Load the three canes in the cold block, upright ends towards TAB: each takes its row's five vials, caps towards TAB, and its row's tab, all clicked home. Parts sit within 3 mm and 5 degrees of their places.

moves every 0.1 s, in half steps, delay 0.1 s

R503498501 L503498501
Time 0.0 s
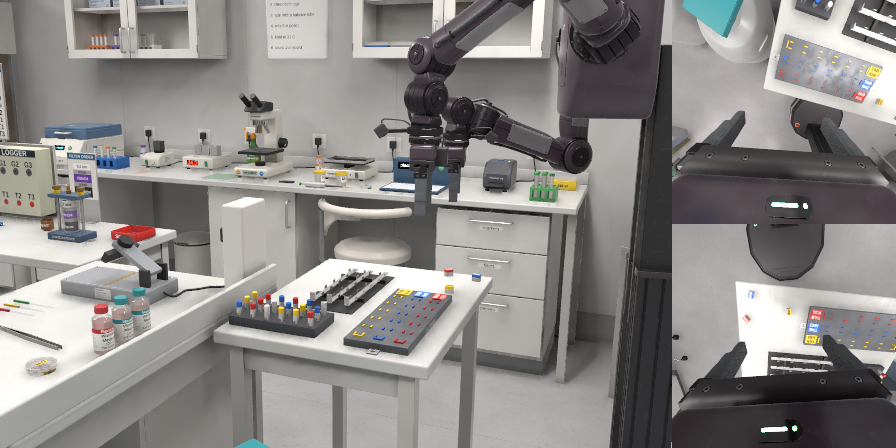C513 R581588690500600500478500403110e662564717 L549575593500600500522500597110e596463553

B501502502
R503500501 B503508507
B506515515
B508523523
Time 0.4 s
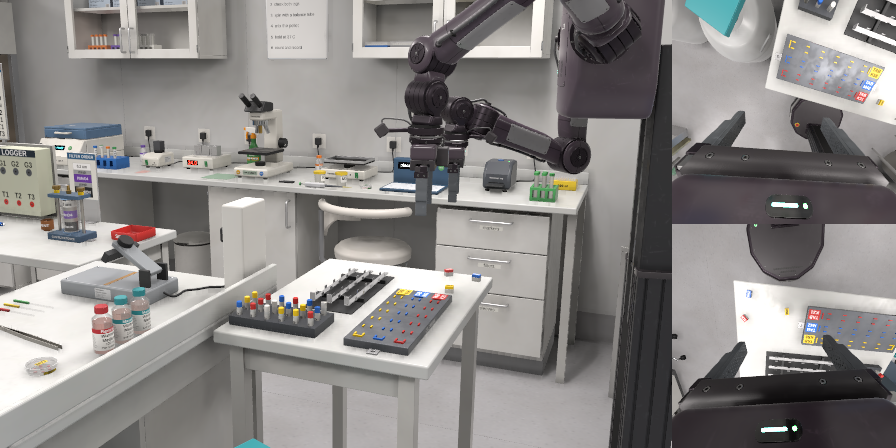C513 R579588687500600500480500402110e659564714 L549575588500600500520500598110e596463548

B510531530
B513537535
B515542540
B516547545
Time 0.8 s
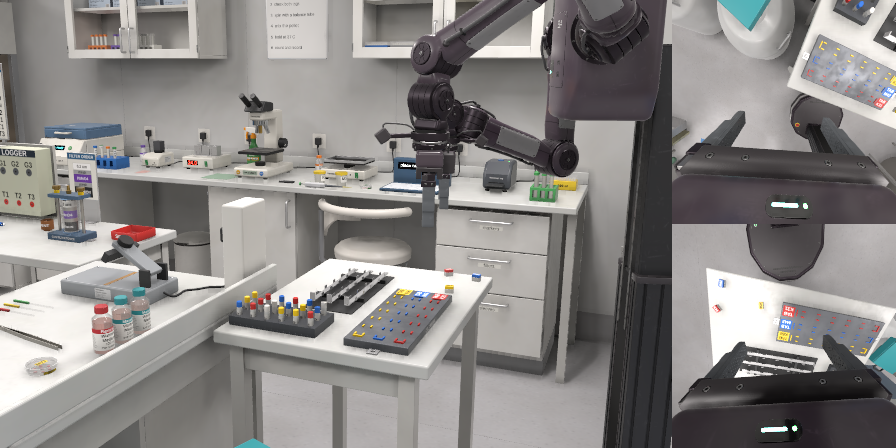C513 R567588661500600500490500400110e644564698 L548575560500600500510500600110e600463527

B516551549
B517554552
B518556554
B518556555
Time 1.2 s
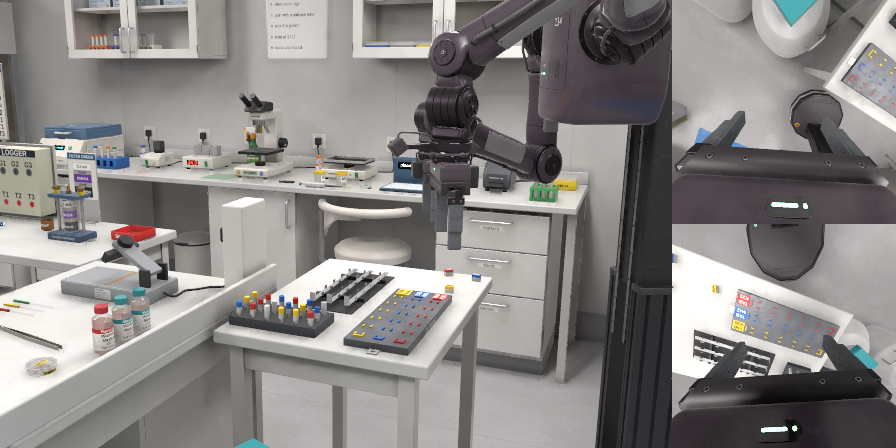C513 R556588623500600500506500400110e627564672 L553575520500600500494500600110e610463495

B518556554
B518555553
B517553550
B516549547
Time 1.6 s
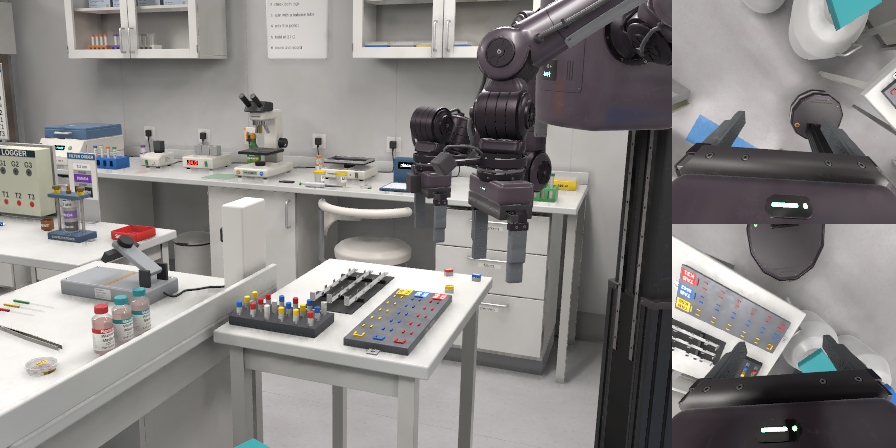C513 R551588582500600500523500403110e613564642 L565575480500600500477500597110e625463465

B515544543
B513539539
B511533533
B509527526
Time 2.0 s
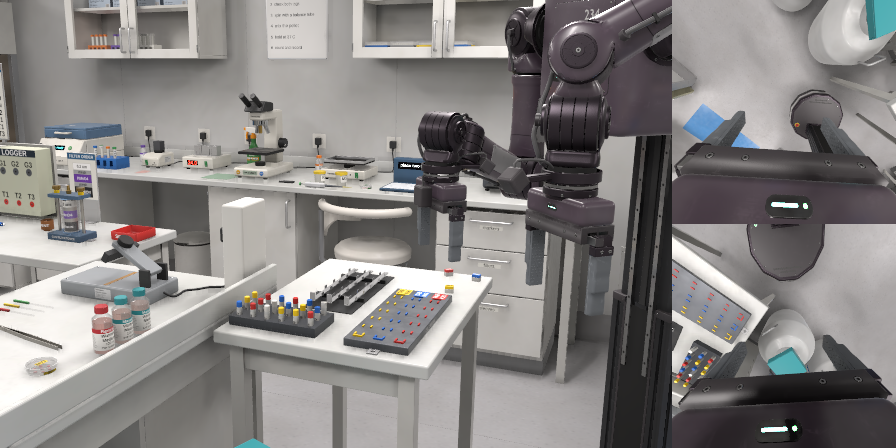C513 R552588552500600500534500406110e606564619 L578575452500600500466500594110e640463445

B507520519
B505512511
B502504504
hold
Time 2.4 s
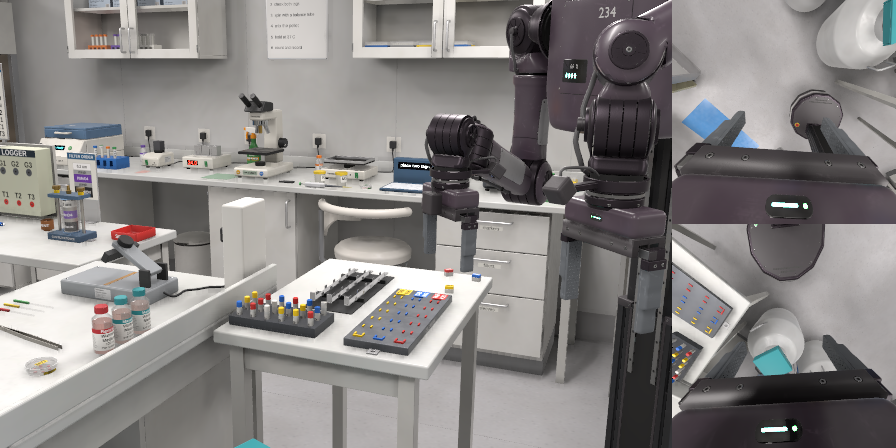C513 R553588542500600500538500408110e604564611 L583575443500600501462499592110e644463438

hold
hold
hold
hold
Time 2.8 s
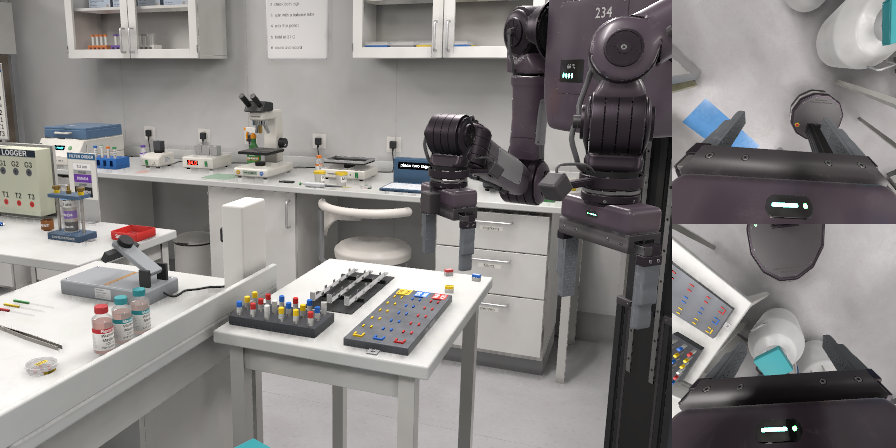C513 R553588543500600500538500407110e604564611 L583575445500600500462500592110e644463439

hold
hold
hold
hold
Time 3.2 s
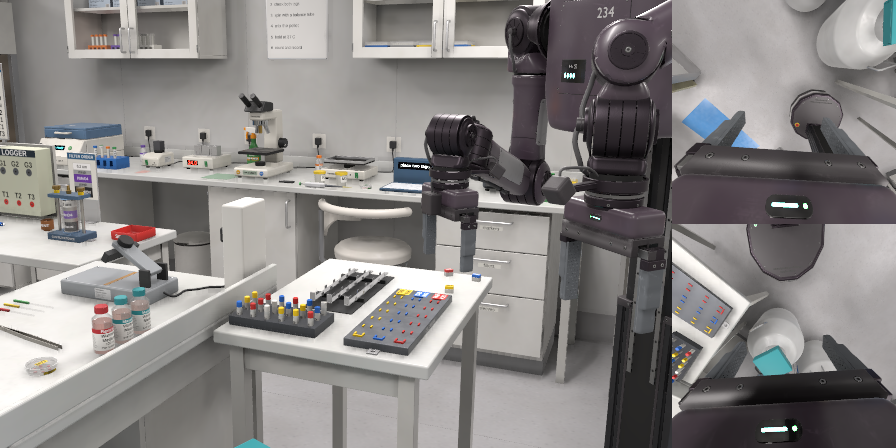C513 R553588542500600500538500407110e604564611 L583575444500600500462500592110e644463439

R501500504 L501498504
R503510501e496510495 L503510501e496510499
R502526499e496526495 L503526501e496528501
R501536502e497538497 L503536501e496538501
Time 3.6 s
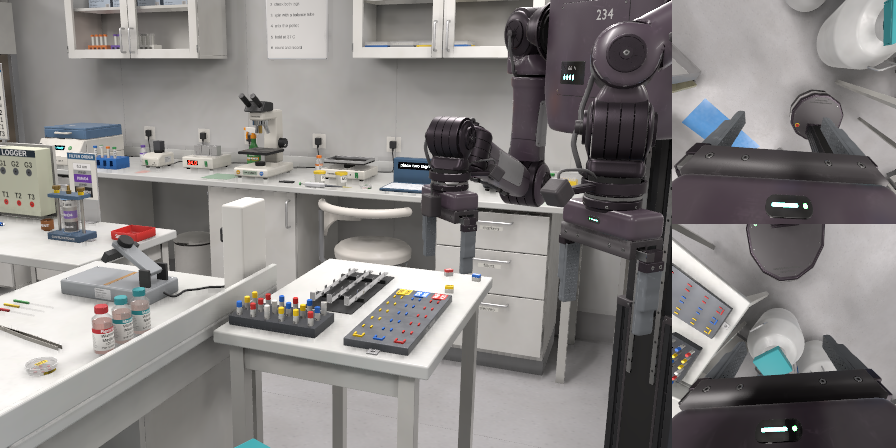C513 R553591542500600500538500407110e604567611 L583578444500600500462500592110e644466439

R501538502e497540497 L501536502e496540501
R501530504e497534497 L501528504e496534501
R501514504e499520496 L501514504e496518501
R501502504
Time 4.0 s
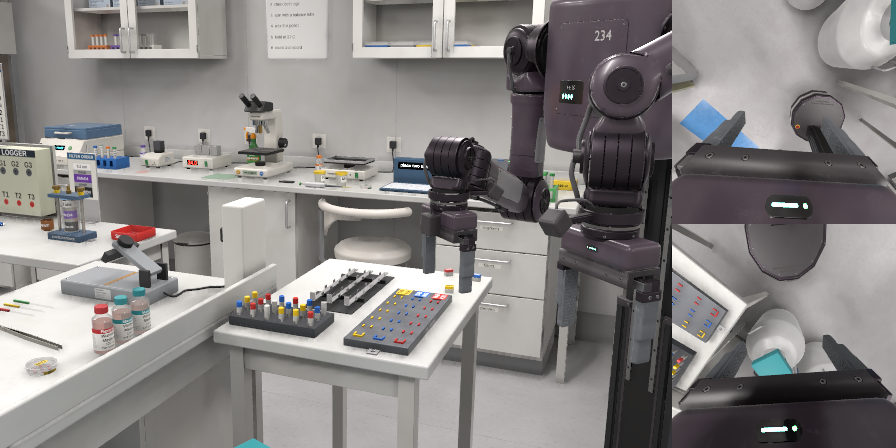C513 R553597542500600500538500407110e604574611 L583585444500600500462500592110e644473439

hold
hold
hold
hold
R499500503
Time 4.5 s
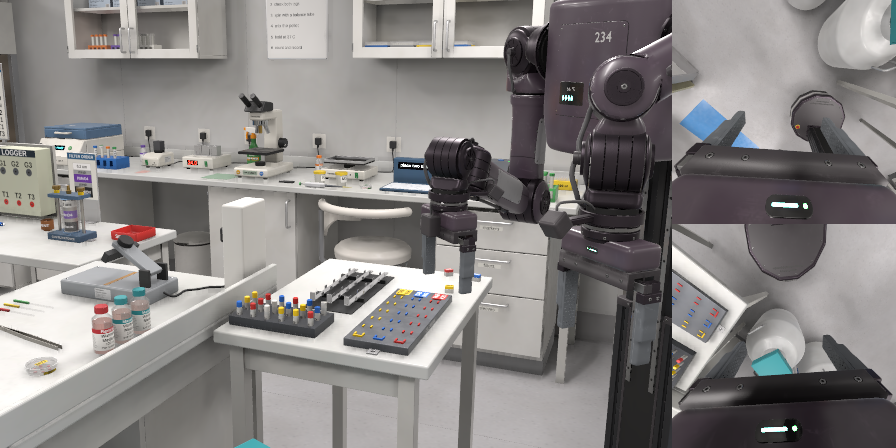C513 R553597542500600500538500407110e604574611 L583585444500600500462500592110e644473439

R494500502499496504500
R485502498499492511500
R474504498501490516500
R465504494500486521500
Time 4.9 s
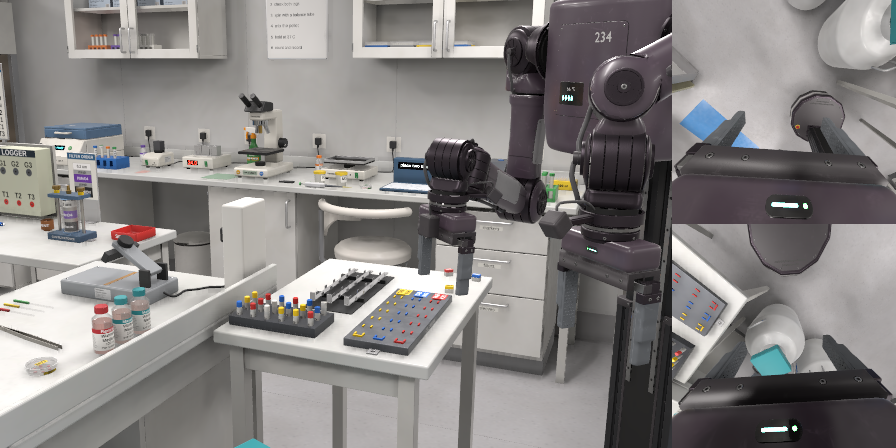C513 R549598542493600500542503410110e601574613 L583585444500600500462500592110e644473439

R456506493501480525500
R450506493503474529500
R445506492502470533500
R441510493503468535500
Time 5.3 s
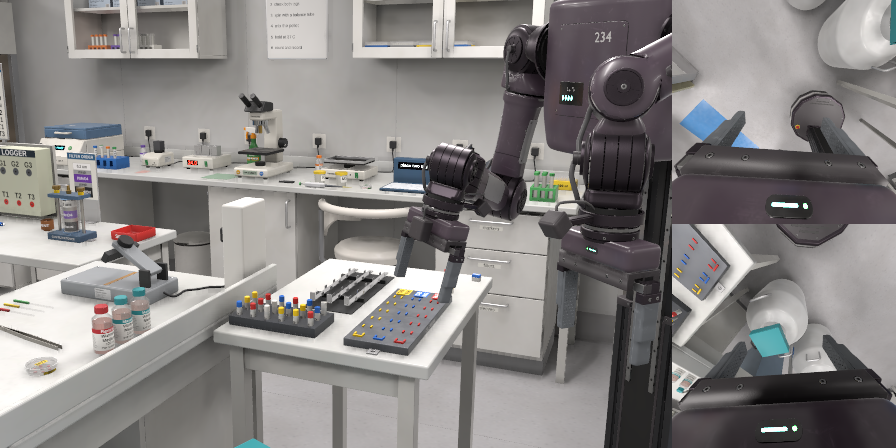C513 R538599539471596498557515419110e590572620 L583585444500600500462500592110e644473439

R438512496504464534500
R435516501506460534500
R434520510510458531500
R436526522510456526500
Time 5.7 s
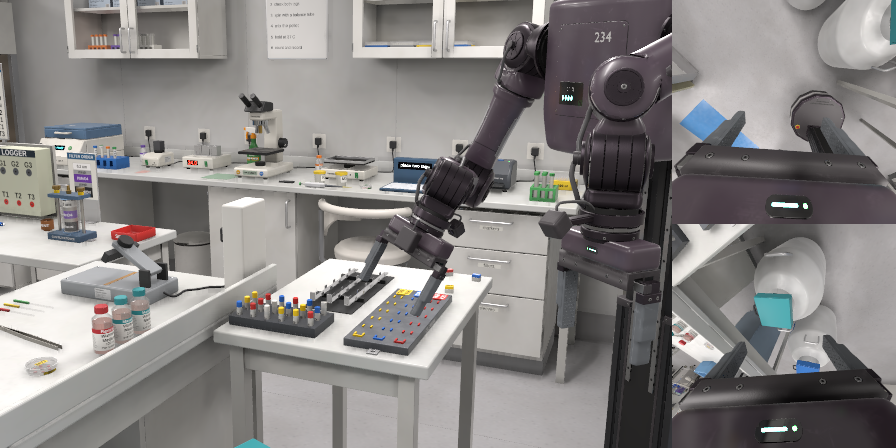C513 R524603539449586491572536440110e574564631 L583585444500600500462500592110e644473439

R437532539514456523500e440444561
R438536557518458517500e438432563
R437540581520460510500e448426562
R438542603522464504500e458422566
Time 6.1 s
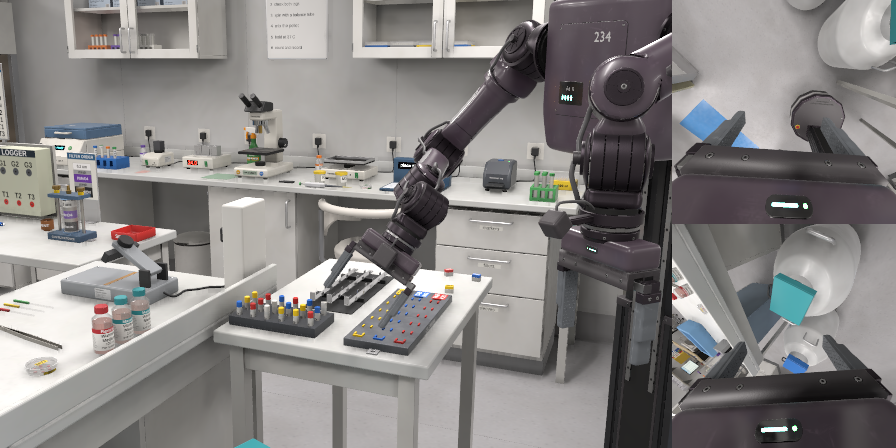C513 R509612550442580484580552472110e561550645 L583585444500600500462500592110e644473439

R442540627522470497500e468418565
R449534650523476493500e481414565
R458528673523484486500e493414563
R469518688521492481500e504416560
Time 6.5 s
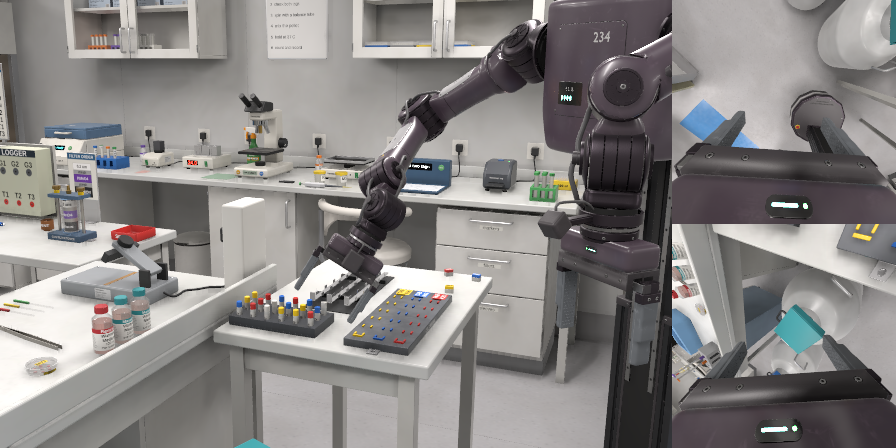C513 R496620583449585488586551497110e557530660 L583585444500600500462500592110e645473439

R484508696518498478500e516418558
R500498699516506476500e522422550
R518488696513512475500e531428547
R534480687509518474500e541438544
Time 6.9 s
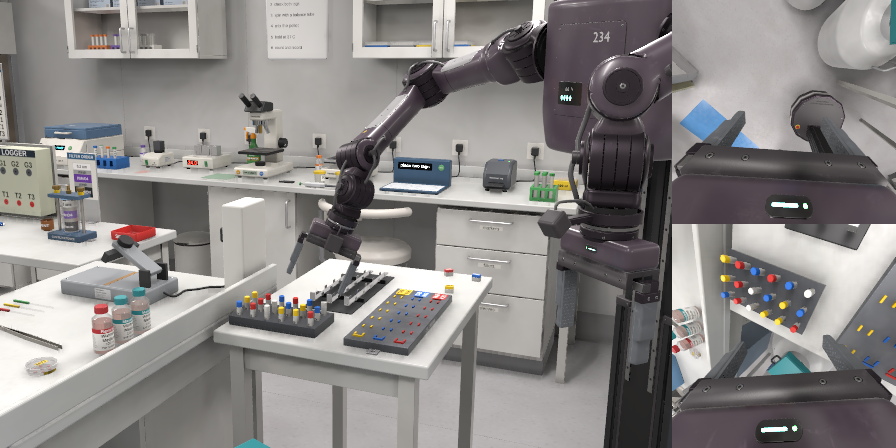C513 R495620627465594501594535499110e562512673 L583585444500600500462500592110e645473439

R548476673503522476500e546448538
R559474655501524477500e548456531
R569474638499524477500
R574476615495524478500
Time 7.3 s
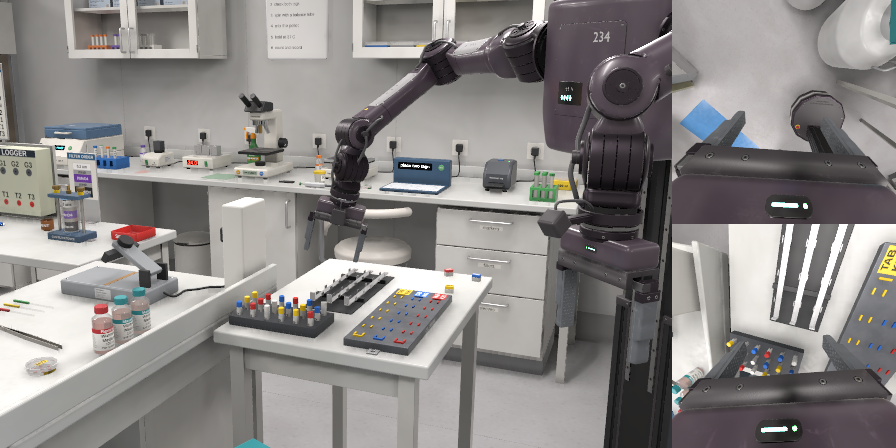C513 R504615659481598506597520485110e571503680 L583585444500600500462500592110e645473439

R572478597493524483500e546478519 Le494502500
R568480577493520485500e543486516
R563484560494518487500e535490512
R556488545494516489500e525492507
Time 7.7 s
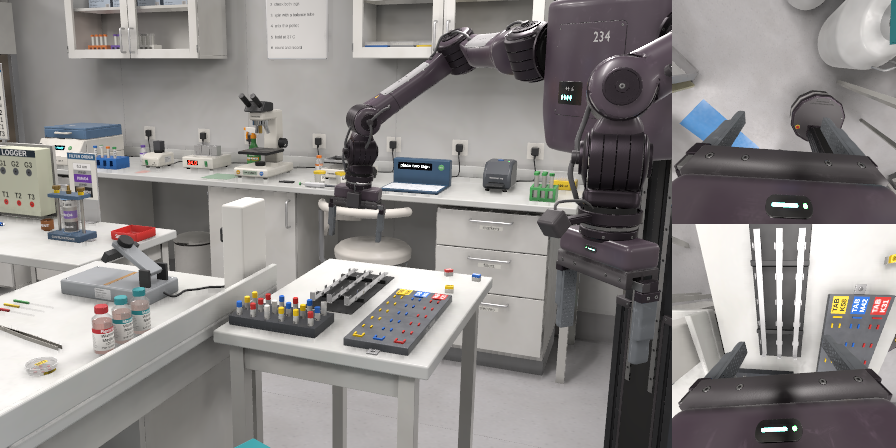C513 R521611681496600503594505466110e584497685 L583585444500600500462500592110e644473438

R541490531494512494500e521496506
R527492519496508495500
R513496508
R505498503500502500500
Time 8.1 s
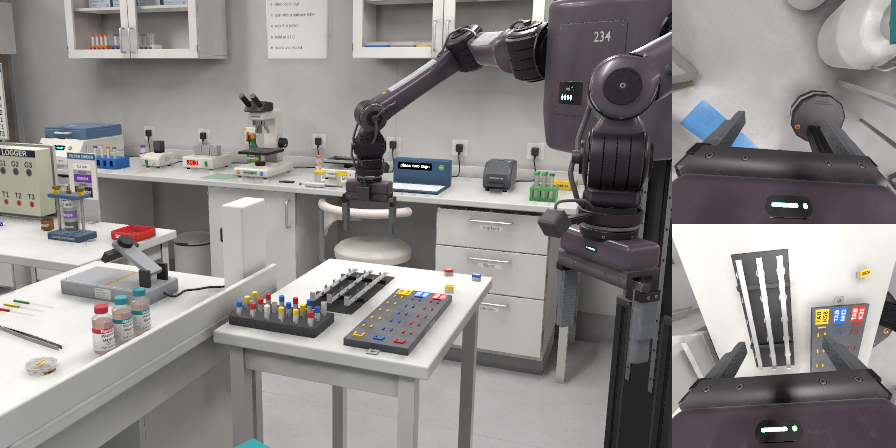C513 R527609686500600500592500460110e587496686 L583585444500600500462500592110e644473438

hold
hold
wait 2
R503498497
R505496496
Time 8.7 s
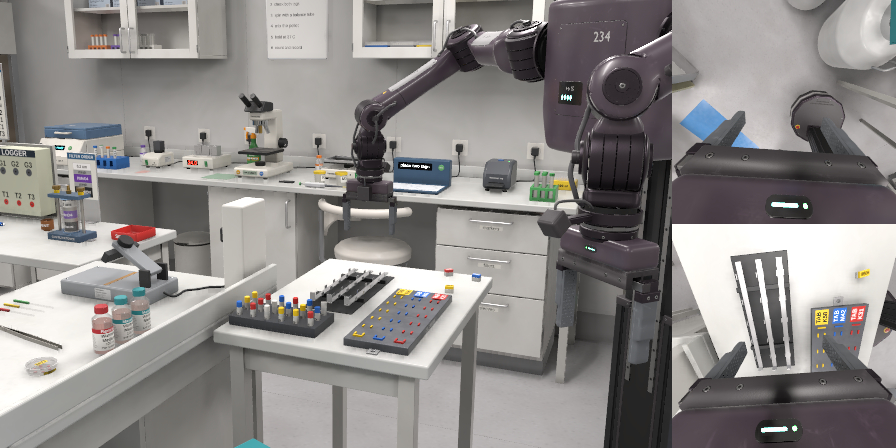C513 R527609686500600500591500460110e587496686 L583585444500600500462500592110e644473438

hold
hold
hold
R502522499500500500460
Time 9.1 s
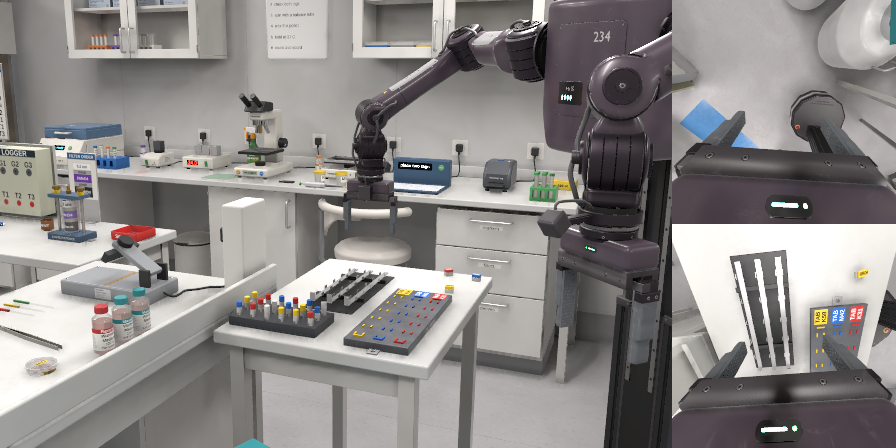C513 R527609686500600500591500460110e588495686 L583585444500600500462500592110e644473438

R502546499500500500460
R501568497500500500460
R499582498500498500460
R502578499500498500460
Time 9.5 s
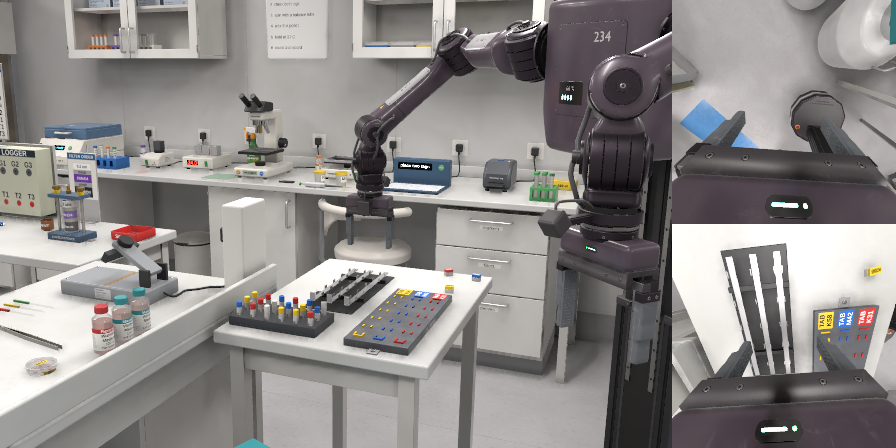C513 R527624685501600500592499460079e579500683 L583585444500600500462500592110e644473438

R504564499501500502460
R504546499501500502468
R504532499
R504518499
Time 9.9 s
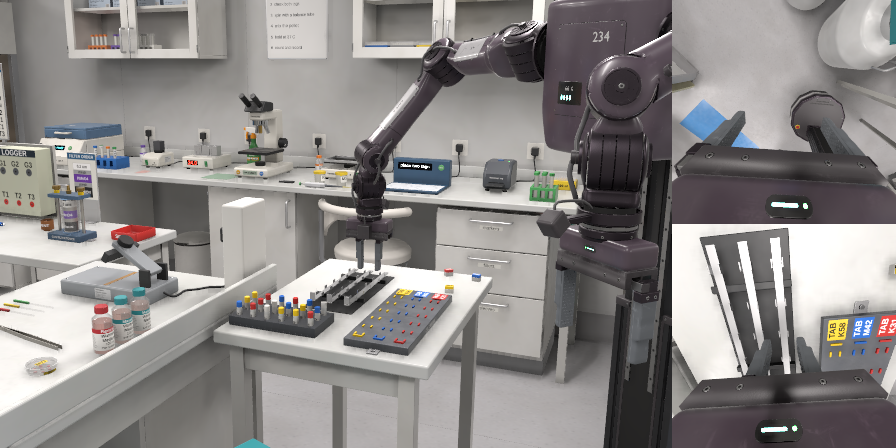C513 R527635685500600500592500460033e572505680 L583585444500600500462500592110e645473438

R502508499
R501504497
R502500499
hold
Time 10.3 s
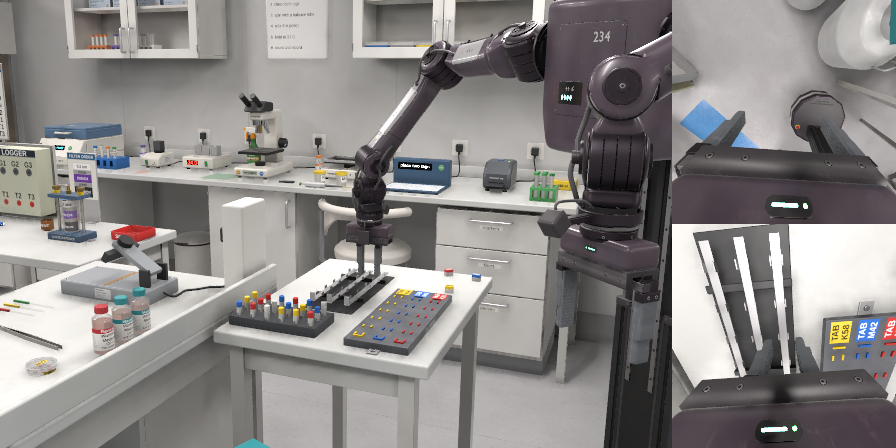C513 R527637685500600500592500460033e571505679 L583585444500600500462500592110e644473438

hold
R502518499
R501538497500502500500
R501538497
R500526500501500502468
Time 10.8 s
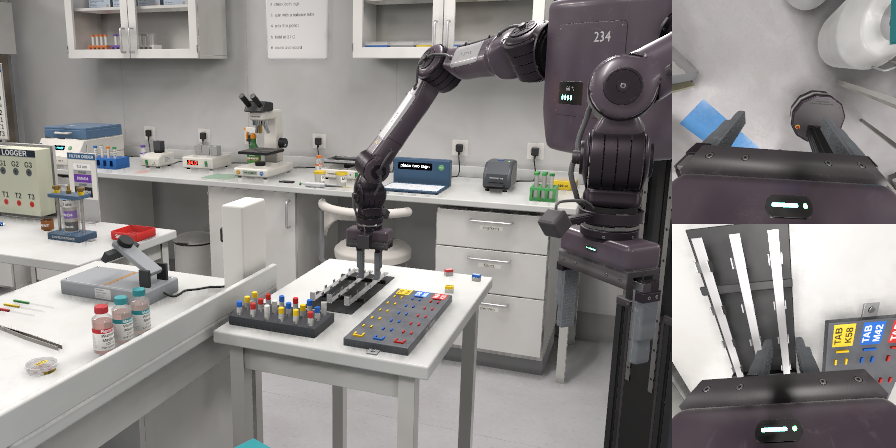C513 R527642685500600500592500460033e567510677 L583585444500600500462500592110e644473438

R502512499
R502504499
hold
hold
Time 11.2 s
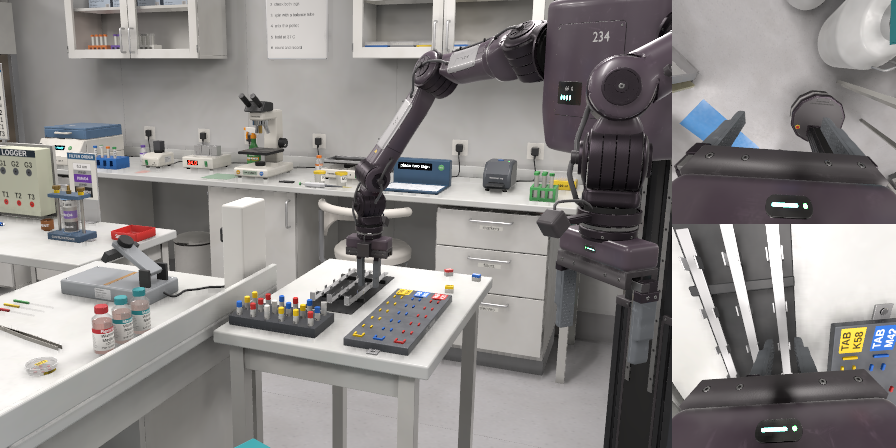C513 R527646685500600500592500460017e566511676 L583585444500600500462500592110e645473438

hold
hold
hold
R504470499
R504446499500498500500
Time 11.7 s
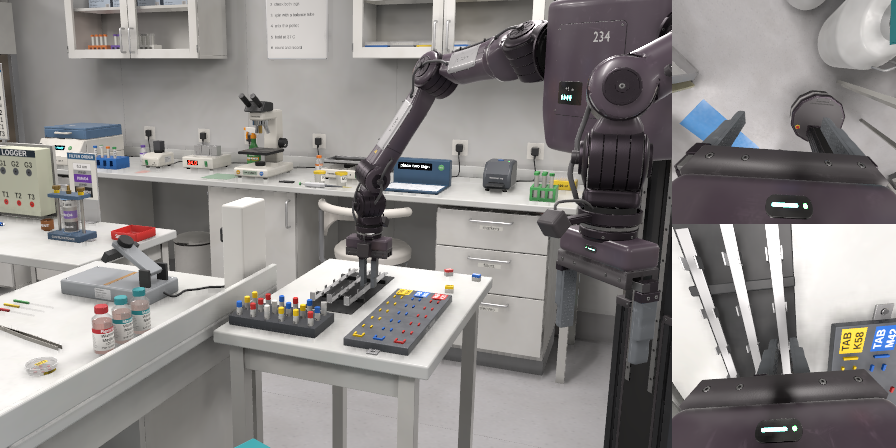C513 R527645685500600500592500460017e568509677 L583585444500600500462500592110e644473438

R503442497500488500500
R504452492500472500500
R502468485500454500500
R502484474500440500500
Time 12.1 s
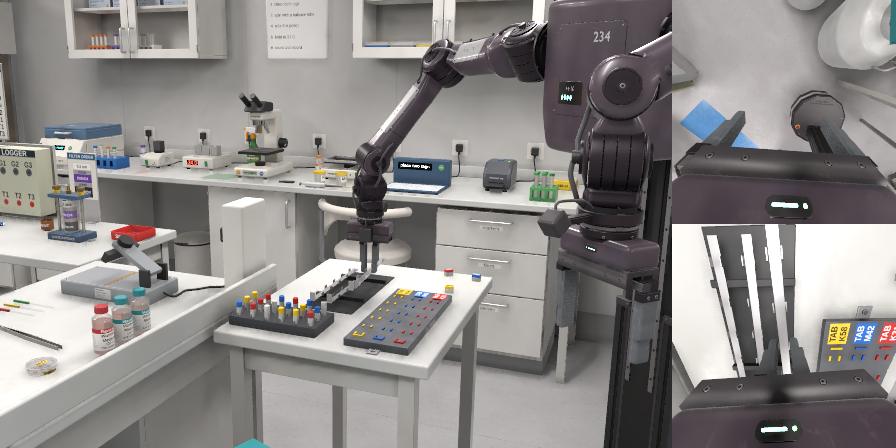C513 R527633684499600500597501475017e573503681 L583585444500600500462500592110e644473438

R502490460501428502500
R504492453499420504500
R507494448499416504500
R507498443497414505500
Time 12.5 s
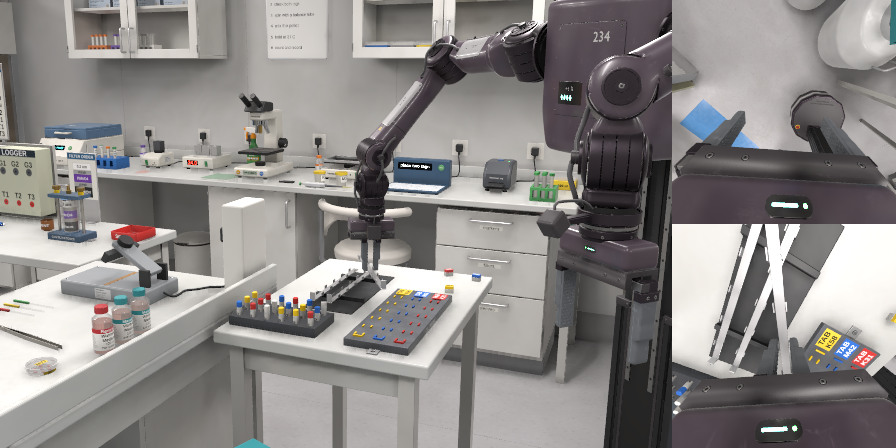C513 R527632675498600499595502531017e575502682 L582585444500600500462500592110e644473438

R507500441497414505500
R505500442497414503500
R504500440495414504500
R504502438494414502500
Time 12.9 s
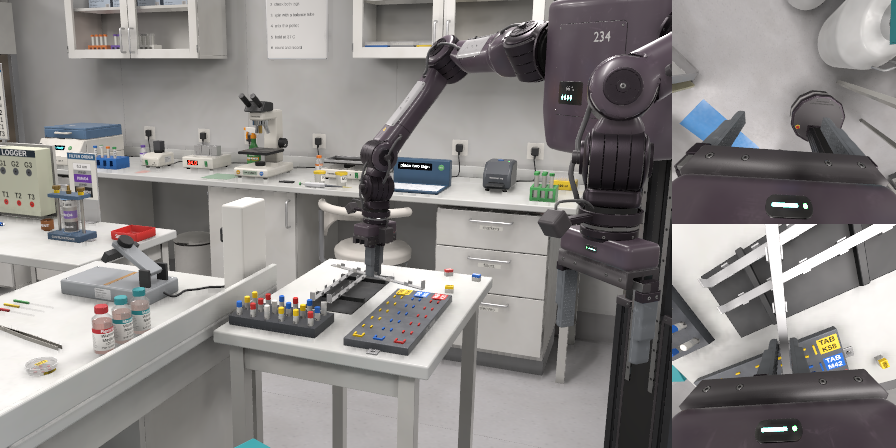C513 R529632662497600495556506583017e574503681 L583585444500600500462500592110e644473438

R505502437494414502500
R507502441494414502500
R507504441496414499500e468512485
R505506444496414499500e462512478
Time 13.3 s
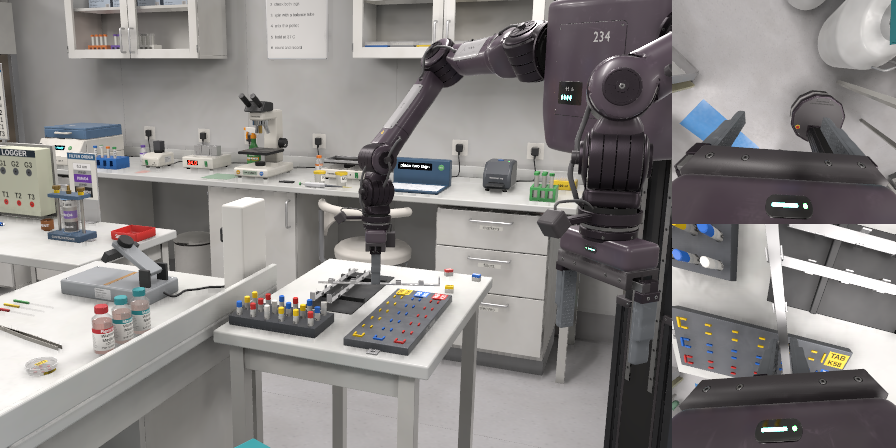C513 R530633651500600490501510600017e571505680 L583585444500600500462500592110e644473438

R502504447496416499500
R508506451495420497500
R506506458495430497500
R504506467497440497500
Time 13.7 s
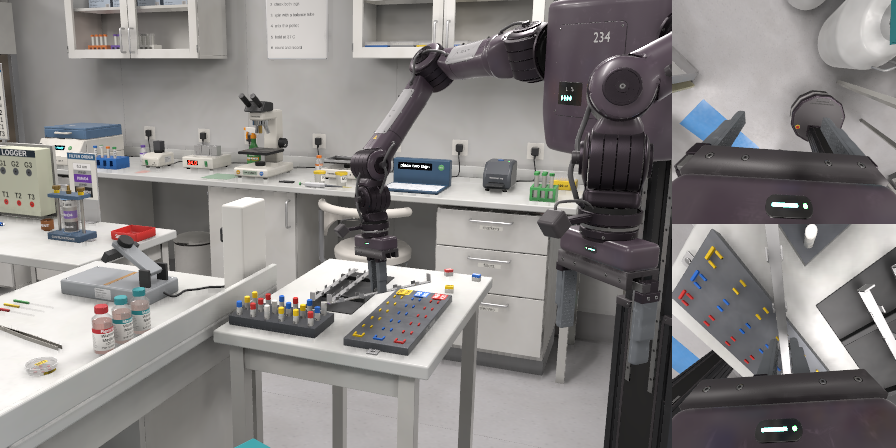C513 R531634637509599489436514575017e562508674 L583585444500600500462500592110e645473438

R504506478497450497500
R504504486497460497500
R503506491497468497500
R503510495499476498500
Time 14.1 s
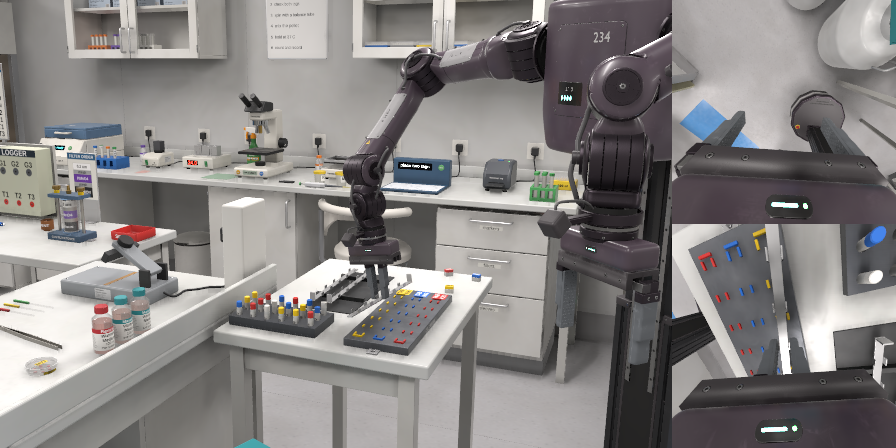C513 R531636633515598491414517548017e557510669 L583585444500600500462500592110e645473438

R502522499500486500500
R503530501
R503522501
R502510499
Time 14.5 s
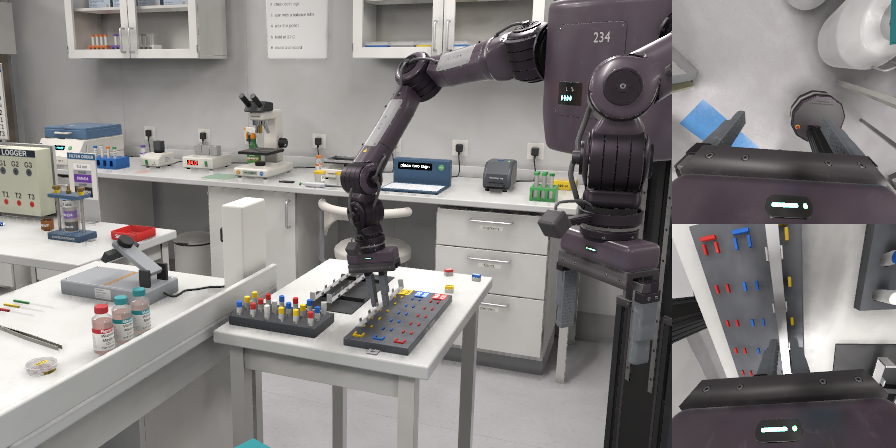C513 R531641633517598493410518539017e555512667 L583585444500600500462500592110e645473438

hold
R502500499
hold
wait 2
R500502500
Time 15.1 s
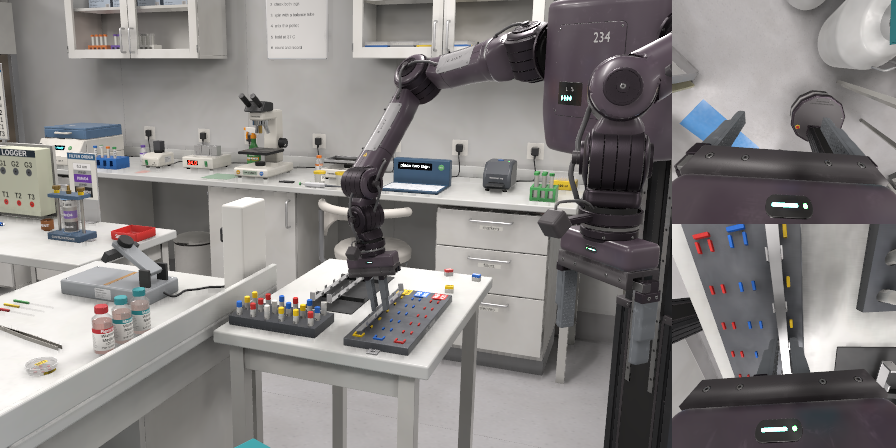C513 R531642632516598493410518540017e555513666 L583585444500600500462500592110e645473438

R499506498501500502500
R501508497
R502506499
R502502506
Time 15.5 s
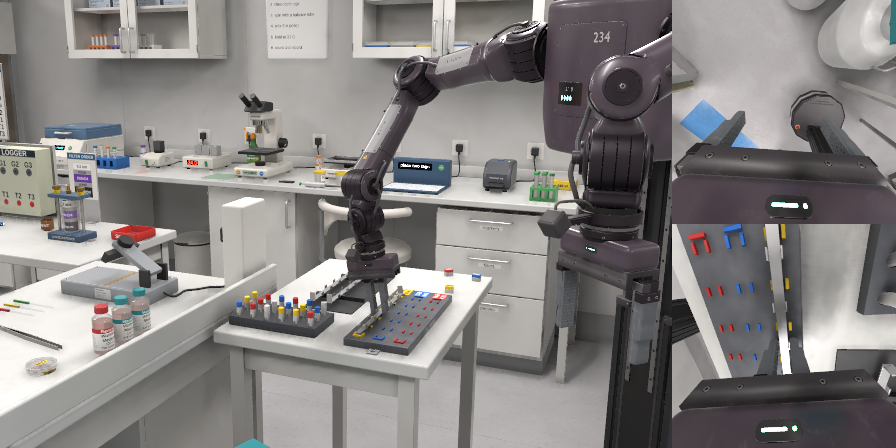C513 R531644632516599493410517540017e554514665 L583585444500600500462500592110e645473438

R500502508503500501500
R502502506505500509500
R503502501507500517500
R504502499510500520500
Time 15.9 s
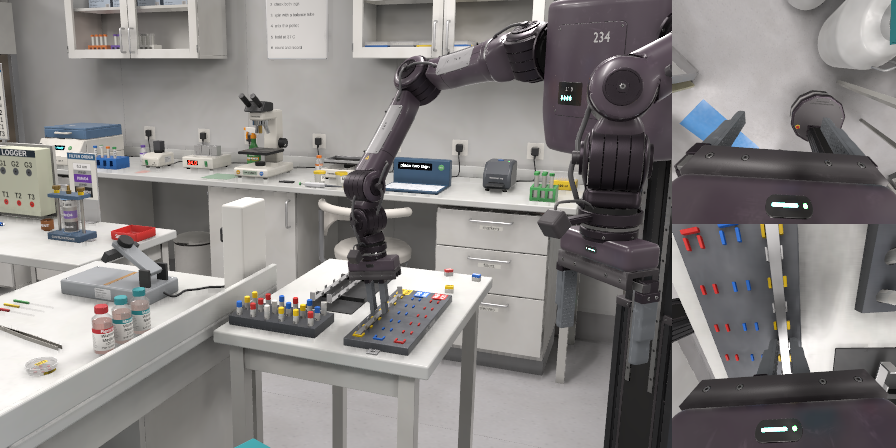C513 R531644633509600496409510540017e555514667 L583585444500600500462500592110e645473438

R504502499510500518500
R502502499504500511500
R502500499501500504500
hold
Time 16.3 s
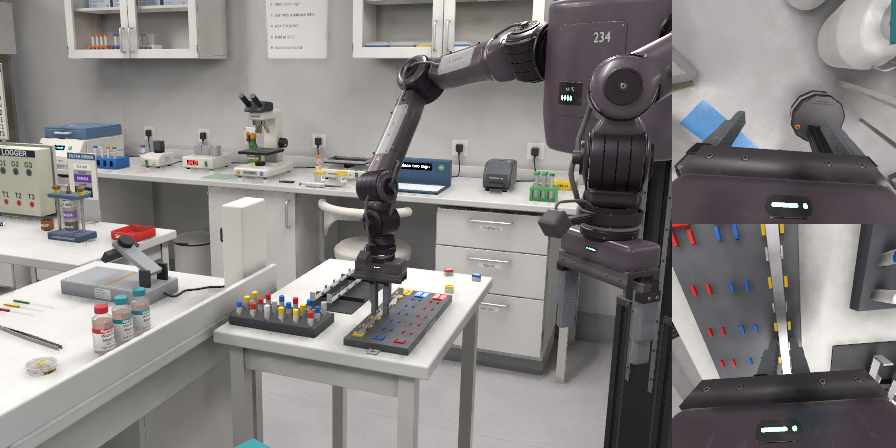C513 R531645633500600500408500540017e556514668 L583585444500600500462500592110e645473438

R502500499
hold
hold
hold
R503498501500500500514
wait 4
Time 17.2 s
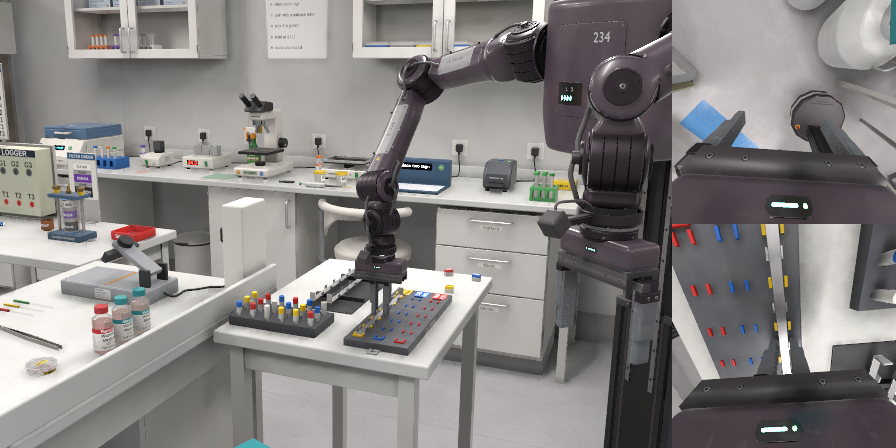C513 R531645633500600500408500540019e557514668 L583585444500600500462500592110e645473438

hold
hold
hold
R501476504
R498456513
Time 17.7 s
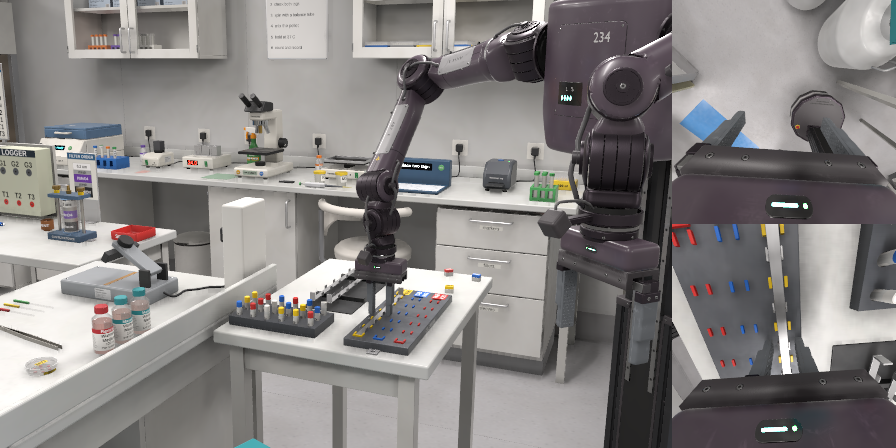C513 R531644633500600500408500540031e557513669 L583585444500600500462500592110e645473438

R490458547
R484470583
R479480601
R479488605
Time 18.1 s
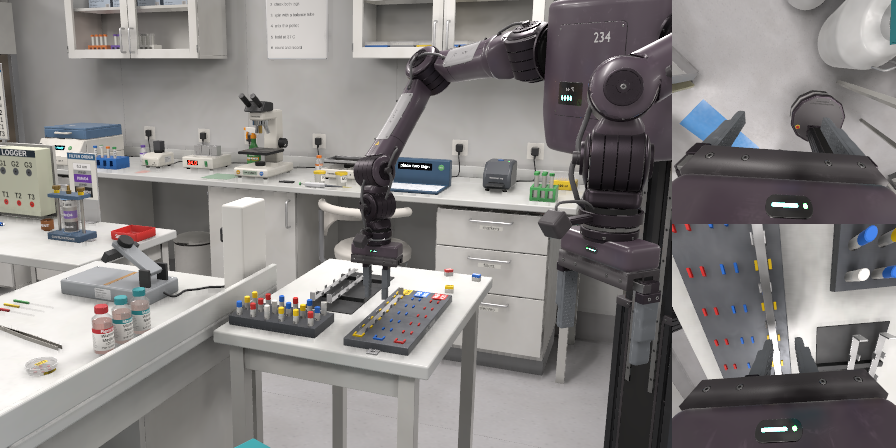C513 R528636645500600500408500540031e565507676 L583585444500600500462500592110e645473438

R479492605
R478492603
R477494601
R481496598
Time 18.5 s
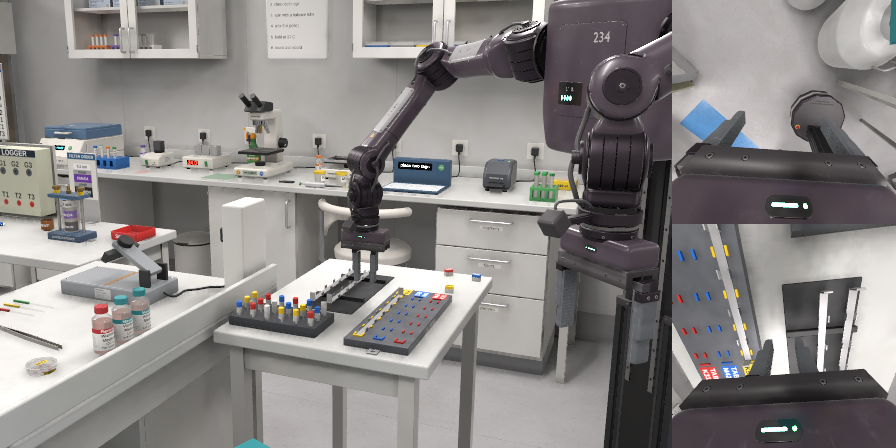C513 R522635669500600500408500540031e568506678 L583585444500600500462500592110e645473438

R483500587
R487502571e484506488
R490504549e481508487
R491504532e484510488
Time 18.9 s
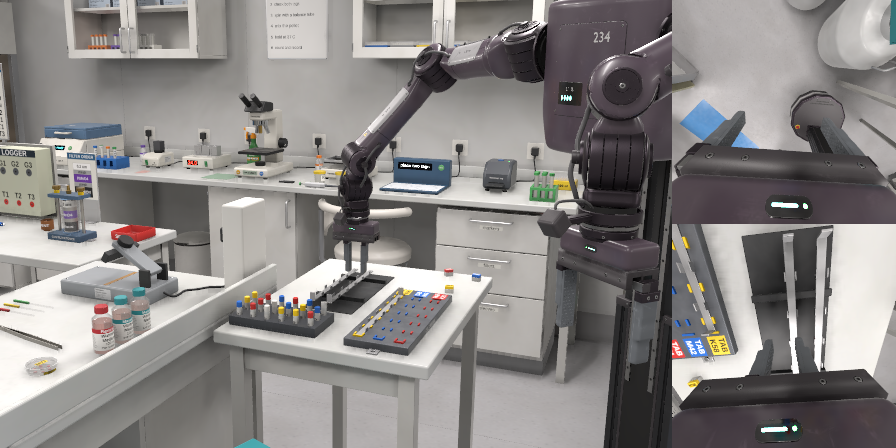C513 R518635687500600500408500540031e565507676 L583585444500600500462500592110e645473438

R498506515
R501506504
R504504501
hold
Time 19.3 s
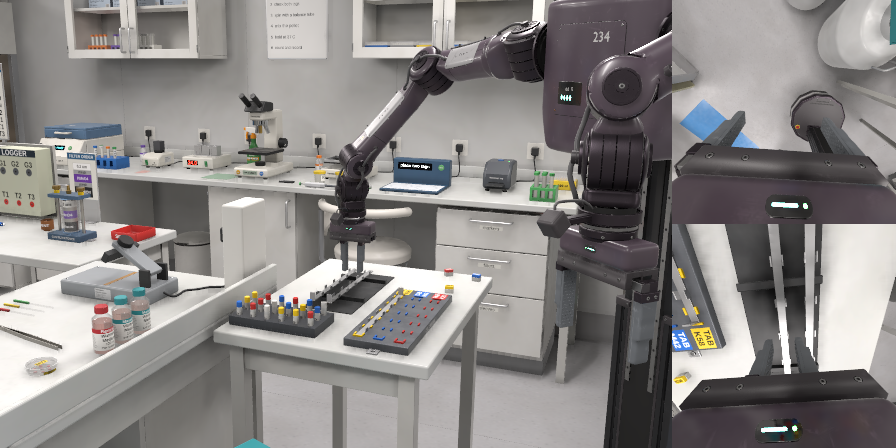C513 R517637690500600500408500540031e564509675 L583585444500600500462500592110e645473438

hold
hold
R501518497
R501538497
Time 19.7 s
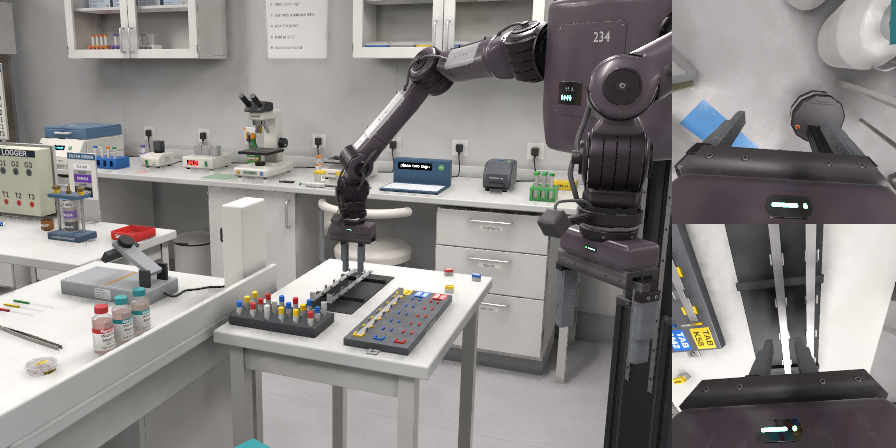C513 R517639690500600500408500540031e563510674 L583585444500600500462500592110e645473438

R504536499
R502524499501500502470
R502512499
R504504499
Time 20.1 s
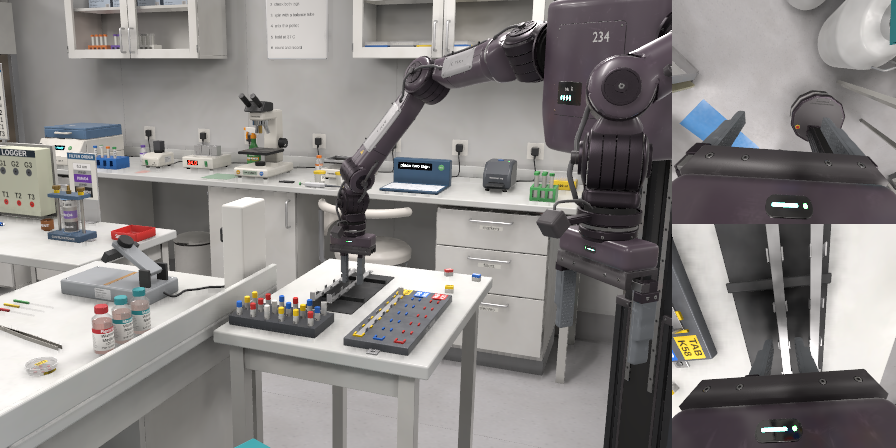C513 R517645690500600500408500540031e561514671 L582585444500600500462500592110e645473438

hold
hold
hold
hold
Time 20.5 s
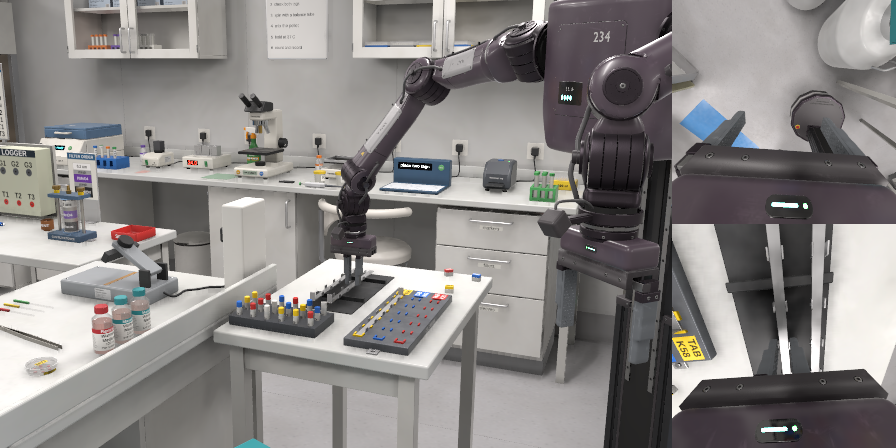C513 R517645690500600500408500540017e561515671 L583585444500600500462500592110e645473438

hold
hold
R502472499
R504446499500502500500
R505442496500512500500
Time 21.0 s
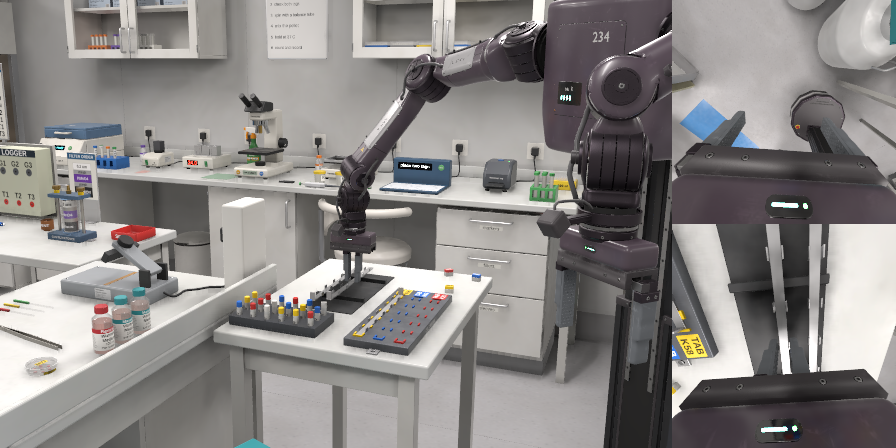C513 R517640690499600500409499541017e563510674 L582585444500600500462500592110e645473438

R506452492500526500500
R509468481500546500500
R513482469499562498500
R519490454497572499500
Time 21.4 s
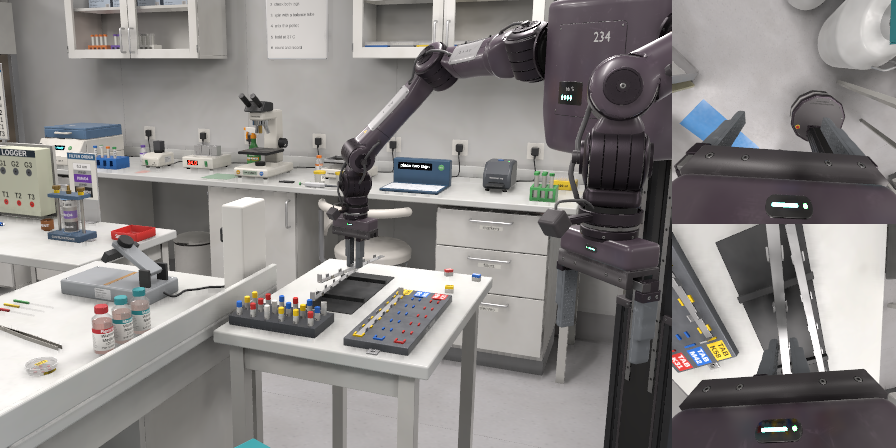C513 R518632686500600500427500568017e568506678 L583585444500600500462500592110e644473438

R524494442496580499500
R526496437495584497500
R528496435495586497500
R526498431496586499500
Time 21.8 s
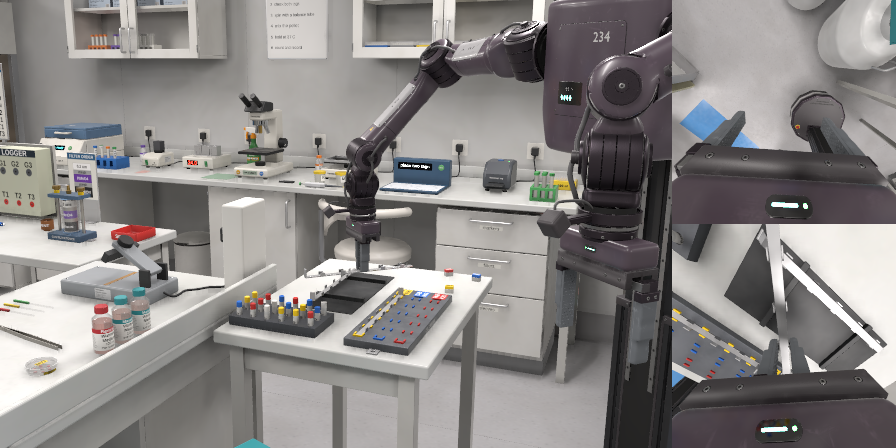C513 R524632672501600497482503598017e571504680 L583585444500600500462500592110e645473438

R528498430494586500500
R528500428494586502500
R528502428496586501500
R528502428495588504500
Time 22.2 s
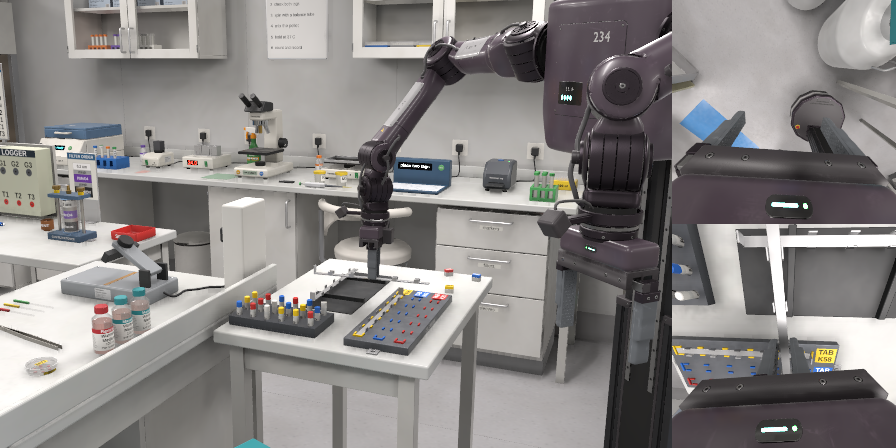C513 R530632657497600494546507589017e574503681 L583585444500600500462500592110e644473438

R528502430495588504500
R529504432497586503500
R527506433497586503500
R524506436497584505500
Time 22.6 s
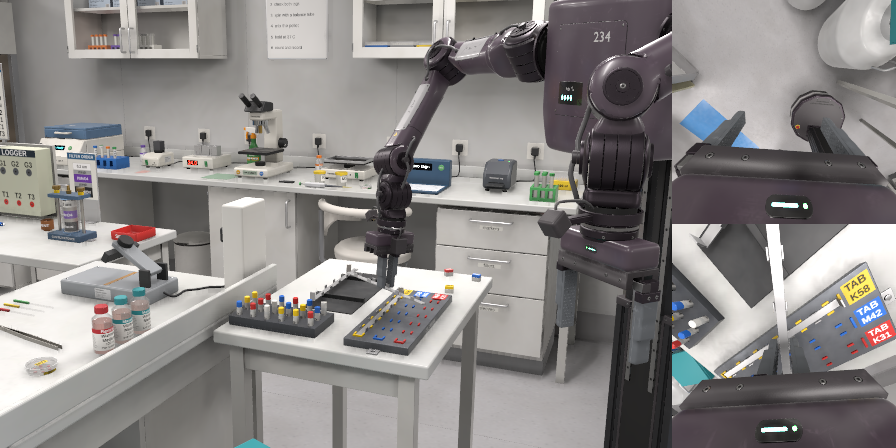C513 R536633642490599495591511541017e573504680 L583585444500600500462500592110e644473438

R523506440499582504500e467518483
R519506452500572506500e466518479
R514506464500560506500
R515506474499550504500
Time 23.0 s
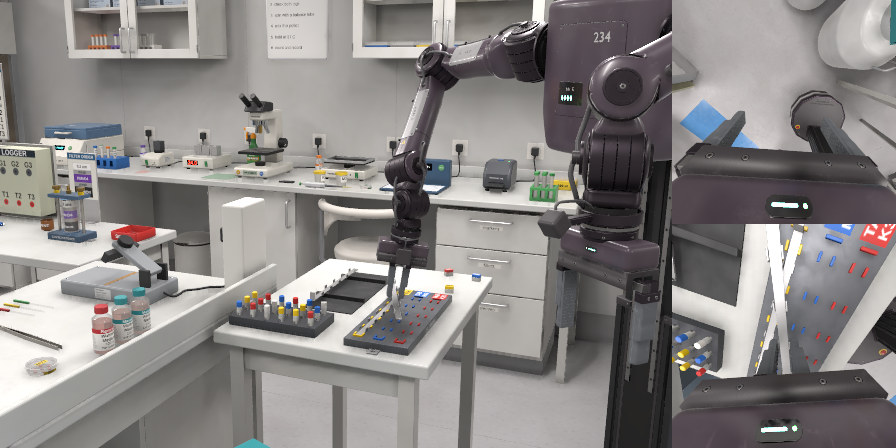C513 R540635631485599502598515488017e567508677 L583585444500600500462500592110e644473439

R509504482501542504500
R505506490501532502500
R505510494500524500500
R504522499500514500500
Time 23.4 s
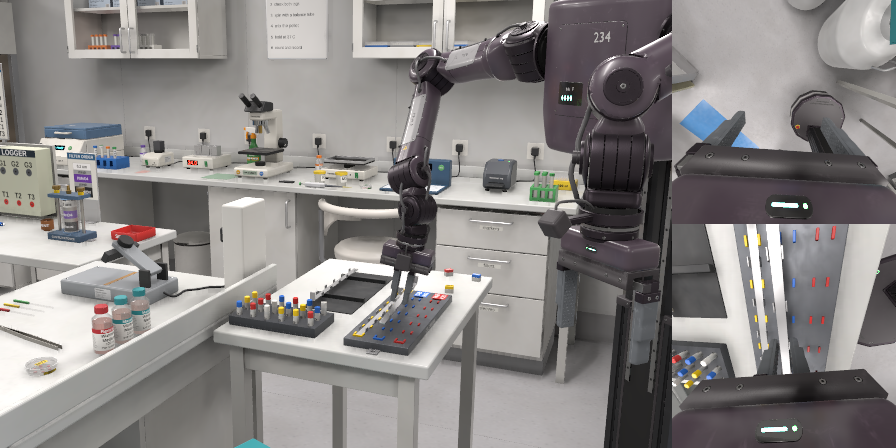C513 R541637628485599506591517463017e563511674 L583585444500600500462500592110e645473438

R503532501
R502524499
R500510500
R503502501
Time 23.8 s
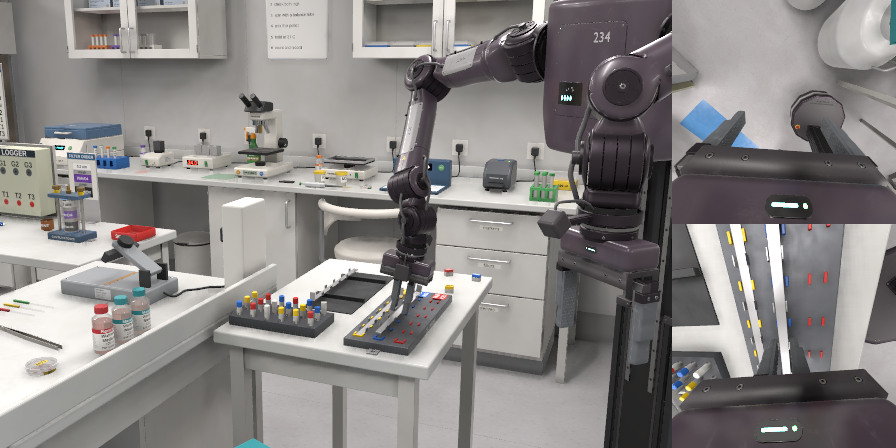C513 R541642628485599507590517461017e561514672 L583585444500600500462500592110e645473438

R503500501
hold
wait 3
R501500502
hold
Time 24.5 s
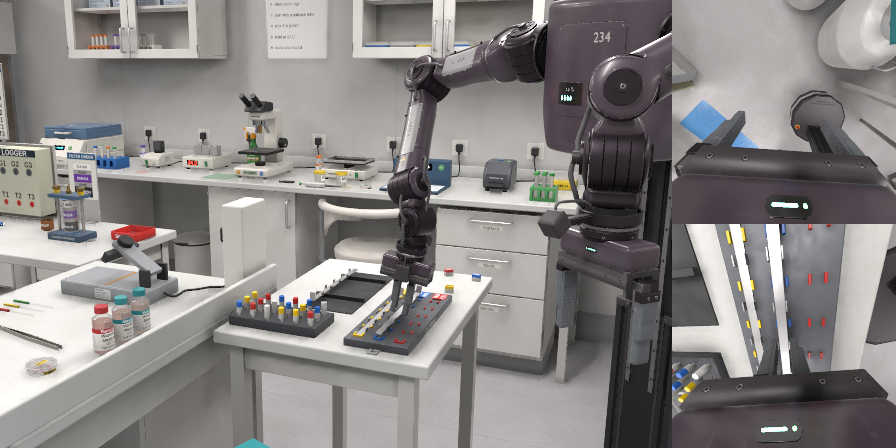C513 R541642628485599507590517461017e561514672 L583585444500600500462500592110e645473438

hold
hold
R500502500501502502500
R500506500
R500508500
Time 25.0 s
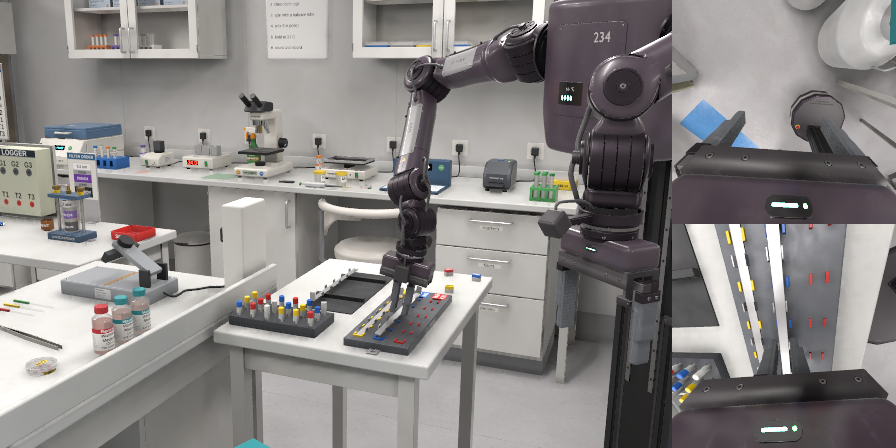C513 R541643628484598507590518460017e561514671 L583585444500600500462500592110e645473438

R503506501
R507504502
R510502505501500497500
R508502504497500490500
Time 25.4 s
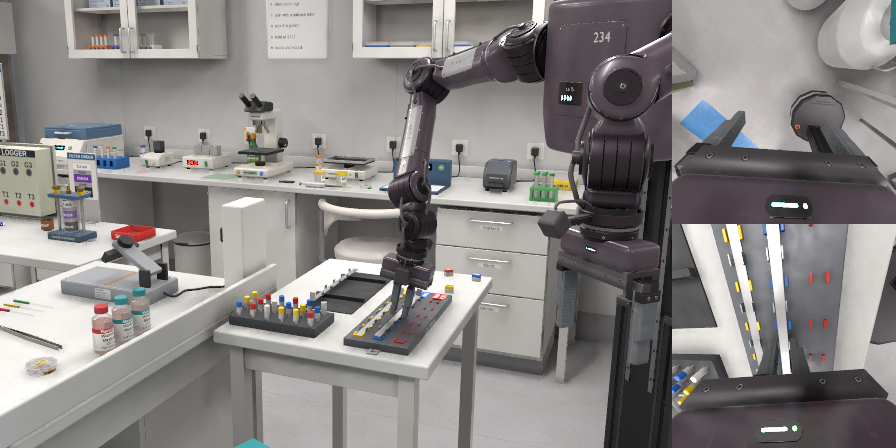C513 R541644628484599507590517460017e560515671 L583585444500600500462500592110e645473438

R503502503493500483500
R501504502491500480500
R499504503491500480500
hold
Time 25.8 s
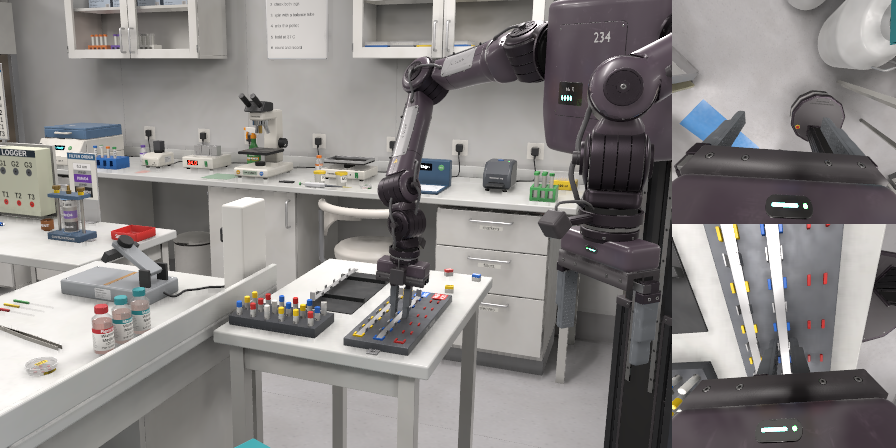C513 R541645628497600502592504460017e560515670 L583585444500600500462500592110e645473438

R500500500497500497500
hold
hold
hold
R501498502501500502514
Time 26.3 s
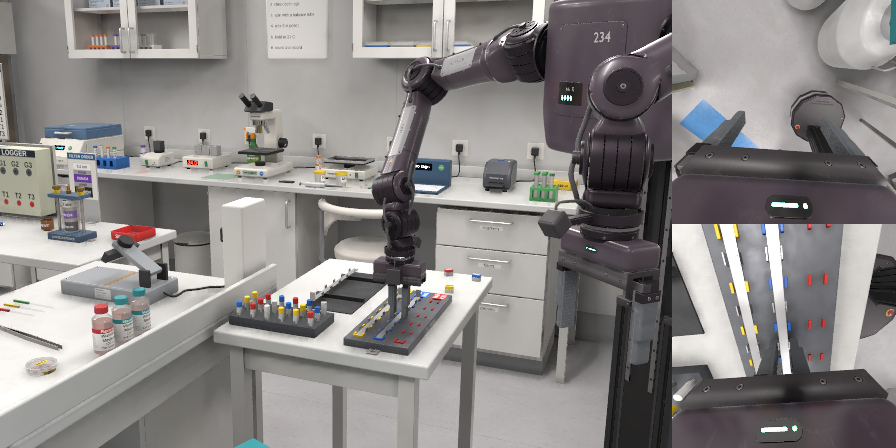C513 R541645628500600500592500460017e559515670 L583585444500600500462500592110e645473438

hold
hold
hold
R502498499
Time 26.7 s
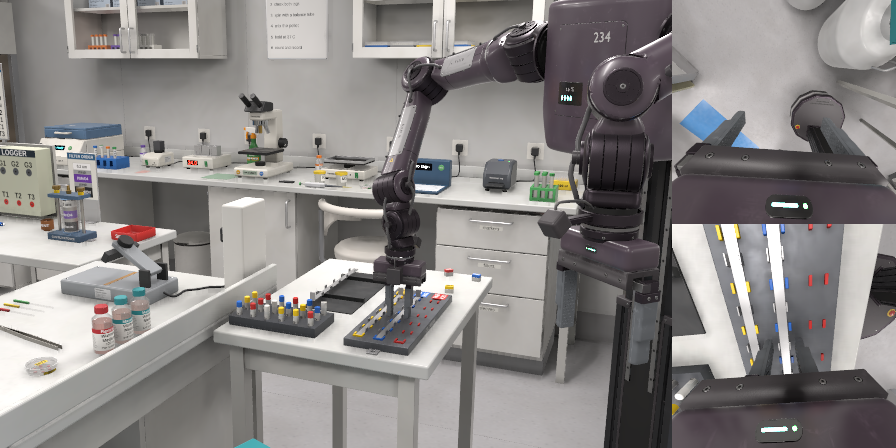C513 R541645628500600500592500460031e559515670 L583585444500600500462500592110e645473438

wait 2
R499476504
R495456516
R478460549
R463474581
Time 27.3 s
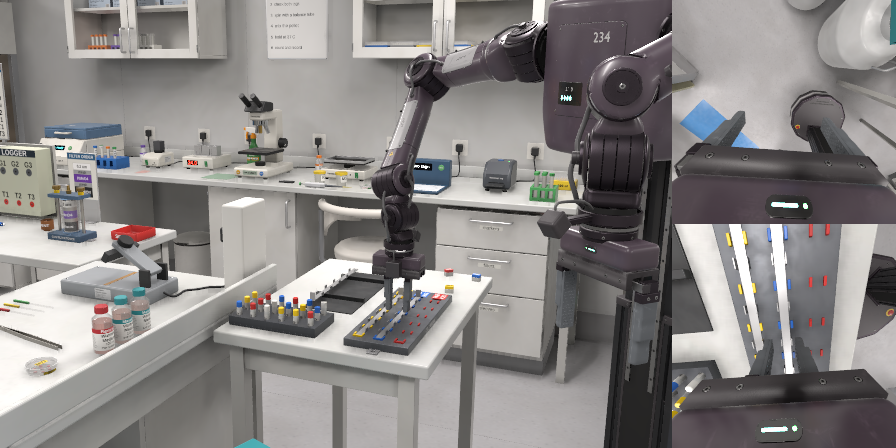C513 R540639631500600500592501460031e564510674 L583585444500600500462500592110e645473438

R455484596
R452488599
R452492599
R452492599500500500500
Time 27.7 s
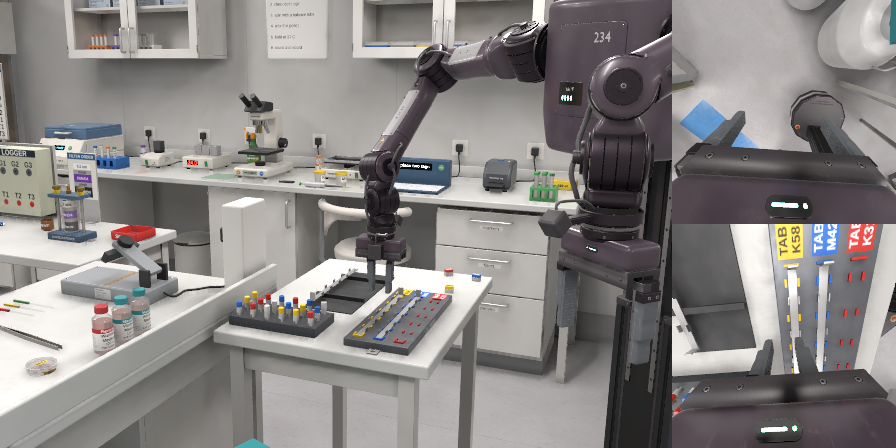C513 R530636649500600500592500460031e568507677 L583585444500600500462500592110e645473438

R452494599
R453494599e484504490
R455496596e474508483
R454498594
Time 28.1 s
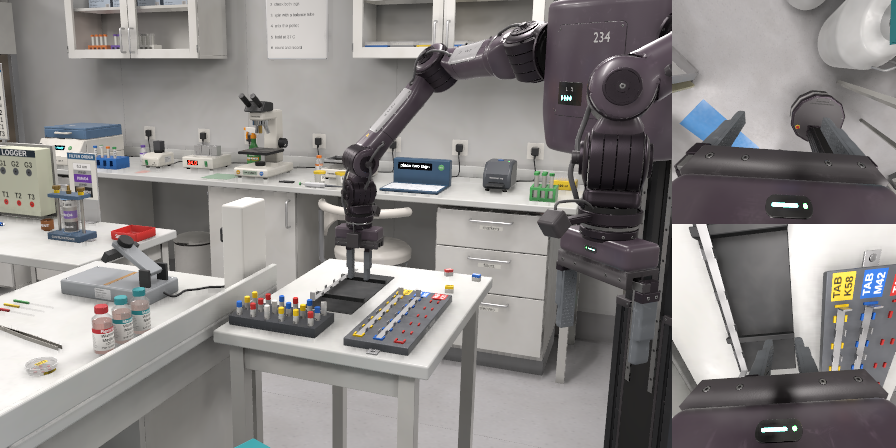C513 R519635671500600500592500460031e567507677 L583585444500600500462500592110e645473438

R459500584
R467502569
R476504551
R486504534
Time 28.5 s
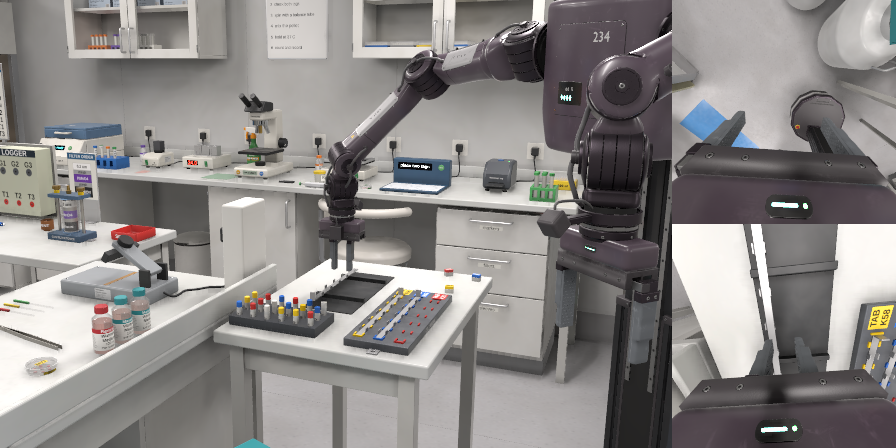C513 R508635691500600500592500460031e559513670 L582585444500600500462500592110e645473438

R495506516
R501506504
hold
hold
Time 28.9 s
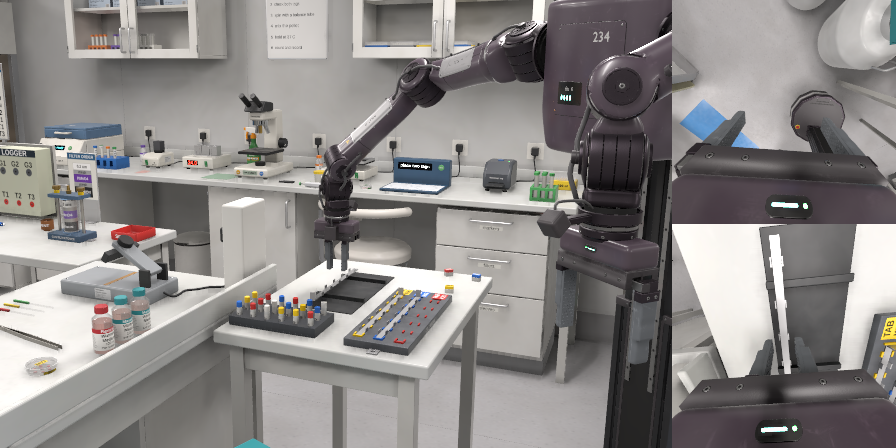C513 R506637695500600500592500460031e558515669 L583585444500600500462500592110e645473438

hold
R502498499
R502502499
R502520499
R501536497
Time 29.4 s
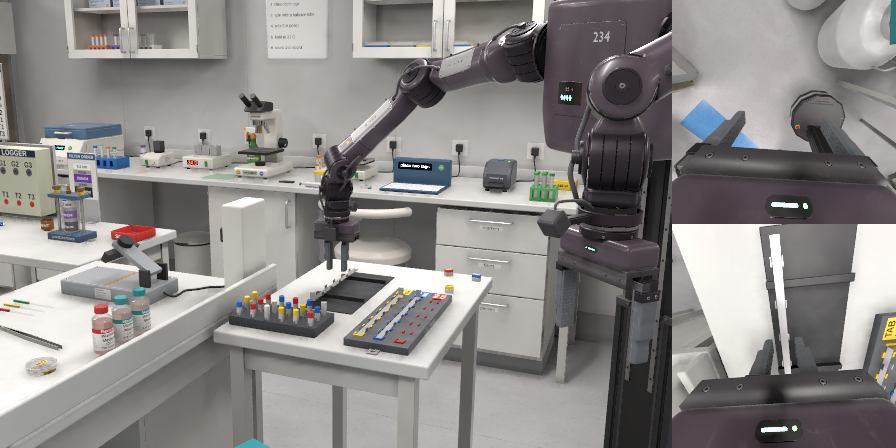C513 R506638695500600500592500460031e557517667 L583585444500600500462500592110e645473438

R501534496
R502524499500500500470
R502512499
R504504499
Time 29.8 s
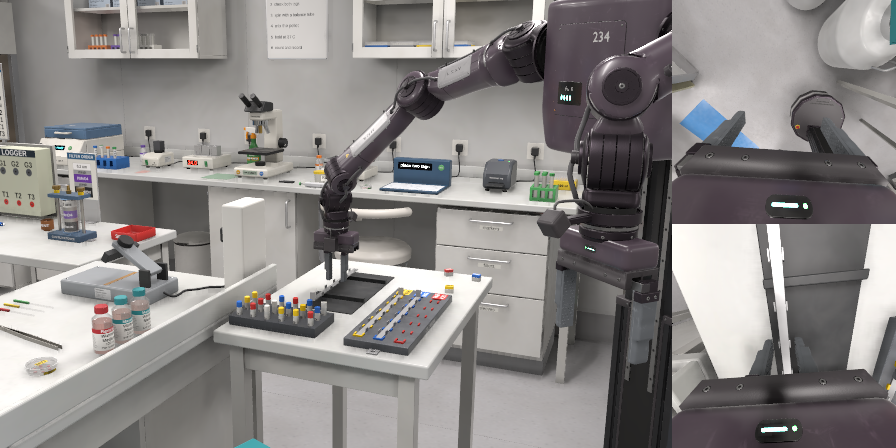C513 R506645695500600500592500460031e556524663 L582585444500600500462500592110e645473438

hold
hold
hold
hold
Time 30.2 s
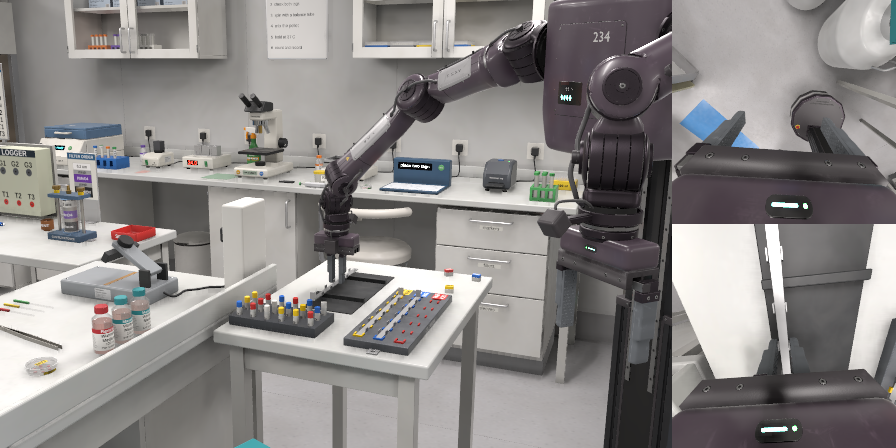C513 R506646694500600500592500460017e556524663 L583585444500600500462500592110e645473438

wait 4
R503496497
hold
R504496499
hold
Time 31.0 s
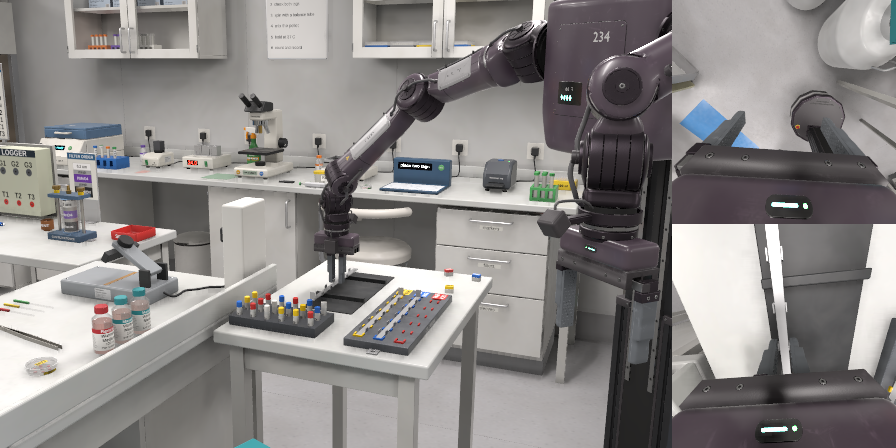C513 R506645694500600500592500460017e556523664 L583585444500600500462500592110e645473438

hold
R502472499
R503446497500498500500
R505440494500486500500
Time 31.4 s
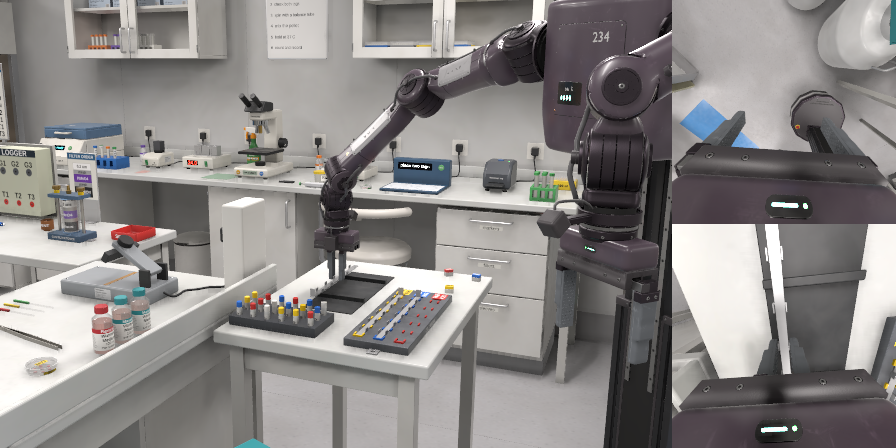C513 R506640694500600500592500460017e557518667 L582585444500600500462500592110e645473438

R510450491500472500500
R516466478498456501500
R524482463498440501500
R534492447501426502500
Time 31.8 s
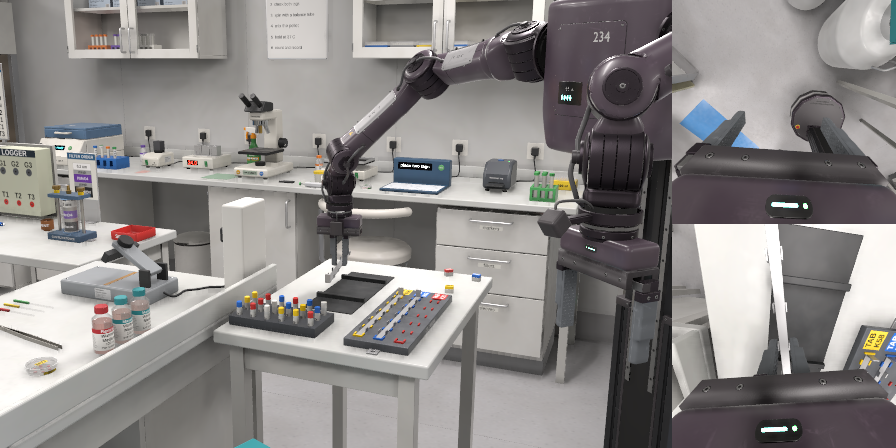C513 R510632690500600500600500493017e562509673 L583585444500600500462500592110e645473438

R540492435499418504500
R546494427497416505500
R549496424497416505500
R551498421497414503500
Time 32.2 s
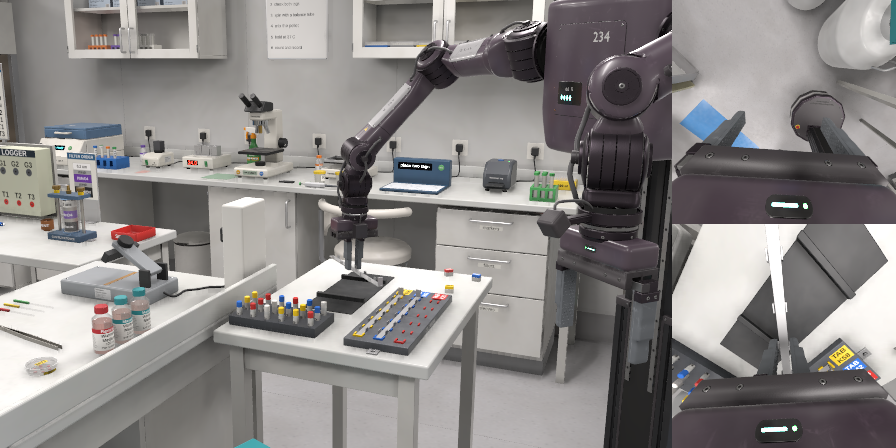C513 R519632674497600498584504554017e570504679 L583585444500600500462500592110e645473438

R550498419497414503500
R551500417495414504500
R551502417494414502500
R552502419494414502500
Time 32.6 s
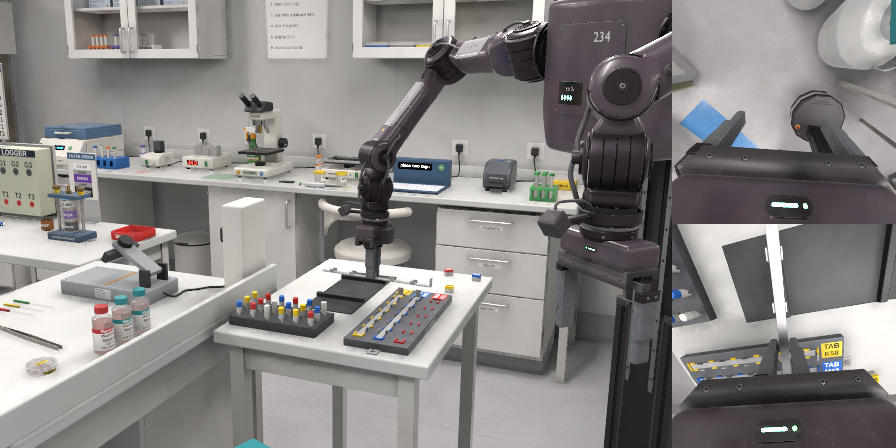C513 R531632656498600493533507594017e574503681 L583585444500600500462500592110e644473438

R552504419494414502500
R551504421494414500500
R551504423495414497500
R548506426495416497500
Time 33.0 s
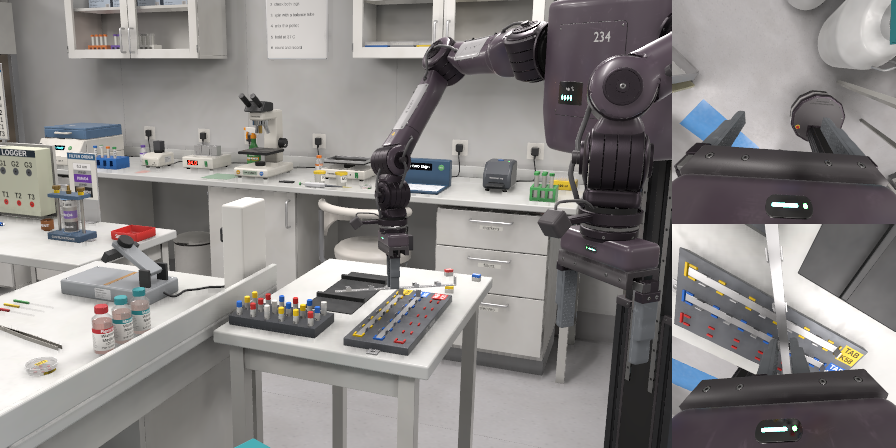C513 R542633639504599489468511594017e571504680 L583585444500600500462500592110e644473438

R544506432495420497500e462516478
R537506444495430497500e461512477
R527506458495440497500
R522506470496450495500
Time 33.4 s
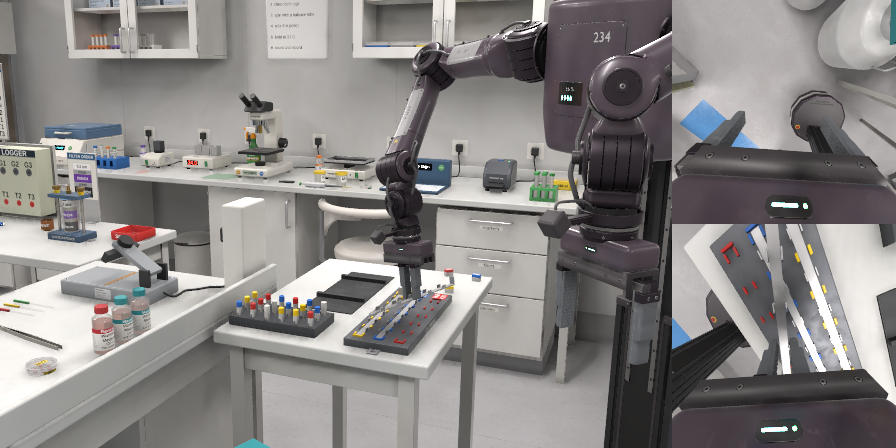C513 R550635626512599490424515563017e564507675 L583585444500600500462500592110e645473438

R517506480497460497500
R509506489497468499500
R506510494500476500500e488514489
R504522499500486500500
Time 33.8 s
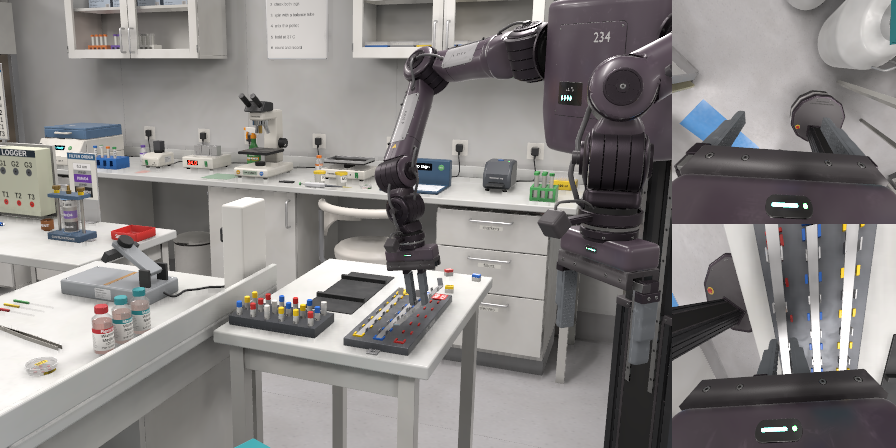C513 R552636623516598493410517541017e560510672 L583585444500600500462500592110e645473438

R504530501500496500500
R500522500
R502510499
hold
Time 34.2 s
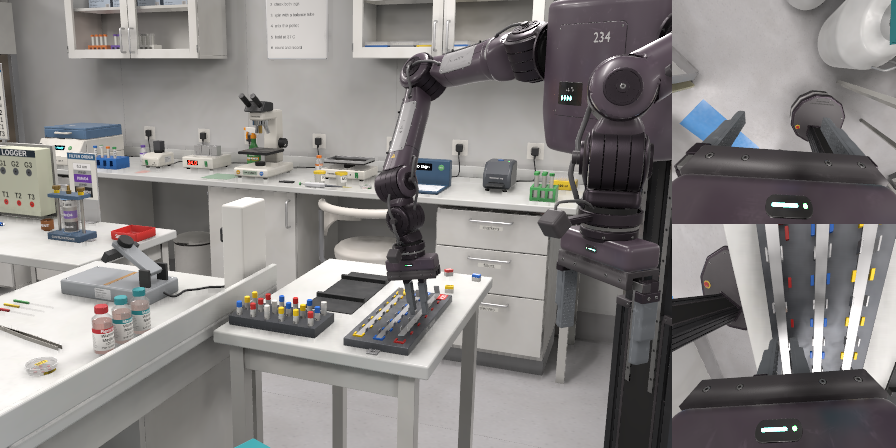C513 R552641623516598493410518539017e558513670 L583585444500600500462500592110e645473438

R503500501
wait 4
R500500500
hold
R501500502
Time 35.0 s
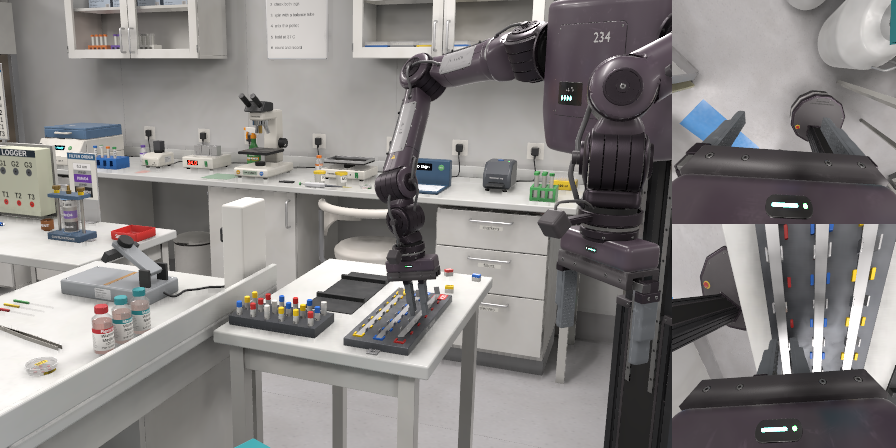C513 R552642623516598493410517539017e558513669 L583585444500600500462500592110e645473438

hold
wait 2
R500504500
R500510500
R500510500
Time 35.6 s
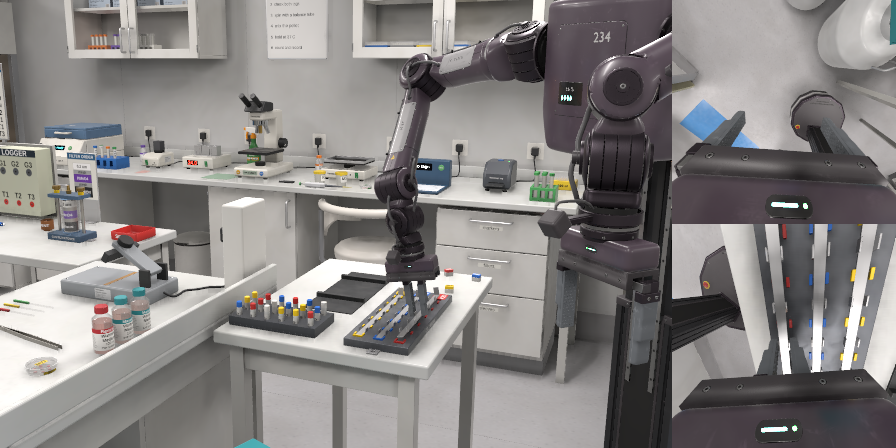C513 R552643623516598493410517539017e557513669 L583585444500600500462500592110e645473438

R500506500
R501502504
R500500508501500502500
R502502506505500509500
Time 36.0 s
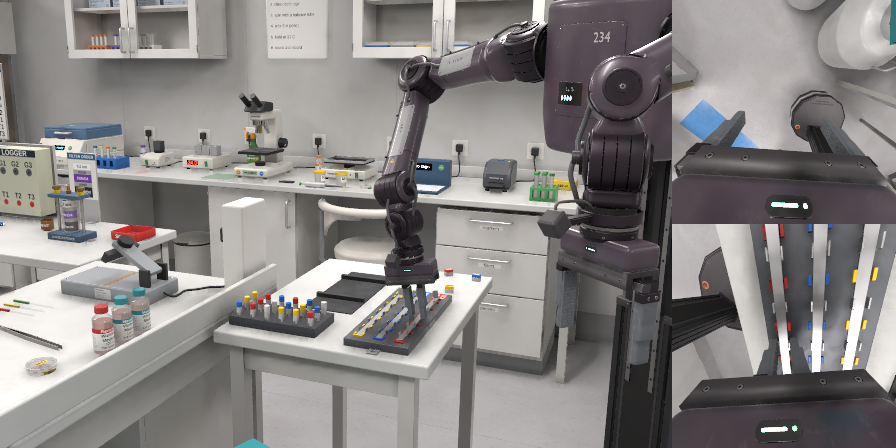C513 R552644623516598493410517539017e557514669 L583585444500600500462500592110e645473438

R501502504509500516500
R503504501510500520500
R503504501509500520500
R502502499
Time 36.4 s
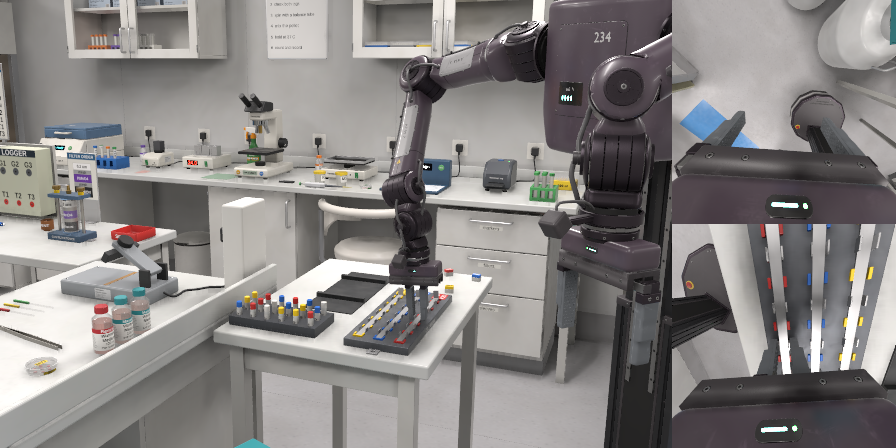C513 R552645623503600499408503540017e558514669 L583585444500600500462500592110e645473438

R502500499501500504500
hold
hold
hold
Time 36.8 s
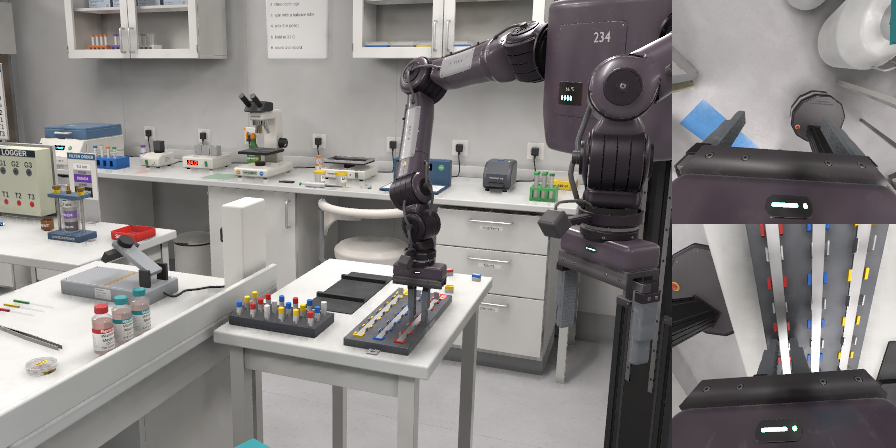C513 R552645623500600500408500540017e558515669 L583585444500600500462500592110e645473439

R503498501500500500514
hold
hold
hold
hold
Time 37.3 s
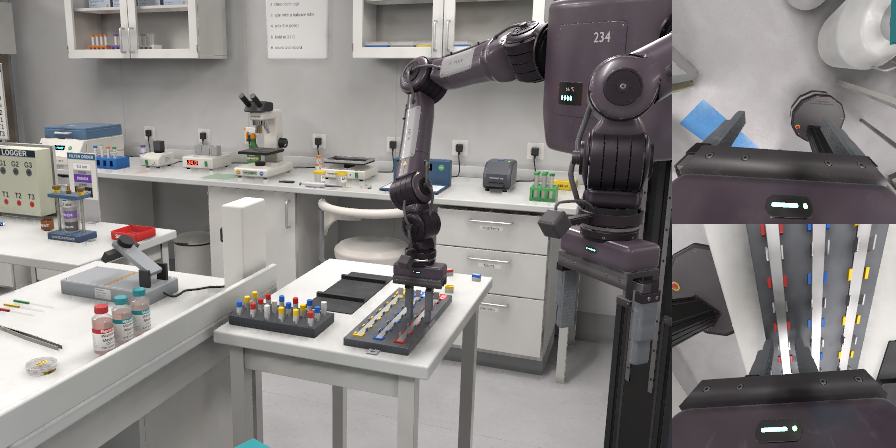C513 R552645624500600500408500540031e558515669 L583585444500600500462500592110e645473438

hold
R499482498498504501495
R492464500494514502500
R468462504486534509500
R440470504478552515500
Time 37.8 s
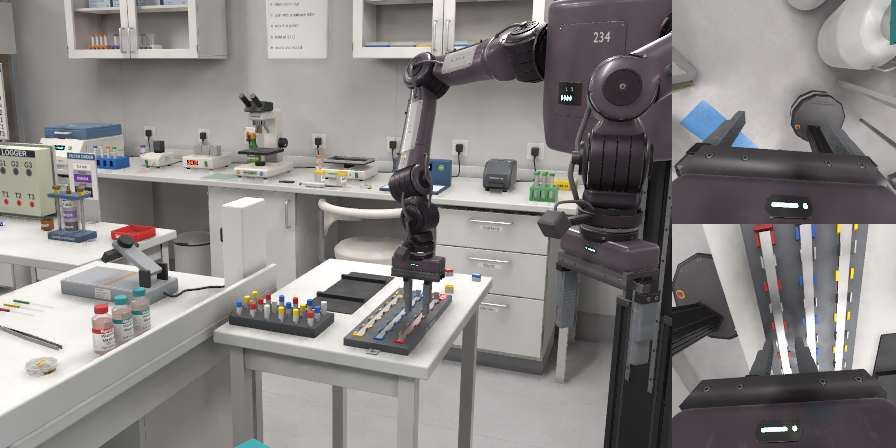C513 R548639623497600495415500552027e563510674 L583585444500600500462500592110e645473438

R415474504476562522500
R399476505477566526500
R392480505481566527500
R390482505484564528500
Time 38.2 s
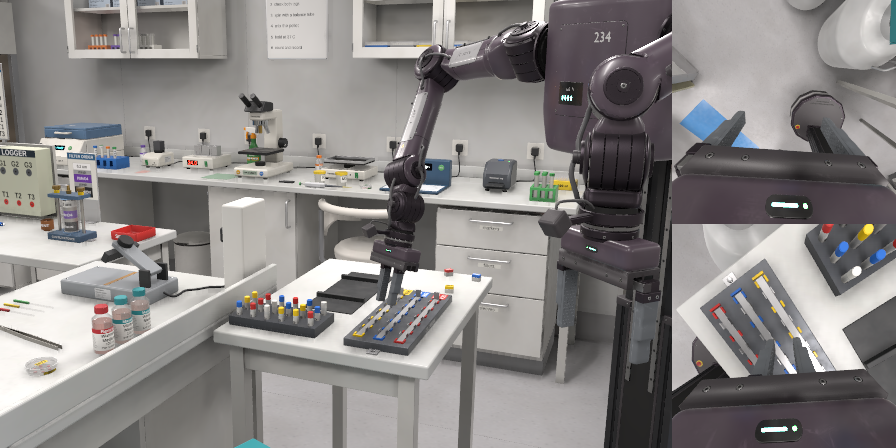C513 R527634624473595485450500587026e567508677 L583585444500600500462500592110e644473439

R392484505489564531500
R393484506494564533500e464520473
R397486505496564533500
R403490505499562532500
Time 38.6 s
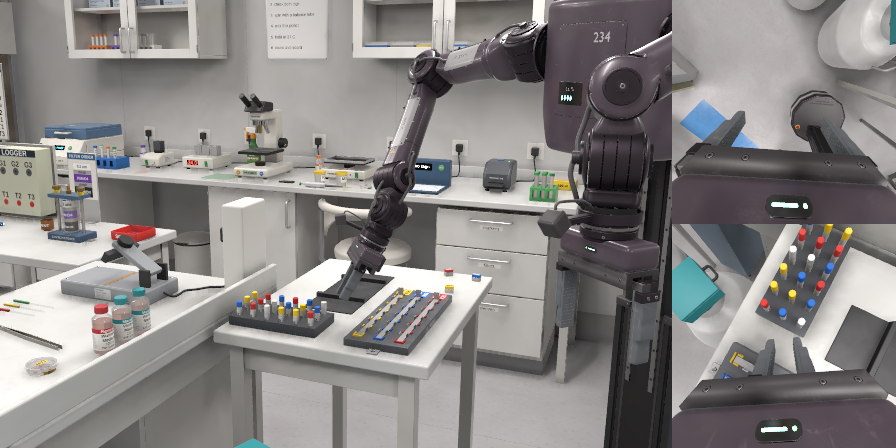C513 R502631625447585498497500600026e561512672 L583585444500600500462500592110e645473438

R422496506505554528500
R440498504506548525500
R463500503507538521500
R484502501506528513500
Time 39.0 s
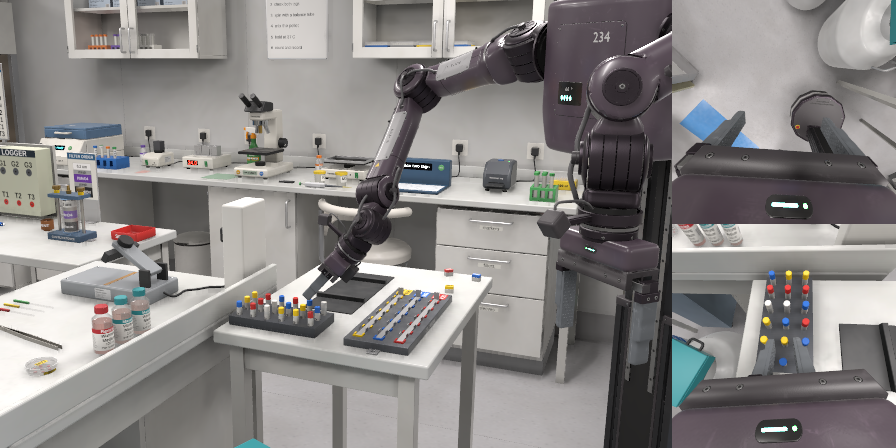C513 R488631626436573523533500594026e553521662 L582585444500600500462500592110e645473438

R494504502504514507500
R500506500
R503506501500500500500
R503504501
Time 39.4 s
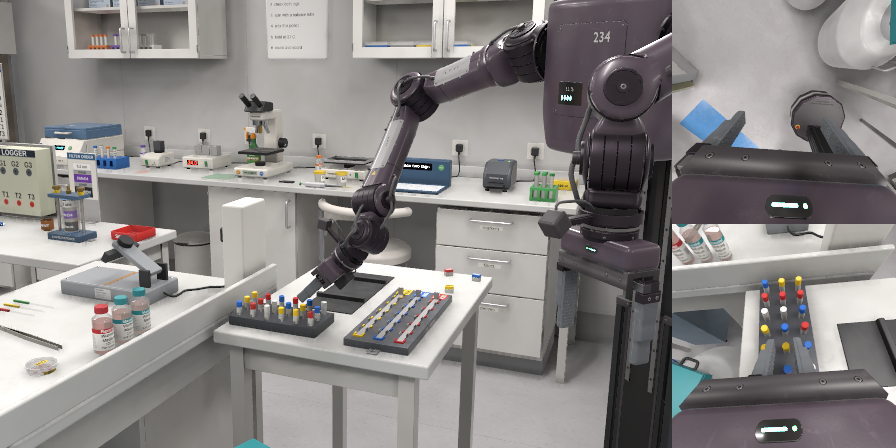C513 R487632626435571528540500592026e552523660 L583585444500600500462500592110e645473438

hold
hold
hold
R503518501
R503534503
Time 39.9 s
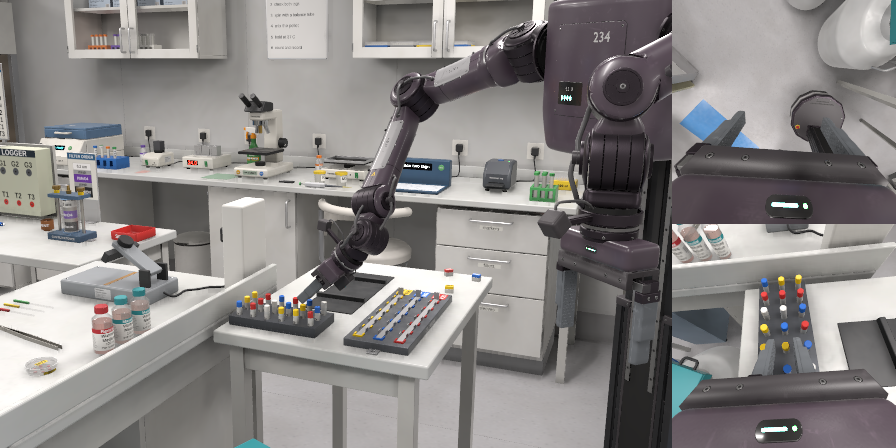C513 R487633626435571528539500592026e552524660 L583585444500600500462500592110e645473438

R503532503501500502500
R501522502501500502475
R503512501
R503504501
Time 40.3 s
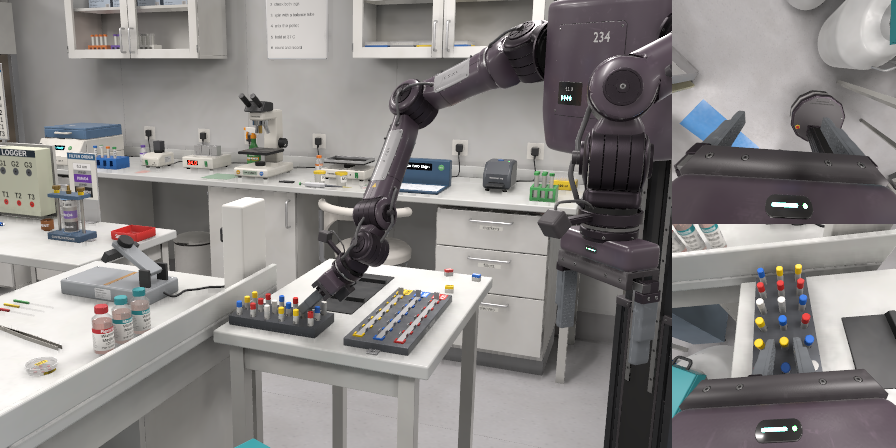C513 R487640626435570528539500592026e551528656 L583585444500600500462500592110e645473438

hold
hold
hold
hold
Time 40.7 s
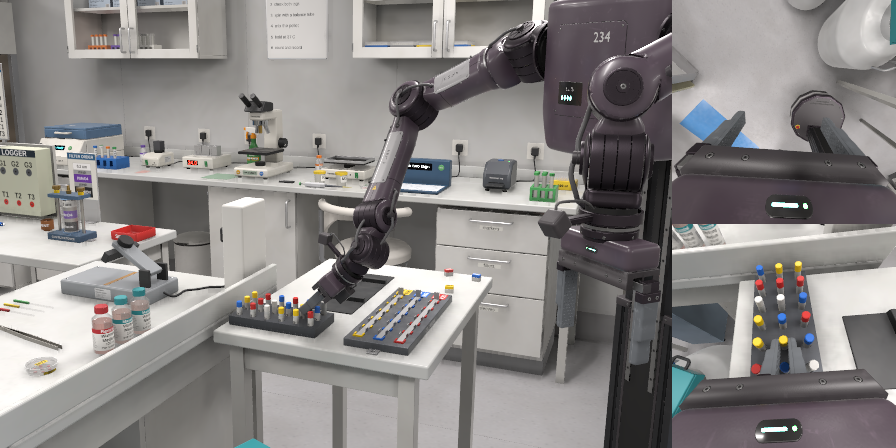C513 R487640626435571528539500592011e551528656 L583585444500600500462500592110e645473438

hold
R502472499
R502446499499502498500
R505434503496508493500
R510434505492514488500
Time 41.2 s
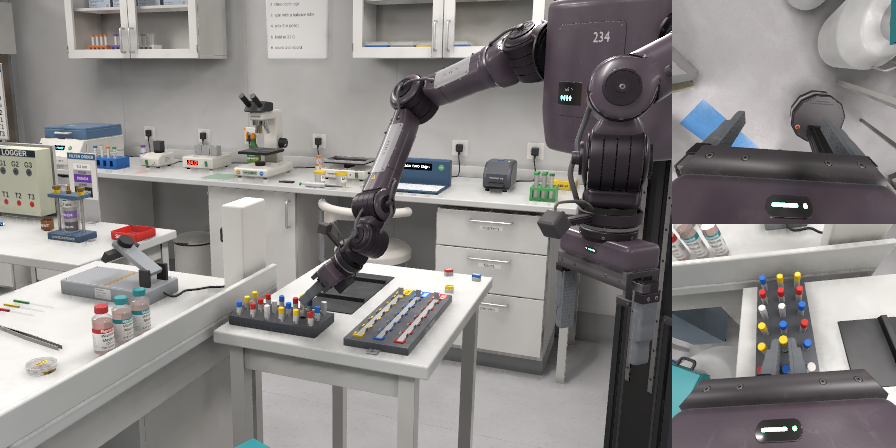C513 R488631626437572529542500591011e553523661 L583585444500600500462500592110e645473438

R526456515484528476500e507482515
R544482526477542465500
R565496540468554458500
R585504551458562454500
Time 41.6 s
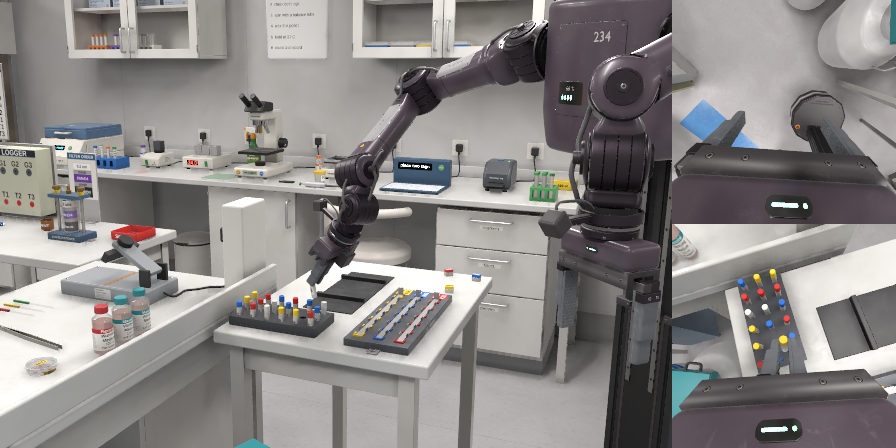C513 R496625632465589529566502575011e556519665 L583585444500600500462500592110e645473438

R597510553451564457500
R602512556444564463500
R600514557440566471500
R597516553437564480500
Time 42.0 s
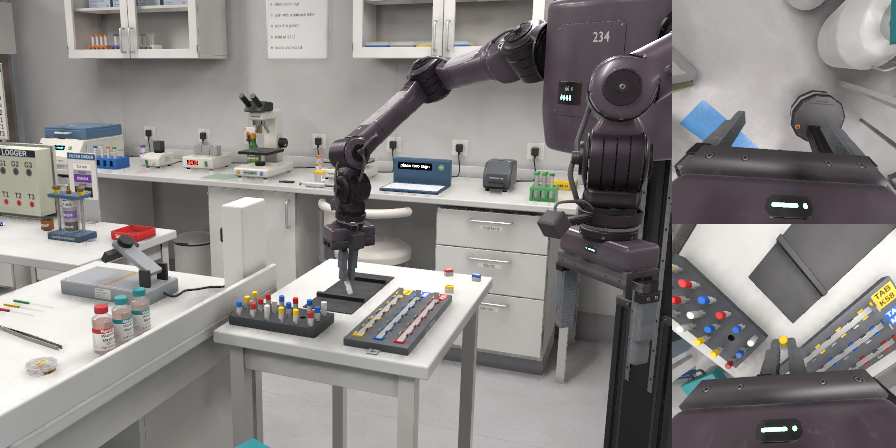C513 R517627644500600498594501534011e566511676 L583585444500600500462500592110e645473438

R588518548438560490500
R579516544442556495500
R569514539448550500500
R556514533458542505500
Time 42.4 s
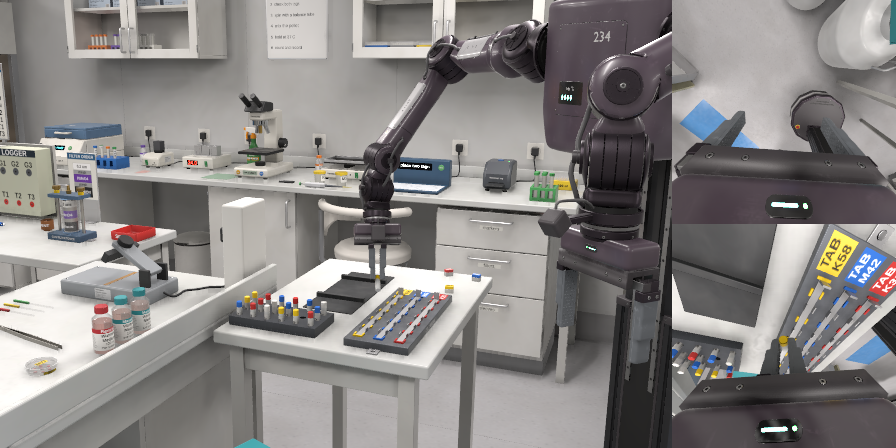C513 R534631654496590456600500491011e576501682 L583585444500600500462500592110e644473438

R546514527464536507500
R538514522467532508500
R531512518469530510500
R522514510478524509500
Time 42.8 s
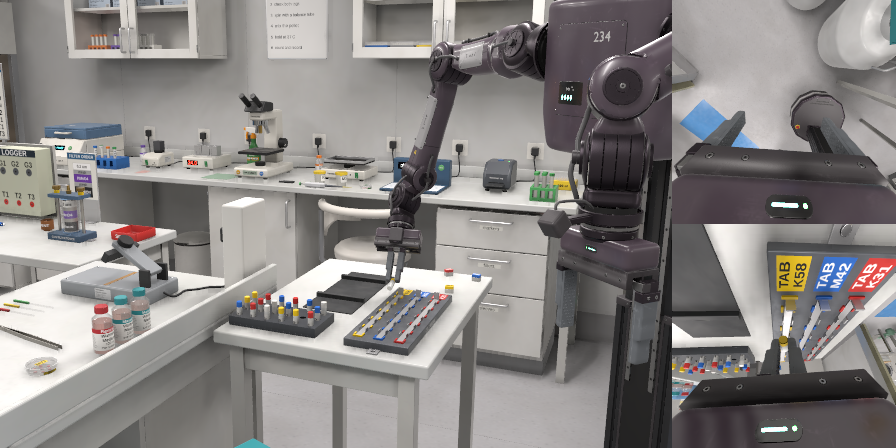C513 R541634659480577440595500469011e576505682 L583585444500600500462500592110e644473438

R511518503487514506500
R504518499495506504500
R501514497499502503500
R502508499
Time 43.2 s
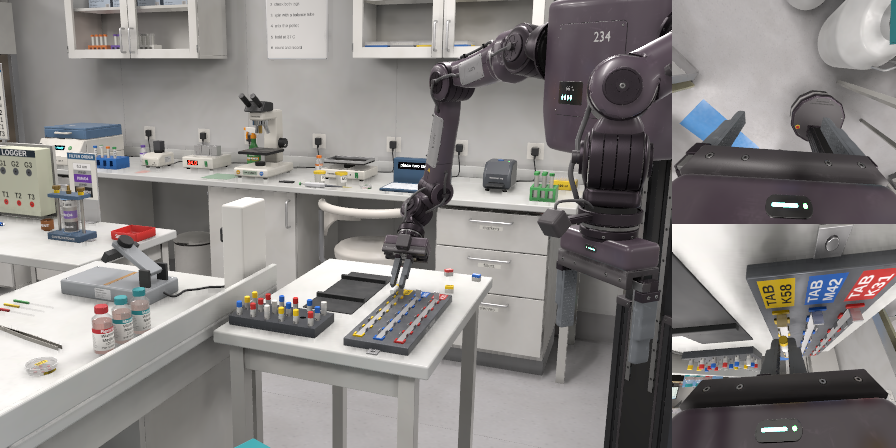C513 R543638660472571435592500460011e576516680 L583585444500600500462500592110e644473438

R502504499
hold
hold
hold
hold
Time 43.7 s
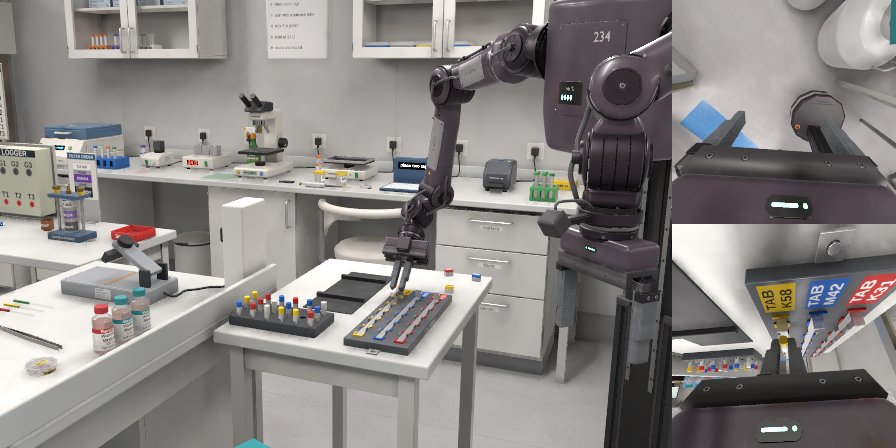C513 R543639660472571436592500460011e576517680 L583585444500600500462500592110e644473438

R502510499
R502522499e492530488
R501526497498500501500e495538485
R499522498
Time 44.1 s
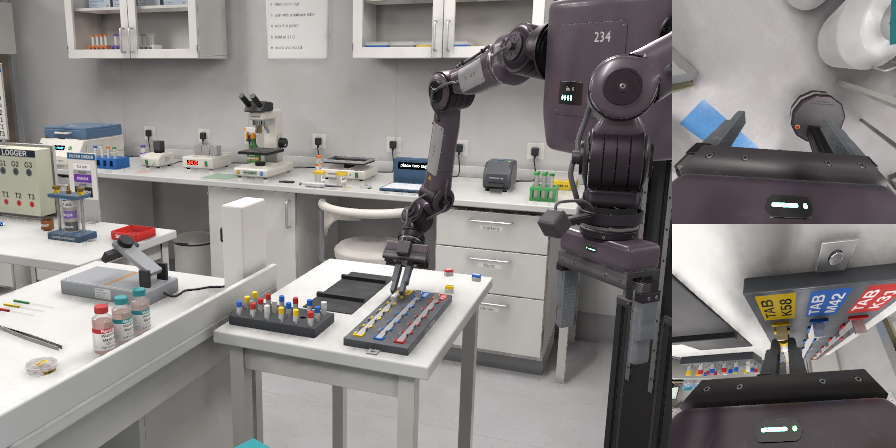C513 R542643659472570435592500460011e576522678 L583585444500600500462500592110e644473438

R506514505
R506514506
R507506510
R508500512
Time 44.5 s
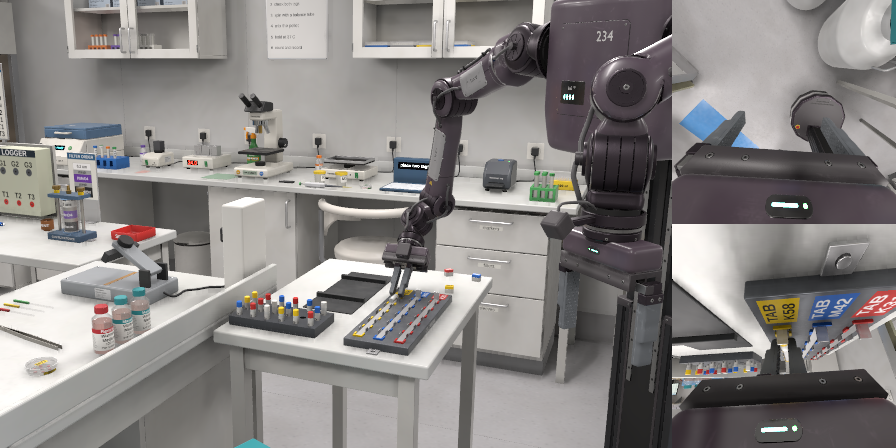C513 R542643660471569434592501460011e577524677 L583585444500600500462500592110e644473438

R507498510
hold
hold
hold
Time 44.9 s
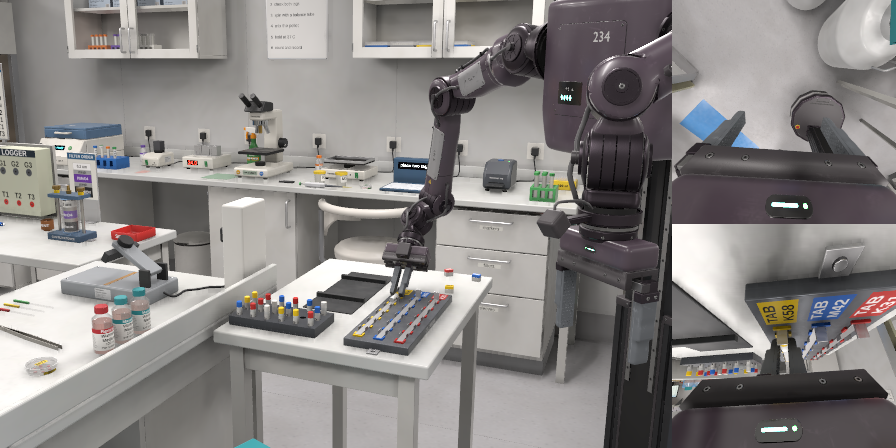C513 R543643660471570434592500460011e576523678 L583585444500600500462500592110e644473438

R505498503
R503500501502500499514
hold
R503498501
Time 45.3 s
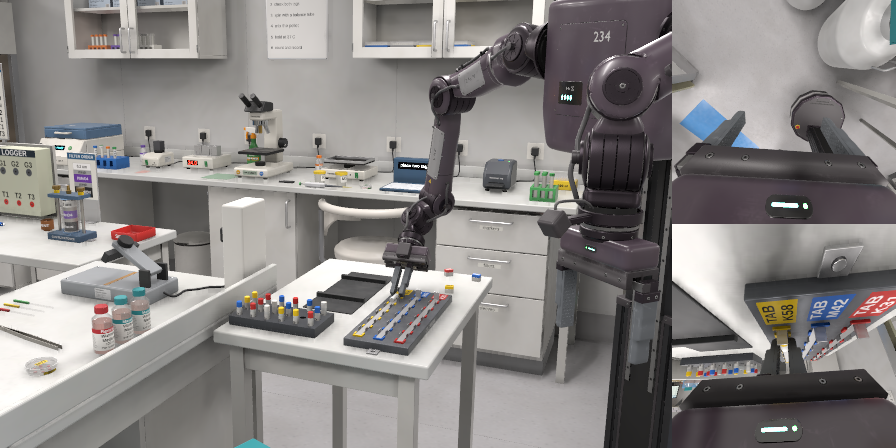C513 R543643660471570435592500460011e576523678 L583585444500600500462500592110e644473438

hold
hold
hold
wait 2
R499482498506496498500
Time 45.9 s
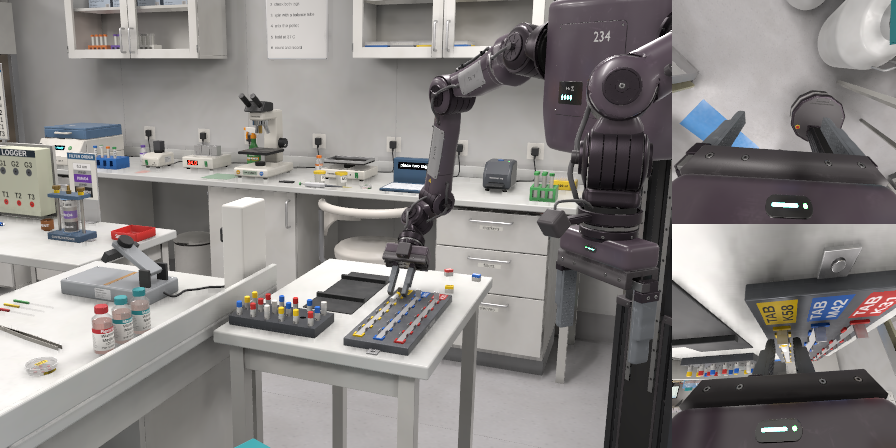C513 R543643660472570435592500460025e576522678 L583585444500600500462500592110e644473438

R495468497511490494500
R486472490519480494500
R479482479525472492500
R471482475529468491500
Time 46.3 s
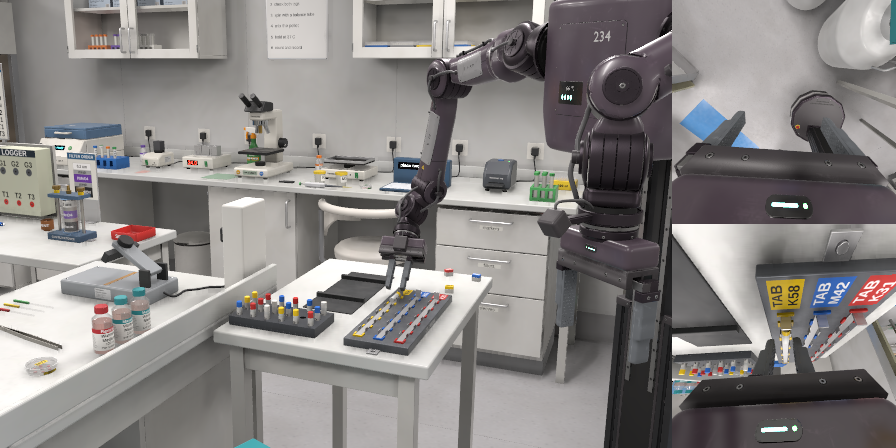C513 R541638659479577439595501467025e575511680 L583585444500600500462500592110e644473438

R461484468535464491500
R453486463540460494500
R444486457545456496500
R429486449552450500500
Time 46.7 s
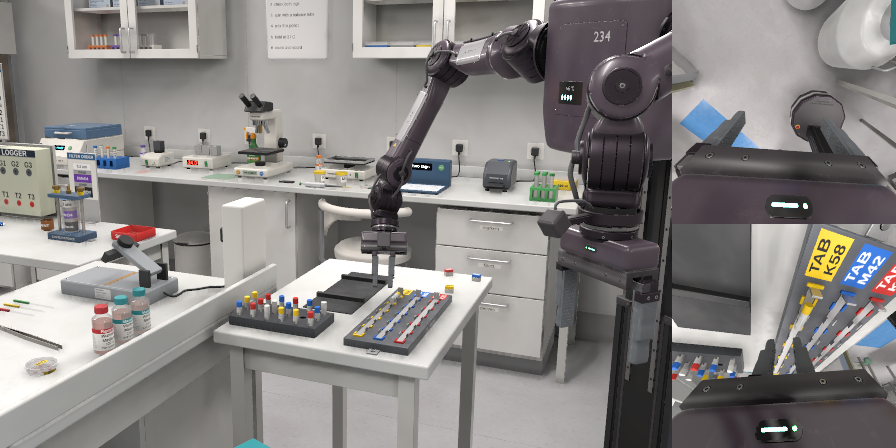C513 R532635652497591458600501494025e574505681 L583585444500600500462500592110e644473438

R414486441559444507500
R409488436559440513500
R406488435557440520500
R406490435555442529500e423538422
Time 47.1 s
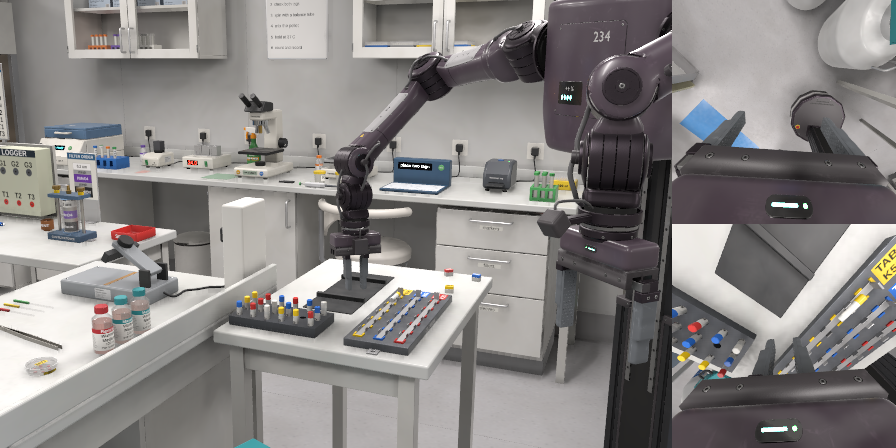C513 R512632638498600503591500541025e558516668 L582585444500600500462500592110e644473438

R408492435551442536500
R414494439546442540500
R424498446538446540500
R440500456528454537500
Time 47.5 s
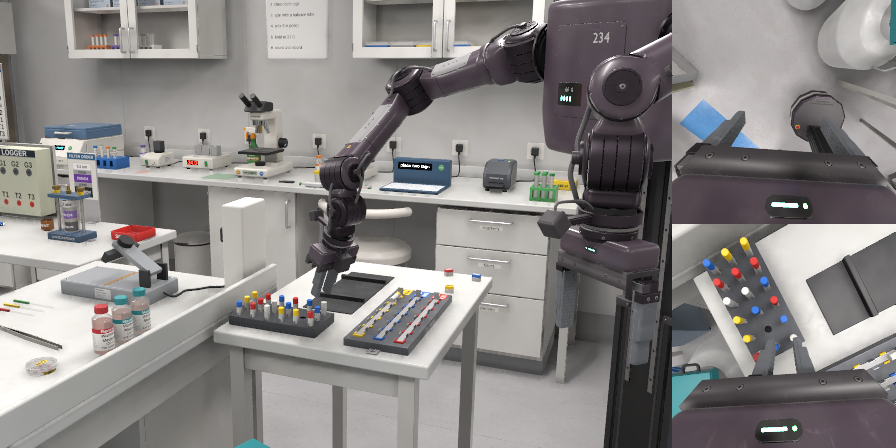C513 R493631624464589530564500577025e547521655 L583585444500600500462500592110e645473438

R459502469521464533500
R476504483515472527500
R489506491509480520500
R496510495504490511500
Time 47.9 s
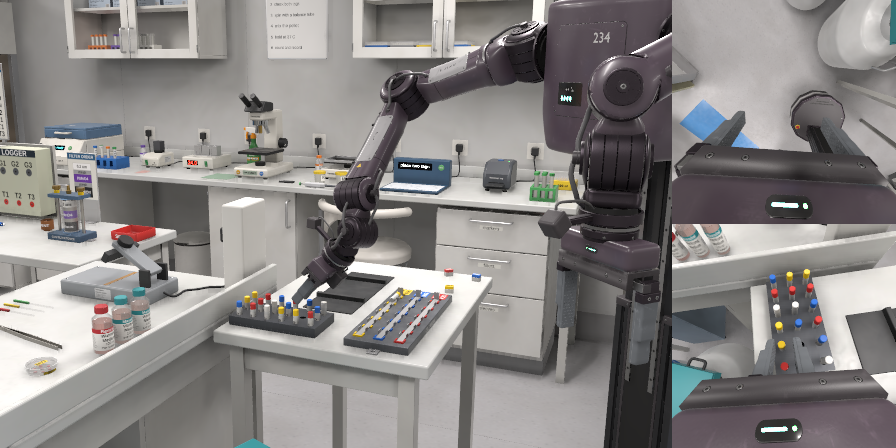C513 R485631618440575530544499590025e546522652 L583585444500600500462500592110e645473438

R501512497
hold
hold
hold
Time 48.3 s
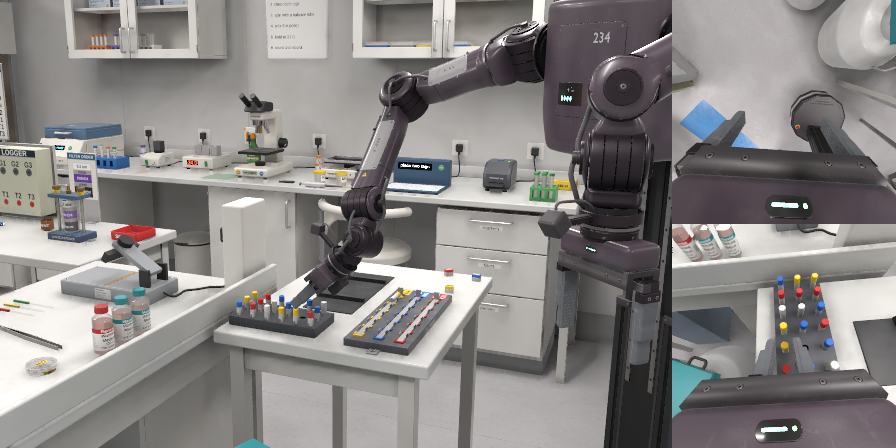C513 R484633618436571529540499592025e545523650 L583585444500600500462500592110e645473438

hold
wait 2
R501498504
hold
R503500501
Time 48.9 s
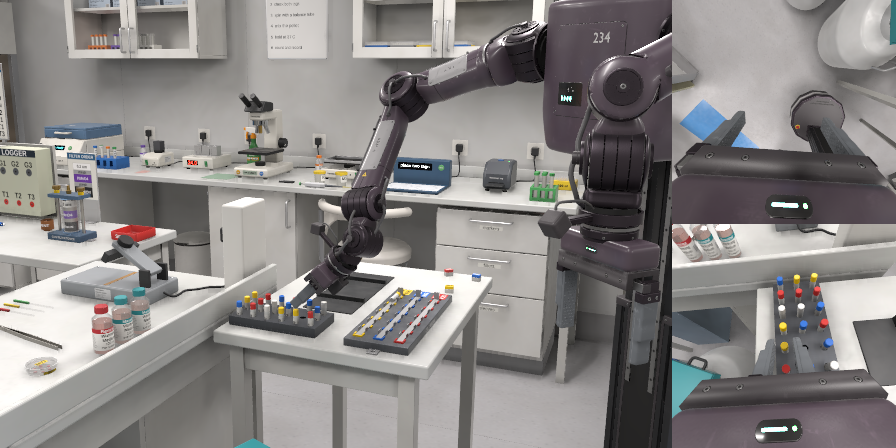C513 R484633618436571529540500592025e545523651 L583585444500600500462500592110e645473438

hold
hold
R503510501
R503528501501498502500
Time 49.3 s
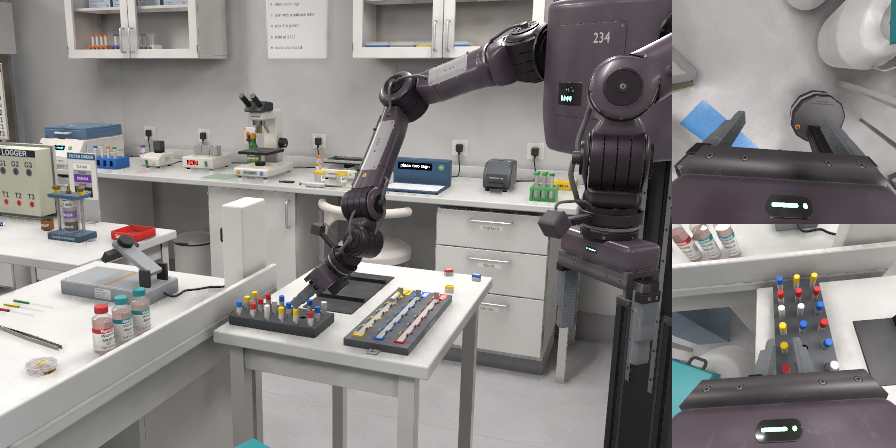C513 R484634618436571528540500592025e545523650 L583585444500600500462500592110e645473438

R500532500e492516473
R502526499498500501475
R503516501
R503508501500500500500
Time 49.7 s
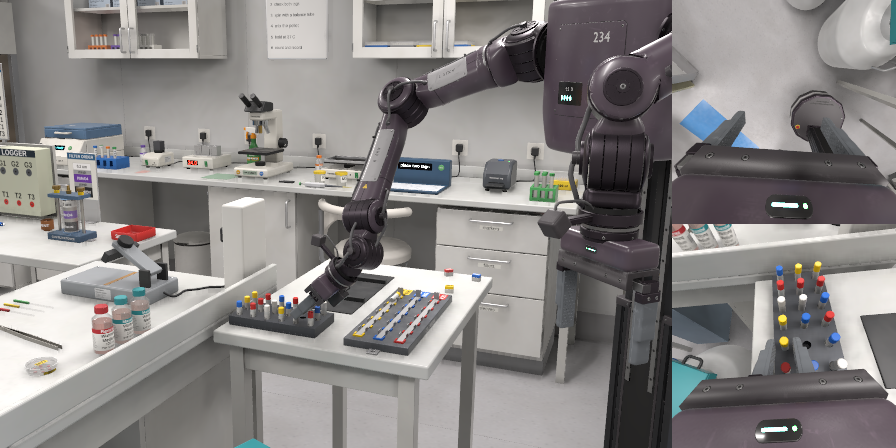C513 R484640618435571528540500592025e544526646 L583585444500600500462500592110e645473438

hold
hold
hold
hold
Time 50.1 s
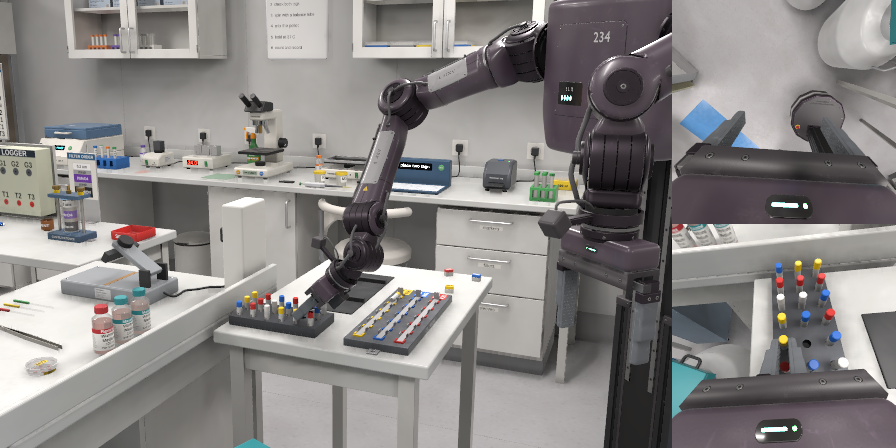C513 R484640618435571528540500592011e544526646 L583585444500600500462500592110e645473438

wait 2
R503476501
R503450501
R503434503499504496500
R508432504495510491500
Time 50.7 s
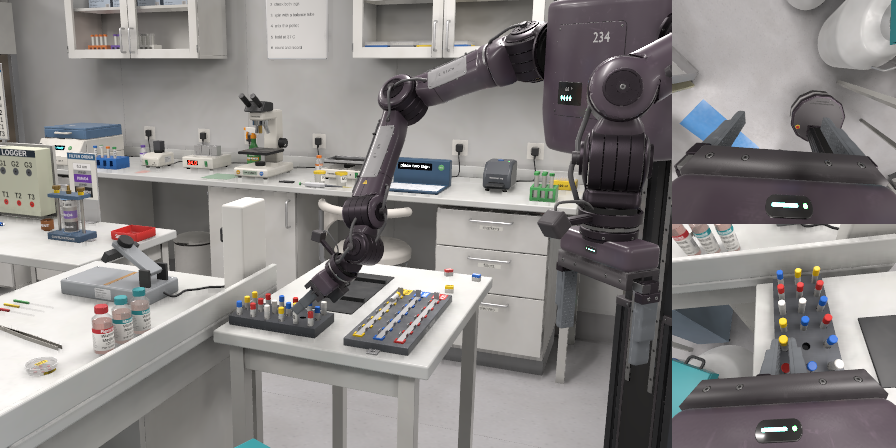C513 R484633618435571528540500592012e545522651 L583585444500600500462500592110e645473438

R521452512487524479500
R536480522479540467500e504498507
R558498532470552459500
R573502540463558455500
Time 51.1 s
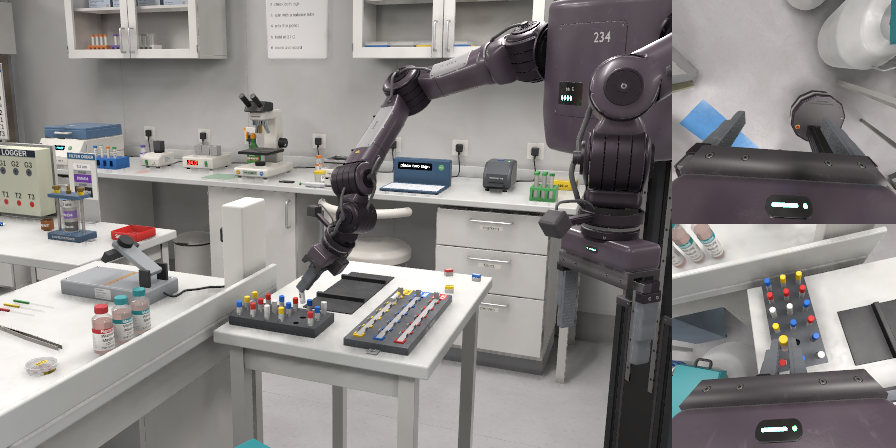C513 R490625621457585530559502581011e548519657 L583585444500600500462500592110e645473438

R583508545455560458500
R588510546451560463500
R590514547447560471500
R590516545443560478500
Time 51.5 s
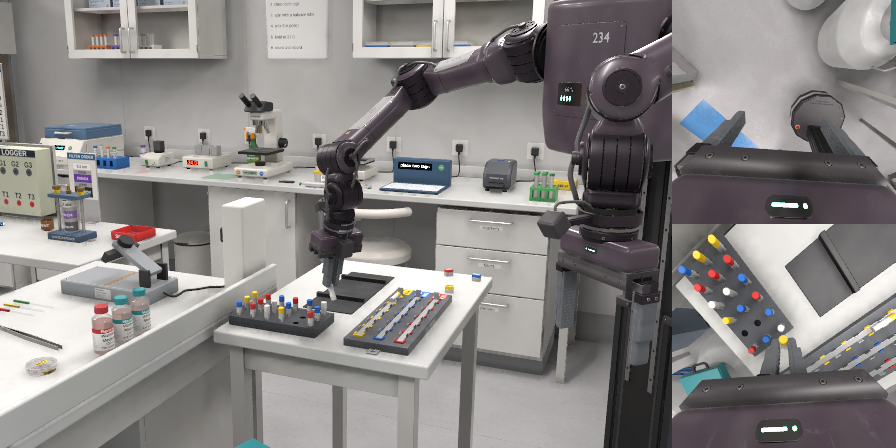C513 R505626629491599513586501551011e554516665 L583585444500600500462500592110e645473438

R587518544441560485500
R583518543440558490500
R575516537442554497500
R565516534449550504500
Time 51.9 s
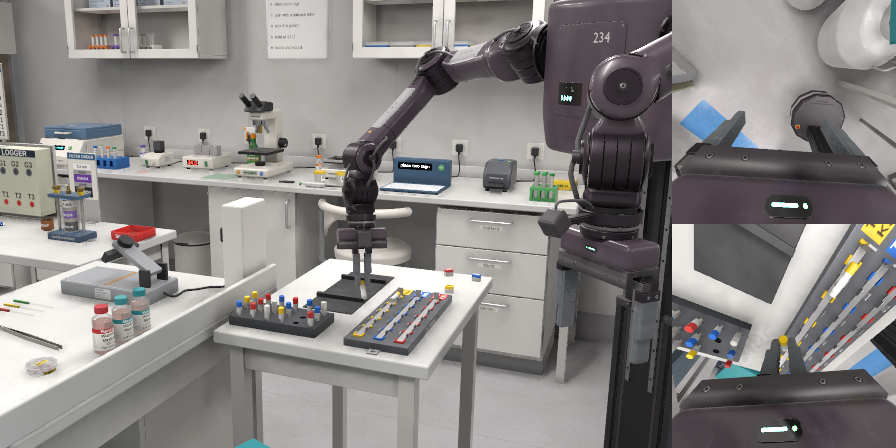C513 R523630639502596471600501507011e570507679 L583585444500600500462500592110e645473438

R555516529454546506500
R546516525459540509500
R535514518468532510500
R522512510476526510500
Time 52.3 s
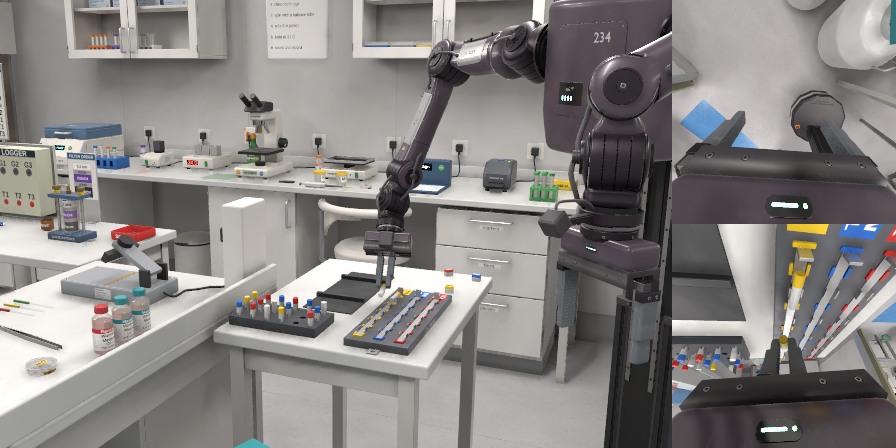C513 R535634647481578440595500470011e575507681 L583585444500600500462500592110e644473439

R514516504485518507500
R509524501493508504500
R504522499
R502510499
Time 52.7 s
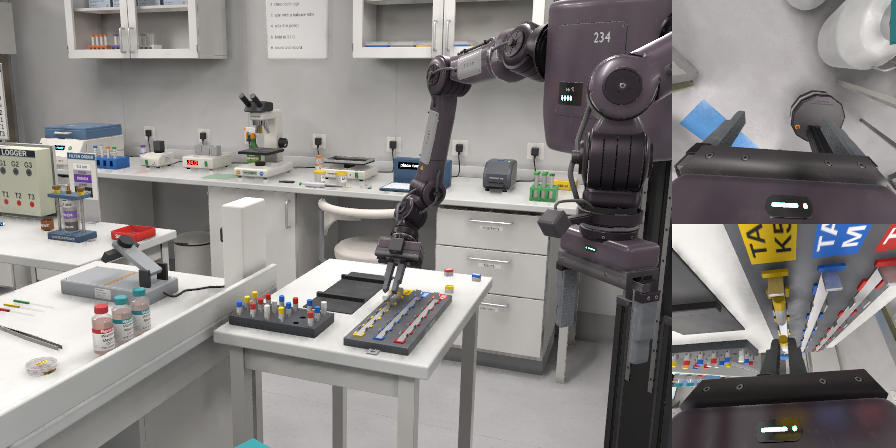C513 R537638647471571435592500460011e574514680 L583585444500600500462500592110e644473439

hold
hold
R502500499
R501510497
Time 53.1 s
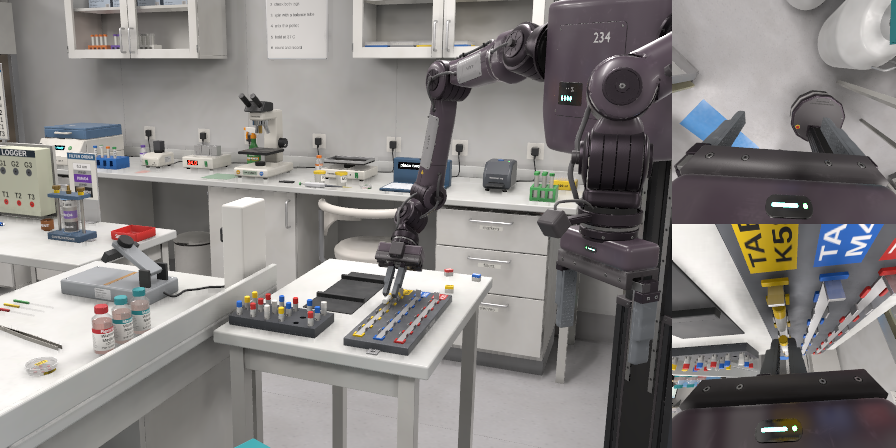C513 R537639648471571436592500460011e574515680 L583585444500600500462500592110e644473439

R501520497
R501524497
R502520499e489526487
R506514505e493520492
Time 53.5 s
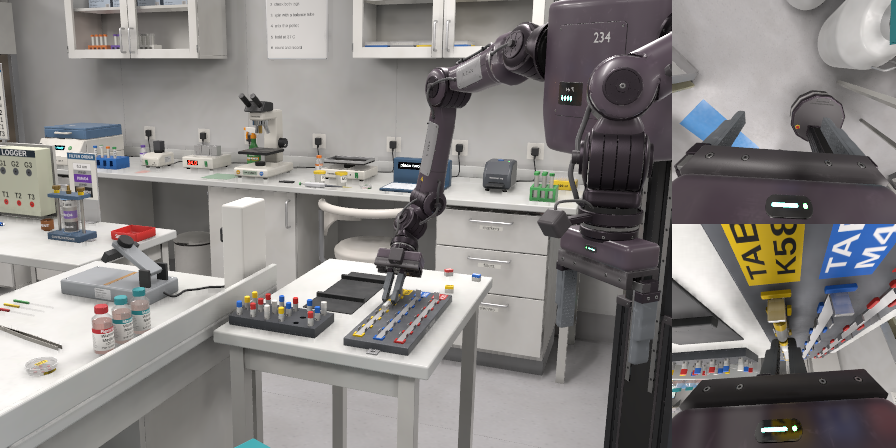C513 R537643647471570435592501460011e573519678 L583585444500600500462500592110e644473439

R506514506501500497500
R507506510
R508500512
R507498508
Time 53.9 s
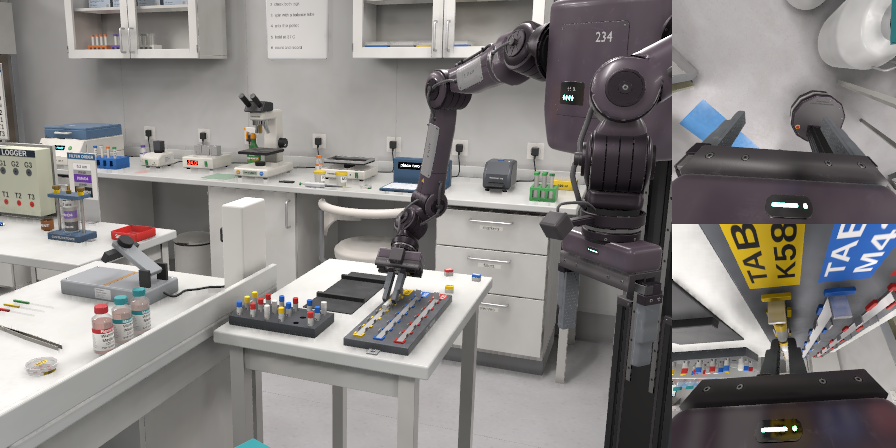C513 R537642647471570435592500460011e573519678 L583585444500600500462500592110e644473438

hold
hold
hold
R506500505
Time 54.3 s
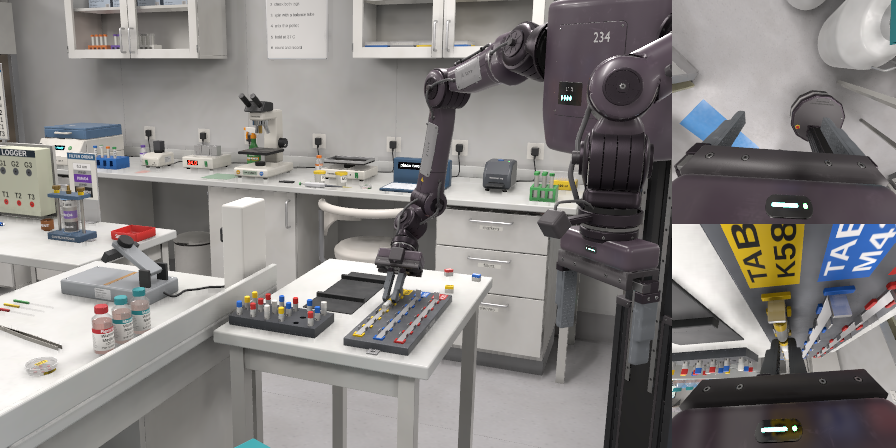C513 R537642647471570435592500460011e573519678 L583585444500600500462500592110e645473438

R503500503502500499514
R503500501
hold
hold
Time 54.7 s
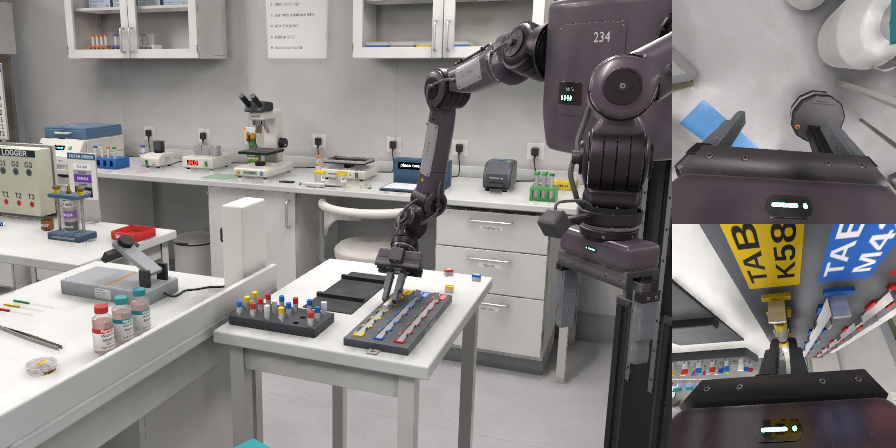C513 R537643648471571435592500460025e573519678 L583585444500600500462500592110e644473439

R502498499
hold
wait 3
R501498497
hold
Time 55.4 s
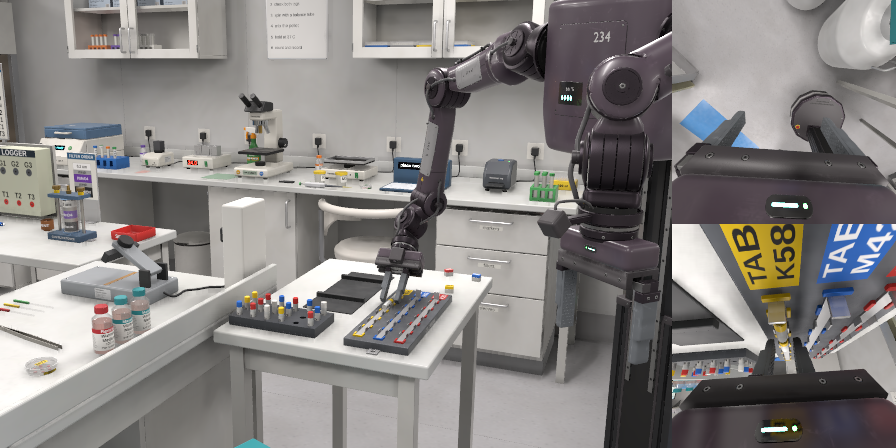C513 R537643648472571435592500460025e573519678 L583585444500600500462500592110e644473439

hold
hold
R500482500504496499500
R495468497511490496500
R483470493521478493500
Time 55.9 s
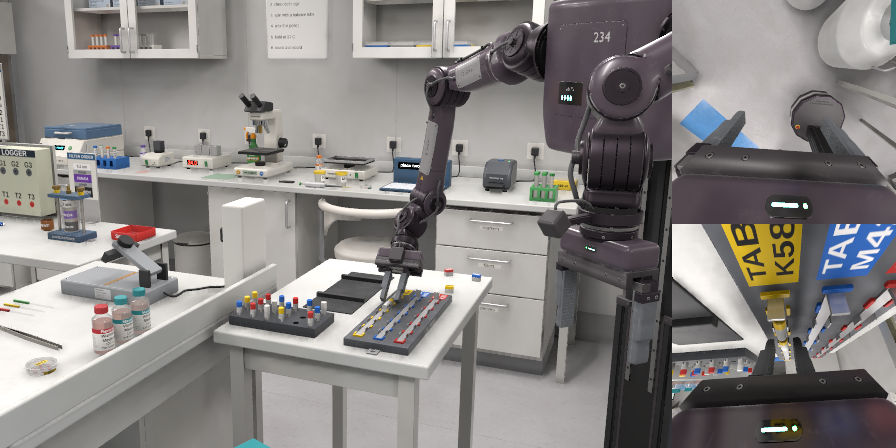C513 R537640648474572436592500462025e573513679 L583585444500600500462500592110e644473438

R472478486528468489500
R463482482536462489500
R449484476542458493500
R439486473547454496500
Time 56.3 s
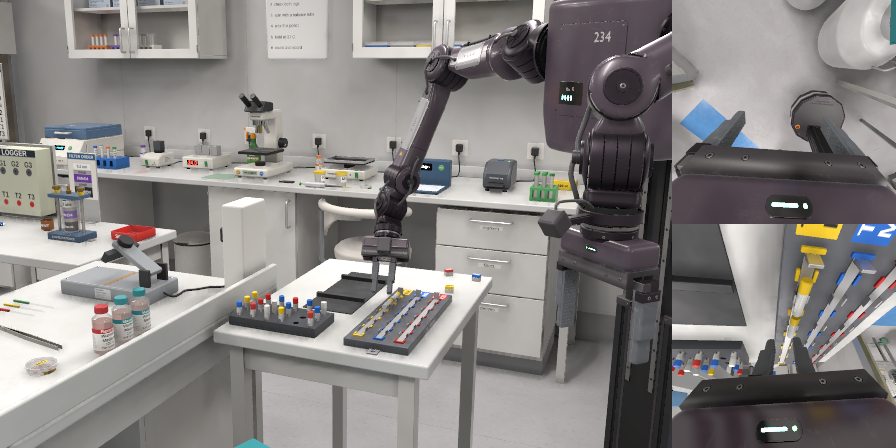C513 R530636644492587451599501486025e572507680 L583585444500600500462500592110e644473438

R427486468552448498500
R413486464558444505500
R404486461561440512500e412536427
R401488460559440519500e413530416
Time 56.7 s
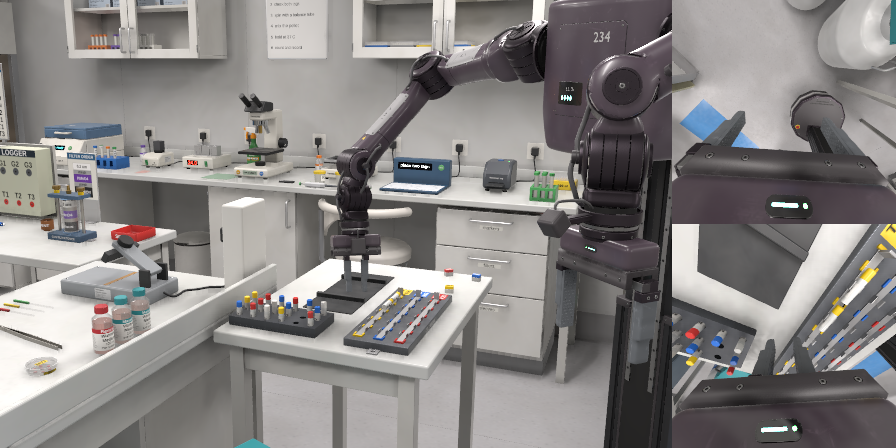C513 R512633637502599488597501526025e557514669 L583585444500600500462500592110e645473439

R399488460556440526500e425524415
R404490461554440531500
R406492462548442539500
R413496464541444544500
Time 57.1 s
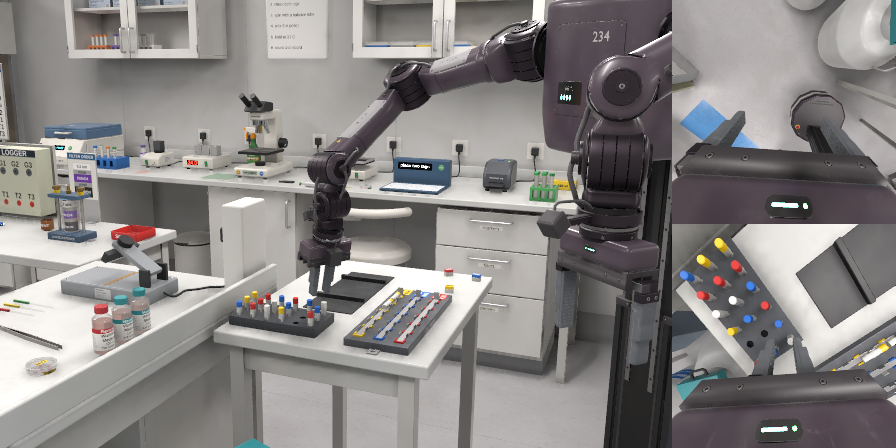C513 R493631629483596522578500563025e547517656 L582585444500600500462500592110e645473438

R432498471533452540500
R451500478523460535500
R470504484515468529500
R483506493511476522500
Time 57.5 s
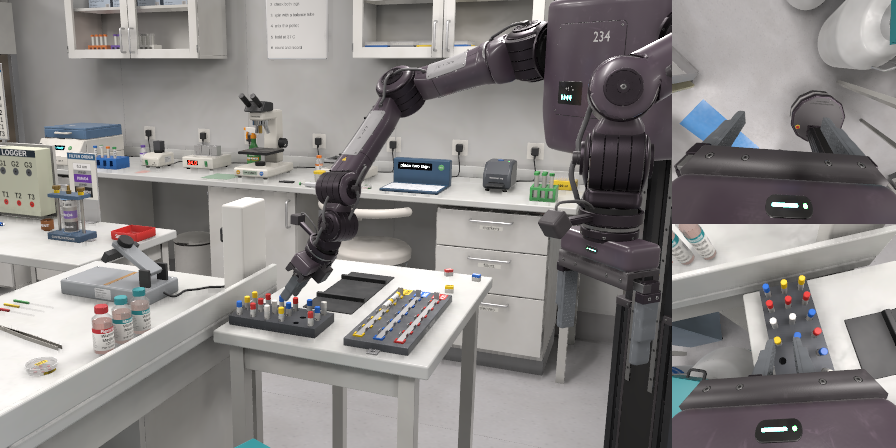C513 R477631622444577531547499588025e543520648 L583585444500600500462500592110e645473438

R494508495506486513500
R499510498
R503508501499500503500
R503502501
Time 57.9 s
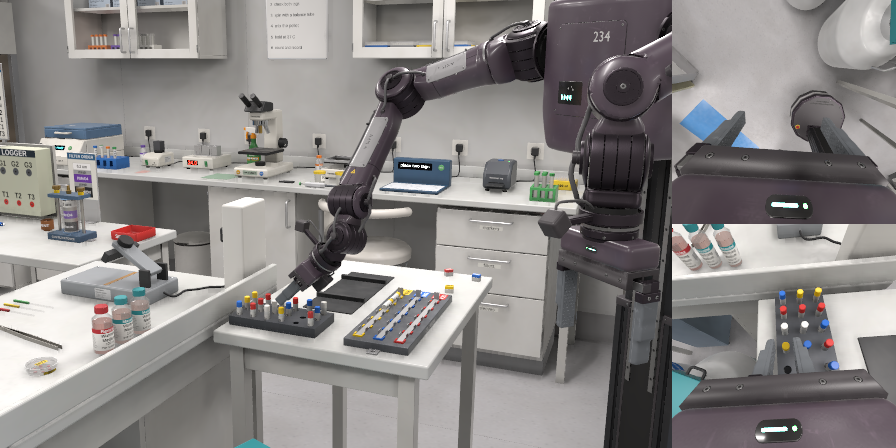C513 R475633621436571528540499592025e543521647 L583585444500600500462500592110e645473438

hold
hold
hold
R501518502e491510480
R501534502
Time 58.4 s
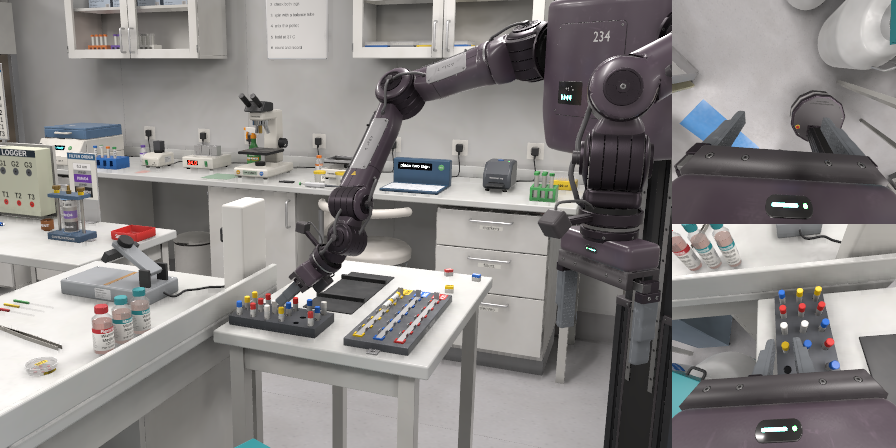C513 R476634621435571528540500592025e542521646 L583585444500600500462500592110e645473438

R502532499
R503522501500500500475
R503512501
R503504501
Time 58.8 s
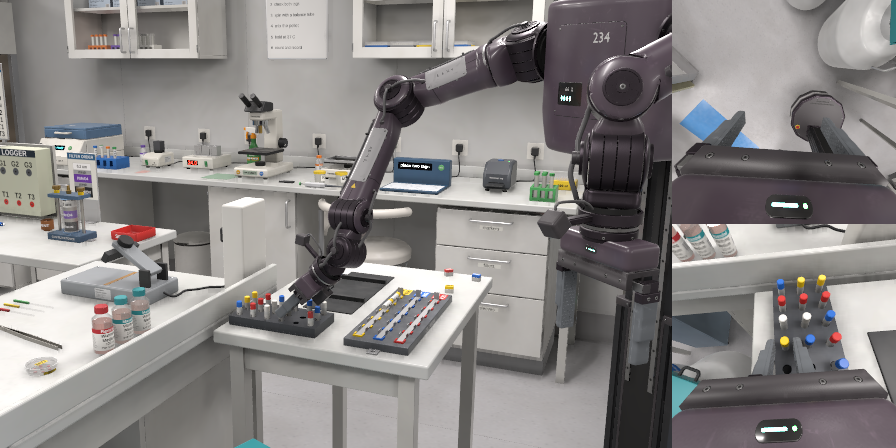C513 R475640621435571528540500592025e542525643 L583585444500600500462500592110e645473438

R503500501
hold
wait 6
R503500503
hold
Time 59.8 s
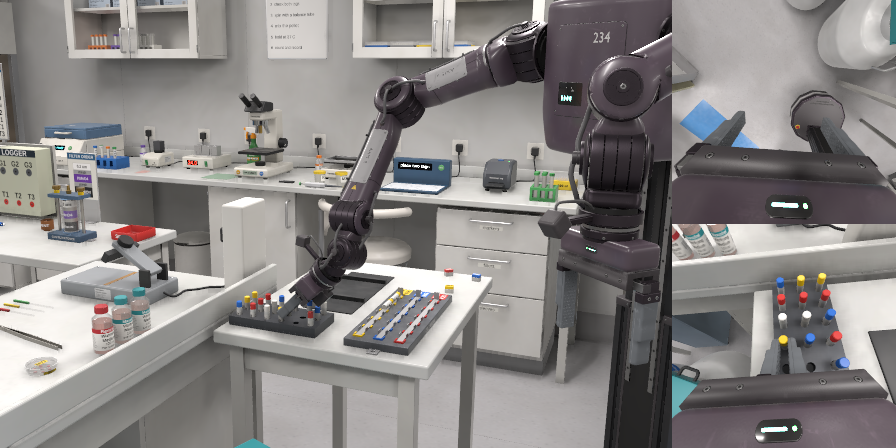C513 R475640621435571528540500592011e542525643 L583585444500600500462500592110e645473438

hold
R501476502
R503450501
R503432501499504496500
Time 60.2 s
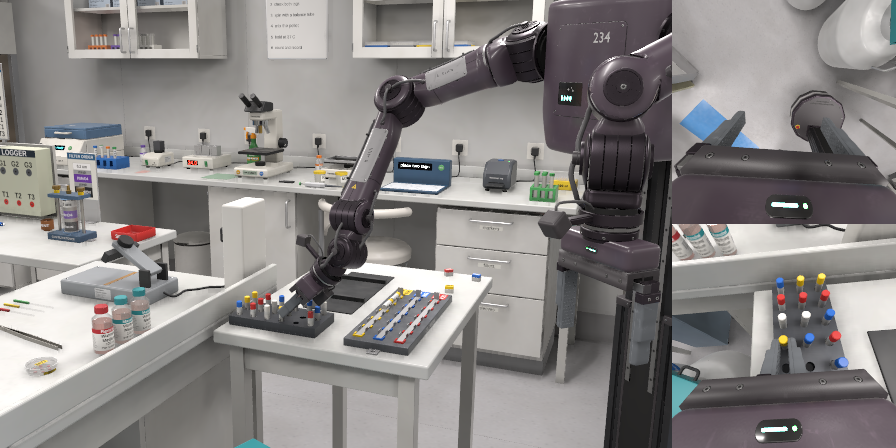C513 R475637621435571528540500592011e542522646 L583585444500600500462500592110e645473438

R507430502495510491500
R519452507487526479500
R539480511479540467500
R559496515470550459500e501496504
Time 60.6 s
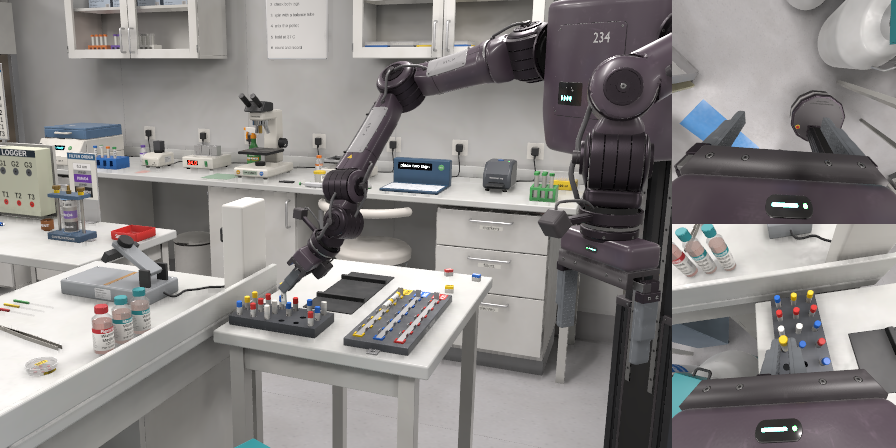C513 R479625622448580531552501586011e544517652 L583585444500600500462500592110e645473438

R577504520461558458500
R588506520456562459500
R593510521451560463500
R593512521446560469500
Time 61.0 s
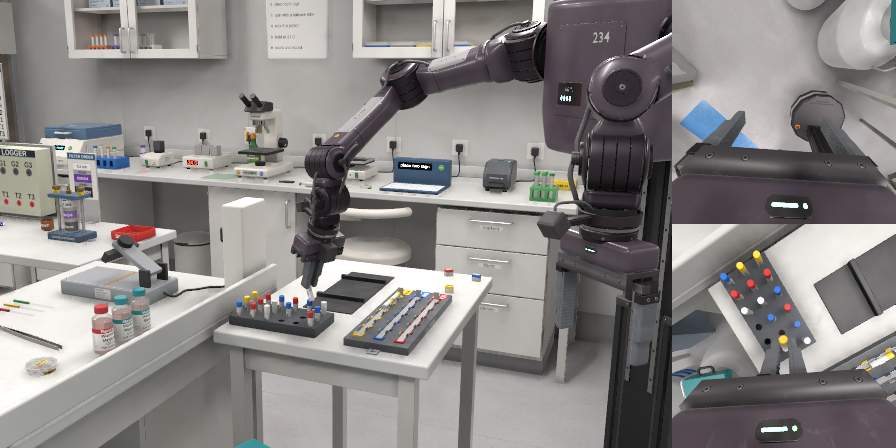C513 R495626626487598518583501556011e549515660 L582585444500600500462500592110e645473438

R593516521442560476500
R592518519441560485500
R587518517441560491500
R580518515441556498500
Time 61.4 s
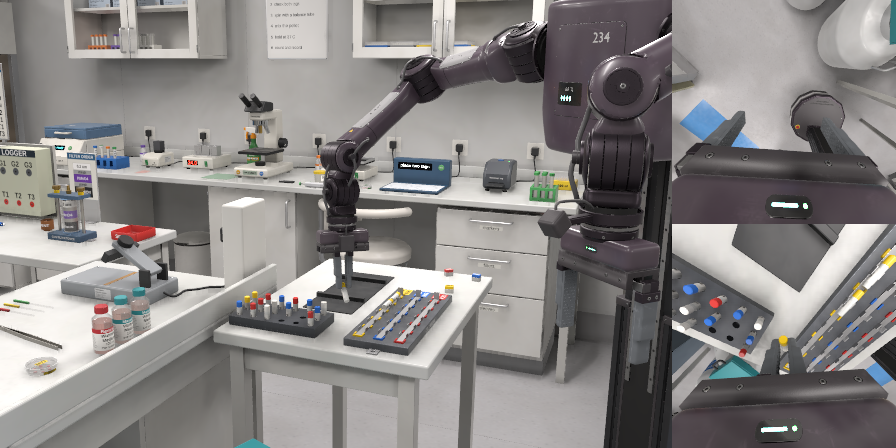C513 R515629631502597477599501513011e565511675 L583585444500600500462500592110e645473438

R572518515444552503500
R559516513452546507500
R545516511459540511500
R532514507468532510500
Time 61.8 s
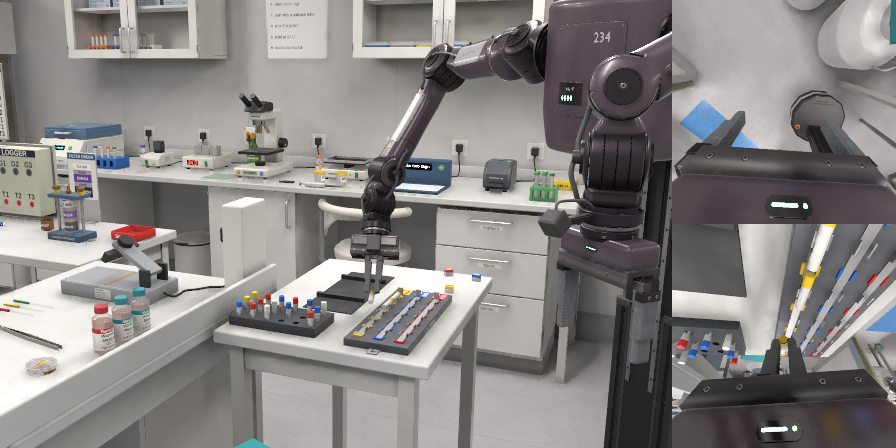C513 R528633634486581444597500475011e573507680 L583585444500600500462500592110e645473439

R520512504476524510500
R511518503487516506500
R506526500494506502500
R504520501498502501500
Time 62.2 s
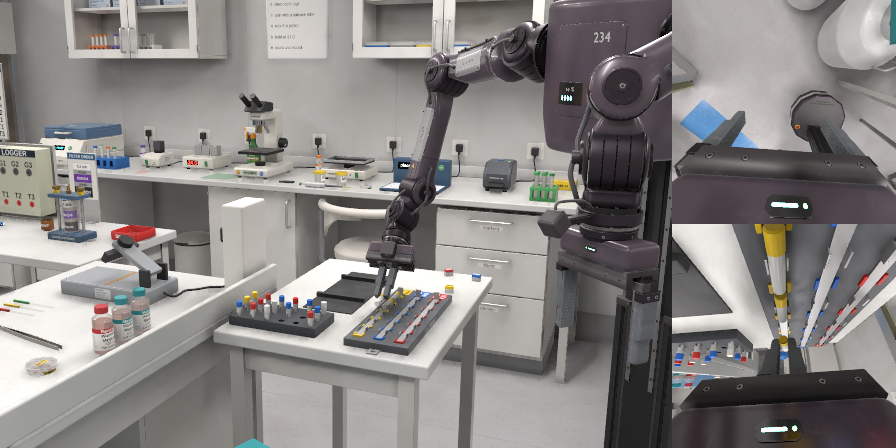C513 R532637635472571435592500460011e573514679 L583585444500600500462500592110e644473438

hold
hold
R502498499
hold
hold
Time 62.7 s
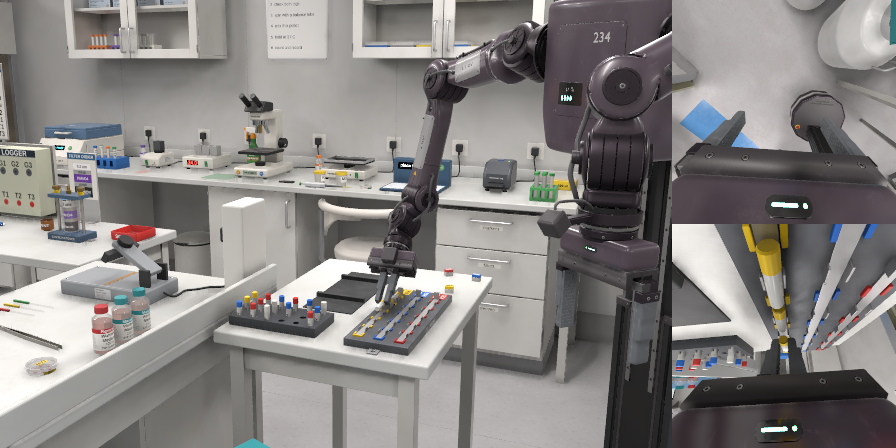C513 R532639635472571435592500460011e573515679 L583585444500600500462500592110e644473439

hold
R500498500
hold
R502498499
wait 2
R502510499
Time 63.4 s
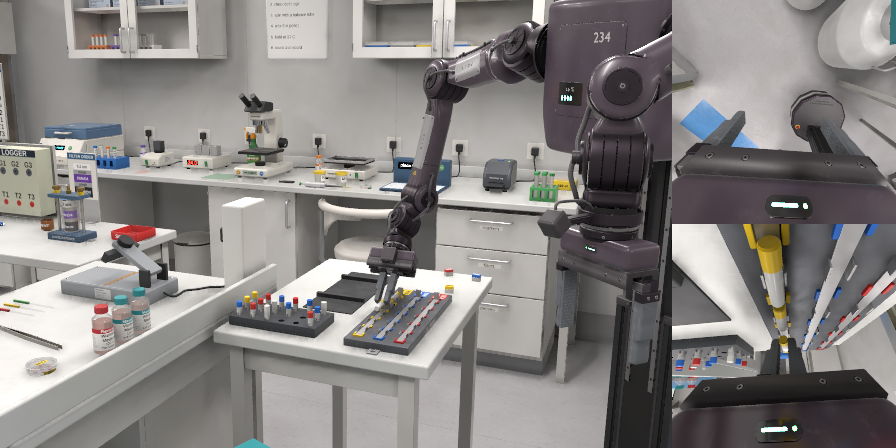C513 R532639635472571435592500460011e573515679 L583585444500600500462500592110e644473439

R503520497
R503524497
R502522499
R503514503
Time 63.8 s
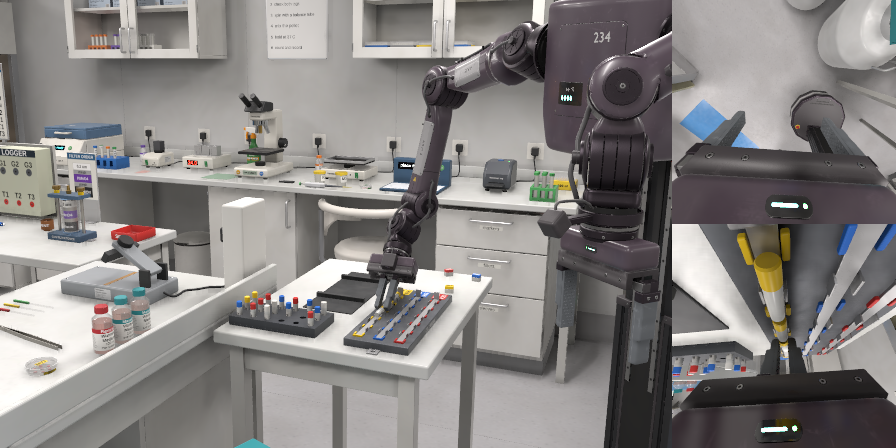C513 R531643635471570435592500460011e572519677 L583585444500600500462500592110e644473439

R507514508
R507506510
R510500512
R507498508
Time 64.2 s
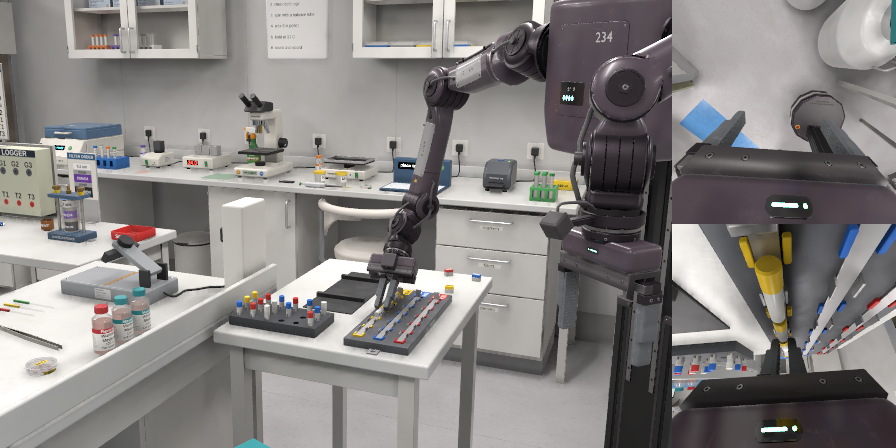C513 R532643635471570435592500460011e572519677 L583585444500600500462500592110e644473438

R507498508
hold
hold
R506500505
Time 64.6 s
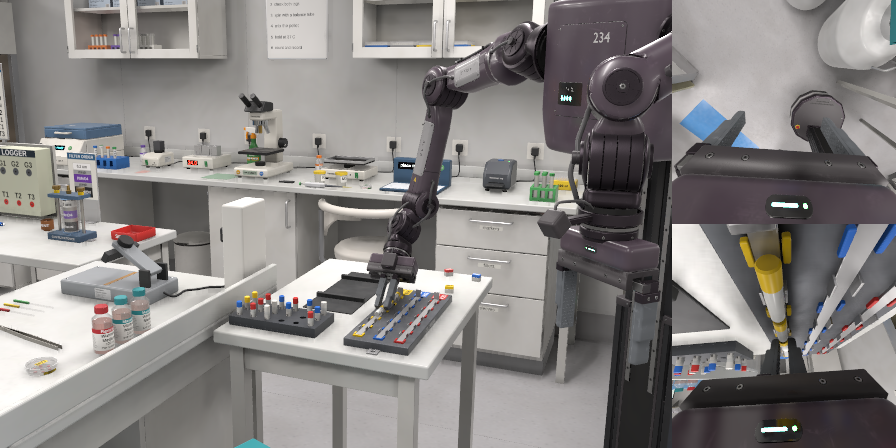C513 R532642635471570435592500460011e572519677 L583585444500600500462500592110e645473438

R503500503502500499514
R503500501
hold
hold
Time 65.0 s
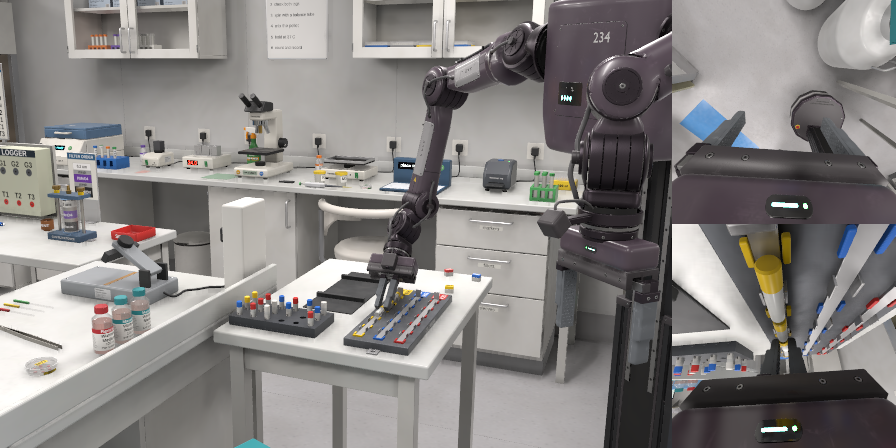C513 R532643635472570435592500460015e572519677 L583585444500600500462500592110e645473438

hold
hold
hold
hold
R500482500504494499500
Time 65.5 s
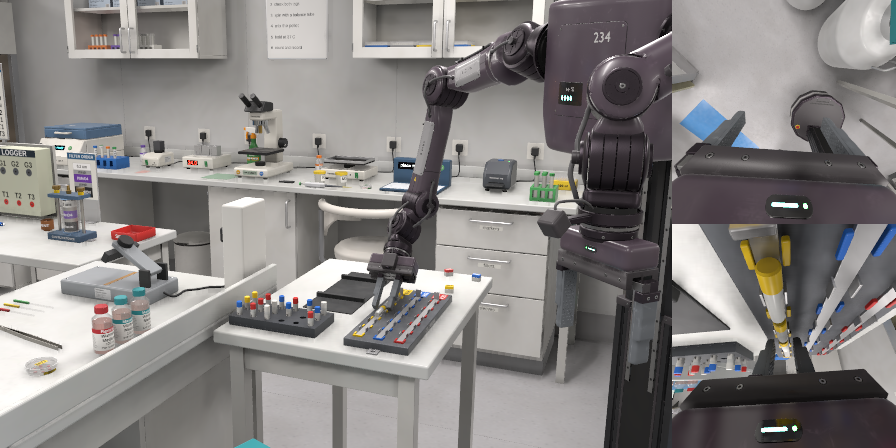C513 R532643635472571435592500460025e572518677 L583585444500600500462500592110e644473439

R494468502511488496500
R478470505523476493500
R461478508534464489500
R441480512543456491500
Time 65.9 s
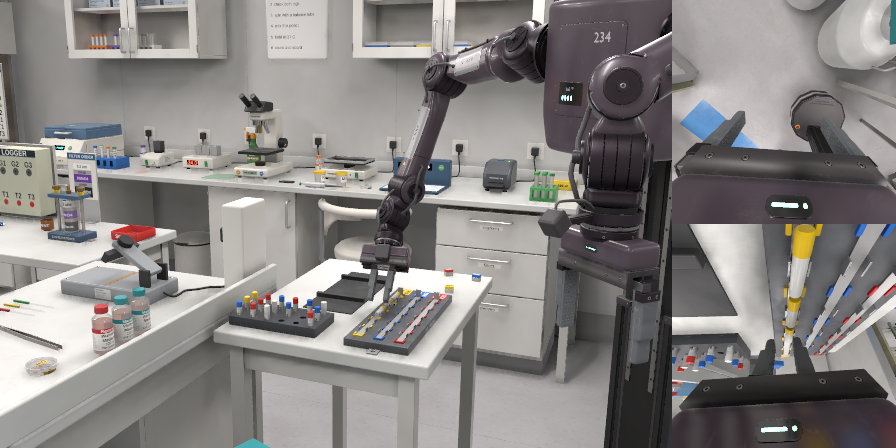C513 R527637636486582444597501477025e571510679 L583585444500600500462500592110e644473439

R425482515548452493500e451508471
R413484517551448496500
R399484519557444501500
R391484522559442509500
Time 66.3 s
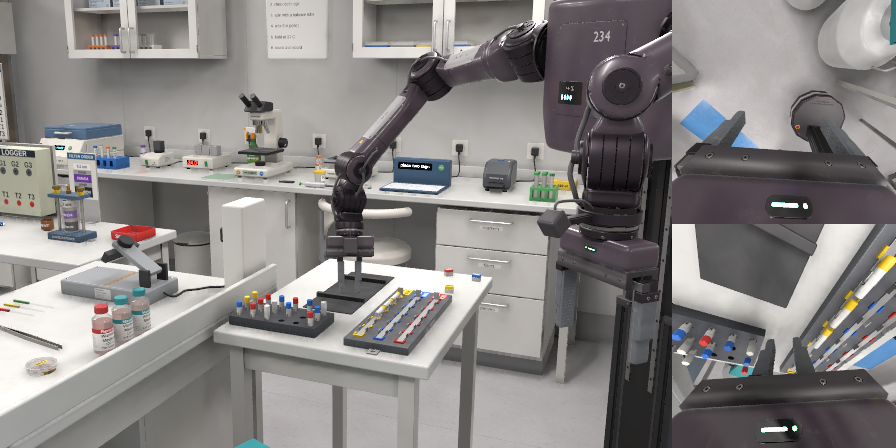C513 R508634640503597478599501516025e559513670 L582585444500600500462500592110e644473438

R387484521559442515500
R388488523557442522500
R385490521555440529500e449506430
R388492523551442536500e464504446
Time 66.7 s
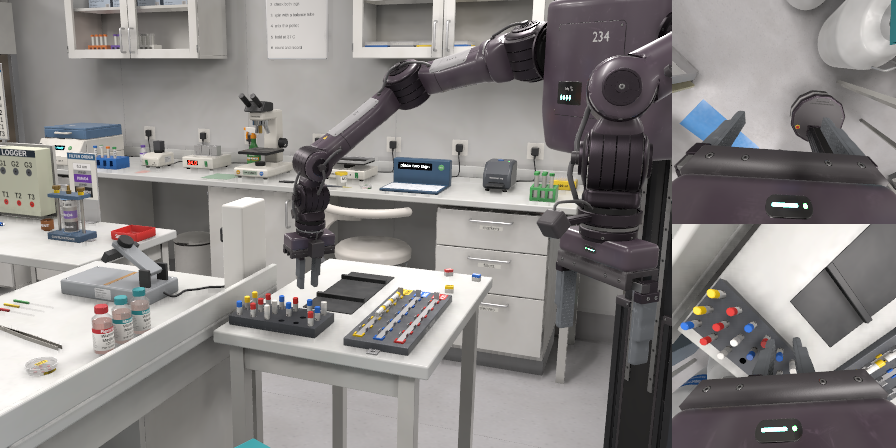C513 R483632645487598518582500558025e545516654 L582585444500600500462500592110e645473438

R393492521544444541500e478508463
R407496517538446540500
R428498512528454537500
R452500509521464533500
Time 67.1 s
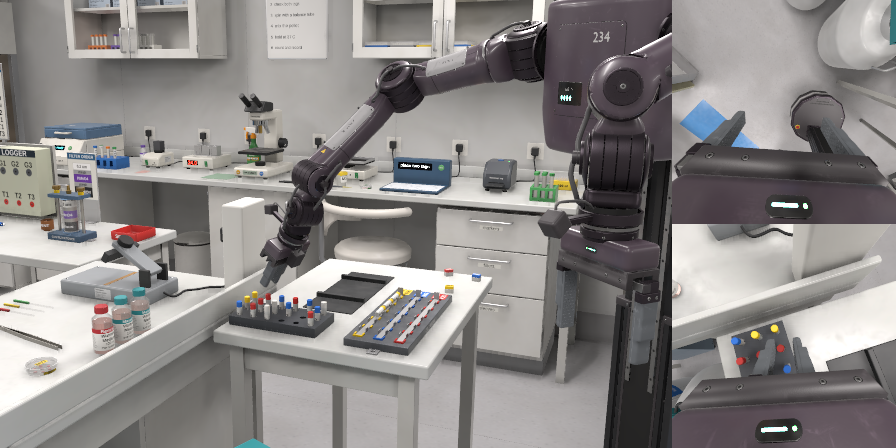C513 R462631648451581531553499585025e543518650 L583585444500600500462500592110e645473438

R472502505515472527500
R487504500508480518500
R497508497503490510500e506518498
R500508500e506522498
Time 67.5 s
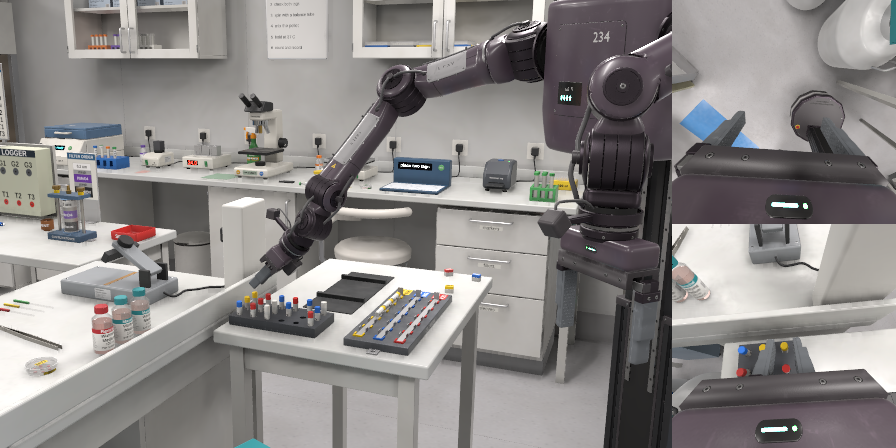C513 R458632649436571528540500592025e544520651 L583585444500600500462500592110e645473438

R503504501e501512496
R502500499
hold
hold
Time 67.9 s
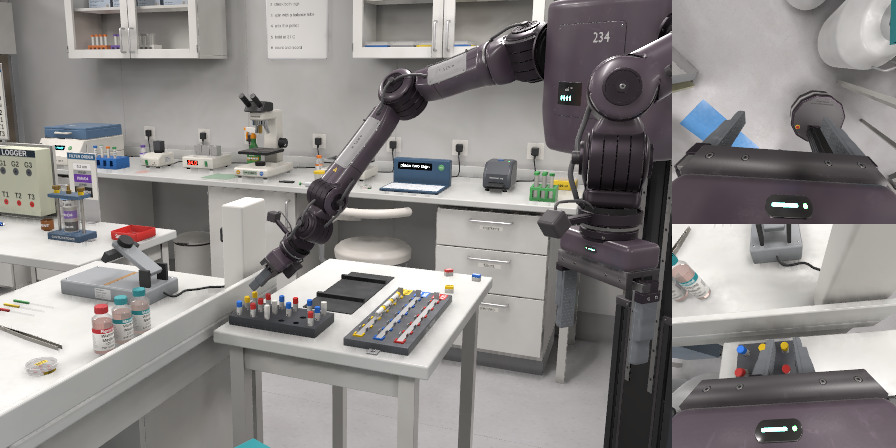C513 R458633649436571528540500592025e545521651 L583585444500600500462500592110e645473438

hold
hold
hold
R504498501
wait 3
R502516499
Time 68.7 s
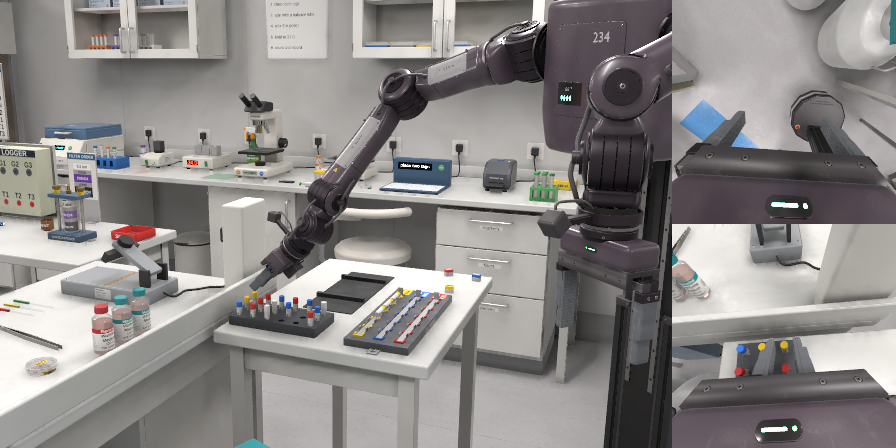C513 R458633649436571528540500592025e545521651 L583585444500600500462500592110e645473438

R500532500501500502500
R502532499
R502520499500500500475
R502510499
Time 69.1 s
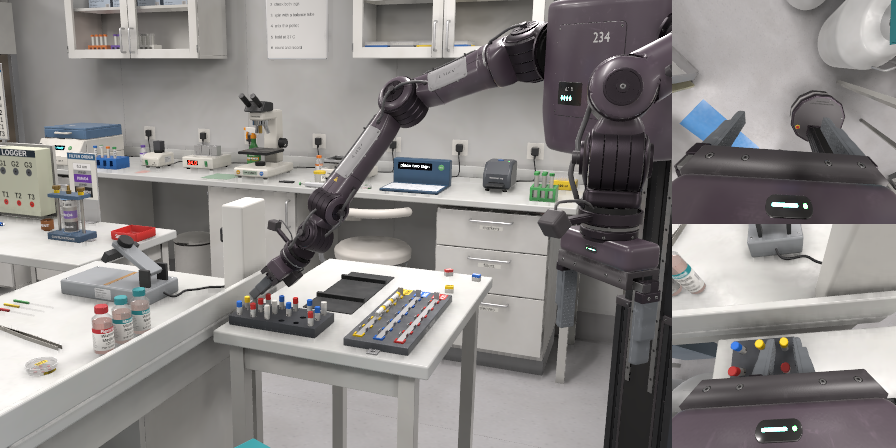C513 R458639649435571528540500592025e544527646 L583585444500600500462500592110e645473438

R503502501
R504500501
hold
hold
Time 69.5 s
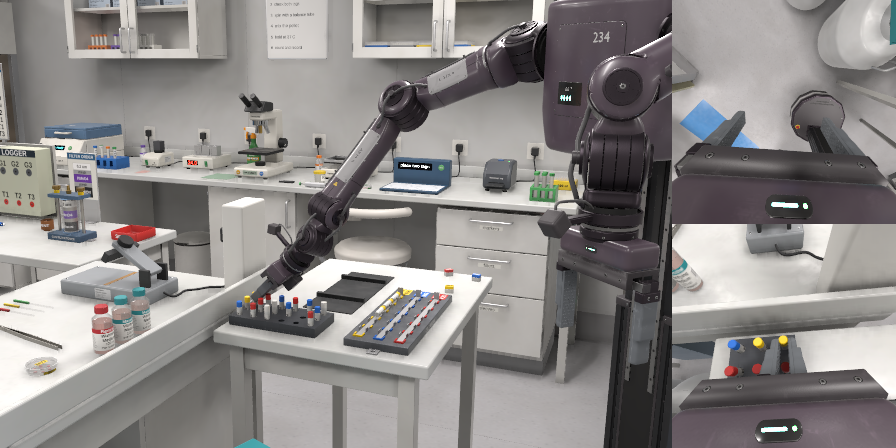C513 R458640649435571528540500592011e544527646 L583585444500600500462500592110e645473438

hold
hold
R503476501
R503450501
R502432499497504497500
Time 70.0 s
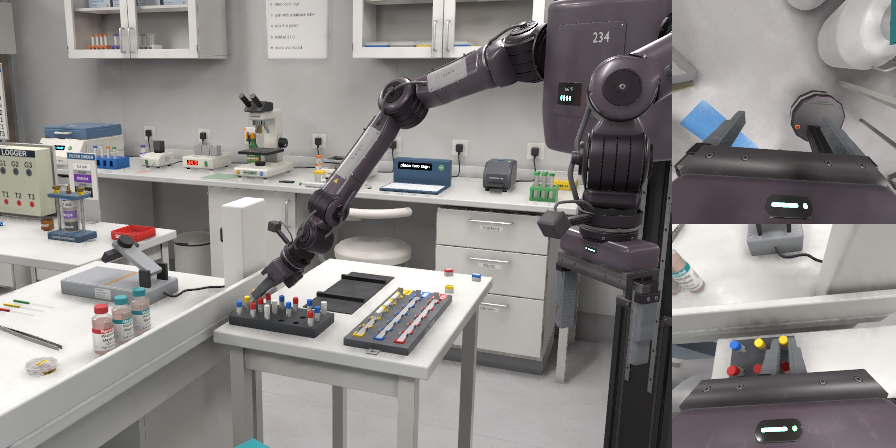C513 R458635649435571528540500592011e545523650 L582585444500600500462500592110e645473438

R508430498495510491500
R525450492487524479500
R547478483479540467500
R573496473470552459500e486494481
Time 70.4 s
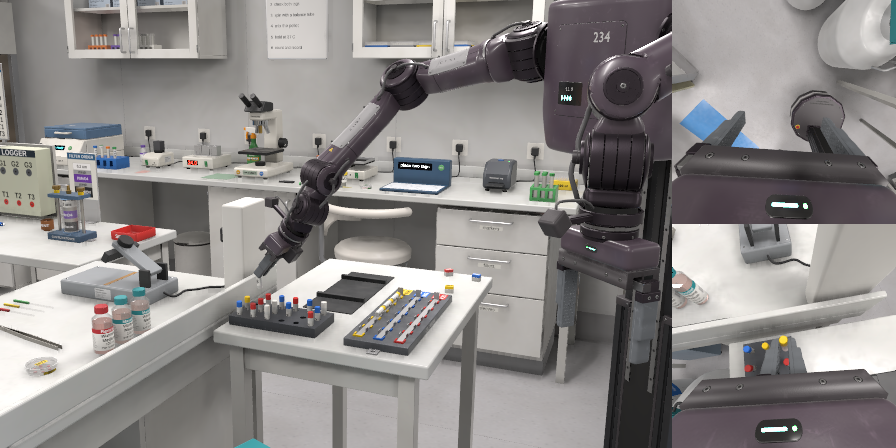C513 R463625647452582531555501583011e545516654 L583585444500600500462500592110e645473438

R592502465461558458500e486498483
R603504459456560459500
R611508459451560463500
R613514460446560469500
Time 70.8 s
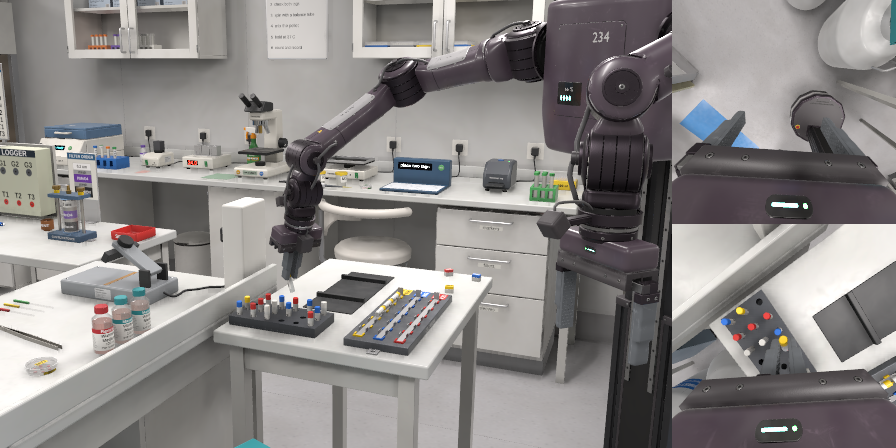C513 R484626639491599514586501551011e547515657 L582585444500600500462500592110e645473438

R611516459442560476500
R610518457440560483500
R606518458440558490500
R596518459442556497500
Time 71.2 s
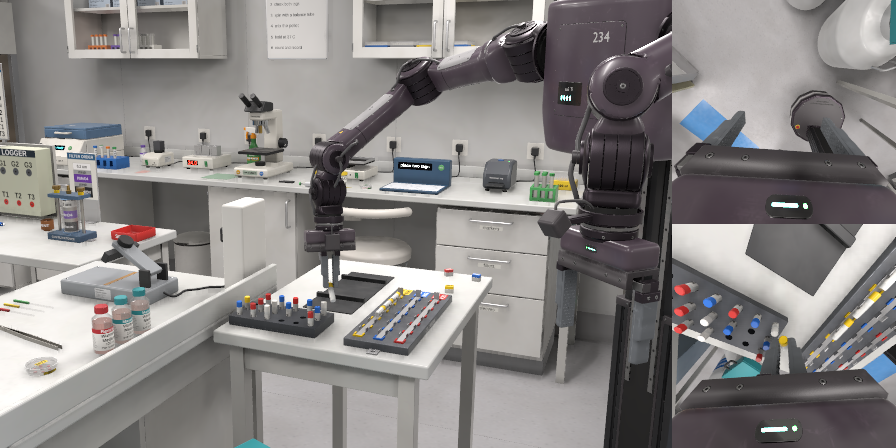C513 R508630630502596472600501508011e560514671 L583585444500600500462500592110e645473438

R587516462444554503500
R572516469450548507500
R556514478459540509500
R538514486468532510500
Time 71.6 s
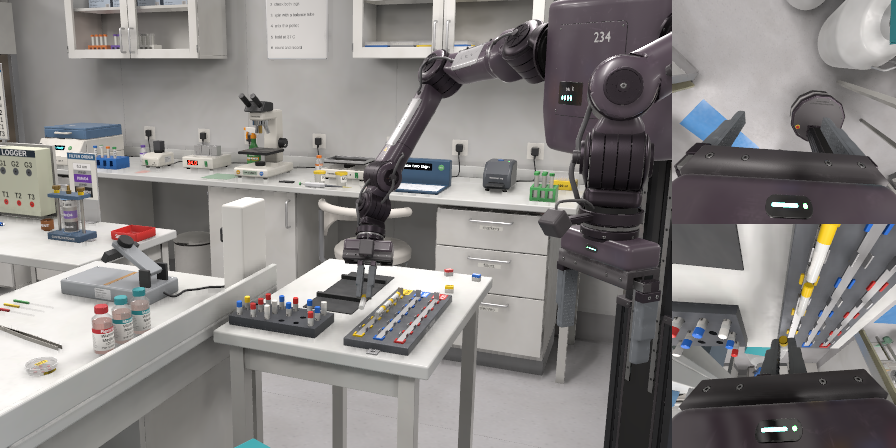C513 R524633624483580442596500472011e571511679 L583585444500600500462500592110e645473438

R522514491476526510500
R513518496485516507500
R506524500
R504520501
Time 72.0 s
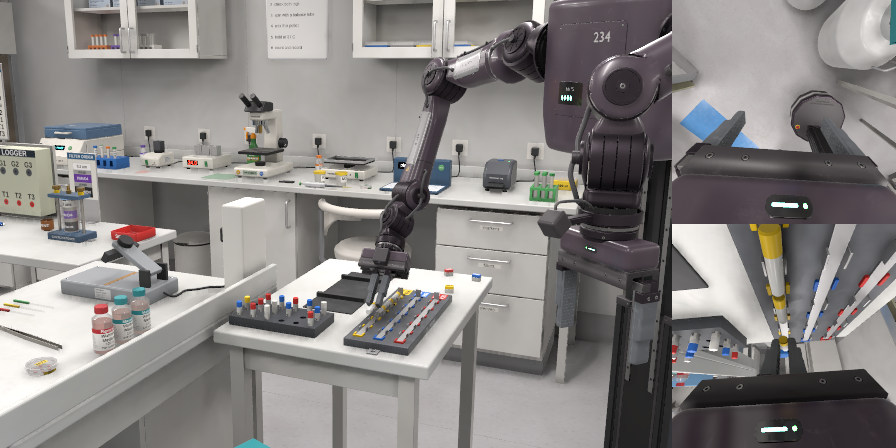C513 R527638623472571435592500460011e571516678 L583585444500600500462500592110e644473438

R503508501500500500500
hold
hold
R500510500
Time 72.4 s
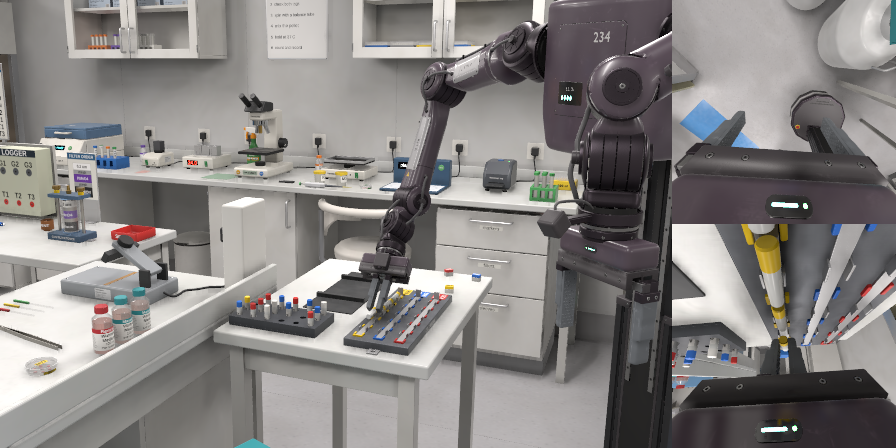C513 R527639623472571435592500460011e571517677 L583585444500600500462500592110e644473438

R500520500
R502524499
R502522499
R503514503
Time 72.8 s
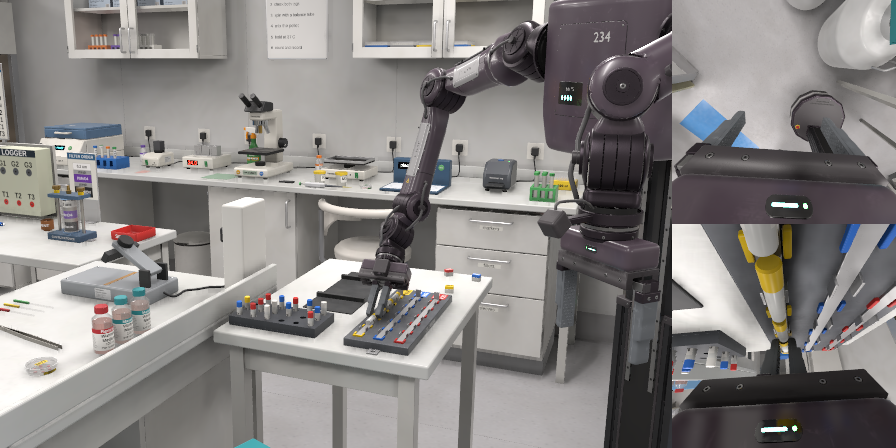C513 R526643622471570435592500460011e571521676 L583585444500600500462500592110e644473438

R507512508
R507506510
R508500512
R507498510
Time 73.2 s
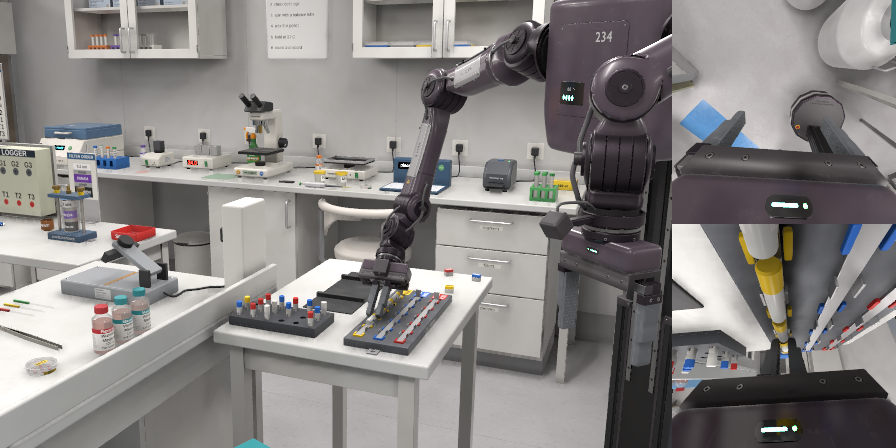C513 R526643623471570435592500460011e571521676 L583585444500600500462500592110e644473438

hold
R507498508
hold
hold
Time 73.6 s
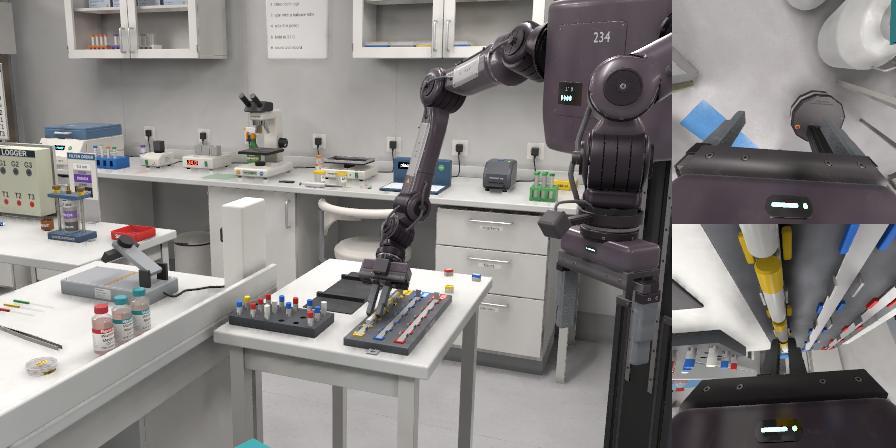C513 R527642623471570435592500460011e571520676 L583585444500600500462500592110e645473438

R504500507
R503500503502500499514
R503500503
hold
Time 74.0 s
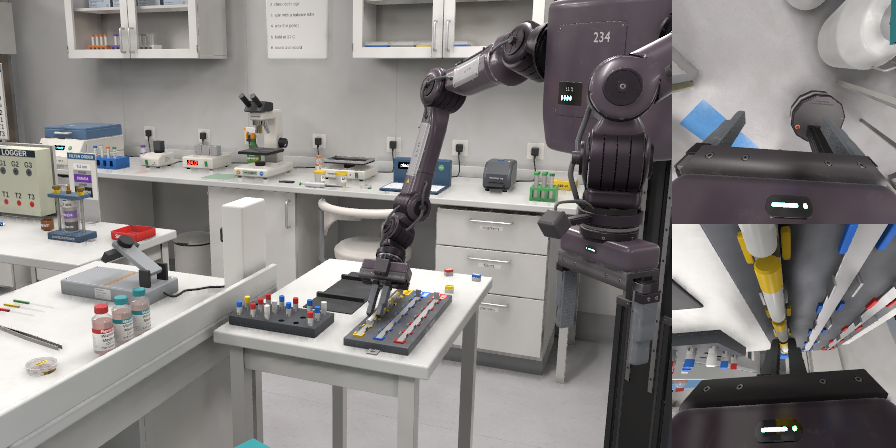C513 R527642623472570435592500460011e571520676 L583585444500600500462500592110e645473438

hold
hold
hold
hold
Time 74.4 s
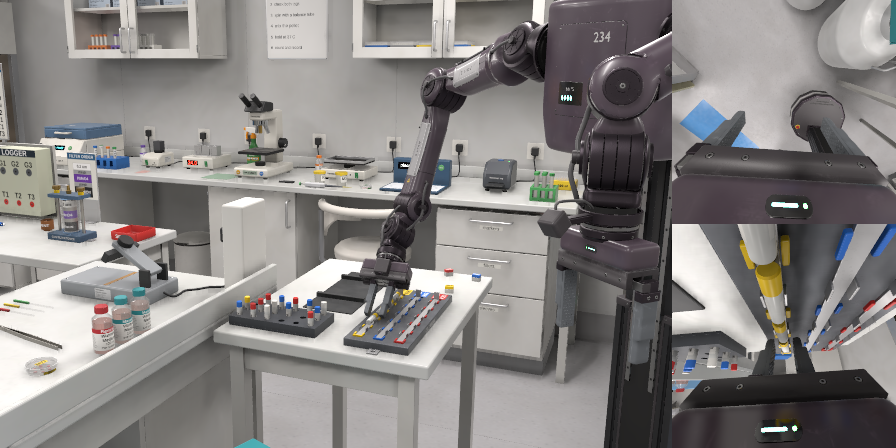C513 R527643623472571435592500460025e571520676 L583585444500600500462500592110e644473439

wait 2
R498482501504496499500
R494466502511488494500
R475468506525474492500
R454476513539460490500
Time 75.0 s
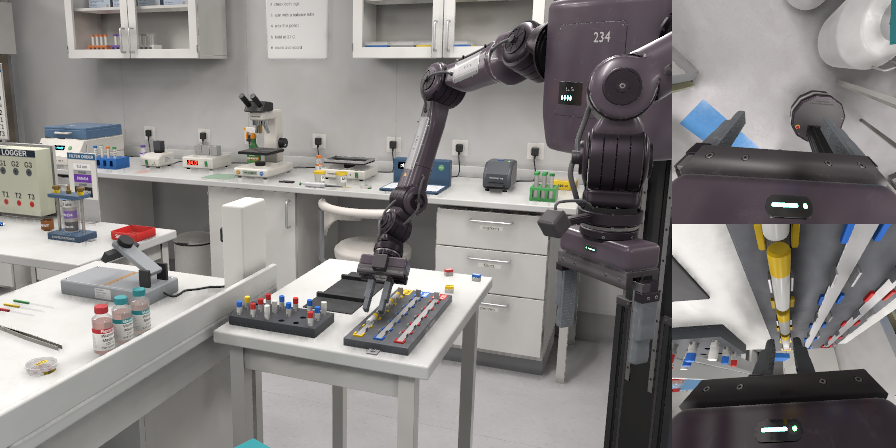C513 R525638624478576438594500466025e570514677 L583585444500600500462500592110e644473439

R432480517549450489500e451498471
R417482522554446491500e429514449
R403482526558444498500e417520430
R396484529560442504500e407518410
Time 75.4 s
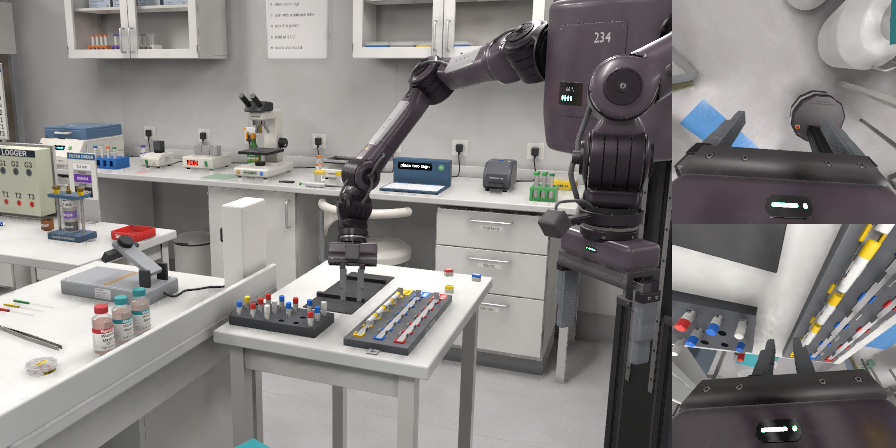C513 R509634628500594467600501504025e557516668 L582585444500600500462500592110e644473438

R392486530561440512500
R389486529559440519500
R390488530556442526500
R388490529554440533500
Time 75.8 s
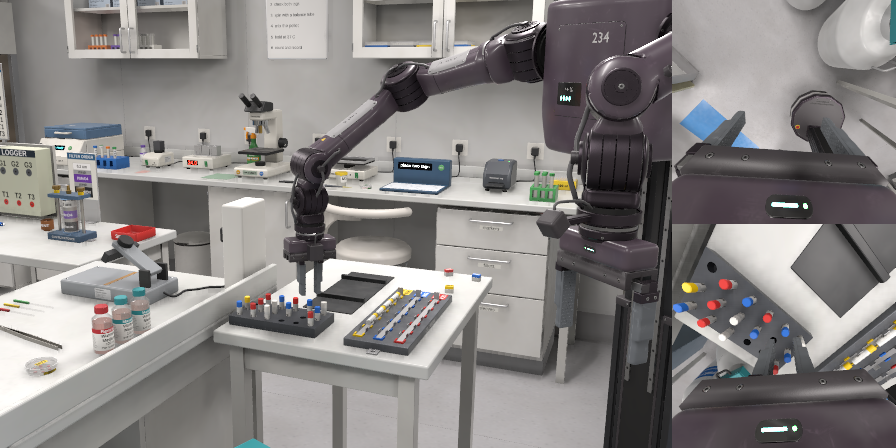C513 R484632634494599509588501548025e543517649 L582585444500600500462500592110e645473438

R393492527550442539500
R401494525542444541500
R421498521533450538500
R443500514523458535500
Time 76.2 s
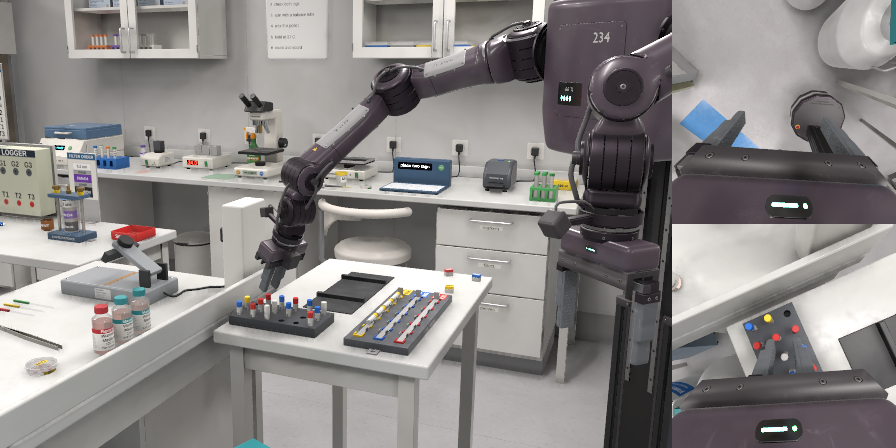C513 R462631639458585531560500580025e540519643 L583585444500600500462500592110e645473438

R467502508516468531500
R483502505512476524500
R494506500507486515500
R499510498
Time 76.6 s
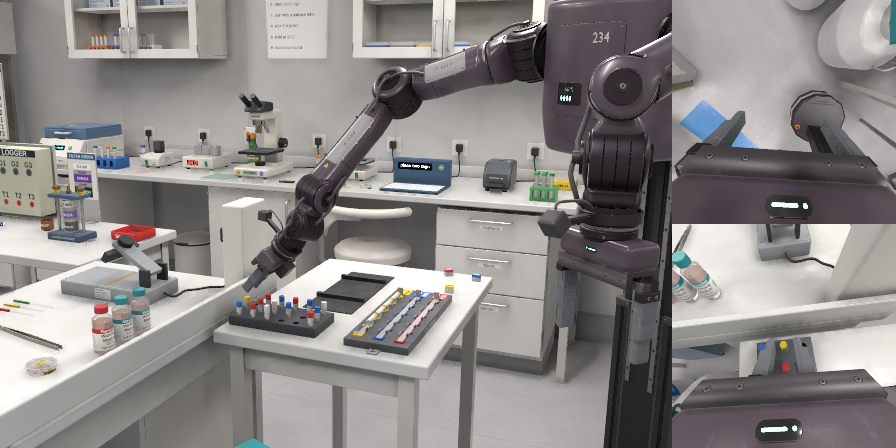C513 R454631641436571529541500591025e541521644 L583585444500600500462500592110e645473438

R502508499
hold
hold
hold
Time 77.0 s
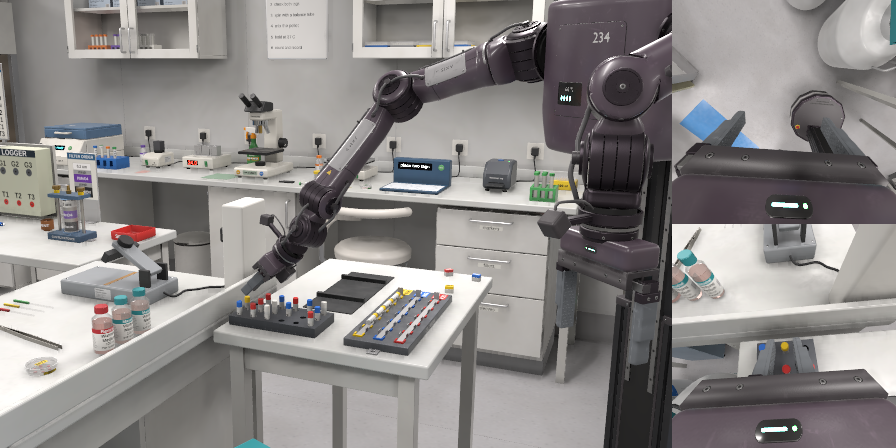C513 R454633640435571528540500592025e541522644 L583585444500600500462500592110e645473438

hold
R502516499
R502534499
R504534499
R503520501500498500475
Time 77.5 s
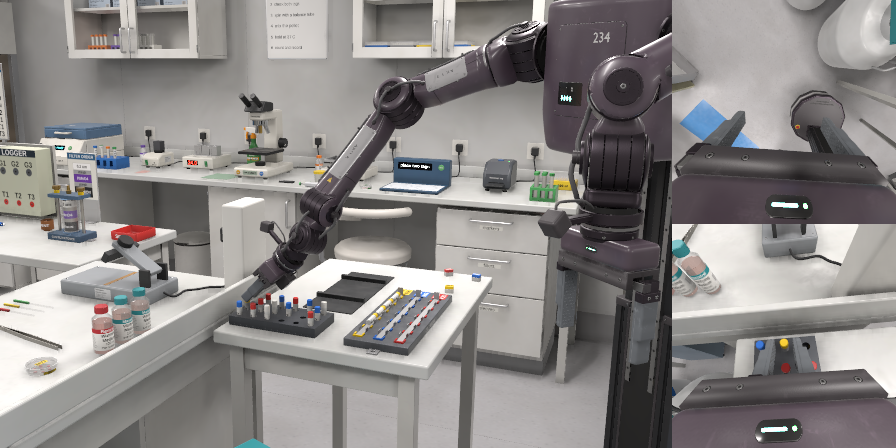C513 R454639640435571528540500592025e541527640 L583585444500600500462500592110e645473438

R502510499
R503504501
hold
hold
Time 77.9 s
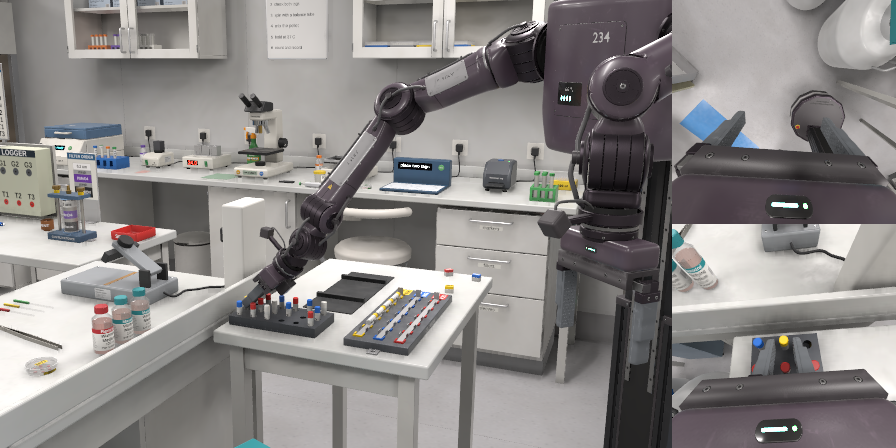C513 R454640640435571528539500592016e542528639 L583585444500600500462500592110e645473438

hold
hold
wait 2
R503474501
R504450501500502500500
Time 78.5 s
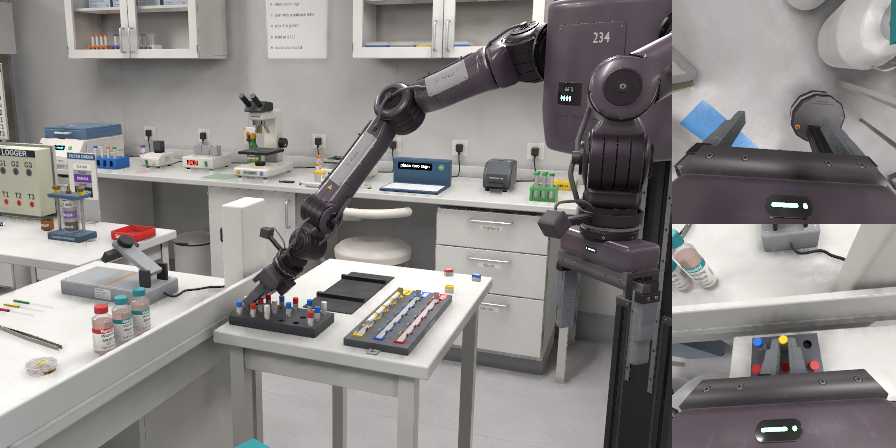C513 R454640640435571528539500592011e541526640 L583585444500600500462500592110e645473438

R504432501499506496500
R508430500495510491500
R524452490487524479500
R546480481478540465500
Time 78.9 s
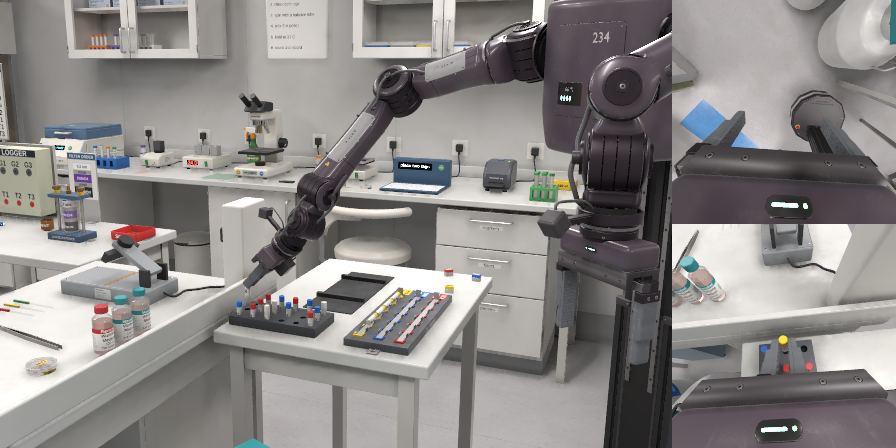C513 R456626640441575530545501589011e541516648 L583585444500600500462500592110e645473438

R569494468470552457500
R590502459461558458500
R603508455456560459500
R610510455451560463500
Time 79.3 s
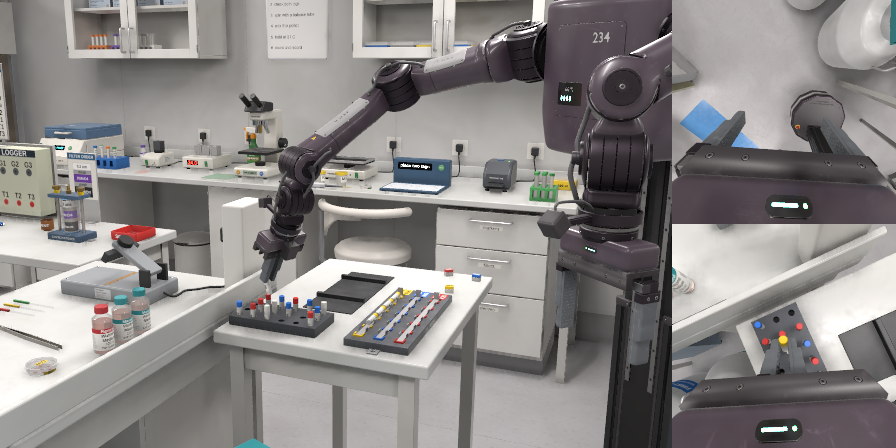C513 R471625633478594524576501565011e541517647 L582585444500600500462500592110e645473438

R611512453446560469500
R608516451442560476500
R606518452440560483500
R605518452440560490500
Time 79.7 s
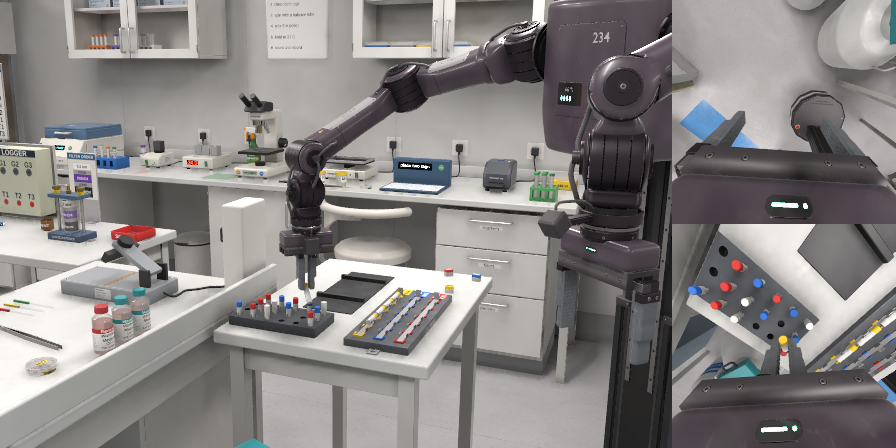C513 R492628624501600493595501530011e548518657 L583585444500600500462500592110e645473438

R598520452439558498500
R589520455440556504500
R571516465450548507500
R553514475459540509500
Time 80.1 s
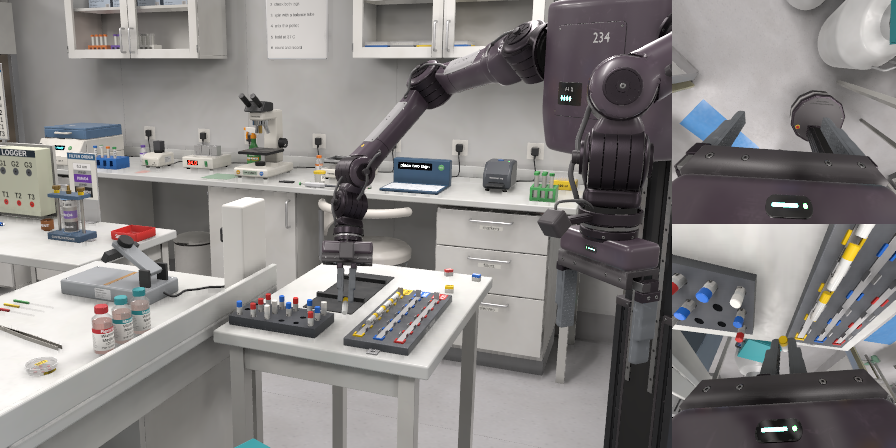C513 R515632613490585449598501482011e567516675 L583585444500600500462500592110e645473438

R533514485469532510500
R521514493478524509500
R511520496487512506500
R506526500494504502500e492524488
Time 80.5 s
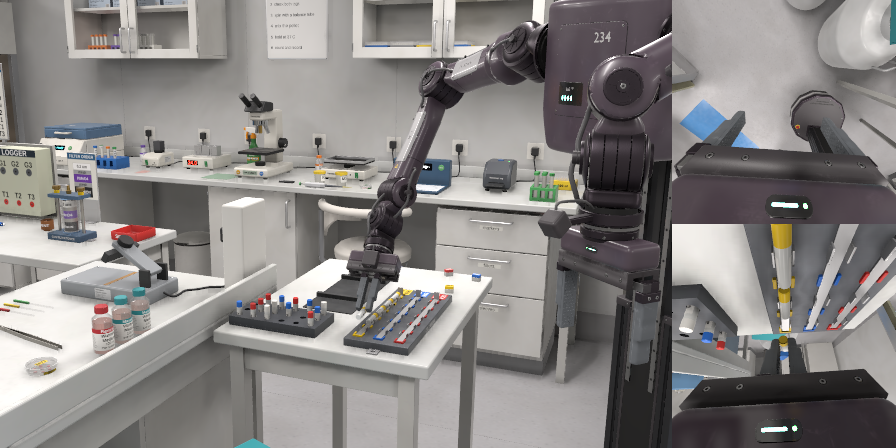C513 R520635610474573437592500462011e570518677 L583585444500600500462500592110e644473439

R502518499
hold
hold
hold
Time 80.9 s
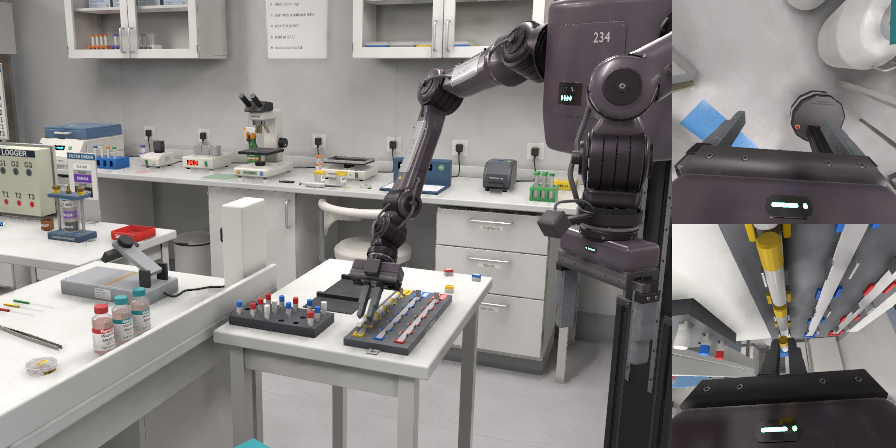C513 R521639610472571435592500460011e569521675 L583585444500600500462500592110e645473439

R504510501
R504522501
R502524499500502500500
R502522499
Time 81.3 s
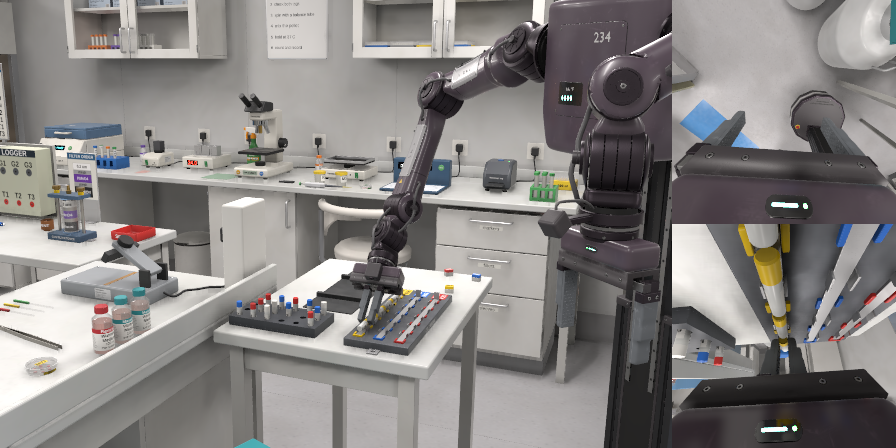C513 R521643610472571435592500460011e569524674 L583585444500600500462500592110e645473438

R503512503
R507512508
R507506510
R508498512
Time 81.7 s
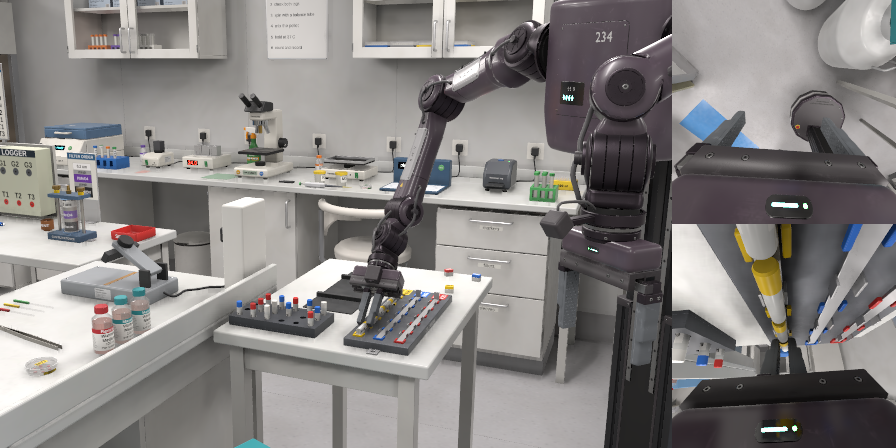C513 R521643610471570435591500460011e569524673 L583585444500600500462500592110e644473438

R507496510
hold
hold
hold
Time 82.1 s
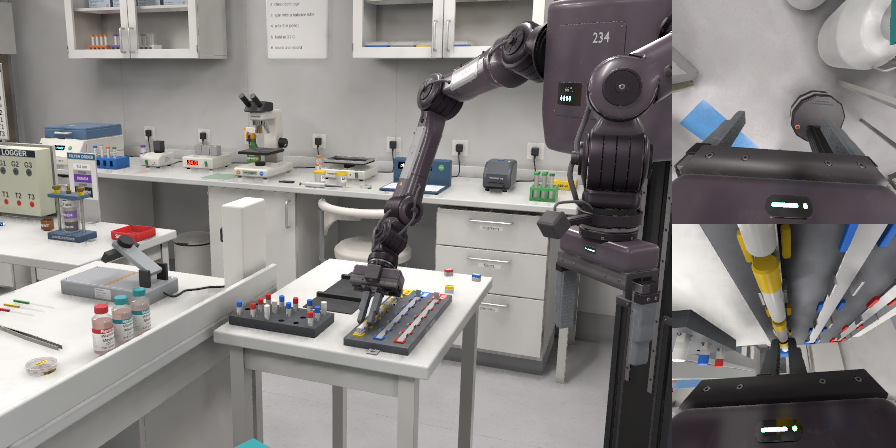C513 R521642610471570435592500460011e569524674 L583585444500600500462500592110e645473438

R504502507
R503502503502500499514
hold
hold
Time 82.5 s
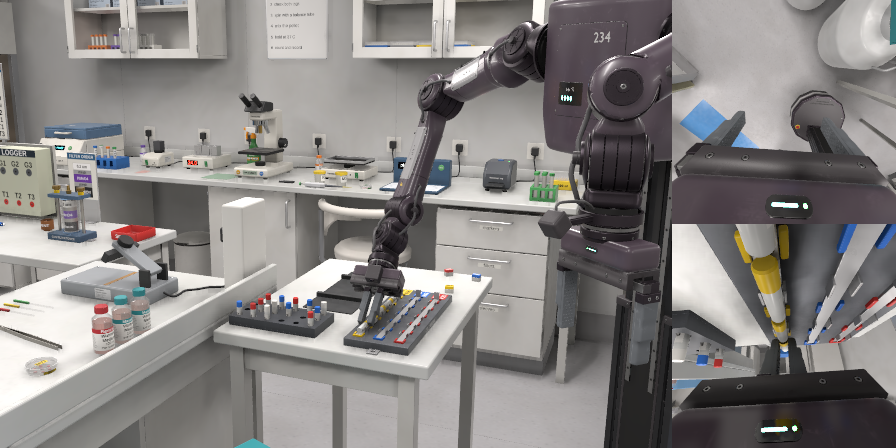C513 R521642610471570435592500460011e569524674 L583585444500600500462500592110e645473438

hold
hold
hold
hold
hold
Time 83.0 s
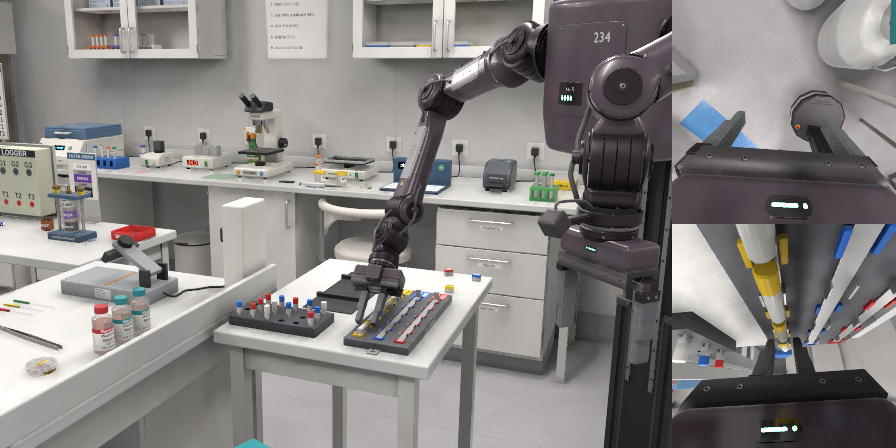C513 R521642611471571435591500460025e569524674 L583585444500600500462500592110e645473439

hold
R501482502506496498500
R499466503511488496500
R490468507525474492500
R484478516538460488500
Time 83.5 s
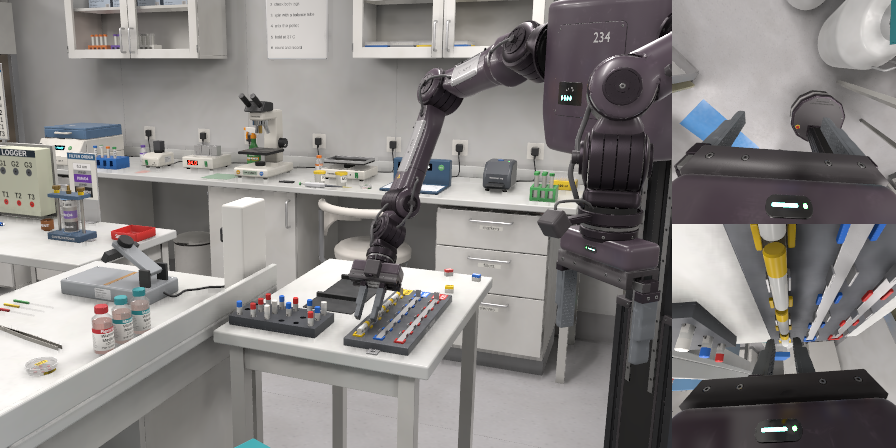C513 R521638611477575438594501466025e568518675 L583585444500600500462500592110e645473438

R474480525549448489500
R464482532558442492500
R459482536563440499500
R458482539563440505500e439506446
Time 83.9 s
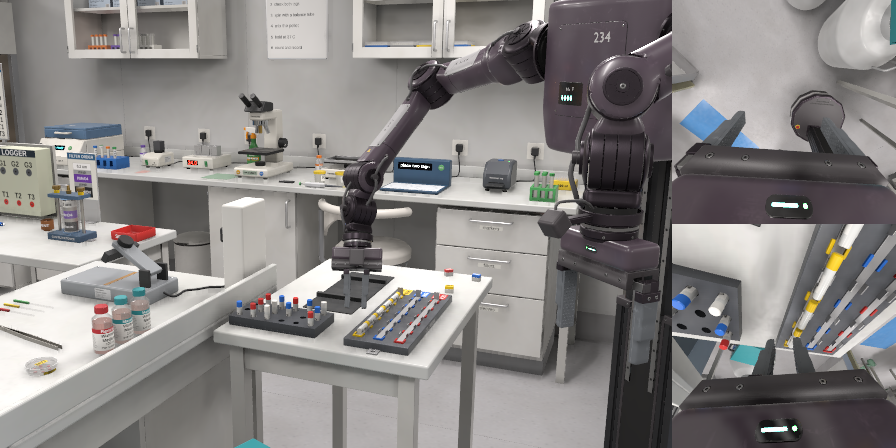C513 R513634617500595468600501505025e559518669 L583585444500600500462500592110e645473438

R458486540561440512500e446502448
R454488542559440519500
R456490539556440526500
R455492537553440534500
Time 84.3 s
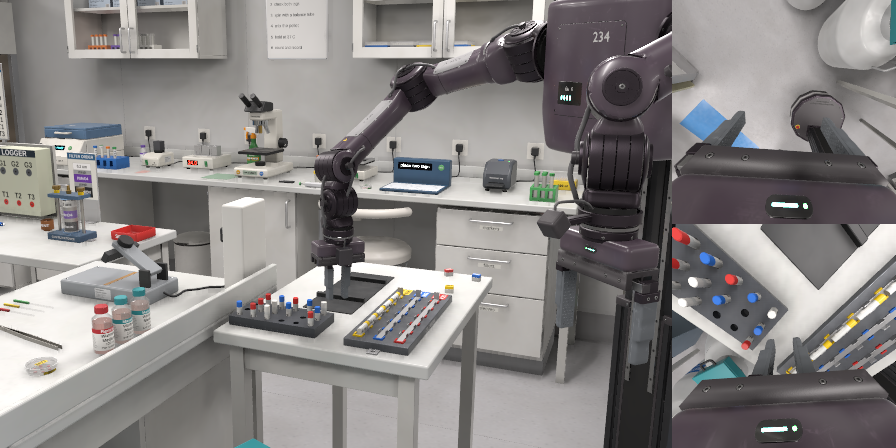C513 R505632625496600507590501544025e551518661 L583585444500600500462500592110e645473438

R456494535546440540500
R460496532540444542500
R470500526533452538500
R480502517523462533500
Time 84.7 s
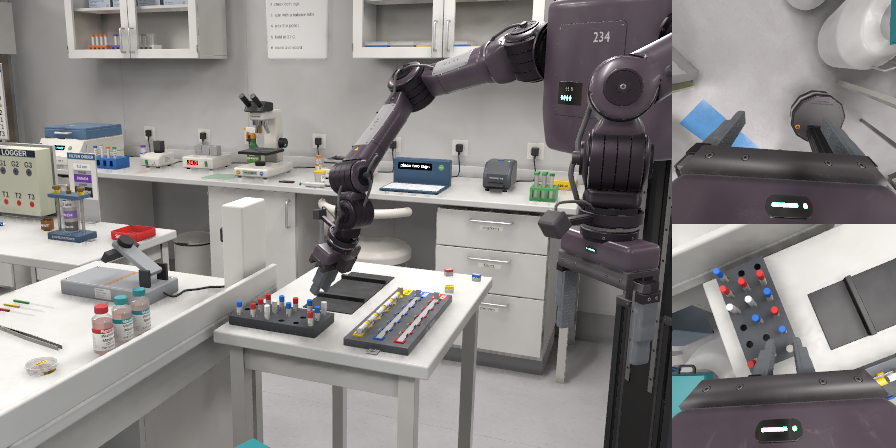C513 R494630632455584531558501582025e552517662 L583585444500600500462500592110e645473438

R489502512515470527500e501496502
R495504506510478520500
R498506501506488511500
R500510500
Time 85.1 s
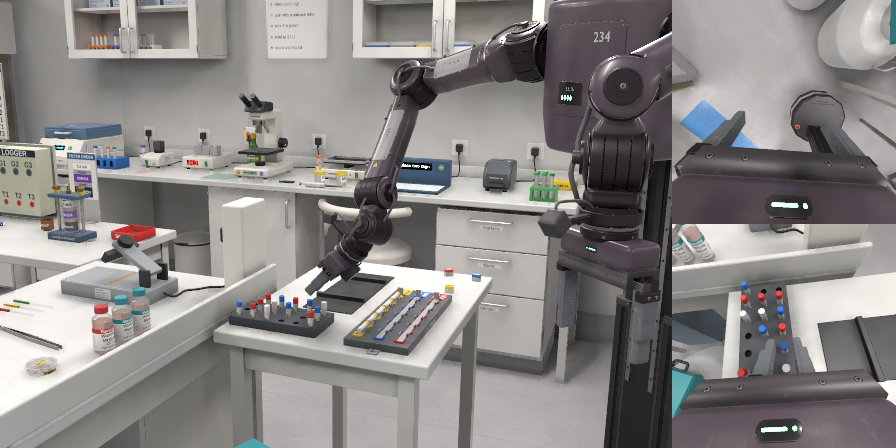C513 R491632634436571528540500592025e552517662 L583585444500600500462500592110e645473438

hold
hold
R504500501
hold
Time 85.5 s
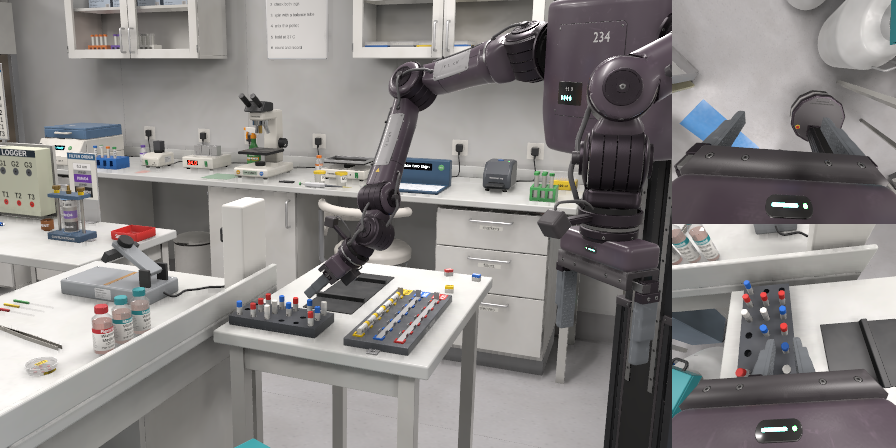C513 R491633634435571528540500592025e551517661 L583585444500600500462500592110e645473438

hold
hold
R501518502
R501534502
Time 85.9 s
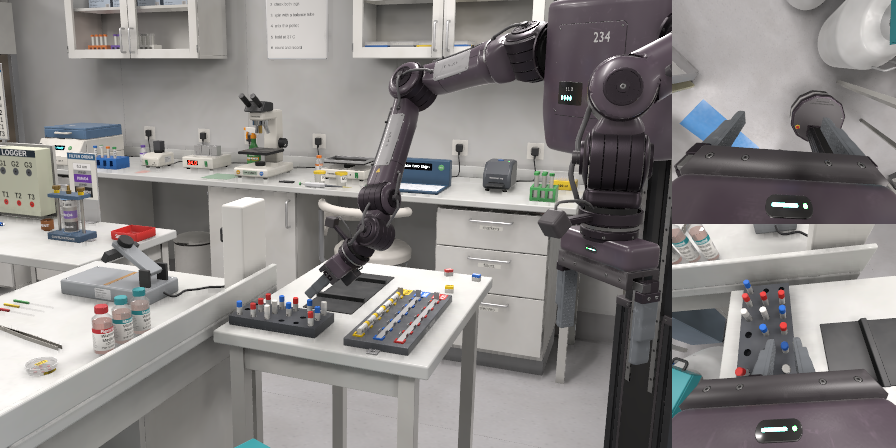C513 R491634635435571528540500592025e551519660 L583585444500600500462500592110e645473438

R502532499
R502522499501500502475
R503512501
R503504501500500500500
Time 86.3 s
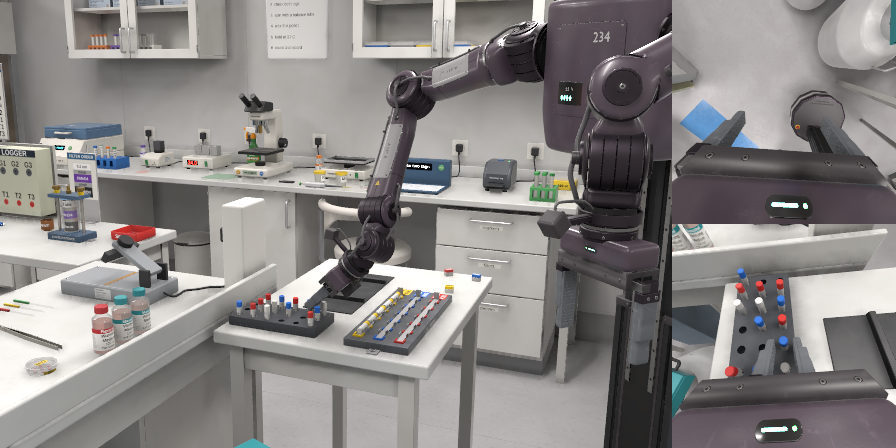C513 R491640634435570528540500592025e550522657 L583585444500600500462500592110e645473438

hold
hold
hold
hold
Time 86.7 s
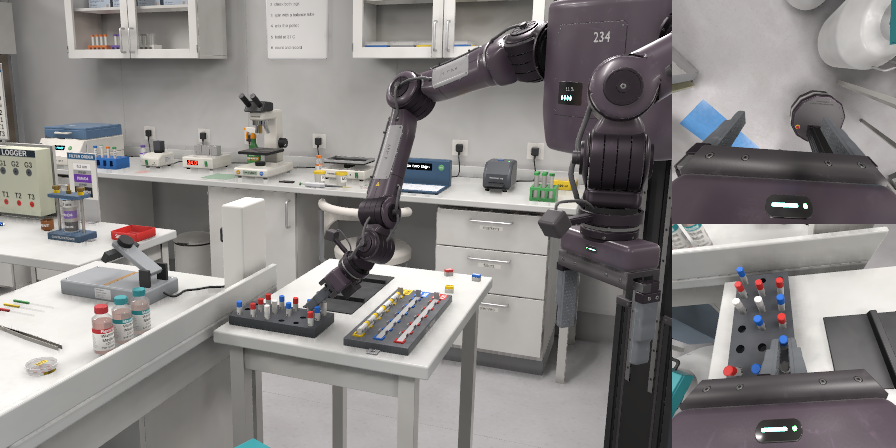C513 R491640635435571528540500592011e550522657 L583585444500600500462500592110e645473438

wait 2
R502474499
R502450499
R503434501497504497500
R509432503495510491500
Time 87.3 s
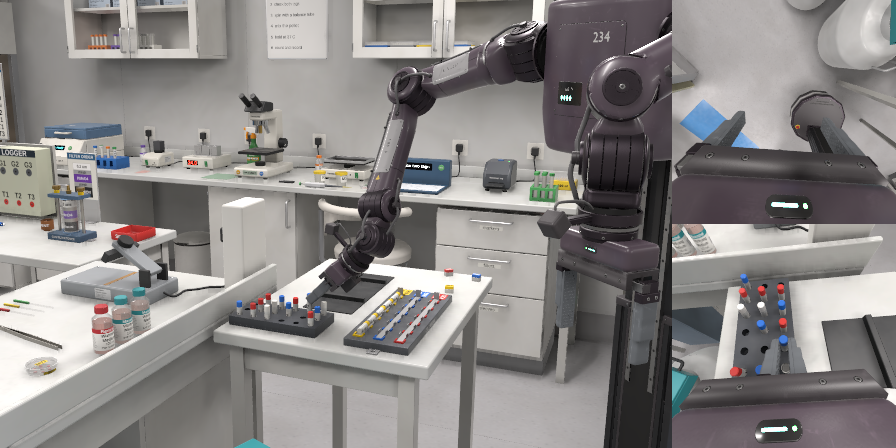C513 R491633634436571528540500592011e552517663 L583585444500600500462500592110e645473438

R523452507487524479500
R542480514479540467500e504490507
R566496523470552459500e501488504
R582502529463558455500
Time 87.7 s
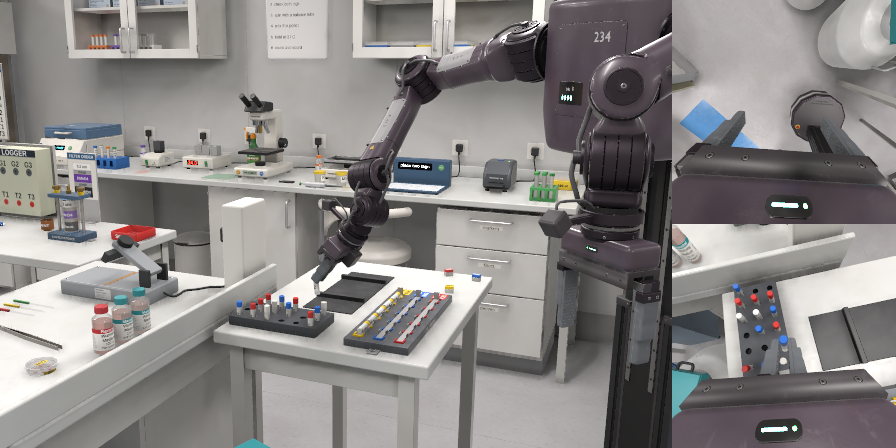C513 R498625637457585530559502581011e555512667 L583585444500600500462500592110e645473438

R596506531456560459500
R603510533451560463500
R604512532447560471500
R602514531442560476500
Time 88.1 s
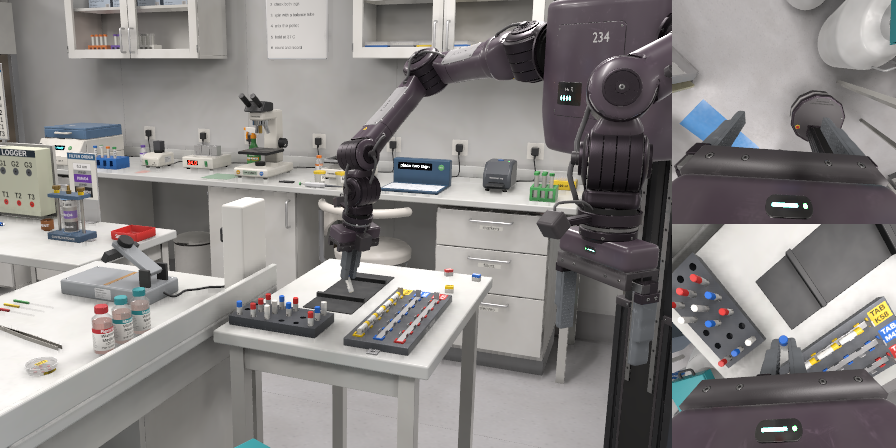C513 R515626643491599514586501551011e562509674 L582585444500600500462500592110e645473438

R599518529440560483500
R595518529441560491500
R583516524445554498500
R570516522451546503500
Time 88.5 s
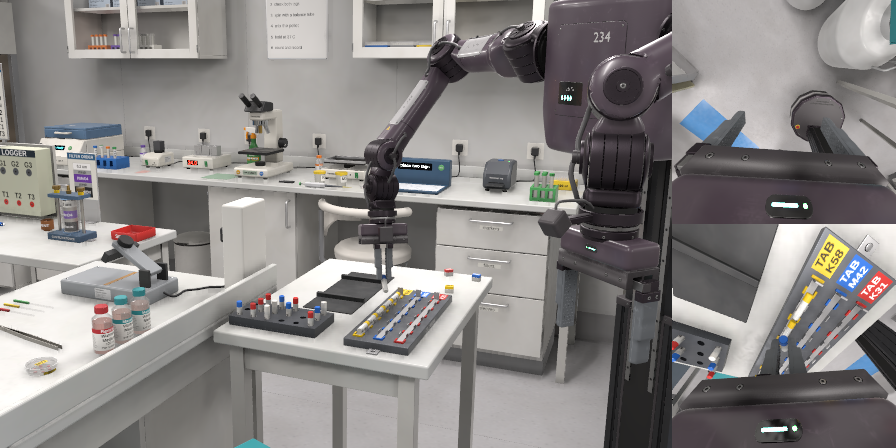C513 R539630650500594466600501502011e579499683 L583585444500600500462500592110e644473439

R561514521458540505500
R547512517464536507500
R536512514471530509500
R528512508476526510500
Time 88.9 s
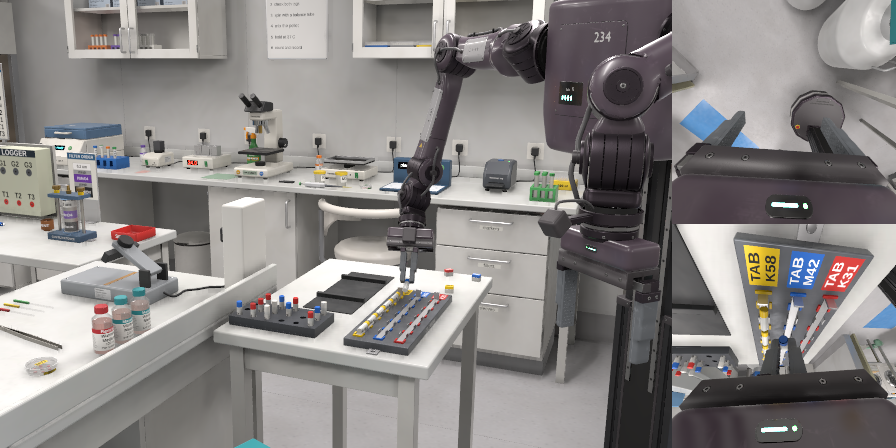C513 R550633654483580442596500472011e577503683 L583585444500600500462500592110e644473439

R518512505480522509500
R510516499487512506500
R505522496495504504500e497544490
R501516497e503526497
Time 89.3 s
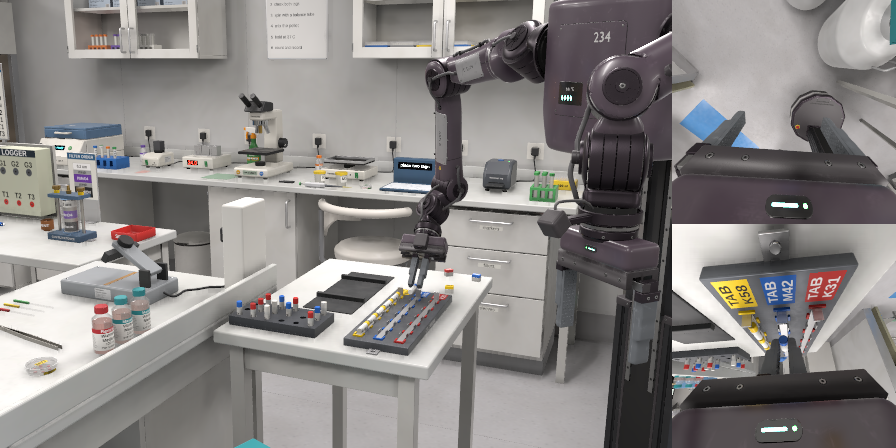C513 R553637655472571435592500461011e574515679 L583585444500600500462500592110e644473439

R502506499
hold
hold
hold
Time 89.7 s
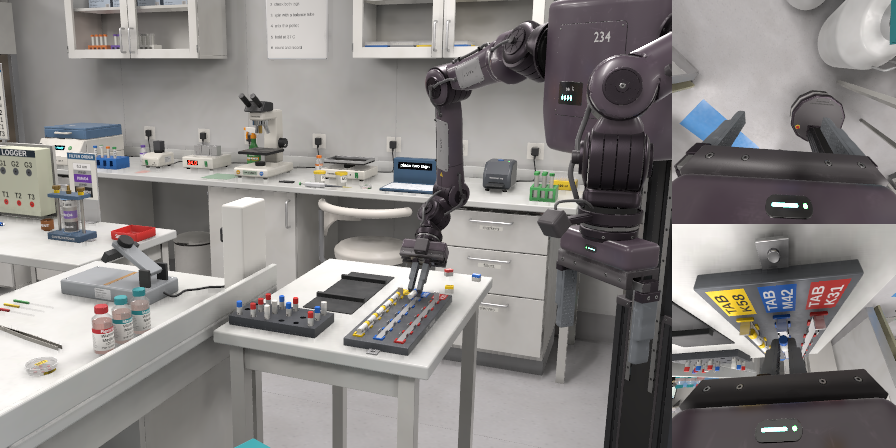C513 R553639655472571435592500460011e574516679 L583585444500600500462500592110e644473438

hold
hold
R501500502
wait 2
R503510497498502501500
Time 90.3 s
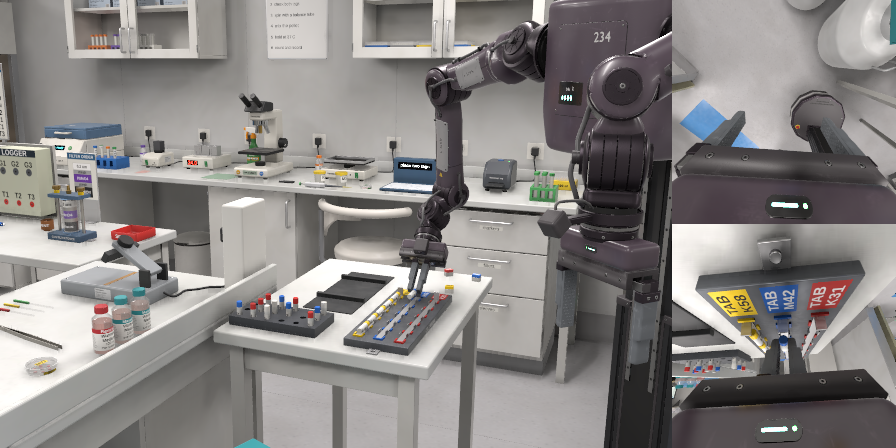C513 R553639656472571436592500460011e574516679 L583585444500600500462500592110e644473439

R503520497
R501522497
R500520500
R503514503
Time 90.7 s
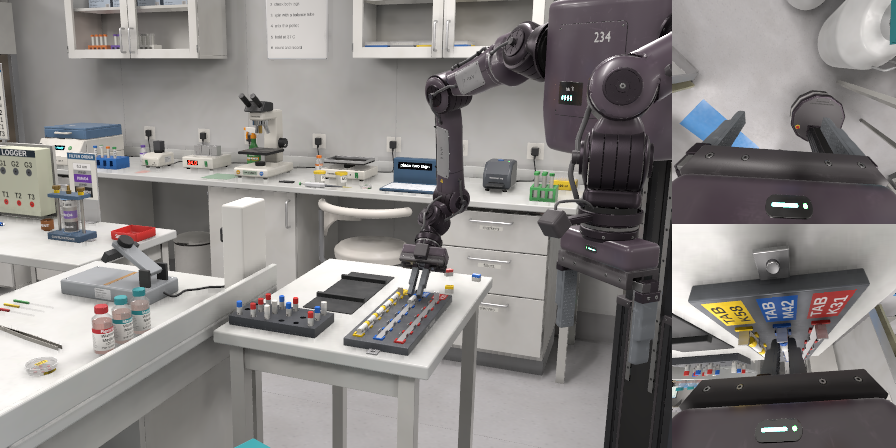C513 R553643655471570435592500460011e574522677 L583585444500600500462500592110e644473439

R506512506
R507506508
R507500510
R505498509
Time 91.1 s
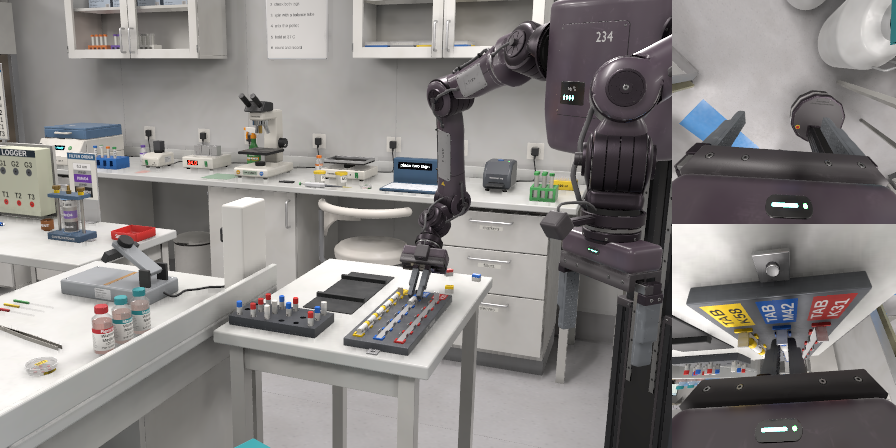C513 R553643655471570434591500460011e574522677 L583585444500600500462500592110e644473438

hold
hold
R505498509
hold
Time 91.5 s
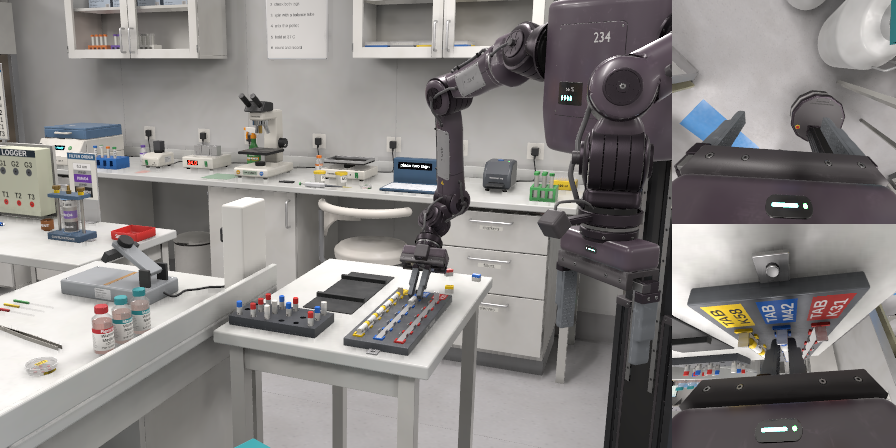C513 R553642655471570435591500460011e574522677 L583585444500600500462500592110e645473438

R504498505
R503498503502500499514
hold
R503498503
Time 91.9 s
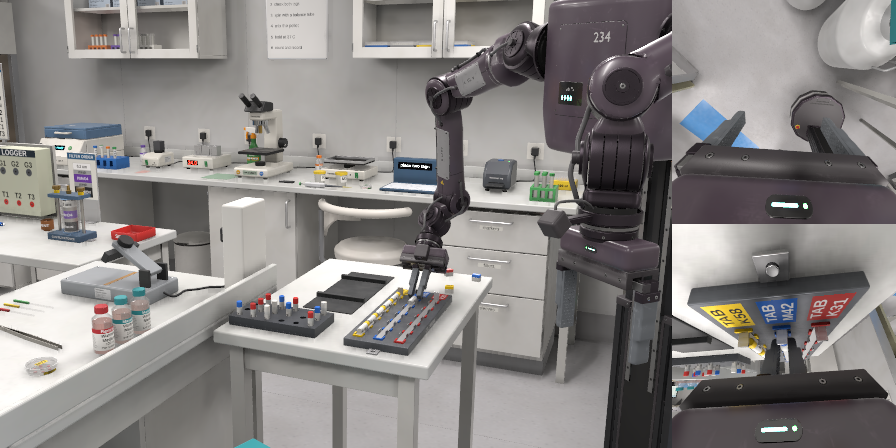C513 R553642655471570435591500460011e574522677 L583585444500600500462500592110e644473439

hold
hold
hold
hold
hold
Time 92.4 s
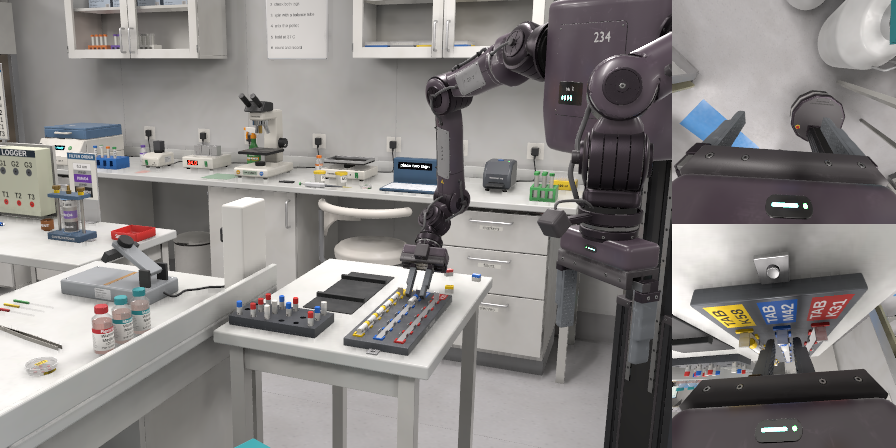C513 R553642656471570435591500460025e574521678 L583585444500600500462500592110e644473439

hold
R500484500506496498500
R496468499511490494500
R487470492519480494500
R478480484525472492500
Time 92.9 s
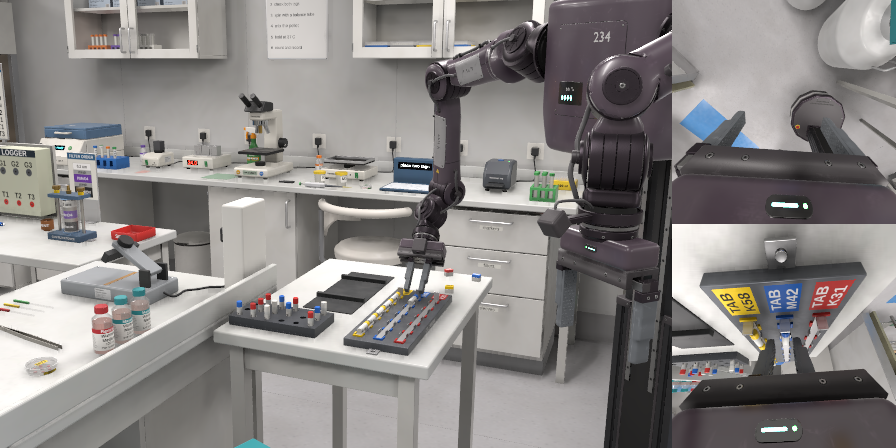C513 R552639656476575438594500465025e574514680 L583585444500600500462500592110e644473439

R473484479529468491500
R463486476535464491500
R451486471542460493500
R441486466547456496500
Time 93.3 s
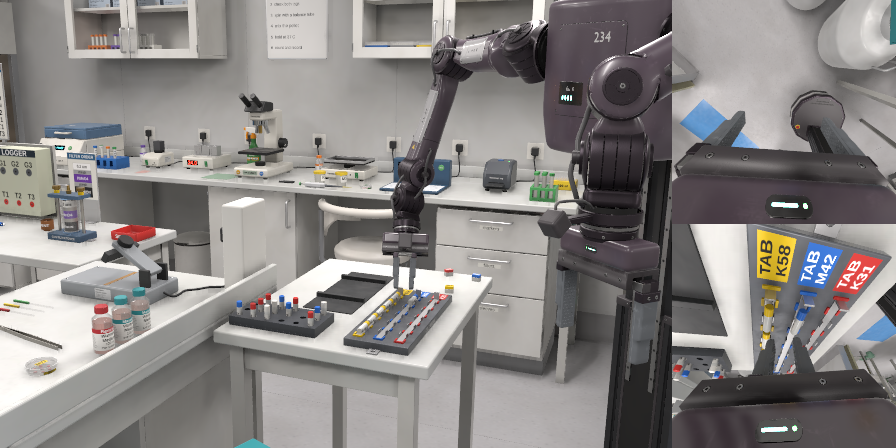C513 R543635649496591458600501494025e577501683 L583585444500600500462500592110e644473439

R429488460552448500500
R416488453559442507500
R409488451559440515500
R407490450557440522500
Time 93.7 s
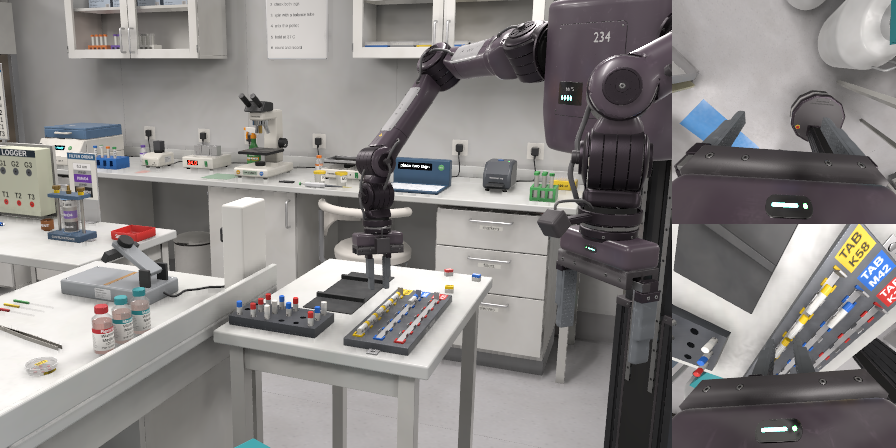C513 R525632640500600498593501536025e565509675 L582585444500600500462500592110e644473439

R409492449555440529500
R411492450551442536500
R416494453544444541500
R426498458538446540500
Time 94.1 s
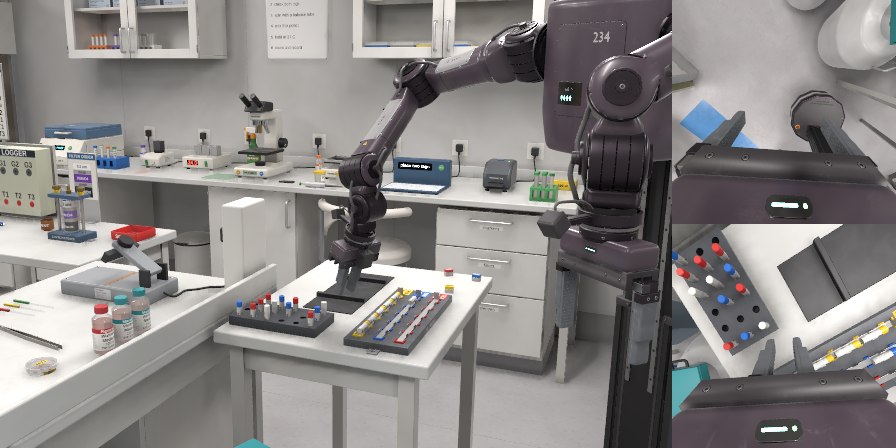C513 R506631629469591528568501574025e552517662 L583585444500600500462500592110e645473438

R444502467529454539500
R461504477521464533500
R477504486515474527500
R489506493508482518500
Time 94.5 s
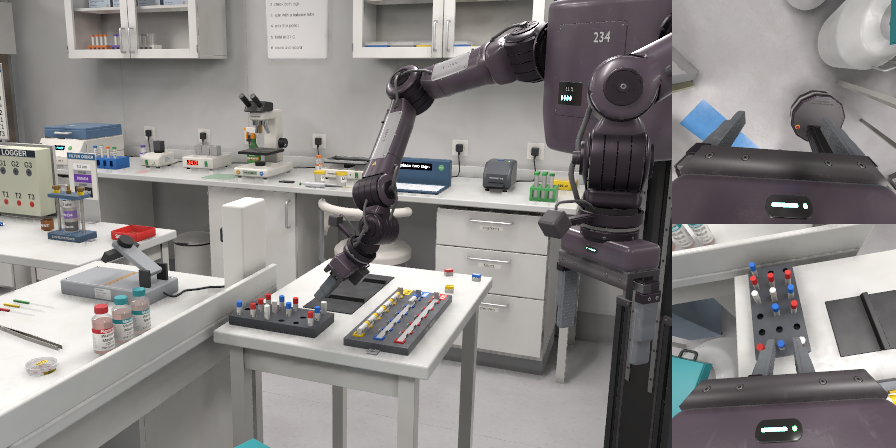C513 R496631623440574530544500590025e549520658 L583585444500600500462500592110e645473438

R497508499503490510500
R500510500
hold
hold
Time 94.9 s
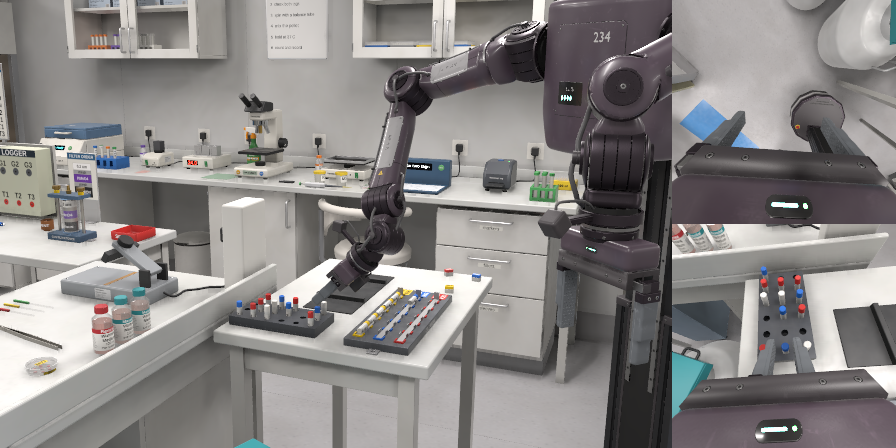C513 R495633622435571528540500592025e548520656 L583585444500600500462500592110e645473438

hold
hold
R503518501501500502500
R503536501
R504534501
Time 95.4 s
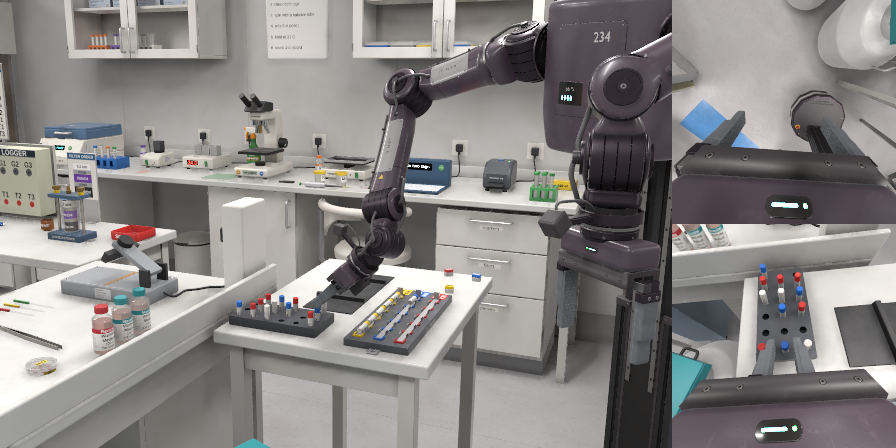C513 R496637623435571528540500592025e547523654 L583585444500600500462500592110e645473438

R503520501500500500475
R503510501
R503504501
hold
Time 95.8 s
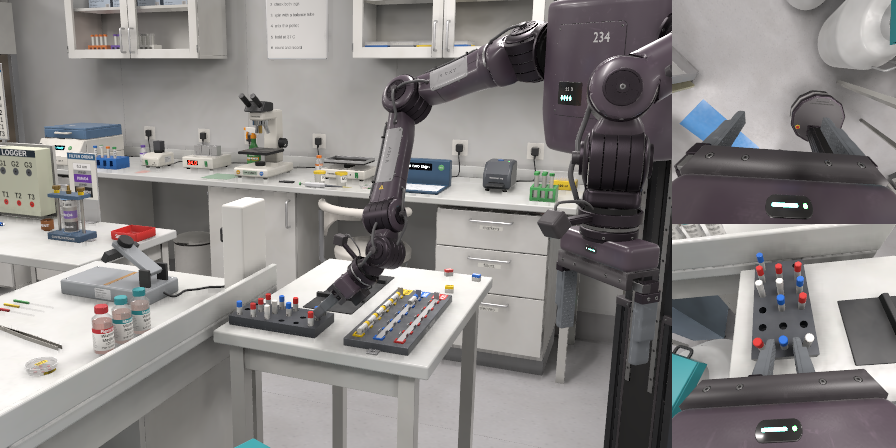C513 R496640623435571528540500592025e547525652 L583585444500600500462500592110e645473438

hold
hold
R500500500
hold
hold
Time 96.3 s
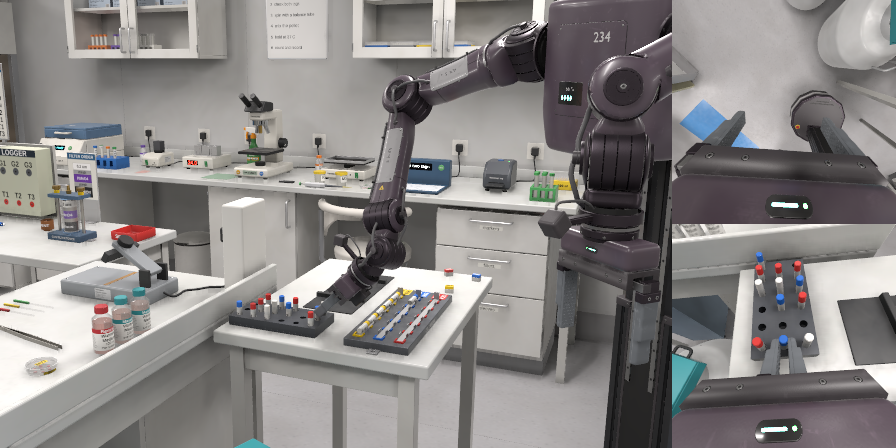C513 R496640623435571528540500592011e547525652 L583585444500600500462500592110e645473438

R500476500
R502450499498500501500
R503434501497504497500e510464532
R508432504495510491500
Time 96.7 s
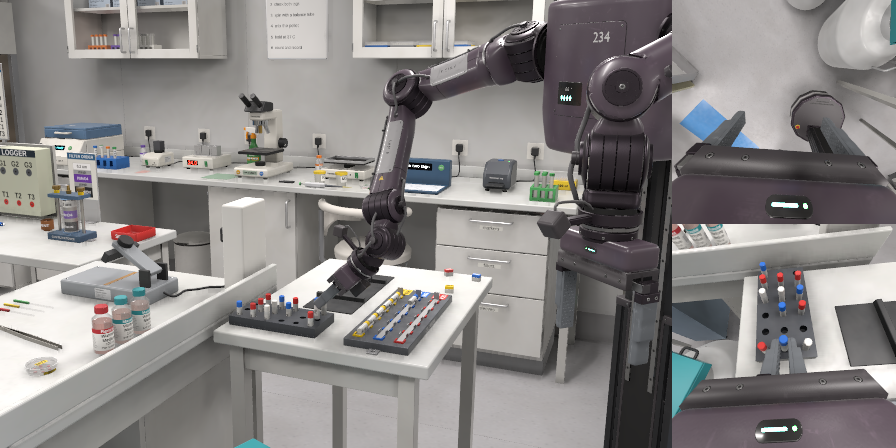C513 R496633622436571528540500592011e548521655 L582585444500600500462500592110e645473438

R519452509487524479500
R536480516479540467500
R556496524470552459500
R570502530463558457500
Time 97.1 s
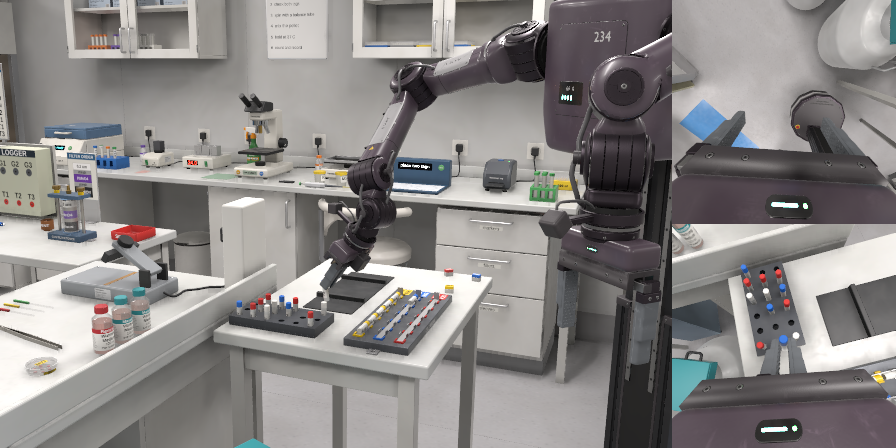C513 R501625624457585530559502581011e552518662 L583585444500600500462500592110e645473438

R582506533458560459500
R587510531451560463500
R589514531447560471500
R587516531442560476500
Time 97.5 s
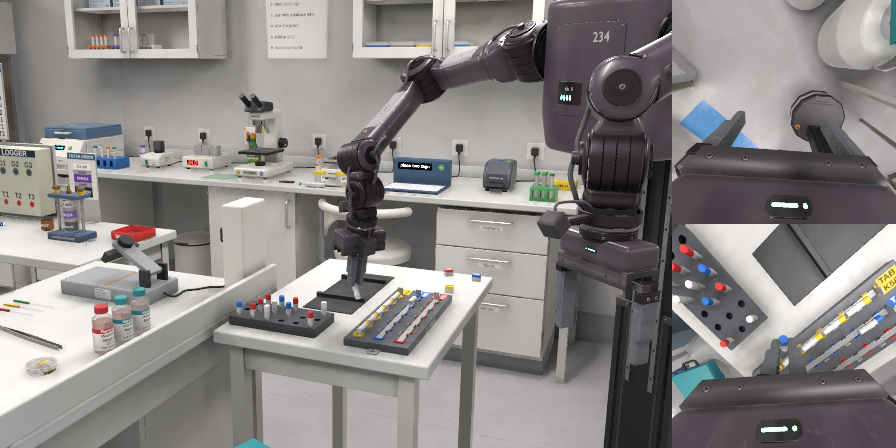C513 R521627632497600505592501540011e563511673 L583585444500600500462500592110e645473438

R585518530440560483500
R580516527441560491500
R573516525443556499500
R564518524447552504500
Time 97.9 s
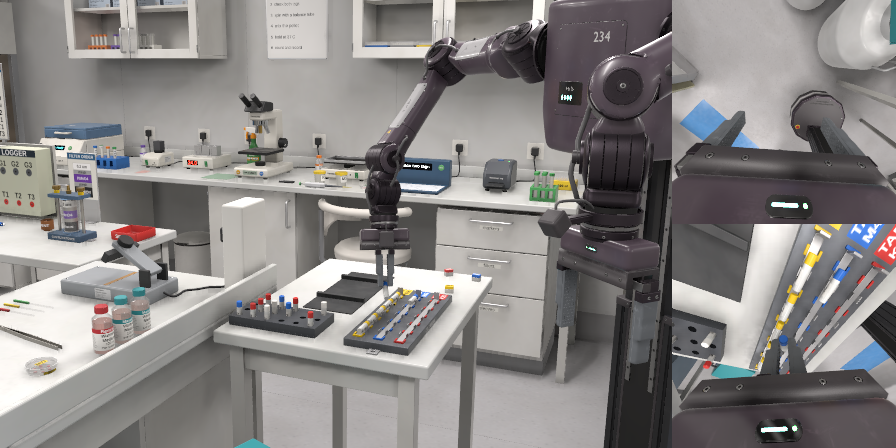C513 R538631639498592462600501496011e576501682 L583585444500600500462500592110e644473438

R553518521452546507500
R543516518459540511500
R531514513468532510500
R521512508476524510500
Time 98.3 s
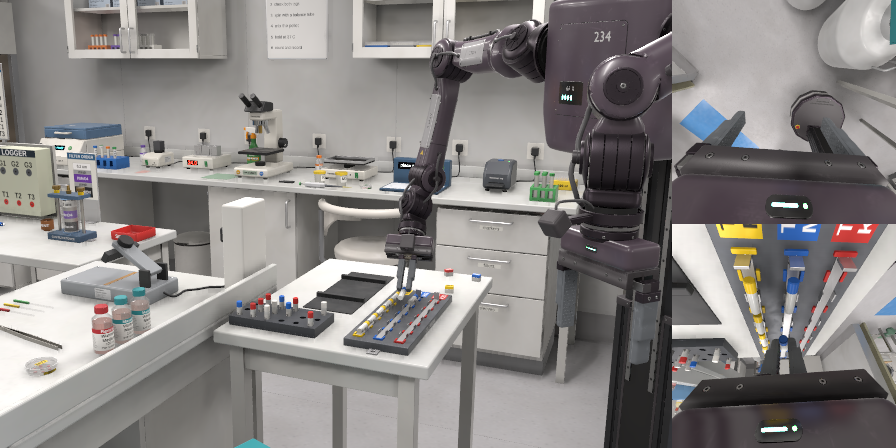C513 R546634643478576439594500466011e576505682 L583585444500600500462500592110e644473438

R513516502485514507500
R506524500
R504520499498502501500
R502508499e492512494
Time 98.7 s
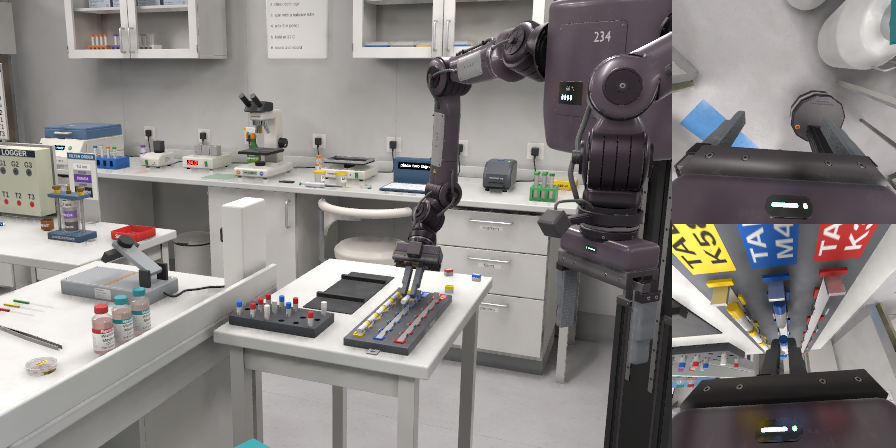C513 R548639643472571435592500460011e574513680 L583585444500600500462500592110e644473438

Re492502496
hold
hold
R502510499
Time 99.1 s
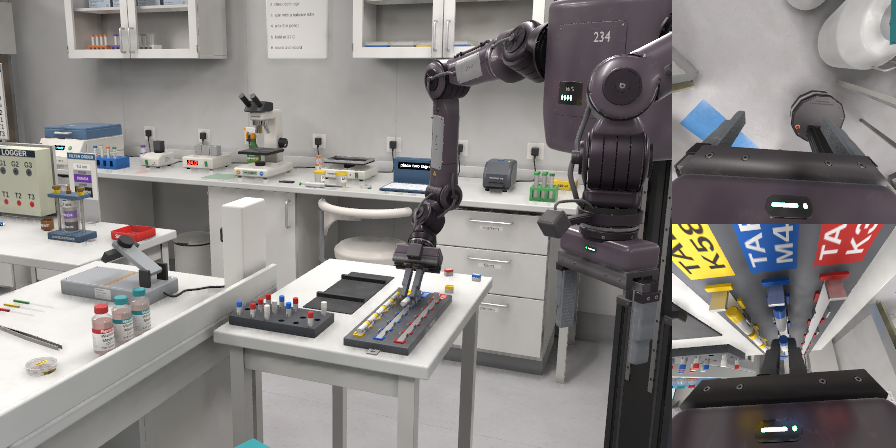C513 R548639643472571435592500460011e574513679 L583585444500600500462500592110e644473438

R501520497501500502500
R501524497
R503522501
R504514505
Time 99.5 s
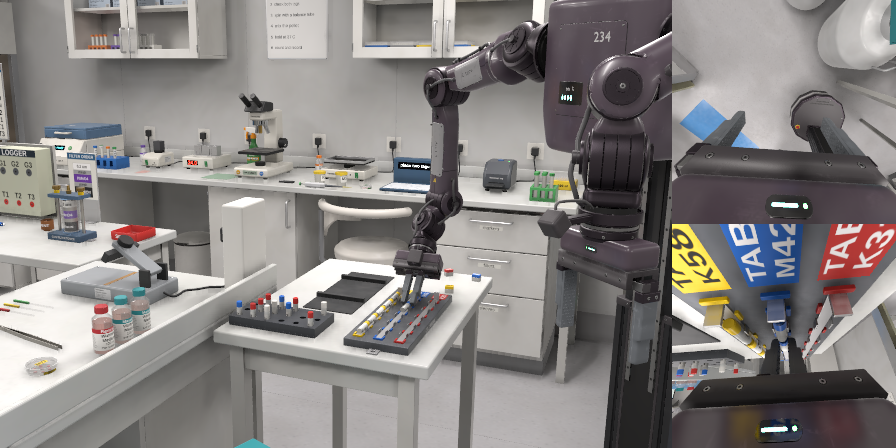C513 R548642642471570435592501460011e573518678 L583585444500600500462500592110e644473439

R507514508
R507506510
R508500512
R506498511
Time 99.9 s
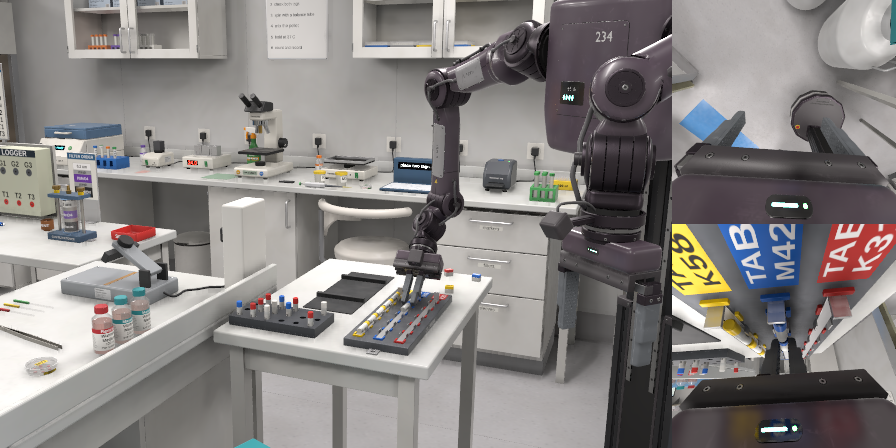C513 R548642643471570435592500460011e573518678 L583585444500600500462500592110e644473438

hold
hold
hold
R504500507
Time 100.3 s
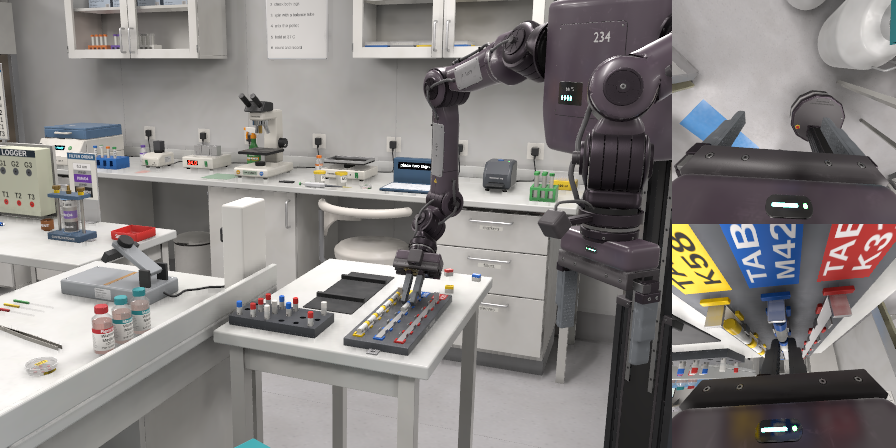C513 R548642643471570435592500460011e573518678 L583585444500600500462500592110e645473438

R503500503502500499514
hold
hold
hold
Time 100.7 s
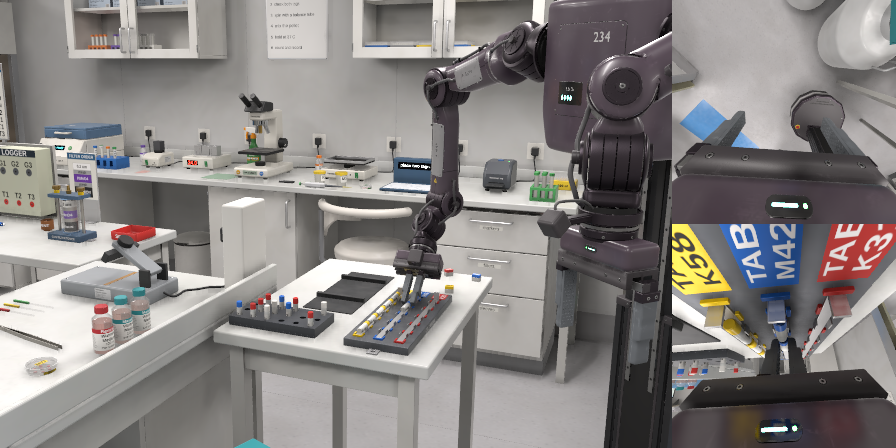C513 R548642643471570435592500460011e573518678 L583585444500600500462500592110e644473439

hold
hold
hold
hold
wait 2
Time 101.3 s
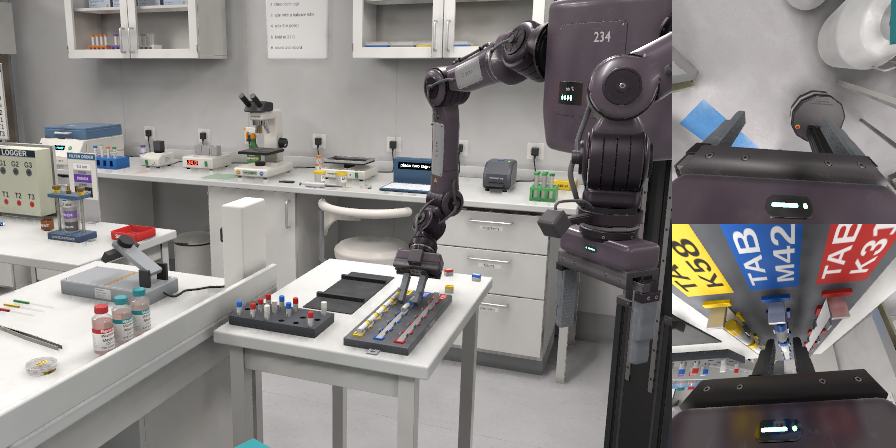C513 R548642643471571435592500460025e573518678 L583585444500600500462500592110e644473439

R501498497
hold
hold
hold
R500484500506496498500
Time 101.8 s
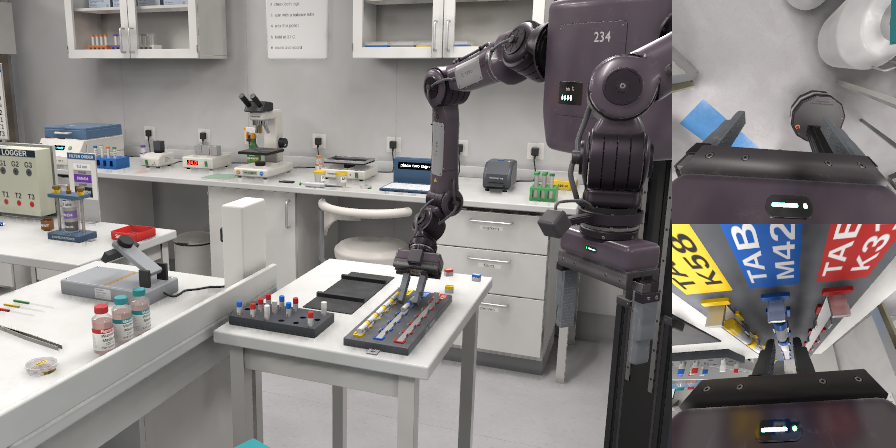C513 R548642643471571435592500460025e573517678 L583585444500600500462500592110e644473439

R496468499511490494500
R482470495521478493500
R468480493529468491500
R457482490534464489500
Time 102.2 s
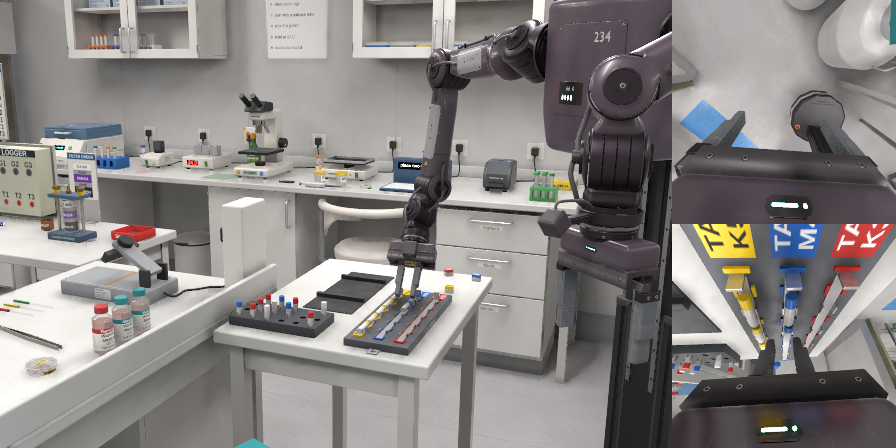C513 R544637642484581443597501474025e575506681 L583585444500600500462500592110e644473438

R442484489541458491500
R431486486547454496500
R417486484552448500500
R402486483558442505500
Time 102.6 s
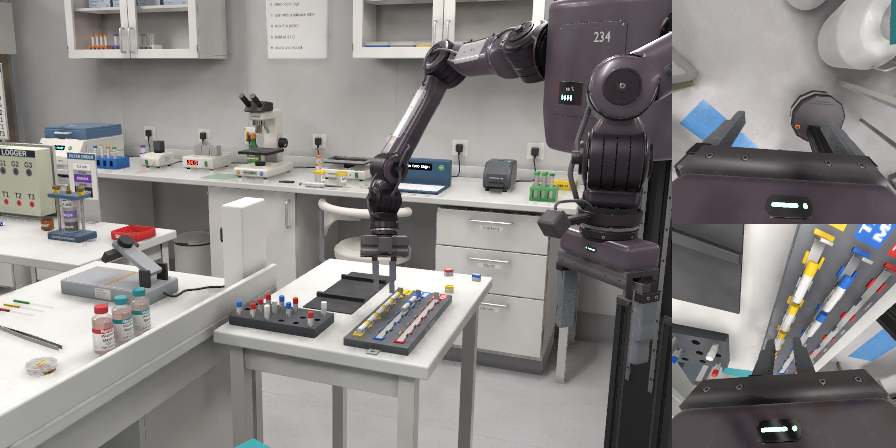C513 R529634639501596472600501509025e570507679 L583585444500600500462500592110e644473439

R393486481561440512500e413540437
R391488480559440519500e411536425
R389488480556440526500e424530425
R391492480554442531500e438526429
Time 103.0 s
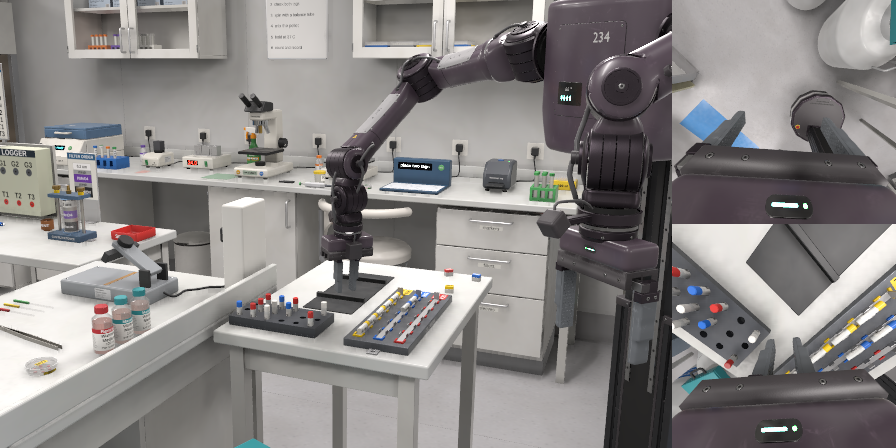C513 R505631635490599514585501553025e553514665 L582585444500600500462500592110e645473438

R397494480548442539500e452518440
R406496481540444542500
R424498486532452540500
R446502488523460535500
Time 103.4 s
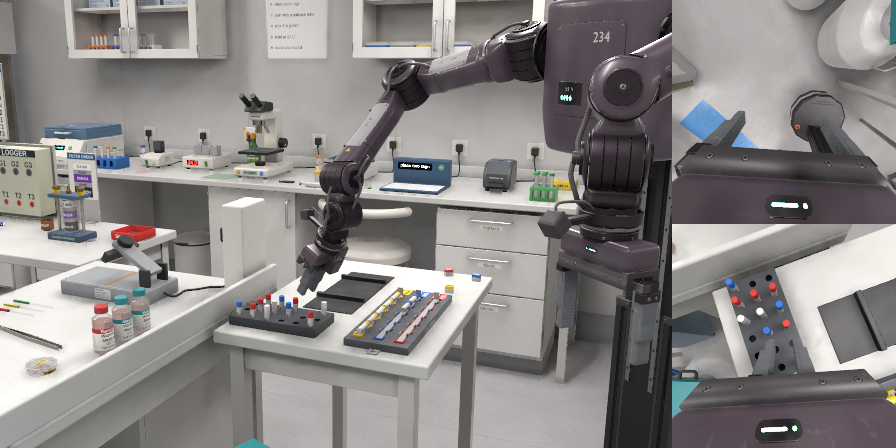C513 R484631631454583531556500583025e546517655 L583585444500600500462500592110e645473438

R466504492517468528500
R480504496512476524500
R492506496505486515500
R499508498
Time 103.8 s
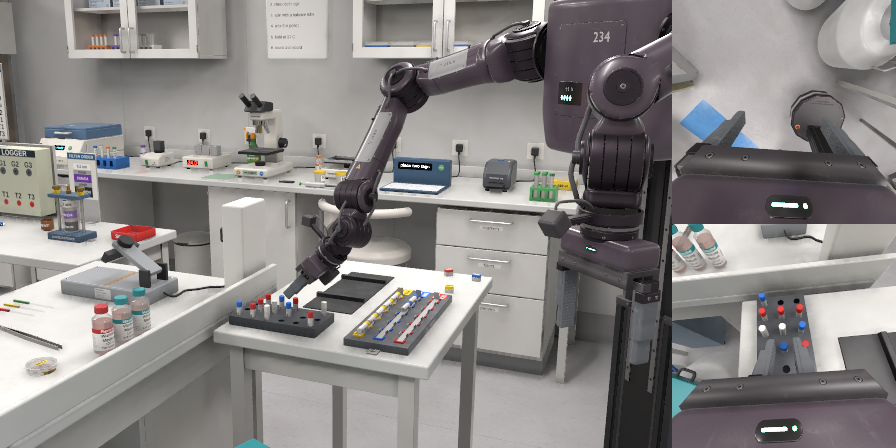C513 R479632630435571528540500592025e546518654 L583585444500600500462500592110e645473438

R502508499
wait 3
R503498501
hold
R503498503
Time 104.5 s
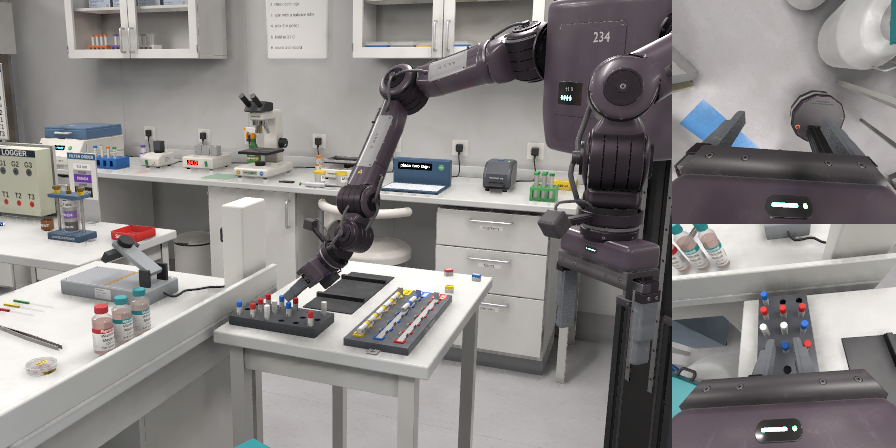C513 R479633629435571528540500592025e545519653 L583585444500600500462500592110e645473438

hold
hold
hold
R501516502
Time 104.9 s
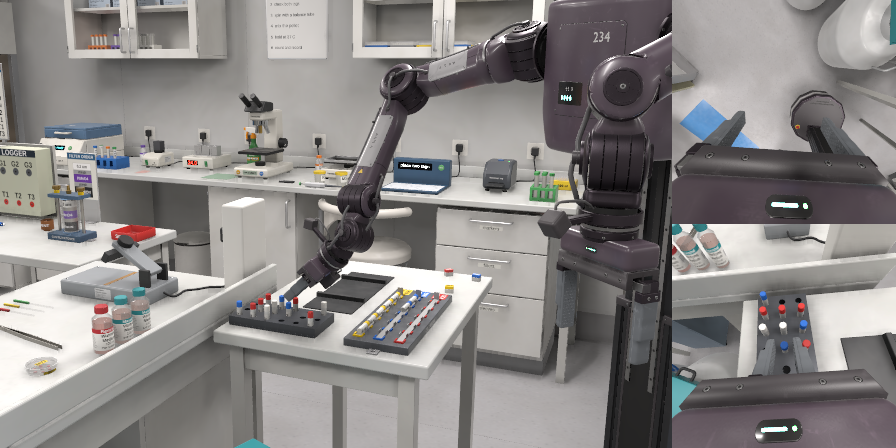C513 R479633630435571528540500592025e546518653 L583585444500600500462500592110e645473438

R501534502
R502534499
R500522500500500500475
R502510499
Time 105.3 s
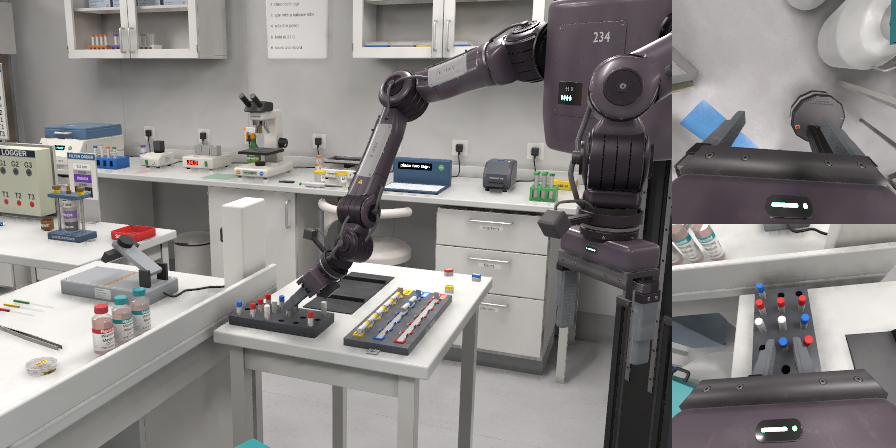C513 R479640630435571528540500592025e545523650 L583585444500600500462500592110e645473438

R503504501
hold
hold
hold
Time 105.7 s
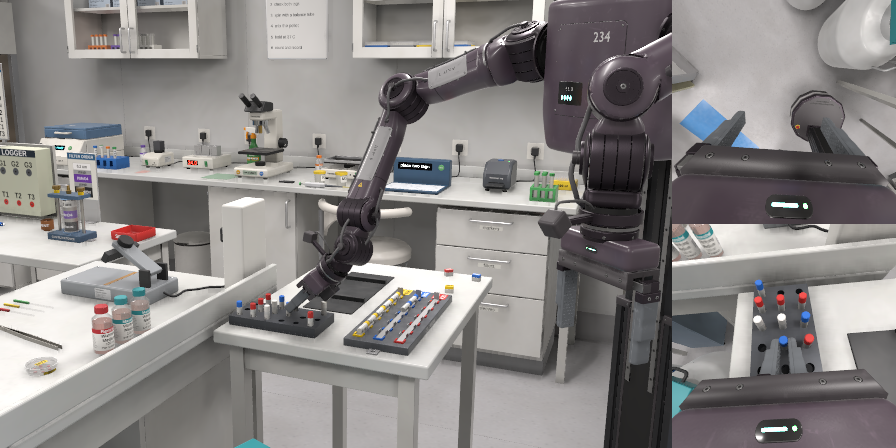C513 R479640630435571528540500592011e545523649 L583585444500600500462500592110e645473438

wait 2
R502476499
R502450499
R503432501499504496500
R509430501495510491500
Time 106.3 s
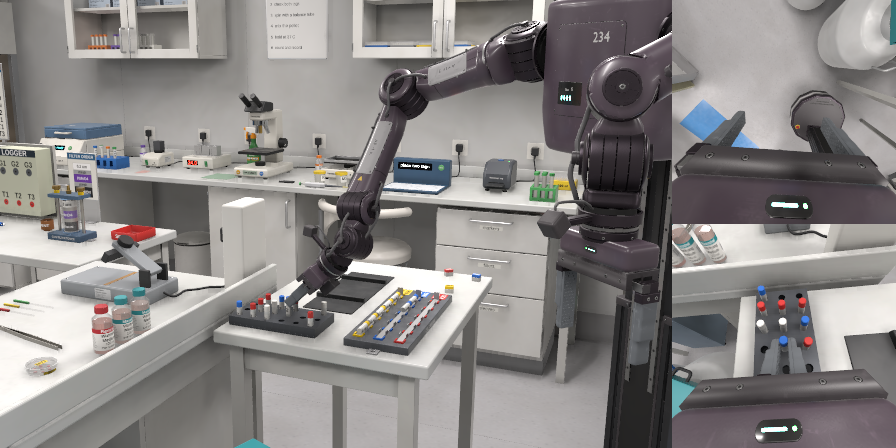C513 R479633630436571528540500592011e546518655 L583585444500600500462500592110e645473438

R523452501487524479500e505478515
R542480501479540467500e494492495
R566496502470552459500
R587502502463558455500
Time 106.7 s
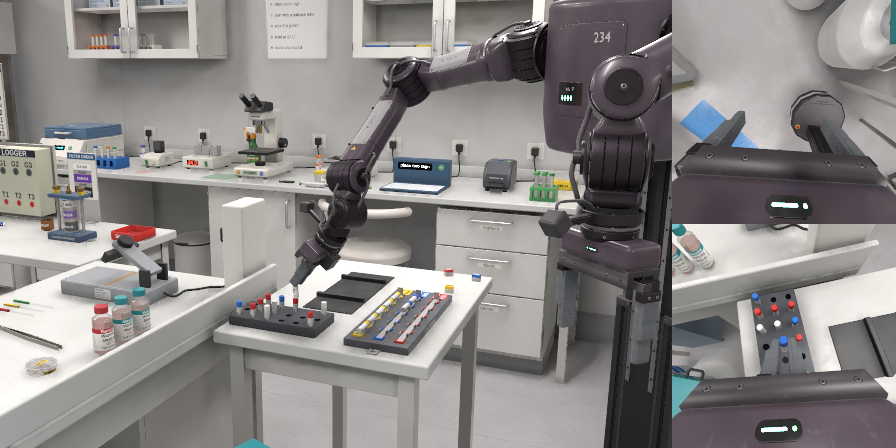C513 R486625630457585530559502581011e548514658 L583585444500600500462500592110e645473438

R597506503456560459500
R603510501451560463500
R605512500447560471500
R605516500444560476500
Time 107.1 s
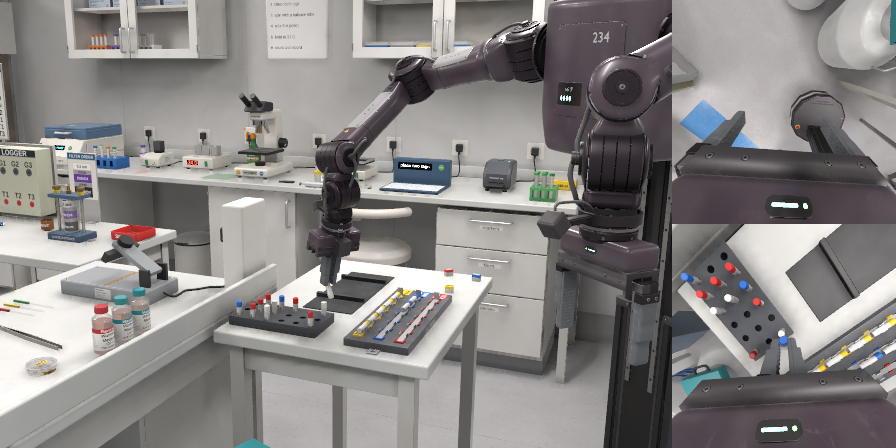C513 R506626630494599509589501546011e556512668 L583585444500600500462500592110e645473438

R602518499440560483500
R597518497438560490500
R590518499441556498500
R582518499444554503500
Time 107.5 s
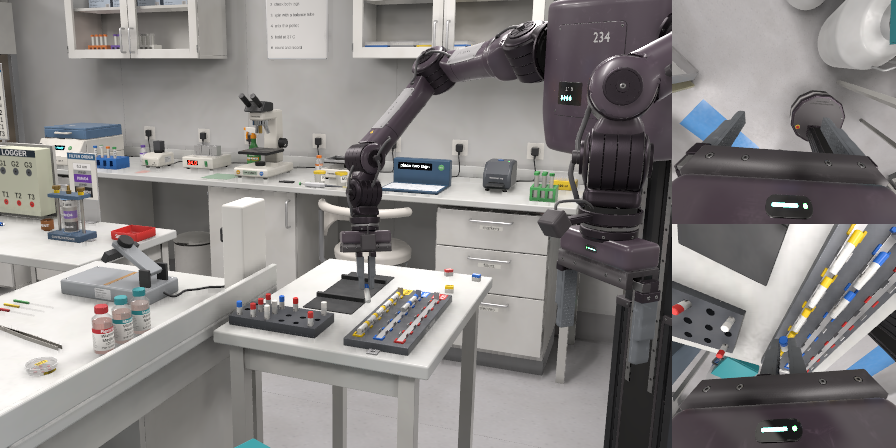C513 R525630630502596471600500507011e568507678 L583585444500600500462500592110e645473438

R567516500452548507500
R552516500459540511500
R534514500469532510500
R521512502478524509500
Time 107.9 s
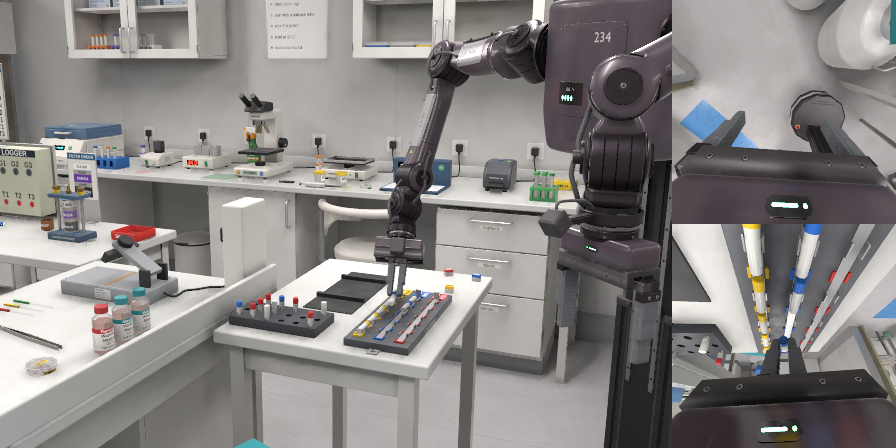C513 R541634631480577440595500469011e574507681 L583585444500600500462500592110e644473438

R513518500485514507500
R508526500
R504520499498502501500
hold
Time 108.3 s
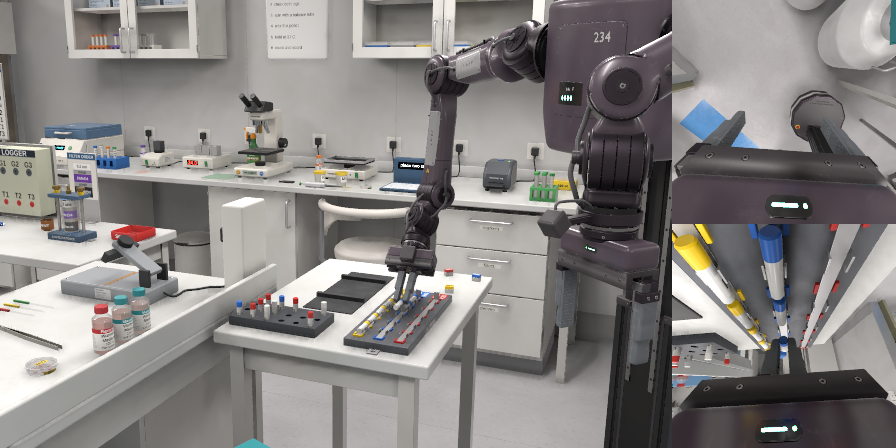C513 R542638631472571435592500461011e573512679 L583585444500600500462500592110e644473439

hold
hold
R503512501
R500524500
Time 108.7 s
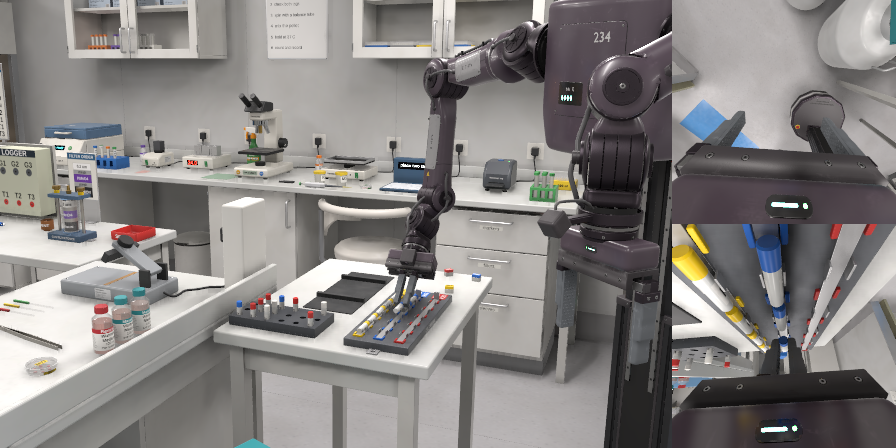C513 R542640631472571435592500460011e572515679 L583585444500600500462500592110e644473438

R501526497e487528485
R502520499e488522487
R503514503
R504512507
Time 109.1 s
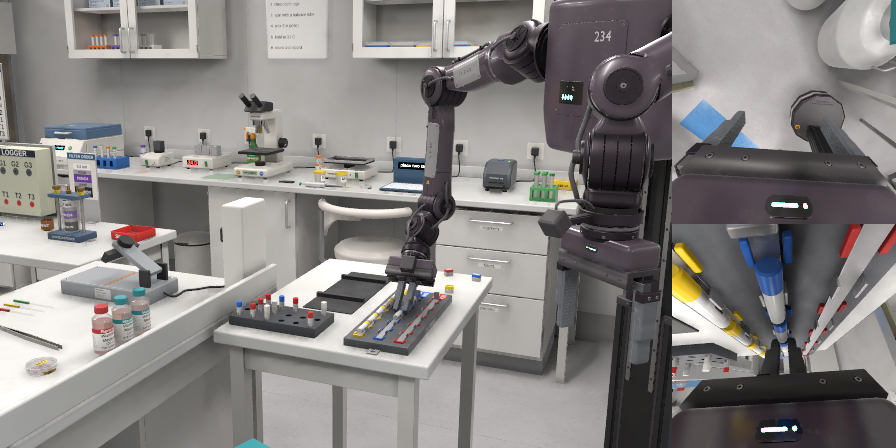C513 R542643630471570434592500460011e571518677 L583585444500600500462500592110e644473438

R507506510
R508500512
R506498511
hold
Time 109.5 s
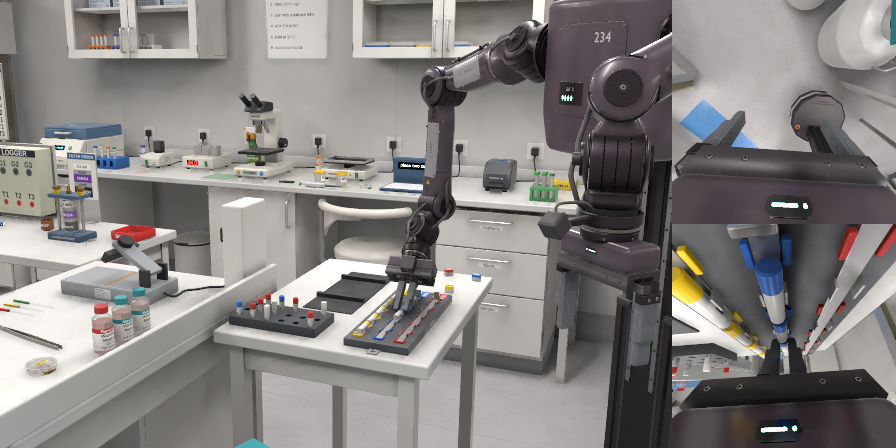C513 R542643631472570434592500460011e571518677 L582585444500600500462500592110e644473438

hold
hold
R504500507
R503500503504500499514
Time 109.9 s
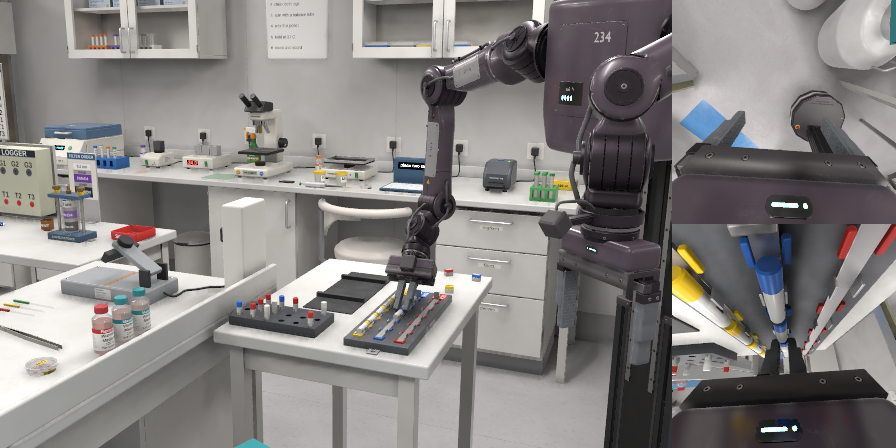C513 R542643631472570434592500460011e571518677 L583585444500600500462500592110e645473438

hold
hold
hold
hold
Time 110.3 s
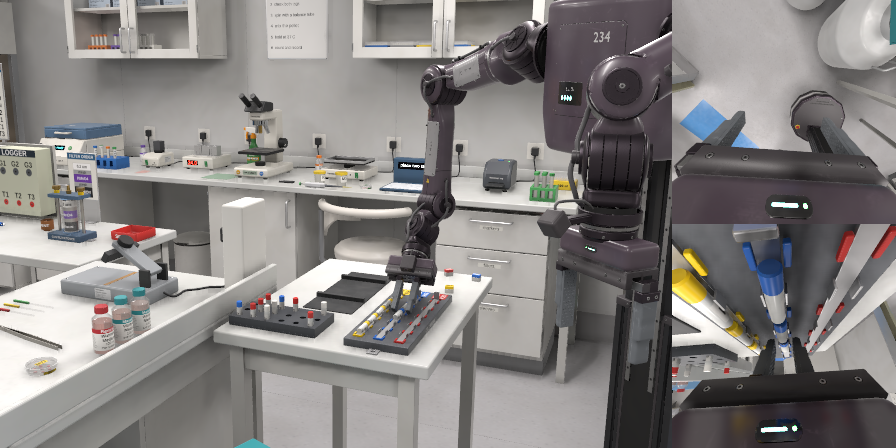C513 R543643631472571435592500460025e571517677 L583585444500600500462500593110e644473439

hold
hold
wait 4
R502500499
hold
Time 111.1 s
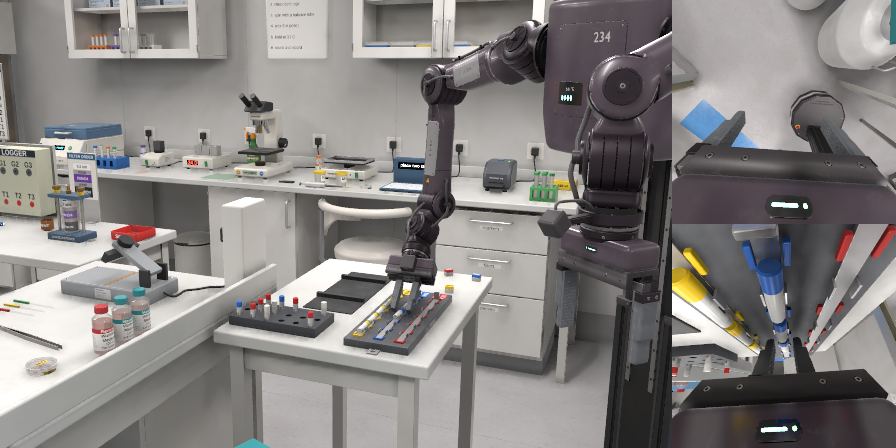C513 R543643631472571436592500460025e571517677 L583585444500600500462500592110e644473438

hold
hold
R500482500504496499500
R496468499510490497500
R478470503523476493500
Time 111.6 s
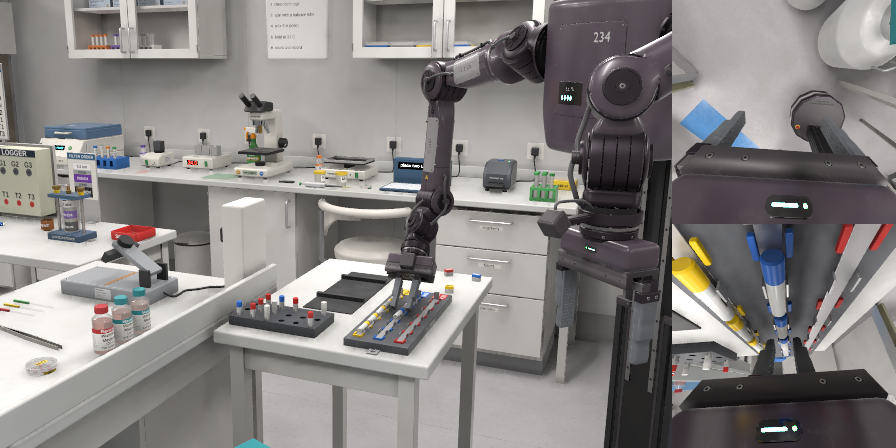C513 R542639631475574437593500463025e572512679 L583585444500600500462500592110e644473438

R462478506534462489500
R442480510543454491500
R429482514550450493500
R415484516556448497500
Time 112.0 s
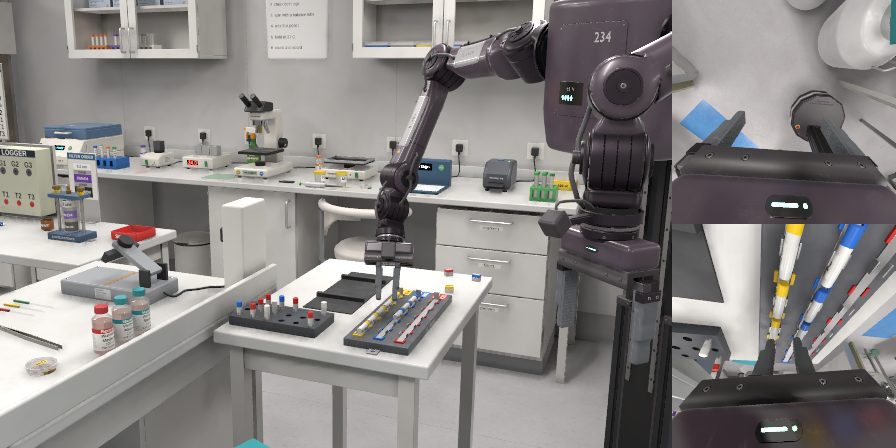C513 R530635633497591459600501496025e570507679 L583585444500600500462500592110e644473438

R405484519559444502500
R397484520562440510500
R393484519560440517500e422520432
R393488519558440524500e430514432
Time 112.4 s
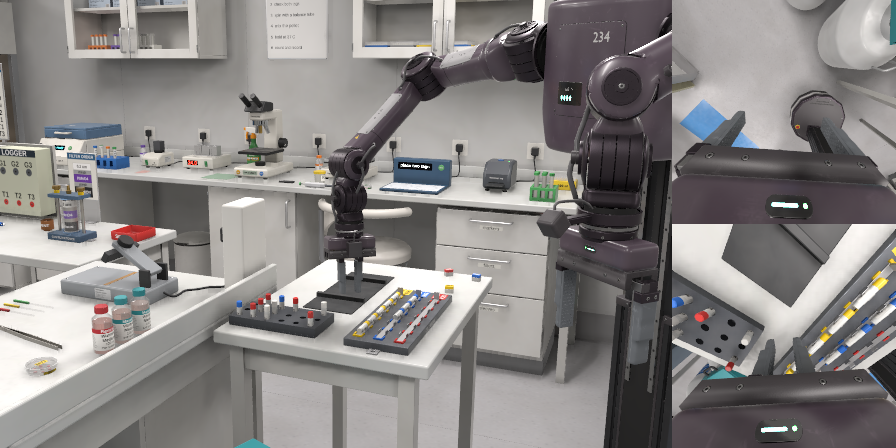C513 R511633636500600496594501534025e559512671 L582585444500600500462500592110e644473439

R391490520556440531500
R397492518551440536500
R402494516544442541500
R421496514536448541500
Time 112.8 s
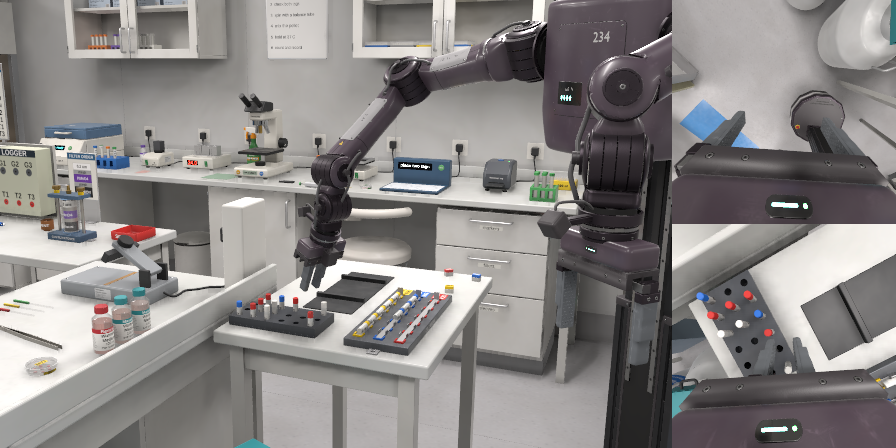C513 R485631640465589530565500576025e548515658 L583585444500600500462500592110e645473438

R440498510526456536500
R460502506518466530500
R478502503512474526500
R490504501508484518500
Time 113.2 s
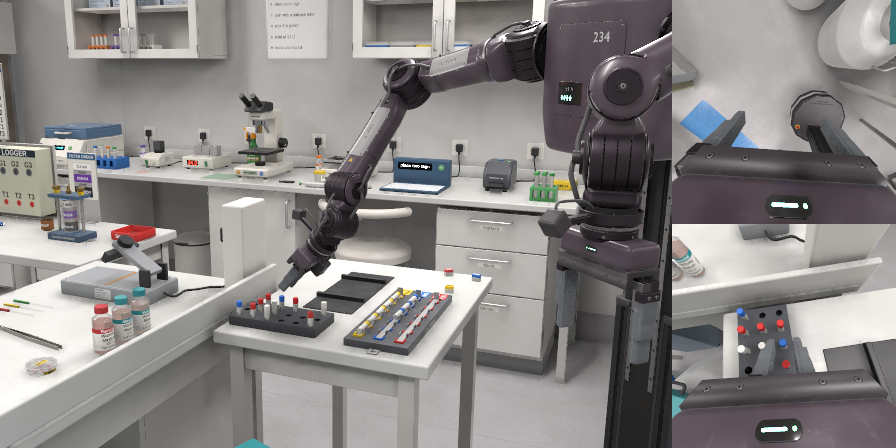C513 R475631641438573529542500591025e548516658 L583585444500600500462500592110e645473438

R498508501
R500508500501498502500e501512496
R502504499
hold
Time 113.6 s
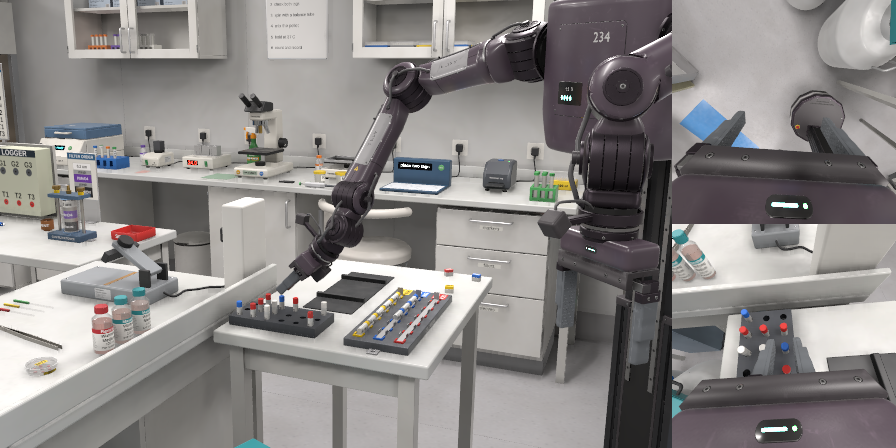C513 R475633642435571528540500592025e548518657 L583585444500600500462500592110e645473438

hold
R502516499
R500532500
R500532500
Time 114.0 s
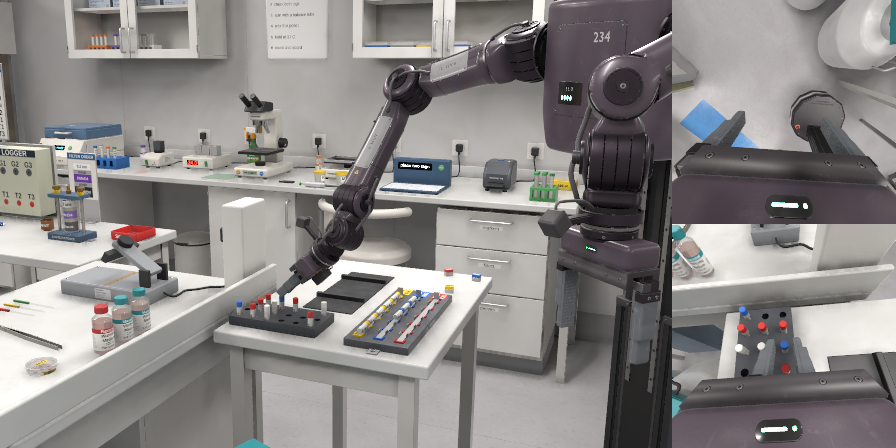C513 R474637642435571528540500592025e547520655 L583585444500600500462500592110e645473438

R502522499500500500475
R503512501
hold
hold
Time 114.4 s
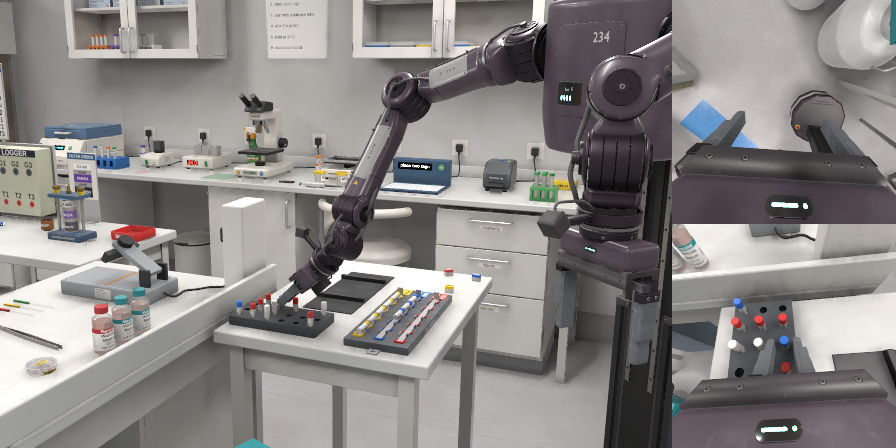C513 R474640641435571528540500592019e547523653 L583585444500600500462500592110e645473438

hold
hold
R502500499
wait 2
R502476499
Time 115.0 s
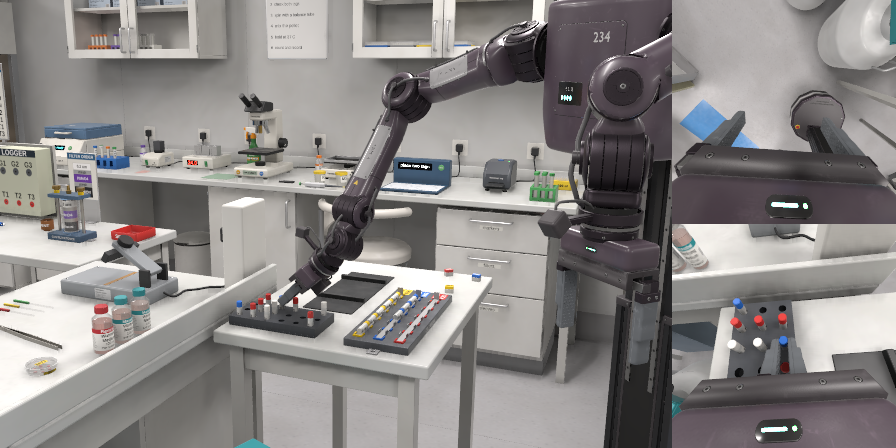C513 R474640641435571528540500592011e547523653 L583585444500600500462500592110e645473438

R504450499
R503432501499504496500
R508430500495510491500
R523452493487524479500
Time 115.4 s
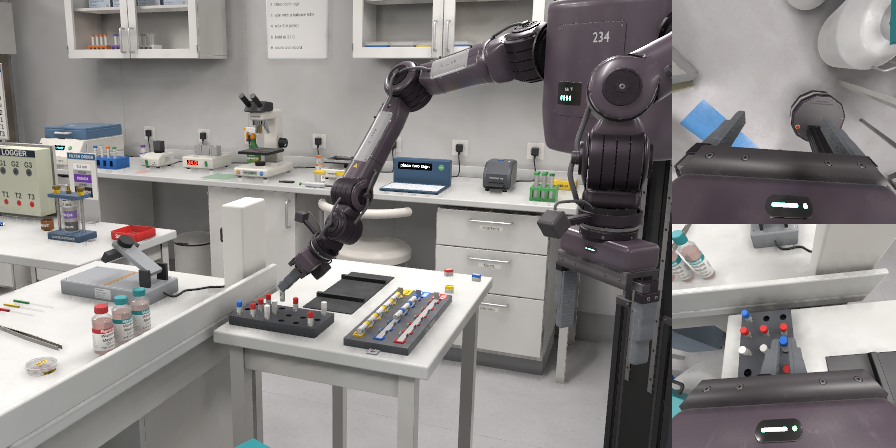C513 R475627641438573529543500590011e550515660 L583585444500600500462500592110e645473438

R542480487479540467500
R564496478470552459500e487500485
R585502469463558457500e490500488
R594506466456560459500e503500503
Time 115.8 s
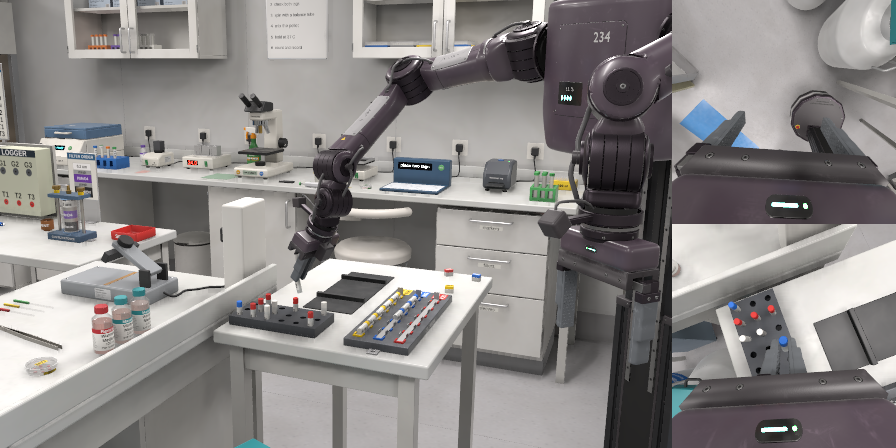C513 R488625636472592527572501570011e549514660 L582585444500600500462500592110e645473438

R602510464451560463500e516500518
R604512463446560469500
R604514463444560476500
R601518462440560483500
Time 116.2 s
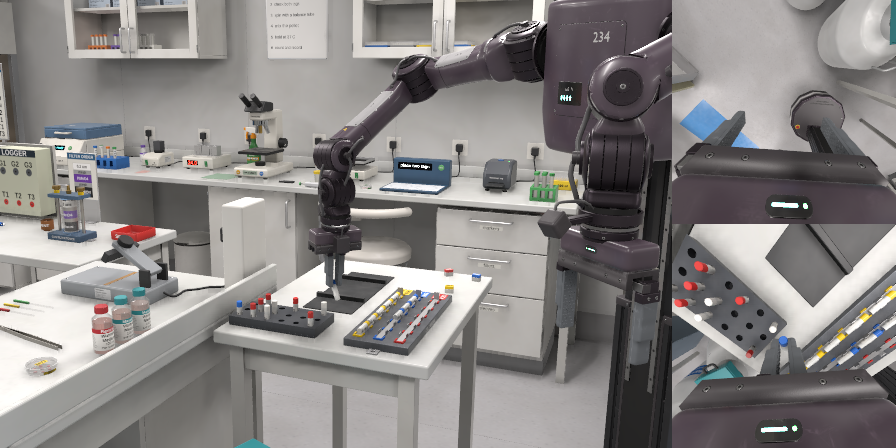C513 R510628629501600494595501530011e557512668 L583585444500600500462500592110e645473438

R597520461438560490500
R589518464441558498500
R582518466444554503500
R567518473450548507500
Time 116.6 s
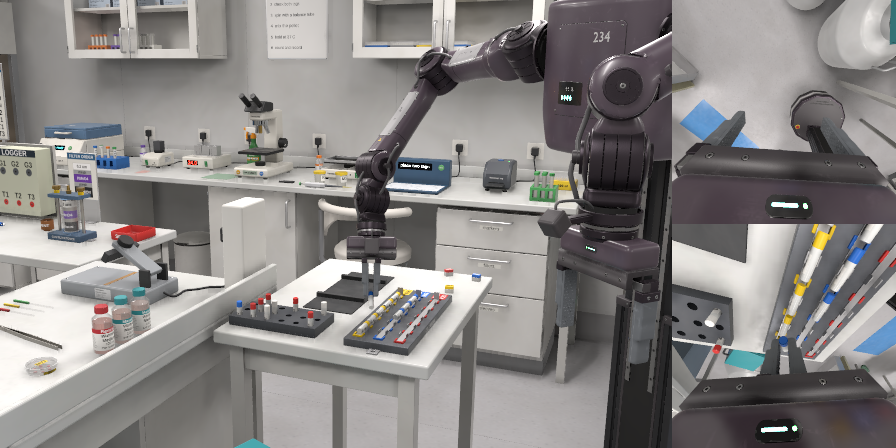C513 R529632621493588453599500487011e570508679 L583585444500600500462500592110e645473438

R548516481459540511500
R532512488469532510500
R519512494477524507500
R512520498485514507500
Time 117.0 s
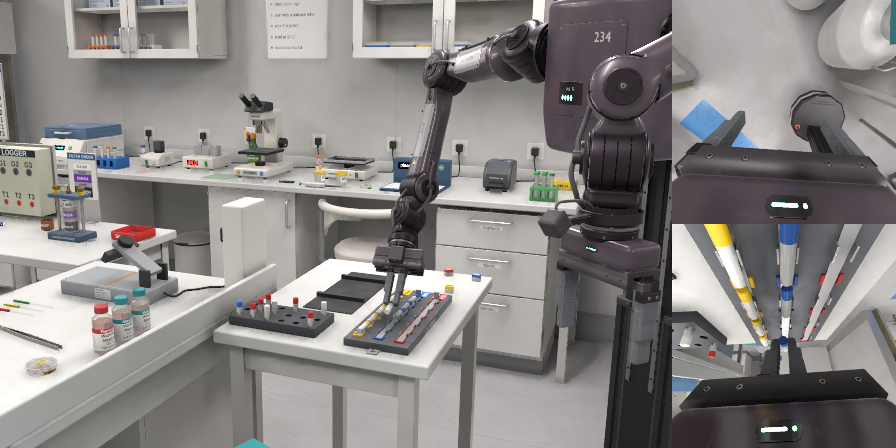C513 R536635618474573437593500462011e572511679 L583585444500600500462500592110e644473438

R506526500
R504518501
R502506499
hold
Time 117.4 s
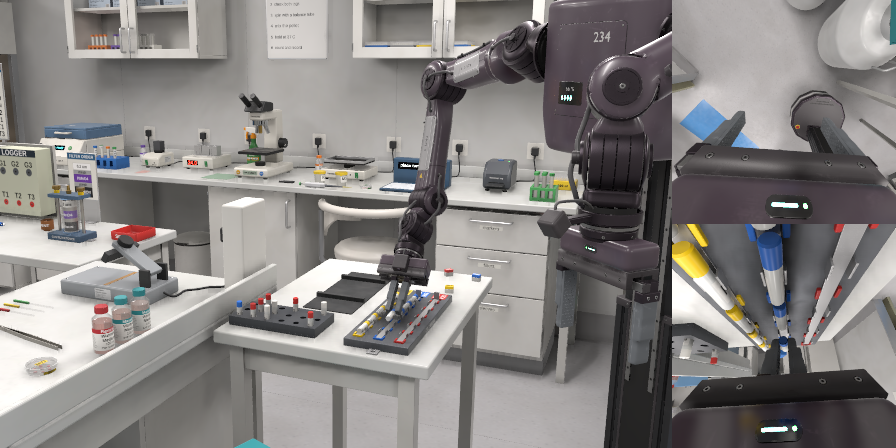C513 R537639618472571435592501460011e571516678 L583585444500600500462500592110e644473438

hold
R502512499500502500500
R502524499
R502526499499500498500
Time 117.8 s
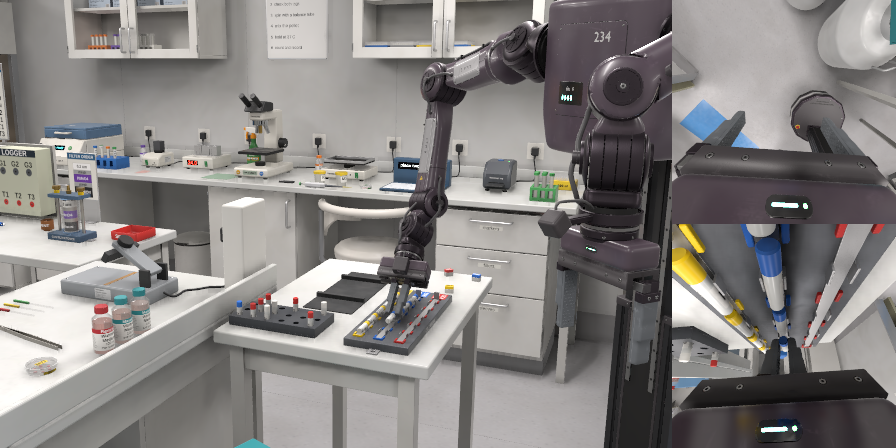C513 R537642618471571436591500460011e571518677 L583585444500600500462500592110e644473438

R503522501
R504514505
R507514508
R507506510
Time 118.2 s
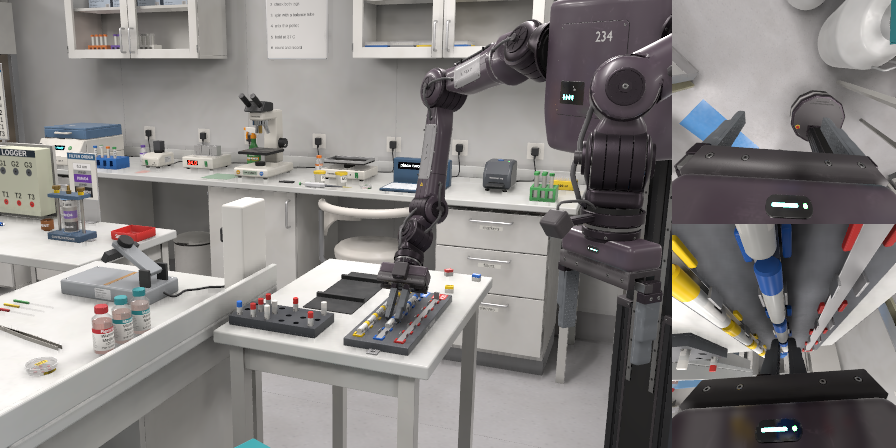C513 R537643618471570434592500460011e570520676 L583585444500600500462500592110e644473438

R508500512
R507498510
hold
hold
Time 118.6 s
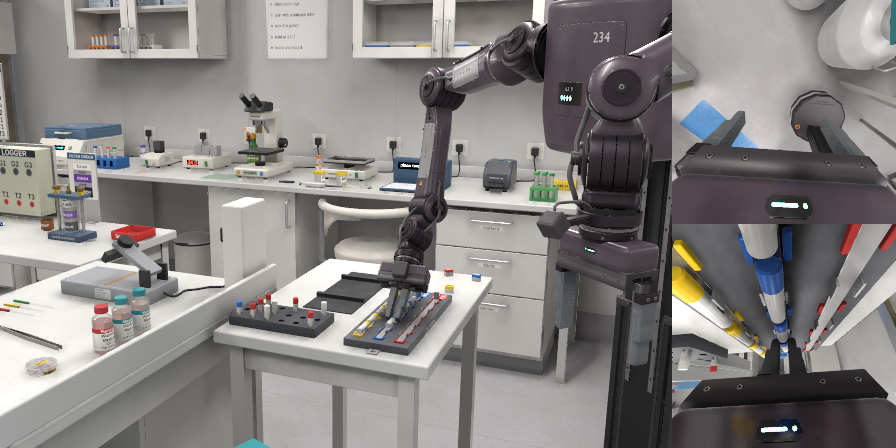C513 R537643618472570435592500460011e571519676 L582585444500600500462500592110e645473438

hold
R504500505
R503502503502500499514
hold
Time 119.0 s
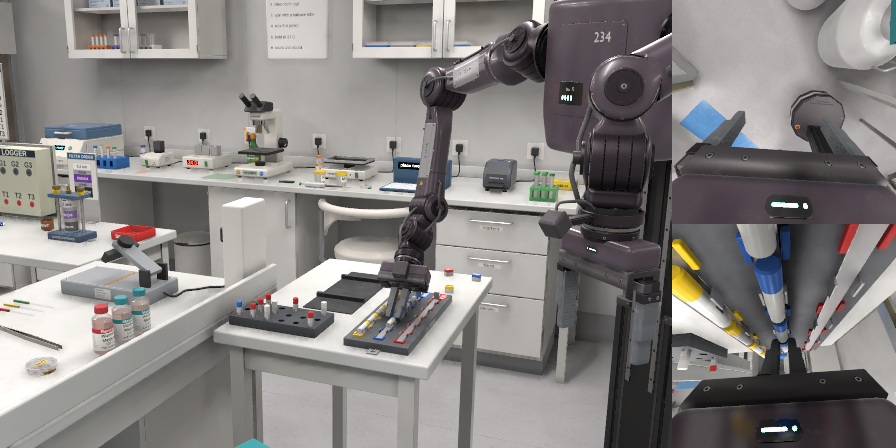C513 R537643618472570435592500460011e571519676 L583585444500600500462500592110e645473438

hold
hold
hold
R502498499
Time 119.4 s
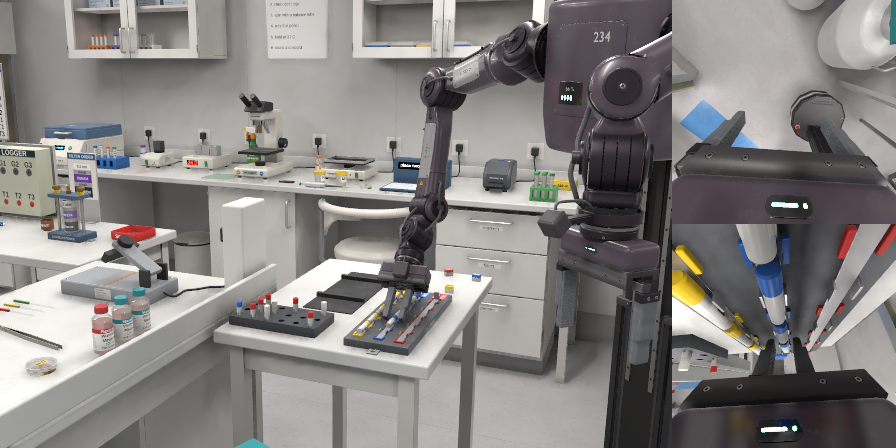C513 R537643619472571435592500460025e571519676 L583585444500600500462500592110e644473438

hold
hold
hold
R498482501504496499500
R494468502511490496500
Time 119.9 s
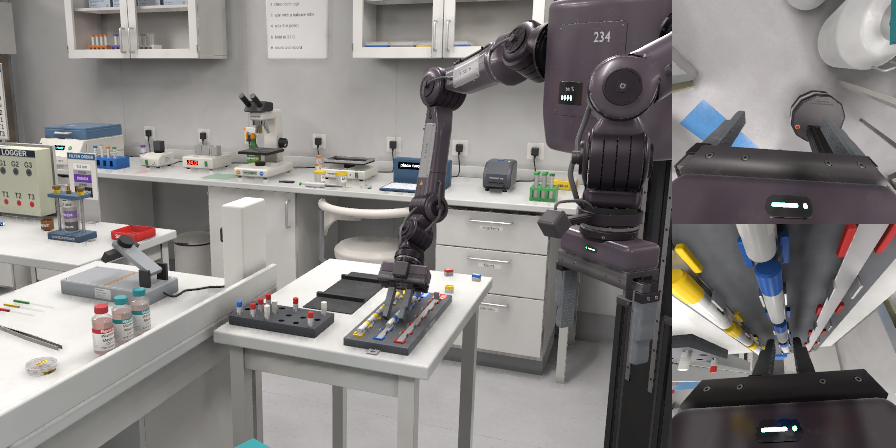C513 R537643618472571435592500460025e571518677 L583585444500600500462500592110e644473439

R472470505525476492500
R448476508536460489500
R423480514545452490500
R405482519550450493500e437510459
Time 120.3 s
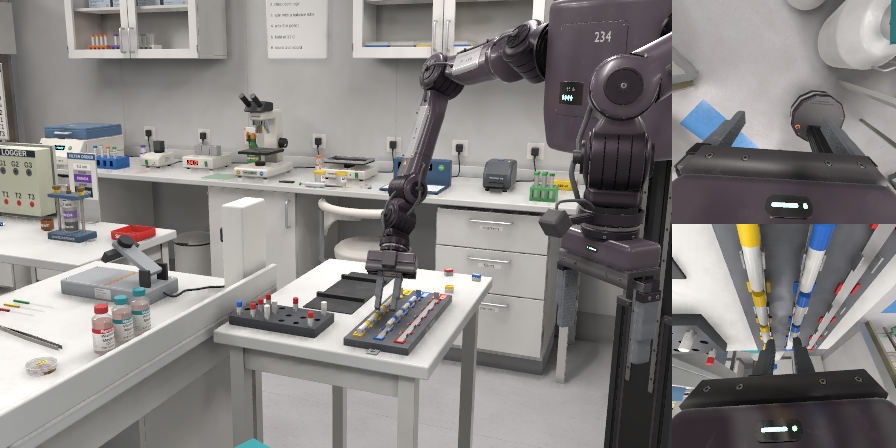C513 R531637619486582445597501477025e570512678 L583585444500600500462500592110e644473439

R397484520553448496500
R391484520553450502500
R393486519550450507500
R391486520550450512500
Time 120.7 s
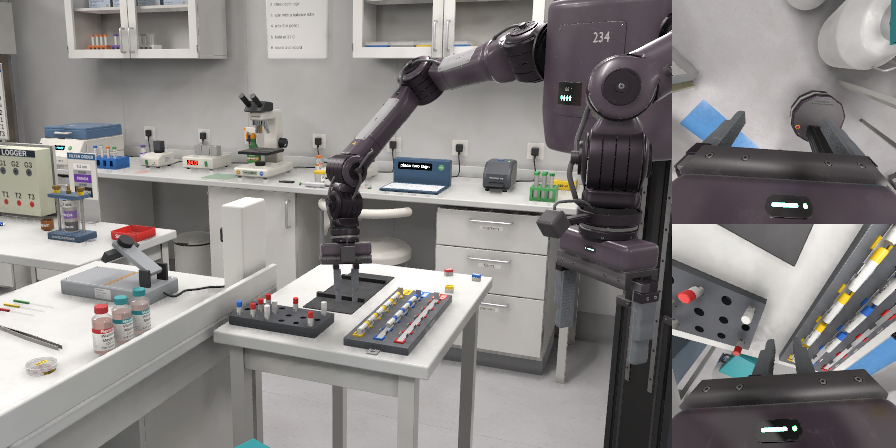C513 R505634624503598483598501520025e551515662 L582585444500600500462500592110e645473438

R391488520547452517500
R389490520546452521500
R389492520544450528500
R388492518542450533500e466504427
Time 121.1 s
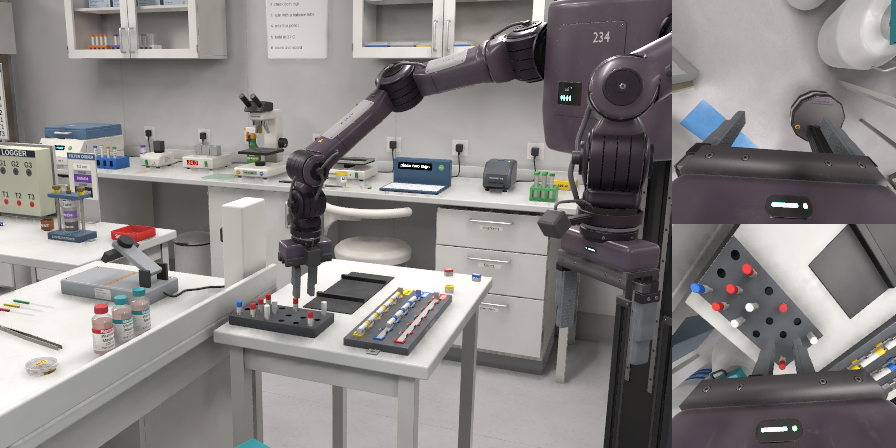C513 R481631628489598517584500555025e540517644 L583585444500600500462500592110e645473438

R393494519539450536500e477508440
R400494515535450537500
R422498512528456535500
R442500508520464531500e504524492
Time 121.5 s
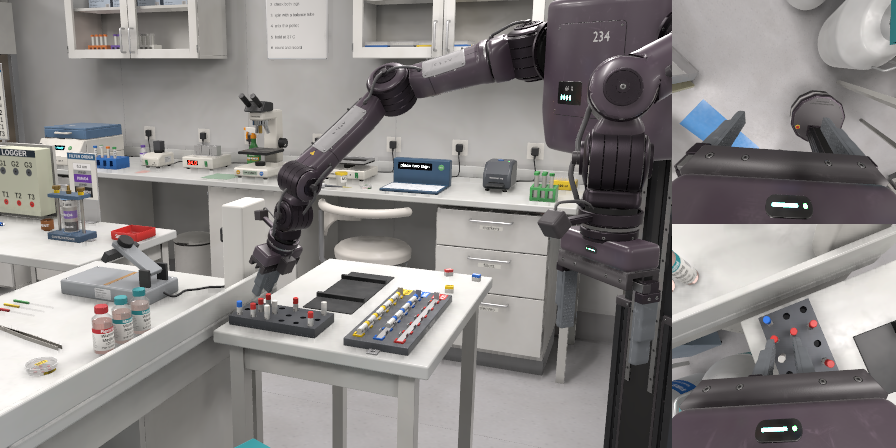C513 R458631631456584531558500582025e537519636 L583585444500600500462500592110e645473438

R463502508515472527500e509524503
R480502504511478522500e508522506
R492506500506486513500e507520502
R500510500e505520496
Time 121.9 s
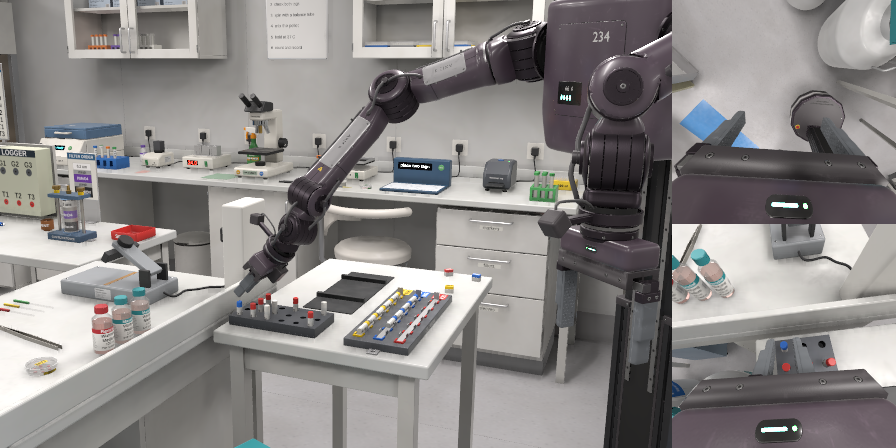C513 R451632632436571529541500591025e539523638 L583585444500600500462500592110e645473438

R502506499e504514492
hold
hold
hold
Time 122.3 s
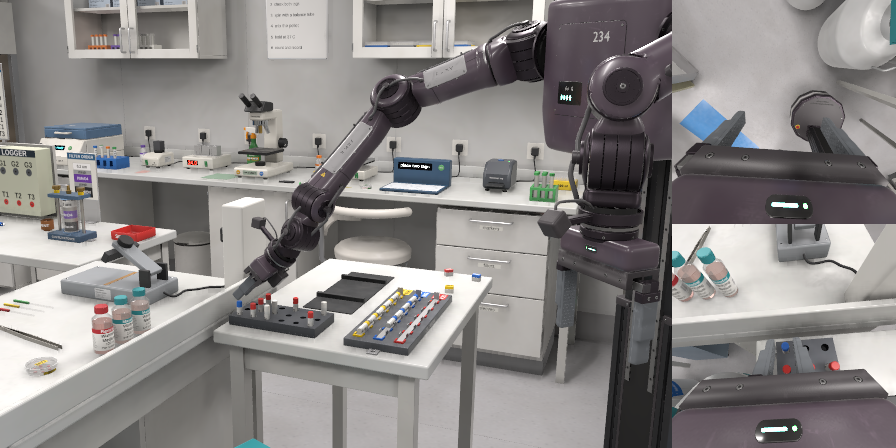C513 R451633632435571528540500592025e539524637 L583585444500600500462500592110e645473438

R503498501
hold
R503508501
R503524501
R503532501
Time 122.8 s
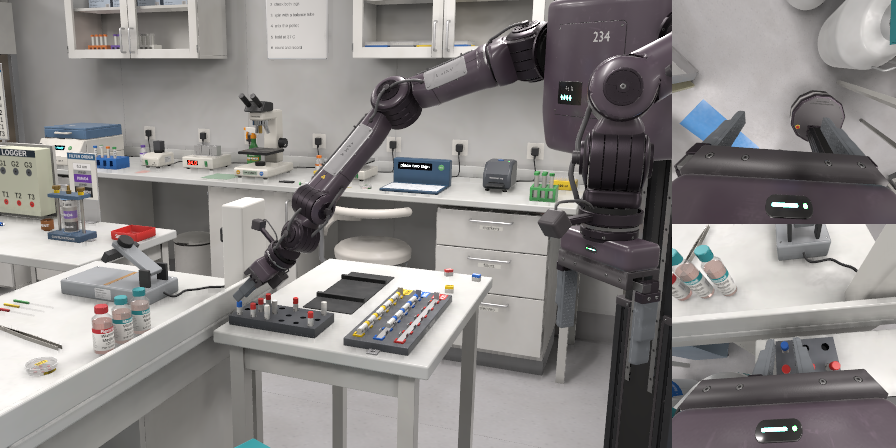C513 R451636632435571528540500592025e540527636 L583585444500600500462500592110e645473438

R504528499
R504516499498500501475
R503506501
hold
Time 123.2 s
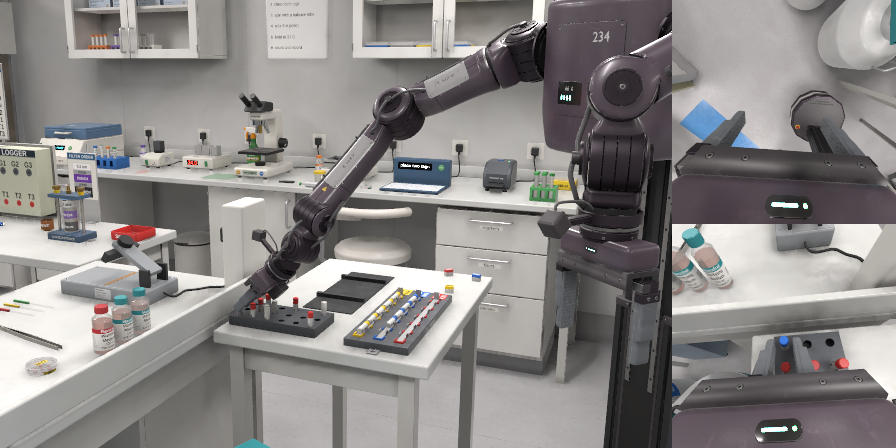C513 R451640632435571528540501592025e541531632 L583585444500600500462500592110e645473438

hold
R503498501
hold
hold
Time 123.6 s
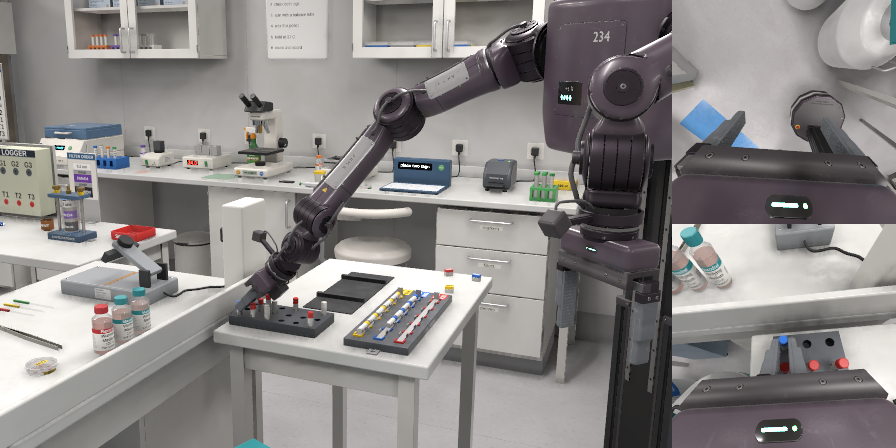C513 R451640632435571528540501592011e541531632 L583585444500600500462500592110e645473438

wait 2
R502472499
R502446499
R505430503499506496500
R515432500494514489500
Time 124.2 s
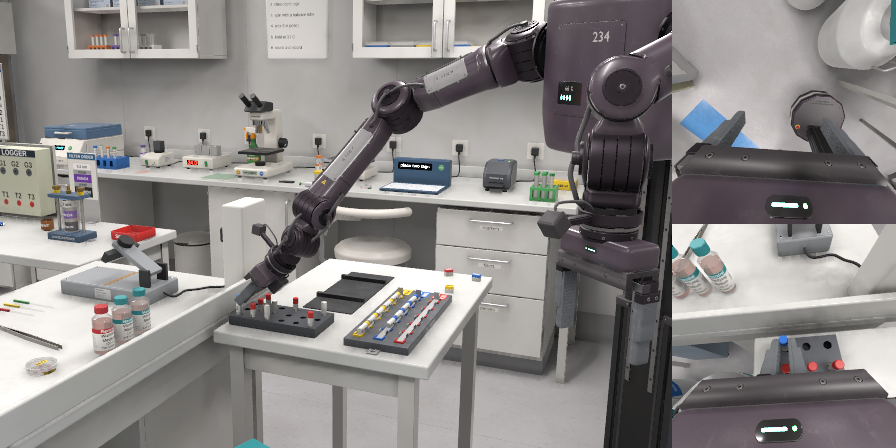C513 R451633632436571528540500591011e540523639 L583585444500600500462500592110e645473438

R537454490485530473500
R565480480475544462500
R593496469466554458500e492494488
R613504465460558458500
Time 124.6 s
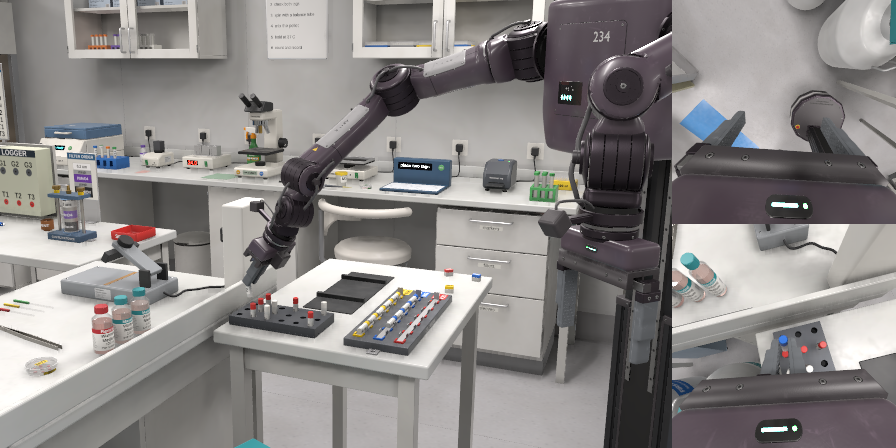C513 R461625629460587530562502578011e539517641 L583585444500600500462500592110e645473438

R620506462456558461500
R623510463454556466500
R620512462449554472500
R618512463449554478500
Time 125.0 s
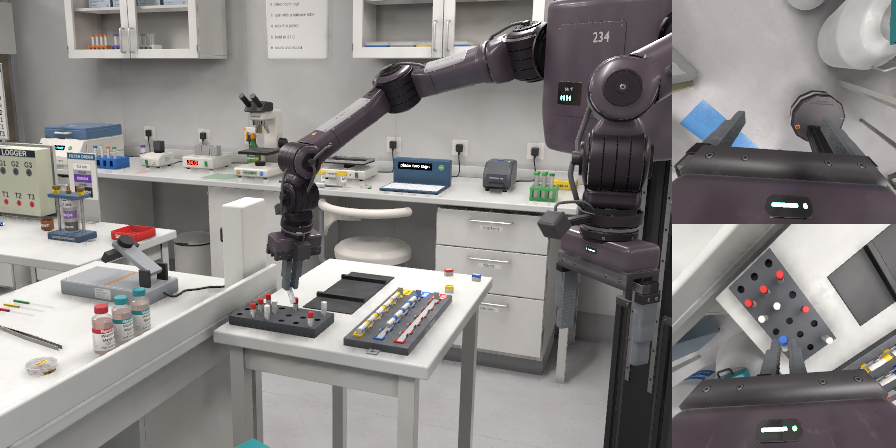C513 R486627621494600508589501545011e545518652 L583585444500600500462500592110e645473438

R618516461447554483500
R615518460444554490500
R613518460442556497500
R609518461442556502500
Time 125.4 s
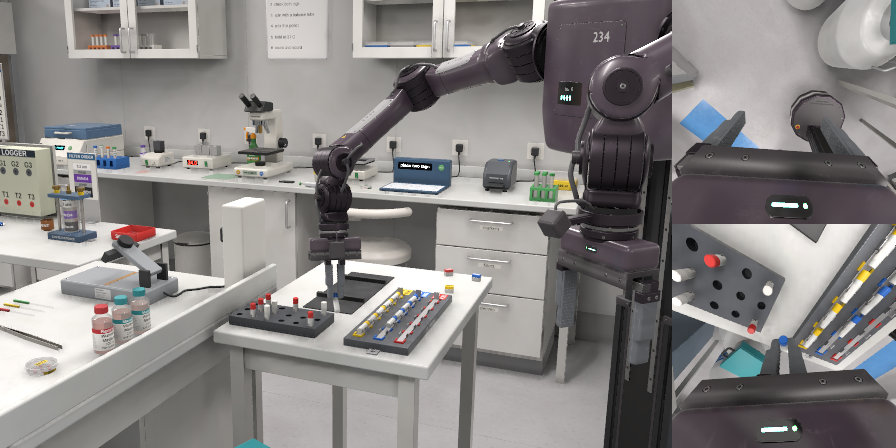C513 R511630613500595469600501505011e561516671 L583585444500600500462500592110e645473438

R592516467447550506500
R572516475454544508500
R547514483465536509500
R527514492476526510500
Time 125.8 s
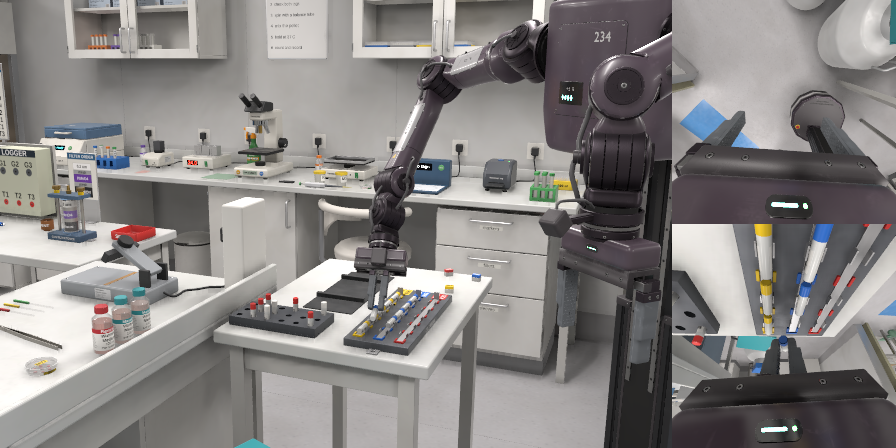C513 R529634606481578440595500469011e570515677 L583585444500600500462500592110e644473438

R514522498485514507500
R508528500492506502500
R503518501
hold
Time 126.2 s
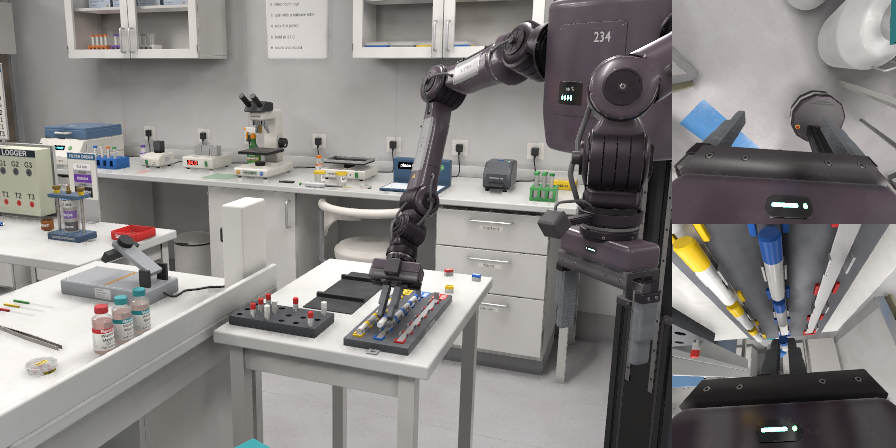C513 R531639606472571435592500460011e571520676 L583585444500600500462500592110e644473438

hold
hold
R504510499e491508492
R503522497
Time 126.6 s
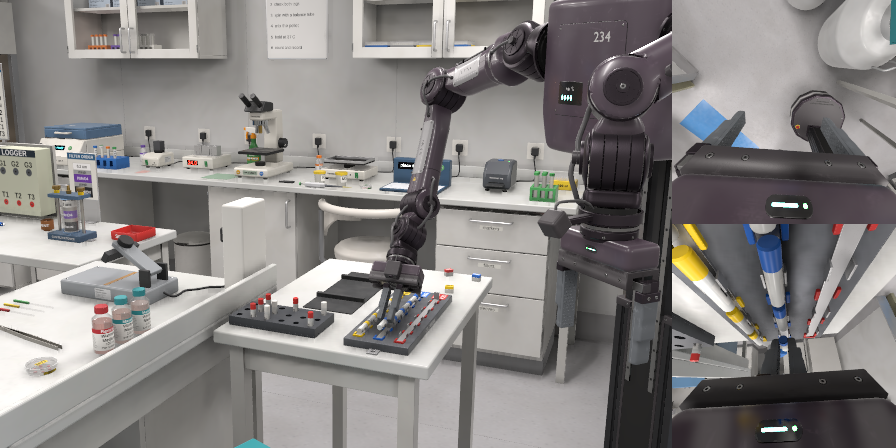C513 R532640606472571435592500460011e570521676 L583585444500600500462500592110e644473438

R499524498
R503522501
R504514505
R507512510
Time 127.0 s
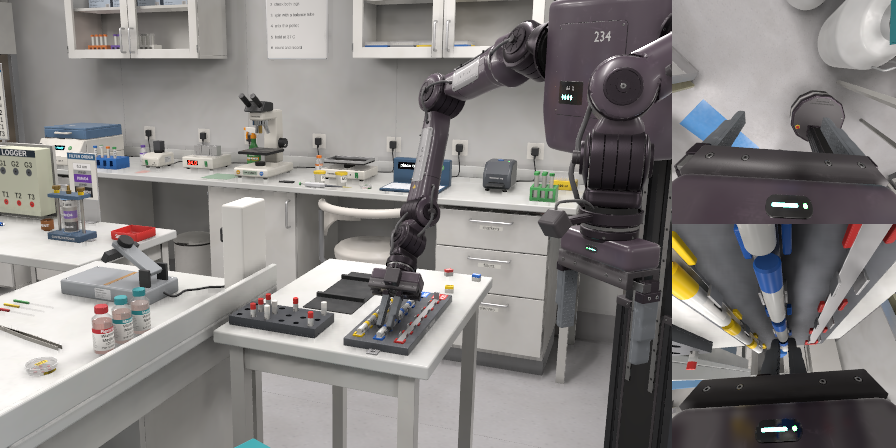C513 R531643605471570434592500460011e570524674 L583585444500600500462500592110e644473438

R508506512504500499500
R511500513
R507498510
hold
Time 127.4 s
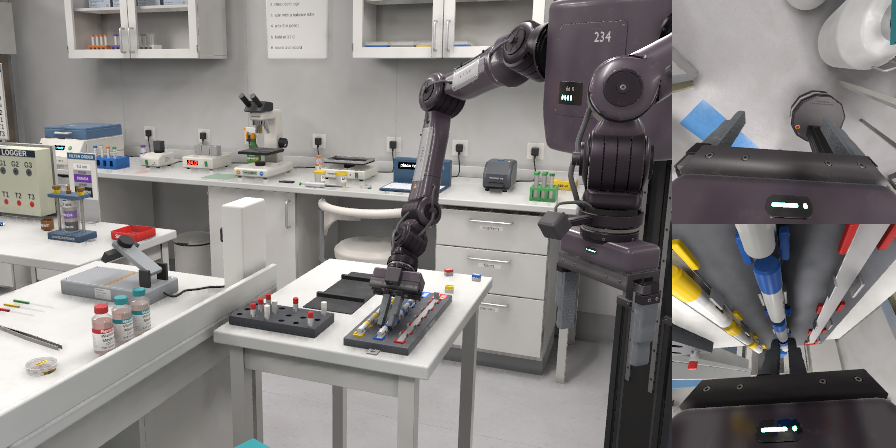C513 R532643606471570435592500460011e570523674 L582585444500600500462500592110e644473438

hold
hold
R504500507
R503500503502500499514
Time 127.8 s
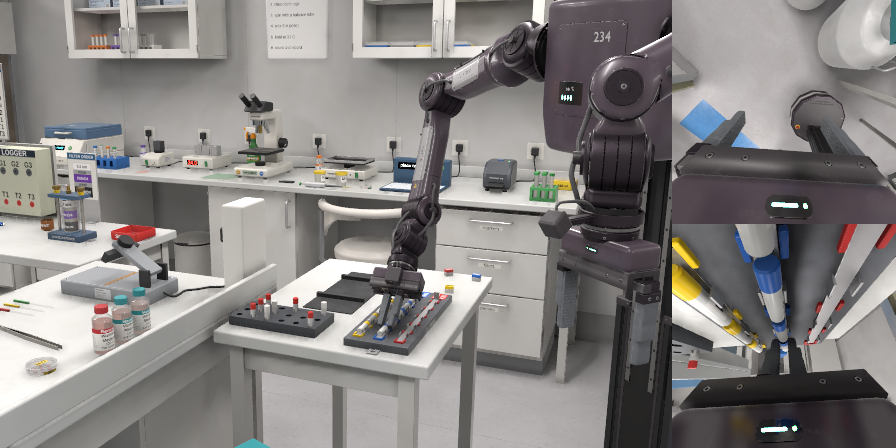C513 R532642606471570435592500460011e570523674 L583585444500600500462500592110e645473438

hold
hold
R503500503
hold
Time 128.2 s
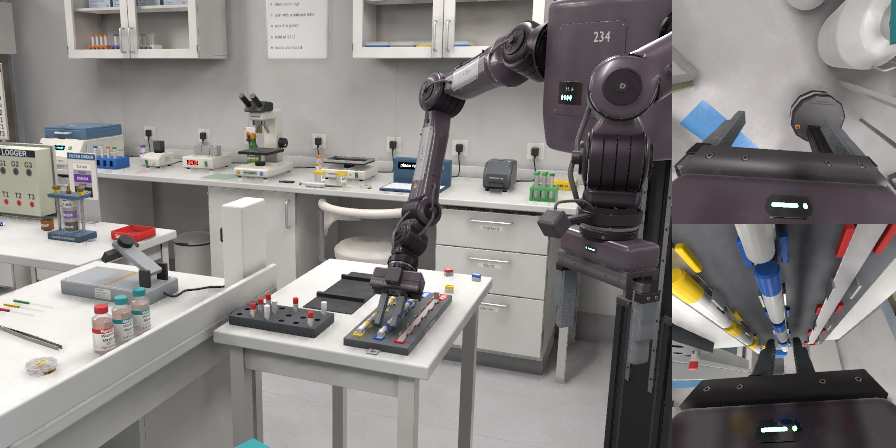C513 R532643606471570435592500460025e570523675 L583585444500600500462500593110e644473438

hold
R500498500
hold
hold
hold
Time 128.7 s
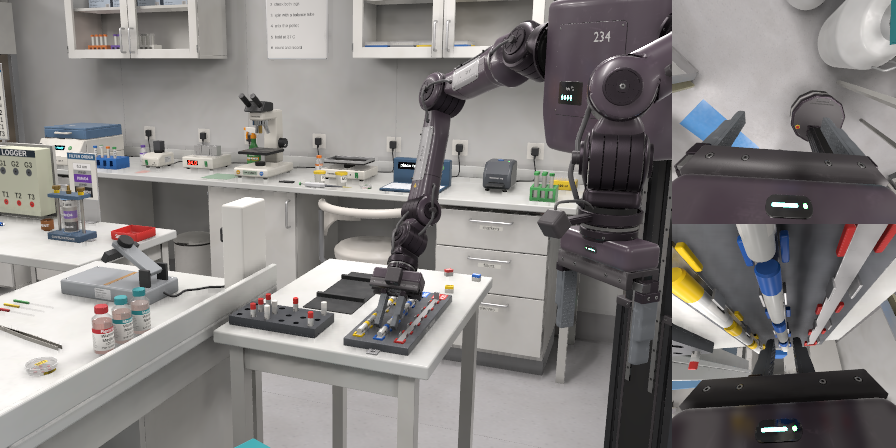C513 R532643606471571435592500460025e570523675 L583585444500600500462500592110e644473439

R502482499505496496500
R498466501511488494500
R487468504525474492500
R477478505539460490500
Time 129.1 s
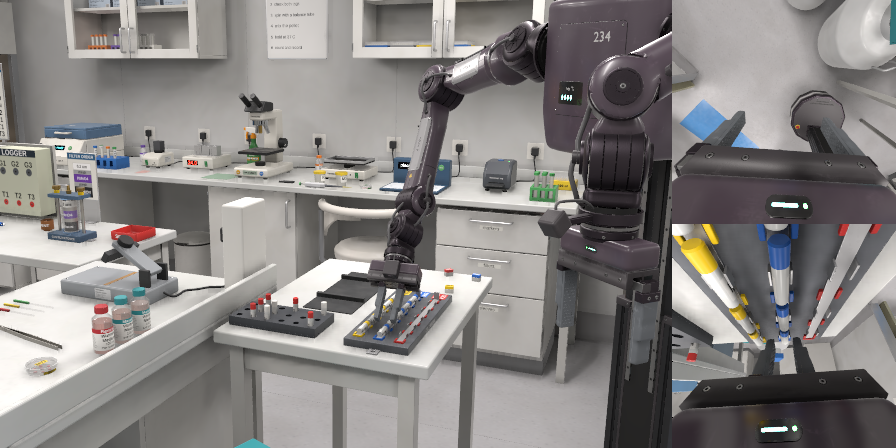C513 R531638606480578440595501469025e569517676 L583585444500600500462500592110e644473438

R463480508549448491500
R452482513558442492500
R444482516563442499500
R442484514563440505500
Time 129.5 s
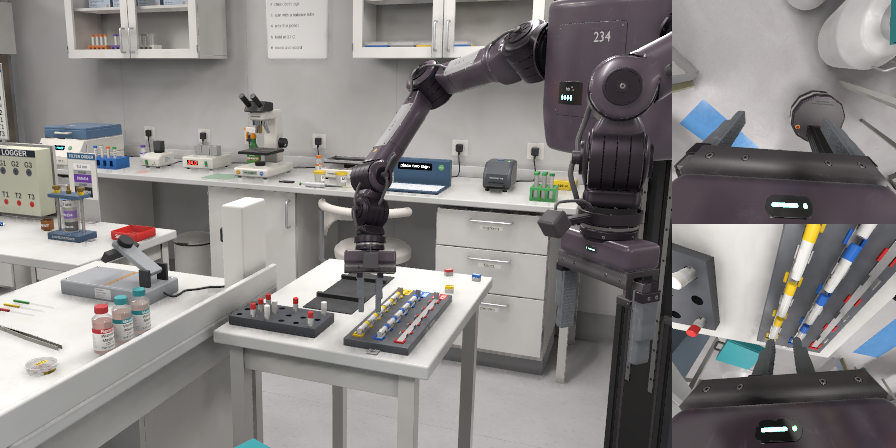C513 R520634609501597474599502511025e559518669 L582585444500600500462500592110e644473438

R442486514561440512500e427516422
R440486515559440519500e436510424
R438488515556440526500e449508432
R440492515553440534500
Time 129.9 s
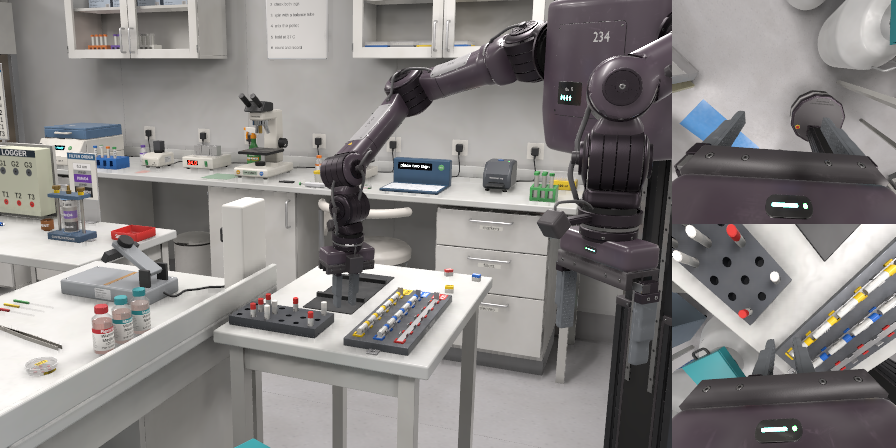C513 R506631612489598516584501554025e546520654 L583585444500600500462500592110e645473438

R442494514548440539500
R447496512540444542500
R461500508530452537500
R473502507523462533500
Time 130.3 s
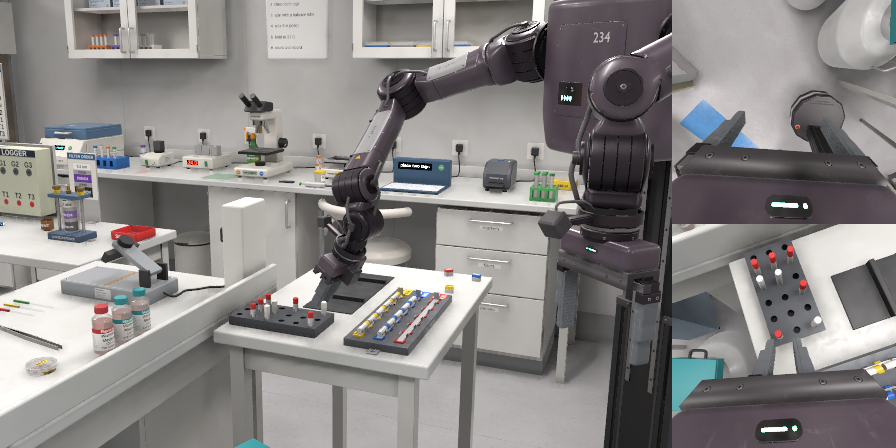C513 R495631614452582531555500584025e544521649 L583585444500600500462500592110e645473438

R482502503515470527500
R492504500510478520500
R498508501506488511500
R502510499
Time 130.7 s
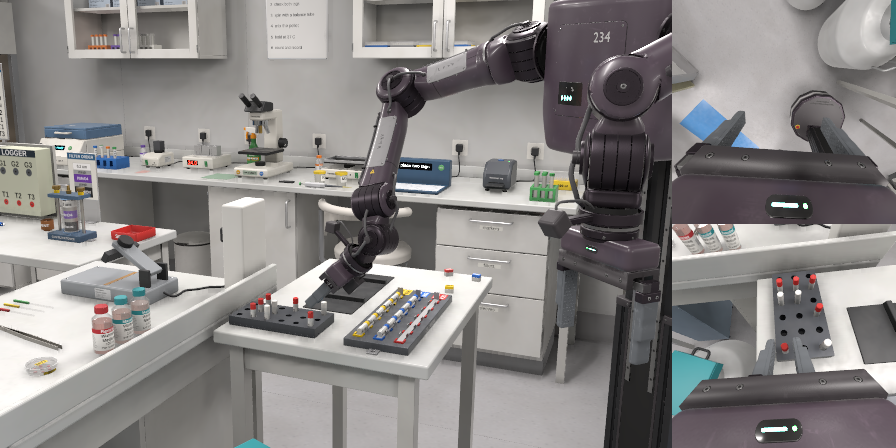C513 R492632614435571528540500592025e543521648 L583585444500600500462500592110e645473438

R503506501
R503502501
hold
hold
hold
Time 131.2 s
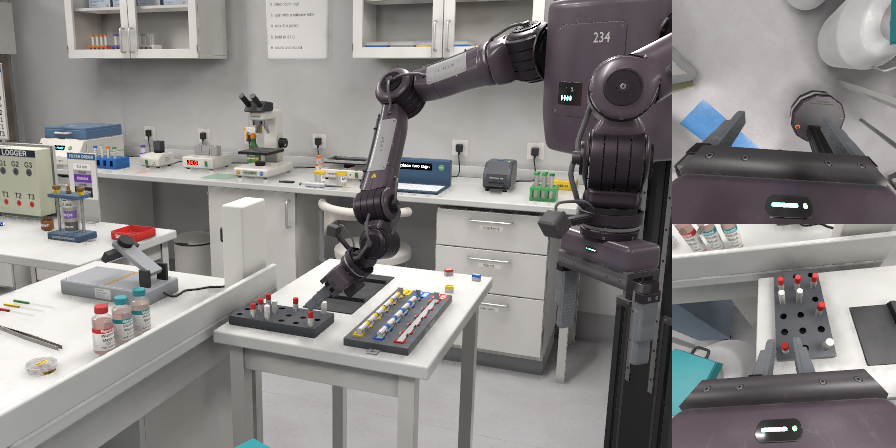C513 R492633614435571528540500592025e543521648 L583585444500600500462500592110e645473438

R501518502
R501536502e493520471
R503534501
R500520500501500502475
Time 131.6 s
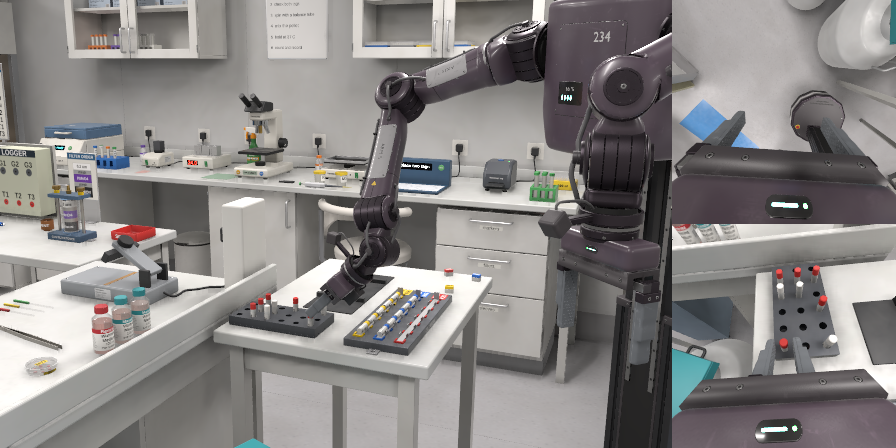C513 R492639614435571528540500592025e542524644 L583585444500600500462500592110e645473438

R503512501
R503504501
hold
hold
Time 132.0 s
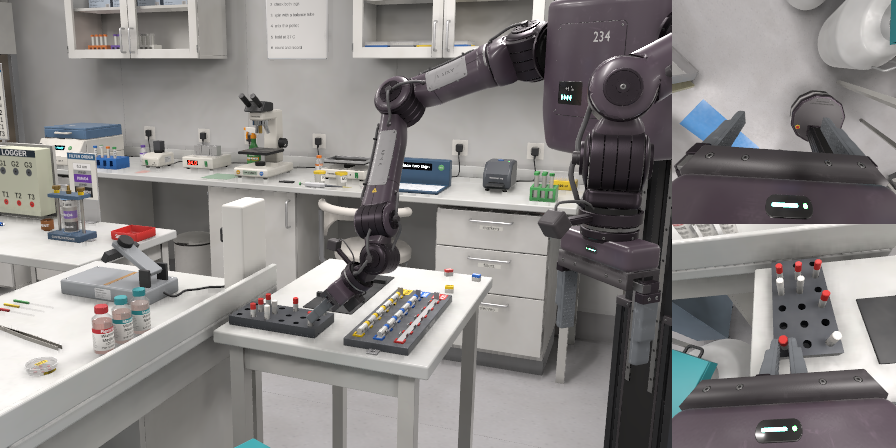C513 R492640614435570528540500592011e542525643 L583585444500600500462500592110e645473438

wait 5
R501498504
hold
hold
R501474502
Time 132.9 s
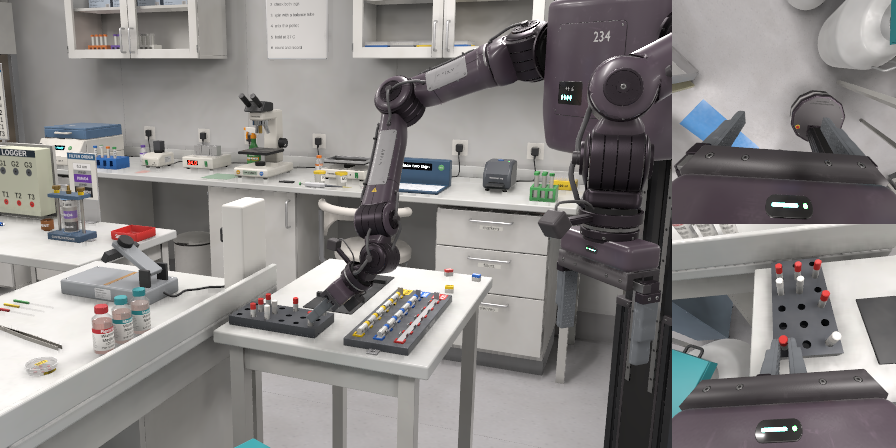C513 R492640614435570528540500592011e542525643 L583585444500600500462500592110e645473438

R501448502499502498500
R503434503496506495500
R510432505493512490500
R532454515486528477500e514488531
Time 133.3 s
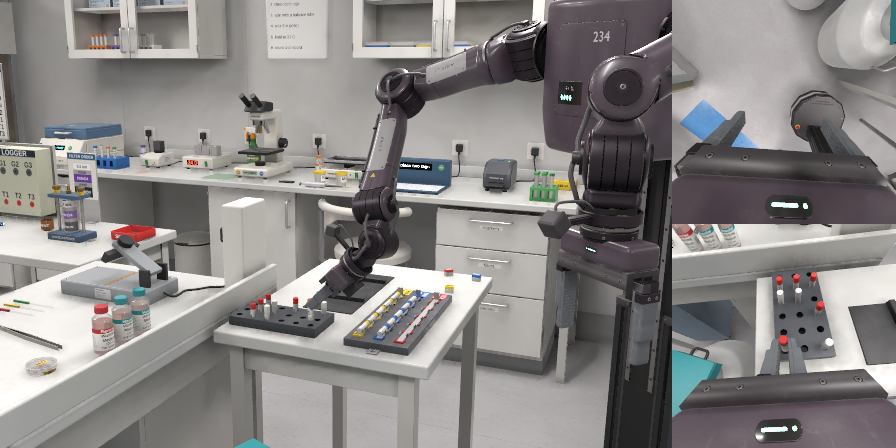C513 R492629615438573529542501591011e544518652 L583585444500600500462500592110e645473438

R555482529478542465500e516498524
R582498541468554458500e525490538
R602504550461560456500
R609506554456558461500
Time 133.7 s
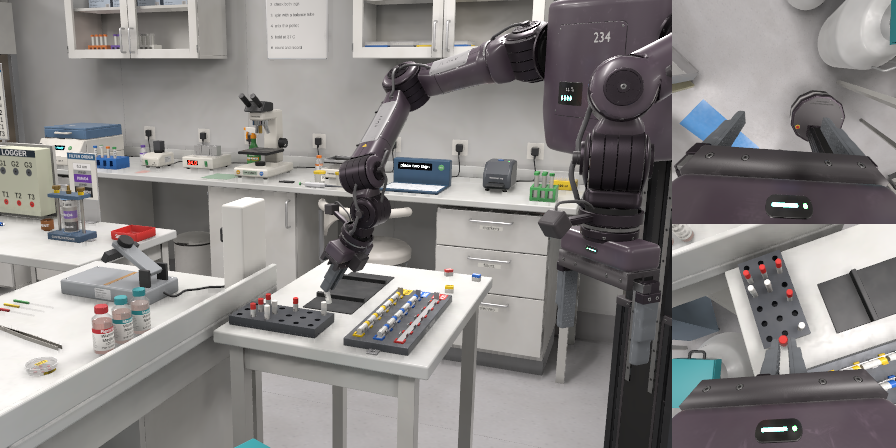C513 R503625620464589530566501575011e548517658 L583585444500600500462500592110e645473438

R611510553452556467500
R610514551449556472500
R608514550447556479500
R608516550445556486500
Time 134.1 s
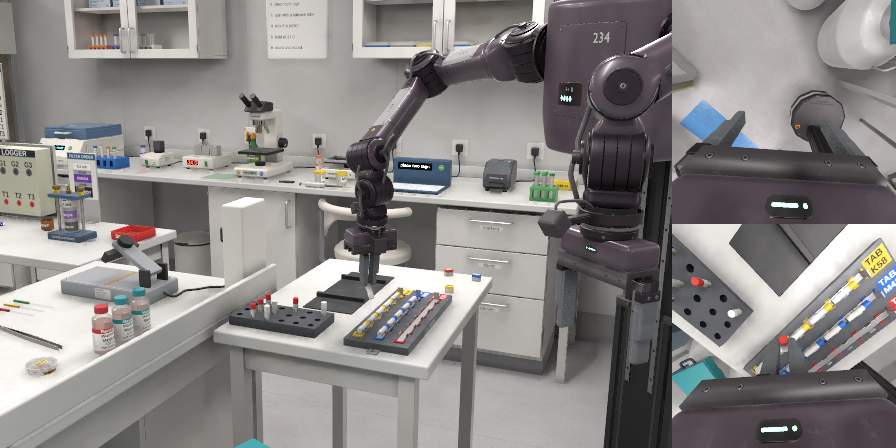C513 R529627634500600499594500535011e569506678 L583585444500600500462500592110e645473438

R605518549443556491500
R595516543444552497500
R584516541451548503500
R572514536458542505500
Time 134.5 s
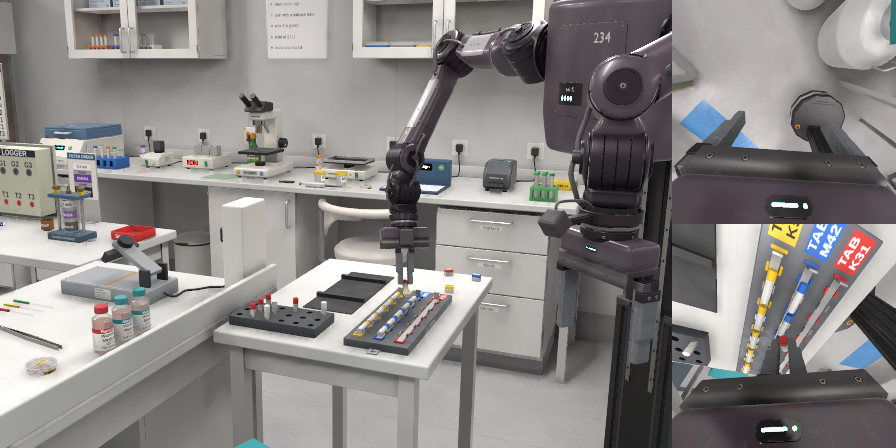C513 R550631644498591459600500495011e581497684 L583585444500600500462500592110e645473439

R556512531464536507500
R545514524469530510500
R533512517476526510500
R523510512480522509500
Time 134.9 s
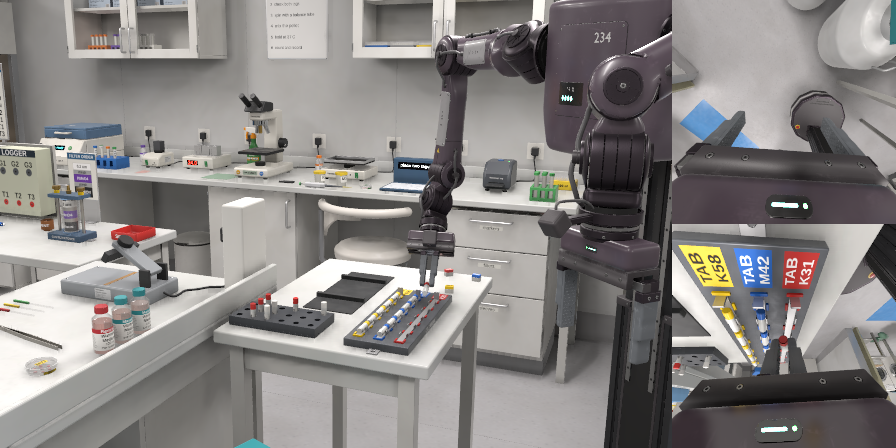C513 R562634650480578440595500469011e577505682 L583585444500600500462500592110e644473439

R514516504485516507500
R506524498491508505500
R501520497e502532493
Re506506500
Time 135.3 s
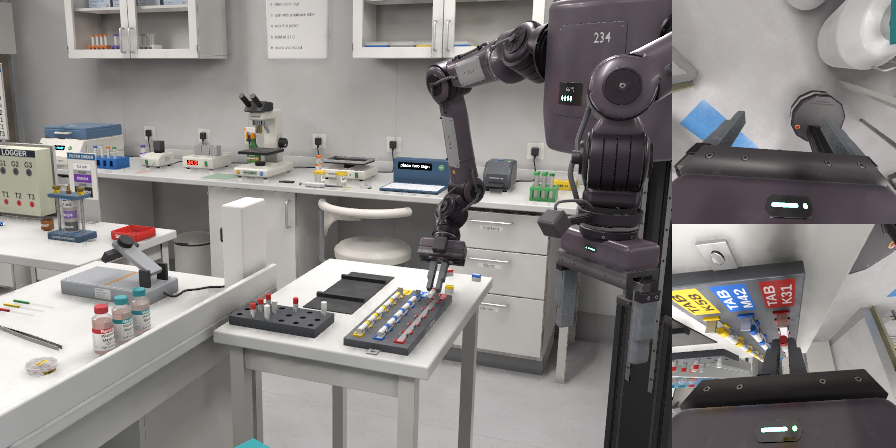C513 R564638651472571435592500460011e575517679 L583585444500600500462500592110e644473439

hold
hold
hold
hold
R501510497
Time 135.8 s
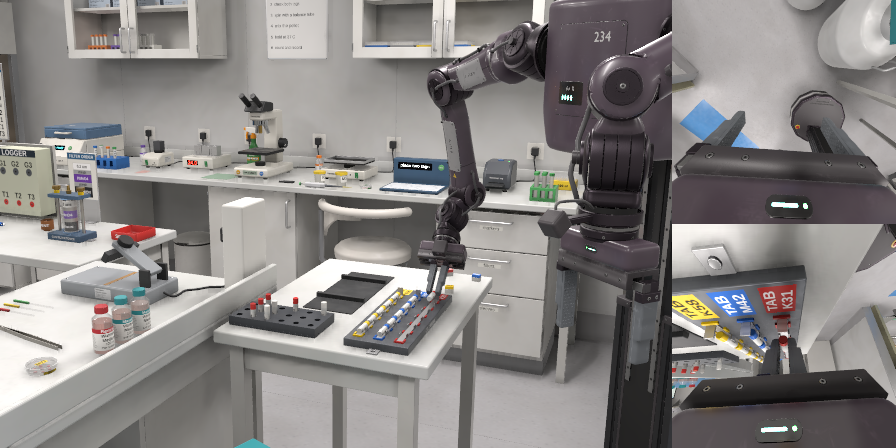C513 R564639651471571435592500460011e575516679 L583585444500600500462500592110e644473439

R501522497
R501524497
R502522499
R503514503
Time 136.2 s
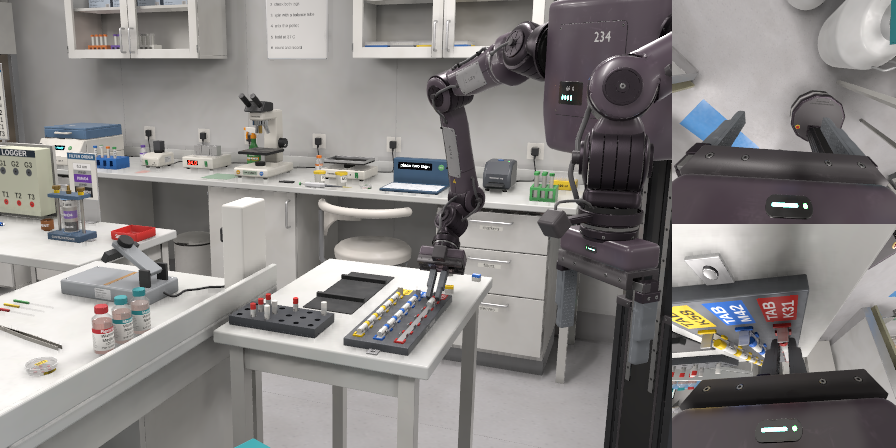C513 R564643650472571435592500460011e575521678 L583585444500600500462500592110e644473439

R504512507
R505506509503500497500
R506498511
hold
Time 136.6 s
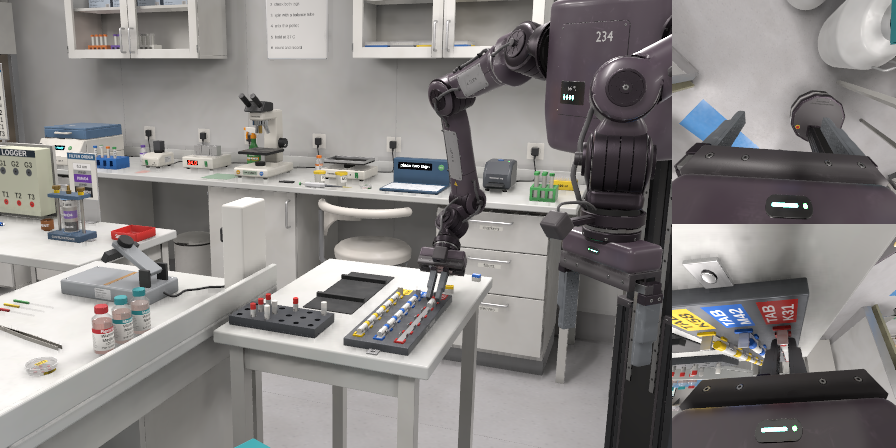C513 R564643651472570435592500460011e575521678 L583585444500600500462500592110e644473438

hold
hold
hold
R506498506
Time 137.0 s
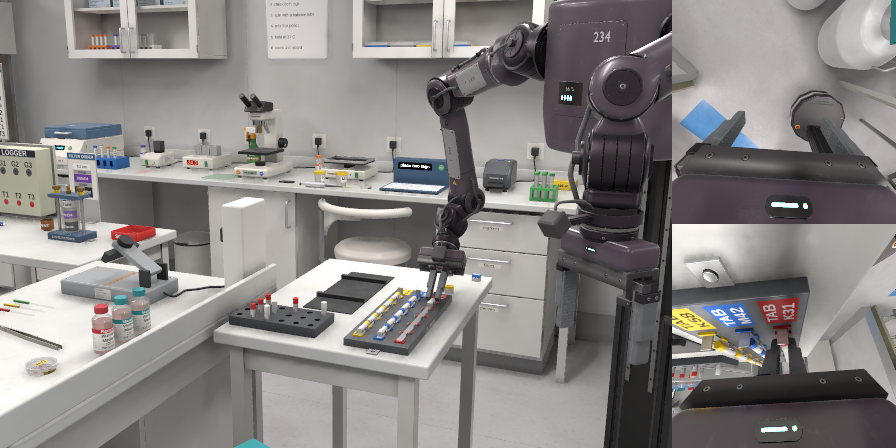C513 R564642651472570435592500460011e575521678 L583585444500600500462500592110e644473438

R503498503502500499514
hold
hold
hold
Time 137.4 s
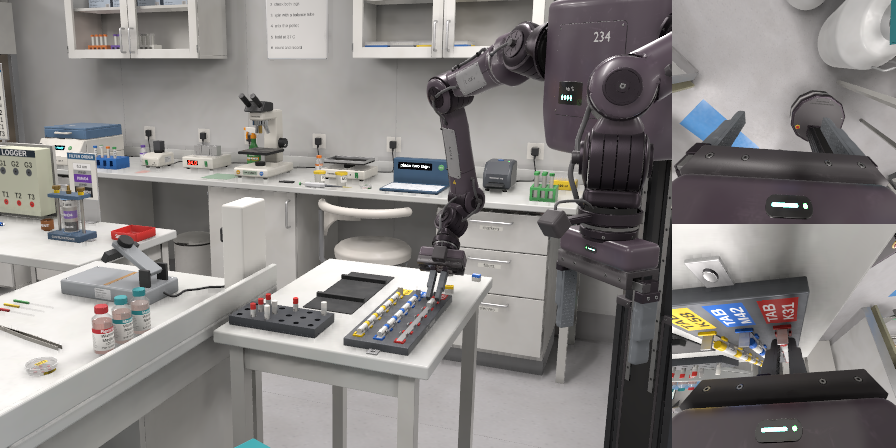C513 R564642651472571435592500460011e575521678 L583585444500600500462500592110e644473439

hold
hold
R502500499
hold
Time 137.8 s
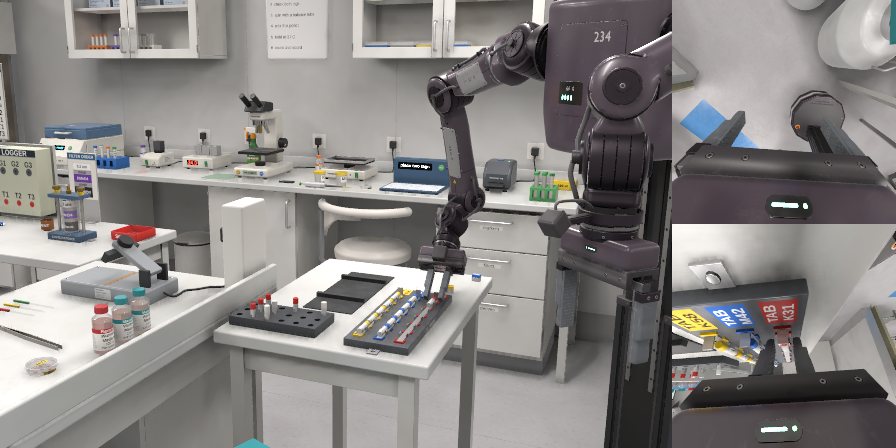C513 R564642651472571435592500460025e575520678 L583585444500600500462500592110e644473439

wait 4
R501500497
hold
hold
hold
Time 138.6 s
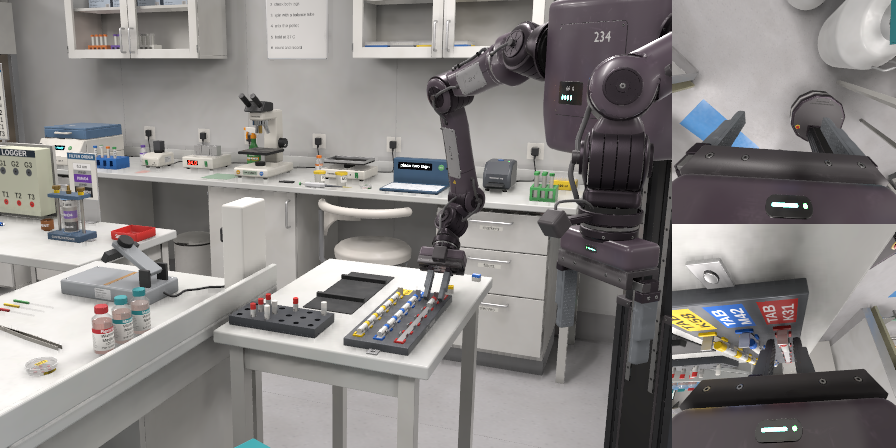C513 R564643651472571435592500460025e575520678 L583585444500600500462500592110e644473439

R500482500506494498500
R494468500511488496500
R479470498521480493500
R464480492529470491500
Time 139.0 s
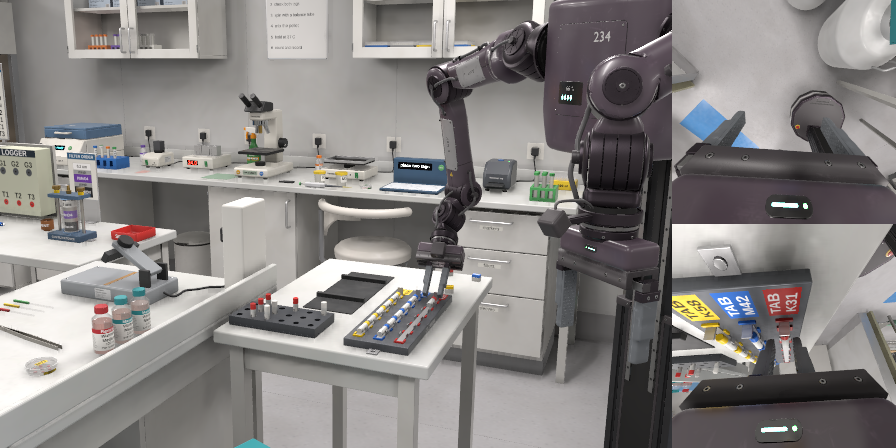C513 R562639651477576439594500466025e576508681 L583585444500600500462500592110e644473439

R455482491531466490500
R443484491537462490500
R426486490542458493500
R413486490547454498500
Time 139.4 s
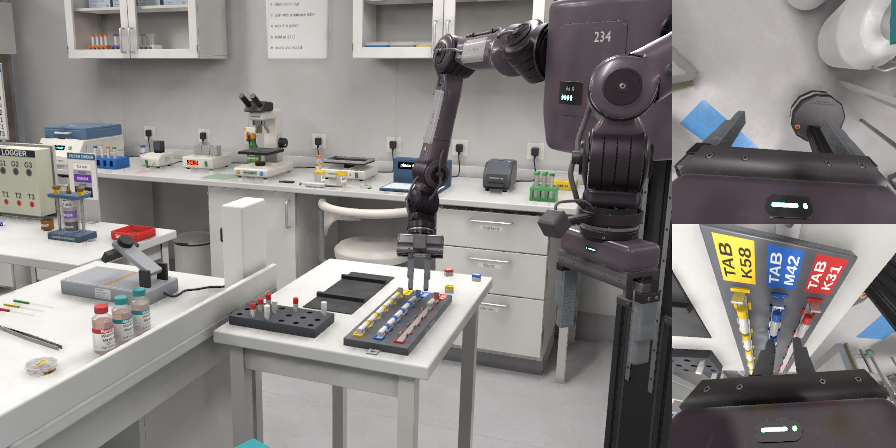C513 R550635648496590457600501492025e578500683 L583585444500600500462500592110e644473438

R400488488551450503500
R388488485555446508500
R381490483557444514500
R379490482555444521500
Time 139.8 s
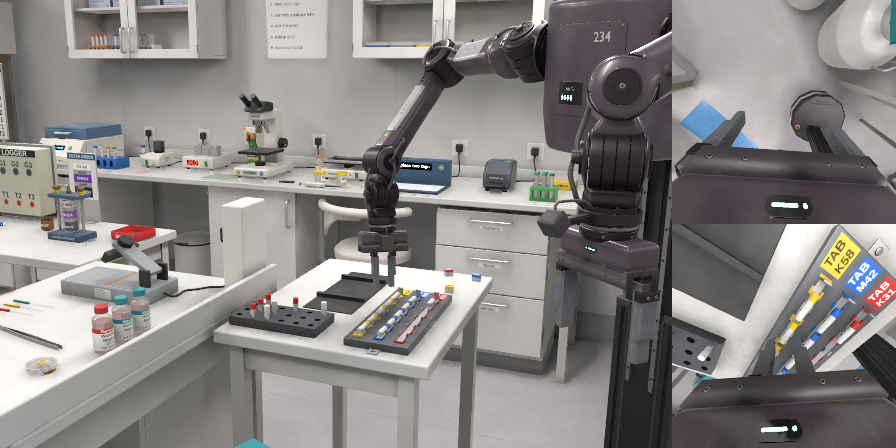C513 R527632645501600494595501532025e566509676 L583585444500600500462500592110e644473439

R379492483551444528500
R381494483548444533500
R386496484546446538500
R397496484540448540500
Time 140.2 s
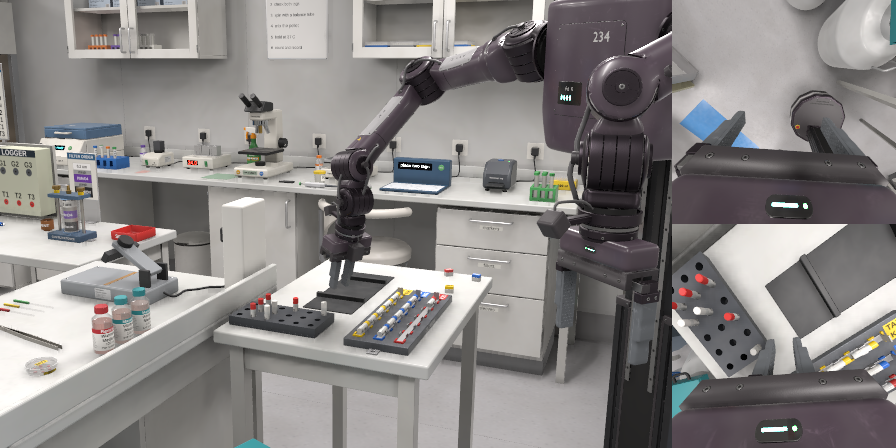C513 R501631641475593526573500569025e555517666 L583585444500600500462500592110e645473438

R419500488531454538500
R440502490522460535500e486508483
R465504494515470529500
R482504497509480522500
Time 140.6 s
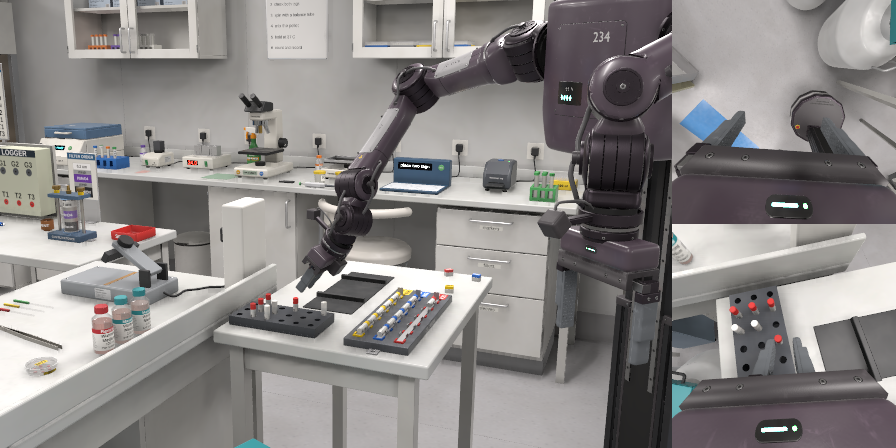C513 R484631638443576530546499589025e553518662 L583585444500600500462500592110e645473438

R496510499504490511500
R500510500501496504500
R502506499
R502502499
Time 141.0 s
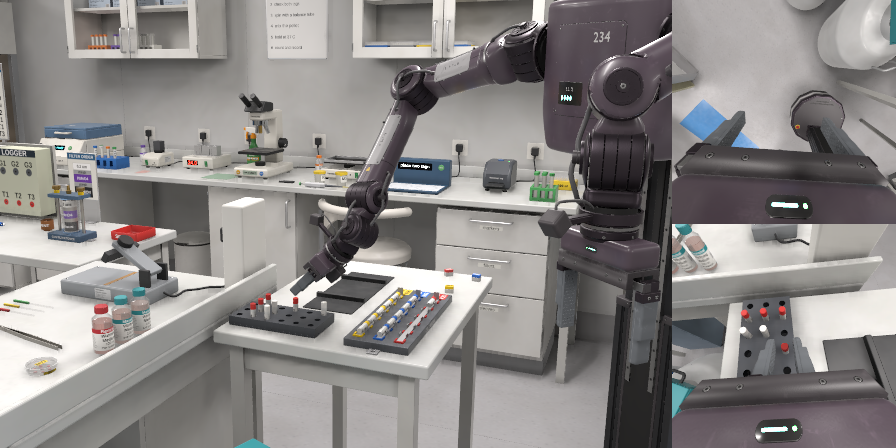C513 R483633638435571528540500592025e552520662 L583585444500600500462500592110e645473438

hold
hold
R503516501
R503534501
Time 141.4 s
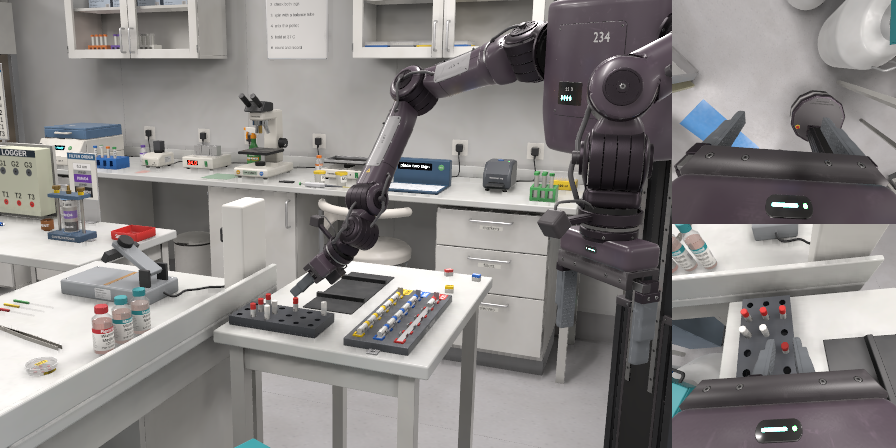C513 R483633638435571528540500592025e552521661 L583585444500600500462500592110e645473438

R502532499
R502522499500500500475
R503512501
hold
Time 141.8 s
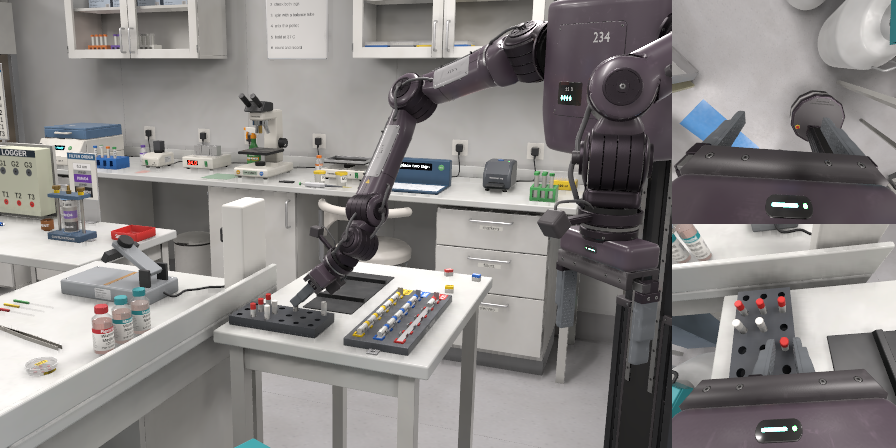C513 R483640638435571528540500592025e551524658 L583585444500600500462500592110e645473438

R503500501
hold
hold
hold
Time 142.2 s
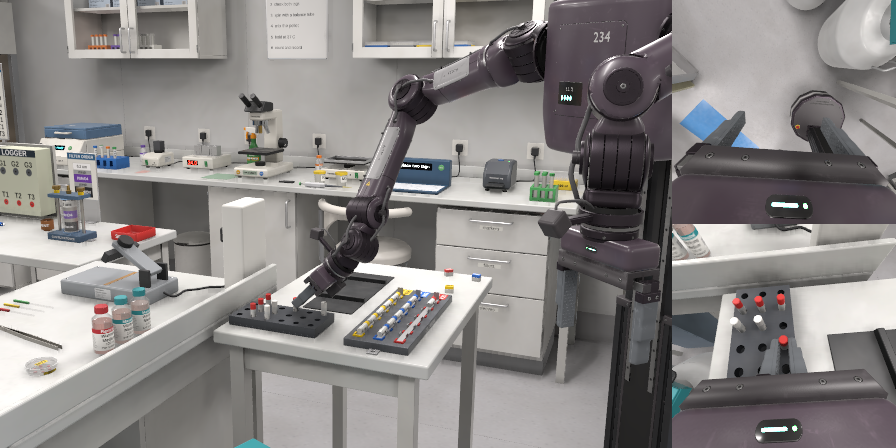C513 R483640638435571528540500592011e551524657 L583585444500600500462500592110e645473438

hold
hold
R502474499
R502450499
R503434501497504497500
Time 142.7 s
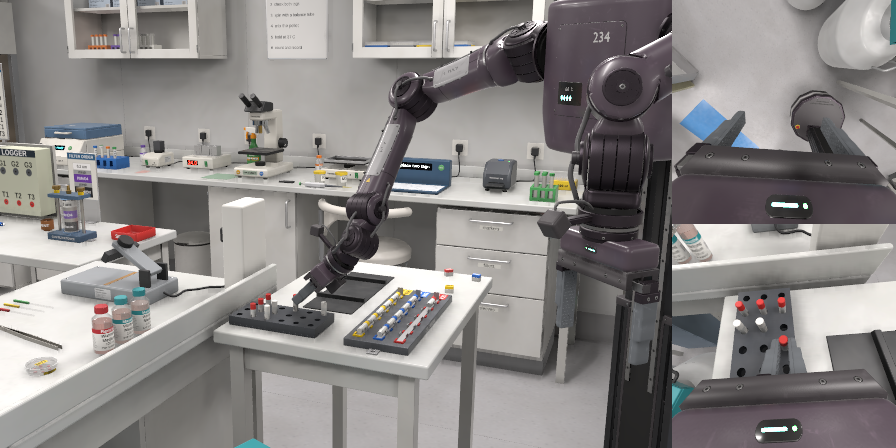C513 R483635638435571528540500592011e552521660 L583585444500600500462500592110e645473438

R509430501495512491500
R530452501487526479500
R554480500477540467500
R582496501468552458500
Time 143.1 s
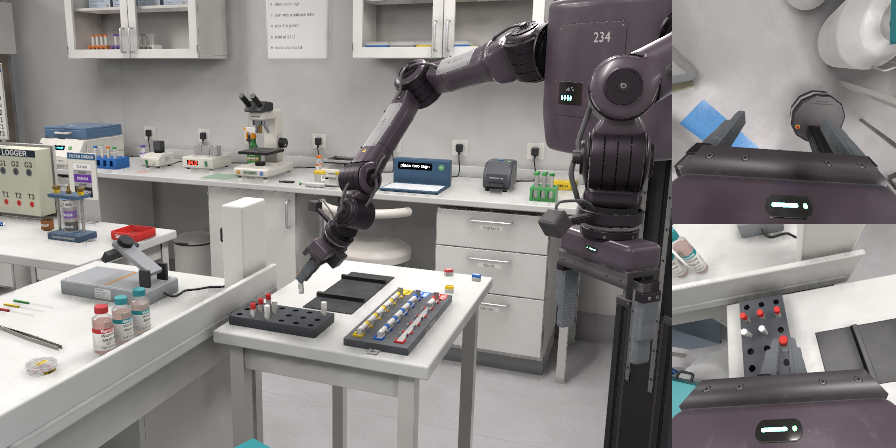C513 R489625638452582531556502583011e555516666 L583585444500600500462500592110e645473438

R603502501461558456500e504488507
R616506501456560459500
R620510500453560463500
R622514501449558470500
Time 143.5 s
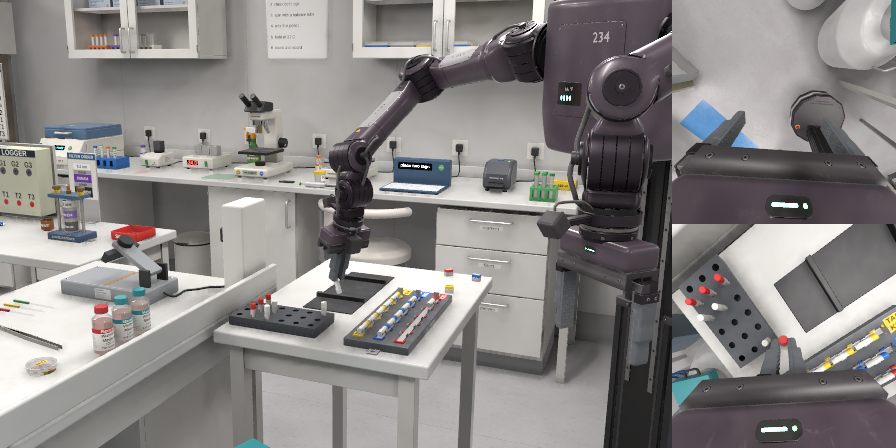C513 R512626638491599513586501550011e560512672 L583585444500600500462500592110e645473438

R619514498445558478500
R618516496442558483500
R616518495440558490500
R604518497442554497500
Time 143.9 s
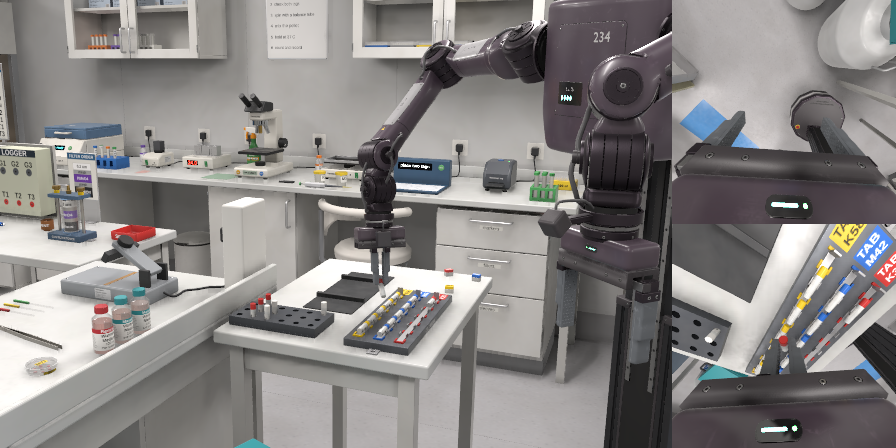C513 R538630638502596472600500508011e575502682 L583585444500600500462500592110e645473438

R592516498448550502500
R579516498454546506500
R565516500459542511500
R547514502466534511500
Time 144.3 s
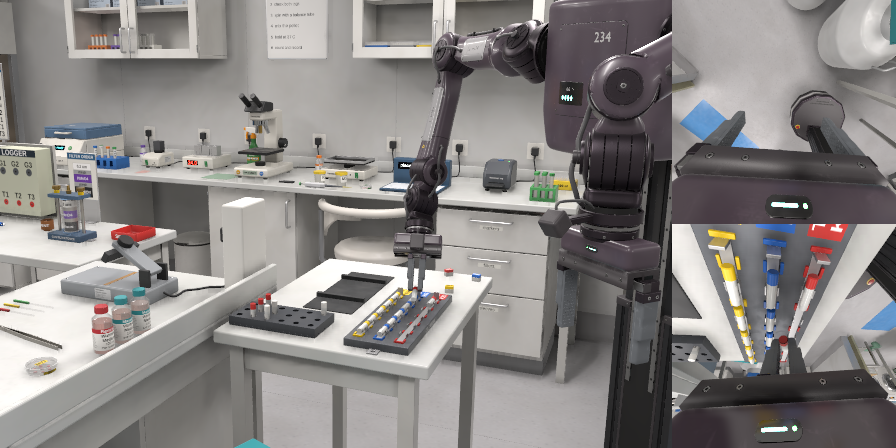C513 R554633638484580443596500473011e578502683 L583585444500600500462500592110e644473438

R530512503474526510500
R516516499483516507500
R508524500492508502500
R504522499
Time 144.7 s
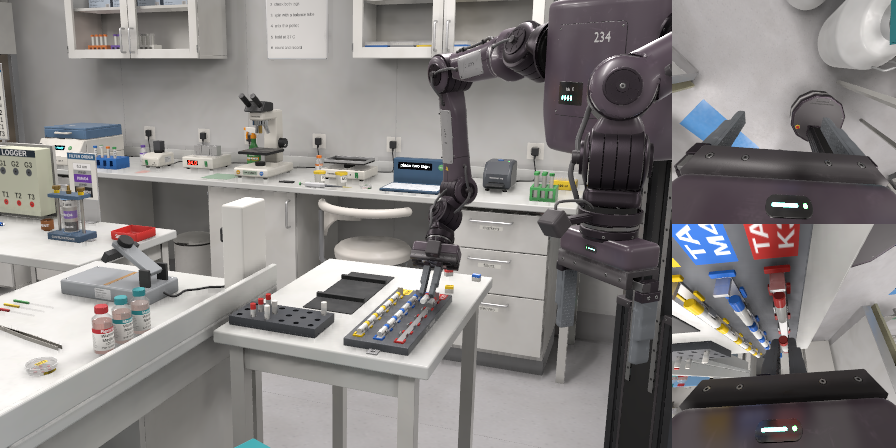C513 R558637638472571435592500460011e575512680 L583585444500600500462500592110e644473439

hold
hold
hold
R503502501
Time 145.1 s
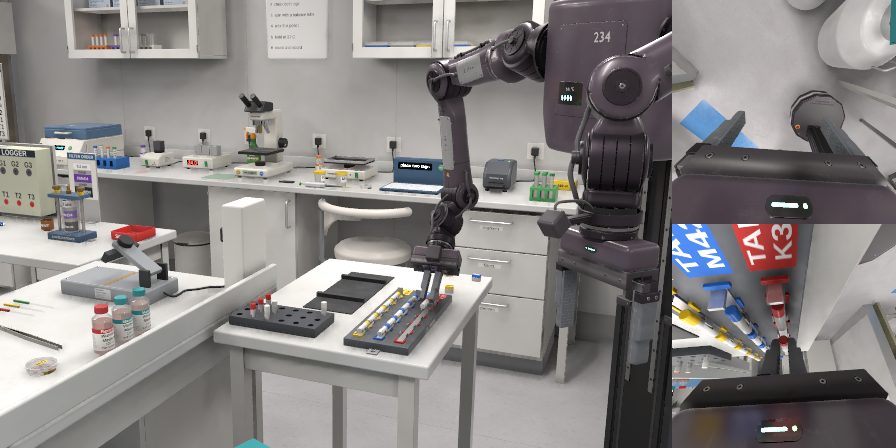C513 R558639638472571435592500460011e575513680 L583585444500600500462500592110e644473439

R503512501
R502520499501500502500
R502524499e489530487
R500522500
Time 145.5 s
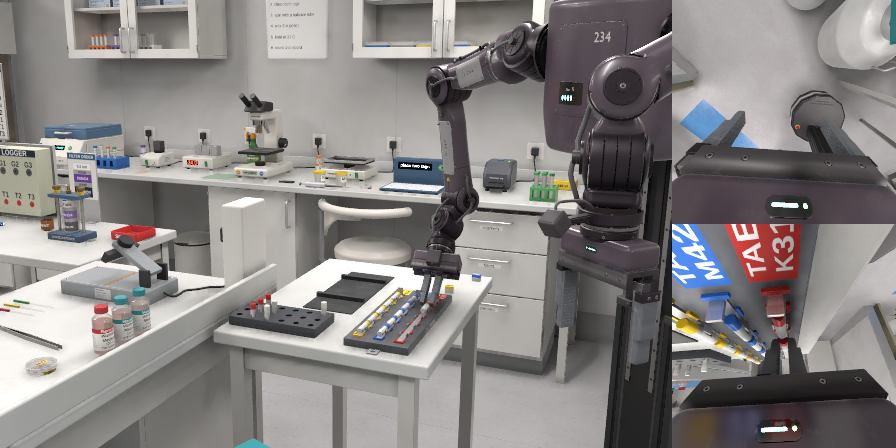C513 R558643638471571435592500460011e573518678 L583585444500600500462500592110e644473439

R501514502
R504512507
R507506508
R507500510
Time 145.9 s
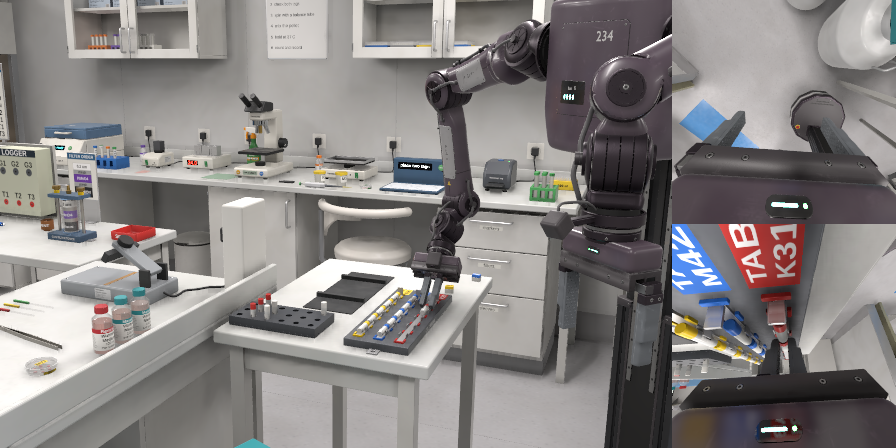C513 R558643638471570435592501460011e573519678 L583585444500600500462500592110e644473438

R507498510
hold
R507498508
hold
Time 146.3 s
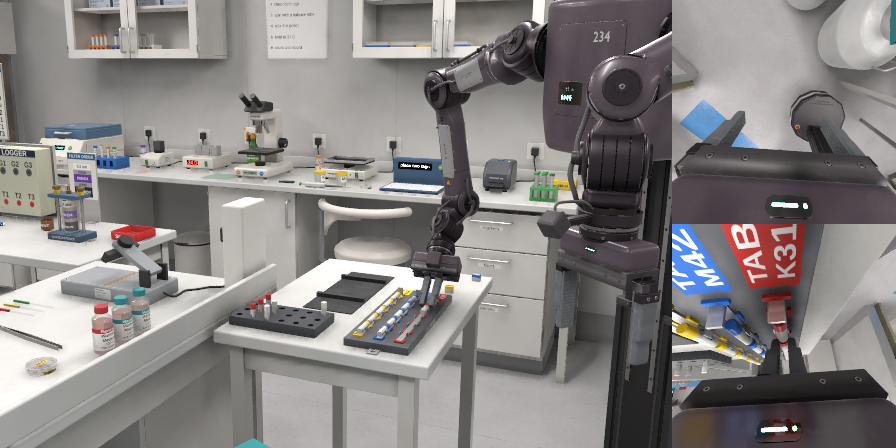C513 R558642638471570435592501460011e573518678 L583585444500600500462500592110e644473438

hold
R504500507
R503500503501500497514
hold
hold
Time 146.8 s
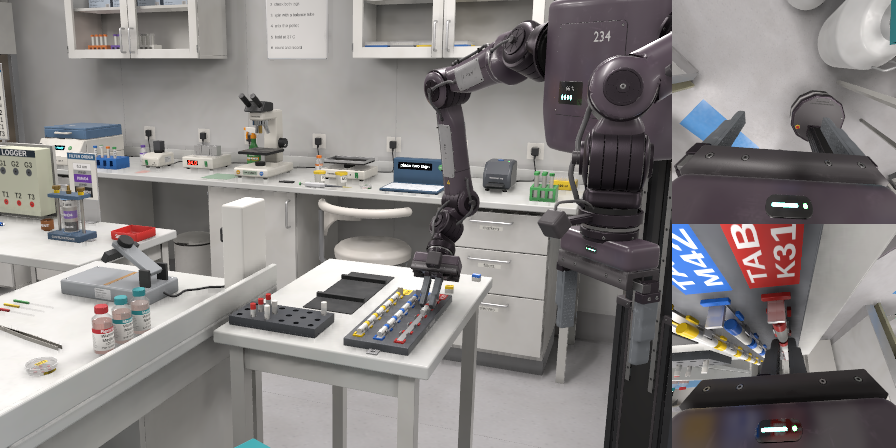C513 R558643638471570435592500460011e573518678 L583585444500600500462500592110e644473438

hold
hold
hold
hold
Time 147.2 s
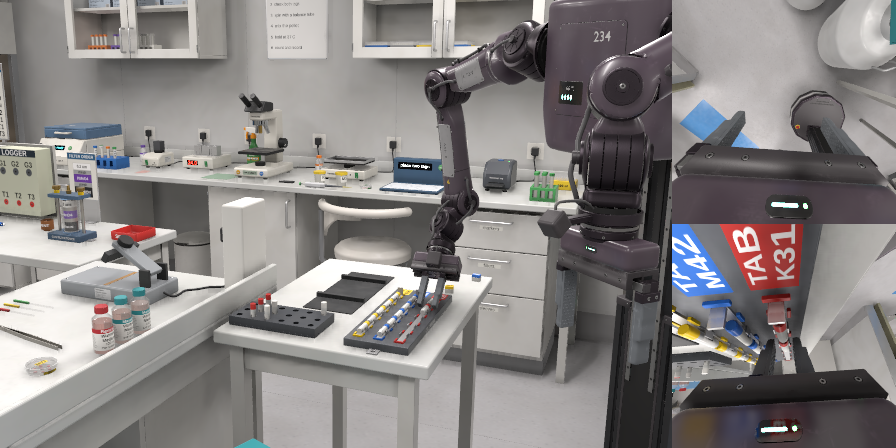C513 R559643639472571435592500460025e573518678 L583585444500600500462500592110e644473438

hold
hold
R497482499504496499500
R494468500511488496500
R476472503521478493500
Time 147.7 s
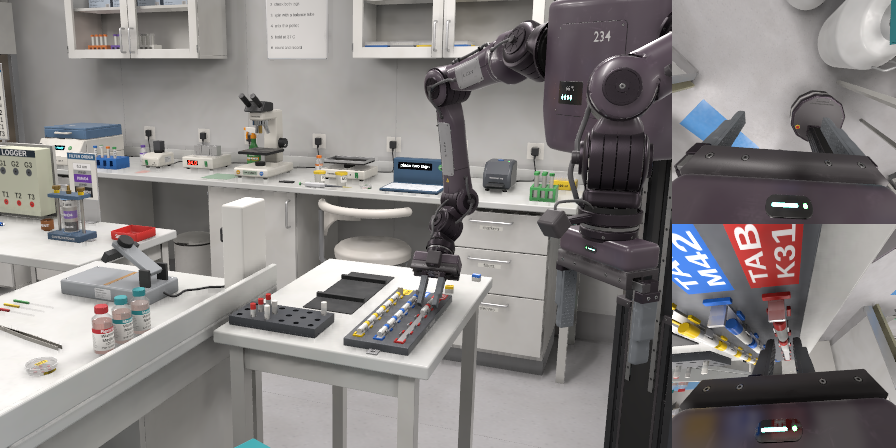C513 R558640639474573436593500462025e574511680 L583585444500600500462500592110e644473439

R457480503531468490500
R440482504537462490500
R425484507539458492500
R411486509544456494500
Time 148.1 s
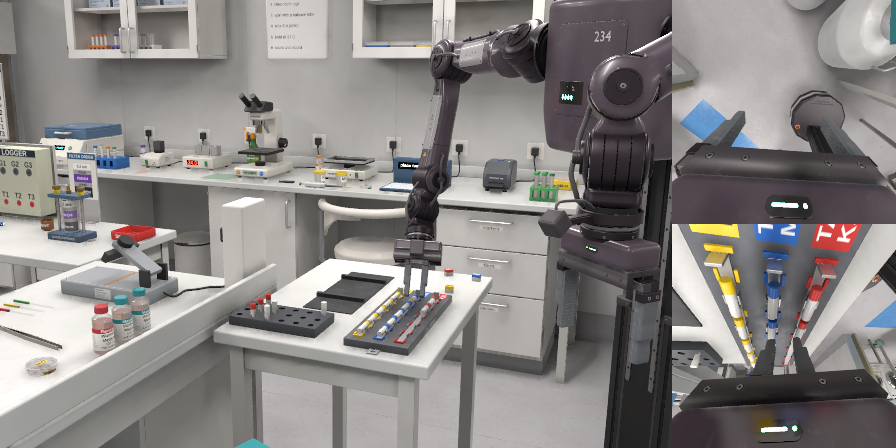C513 R549636639490585449598501482025e576503682 L583585444500600500462500592110e644473438

R399488511548454500500
R390488511549452503500
R386488511549452508500
R384490511548452512500
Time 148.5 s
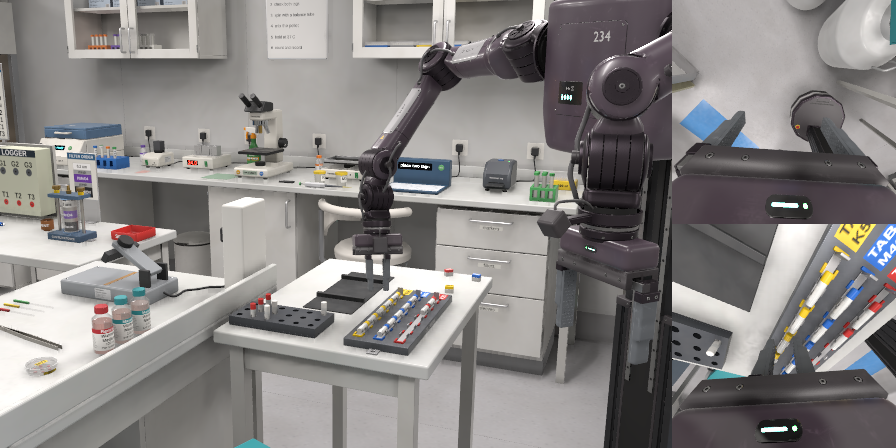C513 R524633641502599484598501522025e565509675 L583585444500600500462500592110e644473438

R384492511547454517500e429528441
R383492509545454522500e432522438
R382492510544452526500
R386494511543450530500
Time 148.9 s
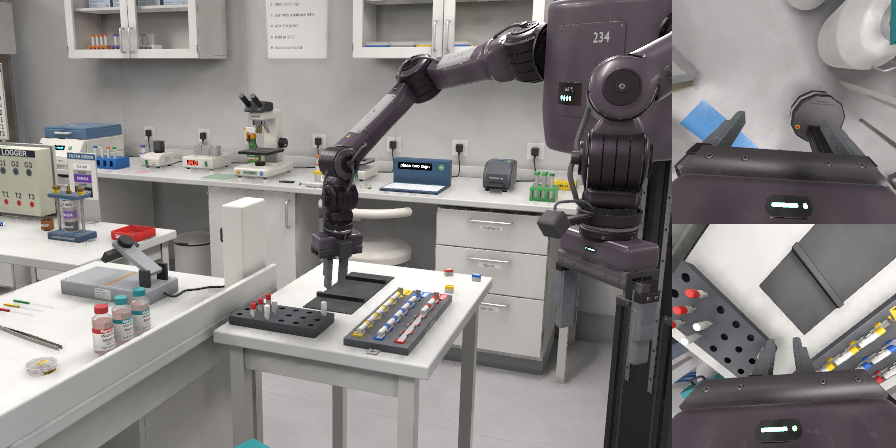C513 R501631643491599513586501551025e554513666 L583585444500600500462500592110e645473438

R390496510538450534500
R396498508533452538500
R414500506528458537500
R437502505521464533500
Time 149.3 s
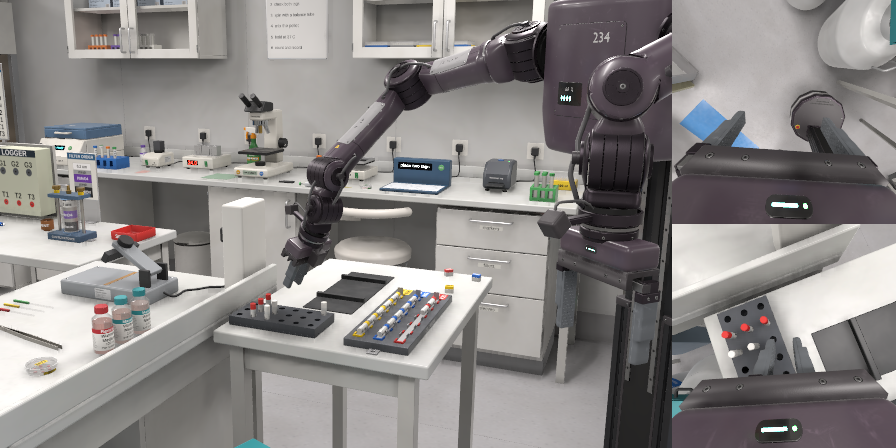C513 R474631645456584531557500582025e548517657 L583585444500600500462500592110e645473438

R461502502515470527500
R479504500511478522500
R491508499506488513500
R500510500
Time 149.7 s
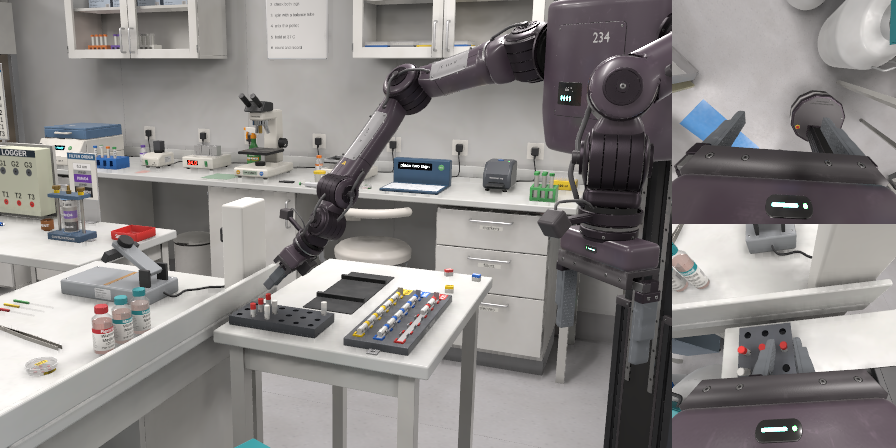C513 R467631645437572529541500591025e548519656 L583585444500600500462500592110e645473438

R502506499
hold
hold
hold
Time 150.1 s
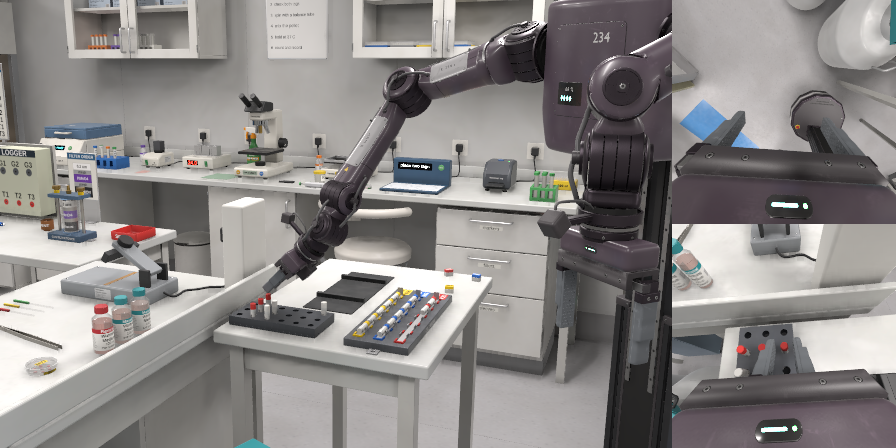C513 R466633645435571528540500592025e548520656 L583585444500600500462500592110e645473438

hold
hold
R503498501
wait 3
R502516499e492510482
R502532499498500501500e489524472
R501532497e492526473
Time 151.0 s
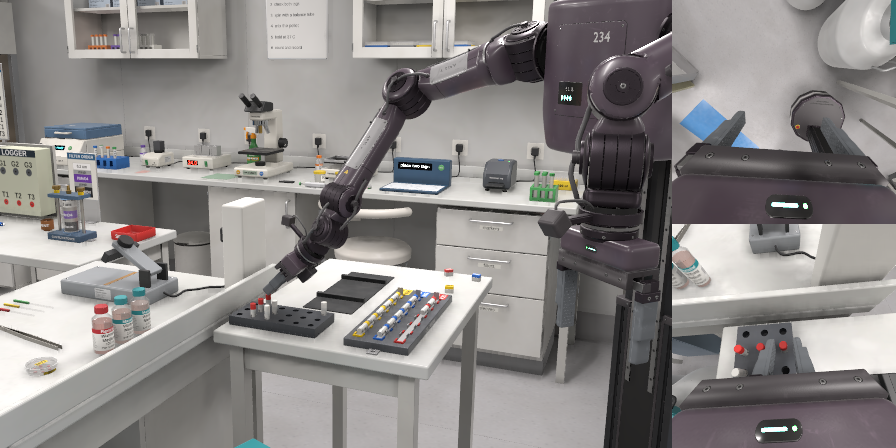C513 R466637645435571528540500592025e547522653 L583585444500600500462500592110e645473438

R502522499501500502475
R502512499
hold
R503498501
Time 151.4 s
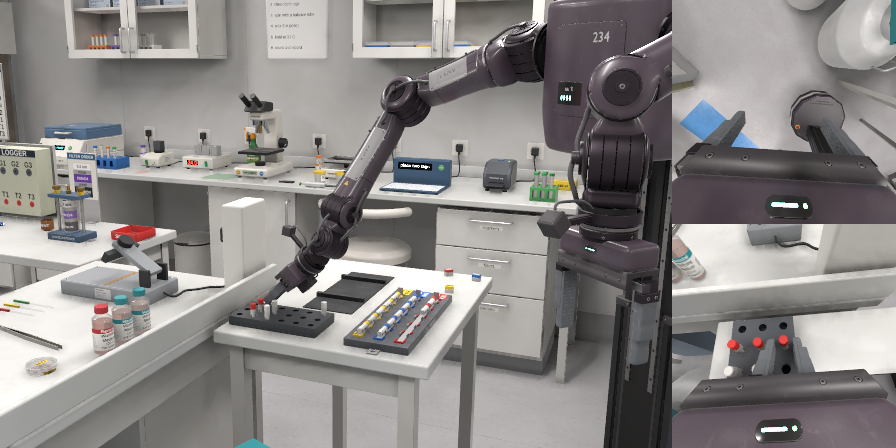C513 R466640645435570528540500592014e546525650 L583585444500600500462500592110e645473438

hold
hold
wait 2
R503472501
R503446501499500498500
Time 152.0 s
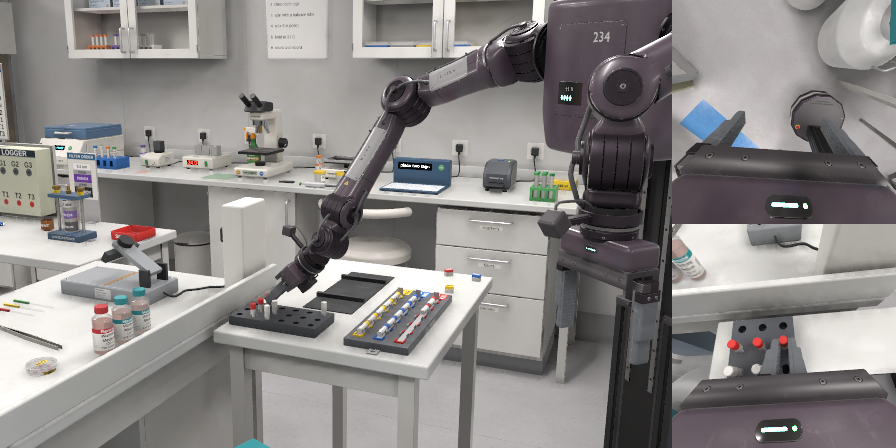C513 R466640645435570528540500592011e546523652 L583585444500600500462500592110e645473438

R504430499496506495500
R516432497492514488500
R543456491483530474500
R574482483475546460500
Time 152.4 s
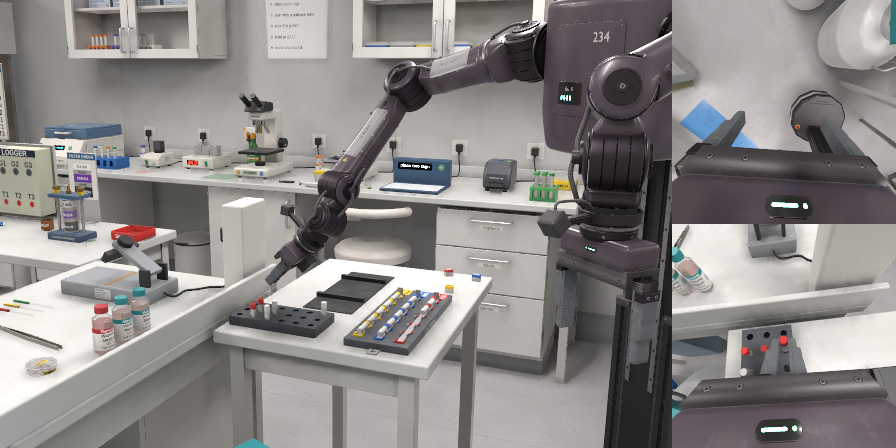C513 R469626645442576529547501588011e549515660 L583585444500600500462500592110e645473438

R602496476467554456500
R617502474461558458500e504494507
R624508474457558463500e517490522
R626508473454556468500
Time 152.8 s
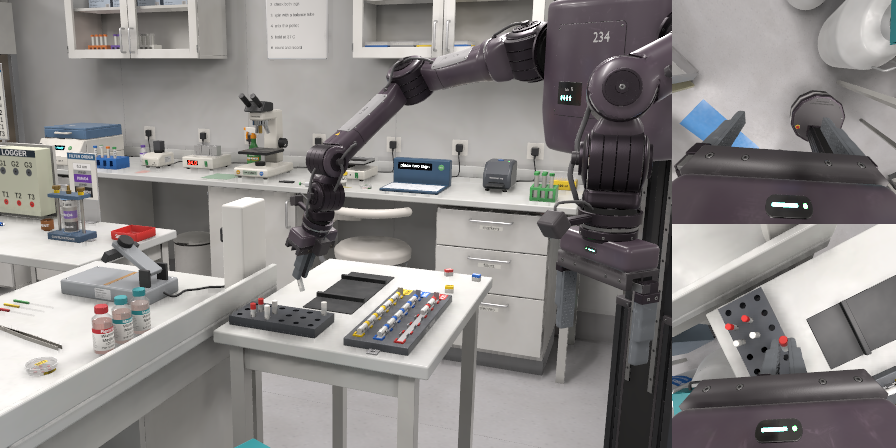C513 R491625640481596522578501562011e552513664 L582585444500600500462500592110e645473438

R626512473452552473500
R623514472450552480500
R623516470449554485500
R621516470446552490500
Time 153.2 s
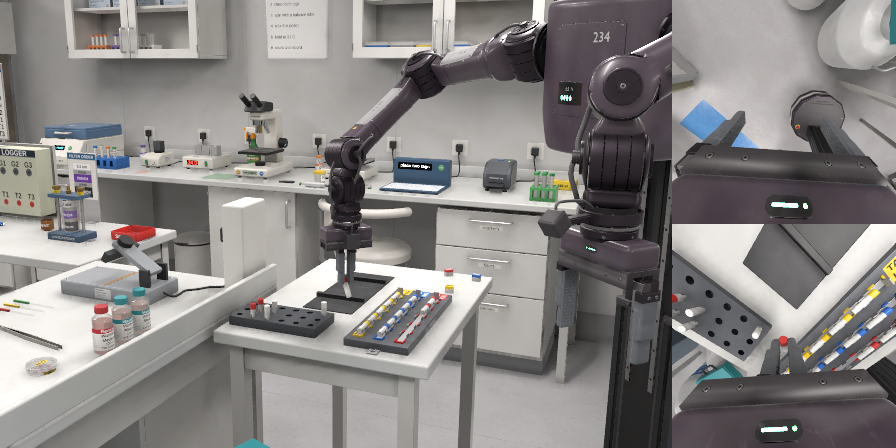C513 R518628634501599490597501526011e565509676 L583585444500600500462500592110e645473438

R616516470444552497500
R611518471446552500500
R597518476451548505500
R580516481455544510500
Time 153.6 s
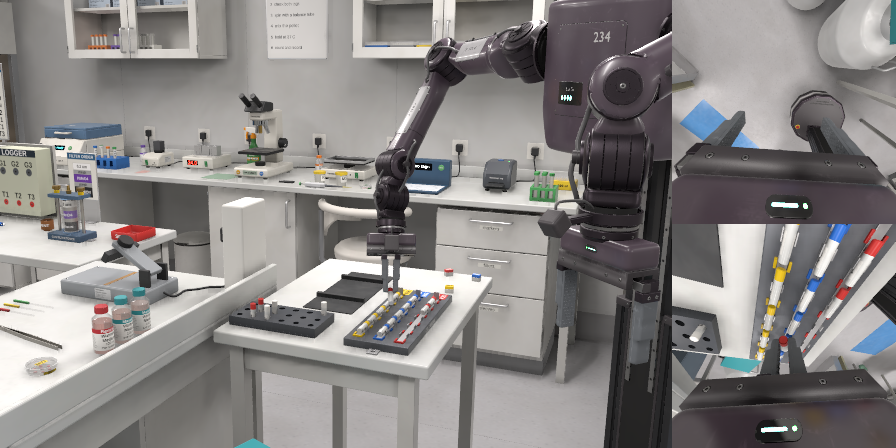C513 R542632628493588452599501486011e576503682 L583585444500600500462500592110e645473438

R557514486463538510500
R537514492471530509500
R522520497482518508500
R510526499
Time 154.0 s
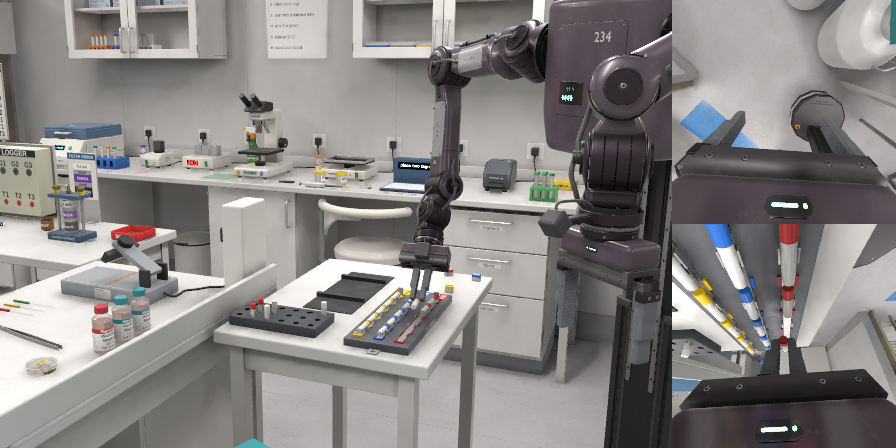C513 R552635626473572436592500462011e574511680 L583585444500600500462500592110e644473439

R504520501498502501500
hold
hold
R502500499
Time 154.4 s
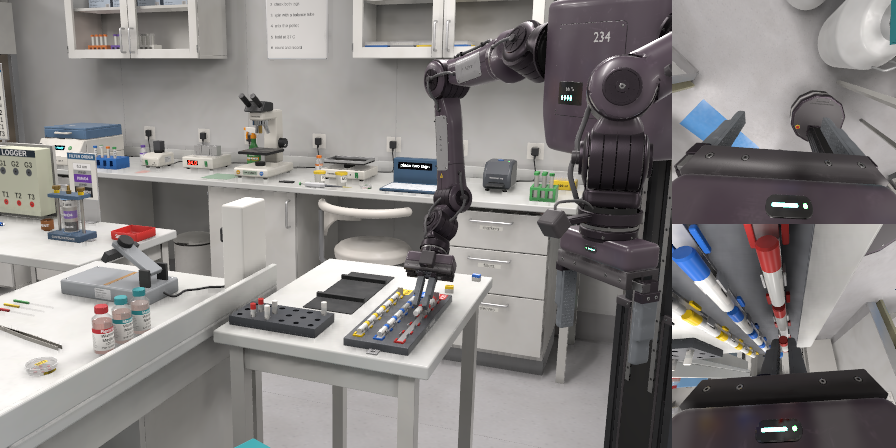C513 R553639626472571435592500460011e573514679 L583585444500600500462500592110e644473439

hold
R501508497
R501520497e486520488
R501524497
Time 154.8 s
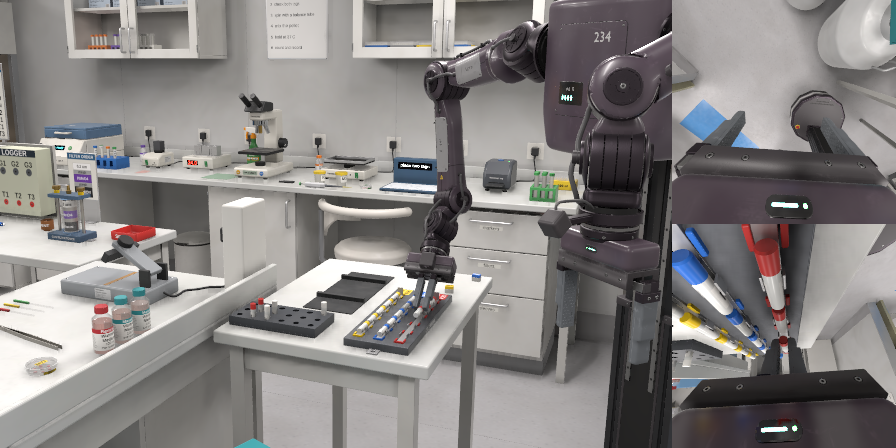C513 R553641626472571435592500460011e572516678 L583585444500600500462500592110e644473439

R500524500
R503516503
R506514506
R507508510
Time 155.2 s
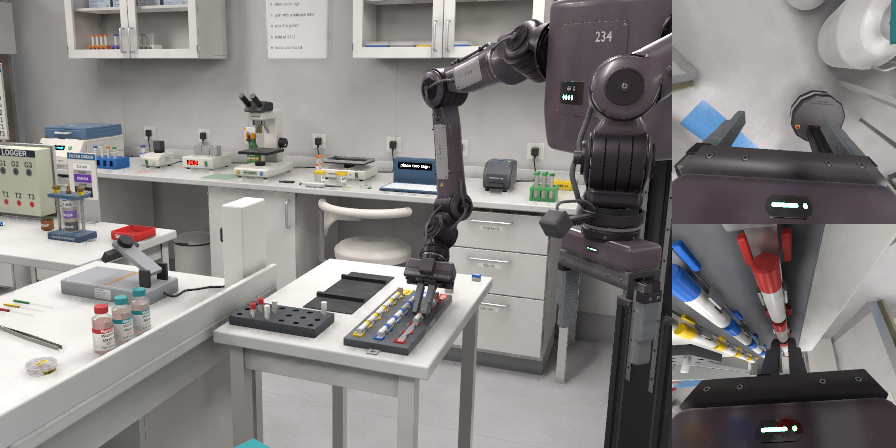C513 R553643626471570435591501460011e571519677 L583585444500600500462500592110e644473439

R508500512
R507498510
hold
R507498508
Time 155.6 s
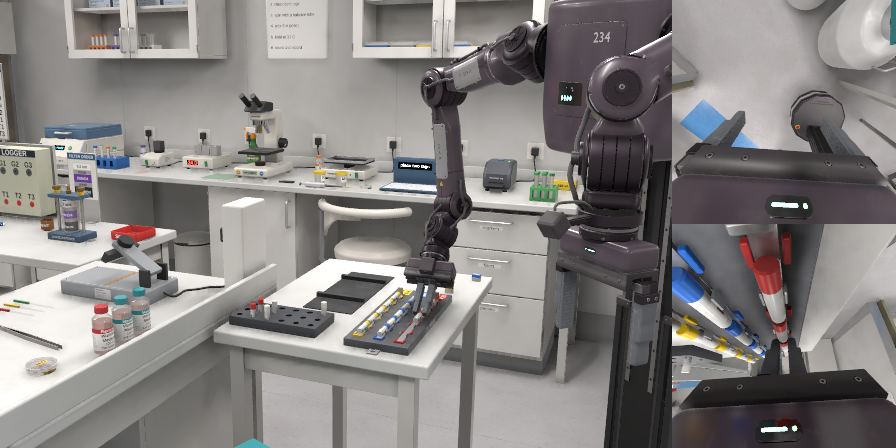C513 R553643626471570435592500460011e571518677 L582585444500600500462500592110e644473438

hold
hold
R504500507
R503502503502500499514
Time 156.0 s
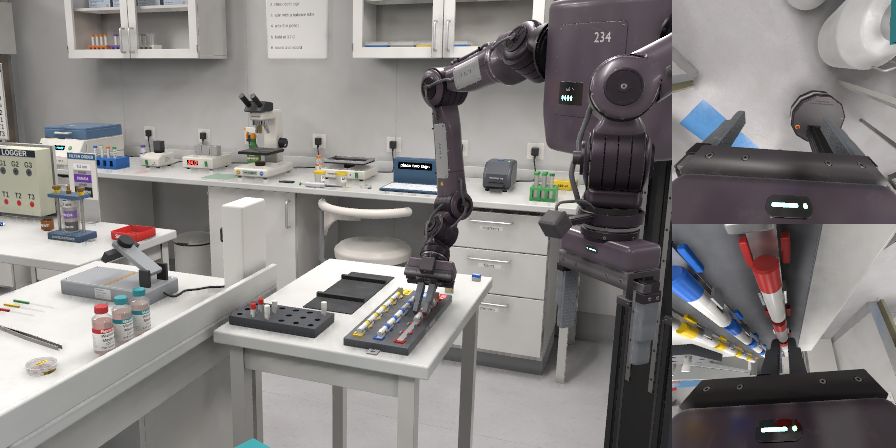C513 R553642626471570435592500460011e571518677 L583585444500600500462500592110e645473438

hold
hold
R503498503
hold
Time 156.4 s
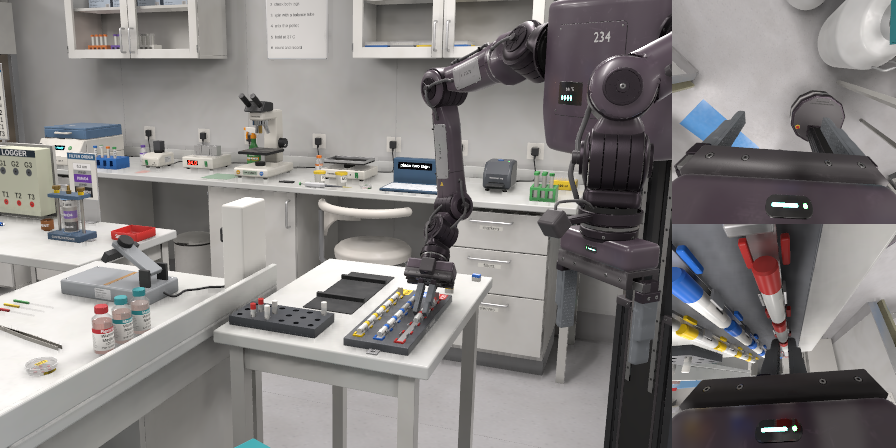C513 R553643626471570435591500460019e571518677 L583585444500600500462500592110e644473438

hold
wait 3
R502500499
R501500497
hold
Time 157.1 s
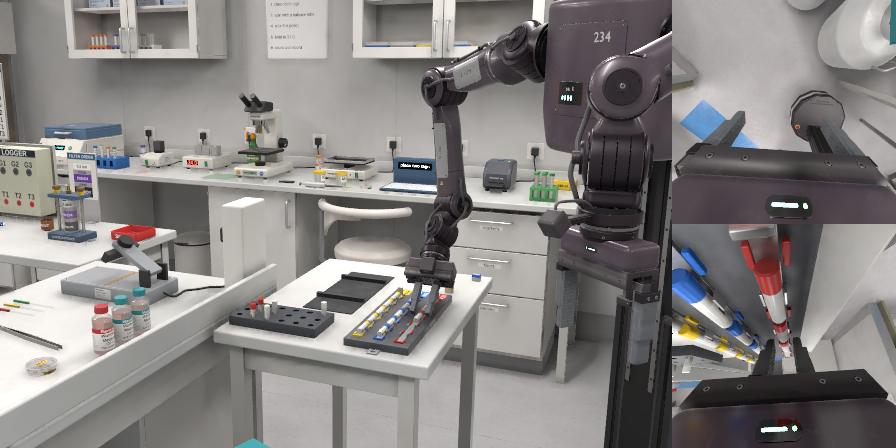C513 R553643626471571435592500460025e571518677 L583585444500600500462500592110e644473439

hold
hold
R498482501506496498500
R492468502511488496500
R472470505523476493500
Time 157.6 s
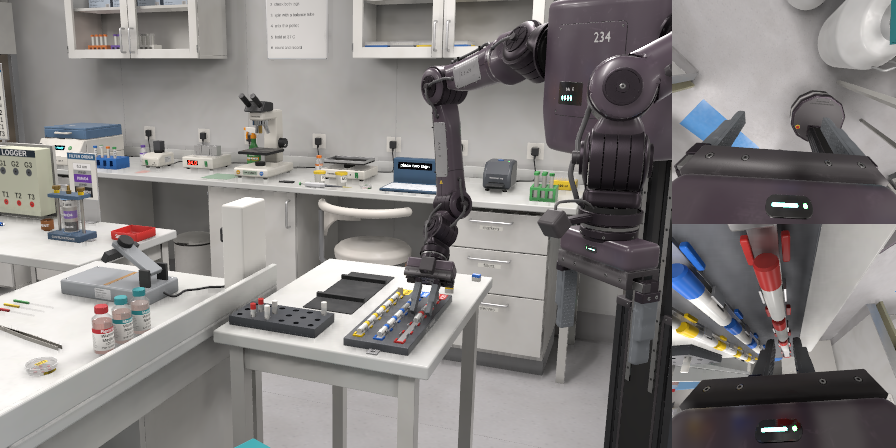C513 R552640626473573437592501462025e572512679 L583585444500600500462500592110e644473438

R453478504532466490500
R432482509541458489500
R412484513546454492500
R398484515549452495500
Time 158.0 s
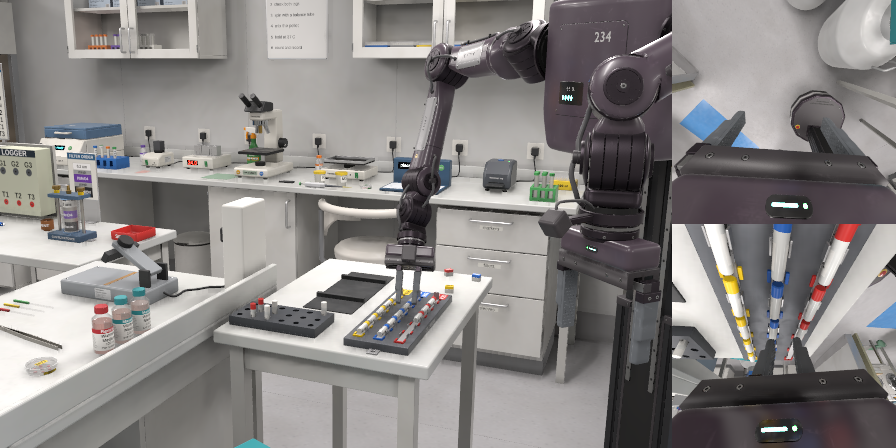C513 R543636627491586450599501484025e573506680 L583585444500600500462500592110e644473439

R392486517551450501500
R388488516550450505500
R388488516549452510500e418526432
R385488515548452514500e419520423
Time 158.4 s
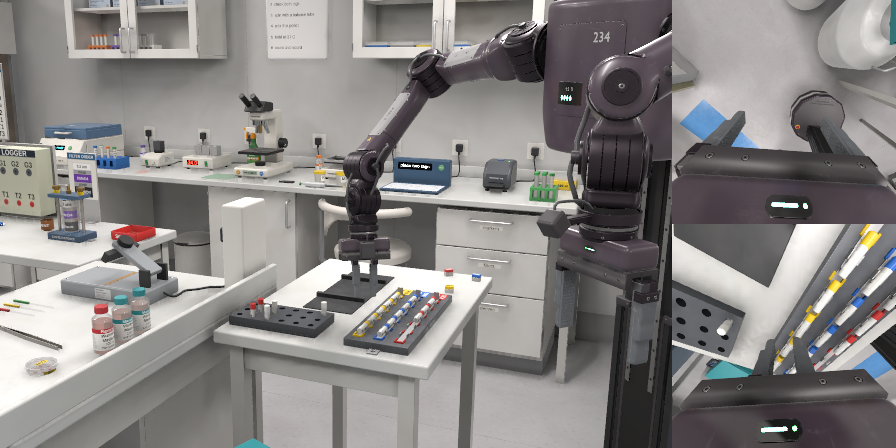C513 R516633631502599488596501526025e557512668 L582585444500600500462500592110e645473438

R383490516546452521500e430516424
R385492515544452526500
R385492515543452529500
R387494515539452532500
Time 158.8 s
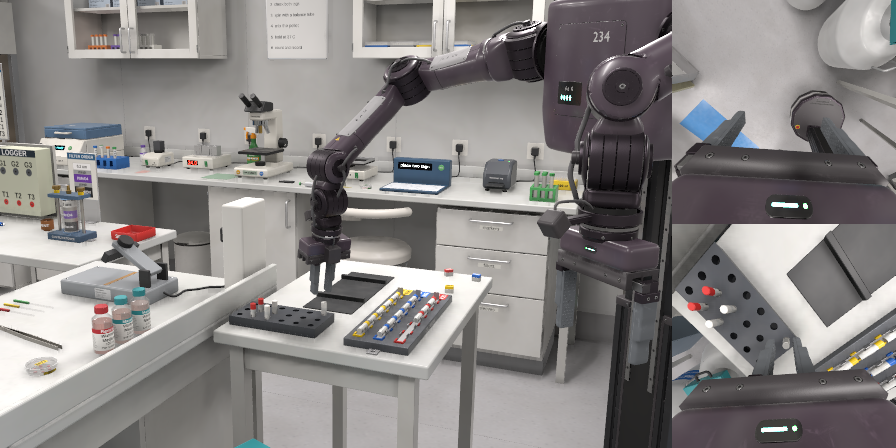C513 R494631633488598517583501556025e547514657 L583585444500600500462500592110e645473438

R393498513537450537500
R407498512530454537500
R428500510523460535500e488510476
R451502505518466530500e496510487
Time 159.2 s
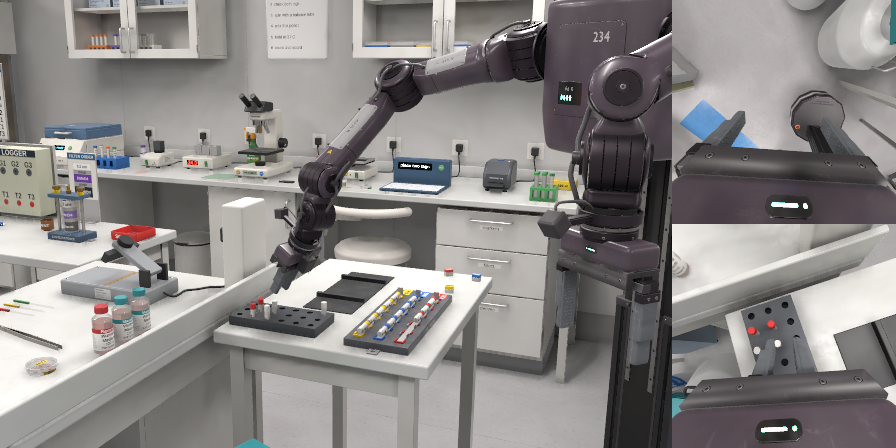C513 R468631636452582531555500584025e542517648 L583585444500600500462500592110e645473438

R471502501512474526500e504516499
R486504502508484518500e507518502
R496510501
R500508500
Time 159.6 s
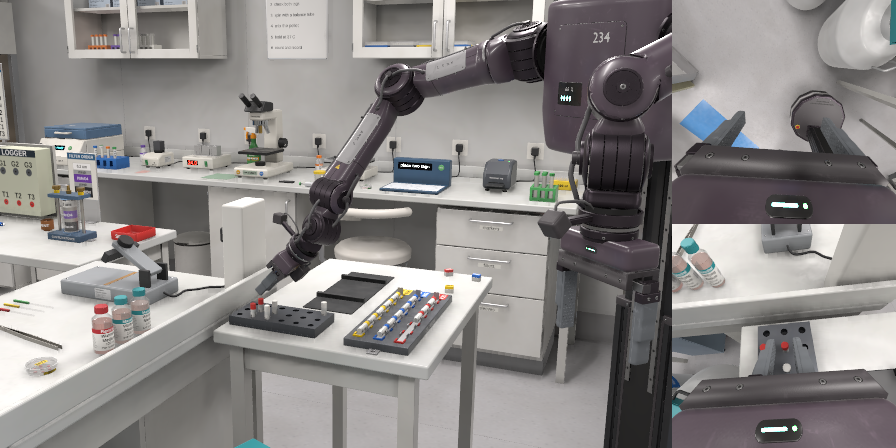C513 R463632637435571528540500592025e543520648 L583585444500600500462500592110e645473438

hold
hold
hold
hold
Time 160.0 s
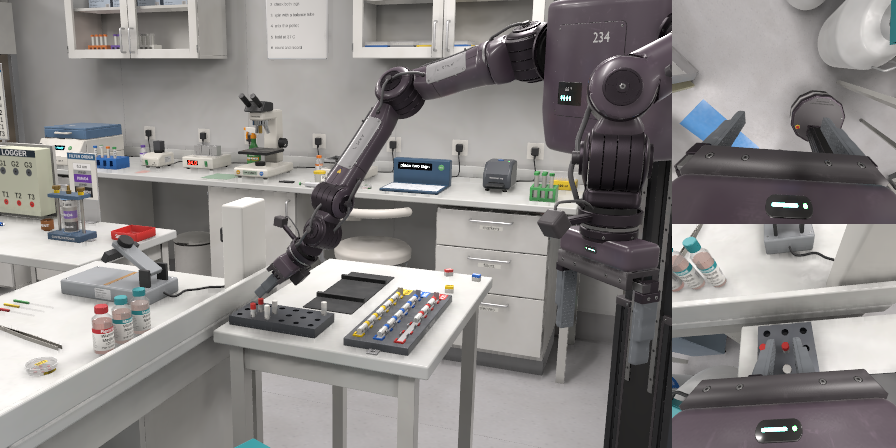C513 R463633637435571528540500592025e543520648 L583585444500600500462500592110e645473438

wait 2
R501498502
hold
R503498501500498500500
hold
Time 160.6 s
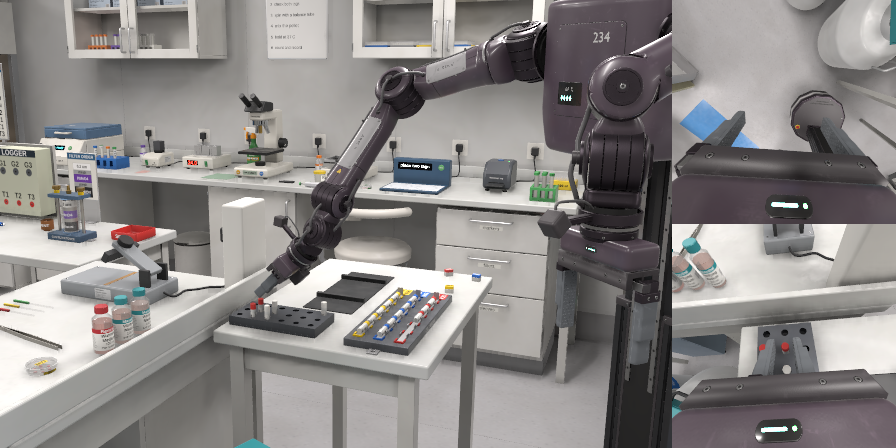C513 R462633637435571528539500592025e543520648 L583585444500600500462500592110e645473438

hold
R504516499
R504534499500502500500
R503532501
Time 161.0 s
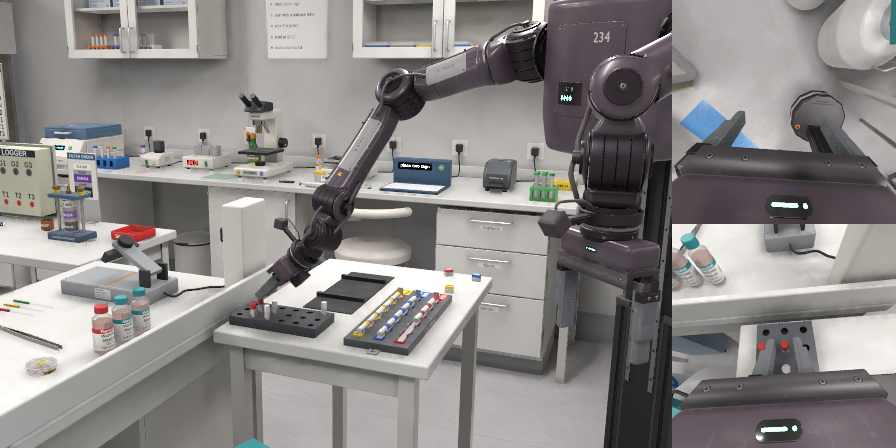C513 R463637637435571528540500592025e543523646 L583585444500600500462500592110e645473438

R502520499500500500475
R502512499
R503504501
hold
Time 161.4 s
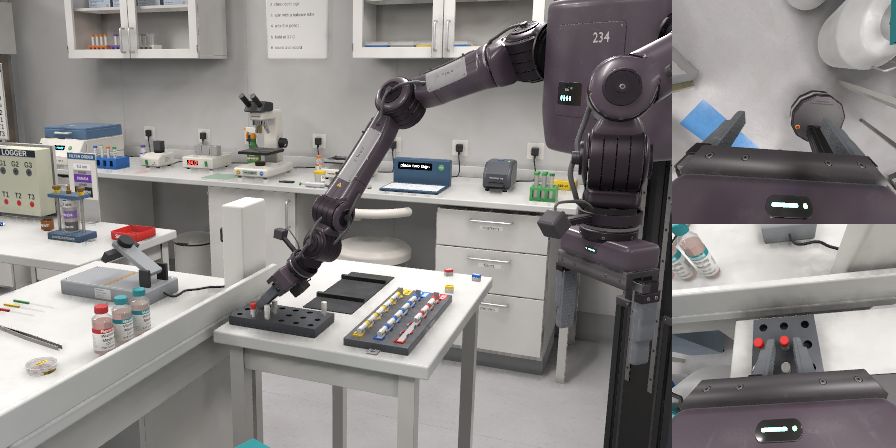C513 R462640637435571528540500592021e543526644 L583585444500600500462500592110e645473438

hold
hold
hold
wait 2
R503472501
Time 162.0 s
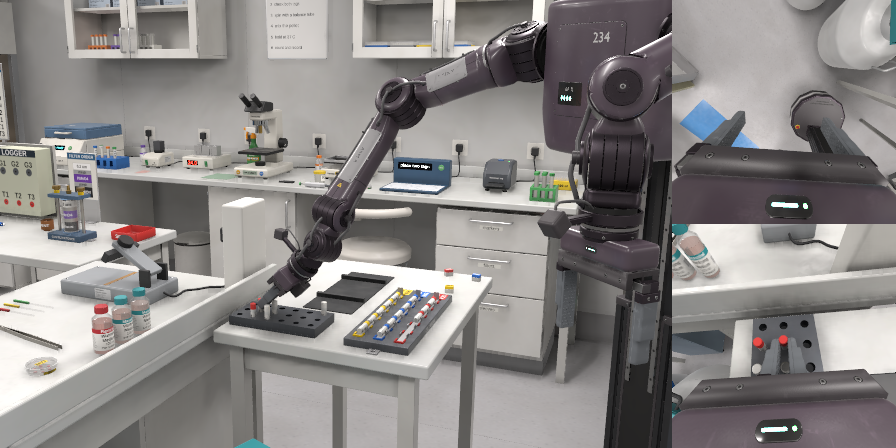C513 R463640637435571528540500592011e543526644 L583585444500600500462500592110e645473438

R503446501
R504432501496506495500
R514432498494516487500
R543454489485532473500
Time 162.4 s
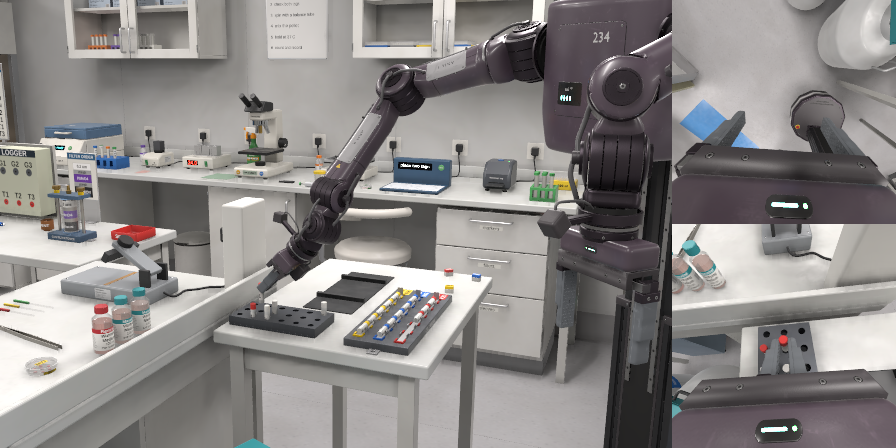C513 R464627637440574530545500589011e544516651 L583585444500600500462500592110e645473438

R573482479475546462500e495488497
R598498473466554458500e497494497
R614502468460558458500
R624506467456556461500
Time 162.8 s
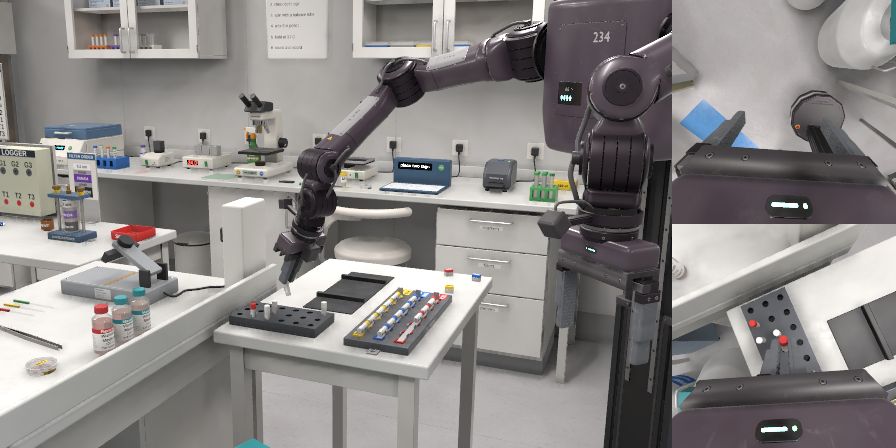C513 R483625631476594525575501566011e545514654 L582585444500600500462500592110e645473438

R626510467454554468500
R624512467452554473500
R621514466449554478500
R621516464447552485500
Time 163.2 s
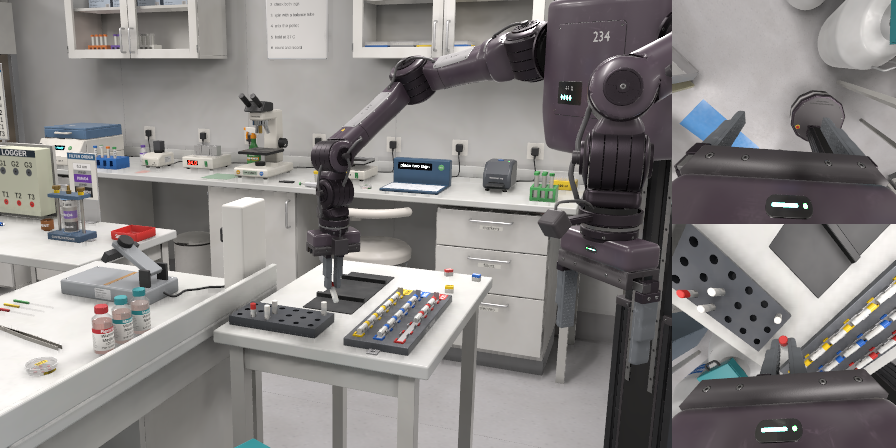C513 R506627625499600499594501535011e552514663 L583585444500600500462500592110e645473438

R619516465446552490500
R617518465444554495500
R611518465444554501500
R597518469447550506500
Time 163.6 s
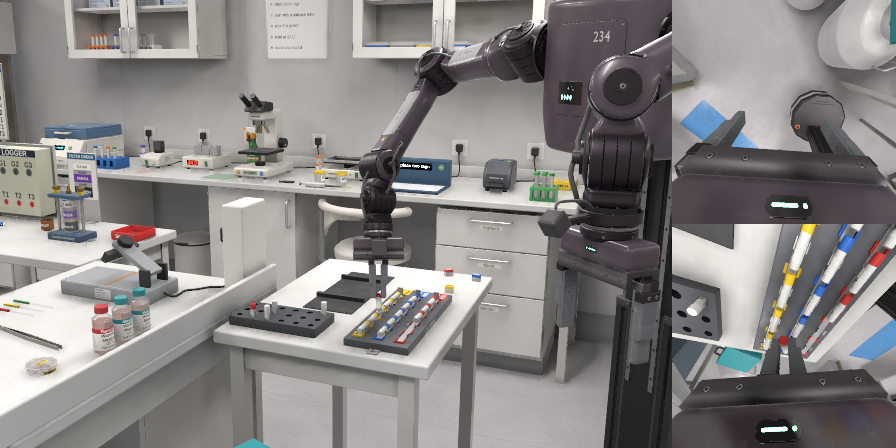C513 R535632617495589455600501490011e570508679 L583585444500600500462500592110e645473438

R579516477454544508500
R555514487463536510500
R532514494474528510500
R518522497485518507500
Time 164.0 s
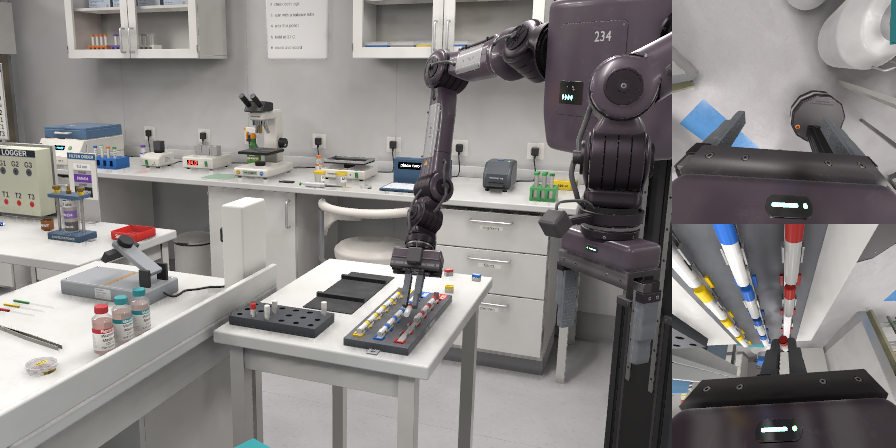C513 R547635613475573436593500463011e573512679 L583585444500600500462500592110e644473438

R508528500494508502500
R504518501498502501500
R503506501
Re492502496
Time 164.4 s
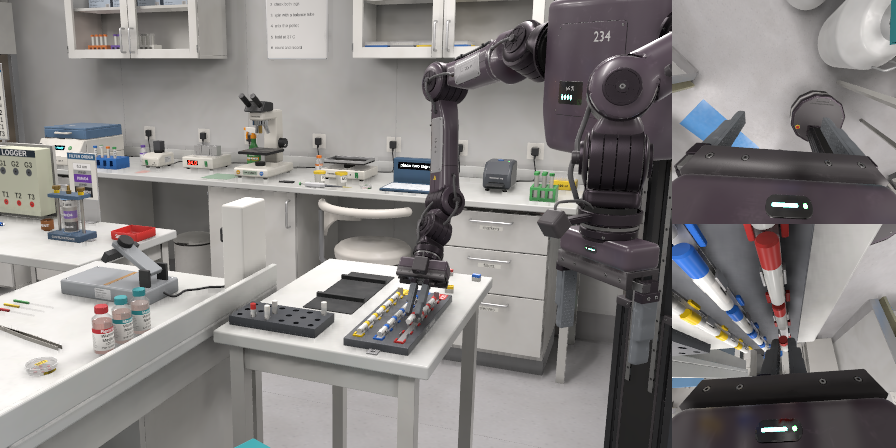C513 R547639614472571435592500460011e572516678 L583585444500600500462500592110e644473438

hold
hold
R502510499
R502522499
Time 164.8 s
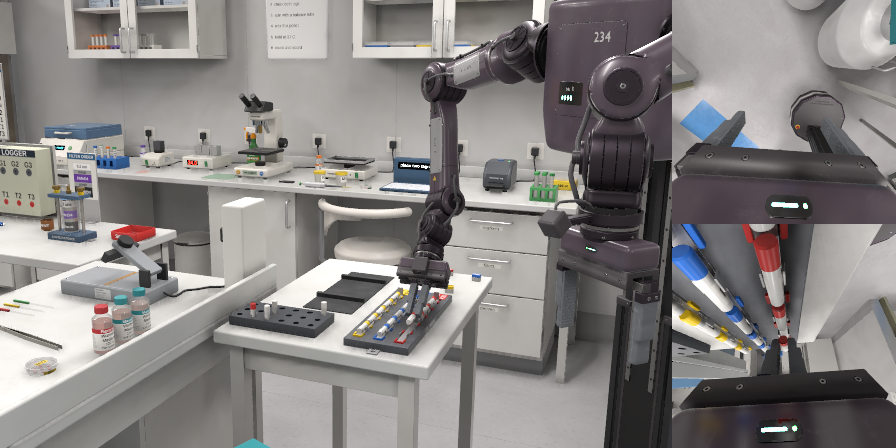C513 R547639613472571435592500460011e571516678 L583585444500600500462500592110e644473438

R502526499
R502522499
R504514505
R507512508
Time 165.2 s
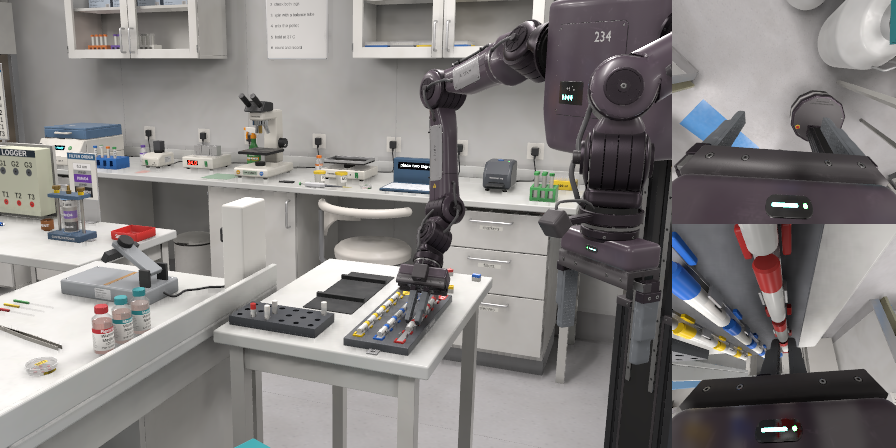C513 R547643613471570434592500460011e570520676 L583585444500600500462500592110e644473438

R507506510
R508500512
R507498510
R507498508
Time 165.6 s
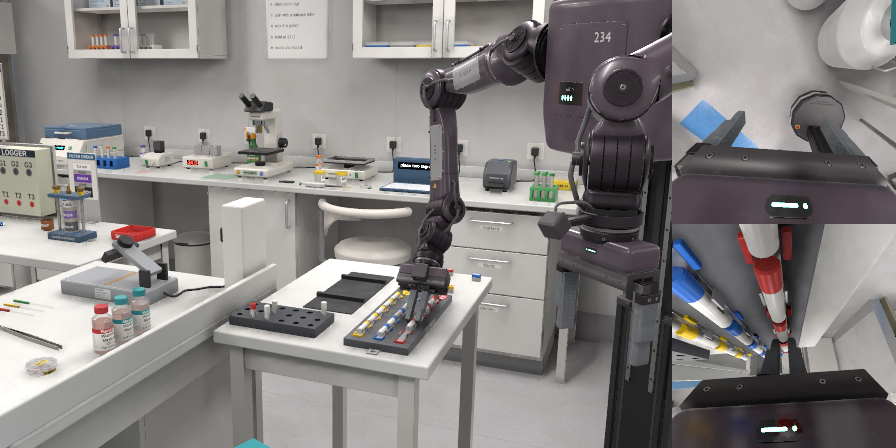C513 R547643614471570435592500460011e570520676 L582585444500600500462500592110e644473438

hold
hold
R506500505
R503502503502500499514
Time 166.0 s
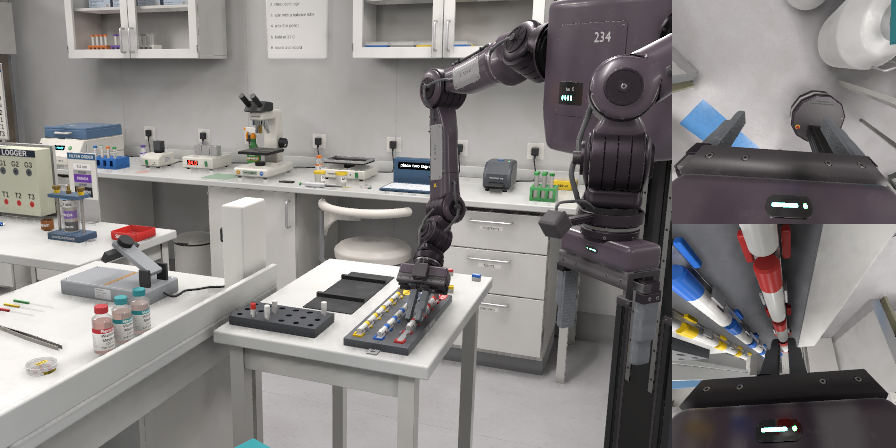C513 R548642613471570435592500460011e570520676 L583585444500600500462500592110e645473438

R503500501
hold
hold
hold
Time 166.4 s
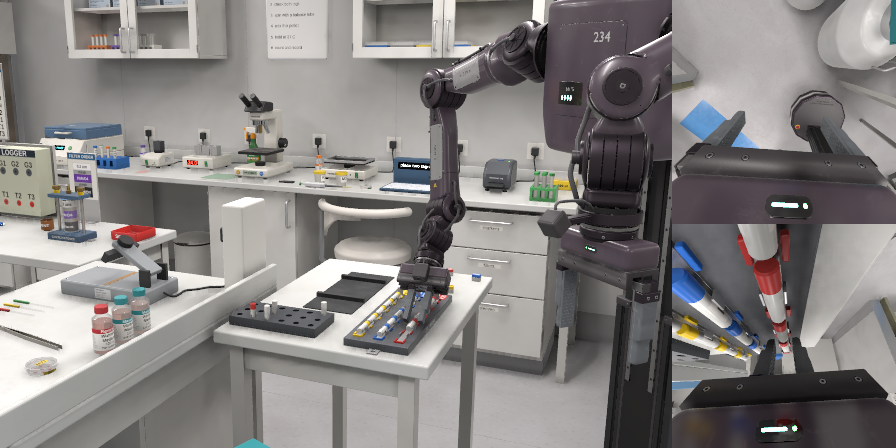C513 R548643614471571435592500460025e571520676 L583585444500600500462500592110e644473439

hold
hold
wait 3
R501482502504494499500
R494468502511488496500
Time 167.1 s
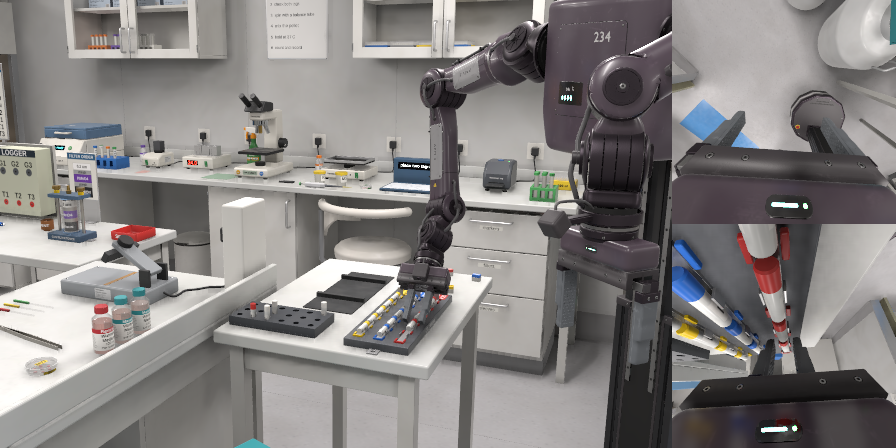C513 R548642614472571435592500460025e571520676 L583585444500600500462500592110e644473439

R470470505523476493500
R448478508536462489500
R425480513544454488500
R405482519550450493500
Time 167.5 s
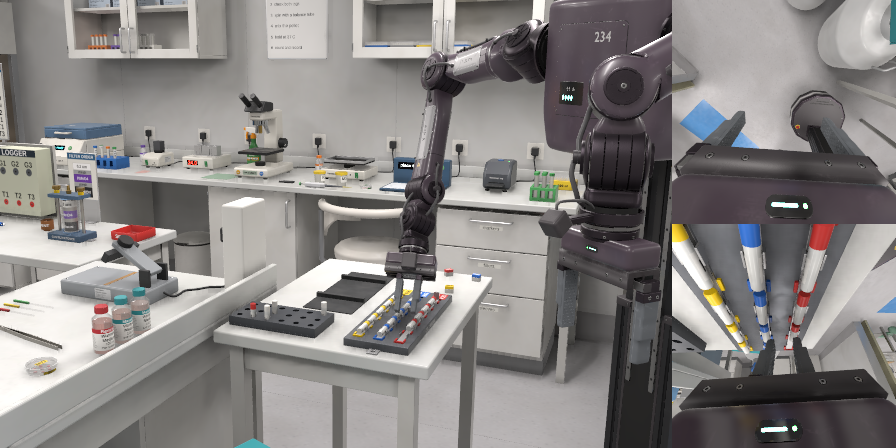C513 R541637615486582445597501477025e571510679 L583585444500600500462500592110e644473438

R394484523551450496500
R390486522551450501500e419524435
R391488522550450507500e415518424
R389488520550452512500
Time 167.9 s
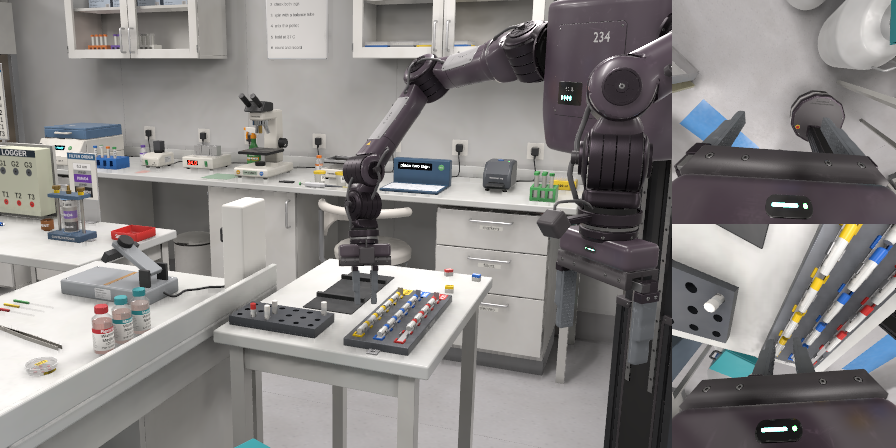C513 R516633619503598482598501520025e554514666 L582585444500600500462500592110e645473438

R389490520547452517500
R387490521546452521500
R388492523546452525500
R387492521543450529500
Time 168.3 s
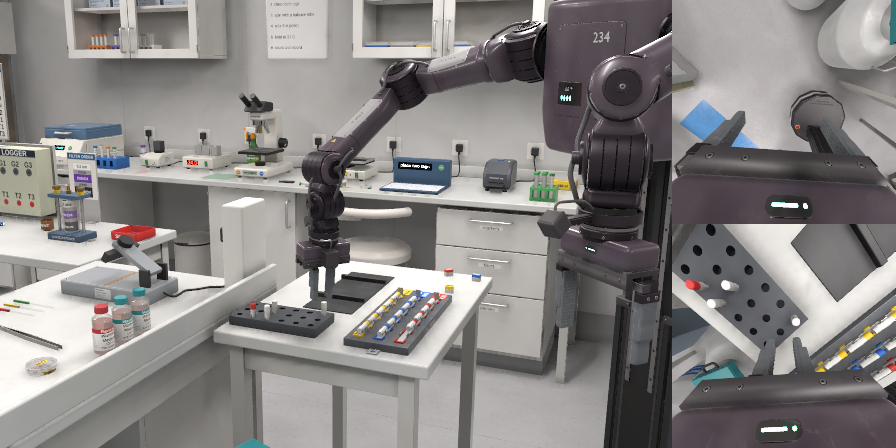C513 R491631624490598516584500554025e542517649 L583585444500600500462500592110e645473438

R391494520538450534500
R399496517535450537500e483506459
R416498514528456537500e488506470
R434498510521462533500
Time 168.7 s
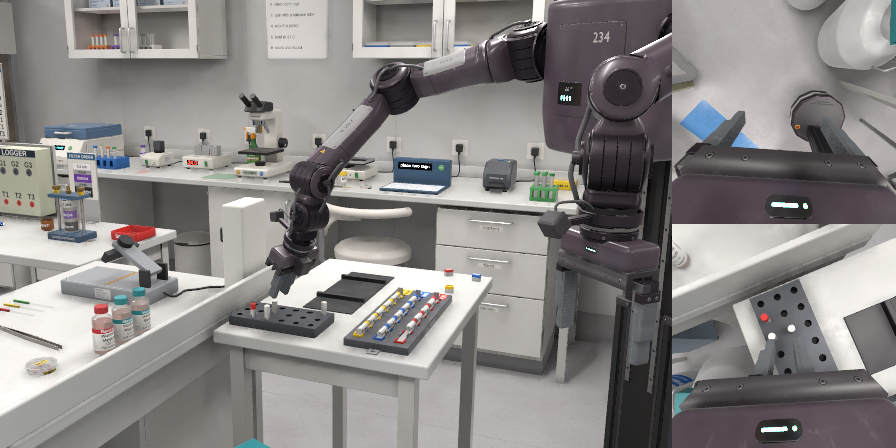C513 R468631627457585531559500581025e538518641 L583585444500600500462500592110e645473438

R458502507515470527500
R478504503511476522500e508518504
R492508500507486515500e510520505
R499510503
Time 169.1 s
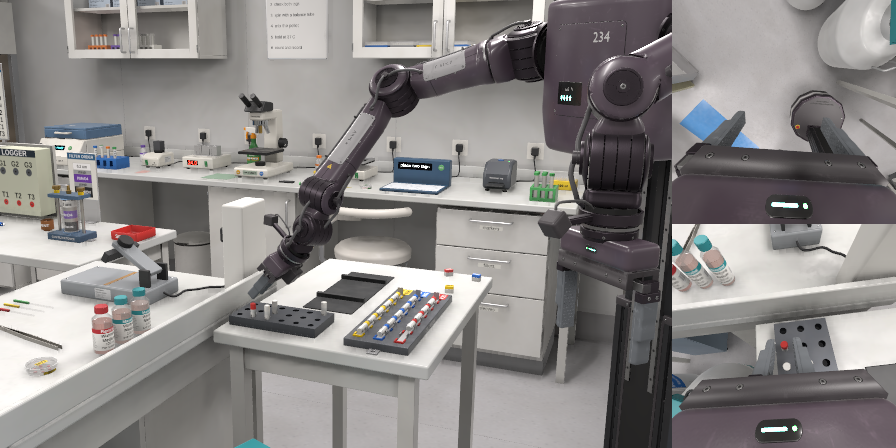C513 R460631628438573529542499591025e539519641 L583585444500600500462500592110e645473438

R500506500501498502500
hold
hold
hold
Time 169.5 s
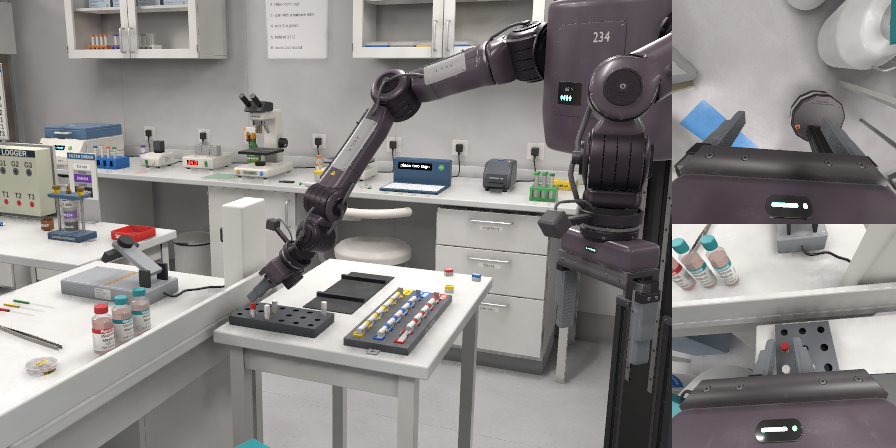C513 R459633629435571528540499592025e540521641 L583585444500600500462500592110e645473438

R503518501498500501500
R503534501
R504532499
R502522499500500500475
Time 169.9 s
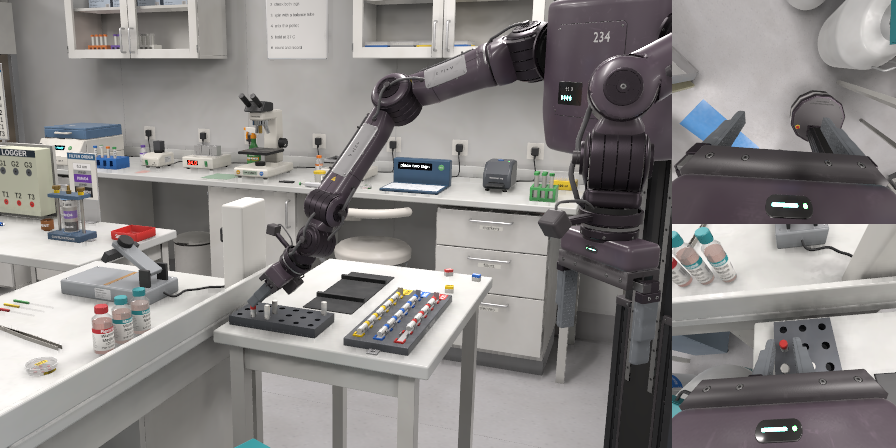C513 R459638629435571528540500592025e540525638 L583585444500600500462500592110e645473438

R502512499
hold
R502498499
hold
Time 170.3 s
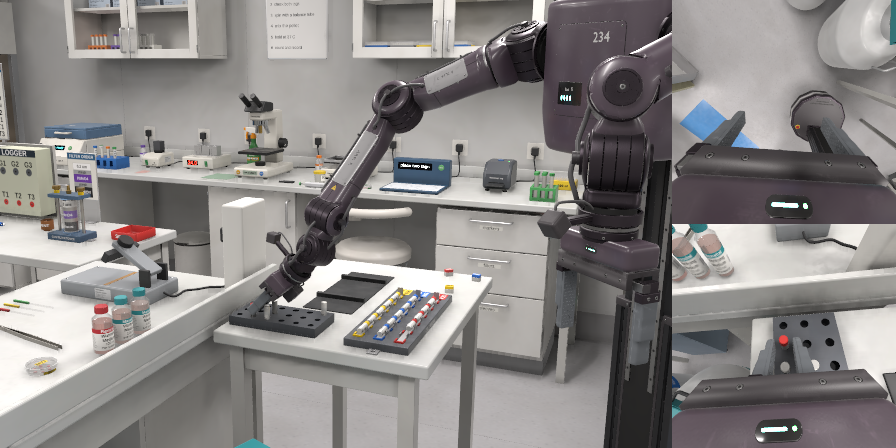C513 R459640629435571528540500592014e540527637 L583585444500600500462500592110e645473438

hold
hold
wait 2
R503474501
R503446501
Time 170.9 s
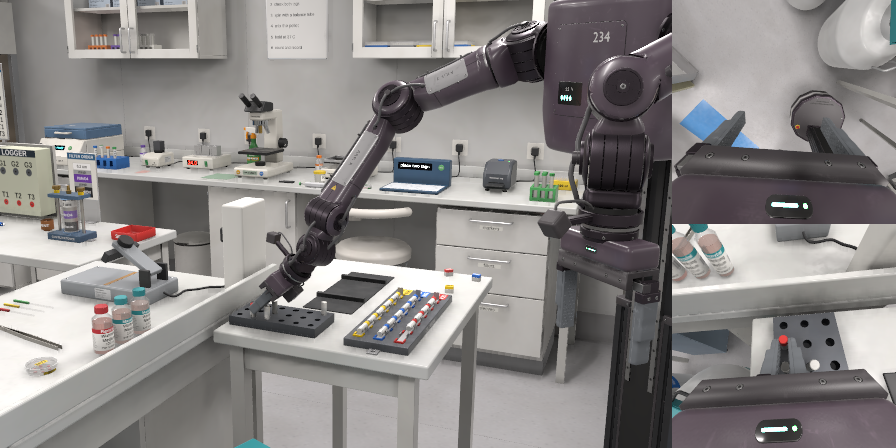C513 R459638628435571528540500592011e540525638 L583585444500600500462500592110e645473438

R504430501496506495500
R514432498494516487500
R541454489486532475500e496472508
R571482480475546462500e494488494
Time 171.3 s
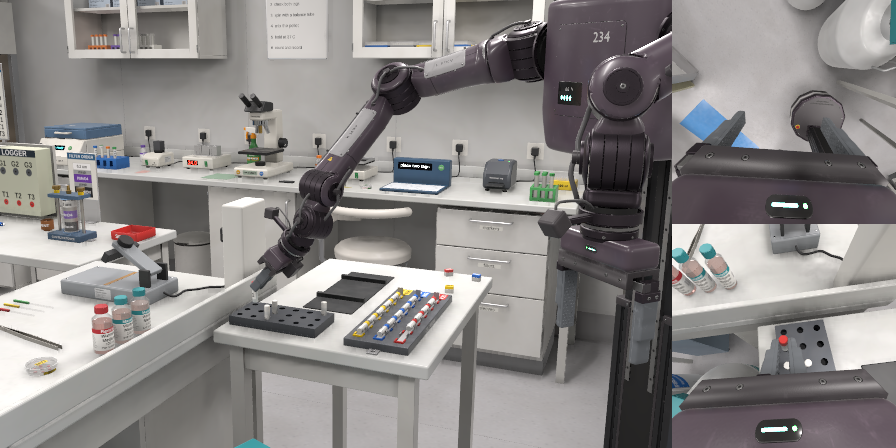C513 R463625627446579531551501586011e540516645 L583585444500600500462500592110e645473438

R595498470465554456500e499500498
R614504464460558458500e505504509
R622508462457556463500
R622510462454554468500
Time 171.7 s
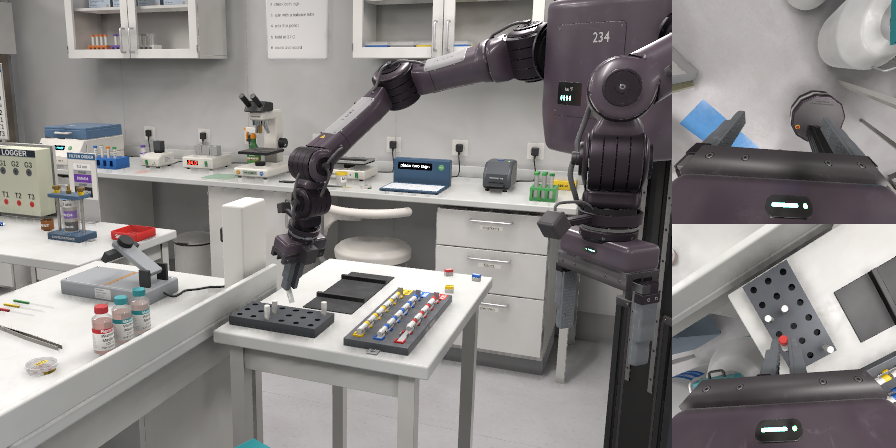C513 R483625621480596522578502562011e541516647 L582585444500600500462500592110e645473438

R622512462452554473500
R620514462449554478500
R618516461447554483500
R615516460446552488500
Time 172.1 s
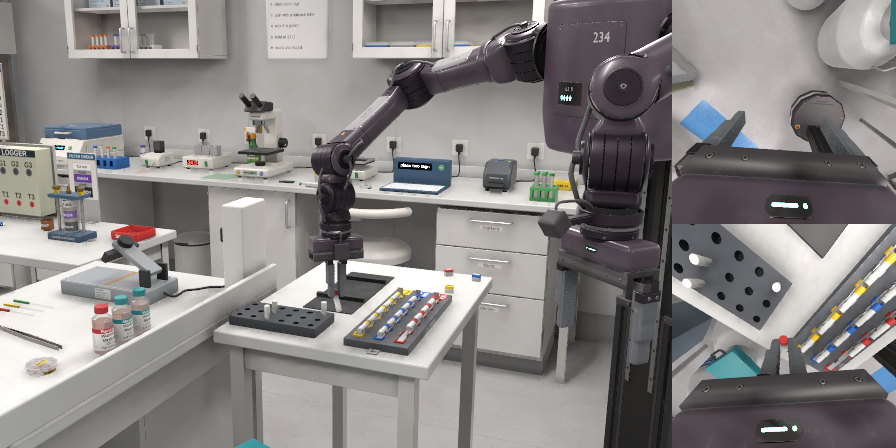C513 R508628613501599489597502525011e550516661 L583585444500600500462500592110e645473438

R615518460444552497500
R611518461444554501500
R594518466447550506500
R576518474455546510500
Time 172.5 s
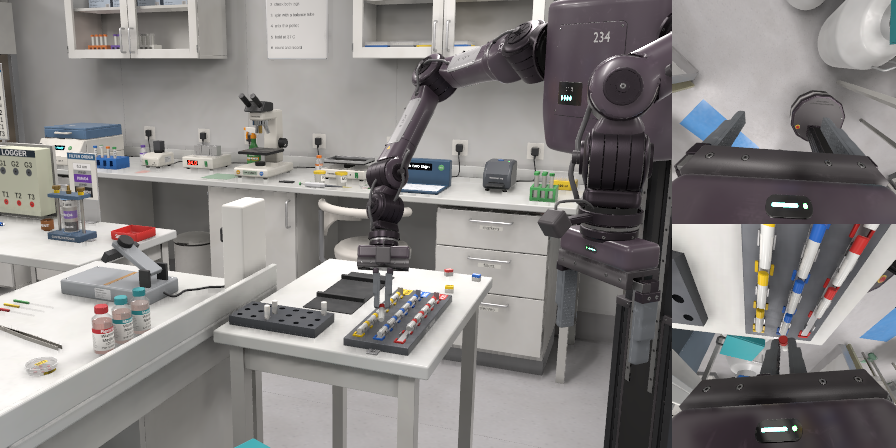C513 R534633604489585448598501481011e568513677 L583585444500600500462500592110e645473438

R552514484463536510500
R531514492473528508500
R518522497485516507500
R508528500493506504500
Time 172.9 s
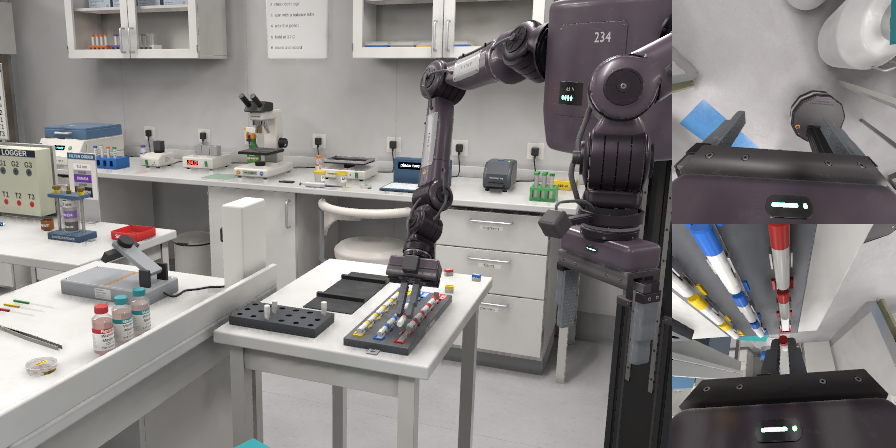C513 R542636601473572436592500461011e571518677 L583585444500600500462500592110e644473439

R504518501
R503506501500502500500
hold
hold
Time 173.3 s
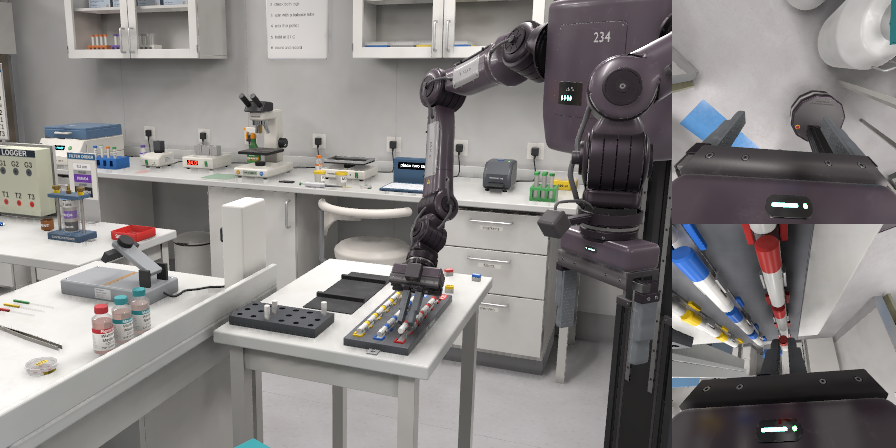C513 R542639601471571435591500459011e571520676 L583585444500600500462500592110e644473438

R502510499e491508492
R502522499500498500500
R502524499
R503522501
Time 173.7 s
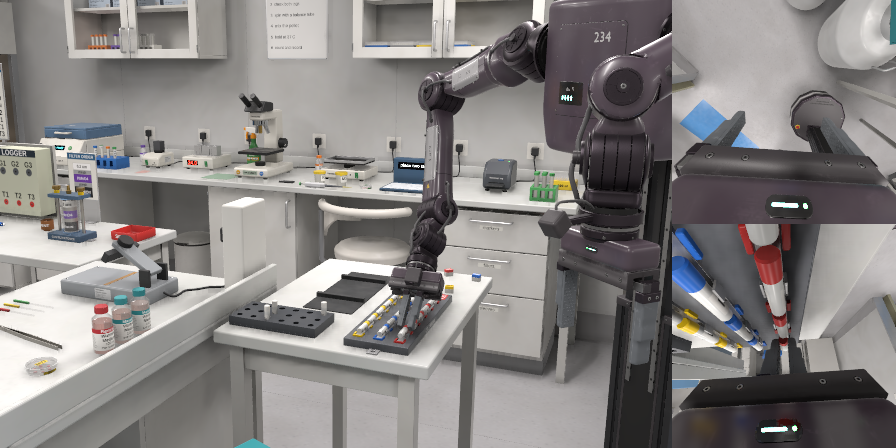C513 R542643601472570435592500460011e569523674 L583585444500600500462500592110e644473438

R504514505
R507514508
R508506512
R508500512503500497500
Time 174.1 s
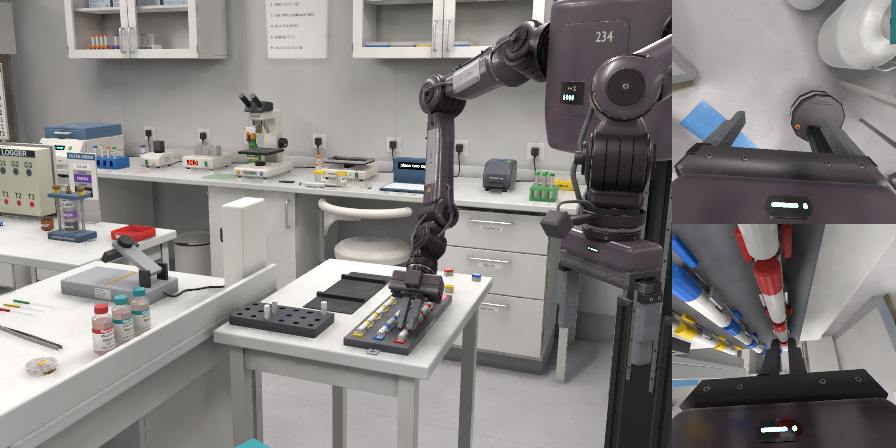C513 R542642601471569434592500460011e569524674 L583585444500600500462500592110e644473438

R507498510
hold
hold
hold
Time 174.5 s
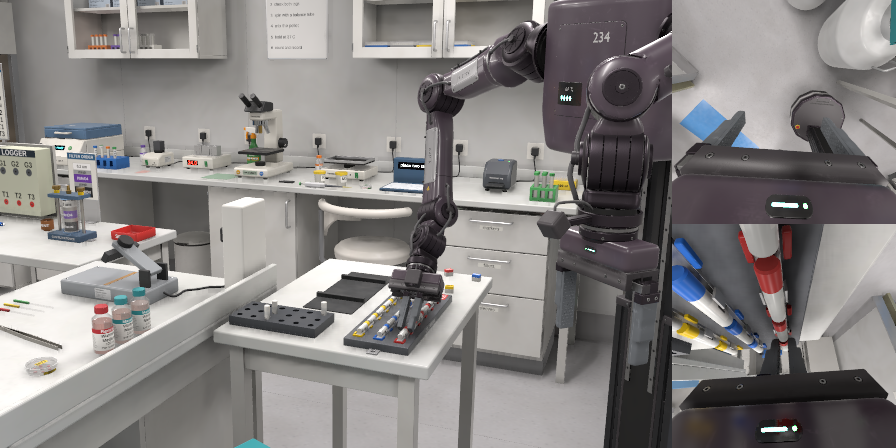C513 R542642601471570434592500460011e569523674 L583585444500600500462500592110e645473438

R504502507
R503502503504500499514
hold
R503500503
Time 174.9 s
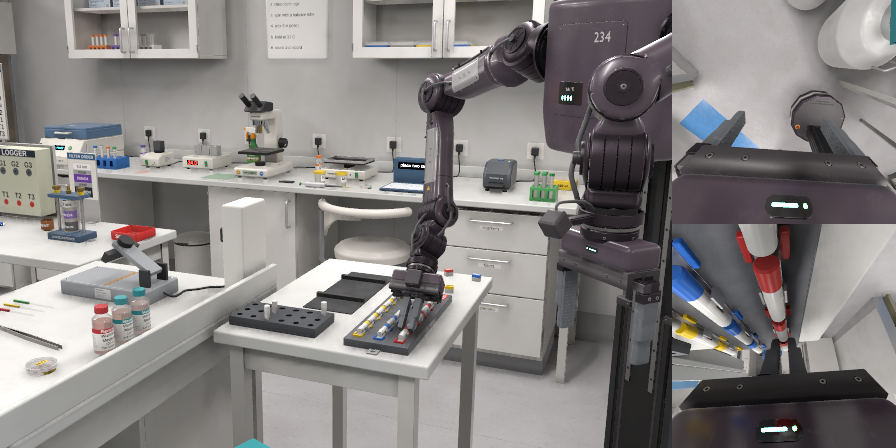C513 R542642601472571435592500460011e569523674 L583585444500600500462500592110e645473438

hold
hold
hold
hold
hold
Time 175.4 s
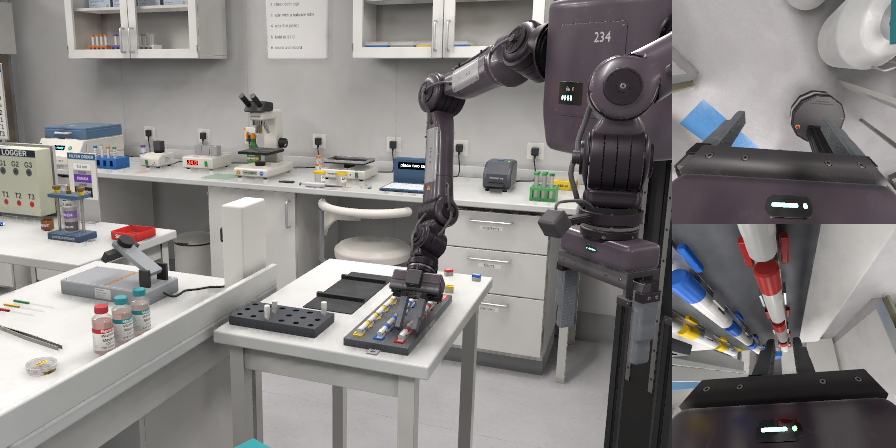C513 R542643602472571435592500460025e569523674 L583585444500600500462500592110e644473439

hold
R504480505502506499503
R507462515507514496500
R524466549516532491500
R541480584520546485500
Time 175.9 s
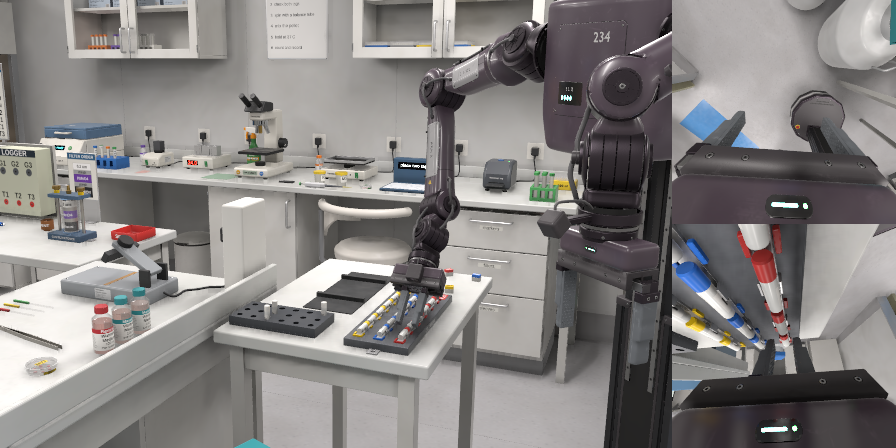C513 R543637604468574441588500452025e572516678 L583585444500600500462500592110e645473438

R549490604522550483500
R551494610519548481500
R551498610517546480500
R551500610515544481500
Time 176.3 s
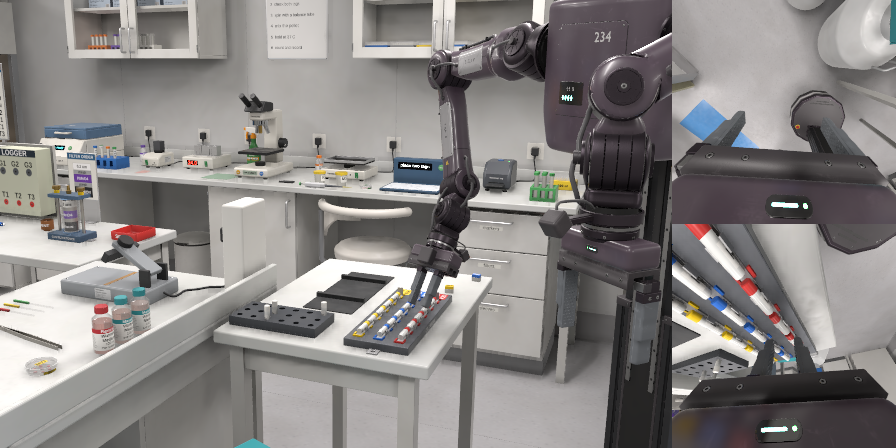C513 R554635628462587468564499423028e576505682 L583585444500600500462500592110e644473438

R551502610512544479500
R553502609510544478500
R551502610510542478500
R551504610507542477500
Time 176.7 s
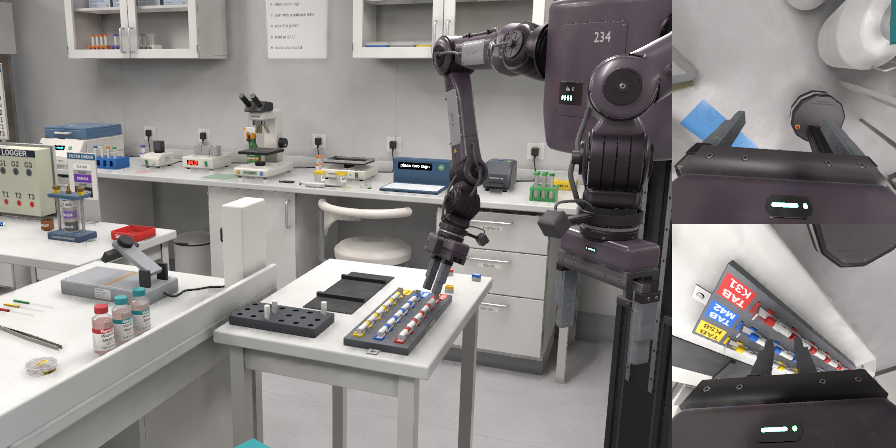C513 R564636652470595488535499406028e579497683 L583585444500600500462500592110e644473439

R553504609505546475500
R552506605504546474500
R546506592500542475500
R536506575499538477500
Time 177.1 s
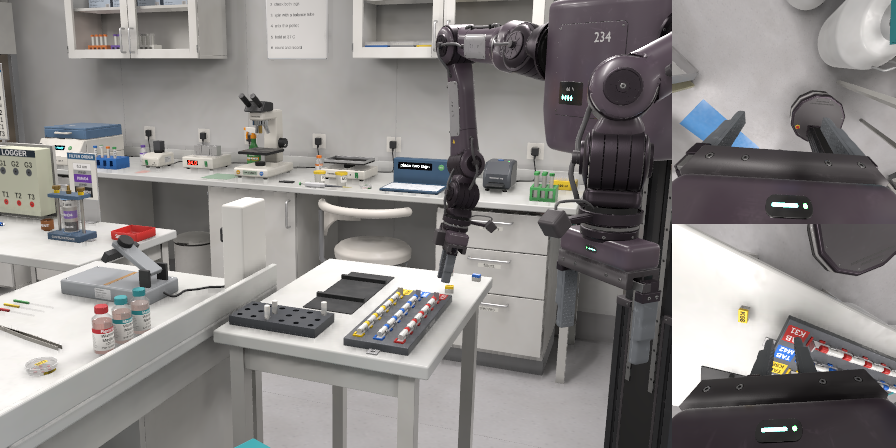C513 R575637676486599500501500400028e580493684 L583585444500600500462500592110e644473439

R527508552498534482500
R518508532498528486500
R511508515499516490500
R503508503
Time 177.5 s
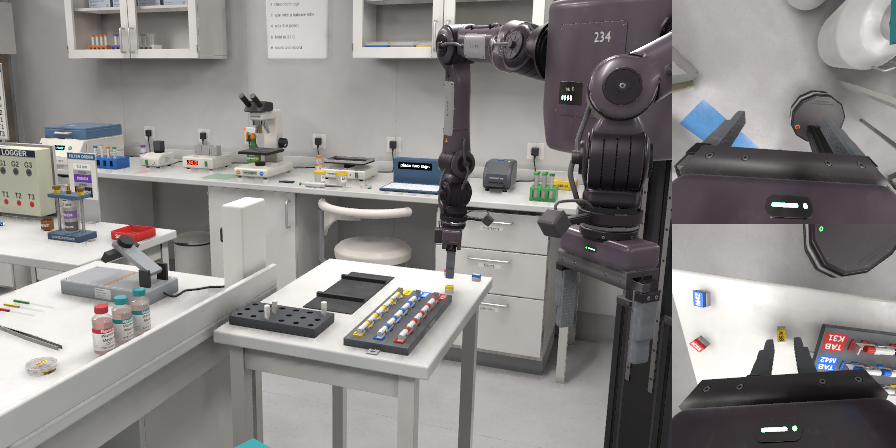C513 R580639687499600500477500403028e580494684 L583585444500600500462500592110e644473439

hold
R501502497
hold
R502500499
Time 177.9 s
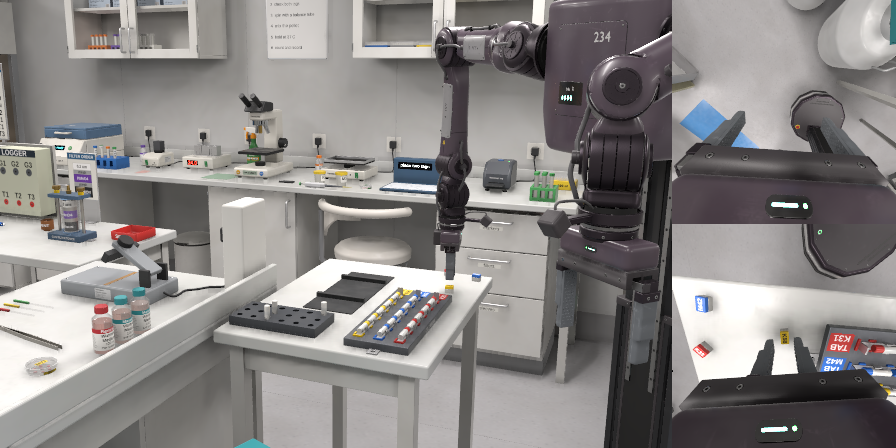C513 R580640687500600500477500403028e579495684 L583585444500600500462500592110e644473439

hold
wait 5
R503518497
R503536497501502502500
R502532499
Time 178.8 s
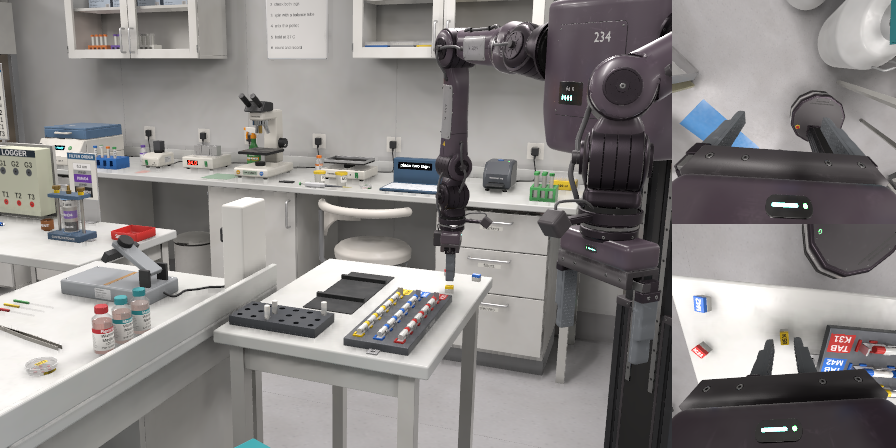C513 R580643686500600500477500403028e578499683 L583585444500600500462500592110e644473439

R502520499
R502510499
hold
hold
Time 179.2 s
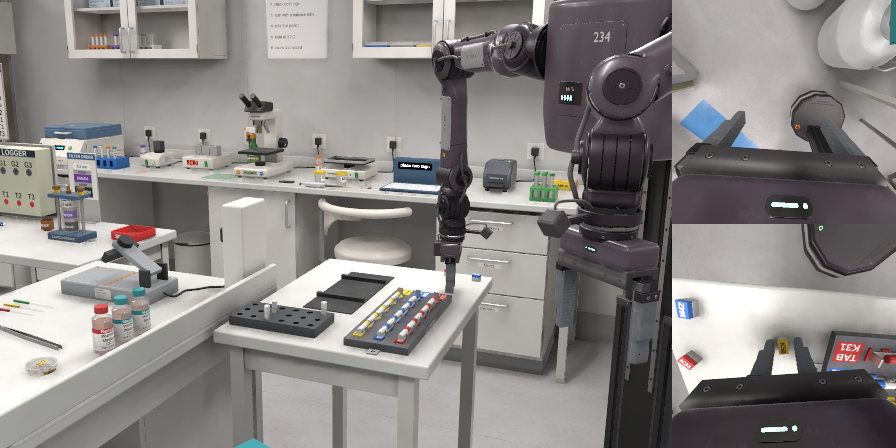C513 R580647686500600500476500403028e578502683 L583585444500600500462500592110e644473439

R502498499500500500472
hold
hold
hold
hold
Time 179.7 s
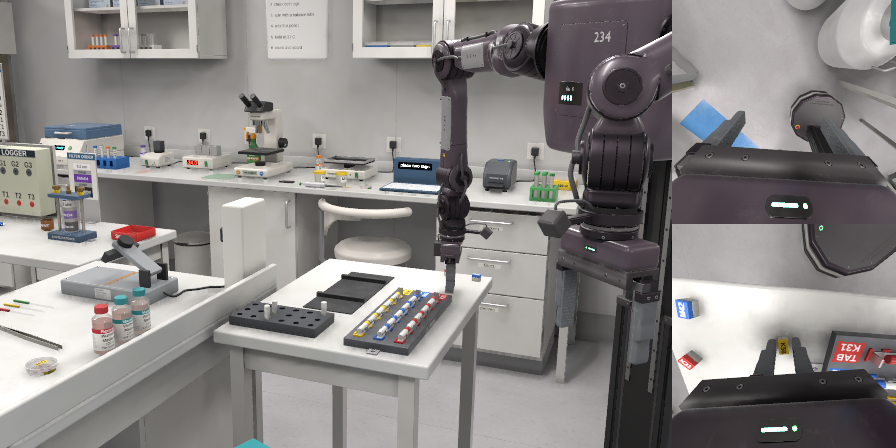C513 R580647686500600500476500403014e578502683 L583585444500600500462500592110e644473439

hold
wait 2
R497472499
R487444493499502496500
R453442477497508490500e521448506
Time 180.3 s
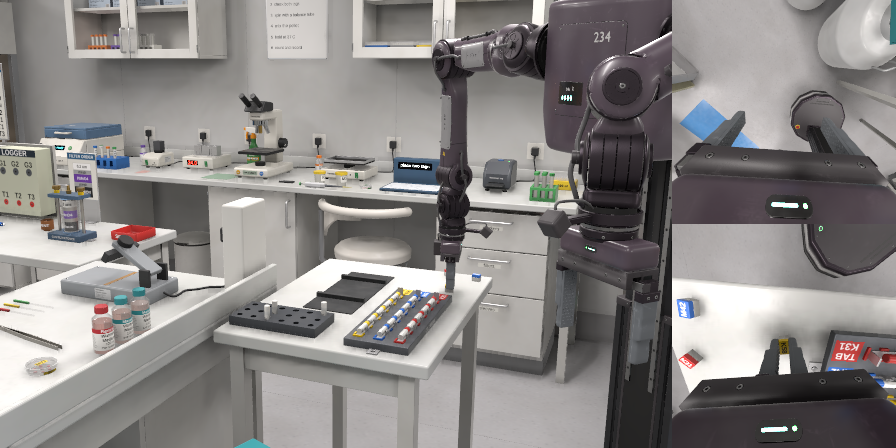C513 R579643686500600500476500403013e579496683 L583585444500600500462500592110e644473439

R418454459496512487500
R398464450495512485500
R396472451495512485500
R404480455494512487500
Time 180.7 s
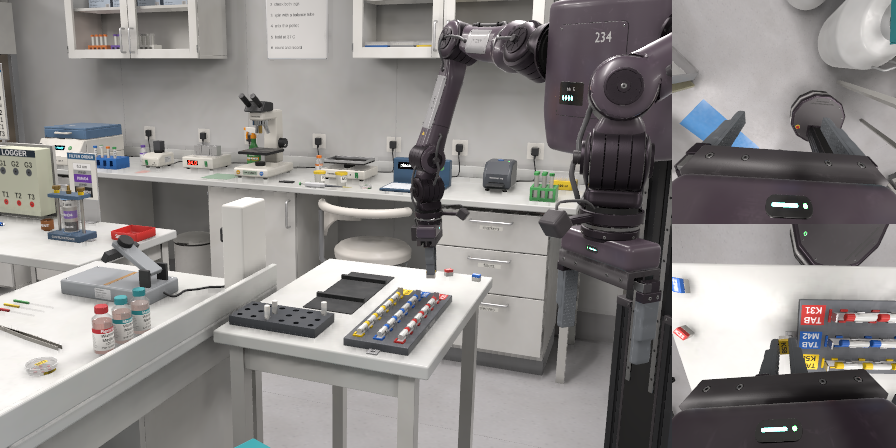C513 R561634677510599497468500405013e580495684 L583585444500600500462500592110e644473439

R421488462494510489500
R443496472497508490500
R464502480498506492500
R486508488
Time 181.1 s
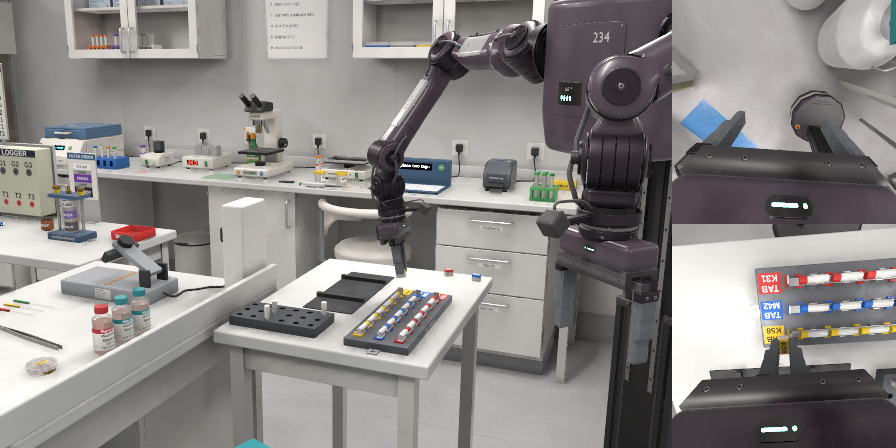C513 R544632669518598492461500408013e575503681 L582585444500600500462500592110e645473439

R503512495
R508510500
R506506500
hold
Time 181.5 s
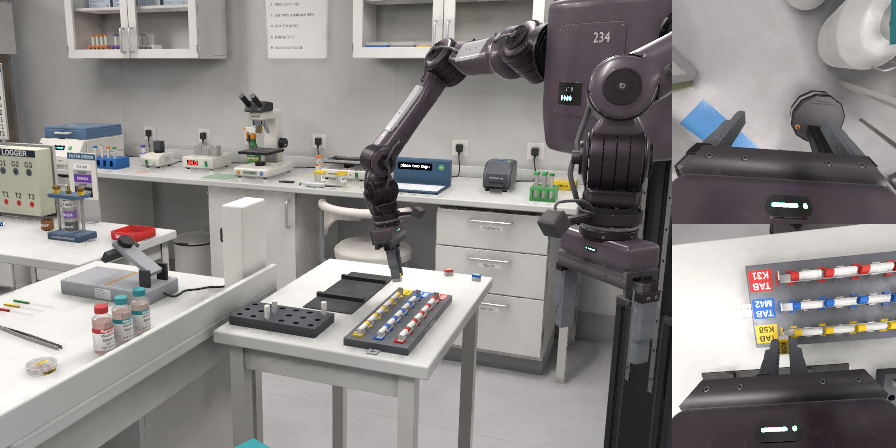C513 R544634668519598492460500408013e574504681 L583585444500600500462500592110e645473438

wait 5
R502498499
hold
R504500499
R506506498500502500500
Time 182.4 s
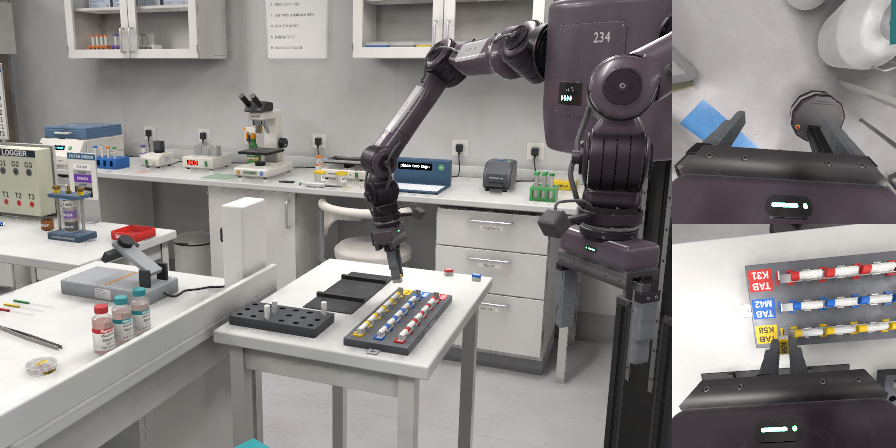C513 R544634668519598492460500408013e574504681 L583585444500600500462500592110e645473438

R507510496
R507508496
R506504498
hold
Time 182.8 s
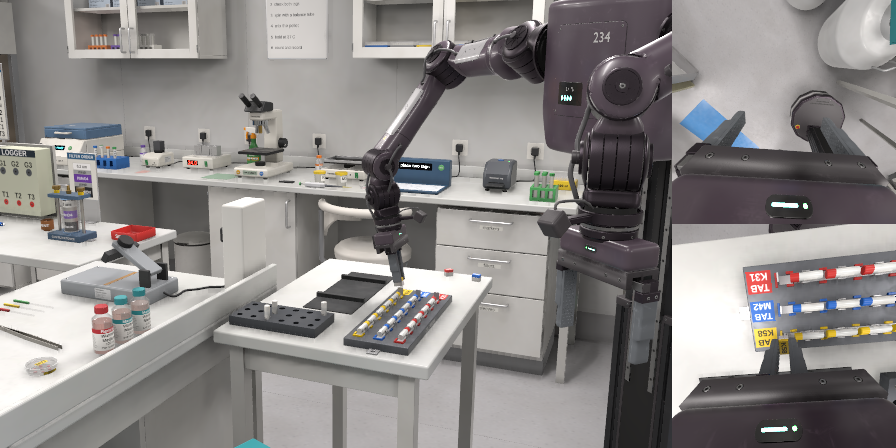C513 R545636667519598492460500408013e573505681 L583585444500600500462500592110e645473438

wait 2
R504500499
R504502499
R506504498
R506504498
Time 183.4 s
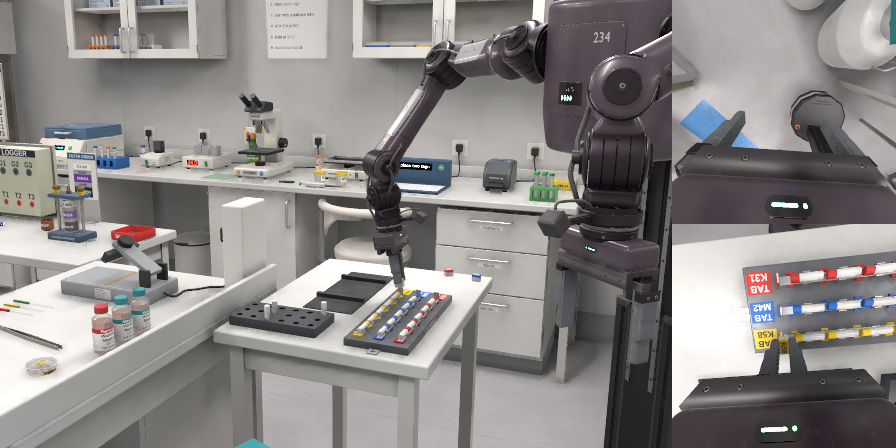C513 R546637667519598492460500408013e573506681 L583585444500600500462500592110e645473438

R504504499
R504504501
R504504501506500513500
R504502499512500526500
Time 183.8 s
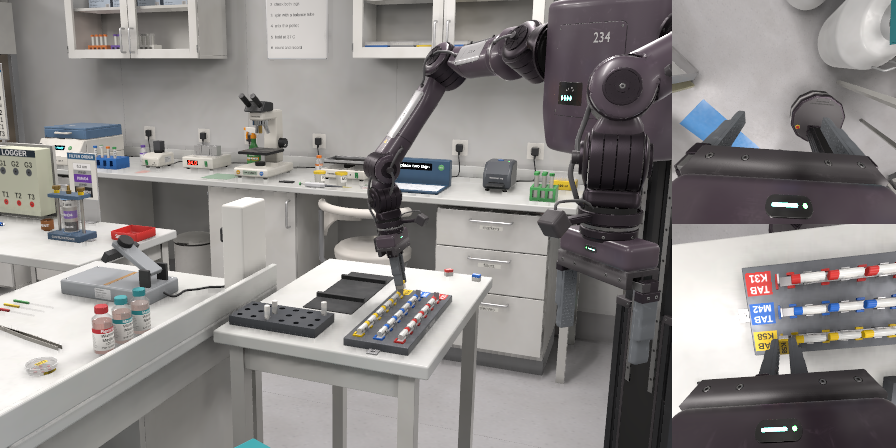C513 R546639667515599493460500408013e574505681 L582585444500600500462500592110e645473439

R504498499512500526500
R504496499508500518500
R502498499503500510500
R500500500501500504500
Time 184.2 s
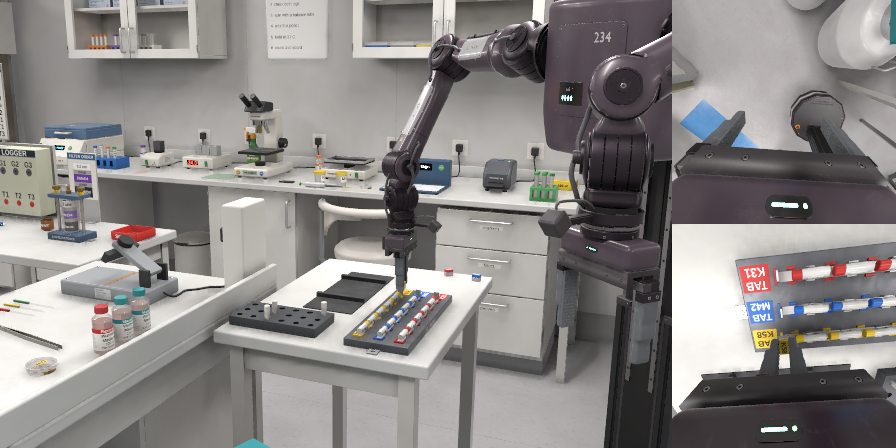C513 R546638667501600499460500408013e576501682 L583585444500600500462500592110e644473439

hold
hold
hold
hold
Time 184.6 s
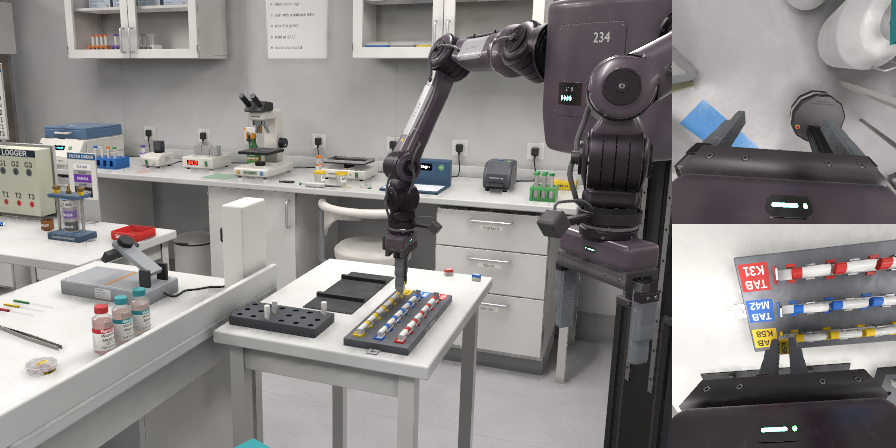C513 R546639667501600500460500408013e576501682 L583585444500600500462500592110e644473439

R504508499
R502518499
R502522499
R500526500
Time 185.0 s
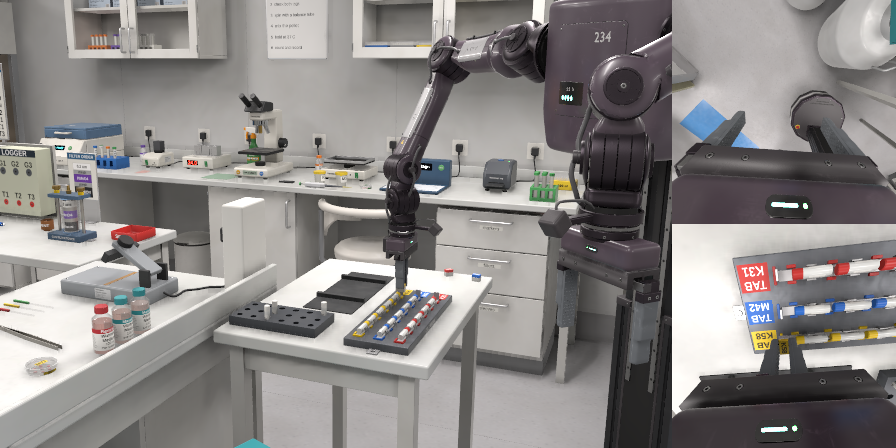C513 R546640667501600500460500409013e576502682 L583585444500600500462500592110e644473439

R502526499
R502522499500500500500
R502510499
R503498501501500497500
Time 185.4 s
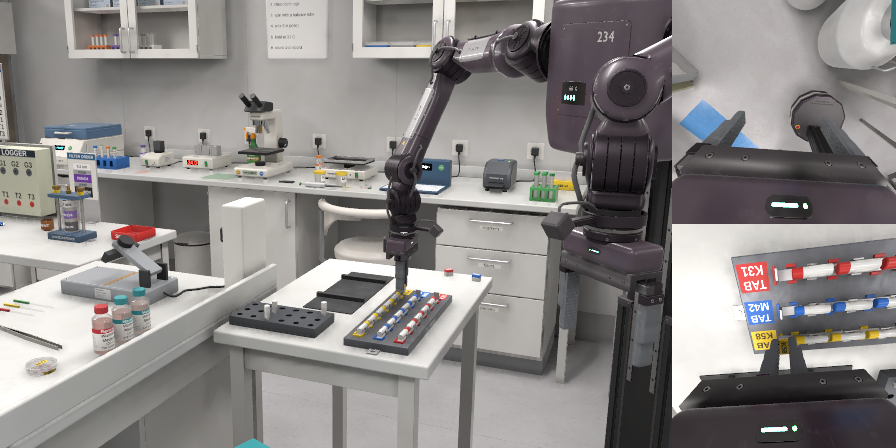C513 R546640667500600501460500409013e575503682 L583585444500600500462500592110e644473439

R502494499
R502494499
hold
hold
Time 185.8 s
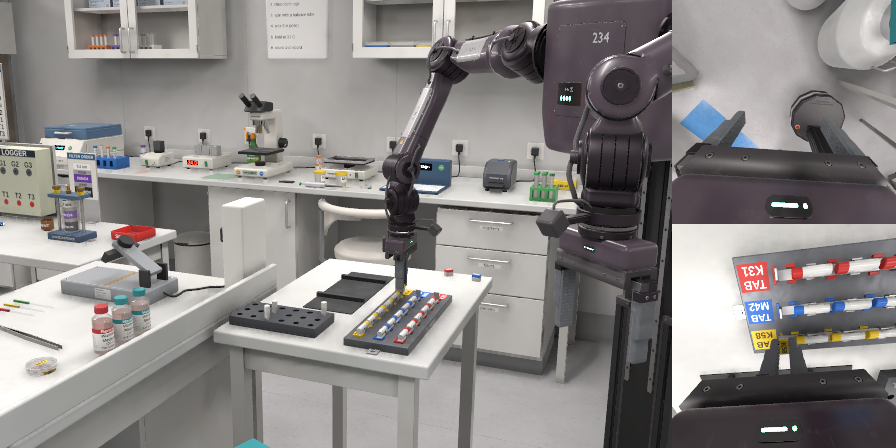C513 R546640667501600501460501409013e576502682 L583585444500600500462500592110e645473439

hold
hold
hold
R503502501
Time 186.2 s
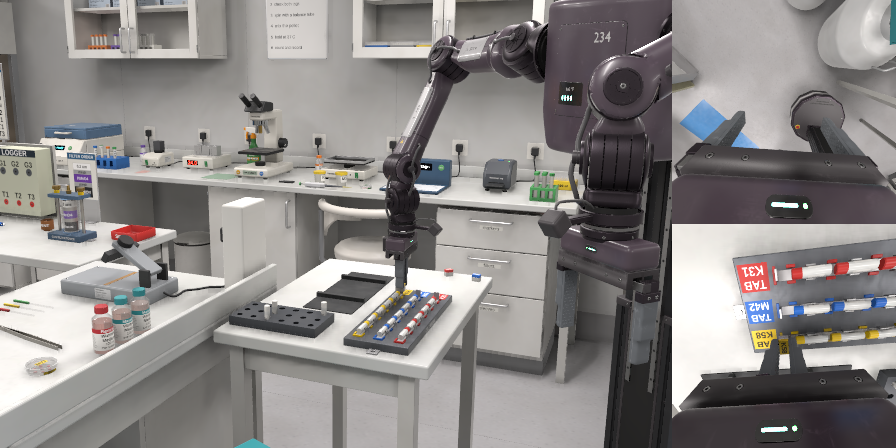C513 R546639667501600501460501409013e576502682 L583585444500600500462500592110e644473439

R503504501500500500510
R503502501500500500509
hold
hold
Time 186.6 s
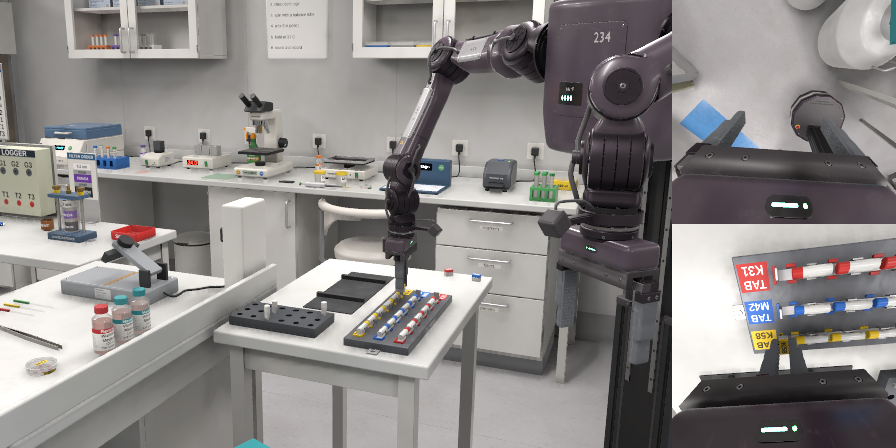C513 R546640667501600500460501409013e575503682 L583585444500600500462500592110e644473439

hold
hold
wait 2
R502474499498500501506
R509452503
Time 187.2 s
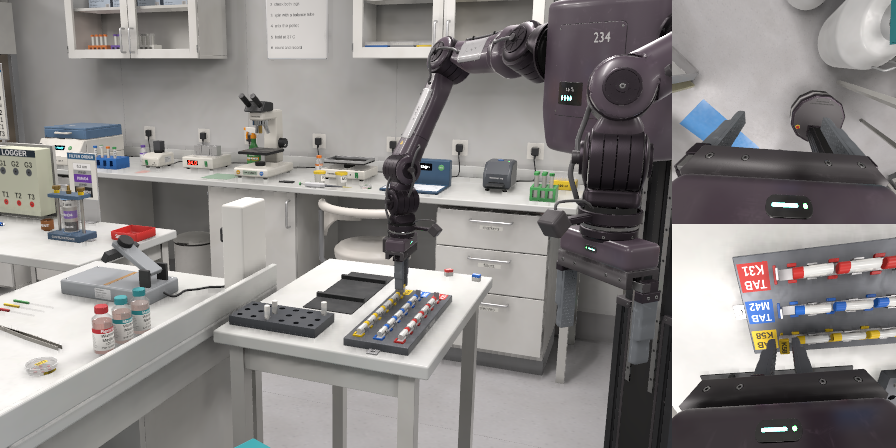C513 R546640667501600501460501409022e575503682 L583585444500600500462500592110e644473439

R540458527499504503500
R571476551499506503500
R587490565500506500500
R591498568500506500500
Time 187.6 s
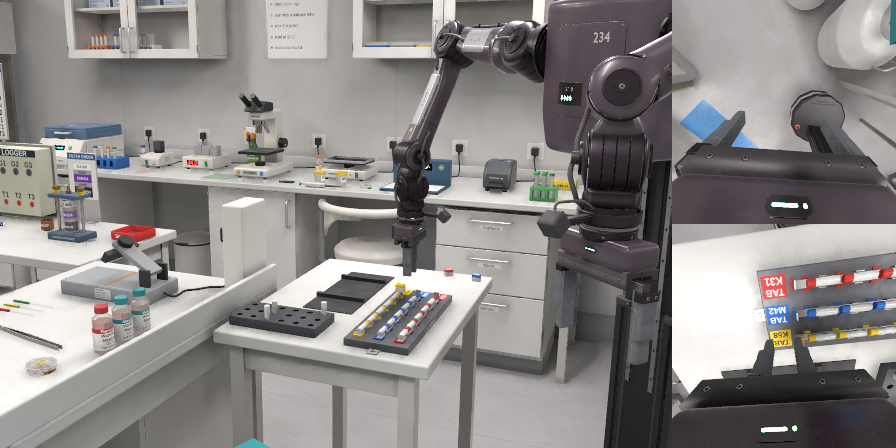C513 R556632675500600500457500410028e581490684 L583585444500600500462500592110e645473439

R590504566500504500500
R588506567500504500500
R588506567500506500500
R590506566500506500500
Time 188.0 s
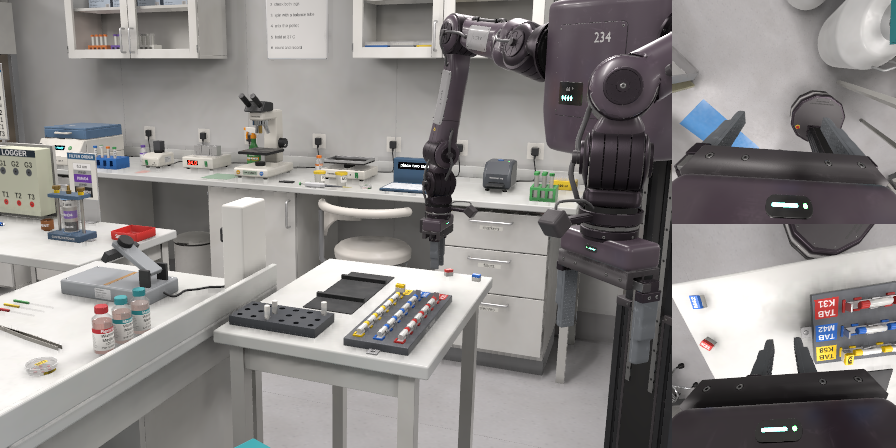C513 R576633690500600500453500412028e582488684 L583585444500600500462500592110e644473439

R589510564500504500500
R585512563500504500500
R574512554500504500500
R560512544501504502500
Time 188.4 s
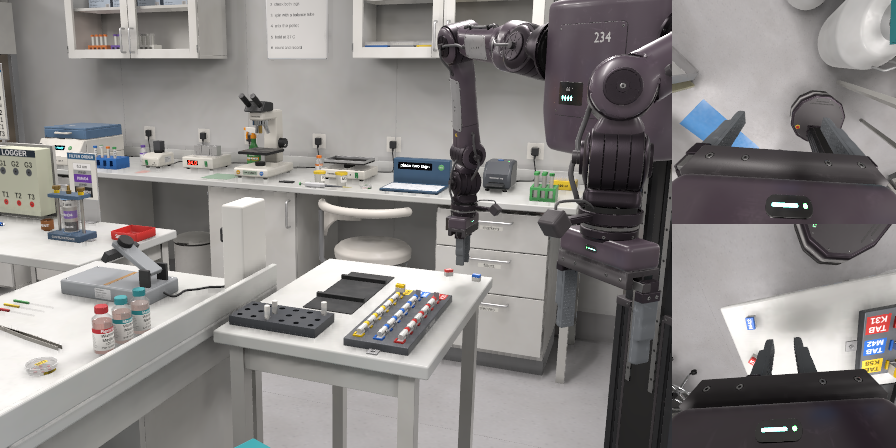C513 R594635705501600500450500413028e580496684 L583585444500600500462500592110e644473439

R543514529501504502500
R526516517
R511514507500502500500
R504510501
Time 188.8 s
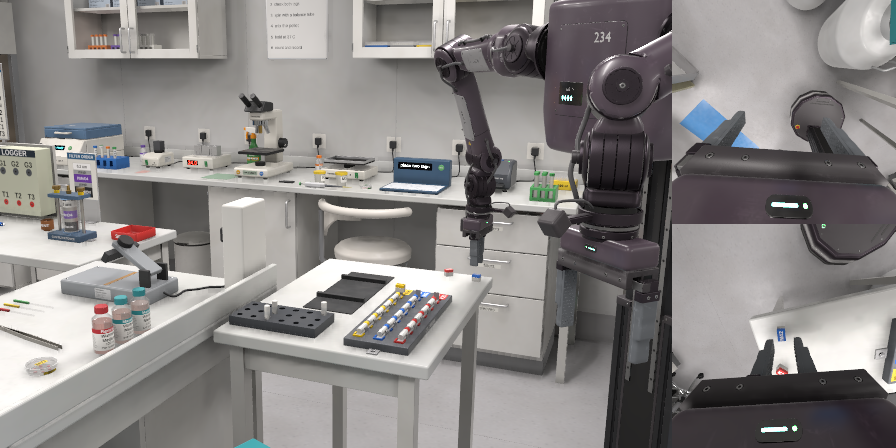C513 R602639711500600499448499414028e579503683 L583585444500600500462500592110e644473439

hold
R502502499
hold
hold
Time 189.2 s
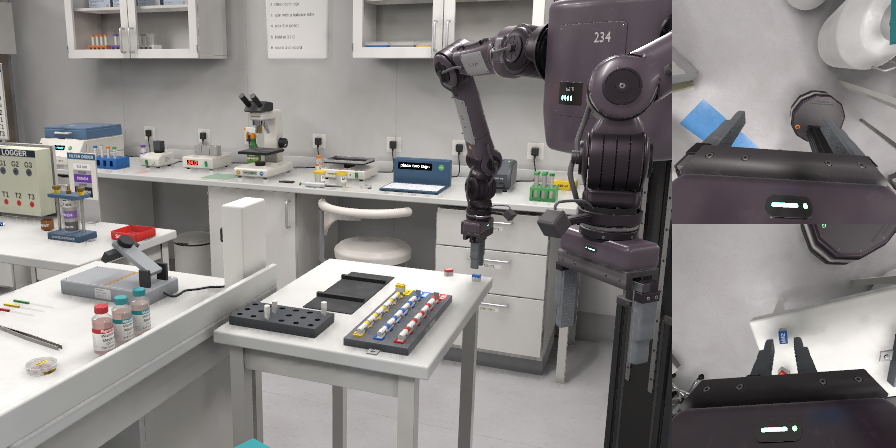C513 R602640711500600499448499415028e579504683 L583585444500600500462500592110e644473439

hold
R504518501502500499500
R504536501502502499500
R504534499
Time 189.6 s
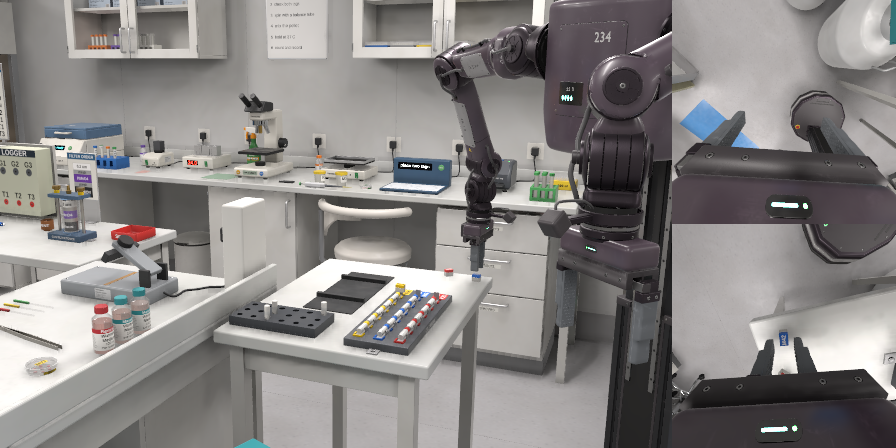C513 R602643711500600500448500415028e579506683 L583585444500600500462500592110e644473439

R502520499
R502508499
hold
hold
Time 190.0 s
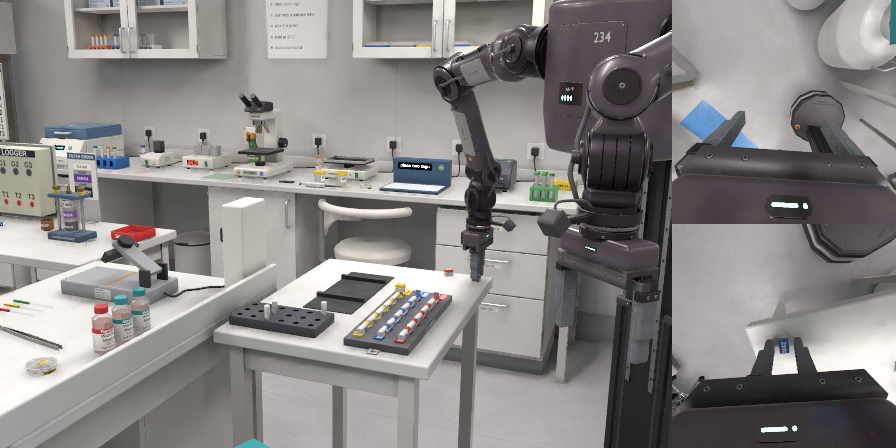C513 R602647711500600500447500415028e579512682 L583585444500600500462500592110e644473439

R502500499500500500472
hold
hold
hold
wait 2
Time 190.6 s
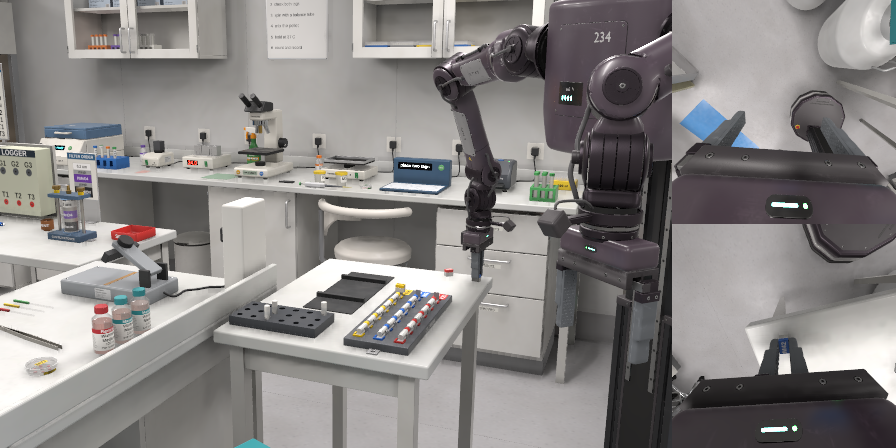C513 R602647711501600500447500415013e579512682 L583585444500600500462500592110e644473439

hold
hold
R499472496
R490448488499498498500
R461448462496496495500
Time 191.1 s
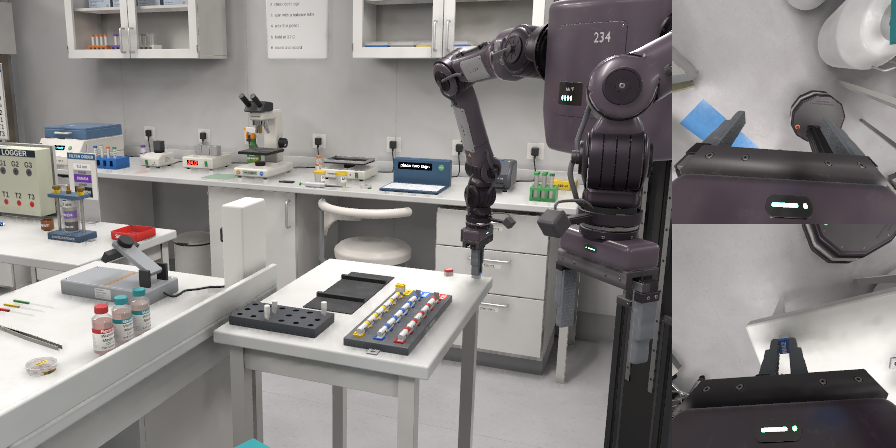C513 R601642710501600500448501415013e579505683 L583585445500600500462500592110e644473439

R430462432493494492500
R418472419495492491500
R415478418495494491500
R413480418495494491500
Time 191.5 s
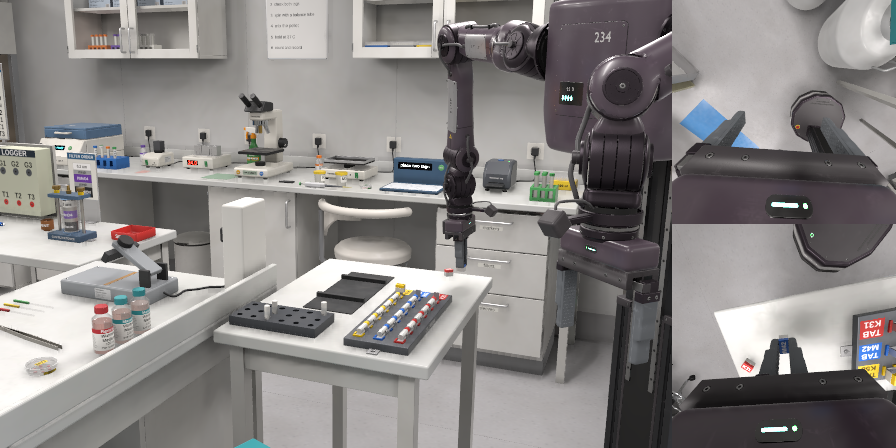C513 R584635693507600497452501412013e581491684 L583585444500600500462500592110e644473439

R416482420496494493500
R416486420496494493500
R418488421495494491500
R427492427495494491500
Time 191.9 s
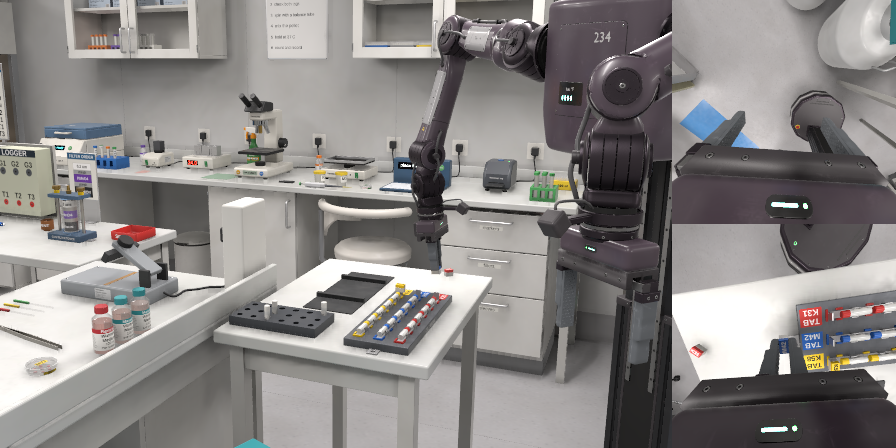C513 R565632675513599494456500410013e580491684 L583585444500600500462500592110e644473439

R437496438496494493500
R455500456498496494500
R471504469498498494500
R491510484
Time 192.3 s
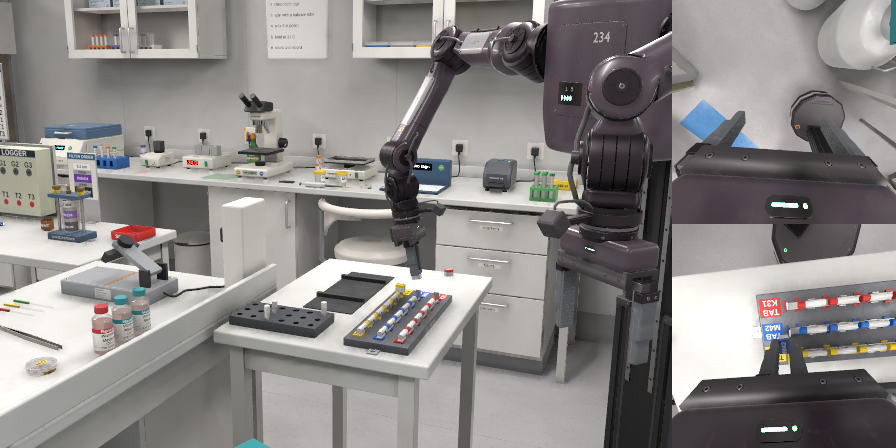C513 R554632664519598492459501409013e577498683 L582585444500600500462500592110e644473439

R505512494
R508510498
R504506499
R502502499500498500500
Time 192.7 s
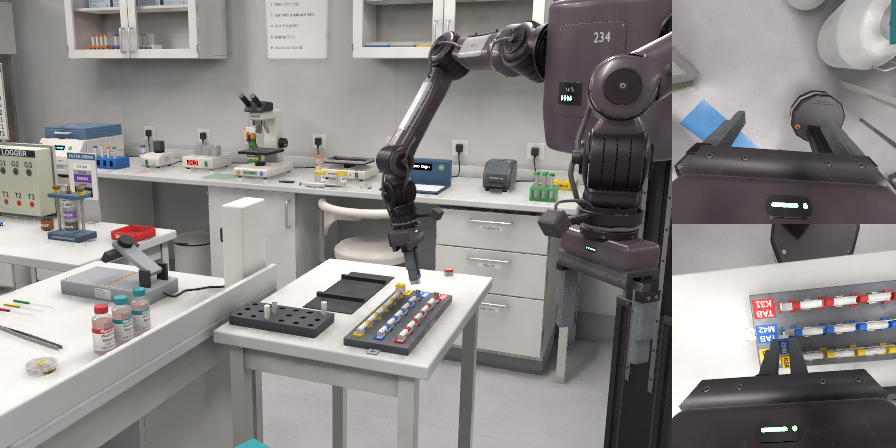C513 R554634663519598492459501409013e576500682 L583585444500600500462500592110e645473438

hold
R502498499
hold
hold
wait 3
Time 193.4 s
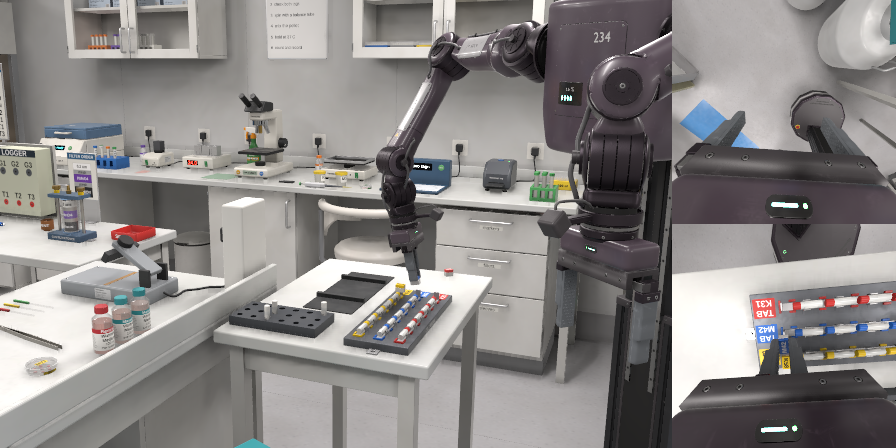C513 R554634663519598492460501408013e576500682 L583585444500600500462500592110e644473439

hold
R506506498
R507512496
R507510496499500503500
R506506498
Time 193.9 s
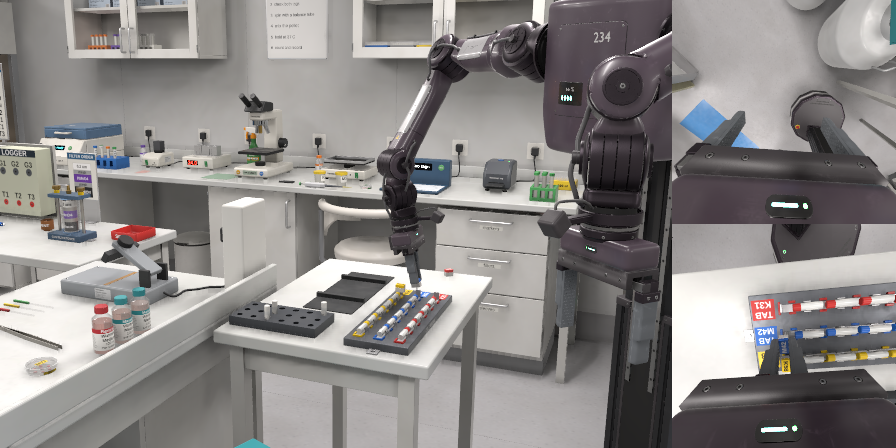C513 R555636663519598492460500408013e576501682 L583585444500600500462500592110e644473439

hold
R504500499
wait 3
R502500499
R503502501
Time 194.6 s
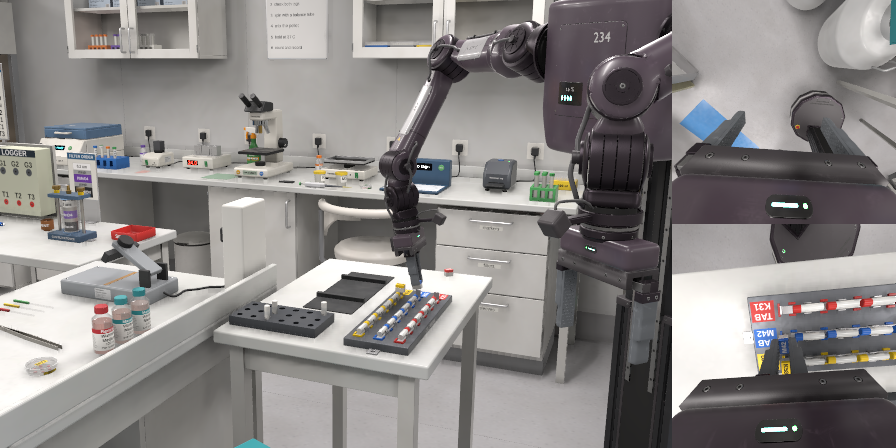C513 R556637663519598492460500408013e576502682 L583585444500600500462500592110e644473439

R504502501
R506504498
R506504498
R504504499501500502500
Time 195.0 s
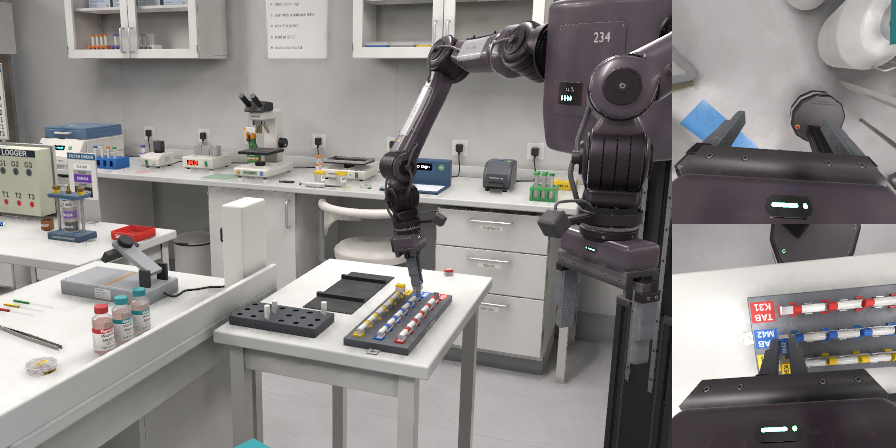C513 R556638663519598491460500408013e575502682 L583585444500600500462500592110e644473439

R504504499506500513500
R504502499512500526500
R502500499512500526500
R502498499508500518500
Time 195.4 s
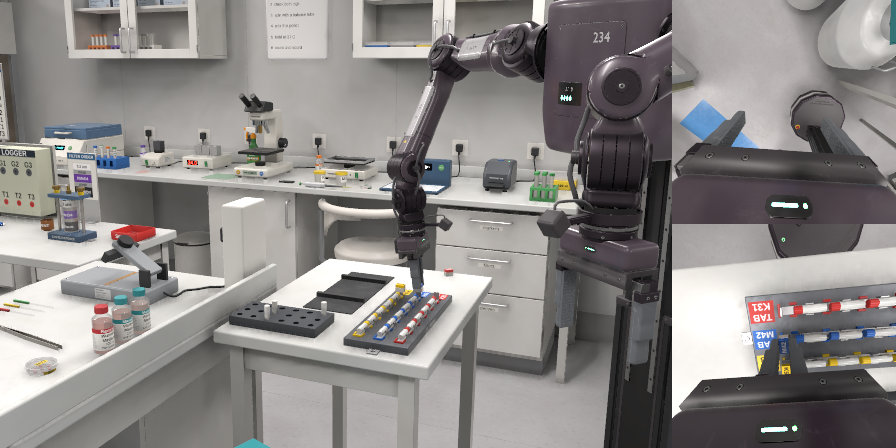C513 R556638663509600496460500408013e576500682 L582585444500600500462500592110e644473439

R502498499503500510500
R502498499501500504500
hold
hold
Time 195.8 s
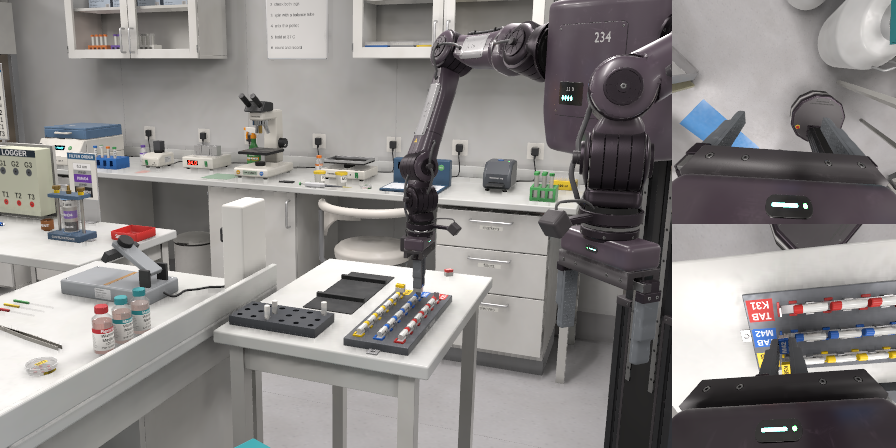C513 R556638662500600500460500408013e577499683 L583585444500600500462500592110e644473439

hold
hold
R502510499
R502520499
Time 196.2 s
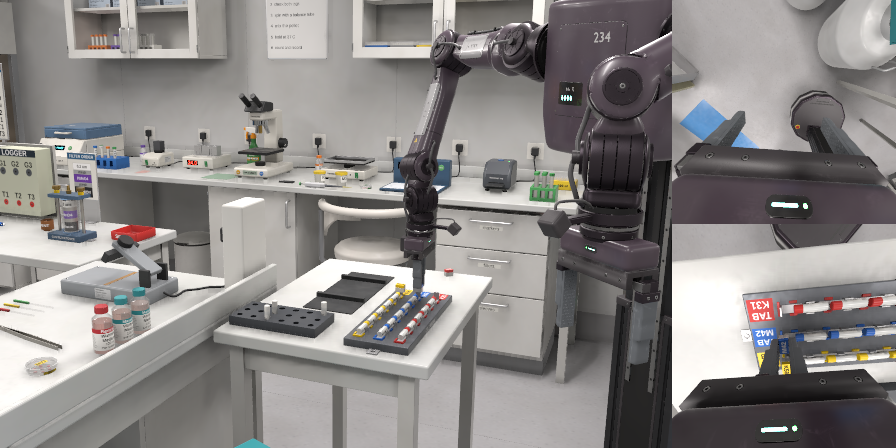C513 R556639663500600500460500408013e577499683 L583585444500600500462500592110e644473439

R502522499
R502524499
R502526499
R502524499
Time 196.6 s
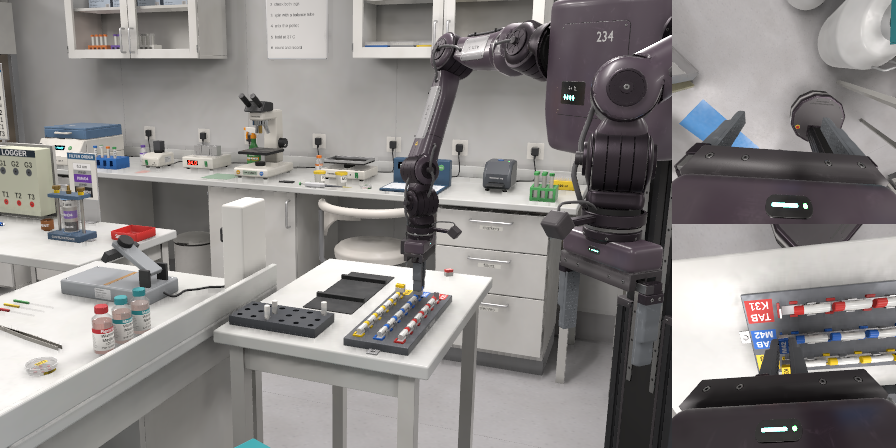C513 R556640662499600501460500408013e576501682 L583585443500600500462500592110e644473439

R502512499499500498500
R503500501
R503496501
R502494499
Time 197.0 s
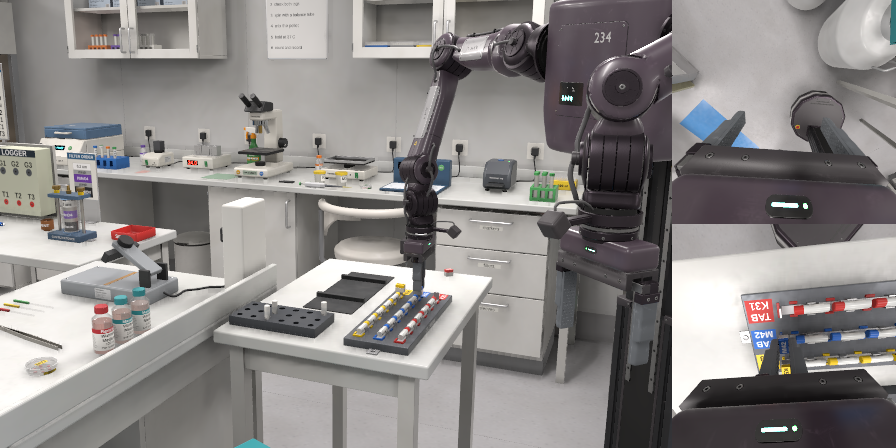C513 R556640662501600500460500408013e577500682 L582585444500600500462500592110e644473439

R502494499503500501500
hold
hold
hold
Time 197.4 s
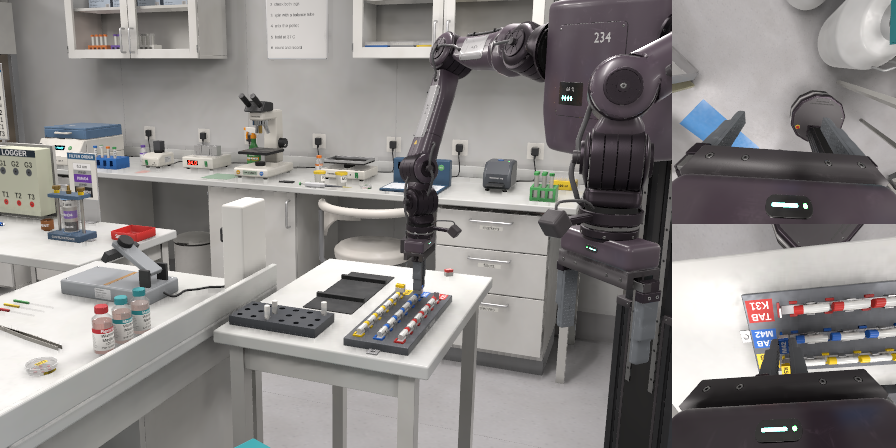C513 R556639662500600501460501408013e577500683 L583585444500600500462500592110e645473439

hold
hold
R503502501
R503504501500500500510
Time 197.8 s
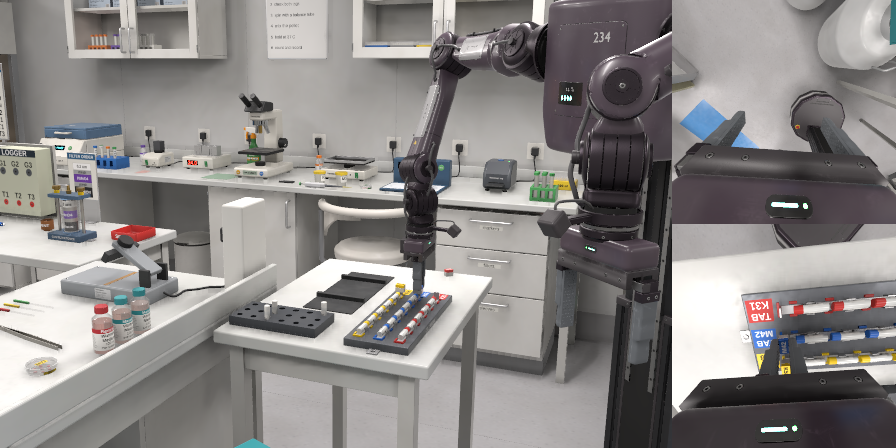C513 R556640662500600501460501408013e577500682 L583585444500600500462500592110e644473439

R503504501500500500509
hold
R502500499
R502500499
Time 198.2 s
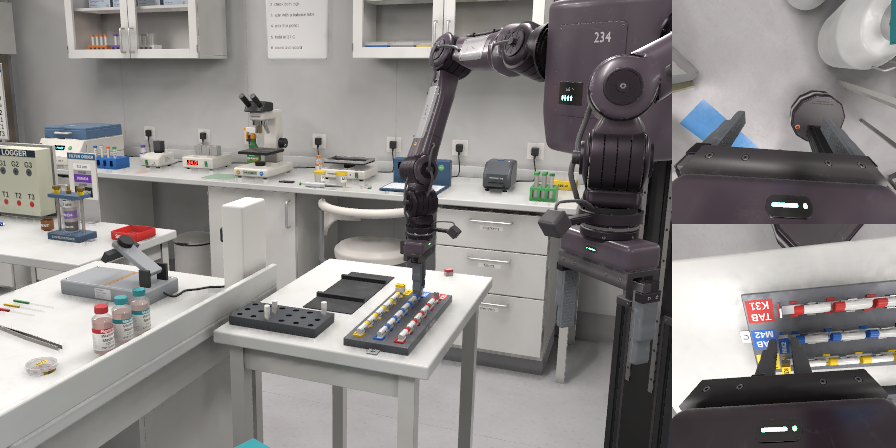C513 R556640663500600501460501408023e577500682 L583585444500600500462500592110e644473438

hold
hold
hold
R507478508498496501506
R514460523498488501500
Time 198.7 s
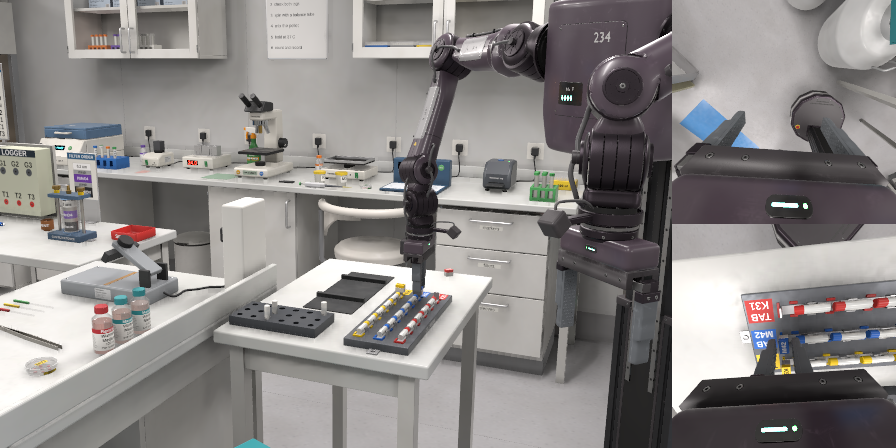C513 R557638663500600500461500408022e577499683 L583585444500600500462500592110e644473439

R530466556498476501500
R546484586498470501500
R551496603501468502500
R554502605501468502500
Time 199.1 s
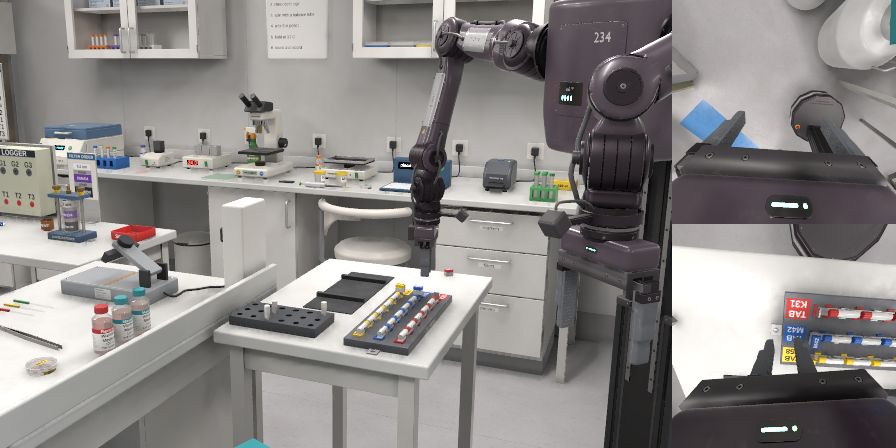C513 R565634680500600500481500402028e580490683 L583585444500600500462500592110e644473439

R554504605500470500500
R554506605500472500500
R553508603500472500500
R553508601500470500500
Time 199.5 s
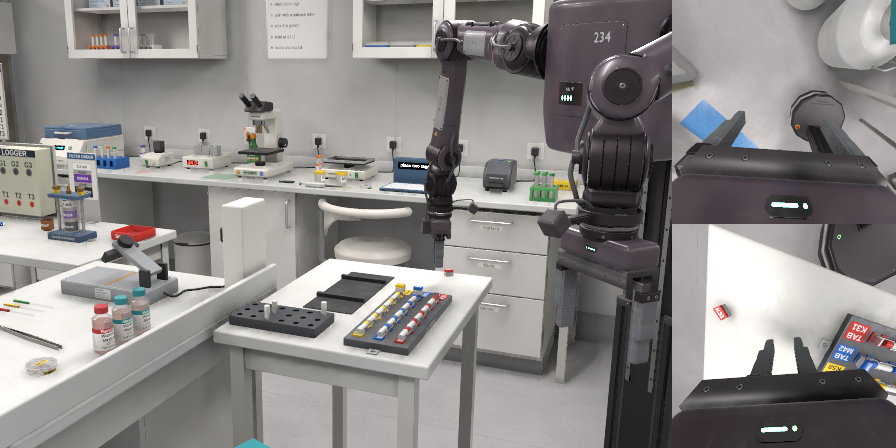C513 R576636704500600500504500400028e579493683 L583585444500600500462500592110e644473439

R547510590500472500500
R540510575501476502500
R529510554501480502500
R519510534502482499500
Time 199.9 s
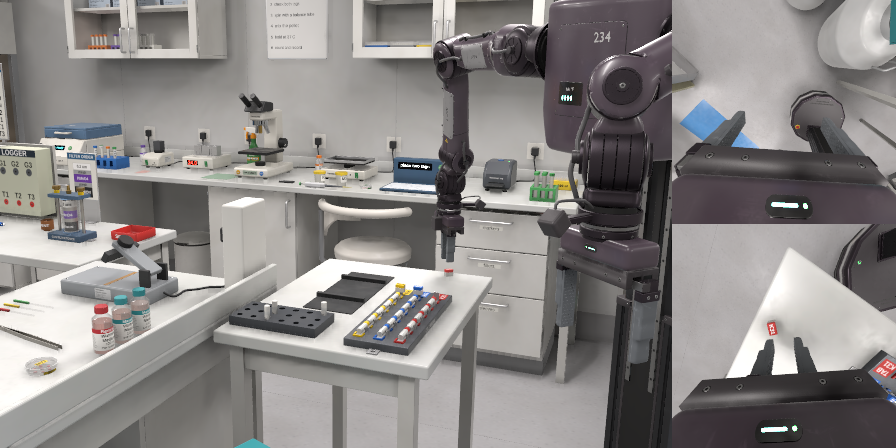C513 R584638721500600499523499403028e579502683 L583585445500600500462500592110e644473439

R511510515502490499500
R506508505
R503504501
R502502499
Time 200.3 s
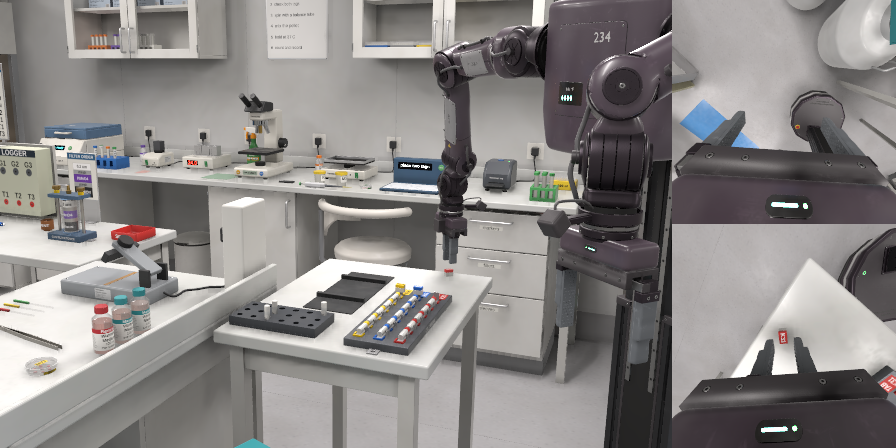C513 R585640723500600500528500404028e579506683 L583585444500600500462500592110e644473439

hold
hold
hold
R502518499500498500500
R503536501
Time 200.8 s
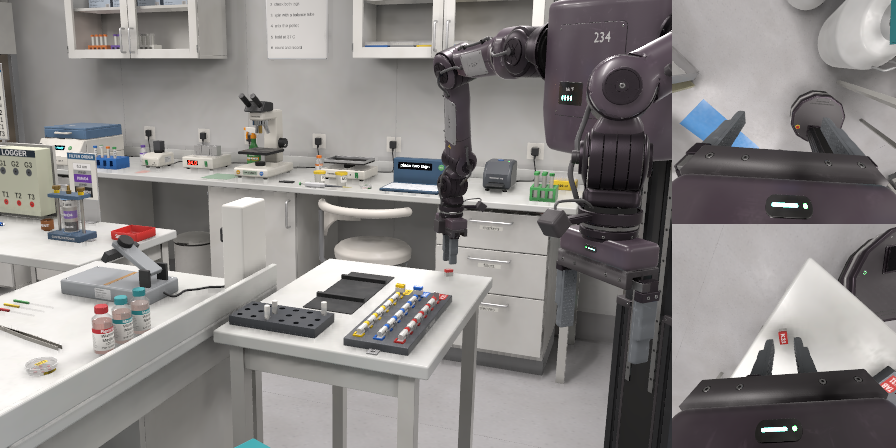C513 R585641723500600500528500404028e579508683 L583585444500600500462500592110e644473439

R504532501500498500500
R504520501
hold
hold
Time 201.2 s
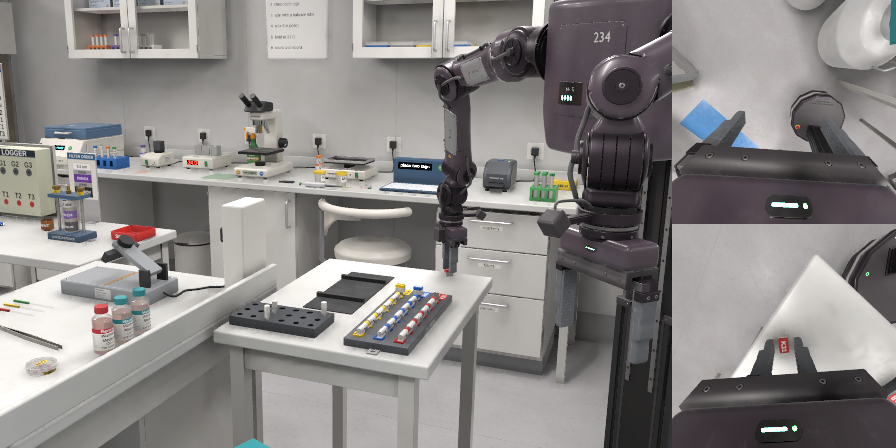C513 R586647724500600500529500404028e580513682 L583585444500600500462500592110e644473439

hold
R502498499500500500472
hold
R502500499
hold
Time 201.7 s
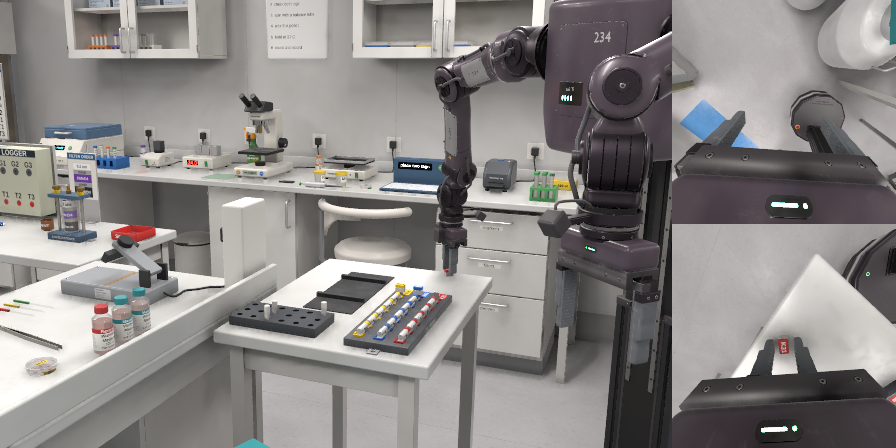C513 R586647723500600500529500404028e580514682 L583585444500600500462500592110e644473439

hold
hold
hold
hold
R501472496500504500500
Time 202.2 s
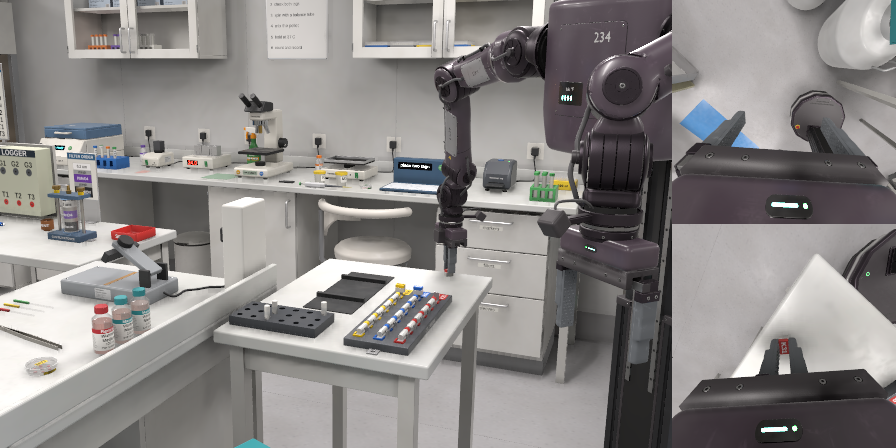C513 R586647723500600500529500404013e580514682 L583585444500600500462500592110e644473439

R496448487502510499500
R482450449503520495500
R472462406501530489500
R465470387501534489500
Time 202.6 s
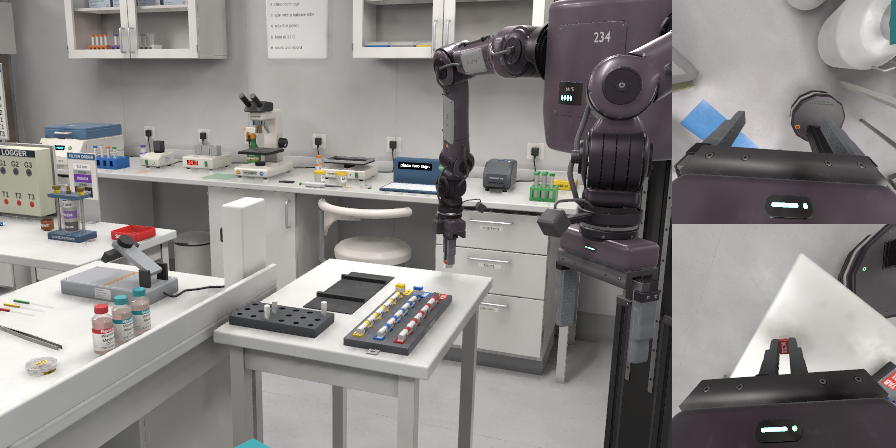C513 R583639716503600501518500402013e579497683 L583585445500600500462500592110e644473439

R462476386499532490500
R463482388499530490500
R463484388499530490500
R463486388498530492500
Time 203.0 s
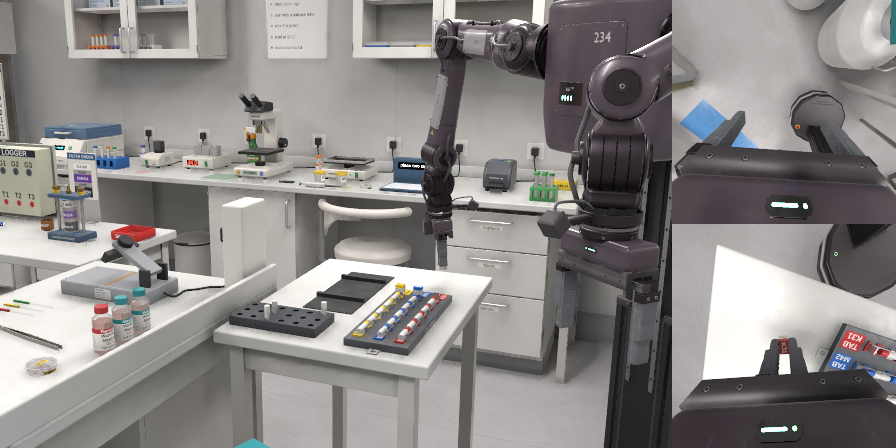C513 R575634693510600500496500400013e579490683 L583585444500600500462500592110e644473439

R463488390498530492500
R466492399497528490500
R470496413498526492500
R480500437498524494500
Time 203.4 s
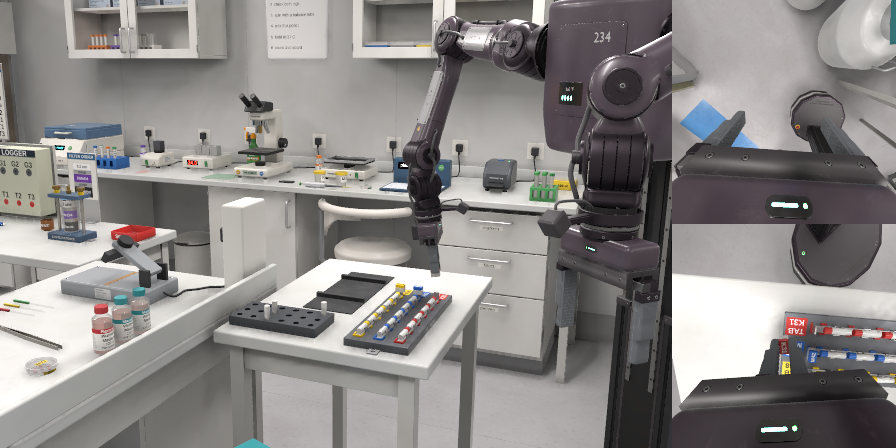C513 R567631667517598495471500404013e579493683 L583585444500600500462500592110e644473439

R489504459496520495500
R498510480
R506512492
R508510498500500500500
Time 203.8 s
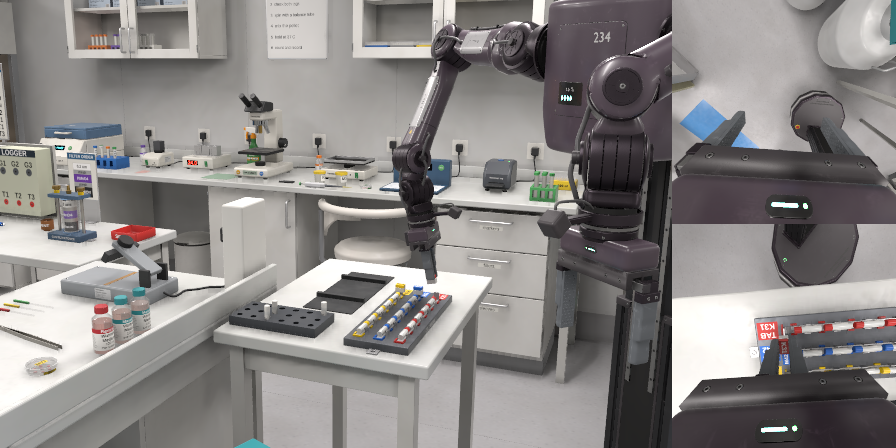C513 R564633659519598492460500408013e577497683 L583585444500600500462500592110e645473438

R506506498
hold
hold
hold
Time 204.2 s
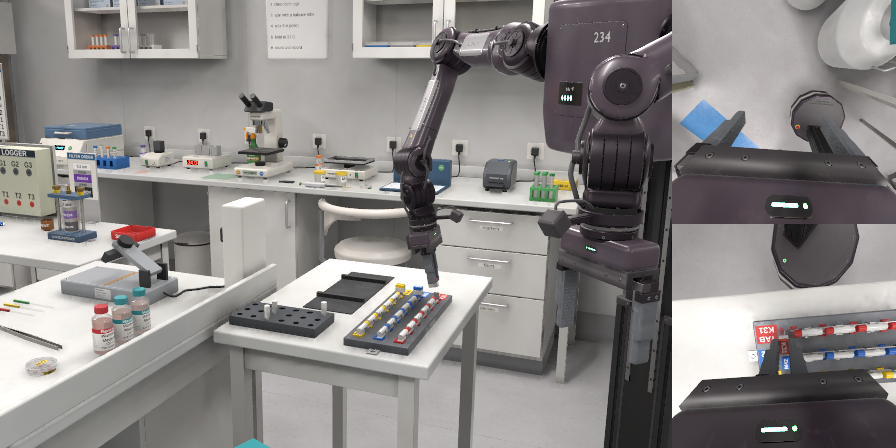C513 R565634659519598492460500408013e577497683 L583585444500600500462500592110e644473439

hold
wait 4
R504506499
R508510498500502500500
R508510498
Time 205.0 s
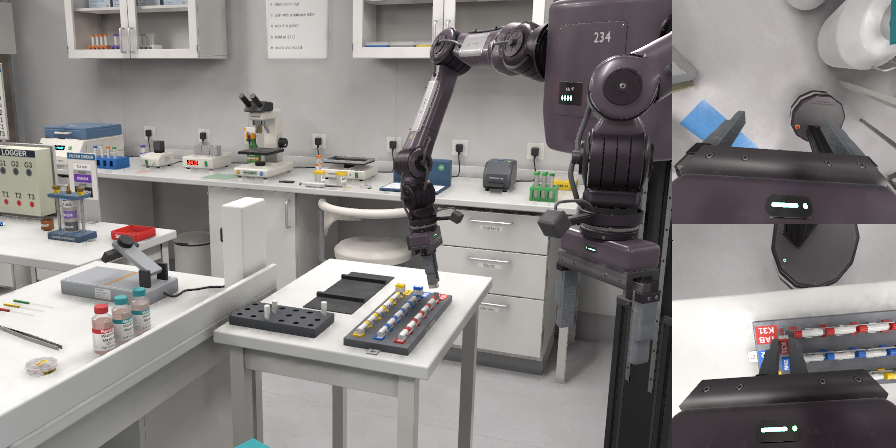C513 R566635658519598491460500408013e577498683 L583585444500600500462500592110e644473439

R506506498
hold
R504500499
hold
R502500499
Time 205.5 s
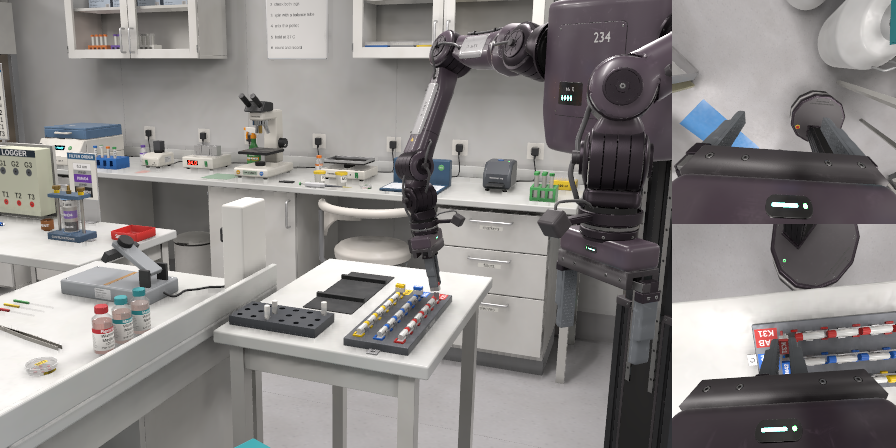C513 R566636658519598491460500409013e577499682 L583585444500600500462500592110e644473439

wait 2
R503500501
R504502501
R506504498
R504504499
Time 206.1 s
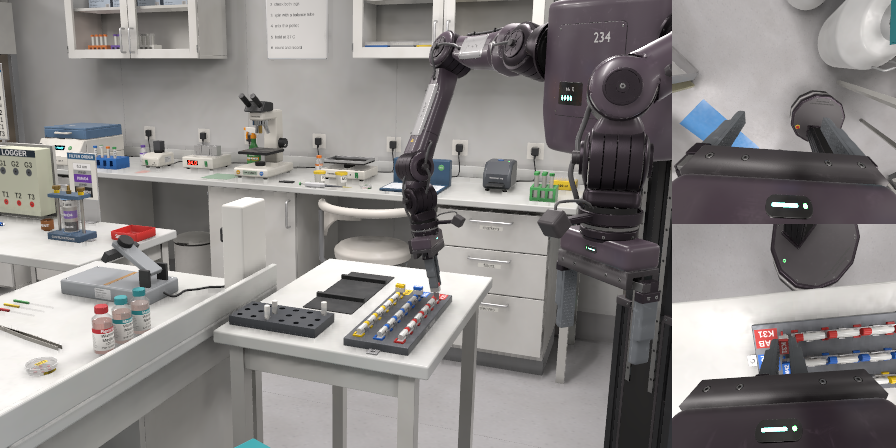C513 R567637658519598491460500409013e576500682 L583585444500600500462500592110e644473438

R504504499
R504504499501500504500
R504504499507500515500
R504502499512500526500
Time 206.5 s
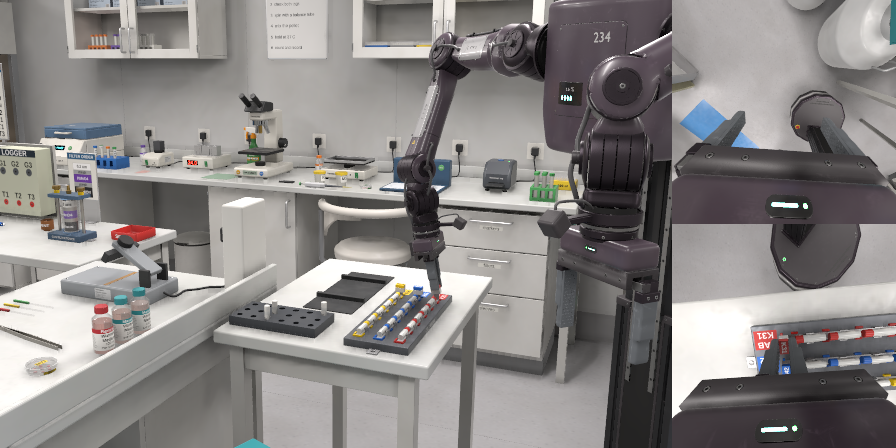C513 R567638658514599493460500408013e577500682 L583585444500600500462500592110e644473439

R504500501512500524500
R504498499507500517500
R500498500504500511500
hold
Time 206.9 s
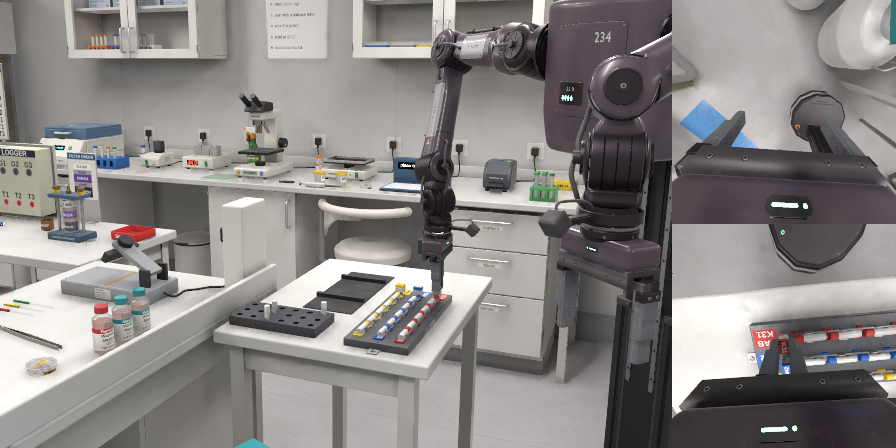C513 R567638658500600500460500409013e577498683 L583585444500600500462500592110e644473439

hold
hold
hold
R504508499
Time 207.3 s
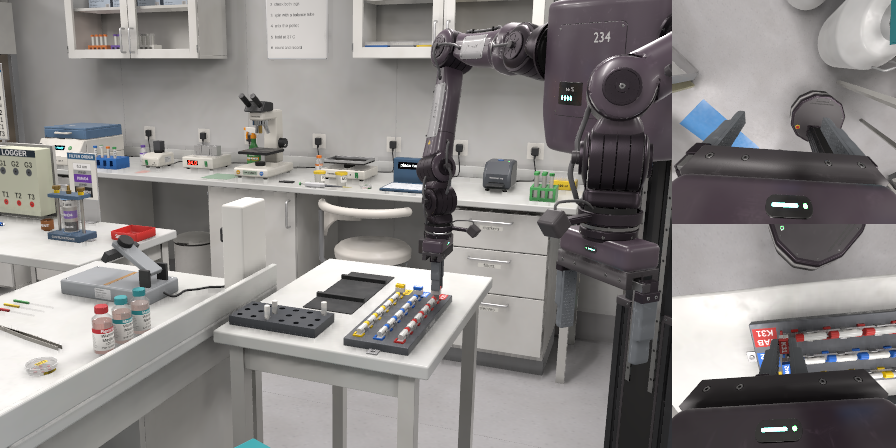C513 R567638658500600500460500409013e577498683 L583585444500600500462500592110e644473439

R504520499
R502524499
R502526499
R503526501500500500500
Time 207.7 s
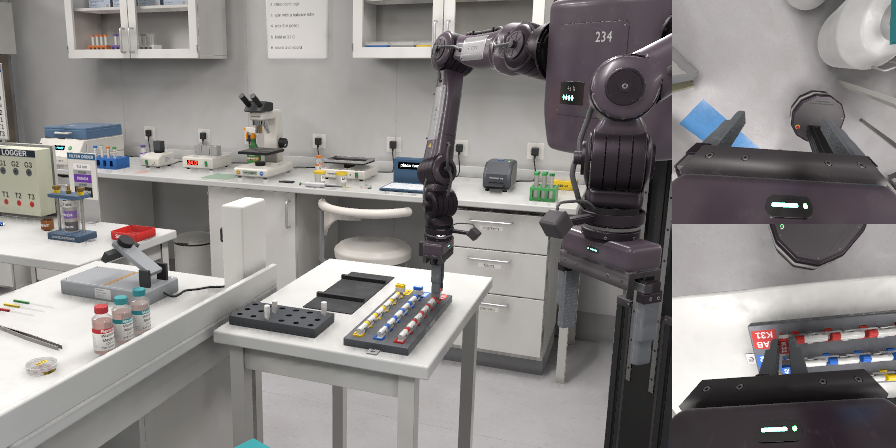C513 R567640658499600500460500409013e577500683 L583585444500600500462500592110e644473438

R503524501
R503512501499500498500
R503500501501500497500
R503496501
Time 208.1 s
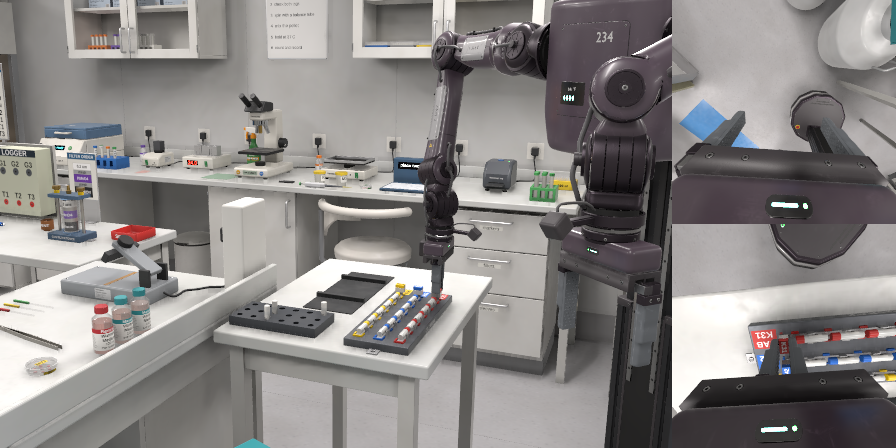C513 R567640658500600501460501409013e577499683 L583585444500600500462500592110e644473439

R503496501
hold
hold
hold
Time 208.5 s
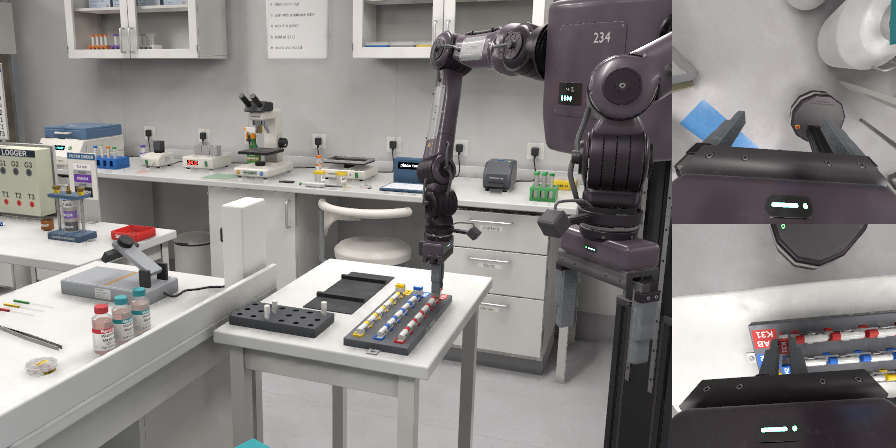C513 R567640658500600501460501408013e577499683 L583585444500600500462500592110e645473439

hold
hold
hold
hold
hold
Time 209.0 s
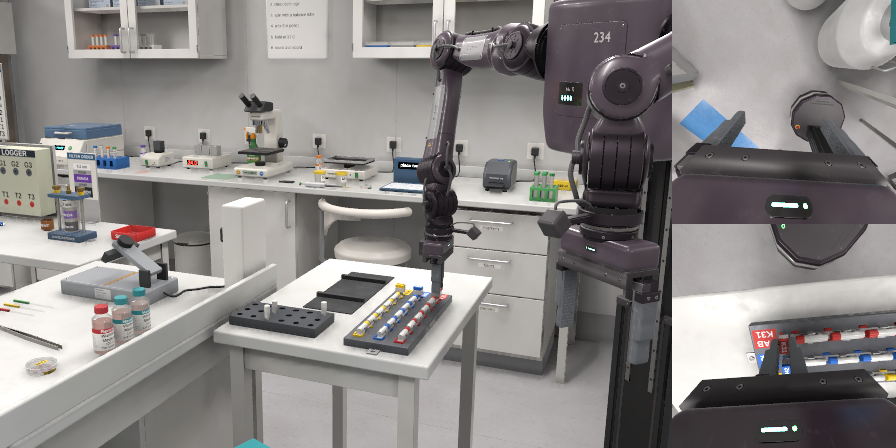C513 R567639658500600501460501409013e577499683 L583585444500600500462500592110e644473438

hold
R501502502
R501504502500500500510
R503504501500500500509
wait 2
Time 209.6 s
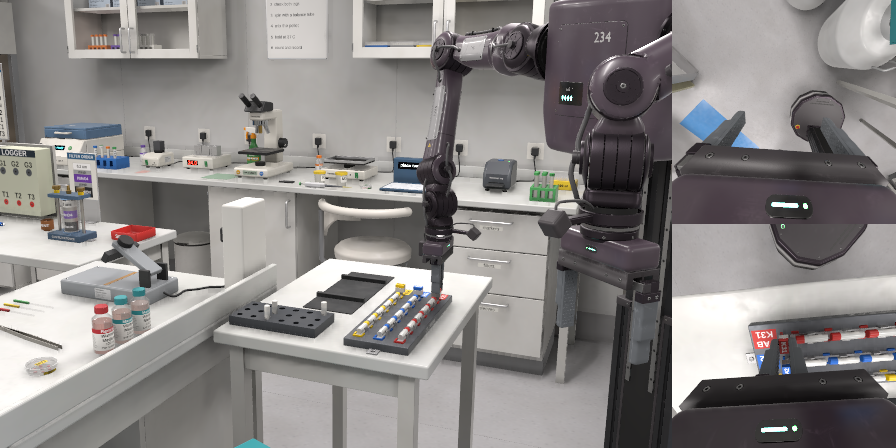C513 R567640658500600500460500408013e577499683 L583585444500600500462500592110e644473439

hold
hold
hold
hold
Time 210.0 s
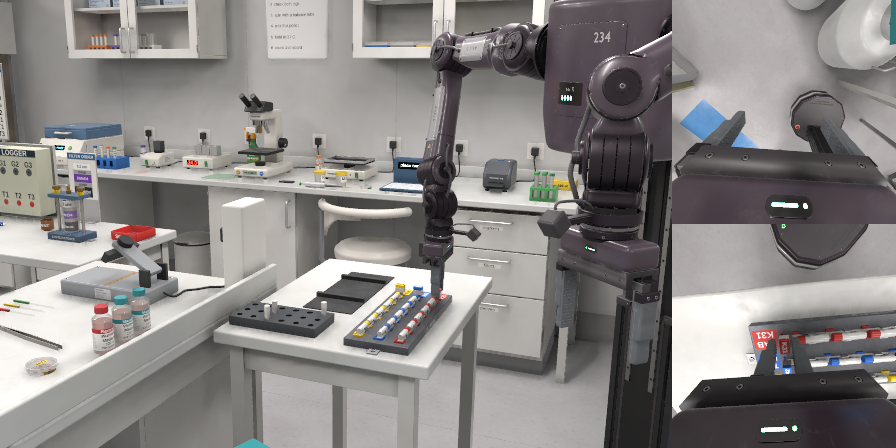C513 R567640658500600501460501409022e577500683 L583585444500600500462500592110e644473439

hold
hold
R502498499
hold
R500498500
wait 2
R502470499500500500540
R502436499498500501540
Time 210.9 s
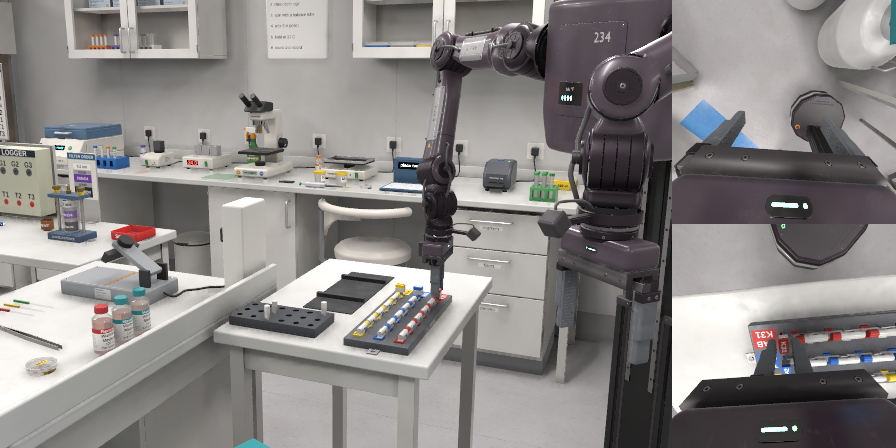C513 R567639658500600501460501408022e577497683 L583585444500600500462500592110e644473439

R502406499498500501540e535418504
R504390499500500500540e544402499
R504394499500500500540
R504408501500500500540
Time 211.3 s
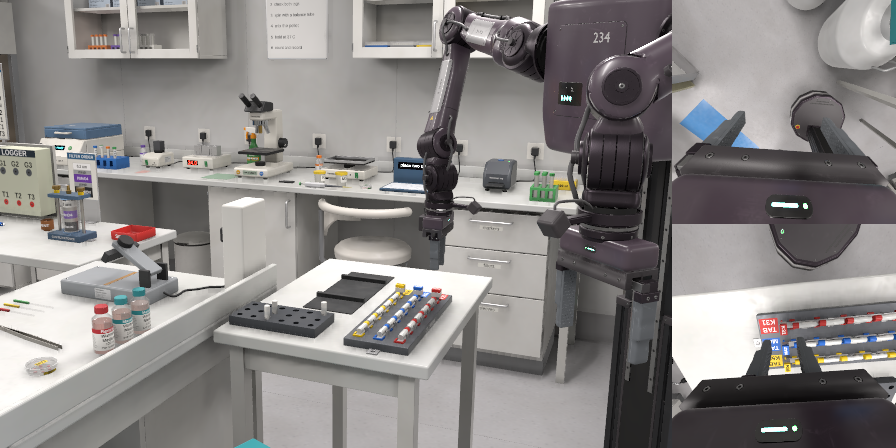C513 R567618658500600500460500408050e586477682 L583585444500600500462500592110e644473439

R504430499499500498540
R502454499499500498538
R500480500
R501498502
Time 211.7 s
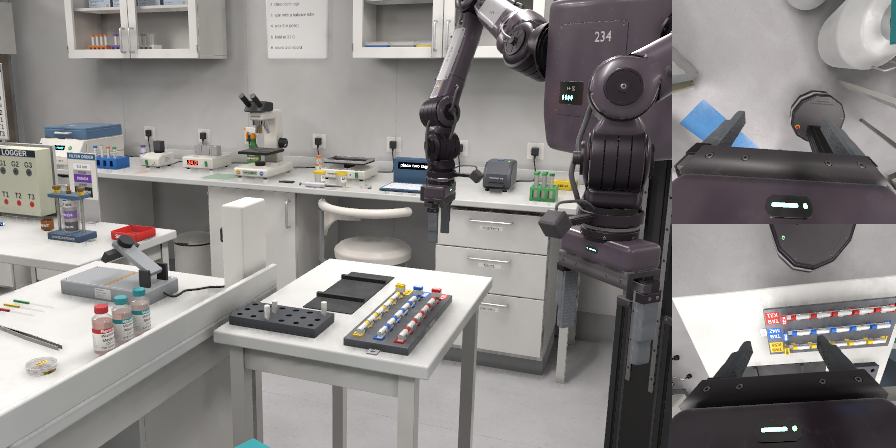C513 R567605658500600500460500408108e591467680 L583585444500600500462500592110e644473439

hold
hold
hold
hold
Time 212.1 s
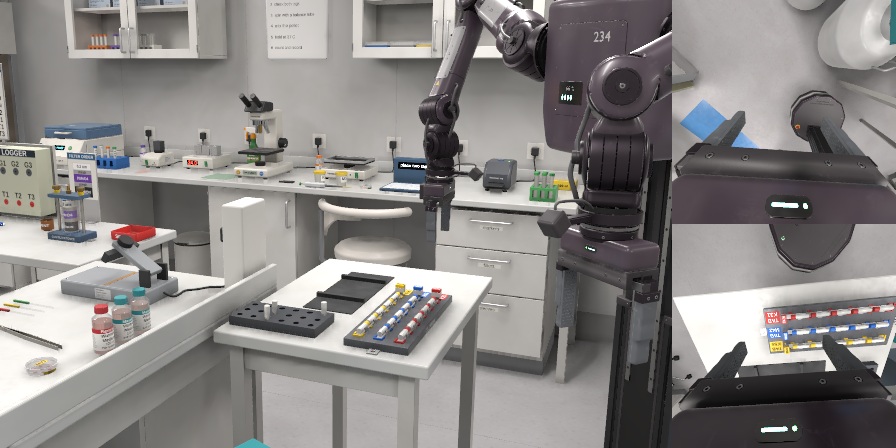C513 R567605658500600500460500409110e591467680 L583585444500600500462500592110e644473438

hold
R504500501
hold
R503500501
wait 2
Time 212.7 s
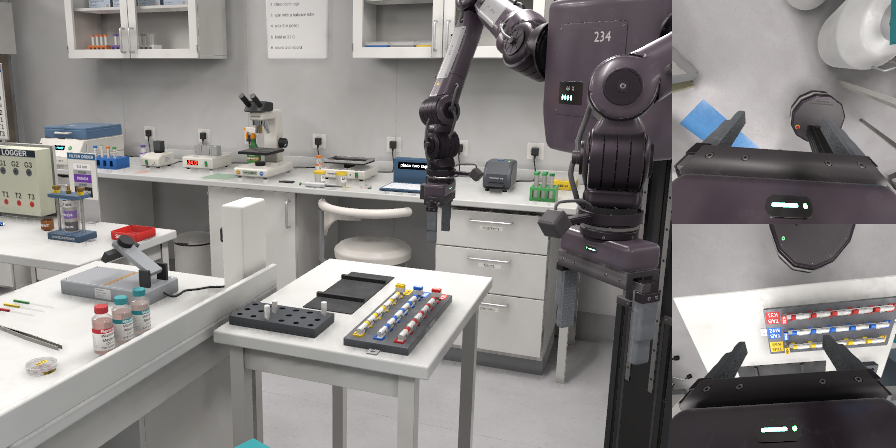C513 R567605658500600500460500409110e591467680 L583585444500600500462500592110e644473438

hold
hold
hold
hold
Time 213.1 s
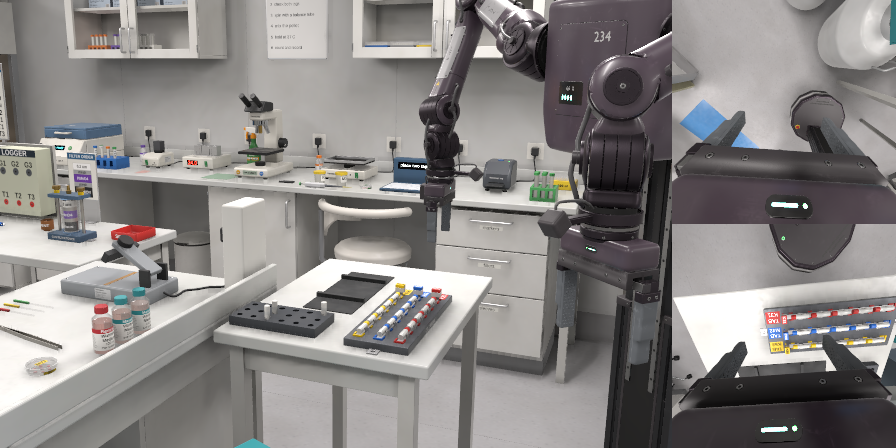C513 R567605658500600500460500409110e591467680 L583585444500600500462500592110e644473438

done
